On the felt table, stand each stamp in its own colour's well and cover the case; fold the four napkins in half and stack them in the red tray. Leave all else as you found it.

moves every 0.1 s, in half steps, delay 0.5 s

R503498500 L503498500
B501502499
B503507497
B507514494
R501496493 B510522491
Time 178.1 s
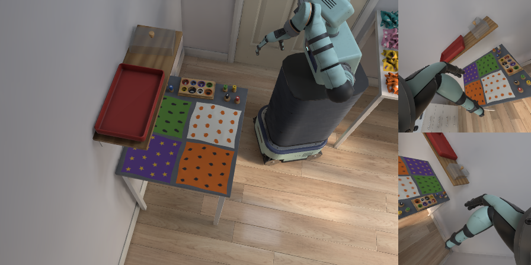C562 R560740568500600500401500485081t513490603i518589604m503590605e610737628 L572747472500600500599500515081t513510603i518411604m503410605e629741421

B513529489
B516535486
B519540483
B522546481
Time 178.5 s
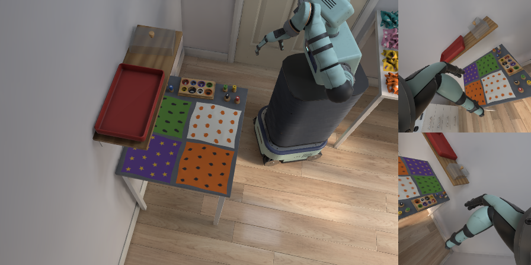C562 R560740567500600499401500486081t513490603i518589604m503590605e610737626 L571746471500600500599500514081t513510603i518411604m503410605e626741419

B525551480
B527555478
B528558476
B529560475
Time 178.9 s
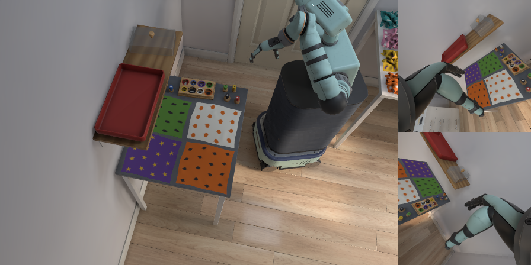C562 R557740555500600500400500490081t513490603i518589604m503590605e609737612 L563747458500600500599500510081t513510603i518411604m503410605e617741405

L504496498 B530562475
B530563474
B530563474
B530563474
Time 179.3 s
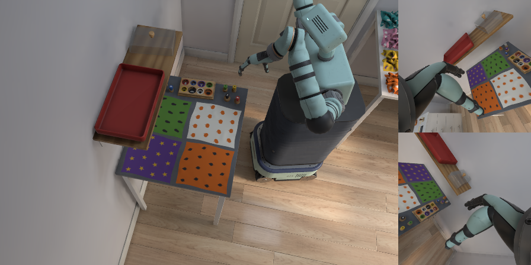C562 R550740538500600500400500497081t513490603i518589604m503590605e607737591 L550747441500600500600500503081t513510603i518411604m503410605e600741384

B530561475
B529559476
B527556477
B525552479
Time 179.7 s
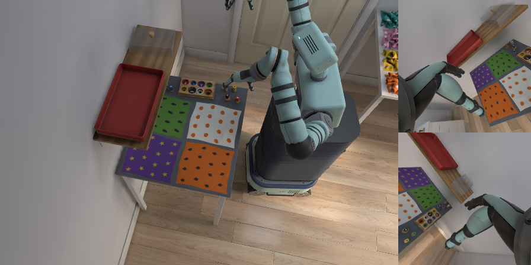C562 R542740518500600500400500505081t513490603i518589604m503590605e602737567 L534747422500600500600500495081t513510603i518411604m503410605e580741361

B522546481
B519541483
B517536485
B514530488
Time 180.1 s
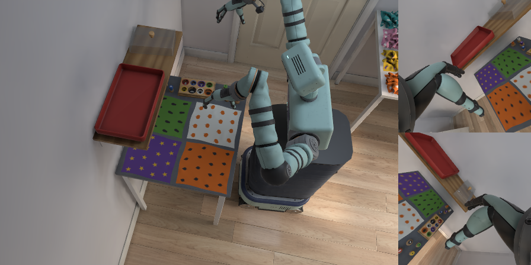C562 R532740499500600500401500512081t513490603i518589604m503590605e596737544 L517747404500600500599500488081t513510603i518411604m503410605e558741340

B511523491
B508516494
B504509496
hold
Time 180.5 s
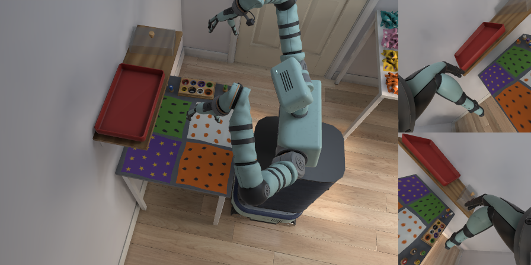C562 R524740487500600500402500518081t513490603i518589604m503590605e591737529 L504747393500600500598500483081t513510603i518411604m503410605e542741327

hold
hold
hold
hold
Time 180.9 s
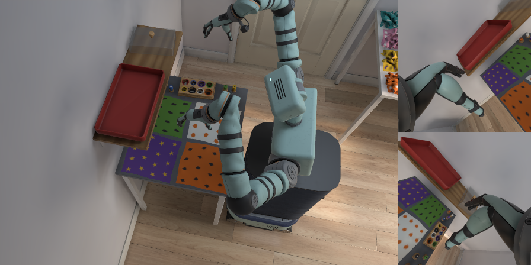C562 R520740482500600500402500520081t513490603i518589604m503590605e589737523 L498747388500600500598500481081t513510603i518411604m503410605e535741322

hold
hold
hold
hold
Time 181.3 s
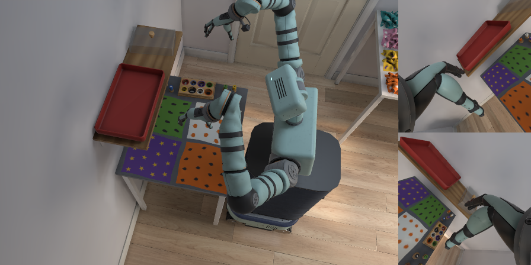C562 R522740483500600500402500520081t513490603i518589604m503590605e589737522 L500746389500600500598500480081t513510603i518411604m503410605e535741322

R501500498497500500500
R498504493493500499500
R493512487488500499500
R489520481480502497500
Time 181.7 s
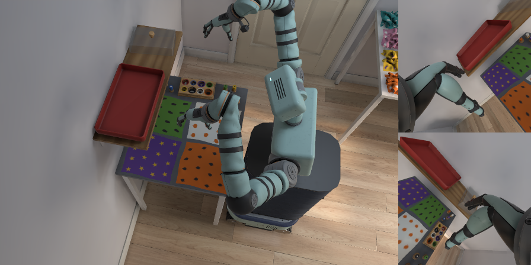C562 R521740483500600500402500520081t513490603i518589604m503590605e589737522 L499747389500600500598500480081t513510603i518411604m503410605e535741322

R488526473470504496500e490516513
R489530466459504493500e492520517
R489532459449508490500e488528521
R490532451439512487500e486534524
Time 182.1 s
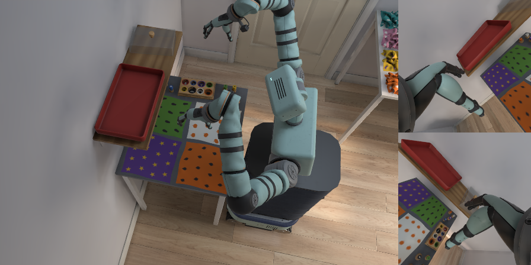C562 R520742481501600495402502520081t513490603i518589604m503590605e588738523 L499747389500600500598500480081t513510603i518411604m503410605e535741322

R492528445428516481500e489540527
R495520442418522471500
R498510445410528462500
R499498453400534452500
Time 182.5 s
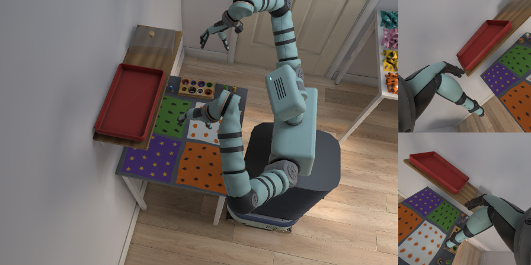C562 R517749473505594466403513522081t513490603i518589604m503590605e585742527 L499747389500600500598500480081t513510603i518411604m503410605e535741322

R494486465395540440500
R489474481390544426500
R479472501385546414500e515552530
R467476525380548403500e519552528
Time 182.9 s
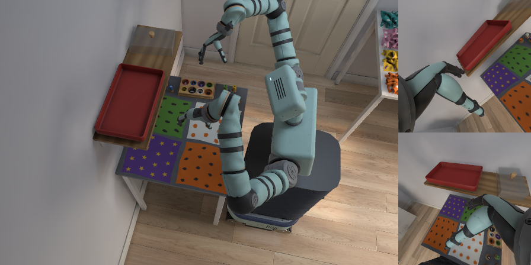C562 R516753459511557419413545520081t513490603i518589604m503590605e584751532 L499747389500600500598500480081t513510603i518411604m503410605e535741322

R457488548381548393500e525544523
R449508567378546386500e532538520
R447534583377546385500e533532516
R451564591378548383500e536526513
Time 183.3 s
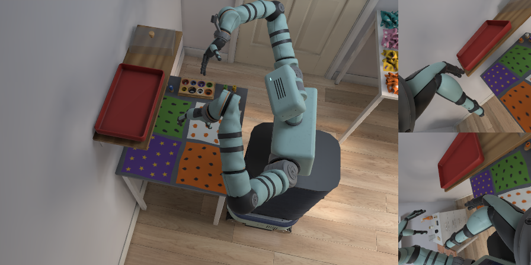C562 R512746454488477403453587485081t513490603i518589604m503590605e586761539 L499747389500600500598500480081t513510603i518411604m503410605e535741322

R464590591381550386500
R479612588382552391500
R497630582387556398500
R519638573396560405500
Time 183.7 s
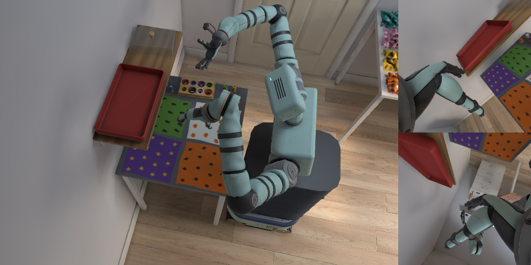C562 R498747470423449461504556417081t513490603i518589604m503590605e593769543 L499747389500600500598500480081t513510603i518411604m503410605e535741322

R537634563406564413500
R553626552417568421500
R566616542428568430500
R571602533440566440500
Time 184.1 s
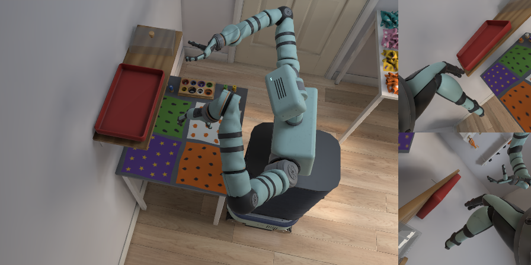C562 R492774492403520516478472406081t513490603i518589604m503590605e602773545 L499747389500600500598500480081t513510603i518411604m503410605e535741322

R573588527453564447500
R571572520463558453500e508488493
R566556514471550459500
R559544509479542468500
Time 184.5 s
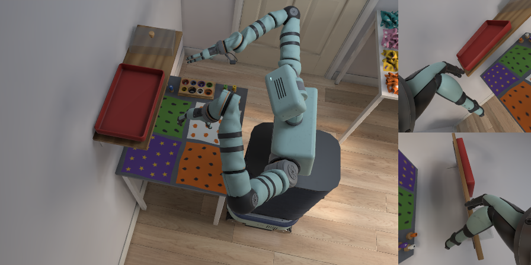C562 R504804504446582520419457460081t513490603i518589604m503590605e609771543 L499747389500600500598500480081t513510603i518411604m503410605e535741322

R549530506486532476500
R535520504491524483500
R522510502496514489500
hold
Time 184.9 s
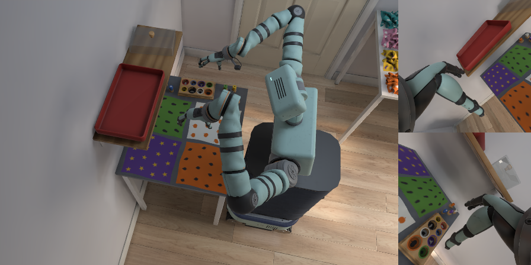C562 R520822509485599507402485510081t513490603i518589604m503590605e612767542 L499747389500600500598500480081t513510603i518411604m503410605e535741322

hold
R501496498500500500500
hold
hold
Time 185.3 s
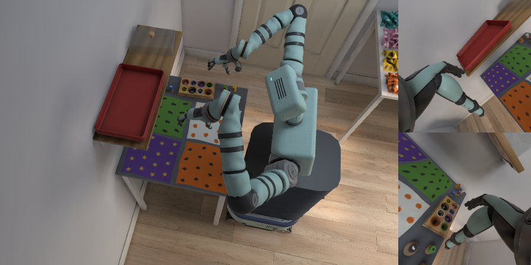C562 R529828510499600500404499530081t513490603i518589604m503590605e613766541 L499747389500600500598500480081t513510603i518411604m503410605e535741322

hold
hold
R504494498
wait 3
R484510500t500504501i500496501m500495500
R468522502t500510501i500490501m500490500
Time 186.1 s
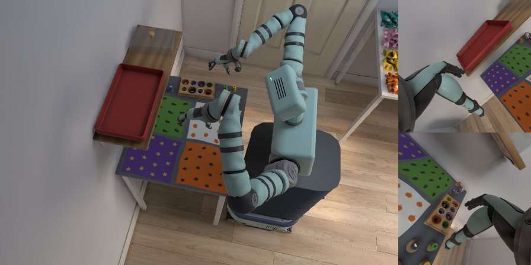C562 R529828510500600500405500530081t513490603i518589604m503590605e614766541 L499747389500600500598500480081t513510603i518411604m503410605e535741322

R452534506t500511501i500487501m500488500
R441544507t500513500i500488500m500488500
R434548506t500511500i500490500m500488500
R434548506t500504500i500498500m500498500
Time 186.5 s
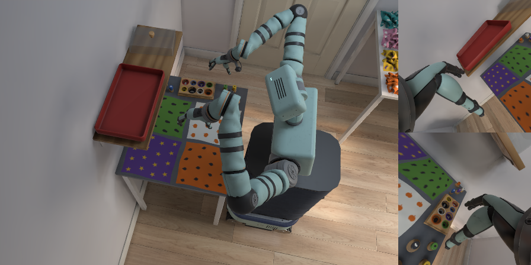C562 R528829510500600500405500530081t513490604i518588605m503588605e612768542 L499747389500600500598500480081t513510603i518411604m503410605e535741322

R439544506t501516499i500490499m500494499
R448536505t500501500i500500499m500499500
R458530502t500513498i500492499m500494499
R468522502t499496500i500502500m500499500
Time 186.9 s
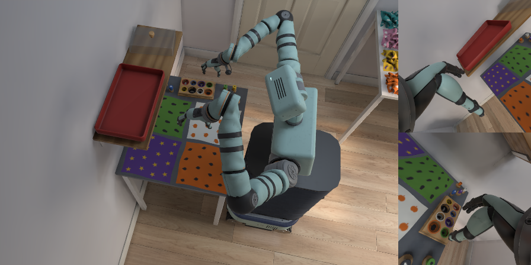C562 R515838512501600500405501530055t513506605i518572606m503573605e598784547 L499747389500600500598500480081t513510603i518411604m503410605e535741322

R483510502
hold
Rt500497500
R502496497500502500500
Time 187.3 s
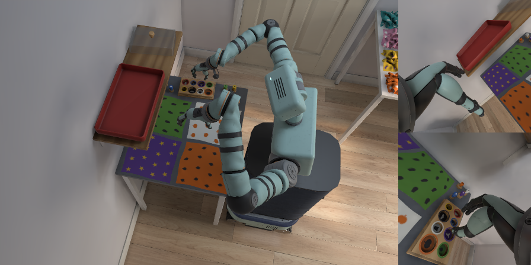C562 R503847513501600500405501530042t513514604i518567605m504569605e588797547 L499747389500600500598500480081t513510603i518411604m503410605e535741322

hold
hold
R482502501t500503500i500497500m500498500
R462508500t501505500m500499500
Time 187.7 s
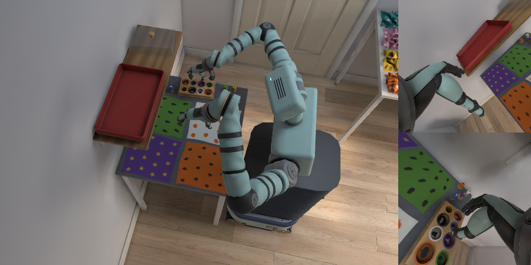C562 R500849513500600500405500530045t512511604i518568605m504568605e586799547 L499747389500600500598500480081t513510603i518411604m503410605e535741322

R442514500t501516498i500491499m500496499
R427520499t500501500i500499500m500500501
R420522498t500510499i500493500m500495500
R419522500t500494501i500502501m500499501
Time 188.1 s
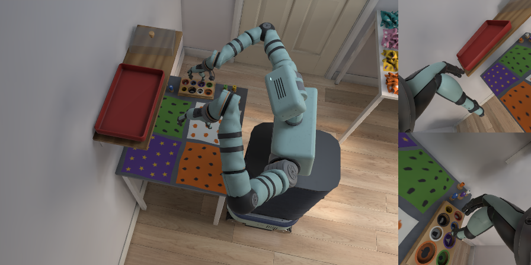C562 R499850513500600500405500531045t512510604i518568605m504568605e584800546 L499747389500600500598500480081t513510603i518411604m503410605e535741322

R424520499m500499500
R434522499
R453528501
R472536500
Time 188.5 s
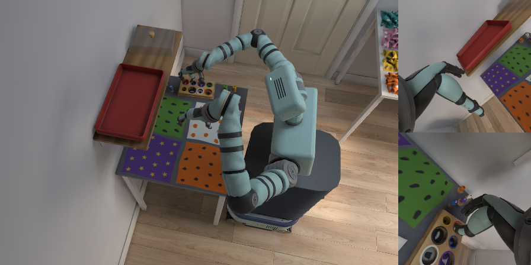C562 R483854513501600500405501531033t513519604i518562605m504566605e572808541 L499747389500600500598500480081t513510603i518411604m503410605e535741322

R486538499
R496536499
R500532500
R500524500
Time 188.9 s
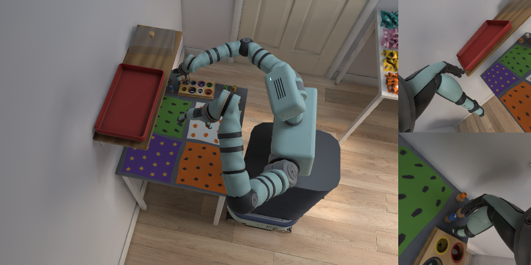C562 R469861513501600500405501531038t513514605i518564606m504564605e561814533 L499747389500600500598500480081t513510603i518411604m503410605e535741322

R500512500
hold
hold
hold
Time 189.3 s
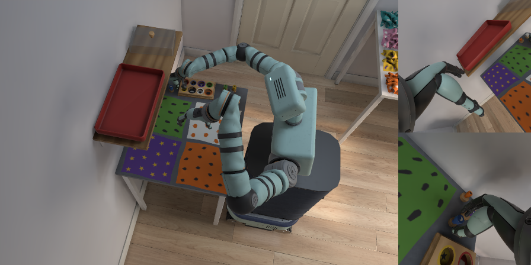C562 R466869514501600500405501531038t513514605i518564606m504564605e559819531 L499747389500600500598500480081t513510603i518411604m503410605e535741322

R500496500t500506500i500494500m500495500
R499496502
Rt500506500i500494500m500495500
Rt500505500i500494500m500495500
Rt500505500i500494500m500495500
Rt500505500i500494500m500495500
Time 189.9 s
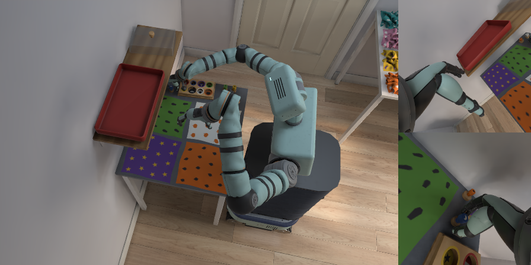C562 R466871514500600500405500531038t513514605i518564606m504564605e559820530 L499747389500600500598500480081t513510603i518411604m503410605e535741322

Rt500505500i500494500m500495500
Rt500505500i500494500m500495500
Rt500503499i500497499m500499500
Rt500509497i500495498m500499499
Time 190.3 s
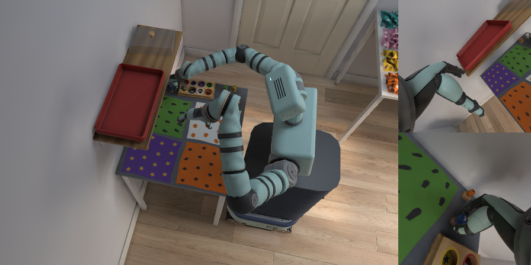C562 R466871514500600500405500531023t513521605i518556606m504557605e559820530 L499747389500600500598500480081t513510603i518411604m503410605e535741322

Rt501514495i499493497m500497498
Rt501514496i499492497m500496498
Rt501508497i500495498
Rt499495501i501506501m500501500
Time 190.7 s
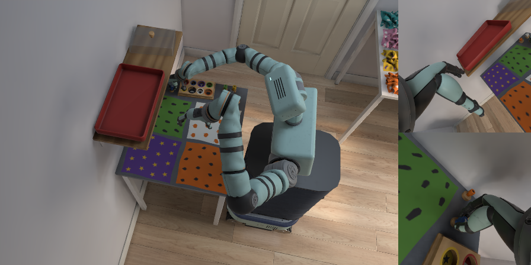C562 R466871514500600500405500531015t513524605i518551606m504553606e559820530 L499747389500600500598500480081t513510603i518411604m503410605e535741322

Rt499488503i501511502m500506502
Rt499486503i500513502m500509502
Rm500506501
Rt500495500
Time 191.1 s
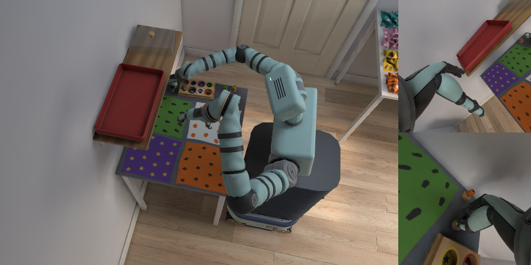C562 R466871514500600500405500531000t514535602i517544604m503551604e559820530 L499747389500600500598500480081t513510603i518411604m503410605e535741322

hold
hold
hold
hold
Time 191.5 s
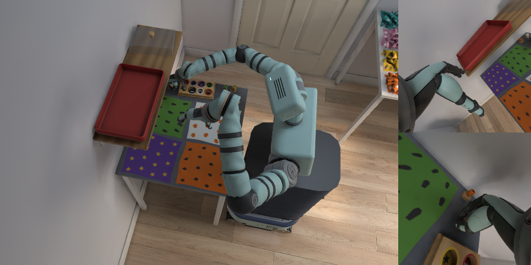C562 R466871514500600500405500531021t513523605i518556606m503557606e559820530 L499747389500600500598500480081t513510603i518411604m503410605e535741322

R501486498t500498500i500502499m500502499
R501474498t500496500i500503499m500503499
R500466503i500503500m500503500
R497466508
R486476514
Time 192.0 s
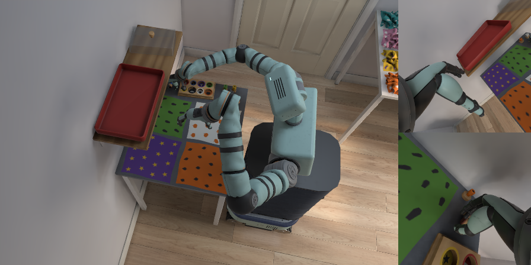C562 R466871514500600500405500531026t513520604i518559606m503559606e559820530 L499747389500600500598500480081t513510603i518411604m503410605e535741322

R475486526
R470492532
R470496532
R475500529
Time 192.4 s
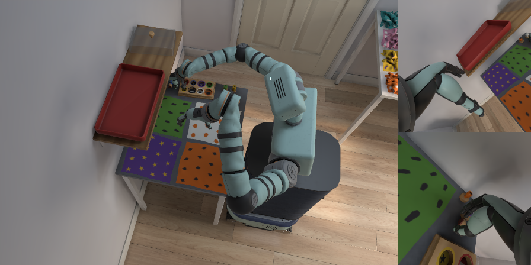C562 R465866514500600500405500531032t513517604i518562605m503562605e559817531 L499747389500600500598500480081t513510603i518411604m503410605e535741322

R481508521
R491516511
R499524502
R502522501
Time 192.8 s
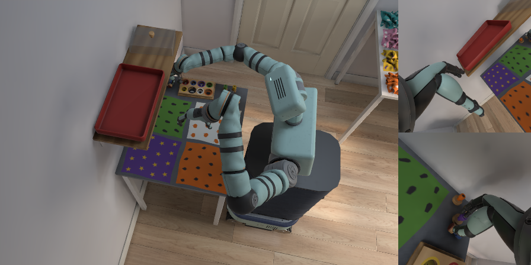C562 R459864520501600500405501531033t513517604i518562605m503562605e554816528 L499747389500600500598500480081t513510603i518411604m503410605e535741322

R503516500
R502508497
hold
hold
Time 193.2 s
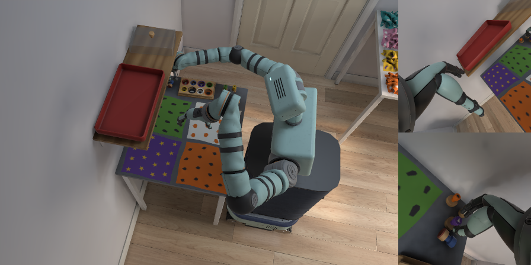C562 R456867524501600500405501531033t513517604i518562605m503562605e552818525 L499747389500600500598500480081t513510603i518411604m503410605e535741322

R503496500
Rt500503500i500497500m500497500
R500496500t500505500i500495500m500495500
R496496499i500495500m500495500
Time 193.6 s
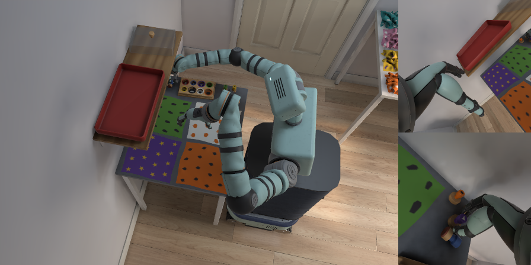C562 R455871524500600500405500531033t513517604i518562605m503562605e552819524 L499747389500600500598500480081t513510603i518411604m503410605e535741322

Rt500504500i500494500m500495500
Rt500503500i500495500m500495500
Rt500503500
Rt500504500
Rt500502499i500497499m500499499
Rt500506498i500495498m500497498
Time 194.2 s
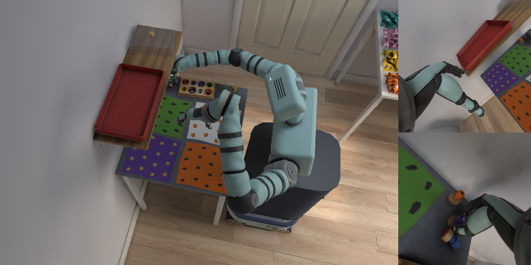C562 R455871524500600500405500531024t513521604i518557605m503557605e551819524 L499747389500600500598500480081t513510603i518411604m503410605e535741322

Ri500494498
Rt501507499
Rm500498500
Rt500504499i499498500m500499500
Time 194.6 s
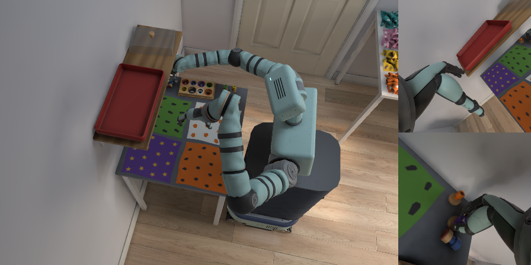C562 R455871524500600500405500531017t513524604i518553606m503554606e551819524 L499747389500600500598500480081t513510603i518411604m503410605e535741322

hold
hold
R503476500i500497499
R504454498
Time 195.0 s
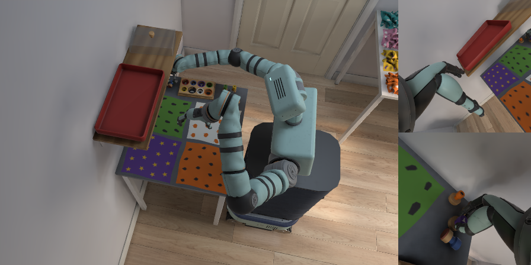C562 R455871524500600500405500531015t513524604i518551605m503553604e551819524 L499747389500600500598500480081t513510603i518411604m503410605e535741322

R514444498
R531446496
R558464497
R582484496t501505499i500497499m500498499
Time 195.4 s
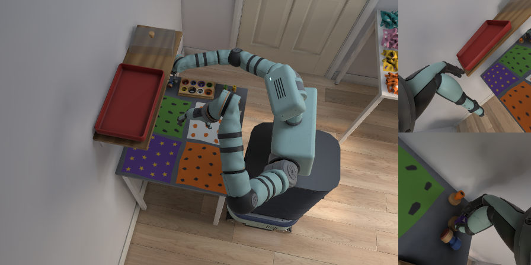C562 R455870524500600500405500531016t513524604i517552605m503553605e551818524 L499747389500600500598500480081t513510603i518411604m503410605e535741322

R593496495t501506499i500496499
R595498493
R595498493t501507499i499495499m500497500e573474540
R593498495
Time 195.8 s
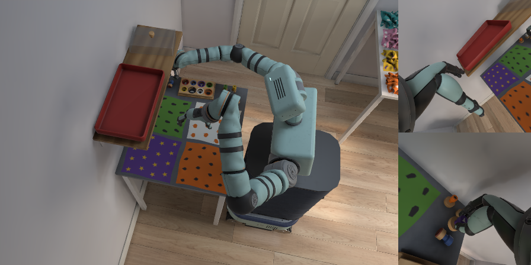C562 R459860524500600500405500531016t513524604i518552605m503553605e557814531 L499747389500600500598500480081t513510603i518411604m503410605e535741322

R588498495
R581498495
R572498496t500505499i500497499
R562498496t500503499i500498499m501498499
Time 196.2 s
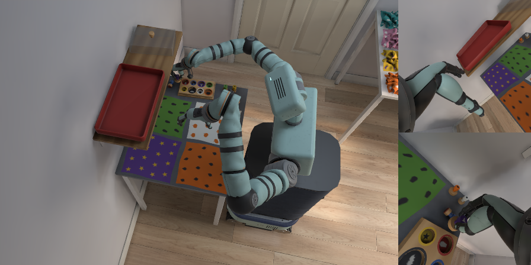C562 R479859523499600501405499531015t513525604i518551605m503553605e574811542 L499747389500600500598500480081t513510603i518411604m503410605e535741322

R549502496t500502499m501499499
R537508496
R521514499t500504499
R508518499t500508498i500496499m500498499
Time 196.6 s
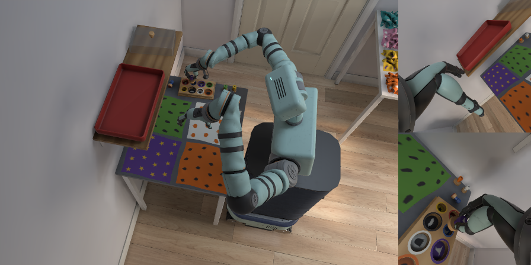C562 R497859522499600501405499531015t513524604i517551605m503552606e588804547 L499747389500600500598500480081t513510603i518411604m503410605e535741322

R504510498
Rt500506499i500497500
Ri500497499
Rt501505499
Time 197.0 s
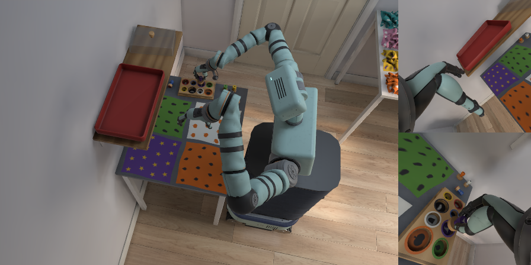C562 R506861522500600500405500531016t513523604i517551605m504552605e594800548 L499747389500600500598500480081t513510603i518411604m503410605e535741322

R501498498
R500500500
R500504500
R500506500
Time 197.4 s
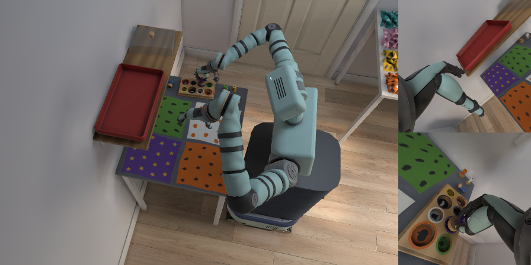C562 R507863522500600500405500531015t512524604i518551606m504553605e594801548 L499747389500600500598500480081t513510603i518411604m503410605e535741322

R501508498
R503508500
R503506500
R501506498
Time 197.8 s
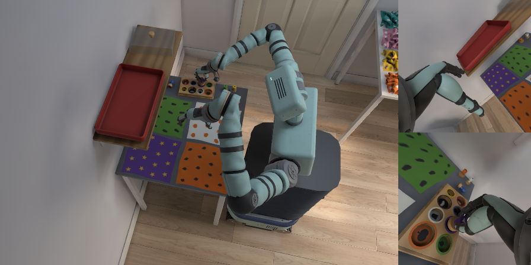C562 R507863522500600500405500531015t513524604i518551605m504553605e594802548 L499747389500600500598500480081t513510603i518411604m503410605e535741322

R501506498
R502506497
R502504497
hold
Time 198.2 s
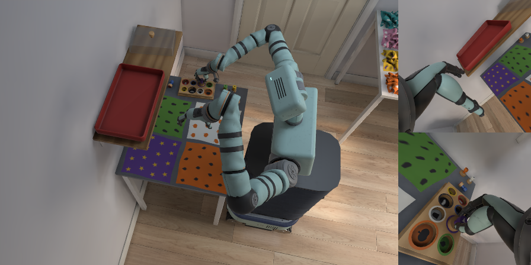C562 R507866522500600500405500531015t513524604i518551605m504553605e594803548 L499747389500600500598500480081t513510603i518411604m503410605e535741322

hold
hold
Rt500503500i500499500m500499500
Rt500501500i500499500m500499500
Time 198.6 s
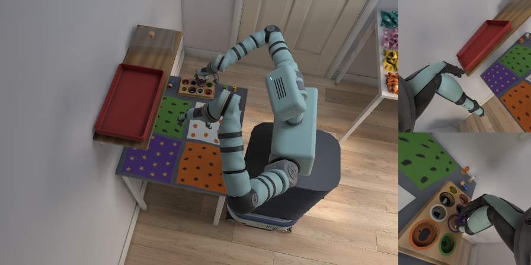C562 R507868522500600500405500531015t513524604i518551605m504553605e594805547 L499747389500600500598500480081t513510603i518411604m503410605e535741322

Rt500499500i500501500m500501500
Rt500498500i500502500m500502500
Rt500498500i500503500m500503500
Rt500497500i500503500m500503500
Rt500494500i500508500m500507500
Rt500495500
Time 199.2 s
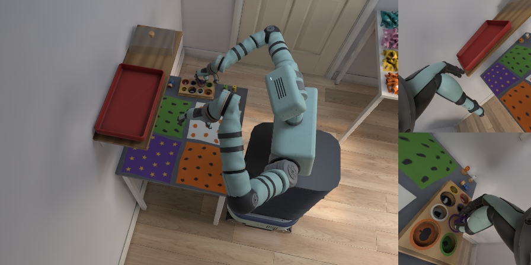C562 R507868522500600500405500531017t513523605i518552605m503553605e594805547 L499747389500600500598500480081t513510603i518411604m503410605e535741322

hold
Ri500502500m500502500
hold
hold
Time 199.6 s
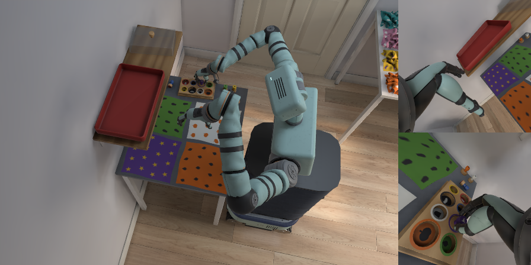C562 R507868522500600500405500531025t513520605i518556605m503558605e594805547 L499747389500600500598500480081t513510603i518411604m503410605e535741322

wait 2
R501478498
R498458499
R480450502
R458450505
R438456504500502500500
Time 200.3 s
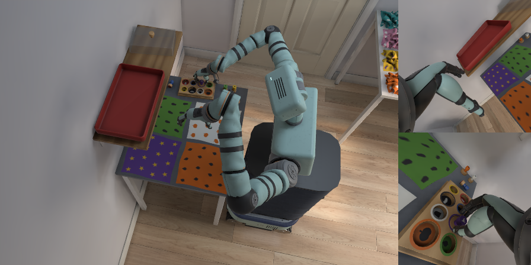C562 R507868522500600500405500531033t512516605i518561605m503562605e594805547 L499747389500600500598500480081t513510603i518411604m503410605e535741322

R424462506500504500500
R420464508499504502500
R423464508500504503500
R431468507502504501500
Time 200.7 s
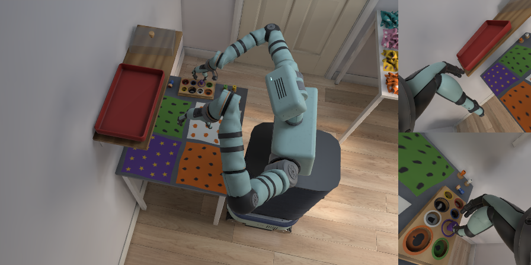C562 R502859523500600500405500531033t512516605i518561605m503562605e591802547 L499747389500600500598500480081t513510603i518411604m503410605e535741322

R441472504
R451476504
R463480504502502501500
R482488501
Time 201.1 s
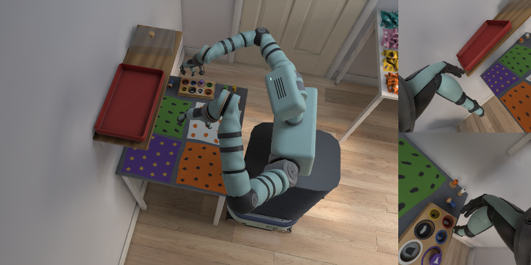C562 R484851525501600499406501533033t513516605i518561605m503562605e577806543 L499747389500600500598500480081t513510603i518411604m503410605e535741322

R496494499
hold
hold
R503500500 L501500498
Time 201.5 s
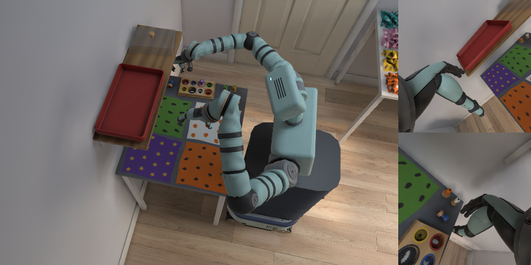C562 R473847526501600499406501535033t513516605i518561605m503562605e567807539 L499747389500600500598500480081t513510603i518411604m503410605e535741322

R501512498e494518501 L498512499e499508502
R500532500e492542504 L496530499e502522501
R500546500e491560505 L494544501500500497500e497538500
R500548500500500500500e492560507 L497546500e496542499
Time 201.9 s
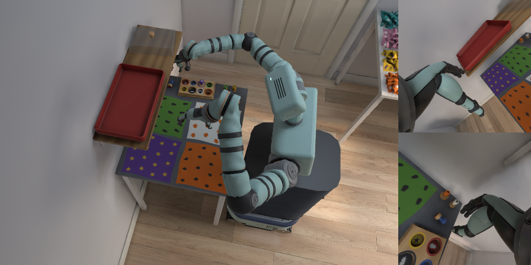C562 R472847526501600500406501535033t513516605i518561605m503562605e566807538 L499747389500600500598500480081t513510603i518411604m503410605e535741322

R500540500e494554508 L501542498e497540498
R504526498e493548509 L510530497500500503500e497538500
R505508497e493534509 L514510496e501528506
R504492498500500503500e495516503 L512496494e505510504
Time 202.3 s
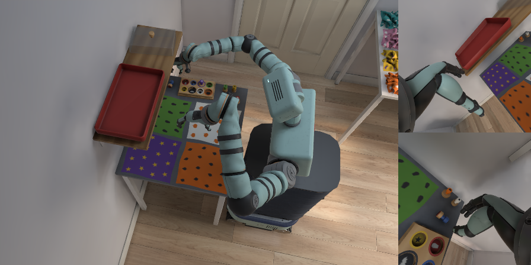C562 R472854526501600500406501535033t513516605i518561605m503562605e565815539 L498754389501600500598499480081t513510603i518411604m503410605e536746321

hold
R504494498
hold
L500500500
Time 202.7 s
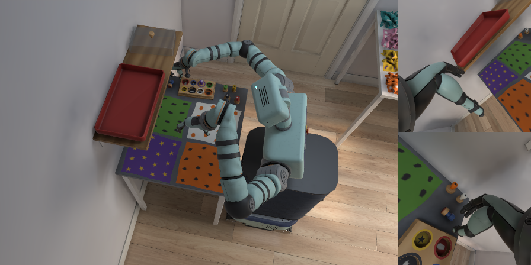C562 R472861526501600500406501535033t513516605i518561605m503562605e565825542 L498761389500600500598500480081t513510603i518411604m503410605e536754321

R492500501
R476500504
R460502509
R443504511500500500500 L502498497
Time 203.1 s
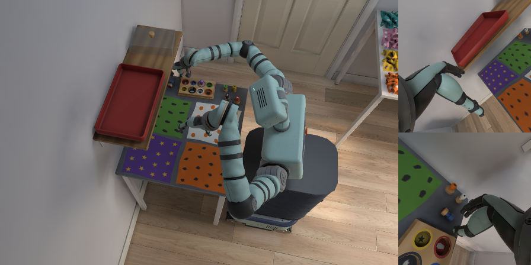C562 R472860526500600500406500535033t513516605i518561605m503562605e565825542 L500760389500600500598500480081t513510603i518411604m503410605e537753321

R434506512
R433506513
R434504512
R440502511
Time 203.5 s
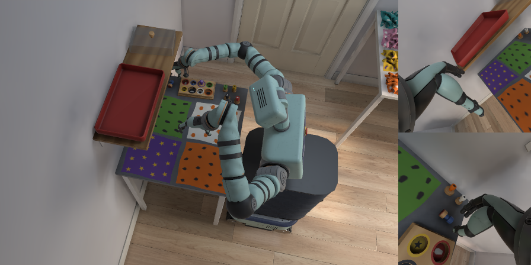C562 R467861527500600500406500535033t513516605i518561605m503562605e561826540 L499760389500600500598499480081t513510603i518411604m503410605e536753321

R451504510
R463510509
R475518506
R490524503
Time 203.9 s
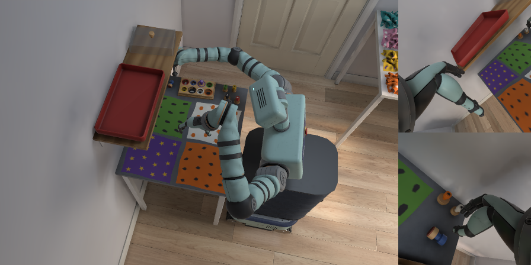C562 R452863530501600499406501535033t513516605i518561605m503562605e548828530 L499760389501600500598499480081t513510603i518411604m503410605e537753321

R500526500
R503522500
R504514498
hold
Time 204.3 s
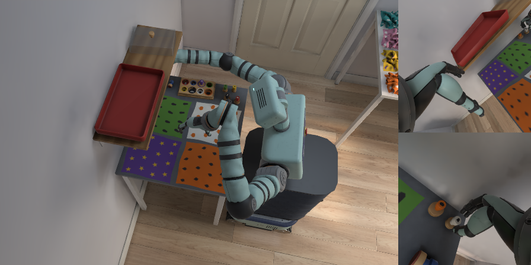C562 R443866532501600499406501535033t513516605i518561605m503562605e539827522 L499760389501600500598499480081t513510603i518411604m503410605e537753321

hold
hold
hold
R503496500t500503500i500498500m500497500
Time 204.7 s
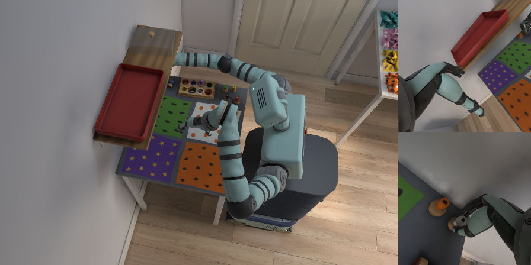C562 R443871532500600500406500535033t513516605i518561605m503562605e539829521 L499760389501600500598499480081t513510603i518411604m503410605e537753321

R504494501t500506500i500495500m500495500
Rt500506500m500495500
Rt500505500i500495500m500495500
Rt500505500i500495500m500495500
Rt500503499i499497499m500499499
Rt500501500i500498500m500498500
Rt500503500i500498500
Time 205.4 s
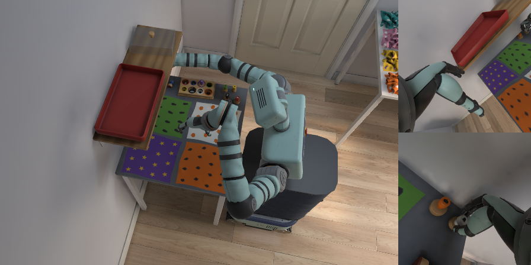C562 R443871533500600500406500535026t513520605i518558605m503559605e539829522 L499760389501600500598499480081t513510603i518411604m503410605e537753321

Rt500506498i500496499m500497499
Rt500504499i500497499m500499499
Rt500505499i500497499m500498499
Ri500496499m500497500
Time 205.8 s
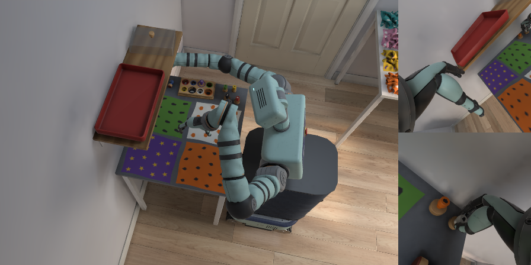C562 R443871533500600500406500535018t513524604i518554605m503555605e539829522 L499760389501600500598499480081t513510603i518411604m503410605e537753321

Rt501506498
Ri499496499
hold
Rt500506499
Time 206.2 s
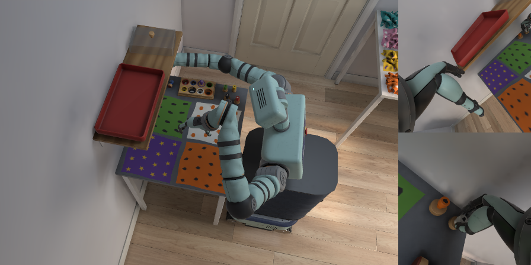C562 R443871533500600500406500535016t513525604i518553605m503554605e539829522 L499760389501600500598499480081t513510603i518411604m503410605e537753321

Rt500507499
R504496498
hold
Rt500506498
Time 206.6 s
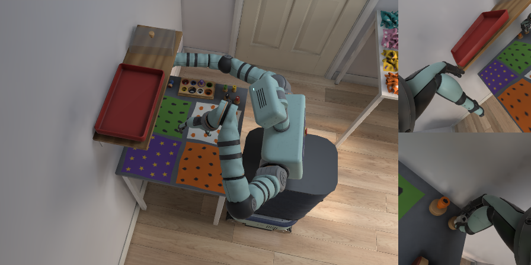C562 R443871533500600500406500535015t513525604i518553605m503553606e539829522 L499760389501600500598499480081t513510603i518411604m503410605e537753321

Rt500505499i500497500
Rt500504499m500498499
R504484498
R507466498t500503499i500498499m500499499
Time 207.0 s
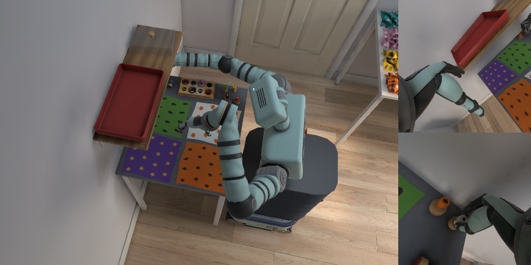C562 R443871533500600500406500535015t513525605i518553605m503553606e539829522 L499760389501600500598499480081t513510603i518411604m503410605e537753321

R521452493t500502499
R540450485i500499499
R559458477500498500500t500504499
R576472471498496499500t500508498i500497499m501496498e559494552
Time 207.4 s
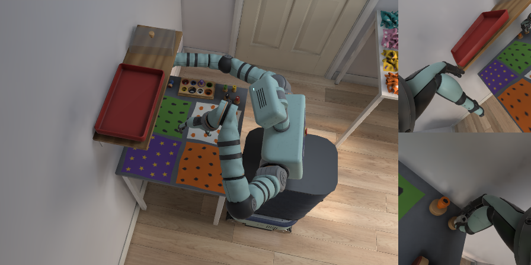C562 R443870533500600500406500535015t513525605i518553606m503553606e539829522 L499760389501600500598499480081t513510603i518411604m503410605e537753321

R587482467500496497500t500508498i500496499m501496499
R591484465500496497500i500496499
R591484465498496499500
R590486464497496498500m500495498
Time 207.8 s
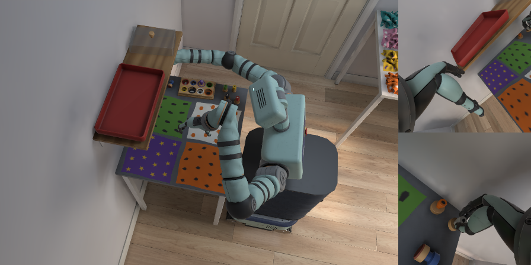C562 R450861530499600500406499534016t513525604i518552605m503554605e546827529 L499760389501600500598499480081t513510603i518411604m503410605e537753321

R589488465
R592494468
R589496471500498497500
R584498472
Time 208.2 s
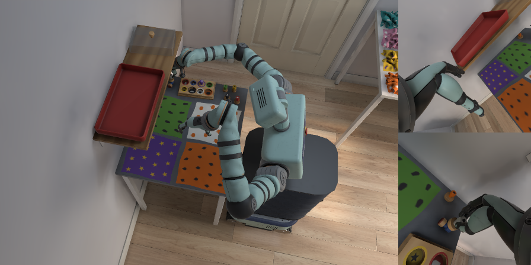C562 R470858523499600501405499532014t513526604i518550605m504554606e562825540 L499760389501600500598499480081t513510603i518411604m503410605e537753321

R575500476
R566500478
R552504483
R536514487
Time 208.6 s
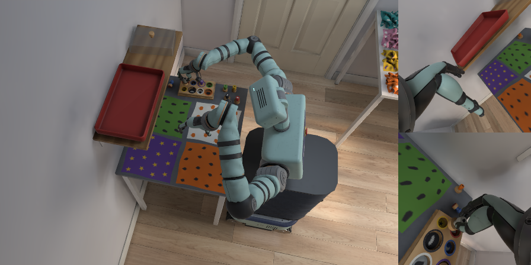C562 R489857516500600501405499530014t513526604i518550605m504553605e576818547 L499760389501600500598499480081t513510603i518411604m503410605e536753321

R521522493
R510524497
R504518498
R501506498
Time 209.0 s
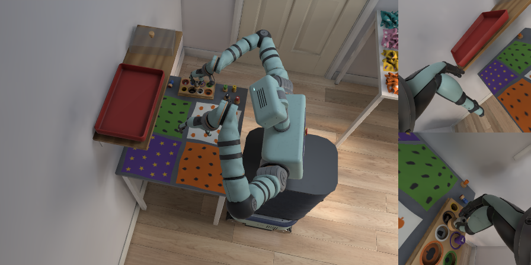C562 R503858511500600500405500530014t513526604i518550605m504553605e585812549 L499760389501600500598499480081t513510603i518411604m503410605e536753321

hold
hold
hold
hold
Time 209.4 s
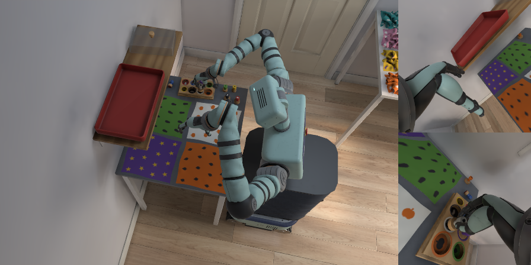C562 R505863510501600500405501530014t513526604i518550605m504553605e587813549 L499760389501600500598499480081t513510603i518411604m503410605e536753321

hold
R500496500
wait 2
R501498498
hold
R501498498
R498498499
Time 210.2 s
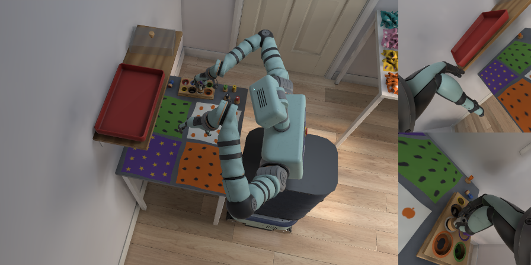C562 R505863510501600500405501530014t513526604i518550605m504553605e587813549 L499760389501600500598499480081t513510603i518411604m503410605e536753321

R498502499
R498506499
R501506498
R503506500
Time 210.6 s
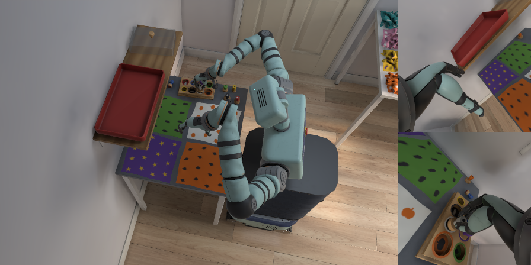C562 R505863510501600500405501530014t513526604i518550605m504553605e587813549 L499760389501600500598499480081t513510603i518411604m503410605e536753321

R503508500
R501508498
R501508498
R501508498
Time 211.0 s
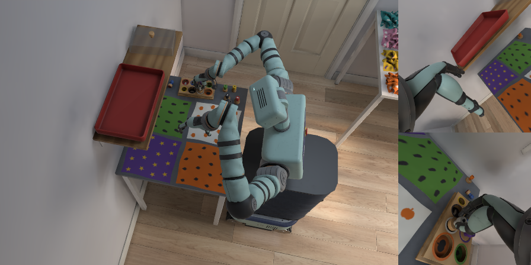C562 R504865510501600500405501530014t513526604i518550605m504553605e586815549 L499760389501600500598499480081t513510603i518411604m503410605e536753321

R501504498
R503502500
hold
hold
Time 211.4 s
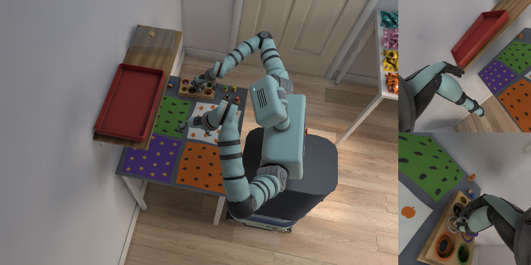C562 R504867510501600500405501530014t513526604i518550605m504553605e586816549 L499760389501600500598499480081t513510603i518411604m503410605e536753321

Rt501506499i499498500m500497499
Rt500502500i500499500m500499500
Rt500499500i500501500m500501500
Rm500502500
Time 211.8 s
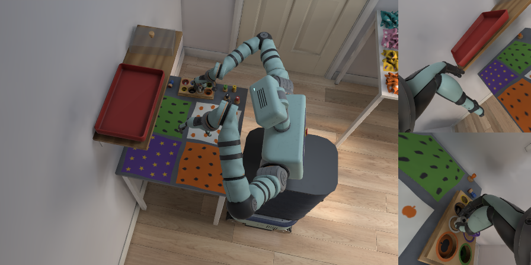C562 R504868510501600500405501530013t513526604i518550604m504553605e586817549 L499760389501600500598499480081t513510603i518411604m503410605e536753321

Rt500498500i500502500m500502500
Rt500498500i500503500m500503500
Rt500494500i500507500m500506500
Ri500509500m500506500
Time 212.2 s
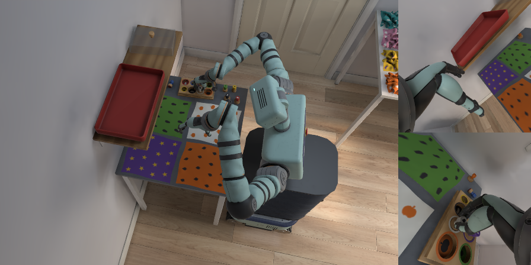C562 R504868510501600500405501530015t513524605i518550605m504554605e586817549 L499761389501600500598499480081t513510603i518411604m503410605e536753321

Rt500495500
Rm500502500
hold
Ri500501501
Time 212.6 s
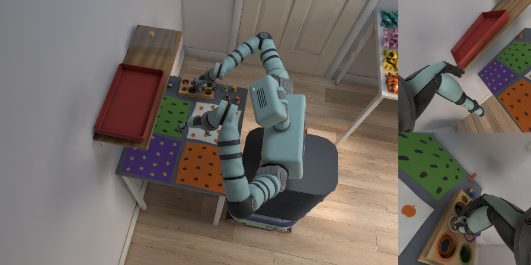C562 R504868510501600500405501530022t513521604i518554605m503557605e586817549 L499760389501600500598499480081t513510603i518411604m503410605e536753321

hold
hold
R501476498
R497458500
R475460503
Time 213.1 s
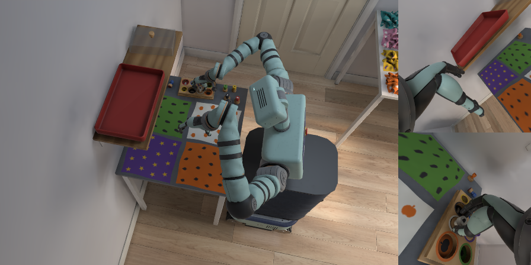C562 R504868510501600500405501530033t513517604i518562606m503562605e586817549 L499760389501600500598499480081t513510603i518411604m503410605e536753321

R449474506
R427486509
R416496510
R413500510
R412498512
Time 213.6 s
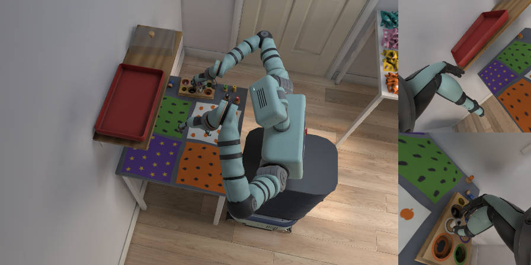C562 R502862511501600500405501530033t513517604i518562606m503562605e584815549 L499760389500600500598500480081t513510603i518411604m503410605e536753321

R412498512
R413500510
R410500511
R412498512
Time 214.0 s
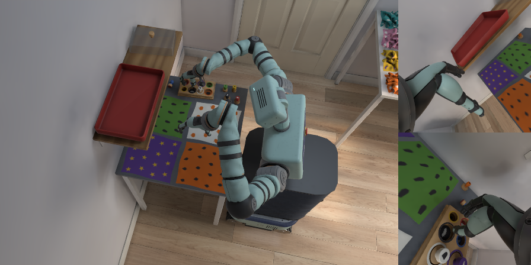C562 R484861513502600500405502530033t513517604i518562606m503562605e570823544 L499761389501600500598499480081t513510603i518411604m503410605e536753321

R417498511
R421498509
R427498509
R435500508
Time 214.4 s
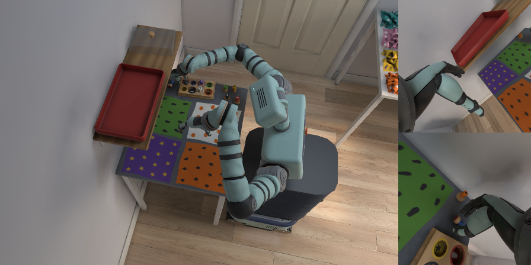C562 R464862516502600499405502530033t513517604i518562606m503562605e555828536 L499760389500600500598499480081t513510603i518411604m503410605e536753321

R451506507
R467514507
R483524502
R496530502
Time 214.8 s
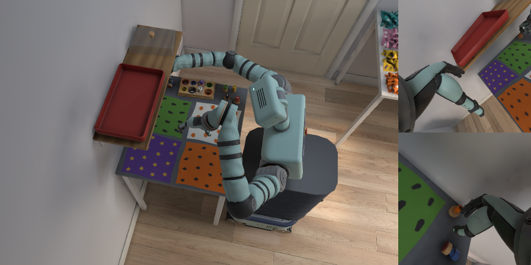C562 R446862518502600499405502530033t513517604i518562606m503562605e541827524 L499760389501600500598499480081t513510603i518411604m503410605e537753321

R502528501
R503520500
R504510498
hold
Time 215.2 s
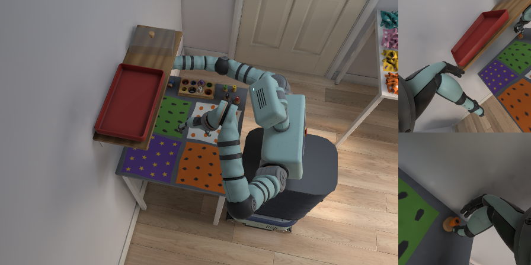C562 R438866519501600499405502530033t513517604i518562606m503562605e534827515 L499760389501600500598499480081t513510603i518411604m503410605e537753321

hold
hold
hold
hold
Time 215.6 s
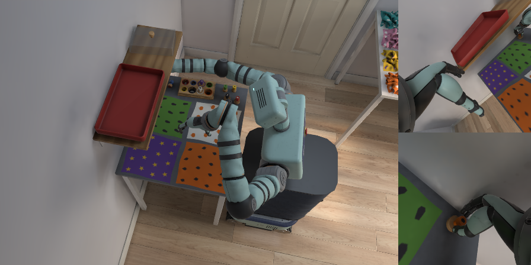C562 R437871520501600500405501530033t513517604i518562606m503562605e534829515 L499760389501600500598499480081t513510603i518411604m503410605e537753321

R506496499
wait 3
R504496501t500505500i500494500m500495500
hold
Rt500505500i500493500m500495500
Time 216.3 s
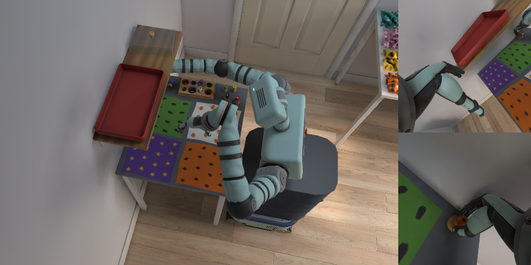C562 R438871520501600500405501530033t513517604i518562606m503562605e534829515 L499760389501600500598499480081t513510603i518411604m503410605e537753321

R504496498t500504500i500495500m500495500
Rt499504500m500496500
Rt499502500m500499500
Rt500504499i500495498m500499499
Rt501507498i499492498m500498499
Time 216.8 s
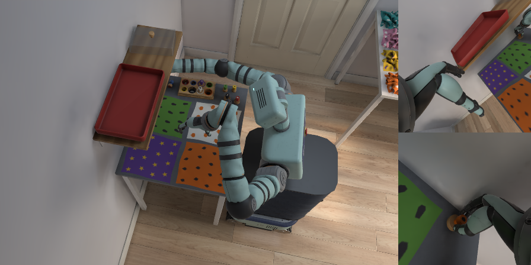C562 R438871520501600500405501530023t513521604i518556606m503557605e534829515 L499760389501600500598499480081t513510603i518411604m503410605e537753321

Rt501505499i499495499m500499500
Rm500499500
hold
Rt500506499i500495499m500498500
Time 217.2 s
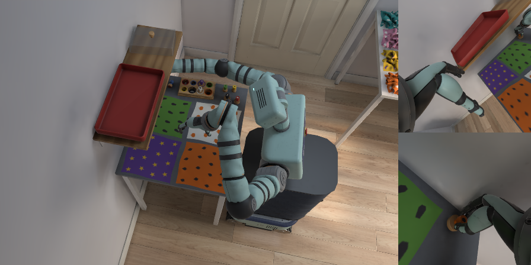C562 R438871520501600500405501530017t513524604i518553606m503554605e534829516 L499760389501600500598499480081t513510603i518411604m503410605e537753321

hold
hold
R507476498t501504499i500496499
R512456497t501503499
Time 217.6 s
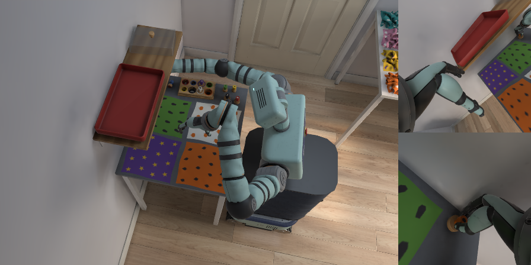C562 R438871520501600500405501530016t513524604i517552606m503554605e534829516 L499760389501600500598499480081t513510603i518411604m503410605e537753321

R528450497t501502499i500497499
R548452494i500498499m500499499
R569462491
R586474489t500504499i500498499e560498560
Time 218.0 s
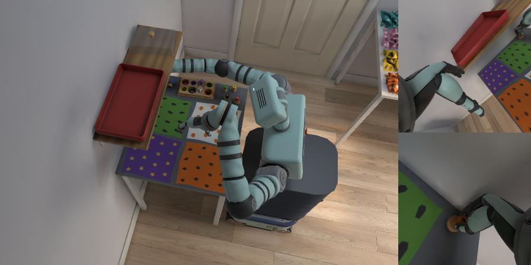C562 R438869520501600500405501530015t512524605i518551606m503553606e535829516 L499761389501600500598499480081t513510603i518411604m503410605e537753321

R591480488498500499500t500508499i499495499m500499500
R592480486t501509498m500498499
R592480486i499494498
R591480488t501506498i500494498m500497499
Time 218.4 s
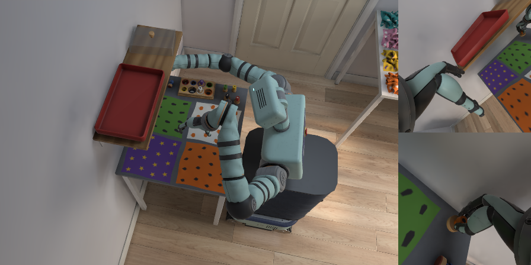C562 R447860518500600501405500530016t513523604i518551606m503553605e542828526 L499760389501600500598499480081t513510603i518411604m503410605e537753321

R591482488t500505499i500495499m500498500
R592484486t500504499i500496499
R592488486
R592492486i500497499
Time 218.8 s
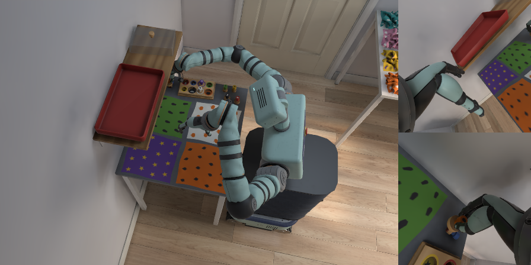C562 R467856516499600501405499530015t513525604i517551606m503553605e558825538 L499760389501600500598499480081t513510603i518411604m503410605e537753321

R592494486t500503499i500498499m500499499
R591494485
R585496486t500502500
R578498488t501506499i500497499
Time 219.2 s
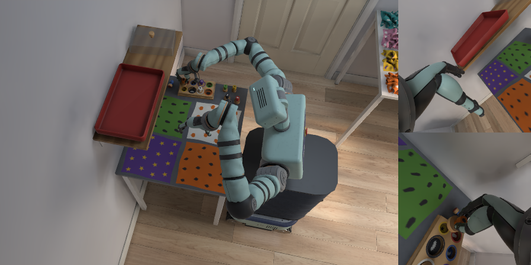C562 R487853513499600500405499530015t513524604i518550606m503553605e573819546 L499760389501600500598499480081t513510603i518411604m503410605e536753321

R561506490t501509498i499495499m500498500
R543516494
R524526496t501507498
R508534499t501505499i500496499
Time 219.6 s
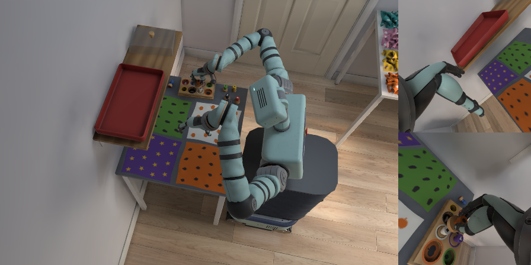C562 R506853510500600500405500530016t512523604i518551605m503553605e588807549 L499760389501600500598499480081t513510603i518411604m503410605e536753321

R503532500t501504500i500497499
R503524500t500503500
Rt500502499i500498499m501499499
R501500498t500502499
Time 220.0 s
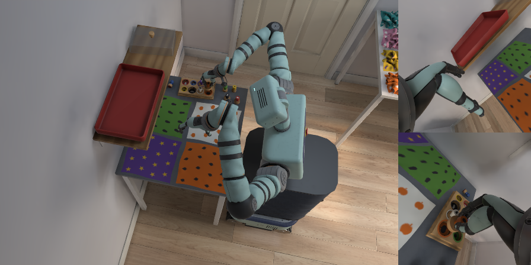C562 R516857508500600500405500530015t513525604i517551606m503553605e595799548 L499760389501600500598499480081t513510603i518411604m503410605e536753321

hold
Rt500503500
Rt500507499i500497500
Rt500508498i500497499m500498499
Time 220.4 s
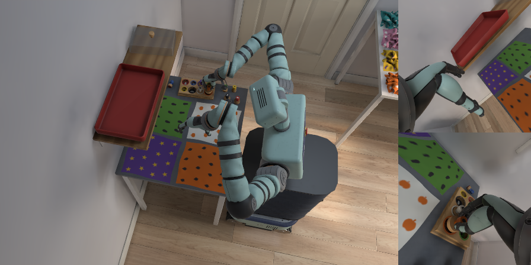C562 R516863509501600500405501530015t513524605i518550606m503552605e595803549 L499760389501600500598499480081t513510603i518411604m503410605e536753321

Rt500506499m500498500
R501496498t501504499
Rt501503499i500498499
Rt501502499i500499500m500498499
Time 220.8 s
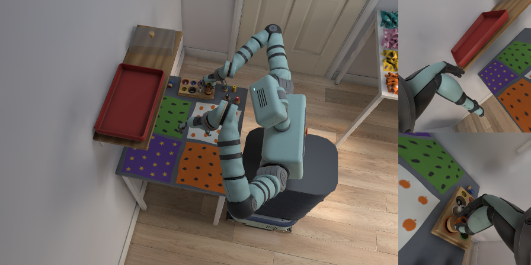C562 R516863508501600500405501530015t513524605i518550606m504553605e595804549 L499760389501600500598499480081t513510603i518411604m503410605e536753321

Rm500499499
hold
R503498500t500505499i499497499
R503500500t500507499i499496499m500498500
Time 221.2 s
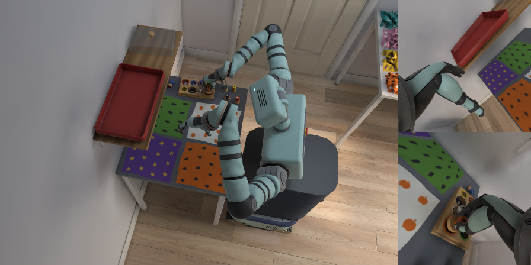C562 R516863508501600500405501530015t513524605i518550605m504553605e594804549 L499760389501600500598499480081t513510603i518411604m503410605e536753321

R503502500t500508498m500497499
R503504500i500495499
R503506500t500505499i500496499
R503508500t500503499i500497499m500498499
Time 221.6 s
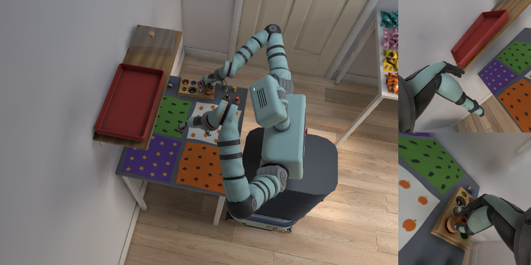C562 R516863508501600500405501530016t513524604i518551606m504553605e594804549 L499760389501600500598499480081t513510603i518411604m503410605e536753321

R501508498i500498499
R501506498t500502500
R503506500
R503508500t500506499i500497499
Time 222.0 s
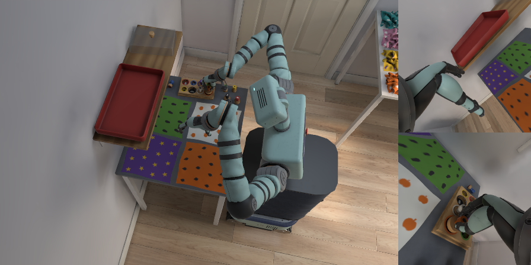C562 R516865509501600500405501530014t513525604i518550606m504553605e594805549 L499760389501600500598499480081t513510603i518411604m503410605e536753321

R501504498t500505499
R501500498t500504499i500499500
Rt500503499
Rm500499500
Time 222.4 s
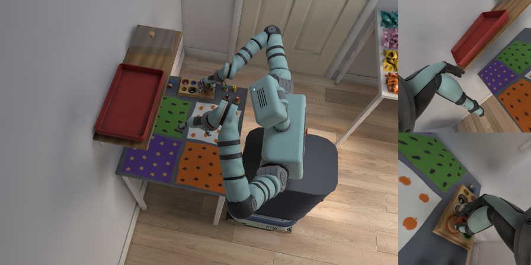C562 R516867509501600500405501530016t513523605i518550605m503553605e594806549 L499760389501600500598499480081t513510603i518411604m503410605e536753321

Rt500502500
Rt500501500i500499500m500499500
Rt500501500i500500499m500499500
Rt500499500i500501500m500501500
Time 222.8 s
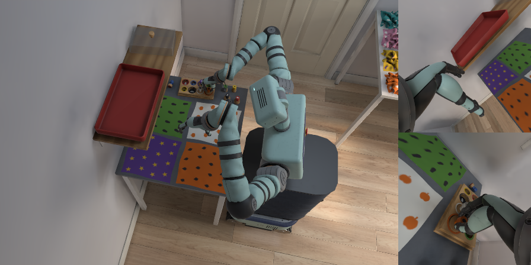C562 R516868509501600500405501530015t513524605i518550606m503553605e594807549 L499760389501600500598499480081t513510603i518411604m503410605e536753321

Rt500498500i500502500m500502500
Rt500498499i500503500m500503499
Rt500497500i500504500m500503500
Rt500495500i500509500m500506500
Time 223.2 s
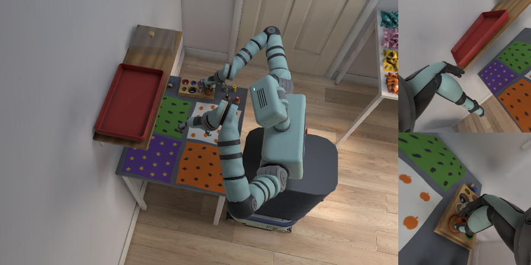C562 R516868509501600500405501530016t513523605i518550606m503553605e594807549 L499760389501600500598499480081t513510603i518411604m503410605e536753321

Rt500497500
Rm500503500
Ri499501500
hold
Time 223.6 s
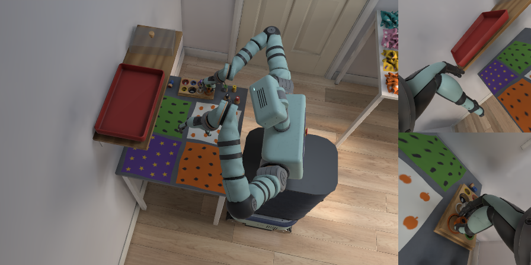C562 R516868509501600500405501530021t513521604i518554605m503556605e594807549 L499760389501600500598499480081t513510603i518411604m503410605e536753321

hold
R503478500t500499500i500501500m500501500
R499460502
R481456508493500502500
R461462517486502504500
R442474528481502508500
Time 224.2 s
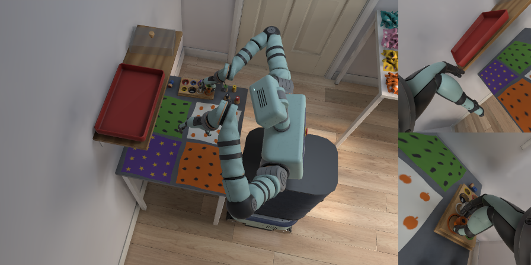C562 R516868509501600500405501530030t512518604i518561606m503561605e594807549 L499760389501600500598499480081t513510603i518411604m503410605e536753321

R429484535478500508500
R423488539475502509500
R422490538474502510500
R425492537474502510500
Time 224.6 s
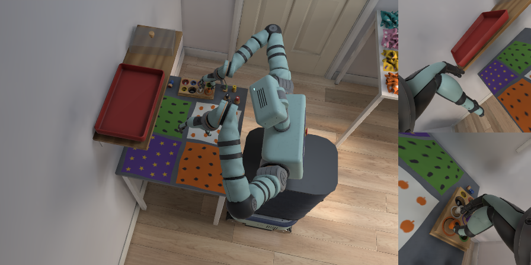C562 R513861510500600496405501530031t512518604i518562606m503561605e594803549 L499760389501600500598499480081t513510603i518411604m503410605e536753321

R429496535476502511500
R438506530476502511500
R446514526474502510500
R451518523474502510500
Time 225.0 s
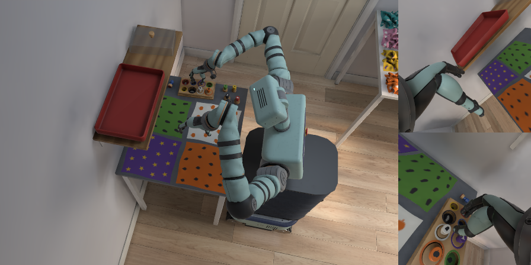C562 R497858517495598479405501531031t512518604i518562606m503561605e589811549 L499760389501600500598499480081t513510603i518411604m503410605e536753321

R453520521474500510500
R457518519476500511500
R461516517479502511500
R469520511482502506500
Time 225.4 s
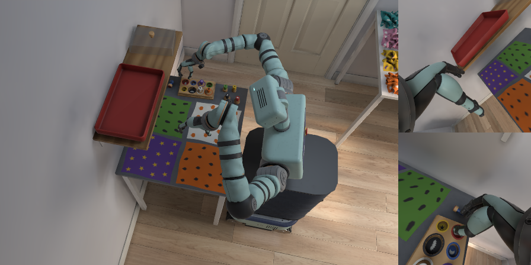C562 R481858524488591460405501532031t512518604i518562606m503561605e581822548 L499760389501600500598499480081t513510603i518411604m503410605e536753321

R477524507486502504500
R487528500
R495530493499500502500
R499528492
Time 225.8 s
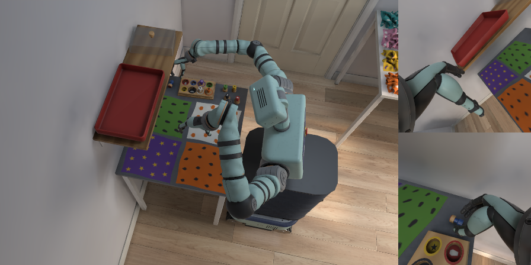C562 R471862529482580443405501532031t512518604i518562606m503561605e574832544 L499760389501600500598499480081t513510603i518411604m503410605e536753321

R502520491
R502510494
hold
hold
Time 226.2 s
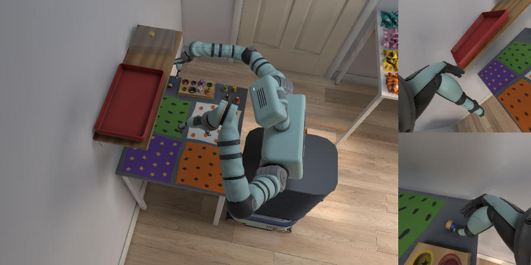C562 R466868530479574436405501532031t512518604i518562606m503561605e570838541 L499760389501600500598499480081t513510603i518411604m503410605e537753321

hold
R501500498
R501504498
R502508497
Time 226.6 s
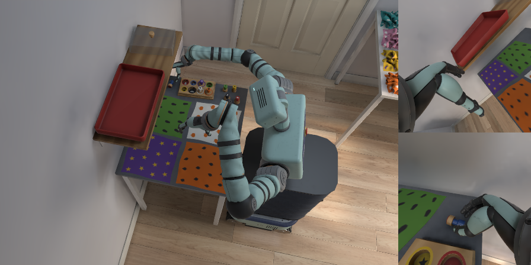C562 R465872528479574436405501532031t512518604i518562606m503561605e570840540 L499760389501600500598499480081t513510603i518411604m503410605e537753321

R502510497
R501510498
R501506498
R502502497
hold
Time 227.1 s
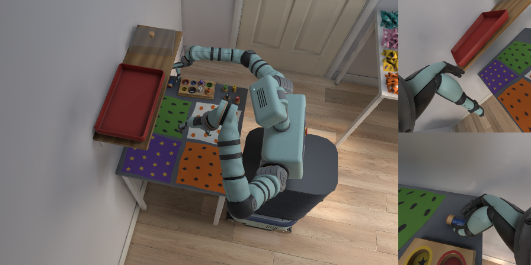C562 R465874528479574436405501532031t512518604i518562606m503561605e570841539 L499760389501600500598499480081t513510603i518411604m503410605e536753321

hold
hold
Rt500505500i500494500m500495500
hold
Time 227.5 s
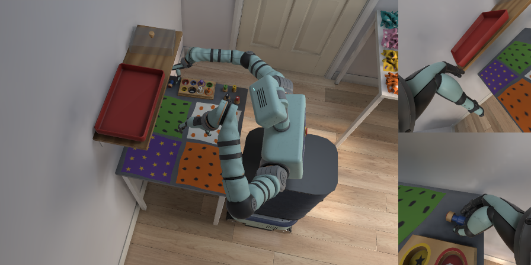C562 R465876528479574436405501532031t512518604i518562606m503561605e570842539 L499760389501600500598499480081t513510603i518411604m503410605e536753321

Ri500494500m500495500
Rt500504500i500495500m500495500
Rm500495500
Rt501500500m499500500
Rt501504499i500496499m500500499
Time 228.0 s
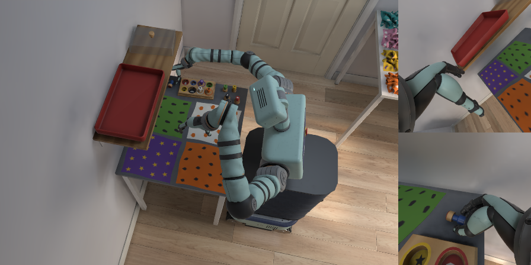C562 R466876528479574437405501532027t512520604i518559606m504560605e570842539 L499760389501600500598499480081t513510603i518411604m503410605e536753321

Rt501508498i500494498m500499499
Rt500506499i500496499m500499500
hold
Rm500499500
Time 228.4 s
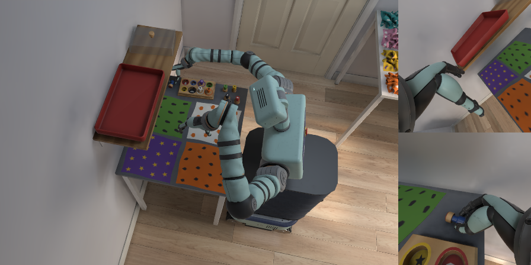C562 R466876528479574437405501532018t512523604i518554606m504555605e570842539 L499760389501600500598499480081t513510603i518411604m503410605e536753321

Rt500504499
hold
R501488498
R501474498503500500500
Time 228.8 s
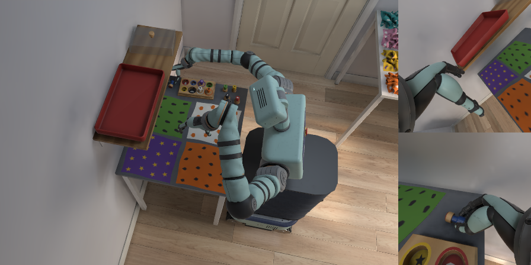C562 R466876528479574436405501532017t513524604i518553606m503555605e570842539 L499760389501600500598499480081t513510603i518411604m503410605e536753321

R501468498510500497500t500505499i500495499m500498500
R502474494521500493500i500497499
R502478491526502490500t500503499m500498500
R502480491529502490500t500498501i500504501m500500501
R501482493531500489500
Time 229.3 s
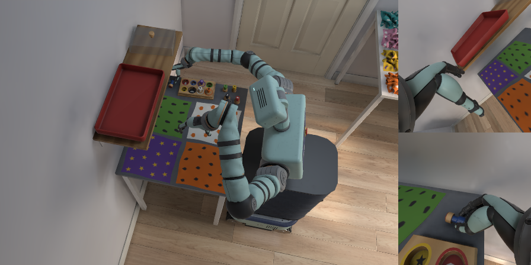C562 R465874528479575437405501532016t513525604i518552605m503555605e570841539 L499760389501600500598499480081t513510603i518411604m503410605e536753321

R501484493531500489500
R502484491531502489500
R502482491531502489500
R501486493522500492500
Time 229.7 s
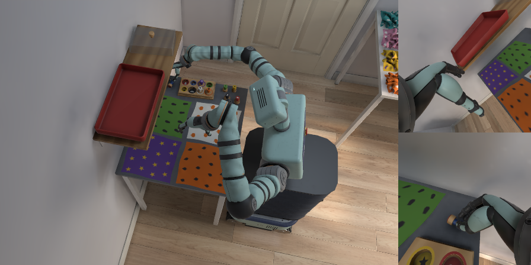C562 R466870528484586452406501533009t513529603i518549605m503552605e569834542 L499760389501600500598499480081t513510603i518411604m503410605e536753321

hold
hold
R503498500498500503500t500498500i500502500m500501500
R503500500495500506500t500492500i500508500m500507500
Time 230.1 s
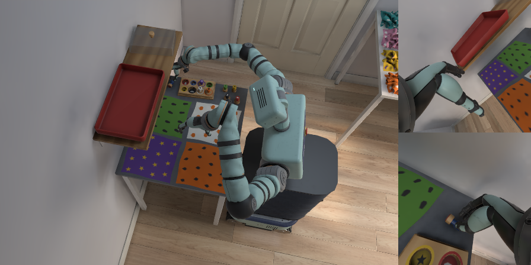C562 R466868527491596474406501534014t513526604i518552606m503553606e566828542 L499760389501600500598499480081t513510603i518411604m503410605e536753321

R503502502493500509500t500491500i500509500m500509500
R503502502490498510500t500493500
R503504502489498511500t500496500
R503504502489500514500
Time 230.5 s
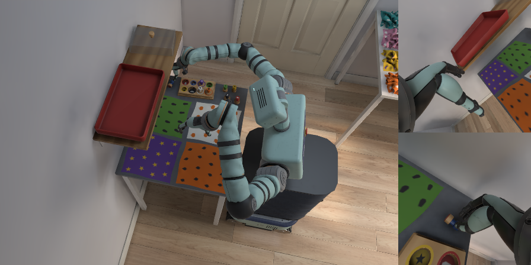C562 R466868527492597477406500534015t513526604i518553606m503553606e565828541 L499760389501600500598499480081t513510603i518411604m503410605e536753321

R503504502489500514500
R503506502487498513500
R502506501489498511500
R502504501491500511500
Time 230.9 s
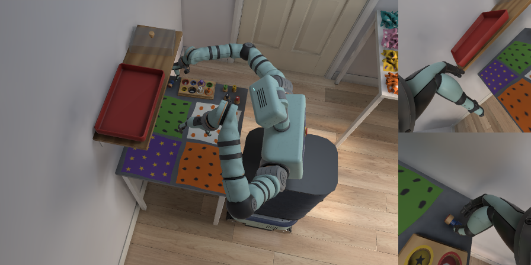C562 R466869527485594470406496533032t513517604i518561606m503562606e568830542 L499760389501600500598499480081t513510603i518411604m503410605e537753321

R503502502491500511500
R504502501494500508500
R503498500496500505500
hold
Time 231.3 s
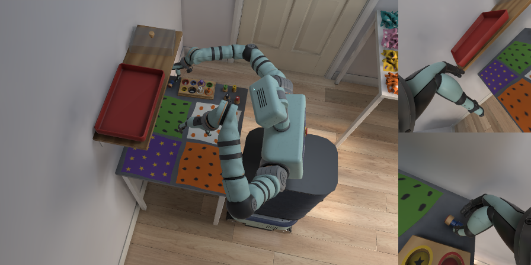C562 R466871528477589462406490533033t512517604i518562606m503562606e572833543 L499760389501600500598499480081t513510603i518411604m503410605e536753321

hold
hold
hold
R501500498
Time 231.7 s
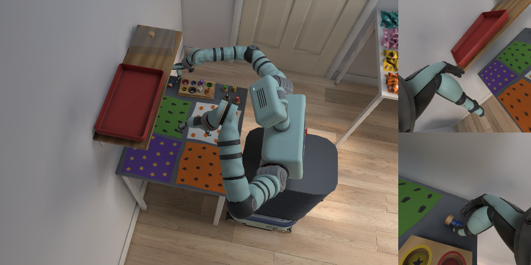C562 R466871528472586457407486534033t512517604i518562606m503562606e574835543 L499760389501600500598499480081t513510603i518411604m503410605e536753321

R501504498
R501508498500502500500
R502510497
R502510497500504500500
R501510498
R503510500500502500500
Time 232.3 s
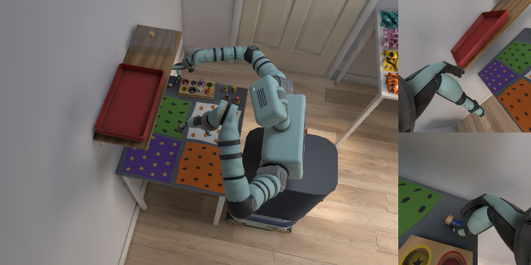C562 R465872528472586457407486534033t512517604i518562606m503562606e574836543 L499760389501600500598499480081t513510603i518411604m503410605e536753321

R503508500500502500500
R501504498
R501502498500502500500
hold
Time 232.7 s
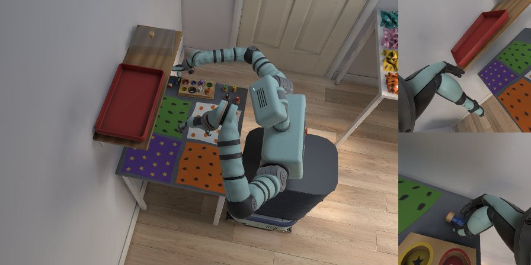C562 R465875528471586458408486536033t512517604i518562606m503562606e574837542 L499760389501600500598499480081t513510603i518411604m503410605e536753321

hold
hold
Rt500505500i500494499m500494499
hold
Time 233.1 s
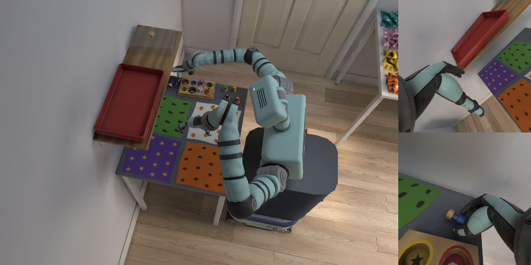C562 R466877528470586458408486537033t513517604i518562606m503562606e574838542 L499760389500600500598499480081t513510603i518411604m503410605e536753321

Ri500495500m500494500
Rt499504500i500496500m500495500
Rt499504500i500496500m500496500
Rt499504500
R502500497t499501500i499500500m500499500
Rt500505498i500497499m500499499
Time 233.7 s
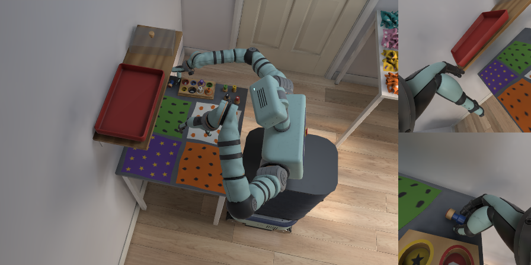C562 R466877528470586458408487537024t514520604i518557605m503557605e574838542 L499760389501600500598499480081t513510603i518411604m503410605e536753321

Rt500507498i500495498m500498499
hold
Ri499494499m500497500
hold
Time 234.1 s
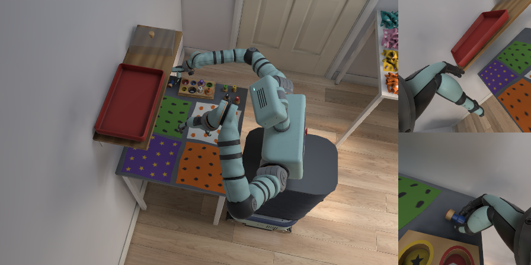C562 R465877528470586458408486537019t513523605i518554605m504554605e574838542 L499760389501600500598499480081t513510603i518411604m503410605e536753321

hold
Rt501507498
hold
R502498497
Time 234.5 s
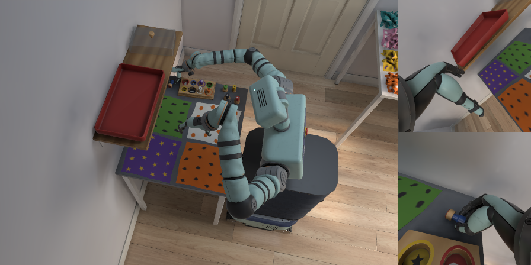C562 R465877528470586458408486537017t513524604i518554605m504554605e574838542 L499760389501600500598499480081t513510603i518411604m503410605e536753321

R502494497
R501490498
R503484500t500505499i500495498m500499499
R503482500t500504499i500496498
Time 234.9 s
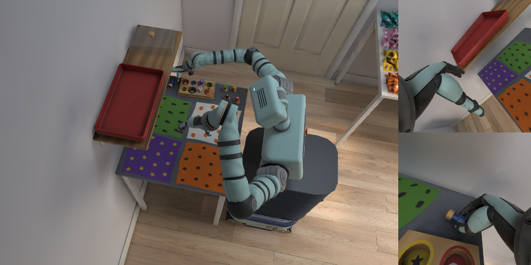C562 R465877528470586458408486537017t513524604i517554605m504554605e574838542 L499760389501600500598499480081t513510603i518411604m503410605e536753321

R501484498i500496499
R502488497i500497499m500499500
Rt501505499
hold
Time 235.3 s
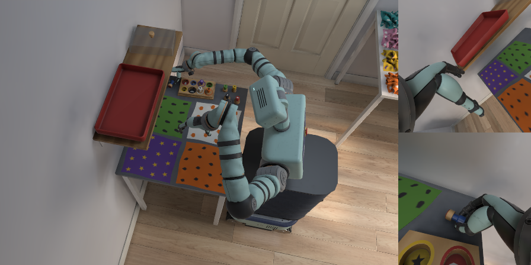C562 R465876528470586458408486537017t513524604i517553605m504553605e574837542 L499760389501600500598499480081t513510603i518411604m503410605e536753321

hold
R501492496505500497500
R499488494512502491500
R501482493518504486500
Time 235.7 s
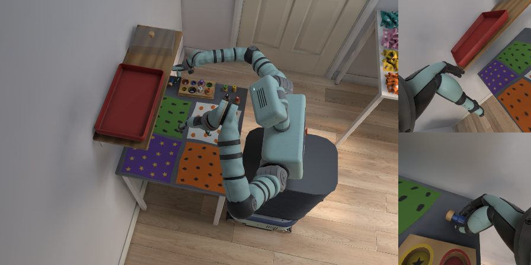C562 R466874528470586458408486537017t513524604i517553605m504553605e574837543 L499760389501600500598499480081t513510603i518411604m503410605e536753321

R501480493522506482500
R499476492523506480500
R500478490525506481500t501506499i500495499
R500478490525506481500t501507499
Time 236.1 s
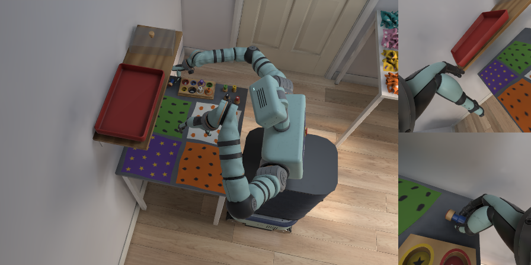C562 R466873528472587460408487537017t513524604i517554605m504553605e573835543 L499760389501600500598499480081t513510603i518411604m503410605e536753321

R499476492523506480500
R499478492526506480500t501507498i500494498m500498499
R500480490526506480500m500497499
R502482491525506481500t501507498
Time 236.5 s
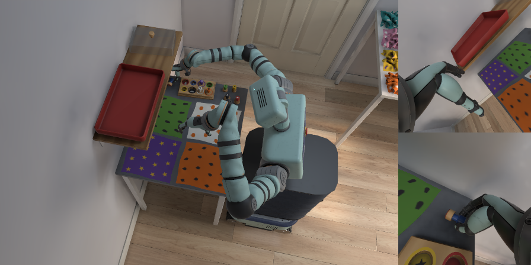C562 R465870527483596476408493539017t513524604i518554605m503553605e567830542 L499760389501600500598499480081t513510603i518411604m503410605e536753321

R503486492526508483500
R505490494528508484500i499495499m500499500
R507490495528506484500t501508498
R507490495528506484500i500494499m500498500
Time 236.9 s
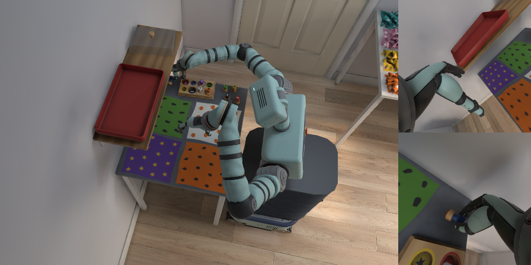C562 R465866526496600496410499543017t513524604i518553605m503553605e559826539 L499760389501600500598499480081t513510603i518411604m503410605e536753321

R505490494527508485500t501507499
R505490494527508485500t501508498m500498499
R507492495528506484500
R507492495526506483500t501507498i499495498
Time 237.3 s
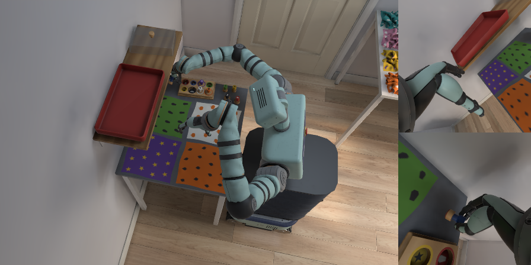C562 R466864526510598516412501548017t513524604i518553605m503553605e552824535 L499760389501600500598499480081t513510603i518411604m503410605e537753321

R507492495526508483500t501505499i499496499m500499500
R507492495528508484500t501506499
R507492495527508485500
R507492495527508485500t500505499
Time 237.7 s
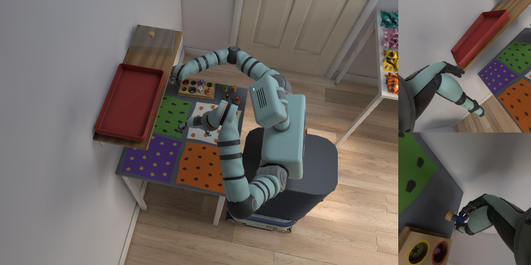C562 R468863525522591534415501553016t513524604i518553605m503553605e545824529 L499760389501600500598499480081t513510603i518411604m503410605e537753321

R507494495528506484500
R507494495528506484500
R508492496528508484500
R508492496528508484500
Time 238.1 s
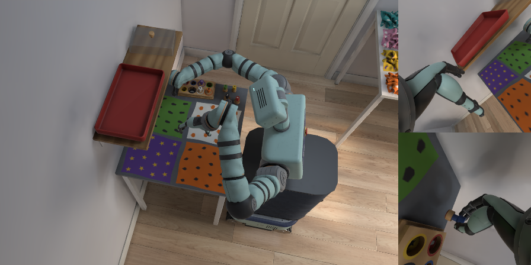C562 R469861525535579550418500558017t513524604i518553606m503553606e539824523 L499760389501600500598499480081t513510603i518411604m503410605e537753321

R511494496525506484500e481504469
R522496495521504489500e490490487
R536496493515502494500e496464505
R551496494508502496500e502436517
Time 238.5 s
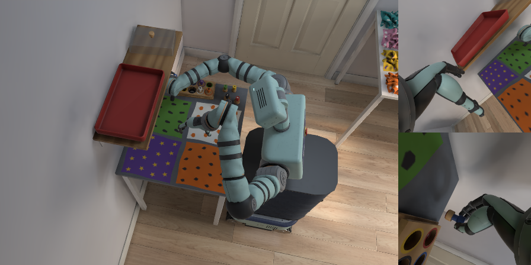C562 R470860525547562563421497562017t513524604i518553606m503553606e534826516 L499760389501600500598499480081t513510603i518411604m503410605e537753321

R561498497501502498500t501507498i500494498m500498499e505426519
R561500497e506436515
R555500495t501508498e505448509
R547502496e503460502
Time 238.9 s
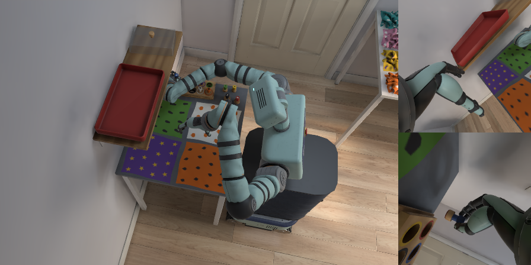C562 R473859524555545570423493564017t513524604i518553606m503553606e532822514 L499761389501600500598499480081t513510603i518411604m503410605e537753321

R540502498e503468500
R532504498e500480497
R527510495e498492496
R518512496498502499500t501507498e495500493
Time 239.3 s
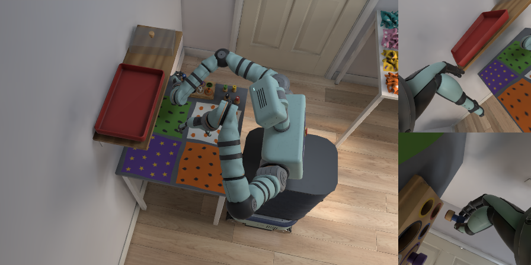C562 R485859524555543572423492563017t513524604i518553605m503553605e534807518 L499760389501600500598499480081t513510603i518411604m503410605e537753321

R510510497t501505499i500496499e495502493
R507506498
hold
Rm500499500
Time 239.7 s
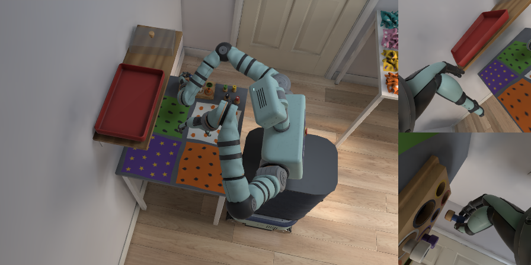C562 R493861523555543571423493564016t513524604i518553605m503553605e534801518 L499761389501600500598499480081t513510603i518411604m503410605e536753321

hold
hold
R503498500493500502500
R502498501489500504500
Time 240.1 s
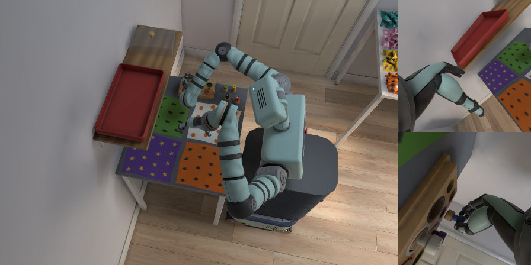C562 R495864523556543571424493564017t513523604i518553605m503553605e534801517 L499761389501600500598499480081t513510603i518411604m503410605e536753321

R502502501492500504500e505502507
R503504500
R501504498
R501506498
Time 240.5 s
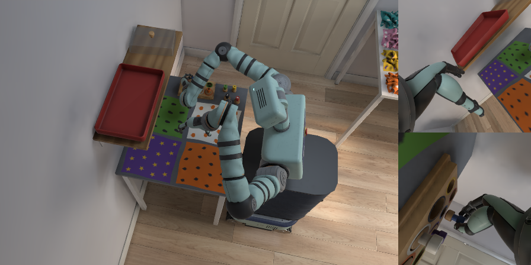C562 R495864523556544570424494565017t513523604i518553605m503553606e534801518 L499760389501600500598499480081t513510603i518411604m503410605e536753321

R501504498
R503504500
hold
hold
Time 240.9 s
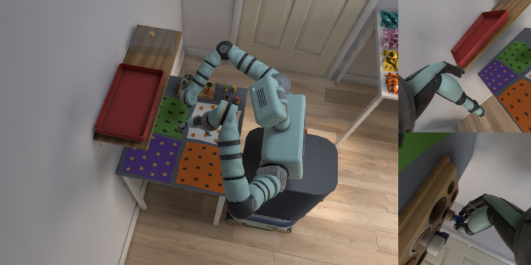C562 R495865523555548568424496565017t513523604i518553605m503553606e535801519 L499760389501600500598499480081t513510603i518411604m503410605e537753321

hold
R503500500
R503502500
R501502498
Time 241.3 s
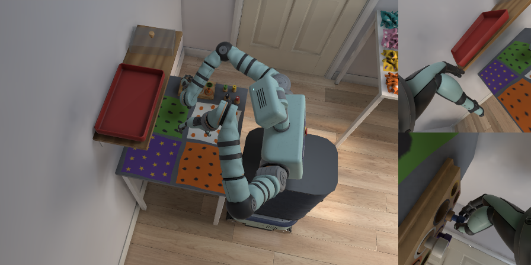C562 R495867523555548568424496565017t513523604i518553605m503553606e535802519 L499760389501600500598499480081t513510603i518411604m503410605e537753321

R501504498
R503504500
R503502500
R503500500
hold
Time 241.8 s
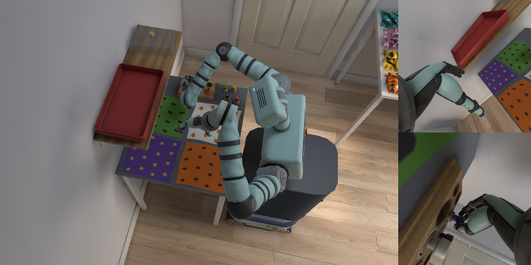C562 R495867523555548568424495565017t513523604i518553605m503553606e534803518 L499760389501600500598499480081t513510603i518411604m503410605e537753321

hold
Rt500504499i499497499
Rt500501500i500499500m500499500
Rt500499500i500501500m500501500
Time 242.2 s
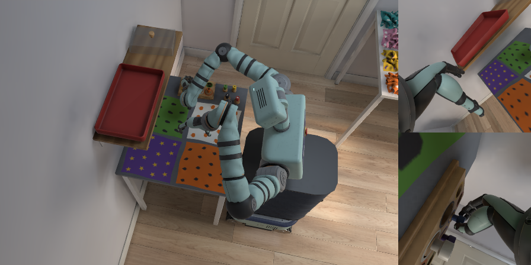C562 R495869523555548568424496565017t513523604i518553605m503553606e534804518 L499760389501600500598499480081t513510603i518411604m503410605e537753321

Rt500499500i500501500m500502500
Rt500498500i500502500m500503500
Rt500497500i500503500m500503500
Rt500496500i500506500m500506500
Rt500498500
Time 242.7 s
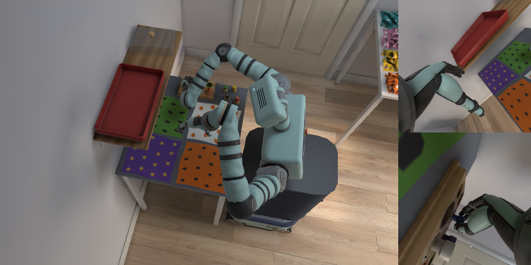C562 R495869523555548568424496565018t513523605i518553606m503553606e534804518 L499760389501600500598499480081t513510603i518411604m503410605e537753321

Rt500499500i500503500
hold
hold
hold
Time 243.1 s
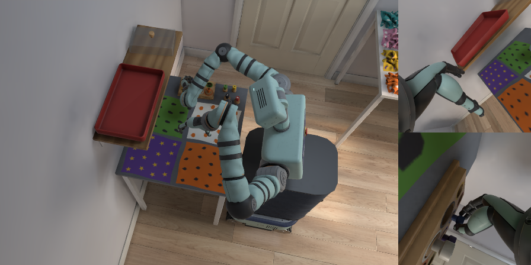C562 R495869523555548568424496565024t513520605i518556606m503556606e534804518 L499760389501600500598499480081t513510603i518411604m503410605e537753321

R501478496t500498500i500502500m500502500
R499460492e497466490
R502454491493496502500e505456497
R507458491486494504500
R513470490481490508500
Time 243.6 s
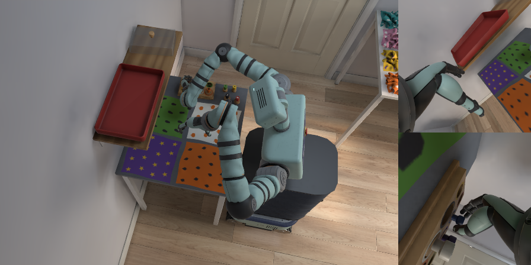C562 R495869523555548568424496565029t513519605i518560606m503561606e534804518 L499760389501600500598499480081t513510603i518411604m503410605e537753321

R516482492475486509500
R518486494473484509500
R521488493473484509500
R521488493473484509500e552510547
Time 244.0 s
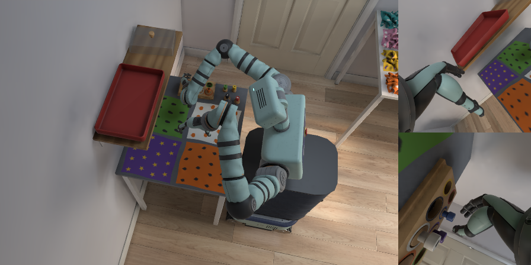C562 R495861521552553567422497563033t513517605i518562606m503562606e536795519 L499760389501600500598499480081t513510603i518411604m503410605e537753321

R521488493473484509500e557516547
R519486492473484512500e556508539
R518486494473484512500
R519488495473484509500
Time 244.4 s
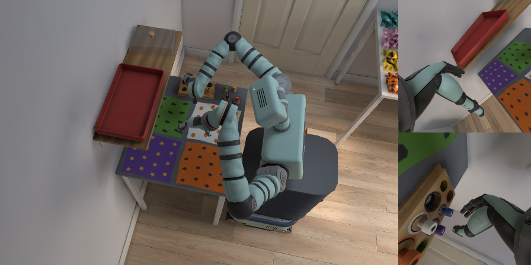C562 R498858519540569560415503553033t513517605i518562606m503562606e547794529 L499760389501600500598499480081t513510603i518411604m503410605e537753321

R521490493473484509500
R519488492471484510500
R518488494471484510500
R518488494473484509500
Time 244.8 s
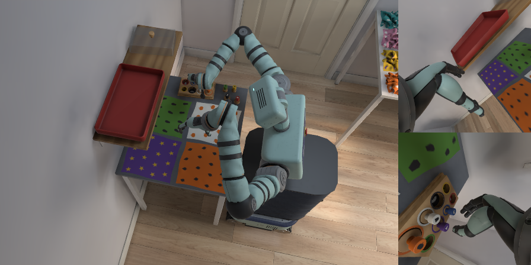C562 R501856517527583549409506541033t513517605i518562606m503562606e560795539 L499760389501600500598499480081t513510603i518411604m503410605e537753321

R518488494473484509500
R519490495471484510500
R519490495473484509500
R517490495474486507500
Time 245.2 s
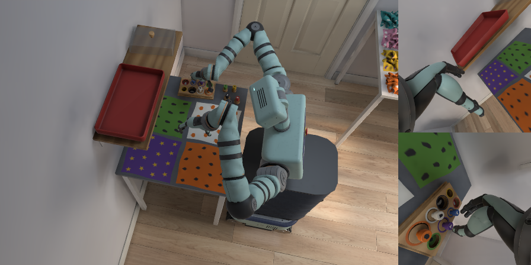C562 R505855515515593533404506527033t513517605i518562606m503562606e574794544 L499760389501600500598499480081t513510603i518411604m503410605e536753321

R514492496477488507500
R511494496482490506500
R508494496486494504500
R505494497
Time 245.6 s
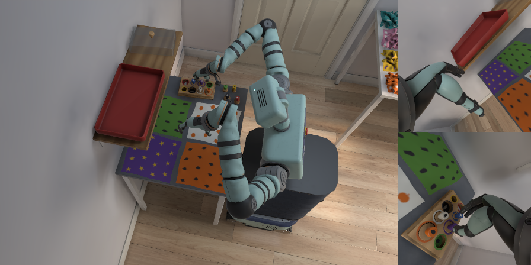C562 R508853514505599515401503514033t513517605i518562606m503562606e589792546 L499760389501600500598499480081t513510603i518411604m503410605e536753321

hold
hold
hold
R503498500 L504496498
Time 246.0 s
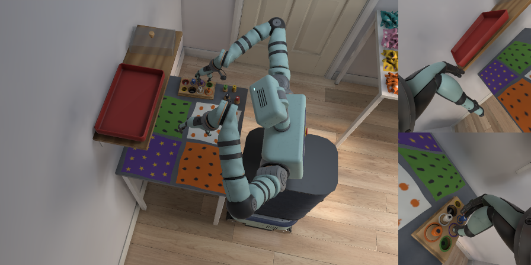C562 R510852512500600501400500506033t513517605i518562606m503562606e597790546 L499760389501600500598499480081t513510603i518411604m503410605e536753321

R503500500500498500500 L504490498
Re492490501 L505482497e504484501
R501498498e487482500 L505476497e510474497
Re484478500 L507470498e510468497
Re484478500 L504470498e507466501
Re484476500 L503464500500500503500e510462500
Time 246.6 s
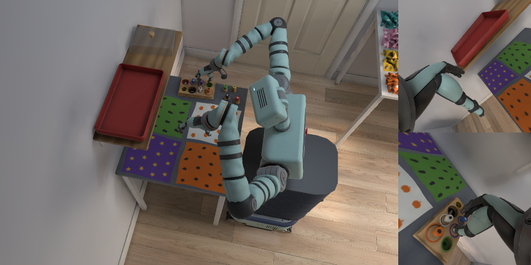C562 R510852512500600500400500506033t513517605i518562606m503562606e597790546 L499760389501600500598499480081t513510603i518411604m503410605e537753321

Re483476499 L501462498e510460500
Re483476499 L502460497500500500500e510458500
Re484474498 L502458497e509456502
Re484476498 L501456498e508456503
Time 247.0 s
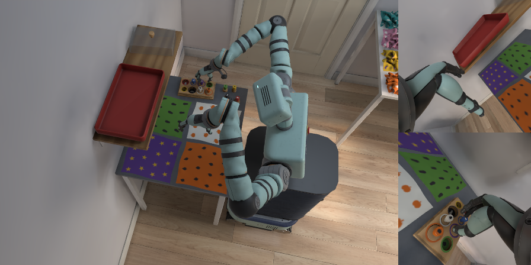C562 R510852512500600500400500505033t513517605i518562606m503562606e596785546 L500755389500600500598500480081t513510603i518411604m503410605e539746321

Re485478496 L501458498e508458503
Re487480497 L501460498e506460502
Re488482496 L500462497e506460502
R501496498e488482496 L498466499e506460499
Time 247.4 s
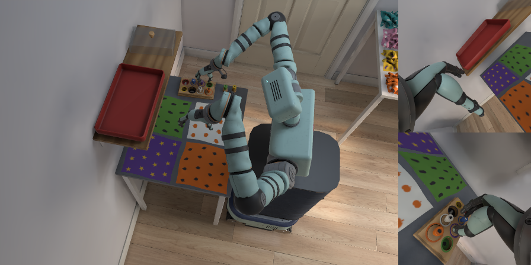C562 R510852512500600500400500505033t513517605i518562606m503562606e593779546 L500746389500600500598500481081t513510603i518411604m503410605e542736321

Re488484496 L501470498e504466501
Re491486495 L501474498e502472501
R501496498 L500480497e500482503
R501494498e497494498 L498484499e500486503
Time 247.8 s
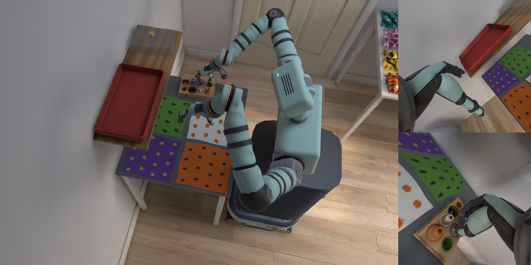C562 R510853512500600500400500505033t513517605i518562606m503562606e590774545 L500737389500600500598500480081t513510603i518411604m503410605e544727321

Re500496500
L501494498500500500500
hold
hold
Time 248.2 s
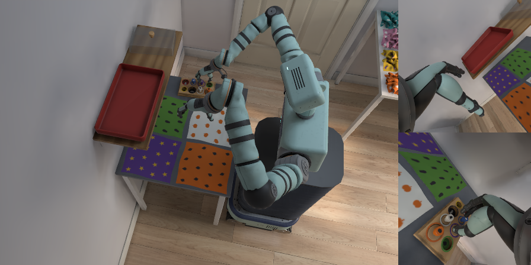C562 R510852512500600500400500505033t513517605i518562606m503562606e589771544 L500731389500600500598500480081t513510603i518411604m503410605e545720321

hold
R520500491
R541506484
R556510481
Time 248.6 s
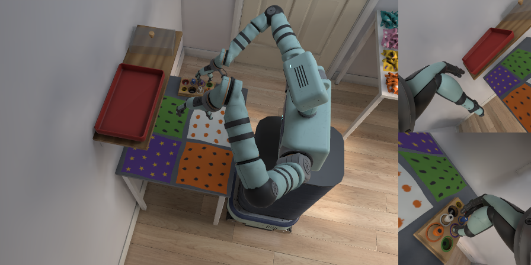C562 R510853512500600500400500505033t513517605i518562606m503562606e589771544 L499731389500600500598500481081t513510603i518411604m503410605e545719321

R564514477
R565516475
R563514476
R556512478500502500500
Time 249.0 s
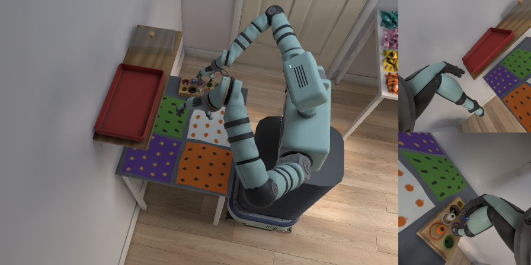C562 R514854511500600500400500505033t513517605i518562606m503562606e591771545 L499731389500600500598500481081t513510603i518411604m503410605e545719321

R552512480
R549512480
R545512482
R536514487
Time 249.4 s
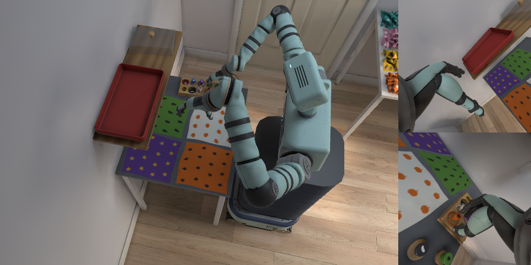C562 R528857506500600500400500505033t513517605i518562606m503562606e598772546 L499730389500600500598500481081t513510603i518411604m503410605e545719321

R526518490
R515524494
R507524498
R501522498e487514500
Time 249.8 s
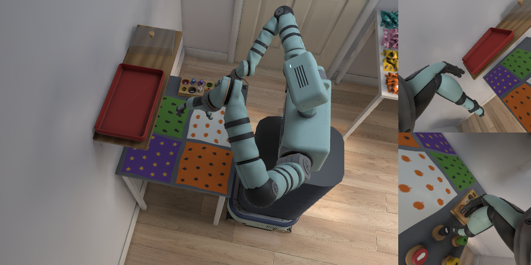C562 R539861502500600500400500506033t513517605i518562606m503562606e602774547 L499730389500600500598500481081t513510603i518411604m503410605e545719321

R501520498
R501516498
R501510498
hold
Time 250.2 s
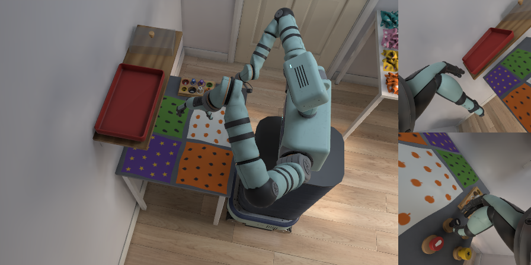C562 R542866501500600500400500506033t513517605i518562606m503562606e602778547 L499730389500600500598500481081t513510603i518411604m503410605e545719321

hold
hold
R503500500t500506500i500494500m500494500
hold
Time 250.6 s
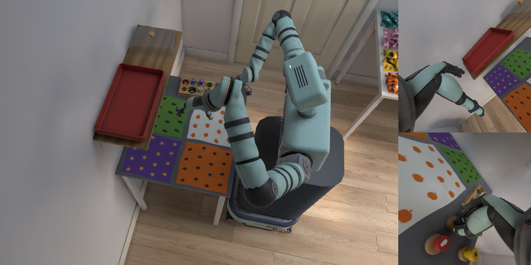C562 R542870501500600500400500506033t513517605i518562606m503562606e600780547 L499730389500600500598500481081t513510603i518411604m503410605e545719321

Ri500494500m500494500
Rt500504500i500495500m500494500
Rt500501499i500498499m500498499
Rt500505499i499495499m500497499
Rt500501500i500499500m500499500
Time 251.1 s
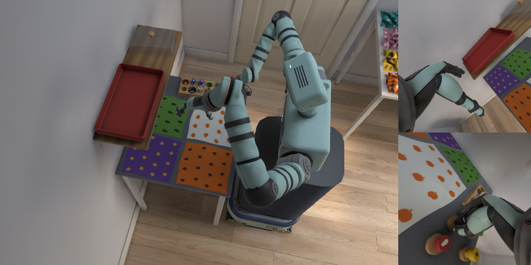C562 R542871501500600500400500506027t513520605i518559606m503559606e600781547 L499730389500600500598500481081t513510603i518411604m503410605e545719321

Rt500503500i500497500m500497500
Rt500507499i500495499m500496499
Rt500507498
Rt500508498i499495499m501496499
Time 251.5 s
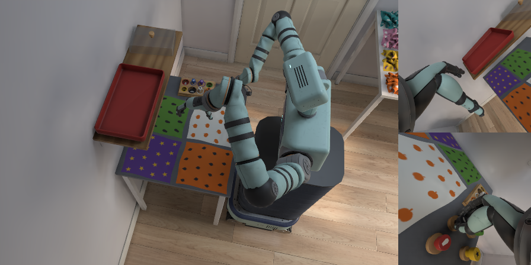C562 R542871501500600500400500506018t513524604i518554605m503554605e600781547 L499730389500600500598500481081t513510603i518411604m503410605e545719321

Rt500506499
Rt500505499i500496499
Rt500504499i500498499m500497499
R503494500t500503499m500498499
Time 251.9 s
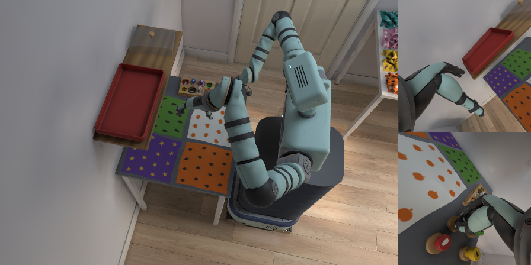C562 R542871501500600500400500506015t513525604i518552605m503553606e600781547 L499730389500600500598500481081t513510603i518411604m503410605e545719321

R503478500i500499500
R501458498t500502499
R501438498t500503500
R498426499
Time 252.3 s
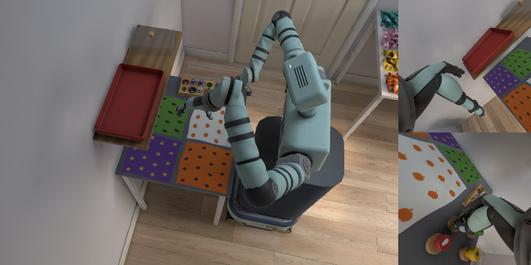C562 R542871501500600500400500506015t513524605i518551605m504552606e600781547 L499730389500600500598500481081t513510603i518411604m503410605e545719321

R478438503500502500500t500505499
R455458508500504500500t500504499
R436478513500506500500t500503499
R424490516500506500500i500499499
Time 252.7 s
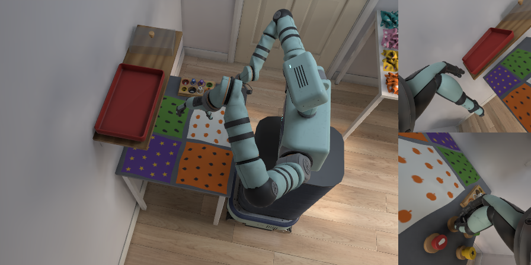C562 R542865501500600500400500506016t513523604i518551606m504552606e603775547 L499730389500600500598500481081t513510603i518411604m503410605e545719321

R422496515499506502500t500502500e447508493
R428496514500506503500e451510492
R432494515502506501500t501504499e452512490
R436496513502506501500
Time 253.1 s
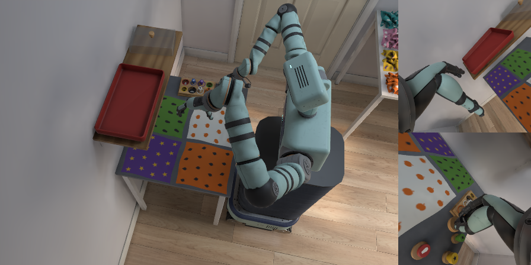C562 R536854502500600500400500508016t513524605i518551606m504552606e601770546 L499730389500600500598500481081t513510603i518411604m503410605e545719321

R440498511502506501500t500503499
R442494513502506501500t500504499
R447496512502506501500t500506498i500497499
R451496510t500508498m500497499
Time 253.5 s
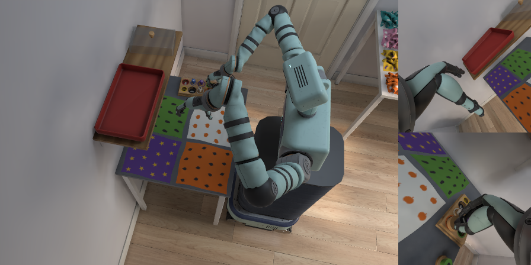C562 R518853506500600500401500513016t513523605i518551605m504552606e590772545 L499730389500600500598500481081t513510603i518411604m503410605e545719321

R455496508499504502500i499496499
R461498507499504502500t500508498m500496499
R472506506i499495499
R483514502502502501500i500495499
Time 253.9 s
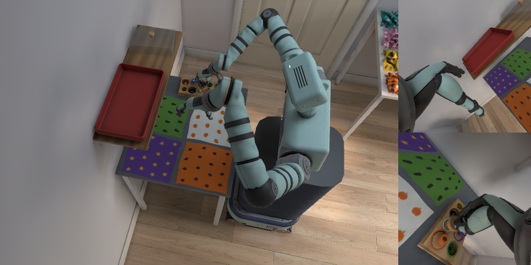C562 R505853509500600500401500517016t513524604i518552605m504552606e582775542 L499730389500600500598500481081t513510603i518411604m503410605e545719321

R493520499i500496499
R500522500t500506499i500497499m500497499
R503520500t500505499
R503516500t500504499i500498499
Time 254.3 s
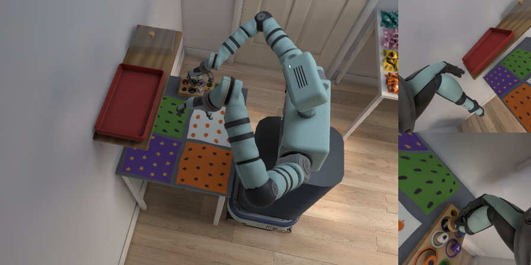C562 R495854511500600499402500520015t514525604i518551605m503552606e576777540 L499730389500600500598500481081t513510603i518411604m503410605e545719321

R501514498t499503499i500499500m500498499
R501510498
hold
hold
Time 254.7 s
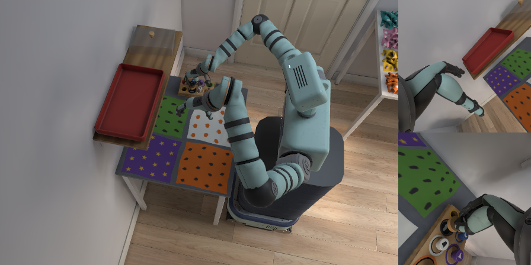C562 R493859511500600500402500521015t513525604i518551605m503552606e574781539 L499730389500600500598500481081t513510603i518411604m503410605e545719321

hold
R503498500
R503502500t500504499
R503506500
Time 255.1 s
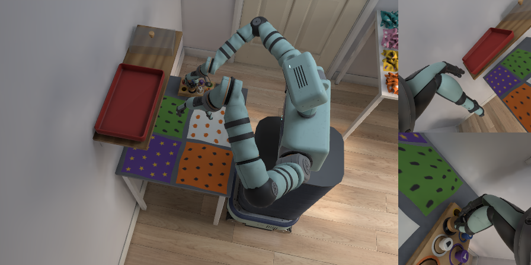C562 R493862511500600500402500521016t513524604i518552606m503552606e574782539 L499730389500600500598500481081t513510603i518411604m503410605e545719321

R503506500i500498499
R501506498
R501508498t500505499
R501508498t500506499i500497500m501497499
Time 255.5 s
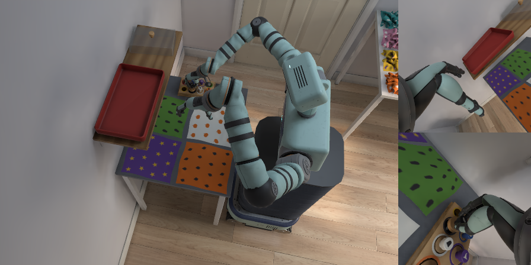C562 R493863512500600500402500521016t513524604i518552606m503552606e574783539 L499730389500600500598500481081t513510603i518411604m503410605e545719321

R501508498t500507498i500497499
R502508497i499496499
R502508497t500505499i499498499
hold
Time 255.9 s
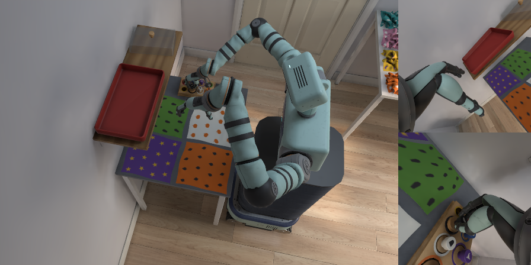C562 R493865512500600500402500521015t513524604i518551605m503552606e573784538 L499730389500600500598500481081t513510603i518411604m503410605e545719321

hold
R502496501
hold
Rt500503499i500498500m500498499
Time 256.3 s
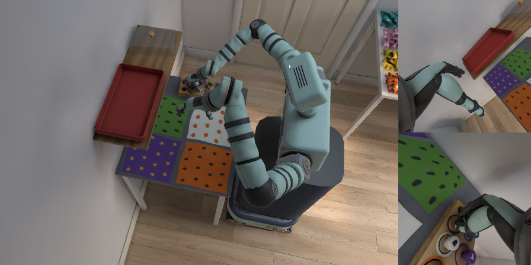C562 R494868511500600500402500521015t513525604i518551605m504553606e573786538 L499730389500600500598500481081t513510603i518411604m503410605e545719321

Rt500501500i500499500m500499500
Rt500499500i500501500m500501500
Rt500499500
Rt500498500i500502500m500502500
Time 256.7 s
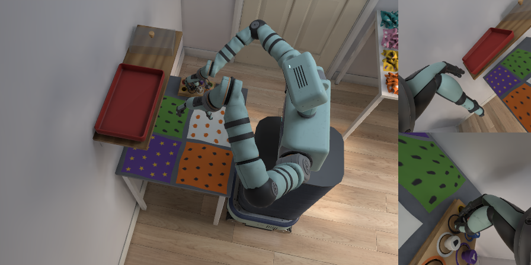C562 R494868512500600500402500521015t513524604i518551605m504553606e573786538 L499730389500600500598500481081t513510603i518411604m503410605e545719321

Rt500498500i500503500m500503500
Rt500495500i500506500m500507500
Rt500497500i500506500m500505499
hold
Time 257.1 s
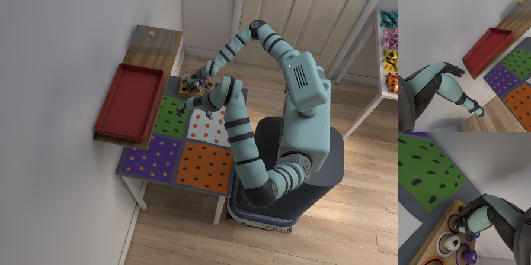C562 R494868512500600500402500521018t513523604i518552605m504554606e573786538 L499730389500600500598500481081t513510603i518411604m503410605e545719321

hold
hold
hold
hold
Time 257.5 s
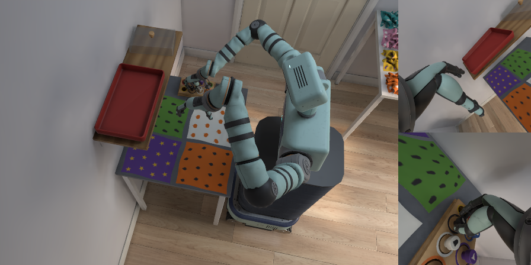C562 R494868512500600500402500521027t513519605i518558605m504559606e573786538 L499730389500600500598500481081t513510603i518411604m503410605e545719321

R502498497e514530501
Re526556503
R503498500e530564501
Re528566497
Re527568491
Re528572484
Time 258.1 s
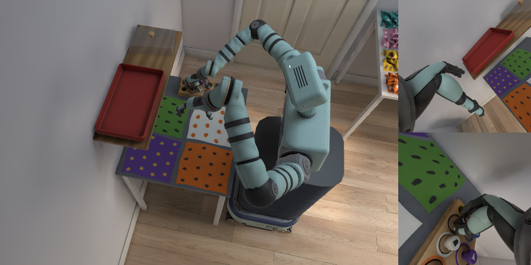C562 R493868511500600500402500521028t513519604i518560605m504560605e574789538 L499730389500600500598500481081t513510603i518411604m503410605e545719321

R501496498e526574477
Re524576470
Re520580462
Re517580452
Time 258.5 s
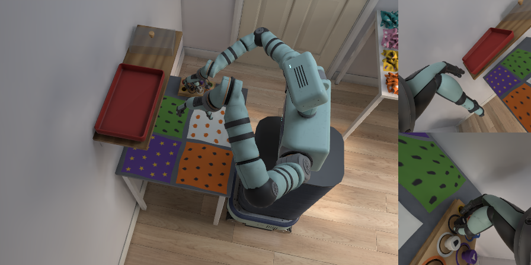C562 R494868511500600500402500521028t513519604i518560605m504560605e581803538 L499730389500600500598500481081t513510603i518411604m503410605e545719321

R502488501t500498500i500503500m500502500e510558462
R503466500e501518486
R514456496502498501500t500498500i500502500
R534458489502494501500
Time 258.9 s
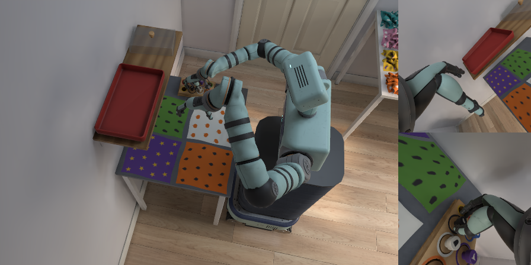C562 R494868511500600499402500520028t513519604i518560605m504560605e587819532 L499730389500600500598500481081t513510603i518411604m503410605e545719321

R559472483500492500500
R579486481500488500500
R590496477498486499500
R593498476498486499500
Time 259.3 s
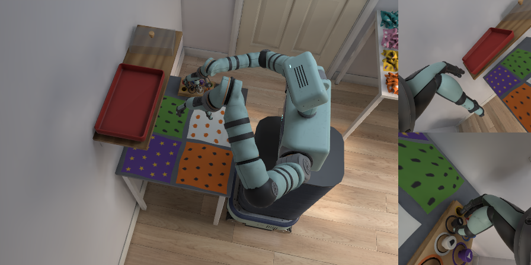C562 R495862511500600500402500520032t513517604i518562605m503562605e589825528 L499730389500600500598500481081t513510603i518411604m503410605e545719321

R590498477498484499500
R587500477500484497500
R583500479501486498500
R579500481500488500500
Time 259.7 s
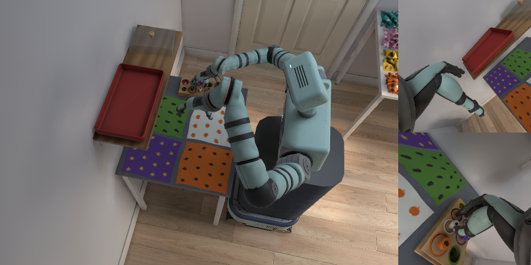C562 R510859507499600500401499512033t512517604i518562605m503562605e602823533 L499730389500600500598500481081t513510603i518411604m503410605e545719321

R575500480498488499500
R570500482498488499500e560478499
R565500482500490497500
R561500484500492497500
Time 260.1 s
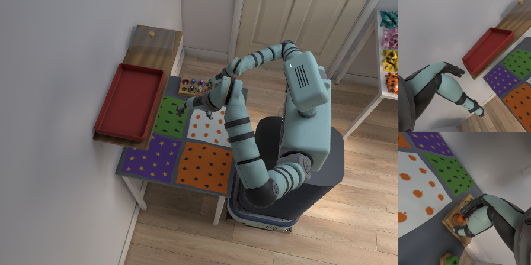C562 R529859503499600501400499501033t512517604i518562605m503562605e619818537 L499730389500600500598500481081t513510603i518411604m503410605e545719321

R555500485500492500500
R548500487500492500500
R539506490500494500500
R523518493500496500500
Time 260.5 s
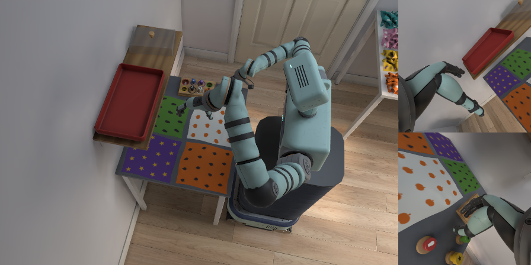C562 R544860499499600500400499493033t512517604i518562605m503562605e633812537 L499730389500600500598500481081t513510603i518411604m503410605e545719321

R511526496
R504528498
R503526500
R501522498
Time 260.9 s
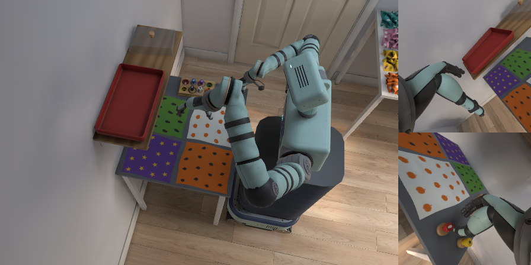C562 R555861497499600500401499487033t512517604i518562605m503562605e642808535 L499730389500600500598500481081t513510603i518411604m503410605e545719321

R501518498
R501514498
R503508500
hold
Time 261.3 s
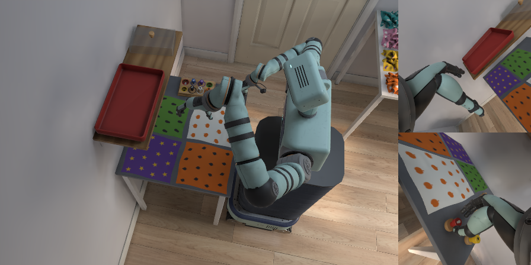C562 R556867496499600500401499486033t512517604i518562605m503562605e644811533 L499730389500600500598500481081t513510603i518411604m503410605e545719321

R501498498
hold
hold
Rt500506500i500495500m500495500
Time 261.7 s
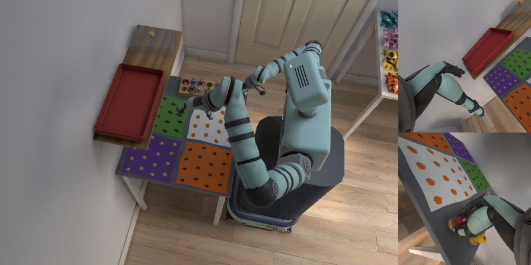C562 R556871496499600500401499486033t512517604i518562605m503562605e645813532 L499730389500600500598500481081t513510603i518411604m503410605e545719321

R502496501
Ri500494500m500495500
R500498500t500504500i500494500m500495500
Rt500502500i500497500m500498500
Rt500504499i500497499
Rt500501500i500498500m500498500
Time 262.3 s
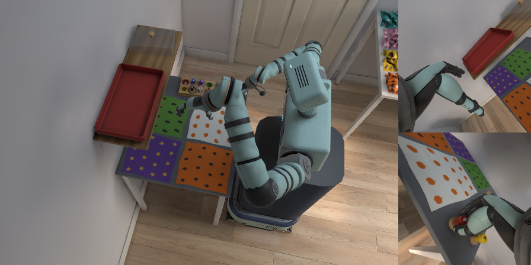C562 R556871497499600500401499486025t513521604i518559605m504558605e645813532 L499730389500600500598500481081t513510603i518411604m503410605e545719321

Rt500502500i500498500m500499500
Rt500504499i500496499m500498499
Rt501505499
Rt501506499i500496499m500498500
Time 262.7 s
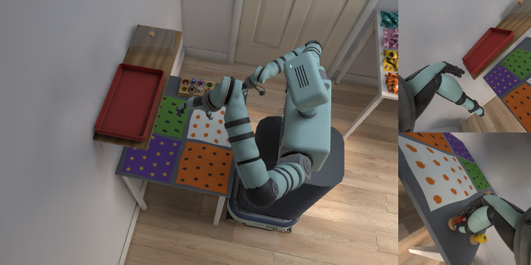C562 R556871497499600500401499486018t513524604i518554605m504555605e644813532 L499730389500600500598500481081t513510603i518411604m503410605e545719321

Rm500498500
hold
Ri499495499m500497499
R501494498i499496499m500498499
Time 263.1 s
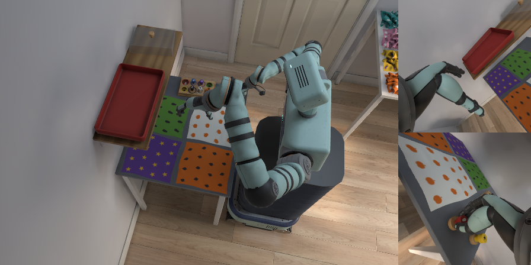C562 R556871497499600500401499486016t513525604i518552605m503554605e644813532 L499730389500600500598500481081t513510603i518411604m503410605e545719321

R501476498t500504499i500497499
R503454500
R500434500t500503499m500499500e497476513
R499440502i500498500e510514487
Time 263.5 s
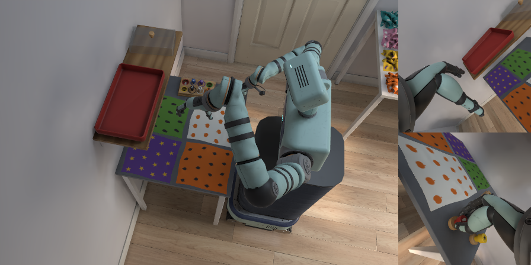C562 R556871497499600500401499486015t513525605i518552605m503554605e644813532 L499730389500600500598500481081t513510603i518411604m503410605e545719321

R500470500500498500500t500504499e511526480
Rt500505498i500497499e503514490
Rt500504499
hold
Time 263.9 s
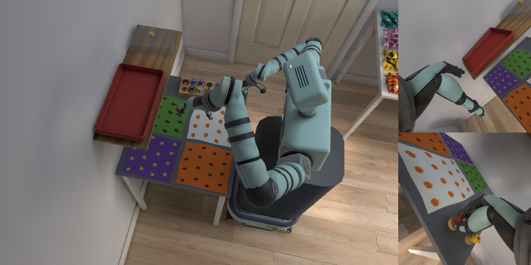C562 R556862497499600500401499486016t513525605i518552605m503553605e644809534 L499730389500600500598500481081t513510603i518411604m503410605e545719321

R497496500t500507499i499496499m500497499
R483492505t501508498i499495499
R466486511t501508498
R447482519t501507498
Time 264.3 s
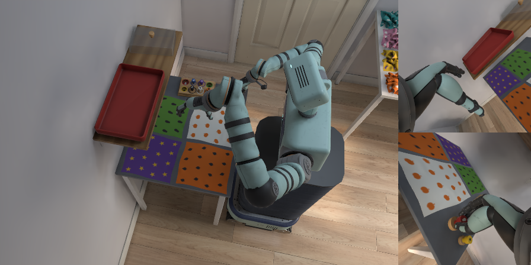C562 R556859497500600500401500485015t513525604i518552605m503554606e646813531 L499730389500600500598500481081t513510603i518411604m503410605e545719321

R433480523t500505499i500496499
R425480527500502500500t500504499i500497499m500498499
R421482529500506500500t500503499
R420488531500510500500t500502499i500498499e427518506
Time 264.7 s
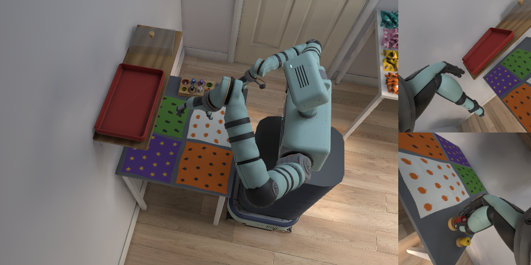C562 R552858498500600500401500485015t513526604i518552606m503553605e641813534 L499730389500600500598500481081t513510603i518411604m503410605e545719321

R421492532502514501500m501499500e430526495
R422496530500516503500t501506499i500497499
R424496532500516503500t501509498i499495499m500498499
R428496530502514501500t501509498m500497499
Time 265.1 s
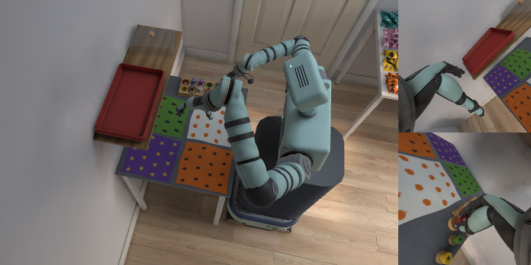C562 R535854505500600500401500487015t513525604i518552605m503553605e625812539 L499730389500600500598500481081t513510603i518411604m503410605e545719321

R430496527502514501500
R433498526502514501500t501507498
R437498524502514501500t500506499i500496499
R443498524502512501500t500505499m500498499
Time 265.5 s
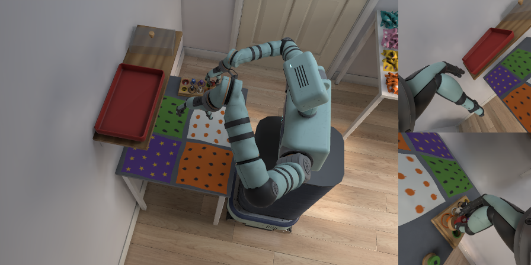C562 R517854512500600500400500498015t513525604i518552605m504554605e610817538 L499730389500600500598500481081t513510603i518411604m503410605e545719321

R447498522500510503500t500504499i500497499
R451496520500510503500t500503499
R454498520502510501500i500498499
R459500516500510500500t500503500m500499500
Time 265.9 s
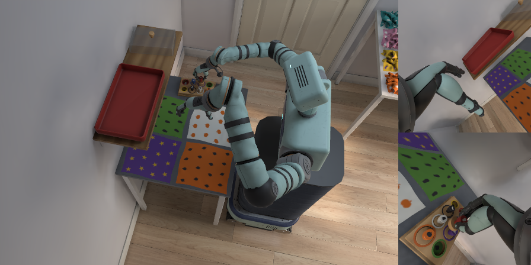C562 R502854518501600500400501509015t513525604i517552606m503553605e596818535 L499730389500600500598500481081t513510603i518411604m503410605e545719321

R464502513500508500500t501505499
R477510510502506501500t501508498i500496499m500498499
R488518506t501506498i500497499
R494522501t500504499
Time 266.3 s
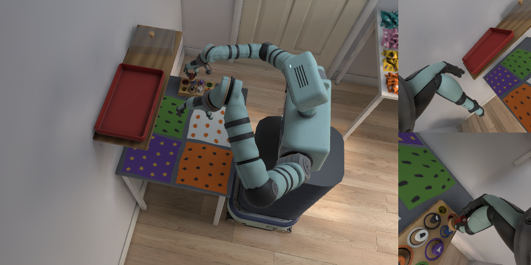C562 R490854523500600500401500516016t512524604i518551605m503553605e586818532 L499730389500600500598500481081t513510603i518411604m503410605e545719321

R500524500
R503522500t500507499i499495499
R503518500t501509498m501497499
R501514498
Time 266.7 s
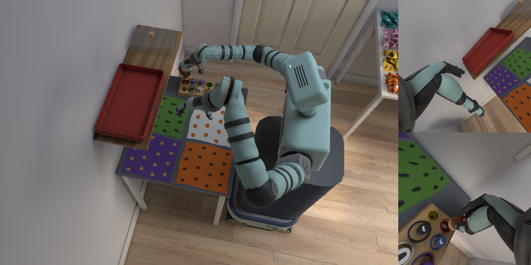C562 R484857525501600499402501520015t513525604i518552605m503553605e581819529 L499730389500600500598500481081t513510603i518411604m503410605e545719321

R501510498t501506499i500496499
Rt500504499i500497499m500498500
Rt500503499
Rt500503499i500498499m500499500
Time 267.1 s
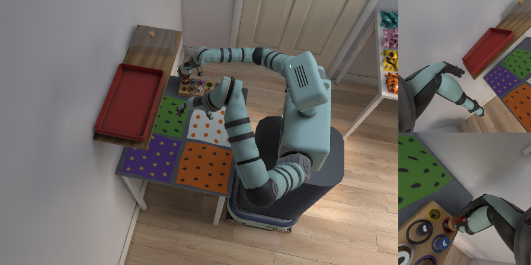C562 R484862526500600500402500520015t513525605i518551605m503553605e581821528 L499730389500600500598500481081t513510603i518411604m503410605e545719321

Rt500503499
Rt500502500i500499500
R502498497t500503500
R502502497t501505499i500498499
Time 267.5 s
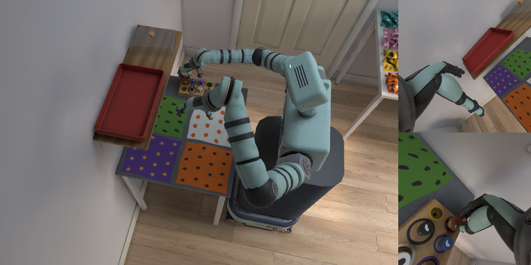C562 R484864526500600500402500520015t513525605i518551605m504553606e581822527 L499730389500600500598500481081t513510603i518411604m503410605e545719321

R502504497t501504499i500498499
R501504498t500503499
R501506498t500502499i500499500
R501506498
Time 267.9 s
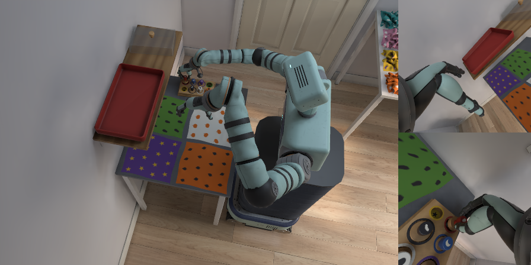C562 R484864525500600500402500520016t513524605i518552606m504553606e581822527 L499730389500600500598500481081t513510603i518411604m503410605e545719321

R501506498t500504499i499498499
R503506500t500506499i499496499m500498499
R503506500t501508499m500497499
R501504498t501509498i500495499
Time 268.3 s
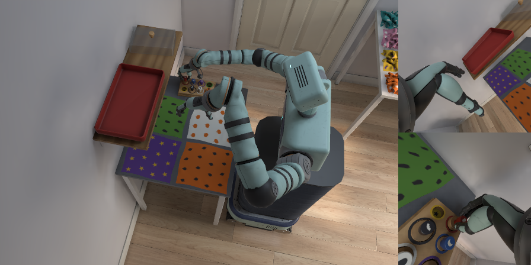C562 R484866525500600500402500520016t513524605i518552605m504554606e581822527 L499730389500600500598500481081t513510603i518411604m503410605e545719321

R501502498t501507498
Rt500505499i500496499
Rt500503499i500497499m500498499
Rt500503499i500498499
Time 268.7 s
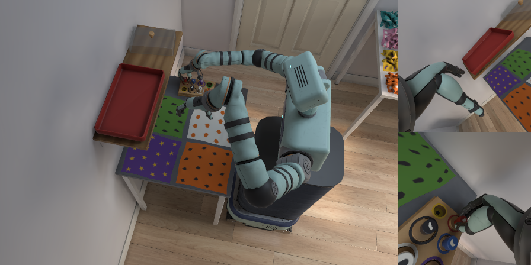C562 R484868525500600500402500520015t513525605i517552605m504553606e581823526 L499730389500600500598500481081t513510603i518411604m503410605e545719321

Rt500502500i500499500m500499500
Rt500501500
Rt500501500i500501500m500501500
Rt500499500i500501500m500502500
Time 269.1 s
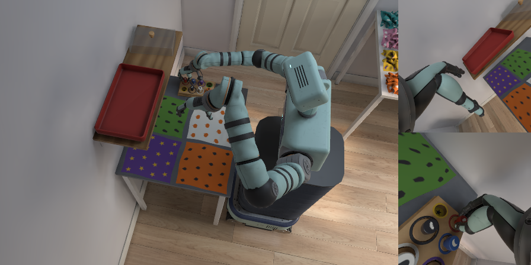C562 R484868525500600500402500520015t513525605i518551605m504553605e581823526 L499730389500600500598500481081t513510603i518411604m503410605e545719321

Rt500498500i500502500m500502500
Rt500497500i500503500m500503500
Rt500495500i500507500m500505500
Rt500496500
Rt500498500
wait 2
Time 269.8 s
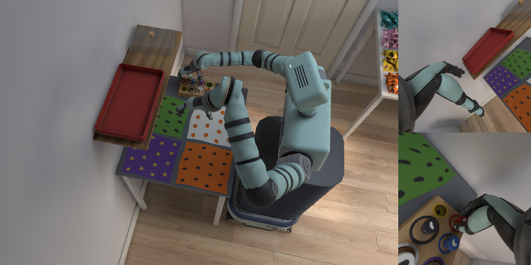C562 R484869525500600500402500520020t513522605i518554606m503556606e581823526 L499730389500600500598500481081t513510603i518411604m503410605e545719321

hold
R503476500t500498500i500502500m500502500
R504458498
R519454495
R539460493500498500500
R564476490500496500500
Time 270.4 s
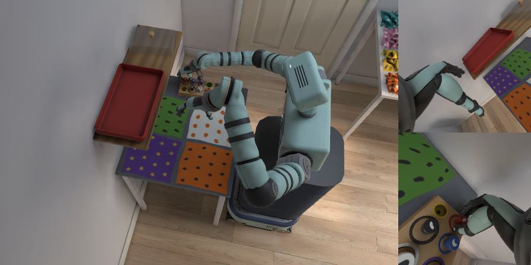C562 R484869525500600500402500520029t513519605i518560606m503560606e581823526 L499730389500600500598500481081t513510603i518411604m503410605e545719321

R582492486
R588498485498496499500
R585498486498494499500e573500517
R581498485
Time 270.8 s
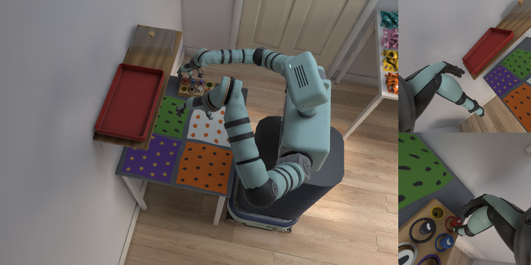C562 R487861525500600500402500520032t513517605i518562606m503562606e585821529 L499730389500600500598500481081t513510603i518411604m503410605e545719321

R578500485500496497500
R574500487
R570500486500496500500
R567500487500496500500
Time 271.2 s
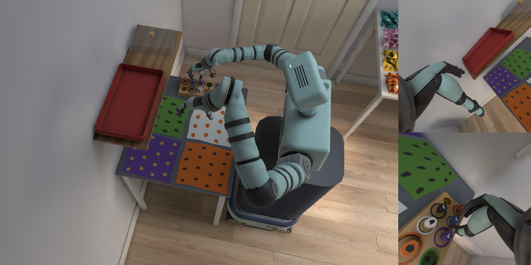C562 R504859522500600500401500517032t513517605i518562606m503562606e601821535 L499730389500600500598500481081t513510603i518411604m503410605e545719321

R563500488
R559500490500498497500
R553498491498496499500
R546502490
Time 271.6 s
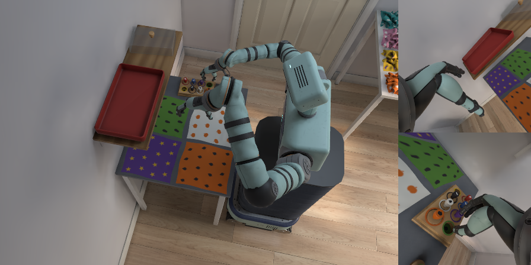C562 R520860519500600500401500515032t513517605i518562606m503562606e616818537 L499730389500600500598500481081t513510603i518411604m503410605e545719321

R537506491500498500500
R525516494
R512524497
R504526498
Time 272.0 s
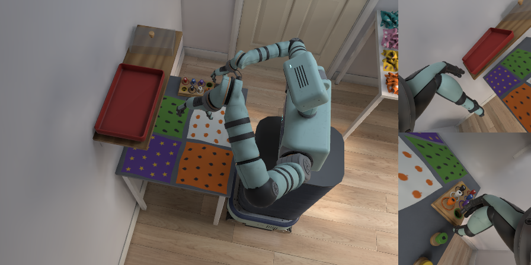C562 R533860517500600500401500512032t513517605i518562606m503562606e628814537 L499730389500600500598500481081t513510603i518411604m503410605e545719321

R501526498
R503522500
R501518498
R502514497
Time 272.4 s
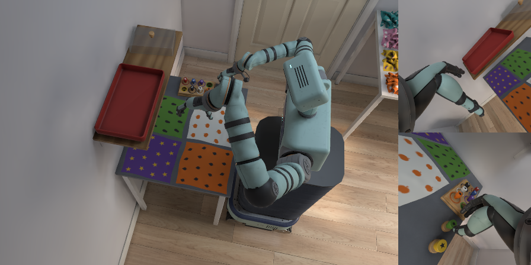C562 R540863516500600500401500511032t513517605i518562606m503562606e634815535 L499730389500600500598500481081t513510603i518411604m503410605e545719321

R503510500
hold
R501498498
hold
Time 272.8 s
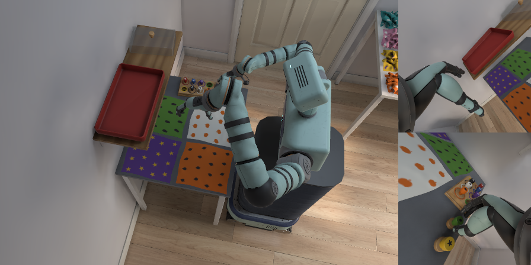C562 R540869516500600499401500511032t513517605i518562606m503562606e634818534 L499730389500600500598500481081t513510603i518411604m503410605e545719321

hold
R500494497t500505500i500496500m500496500
R497494498t500507500i500494500m500494500
Rt500507500i500494500m500494500
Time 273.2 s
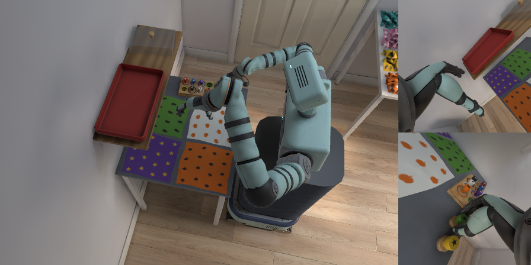C562 R540871516500600500401500511032t513517605i518562606m503562606e635819533 L499730389500600500598500481081t513510603i518411604m503410605e545719321

R500496497t500505500i500494500m500494500
Rt500505499i499496499m500498499
Rt500502500m500498500
Rt500504499i500497499m500498499
R503496500t501508498i500495499m500496499
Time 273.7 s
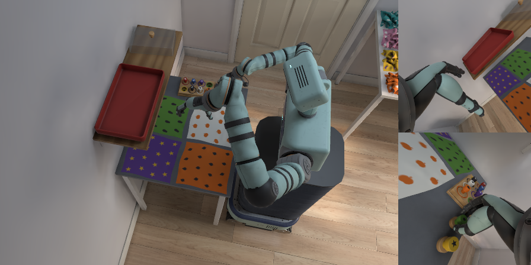C562 R540871516500600500401500511023t513522605i518558606m503557606e634819533 L499730389500600500598500481081t513510603i518411604m503410605e545719321

hold
hold
Rt500506498
Rt500505498i500497499
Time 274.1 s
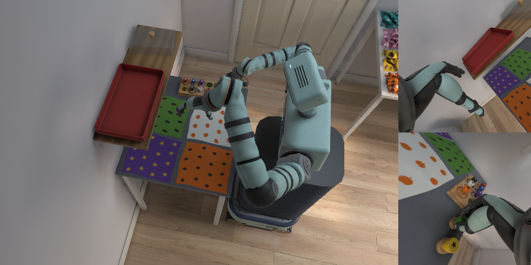C562 R540871515500600500401500511017t513525605i517554605m503555606e634819533 L499730389500600500598500481081t513510603i518411604m503410605e545719321

Rt500504499i500498499m500498499
hold
R501494498t500508498i500496499m500497499
R498478499t500509498
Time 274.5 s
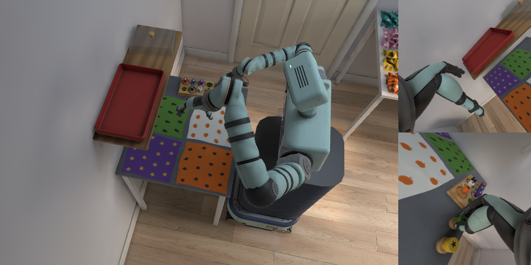C562 R540871516500600500401500511015t513526605i518552605m503554605e634819533 L499730389500600500598500481081t513510603i518411604m503410605e545719321

R494458501
R486450502i499496499m501496499
R478452503t500506498e473486515
R464468507500504500500t500505499i499497500m500497499
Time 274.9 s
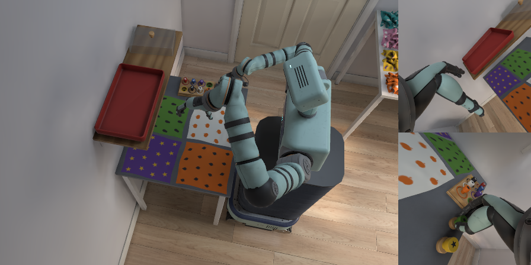C562 R540871516500600500401500511015t513525604i518552605m503554605e634819533 L499730389500600500598500481081t513510603i518411604m503410605e545719321

R454484510500508500500t500504499i500498500
R454494510500508500500t500504499m500498499
R457496509500506500500t500503499i500499499
R460496509502506501500t499502499
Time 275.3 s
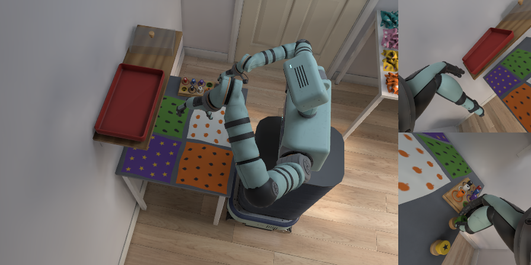C562 R537862516500600500401500511014t513526604i518552605m503554606e630815536 L499730389500600500598500481081t513510603i518411604m503410605e545719321

R464496507502506501500
R471498505t500504499
R476500504500504500500t501508498i500496499m500497499
R483502502t501509498m500496499
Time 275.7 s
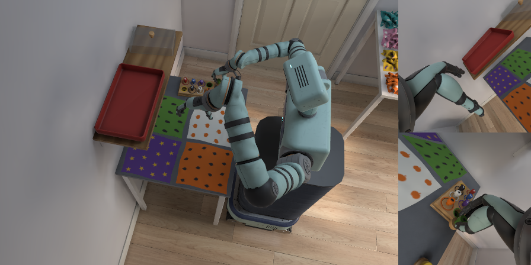C562 R528860518501600499401501516015t513526605i518552606m503554606e620817537 L499730389500600500598500481081t513510603i518411604m503410605e545719321

R490506503
R497508500
R501508498t500507498m501496498
R501504498
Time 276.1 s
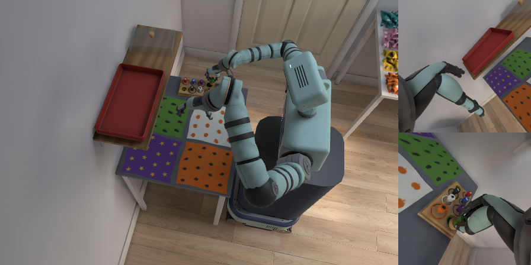C562 R520860520501600500402501519016t512525604i518552605m503554605e613819536 L499730389500600500598500481081t513510603i518411604m503410605e545719321

Rt500506498i499497499
Rt500506499
Rt500507498
Rt500508498i500496499
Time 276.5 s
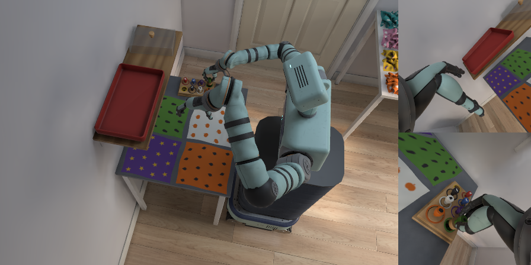C562 R518862521501600500402501520014t513526604i518552605m503554606e612821535 L499730389500600500598500481081t513510603i518411604m503410605e545719321

R501498498
R501502498
R501504498i500497499
R502506497
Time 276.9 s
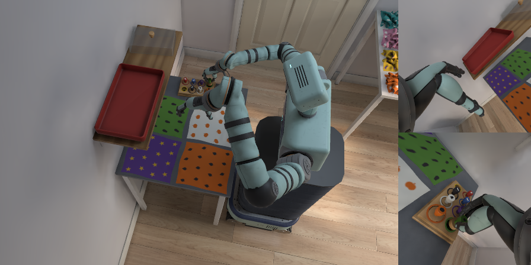C562 R518863521501600500402501520015t513526604i517552605m504554605e612821535 L499730389500600500598500481081t513510603i518411604m503410605e545719321

R501508498
R501508498
R501506498
R503506500
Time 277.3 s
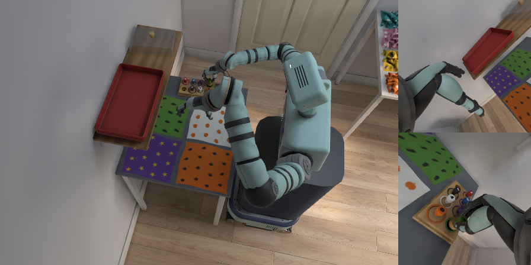C562 R518864521501600500402501520014t512526604i518552605m504554605e612821535 L499730389500600500598500481081t513510603i518411604m503410605e545719321

R503506500
R501506498
hold
R501498498
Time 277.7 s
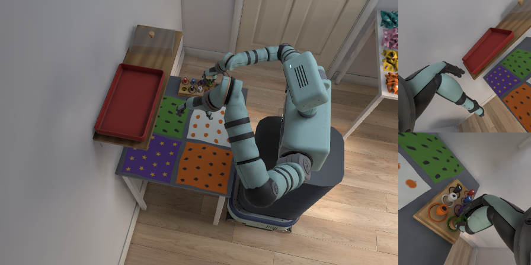C562 R518866520501600500402501520014t512526604i518552605m504554605e612822534 L499730389500600500598500481081t513510603i518411604m503410605e545719321

hold
hold
Rt500504499i500499499m500498499
Rt501500500i500499500m500499500
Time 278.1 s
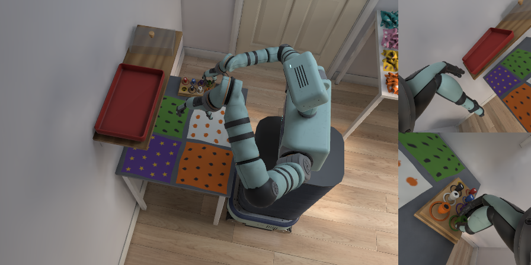C562 R518868520501600500402501520014t512526604i518552605m504554605e612823534 L499730389500600500598500481081t513510603i518411604m503410605e545719321

Rt500499500i500501500m500501500
Rt500498500i500502500m500502500
Rt500498500i500503500m500503500
Rt500497500i500503500m500503500
Rt500496500i500504500m500503500
Ri500504501
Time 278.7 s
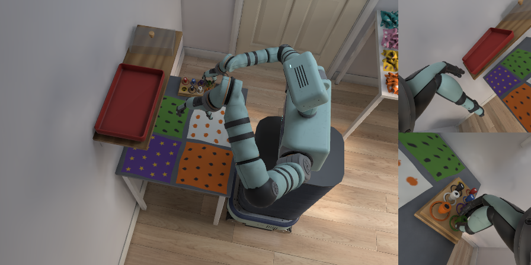C562 R518868520501600500402501520016t513525605i518552605m504554605e612823534 L499730389500600500598500481081t513510603i518411604m503410605e545719321

Rm500502500
Rt500499500m500501500
Rt500499500
hold
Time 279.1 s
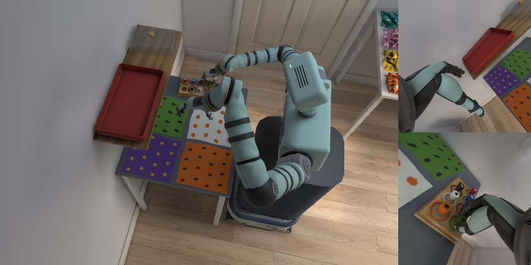C562 R518868520501600500402501520022t513522605i518556605m504558605e612823534 L499730389500600500598500481081t513510603i518411604m503410605e545719321

hold
R501476498t500497500i499503500m500503500
R504458498
R524458496502498501500
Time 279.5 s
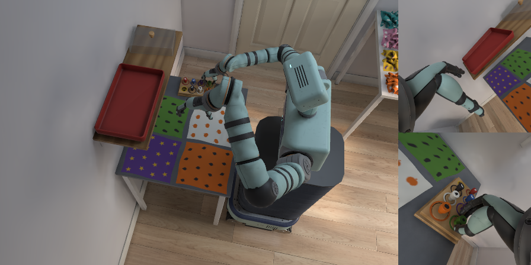C562 R518868520501600500402501520027t512519604i518559606m504559605e612823534 L499730389500600500598500481081t513510603i518411604m503410605e545719321

R546470490500494500500
R563484488500492500500
R571496487500492500500
R571502487498492499500e565482498
R566502488498492499500
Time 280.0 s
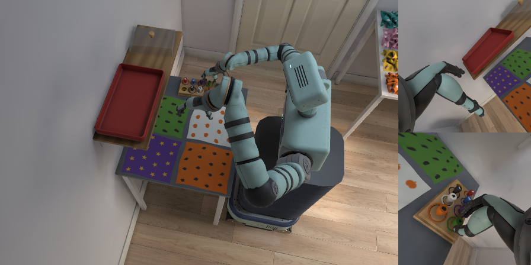C562 R518863520500600500402500520032t512517604i517562606m504562605e614820536 L499730389500600500598500481081t513510603i518411604m503410605e545719321

R560500489500492500500
R557500489500492500500
R554500489501494498500
R549502490501494498500
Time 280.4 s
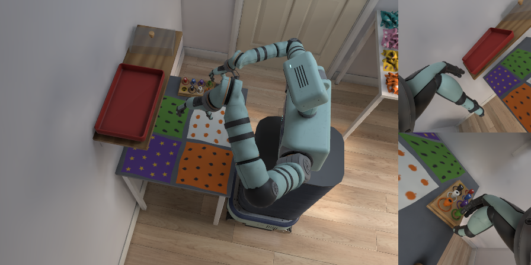C562 R532860518500600500401500515033t512517604i517562606m504562605e628815537 L499730389500600500598500481081t513510603i518411604m503410605e545719321

R536508493
R525514494498498499500
R514520496
R507524498
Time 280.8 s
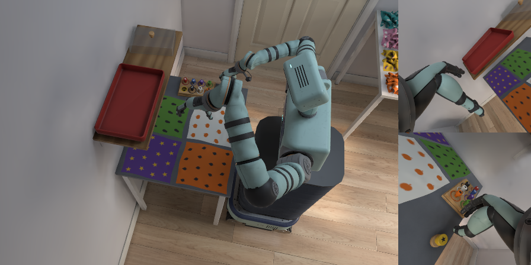C562 R545861516500600500400500509033t512517604i517562606m504562605e640810536 L499730389500600500598500481081t513510603i518411604m503410605e545719321

R503522500
R501520498
R501516498
R503510500
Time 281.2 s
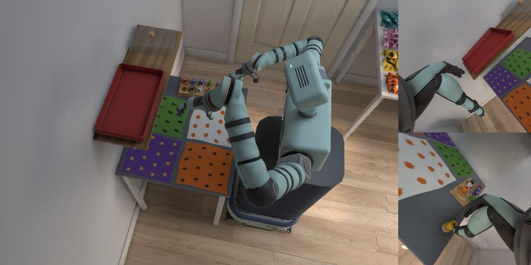C562 R552864515500600500400500506033t512517604i517562606m504562605e645809533 L499730389500600500598500481081t513510603i518411604m503410605e545719321

R501504498
hold
R501496498
hold
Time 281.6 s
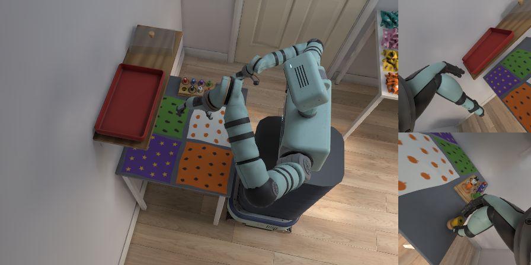C562 R552869515501600500400501506033t512517604i517562606m504562605e646812532 L499730389500600500598500481081t513510603i518411604m503410605e545719321

Rt500504500i500495500m500497500
Rt500506500i500493500m500495500
R503498500i500493500m500495500
Rt500505500i500494500m500495500
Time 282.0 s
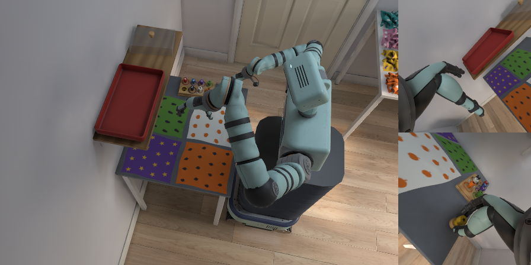C562 R552870515501600500400501506033t512517604i517562606m504562605e646813531 L499730389500600500598500481081t513510603i518411604m503410605e545719321

Rt500504500m500495500
Rt500502500i500497499m500499500
Rt501506498i500495498m500498499
Ri500495498
Rt500503499i500497499
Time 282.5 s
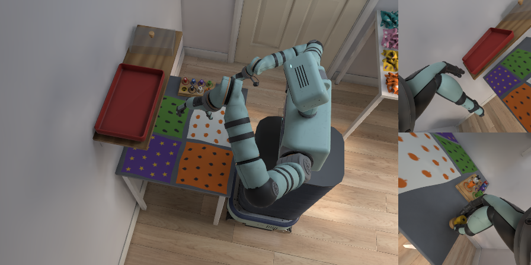C562 R552871515501600500400501506022t512522604i517555606m504558605e646813531 L499730389500600500598500481081t513510603i518411604m503410605e545719321

hold
Rt500503500i500497500
Rt500504499
Rt500505499
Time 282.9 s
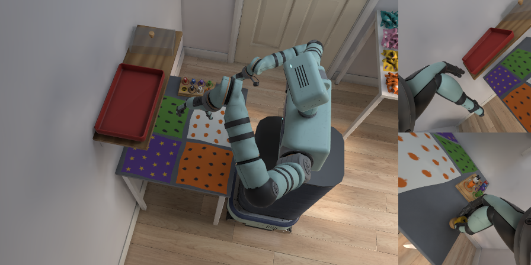C562 R552871515501600500400501506015t513525604i517551605m504555605e646813531 L499730389500600500598500481081t513510603i518411604m503410605e545719321

Ri500497499m500497500
Rt500505499m500497499
Ri500496499
Ri500497499
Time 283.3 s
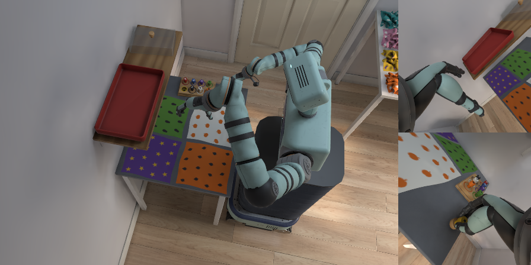C562 R552871515501600500400501506015t513525604i518550605m504554605e646813531 L499730389500600500598500481081t513510603i518411604m503410605e545719321

hold
Rt500504499i500498499
Ri500499500
hold
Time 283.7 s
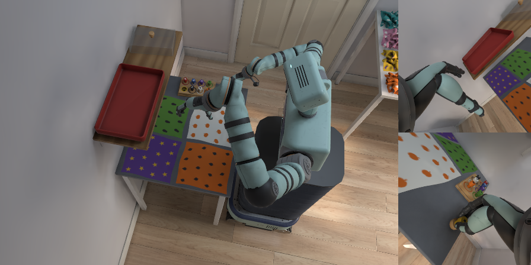C562 R552871515501600500400501506014t513526604i518550605m503554605e646813531 L499730389500600500598500481081t513510603i518411604m503410605e545719321

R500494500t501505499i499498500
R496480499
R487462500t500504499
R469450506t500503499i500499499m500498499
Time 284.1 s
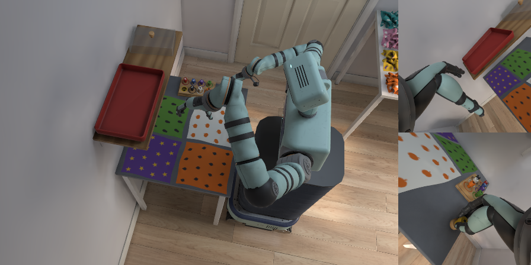C562 R552871515501600500400501506014t513525604i518549605m503554605e646813531 L499730389500600500598500481081t513510603i518411604m503410605e545719321

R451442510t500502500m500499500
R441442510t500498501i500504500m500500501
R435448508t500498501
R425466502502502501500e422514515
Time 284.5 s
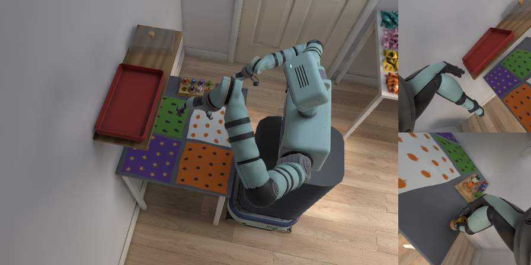C562 R552868515501600500400501506014t513526604i518550606m503554605e644811533 L499730389500600500598500481081t513510603i518411604m503410605e545719321

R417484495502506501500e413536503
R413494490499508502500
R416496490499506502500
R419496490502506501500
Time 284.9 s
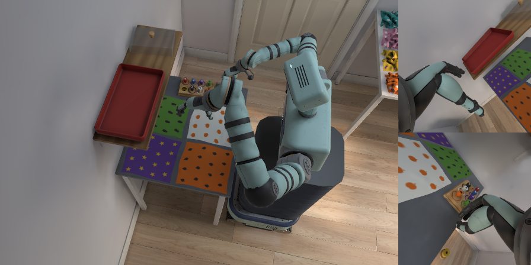C562 R540857517501600500400501506012t513527604i518550605m503553605e631806540 L499730389500600500598500481081t513510603i518411604m503410605e545719321

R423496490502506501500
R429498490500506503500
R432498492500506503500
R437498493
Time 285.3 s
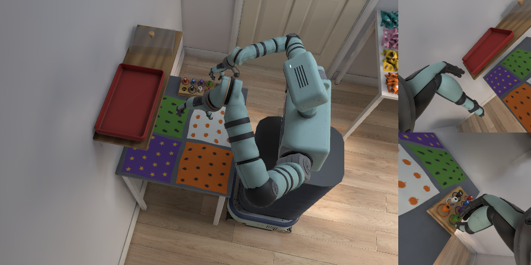C562 R522854516501600499401501510014t513526605i517552605m503553605e612813540 L499730389500600500598500481081t513510603i518411604m503410605e545719321

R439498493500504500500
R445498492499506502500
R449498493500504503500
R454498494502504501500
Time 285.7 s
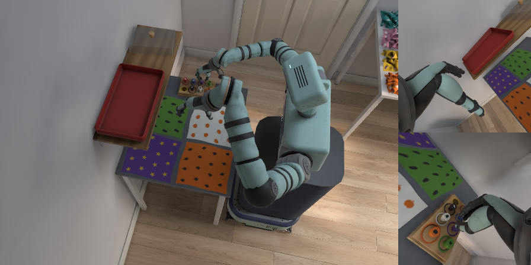C562 R505854515501600500401501515014t513526605i517552605m503553605e596818536 L499730389500600500598500481081t513510603i518411604m503410605e545719321

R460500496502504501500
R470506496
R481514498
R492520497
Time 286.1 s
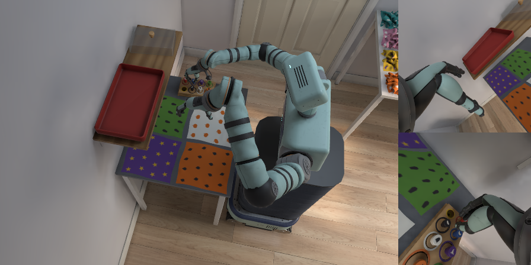C562 R491854514501600499402501518014t513526605i517552605m503553605e583819531 L499730389500600500598500481081t513510603i518411604m503410605e545719321

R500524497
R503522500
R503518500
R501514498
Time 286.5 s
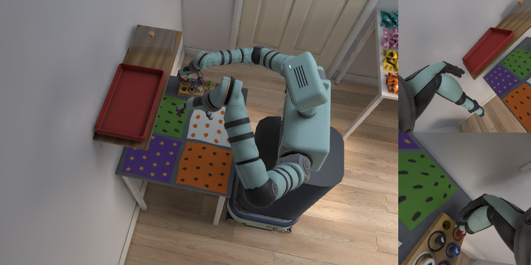C562 R483855513501600500402501520014t513526605i517552605m503553605e577820527 L499730389500600500598500481081t513510603i518411604m503410605e545719321

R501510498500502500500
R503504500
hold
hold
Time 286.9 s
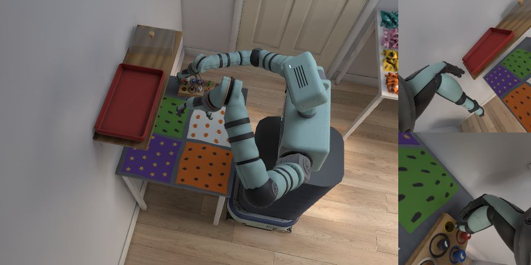C562 R482861513500600500402500520014t513526605i517552605m503553605e577822525 L499730389500600500598500481081t513510603i518411604m503410605e545719321

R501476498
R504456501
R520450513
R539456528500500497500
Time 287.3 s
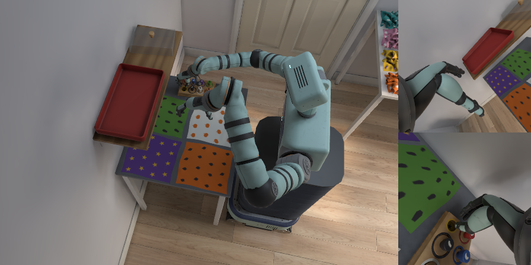C562 R482863513500600500402501521014t513526605i517552605m503553605e577823525 L499730389500600500598500481081t513510603i518411604m503410605e545719321

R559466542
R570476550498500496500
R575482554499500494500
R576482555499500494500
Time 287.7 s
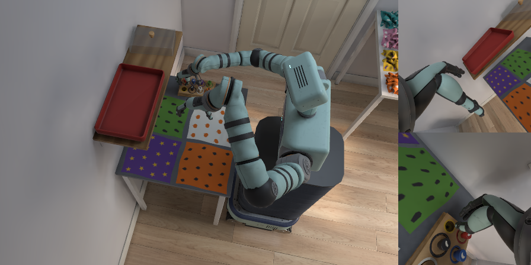C562 R483857513500600500402500521014t513526605i517552605m503553605e579820527 L499730389500600500598500481081t513510603i518411604m503410605e545719321

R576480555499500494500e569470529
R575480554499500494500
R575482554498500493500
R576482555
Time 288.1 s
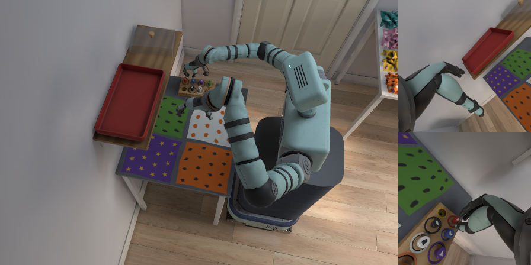C562 R496851523502600499402502521014t513526605i517552605m503553605e591815536 L499730389500600500598500481081t513510603i518411604m503410605e545719321

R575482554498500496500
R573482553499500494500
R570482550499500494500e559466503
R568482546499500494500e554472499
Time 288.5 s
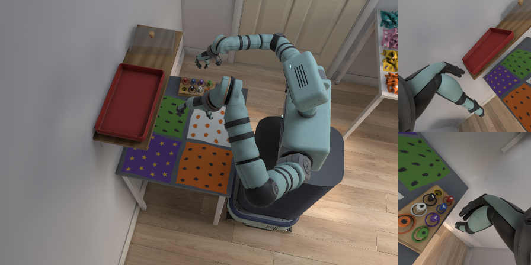C562 R512847535506600499402506521014t513526605i517552605m503553605e607807542 L499730389500600500598500481081t513510603i518411604m503410605e545719321

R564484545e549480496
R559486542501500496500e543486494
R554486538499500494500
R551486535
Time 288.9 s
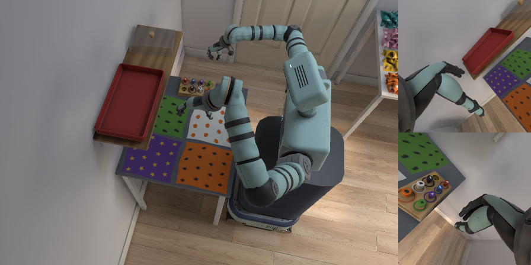C562 R528844547509600498403509521014t513526605i517552605m503553605e622798544 L499730389500600500598500481081t513510603i518411604m503410605e545719321

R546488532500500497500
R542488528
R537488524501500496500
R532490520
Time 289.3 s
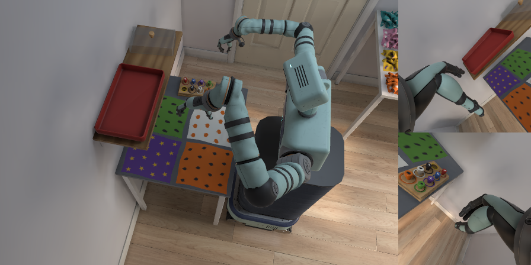C562 R541841557511599498403511520014t513526605i517552605m503553605e633794543 L499730389500600500598500481081t513510603i518411604m503410605e545719321

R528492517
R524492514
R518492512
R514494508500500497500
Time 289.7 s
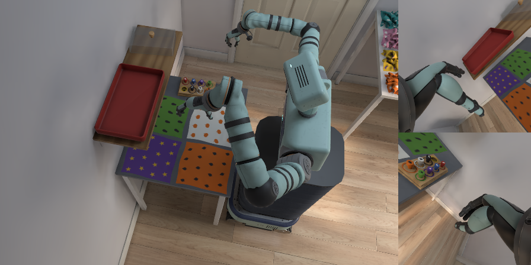C562 R551839564513599497403513520014t513526605i517552605m503553605e639794541 L499730389500600500598500481081t513510603i518411604m503410605e545719321

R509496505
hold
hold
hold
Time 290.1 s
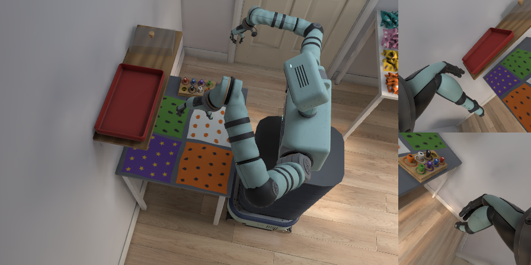C562 R556838568514599497403514520014t513526605i517552605m503553605e642794540 L499730389500600500598500481081t513510603i518411604m503410605e545719321

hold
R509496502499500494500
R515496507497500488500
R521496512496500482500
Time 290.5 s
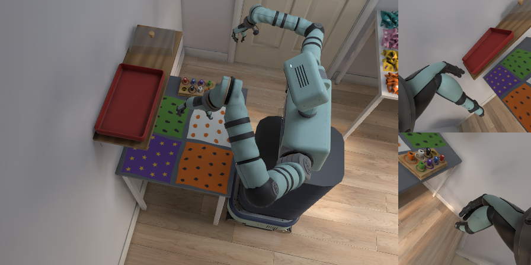C562 R558838569515599497403516520014t513526605i517552605m503553605e642793540 L499730389500600500598500481081t513510603i518411604m503410605e545719321

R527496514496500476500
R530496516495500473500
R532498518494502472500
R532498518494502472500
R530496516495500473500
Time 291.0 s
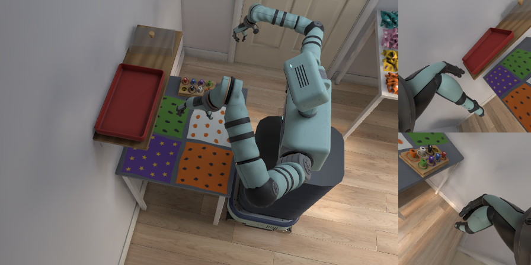C562 R561838571523597495405524520014t513526605i517552605m503553605e640790541 L499730389500600500598500481081t513510603i518411604m503410605e545719321

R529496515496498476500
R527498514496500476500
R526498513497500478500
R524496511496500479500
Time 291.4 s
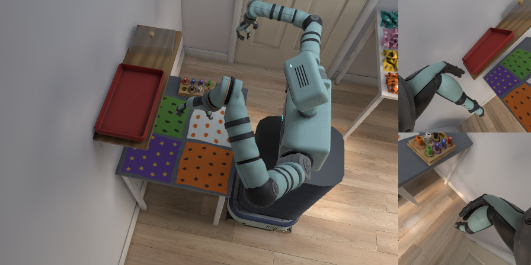C562 R568838575543590490412544519014t513526605i517552605m503553605e635782544 L499730389500600500598500481081t513510603i518411604m503410605e545719321

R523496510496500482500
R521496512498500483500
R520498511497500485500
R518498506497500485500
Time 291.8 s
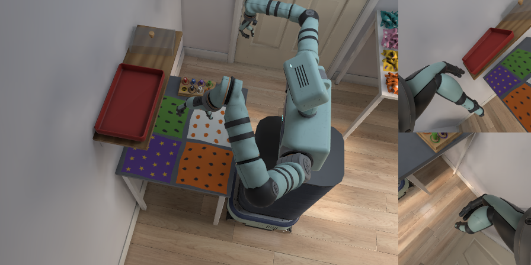C562 R574838579558580488421559517014t513526605i517552605m503553605e629776545 L499730389500600500598500481081t513510603i518411604m503410605e545719321

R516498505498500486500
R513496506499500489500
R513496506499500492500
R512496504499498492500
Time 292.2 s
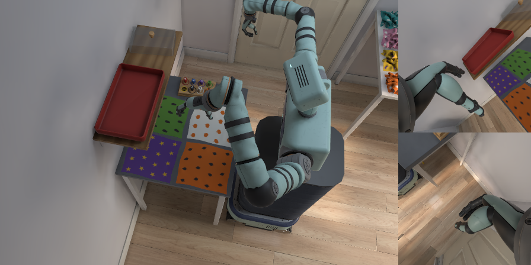C562 R579838581568572485430570515014t513526605i517552605m503553605e624774546 L499730389500600500598500481081t513510603i518411604m503410605e545719321

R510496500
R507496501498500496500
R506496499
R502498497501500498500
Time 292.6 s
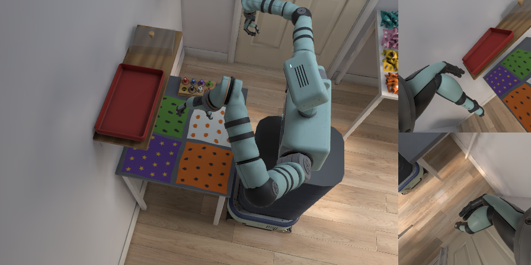C562 R582838583574565484437576514014t513526605i517552605m503553605e622776546 L499730389500600500598500481081t513510603i518411604m503410605e545719321

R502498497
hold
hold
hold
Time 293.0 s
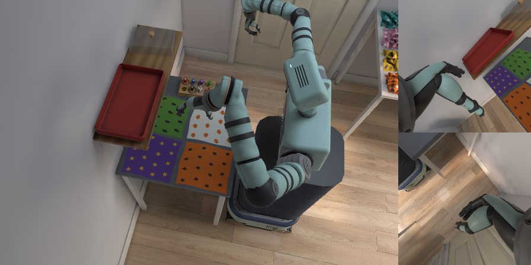C562 R584838584577562483439578512014t513526605i517552605m503553605e620777547 L499730389500600500598500481081t513510603i518411604m503410605e545719321

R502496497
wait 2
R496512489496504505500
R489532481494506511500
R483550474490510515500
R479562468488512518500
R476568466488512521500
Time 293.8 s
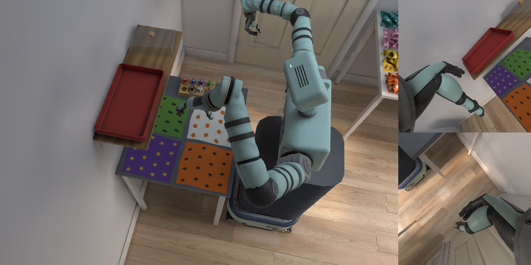C562 R584838584577562484439579513014t513526605i517552605m503553605e621777547 L499730389500600500598500481081t513510603i518411604m503410605e545719321

R474572465488514521500
R474572465487514523500
R474570465487512523500
R476568466488512521500
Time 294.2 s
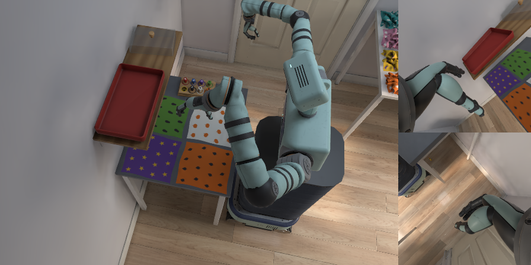C562 R580847579570567476434574512014t513526605i517552605m503553605e622784546 L499730389500600500598500481081t513510603i518411604m503410605e545719321

R478566470488512518500
R480560471489512517500
R480556471492512517500
R483552474492510517500
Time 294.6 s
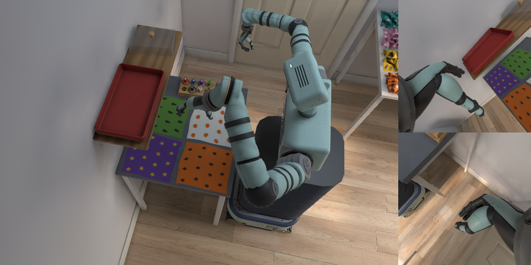C562 R574864572556574462424564512014t513526605i517552605m503553605e623797544 L499730389500600500598500481081t513510603i518411604m503410605e545719321

R486546476492508514500
R486542479493508512500
R486538479494508513500
R486532482496508512500
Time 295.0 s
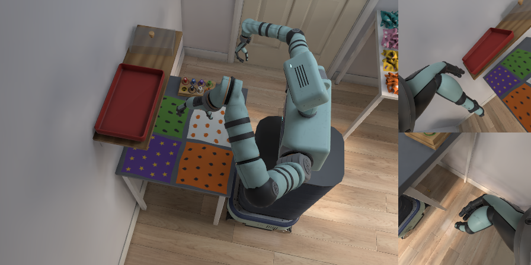C562 R568879565542576451417554514014t513526605i517552605m503553605e622809541 L499730389500600500598500481081t513510603i518411604m503410605e545719321

R490528484495506509500
R493524487497504508500
R494522488497504508500
R496516489496504505500
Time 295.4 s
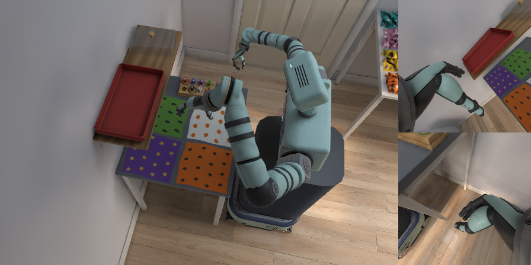C562 R564890560531577444413547516014t513526605i517552605m503553605e620818537 L499730389500600500598500481081t513510603i518411604m503410605e545719321

R496510492498502503500
hold
R500498497
hold
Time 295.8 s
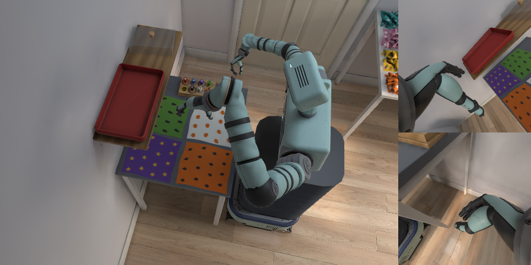C562 R561896557523576440411541518014t513526605i517552605m503553605e618823534 L499730389500600500598500481081t513510603i518411604m503410605e545719321

hold
Re501512493
Re498526483
Re493532474
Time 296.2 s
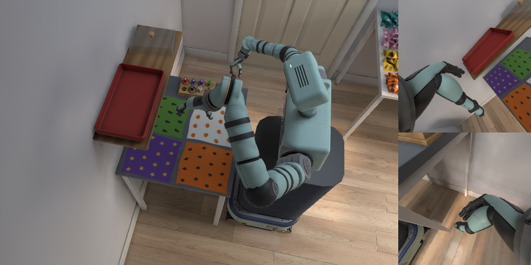C562 R560899556521576438410540519014t513526605i517552605m503553605e617824533 L499730389500600500598500481081t513510603i518411604m503410605e545719321

Re487532472
Re484532472
R501494498502500501500t500498500i500502500m500502500e483530474
R498476499506500502500t500492500i500508500m500508500e508514483
R498456496512498504500t500487500i500513500m500513500
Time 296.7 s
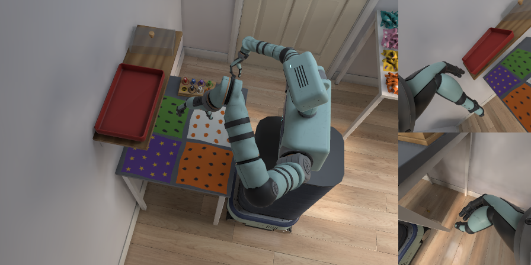C562 R560899556520576438410540519014t513526605i517552605m503553605e617829530 L499730389500600500598500481081t513510603i518411604m503410605e545719321

R495432493519494508500
R493414492523494510500
R492404491524494511500
R490402490524494511500
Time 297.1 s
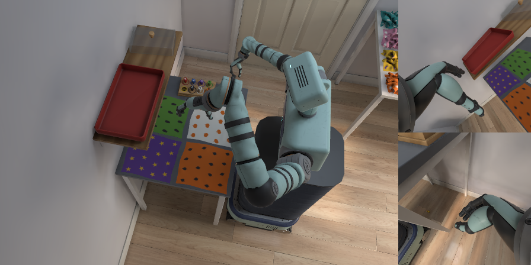C562 R560898556520576438410539519016t513525605i517553605m503554605e616834524 L499730389500600500598500481081t513510603i518411604m503410605e545719321

R490400490527494511500
R490400490527492511500e531478509
R489400489524492511500e521478512
R484400485521494512500e515474517
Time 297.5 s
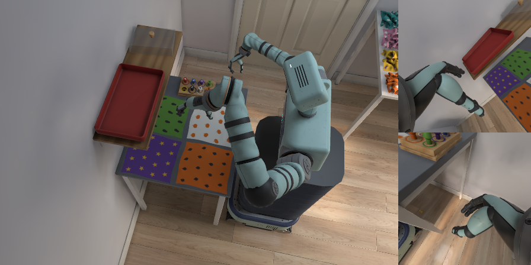C562 R559883555517586452407530522040t513513605i517565605m503566605e629832524 L499730389500600500598500481081t513510603i518411604m503410605e545719321

R478402480517496511500e507470521
R471406472513496510500e496468525
R466408466511498509500e488466528
R461408462508500509500e480462532
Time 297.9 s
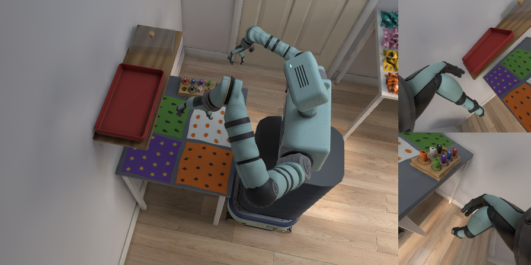C562 R556862554511595472404518522040t513513605i517566605m503566605e636827526 L499730389500600500598500481081t513510603i518411604m503410605e545719321

R458408459505500509500e473456535
R457408458505500509500e467452535
R457408458505500509500e464446535
R458410459505498509500e458442533
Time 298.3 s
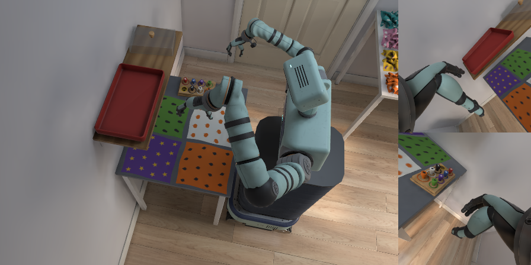C562 R551842550505599485403508521040t513513605i517566605m503566605e636820532 L499730389500600500598500481081t513510603i518411604m503410605e545719321

R458410459505498509500e458438531
R458408459505500509500e458430528
R459410458505500509500e454424522
R458410459507500511500e454420517
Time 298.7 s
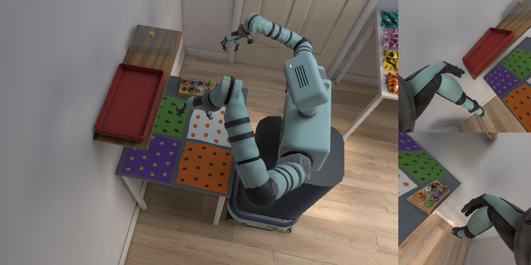C562 R541822542498600491402500522040t513513605i517566605m503566605e630808540 L499730389500600500598500481081t513510603i518411604m503410605e545719321

R458410459507500511500e456414511
R457408458505500509500e453410504
R457412458505500509500e456412498
R456416462505500509500e449426493
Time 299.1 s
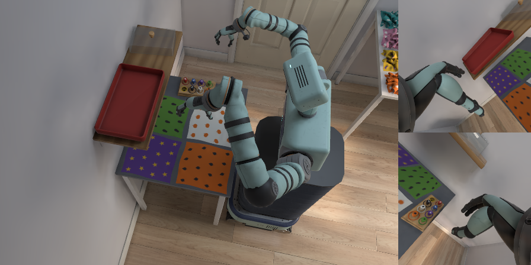C562 R531803534492600496402493521040t513513605i517566605m503566605e620792546 L499730389500600500598500481081t513510603i518411604m503410605e545719321

R451426469504500508500e431466494
R443438473
R436450475502498504500
R433458478
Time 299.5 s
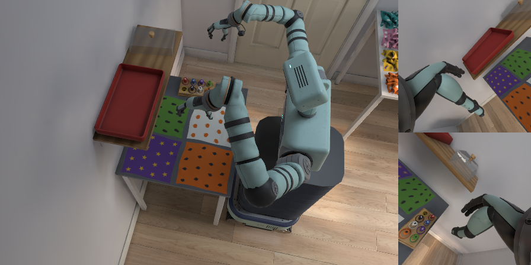C562 R521784525486599501403486521040t513513605i517566605m503566605e610772547 L499730389500600500598500481081t513510603i518411604m503410605e545719321

R435464479
R438470482
R441474484
R446476485
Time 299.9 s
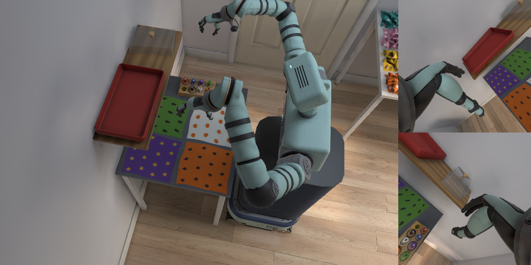C562 R509769519482598503404482521040t513513605i517566605m503566605e592767545 L499730389500600500598500481081t513510603i518411604m503410605e545719321

R452478487
R455482490
R459484491
R466484491
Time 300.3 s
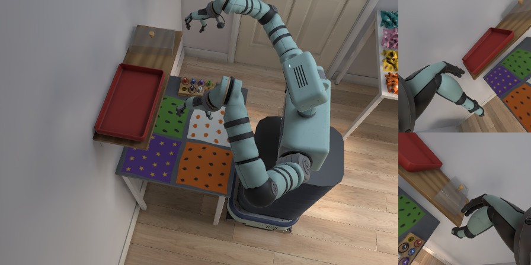C562 R495762515482598504404482520040t513513605i517566605m503566605e575766539 L499730389500600500598500481081t513510603i518411604m503410605e545719321

R472486490
R476488491
R482490494
R485492496
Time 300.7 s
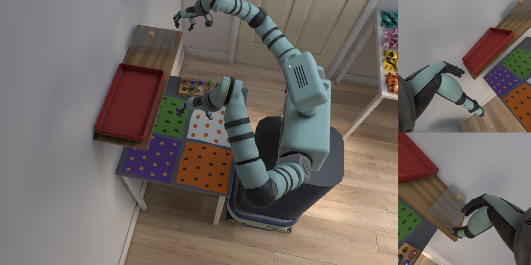C562 R484758513482598504404482520040t513513605i517566605m503566605e565765533 L499730389500600500598500481081t513510603i518411604m503410605e545719321

hold
hold
R504496498
hold
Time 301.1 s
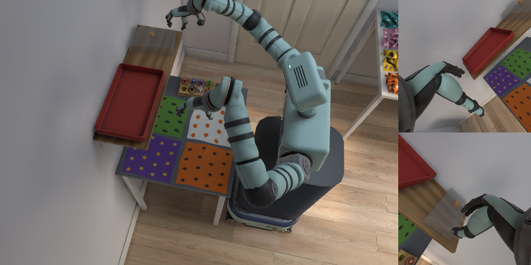C562 R477755512482598504404481520040t513513605i517566605m503566605e560763528 L499730389500600500598500481081t513510603i518411604m503410605e545719321

hold
hold
hold
R502498501
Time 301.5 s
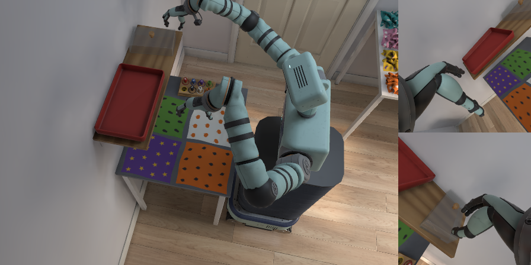C562 R475755511481598504404481520040t513513605i517566605m503566605e559763528 L499730389500600500598500481081t513510603i518411604m503410605e545719321

hold
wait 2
R484500500500498500500t500501500i500499500m500499500
R463506504500494497500
R451510504499492494500
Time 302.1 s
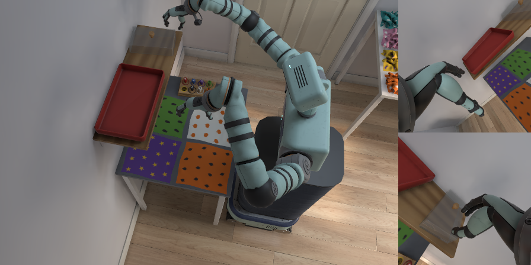C562 R475755512481598504404481520040t513513605i517566605m503566605e559763528 L499730389500600500598500481081t513510603i518411604m503410605e545719321

R445512505499492494500
R445510505500494497500
R451510504501494498500
R456508504501494498500
R462508503500494497500
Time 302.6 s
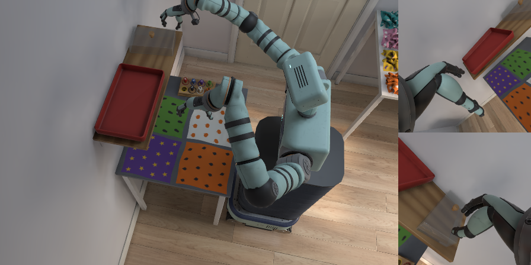C562 R470756512483599503403483517039t513514605i517565605m503565605e554763523 L499730389500600500598500481081t513510603i518411604m503410605e545719321

R470514502501496498500
R482520501502498501500
R490522500502498501500
R496524502
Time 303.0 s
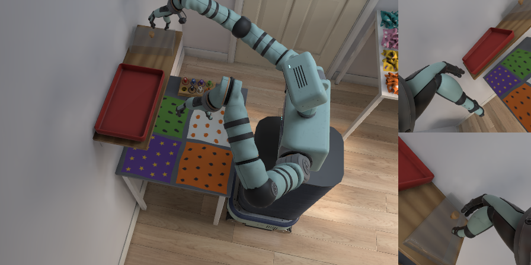C562 R458759514487599501402487512039t513514605i517565605m503565605e547760513 L499730389500600500598500481081t513510603i518411604m503410605e546719321

R502522501500500500500
R503518500
R503514500
R503510500
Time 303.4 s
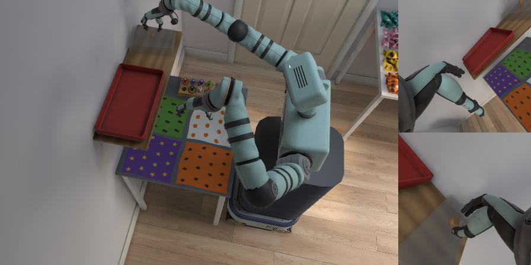C562 R452763514488599501401488509039t513514605i517565605m503565605e544759508 L499730389500600500598500481081t513510603i518411604m503410605e546719321

hold
hold
hold
hold
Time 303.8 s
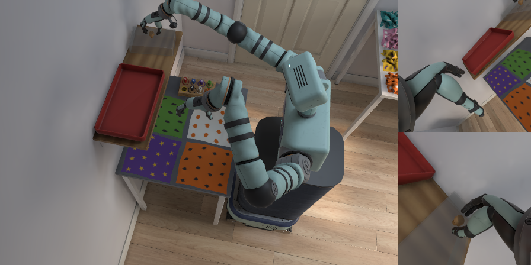C562 R451769515489599501401489509039t513514605i517565605m503565605e544762510 L499730389500600500598500481081t513510603i518411604m503410605e546719321

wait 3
R505498497t500506500i500495500m500494500
Rt500511500i500489500m500489500
Rt500512500i500489500m500488500
R504496498t500503500i500499500m500499500
Rt500506498i500498499m500500499
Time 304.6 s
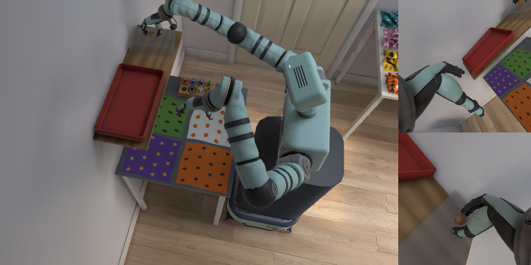C562 R451770515489599501401489509039t513514605i517565605m503565605e544763510 L499730389500600500598500481081t513510603i518411604m503410605e546719321

Rt501512496i500493498m500498498
Rt502516495i500490497m500495498
Rt501513495
Rt501515495i499489497m500493498
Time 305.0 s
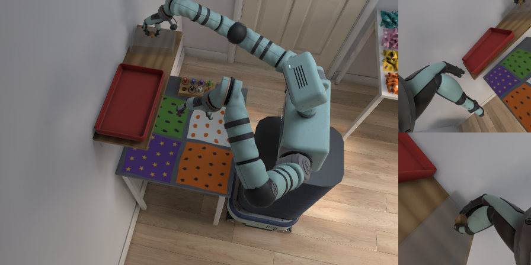C562 R451770514489599501401489509021t513523605i517557605m503556606e544763510 L499730389500600500598500481081t513510603i518411604m503410605e546719321

hold
R504496498t501515495
Rm501494498
hold
R506494499
R507490498
R508486496
R511486496
R512486497
R514486498
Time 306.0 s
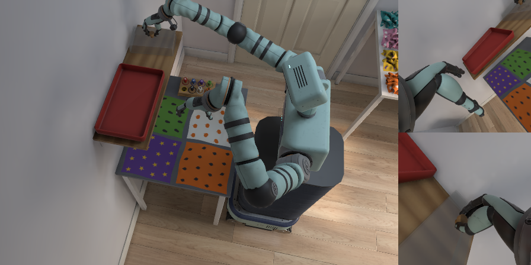C562 R451770514489599501401489509016t513526604i517554605m503555605e544763510 L499730389500600500598500481081t513510603i518411604m503410605e546719321

R512486497
R512490497
hold
hold
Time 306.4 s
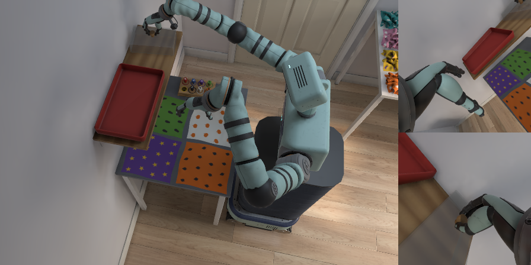C562 R452768514489599501401489509016t513526604i517554605m503555605e545763511 L499730389500600500598500481081t513510603i518411604m503410605e546719321

hold
R521492493 L501502506t500495501i500505501m500505500
R538492487 L499506512500498497500
R555490485 L499510517t500496501i500506501m500505500
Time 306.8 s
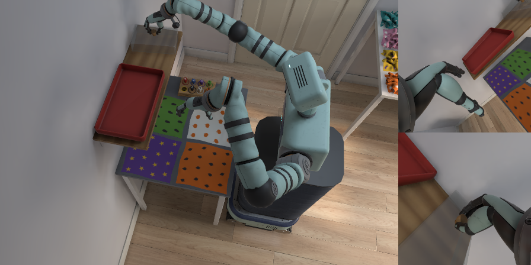C562 R454766514489599501401488509016t513526604i517554605m503555605e545763512 L499730389500600500598500481081t513510603i518411604m503410605e546719321

R566490484 L498512522501498498500t500496501i500502501m500501500
R575490480 L496516525500498497500t500487501i500507501m500503500
R577490477 L493520528500498497500t500498500i500501500m500501500
R575490476 L491520531500496497500t500491501i500506500m500504500
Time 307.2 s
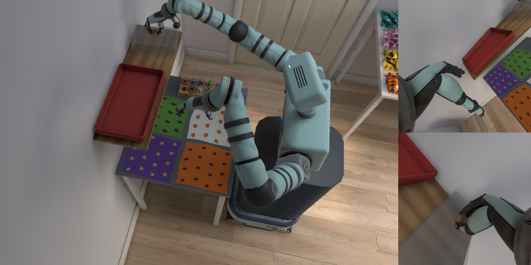C562 R456766513488599501401488509016t513526604i517554605m503555605e547765516 L499731390501600500598499481081t513508604i518414605m503413605e545719322

R574492471 L492520532500496497500t500505499i500497499m500501500
R572496467 L492522532500496497500
R570498463 L491522531502496497500
R568500459 L492522529502498497500
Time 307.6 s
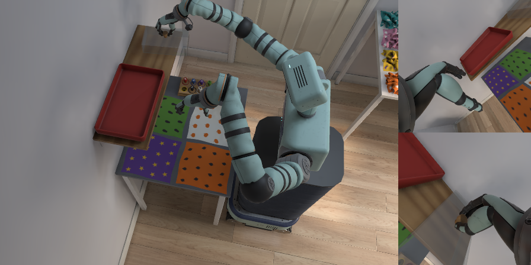C562 R470765509488599502401488509016t513525604i517554605m503555605e556768526 L497735395503600499598497482067t513499605i518421607m503417605e542719326

R568500457 L494522531500498497500
R568502457 L491520531500496497500
R565504457e523488510 L492520532500496497500
R556512458500500500500 L492522532500496497500
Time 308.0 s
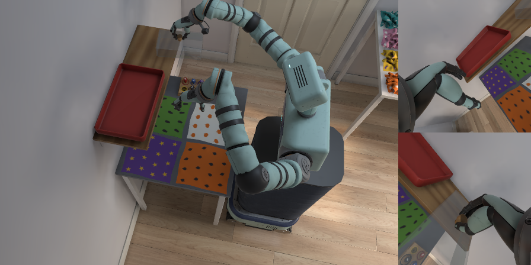C562 R486765503488599502401487509016t513525604i517554605m503555605e565767533 L495740403506600499599494486070t513501605i518419606m504418605e539718333

R543522458499498502500 L491522531
R525536459498496506500 L491522531501498498500
R511548460499496507500 L492522529501496496500
R502556458500496510500 L492522529
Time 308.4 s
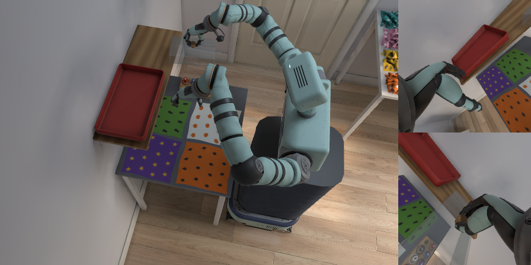C562 R500766494488599501401488509016t513525604i517554605m503555605e573764537 L493745410509600499599491488072t513503604i518418605m504418605e536719339

R498560458500496513500e481552495 L492520529501498498500
R498560458501496511500 L492518529501496498500
R498560458501496511500 L493518528500496497500
R498560458500496513500 L495518526500498497500
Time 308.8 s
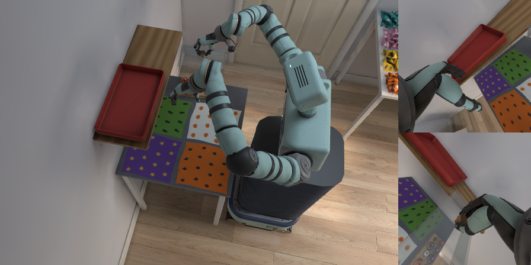C562 R507773485484599501402484508016t513525604i517554605m503555605e574767538 L490751418511599499599489490072t513503604i518418605m504418605e533720347

R498560460500496513500 L493518525501498498500
R498560460500496510500 L494518523501496498500
R498558460500496513500 L494516523500496497500
R499548466500498516500 L494516523500498497500
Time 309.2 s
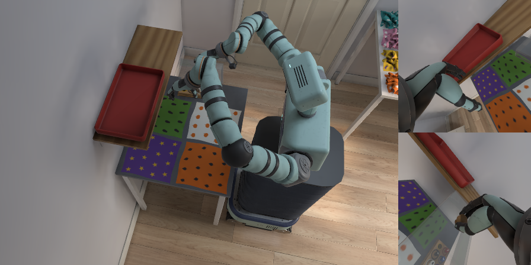C562 R506787477476597501403476505016t513525604i517554605m503555605e570778537 L488756425514599499599486493072t513503604i518418605m504418605e530721354

R501536473501498518500 L494516523501498498500
R505522478501498524500 L495514522501498498500
R508512483500500528500 L497512520501498498500
R510506485500500528500 L498514519501498498500
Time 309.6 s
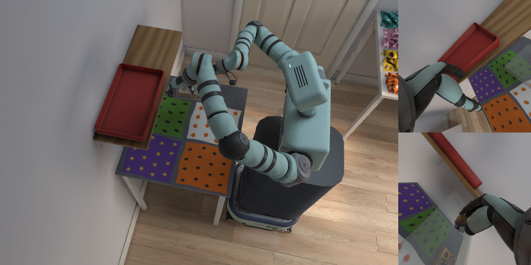C562 R505801468467594500406467502016t513525604i517554605m503555605e567790534 L486760431516599499599484495072t513503604i518418605m504418605e528723361

R508504486500500528500e520552491 L498514519
R507506485500498528500e534590473 L499514517500498500500
R506506487500500528500e544606464 L502514517
R506506489499502530500e543574475 L500512516501498498500
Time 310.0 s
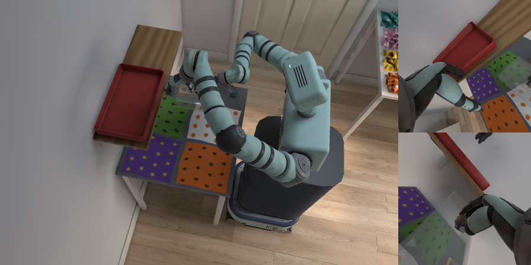C562 R504809463452588501412452501016t513525604i517554605m503554605e568802531 L484764436518598499598482497072t513503604i518418605m504418605e527726366

R507506488501500531500 L502510514
R508506486502500530500 L506512512
R507506488500500528500 L506512512500500500500
R504506488499500530500 L505512509
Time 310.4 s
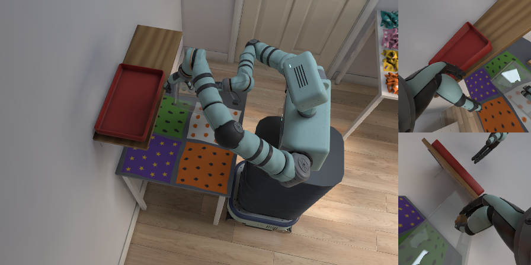C562 R505810460435576500424435500016t513525604i517554605m503554605e575819526 L484768441519598500598481498072t513503604i518418605m504418605e526728371

R506506487500500528500 L505512509
R506506487502500527500e508510496 L508510509
R506504489500500526500 L508508509
R506504489500500526500 L507508508
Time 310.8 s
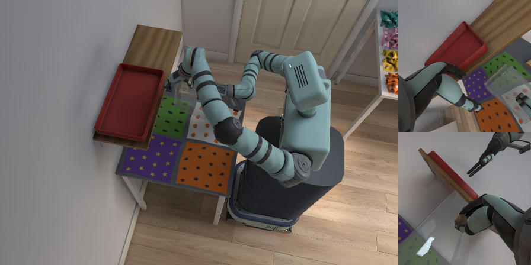C562 R506812458420560501440420501016t513525604i517554605m503554605e581825524 L484771445520598500598480499072t513503604i518418605m504418605e526730375

R503504490500500523500 L506508505
R503502490501500521500 L506508505
R503502490501500518500 L506506505
R503502492499500517500 L506506505
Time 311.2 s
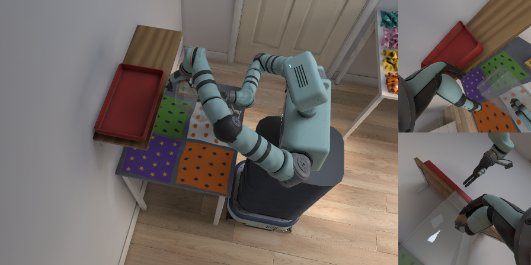C562 R506813456409542501458409501016t513525604i517554605m503554605e584829523 L485774448520598500598480499072t513503604i518418605m504418605e526731377

R503502492500500516500 L506504505
R503502492502500514500 L505504504
R503500492500500513500 L505504504
R503500492500498510500t502516495i500489496 L506502502
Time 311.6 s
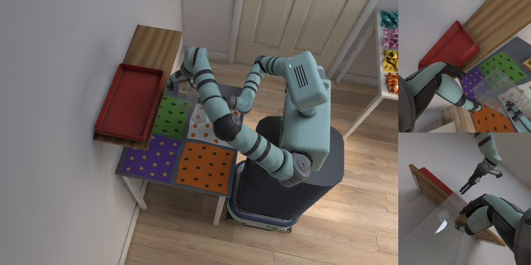C562 R506814454404527501473404501016t513525604i517554605m503554605e586831521 L486777450520598500598480499072t513503604i518418605m504418605e526732378

R502500494501498508500 L504502501
R502500494501500508500 L504502501
hold
R502496497500500503500
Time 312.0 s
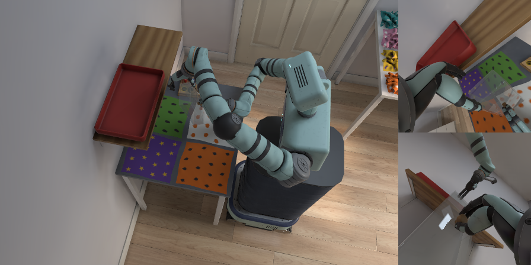C562 R507815453401516501484401500016t513525604i517554605m503554605e586833519 L486778451520598500598480499072t513503604i518418605m504418605e526733380

L502498497
hold
hold
hold
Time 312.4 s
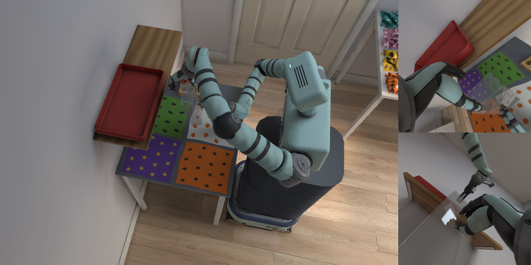C562 R507816452400510501490400500016t513525604i518554605m503554605e586834519 L487780452520598500598480499072t513503604i518418605m504418605e526733380

hold
R501496498 L502494497
R500496497 L504494495
hold
L504496495
hold
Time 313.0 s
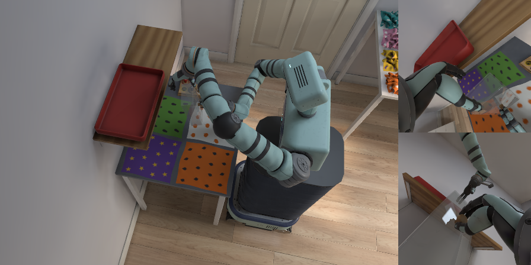C562 R507816452400509501491400500016t513525604i518553605m503554605e586834519 L487780452520598500598480499072t513503604i518418605m504418605e526733380

hold
L504510498
L507526498
L508534499
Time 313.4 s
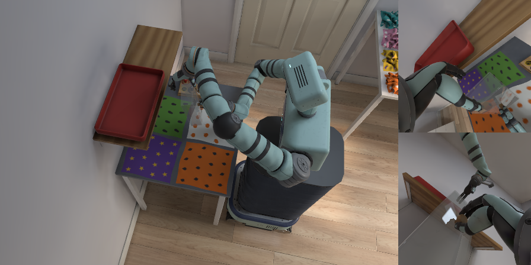C562 R506816452400509501491400500016t513525604i518553605m503554605e585834518 L487779452520598500598480499072t513503604i518418605m504418605e526733380

L508538499
L510538497
L508534496
L507528498
L507526498
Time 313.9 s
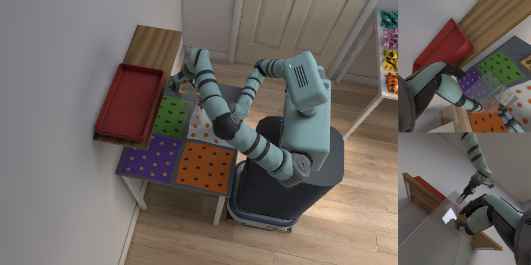C562 R506816452400509501491400500016t513525604i518553605m503554605e585834518 L488783452520598500598480499072t513503604i518418605m504418605e525734379

L507522498
L505518497
L504514498
L504510498
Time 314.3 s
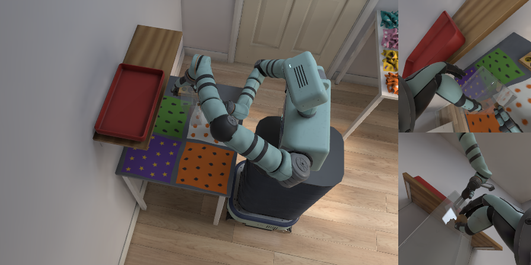C562 R506816452400509501491400500016t513525604i518553605m503554605e585834518 L489792452520598500598480499072t513503604i518418605m504418605e523737379

hold
hold
hold
L504500498t500494500i500505500m500506500
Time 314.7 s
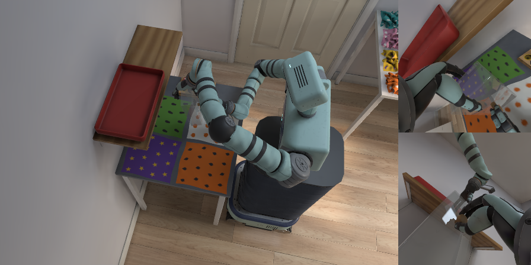C562 R506816452400509501491400500016t513525604i518553605m503554605e586834518 L490797452520598500598480499072t513503604i518418605m504418605e522738379

L504502498t500489500i500511500m500511500
Lt500488500i500511500m500512500
L502500497t500489500i500511500m500512500
Rt503516495 Lt500498500i500500499m500501500
Lt500491499i500504499m500501499
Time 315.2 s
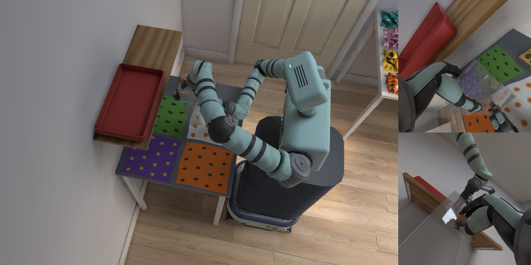C562 R506816452400509501491400500016t513525604i518553605m503554605e586834518 L490799452520598500598480499072t513503604i518419606m504418605e522739379

L502496497t501481497i500510499m500503499
Lt502474495i500515499m500507499
Lt502476495
Lt502471493i499517497m500509499
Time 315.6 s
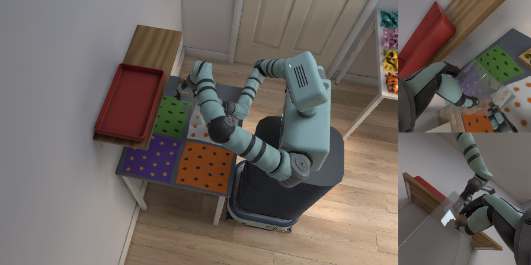C562 R506816452400509501491400500016t513525604i518554605m503554605e585834518 L490799452520598500598480499046t513491605i518432606m504433605e522739379

Lt502472493i499515497m500506499
Lt503475494i499512498m500503499
Lt503480496i500506499m500499500
Lt503485498i500503500m500496501
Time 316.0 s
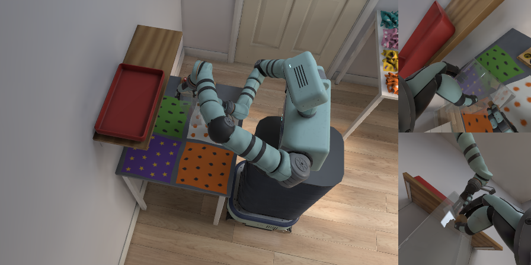C562 R506816452400509501491400500016t513525604i518553605m504554605e585834518 L491799452520598500598480499040t513488604i518435605m504436604e522739379

Lt502489499i500501501
Lt501491499i499501501m500496501
Lt501493499i499502500
Lt501491499
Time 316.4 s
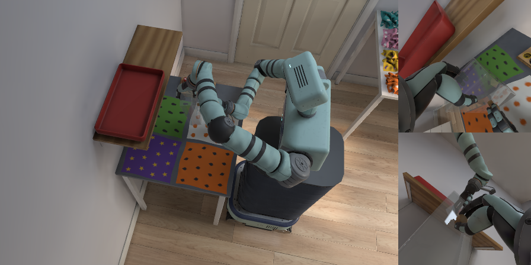C562 R506816452400509501491400500016t513525604i518553605m504554605e585834518 L491799452521598500598479499035t512488604i518438604m504443603e522739379

Lt501487498i500506499m500501500
Lt501481497i500509499m500503499
Lt502476495i500512498m500504499
Lt502471493i500515498m500505499
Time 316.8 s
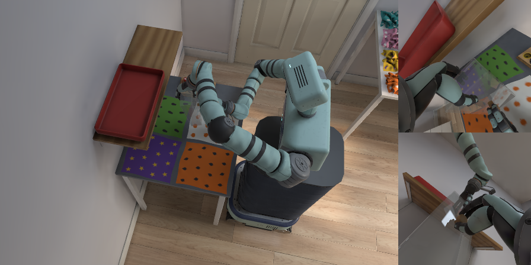C562 R506816452400509501491400500016t513525604i518553605m504554605e585834518 L491799452521598500598479499040t513489605i518434605m504438604e522739379

Lt503470492
hold
hold
Lt503471493
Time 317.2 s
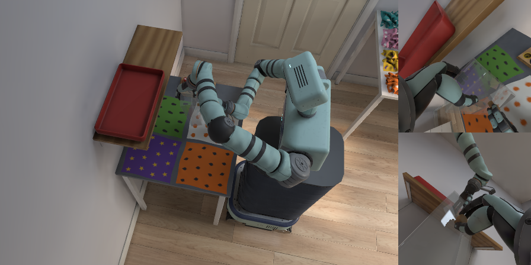C562 R506816452400509501491400500016t513525604i518553605m504554605e585834518 L491799452521598500598479499038t513488604i518436605m504439604e522739379

hold
hold
Rt502513496i499492497m500496498 Lt503473493i499511498
Rt501504499i500497499m500499499 Lt504474494i499510498m500499500
Rt500499500i500501500m500501500 Lt504475494
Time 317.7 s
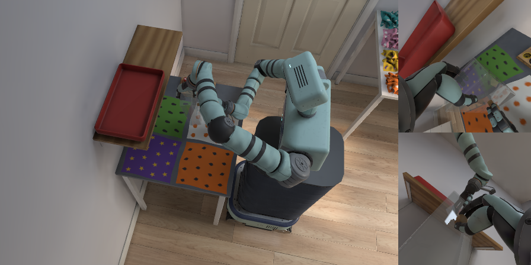C562 R506816452400509501491400500016t513525604i518553605m504554605e585834518 L491799452521598500598479499035t512488604i518438604m504443603e522739379

Rt500499500i500502500 Li499509499
Rt500499499i500503500m500503500 Lt503472493i499511499m500502500
Rt500497500i500504500m500504500 Lt502480495i500511499m500504500
Ri500503501 Lt501484496i500510499m500503500
Rt500497501i500503501m500502501 Lt502487497i500508499m500501500
Lt502490498i499504500m500498501
Lt502493498i499502500m500497501
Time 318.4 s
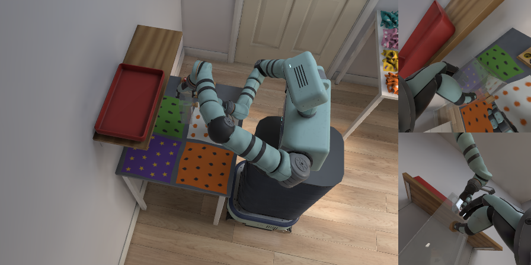C562 R506815452400509501491400500019t513523604i518555605m504555605e585834518 L490800452521598500598479499025t514480604i517441604m504443603e522739379

Lt501494499i500501501m500497501
Lt501496500i500500501m500497501
hold
Lt501496499
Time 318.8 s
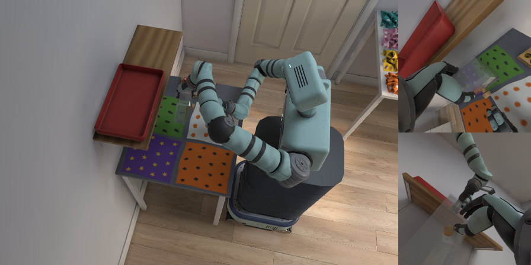C562 R506815452400509501491400500026t513520604i518558605m503559605e585834518 L491800452520598500598480499025t513481604i518442604m504446603e522739379

hold
Lt500497499i500502499
Lt500495499i500503499
Lt501490498i500505499m500501499
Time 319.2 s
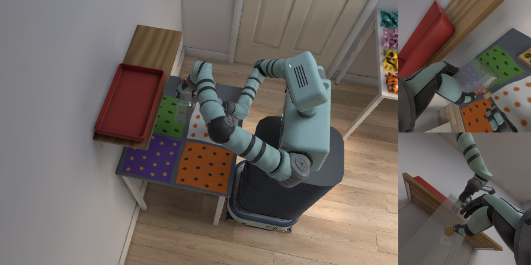C562 R506815452400509501491400500027t513519605i518559605m503559605e585834518 L491800452520598500598480499030t513483605i518439605m504442605e522739379

Lt501487497i500507499m500503499
Lt501483497i500509499m500504499
Lt502476493i499514497m500506499
Lt503474491i499514496m500505498
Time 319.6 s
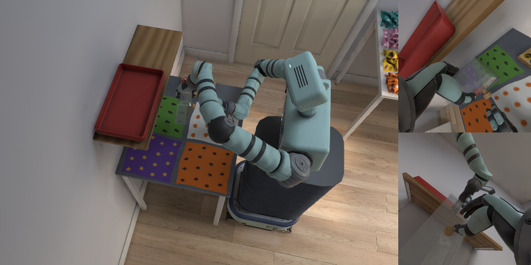C562 R506815452400509501491400500027t513519605i518559605m503559605e585834518 L491800452520598500598480499030t513483604i518439605m504441605e522739379

Lt503475492
Lt503478493i500509498m500500499
Lt503480494i500506500m500499501
Lt503481495i500505500m500498501
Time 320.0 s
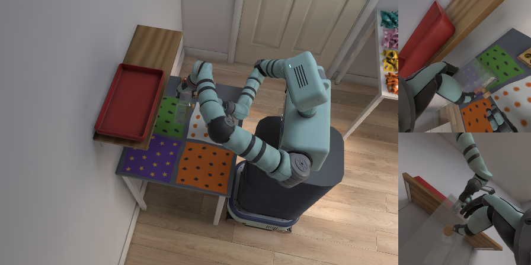C562 R506815452400509501491400500027t513519605i518559605m503559605e585834518 L491800452520598500598480499025t513481604i518442605m504445604e522739379

Lt503483495m500498501
Lt503485496i500505499
Lt503487497i499505500m500498501
hold
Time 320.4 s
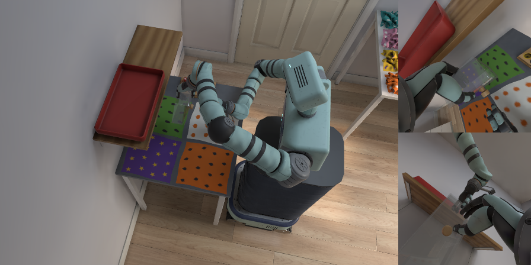C562 R506815452400509501491400500027t513519605i518559605m503559605e585834518 L491800452520598500598480499021t512480604i518445603m504448602e522739379

Lt502485496i499507499
B497493500
B492482500
Lt502483495i500508498m500501499 B487471500
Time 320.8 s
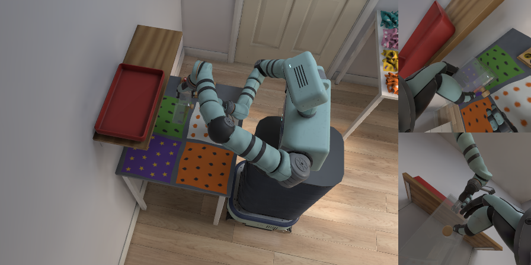C562 R506815452400509501491400500027t513519605i518559605m503559605e585834518 L491800452520598500598480499024t513480604i518442604m504446604e522739379

Lt502481495i500509498 B483460500
Lt503480494m500502499 B479451500
Lt503479494i500508499 B476446500
Lt503480494 B475445500
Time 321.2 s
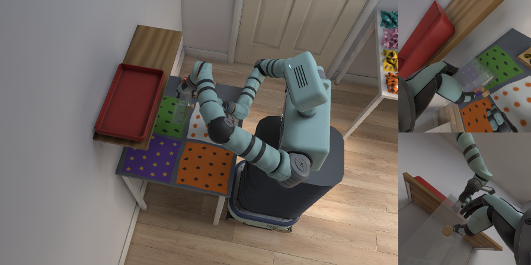C562 R508816453400509501491400500027t513519605i518559605m503559605e588834522 L492800454521598501598479499024t513480604i517442604m504445604e524739382

B476445500
Lt503481494 B478449499
B481456499
Lt503483495i499508499m500499500 B484464500
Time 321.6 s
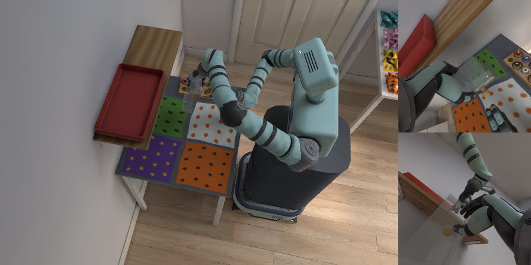C562 R521815473400509501491400500027t513519605i518559605m503559605e601834540 L506799474520598500598480499022t513480604i518443604m504447603e537739401

Li499507499 B489475500
B495488500
hold
hold
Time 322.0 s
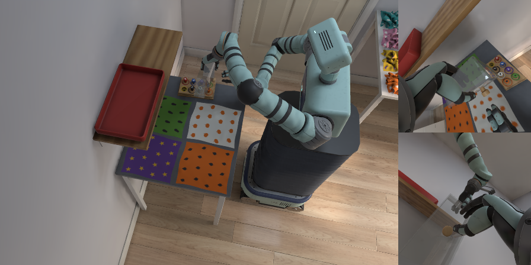C562 R536815494400509501491400501027t513519605i518559605m503559605e614834559 L520799494520598500598480499023t513480604i518443604m504447603e550739420

hold
hold
R508496506
hold
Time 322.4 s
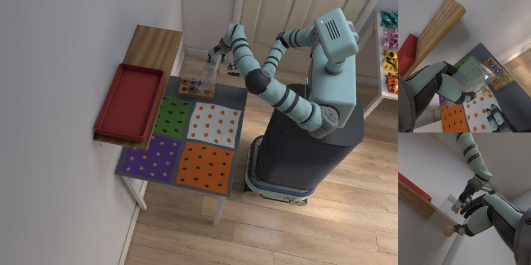C562 R540815499400509501491400500027t513519605i518559605m503559605e618834565 L524799500520598500598480499023t513480604i517442604m504446603e554739426

hold
hold
hold
R504498511500502500500 L503500474500498500500
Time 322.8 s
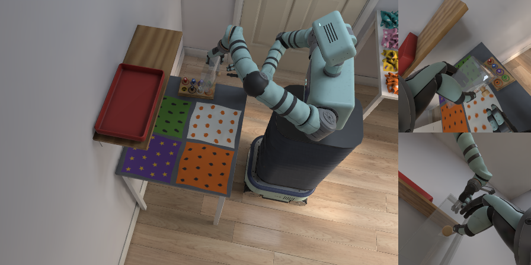C562 R539815499400509501491400500027t513519605i518559605m503559605e619834566 L524800500520598500598480499024t513480604i517442604m504446603e554739426

R510502526500506497500 L503504451499496502500
R511504534498508496500 L501506427500494503500t501482495i500508499
R511504544498510496500 L499508410500492503500
R512506553499512494500e531488525 L500512400498492503500
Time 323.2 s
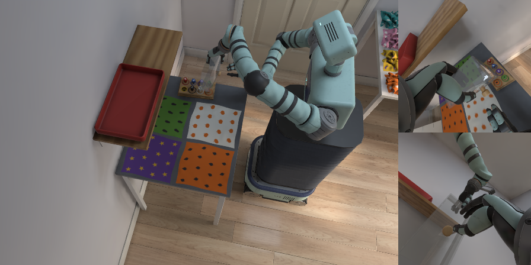C562 R539816499400509501491400500027t513519605i518559605m503559605e618834566 L523800499520598500598480499024t513480604i517442604m504446603e554739426

R514508557499512494500e533484526 L499512398498492503500
R513508561497514495500e534484524 L501512396498492503500
R514510562497514495500 L501512396496490502500
R512510563498514493500 L499512395497490500500
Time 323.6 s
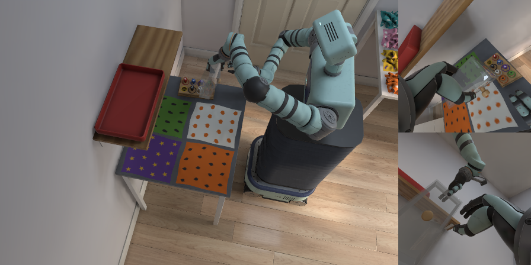C562 R541817507401512506488401502027t513519605i518559605m503559605e624833569 L523802485518598501598482503024t512480604i518442604m504446603e553736413

R507512562498516493500 L498512396499492502500
R503514561498516493500 L498514396498492503500
R500516561498516493500e520486513 L501514396496490502500t503483495
R497516562498516493500 L501512396496490502500
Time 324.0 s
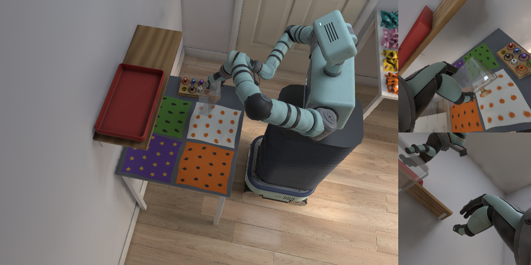C562 R544820521402517515484401505027t513519605i518559605m503559605e632829575 L523806463516599501598484510023t512480604i518442604m504446603e554735395

R497516562498516493500 L502512397499492502500
R499518563498516493500 L502514397499492502500
R500516561498516493500 L505514397497492500500
R497516562498516493500e508488509 L507512398498492499500
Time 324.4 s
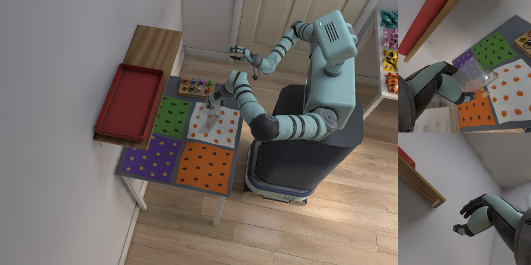C562 R544824535406522525479403508027t513519605i518559605m503559605e639825579 L522809440514599501598486516024t512480604i518442604m504446603e558737375

R497516562498516493500 L508512399498492499500
R497518562498514493500 L511512399498492496500t503482495
R499518563498514493500 L511512399498494496500
R499516563498516493500 L513512400500494497500
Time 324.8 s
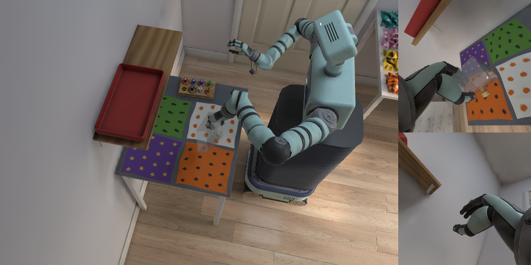C562 R543828550410528534475404513027t513519605i518559605m503559605e643823581 L522813418513599501597487522024t512480604i518442604m504446603e568742357

R497516562498516493500e501492506 L514512399500494497500
R498516557498514493500e498492506 L514512399500494497500
R499514553498514493500e499494504 L513512400499494494500
R498510547498512493500 L514512402499494494500
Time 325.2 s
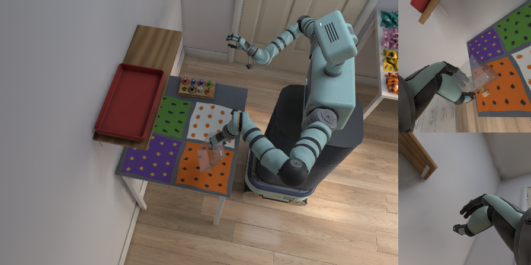C562 R543832564416533543472405517027t513519605i518559605m503559605e645821582 L524816396515599502595485527024t512480604i518442604m504446603e582748342

R498508542498510496500 L517514404500494497500
R501508534498508496500 L522518408500494497500
R502506527498506496500 L529524416499494494500e547520489
R502502514 L538530423499496494500
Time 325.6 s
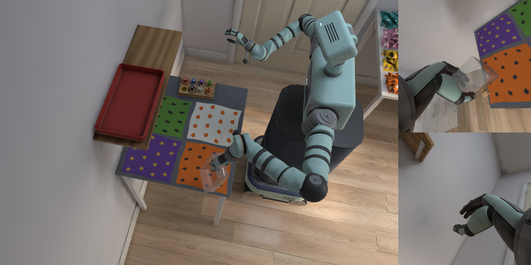C562 R542837577423538551469407521027t513519605i518559605m503559605e646819584 L527820373518598503593482531024t513480604i518442604m504446603e598754333

R502498504500502500500 L543536429501498496500
L552544437501498493500
L559548445501498493500
L560554456501500493500e533500500
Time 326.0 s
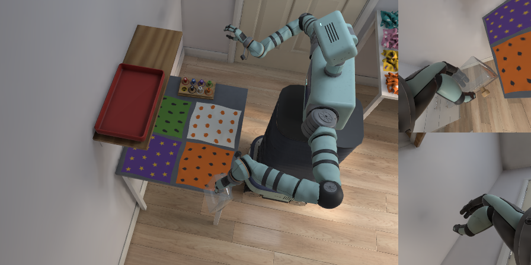C562 R542839585427541555467409524027t513519605i518559605m503559605e646818584 L532825353522598505591478535024t513480604i518442604m504446603e610758330

L559562467501502493500e512482504
L553568478501504493500e488470506
L546572488501504493500e468474505
L538578500501504496500e449482503
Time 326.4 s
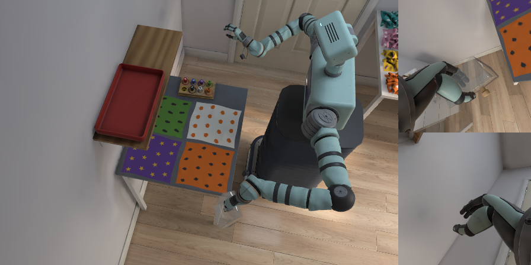C562 R542839585428541556467409525027t513519605i518559605m503559605e646818584 L542836339526596506589473536024t513480604i518442604m504446603e620761329

L534582509501506496500e436496503
L530584516501508496500e426512503
L527590524502508494500
L525590527501508496500
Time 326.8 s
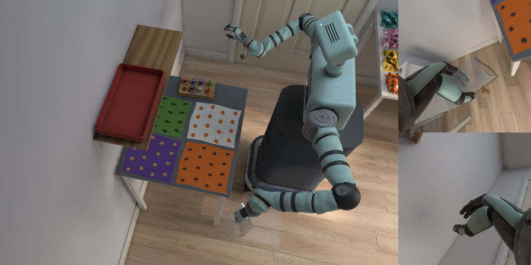C562 R542839585428541556467409525027t513519605i518559605m503559605e646818584 L554851333532595506588468534024t513480604i518442604m504446603e619756330

L525590530499508494500e428556507
L524586534499510494500e440566508
L523584539501510496500
L520580546501510496500
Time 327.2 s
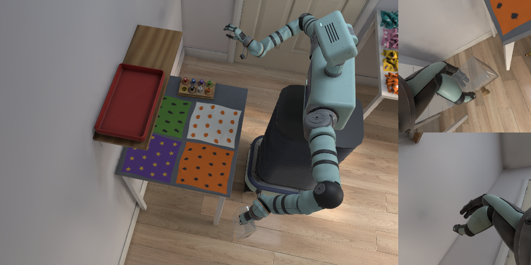C562 R542839585428541556467409525027t513519605i518559605m503559605e646818584 L561871336536593506589464529024t513480604i518442604m504446603e603759331

L520576552499510494500
L518572560498512496500
L516570566501512496500
L515568568501512496500
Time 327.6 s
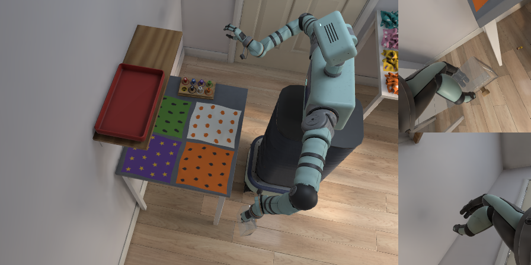C562 R541839585428541556467409525027t513519605i518559605m503559605e646819584 L566892344541591503589460522024t513480604i518442604m504446603e588773333

L515566568499512494500
L513558564499512494500e470566545
L509550556500510497500e474556543
L508540545500508497500t504482495
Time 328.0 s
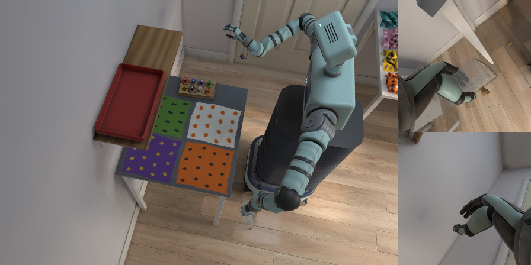C562 R542839585428541556467409525027t513519605i518559605m503559605e646818584 L570909356545589500588456515023t513480604i518442604m504446603e581790337

L510530533500506497500
L504512518
hold
hold
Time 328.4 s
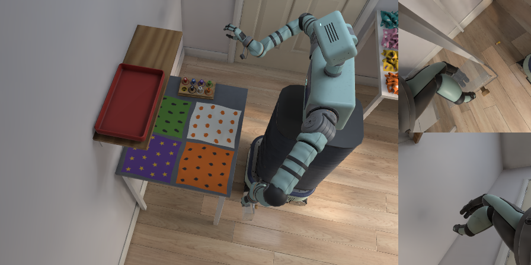C562 R541839585428541556468409525027t513519605i518559605m503559605e646818584 L572923370548587496587452507023t513480604i518443604m504446603e575805346

hold
hold
hold
R502498501 L500496503
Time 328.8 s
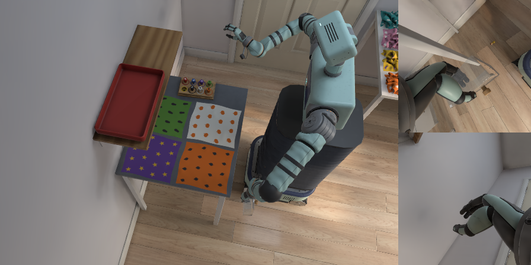C562 R541839585428541556467409525027t513519605i518559605m503559605e646818584 L573928375549587494587451505024t514480604i518442604m504446603e573810350

hold
R502498501
Lt501482495
hold
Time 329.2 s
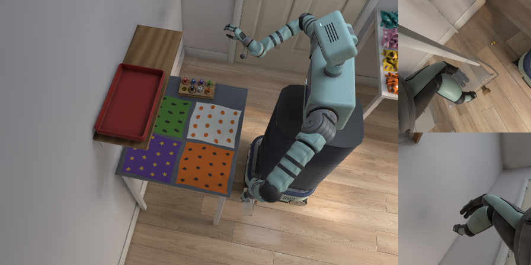C562 R542839585428541556467409525027t513519605i518559605m503559605e646818584 L573928375549587494587451505024t514480604i518442604m504446603e573810350

hold
L500498500e521506486
Le544514474
Le555518469
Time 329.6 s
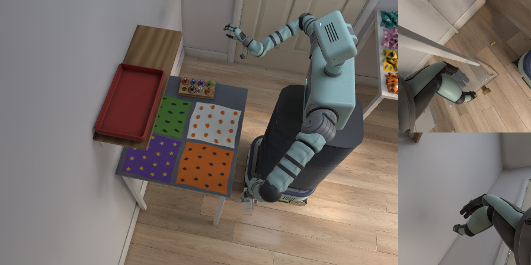C562 R541839586428541556467409525027t513519605i518559605m503559605e646818584 L573928375549587494587451505024t514480604i518442604m504446603e573810350

Le558520472
Le559522477
Le560524482
Le564526484
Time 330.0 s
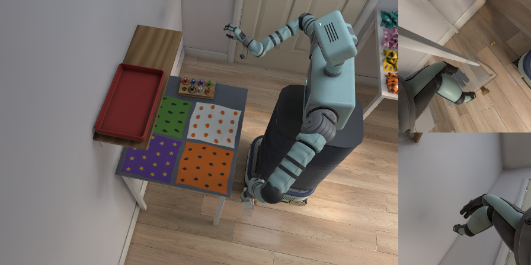C562 R541839586428541555467409525027t513519605i518559605m503559605e646818584 L573928375550587494587451505023t513480604i518442604m504446603e578812347

Le566530491
Le569532496
Le570536502
Le572540509
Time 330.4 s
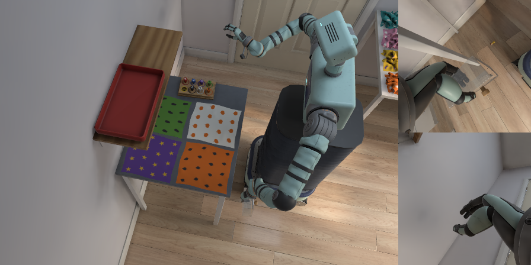C562 R541839586428541556468409525027t513519605i518559605m503559605e646818584 L573928375550587494587451505023t513480604i518442604m504446603e590816342

Le573542517
Le570542525
Le545528520
hold
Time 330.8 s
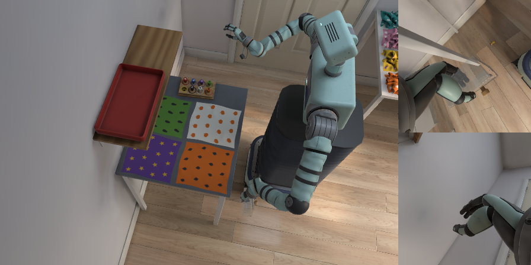C562 R541839586428541555467409525027t513519605i518559605m503559605e646818584 L573928375550587494587450505023t513480604i518442604m504446603e605823341

hold
hold
hold
R503500500
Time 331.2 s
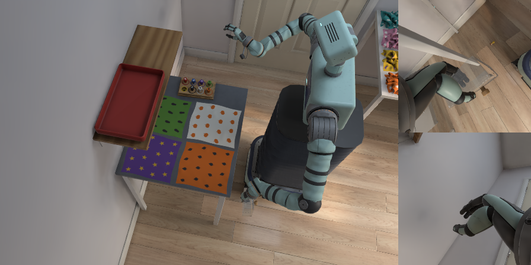C562 R542839586428541556468409525027t513519605i518559605m503559605e646818584 L573928375550587495587450505023t513480604i518442604m504446603e619831345

R503508500e507524491 L503504500e502510501
R503518500e516548482 L503516500e503522502
R502526501e518562481 L503526500e502530501
R500534500500500500500e516568480 L501532498e500536500
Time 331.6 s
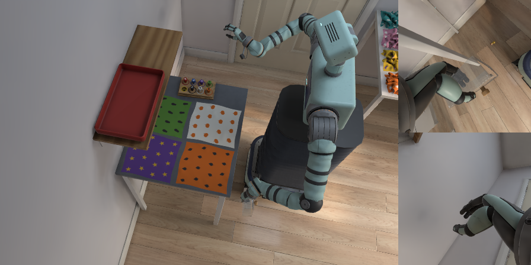C562 R541839586428541556467409525027t513519605i518559605m503559605e646818584 L573928375549587494587451505023t513480604i518442604m504446603e619831345

R500542500e515574478 L503540500498500499500e500544503
R503548500500500500500e514576476 L503548500e499548504
R503548500e512572479 L503546500e499546502
R502544501e506566482 L503542500e500544500
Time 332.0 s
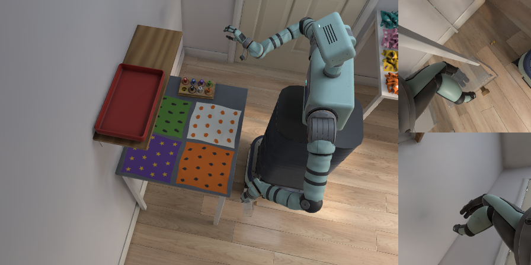C562 R542844586428541555467409525027t513519605i518559605m503559605e648827581 L574932375549587494587451505023t513480604i518442604m504446603e619835345

R503540500e507562485 L503538500e498542499
R501534498e504558488 L500534500e497540498
R502536501e504558488 L500536500e497540498
R502540501500500500500e504560485 L503540500501500498500e498542499
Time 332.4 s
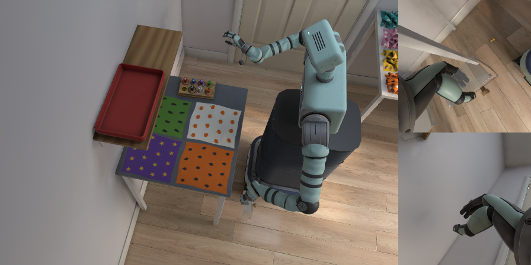C562 R541855586428542555466409525027t513519605i518559605m503559605e651843576 L574943375550586494587450505023t513480604i518442604m504446603e619845346

R501538498e504560485 L502536501e497540498
R501538498e504560485 L500536500e497540498
R502542501e504562482 L501540498e498542499
R502538501e502560484 L503538500e498540499
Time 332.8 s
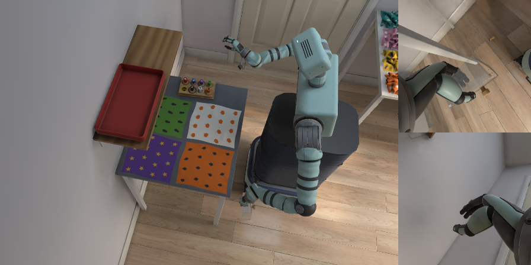C562 R541864586428542555466409525027t513519605i518559605m503559605e653856573 L574952375550586494587450505023t513480604i518442604m504446603e619854346

R502534501e503556487 L502534501e497538498
R503536500e501558486 L500534500e497538498
R503538500e501562483 L501538498e497540498
R501538498e501562480 L502538501e497542498
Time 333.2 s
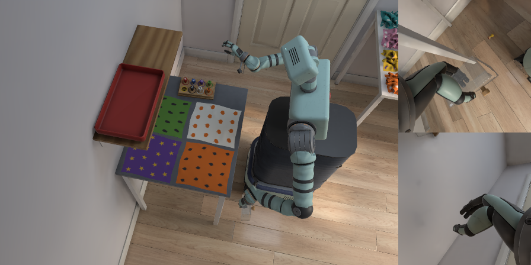C562 R541874586428542555466409525027t513519605i518559605m503559605e654870570 L574961375551586494586449505023t513480604i518442604m504446603e619864345

R500538500e500564477 L500538500e497542500
R502536501e499562479 L500536500e497540498
R503536500e499564476 L500536500e496540499
R503536500e498566470 L500536500e497540500
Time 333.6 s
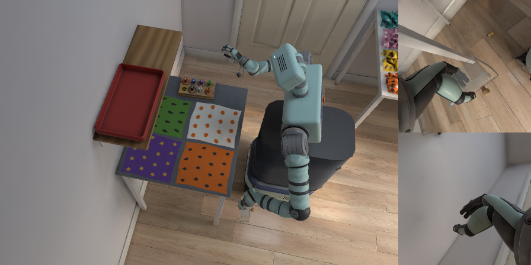C562 R541883586428543555466409525027t513519605i518559605m503559605e655882566 L575970375551586494586450505023t513480604i518442604m504446603e618872345

R502532501e498566470 L500534500e500540500
R502530501e495568468 L500532500e500538500
R501524498500500503500e493568467 L497528500500500503500e500536497
R501516498e490560467 L497520500e501528498
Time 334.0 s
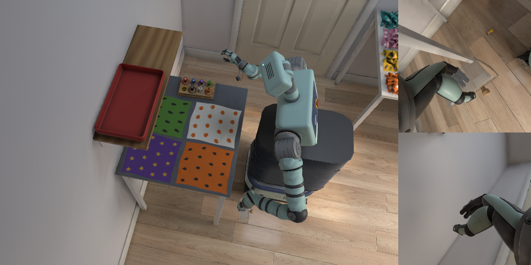C562 R541892586428542555466409525027t513519605i518559605m503559605e655896561 L574979375551586494586449505023t513480604i518442604m504446603e618881345

R503506500e490546461 L497510500e503518502
R504498501502500504500e490528464 L499500502e505510504
R503496500e492514478
R502500501500500500500e493506492
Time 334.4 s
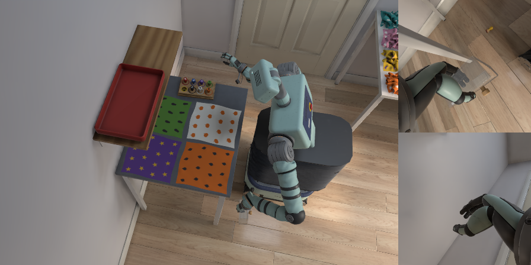C562 R541899586428542555466409525027t513519605i518559605m503559605e655910555 L574987375550586494587450505023t513480604i518442604m504446603e618889344

Re497502498
L500498500
L499500502
L492506514
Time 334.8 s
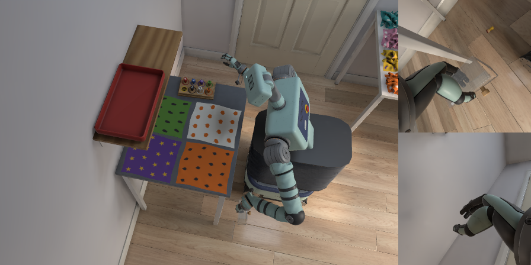C562 R542899585427540555468408525027t513519605i518559605m503559605e654917548 L573988375550587494587451505023t513480604i518442604m504446603e619891345

L482516526
L473524537
L467530548
L463532553
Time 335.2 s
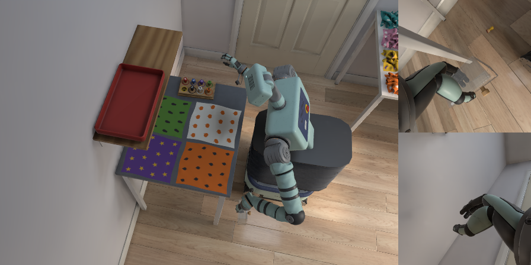C562 R542899586427541555468409525027t513519605i518559605m503559605e654917548 L573988375550587494587451505023t513480604i518442604m504446603e619892345

L459534555
L461534556
L461534556499502502500
L461532556499504502500
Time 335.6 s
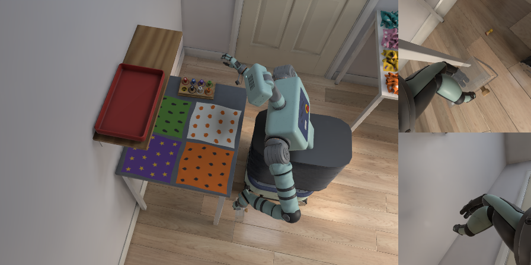C562 R542900586427541555468409525027t513519605i518559605m503559605e654917548 L567994383550586494587450505023t513480604i518442604m504446603e615901350

L461530556500504500500
L462528554501506498500
L465526554501506498500
L466522552498506499500
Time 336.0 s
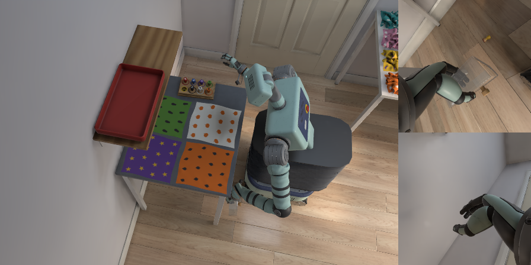C562 R542900586427541555468409525027t513519605i518559605m503559605e654917548 L559999395550586494587450505023t513480604i518442604m504446603e607913360

L469520549498508499500
L470518545500508500500
L472516542500506500500
L475516539500506497500
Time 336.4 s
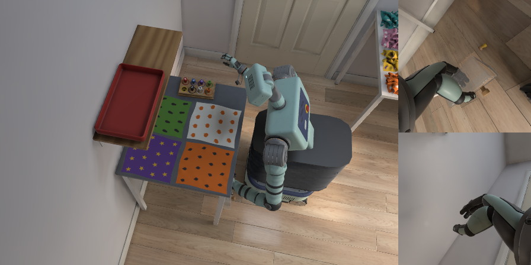C562 R542900586427541555468409525027t513519605i518559605m503559605e654917548 L550999407551586492586449501023t513480604i518442604m504446603e598922371

L476514537
L480512532500504500500
L482510529500504500500
L483510525500504500500
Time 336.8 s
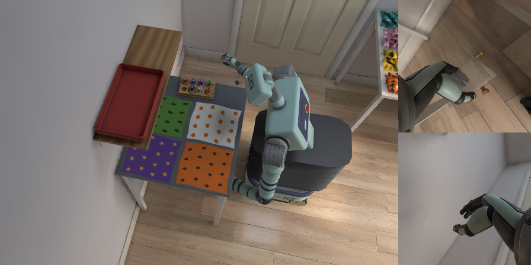C562 R542900586427541555468409525027t513519605i518559605m503559605e654917548 L543999417551585488586448497023t513480604i518442604m504446603e590926380

L484508523500504500500
L487506520
L489504517500502500500
L493502512
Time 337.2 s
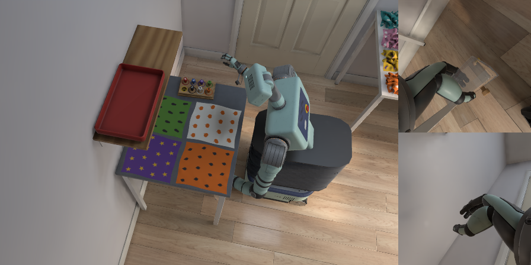C562 R542900586427541555468409525027t513519605i518559605m503559605e654917548 L539999425552584486585447494023t513480604i518442604m504446603e583928388

L495500509500502500500
hold
hold
L500498500
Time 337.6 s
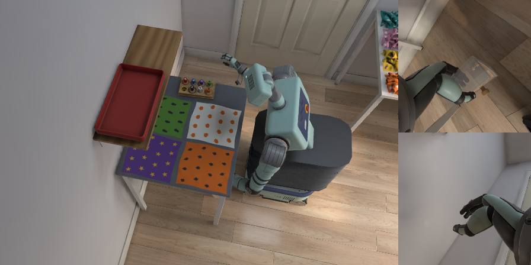C562 R542900586427541555468409525027t513519605i518559605m503559605e654917548 L536999429552584485584447492023t513480604i518442604m504446603e578928393

L500500500
L497504500
L497506500498500499500
L497506500
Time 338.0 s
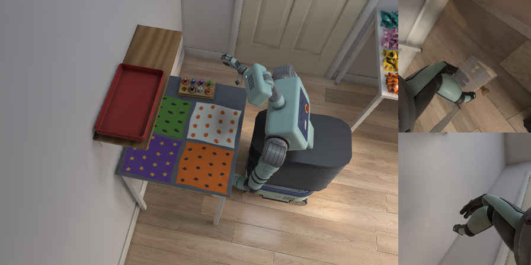C562 R542900586427541555468409525027t513519605i518559605m503559605e654917548 L535999430552584484584447492023t513480604i518442604m504446603e577929394

L494506501
L494506501
L497504500
L499502502499500502500
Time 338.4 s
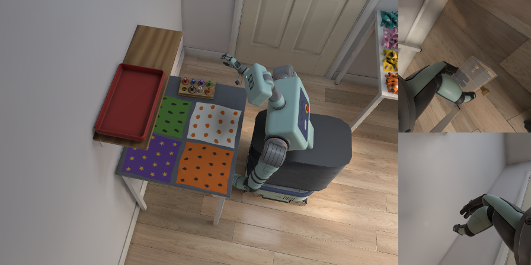C562 R542900586427541555468409525027t513519605i518559605m503559605e654917548 L534999430552584484584446492023t513480604i518442604m504446603e576928396

hold
hold
hold
L501500498
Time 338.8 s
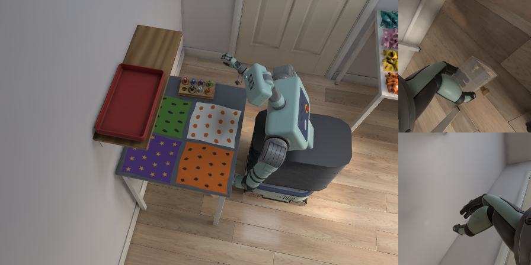C562 R542900586427541555468409525027t513519605i518559605m503559605e654917548 L533999431552584484584446492023t513480604i518443604m504446603e574928398

hold
L501500498
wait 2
L501496498
L502494497500500497500
L507492498499500492500
R501496498 L512490497497500488500
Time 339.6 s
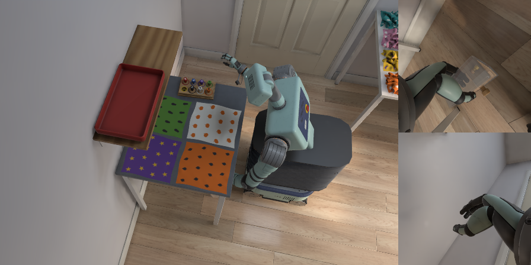C562 R542900586427541555468409525027t513519605i518559605m503559605e654917548 L533999431552584483584446492023t513480604i518443604m504446603e573928399

L517490495495500483500
L519492495496500479500
L518494496495500478500
L515494497495500481500
L512494497496500486500
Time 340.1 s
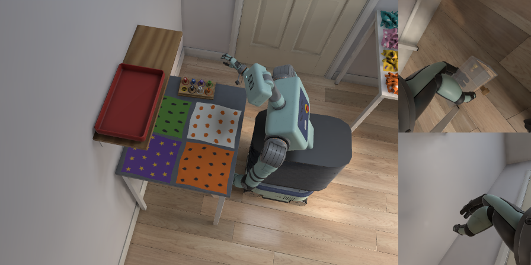C562 R542900586427541555468409525027t513519605i518559605m503559605e654917548 L535999430556581482581442493023t513480604i518443604m504446603e573928399

L510494497499500492500
hold
hold
L500496500498500499500
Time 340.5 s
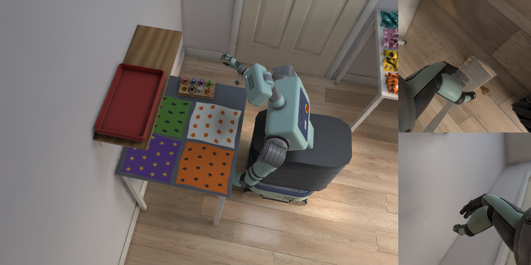C562 R542900586427541555468409525027t513519605i518559605m503559605e654917548 L539999429568570480571430496023t513480604i518443604m504446603e571928402

Lt502483495i500506499
hold
hold
hold
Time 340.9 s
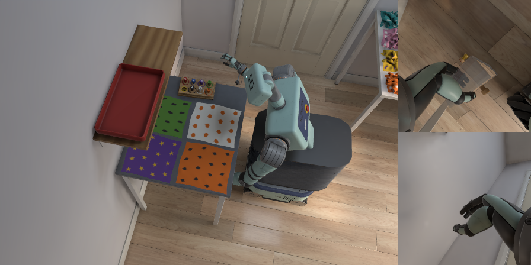C562 R542900586427541555468409525027t513519605i518559605m503559605e654917548 L540999429571568479569427496023t513480604i518443604m504446603e570928403

hold
hold
hold
L455508508506500528500
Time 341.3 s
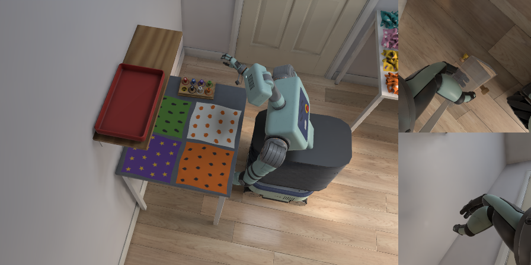C562 R542900586427541555468409525027t513519605i518559605m503559605e654917548 L540999429571567479568427496023t513479604i518443604m504446603e570928403

L409514522514500557500
L368500531520500582500t502482495i499508499
L343476534523498600500t504479494i499509498m500501500
L356452537526500597500t504477493
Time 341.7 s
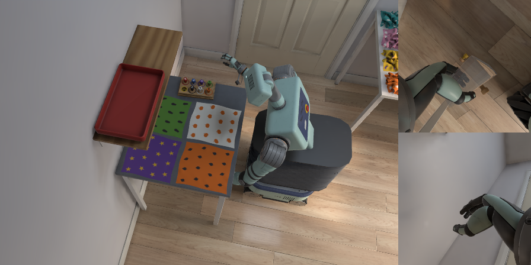C562 R542900586427541555468409525027t513519605i518559605m503559605e654917548 L540999429571567479568427496022t513479604i518443604m504446603e570928403

L390436533522502581500t503480494e509502505
L427442519514502560500t503481494i500507499
L459456513510502539500
L478470508507500523500t503482495i500506499
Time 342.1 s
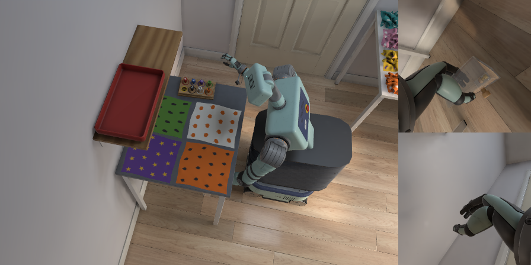C562 R542900586427541555467409525027t513519605i518559605m503559605e654917548 L512999435524597489596475491022t512479604i518443604m504446603e567927402

L490482503503500512500
L496488502502500507500t503483495i499506499m500499500
Li499505500
Lt503484496
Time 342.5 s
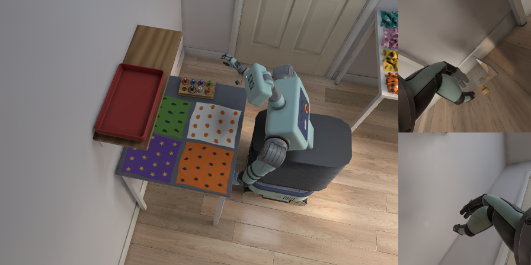C562 R542900586427541555468409525027t513519605i518559605m503559605e654917548 L493999440480598501597520490021t512479604i518444604m504447603e569927403

L501494498t503483495i500506499
hold
hold
Lt502481495i499508499m500501500
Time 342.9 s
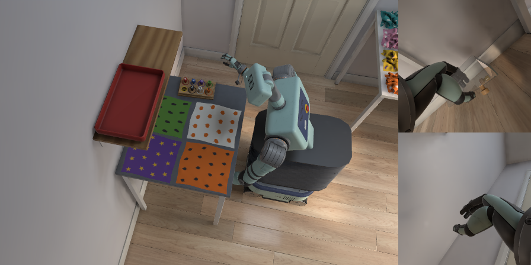C562 R542900586427541555468409525027t513519605i518559605m503559605e654917548 L491999441475597502596526490022t513479604i518443604m504446603e570928404

L501492498t502480494
hold
Lt502481494
hold
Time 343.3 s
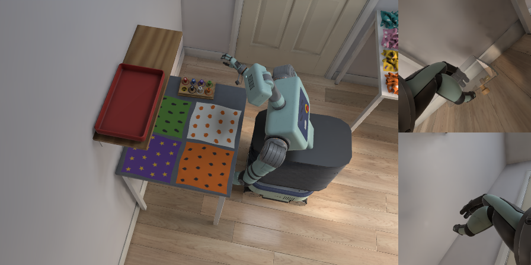C562 R542900586427541555468409525027t513519605i518559605m503559605e654917548 L491999441474597502596526490022t513479604i518443604m504446603e570928404

Lt503482495m500499500
L508494496500500500500t503483495i500507498
L526490487498500499500i500507499
L546486480498502496500
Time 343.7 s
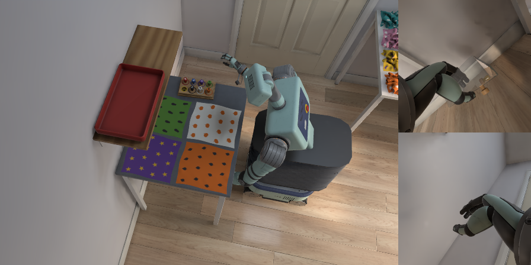C562 R542900586427541555468409525027t513519605i518559605m503559605e654917548 L491999441474597502596526490022t513479604i517443604m504447603e570928403

L562482473498502493500t503482495
L572478467498502493500
L577478467498502493500e558494439
L580482464496502492500
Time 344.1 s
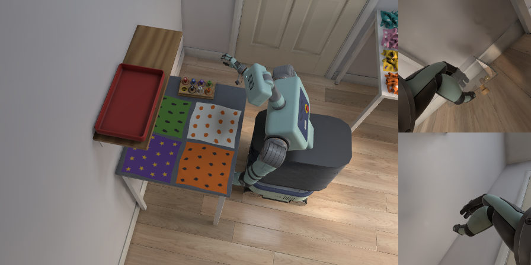C562 R541900586427541555468409525027t513519605i518559605m503559605e654917548 L493999439475597502596525490022t513479604i518443604m504446603e573928401

L580482466496504492500
L580480469499504492500
L580480466499502492500
L578480462498502493500e550474453
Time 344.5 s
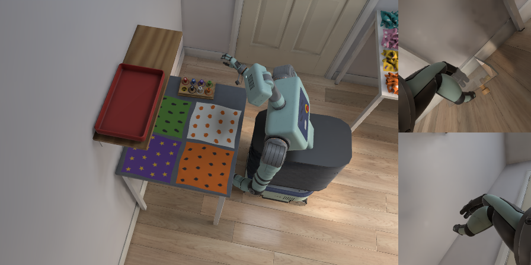C562 R542900586427541555468409525027t513519605i518559605m503559605e654917548 L509999433481598500597519488023t513479604i518442604m504446603e586928388

L578480457496502492500e547470450
L575478457498502493500e548466452
L570474456498504496500
L568472452498504496500
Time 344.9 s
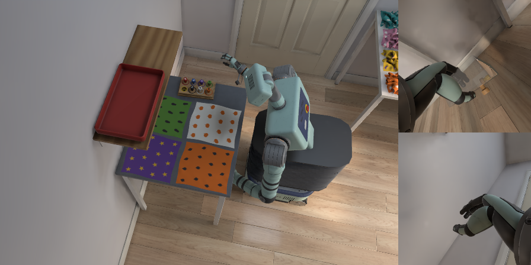C562 R542900586427541555468409525027t513519605i518559605m503559605e654917548 L527999426488599499598512486023t513479604i518442604m504446603e599925377

L567472448498504496500
L566472445498504496500
L568470447498504496500e536444455
L568470447498504496500
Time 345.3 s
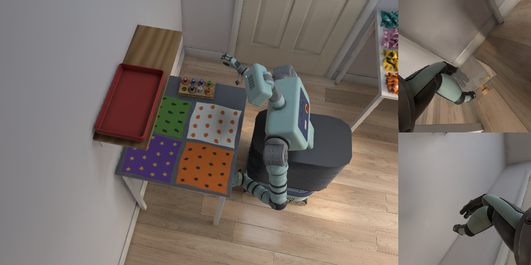C562 R542900586427541555468409525027t513519605i518559605m503559605e654917548 L543999416493600497598506483023t513479604i518442604m504446603e610917366

L566472445498504496500
L566472445498504496500
L564470448500504497500
L559472445498504499500e533436478
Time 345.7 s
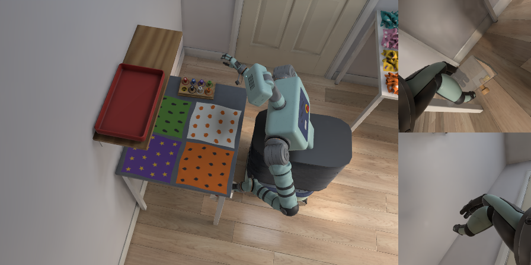C562 R542900586427541555468409525027t513519605i518559605m503559605e654917548 L558994404497600495598502480023t513479604i518442604m504446603e620905356

L554474438498500499500e532440485
L549480434500498497500
L540484427498496499500
L529488421498492499500
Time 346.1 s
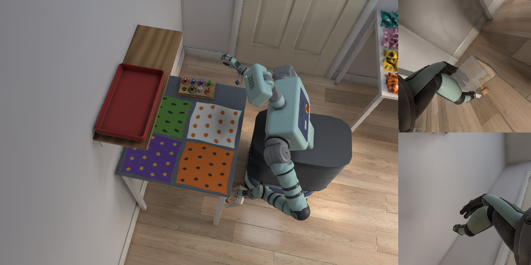C562 R542900586427541555468409525027t513519605i518559605m503559605e654917548 L573988392500600494597499477023t513479604i518442604m504446603e629891349

L518490420500490500500
L503492416499488502500
L493494415499486502500
L480494418499484502500
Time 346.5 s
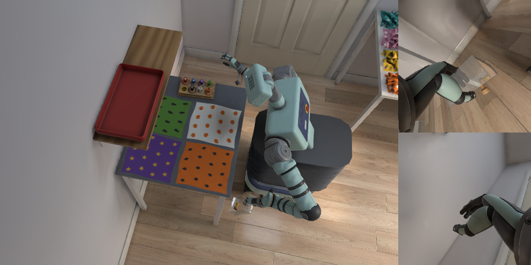C562 R542900586427541555468409525027t513519605i518559605m503559605e653917548 L583984378502600494597497477023t513479604i518442604m504446603e637879348

L471494421499482502500
L464496426499480502500
L462496435499482502500
L470496448500486500500
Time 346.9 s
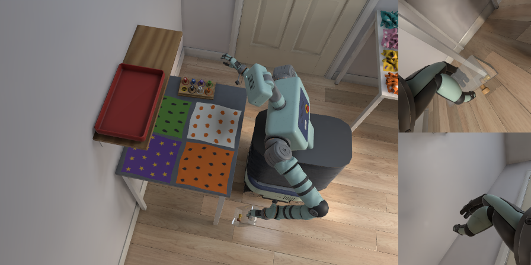C562 R542900586427541555468409525027t513519605i518559605m503559605e653917548 L584983359503600494599496486023t513479604i518442604m504446603e643875350

L477496459500488500500
L482494471499492502500
L491494485t501483495i499508498
hold
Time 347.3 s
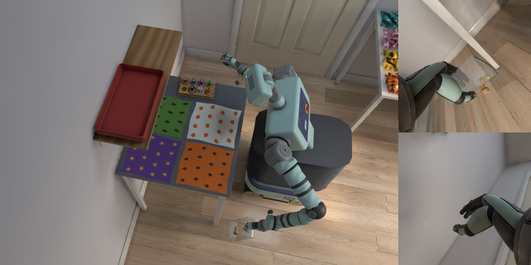C562 R541900586427541555468409525027t513519605i518559605m503559605e653917548 L577983343503600494600497500023t513479604i518442604m504446603e637876347

hold
Lt503482495i500507499m500501500
Lt503481494i500507499
L502496501
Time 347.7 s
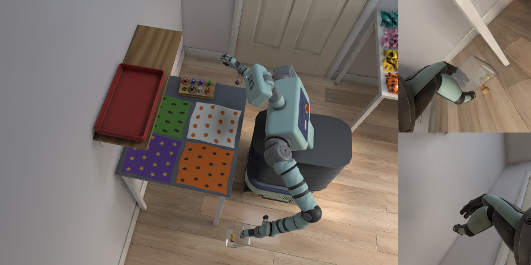C562 R541900585427541555468409525027t513519605i518559605m503559605e653917548 L573983336504600495600497506022t513479604i518443604m504446603e633876344

L502496504
hold
hold
Lt502482495
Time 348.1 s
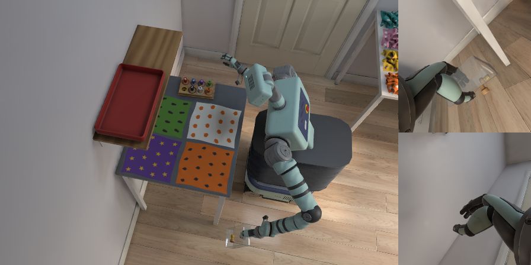C562 R542900586427541555468409525027t513519605i518559605m503559605e653917548 L573983336504600494600497506022t513479604i518444604m504446603e633876344

hold
R502494501 L500494500
R503486500e493502479 L500488500t503484495i500506499m500499500e498492496
R503474500e487498459 L500478500t503484496e501482496
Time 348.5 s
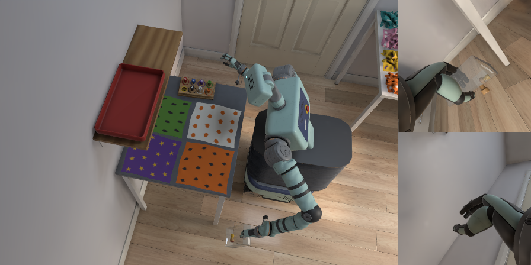C562 R542900586427541555468409525027t513519605i518559605m503559605e653917548 L573983337504600494600497506021t513479604i518444604m504447603e633876344

R504464501500500503500e485488455 L501468498e504474495
R504458501e485476460 L498458499500498503500t502483495e503466492
R502452501e485468468 L497450500t502482495i499507499m500501500e505458491
R502446501e484462475 L500444500e504452488
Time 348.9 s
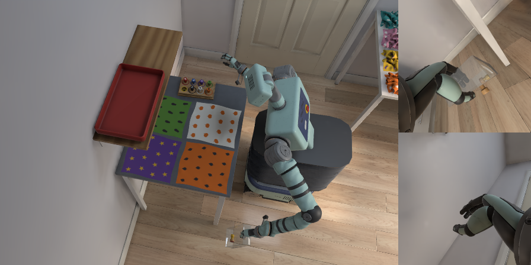C562 R541899585427541555468409525027t513519605i518559605m503559605e653917547 L573982337504600494600497506022t512479604i518444604m504446603e633875344

R502448501500500500500e487460477 L503446500t503481494i499508499e504452488
R502452501e491458480 L502450501e503456490
R502456501e491458480 L500454500e502460491
R502460501e492458478 L502458501e502464494
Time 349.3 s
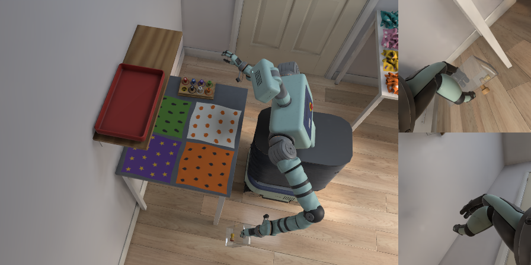C562 R542889585427539556469408524027t513519605i518559605m503559605e650913538 L572974337502600495600498506022t513479604i518444604m504446603e635868343

R502460501e492456481 L502456501e502462494
R503458500e494456482 L502454501t502482495i500507499e502460494
R503460500e494456482 L502456501e502462494
R502458501e494456485 L502454501e502462494
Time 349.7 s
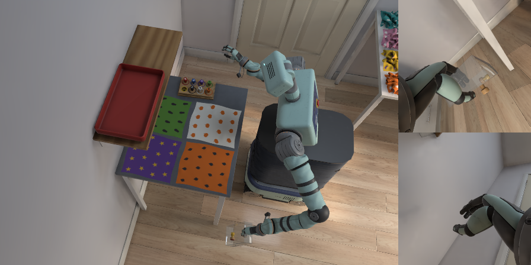C562 R542878585427539556469408524027t513519605i518559605m503559605e648904533 L572963337502600495600498506022t513479604i517443604m504447603e636858341

R502460501e491456485 L500456500t502483495m500499500e504462495
R502464501e492456484 L502458501t502484495i500506499e502466497
R502460501e494456488 L502456501t502484496e502462497
R503458502e495454491 L502454501e504460495
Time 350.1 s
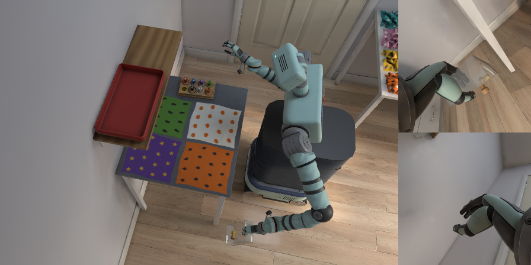C562 R542869585427539556469408524027t513519605i518559605m503559605e646894528 L572954337502600495600498506022t513479604i518443604m504447603e637850340

R503462502e494454488 L503458500e502464497
R502460501e494454488 L501454498e502462497
R502460501e494454488 L502454501e502462497
R502460501e496454489 L502454501t503483495i499507499e504462498
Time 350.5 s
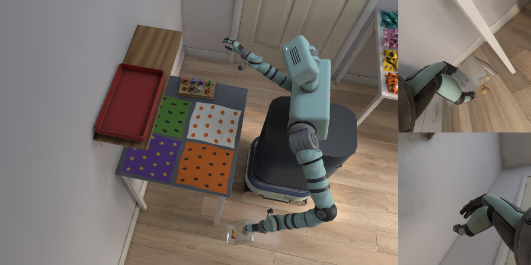C562 R542861585427539556469408524027t513519605i518559605m503559605e645884525 L572945337502600495600498506022t513479604i518443604m504446603e638842339

R502460501498500499500e495454491 L502456501e504464498
R502460501e495454491 L502456501e504464498
R502462501e495454491 L503458500498500499500t502481494i499508498m500501500e504464498
R502464501e496454489 L504458498e506464499
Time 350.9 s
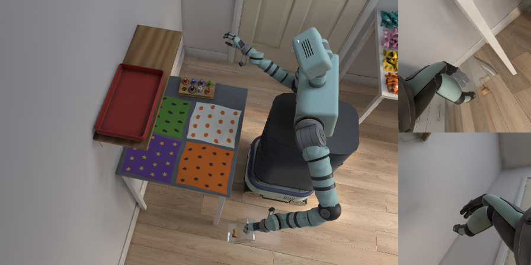C562 R542852585427539556469408524027t513519605i518559605m503559605e644874522 L573936337502600495600498506022t513479604i518443604m504446603e638833338

R502468501e494454485 L503462500e505468504
R503476502500500497500e494462485 L502472501i500507499e503478505
R503488502e496478492 L503482502500500500500e503488502
Re498494499 Le504496501
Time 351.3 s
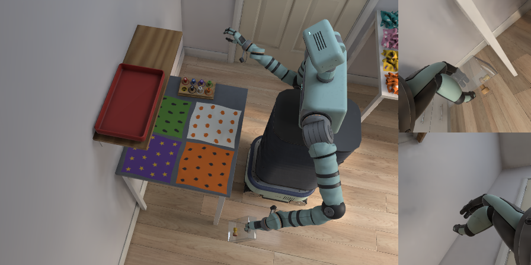C562 R542844585427540556469408524027t513519605i518559605m503559605e642864520 L573928337503600494600498506022t513479604i517443604m504446603e639825338

R499498502 Lt503483495i500506499
L502494501500500500500
hold
Lt502484496i500506500
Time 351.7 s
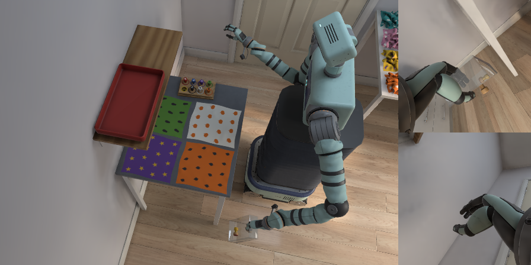C562 R542839585427541556467409524027t513519605i518559605m503559605e641856517 L573923336503600494600497506021t513479604i517444604m504447603e640820339

B501501500
Lm500499500 B503508500
Lt502485496i499507499 B508520500
Li499506499 B514533500
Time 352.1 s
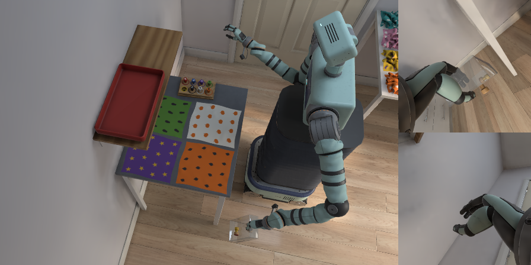C562 R541840585428541556467409524027t513519605i518559605m503559605e641856517 L573923336504600494600496506021t513479604i518444604m504447603e640820338

B518543500
Lt502484495i500507498 B521550500
Lt502483495i500508498 B523555500
Lt502481494m500501500 B523557500
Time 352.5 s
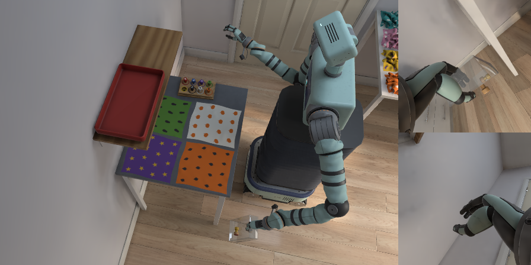C562 R540840583427541555468409525027t513519605i518559605m503559605e639856513 L572922334503600494600497506023t513479604i518442605m504446603e637820335

Lt503479494i499508499m500502500 B523554500
B521549500
R503498505 Lt503480494 B517542500
Lt502482495i500507499m500499500 B513532500
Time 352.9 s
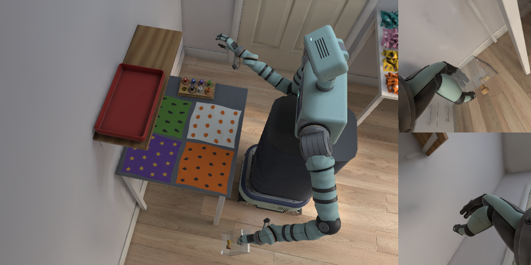C562 R526840563428541555467409524027t513519605i518559605m503559605e626856494 L558923314504600494600496506022t513479604i518444604m504446603e625820316

Lt502484495i500506499 B509520500
Lt502486496i500505499m500498500 B504508500
hold
hold
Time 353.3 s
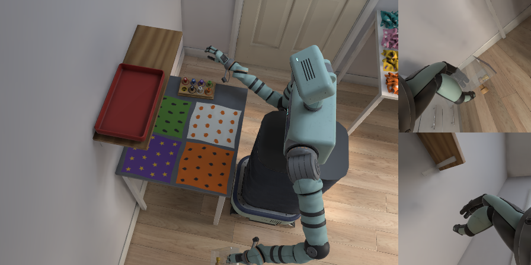C562 R512839543428541556467409524027t513519605i518559605m503559605e613856475 L545923294504600494600496506021t513479604i517443604m504447603e612820296

Lt503483495i500507499m500501500
Lt503481494i500508499
Lt502480494i499509499m500502500
hold
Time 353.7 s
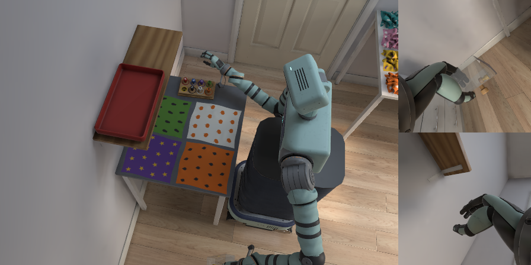C562 R510840539428541556467409525027t513519605i518559605m503559605e610856471 L542923290504600494600496506022t513479604i518443604m504445603e609820292

Lt502481494i499508498
Lt503483495i500507498m500499500
Lt503484496i500505499
Lt502485496i500504500
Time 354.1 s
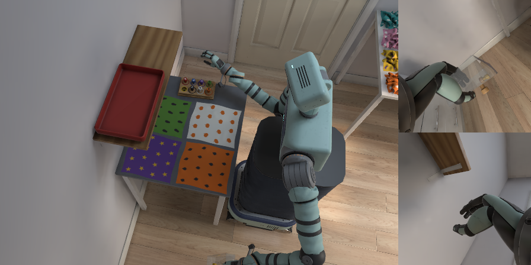C562 R510839538428541556467409524027t513519605i518559605m503559605e609856470 L542923290504600494600496506021t513479604i518443604m504446603e608820292

Le509508507
Li500506499e517514514
L502496501e521518519
Le521520522
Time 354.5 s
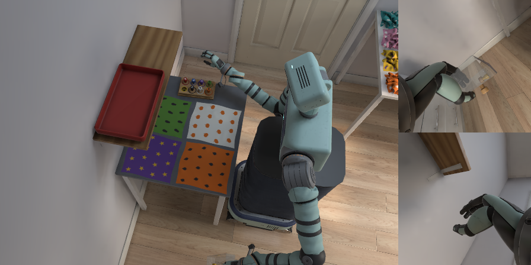C562 R510839539428541556467409524027t513519605i518559605m503559605e609856470 L542923290504600494600496506021t513479604i518444604m504446603e608820292

Lt502484495e523520523
Le525524527
L499490502t503483495i499507499e525524530
L492470497499498502500t503482495m500501500e524510519
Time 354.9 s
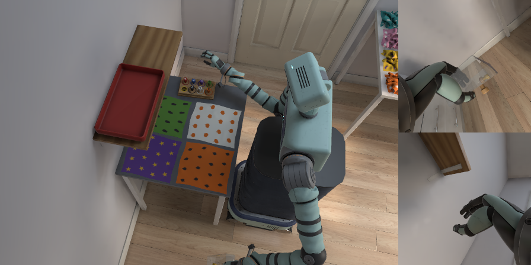C562 R510839539428541556467409524027t513519605i518559605m503559605e609856470 L542923290504600494600496506022t513479604i518443604m504446603e611823294

L488448493499494502500t503481495i499508499
L479426491500492503500
L472412490500492503500t502482495
L469404488500490503500t502483495i500507499m500499500
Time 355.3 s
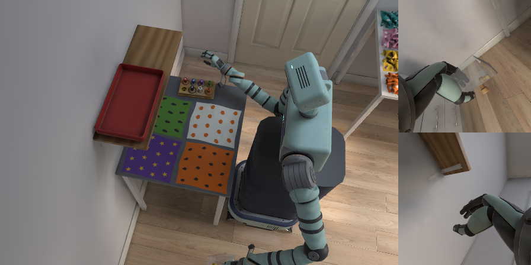C562 R510839539428541556467409524027t513519605i518559605m503559605e610856470 L541922290504600495600496507022t513479604i518443604m504446603e616828300

L469400488502488504500t502485496i500505499
L469400491502490504500t502486496
L467400490500490503500m500499500
L467402494500490503500t502485496
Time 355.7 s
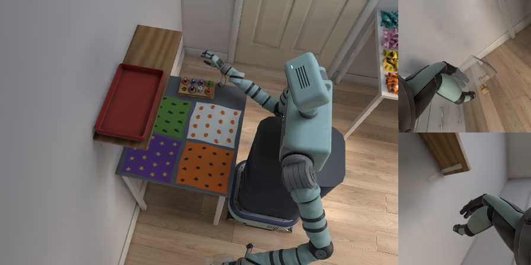C562 R510839539428541556467409524027t513519605i518559605m503559605e610856470 L537908288503600495599497512021t513479604i517443604m504447603e620824299

L461404505502492504500t502483495i500506499
L460408512500494503500t502481495i500508499m500501500
L458410521500494503500t502481494
L457412532
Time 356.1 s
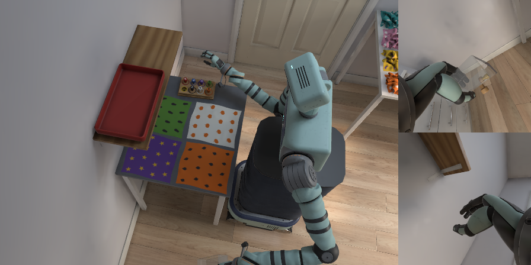C562 R510839539428541556467409524027t513519605i518559605m503559605e610856470 L530887285502600496598499520022t513479604i517443604m504446603e621818294

L454416542t503482495
L452420548e443482478
L449422552t503484496i499506499
L451422553t503485496m500499500
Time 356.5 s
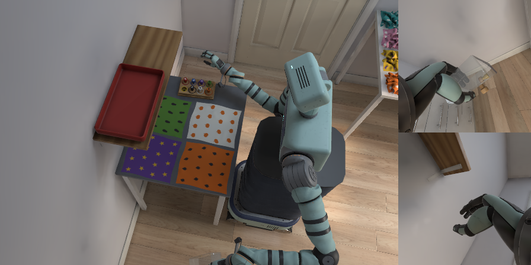C562 R510839539428541556467409524027t513519605i518559605m503559605e610856470 L521867287500600497597501525021t513479604i518443604m504446603e616812289

L452422554t502486496i499505499
L453424557
L456428559
L460434563t502483495i500507499m500501500
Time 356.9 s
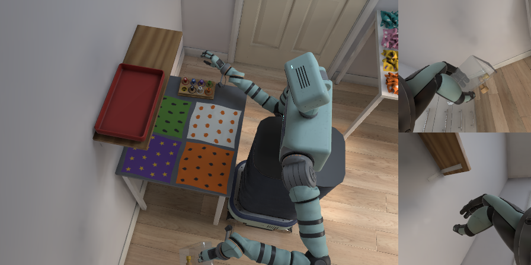C562 R510839539428541556467409524027t513519605i518559605m503559605e609856470 L510850297500600497597501526022t513479604i518443604m504446603e604807284

L468444569500502500500t502481495i500508499
L474456579500504500500t502481494
L479464588502504501500e426448513
Re500500500 L488472595502506501500t503483495i500507499e424470522
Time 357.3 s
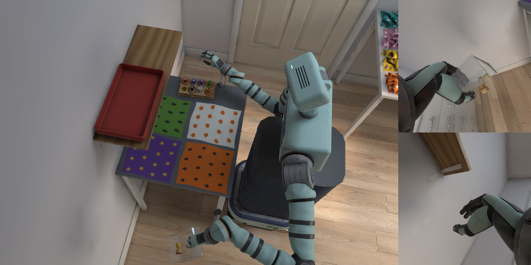C562 R510839539428541556467409524027t513519605i518559605m503559605e610856470 L499835309500600496597501526022t513479604i517443604m504445603e586797280

L495482600503506500500e419504528
L497490604503506500500t503484496i500506499m500499500e416540535
L500490607501508498500t502485496e412546547
L501490608501508498500i499505499e410542556
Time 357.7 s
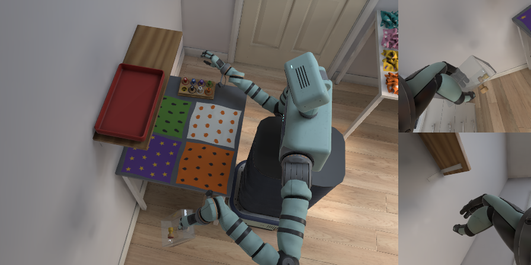C562 R510839539428541556467409525027t513519605i518559605m503559605e610856470 L492826326501600496597500524021t512479604i517444604m504446603e569783281

L498488608502508501500t502486496e410536569
L498488606500508500500e415520573
L499488604500506500500t502484496i500506499e420504575
L505492603501506498500t502482495i500508499m500501500
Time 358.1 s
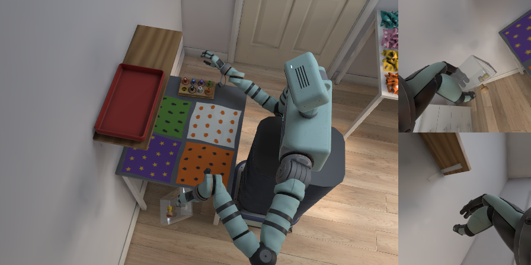C562 R510839539428541556467409524027t513519605i518559605m503559605e610856470 L491824347502600496598499520022t513479604i518444604m504446603e551788289

L508492603501506498500t502481495
L511494603501506498500t502482495
L515494601501506498500e449498590
L522498604502508497500t503484495i500507498e458498592
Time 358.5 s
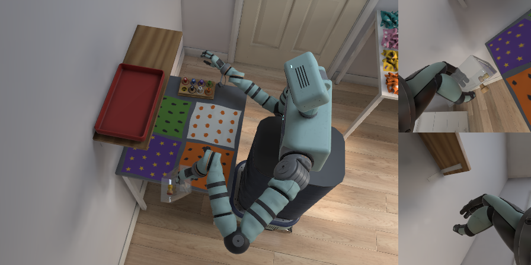C562 R510839539428541556467409525027t513519605i518559605m503559605e610856470 L490823371502600496599498515022t513479604i517443604m504446603e532792305

L527500601501508496500
L530500598501506496500t503485496i500505499m500499500e469472590
L534504599502506494500t502485496
L536504593501506493500t502484496
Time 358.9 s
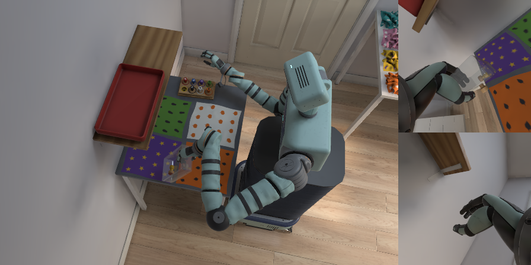C562 R510839539428541556467409525027t513519605i518559605m503559605e610856470 L492822393504600495599496511021t512479604i518444604m504446603e518791324

L533502590502506494500
L530502582501506496500i499506499e500506581
L528502578501506496500e505512578
L527504572502504494500e508514570
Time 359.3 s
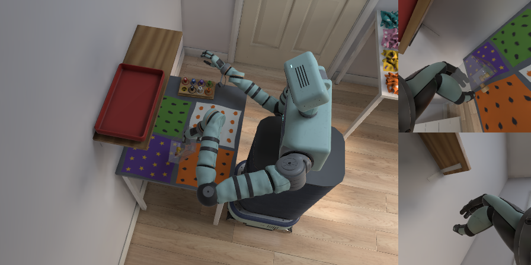C562 R510840539428541556467409525027t513519605i518559605m503559605e610856470 L498824415508600495599492506021t513479604i518444604m504446603e511786345

L525508565502504494500e512514563
L524508560502504494500e514516557
L522508556502504494500e516516551
L517508546501504496500e517516546
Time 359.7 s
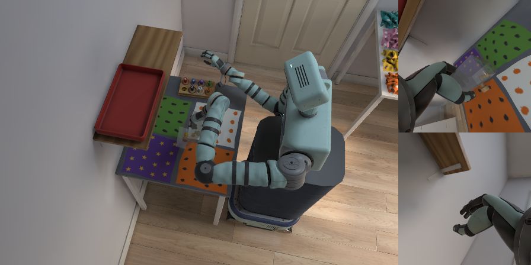C562 R510840539428541556467409525027t513519605i518559605m503559605e610856470 L504825434513599493599487502022t513479604i517444604m504445603e511785364

L515508540501502496500
L517512534501502493500e512504533
L515512530501502493500e510496529
L509510525501502496500e510502523
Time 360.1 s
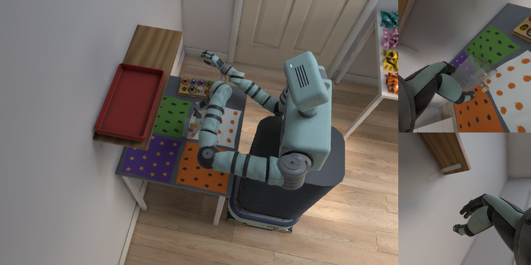C562 R510840539428541555467409525027t513519605i518559605m503559605e610856470 L510828448518598493598482500022t513479604i517444604m504445603e514787378

L508510522501502496500
L508508516501500496500
L507504508500500497500
L504500501
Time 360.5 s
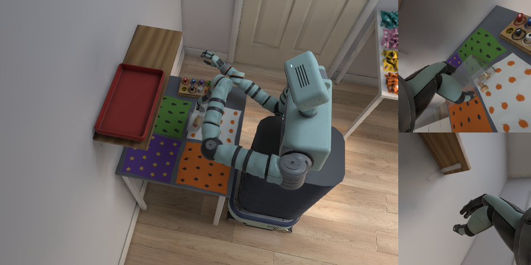C562 R510840539428541555467409525027t513519605i518559605m503559605e610856470 L513831457523597491597477498021t513478604i517444604m504445603e517788386

hold
hold
hold
hold
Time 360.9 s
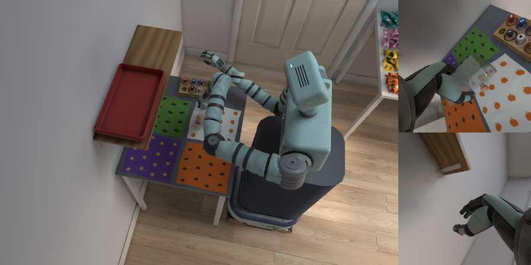C562 R510840539428541555467409525027t513519605i518559605m503559605e610856470 L514834461526596491597474498021t513478604i517444604m504445603e519789390

hold
L502494494
hold
hold
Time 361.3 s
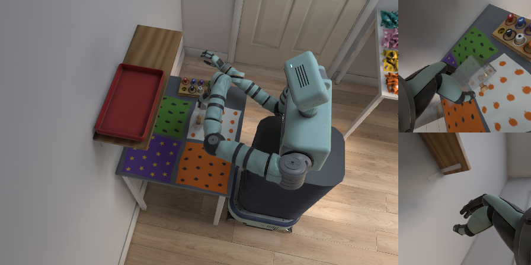C562 R510840539428541555467409525027t513519605i518559605m503559605e610856470 L514834461526596491596474498021t513478604i517444604m504445603e519789390

L501496498
hold
L494496501498502496500
L482496506496504489500t501484495
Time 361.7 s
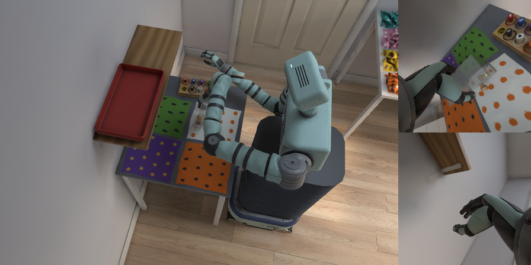C562 R510840539428541555467409525027t513519605i518559605m503559605e610856470 L514834461526596491596474498021t513478604i517444604m504445603e518789389

L467498510495504483500
L458502508495502478500
L458504508496500476500m500501500
L464502507497500478500t502484495
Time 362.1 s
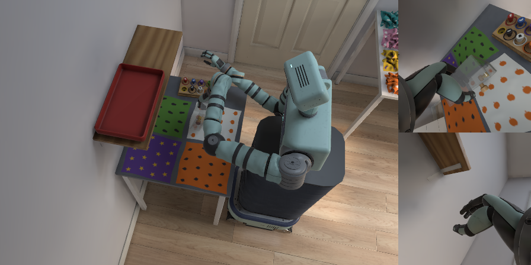C562 R510840539428541555467409525027t513519605i518559605m503559605e610856470 L514834461527596490596473497021t513478604i517444604m504445603e519789390

L480500502498500483500
L508496493497500488500
L537494486497500490500
L560494486501500493500
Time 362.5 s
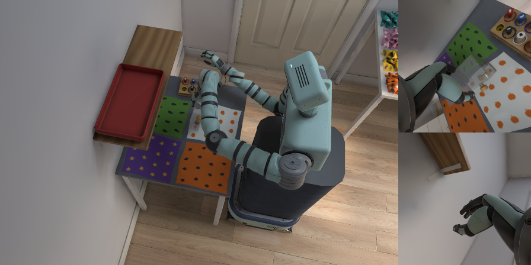C562 R510840539428541555467409525027t513519605i518559605m503559605e610856470 L506835463542589485590457497021t512478603i517444604m504446603e522790395

L569494483499500494500t502486496
L571494485499500494500
L561494487i500505499m500499500e493504487
L546492490e496502492
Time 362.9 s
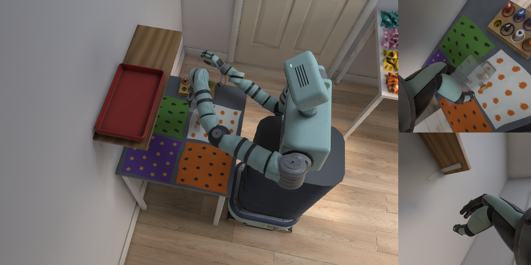C562 R510840539428541555467409525027t513519605i518559605m503559605e610856470 L507835463552584483585447498020t512478603i517444604m504446603e523790397

L529490490498500499500t502487497i500505500e497498495
L517490491t502486496
hold
L504494498
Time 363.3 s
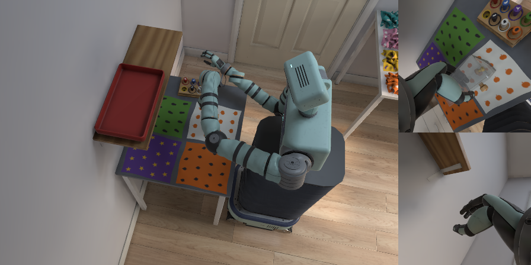C562 R510840539427541555467409525027t513519605i518559605m503559605e610856470 L521835460555582483583444498020t512478603i517444604m504446603e520791392

Li500507498
hold
Rt500501500 Lt502485496i500507499m500501500
Rt500497500i500503500m500503500 L503488490t502484495
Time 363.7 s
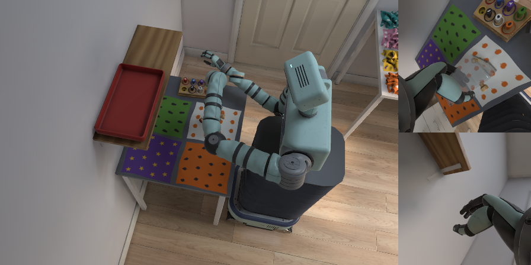C562 R510840539427541555467409525027t513519605i518559605m503559605e610856470 L525834459555582483583444498021t513478603i518442605m504445603e520790391

L497474478500498503500t502483495i499507499
R503496487497500498500 L494460462t502484496
R505496474491498495500 L491454450500498503500t502485496i499506499e475450455
R508496461485496493500e528500512 L484458436500496503500
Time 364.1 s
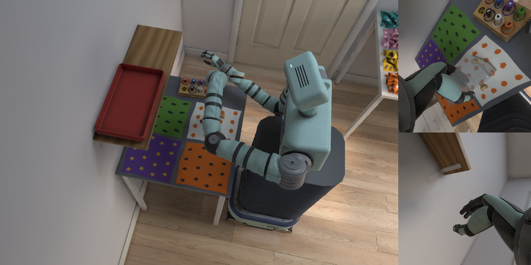C562 R510840539428541555467409525027t513519605i518559605m503559605e610856470 L525834459555582483583444498020t513478603i518444604m504446603e520790391

R510496449480496489500e536500519 L471468426499496504500t502487496i500505499m500499500
R509498441477496487500e530500514 L468478421t502487497
R510500436474494487500e523498506 L468484418499498502500i500504500
R511500435473494486500e521498512 L466488417499496502500t502486496i500505499
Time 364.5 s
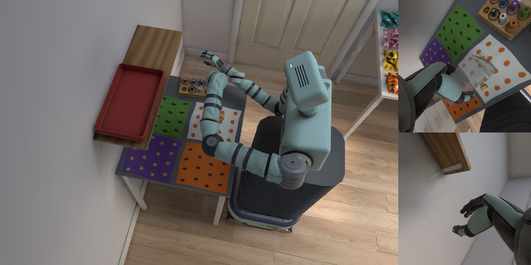C562 R510840537428544554466410528033t513517605i518562605m503562606e612856470 L524827452553583484584446499020t513478604i517444604m504446603e515783384

R511498435473494486500e516498518 L466488417
R510500436473494486500e509498520 L469488420500498500500
R510504436473496486500e504500518 L466488417499498502500t502485496i499506499m500501500
R508510438476496486500e500500516 L466488417499498502500t502483495i499507499
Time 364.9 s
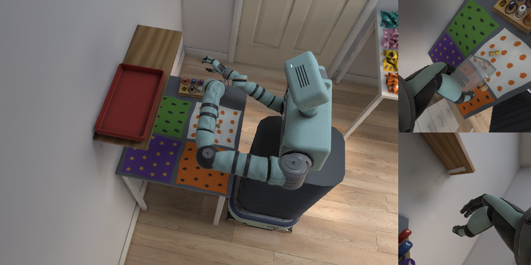C562 R512841524431558542457419541033t513516605i518562605m503562606e619856472 L517822436552584485585448501021t513478604i518444604m503445603e511779368

R509518441476494486500e499500514 L468488418499496502500
R509524443473494486500e499498514 L469490420t502484495
R509528443473494486500e498498516 L468490421499498502500i500506499
R508530445473494486500e496498518 L470490428499498502500t502485496
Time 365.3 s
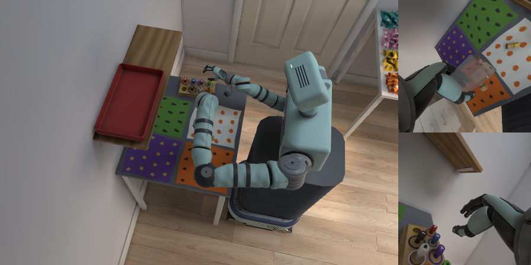C562 R514842509436573526448434555033t513516605i518562605m503562606e622856475 L510821418551585487586449503020t513477603i518444604m503445603e510778350

R507530447474494487500e494498518 L476490437499498502500t502486496i500505499
R506526451477496487500e492498517 L480490448499498502500
R506526454477496487500e491500511 L485492458t502487497m500499501
R506524457479496488500e493500509 L493494474i500504500
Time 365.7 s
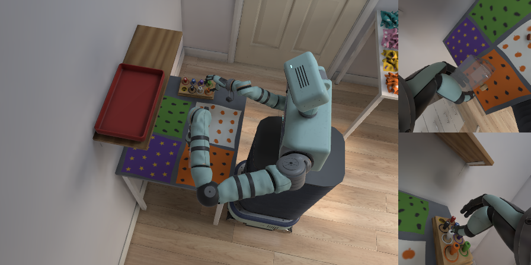C562 R516848496444582509440452563033t513516605i518562605m503562606e622855478 L502819400550586488586450505020t513477603i517444604m504446603e513779333

R505524461480496489500e493500512
R503524467483496492500e492498519 Lt502487497
R500526474485496493500e491498524 L502496501t502488497
R498526480487496494500e491498518 Lt502489497
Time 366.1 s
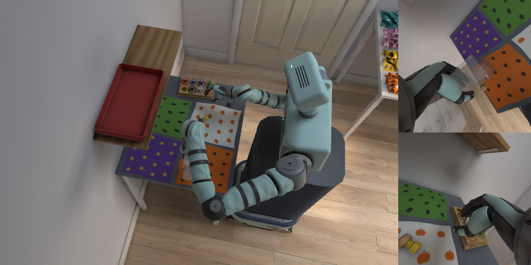C562 R517855484452587492434470569033t513516605i518562605m503562606e621855481 L497818388550586489587450506020t513477603i518444604m504446604e517779324

R495526483491498495500e492500507 Lt502490498i499504500m500499500
R496524486492498497500
R495522491492498497500 Li499505499
R495522493
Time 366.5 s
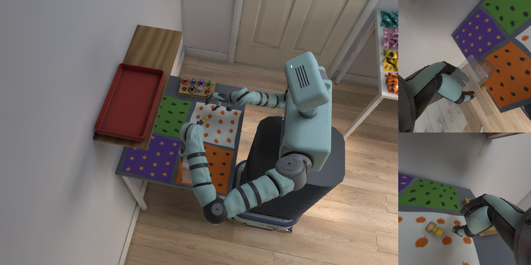C562 R518861476458588479430483570033t513516605i518562605m503562606e620855485 L497818387550586488587450506021t513478604i518443604m503445604e518779323

R495520493496500499500
R495516496496500499500 Lt501488497
R497510498
R500504497498500499500
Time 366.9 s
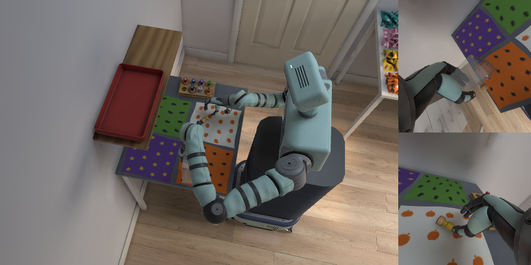C562 R516867473462588473429490570033t513516605i518562605m503562606e619855485 L497818387550586488587451506023t513478604i517442605m503444604e518779323

R501500498
Lt501487496i500505499m500501499
R502498501
hold
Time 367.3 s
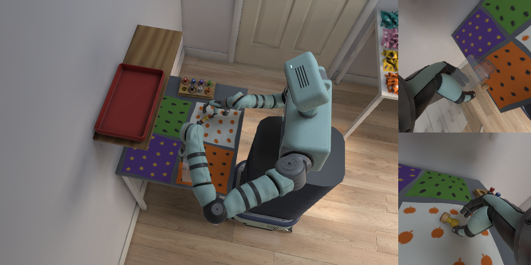C562 R515871472462588471429492570033t513516605i518562605m503562606e619855485 L497818387550586488587451506022t513478604i517443604m503444604e518779323

Lt502485496i500506499m500501500
Lt502483495i500508499m500502500
L503496502t502482495
Lt502483495
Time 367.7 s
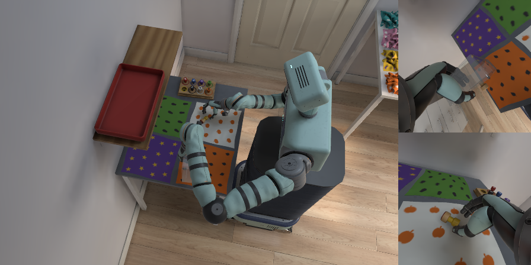C562 R515872472463588471429493570033t513516605i518562605m503562606e618855485 L497818387550586488587451506021t513478604i517444604m503445604e518779323

Lt502485496i499506499m500499500
Lt502487496i499504499
Lt502488497i500503499
L503498502t501489498i500502500m500499501
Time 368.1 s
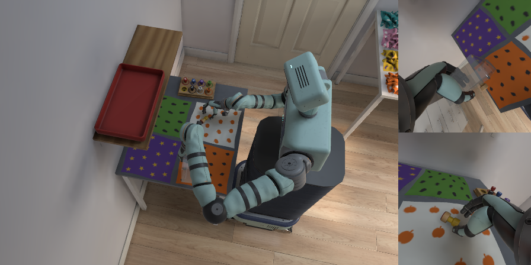C562 R515872472463588471429493570033t513516605i518562605m503562606e618855485 L497818387550586488587450506019t513477603i518445604m504447603e518779323

R501498498 L503506510t501489497i500503500
R501500498 L505516517t502488497i500505500
R500502500 L508526522498498499500
R500504500498500499500 L513532526498498496500t502489497i500505499m500500499
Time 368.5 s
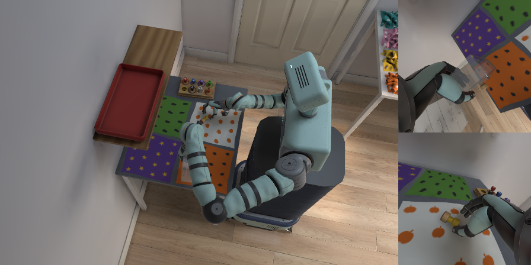C562 R515872472463588471429493570033t513516605i518562605m503562606e618855485 L497818387550586488587450506020t513478604i517444604m503446603e517779323

R500504497 L513532526498500496500
R500504497 L509530525t501490498i499504499
R498504496498502499500 L509526520498500499500t501488497i499505499
R498506496 L512524520500500497500t501485496i499506499m500501500
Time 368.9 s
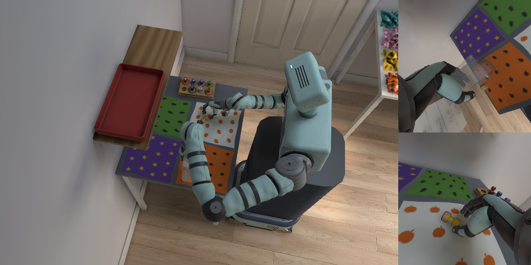C562 R514873471463588471429493570033t513516605i518562605m503562606e618855485 L498822390551585488586450507021t513478604i518443605m503445604e516782326

R500506497 L511520519500500497500i500507499
R500504497e493498505 L508518516
R500502497498500499500e491498511 L506516515t502486496i500506499
R498502499e492498514 L507512511498500499500t502487496i500505499
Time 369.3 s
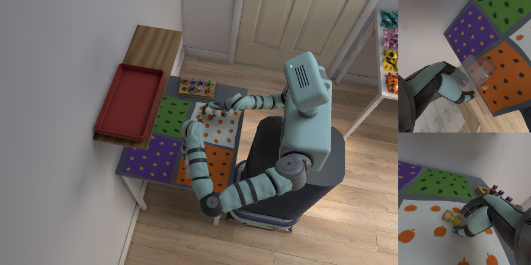C562 R514874471464588470429495570033t513516605i518562605m503562606e618855484 L500829396553584487585448508021t513478604i518444604m503445603e515786331

R500502500e493498509 L505508507i499504499m500499500
R501502498500502500500e496500502 L503506505t502488497
L502502504
Lt502487497
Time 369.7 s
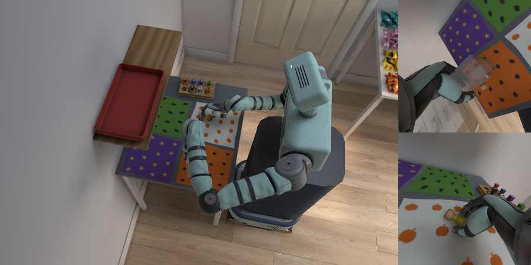C562 R513876470464588469429496571033t513516605i518562605m503562606e617855485 L501834399554583486584447508020t513477604i518444604m504446603e514789334

L503498500t503486496i500505499m500501500
Lt503485496
Rt500505500i500496500m500496500
Rt500507500i500495500m500495500 Li500505500
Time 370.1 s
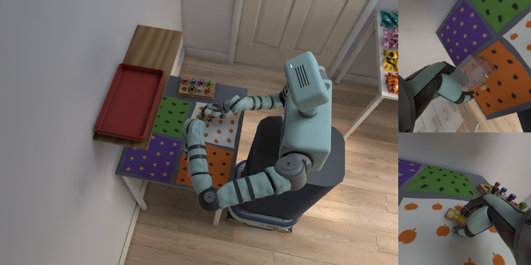C562 R513877470464588470430496571033t513516605i518562605m503562605e616855486 L502836401555583486584446509020t512477603i517444604m503445603e514790336

Ri500495500m500495500
Rt500505500i500494500m500494500
Rt500501500i500498500m500499500
Rt500505499i499496499m500498499 Lt502487497
Rt500506498 Lt502488497i500505499m500499500
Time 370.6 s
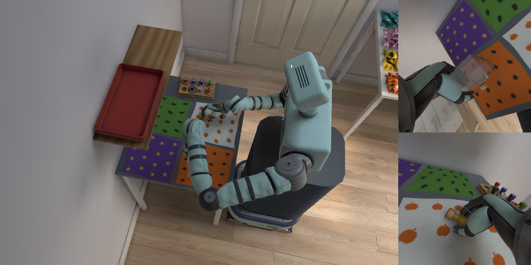C562 R513877470464588470430496571026t513520605i518559605m504559605e616855486 L502836401555583486584446509019t513477603i517445604m504446603e514790336

Rt500504498i500498499 Li500504499
Rt500503499i500498499m500498500 Lt502489497
Rt500504499i500497499
Rt500505499i500496499 Lt503487496i500504499
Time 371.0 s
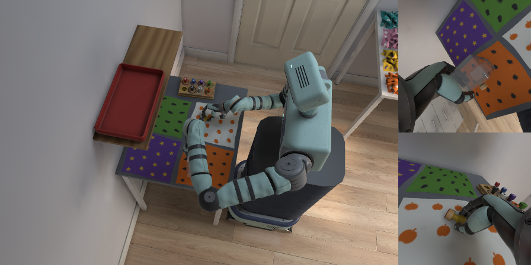C562 R513877470464588470430496571019t513524605i518555605m504555605e616855486 L502836401555582486584446509020t512477603i518444604m504446603e514790336

Lt503485496i499506499m500501500
Rm500498499 Lt503484496
hold
Li500506499m500501500
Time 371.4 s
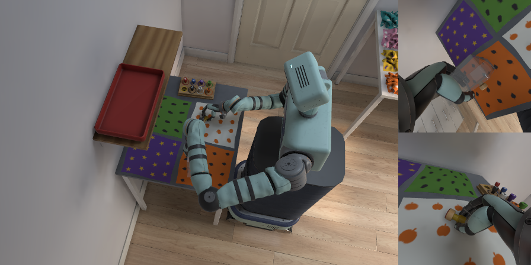C562 R513877470464588469430496571018t513524604i518554605m504555605e616855486 L502836401555583486584446509020t512477603i518445604m503445603e514790336

hold
Lt503486496i500505499
Lt502487496i500504499m500499500
Lt502488497
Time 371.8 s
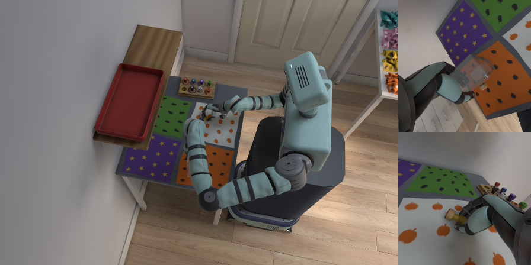C562 R513877470464588470430496571017t513524604i518554605m504554605e616855486 L502836401555583486584446509019t513477603i517445604m504446603e514790336

Li500503500
R502492501
R502488501 Lt503487497i500504499
R501486498
R501484498
R502484501
R502486501
hold
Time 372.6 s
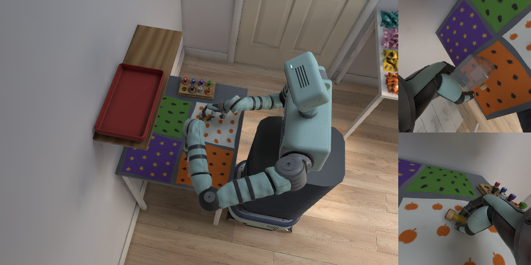C562 R513876470464588470430496571017t513524604i518554605m504554605e616855486 L502836401555583486584446509020t512477603i518444604m504445603e514790336

hold
R500496500501500498500
R494492501505500494500e478500503
R486484502510500490500e459498506
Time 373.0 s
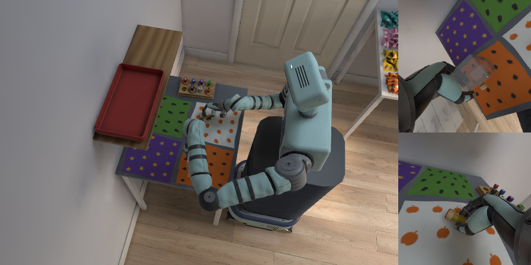C562 R513873470464588470430496571017t513524604i518554605m504554605e616855485 L502836401555583486584446509019t513477603i518445603m504445603e514790336

R479478504517498485500e439496506
R472472503521498481500e423492503
R469470504523500477500t501506499i500497500e416488500
R468470505524500476500m500498499e414484496
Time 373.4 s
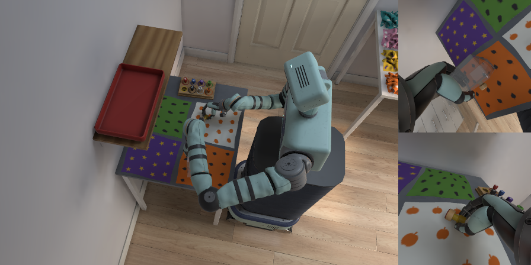C562 R513873470465589470430496571017t513524604i518554605m504554605e614855485 L502836401555583486584446509019t513477603i518445603m504445604e514790336

R469472506524500476500t501507499i500496499m500497499e420480495 Lt503486496i499504500
R470476509524498476500t501507498e424476496
R473484515523498477500t501508498i499495498e432474499
R475490519525500479500t501507498i499496499e441476497
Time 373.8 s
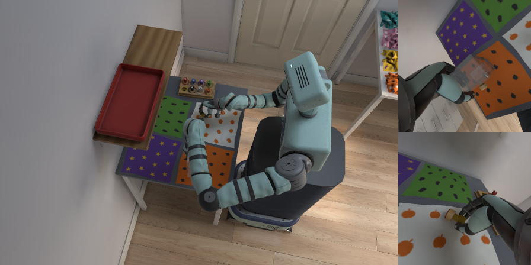C562 R508868471477596482429496570017t513524604i518554605m504554605e599853486 L502836401555583486584446509019t513477603i518445603m504445604e514790336

R477492520526500477500t500505499i500497499 Li500506499
R477494520524500476500t500506499i500496499
R475496519523498477500
R477496520525498479500t501508498i500495499
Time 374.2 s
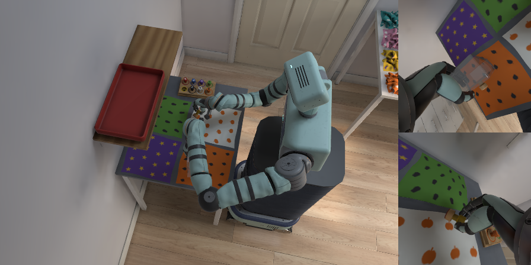C562 R501864473495600500428496569017t513525604i518554605m503554605e583849485 L502836401555583486584446509020t513477603i517444604m504445603e514790336

R477496520525500479500
R477496520523500477500
R477496520523498477500t500508498
R478496521525498479500
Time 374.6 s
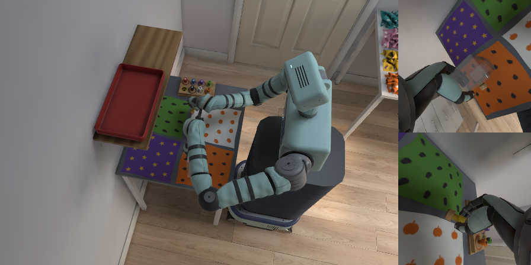C562 R496863478513597518427497568017t513525604i518554605m503554605e572844482 L502836401555583486584446509020t513477603i517444604m504445603e514790336

R478498521525498479500
R478498521523498477500
R478498521522498479500
R479498519523498480500
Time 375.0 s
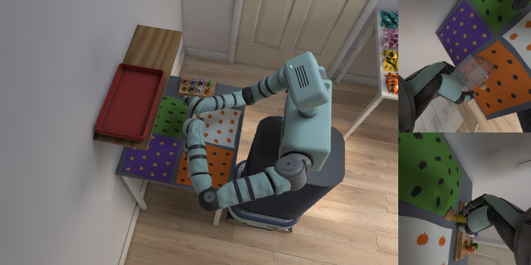C562 R491863483530589536426498567017t513525604i518554605m503554605e562837480 L502836401555583486584446509020t513477603i517444604m504445603e514790336

R479498519522498482500
R483498522519498482500
R489498527515500484500
R494498531513500487500
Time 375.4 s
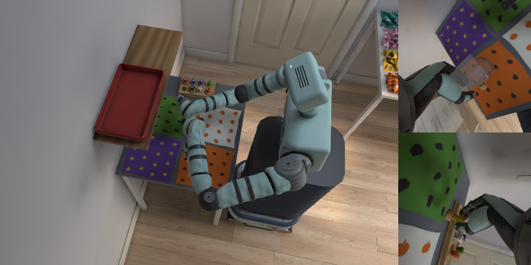C562 R486862489544574551425499566017t513525604i518554605m503554605e553829477 L502836401555583486584446509020t513477603i517444604m504445604e514790336

R500500536509498492500
R503500541507498495500
R506502541504500495500t500506498i499496499
R507500539504500495500i499497499
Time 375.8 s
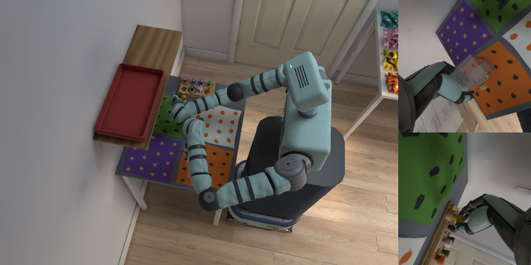C562 R482862494553557563424499565017t513525604i518554605m503554605e545818471 L502836401555583486584446509020t513477603i517444604m504445603e514790336

R508498535t500505499
R509498530504500498500
R510500529 Lt502487497
R510498523501498498500
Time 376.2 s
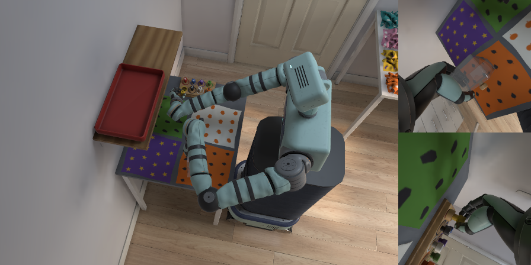C562 R481863502557548566424500565017t513525604i518554605m503554605e542813470 L502836401555583486584446509020t513477603i517444604m504445604e514790336

R508498519501498498500
R506496515
R507496508
hold
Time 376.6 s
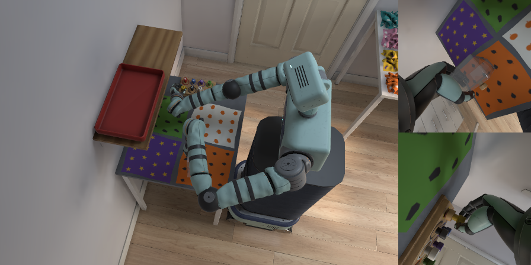C562 R481864509558545568424500565017t513524605i517554605m503554605e542813472 L502836401555582486584446509020t513477603i517444604m504445603e514790336

Lt502488497i500504499
hold
hold
Lt503487496
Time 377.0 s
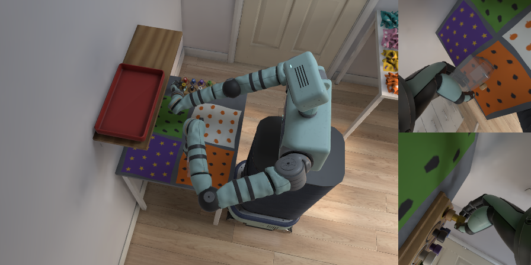C562 R482864513558544568424500565017t513524605i517554605m503554605e543814474 L502836401555582486584446509020t512478603i517445604m504445604e514790336

R506494499500498500500
R506496499500496500500
R507498501500492500500 Lt502486496i500506499m500501500
R507496501500488500500 Lt502485496
R507498501500488500500t499507498e517522536
R507498501500488500500i500496499
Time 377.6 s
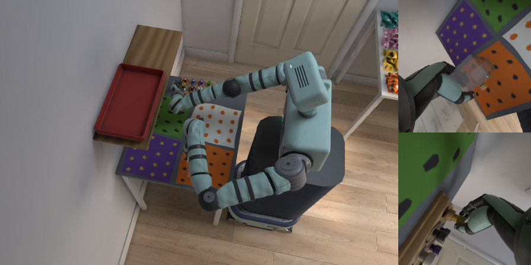C562 R482864513558544569423500564017t513524605i517554605m503554605e543814475 L502836401555583486584446509019t513477603i518445604m504445604e514790336

R507498501500490500500t499506499i501497500m500498500 Lt503486497i499505499
R506496499500492500500t500506499
R504496498500494500500i500497499m500498499 Lt503487497i500504499m500499500
R504498501500494500500 Lt502488497i500503500
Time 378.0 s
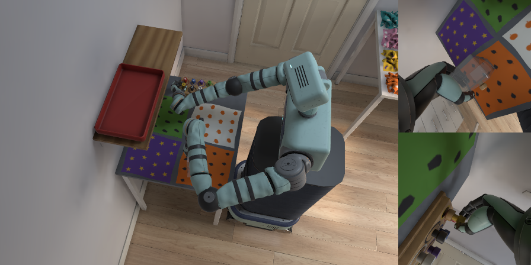C562 R482864513552544573419500558017t513524605i517554605m503554605e547820483 L502836401555583486584446509019t513477603i518445604m504446603e514790336

Lt502489497i500502500
hold
Lt502488497i500504499
Lt503487497i500506499
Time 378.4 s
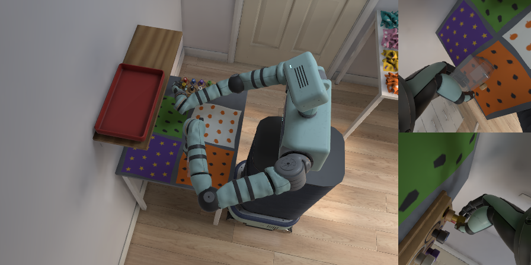C562 R482864513547544576415500553017t512525605i518554606m503554605e550823487 L502836401555582486584446509019t513478604i517446603m504446603e514790336

Lt503486496m500501500
hold
R503496500
Li499505499
R503494500
hold
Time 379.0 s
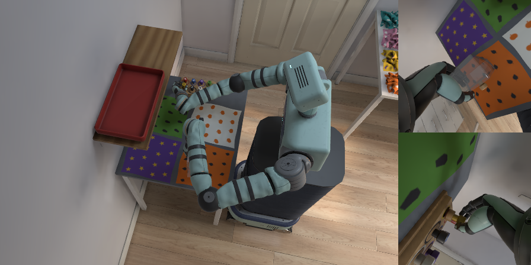C562 R482865513546544577414500551017t512525605i518554605m503554605e551824488 L502836401555582486584446509019t513477603i518445604m504446603e514790336

hold
Lt502487497i500504499
Rt502506498
R502498501
R500500500 Lt502488497i500503500m500499500
R500500500
R502502501 Lt503489498
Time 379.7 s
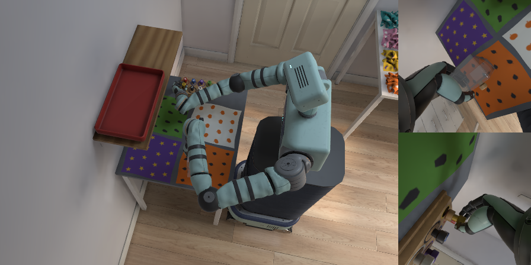C562 R482864513546544577414500551017t512525605i518554605m503554605e551824488 L502836401555582486584446509019t513477603i517445604m504446603e514790336

R504506501 Lt503488497i500505499
R504508501
R504508501
R503508500t499505499 Lt502486496
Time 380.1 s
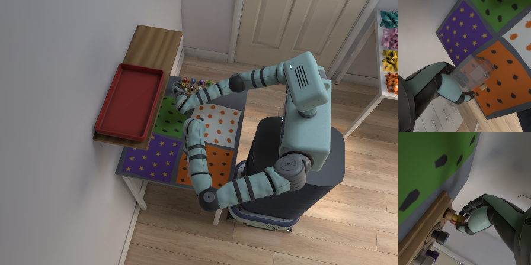C562 R482865513546544577414500551017t513525604i518554605m503554605e550823488 L502836401555583486584446509020t513477603i518445604m504446604e514790336

R503508500 Li499505499m500501500
R503506500 Lt502485496
R503502500 Li499506499
Lt503486496
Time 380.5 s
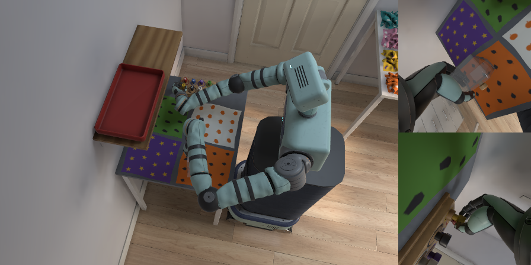C562 R482867513546544577414500551017t513525604i518554605m503554605e550823487 L502836401555583486584446509020t513477603i518445604m504445604e514790336

hold
Lt503487497i500504499
Rt501504499i500498500
Rt500501500i500499500m500499500
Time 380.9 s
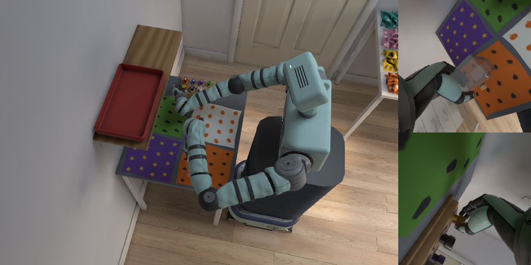C562 R482869513546544577414500551017t512525604i518554605m503554605e550823485 L502836401555582486584446509019t513477603i517445604m504446604e514790336

Rt500499500i500501500m500501500 Lt502488497i500503500m500499500
Rt500499500m500502500 Lt502489497
Rt500498500i500502500m500502500 Li500503500
Rt500498500i500503500m500503500 Lt502488497i500504499
Rt500495500i500506500m500505500 Lt503486497i500506499
Lt503485496m500501500
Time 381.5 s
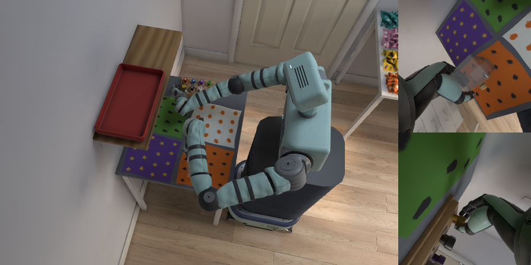C562 R482869513546544577414500551018t512524605i518554605m503554605e550823485 L502836401555582486584446509019t513477603i517446603m504446603e514790336

Rt501496500m500503500
Lt503486496
hold
Lt502487497i500505499
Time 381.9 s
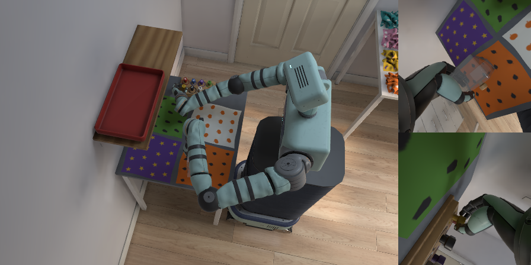C562 R482869513546544577414500551023t512522605i518557605m503557605e550823485 L502836401555583486584446509020t513477603i517445604m504445604e514790336

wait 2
R499480489t500497500i500503500m500503500 Lt503489497i499503499m500499500
R494464475
R500450462499496504500 Lt503489498i499502500
R513442452498492509500 Lt502487497i500504500
R534442448496488515500 Lt502485496i500506499m500501500
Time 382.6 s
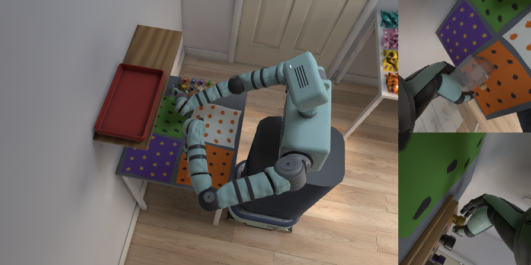C562 R482869513546544577414500551032t513517605i518561605m503561605e550823485 L502836401555582486584446509019t513478603i518445604m504446603e514790336

R551444446495486522500 Lt502486496
R559444448496484525500e554544522 Li500505499
R558446449494484523500 Lt503487497
R550456453493484525500
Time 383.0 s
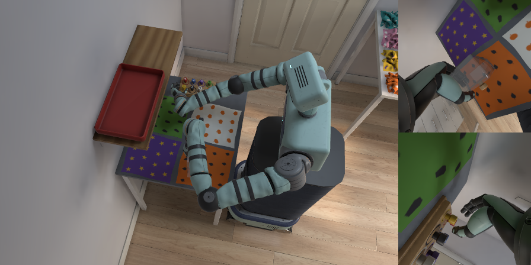C562 R481861507543546578413498549037t513514605i518564605m503564605e552825487 L502836401555582486584446509020t513478604i517444604m504445604e514790336

R541464461495484526500
R532474469495482526500 Lt502488497i500503499m500499500
R525480474493480525500
R523482477493482525500 Lt502489497i500503500
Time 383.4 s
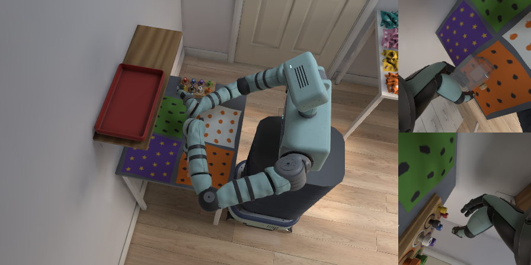C562 R491850495525555580409486538038t513514605i518564605m503564605e564835492 L502836401555582486584446509019t513477603i518446604m504446604e514790336

R523484477493482528500 Lt502488497
R523484477493480528500e517492539 Lt503487497i499504500
R523484477493480525500
R523484477492480527500
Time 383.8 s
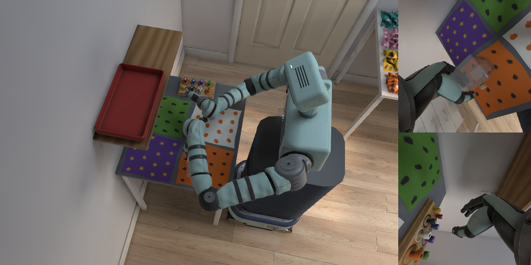C562 R498843487502562578409469526038t513514605i518564605m503564605e572839497 L502836401555583486584446509019t513477603i518446603m504446604e514790336

R523484477492480527500 L502496501
R522482479492480527500 L502482504
R522484479492482527500 L499468507
R523484477493482525500 L496452515500500500500t501489497e492472517
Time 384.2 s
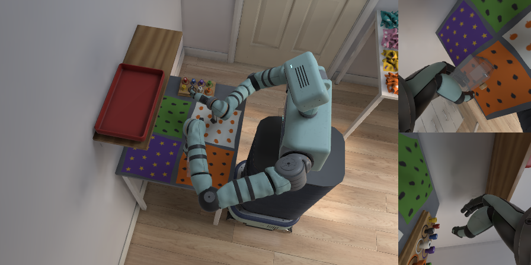C562 R502840481477564573414452515038t513514605i518564605m503564605e576839505 L502836401555583486584446509020t513477603i517445604m504445604e514790336

R523484477495480526500 L493444522t500492498i500503499e490466525
R522484479493480528500 L490442528500498497500t499495499i500503499m500503500e488460534
R521486481492480527500e503480528 L486444537501498496500t499497500i500501500m500502501
R521486481492480527500e503480525 L482448542499498494500t499498500i501500501m500501501
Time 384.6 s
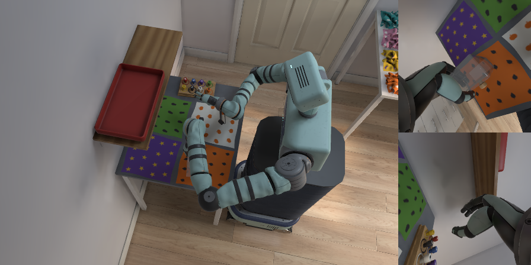C562 R505836476453562564424436506038t513514605i518564605m503564605e580837512 L502834401555583486584446509019t514476603i517445604m504445604e513788336

R520484478492480527500e505482519 L477450545499498494500t499499500i501498501
R520484478492480527500e505486517 L476452547501498496500t499500500m500499500
R521486481493480528500e503488515 L477456543500498497500t500501500i500498500
R519486479495482526500e501490511 L484462543500498497500m500499500
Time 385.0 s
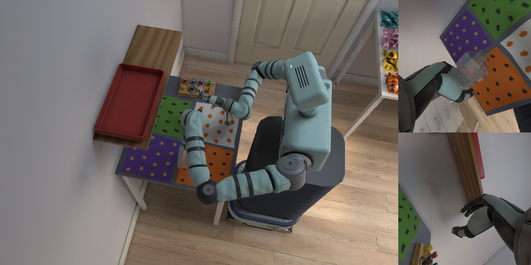C562 R509833471433553552438422500038t513514605i518564605m503564605e582833518 L499823407556581486583445510015t514474603i517447603m503445604e511779343

R516486480494482523500e499492507 L492466545501498496500t500501500
R514486476493484522500e495494503 L499472543501498496500
R512486472494484521500 L501478541500498497500t500502501i500499501m500500499
R507484465495486519500 L502482540i500499501m500499500
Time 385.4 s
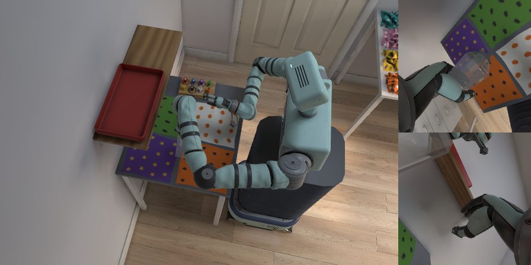C562 R513830466417541537455411497038t513514605i518564605m503564605e584830522 L494813417560579486580441511018t513476604i518445605m504445605e510772356

R501484460496488518500 L506486538501498498500t500501500
R501484457495488516500 L507486536501498498500
R499484459496488515500 L505488532m500501500
R500484462497490513500 L506488528500500500500m500502500
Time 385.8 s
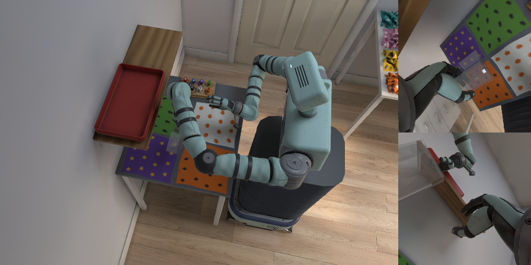C562 R516827460407526524472404497038t513514605i518564605m503564605e583829522 L492807427564576487577437513021t513477604i518443605m504444605e511767368

R499486466499492512500e475502480 L507490523500500497500i500501500
R501488470498492509500e477500484 L505490519m500503499
R500490474497492508500e483500486 L505492517
R501492480498494506500 L504492514500498500500
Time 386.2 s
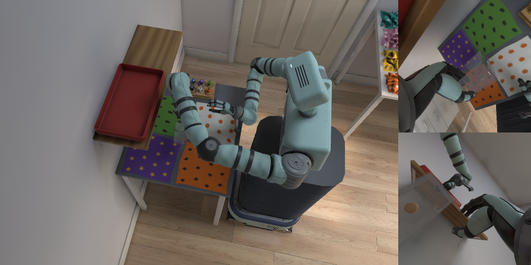C562 R516824452402514514485401499038t513514605i518564605m503564605e579831517 L492804436565575488576436513024t513478604i518442606m503441606e513765377

R500492484499496504500 L504492511i499502499
R500494490500498503500 Li500501499m500503499
hold
Li500499500
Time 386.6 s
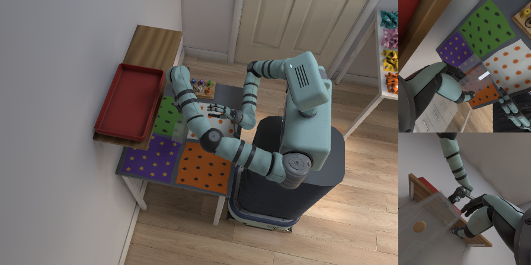C562 R516821445401507508493400500038t513514605i518564605m503564605e575832513 L493803441566574487575435514024t513478604i518442606m503442606e516764384

hold
hold
R504496498
Li500500501
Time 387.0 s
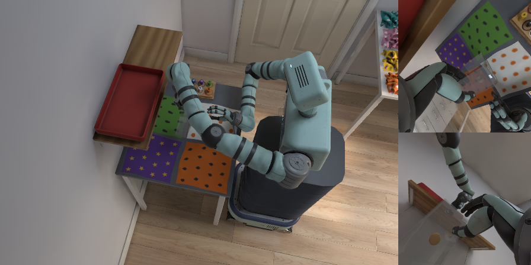C562 R515820442400504506496400500038t513514605i518564605m503564605e573832512 L493802443567573488574435514023t513478604i518444605m503443605e517764386

Lm500502499
Li500501500
hold
hold
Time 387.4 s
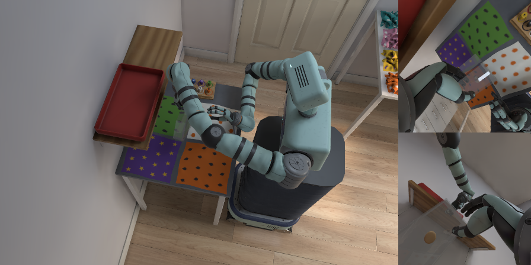C562 R515820442400504506496400500038t513514605i518564605m503564605e574832512 L493802443567574488574435514023t513478604i518442605m503443605e517764386

hold
hold
hold
hold
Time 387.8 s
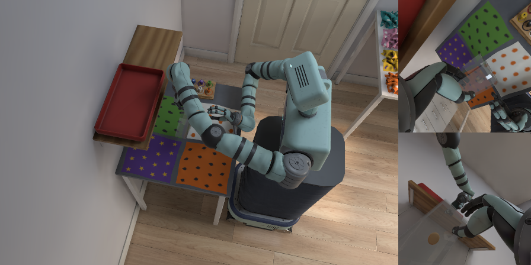C562 R515820442400504506496400500038t513514605i518564605m503564605e574832512 L493802443567574488574435514023t513478604i517443606m503443605e517764386

hold
hold
hold
hold
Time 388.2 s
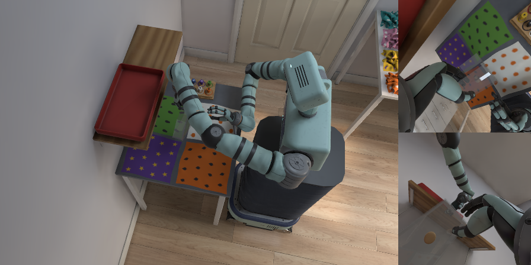C562 R515820442400504506496400500038t513514605i518564605m503564605e574832512 L493802443567574488574435514023t513478604i517443605m503443605e517764386

Lm500502499
hold
R500500497t500497500i500503500m500503500
R495512493500502503500
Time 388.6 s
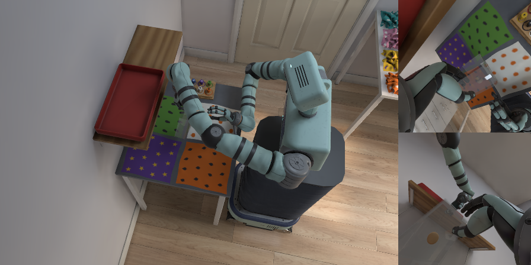C562 R515820442400504506496400500038t513514605i518564605m503564605e574832512 L493802443567574488574435514023t513478604i517443605m503443605e517764386

R490522490501506506500
R487528487501508506500
R484530488501508506500
R484528488501506506500
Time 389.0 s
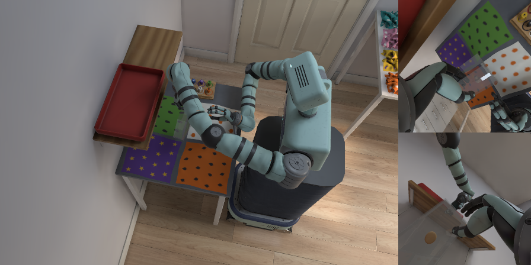C562 R515820442400504506496400500038t513514605i518564605m503564605e574832512 L493802443567574488574435514023t513478604i517443605m503443605e517764386

R486522489501506506500
R488516493502504504500
R488512493500504503500
R489508494
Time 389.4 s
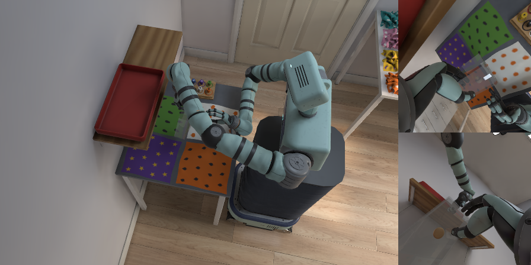C562 R513826440401500510500400500043t513512605i518567605m503567605e574836506 L493802443567574488574435514023t513478604i517443605m503443605e517764386

R491504495500502500500
hold
hold
hold
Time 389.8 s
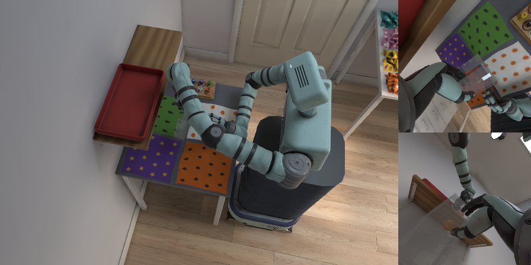C562 R509831439401495514505400499043t513512605i518567605m503567605e574839501 L493802443567574488574435514023t513478604i517443605m503443605e517764386

hold
R497496500t500502500i500499500
R490496500t500506500i500497500m500498500
R484498500t500503500i500498500e487492497
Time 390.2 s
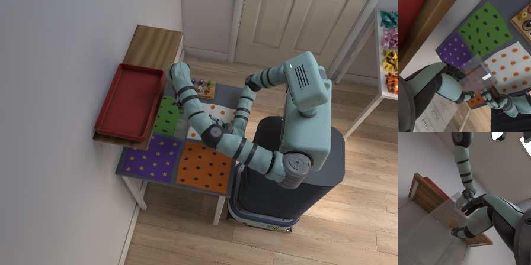C562 R507832438401495516505400500043t513512605i518567605m503567605e574840500 L493802443567574488574435514023t513478604i517443605m503443605e517764386

R483498502t500503500i500498500m500499500
R483496502t500499500m500498500
R484496500
R487496500t500499500
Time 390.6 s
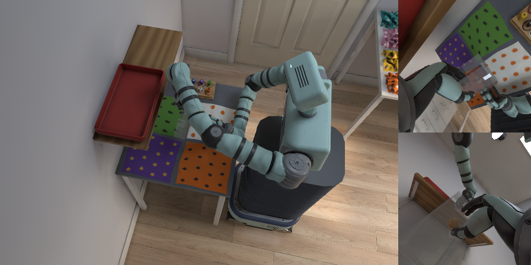C562 R506832438401495516505400500042t513512605i518567605m503567605e573839499 L493802443567574488574435514023t513478604i517443605m503443605e517764386

R493496499
R497496500
hold
hold
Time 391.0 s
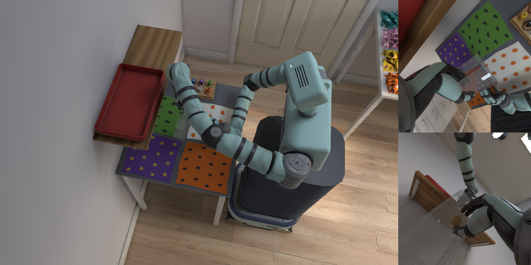C562 R502832439401495516505400500037t513515605i518564605m503565605e571838499 L493802443567574488574435514023t513478604i517443605m503443605e517764386

hold
hold
R502498497
hold
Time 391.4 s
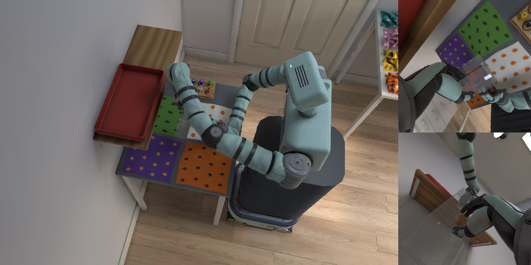C562 R500832439401495516505400500037t513515605i518564605m503564605e570838499 L493802443567574488574435514023t513478604i517443605m503443605e517764386

hold
hold
R501496498
hold
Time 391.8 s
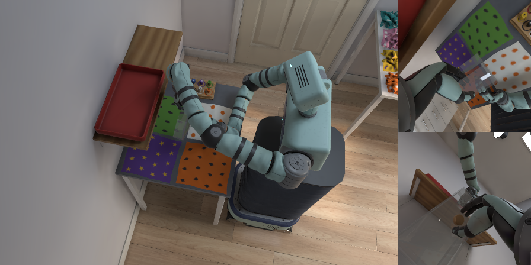C562 R500832439401495516505400500037t513515605i518564605m503564605e570838499 L493802443567574488574435514023t513478604i517443605m503443605e517764386

Lm500501500
hold
hold
hold
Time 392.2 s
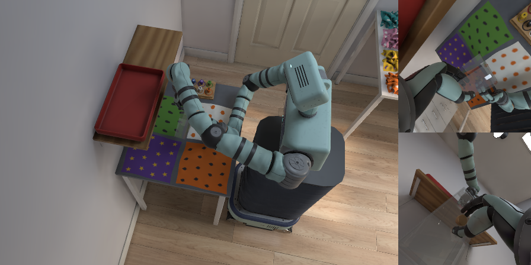C562 R500832439401495516505400500037t513515605i518564605m503564605e570838499 L493802443567574488574435514023t513478604i517443605m503443605e517764386

hold
Lm500502499
hold
hold
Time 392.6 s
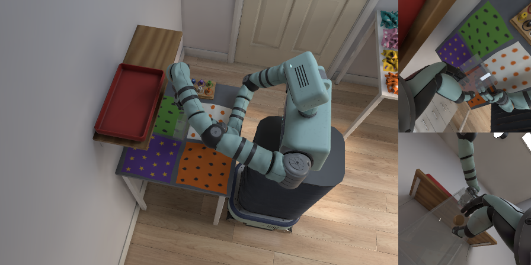C562 R500832439401495516505400500037t513515605i518564605m503564605e570838499 L493802443567574488574435514023t513478604i518443605m503442606e517764386

Lm500502499
hold
hold
Lm500503499
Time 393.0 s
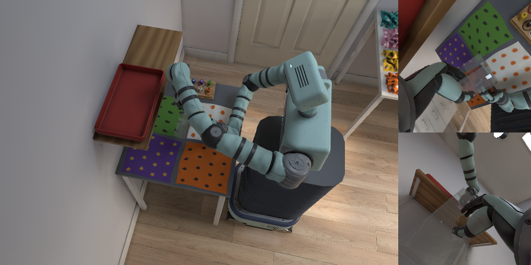C562 R500832439401495516505400500037t513515605i518564605m503564605e570838499 L493802443567574488574435514023t513478604i518443605m503442606e517764386

hold
hold
hold
hold
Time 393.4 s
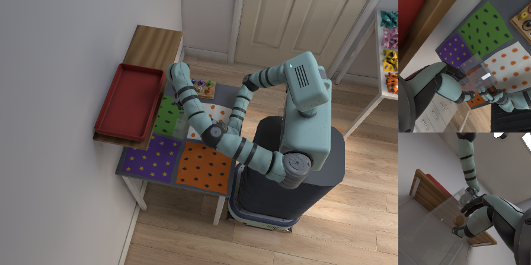C562 R500832439401495516505400500037t513515605i518564605m503564605e570838499 L493802443567574488574435514023t513478604i518443605m503442605e517764386

hold
hold
hold
hold
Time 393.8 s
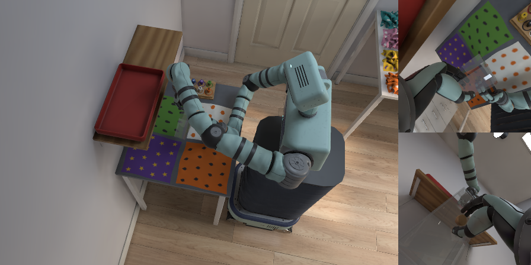C562 R500832439401495516505400500037t513515605i518564605m503564605e570838499 L493802443567574488574435514023t513478604i518443605m503443605e517764386

hold
Rt500501500
Rt500506500i500494500m500494500 Lm500502499
R500498497t500512500i500488500m500489500
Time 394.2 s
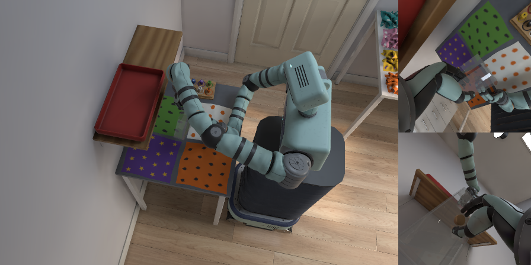C562 R500832439401495516505400500037t513515605i518564605m503564605e570838499 L493802443567574488574435514023t513478604i518443605m503443605e517764386

Rt500504500i500495500m500496500
R501496498t500507499i500496499m500498500
Rt501512497i499493498m500497499
Rt502519494i499488496m500493498
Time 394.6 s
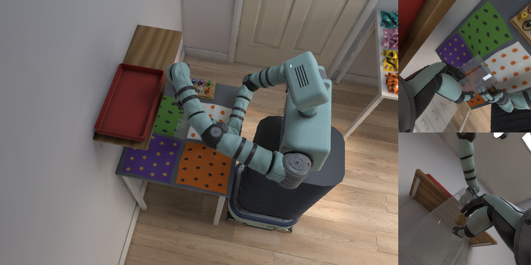C562 R500832439401495516505400500036t513515605i518564605m503564605e570838499 L493802443567574488574435514023t513478604i518443605m503443605e517764386

Rt502514495i499490497m500495498
Rt502515496i500489497
hold
Rt502515495
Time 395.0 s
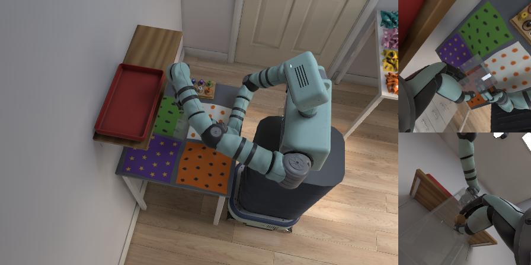C562 R500832439401495516505400500021t513523604i518556605m503557605e570838498 L493802443567574488574435514023t513478604i517443605m503443605e517764386

Ri499489497
Lm500501499
hold
hold
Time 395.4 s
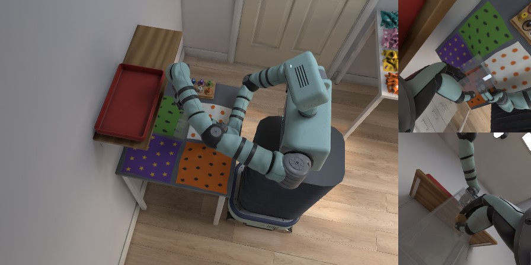C562 R500832439401495516505400500017t512525604i518555605m503554604e570838498 L493802443567574488575435514023t513478604i517443605m503443605e517763386

Lt500506500i500494500m499495500
Lt500510500i500490500m499490500
Li500492500m500490500
hold
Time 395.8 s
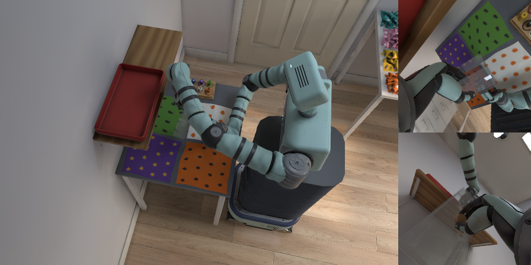C562 R500832439401495516505400500016t512526604i518555605m503554604e570838498 L493802443567574488575435514023t513478604i517443605m503443605e517763386

Li500498500m501499500
hold
Li500500499
Li500501500
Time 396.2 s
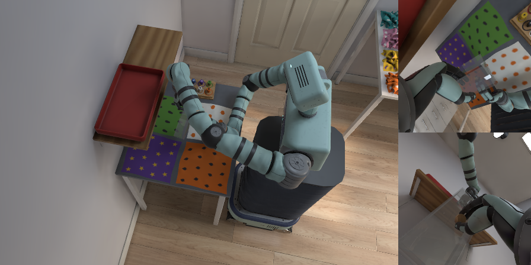C562 R500832439401495516505400500016t512526604i518555605m503554604e570838498 L493802443567574488575435514037t513485604i518436605m503436605e517763386

hold
hold
hold
hold
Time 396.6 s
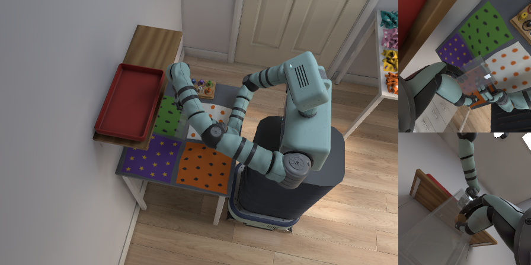C562 R500832439401495516505400500016t512526604i518555605m503554604e570838498 L493802443567574488575435514043t513488604i518433605m504433605e517763386

hold
hold
L504496495
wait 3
R507496498t502514496i499488496 L501498498t500506500i500494499m500495500
R512494497 L498500496t500511500i500486499m500489500
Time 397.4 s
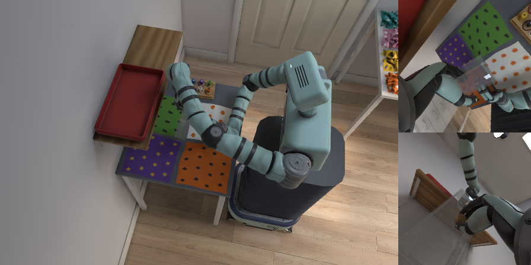C562 R500832439401495516505400500016t512526604i518555605m503554604e570838498 L493802443567574488575435514043t513488604i518433605m504433605e517763386

R521494493 L495500493t500514500i500485499m500487500
R529494492 L492498494i500491500
R533494493 L492496491m500495500
R535494494e506502505 L493494487
R534494496t502514495i499487495 L491488480
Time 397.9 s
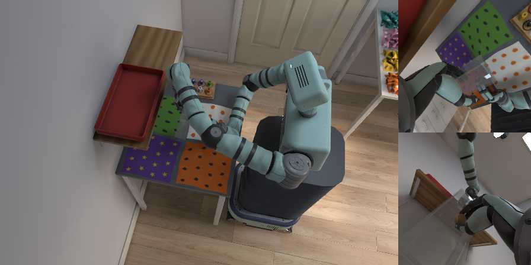C562 R501832439401495516505400500016t512526604i518555605m503554604e571838499 L493802443567574488574435514048t513491604i518430605m504430605e517764386

R530494498t502515494i499486495m501497499 L490480474
R523494503t502516495 L490470464
R519496505i500487496 L492464458
R513496506 L495466461
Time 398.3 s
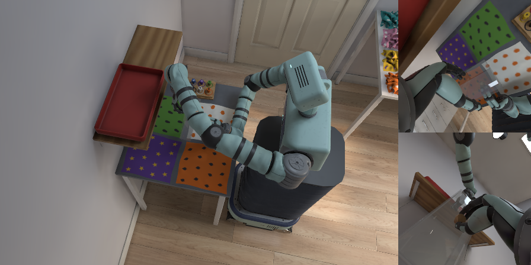C562 R507831437401496516504400500016t512526604i518555605m503554604e573839500 L491802442567574488574435514072t513503604i518418605m504419605e516764385

R509496505 L496472469
L498484480
R503498500500500503500
hold
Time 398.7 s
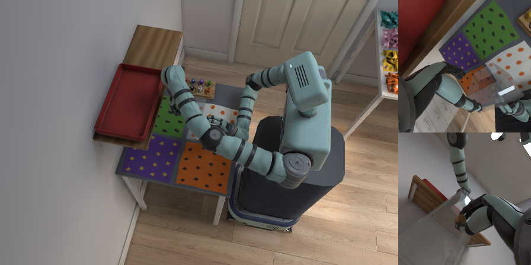C562 R512831438401496516504400500016t512526604i517555605m504554604e575840501 L488798435567574488575435514073t513503604i518418605m504418605e515760379

L503496500
R502496501501500498500 Lt500496500i500504500m500503500
R500492513501500493500 Lt500490500i500510500m500509500
R500488528498498486500 Lt500488500i500512500m500512500
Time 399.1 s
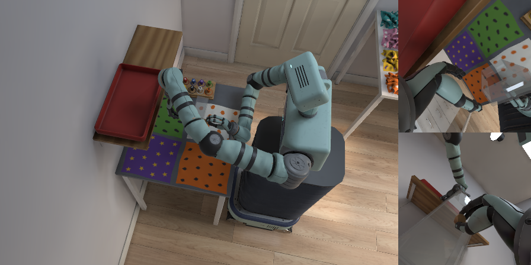C562 R514831439401495516505400500016t512526604i518555605m504554604e576840502 L487794430567574488575435514073t513503604i518418605m504418605e514758376

R498486544496498479500 Lt500492500i500505500m500503500
R497484556496500476500e513468558 Lt500498500i500502500m500501500
R496482563497500472500e513460564 Lt500498500i500502500m500501500
R494482562496498469500t503516495i499487495e518456565 Lt500488499i500509500m500505500
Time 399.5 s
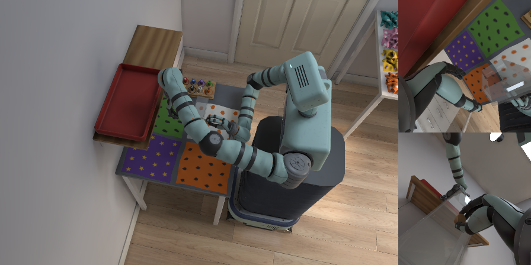C562 R514831439401496515504400499016t512526604i518555605m504554604e576839504 L487794430567574488575435514068t513501604i518420605m504420605e514758376

R494484559495498471500e520456559 Lt500498500i500502500m500502500
R493486553495498471500e519454553 Lt500496500i500503500m500502500
R493490548496498469500e517454546 Lt500504500i500497500m500501500
R492492545496500469500e513452541 Lt500503500
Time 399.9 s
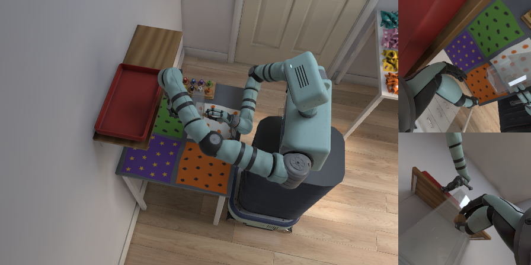C562 R513829450402513514487401502016t512526604i518555605m504554604e579832516 L487794430567574488575435514052t513492604i518429605m504427605e514758376

R492494542497500472500 Li500498500
R490496538497498472500
R490498538496498469500
R490496538496498469500 L504498495
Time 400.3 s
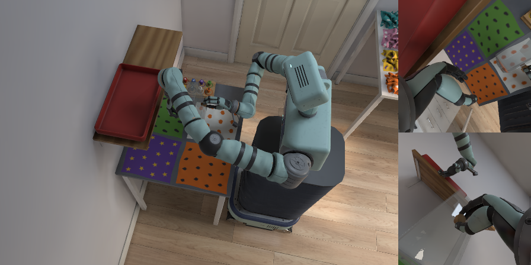C562 R511827463408538511463407505016t513526604i518555605m504554604e584822529 L487794430567574488575435514042t513487604i518433605m504430605e514758376

R489496540496498469500 L509506492503502505500
R489496540496498469500e505426527 L513514487504506511500
R490496538496498469500 L519520482506508518500
R490496538496498469500 L525528479509508520500
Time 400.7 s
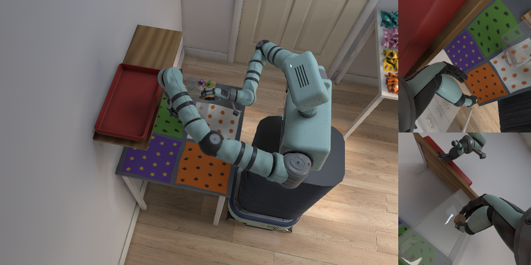C562 R509828472419558509442419506016t513526604i518555605m504554604e587811537 L487794430567574488575435514046t513489604i518431605m504431605e514758376

R490496538496500469500 L529534480508510522500
R489496540496500469500 L531538484508510522500
R488498541496498469500 L532542492508510522500
R488498541496498469500 L531544499508508519500
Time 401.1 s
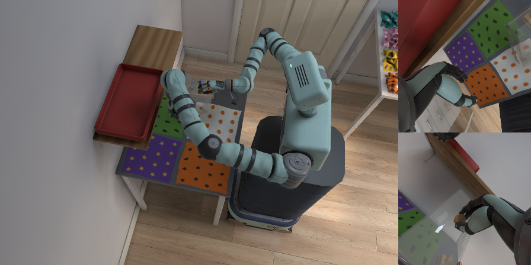C562 R507829482435576505424435507016t513526604i518555605m504554604e589795543 L489796429562578487579439511046t513489604i518431605m504431605e512761368

R489496540496498469500t504516494m500497499 L532548505506508518500
R490496538497498472500 L534554512506508518500
R491500534495498473500 L536556516508508516500
R492504532497498475500 L536554516508508516500
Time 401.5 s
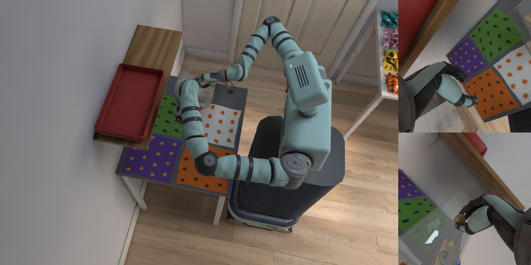C562 R504830490456590502411456508016t513526604i519555605m504554604e591783545 L494805426546588489589454501046t513489604i518431605m504431605e510769357

R494508533499500479500t502515495i498486495 L533552516505506517500
R495512532498500483500 L532552515506506515500e504550511
R496518530498498486500 L530548514506506515500e505552509
R499522530500500487500 L528542512504506514500e507544511
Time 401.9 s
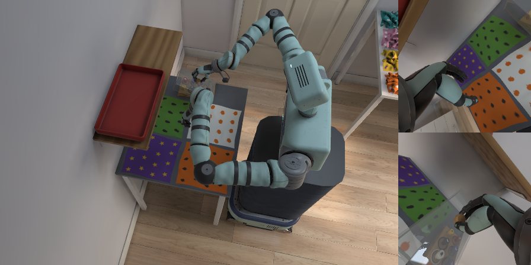C562 R502831499477597498403477508015t514526604i519555605m504554604e591775545 L500817428533594491594467493046t513489604i518431605m504431605e510778355

R502524527500500490500 L524538511504506511500
R501522524501500493500 L524534509504504511500
R501522521499500494500t500515495 L522530507505504509500
R501518518499500494500 L519528508504504508500
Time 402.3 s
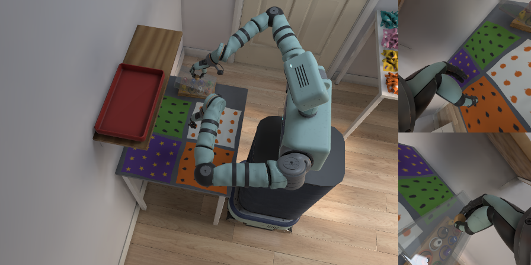C562 R501835507492600496401493507016t515526604i517555605m504553604e589773545 L507830432521598494597479487046t513489604i518431605m504431605e511788357

R502514514499500494500 L516524505502502507500
R501510511 L513518506502502507500
R501508511500500497500 L512514504503502505500
R502506507 L510510500502502504500
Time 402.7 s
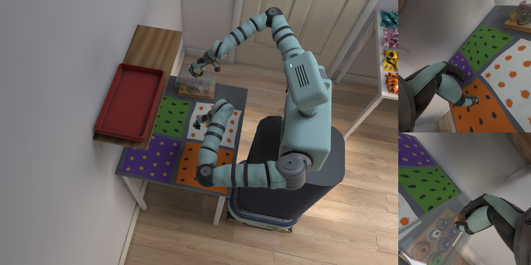C562 R501841513500600495400500507016t515526604i517555605m504553604e589775544 L512838435511599496598488483046t513489604i518431605m504431605e512795359

R502500501501500498500 L506504499
R501496498
hold
hold
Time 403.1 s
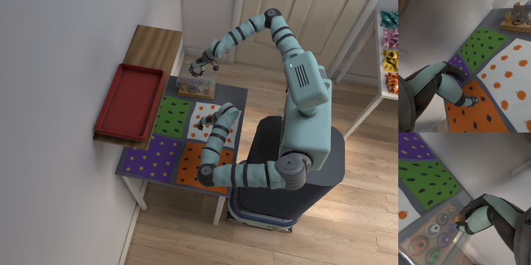C562 R501845517503600494400504507016t513526604i517555605m503553604e588776544 L514844437506600498598494480046t513489604i518431605m504431605e513799361

R501496498500498500500
R501496498500496497500
R501498498500494497500e490496497
R501498498500492497500t500515495i500486495
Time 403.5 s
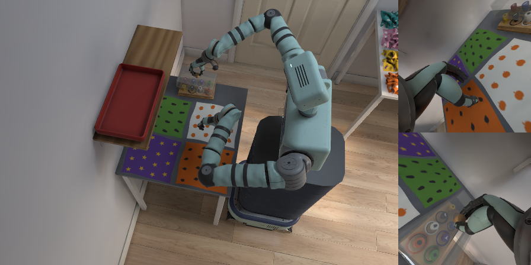C562 R501846518505600495400505506016t513526604i517555605m503553604e588776544 L515845437505600499598495480046t513489604i518431605m504431605e513799361

R501498498500490497500
R501498498500490497500
R501502498500492497500
R501506498
R501510498500498500500
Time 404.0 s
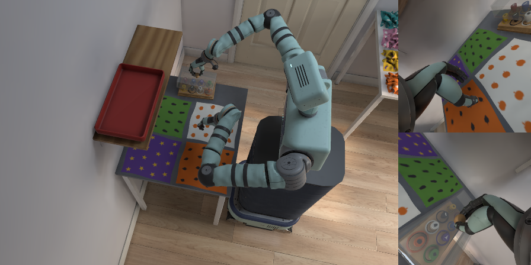C562 R501846518506600494400507503016t513526604i517555605m503553604e587775544 L515845437505600499598495480046t513489604i518431605m504431605e513800362

R501514498
R501514498
R502512497
R501508496
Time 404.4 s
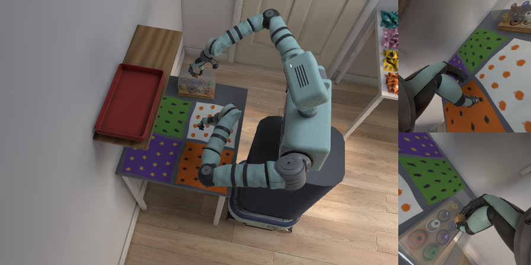C562 R501848518509599495400509496016t512526604i517555605m503554604e586776544 L515845437505600499598495480046t513489604i518431605m504431605e513799362

R502506497
hold
hold
hold
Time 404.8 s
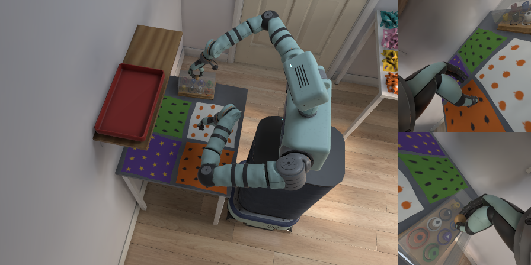C562 R501852519509599495401509495016t512526604i517555605m503554604e585778543 L515845437505600499598495480046t513489604i518431605m504431605e513799362

hold
R500496497503502500500
hold
R500496497500504500500
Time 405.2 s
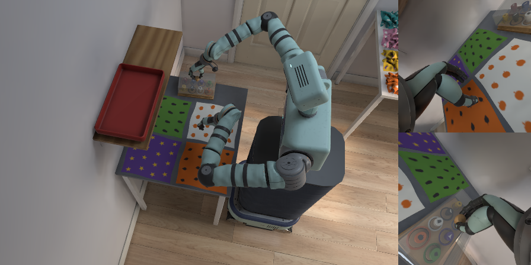C562 R501854518509599494401509496016t512526604i517555605m503554604e585779543 L515845437505600499598495480046t513489604i518431605m504431605e513799362

R500496497500504500500
R502498497500504500500
R502498497502504501500
R500496497503504500500
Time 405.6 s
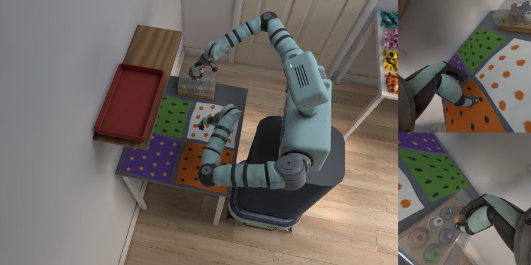C562 R501854518509599496400509497016t512526604i517555605m503554604e585779543 L515845437505600499598495480046t513489604i518431605m504431605e513799362

R500496497501504498500
hold
R502496497500502500500
R502496497502502501500
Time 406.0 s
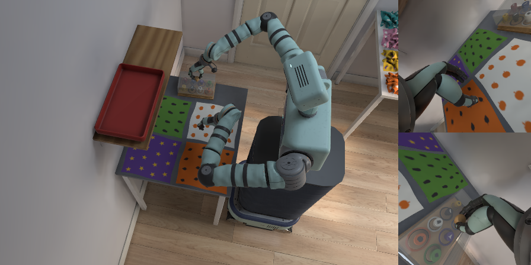C562 R501854518509599495400509500016t512526604i517555605m503554604e584780543 L515845437505600499598495480046t513489604i518431605m504431605e513799362

hold
hold
Rt503515495m500497499
hold
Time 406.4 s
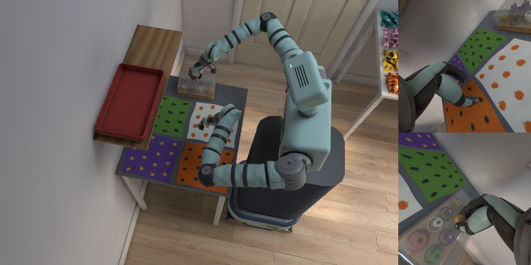C562 R500854518510599495401510502016t512526604i517555605m503554604e584780543 L515845437505600499598495480046t513489604i518431605m504431605e513799362

hold
hold
R501496496500502500500
R502496494
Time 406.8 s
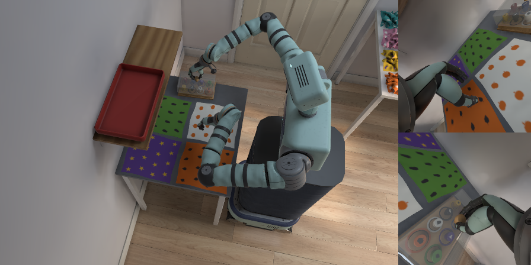C562 R500855518509599496400510503016t512526604i517555605m503554604e584780543 L515845437505600499598495480046t513489604i518431605m504431605e513799362

hold
R502496497
R502498497
R501500498
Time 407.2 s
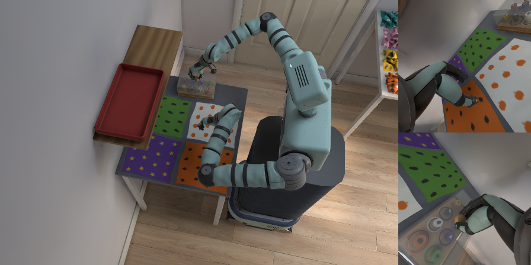C562 R500855518509599496401510503016t513526604i517555605m503553604e584780543 L515845437505600499598495480046t513489604i518431605m504431605e513799362

R501500498
R502500497
R502502497
hold
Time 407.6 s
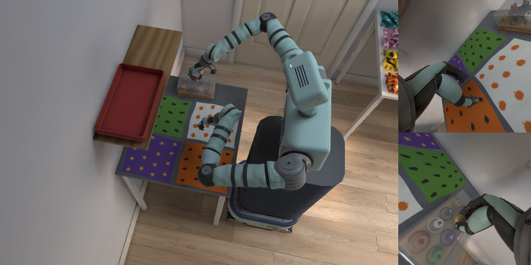C562 R500855518509599496401510503016t513526604i517555605m503553604e584780543 L515845437505600499598495480046t513489604i518431605m504431605e513799362

R504504498
hold
hold
R501504498
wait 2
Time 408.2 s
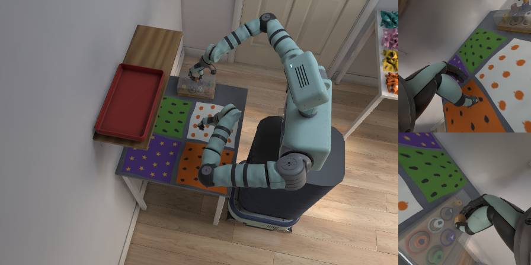C562 R500856518509599496400509503016t513526604i517555605m503553604e584781543 L515845437505600499598495480046t513489604i518431605m504431605e513799362

R504502498
R504498498
R501496498
hold
R502496497500498500500
hold
R501496498500498500500
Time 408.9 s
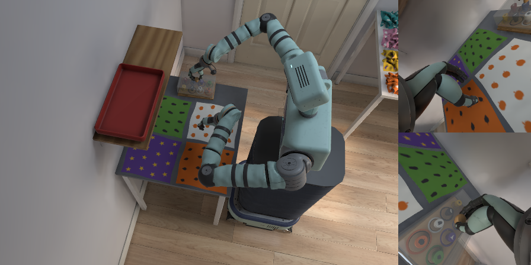C562 R500855518509599496401510503016t513526604i517555605m503553604e584781543 L515845437505600499598495480046t513489604i518431605m504431605e513800362

hold
R501498498500496500500
Rt501515496m500498500
R502498497502498501500
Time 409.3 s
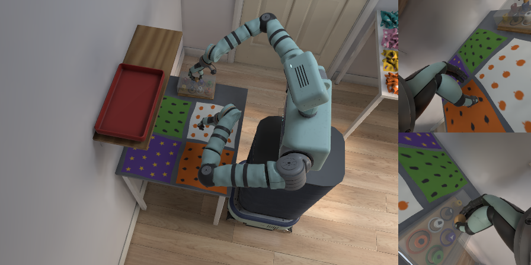C562 R500855518510599496401510503016t513526604i517555605m503553604e584781543 L515845437505600499598495480046t513489604i518431605m504431605e513799362

R502498497502498501500
R501498498500496500500
hold
R501500498
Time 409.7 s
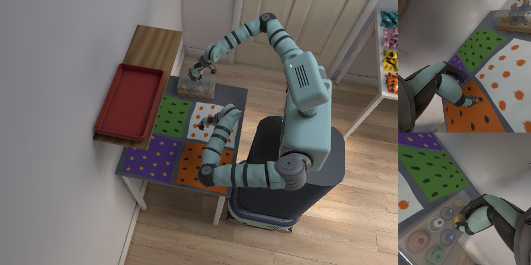C562 R500855518510599496400510500016t513526604i517555605m503553604e583781543 L515845437505600499598495480046t513489604i518431605m504431605e513799362

Rt500515494
hold
hold
hold
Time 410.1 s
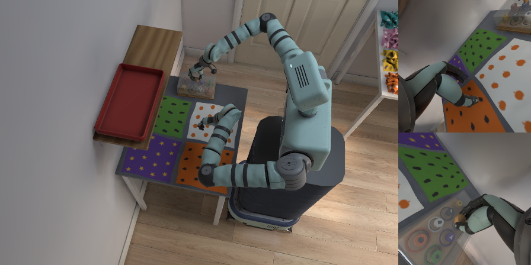C562 R500855518510599496400510499016t513526604i517555605m503553605e584780543 L515845437505600499598495480046t513489604i518431605m504431605e513799362

R501498498
R501496498
R501496498500498500500
hold
R502496497500498500500
hold
R501496498500496500500
Rt499515495
hold
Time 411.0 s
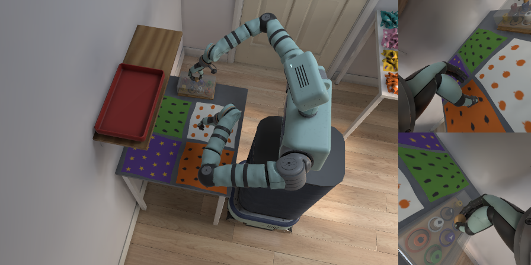C562 R500855518510599496401510498016t513526604i517555605m503553605e584781543 L515845437505600499598495480046t513489604i518431605m504431605e513799362

R502496497502498501500
R502494497502496501500
R502494497500496500500
hold
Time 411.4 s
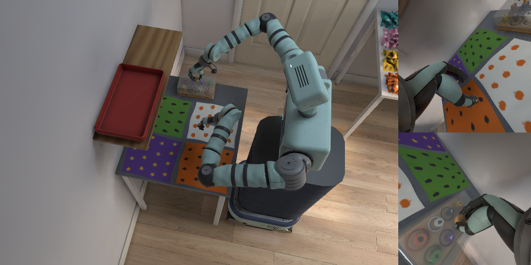C562 R500855518510599496401510496016t513526604i517555605m503553605e584781543 L515845437505600499598495480046t513489604i518431605m504431605e513799362

R502496497500498500500
R502498497
hold
R501498496
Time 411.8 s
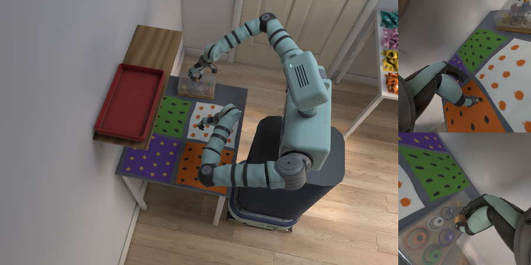C562 R500855518510599497401510494016t512526604i517555605m503553605e584780543 L515845437505600499598495480046t513489604i518431605m504431605e513799362

R501500496
hold
hold
hold
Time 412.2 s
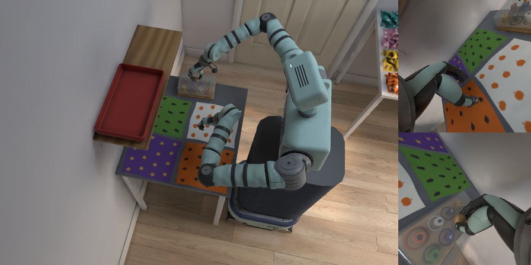C562 R500856518510599497401510493016t512526604i517555605m503553605e584781543 L515845437505600499598495480046t513489604i518431605m504431605e513799362

hold
R501498498
R502500497
R502502497500502500500
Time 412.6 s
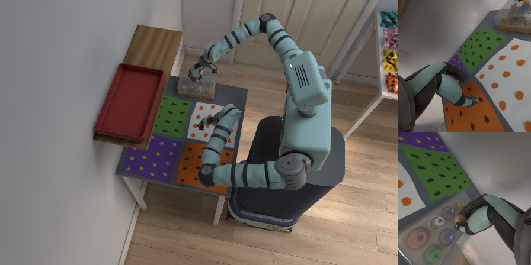C562 R500856518510599497401510493016t512526604i517555605m503553605e583781543 L515845437505600499598495480046t513489604i518431605m504431605e513799362

R502502497
R502502497
R502502497
R501500498
R501500498
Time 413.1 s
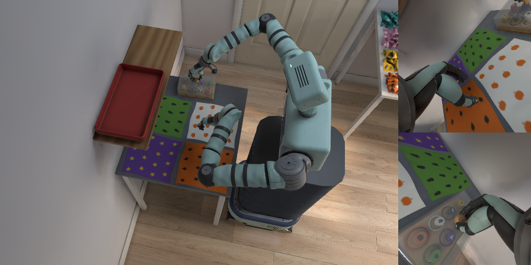C562 R500857518510599497401510494016t512526604i517555605m503553605e583781543 L515845437505600499598495480046t513489604i518431605m504431605e513799362

R502500497
R502500497
R501500498
hold
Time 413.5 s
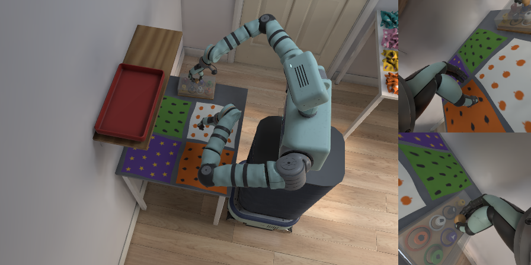C562 R500859518510599497401510494016t512526604i517555605m503553605e583782543 L515845437505600499598495480046t513489604i518431605m504431605e513799362

R501502498
Rt500514496i500487496m500497499
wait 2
R503500500t500508498i500494498m500499499
R504498498t500501500i500501500m500501500
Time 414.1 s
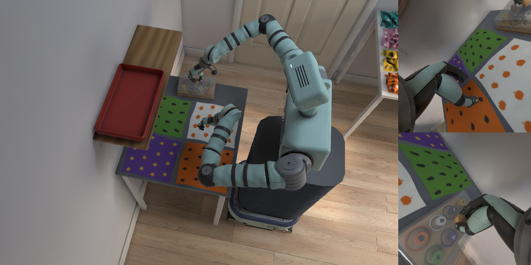C562 R500859518510599497401510494016t512525604i518554605m503552604e583783542 L515845437505600499598495480046t513489604i518431605m504431605e513799362

R502496497t500499500
Rt500499500i500501500m500502501
R501494498t500498500i500502500m500503501
R502490497t500498500i500503500m500503500
R502482497t500491500i500509500m500510500
R502474497t500488500i500510500m501512500
R501466498
R501464498
R502476497
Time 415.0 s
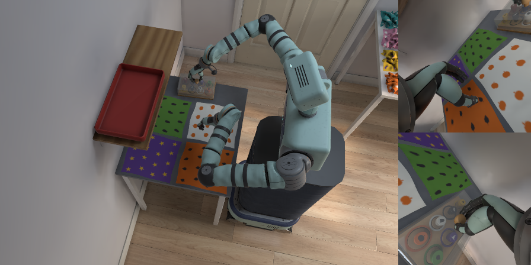C562 R500859518510599497401510494021t513523604i518557605m503555605e583782543 L515845437505600499598495480046t513489604i518431605m504431605e513799362

hold
R501496498
hold
R504494495500502500500
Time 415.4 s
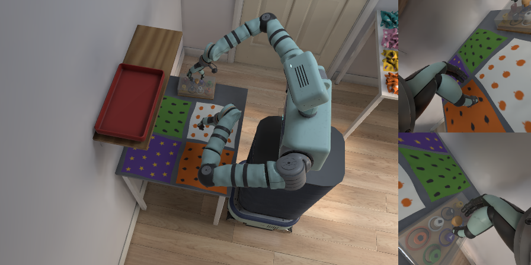C562 R500853518510599497401510494043t512512604i518567605m503567605e584779543 L515845437505600499598495480046t513489604i518431605m504431605e513799362

R513486487 L504502498
R520478478502504501500 L506510499
R532478466502508501500 L506516499
R540484455502510501500 L508518499
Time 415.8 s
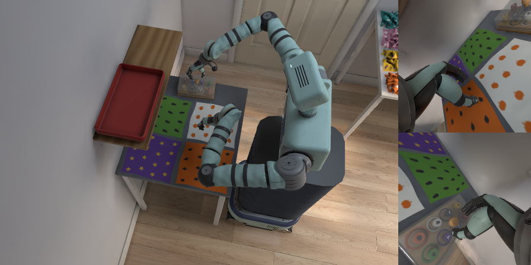C562 R500852518510599497401510494045t512511604i518568605m504568605e584779543 L515845437505600499598495480046t513489604i518431605m504431605e513799362

R547498448502510501500 L510522500
R549508444502512501500 L509526502
R552514444503512502500 L507528501502498501500
R552516444503512502500 L507528501
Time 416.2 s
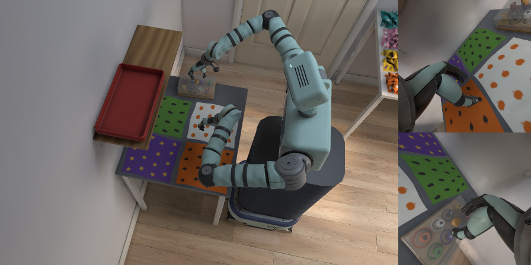C562 R504848514509600497400509498045t512511604i518568605m504568605e587776544 L516848438505600499598495480046t513489604i518431605m504431605e514801362

R551514446500512503500 L509528502
R545514449500512503500e488518496 L509528502
R542518454502510501500 L508528499
R535522462501508498500 L506526499500498500500
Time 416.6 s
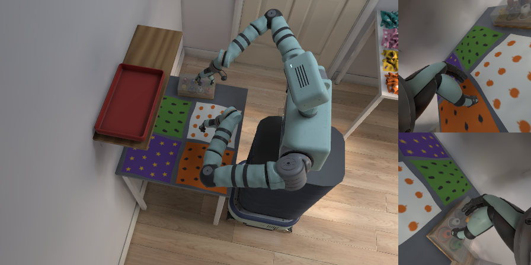C562 R515850502507600498400507507045t512511604i518568605m504568605e590777545 L517854438505600499598495480046t513489604i518431605m504431605e515805363

R528528471500506500500 L506528499
R520532478 L506526499
R514538486 L503524500
R509538492 L503524500
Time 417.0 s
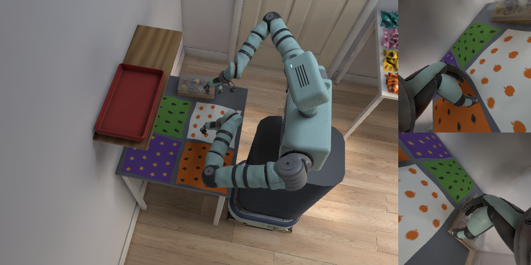C562 R525854492505600499401505516045t512511604i518568605m504568605e588782544 L519861439505600499598495481046t513489604i518431605m504431605e518809363

R507536495 L502522497
R505534497 L502518497
R505530497 L501516498
R505526497 L501514498
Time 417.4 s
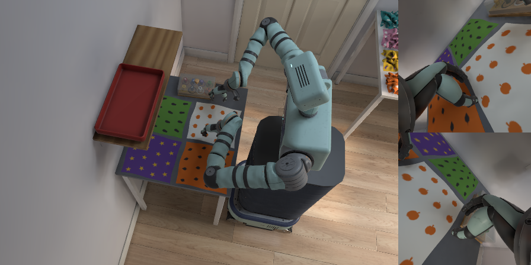C562 R529862487505600499402505518045t512511604i518568605m504568605e586789543 L519867439505600499598495482046t513489604i518431605m504431605e519813364

R502522497 L502512497
R501518498 L501510498
R501512498 L501508498
R501508498 L501506498
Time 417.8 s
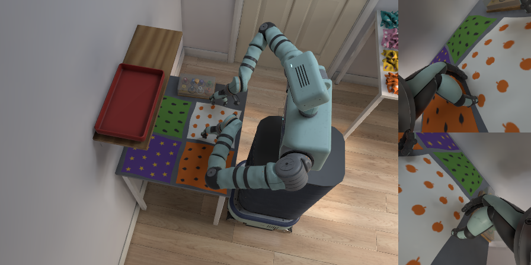C562 R530870486505600498402505518045t512511604i518568605m504568605e586795542 L519872439505600499598495482046t513489604i518431605m504431605e521816364

R501504498
hold
hold
hold
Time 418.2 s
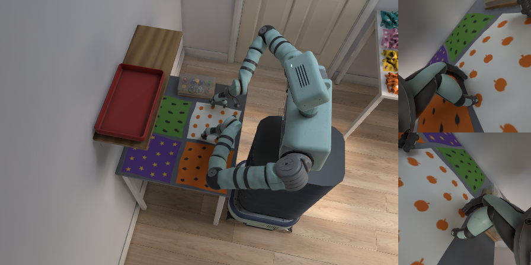C562 R530875486505600499402505518045t512511604i518568605m504568605e586798541 L519875439505600499598495482046t513489604i518431605m504431605e522817364

hold
hold
L500498497
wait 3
R501500498 L501500498
R501504498 L501504498
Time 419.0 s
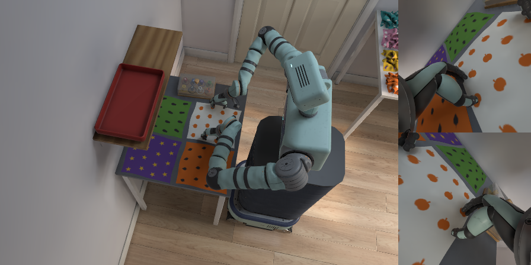C562 R530876486505600498402505518045t512511604i518568605m504568605e586799541 L519876439505600499598495482046t513489604i518431605m504431605e522817364

R502504497 L501504498
R502504497 L502504497
R501502498 L502502497
R501500498 L501502498
R501502498
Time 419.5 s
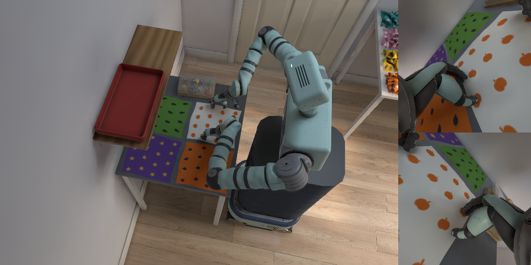C562 R530876487505600498402505518045t512511604i518568605m504568605e586800541 L519877439505600499598495482046t513489604i518431605m504431605e522817364

Rm500501501
R501502498501502498500 L501502498
hold
Lm500501501
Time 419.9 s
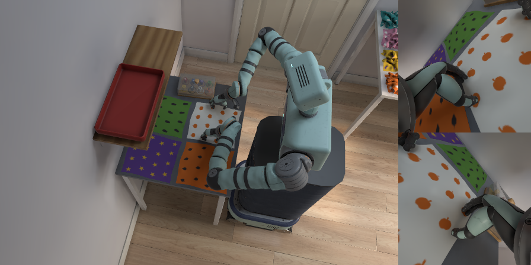C562 R530877486505600499402505518045t512511604i518568605m504568605e587800540 L519877439505600499598495482046t513489604i518432605m504431605e522818364

Ri500501501 Li500500501
hold
Rm500502501
Ri500502500
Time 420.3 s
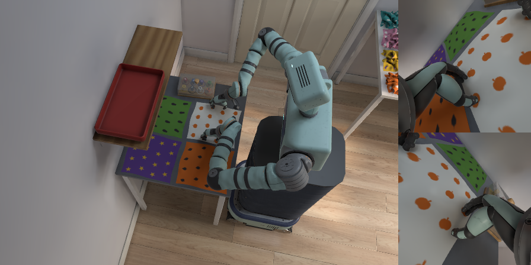C562 R530877486504600499402504519044t512511604i518567605m504567605e586801540 L519877439504600499598496482046t513489604i518431605m504431605e522818364

R501502498500500500500e496500499 L501502498500500500500m499501500
R501502498500500503500e497500500 L502502497500500503500
R501502498502500504500m499502501 L502502497500500503500
R503500500502500504500 L502502497500500503500i500499499
R503500500500500503500i500502500m499503501 L502502497500500503500
Rm500503501 L501500498500500503500
R501500498500500500500i500499500
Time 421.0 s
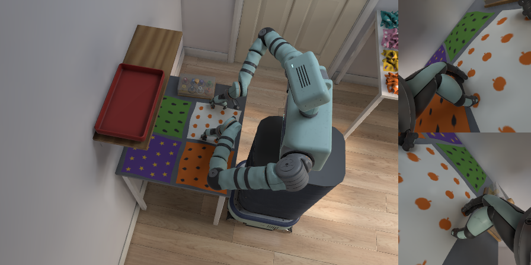C562 R530877486503600499402503519044t512511604i518567605m504567605e586801540 L519877439503600499598497482045t513490604i518432606m503432605e522818364

Lm500499500
hold
hold
Rt500505500i500495500m500495500 L502500497t500495500i500505500m501505500
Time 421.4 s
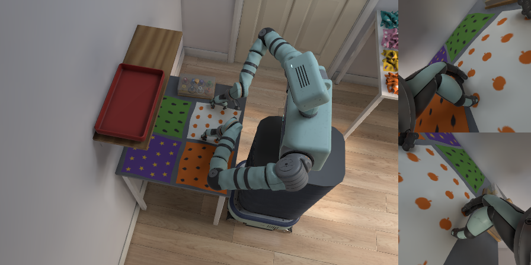C562 R530877486500600500402500519045t512511604i518569605m503568605e587801540 L519878439500600500598500481046t513490604i518431605m503432605e523819364

hold
Ri500495500m500495500 Lt500495500i500505500
Rt500504501i500495500m500494500 L501500498i500505500m500505500
Ri500494500 Lt500496500
Rt500504500i500494500m500495500 Lt500495500i500504500m500504500
Rt500505500i500494500m500494500 Li500504500m500504500
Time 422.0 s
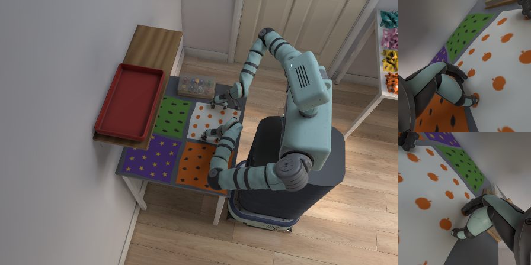C562 R530877486500600500402500519041t512513604i518566605m503566605e587801540 L519878439500600500598500481043t513489604i518433605m503433605e523819364

Rt500506500i500494500m500494500 Lt500495500i500504500m500504500
Rt500505500i500494500m500494500 Lt500495500i500504500m500504500
Rt500506500i500494500m500494500 Lt500494500i500504500m500504500
Rt500507500i500494500m500494500 Lt500494500i500504500m500504500
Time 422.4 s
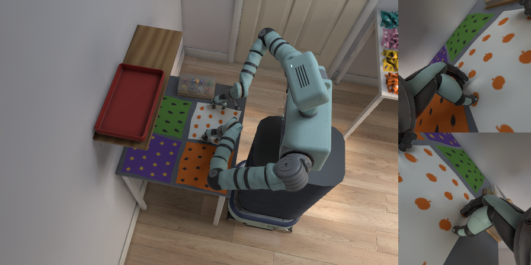C562 R530877486500600500402500519031t513517605i518559606m503561605e587801540 L519878439500600500598500481036t513487604i518438605m504438605e523819364

Rt500507500i500494500m500494500 Lt500493499i500504500m500504500
Rt500508499i500493499m500494499 Lt500493499i500504500m500505500
Rt500509499i500493499m500494500 Li500504500m500505500
Rt500509499i500494499m500494500 Lt500495500i500505500m500505500
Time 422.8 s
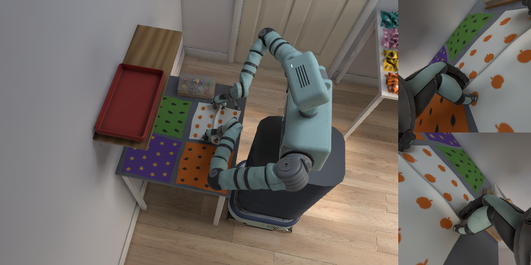C562 R530877486500600500402500519020t512521605i518552606m503555606e587801540 L519878439500600500598500481030t513485605i518443605m504443605e523819364

Rt500503499i500495499m500495500 Lt500496500i500505500m500505500
Rm500494500 Lt500496500i500505500m500505500
Rt501503499i500498499 Lt500496500i500506500m500505500
Rt501514496i499494497m501497498 Lt500496500i500501499m500505500
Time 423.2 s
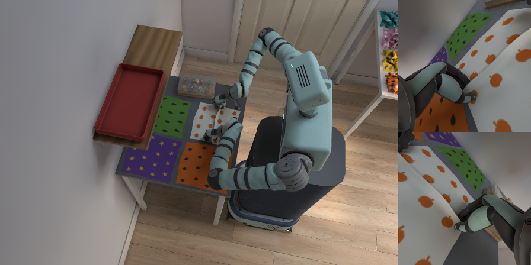C562 R530877486500600500402501519008t512526605i518544605m503548605e587801540 L519878439500600500598500481020t513479604i518447605m504448605e523819364

Rt503525491i498488494m501495496 Lt500496500m500505500
Rt504532486i497483491m501493495 Lt500496500i500500499m500505500
Lt500496500m500505500
Lt500495500
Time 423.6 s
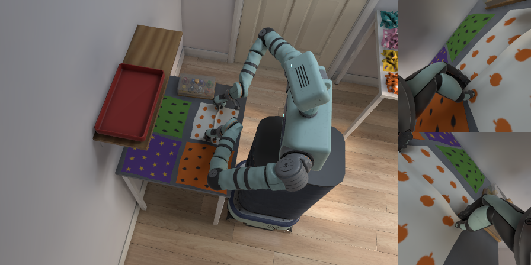C562 R530877486500600500402500519000t512528605i518540605m503541606e587801540 L519877439500600500598500482010t513475604i518450606m504454605e523819364

Lt500495500
Rm499492495 Lt500494500m500500499
L501500498t500493499
R501498498 L501498498t500491497i500504499m500504498
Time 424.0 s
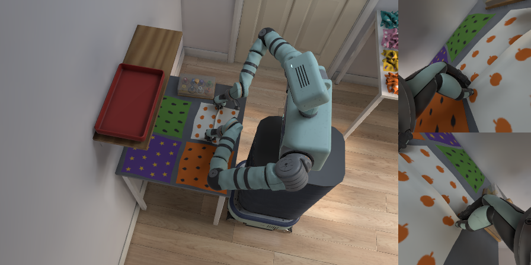C562 R530877486500600500402500519000t513530605i518540605m505541605e587801540 L519878439500600500598500482003t513471604i518451605m504459606e523819364

R501494498t503530486 L501496498t501481492i499511496m500508496
R501490498m501494497 L501492498t503474487i499516493m501512494
R503486500 L501486498t503474486i499516493
R503482500 L501482498
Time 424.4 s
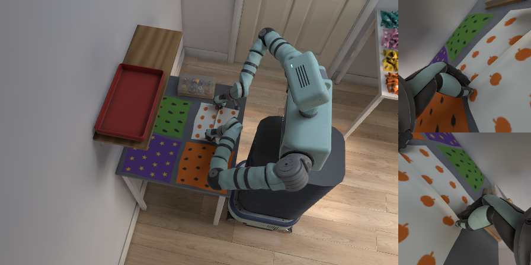C562 R530877486500600500402500519000t513531605i518540605m504540604e587801540 L519877439500600500598500481000t513468606i518451605m504460606e523819364

R501478498i497481490 L502478497
R500476497 L502476497
R501474498 L500474497
R501470498 L500470497e492484501
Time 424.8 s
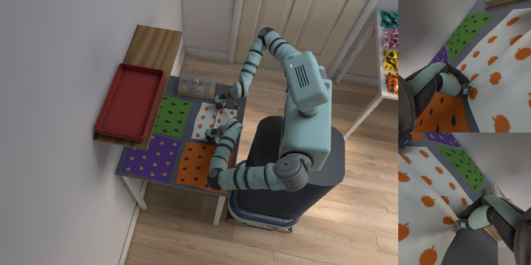C562 R530877486500600500402500519000t513531605i518540605m503538603e587800541 L519877439500600500598500482000t514465604i519453605m503462605e522819364

R501466498 L501466498e490482503
R502464497 L501464498e492484501
R500462500 L498464499e492484501
R496460499 L498462499
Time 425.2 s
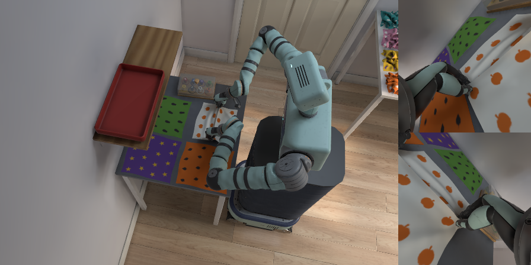C562 R530872486500600500402500519000t513531605i518540605m503538603e587798542 L519872439500600500598500481000t514464604i517453605m503462605e522817363

R494460498 L496458499
R496460499 L496458499
R494460501 L496460499
R494460501 L494462501
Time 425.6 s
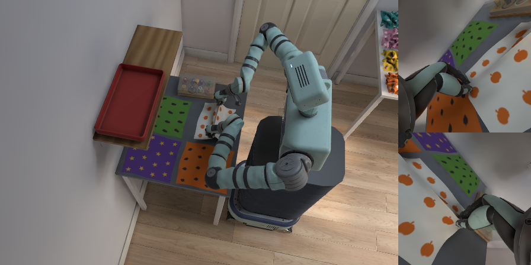C562 R530865486500600500402500519000t513531605i518540605m503538603e588793543 L519865439500600500598500481000t514464604i517453605m503462605e520813364

R496462499 L496464499
R496464499 L496464499
R496468499 L496468499
R497472498 L497472498
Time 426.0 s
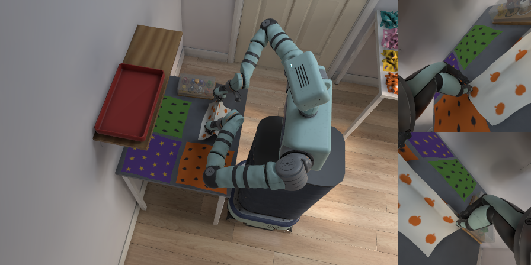C562 R529857487500600500402500519000t513531605i518540605m503538603e587787544 L518857440500600500598500481000t514464604i517453605m503462605e518809364

R498476499 L498476499
R498482499 L498482499
R498486499 L500486497
R501488498 L500488497
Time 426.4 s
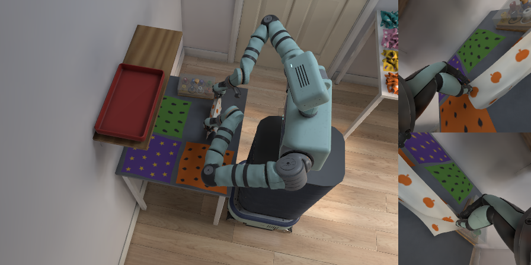C562 R527849487500600500402500519000t513531605i518540605m503538603e588783544 L516849440500600500598500481000t514464604i517453605m503462605e516805364

R501492498 L501492498
hold
hold
hold
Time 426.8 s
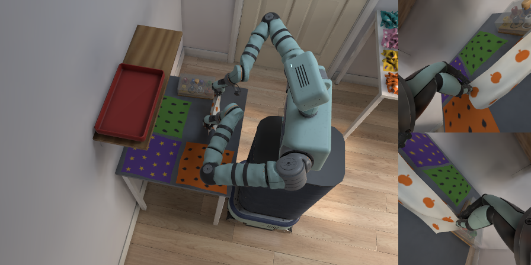C562 R526845487500600500402500519000t513531605i518540605m503538603e588781544 L516845440500600500598500481000t514464604i517453605m503462605e515803365

hold
hold
hold
hold
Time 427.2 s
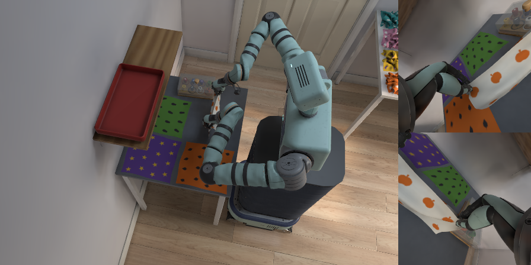C562 R526844487500600500402500519000t513531605i518540605m503538603e588780544 L516844440500600500598500481000t514464604i517453605m503462605e515803365

hold
hold
hold
hold
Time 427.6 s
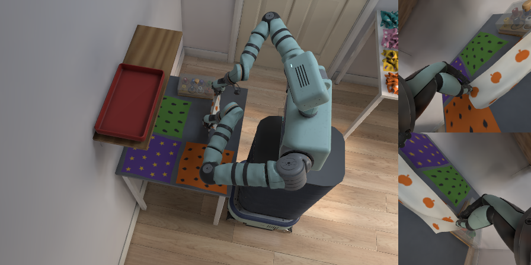C562 R526845487500600500402500519000t513531605i518540605m503538603e588780544 L516845440500600500598500481000t514464604i517453605m503462605e515803365

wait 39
R493480492e487490494 L493482492
R483464486e478484493 L483464486
R472450483500500503500e473480489 L474450482502500501500
R466440481 L466440478500500503500
R465434477500500503500 L463434479
R463432476 L462432477500500503500
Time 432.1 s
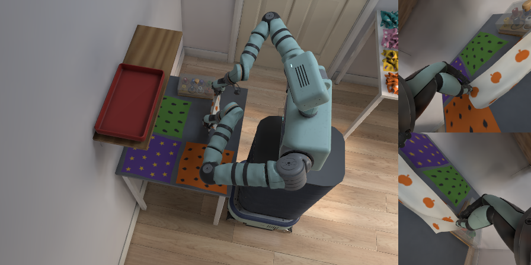C562 R526843487500600500402500519000t513532605i518541605m503538603e587779544 L515843440500600500598500481000t514464604i517453605m503462605e514802364

R463430476500500503500 L463432476
R463430473502500504500 L464430474500500503500
R464430471502500504500 L464430471499500504500
R467430471502500504500 L465432470501500506500
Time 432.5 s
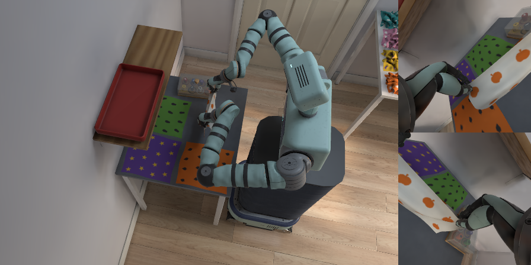C562 R518831483499600500402499519000t513532605i518541605m503538603e581774542 L508831436499600500598501481000t514464604i517453605m503462605e512794359

R468430470501500506500 L468432467
R469430468501500506500 L470432466501500506500e501474470
R470430466501500506500 L470430466e503476474
R469432465501500506500 L469430465501498506500
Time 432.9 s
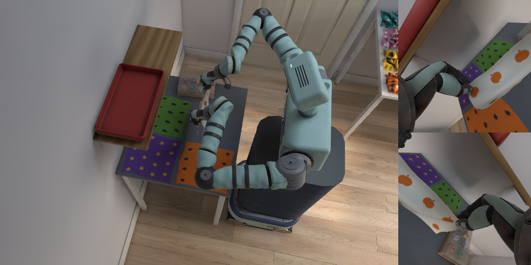C562 R510817478497600501402497519000t513532605i518540605m503538603e573768537 L499817431497600500598503481000t514464604i517453605m503462605e510784353

R470432466501500506500 L470432466501498506500
R470432466501500506500 L470432466501500506500
R471430469502500507500 L469430468501500506500
R472430470501500508500 L471430469502500507500
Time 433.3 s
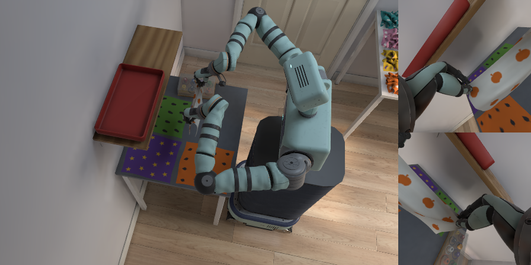C562 R502802471493600501402493519000t513532605i518540605m503538603e565762532 L491802424493600501598507481000t514464604i517453605m503462605e510777346

R474432472501500508500 L477432471501500508500e503488490
R478434473501500508500 L478434473501500508500e503486492
R480438477501500508500 L480440477501500508500
R483442479503500510500 L483444479501500508500
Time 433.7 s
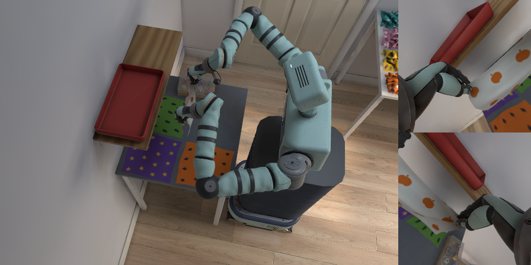C562 R495787464490599502402489519000t513532605i518540605m503538603e559755524 L484787417490599502598511482000t514464604i517453605m503462605e512770341

R486448482503500510500 L485448480501500508500
R488452483501500508500 L488452483501500508500
R488458486501500506500 L490458484
R490462487501500506500 L490462487501500506500
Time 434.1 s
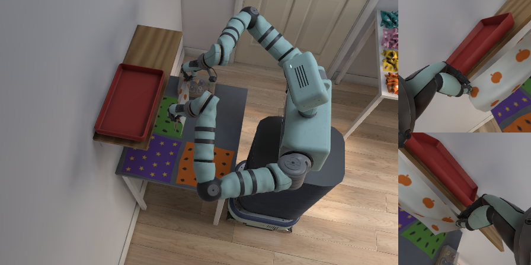C562 R489773458484599503403484519000t513531605i518540605m503538603e555748517 L478773411484599503597516482000t514464604i517453605m503462605e513765338

R493468489501500506500 L491466488501500506500
R495472491501500506500 L495472491
R496476492 L496476492500500503500e498502506
R498482496500500503500 L498482493502500504500
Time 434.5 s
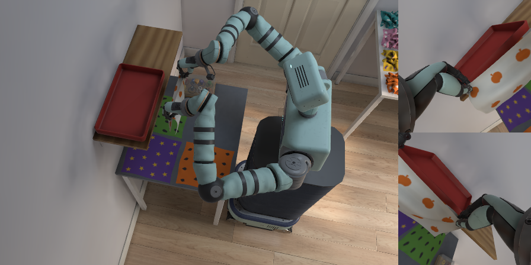C562 R485763454479598504404479518000t513531605i518540605m503538603e553744512 L475763407479598504596521482000t514464604i517453605m503462605e514762336

R500490497 L500490497
R503494500
hold
hold
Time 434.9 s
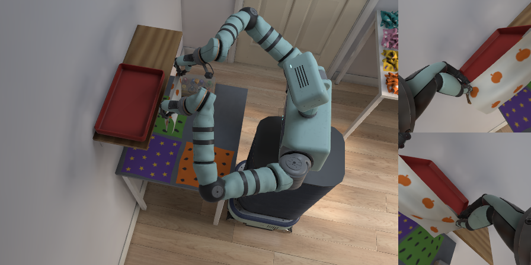C562 R483757452476597504405476518000t513531605i518540605m503538603e552742509 L472757405477597504595524482000t514464604i517453605m503462605e514760336

hold
hold
L504496501
R503498502
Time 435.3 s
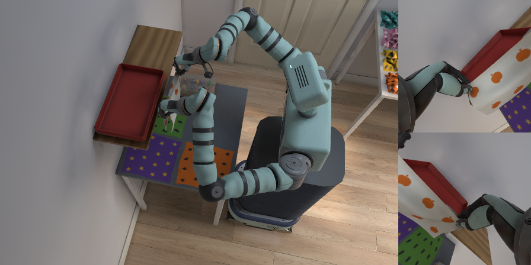C562 R483756452476597505405475518000t513531605i518540605m503538603e552741508 L472757405476597505595525482000t514464604i517453605m503462605e514760336

hold
hold
hold
hold
hold
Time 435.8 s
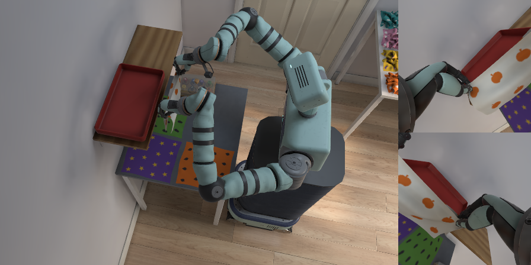C562 R483756452476597505405475518000t513531605i518540605m503538603e552741508 L472756405476597505595525482000t514464604i517453605m503462605e514760336

hold
hold
hold
hold
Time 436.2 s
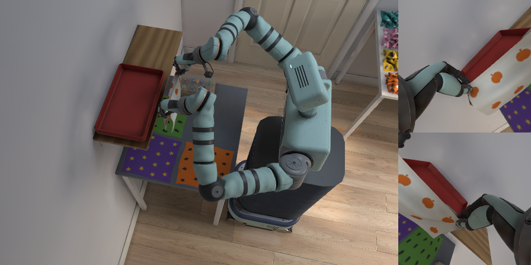C562 R483756452476597505405475518000t513531605i518540605m503538603e552741508 L472756405476597505595525482000t514464604i517453605m503462605e514760336

hold
hold
hold
hold
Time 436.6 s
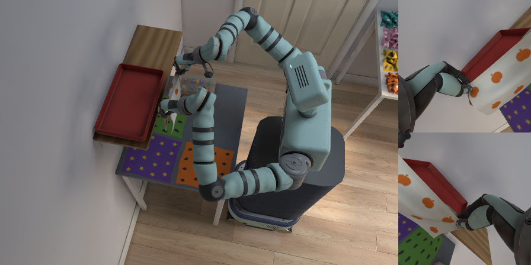C562 R483756452476597505405475518000t513531605i518540605m503538603e552741508 L472756405476597505595525482000t514464604i517453605m503462605e514760336

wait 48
R493498502500500503500 L493498502499500502500
R483498505 L483498505499500504500
R474500507501500506500 L475500506501500506500
R467500507502500507500 L467502507502500507500
R463502509502500507500 L464504507502500507500
R463506509501500508500 L464504507502500507500
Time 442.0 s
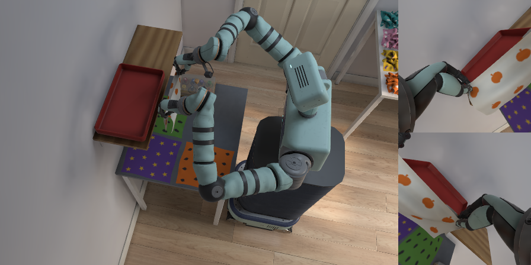C562 R482757452475597505405475518000t513531605i518540605m503538603e552742508 L471756405475597505595525482000t514464604i517453605m503462605e514760337

R464508507501500508500 L463506509501500508500
R464508510501500508500 L463508509501500508500
R464510510501500508500 L465510508501500508500
R463512509502500507500 L464512507501498508500
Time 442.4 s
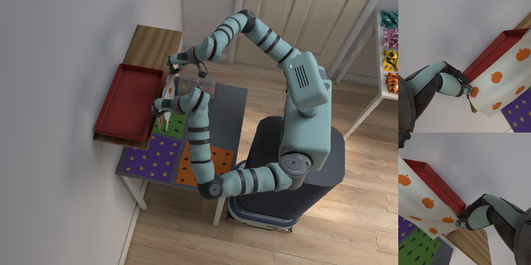C562 R474757454472596506406471518000t513531605i518540605m503538603e549745507 L464757406471596506594529482000t514464604i517453605m503462605e513764340

R464514507502500507500 L464514507502500507500
R465514508499500507500 L464516507502500507500
R465516508499500507500 L467516507501500508500
R465516508502500507500 L468516508
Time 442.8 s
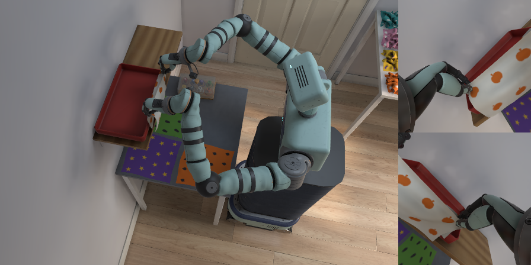C562 R466760456466594506408466518000t513531605i518540605m503538603e546749505 L455760408467594506592534482000t514464604i517453605m503462605e511768343

R468518508502500507500 L467518507501500506500
R468518508501500508500m502495497 L467518507501500508500
R467518507501500508500 L467518507501500508500
R467520507502500507500m501494497 L467518507502500507500
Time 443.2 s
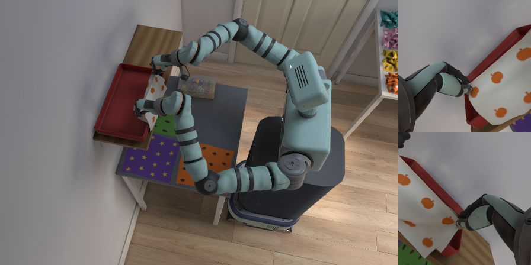C562 R457764458463592507409462518000t513531605i518540605m503538603e544753503 L446764410462592507591538483000t514464604i517453605m503462605e511771345

R467520510502500507500 L468520508502500507500
R468520508501500508500 L468522508502500507500
R468520508501500508500 L468520508501500508500
R469520506501500508500 L469520506501500508500
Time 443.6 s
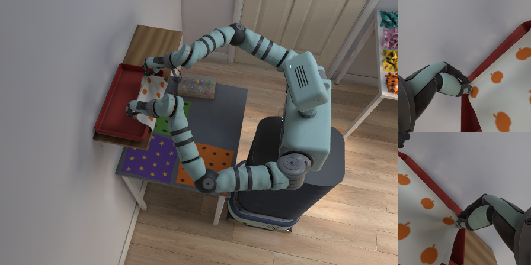C562 R448768459458590508411457517000t513531605i518540605m505539604e541757501 L438768412458591507589542483000t514464604i517453605m503462605e510774348

R469520506499500507500 L469520506502500507500
R469520506501500506500 L469520506502500507500
R471518508501500506500 L469518506501500506500
R471518508501500506500 L471516508501500506500
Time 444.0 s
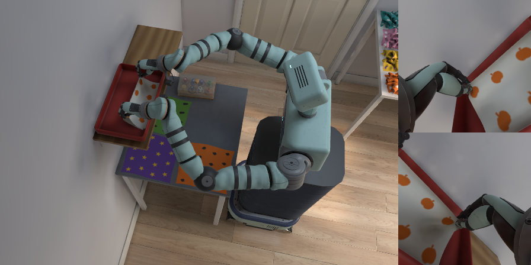C562 R440773461454588509413453517000t513531605i518540605m504538604e539761498 L430773414454588508587547484000t514464604i517453605m503462605e510776351

R474514507 L475512506
R478510505500500503500 L478510505500500503500
R482506504 L482508504
R486506504 L485506503
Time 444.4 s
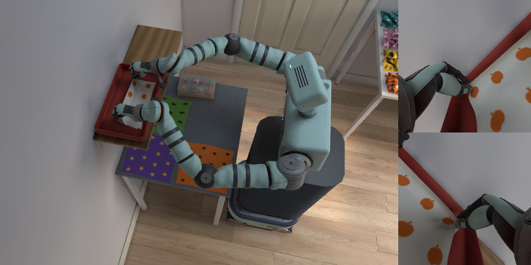C562 R433778463450586509415450516000t513531605i518540605m504538604e537765494 L422779415451586509585550484000t514464604i517453605m503462605e510778355

R489504504 L488504503
R492504504 L493502502
L497500500
hold
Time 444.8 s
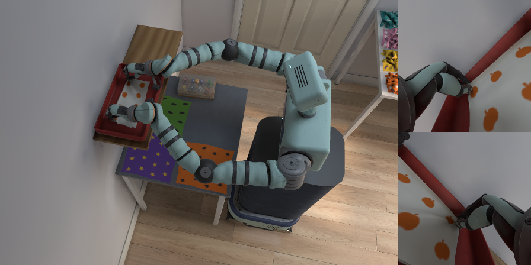C562 R426781464449586510416448516000t513531605i518540605m504538604e535767489 L416782417449585509584552484000t514464604i517453605m503462605e510778359

hold
hold
R502498501t502526488i498485492m500497497 L503498500t502479489i500514493m501505496
Rt501508496i500501499m500510501 L503496500t500497497i500500498m500491500
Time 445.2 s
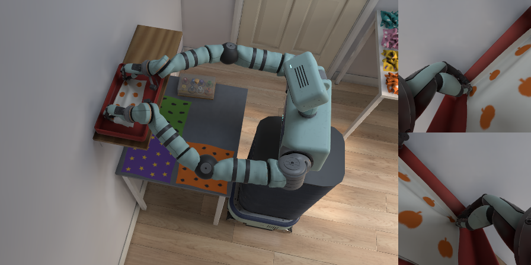C562 R424782464449585510416448516000t513531605i518540605m504538604e535767485 L413783417449585510584552484000t514464604i517453605m503463605e510777362

R503496500t500486500i500522502m500523503 L503492500t498518501i500485501m499477501
R506492499t500478500i500525500m500524502 L503490500t497526501i499480501m499471502
R506488499t500477500i499521499m501517500 L504488501t498526501i500482501m499478500
R506490499t500483499i500511498m500511499 L506488499t499518500i500491500
R504490501t500487499i500504500 L503490500t500513499m499492498
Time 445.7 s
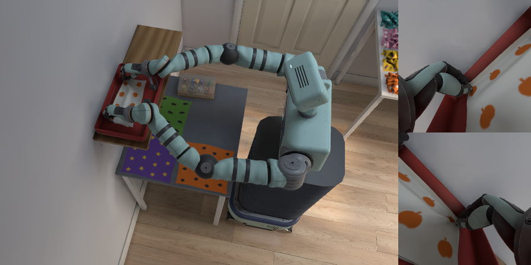C562 R424782465449585510416448516000t513532605i518542605m503540603e535767485 L413783417449585509584552484000t515464604i518452605m505460605e510777362

R503490500t499490499 L500490500t500510499i500498499
R503486500t499493500 L503486500i500498499m500498500
R506480499 L506480499i500497500m500501501
R511472499t500501501 L510474497t500498501i500498500m500502501
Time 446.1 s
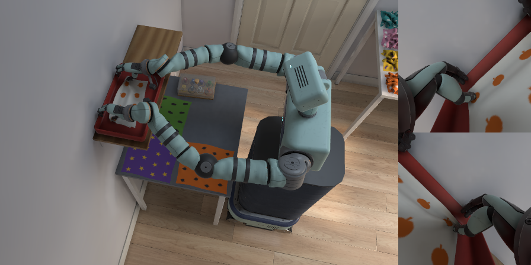C562 R424780465449585510416448516039t513514604i518566605m503565605e535766484 L413780417449585509584552484040t513486604i518433606m504434605e510776363

R514470498t500505501 L512472497t500495501i500500501
R517470498t500506501 L515470497t500495501i500501500m500501500
R517472498500500497500 L517470498500500497500
R520472498e503482502 L518472499t500498500
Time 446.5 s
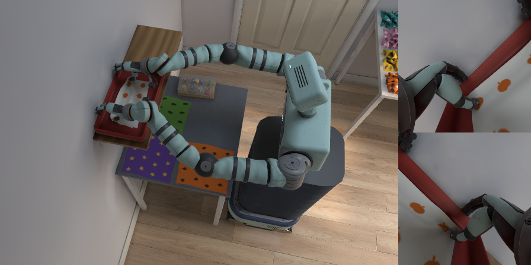C562 R423778465449585510416448516051t512505604i518568606m503568605e535765484 L413778417449585510584552484052t513495603i518431605m503430605e510774363

R521474496 L520474498500500497500
R518480496500500497500 L518480496
R514486498 L514486496500500497500
L510492497
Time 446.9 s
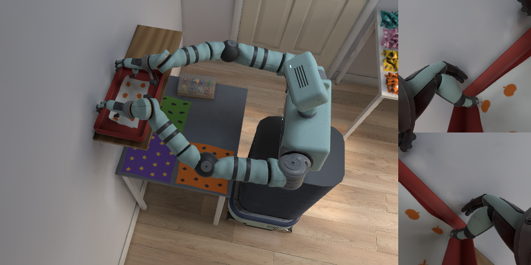C562 R426772464449586510416449516046t512510605i518568606m503568605e535762485 L415772417449586509584551484047t513491605i518432605m503431605e510772362

R506496499
hold
hold
hold
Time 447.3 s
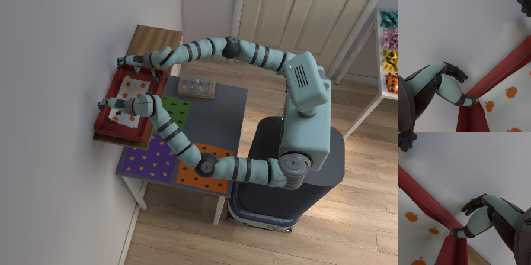C562 R429768463451587510415450516045t512510605i518568606m503568605e536759487 L418768416451587509585550484045t513489604i518432605m503431605e510771361

hold
hold
R507498501
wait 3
R506500499t500505500i500495500m500495500 L506500499t500495500i500506500m500506500
R508504499t500510500i500489500m500489500 L508504496t500489500i500511500m500511500
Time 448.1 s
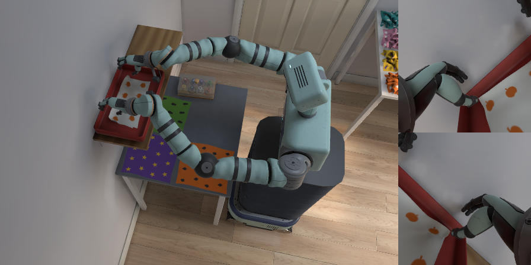C562 R429768463451587510415450516045t512510605i518568606m503568605e536759488 L418768416451587509585549484045t513489604i518432605m503431605e510771361

R513508500t500511500i500488500m500488500 L512508494t500488500i500512500m500512500
R513512500t500512500i500487500m500488500 L514510496t500489500i500512500m500512500
R514514498t500512500i500493500m500490500 L514512496t500490500i500511500m500511500
R514514498t500505499i500493499m500495500 L514514496t500494500i500505500m500505500e500508487
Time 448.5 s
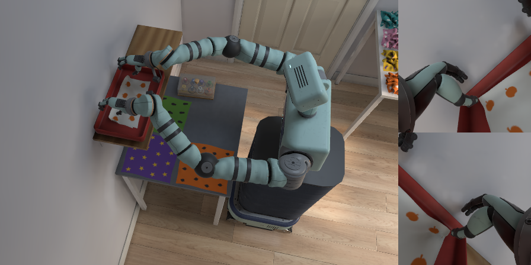C562 R429769463451587509415450516043t512511605i518567606m503567605e536760488 L419769416451587509585549484043t513489604i518433605m503433605e510771361

R511514499t500505500m500496500 L511514496i500504500m500504500
R511516499t501506498i500494498m501498499 L511514496500500503500t500498499i500503499m500502499
R510516500t500502500i500499500m500498500 L510516497t501491497i500508498m500504499
R508514499500500503500t500505498i500498499m500498499 L508516499t500498500i500502500m500501500
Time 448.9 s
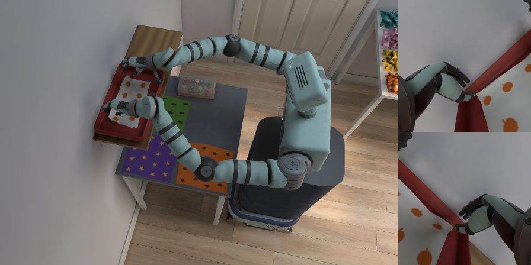C562 R431772463451587510415450516014t512525605i518552606m503552605e537761491 L420772415451587509585550484014t513475605i518448606m503448606e510774357

R506516499t501510496i499495498m500496498 L506516499t500494498i500504499m500502499
R502516501500500503500t500499501i500501501m500500501 L504514501500500503500t499503502i500496501m500499501
R499512502m500502501 L499514502t499502501
R496510502m500502501 L494512501
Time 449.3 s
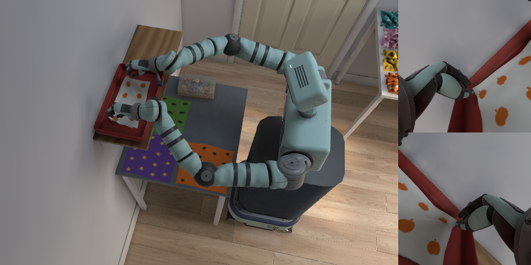C562 R433775463451587510415450516004t513531604i518547604m504548605e537763494 L422775414450586509585551484004t513469604i518454605m503452605e510777354

R490506503 L490506503t500501500i500499500
R486502504 L488502503
R485500503 L485500503
R486500504 L485498503
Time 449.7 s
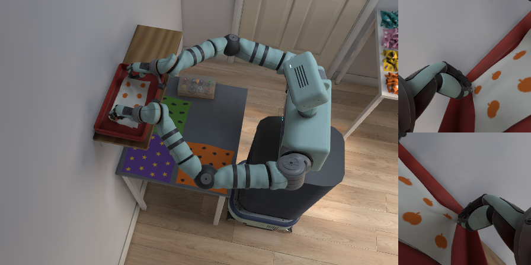C562 R433779463449585510416448516002t513532604i518547605m503547605e537766495 L422779414449586509584552484004t513469604i518453605m503452605e510779353

R486498504 L485498503
R486498504500500503500 L486498504500500503500
R488498503 L489500504
R490500503 L489500501
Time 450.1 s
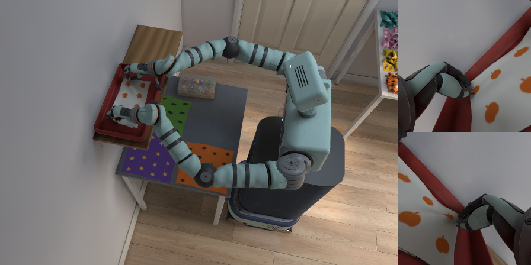C562 R429781464449586510416448516005t513531605i518548606m503548605e536766492 L418781415449586509584552484005t512470604i518452605m503452606e510779356

R493500502 L492498501500500500500
R496500502 L495498503
R499500502500500500500 L498500503
R500500500 L500500500
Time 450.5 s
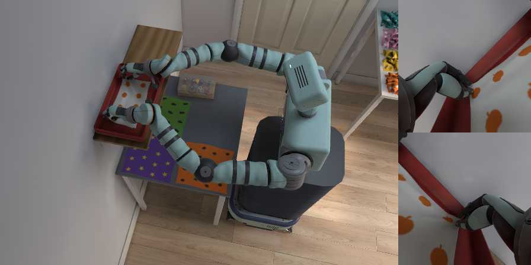C562 R425781465449585510416448516005t513530605i518548606m503548605e535767487 L415782416449585510584552484005t512470604i518452605m503452606e510777359

hold
hold
hold
R506498502
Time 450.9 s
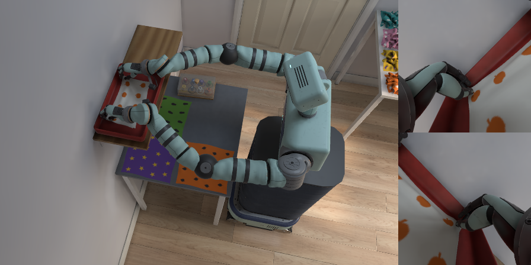C562 R423782465449585510416448516005t513530605i518548606m503548605e534767484 L412782416449585510584552484005t512470604i518452605m503452606e510776362

hold
hold
R506492499 L504494498
R506488499 L506488499
R510478497 L507478501
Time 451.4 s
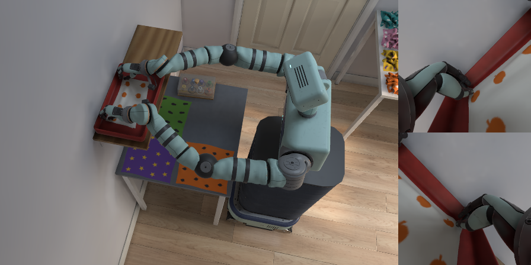C562 R422782465449585510416448516005t513530605i518548606m503548605e534767483 L412782416449585510584552484005t512470604i518452605m503452606e510776363

R512466497500500497500 L510466500500500497500
R521452496 L520450498
R533442490499500494500 L531442494499500494500
R550446486497500490500e509468520 L548446487499500492500
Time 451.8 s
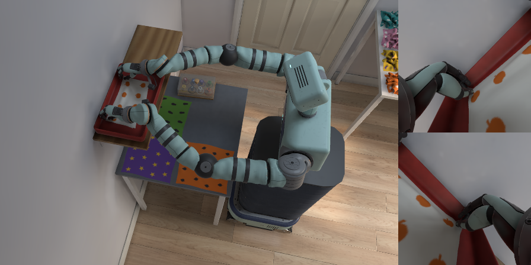C562 R422782465449585510416448516005t513530605i518548606m503548605e534767483 L412782416449585510584552484005t512470604i518452605m503452606e510776363

R563456481497500490500e514470534 L563456481497500490500e499488463
R571464477499500489500 L571464477497500488500
R574468477497500488500 L575470476497500488500
R577480477497500488500 L577480474497500488500
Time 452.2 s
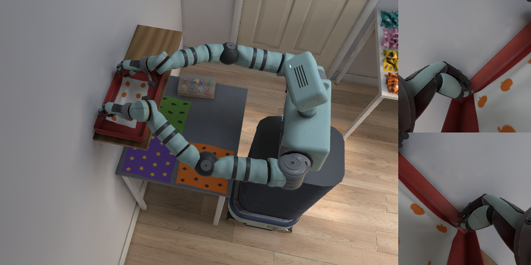C562 R425774464450586510415449516005t513531605i518548606m503548605e535762484 L414774416450586510585551484005t512470604i518452605m503452606e510771362

R577488474498500486500 L575486473498500486500
R578492472497500485500 L575492473497500485500
R578496472497500485500 L577496474497500485500
R578498472498500486500e513480516 L578496472498500486500e501500483
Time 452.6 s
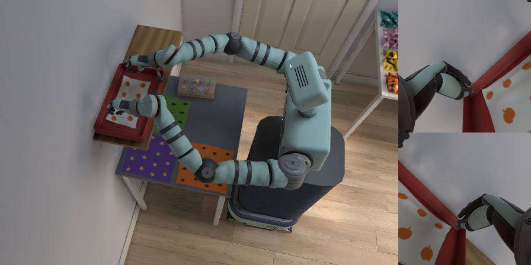C562 R438765460457590508412456517005t513531605i518548606m503548605e539756493 L428765412457590508588544483005t512470604i518452605m503452606e510770352

R578498472498500486500 L578498472497500485500e509490459
R574500474498500486500 L574502474497500488500
R567506474497500488500 L568508475497500488500
R556514478497500488500 L556516478498500486500
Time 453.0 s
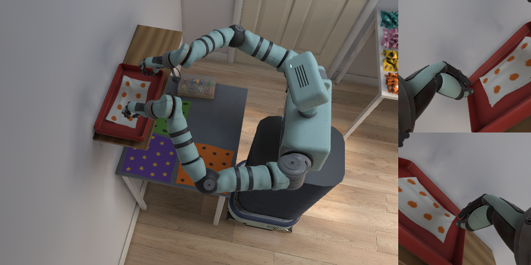C562 R455763454465593506408464518005t513531605i518548606m503548605e542753499 L444763406465593507592536483005t512470604i518452605m503452606e511771343

R546526480497500488500 L545526482497500488500
R535530484499500489500 L537528486499500489500
R530526488499500492500 L531526486497500490500
R526520490498500493500 L524520489499500492500
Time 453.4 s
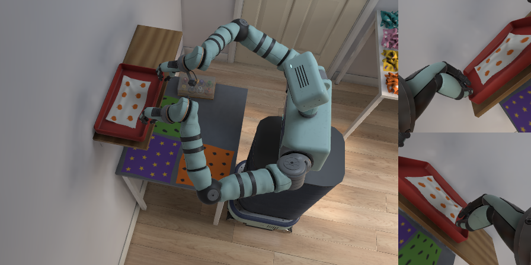C562 R471764448473596505406472518005t513531605i518548606m503548605e545749502 L460764400473596505594528482005t512470604i518452605m503452606e514769334

R520514491 L521514493499500494500
R511506496500500497500 L512508497
R506500499500500497500
hold
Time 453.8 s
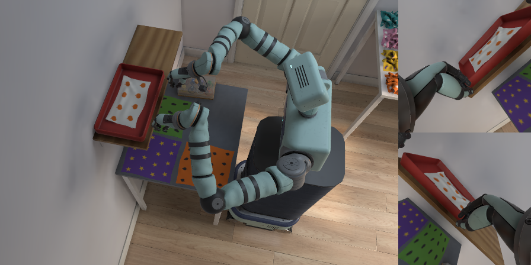C562 R480770444480598504404480518005t513531605i518548606m503548605e545748503 L470770396480598504596520482005t512470604i518452605m503452606e516770327

hold
hold
hold
hold
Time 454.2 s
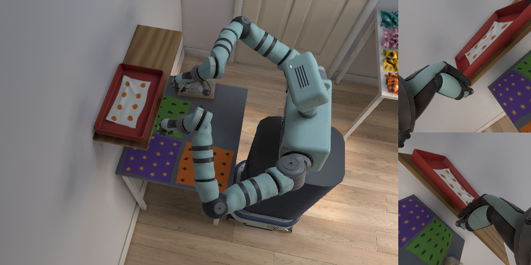C562 R483773442483598503403483518005t513531605i518548606m503548605e545748503 L473773394483598503597518481005t512470604i518452605m503452606e517770325

R502498501
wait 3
R510514497498500499500t500495500i500505500m500505500 L510514497500500497500t500506500i500494500m500494499
R516534492500500497500t500490500i500510500m500510500 L516534492498500496500t500511500i500489500m500489499
R523552487499500494500t500485500i500515500m500514500 L521552489499500494500t500516500i500484500m500486500
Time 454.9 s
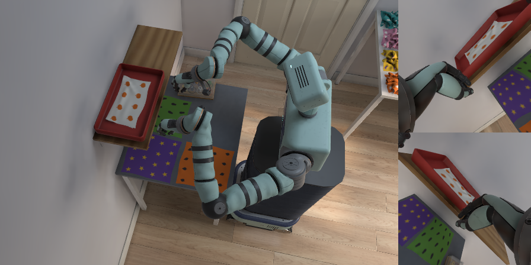C562 R483773442484599503403483518005t513531605i518548606m503548605e545748503 L473773394483598503597517481005t512470604i518452605m503452606e517770325

R525566484498500493500t500484500i500516500m500515500 L526566487499500494500t500515500i500485500m500485500e510542477
R528574484498500493500m500511500 L530574485498500493500e513548474
R531578484499500492500 L530576485499500492500e515546474
R531578484499500492500 L530578485499500492500e517544475
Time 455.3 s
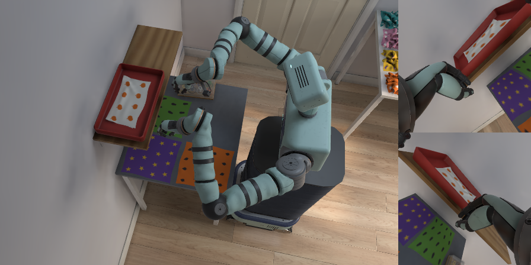C562 R485777441484599503403484518014t513526605i518552605m503553605e545750503 L474777394485599503597516481015t512475604i518447605m503447605e518772323

R531576484499500494500 L531578486498500493500e519544476
R532578485499500494500 L532578485498500493500e521544481
R534576486498500493500 L534576486498500493500e522544479
R534576486498500493500 L534576486498500493500e523546480
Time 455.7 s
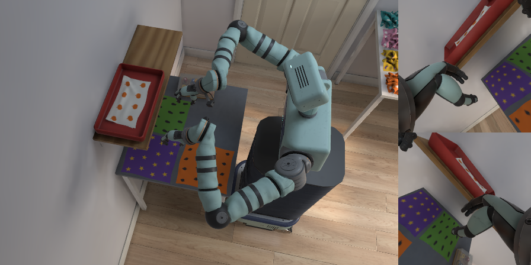C562 R491793438490599502402490519044t513511605i518568606m503568605e543756504 L480793390489599502598511481044t512489604i518432605m503432605e521781317

R534576486499500494500 L533574488499500494500
R533574488498500496500 L533574488499500494500
R533572488498500496500 L533572488498500496500
R530568488498500496500 L530568488498500496500
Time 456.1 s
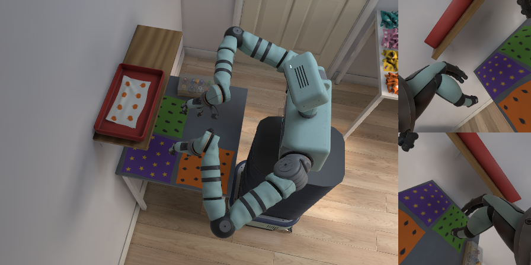C562 R497811434494600501402494519045t513511605i518568605m503568605e541764502 L487811387494600501598506481045t512489604i518432605m503432605e526790311

R529566490500500497500 L529564490
R526562493500500497500 L526562493500500497500
R526560493 L525560494
R525558494 L525558494
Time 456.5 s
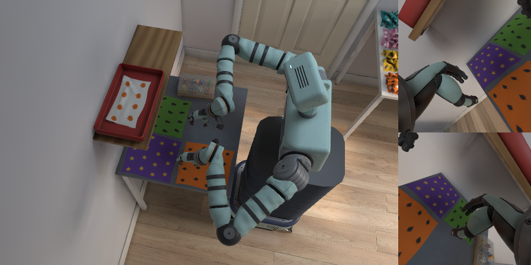C562 R504828431498600500402498519045t513511605i518568605m503568605e539773500 L493828384498600501598502481045t512490604i518432605m503432605e532799307

R523554493 L523554493
R522550495 L523550493
R522548495 L522548495
R519546495 L518546496
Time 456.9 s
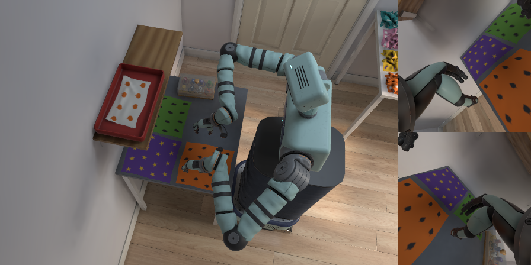C562 R510843429500600500402500519045t513511605i518568605m503568605e538782497 L499843382500600500598500481045t512490604i518432605m503432605e538807304

R517544495 L515544497
R514540498 L512540497
R511538499 L512538497
R508536499 L508534499
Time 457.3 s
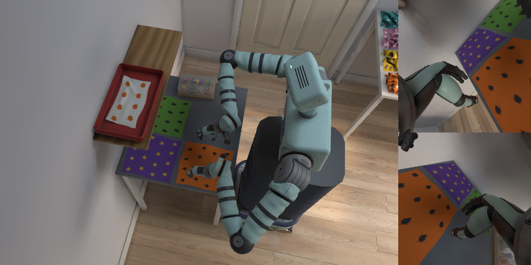C562 R514855427500600500402500519045t513511605i518568605m503568605e538791495 L504855380500600500598500481045t512490604i518432605m503432605e544814302

R507532501 L506530499
R504528501 L506530499
R504526501 L504526501
R504524501 L503522502
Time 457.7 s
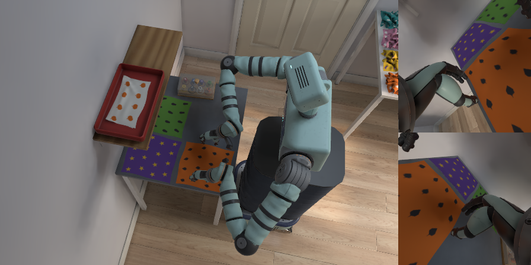C562 R517865426500600500402500519045t513511605i518568605m503568605e539799493 L506865379500600500598500481045t512490604i518432605m503432605e549818302

R502520501 L504520501
R502516501 L504516501
R503514502 L502514501
R503510500 L502510501
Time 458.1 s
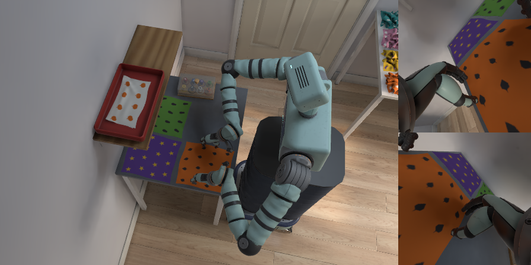C562 R517872426500600500402500519045t513511605i518568605m503568605e541804492 L507872379500600500598500481045t512490604i518432605m503432605e552821303

R503508500 L502506501
L502502501
hold
Rt500500499
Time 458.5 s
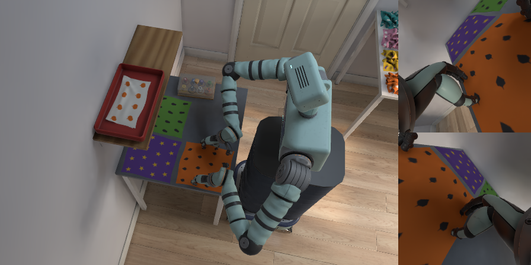C562 R517876426500600500402500519045t513511605i518568605m503568605e542807492 L507877379500600500598500481045t512490604i518432605m503432605e553823303

hold
Lm501500501
Lt501500500
Rt500503501i500497500m500497501 Lt501496500i500503500m500502500
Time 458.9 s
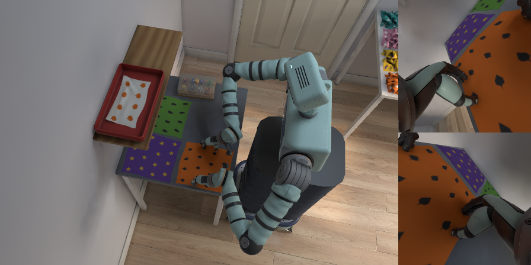C562 R518878426500600500402500519045t513511604i518568605m503568605e542807491 L507878379500600500598500481045t512490604i518432605m503432605e553824303

Rt500505501i500495500m500495501 Lt500494500i500505500m500505500
Rt500505500m500495500 L502500501500500500500
Rt500505500i500495500m500494500 Li500505500m500505500
Rt500505500i500495500m500494500 Lt500495500i500505500m500505500
Ri500494500m500495500 Li500505500m500505500
Rt500505500i500494500m500494500 Li500505500m500505500
Rt500505500i500494500m500494500 Lt500495500i500505500m500505500
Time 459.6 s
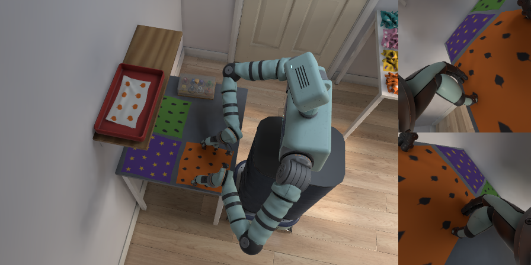C562 R517877426500600500402500519038t513514605i518564606m503566606e542807491 L507878379500600500598500481039t513487604i518436605m503435605e553824303

Rt500506500i500494500m500494500 Lt500495500i500505500m500505500
Rt500506500i500494500m500494500 Lt500494500i500505500m500505500
Rt500507500i500494500m500494500 Lt500494500i500506500m500505500
Rt500508499i500494499m500494499 L502502501t500493500i500506500m500505500
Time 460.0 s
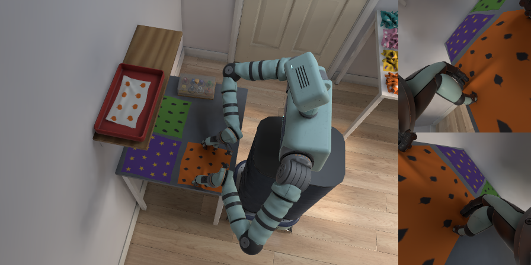C562 R518877426500600500402500519029t513518605i518558606m503561606e542807491 L507878379500600500598500481033t512486605i518441605m503441605e553824303

Rt500509499i500494500m500494500 Lt500493499i500507499m500505500
Rt500508499i500494500m500494500 Lt500492499i500507499m500505500
Rt500507499i500495500m500495500 Lt501493499i500507499m500505500
Rt500507499i500493498m500494499 Lt501498500i500505500m500505500
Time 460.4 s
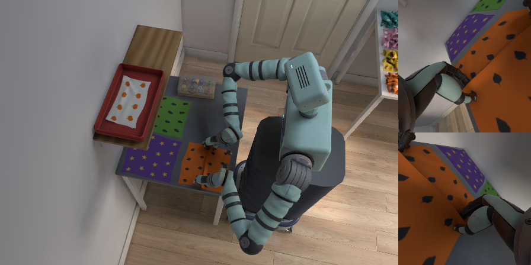C562 R518877426500600500402500519018t513522605i518550606m503554606e542807491 L507877379500600500598500481024t512483605i518445606m503447605e553824303

Rm500494499 Li500504500m500505500
Rt500502500m500495500 Li500505500m500505500
Rt500502499i499500500m500495500 Li500505500m500505500
Rt500504499i499500500m500497500 Li500505499m500505500
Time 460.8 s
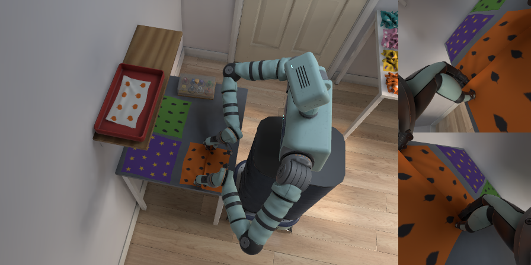C562 R518877426500600500402500519005t513528605i518544606m503547606e542807491 L507878379500600500598500481013t512478605i518452605m503453605e553824303

Rt501514496i499493498m500497498 Lt501491498m500502499
Rt503524491i498486494m501495496 Lt502480494i499509496m500504497
Rt504531486i498482491m501492495 Lt503471489i498515492m501507495
Rm501491495 Lt503473489i498515492m501507496
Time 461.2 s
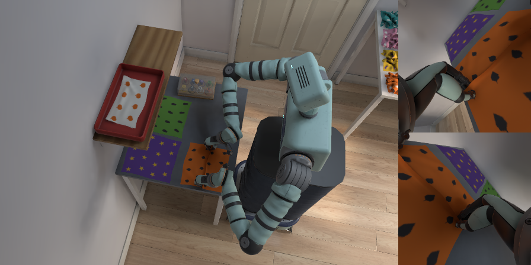C562 R518877426500600500402500519001t512528605i518542605m503542606e542807491 L507877379500600500598500481008t512479605i518458605m503458605e553824304

Rt503529486i496482491m501490495
R500500503
Lt503475489i498517491m501506497
Rt504529486
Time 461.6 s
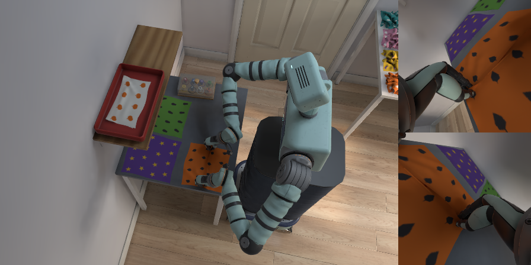C562 R518878426500600500402500519000t513531605i519541605m503542605e542807491 L507878379500600500598500481000t513472603i518461604m503463603e553824304

Lt503475489
R500498503 L500496500t503474489m501507497
R500494503 L500494500i497518490
R502490501 L502490501m501507496
R503486502t503529486i497482490e496488499 L502486501t503474488
R503482502m502492496 L503482500
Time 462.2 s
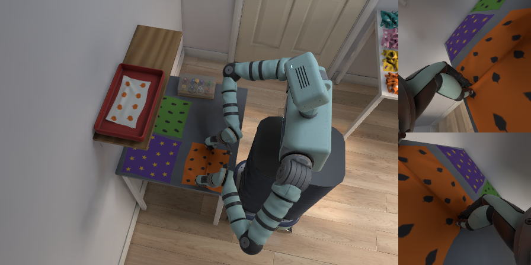C562 R518878426500600500402500519000t513532605i518541605m502539604e542807491 L507878379500600500598500481000t513471604i518460605m503464604e553824304

R504478501 L504478501
R503476500 L502474501
R502472501m502493496 L502470501
R502466501 L502466501
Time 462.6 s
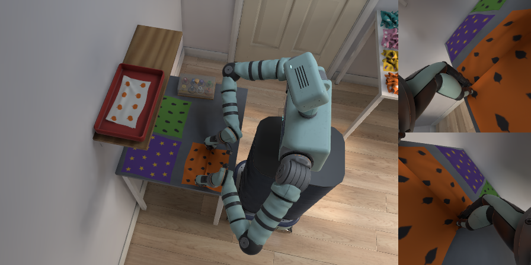C562 R517876426500600500402500519000t513532605i518541605m503539604e542806492 L507876379500600500598500481000t513470604i518460605m504464604e553823303

R500464503 L502464501e484482498
R500462503m501492495 L502462501
R499460502 L499460502
R498458503 L496458502
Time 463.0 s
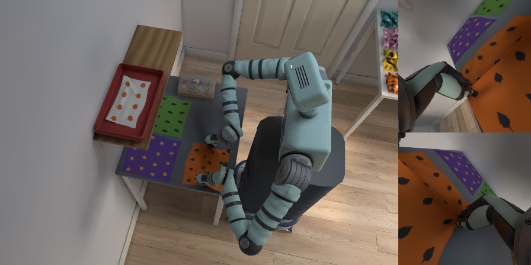C562 R518871426500600500402500519000t512533605i518541605m502539605e541803492 L507871379500600500598500481000t513470604i518460605m504464604e552822303

R496458502 L495456503
R495456503e493466502 L495456503
R495458503 L494458501
R496458502 L496458502
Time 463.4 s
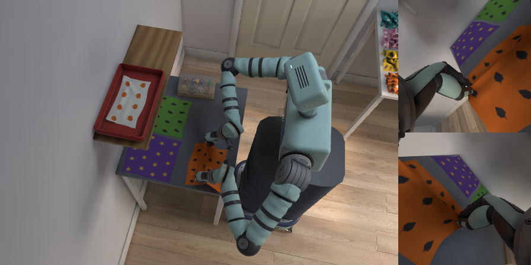C562 R517863426500600500402500519000t513533605i518541605m505540605e539799493 L507864379500600500598500481000t513470604i518460605m504464604e549818302

R496462502 L496462502
R498466503 L496466502
R498470503 L498470503
R498476503 L498474503
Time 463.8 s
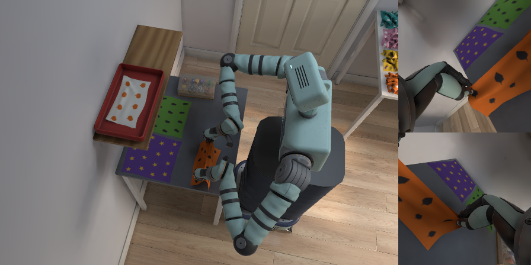C562 R516854426500600500402500519000t513533605i519541605m505540605e538792494 L505855379500600500598500481000t513470604i518460605m504464604e546814302

R499480502 L499478502
R500484503 L499484502
R502490501 L502490501
R502494501
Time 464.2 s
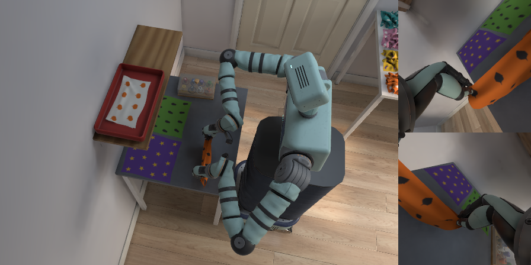C562 R514847426500600500402500519000t513533605i519541605m505540605e537787495 L504848379500600500598500481000t513470604i518460605m504464604e543810302

L502496501
hold
hold
hold
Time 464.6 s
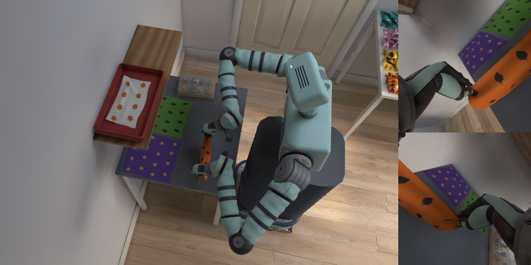C562 R514845426500600500402500519000t513533605i519541605m505540605e537785495 L503845379500600500598500481000t513470604i518460605m504464604e542809302

hold
R503498502
hold
hold
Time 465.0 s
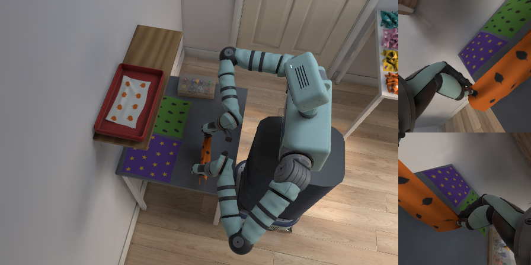C562 R514844427500600500402500519000t513533605i519541605m505540605e537784495 L503845379500600500598500481000t513470604i518460605m504464604e542809302

hold
hold
hold
hold
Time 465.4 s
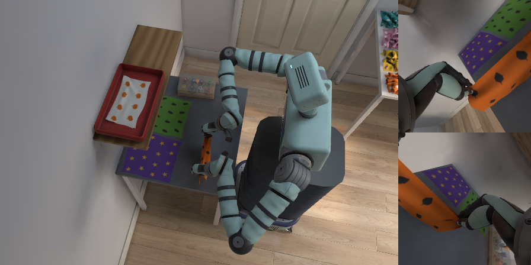C562 R514844427500600500402500519000t513533605i519541605m505540605e537784495 L503845379500600500598500481000t513470604i518460605m504464604e542809302

hold
hold
hold
R502496504 L500494503
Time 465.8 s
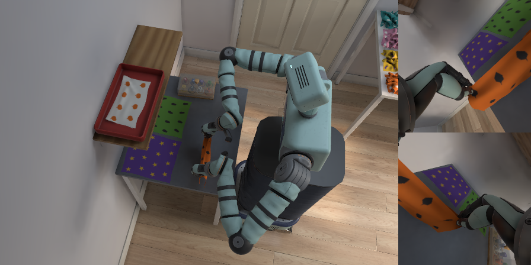C562 R514844427500600500402500519000t513533605i519541605m505540605e537784495 L503845379500600500598500481000t513470604i518460605m504464604e542809302

R496484505 L495484506
R490470510 L490470510
R483458515 L484458513
R479448517500500503500 L479448517500500503500
R475438519 L474436520
R471430520500500503500 L469428519500500503500
R467426522500500503500 L468426521
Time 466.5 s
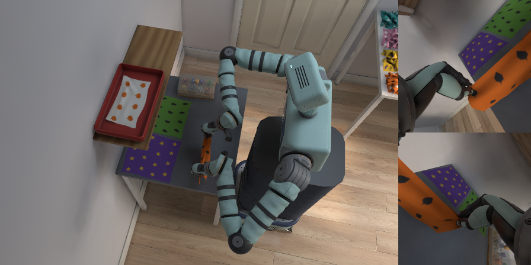C562 R513842427500600500402500519000t513533605i519541605m505540605e538782497 L502843380500600500598500481000t513470604i518460605m504464604e540807303

R469424524500500503500 L470424522500500503500
R471424523502500504500 L471422523501500506500
R475422526501500506500 L473422525
R477422525501500506500 L477422525501500506500
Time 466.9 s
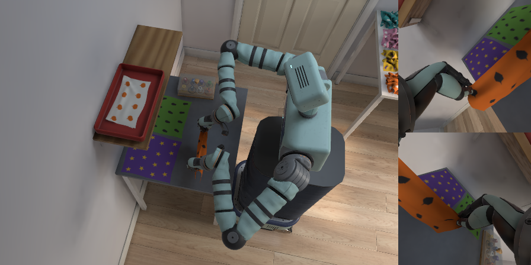C562 R507831431499600500402499519000t513533605i519541605m505540605e539774501 L496831384499600500598501481000t513470604i518460605m504464604e532801307

R477422525502500507500 L479422527501500506500
R477422525502500507500 L479422524501500506500e476466534
R479422527501500506500 L479420524502500507500
R480422525501500506500 L479422524502500507500
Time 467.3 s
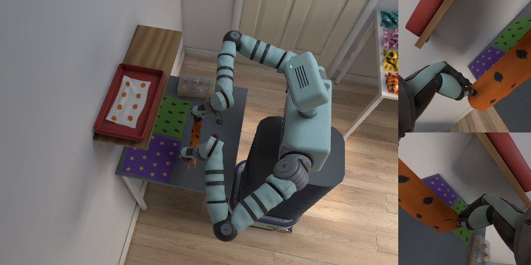C562 R500815435497600501402496519000t513533605i519541605m505540605e542765505 L489815388496600501598504482000t513470604i518460605m504464604e524791313

R480422525502500507500e509482507 L479422524502500507500
R479422524502500507500e508484506 L479422524501500508500
R479422524501500508500 L480422522503500510500
R483422522501500511500 L482422519501500511500
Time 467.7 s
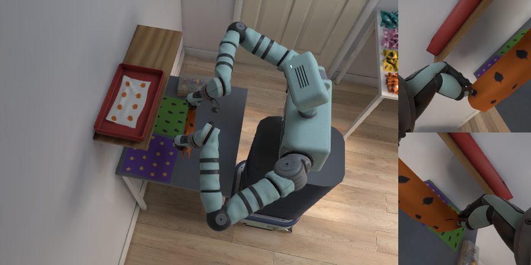C562 R494798441492600502402492519000t513533605i519541605m505540605e545756508 L484798394493600501598507482000t513470604i518460605m504464604e519781321

R485428519503500512500 L485426519501500511500e487476536
R484428520503500512500 L484428518503500512500
R479432519503500512500 L481434518503500512500
R471446518503500512500 L472446516503500512500
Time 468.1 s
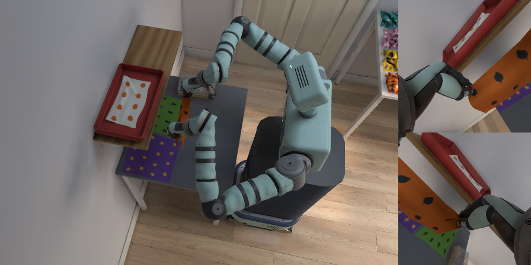C562 R489781446488599502403488518000t513533605i519541605m505540605e548751509 L478781399488599502598513482000t513470604i518460605m504464604e516771328

R465466516503500512500 L463466514503500512500
R453484514501500511500 L452484513503500512500
R444498512501500511500 L444496512501500511500
R444504512501500511500 L444504512501500511500
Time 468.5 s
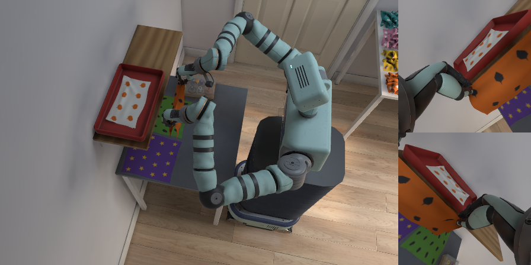C562 R484765451480598504404479518000t513533605i519541605m505540605e550747509 L473766403480598504596521482000t513470604i518460605m504464604e514765335

R447506512501500511500 L447508512501500511500
R451510510503500510500 L451510510501500511500
R456512511503500510500 L455512508501500511500
R460514509503500510500 L458514508503500510500
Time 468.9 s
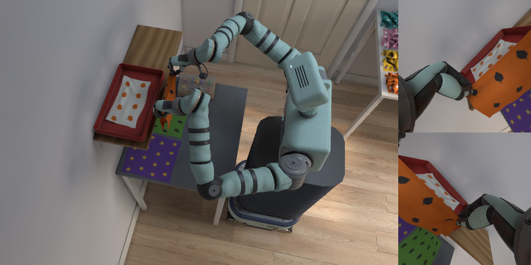C562 R475759454472596505406472518000t513533605i518541605m505540605e547749507 L464759407472596506594528482000t513470604i518460605m504464604e512766341

R460518509501500508500 L459518506503500510500
R461520507501500508500 L461520507501500508500
R464520507501500508500 L464520507501500508500
R465520508501500508500 L465520506501500508500
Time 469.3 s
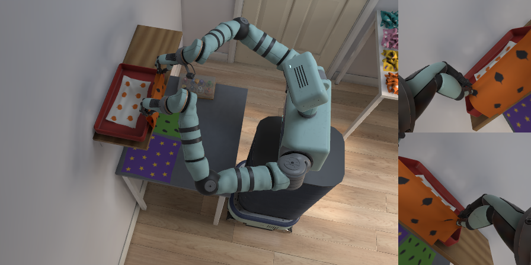C562 R462761457466594507408465517000t513533605i518541605m505540605e544753504 L451761410466594506592535483000t513470604i518460605m504464604e511770346

R465520508501500508500 L465520506501500508500
R467520507501500508500 L464520507502500507500
R467520507501500508500 L465520506502500507500
R465520508502500507500 L467520507501500508500
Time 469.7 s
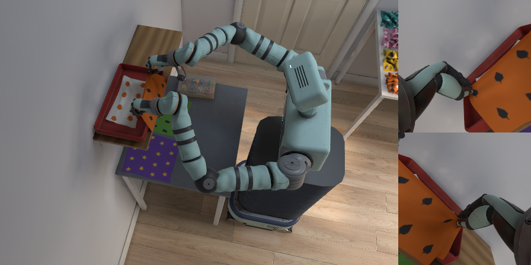C562 R453765459461592508410460517000t513533605i518541605m505540605e542757502 L442765412461592507590540483000t513470604i518460605m504464604e510773348

R467522507502500507500 L467522507501500508500
R467522507501500508500 L465522506501500508500
R467522507501498508500 L465522506501500508500
R469522506 L469520506502500507500m501507496
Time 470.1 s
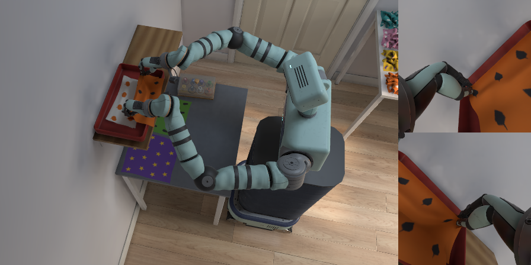C562 R444769460456589508412455517000t513533605i518541605m505540605e540761499 L433769413457590508588544484000t513470604i518460605m504464604e510775351

R472520506501500506500 L471518505
R475516506 L473518505500502503500
R478514505 L478516503499500504500t503473488
R482512504 L482512504
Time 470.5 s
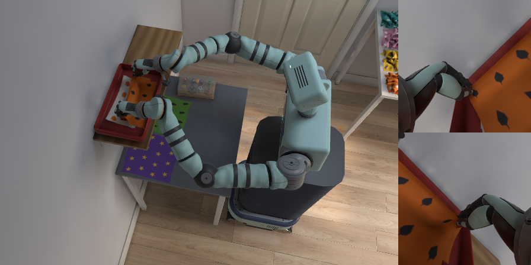C562 R436774462452587510415451517000t513533605i518541605m505540605e538765495 L425774415452587509586549484000t513470604i518460605m504464604e510777355

R485510503500500503500 L486508502500500503500
R490508503 L489506501
R493504502 L492506501
L497502500
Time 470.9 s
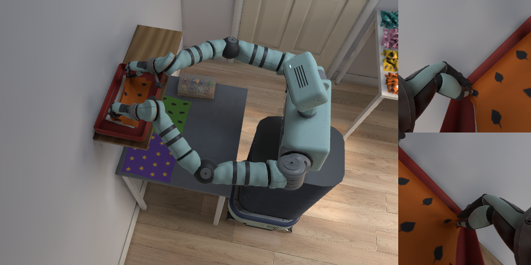C562 R429778464449586510416449516000t513533605i518541605m505540605e536767490 L418778416450586510584551484000t513470604i518460605m504464604e510777359

hold
R504498501
hold
hold
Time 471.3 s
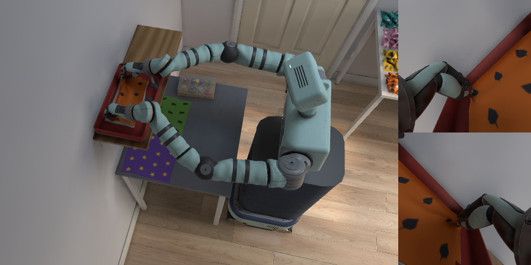C562 R425780464449585510416448516000t513533605i518541605m505540605e535768486 L414780417449585510584552484000t513470604i518460605m504464604e510777362

R514488498 L512488497
R524478496 L522478495
R528472494e508484516 L527472491
R529470495 L529470492
R529470495500500503500 L528470494502500501500
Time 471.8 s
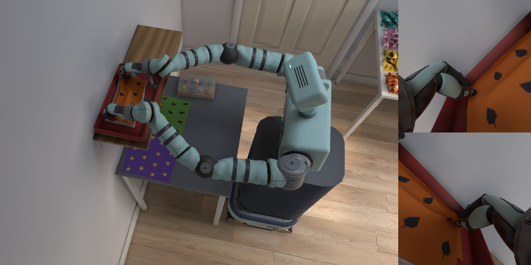C562 R424781464449585510416448516000t513533605i518541605m505540605e535768486 L414781417449585509584552484000t513470604i518460605m504464604e510777362

R527472495 L525472494500500503500
R524470496500500503500 L524468496501500506500
R524468496501500506500 L524466496501500506500
R524466496502500507500 L524466496501500506500
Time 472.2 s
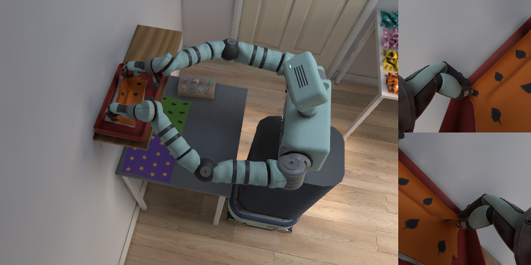C562 R429776463448585510417447516000t513533605i518541605m505540605e536765491 L418776416448585510584553484000t513469604i518460605m504464604e510776358

R522464497501500508500 L522464495501500508500
R520462498501500511500 L519462495503500512500
R514462498503500515500 L515462497503500515500
R510462497504498518500 L508462499504500518500
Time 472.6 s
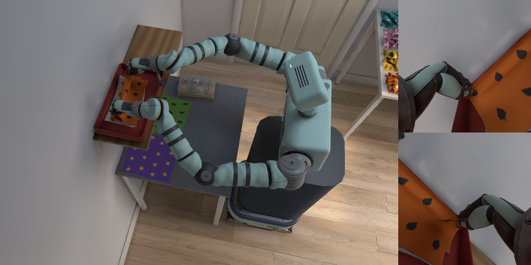C562 R434770462445583510418444516000t513533605i518541605m505540605e538763495 L423770415445583510582555485000t513469604i518460605m504464604e510776354

R504464501504498518500 L503462500502502520500
R498468503504500521500 L496468502504502521500e499496494
R490474503505500522500 L490476503504500521500e500496497
R483484505504500521500 L483484502504500521500e499504504
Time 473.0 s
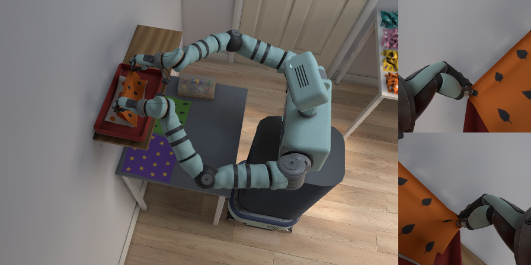C562 R437762462438578512424437515000t513533605i519541605m505540605e539761498 L426762414438578511577563486000t513470604i518460605m504464604e510776351

R479490507502500520500 L479488504505500519500
R479494507502500517500 L479492504505500517500
R483494505503500515500 L483494505502500514500
R488494503503500512500e496502486 L488496503501500511500
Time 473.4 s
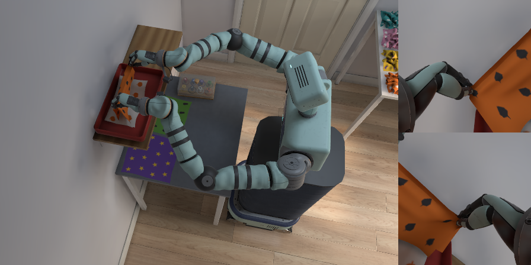C562 R436755462427567514434426512000t513533605i518541605m505540605e539762499 L425755415428568513566574487000t513470604i518460605m504464604e510775350

R492494504501500508500 L492494501503500510500
R499494502 L497494500501500506500
R502500501502500501500
hold
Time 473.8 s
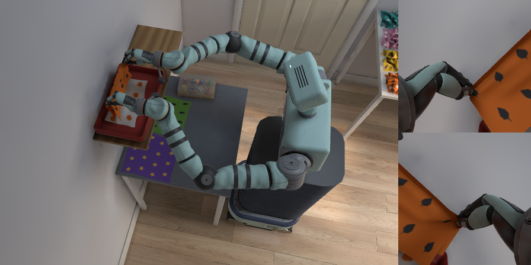C562 R430753463420557515444418511000t513533605i519541605m505540605e538764497 L420753416420558515557582489000t513470604i518460605m504464604e510777352

hold
L504496501
hold
hold
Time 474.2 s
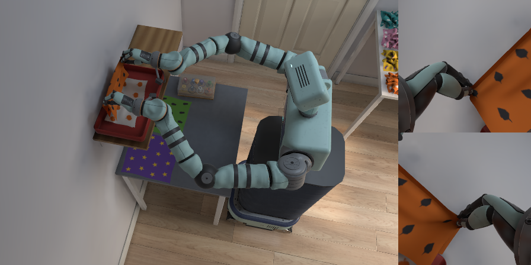C562 R429753463417554516447416510000t513532605i518541605m505540605e538764496 L418753416418554516553584490000t513470604i518460605m504464604e510777353

hold
hold
hold
hold
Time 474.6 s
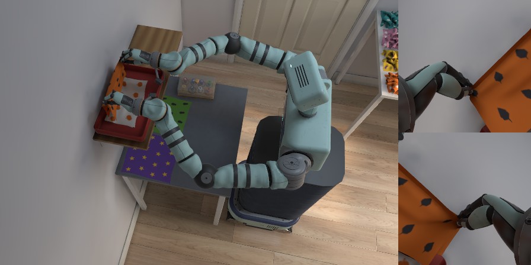C562 R429753463417554516447416510000t513533605i518541605m505540605e538764496 L418753416418554516553584490000t513470604i518460605m504464604e510777353

hold
hold
hold
hold
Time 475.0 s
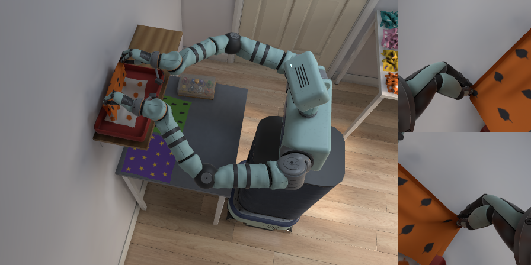C562 R429753463417554516447416510000t513533605i518541605m505540605e538764496 L418753416418554516553584490000t513470604i518460605m504464604e510777353

hold
hold
hold
R493498502 L494496501
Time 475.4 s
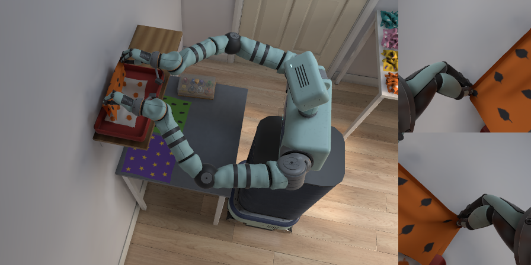C562 R429753463417554516447416510000t513533605i518541605m505540605e538764496 L418753416418554516553584490000t513470604i518460605m504464604e510777353

R482498504 L483498502
R478498505 L478498505
R479498507 L478498505
R481498505 L481498505
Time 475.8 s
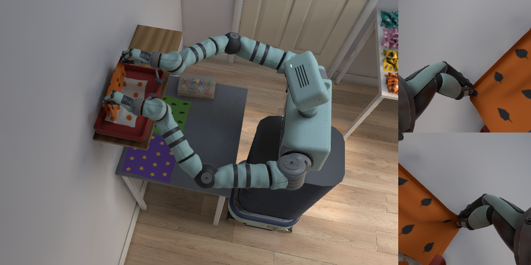C562 R429753463417554516447416510000t513533605i518541605m505540605e538764496 L418753416418554516553584490000t513470604i518460605m504464604e510777353

R483500505 L482500504
R490506503 L489506501
R496512502 L497512500
R503514502 L503514500
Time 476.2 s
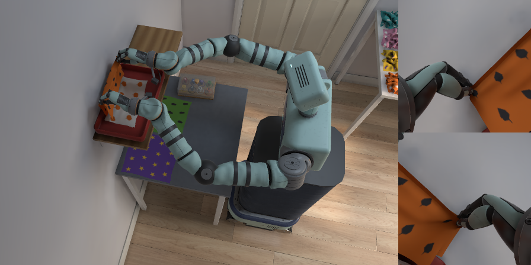C562 R423753464418554516447416510000t513533605i518541605m505540605e537763491 L413753417418555516554584490000t513470604i518460605m504464604e510775357

R507512501 L506510499
R513508500 L512508497
R518504499 L517504495
R521502496498500499500 L519500495
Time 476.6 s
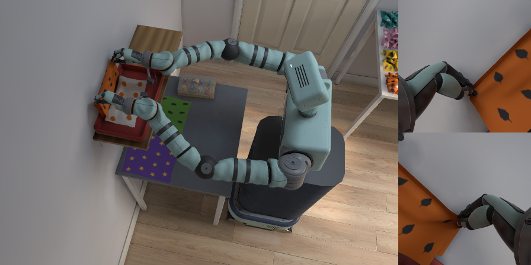C562 R420755465417554516447416510000t513533605i518541605m505540605e536764487 L409755418418554516553584490000t513470604i518460605m504464604e510774360

R522500497500500497500 L522502495500500497500
R522502497500500497500 L524504496
R522504497500500497500 L521502496500500497500
R522504497499500494500e503496512 L521504496499500494500
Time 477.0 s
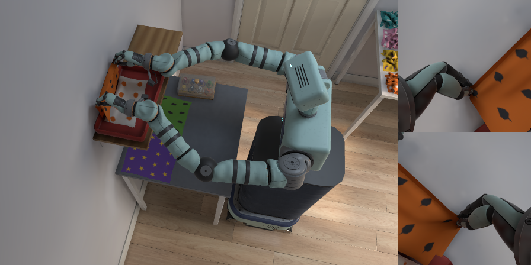C562 R421758465417554516447416510000t513533605i518541605m505540605e536766490 L411758418418554516553584490000t513470604i518460605m504464604e510777358

R521506496499500494500 L521506496499500494500
R524506496499500494500 L522508495498500493500e500502487
R524506496498500493500 L522506495498500493500e501498486
R524508496499500492500 L524506496498500493500
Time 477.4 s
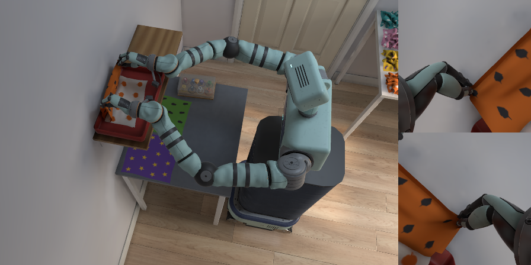C562 R426759464418556516445417510000t513533605i518541605m505540605e537767494 L415759417419556515555583490000t513470604i518460605m504464604e510779355

R522510497499500492500 L524508496499500492500
R520510498497500490500 L521510496499500492500
R517510498497500490500 L515510497497500490500
R514506498499500492500 L512506497497500490500
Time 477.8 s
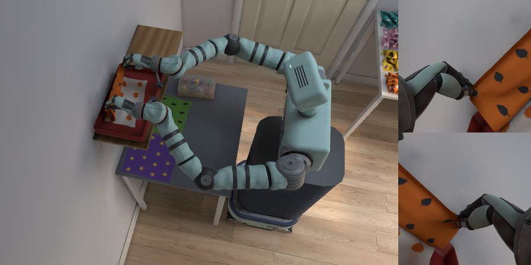C562 R430761463421560515441420511000t513533605i518541605m505540605e538767498 L419761416421560515559580489000t513470604i518460605m504464604e510781351

R511504499498500493500 L512504497
R508500499 L508502499500500497500
hold
L503496500
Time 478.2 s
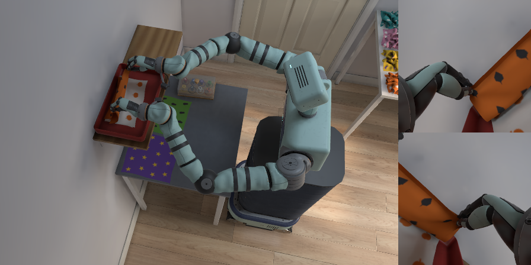C562 R434764462425565514436424512000t513533605i518541605m505541605e539767500 L423764415425565514564576488000t513470604i518460605m504464604e510782349

hold
hold
hold
L504496498
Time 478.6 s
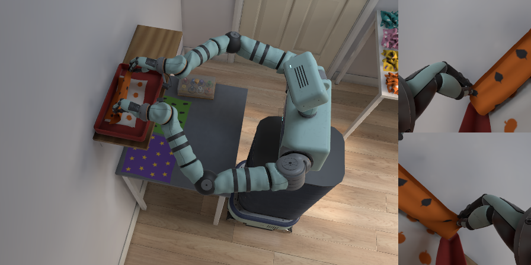C562 R435765462427567513434426513000t513533605i518541605m505541605e539767501 L424766415428568514566574488000t513470604i518460605m504464604e510782349

R504496498
L504496498
hold
hold
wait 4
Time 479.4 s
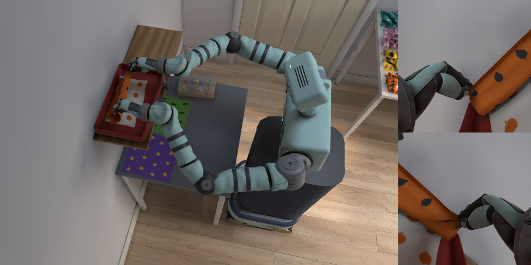C562 R435765462427567513434426513000t513533605i518541605m505541605e539767500 L424765415428568514566574488000t513470604i518460605m504464604e510782348

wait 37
R510504500499500494500 L510504497499500494500
R517512498499500489500 L518512496497500490500
R521514496498500486500 L521514496497500488500
R521514496498500486500 L518514496497500488500
R520514498497500488500 L518514496497500488500
R518514496497500488500 L518514496498500486500
R518514496498500486500 L517514495498500486500
R517514498498500486500e503496502 L518514496496500486500
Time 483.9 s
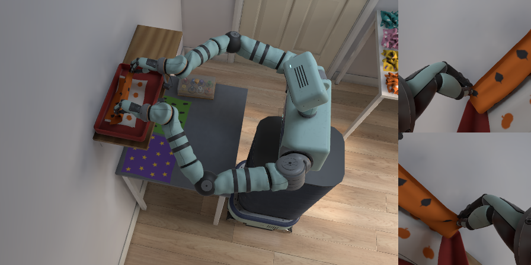C562 R437768461431571513430430513000t513533605i518541605m505541605e540767501 L427768414431571513570570487000t513470604i518460605m504464604e511783347

R517514498497500488500e502494501 L518514496496500486500
R518514496497500488500 L518514496498500486500
R517514498497500488500 L515514497498500486500
R514514498497500488500 L514514496499500489500
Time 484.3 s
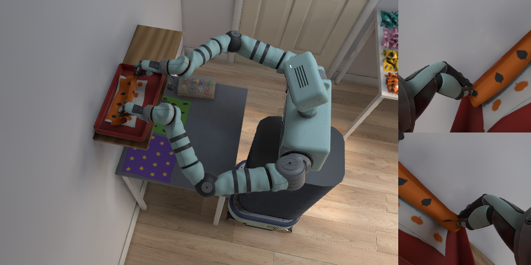C562 R441772461439578512423437515000t513533605i519541605m505541605e540767502 L430772413439578512577563486000t513469604i518460605m504464604e511784347

R514510498499500489500 L512510497497500490500
R512508497499500492500 L511508499496500492500
R511506499498500493500 L511506499498500493500
R508504499499500494500 L510504497499500494500
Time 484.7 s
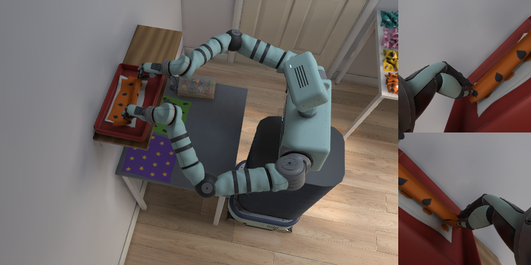C562 R444776460446584510418445516000t513533605i519541605m505541605e541767503 L434776413447584510583554485000t513469604i518460605m504464604e511784346

R506500499
hold
hold
hold
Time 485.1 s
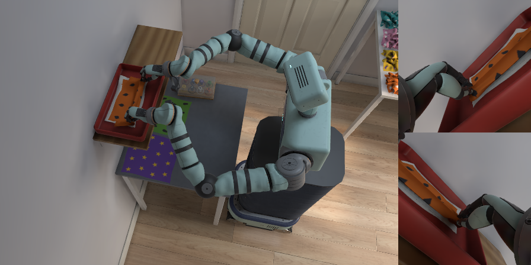C562 R447779459453588509414452516000t513533605i519541605m505541605e541767503 L436779412453588509586548484000t513469604i518460605m504464604e511784346

R502496501500500497500t503525488i497484492m499492496 L502498501500500497500t503476489i497516491m501505496
R502496501499500494500t501511494i499496497m499502498 Lt501489495i499503497m500495499
R503496500499500494500t500495499i499510500m499512500 L503496500498500496500t500503500i500489501m500486501
R503494500498500496500t500489500i500516501m501515501 L501496498499500494500t500510500i500487500m499481502
R504494501498500496500t501486501i499514500m500514501 L501494498499500494500t500512501i499485500m501483501
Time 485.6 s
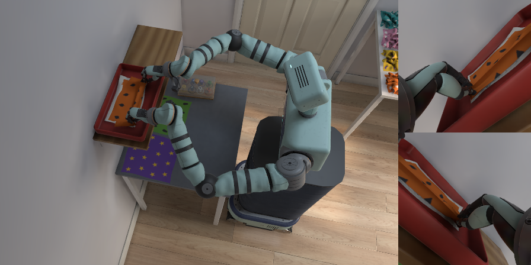C562 R447780459454589509413454516000t513533605i519541605m505541605e541767503 L437780412455589508587546484000t513469604i518460605m504464604e511784346

R504496501499500494500t500491501i499508500m500507500 L504494501499500494500t500508501i499491500m501491500
R502496501499500494500t500497500i499501499 L504494501498500496500t500503500i500496500m501498499
R502496501498500496500i500499500m500499500 L503496500498500496500
R503496500498500496500m500499500 L502496501499500494500m500501500
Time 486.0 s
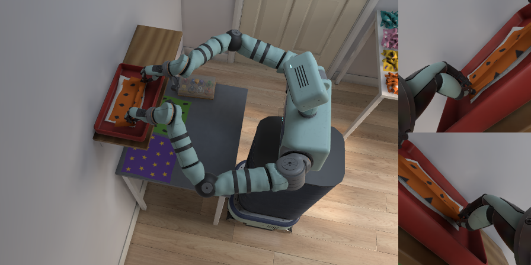C562 R447780459457590508411457517002t512532603i518547605m503548605e540766502 L437780412457590508589543483002t513469603i518454605m503455605e511783347

R503496500499500494500
L503496500500500497500
hold
hold
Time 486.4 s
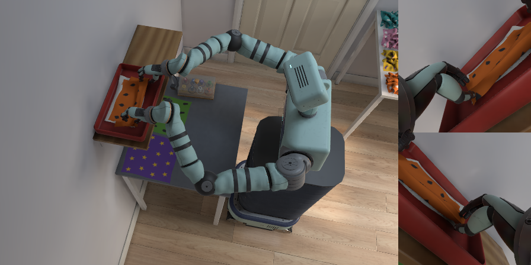C562 R447779459461592507410460517023t513522604i517557605m503557605e540765501 L437779412461592507590540483023t513478604i518443605m504443605e510782348

R504498498498500496500 L504498501499500494500
R503498500497500490500 L504498501497500488500e499482512
R500500500498500486500 L504500501495500483500
R500502500498500486500 L504500501496500482500
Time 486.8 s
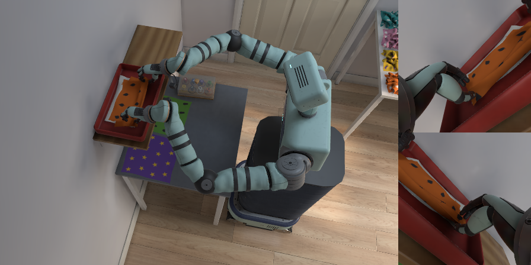C562 R447779460464593507409463517022t513522604i518557605m503556605e540765501 L436779412464593507591537483023t513478604i518443605m504444605e510781349

R502502501498500486500 L505500504498500480500
R503500500497500488500 L506502502498500483500
R503500500497500490500 L507500501499500489500
R504500498499500494500 L506500502498500493500
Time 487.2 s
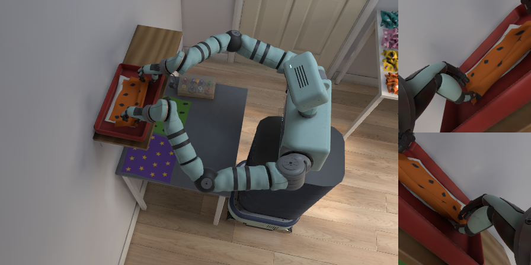C562 R447779459468595506407468518022t513522604i518556605m503556605e539764499 L437780412470595505593531482023t513478604i518443605m504444605e510778351

L506498502498500496500
hold
hold
hold
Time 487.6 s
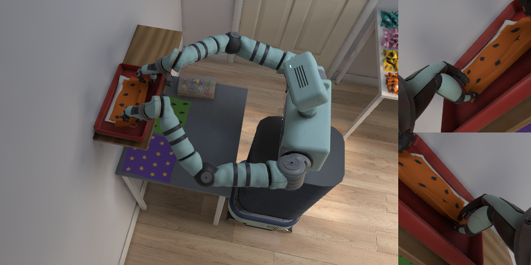C562 R447781459478598504404478518022t513522604i518556605m503556605e538763495 L438781412483598504597518482023t513478604i518443605m504444605e510775355

R506496499t500504500i500495500m500495500 L504496501t500496500i500504500m500504500
R508496499500500503500 L508496503
R508496499t500504500i500494500m500495500 Li500504500m500505500
Rt500504500i500494500m500495500 L506498502t500497500i500504500m500505500
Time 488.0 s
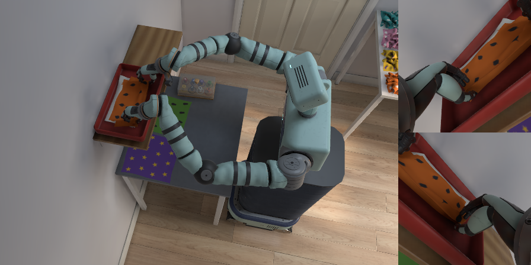C562 R447781459480598504404480518022t513522604i518556605m503556605e538763495 L438781413485599503597515482023t513478604i518443605m504444605e510775356

Rt500504500i500494500m500495500 Lt499497500i500504500m500505500
R504498498t500504500i500494500m500495500 Li500504500m500505500
Rt500504500i500494500m500495500 Lt500497500i500504500m500505500
Rt500504500i500494499m500495500 Lt500497500i500505500m500505500
Rt500504500i500493498m500494500 L504496501t500497500i500505500m500505500
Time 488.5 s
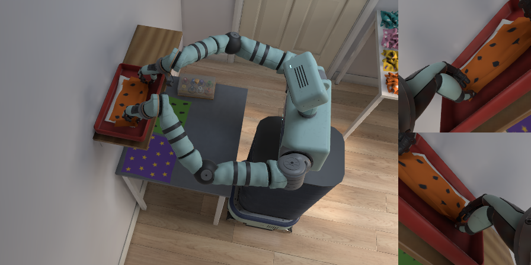C562 R448781459479598504404479518013t513526604i518551606m503551605e538763496 L439781413485599503597515482014t513475604i518447605m504448605e510775356

Rt500504500m500494499 Lt500497500i500505500m500505500
Rt500506500 Lt500496501i500505500m500505500
Rt500507500 Lt500496500i500506499
R503496500t500507499 Lt500493499
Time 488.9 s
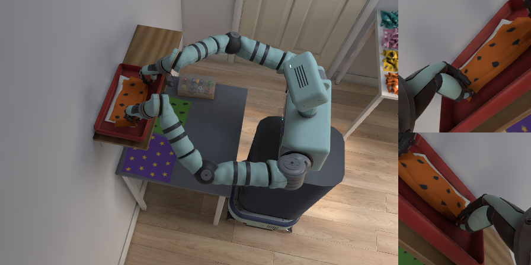C562 R448781459479598504404479518001t513530604i518544606m503545606e538763496 L439781413485599503597515482006t513471604i518452605m504455605e510775356

Rt500507498 Lt500494498i499503499
Rt501511496i499494497m500497499 Lt501488497i498506498m500506497
Rt502515494i498490496m501495498 Lt501483494i498509496m500508496
Rt502516493i498489495 Lt501481494i499510496
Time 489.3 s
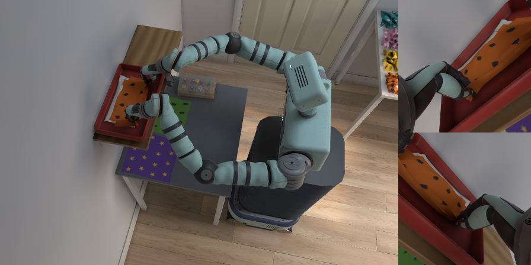C562 R448781459479598504404479518000t513533605i518540605m503539605e538763496 L439781414485599503597515482000t513470605i518456606m504459606e510775356

Rt503515494m501495497
hold
Li498512495m502505497
Lt501482493
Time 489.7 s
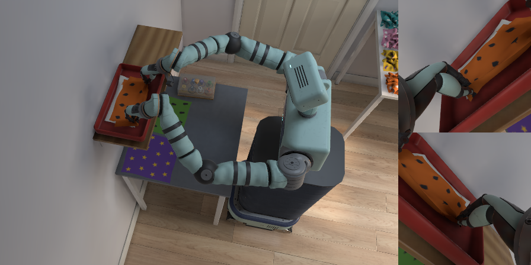C562 R448781459479598504404479518000t511536605i518540605m503539606e538763496 L439781414485599503597515482000t513469605i517458605m503460606e510775356

hold
R503496500 L503496500i494509496
R503492500 L503492500
R502490501 L500488500
R500488500 L500488500i498512495
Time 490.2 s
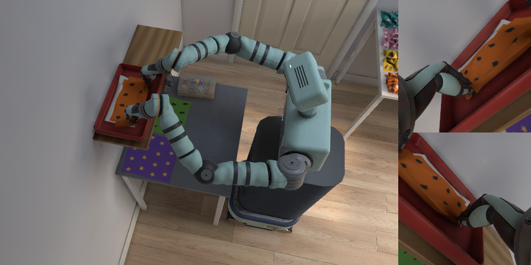C562 R448781459479598504404479518000t511536605i517540605m504539605e538763496 L439781414485599503597515482000t514467605i522459605m503462606e510775356

R499484502 L500486500
R499482502 L497484500
R497484500 L497484500i494509496
R497486500 L499486502
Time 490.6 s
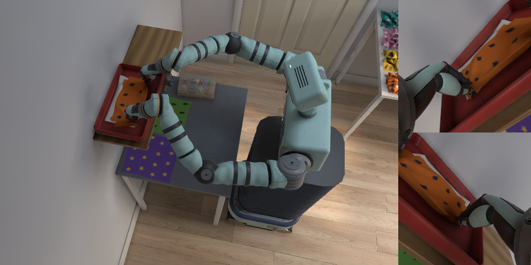C562 R448780459479598504404479518000t511536605i517540605m504539605e538763496 L439780414485599503597515482000t513467605i518458606m504462605e510774357

R499488502t502502499i500501500m499502499 L500488500
R502492501 L502490501i496510495
R503494500t502505498i500498499m500501499
Ri500497499
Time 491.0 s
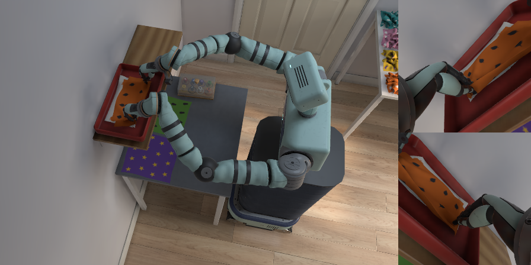C562 R447778459479598504404479518000t511536605i517540605m504539605e538761494 L437778414485599503597515482000t515467605i523459605m504462605e510772358

Rt501505499m500499500 Li499512495
R503496500t501504499i500497499
L503496500
Rt501503499i500498500 L503496500i495510496
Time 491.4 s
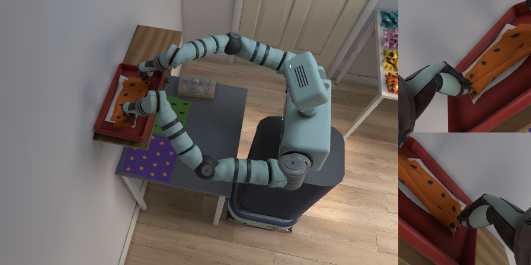C562 R446776459479598504404479518000t512536604i518542605m503541605e538760493 L437776414485599503597515482000t513467605i518458605m504462605e510771359

hold
Rt501502499
Rt501501499i499500500m501500500
Li496511495
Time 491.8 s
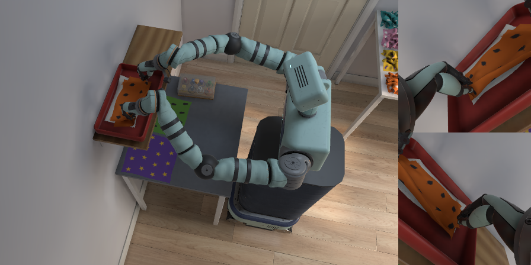C562 R446776459479598504404479518000t512536604i518542605m503541605e538760493 L437776414485599503597515482000t515467605i522459605m504461606e510771359

Rt501503499i500499500
Rt501505498i500498499m500499499
Li494510496
hold
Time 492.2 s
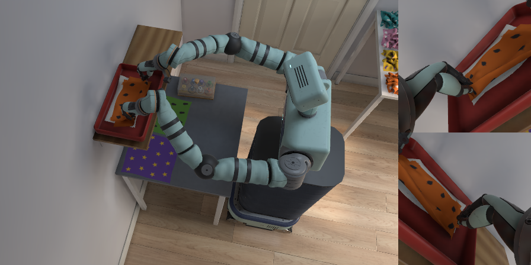C562 R446776459479598504404479518000t512535604i518542605m503541605e538760493 L436776414485599503597515482000t514467605i521459605m504462606e510771359

R507498501500500497500m500499500
R509502502498500493500t500503499
R512504501497500488500
R513506503496500482500
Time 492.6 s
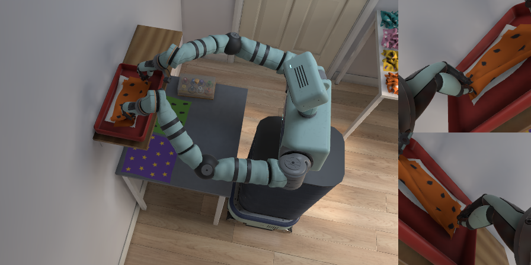C562 R446776459479598504404479518000t512536604i518542605m504541605e538760493 L436776414485599503597515482000t515467605i522459605m504461606e510771359

R513508503498500480500
R512512501498500483500
R510512500499500489500
R507512501
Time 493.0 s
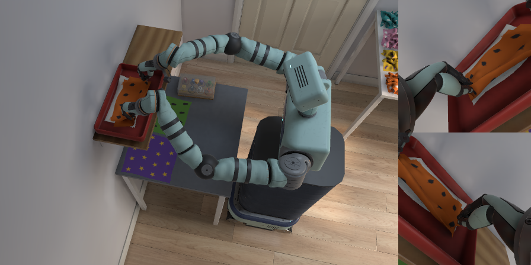C562 R447777459484599503403484518000t512536604i518543605m504541605e537760492 L437776414485599503597515482000t514467605i520459605m504462605e510771359

R506512502
R504510501t501506498i500493497m500495499
R506508499t501511496i499490496m500493498
R506508499t502514495i498489495
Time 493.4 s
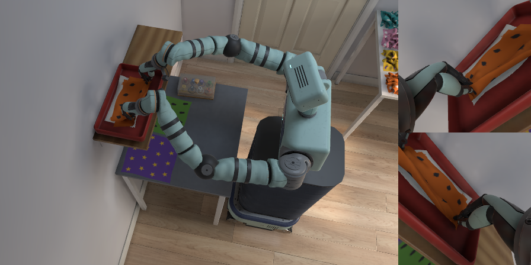C562 R449780460497600501402496518000t512536604i518542605m504541605e537760489 L436776414485599503597515482000t514467605i520459605m504462605e510771359

hold
Rm501495497
Ri496494497
Rt502511496i496493497
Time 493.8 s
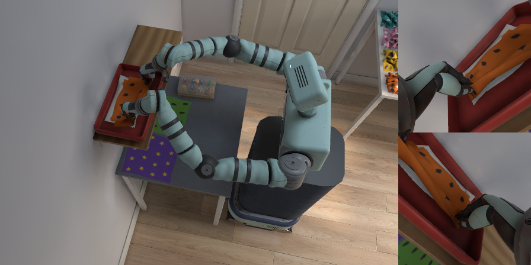C562 R449783460497600501402497519000t512536604i520540605m503539605e537762490 L437776414485599503597515482000t514467605i520459605m504462605e510771359

hold
R503498500
hold
L506498499
R506496499 L507500498
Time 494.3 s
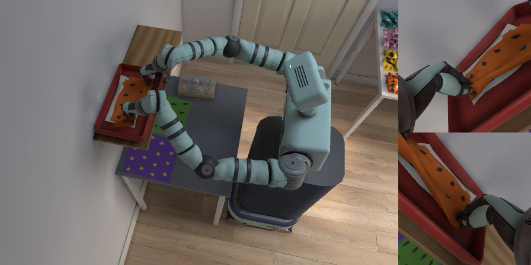C562 R450783460497600501402497519000t512540603i520538604m504539606e537762490 L436776414485599503597515482000t514467605i520459605m504462605e510771359

R507496498 L511502496500500497500
R507498498 L515506494499500494500
R508498496 L518510494499500494500
R508496496 L518510494499500494500
R507496498 L517508495
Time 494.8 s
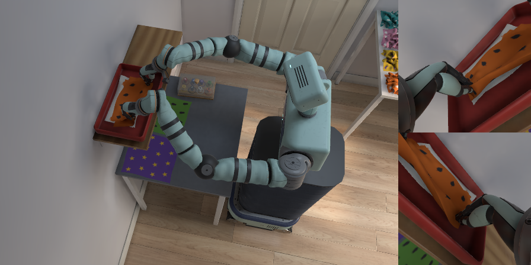C562 R449784460497600501402497519000t513540603i521537604m504539606e537762490 L437776414485599503597515482000t514467605i520459605m504462605e510771359

R507496498 L515504497
R507498498 L512502497
L508500499500500497500
L506498499
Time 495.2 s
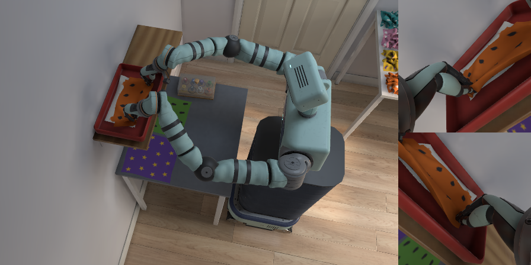C562 R450784459497600501402497519000t513540603i521537604m504539606e537762491 L439779413489599502598511482000t514467605i520459605m504462605e510773357

hold
hold
R506496499
Lt500489495i497506497m500501498
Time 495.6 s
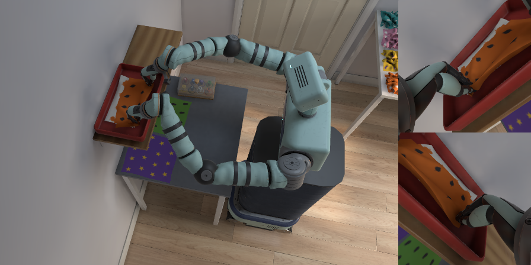C562 R451784458497600501402497519000t513540603i521537604m504539606e537762491 L442780412490599502598510482000t514467605i520459605m504462605e510774356

Lt499499498i498496500m499492500
Lt499506499i498490500m500485501
Lt499508500i498490499m500487500
Lt499508501m500492500
Lt500504501i499497500m500498500
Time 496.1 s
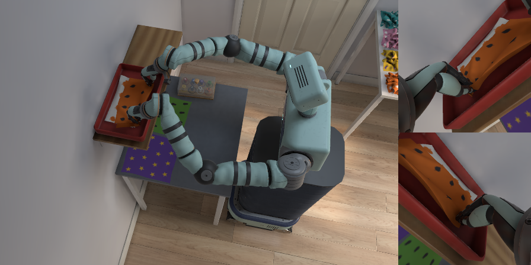C562 R451784458497600501402497518000t513540603i521537604m504539606e537762491 L442780412491600502598509482000t514467605i520459605m504462605e510774356

Lt500501500
hold
hold
hold
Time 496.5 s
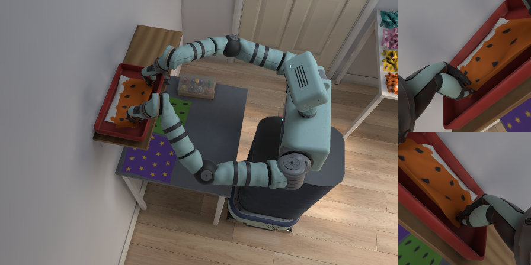C562 R451784458497600501402497519000t513540603i521537604m504539606e537762491 L442780412491600502598509482011t513472604i518449605m503448605e510774356

L504494501
L504492501
L503488500
L501484498
L500482500
L497480500500500497500
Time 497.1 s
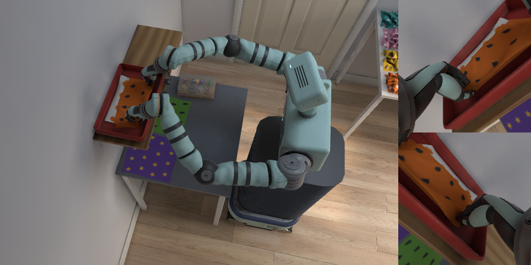C562 R451784458497600501402497519000t513540603i521537604m504539606e537762491 L442780412491600502598509482014t512474604i517447605m503447606e510774356

L494482501499500494500
L492486501498500496500
L489490501500500497500
L487494500500500497500
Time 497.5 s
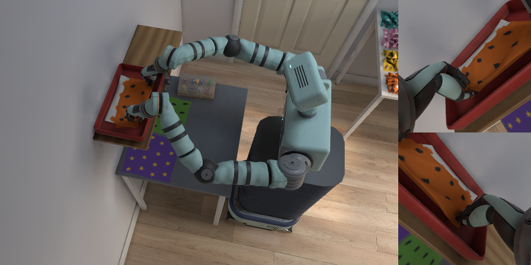C562 R451784458497600501402497519000t513540603i521537604m504539606e537762491 L441778412491600502598509482014t512474604i517447605m503447606e510772357

L488500499
L490504500
L496502499
hold
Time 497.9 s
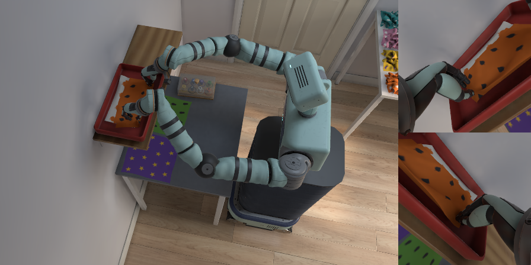C562 R451784458497600501402497519000t513540603i521537604m504539606e537762491 L439775412495600501598505481014t512474604i517447605m503447606e510768361

hold
hold
R503492500 L508484499499500504500
R503486500 L517470498502500507500
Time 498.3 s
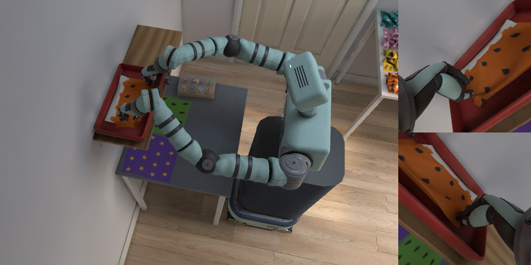C562 R451784458497600501402497519000t513540603i521537604m504539606e537762491 L436776412496600501598504482014t512474604i517447605m503447606e511767363

R506474499499500502500 L531464496502500507500
R511460499500500503500 L545466495501500506500
R523446500501500506500 L558474497
R536440503501500506500e512472520 L567484499
R551450507502500504500e520476536 L573488504
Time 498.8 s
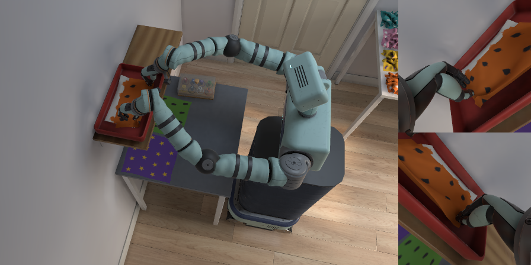C562 R451783459497600501402497519000t513540603i521537604m504539606e537762491 L437774412493600501598507482014t512474604i517447605m503447606e511767362

R565464508500500503500t500497501i497505502m500502500e521480545 L572492509498500496500
R574478510 L573496511
R580490512t500497501i498503501m499502500 L573498511
R580502512i500501500 L567506512499500494500
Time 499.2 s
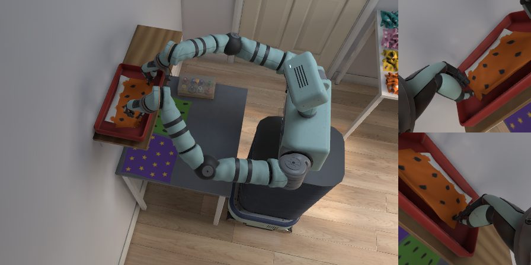C562 R454774458494600501402494519000t513540603i521537604m504539606e539757494 L446768412490599502598511482014t512474604i517447605m503447606e510769355

R574502513t501499500i500499500 L557508515
R564512515 L549516516499500494500
R555520518499500494500 L542520515499500494500
R546522519t500499500i500499500 L536520516
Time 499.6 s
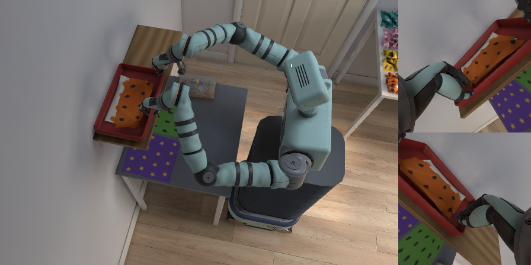C562 R468767460491600501402491519000t511539604i519542605m504542606e545753506 L462767414490599501598510481014t512474604i517447605m503447606e511768350

R538522517499500494500 L530516514500500497500
R531518512t500498500i501501500 L525512510500500497500
R524512509t500497500 L521510506
R513506503t500498500 L512506501
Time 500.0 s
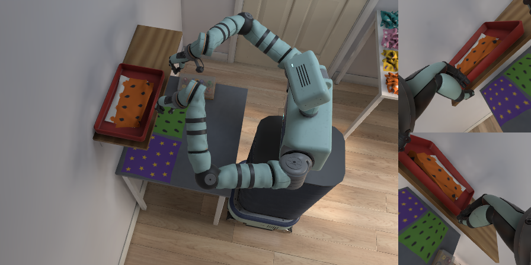C562 R482770463491600501402491518000t511539603i519542605m503542606e552753516 L473771417493600501598507482014t512474604i517447605m503447606e511766348

R506500499t500499500i501502501 L506500499
Rt500500499i501502501
hold
hold
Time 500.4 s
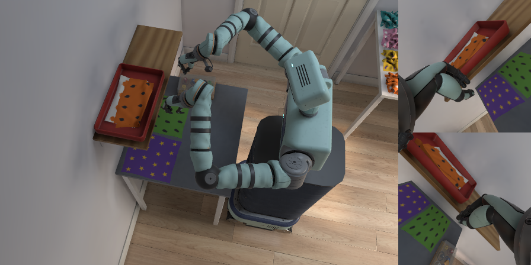C562 R490774467494600501402494518000t511539603i519540605m503542606e557754522 L479775420494600501598506482014t512474604i517447605m503447606e511766348

L503496500
R501496498
hold
hold
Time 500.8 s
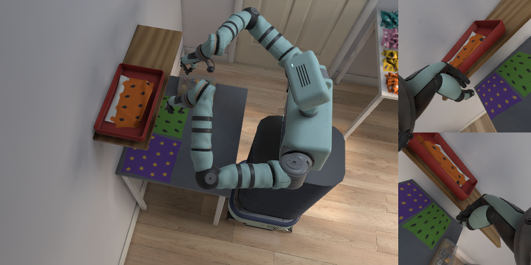C562 R491775467495600501402495519000t511539602i520541605m503542606e557754522 L480775420495600501598505481014t512474604i517447605m503447606e511766348

hold
R501504498 L503502500e501490496
R501518498500500497500i500499500e500502500 L500518500500500497500e503472480
R498536499e500508503 L498536499e504474472
R497548500e498524506 L497546498e503488477
R500546500t500501500i499500500e497526508 L498546499e501494483
R503536500e496524505 L503536500e500502490
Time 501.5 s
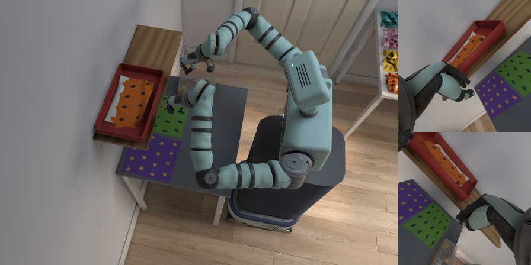C562 R491775467495600501402495519000t511538602i520541605m503542606e557754522 L480775420495600501598505481014t512474604i517447605m503447606e511765348

R506528499e495524503 L507526498e501506493
R507522498e496522502 L507522498e502504494
R507510498500500503500e499516502 L507512498502500501500e505498497
R507498498i500499500e500504500 L507498498e507492498
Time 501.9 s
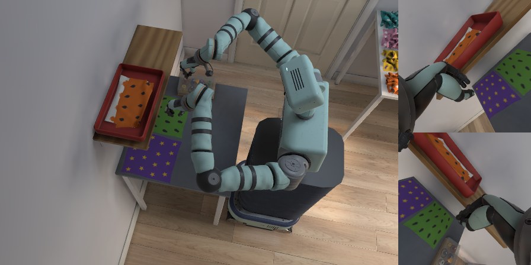C562 R490785467496600501402496518000t511538602i520541605m503542606e557758523 L479785420496600500598504481014t512474604i517447605m503447606e512761343

L504490498
Rt499500500
hold
hold
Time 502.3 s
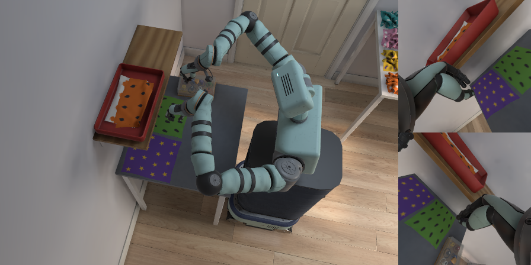C562 R490792467496600501402496519000t511539602i519542605m503542606e557762524 L480792420496600501598504482014t512474604i517447605m503447606e513761341

R498520509t499498500i501502500m499501500 L499520507t500505500i501495500m500495500
R499540517t499489501i501510502m499510501 L502542517t500511500i501489500m500489500
R501560524t499477501i502521502m499518501 L502560527499500502500t500512500i500488500m500488500
R504572531t500475501i500525501m500520500 L502572532
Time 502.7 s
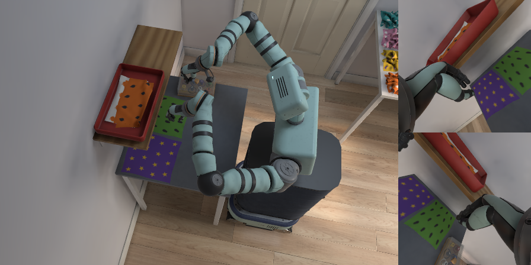C562 R491791467495600501402495519000t511538602i520541605m503542606e557761524 L480791420495600501598505482014t512474604i517447605m503447606e513759341

R504582534t501483501i500518500m501514500 L504580534500500503500
R503586535502500501500i498509498m501508499 L504584534i500499500
R503586535t501498500 L501586534
R501584534t501500500 L500586536
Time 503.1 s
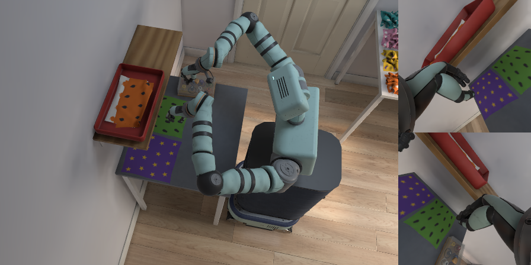C562 R491797469495600501402495519001t510532603i520544606m502548606e558766527 L480798422495600501598505482028t512481604i518440605m503440606e511763344

R494582533 L496584535
R486580534i499500500 L486580534
R474574536t501501501i499499500m501500500 L473574535
R466568534500500500500 L464570533
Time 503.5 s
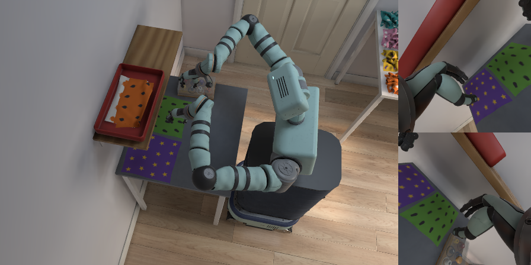C562 R491816477494600501402494518041t511512604i519566606m503565606e562776534 L480816430494600501598506482040t512487604i518434605m503434606e507772351

R462564531 L464564530
R464560530500500500500t501500500 L463560527501500498500
R466556527 L463556527
R467552525498500499500 L466552527
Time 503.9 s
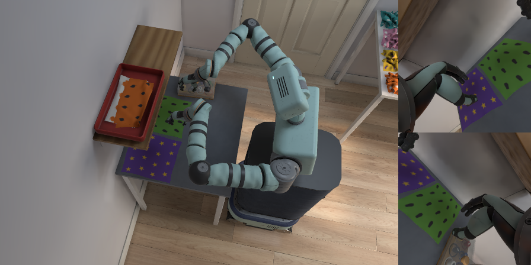C562 R488835485495600501402495519041t511512604i518566605m503566605e563786537 L477835438494600500598506482040t512487604i518434605m503434606e504784360

R467548522 L467548522500502500500
R467544520500500500500 L468546518
R468540515501500498500 L467542512501500498500
R467536510e475520477 L467536510
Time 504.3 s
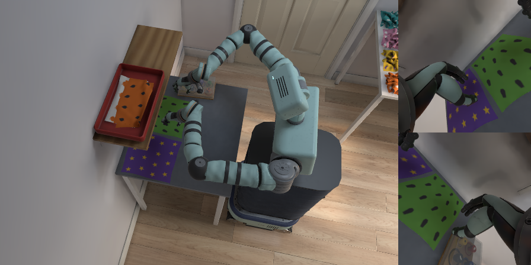C562 R480850493496600501402496518040t512513605i518565606m504566606e561795536 L469850446496600500598504482040t512487604i518434605m503434606e505795368

R469534506500502497500 L467532507501500498500
R471528505 L471528505501500498500
R478526503500500500500 L476528501
R482526501500500500500 L482526501500500500500
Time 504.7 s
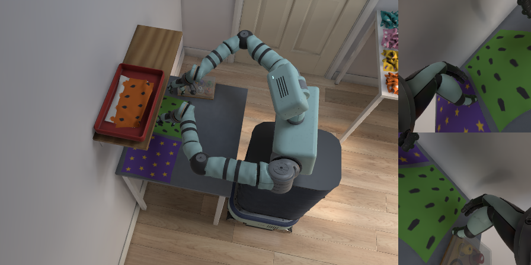C562 R472861498497600500402497518041t513513605i518565606m504566606e558801533 L462861451497600499598503481040t512487604i518434605m503434606e507803376

R486524502 L484522500
R490520500500500500500 L488520499
R494518498 L494518498
R500516497 L501516498
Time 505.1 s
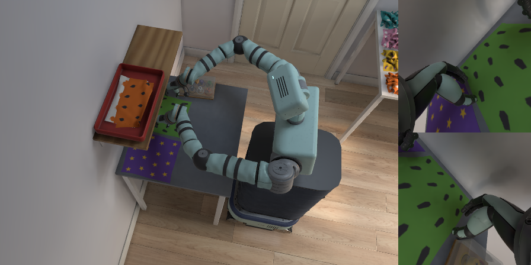C562 R465869500500600500402500519041t513513605i518565606m504566606e553805528 L455869453499600500598501481040t512487604i518434605m503434606e510808383

R501512498 L502512497
R501510498500500500500 L502508497
L502504497
hold
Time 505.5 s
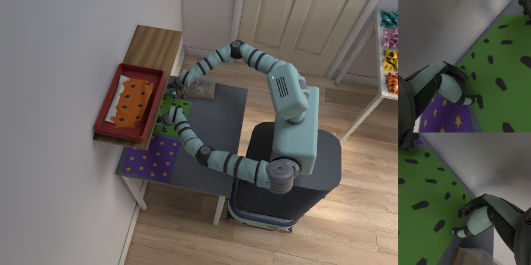C562 R462875501500600500402500519041t513513605i518565606m504566606e551809525 L451875454500600499598500481040t512487604i518434605m503434606e513812387

L502504497
hold
Rt500503500i500497500m500497500 Lt501497500i500503500m500503500
Rt500508500i500491500m500492500 L502504497501500498500t500492500i500508500m500509500
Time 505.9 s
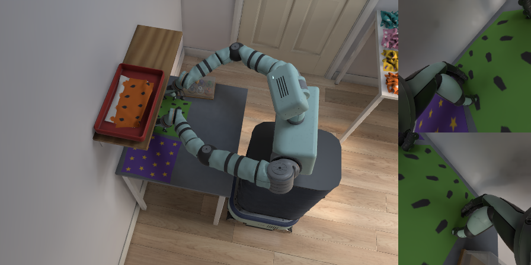C562 R462878501500600500402500519040t513513605i518565605m504566605e550810524 L451878454499600500598501481040t512487604i518434605m503434605e514813389

Rt500512500i500488500m500488500 Lt500488500i500512500m500512500
Rt500512500i500488500m500488500 Li500511500m500512500
Rt500505500i500499499m500495500 Lt501498500i500506500m500505500
Rt500504500m500497500 Lt501499500i500502500
Rt500501499i500493498 Lt501493498i500504498m500502499
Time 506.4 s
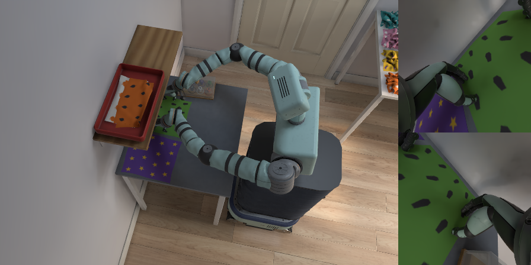C562 R462878501500600500402500519037t513514605i518564606m504564605e550810524 L451878454499600500598501481037t512486604i518437605m503436605e514813389

Rt501506498i499489499m500497499 Lt502487497i500507498m500504499
R501504498t501511497i499487498m500496499 Lt502484496i500509497m500504498
Rt501511497m500496499 Lm500503499
Rt501509497i500494498m500497499 Lm500503500
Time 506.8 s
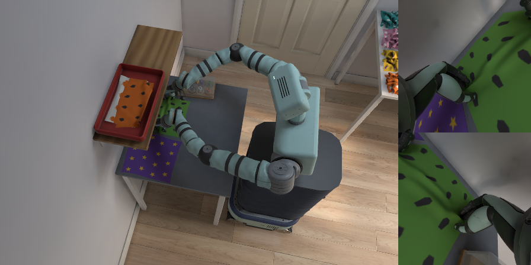C562 R462878501500600500402500519020t512524605i518559605m504553605e550810524 L451878454500600500598500481023t512481605i518446606m503446605e514813389

Ri500496499m500497500 Li500502500
Rt500503499
Lt500496499i500503499m500502500
Rm500498500 Li499504499m500503500
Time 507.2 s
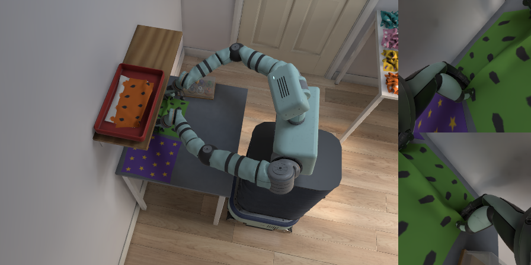C562 R462878501500600500402500519003t513533602i517547604m504550604e550810524 L451878454500600500598500481004t514468602i518454603m503449603e514813389

Rt500502500
R504498498t500500501i500498500m500499500 L504496495
R504494498t500498501i500499500 L504494495t500497500i500502500
R504492498t500498501i500500501m500500501 L502492497t500500501i500501500m500500501
R502490497t500498501 L502490497t500501501
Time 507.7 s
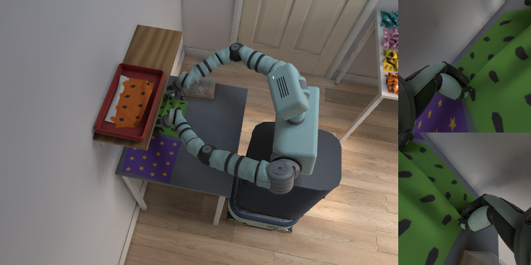C562 R462878501500600500402500519000t514534602i517546604m504548604e550810524 L451878454499600500598501481002t514467602i518455603m503451604e514813389

Rt499498501 L505490497t500502501i500500501
R502494497 L505492497t500502501
Rm500499500 Lt500502501
Lt500504501i501494500m500496500
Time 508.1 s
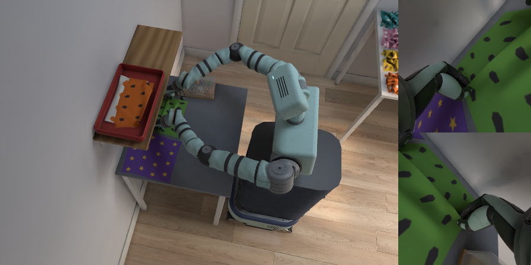C562 R462878501500600500402500519002t513532603i517546604m504547604e551810525 L451878454500600500598500481001t513467602i517455604m503453604e513813388

Lm500496501
hold
Rt500499500
Lm500499500
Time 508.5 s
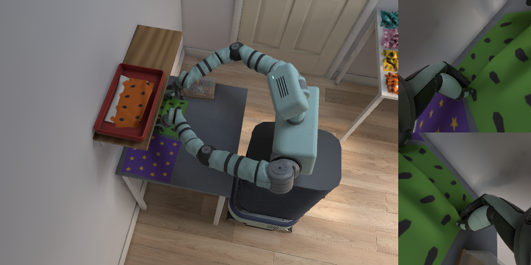C562 R462877501500600500402500519004t513530604i517546605m504547605e550810525 L451877454500600500598500481004t513470604i517455605m503453605e513813388

L504496495
Rt500497500i500505500m500505500 L505496494
hold
hold
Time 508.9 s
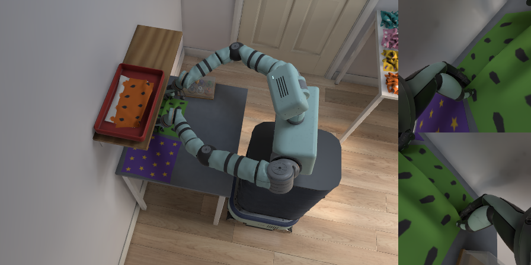C562 R462877501500600500402500519004t513530604i517546605m504547605e550810525 L451877454500600500598500481012t513473604i518449605m503449605e513813388

hold
Li500499500m500501500
Rt500504500i500496500m500496500 Lt500495500i500503500m500505500
Lm500505500
Ri500496500m500495500 Li500504500m500506500
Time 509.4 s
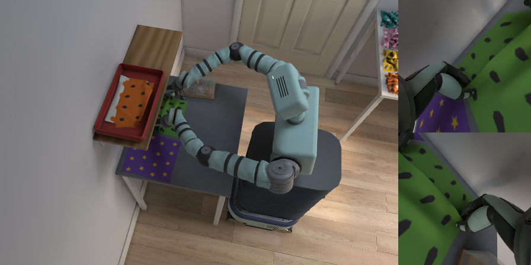C562 R462877501500600500402500519012t512527604i517551605m504551605e550810525 L451877453500600500598500481012t513473604i518449605m503448605e513813387

Rt500503500i500495500m500495500 Lt500496500i500504500m500506500
Rt500503500m500495500 Lt500496500i500504500m500506499
Rt500503500i500495500m500495500 Lt500496500i500504500m500506499
Rt500503500i500495499m500495500 L502496497t500495500i500505500m500505500
Rt500504500i500494498m500495499 Lt499494500i500505500
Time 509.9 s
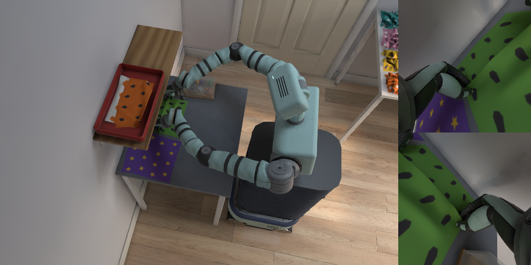C562 R462877501500600500402500519005t513530604i517548605m504548605e550810525 L451877453500600500598500481004t513469604i518451605m503453606e513813387

Rt500506500m500495499 Lt499492499i500507498
Rt501505499i500497499m500498499 Lt499494498i499504499
Rt501512496i499492498m501495498 Lt500486496i498509497m501505497
Rt502517493i499488495m501493496 Lt501481494i498511496m501506497
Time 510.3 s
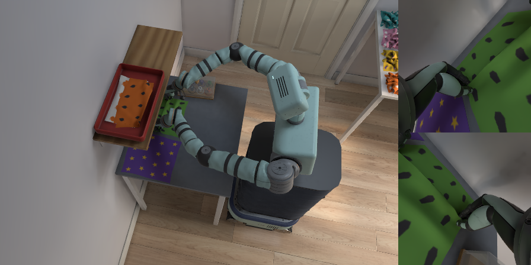C562 R462877501500600500402500519000t512532605i517544606m503542606e550810525 L451877453500600500598500481000t513467605i518454606m503459606e513813387

Lt501478492i498513494m501507496
Rt502518494 Li499513495
hold
hold
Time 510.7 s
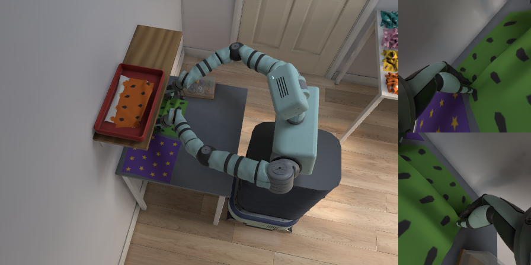C562 R462877501500600500402500519000t512532605i518543606m503541606e550810525 L451877454500600500598500481000t513468606i518456606m503460606e513813387

Rm500493497
hold
hold
Rt501518494
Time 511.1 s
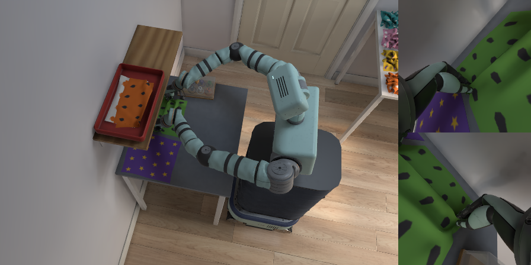C562 R462877501500600500402500519000t513532605i522540605m504540606e550810525 L451877453500600500598500481000t514466606i520456606m504460606e513813387

R501492498 L502494497
R501490498 L502492497
R502488497t501518493i494490495 L504488495
R504486498i494489495 L504486495
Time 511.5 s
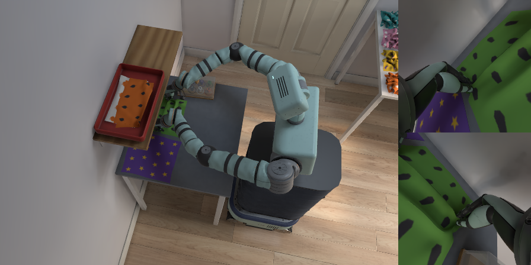C562 R462877501500600500402500519000t513533605i522541605m502539606e550810525 L451877453500600500598500481000t515466606i521457606m504461606e513813387

R503482500 L502482497
R501480498 L502478497
R501474498i501486494 L504474498
R502470497 L505472497
R502466497 L504468495
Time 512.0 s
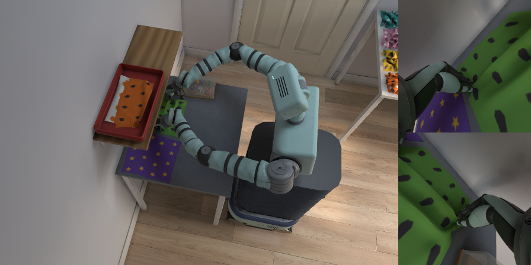C562 R462875500500600500402500519000t512534605i517542605m502539606e551809525 L451876453500600500598500481000t515466606i521457606m504461606e512812386

R504464498 L504462495e493478499
R511460496 L511460496e491474493
R519458495 L521458493
R523458493 L525458491
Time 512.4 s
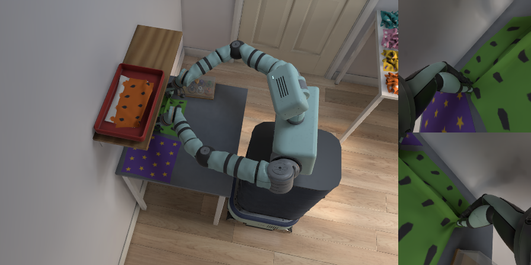C562 R462871501500600500402500519000t512534605i515543606m502539606e551806526 L451871454500600500598500481000t515466606i522457606m504461606e511809385

R525458491 L525458491
R523458493e508472509 L523458493
R524460496 L523460493
R522462495 L523464493
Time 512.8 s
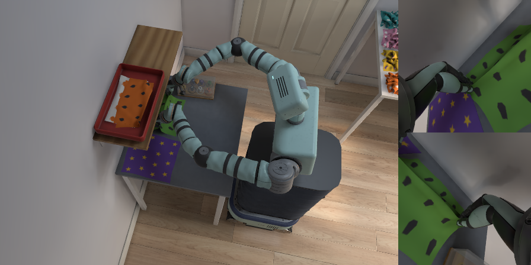C562 R463864500500600500402500519000t512534605i515543606m502539606e553802529 L453864453499600500598501481000t515466606i522457606m504461606e509804381

R521464493 L522466495
R519468495 L519468495
R517472495 L518470494
R514476496 L515476494
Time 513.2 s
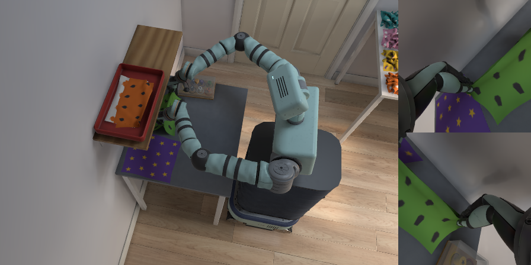C562 R468855499500600500402500519000t512534605i515543606m502539606e556796532 L457855452499600500598501481000t515466606i522457606m504461606e507799377

R512480494 L512480494
R509484495 L508484496
R507488498 L507488498
R504492498
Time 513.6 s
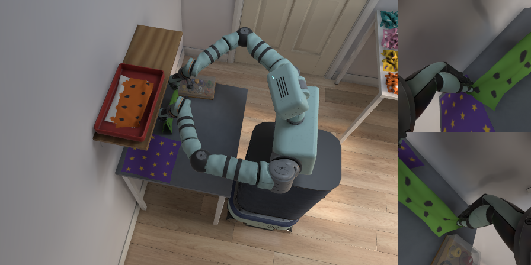C562 R472849499500600500402500519000t512534605i515543606m502539606e559792534 L462849451499600500598501481000t515466606i522457606m504461606e506795374

hold
hold
hold
hold
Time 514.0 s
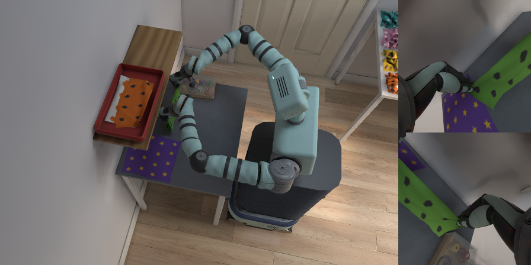C562 R474845498500600500402500519000t512534605i515543606m502539606e560791535 L464845451500600500598500481000t515466606i522457606m504461606e506793373

hold
hold
hold
hold
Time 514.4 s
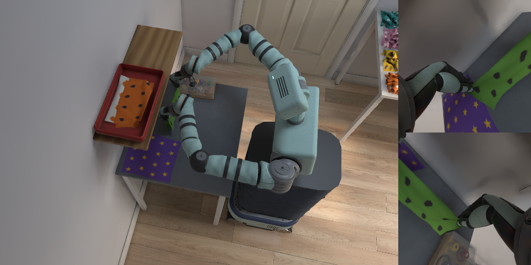C562 R475845498500600500402500519000t512534605i515543606m502539606e560790535 L464845451500600500598500481000t515466606i522457606m504461606e506793373

hold
hold
hold
hold
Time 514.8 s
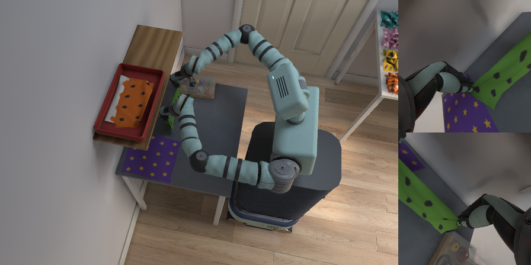C562 R475845498500600500402500519000t512534605i515543606m502539606e560790535 L464845451500600500598500481000t515466606i522457606m504461606e506793373

hold
hold
hold
hold
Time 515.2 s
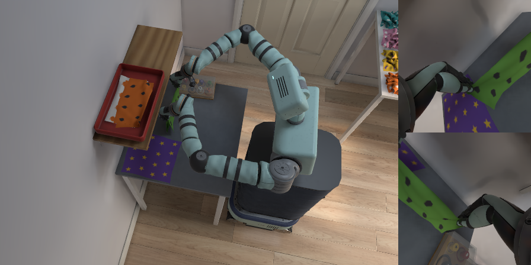C562 R475845498500600500402500519000t512534605i515543606m502539606e560790535 L464845451500600500598500481000t515466606i522457606m504461606e506793373

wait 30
R512486494502500501500 L511486493
R523474487 L521476489
R532464485500500503500 L532464485500500503500
R540456481501500506500 L540456481501500506500
R549448477 L549448477
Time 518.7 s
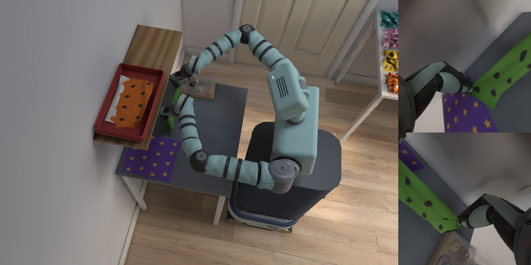C562 R475845498500600500402500519000t512534605i515543606m502539606e560790535 L464845451500600500598500481000t515466606i522457606m504461606e506793373

R551440474500500503500 L554440474500500503500
R546434470502500504500 L549434470501500506500
R540430465502500504500 L542430467501500506500
R527426460501500506500 L527426463500498503500
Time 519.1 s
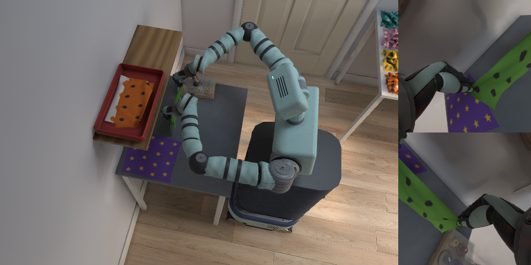C562 R481838495498600500402497519000t512534605i515543606m502539606e564787537 L470838448497600500598503481000t515466606i522457606m504461606e505789369

R514422457 L514422457500498503500
R508420455500500503500 L509420453499500504500
R509418453502500504500 L509418453499500504500
R509416453501500506500 L509416453500500503500
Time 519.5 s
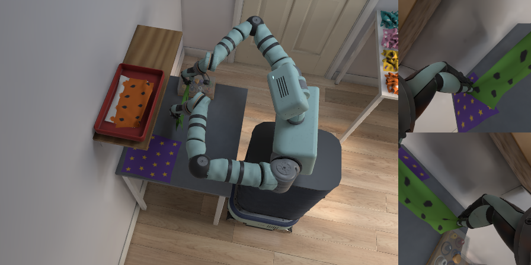C562 R491825489494600502402494519000t512534605i515543606m502539606e569779538 L480825442493600502598507481000t515466606i522457606m504461606e505779362

R509418453501500506500 L509416453501500506500
R504418452502500504500 L506418454501500506500
R500418452502500504500 L500418454499500504500
R494420452501500506500 L493418454499500504500
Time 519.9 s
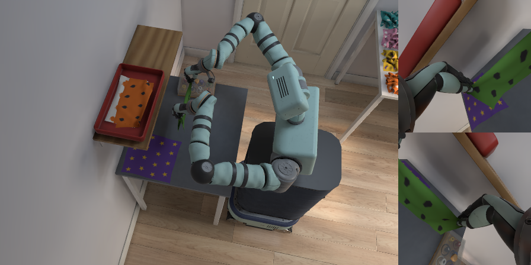C562 R493808480490600502402490519000t512533605i515543606m502539606e566771535 L482808433489599502598511481000t515466606i522457606m504461606e508768352

R490422454501500506500 L489420453
R488420454 L488422454502500504500
R488422454501500506500 L488422454501500506500
R488424454 L486422456501498506500
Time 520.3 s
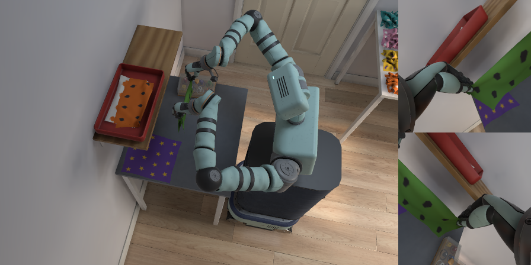C562 R493790470487599503403486519000t512533605i515543606m502539606e561762528 L483791423486599502597515481000t515466606i521457606m504461606e513759343

R482426458501498506500 L483426461
R468434470501498506500 L470434471500500503500
R452446483501500506500 L454444481499500504500
R444456494 L443456491499500504500
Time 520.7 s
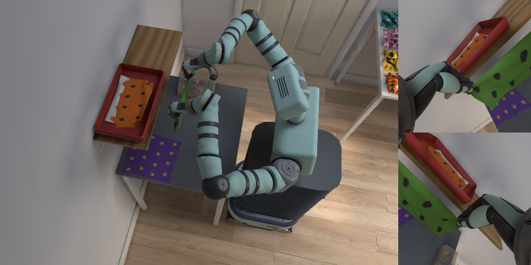C562 R490774460484599503403483519000t512533605i515543606m502539606e556753518 L479774413483598503597518481000t515466606i522457606m504461606e518754335

R440466498 L440466498501500506500
R441478504501500506500 L442476505
R443486508 L444486507
R444494512 L446494511
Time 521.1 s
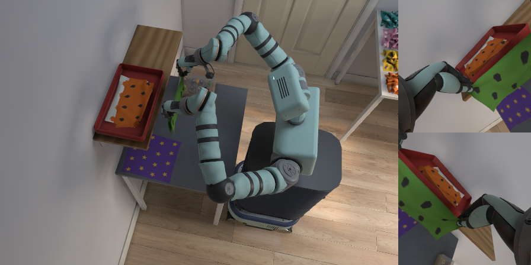C562 R483759453481598504404481518000t512533605i515543606m502539606e551748507 L472760406481598504596520481000t515466606i521457606m504461606e520752334

R446498513501500506500 L447498512501500506500
R449502516 L449500513
R452502513 L452502513
R454504512501500506500 L456502511501498506500
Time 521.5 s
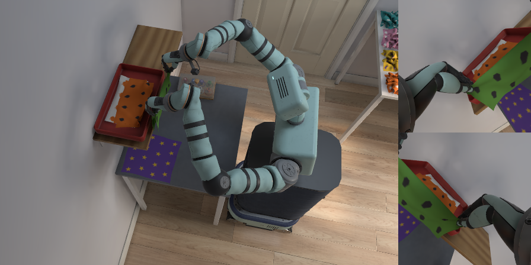C562 R469754453480598504404479518000t512533605i515543606m502539606e546749498 L458754407479598504596521481000t515466606i521457606m504461606e517753341

R457506512502500507500 L459504511
R461508510502500507500 L463508511501500508500
R464512510501500508500 L466512511501500508500
R467516510501500508500 L468514508501500508500
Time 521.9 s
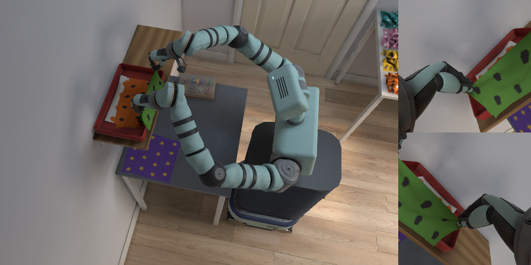C562 R457755456478598504404478518000t512533605i515543606m502539606e541752491 L446755409478598504596522481000t515466606i521457606m504461606e514755349

R471516508502500507500 L471516508502500507500
R475516506501500506500 L474516507502500507500
R479516507501500506500 L478514505501500506500
R483514505501500506500 L485512503501500506500
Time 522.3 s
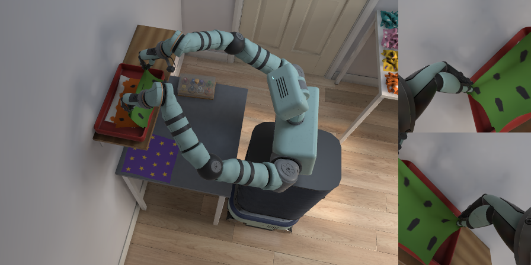C562 R448757458474597505405474518000t512533605i515543606m502539606e538754486 L437757411474597505595526482000t515466606i521457606m504461606e512757355

R489510504501502506500 L490510503
R498504503 L496504502500500503500
hold
hold
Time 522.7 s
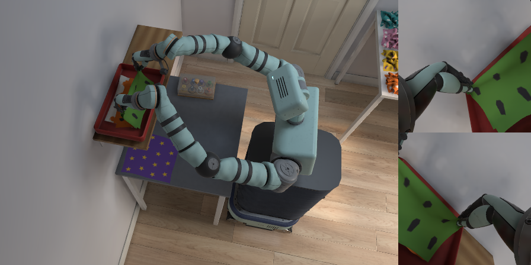C562 R441761459471595506406470517000t512533605i515543606m502539606e536758484 L430761413470595506594530482000t515466606i521457606m504461606e511760358

hold
hold
R503498500
L504498501
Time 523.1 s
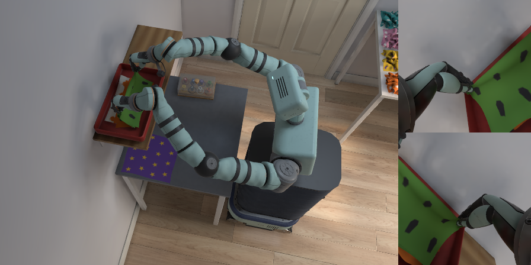C562 R439763460469595506407468518000t512533605i515543606m502539606e535759484 L428762413468595506593532482000t515466606i521457606m504461606e510761358

L506498502
hold
hold
hold
R504498501 L502498501
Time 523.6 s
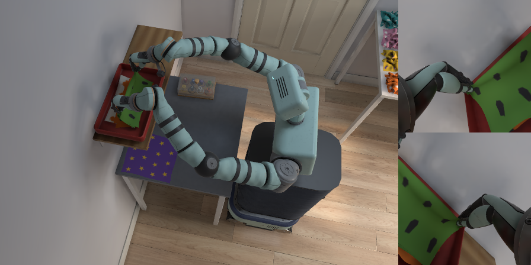C562 R438763460469595506407468518000t512533605i515543606m502539606e535759484 L428762413468595506593532482000t515466606i521457606m504461606e510762358

R496508502500500503500 L495508503500500503500
R486520504 L488520503502500504500
R483528505502498504500 L482526504501500506500
R482528504501498506500 L481528505501500506500
R483528505501500506500 L483528505501500506500
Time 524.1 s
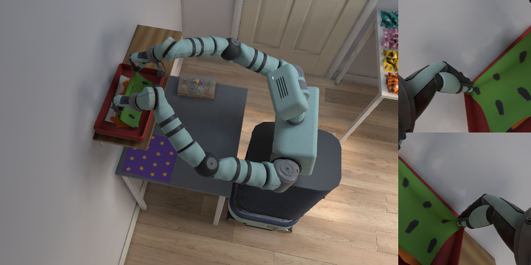C562 R438763460469595506407468518000t512533605i515543606m502539606e535759484 L428763413468595506593532482000t515466606i521457606m504461606e510762358

R486528504501500506500 L486528502
R490528503 L489526501502500504500
R495526503500500503500 L492526501
R496522502 L496522502500500503500
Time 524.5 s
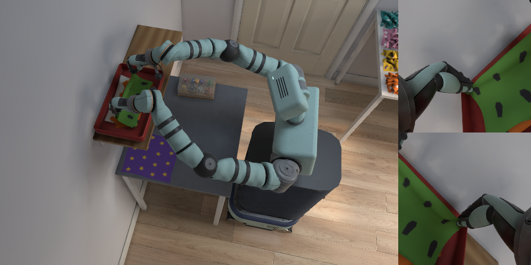C562 R434768461466594507408465517000t512533605i515543606m502539606e534762484 L424768414465594506592535482000t515466606i521458606m504461606e509765359

R498520503 L498520503
R499516502500500503500 L499514502
R502510501e497502498 L500510500
R503504500
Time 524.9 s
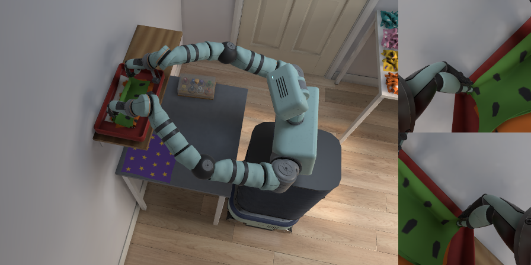C562 R431775461463593507409462517000t512533605i515543606m502539606e533766485 L420775415463593507591538483000t515466606i521458606m504461606e508769358

hold
hold
R504498501 L503498500
hold
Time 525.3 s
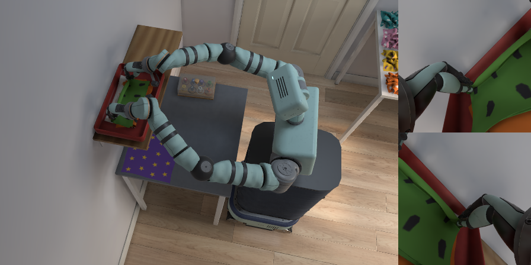C562 R429779462462592508409461517000t512533605i515543606m502539606e532768486 L419779415462592507591539483000t515466606i521458606m504461606e507771358

hold
hold
hold
hold
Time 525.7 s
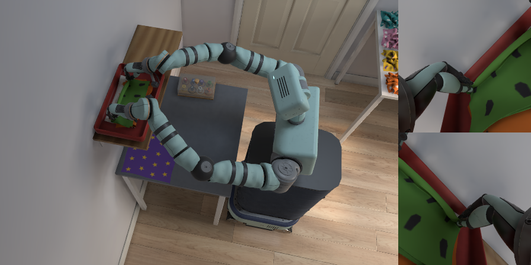C562 R429779462462592507409461517000t512533605i515543606m502539606e532768486 L419779415462592507591539483000t515466606i521458606m504461606e507771358

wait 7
Rt502516494i501487495m502496497 Lt500481494i495510496m500505498
Rt502508497i502494498m501502499 Lt499491497i496504498m500498499
Rt501498499i502505500m500511501 Lt499502498i498496499m500489500
Rt500495499i501509500m500512501 Lt499509499i499490500m500488500
Ri501511500m500510500 Lt500508498i499489500m500489500
Lt500506499i499493500m500495500
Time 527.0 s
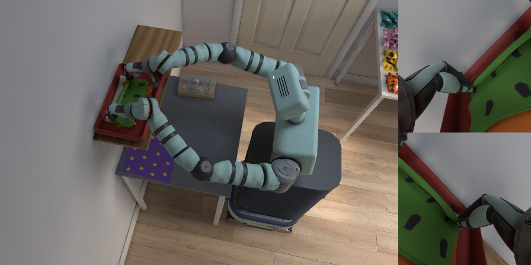C562 R429779462462592507409461517000t512533605i515543606m502539606e532768486 L419779415462592507591539483000t514466606i521457606m504461606e507771358

Ri500504500m500501499 Lt500502500i500499500
hold
Ri500499500 Lm500501500
Lt500499500
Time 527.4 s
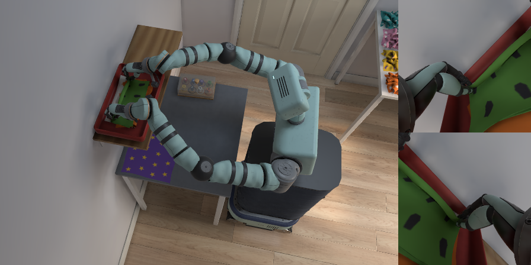C562 R429779462462592507409461517006t513530605i517547606m503549606e532768486 L419779415462592507591539483006t512470605i518451606m504451605e507771358

hold
R502498501 L502496501500500503500
R499498502500500503500 L499498502
R496498502501500506500 L494498501501500506500
R495498503501500506500 L493498502501500506500
R493498502501500506500 L493498502501500506500
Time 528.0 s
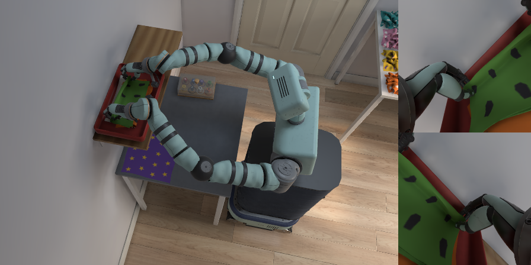C562 R429779462462592507409461517012t513527605i518552606m503552605e532768486 L419779415462592507591539483013t512473605i518448606m504449605e507771358

R493498502501500506500 L493498502501500506500
R493500502501500506500 L493498502501500506500
R493500502501500506500 L493498502501500506500
R495498503501500506500 L493498502501500506500i500501500
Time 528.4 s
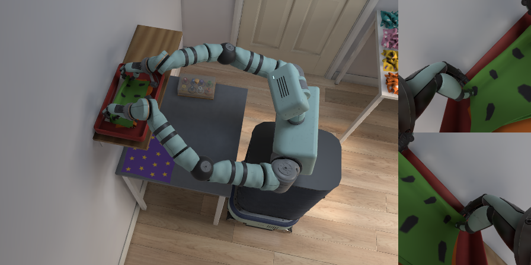C562 R427779462459591508410459517012t513527605i518552606m503552605e532768486 L417779416459591507589541483012t513473605i518448606m504449605e507772359

R499498502501500506500 L496498502502500504500
R500498503 L499498502502500504500
R502496501500500503500
hold
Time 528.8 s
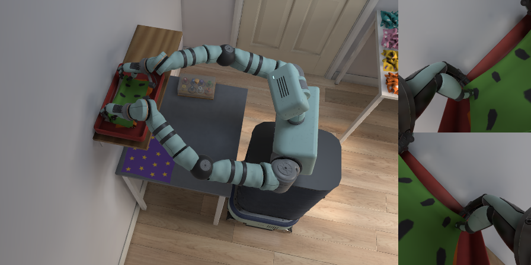C562 R424780463456589508412455517012t513527605i518552606m503552605e531769484 L414780416456589508588545483012t513473605i518448606m504449605e507772360

hold
hold
hold
hold
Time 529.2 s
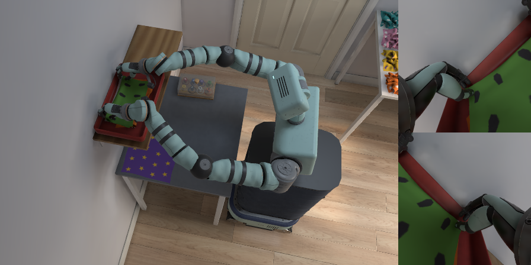C562 R423780463454588508413453516012t513527605i518552606m503552605e531770484 L413780417453588509586547484012t512473605i518449606m504449605e507773360

R506498502
R509498502
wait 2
R504498501
R506496499t500498500i500502500m500502500 L506496499t500501500i500498500m500498500
R514480498501500496500t500493500i500507500m500507500 L512480497500500497500t500507500i500493500m500493500
R527462495499500492500t500487500i500513500m500513500 L524462496498500493500t500513500i500487500m500487500
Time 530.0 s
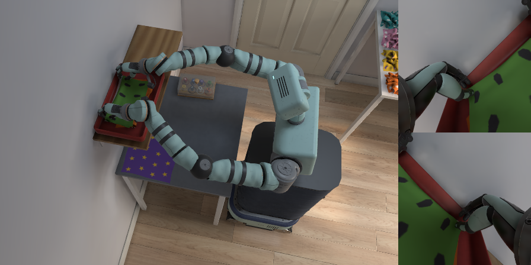C562 R423780463453588509414452516012t513527605i518552606m503552605e531770485 L413780417453588509586547484012t512473605i518449606m504449605e507773360

R543452491497500488500t500488500i500512500m500512500 L543450491497500488500t500512500i500488500m500488500
R560448486497500485500i500507500 L560448486498500483500
R576456481496500482500 L575456480496500482500
R587470477496500482500e518472529 L584470475496500482500e511472457
R589478474498500480500e523468529 L589478474496500482500
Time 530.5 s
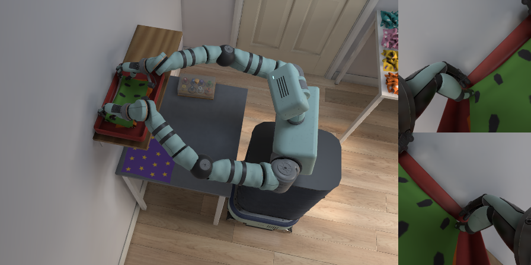C562 R425777463455589509412455516021t512523605i518556606m503556605e532768484 L414777416455589508587546483020t512477605i518444606m504444605e507771360

R591482472498500480500e520474523 L591482472496500479500
R592484471496500482500e518478522 L593486469496500482500
R593496469496500482500e521478522 L594496468496500482500
R592502468497500485500 L590502467496500482500
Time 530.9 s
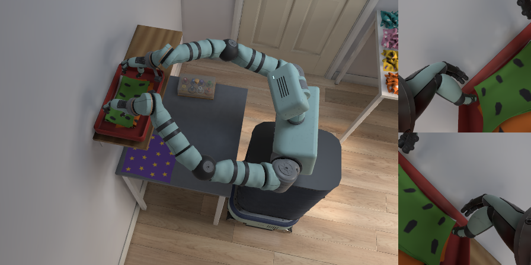C562 R438768459466594506408465517040t512513605i518565606m503566605e536761490 L427768413465594506592535482039t512486605i518434606m504434605e509764352

R590508467497500485500 L587506467497500485500
R580520469497500485500 L580520469498500486500
R570536473498502486500 L569536471497500488500
R554556474497502490500 L554558474497500488500
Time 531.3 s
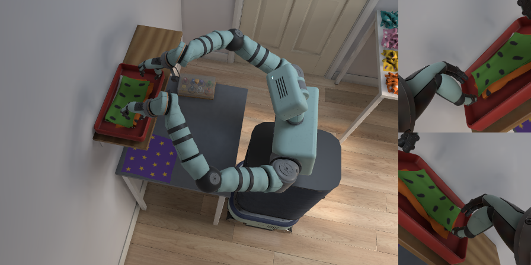C562 R458766453477597504404477518040t512513605i518565606m503566605e541755497 L447766406476597504595524482040t512487605i518434606m504434605e514760339

R539576477498500493500 L539576477
R531586481498500493500 L529586480498500493500
R524588483499500494500 L522588482498500493500
R514590486499500494500 L512590484
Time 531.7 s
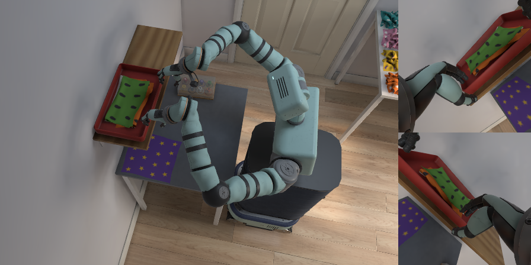C562 R476770446486599503403486518040t512513605i518565606m503566605e546751501 L465770399486599503597515481040t512487605i518434606m504434605e519758328

R504590488 L504590488
R496590489 L497590490500500497500
R492592491 L492592491
R492592491 L490592490501500498500
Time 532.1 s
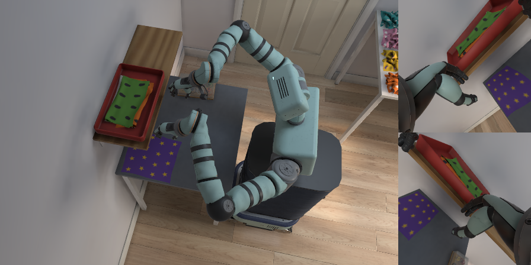C562 R484787441491600502402491519040t512513605i518565606m503566605e544755503 L473787394490600501598510481040t512487605i518434606m504434605e521765319

R492592491e474568495 L492590491
R488590493498498499500e477570494 L488588493
R480588497 L478586495
R469580501500500500500 L467580500498500499500
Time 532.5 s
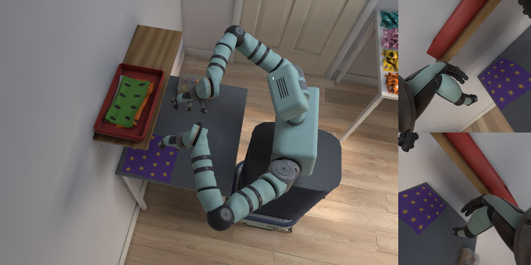C562 R484808438493600502402493519040t512513605i518565606m503566605e539764502 L473808391492600501598508481040t512487605i518434606m504434605e520774314

R461574505 L460574502
R457568506498500499500 L458568505501500498500
R457564506498500499500 L457564506501500498500
R458558505 L458558505
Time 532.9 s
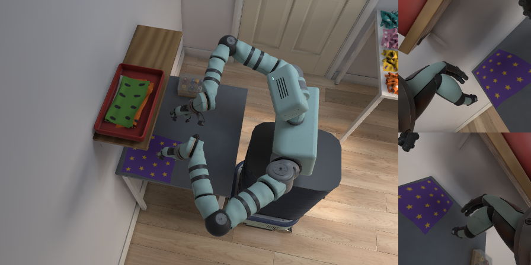C562 R481828436494600501402494518040t512513605i518565606m503566605e534778501 L470828389493600501598507481040t512487605i518434606m504434605e519784313

R461554505500500500500 L461554505500500500500
R462552506 L461552505
R462548506498500499500 L462548506500500500500
R464542507 L464542507498500499500
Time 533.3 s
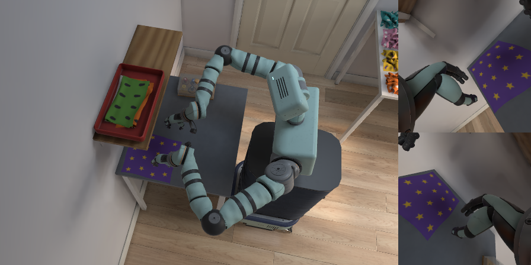C562 R472845437496600501402495519040t512513605i518565606m503566605e531790497 L461845390495600501598505481040t512487605i518434606m504434605e516794317

R465536508498500499500 L465536508
R467532510 L468532508500500500500
R469528511500500500500 L469528506500500497500
R475526509498500499500 L474526507
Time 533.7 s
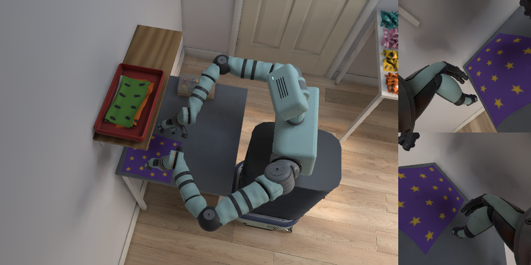C562 R463858437497600501402497519040t512513605i518565606m503566605e530799492 L451858390497600501598503481040t512487605i518434606m504434605e513802323

R481526505498500499500 L481524508
R486522504 L488522506
R491520505 L490520503500498500500
R496520502500500500500 L496518502
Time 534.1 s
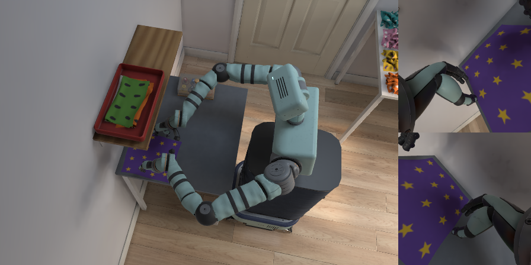C562 R455867439499600501402499519040t512513605i518565606m503566605e529805486 L444867392499600500598501481040t512487605i518434606m504434605e511807329

R500516503 L499518502
R502512501 L502514501
R503510502 L503508502
R504506501 L503504500
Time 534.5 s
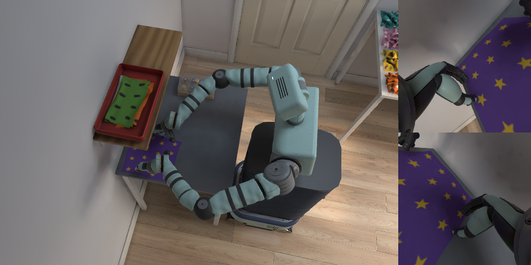C562 R451874440501600500402501519040t512513605i518565606m503566605e530810482 L439874393500600500598500481040t512487605i518434606m504434605e510811334

hold
L502504501
Lt501501500i500501499
Rt500503500i500497500m500498500 Lt501497500i500503500m500503500
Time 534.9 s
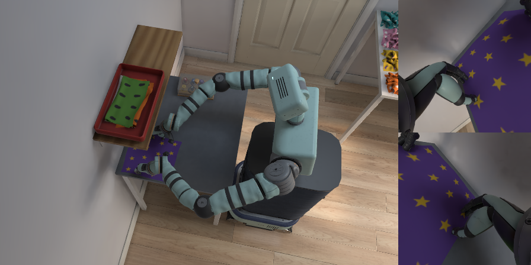C562 R450877440501600500402501519040t512513605i518565605m503566605e530812480 L438878393500600500598500481040t512487605i518434606m504434605e510813335

Rt500509500i500492500m500492500 Lt501491500i500509500m500508500
Rt500513500i500488500m500488500 Lt500488500i500512500m500512500
Rt500513500i500492500m500488500 Lt500488500i500512500m500512500
Rt501505499i499494499m500499500 Lt501495499i500504499m500501499
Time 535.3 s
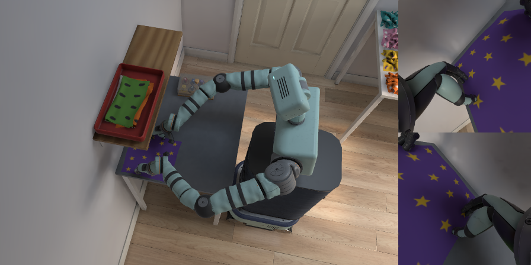C562 R450878440500600500402500519040t512513605i518565605m503566605e530812480 L439878393499600500598501482040t512487604i518435605m504434605e510813335

Rt501509497i499488497m500498499 Lt501488497i499507498m500503499
Rt502513495i499484496m501496498 Lt502482495i499510497m500504498
Rt501512497 Lt502483496
Ri500491498
Rt500502499 Lm500502500
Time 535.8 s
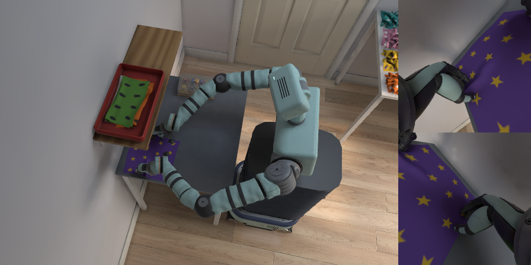C562 R450877440500600500402500519022t512524605i518562606m503554605e530812480 L439877393500600500598500482023t512480605i518445606m504446605e510813335

Rt500502499i500495499 Li500503499
Rm500498500 Lt500496499m500502500
Li500504499
Lt500497499
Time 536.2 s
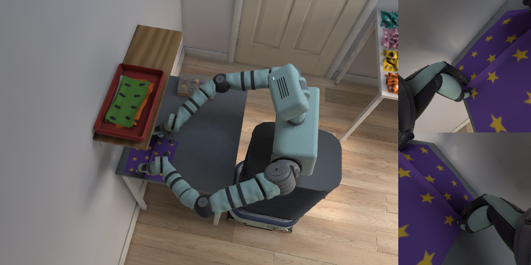C562 R450878440500600500402500519003t514536601i517551603m504551603e530812480 L438878393500600500598500482002t514466601i517453603m504449603e510813335

R504500501t500503499i500495499 L503498500t500498500i500503500
R504496501 L503496500t500499500i500502500m500500501
R504494501 L503494500t500501501
R504492501t500503500m500498500 L503492500t500502501i500501500
R504492501t500502500i500497499m500499500 L503490500t499502501
Rt500501500i500498499 Lt499502501i500499501
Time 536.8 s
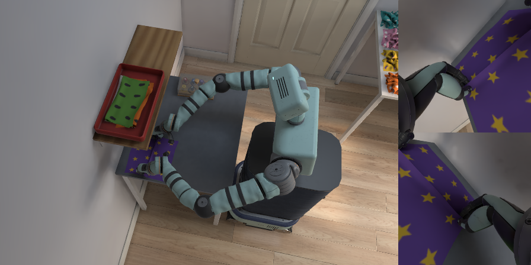C562 R450878440500600500402500519001t514536601i517549604m504551604e530812480 L438878393500600500598500482001t514465602i517453604m504451603e510813335

R503494502t500499501i500499500 Lt500502501
Rt500497502i500500501m499500501 L503496502t500505501i500495501m500498501
Rt500496502i500501501m499501501
hold
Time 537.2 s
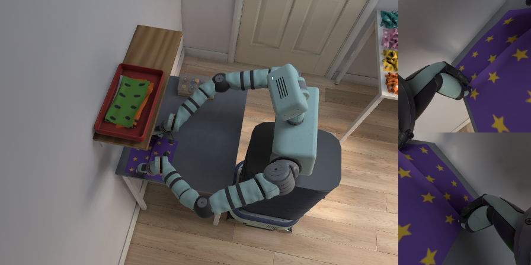C562 R450877440501600500402501519000t514536601i518548604m504549604e530812480 L438877393500600500598500482002t513467603i517453604m504451604e510813335

Rt499494501i500503501m500502501 Lm500499500
Ri500503501
hold
Ri500501500
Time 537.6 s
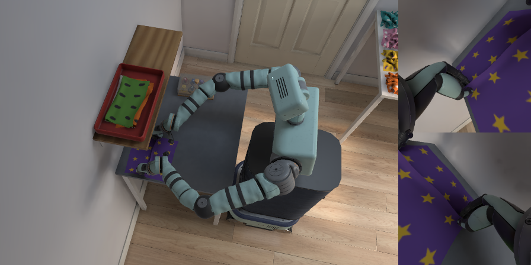C562 R450877440501600500402501519002t513534603i518548604m504549604e530811480 L438877393500600500598500482008t513471604i517450605m504450605e510813335

Rt500499500
hold
hold
R504498501
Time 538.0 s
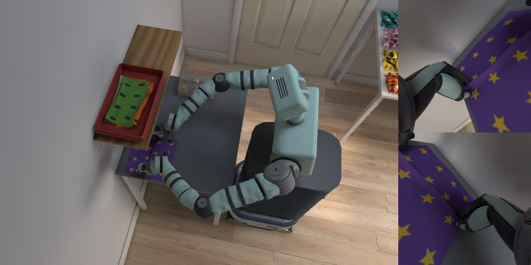C562 R450877440501600500402501519010t513528604i518551605m503551605e530811480 L438877393500600500598500482012t513473604i517448605m504449605e510813335

R504500501
R504502501
R504502501
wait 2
Rt500504500i500495500m500495500 Lt500495500i500505500m500505500
hold
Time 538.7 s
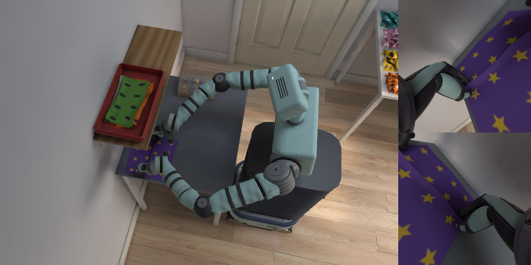C562 R450877440501600500402501519012t512527604i518551605m503551605e530812480 L438877393500600500598500482012t513473604i517448605m503449605e510813335

Rt500504500i500494500m500495500 Lt500495500i500506500m500505500
R504502501500500500500t500504500i500493499m500494499 Lt500496500i500506500m500505500
Rt500504500i500498499m500495500 Lt500496500i500506499m500505500
R507502501t500504500m500495500 Lt500495500i500507498m500505500
Rt500505500m500495500 Lt500494500i500507498m500506500
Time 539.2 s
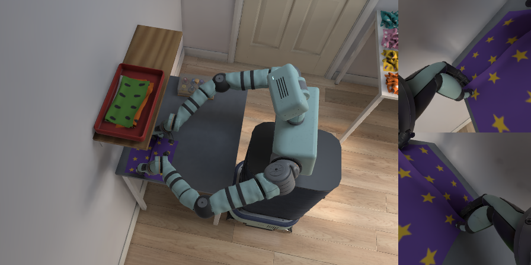C562 R450877440500600500402500519008t512529604i518550606m503549606e530812480 L439877393500600500598500482007t513471604i517451606m503451605e510813335

Rt500505500m500499500 Lt500495498i500504499m500502499
R504502501t500506499 Lt501488496i499509497m500504498
Rt500507499i500499500m501497499 Lt501482493i499512495m501506497
Rt501509497i499495499m501495498 Lt501480493i499513495
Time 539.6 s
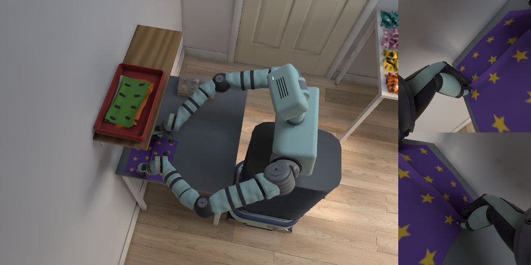C562 R450877440500600500402500519000t512533605i518547606m503544606e530812480 L439877393500600500598500482000t513468605i517456606m503456606e510813335

Rt501514494i499491497m501493497 Lt501481493
Rt502518493i499488496m501490496 Lm500505497
Lt501481493i494509496
hold
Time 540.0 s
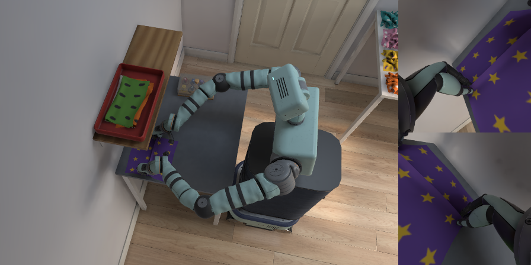C562 R450877440500600500402500519000t512534605i518548606m503544606e530812480 L439877393500600500598500482000t513468606i518457606m503459605e510813335

hold
Li496511495
Li497512495
hold
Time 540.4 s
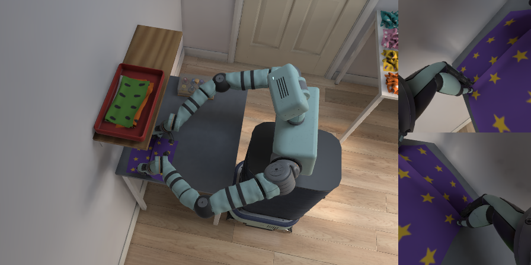C562 R450877440500600501402500519000t513534606i518546605m505543606e530812480 L439877393500600500598500482000t513467606i522460605m504460606e510813335

hold
hold
hold
hold
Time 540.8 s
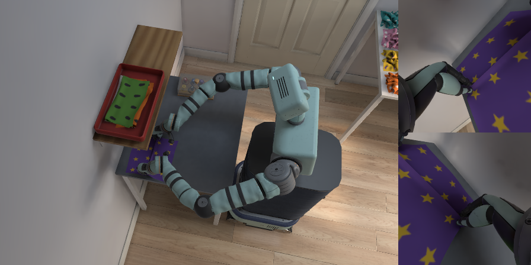C562 R450877440500600501402500519000t513534606i518545606m505542607e530812480 L439877393500600500598500482000t512466605i517457606m504460605e510813335

hold
L500496500
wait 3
R503498500e498496496 L502496501
R503492500e497492498 L502494501
R503488500m499491496 L502490501
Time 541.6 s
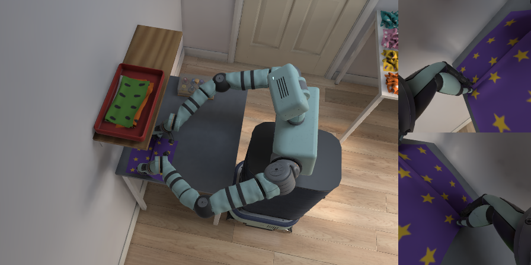C562 R450877440500600501402500519000t513534606i518545606m505542607e530812480 L438877393500600500598500482000t513467606i521458605m504460605e510813335

R504484501 L503484500
R504480501 L504482501
R504478501 L506478502
R504474501 L504474501
R504470501 L502472501
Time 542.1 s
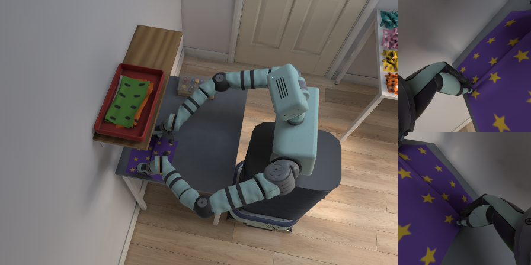C562 R450877440500600500402500519000t514534606i518545605m505543607e529810481 L438876393500600500598500482000t513467606i521458605m504460605e510812335

R503468502 L502468501e495480503
R504464501 L504464501
R511460499 L511460499
R518460499 L520458498
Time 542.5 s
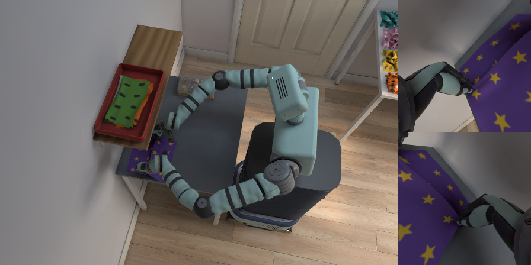C562 R450873440500600500402500519000t514534606i518545606m504541607e529808482 L438873393500600500598500482000t513467606i521458605m504460605e510810334

R524458499 L524458496
R525458497 L525460497
R527460495 L525460497
R524460496 L524460496
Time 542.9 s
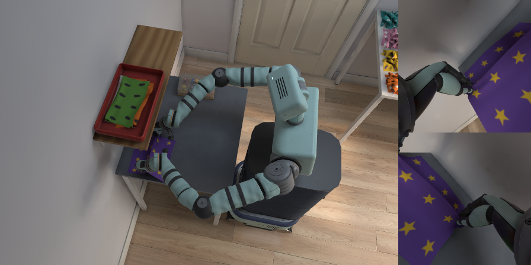C562 R450866440500600500402500519000t514534606i518545606m504541607e529804484 L439866393500600500598500482000t513467606i521458605m504460605e509806332

R522462497 L522462497
R522466497e501476508 L522466497
R520468498 L520468498
R518472496 L517470498
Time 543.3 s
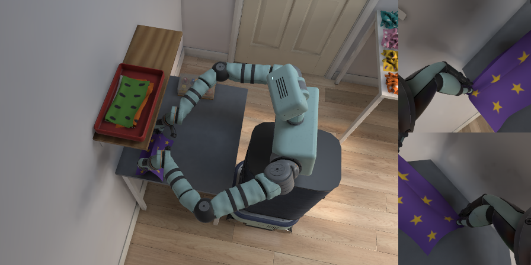C562 R455858439500600500402500519000t514534606i518545606m504541607e529799489 L443858392499600500598501482000t513467606i521459605m504460605e511801327

R517476498 L516474500
R513478500 L514478498
R510482500 L511484499
R508488499 L507488501
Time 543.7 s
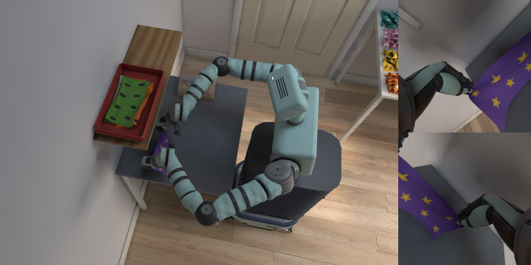C562 R459850438500600500402500519000t514534606i518545606m504541607e530793492 L448850391499600500598501482000t513467606i521459605m504460605e512797324

hold
hold
hold
hold
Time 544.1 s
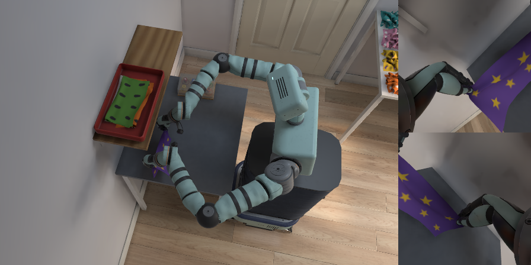C562 R462846438500600500402500519000t514534606i518545606m504541607e530791493 L450846390500600500598500482000t513467606i521459605m504460605e513794322

hold
hold
hold
hold
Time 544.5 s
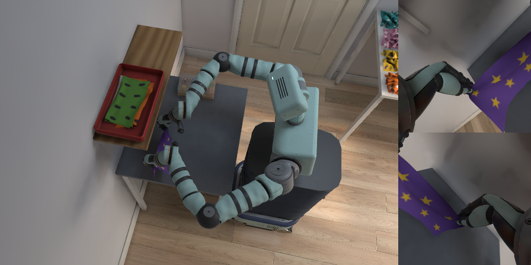C562 R463845437500600500402500519000t514534606i518545606m504541607e530790493 L451845390500600500598500482000t513467606i521459605m504460605e513794322

hold
hold
hold
hold
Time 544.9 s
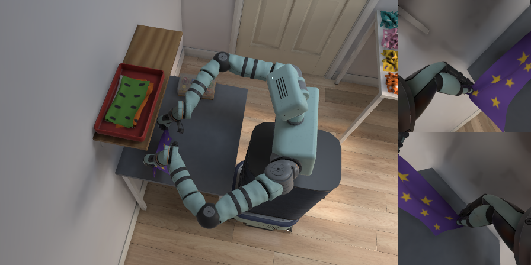C562 R463845437500600500402500519000t514534606i518545606m504541607e530790493 L451845390500600500598500482000t513467606i521459605m504460605e513794322

hold
hold
R513486500 L514486498
R524474499500500503500 L525474497
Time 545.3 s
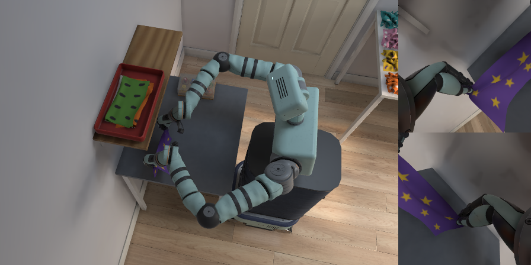C562 R463845437500600500402500519000t514534606i518545606m504541607e530790493 L451845390500600500598500482000t513467606i521459605m504460605e513794322

R534464499 L535464497500500503500
R541458497500500503500 L544458496501500506500
R547448496501500506500 L551448494
R553442494501500506500 L556440493500500503500
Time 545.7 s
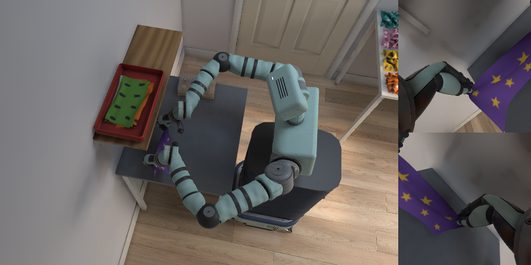C562 R463845437501600500402500519000t514534606i518545606m504541607e530790494 L451845390500600500598500482000t513467606i521459605m504460605e513794321

R552434495502500504500 L557434496501500506500
R546428500502500504500 L548428500501500506500
R536422506500500503500 L538422504500500503500
R527416508500500503500 L528416510500500503500
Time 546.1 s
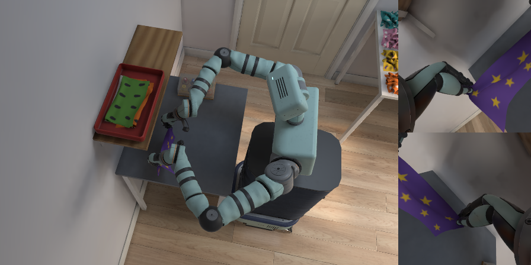C562 R470837436497600501402497519000t514534606i518545606m504541607e532783498 L459837389497600500598503481000t513467606i521459605m504460605e516788316

R521412512502500504500 L523412513501500506500e504454508
R523410513501500506500 L522410515501500506500
R523410513501500506500 L523410513501500506500
R520410513502500504500 L520410513501500506500
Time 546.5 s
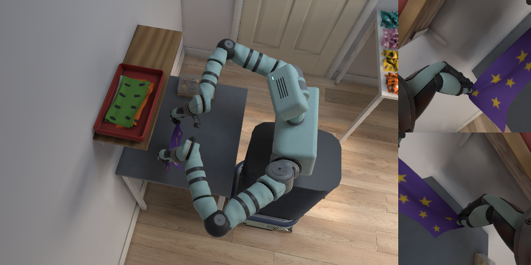C562 R480823436493600501402493518000t514534606i518545605m504541607e535772501 L470823388493600501598507482000t513467606i521459605m504460605e520780312

R513410516502500504500 L515410517502500504500
R508410519501500506500 L509410520501500506500
R505410522501502506500 L505410522501500506500
R504410524502502504500 L503410525501500506500
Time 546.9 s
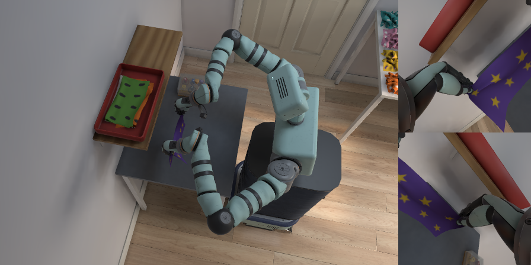C562 R485804438489599501402489518000t514534606i518545605m504541607e541761503 L474804391489599502598512481000t513467606i521459605m504460605e522770314

R501412524502500504500 L503412525
R499416524501500506500 L499414524501500506500
R487424526501500506500 L486424524
R472434526502500504500 L473436525501500506500
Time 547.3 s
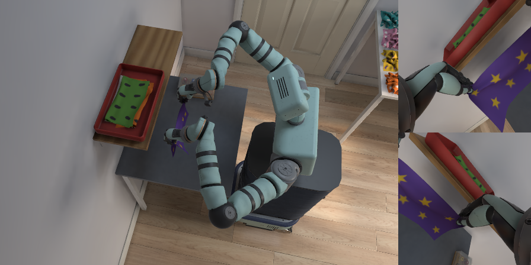C562 R487785442485599502403485518000t514534606i518545605m504541607e547752505 L476785394485599503597516482000t513467606i521459605m504460605e522762319

R456448524502500504500 L457448525
R447460522 L446458523502500504500
R443472521501500506500 L443470521
R445480518 L445482518501500506500
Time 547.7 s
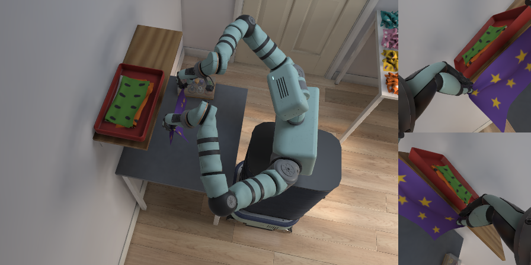C562 R486766447482598503403482519000t514534606i518545605m504541607e551747505 L476766400482598503597519482000t513467606i521459605m504460605e522754327

R446490513 L446490513
R447496512 L447496512
R449498510502500504500 L449500510502500504500
R449500510501500506500 L450500512
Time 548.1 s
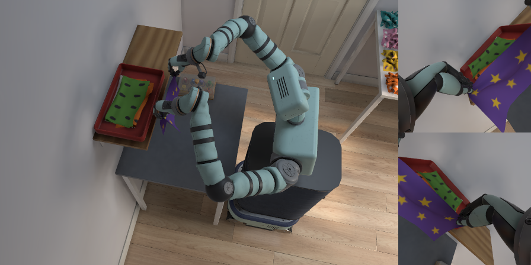C562 R475756452481598504404480518000t514534606i518545605m504541607e548747500 L465756405480598504596520482000t513467606i521459605m504460605e518752338

R453502511501500506500 L451500510501500506500
R456504511501500506500 L454502510
R460504509502500507500 L460504509501500506500
R462504506502500507500 L463506509501500508500
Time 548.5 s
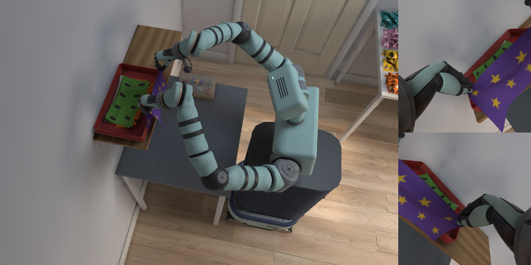C562 R463754455479598504404479518000t514534606i518545605m504541607e543750494 L453754408479598504596521482000t513467606i521459605m504460605e515754346

R465508506501500508500 L464508507501500508500
R467510507 L467510507502500507500
R471512508501500506500 L469512506502500507500
R475516506502500507500 L472516506501498508500
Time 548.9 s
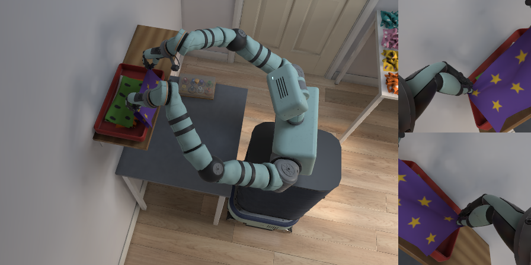C562 R452755458477597504404477518000t514534606i518545605m504541607e539753487 L442755411477597504595523482000t513467606i521459605m504460605e513756354

R478518505502502507500 L478516505
R481518505501500506500 L481516505501500506500
R486514504501500506500 L486514504501500506500
R492512504501500506500 L490512503502500504500
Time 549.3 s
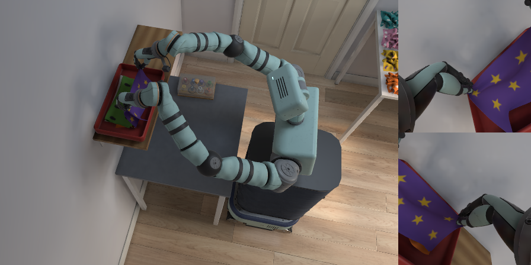C562 R443757459473596505405473518000t514534606i518545605m504541607e537755482 L433757412473596505594528482000t513467606i521459605m504460605e512758359

R499506502 L497506500
hold
L506496499499500502500
hold
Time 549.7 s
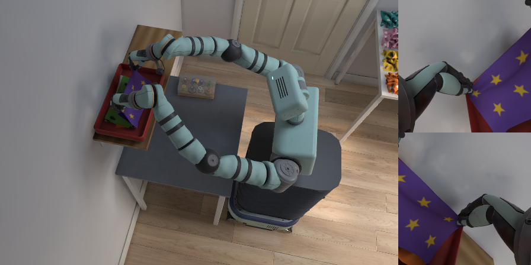C562 R437761460469595506407469517000t514534606i518545605m504541607e535758480 L427761414469595506593532482000t513467606i521459605m504460605e511761361

R504498501
hold
hold
L506498499
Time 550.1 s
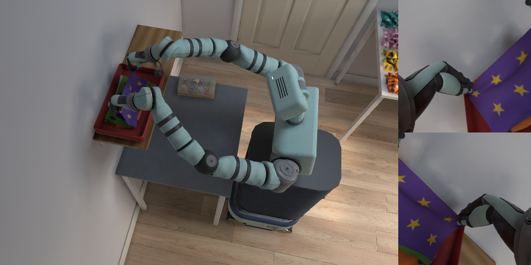C562 R436763461468594506407467517000t514534606i518545605m504541607e535759481 L426763414468594506593533483000t513467606i521459605m504460605e510762360

hold
L506496499
hold
hold
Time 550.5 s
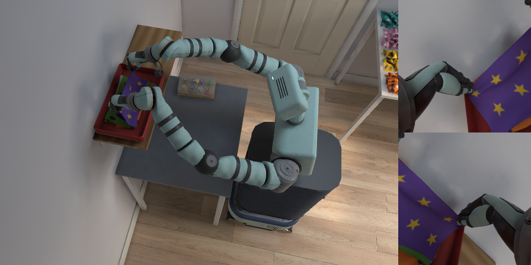C562 R436763461468594506407467517000t514534606i518545605m504541607e535759481 L426763414467594506593533482000t513467606i521459605m504460605e510762360

R498508503500500503500 L499508502502500501500
R490520503 L490520503502500504500
R486528504500500503500 L488526503
R486528504501500506500 L488528503500500503500
R489526504 L489528504501500506500
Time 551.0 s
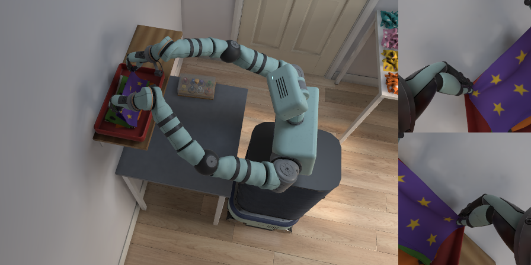C562 R436763461468594506407467517000t514534606i518545605m504541607e535759481 L426763414467594506593533482000t513467606i521459605m504460605e510762360

R492526504500500503500 L490526503
R494526501500500503500 L493524502500500503500
R496526502500500503500 L494524501500500503500
R498524503500500503500 L497522500
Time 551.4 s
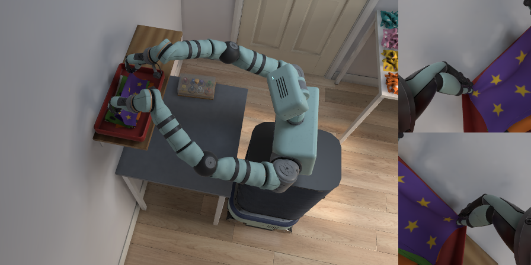C562 R432768461466594507408465517000t514534606i518545605m504541607e534762482 L423767414466594506592535483000t513467606i521459605m504460605e509765360

R500518503 L499518502
R502512501 L502514501502500501500
R503510502 L503510500
L501504498
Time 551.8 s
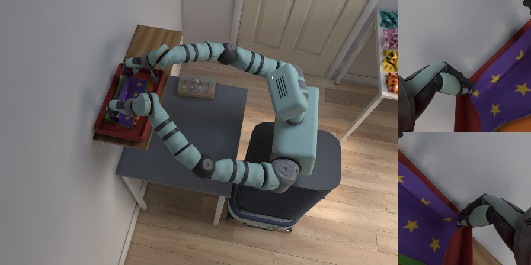C562 R430774462463593507409463517000t514534606i518545605m504541607e532766483 L420774415463593507591538483000t513467606i521459605m504460605e508769359

hold
hold
hold
hold
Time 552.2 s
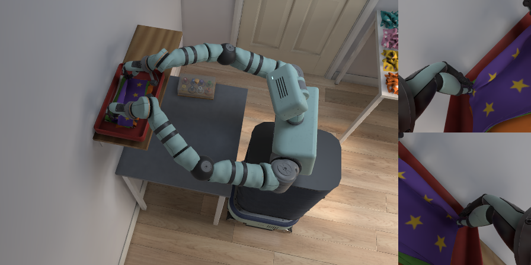C562 R428778462463592507409462517000t514534606i518545605m504541607e532768485 L419778415462592507591539483000t513467606i521459605m504460605e507771357

hold
Rt500513496i499495498m500497497 Lt501487495i497507497m500501498
Rt500501498i500501499m499505498 Lt500498498i497497500m500494500
R504498501t499494499i500506500m499511500 Lt500505499i497491500m500489500
Rt499492499i500506500m500509499 Lt501505499m500489500
Lt501506499i499488499m500493500
Ri500502500 Lt500503500i500494500m500498500
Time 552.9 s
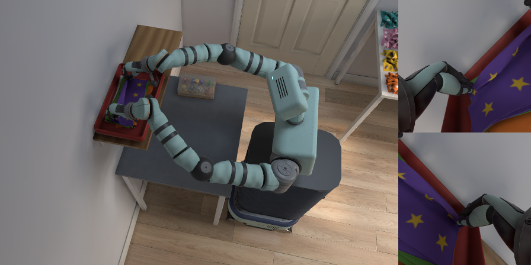C562 R428779462463592507409462517000t513534606i518545606m504541607e532768485 L419779415462592507591539483000t513467606i521459605m504460605e507771358

Li500498500
hold
Li500501500
hold
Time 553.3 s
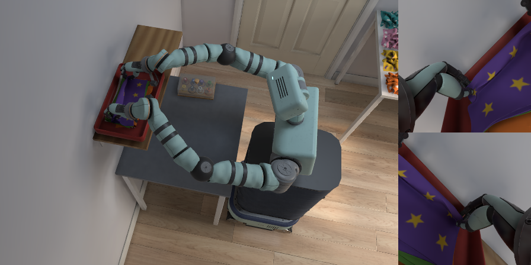C562 R428779462463592507409462517011t513528604i518552605m504551605e532768485 L419779415462592507591539483010t513472604i518450605m504448605e507771358

R503498500500500503500 L503498500499500502500
R502498501 L502498501500500503500
R499498502500500503500 L499498502502500504500
R496498502501500506500 L494498501501500506500
R493500502501500506500 L492498501501500506500
R492500504501500506500 L492498504501500506500
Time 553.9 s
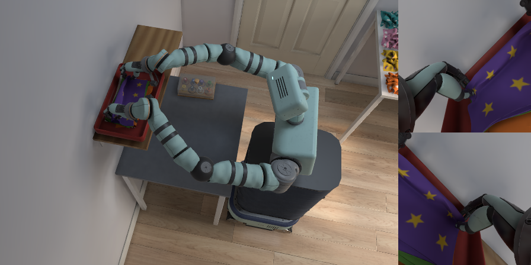C562 R428779462462592507409462517013t512527604i518552605m504552605e532768485 L419779415462592507591539483013t513473605i518448605m504448605e507771358

R493498502501500506500 L492498504501500506500
R493498502501500506500 L492500504501500506500
R493500502501500506500 L493500502501500506500
R495500503502500507500 L494498501501500506500
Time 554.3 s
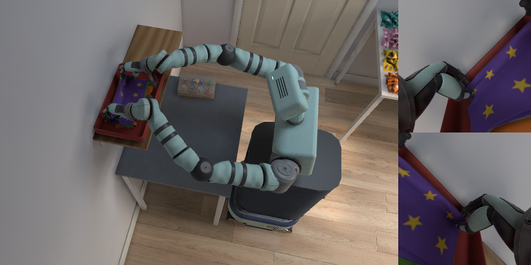C562 R427779463459591508411459517013t512527604i518552605m504552605e532769484 L417779416459591508589542483013t513473605i518448605m504448605e507772358

R498498503 L496498502
R500498500500500503500 L499498502500500503500
R503498500
hold
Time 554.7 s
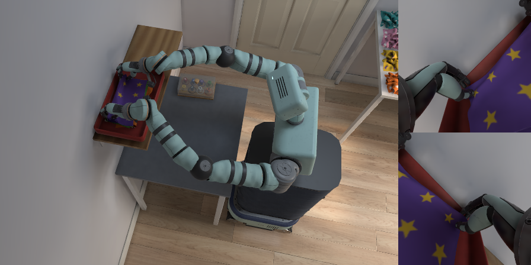C562 R424779463456589508412455517013t512527604i518552605m504552605e531770482 L414779416456589508588545483013t513473605i518448605m504448605e506773360

hold
hold
hold
R507498501
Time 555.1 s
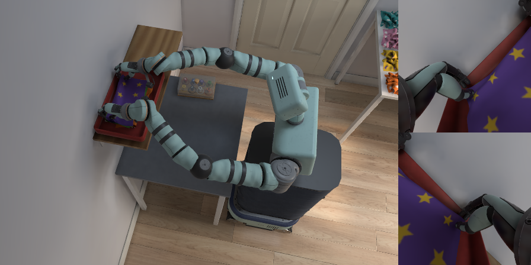C562 R422780464454588509413453516013t512527604i518552605m504552605e531770481 L413780417453588508587547484013t513473605i518448605m504448605e506773360

hold
R507498501
hold
R507498501
hold
R507490501t500494500i500506500m500506500 L504488501t500506500i500495500m500494500
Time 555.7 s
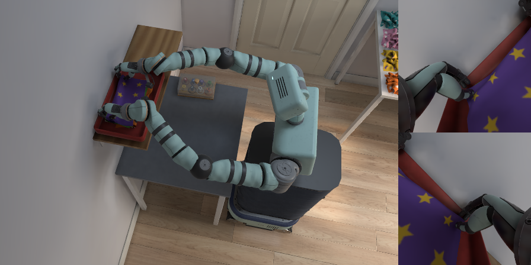C562 R422780464453588509414453516013t512527604i518552605m504552605e531770482 L413780417453588508586547484013t513473605i518448605m504448605e506773360

R508476499500500497500t500489500i500511500m500511500 L506474499500500497500t500511500i500489500m500488500
R514464498498500493500t500484500i500516500m500516500 L511464499499500494500t500516500i500484500m500485500
R521456496499500492500t500482500i500517500m500517500 L518458496499500492500t500517500i500483500m500483500
R529456495499500492500t500482500i500518500m500518500 L528454494497500490500t500518500i500482500m500482500
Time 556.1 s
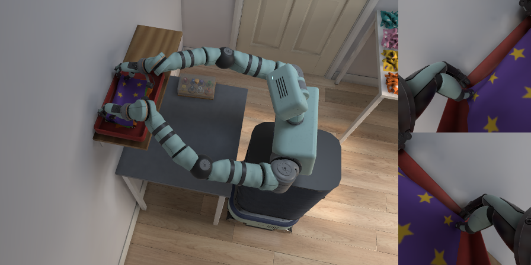C562 R422780464453588509414453516013t512527604i518552605m504552605e531770482 L413780417453588508586547484013t513473605i518448605m504448605e506773360

R541456494497500490500t500482500i500517500m500518500 L539456493497500490500t500517500i500482500m500482500e510470500
R552460493497500488500t501484498i500512499m500516500e510474513 L549462490499500489500t500517498m500484500
R560468489497500488500i500509498e515474532 L558466487497500488500i500491498
R570470486497500488500e518476542 L570470486497500488500
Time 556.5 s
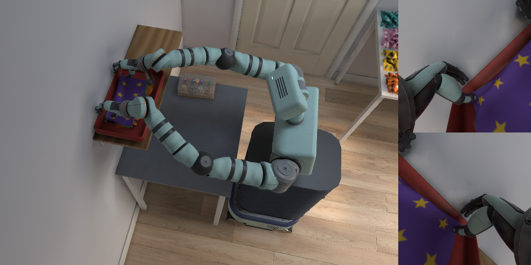C562 R424773463457590508411457517044t512511605i518568606m504568605e531767477 L414773416457590508588544483044t513489605i518432605m504433605e508769364

R578480485498500486500e516484544 L575480486498500486500
R582480486498500486500t500499500e518484542 L579480484497500485500
R585484486497500485500e520482539 L585482483497500485500
R589488484496500486500e523480539 L588486483497500488500
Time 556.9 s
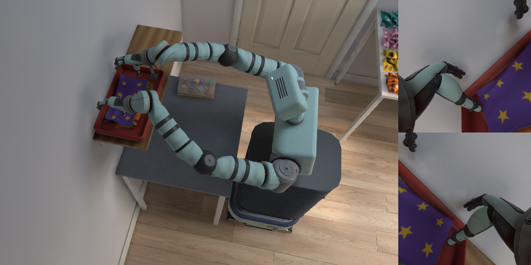C562 R433765461465593507408464517081t513491604i518586605m504588605e534761482 L424765414464593506592536482081t512509604i518413605m504412605e510763359

R592492481497500490500 L592492481499500489500
R595498480497500490500 L593498482499500489500
R592500481499500489500 L592500481497500490500
R588500483500500490500 L588500483499500492500
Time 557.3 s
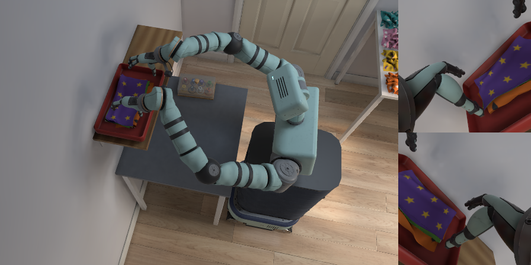C562 R450762458474596505405473518081t513489603i518589604m504590605e539756493 L441762411473596505595527482081t513511603i518413605m504411605e512759349

R582500483499500492500 L579500484499500492500
R572500486498500493500 L572498486499500492500
R561500487498500493500 L563498488498500493500
R551498490498500493500 L551500490499500494500
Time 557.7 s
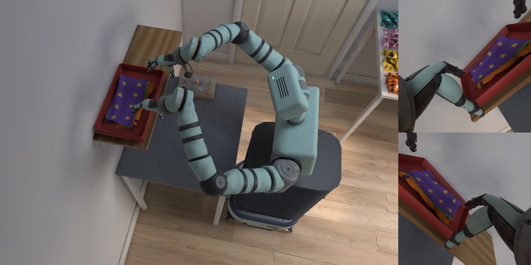C562 R470761454479598504404479518081t513490603i518589604m504590605e546752502 L461761407479598504596521482081t513511603i518413605m504411605e517755337

R542498492 L542500492499500494500
R528498494 L528498497
R514498498500500497500 L513496500
R504498501
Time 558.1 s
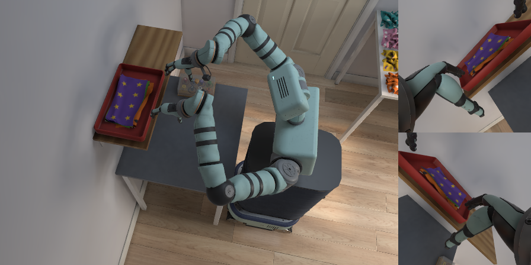C562 R486762450483598503403483518081t513490603i518589604m504590605e552747506 L476762403483598503597517482081t513511603i518413605m504411605e522752330

hold
L503498500
hold
hold
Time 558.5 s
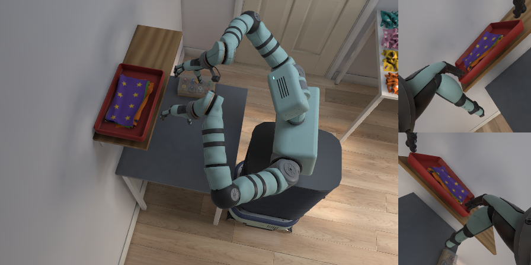C562 R492762449485599503403485518081t513490603i518589604m504590605e554745507 L482762402485599503597515482081t513511603i518413605m504411605e524750328

R501496498
hold
hold
hold
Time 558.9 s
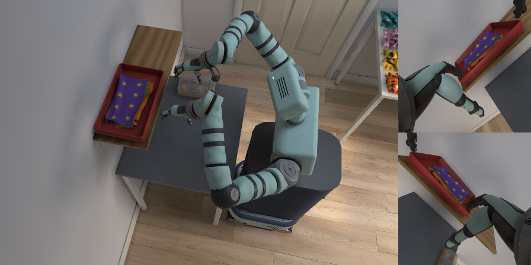C562 R492762449486599503403486518081t513490603i518589604m504590605e554745507 L482762402485599503597515482081t513511603i518413605m504411605e524750328

hold
hold
hold
hold
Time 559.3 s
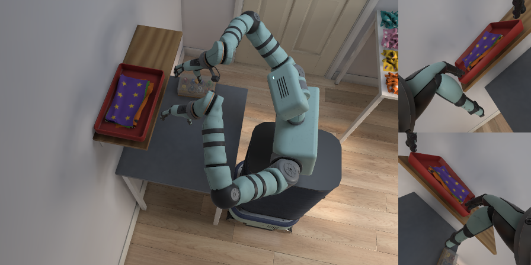C562 R492762449486599503403486518081t513490603i518589604m504590605e554745507 L482762402485599503597515482081t513511603i518413605m504411605e524750328

hold
hold
hold
hold
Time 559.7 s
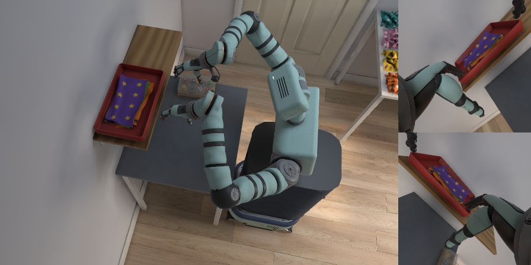C562 R492762449486599503403485518081t513490603i518589604m504590605e554745507 L482762402485599503597515482081t513511603i518413605m504411605e524750328

hold
hold
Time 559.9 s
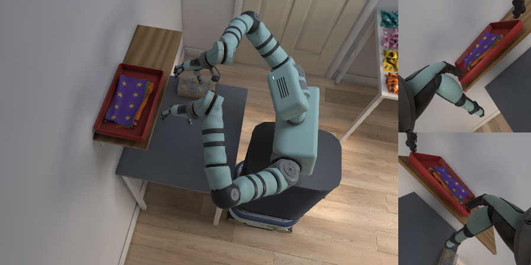C562 R492762449486599503403485518081t513490603i518589604m504590605e554745507 L482762402485599503597515482081t513511603i518413605m504411605e524750328

hold
hold
hold
hold
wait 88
done
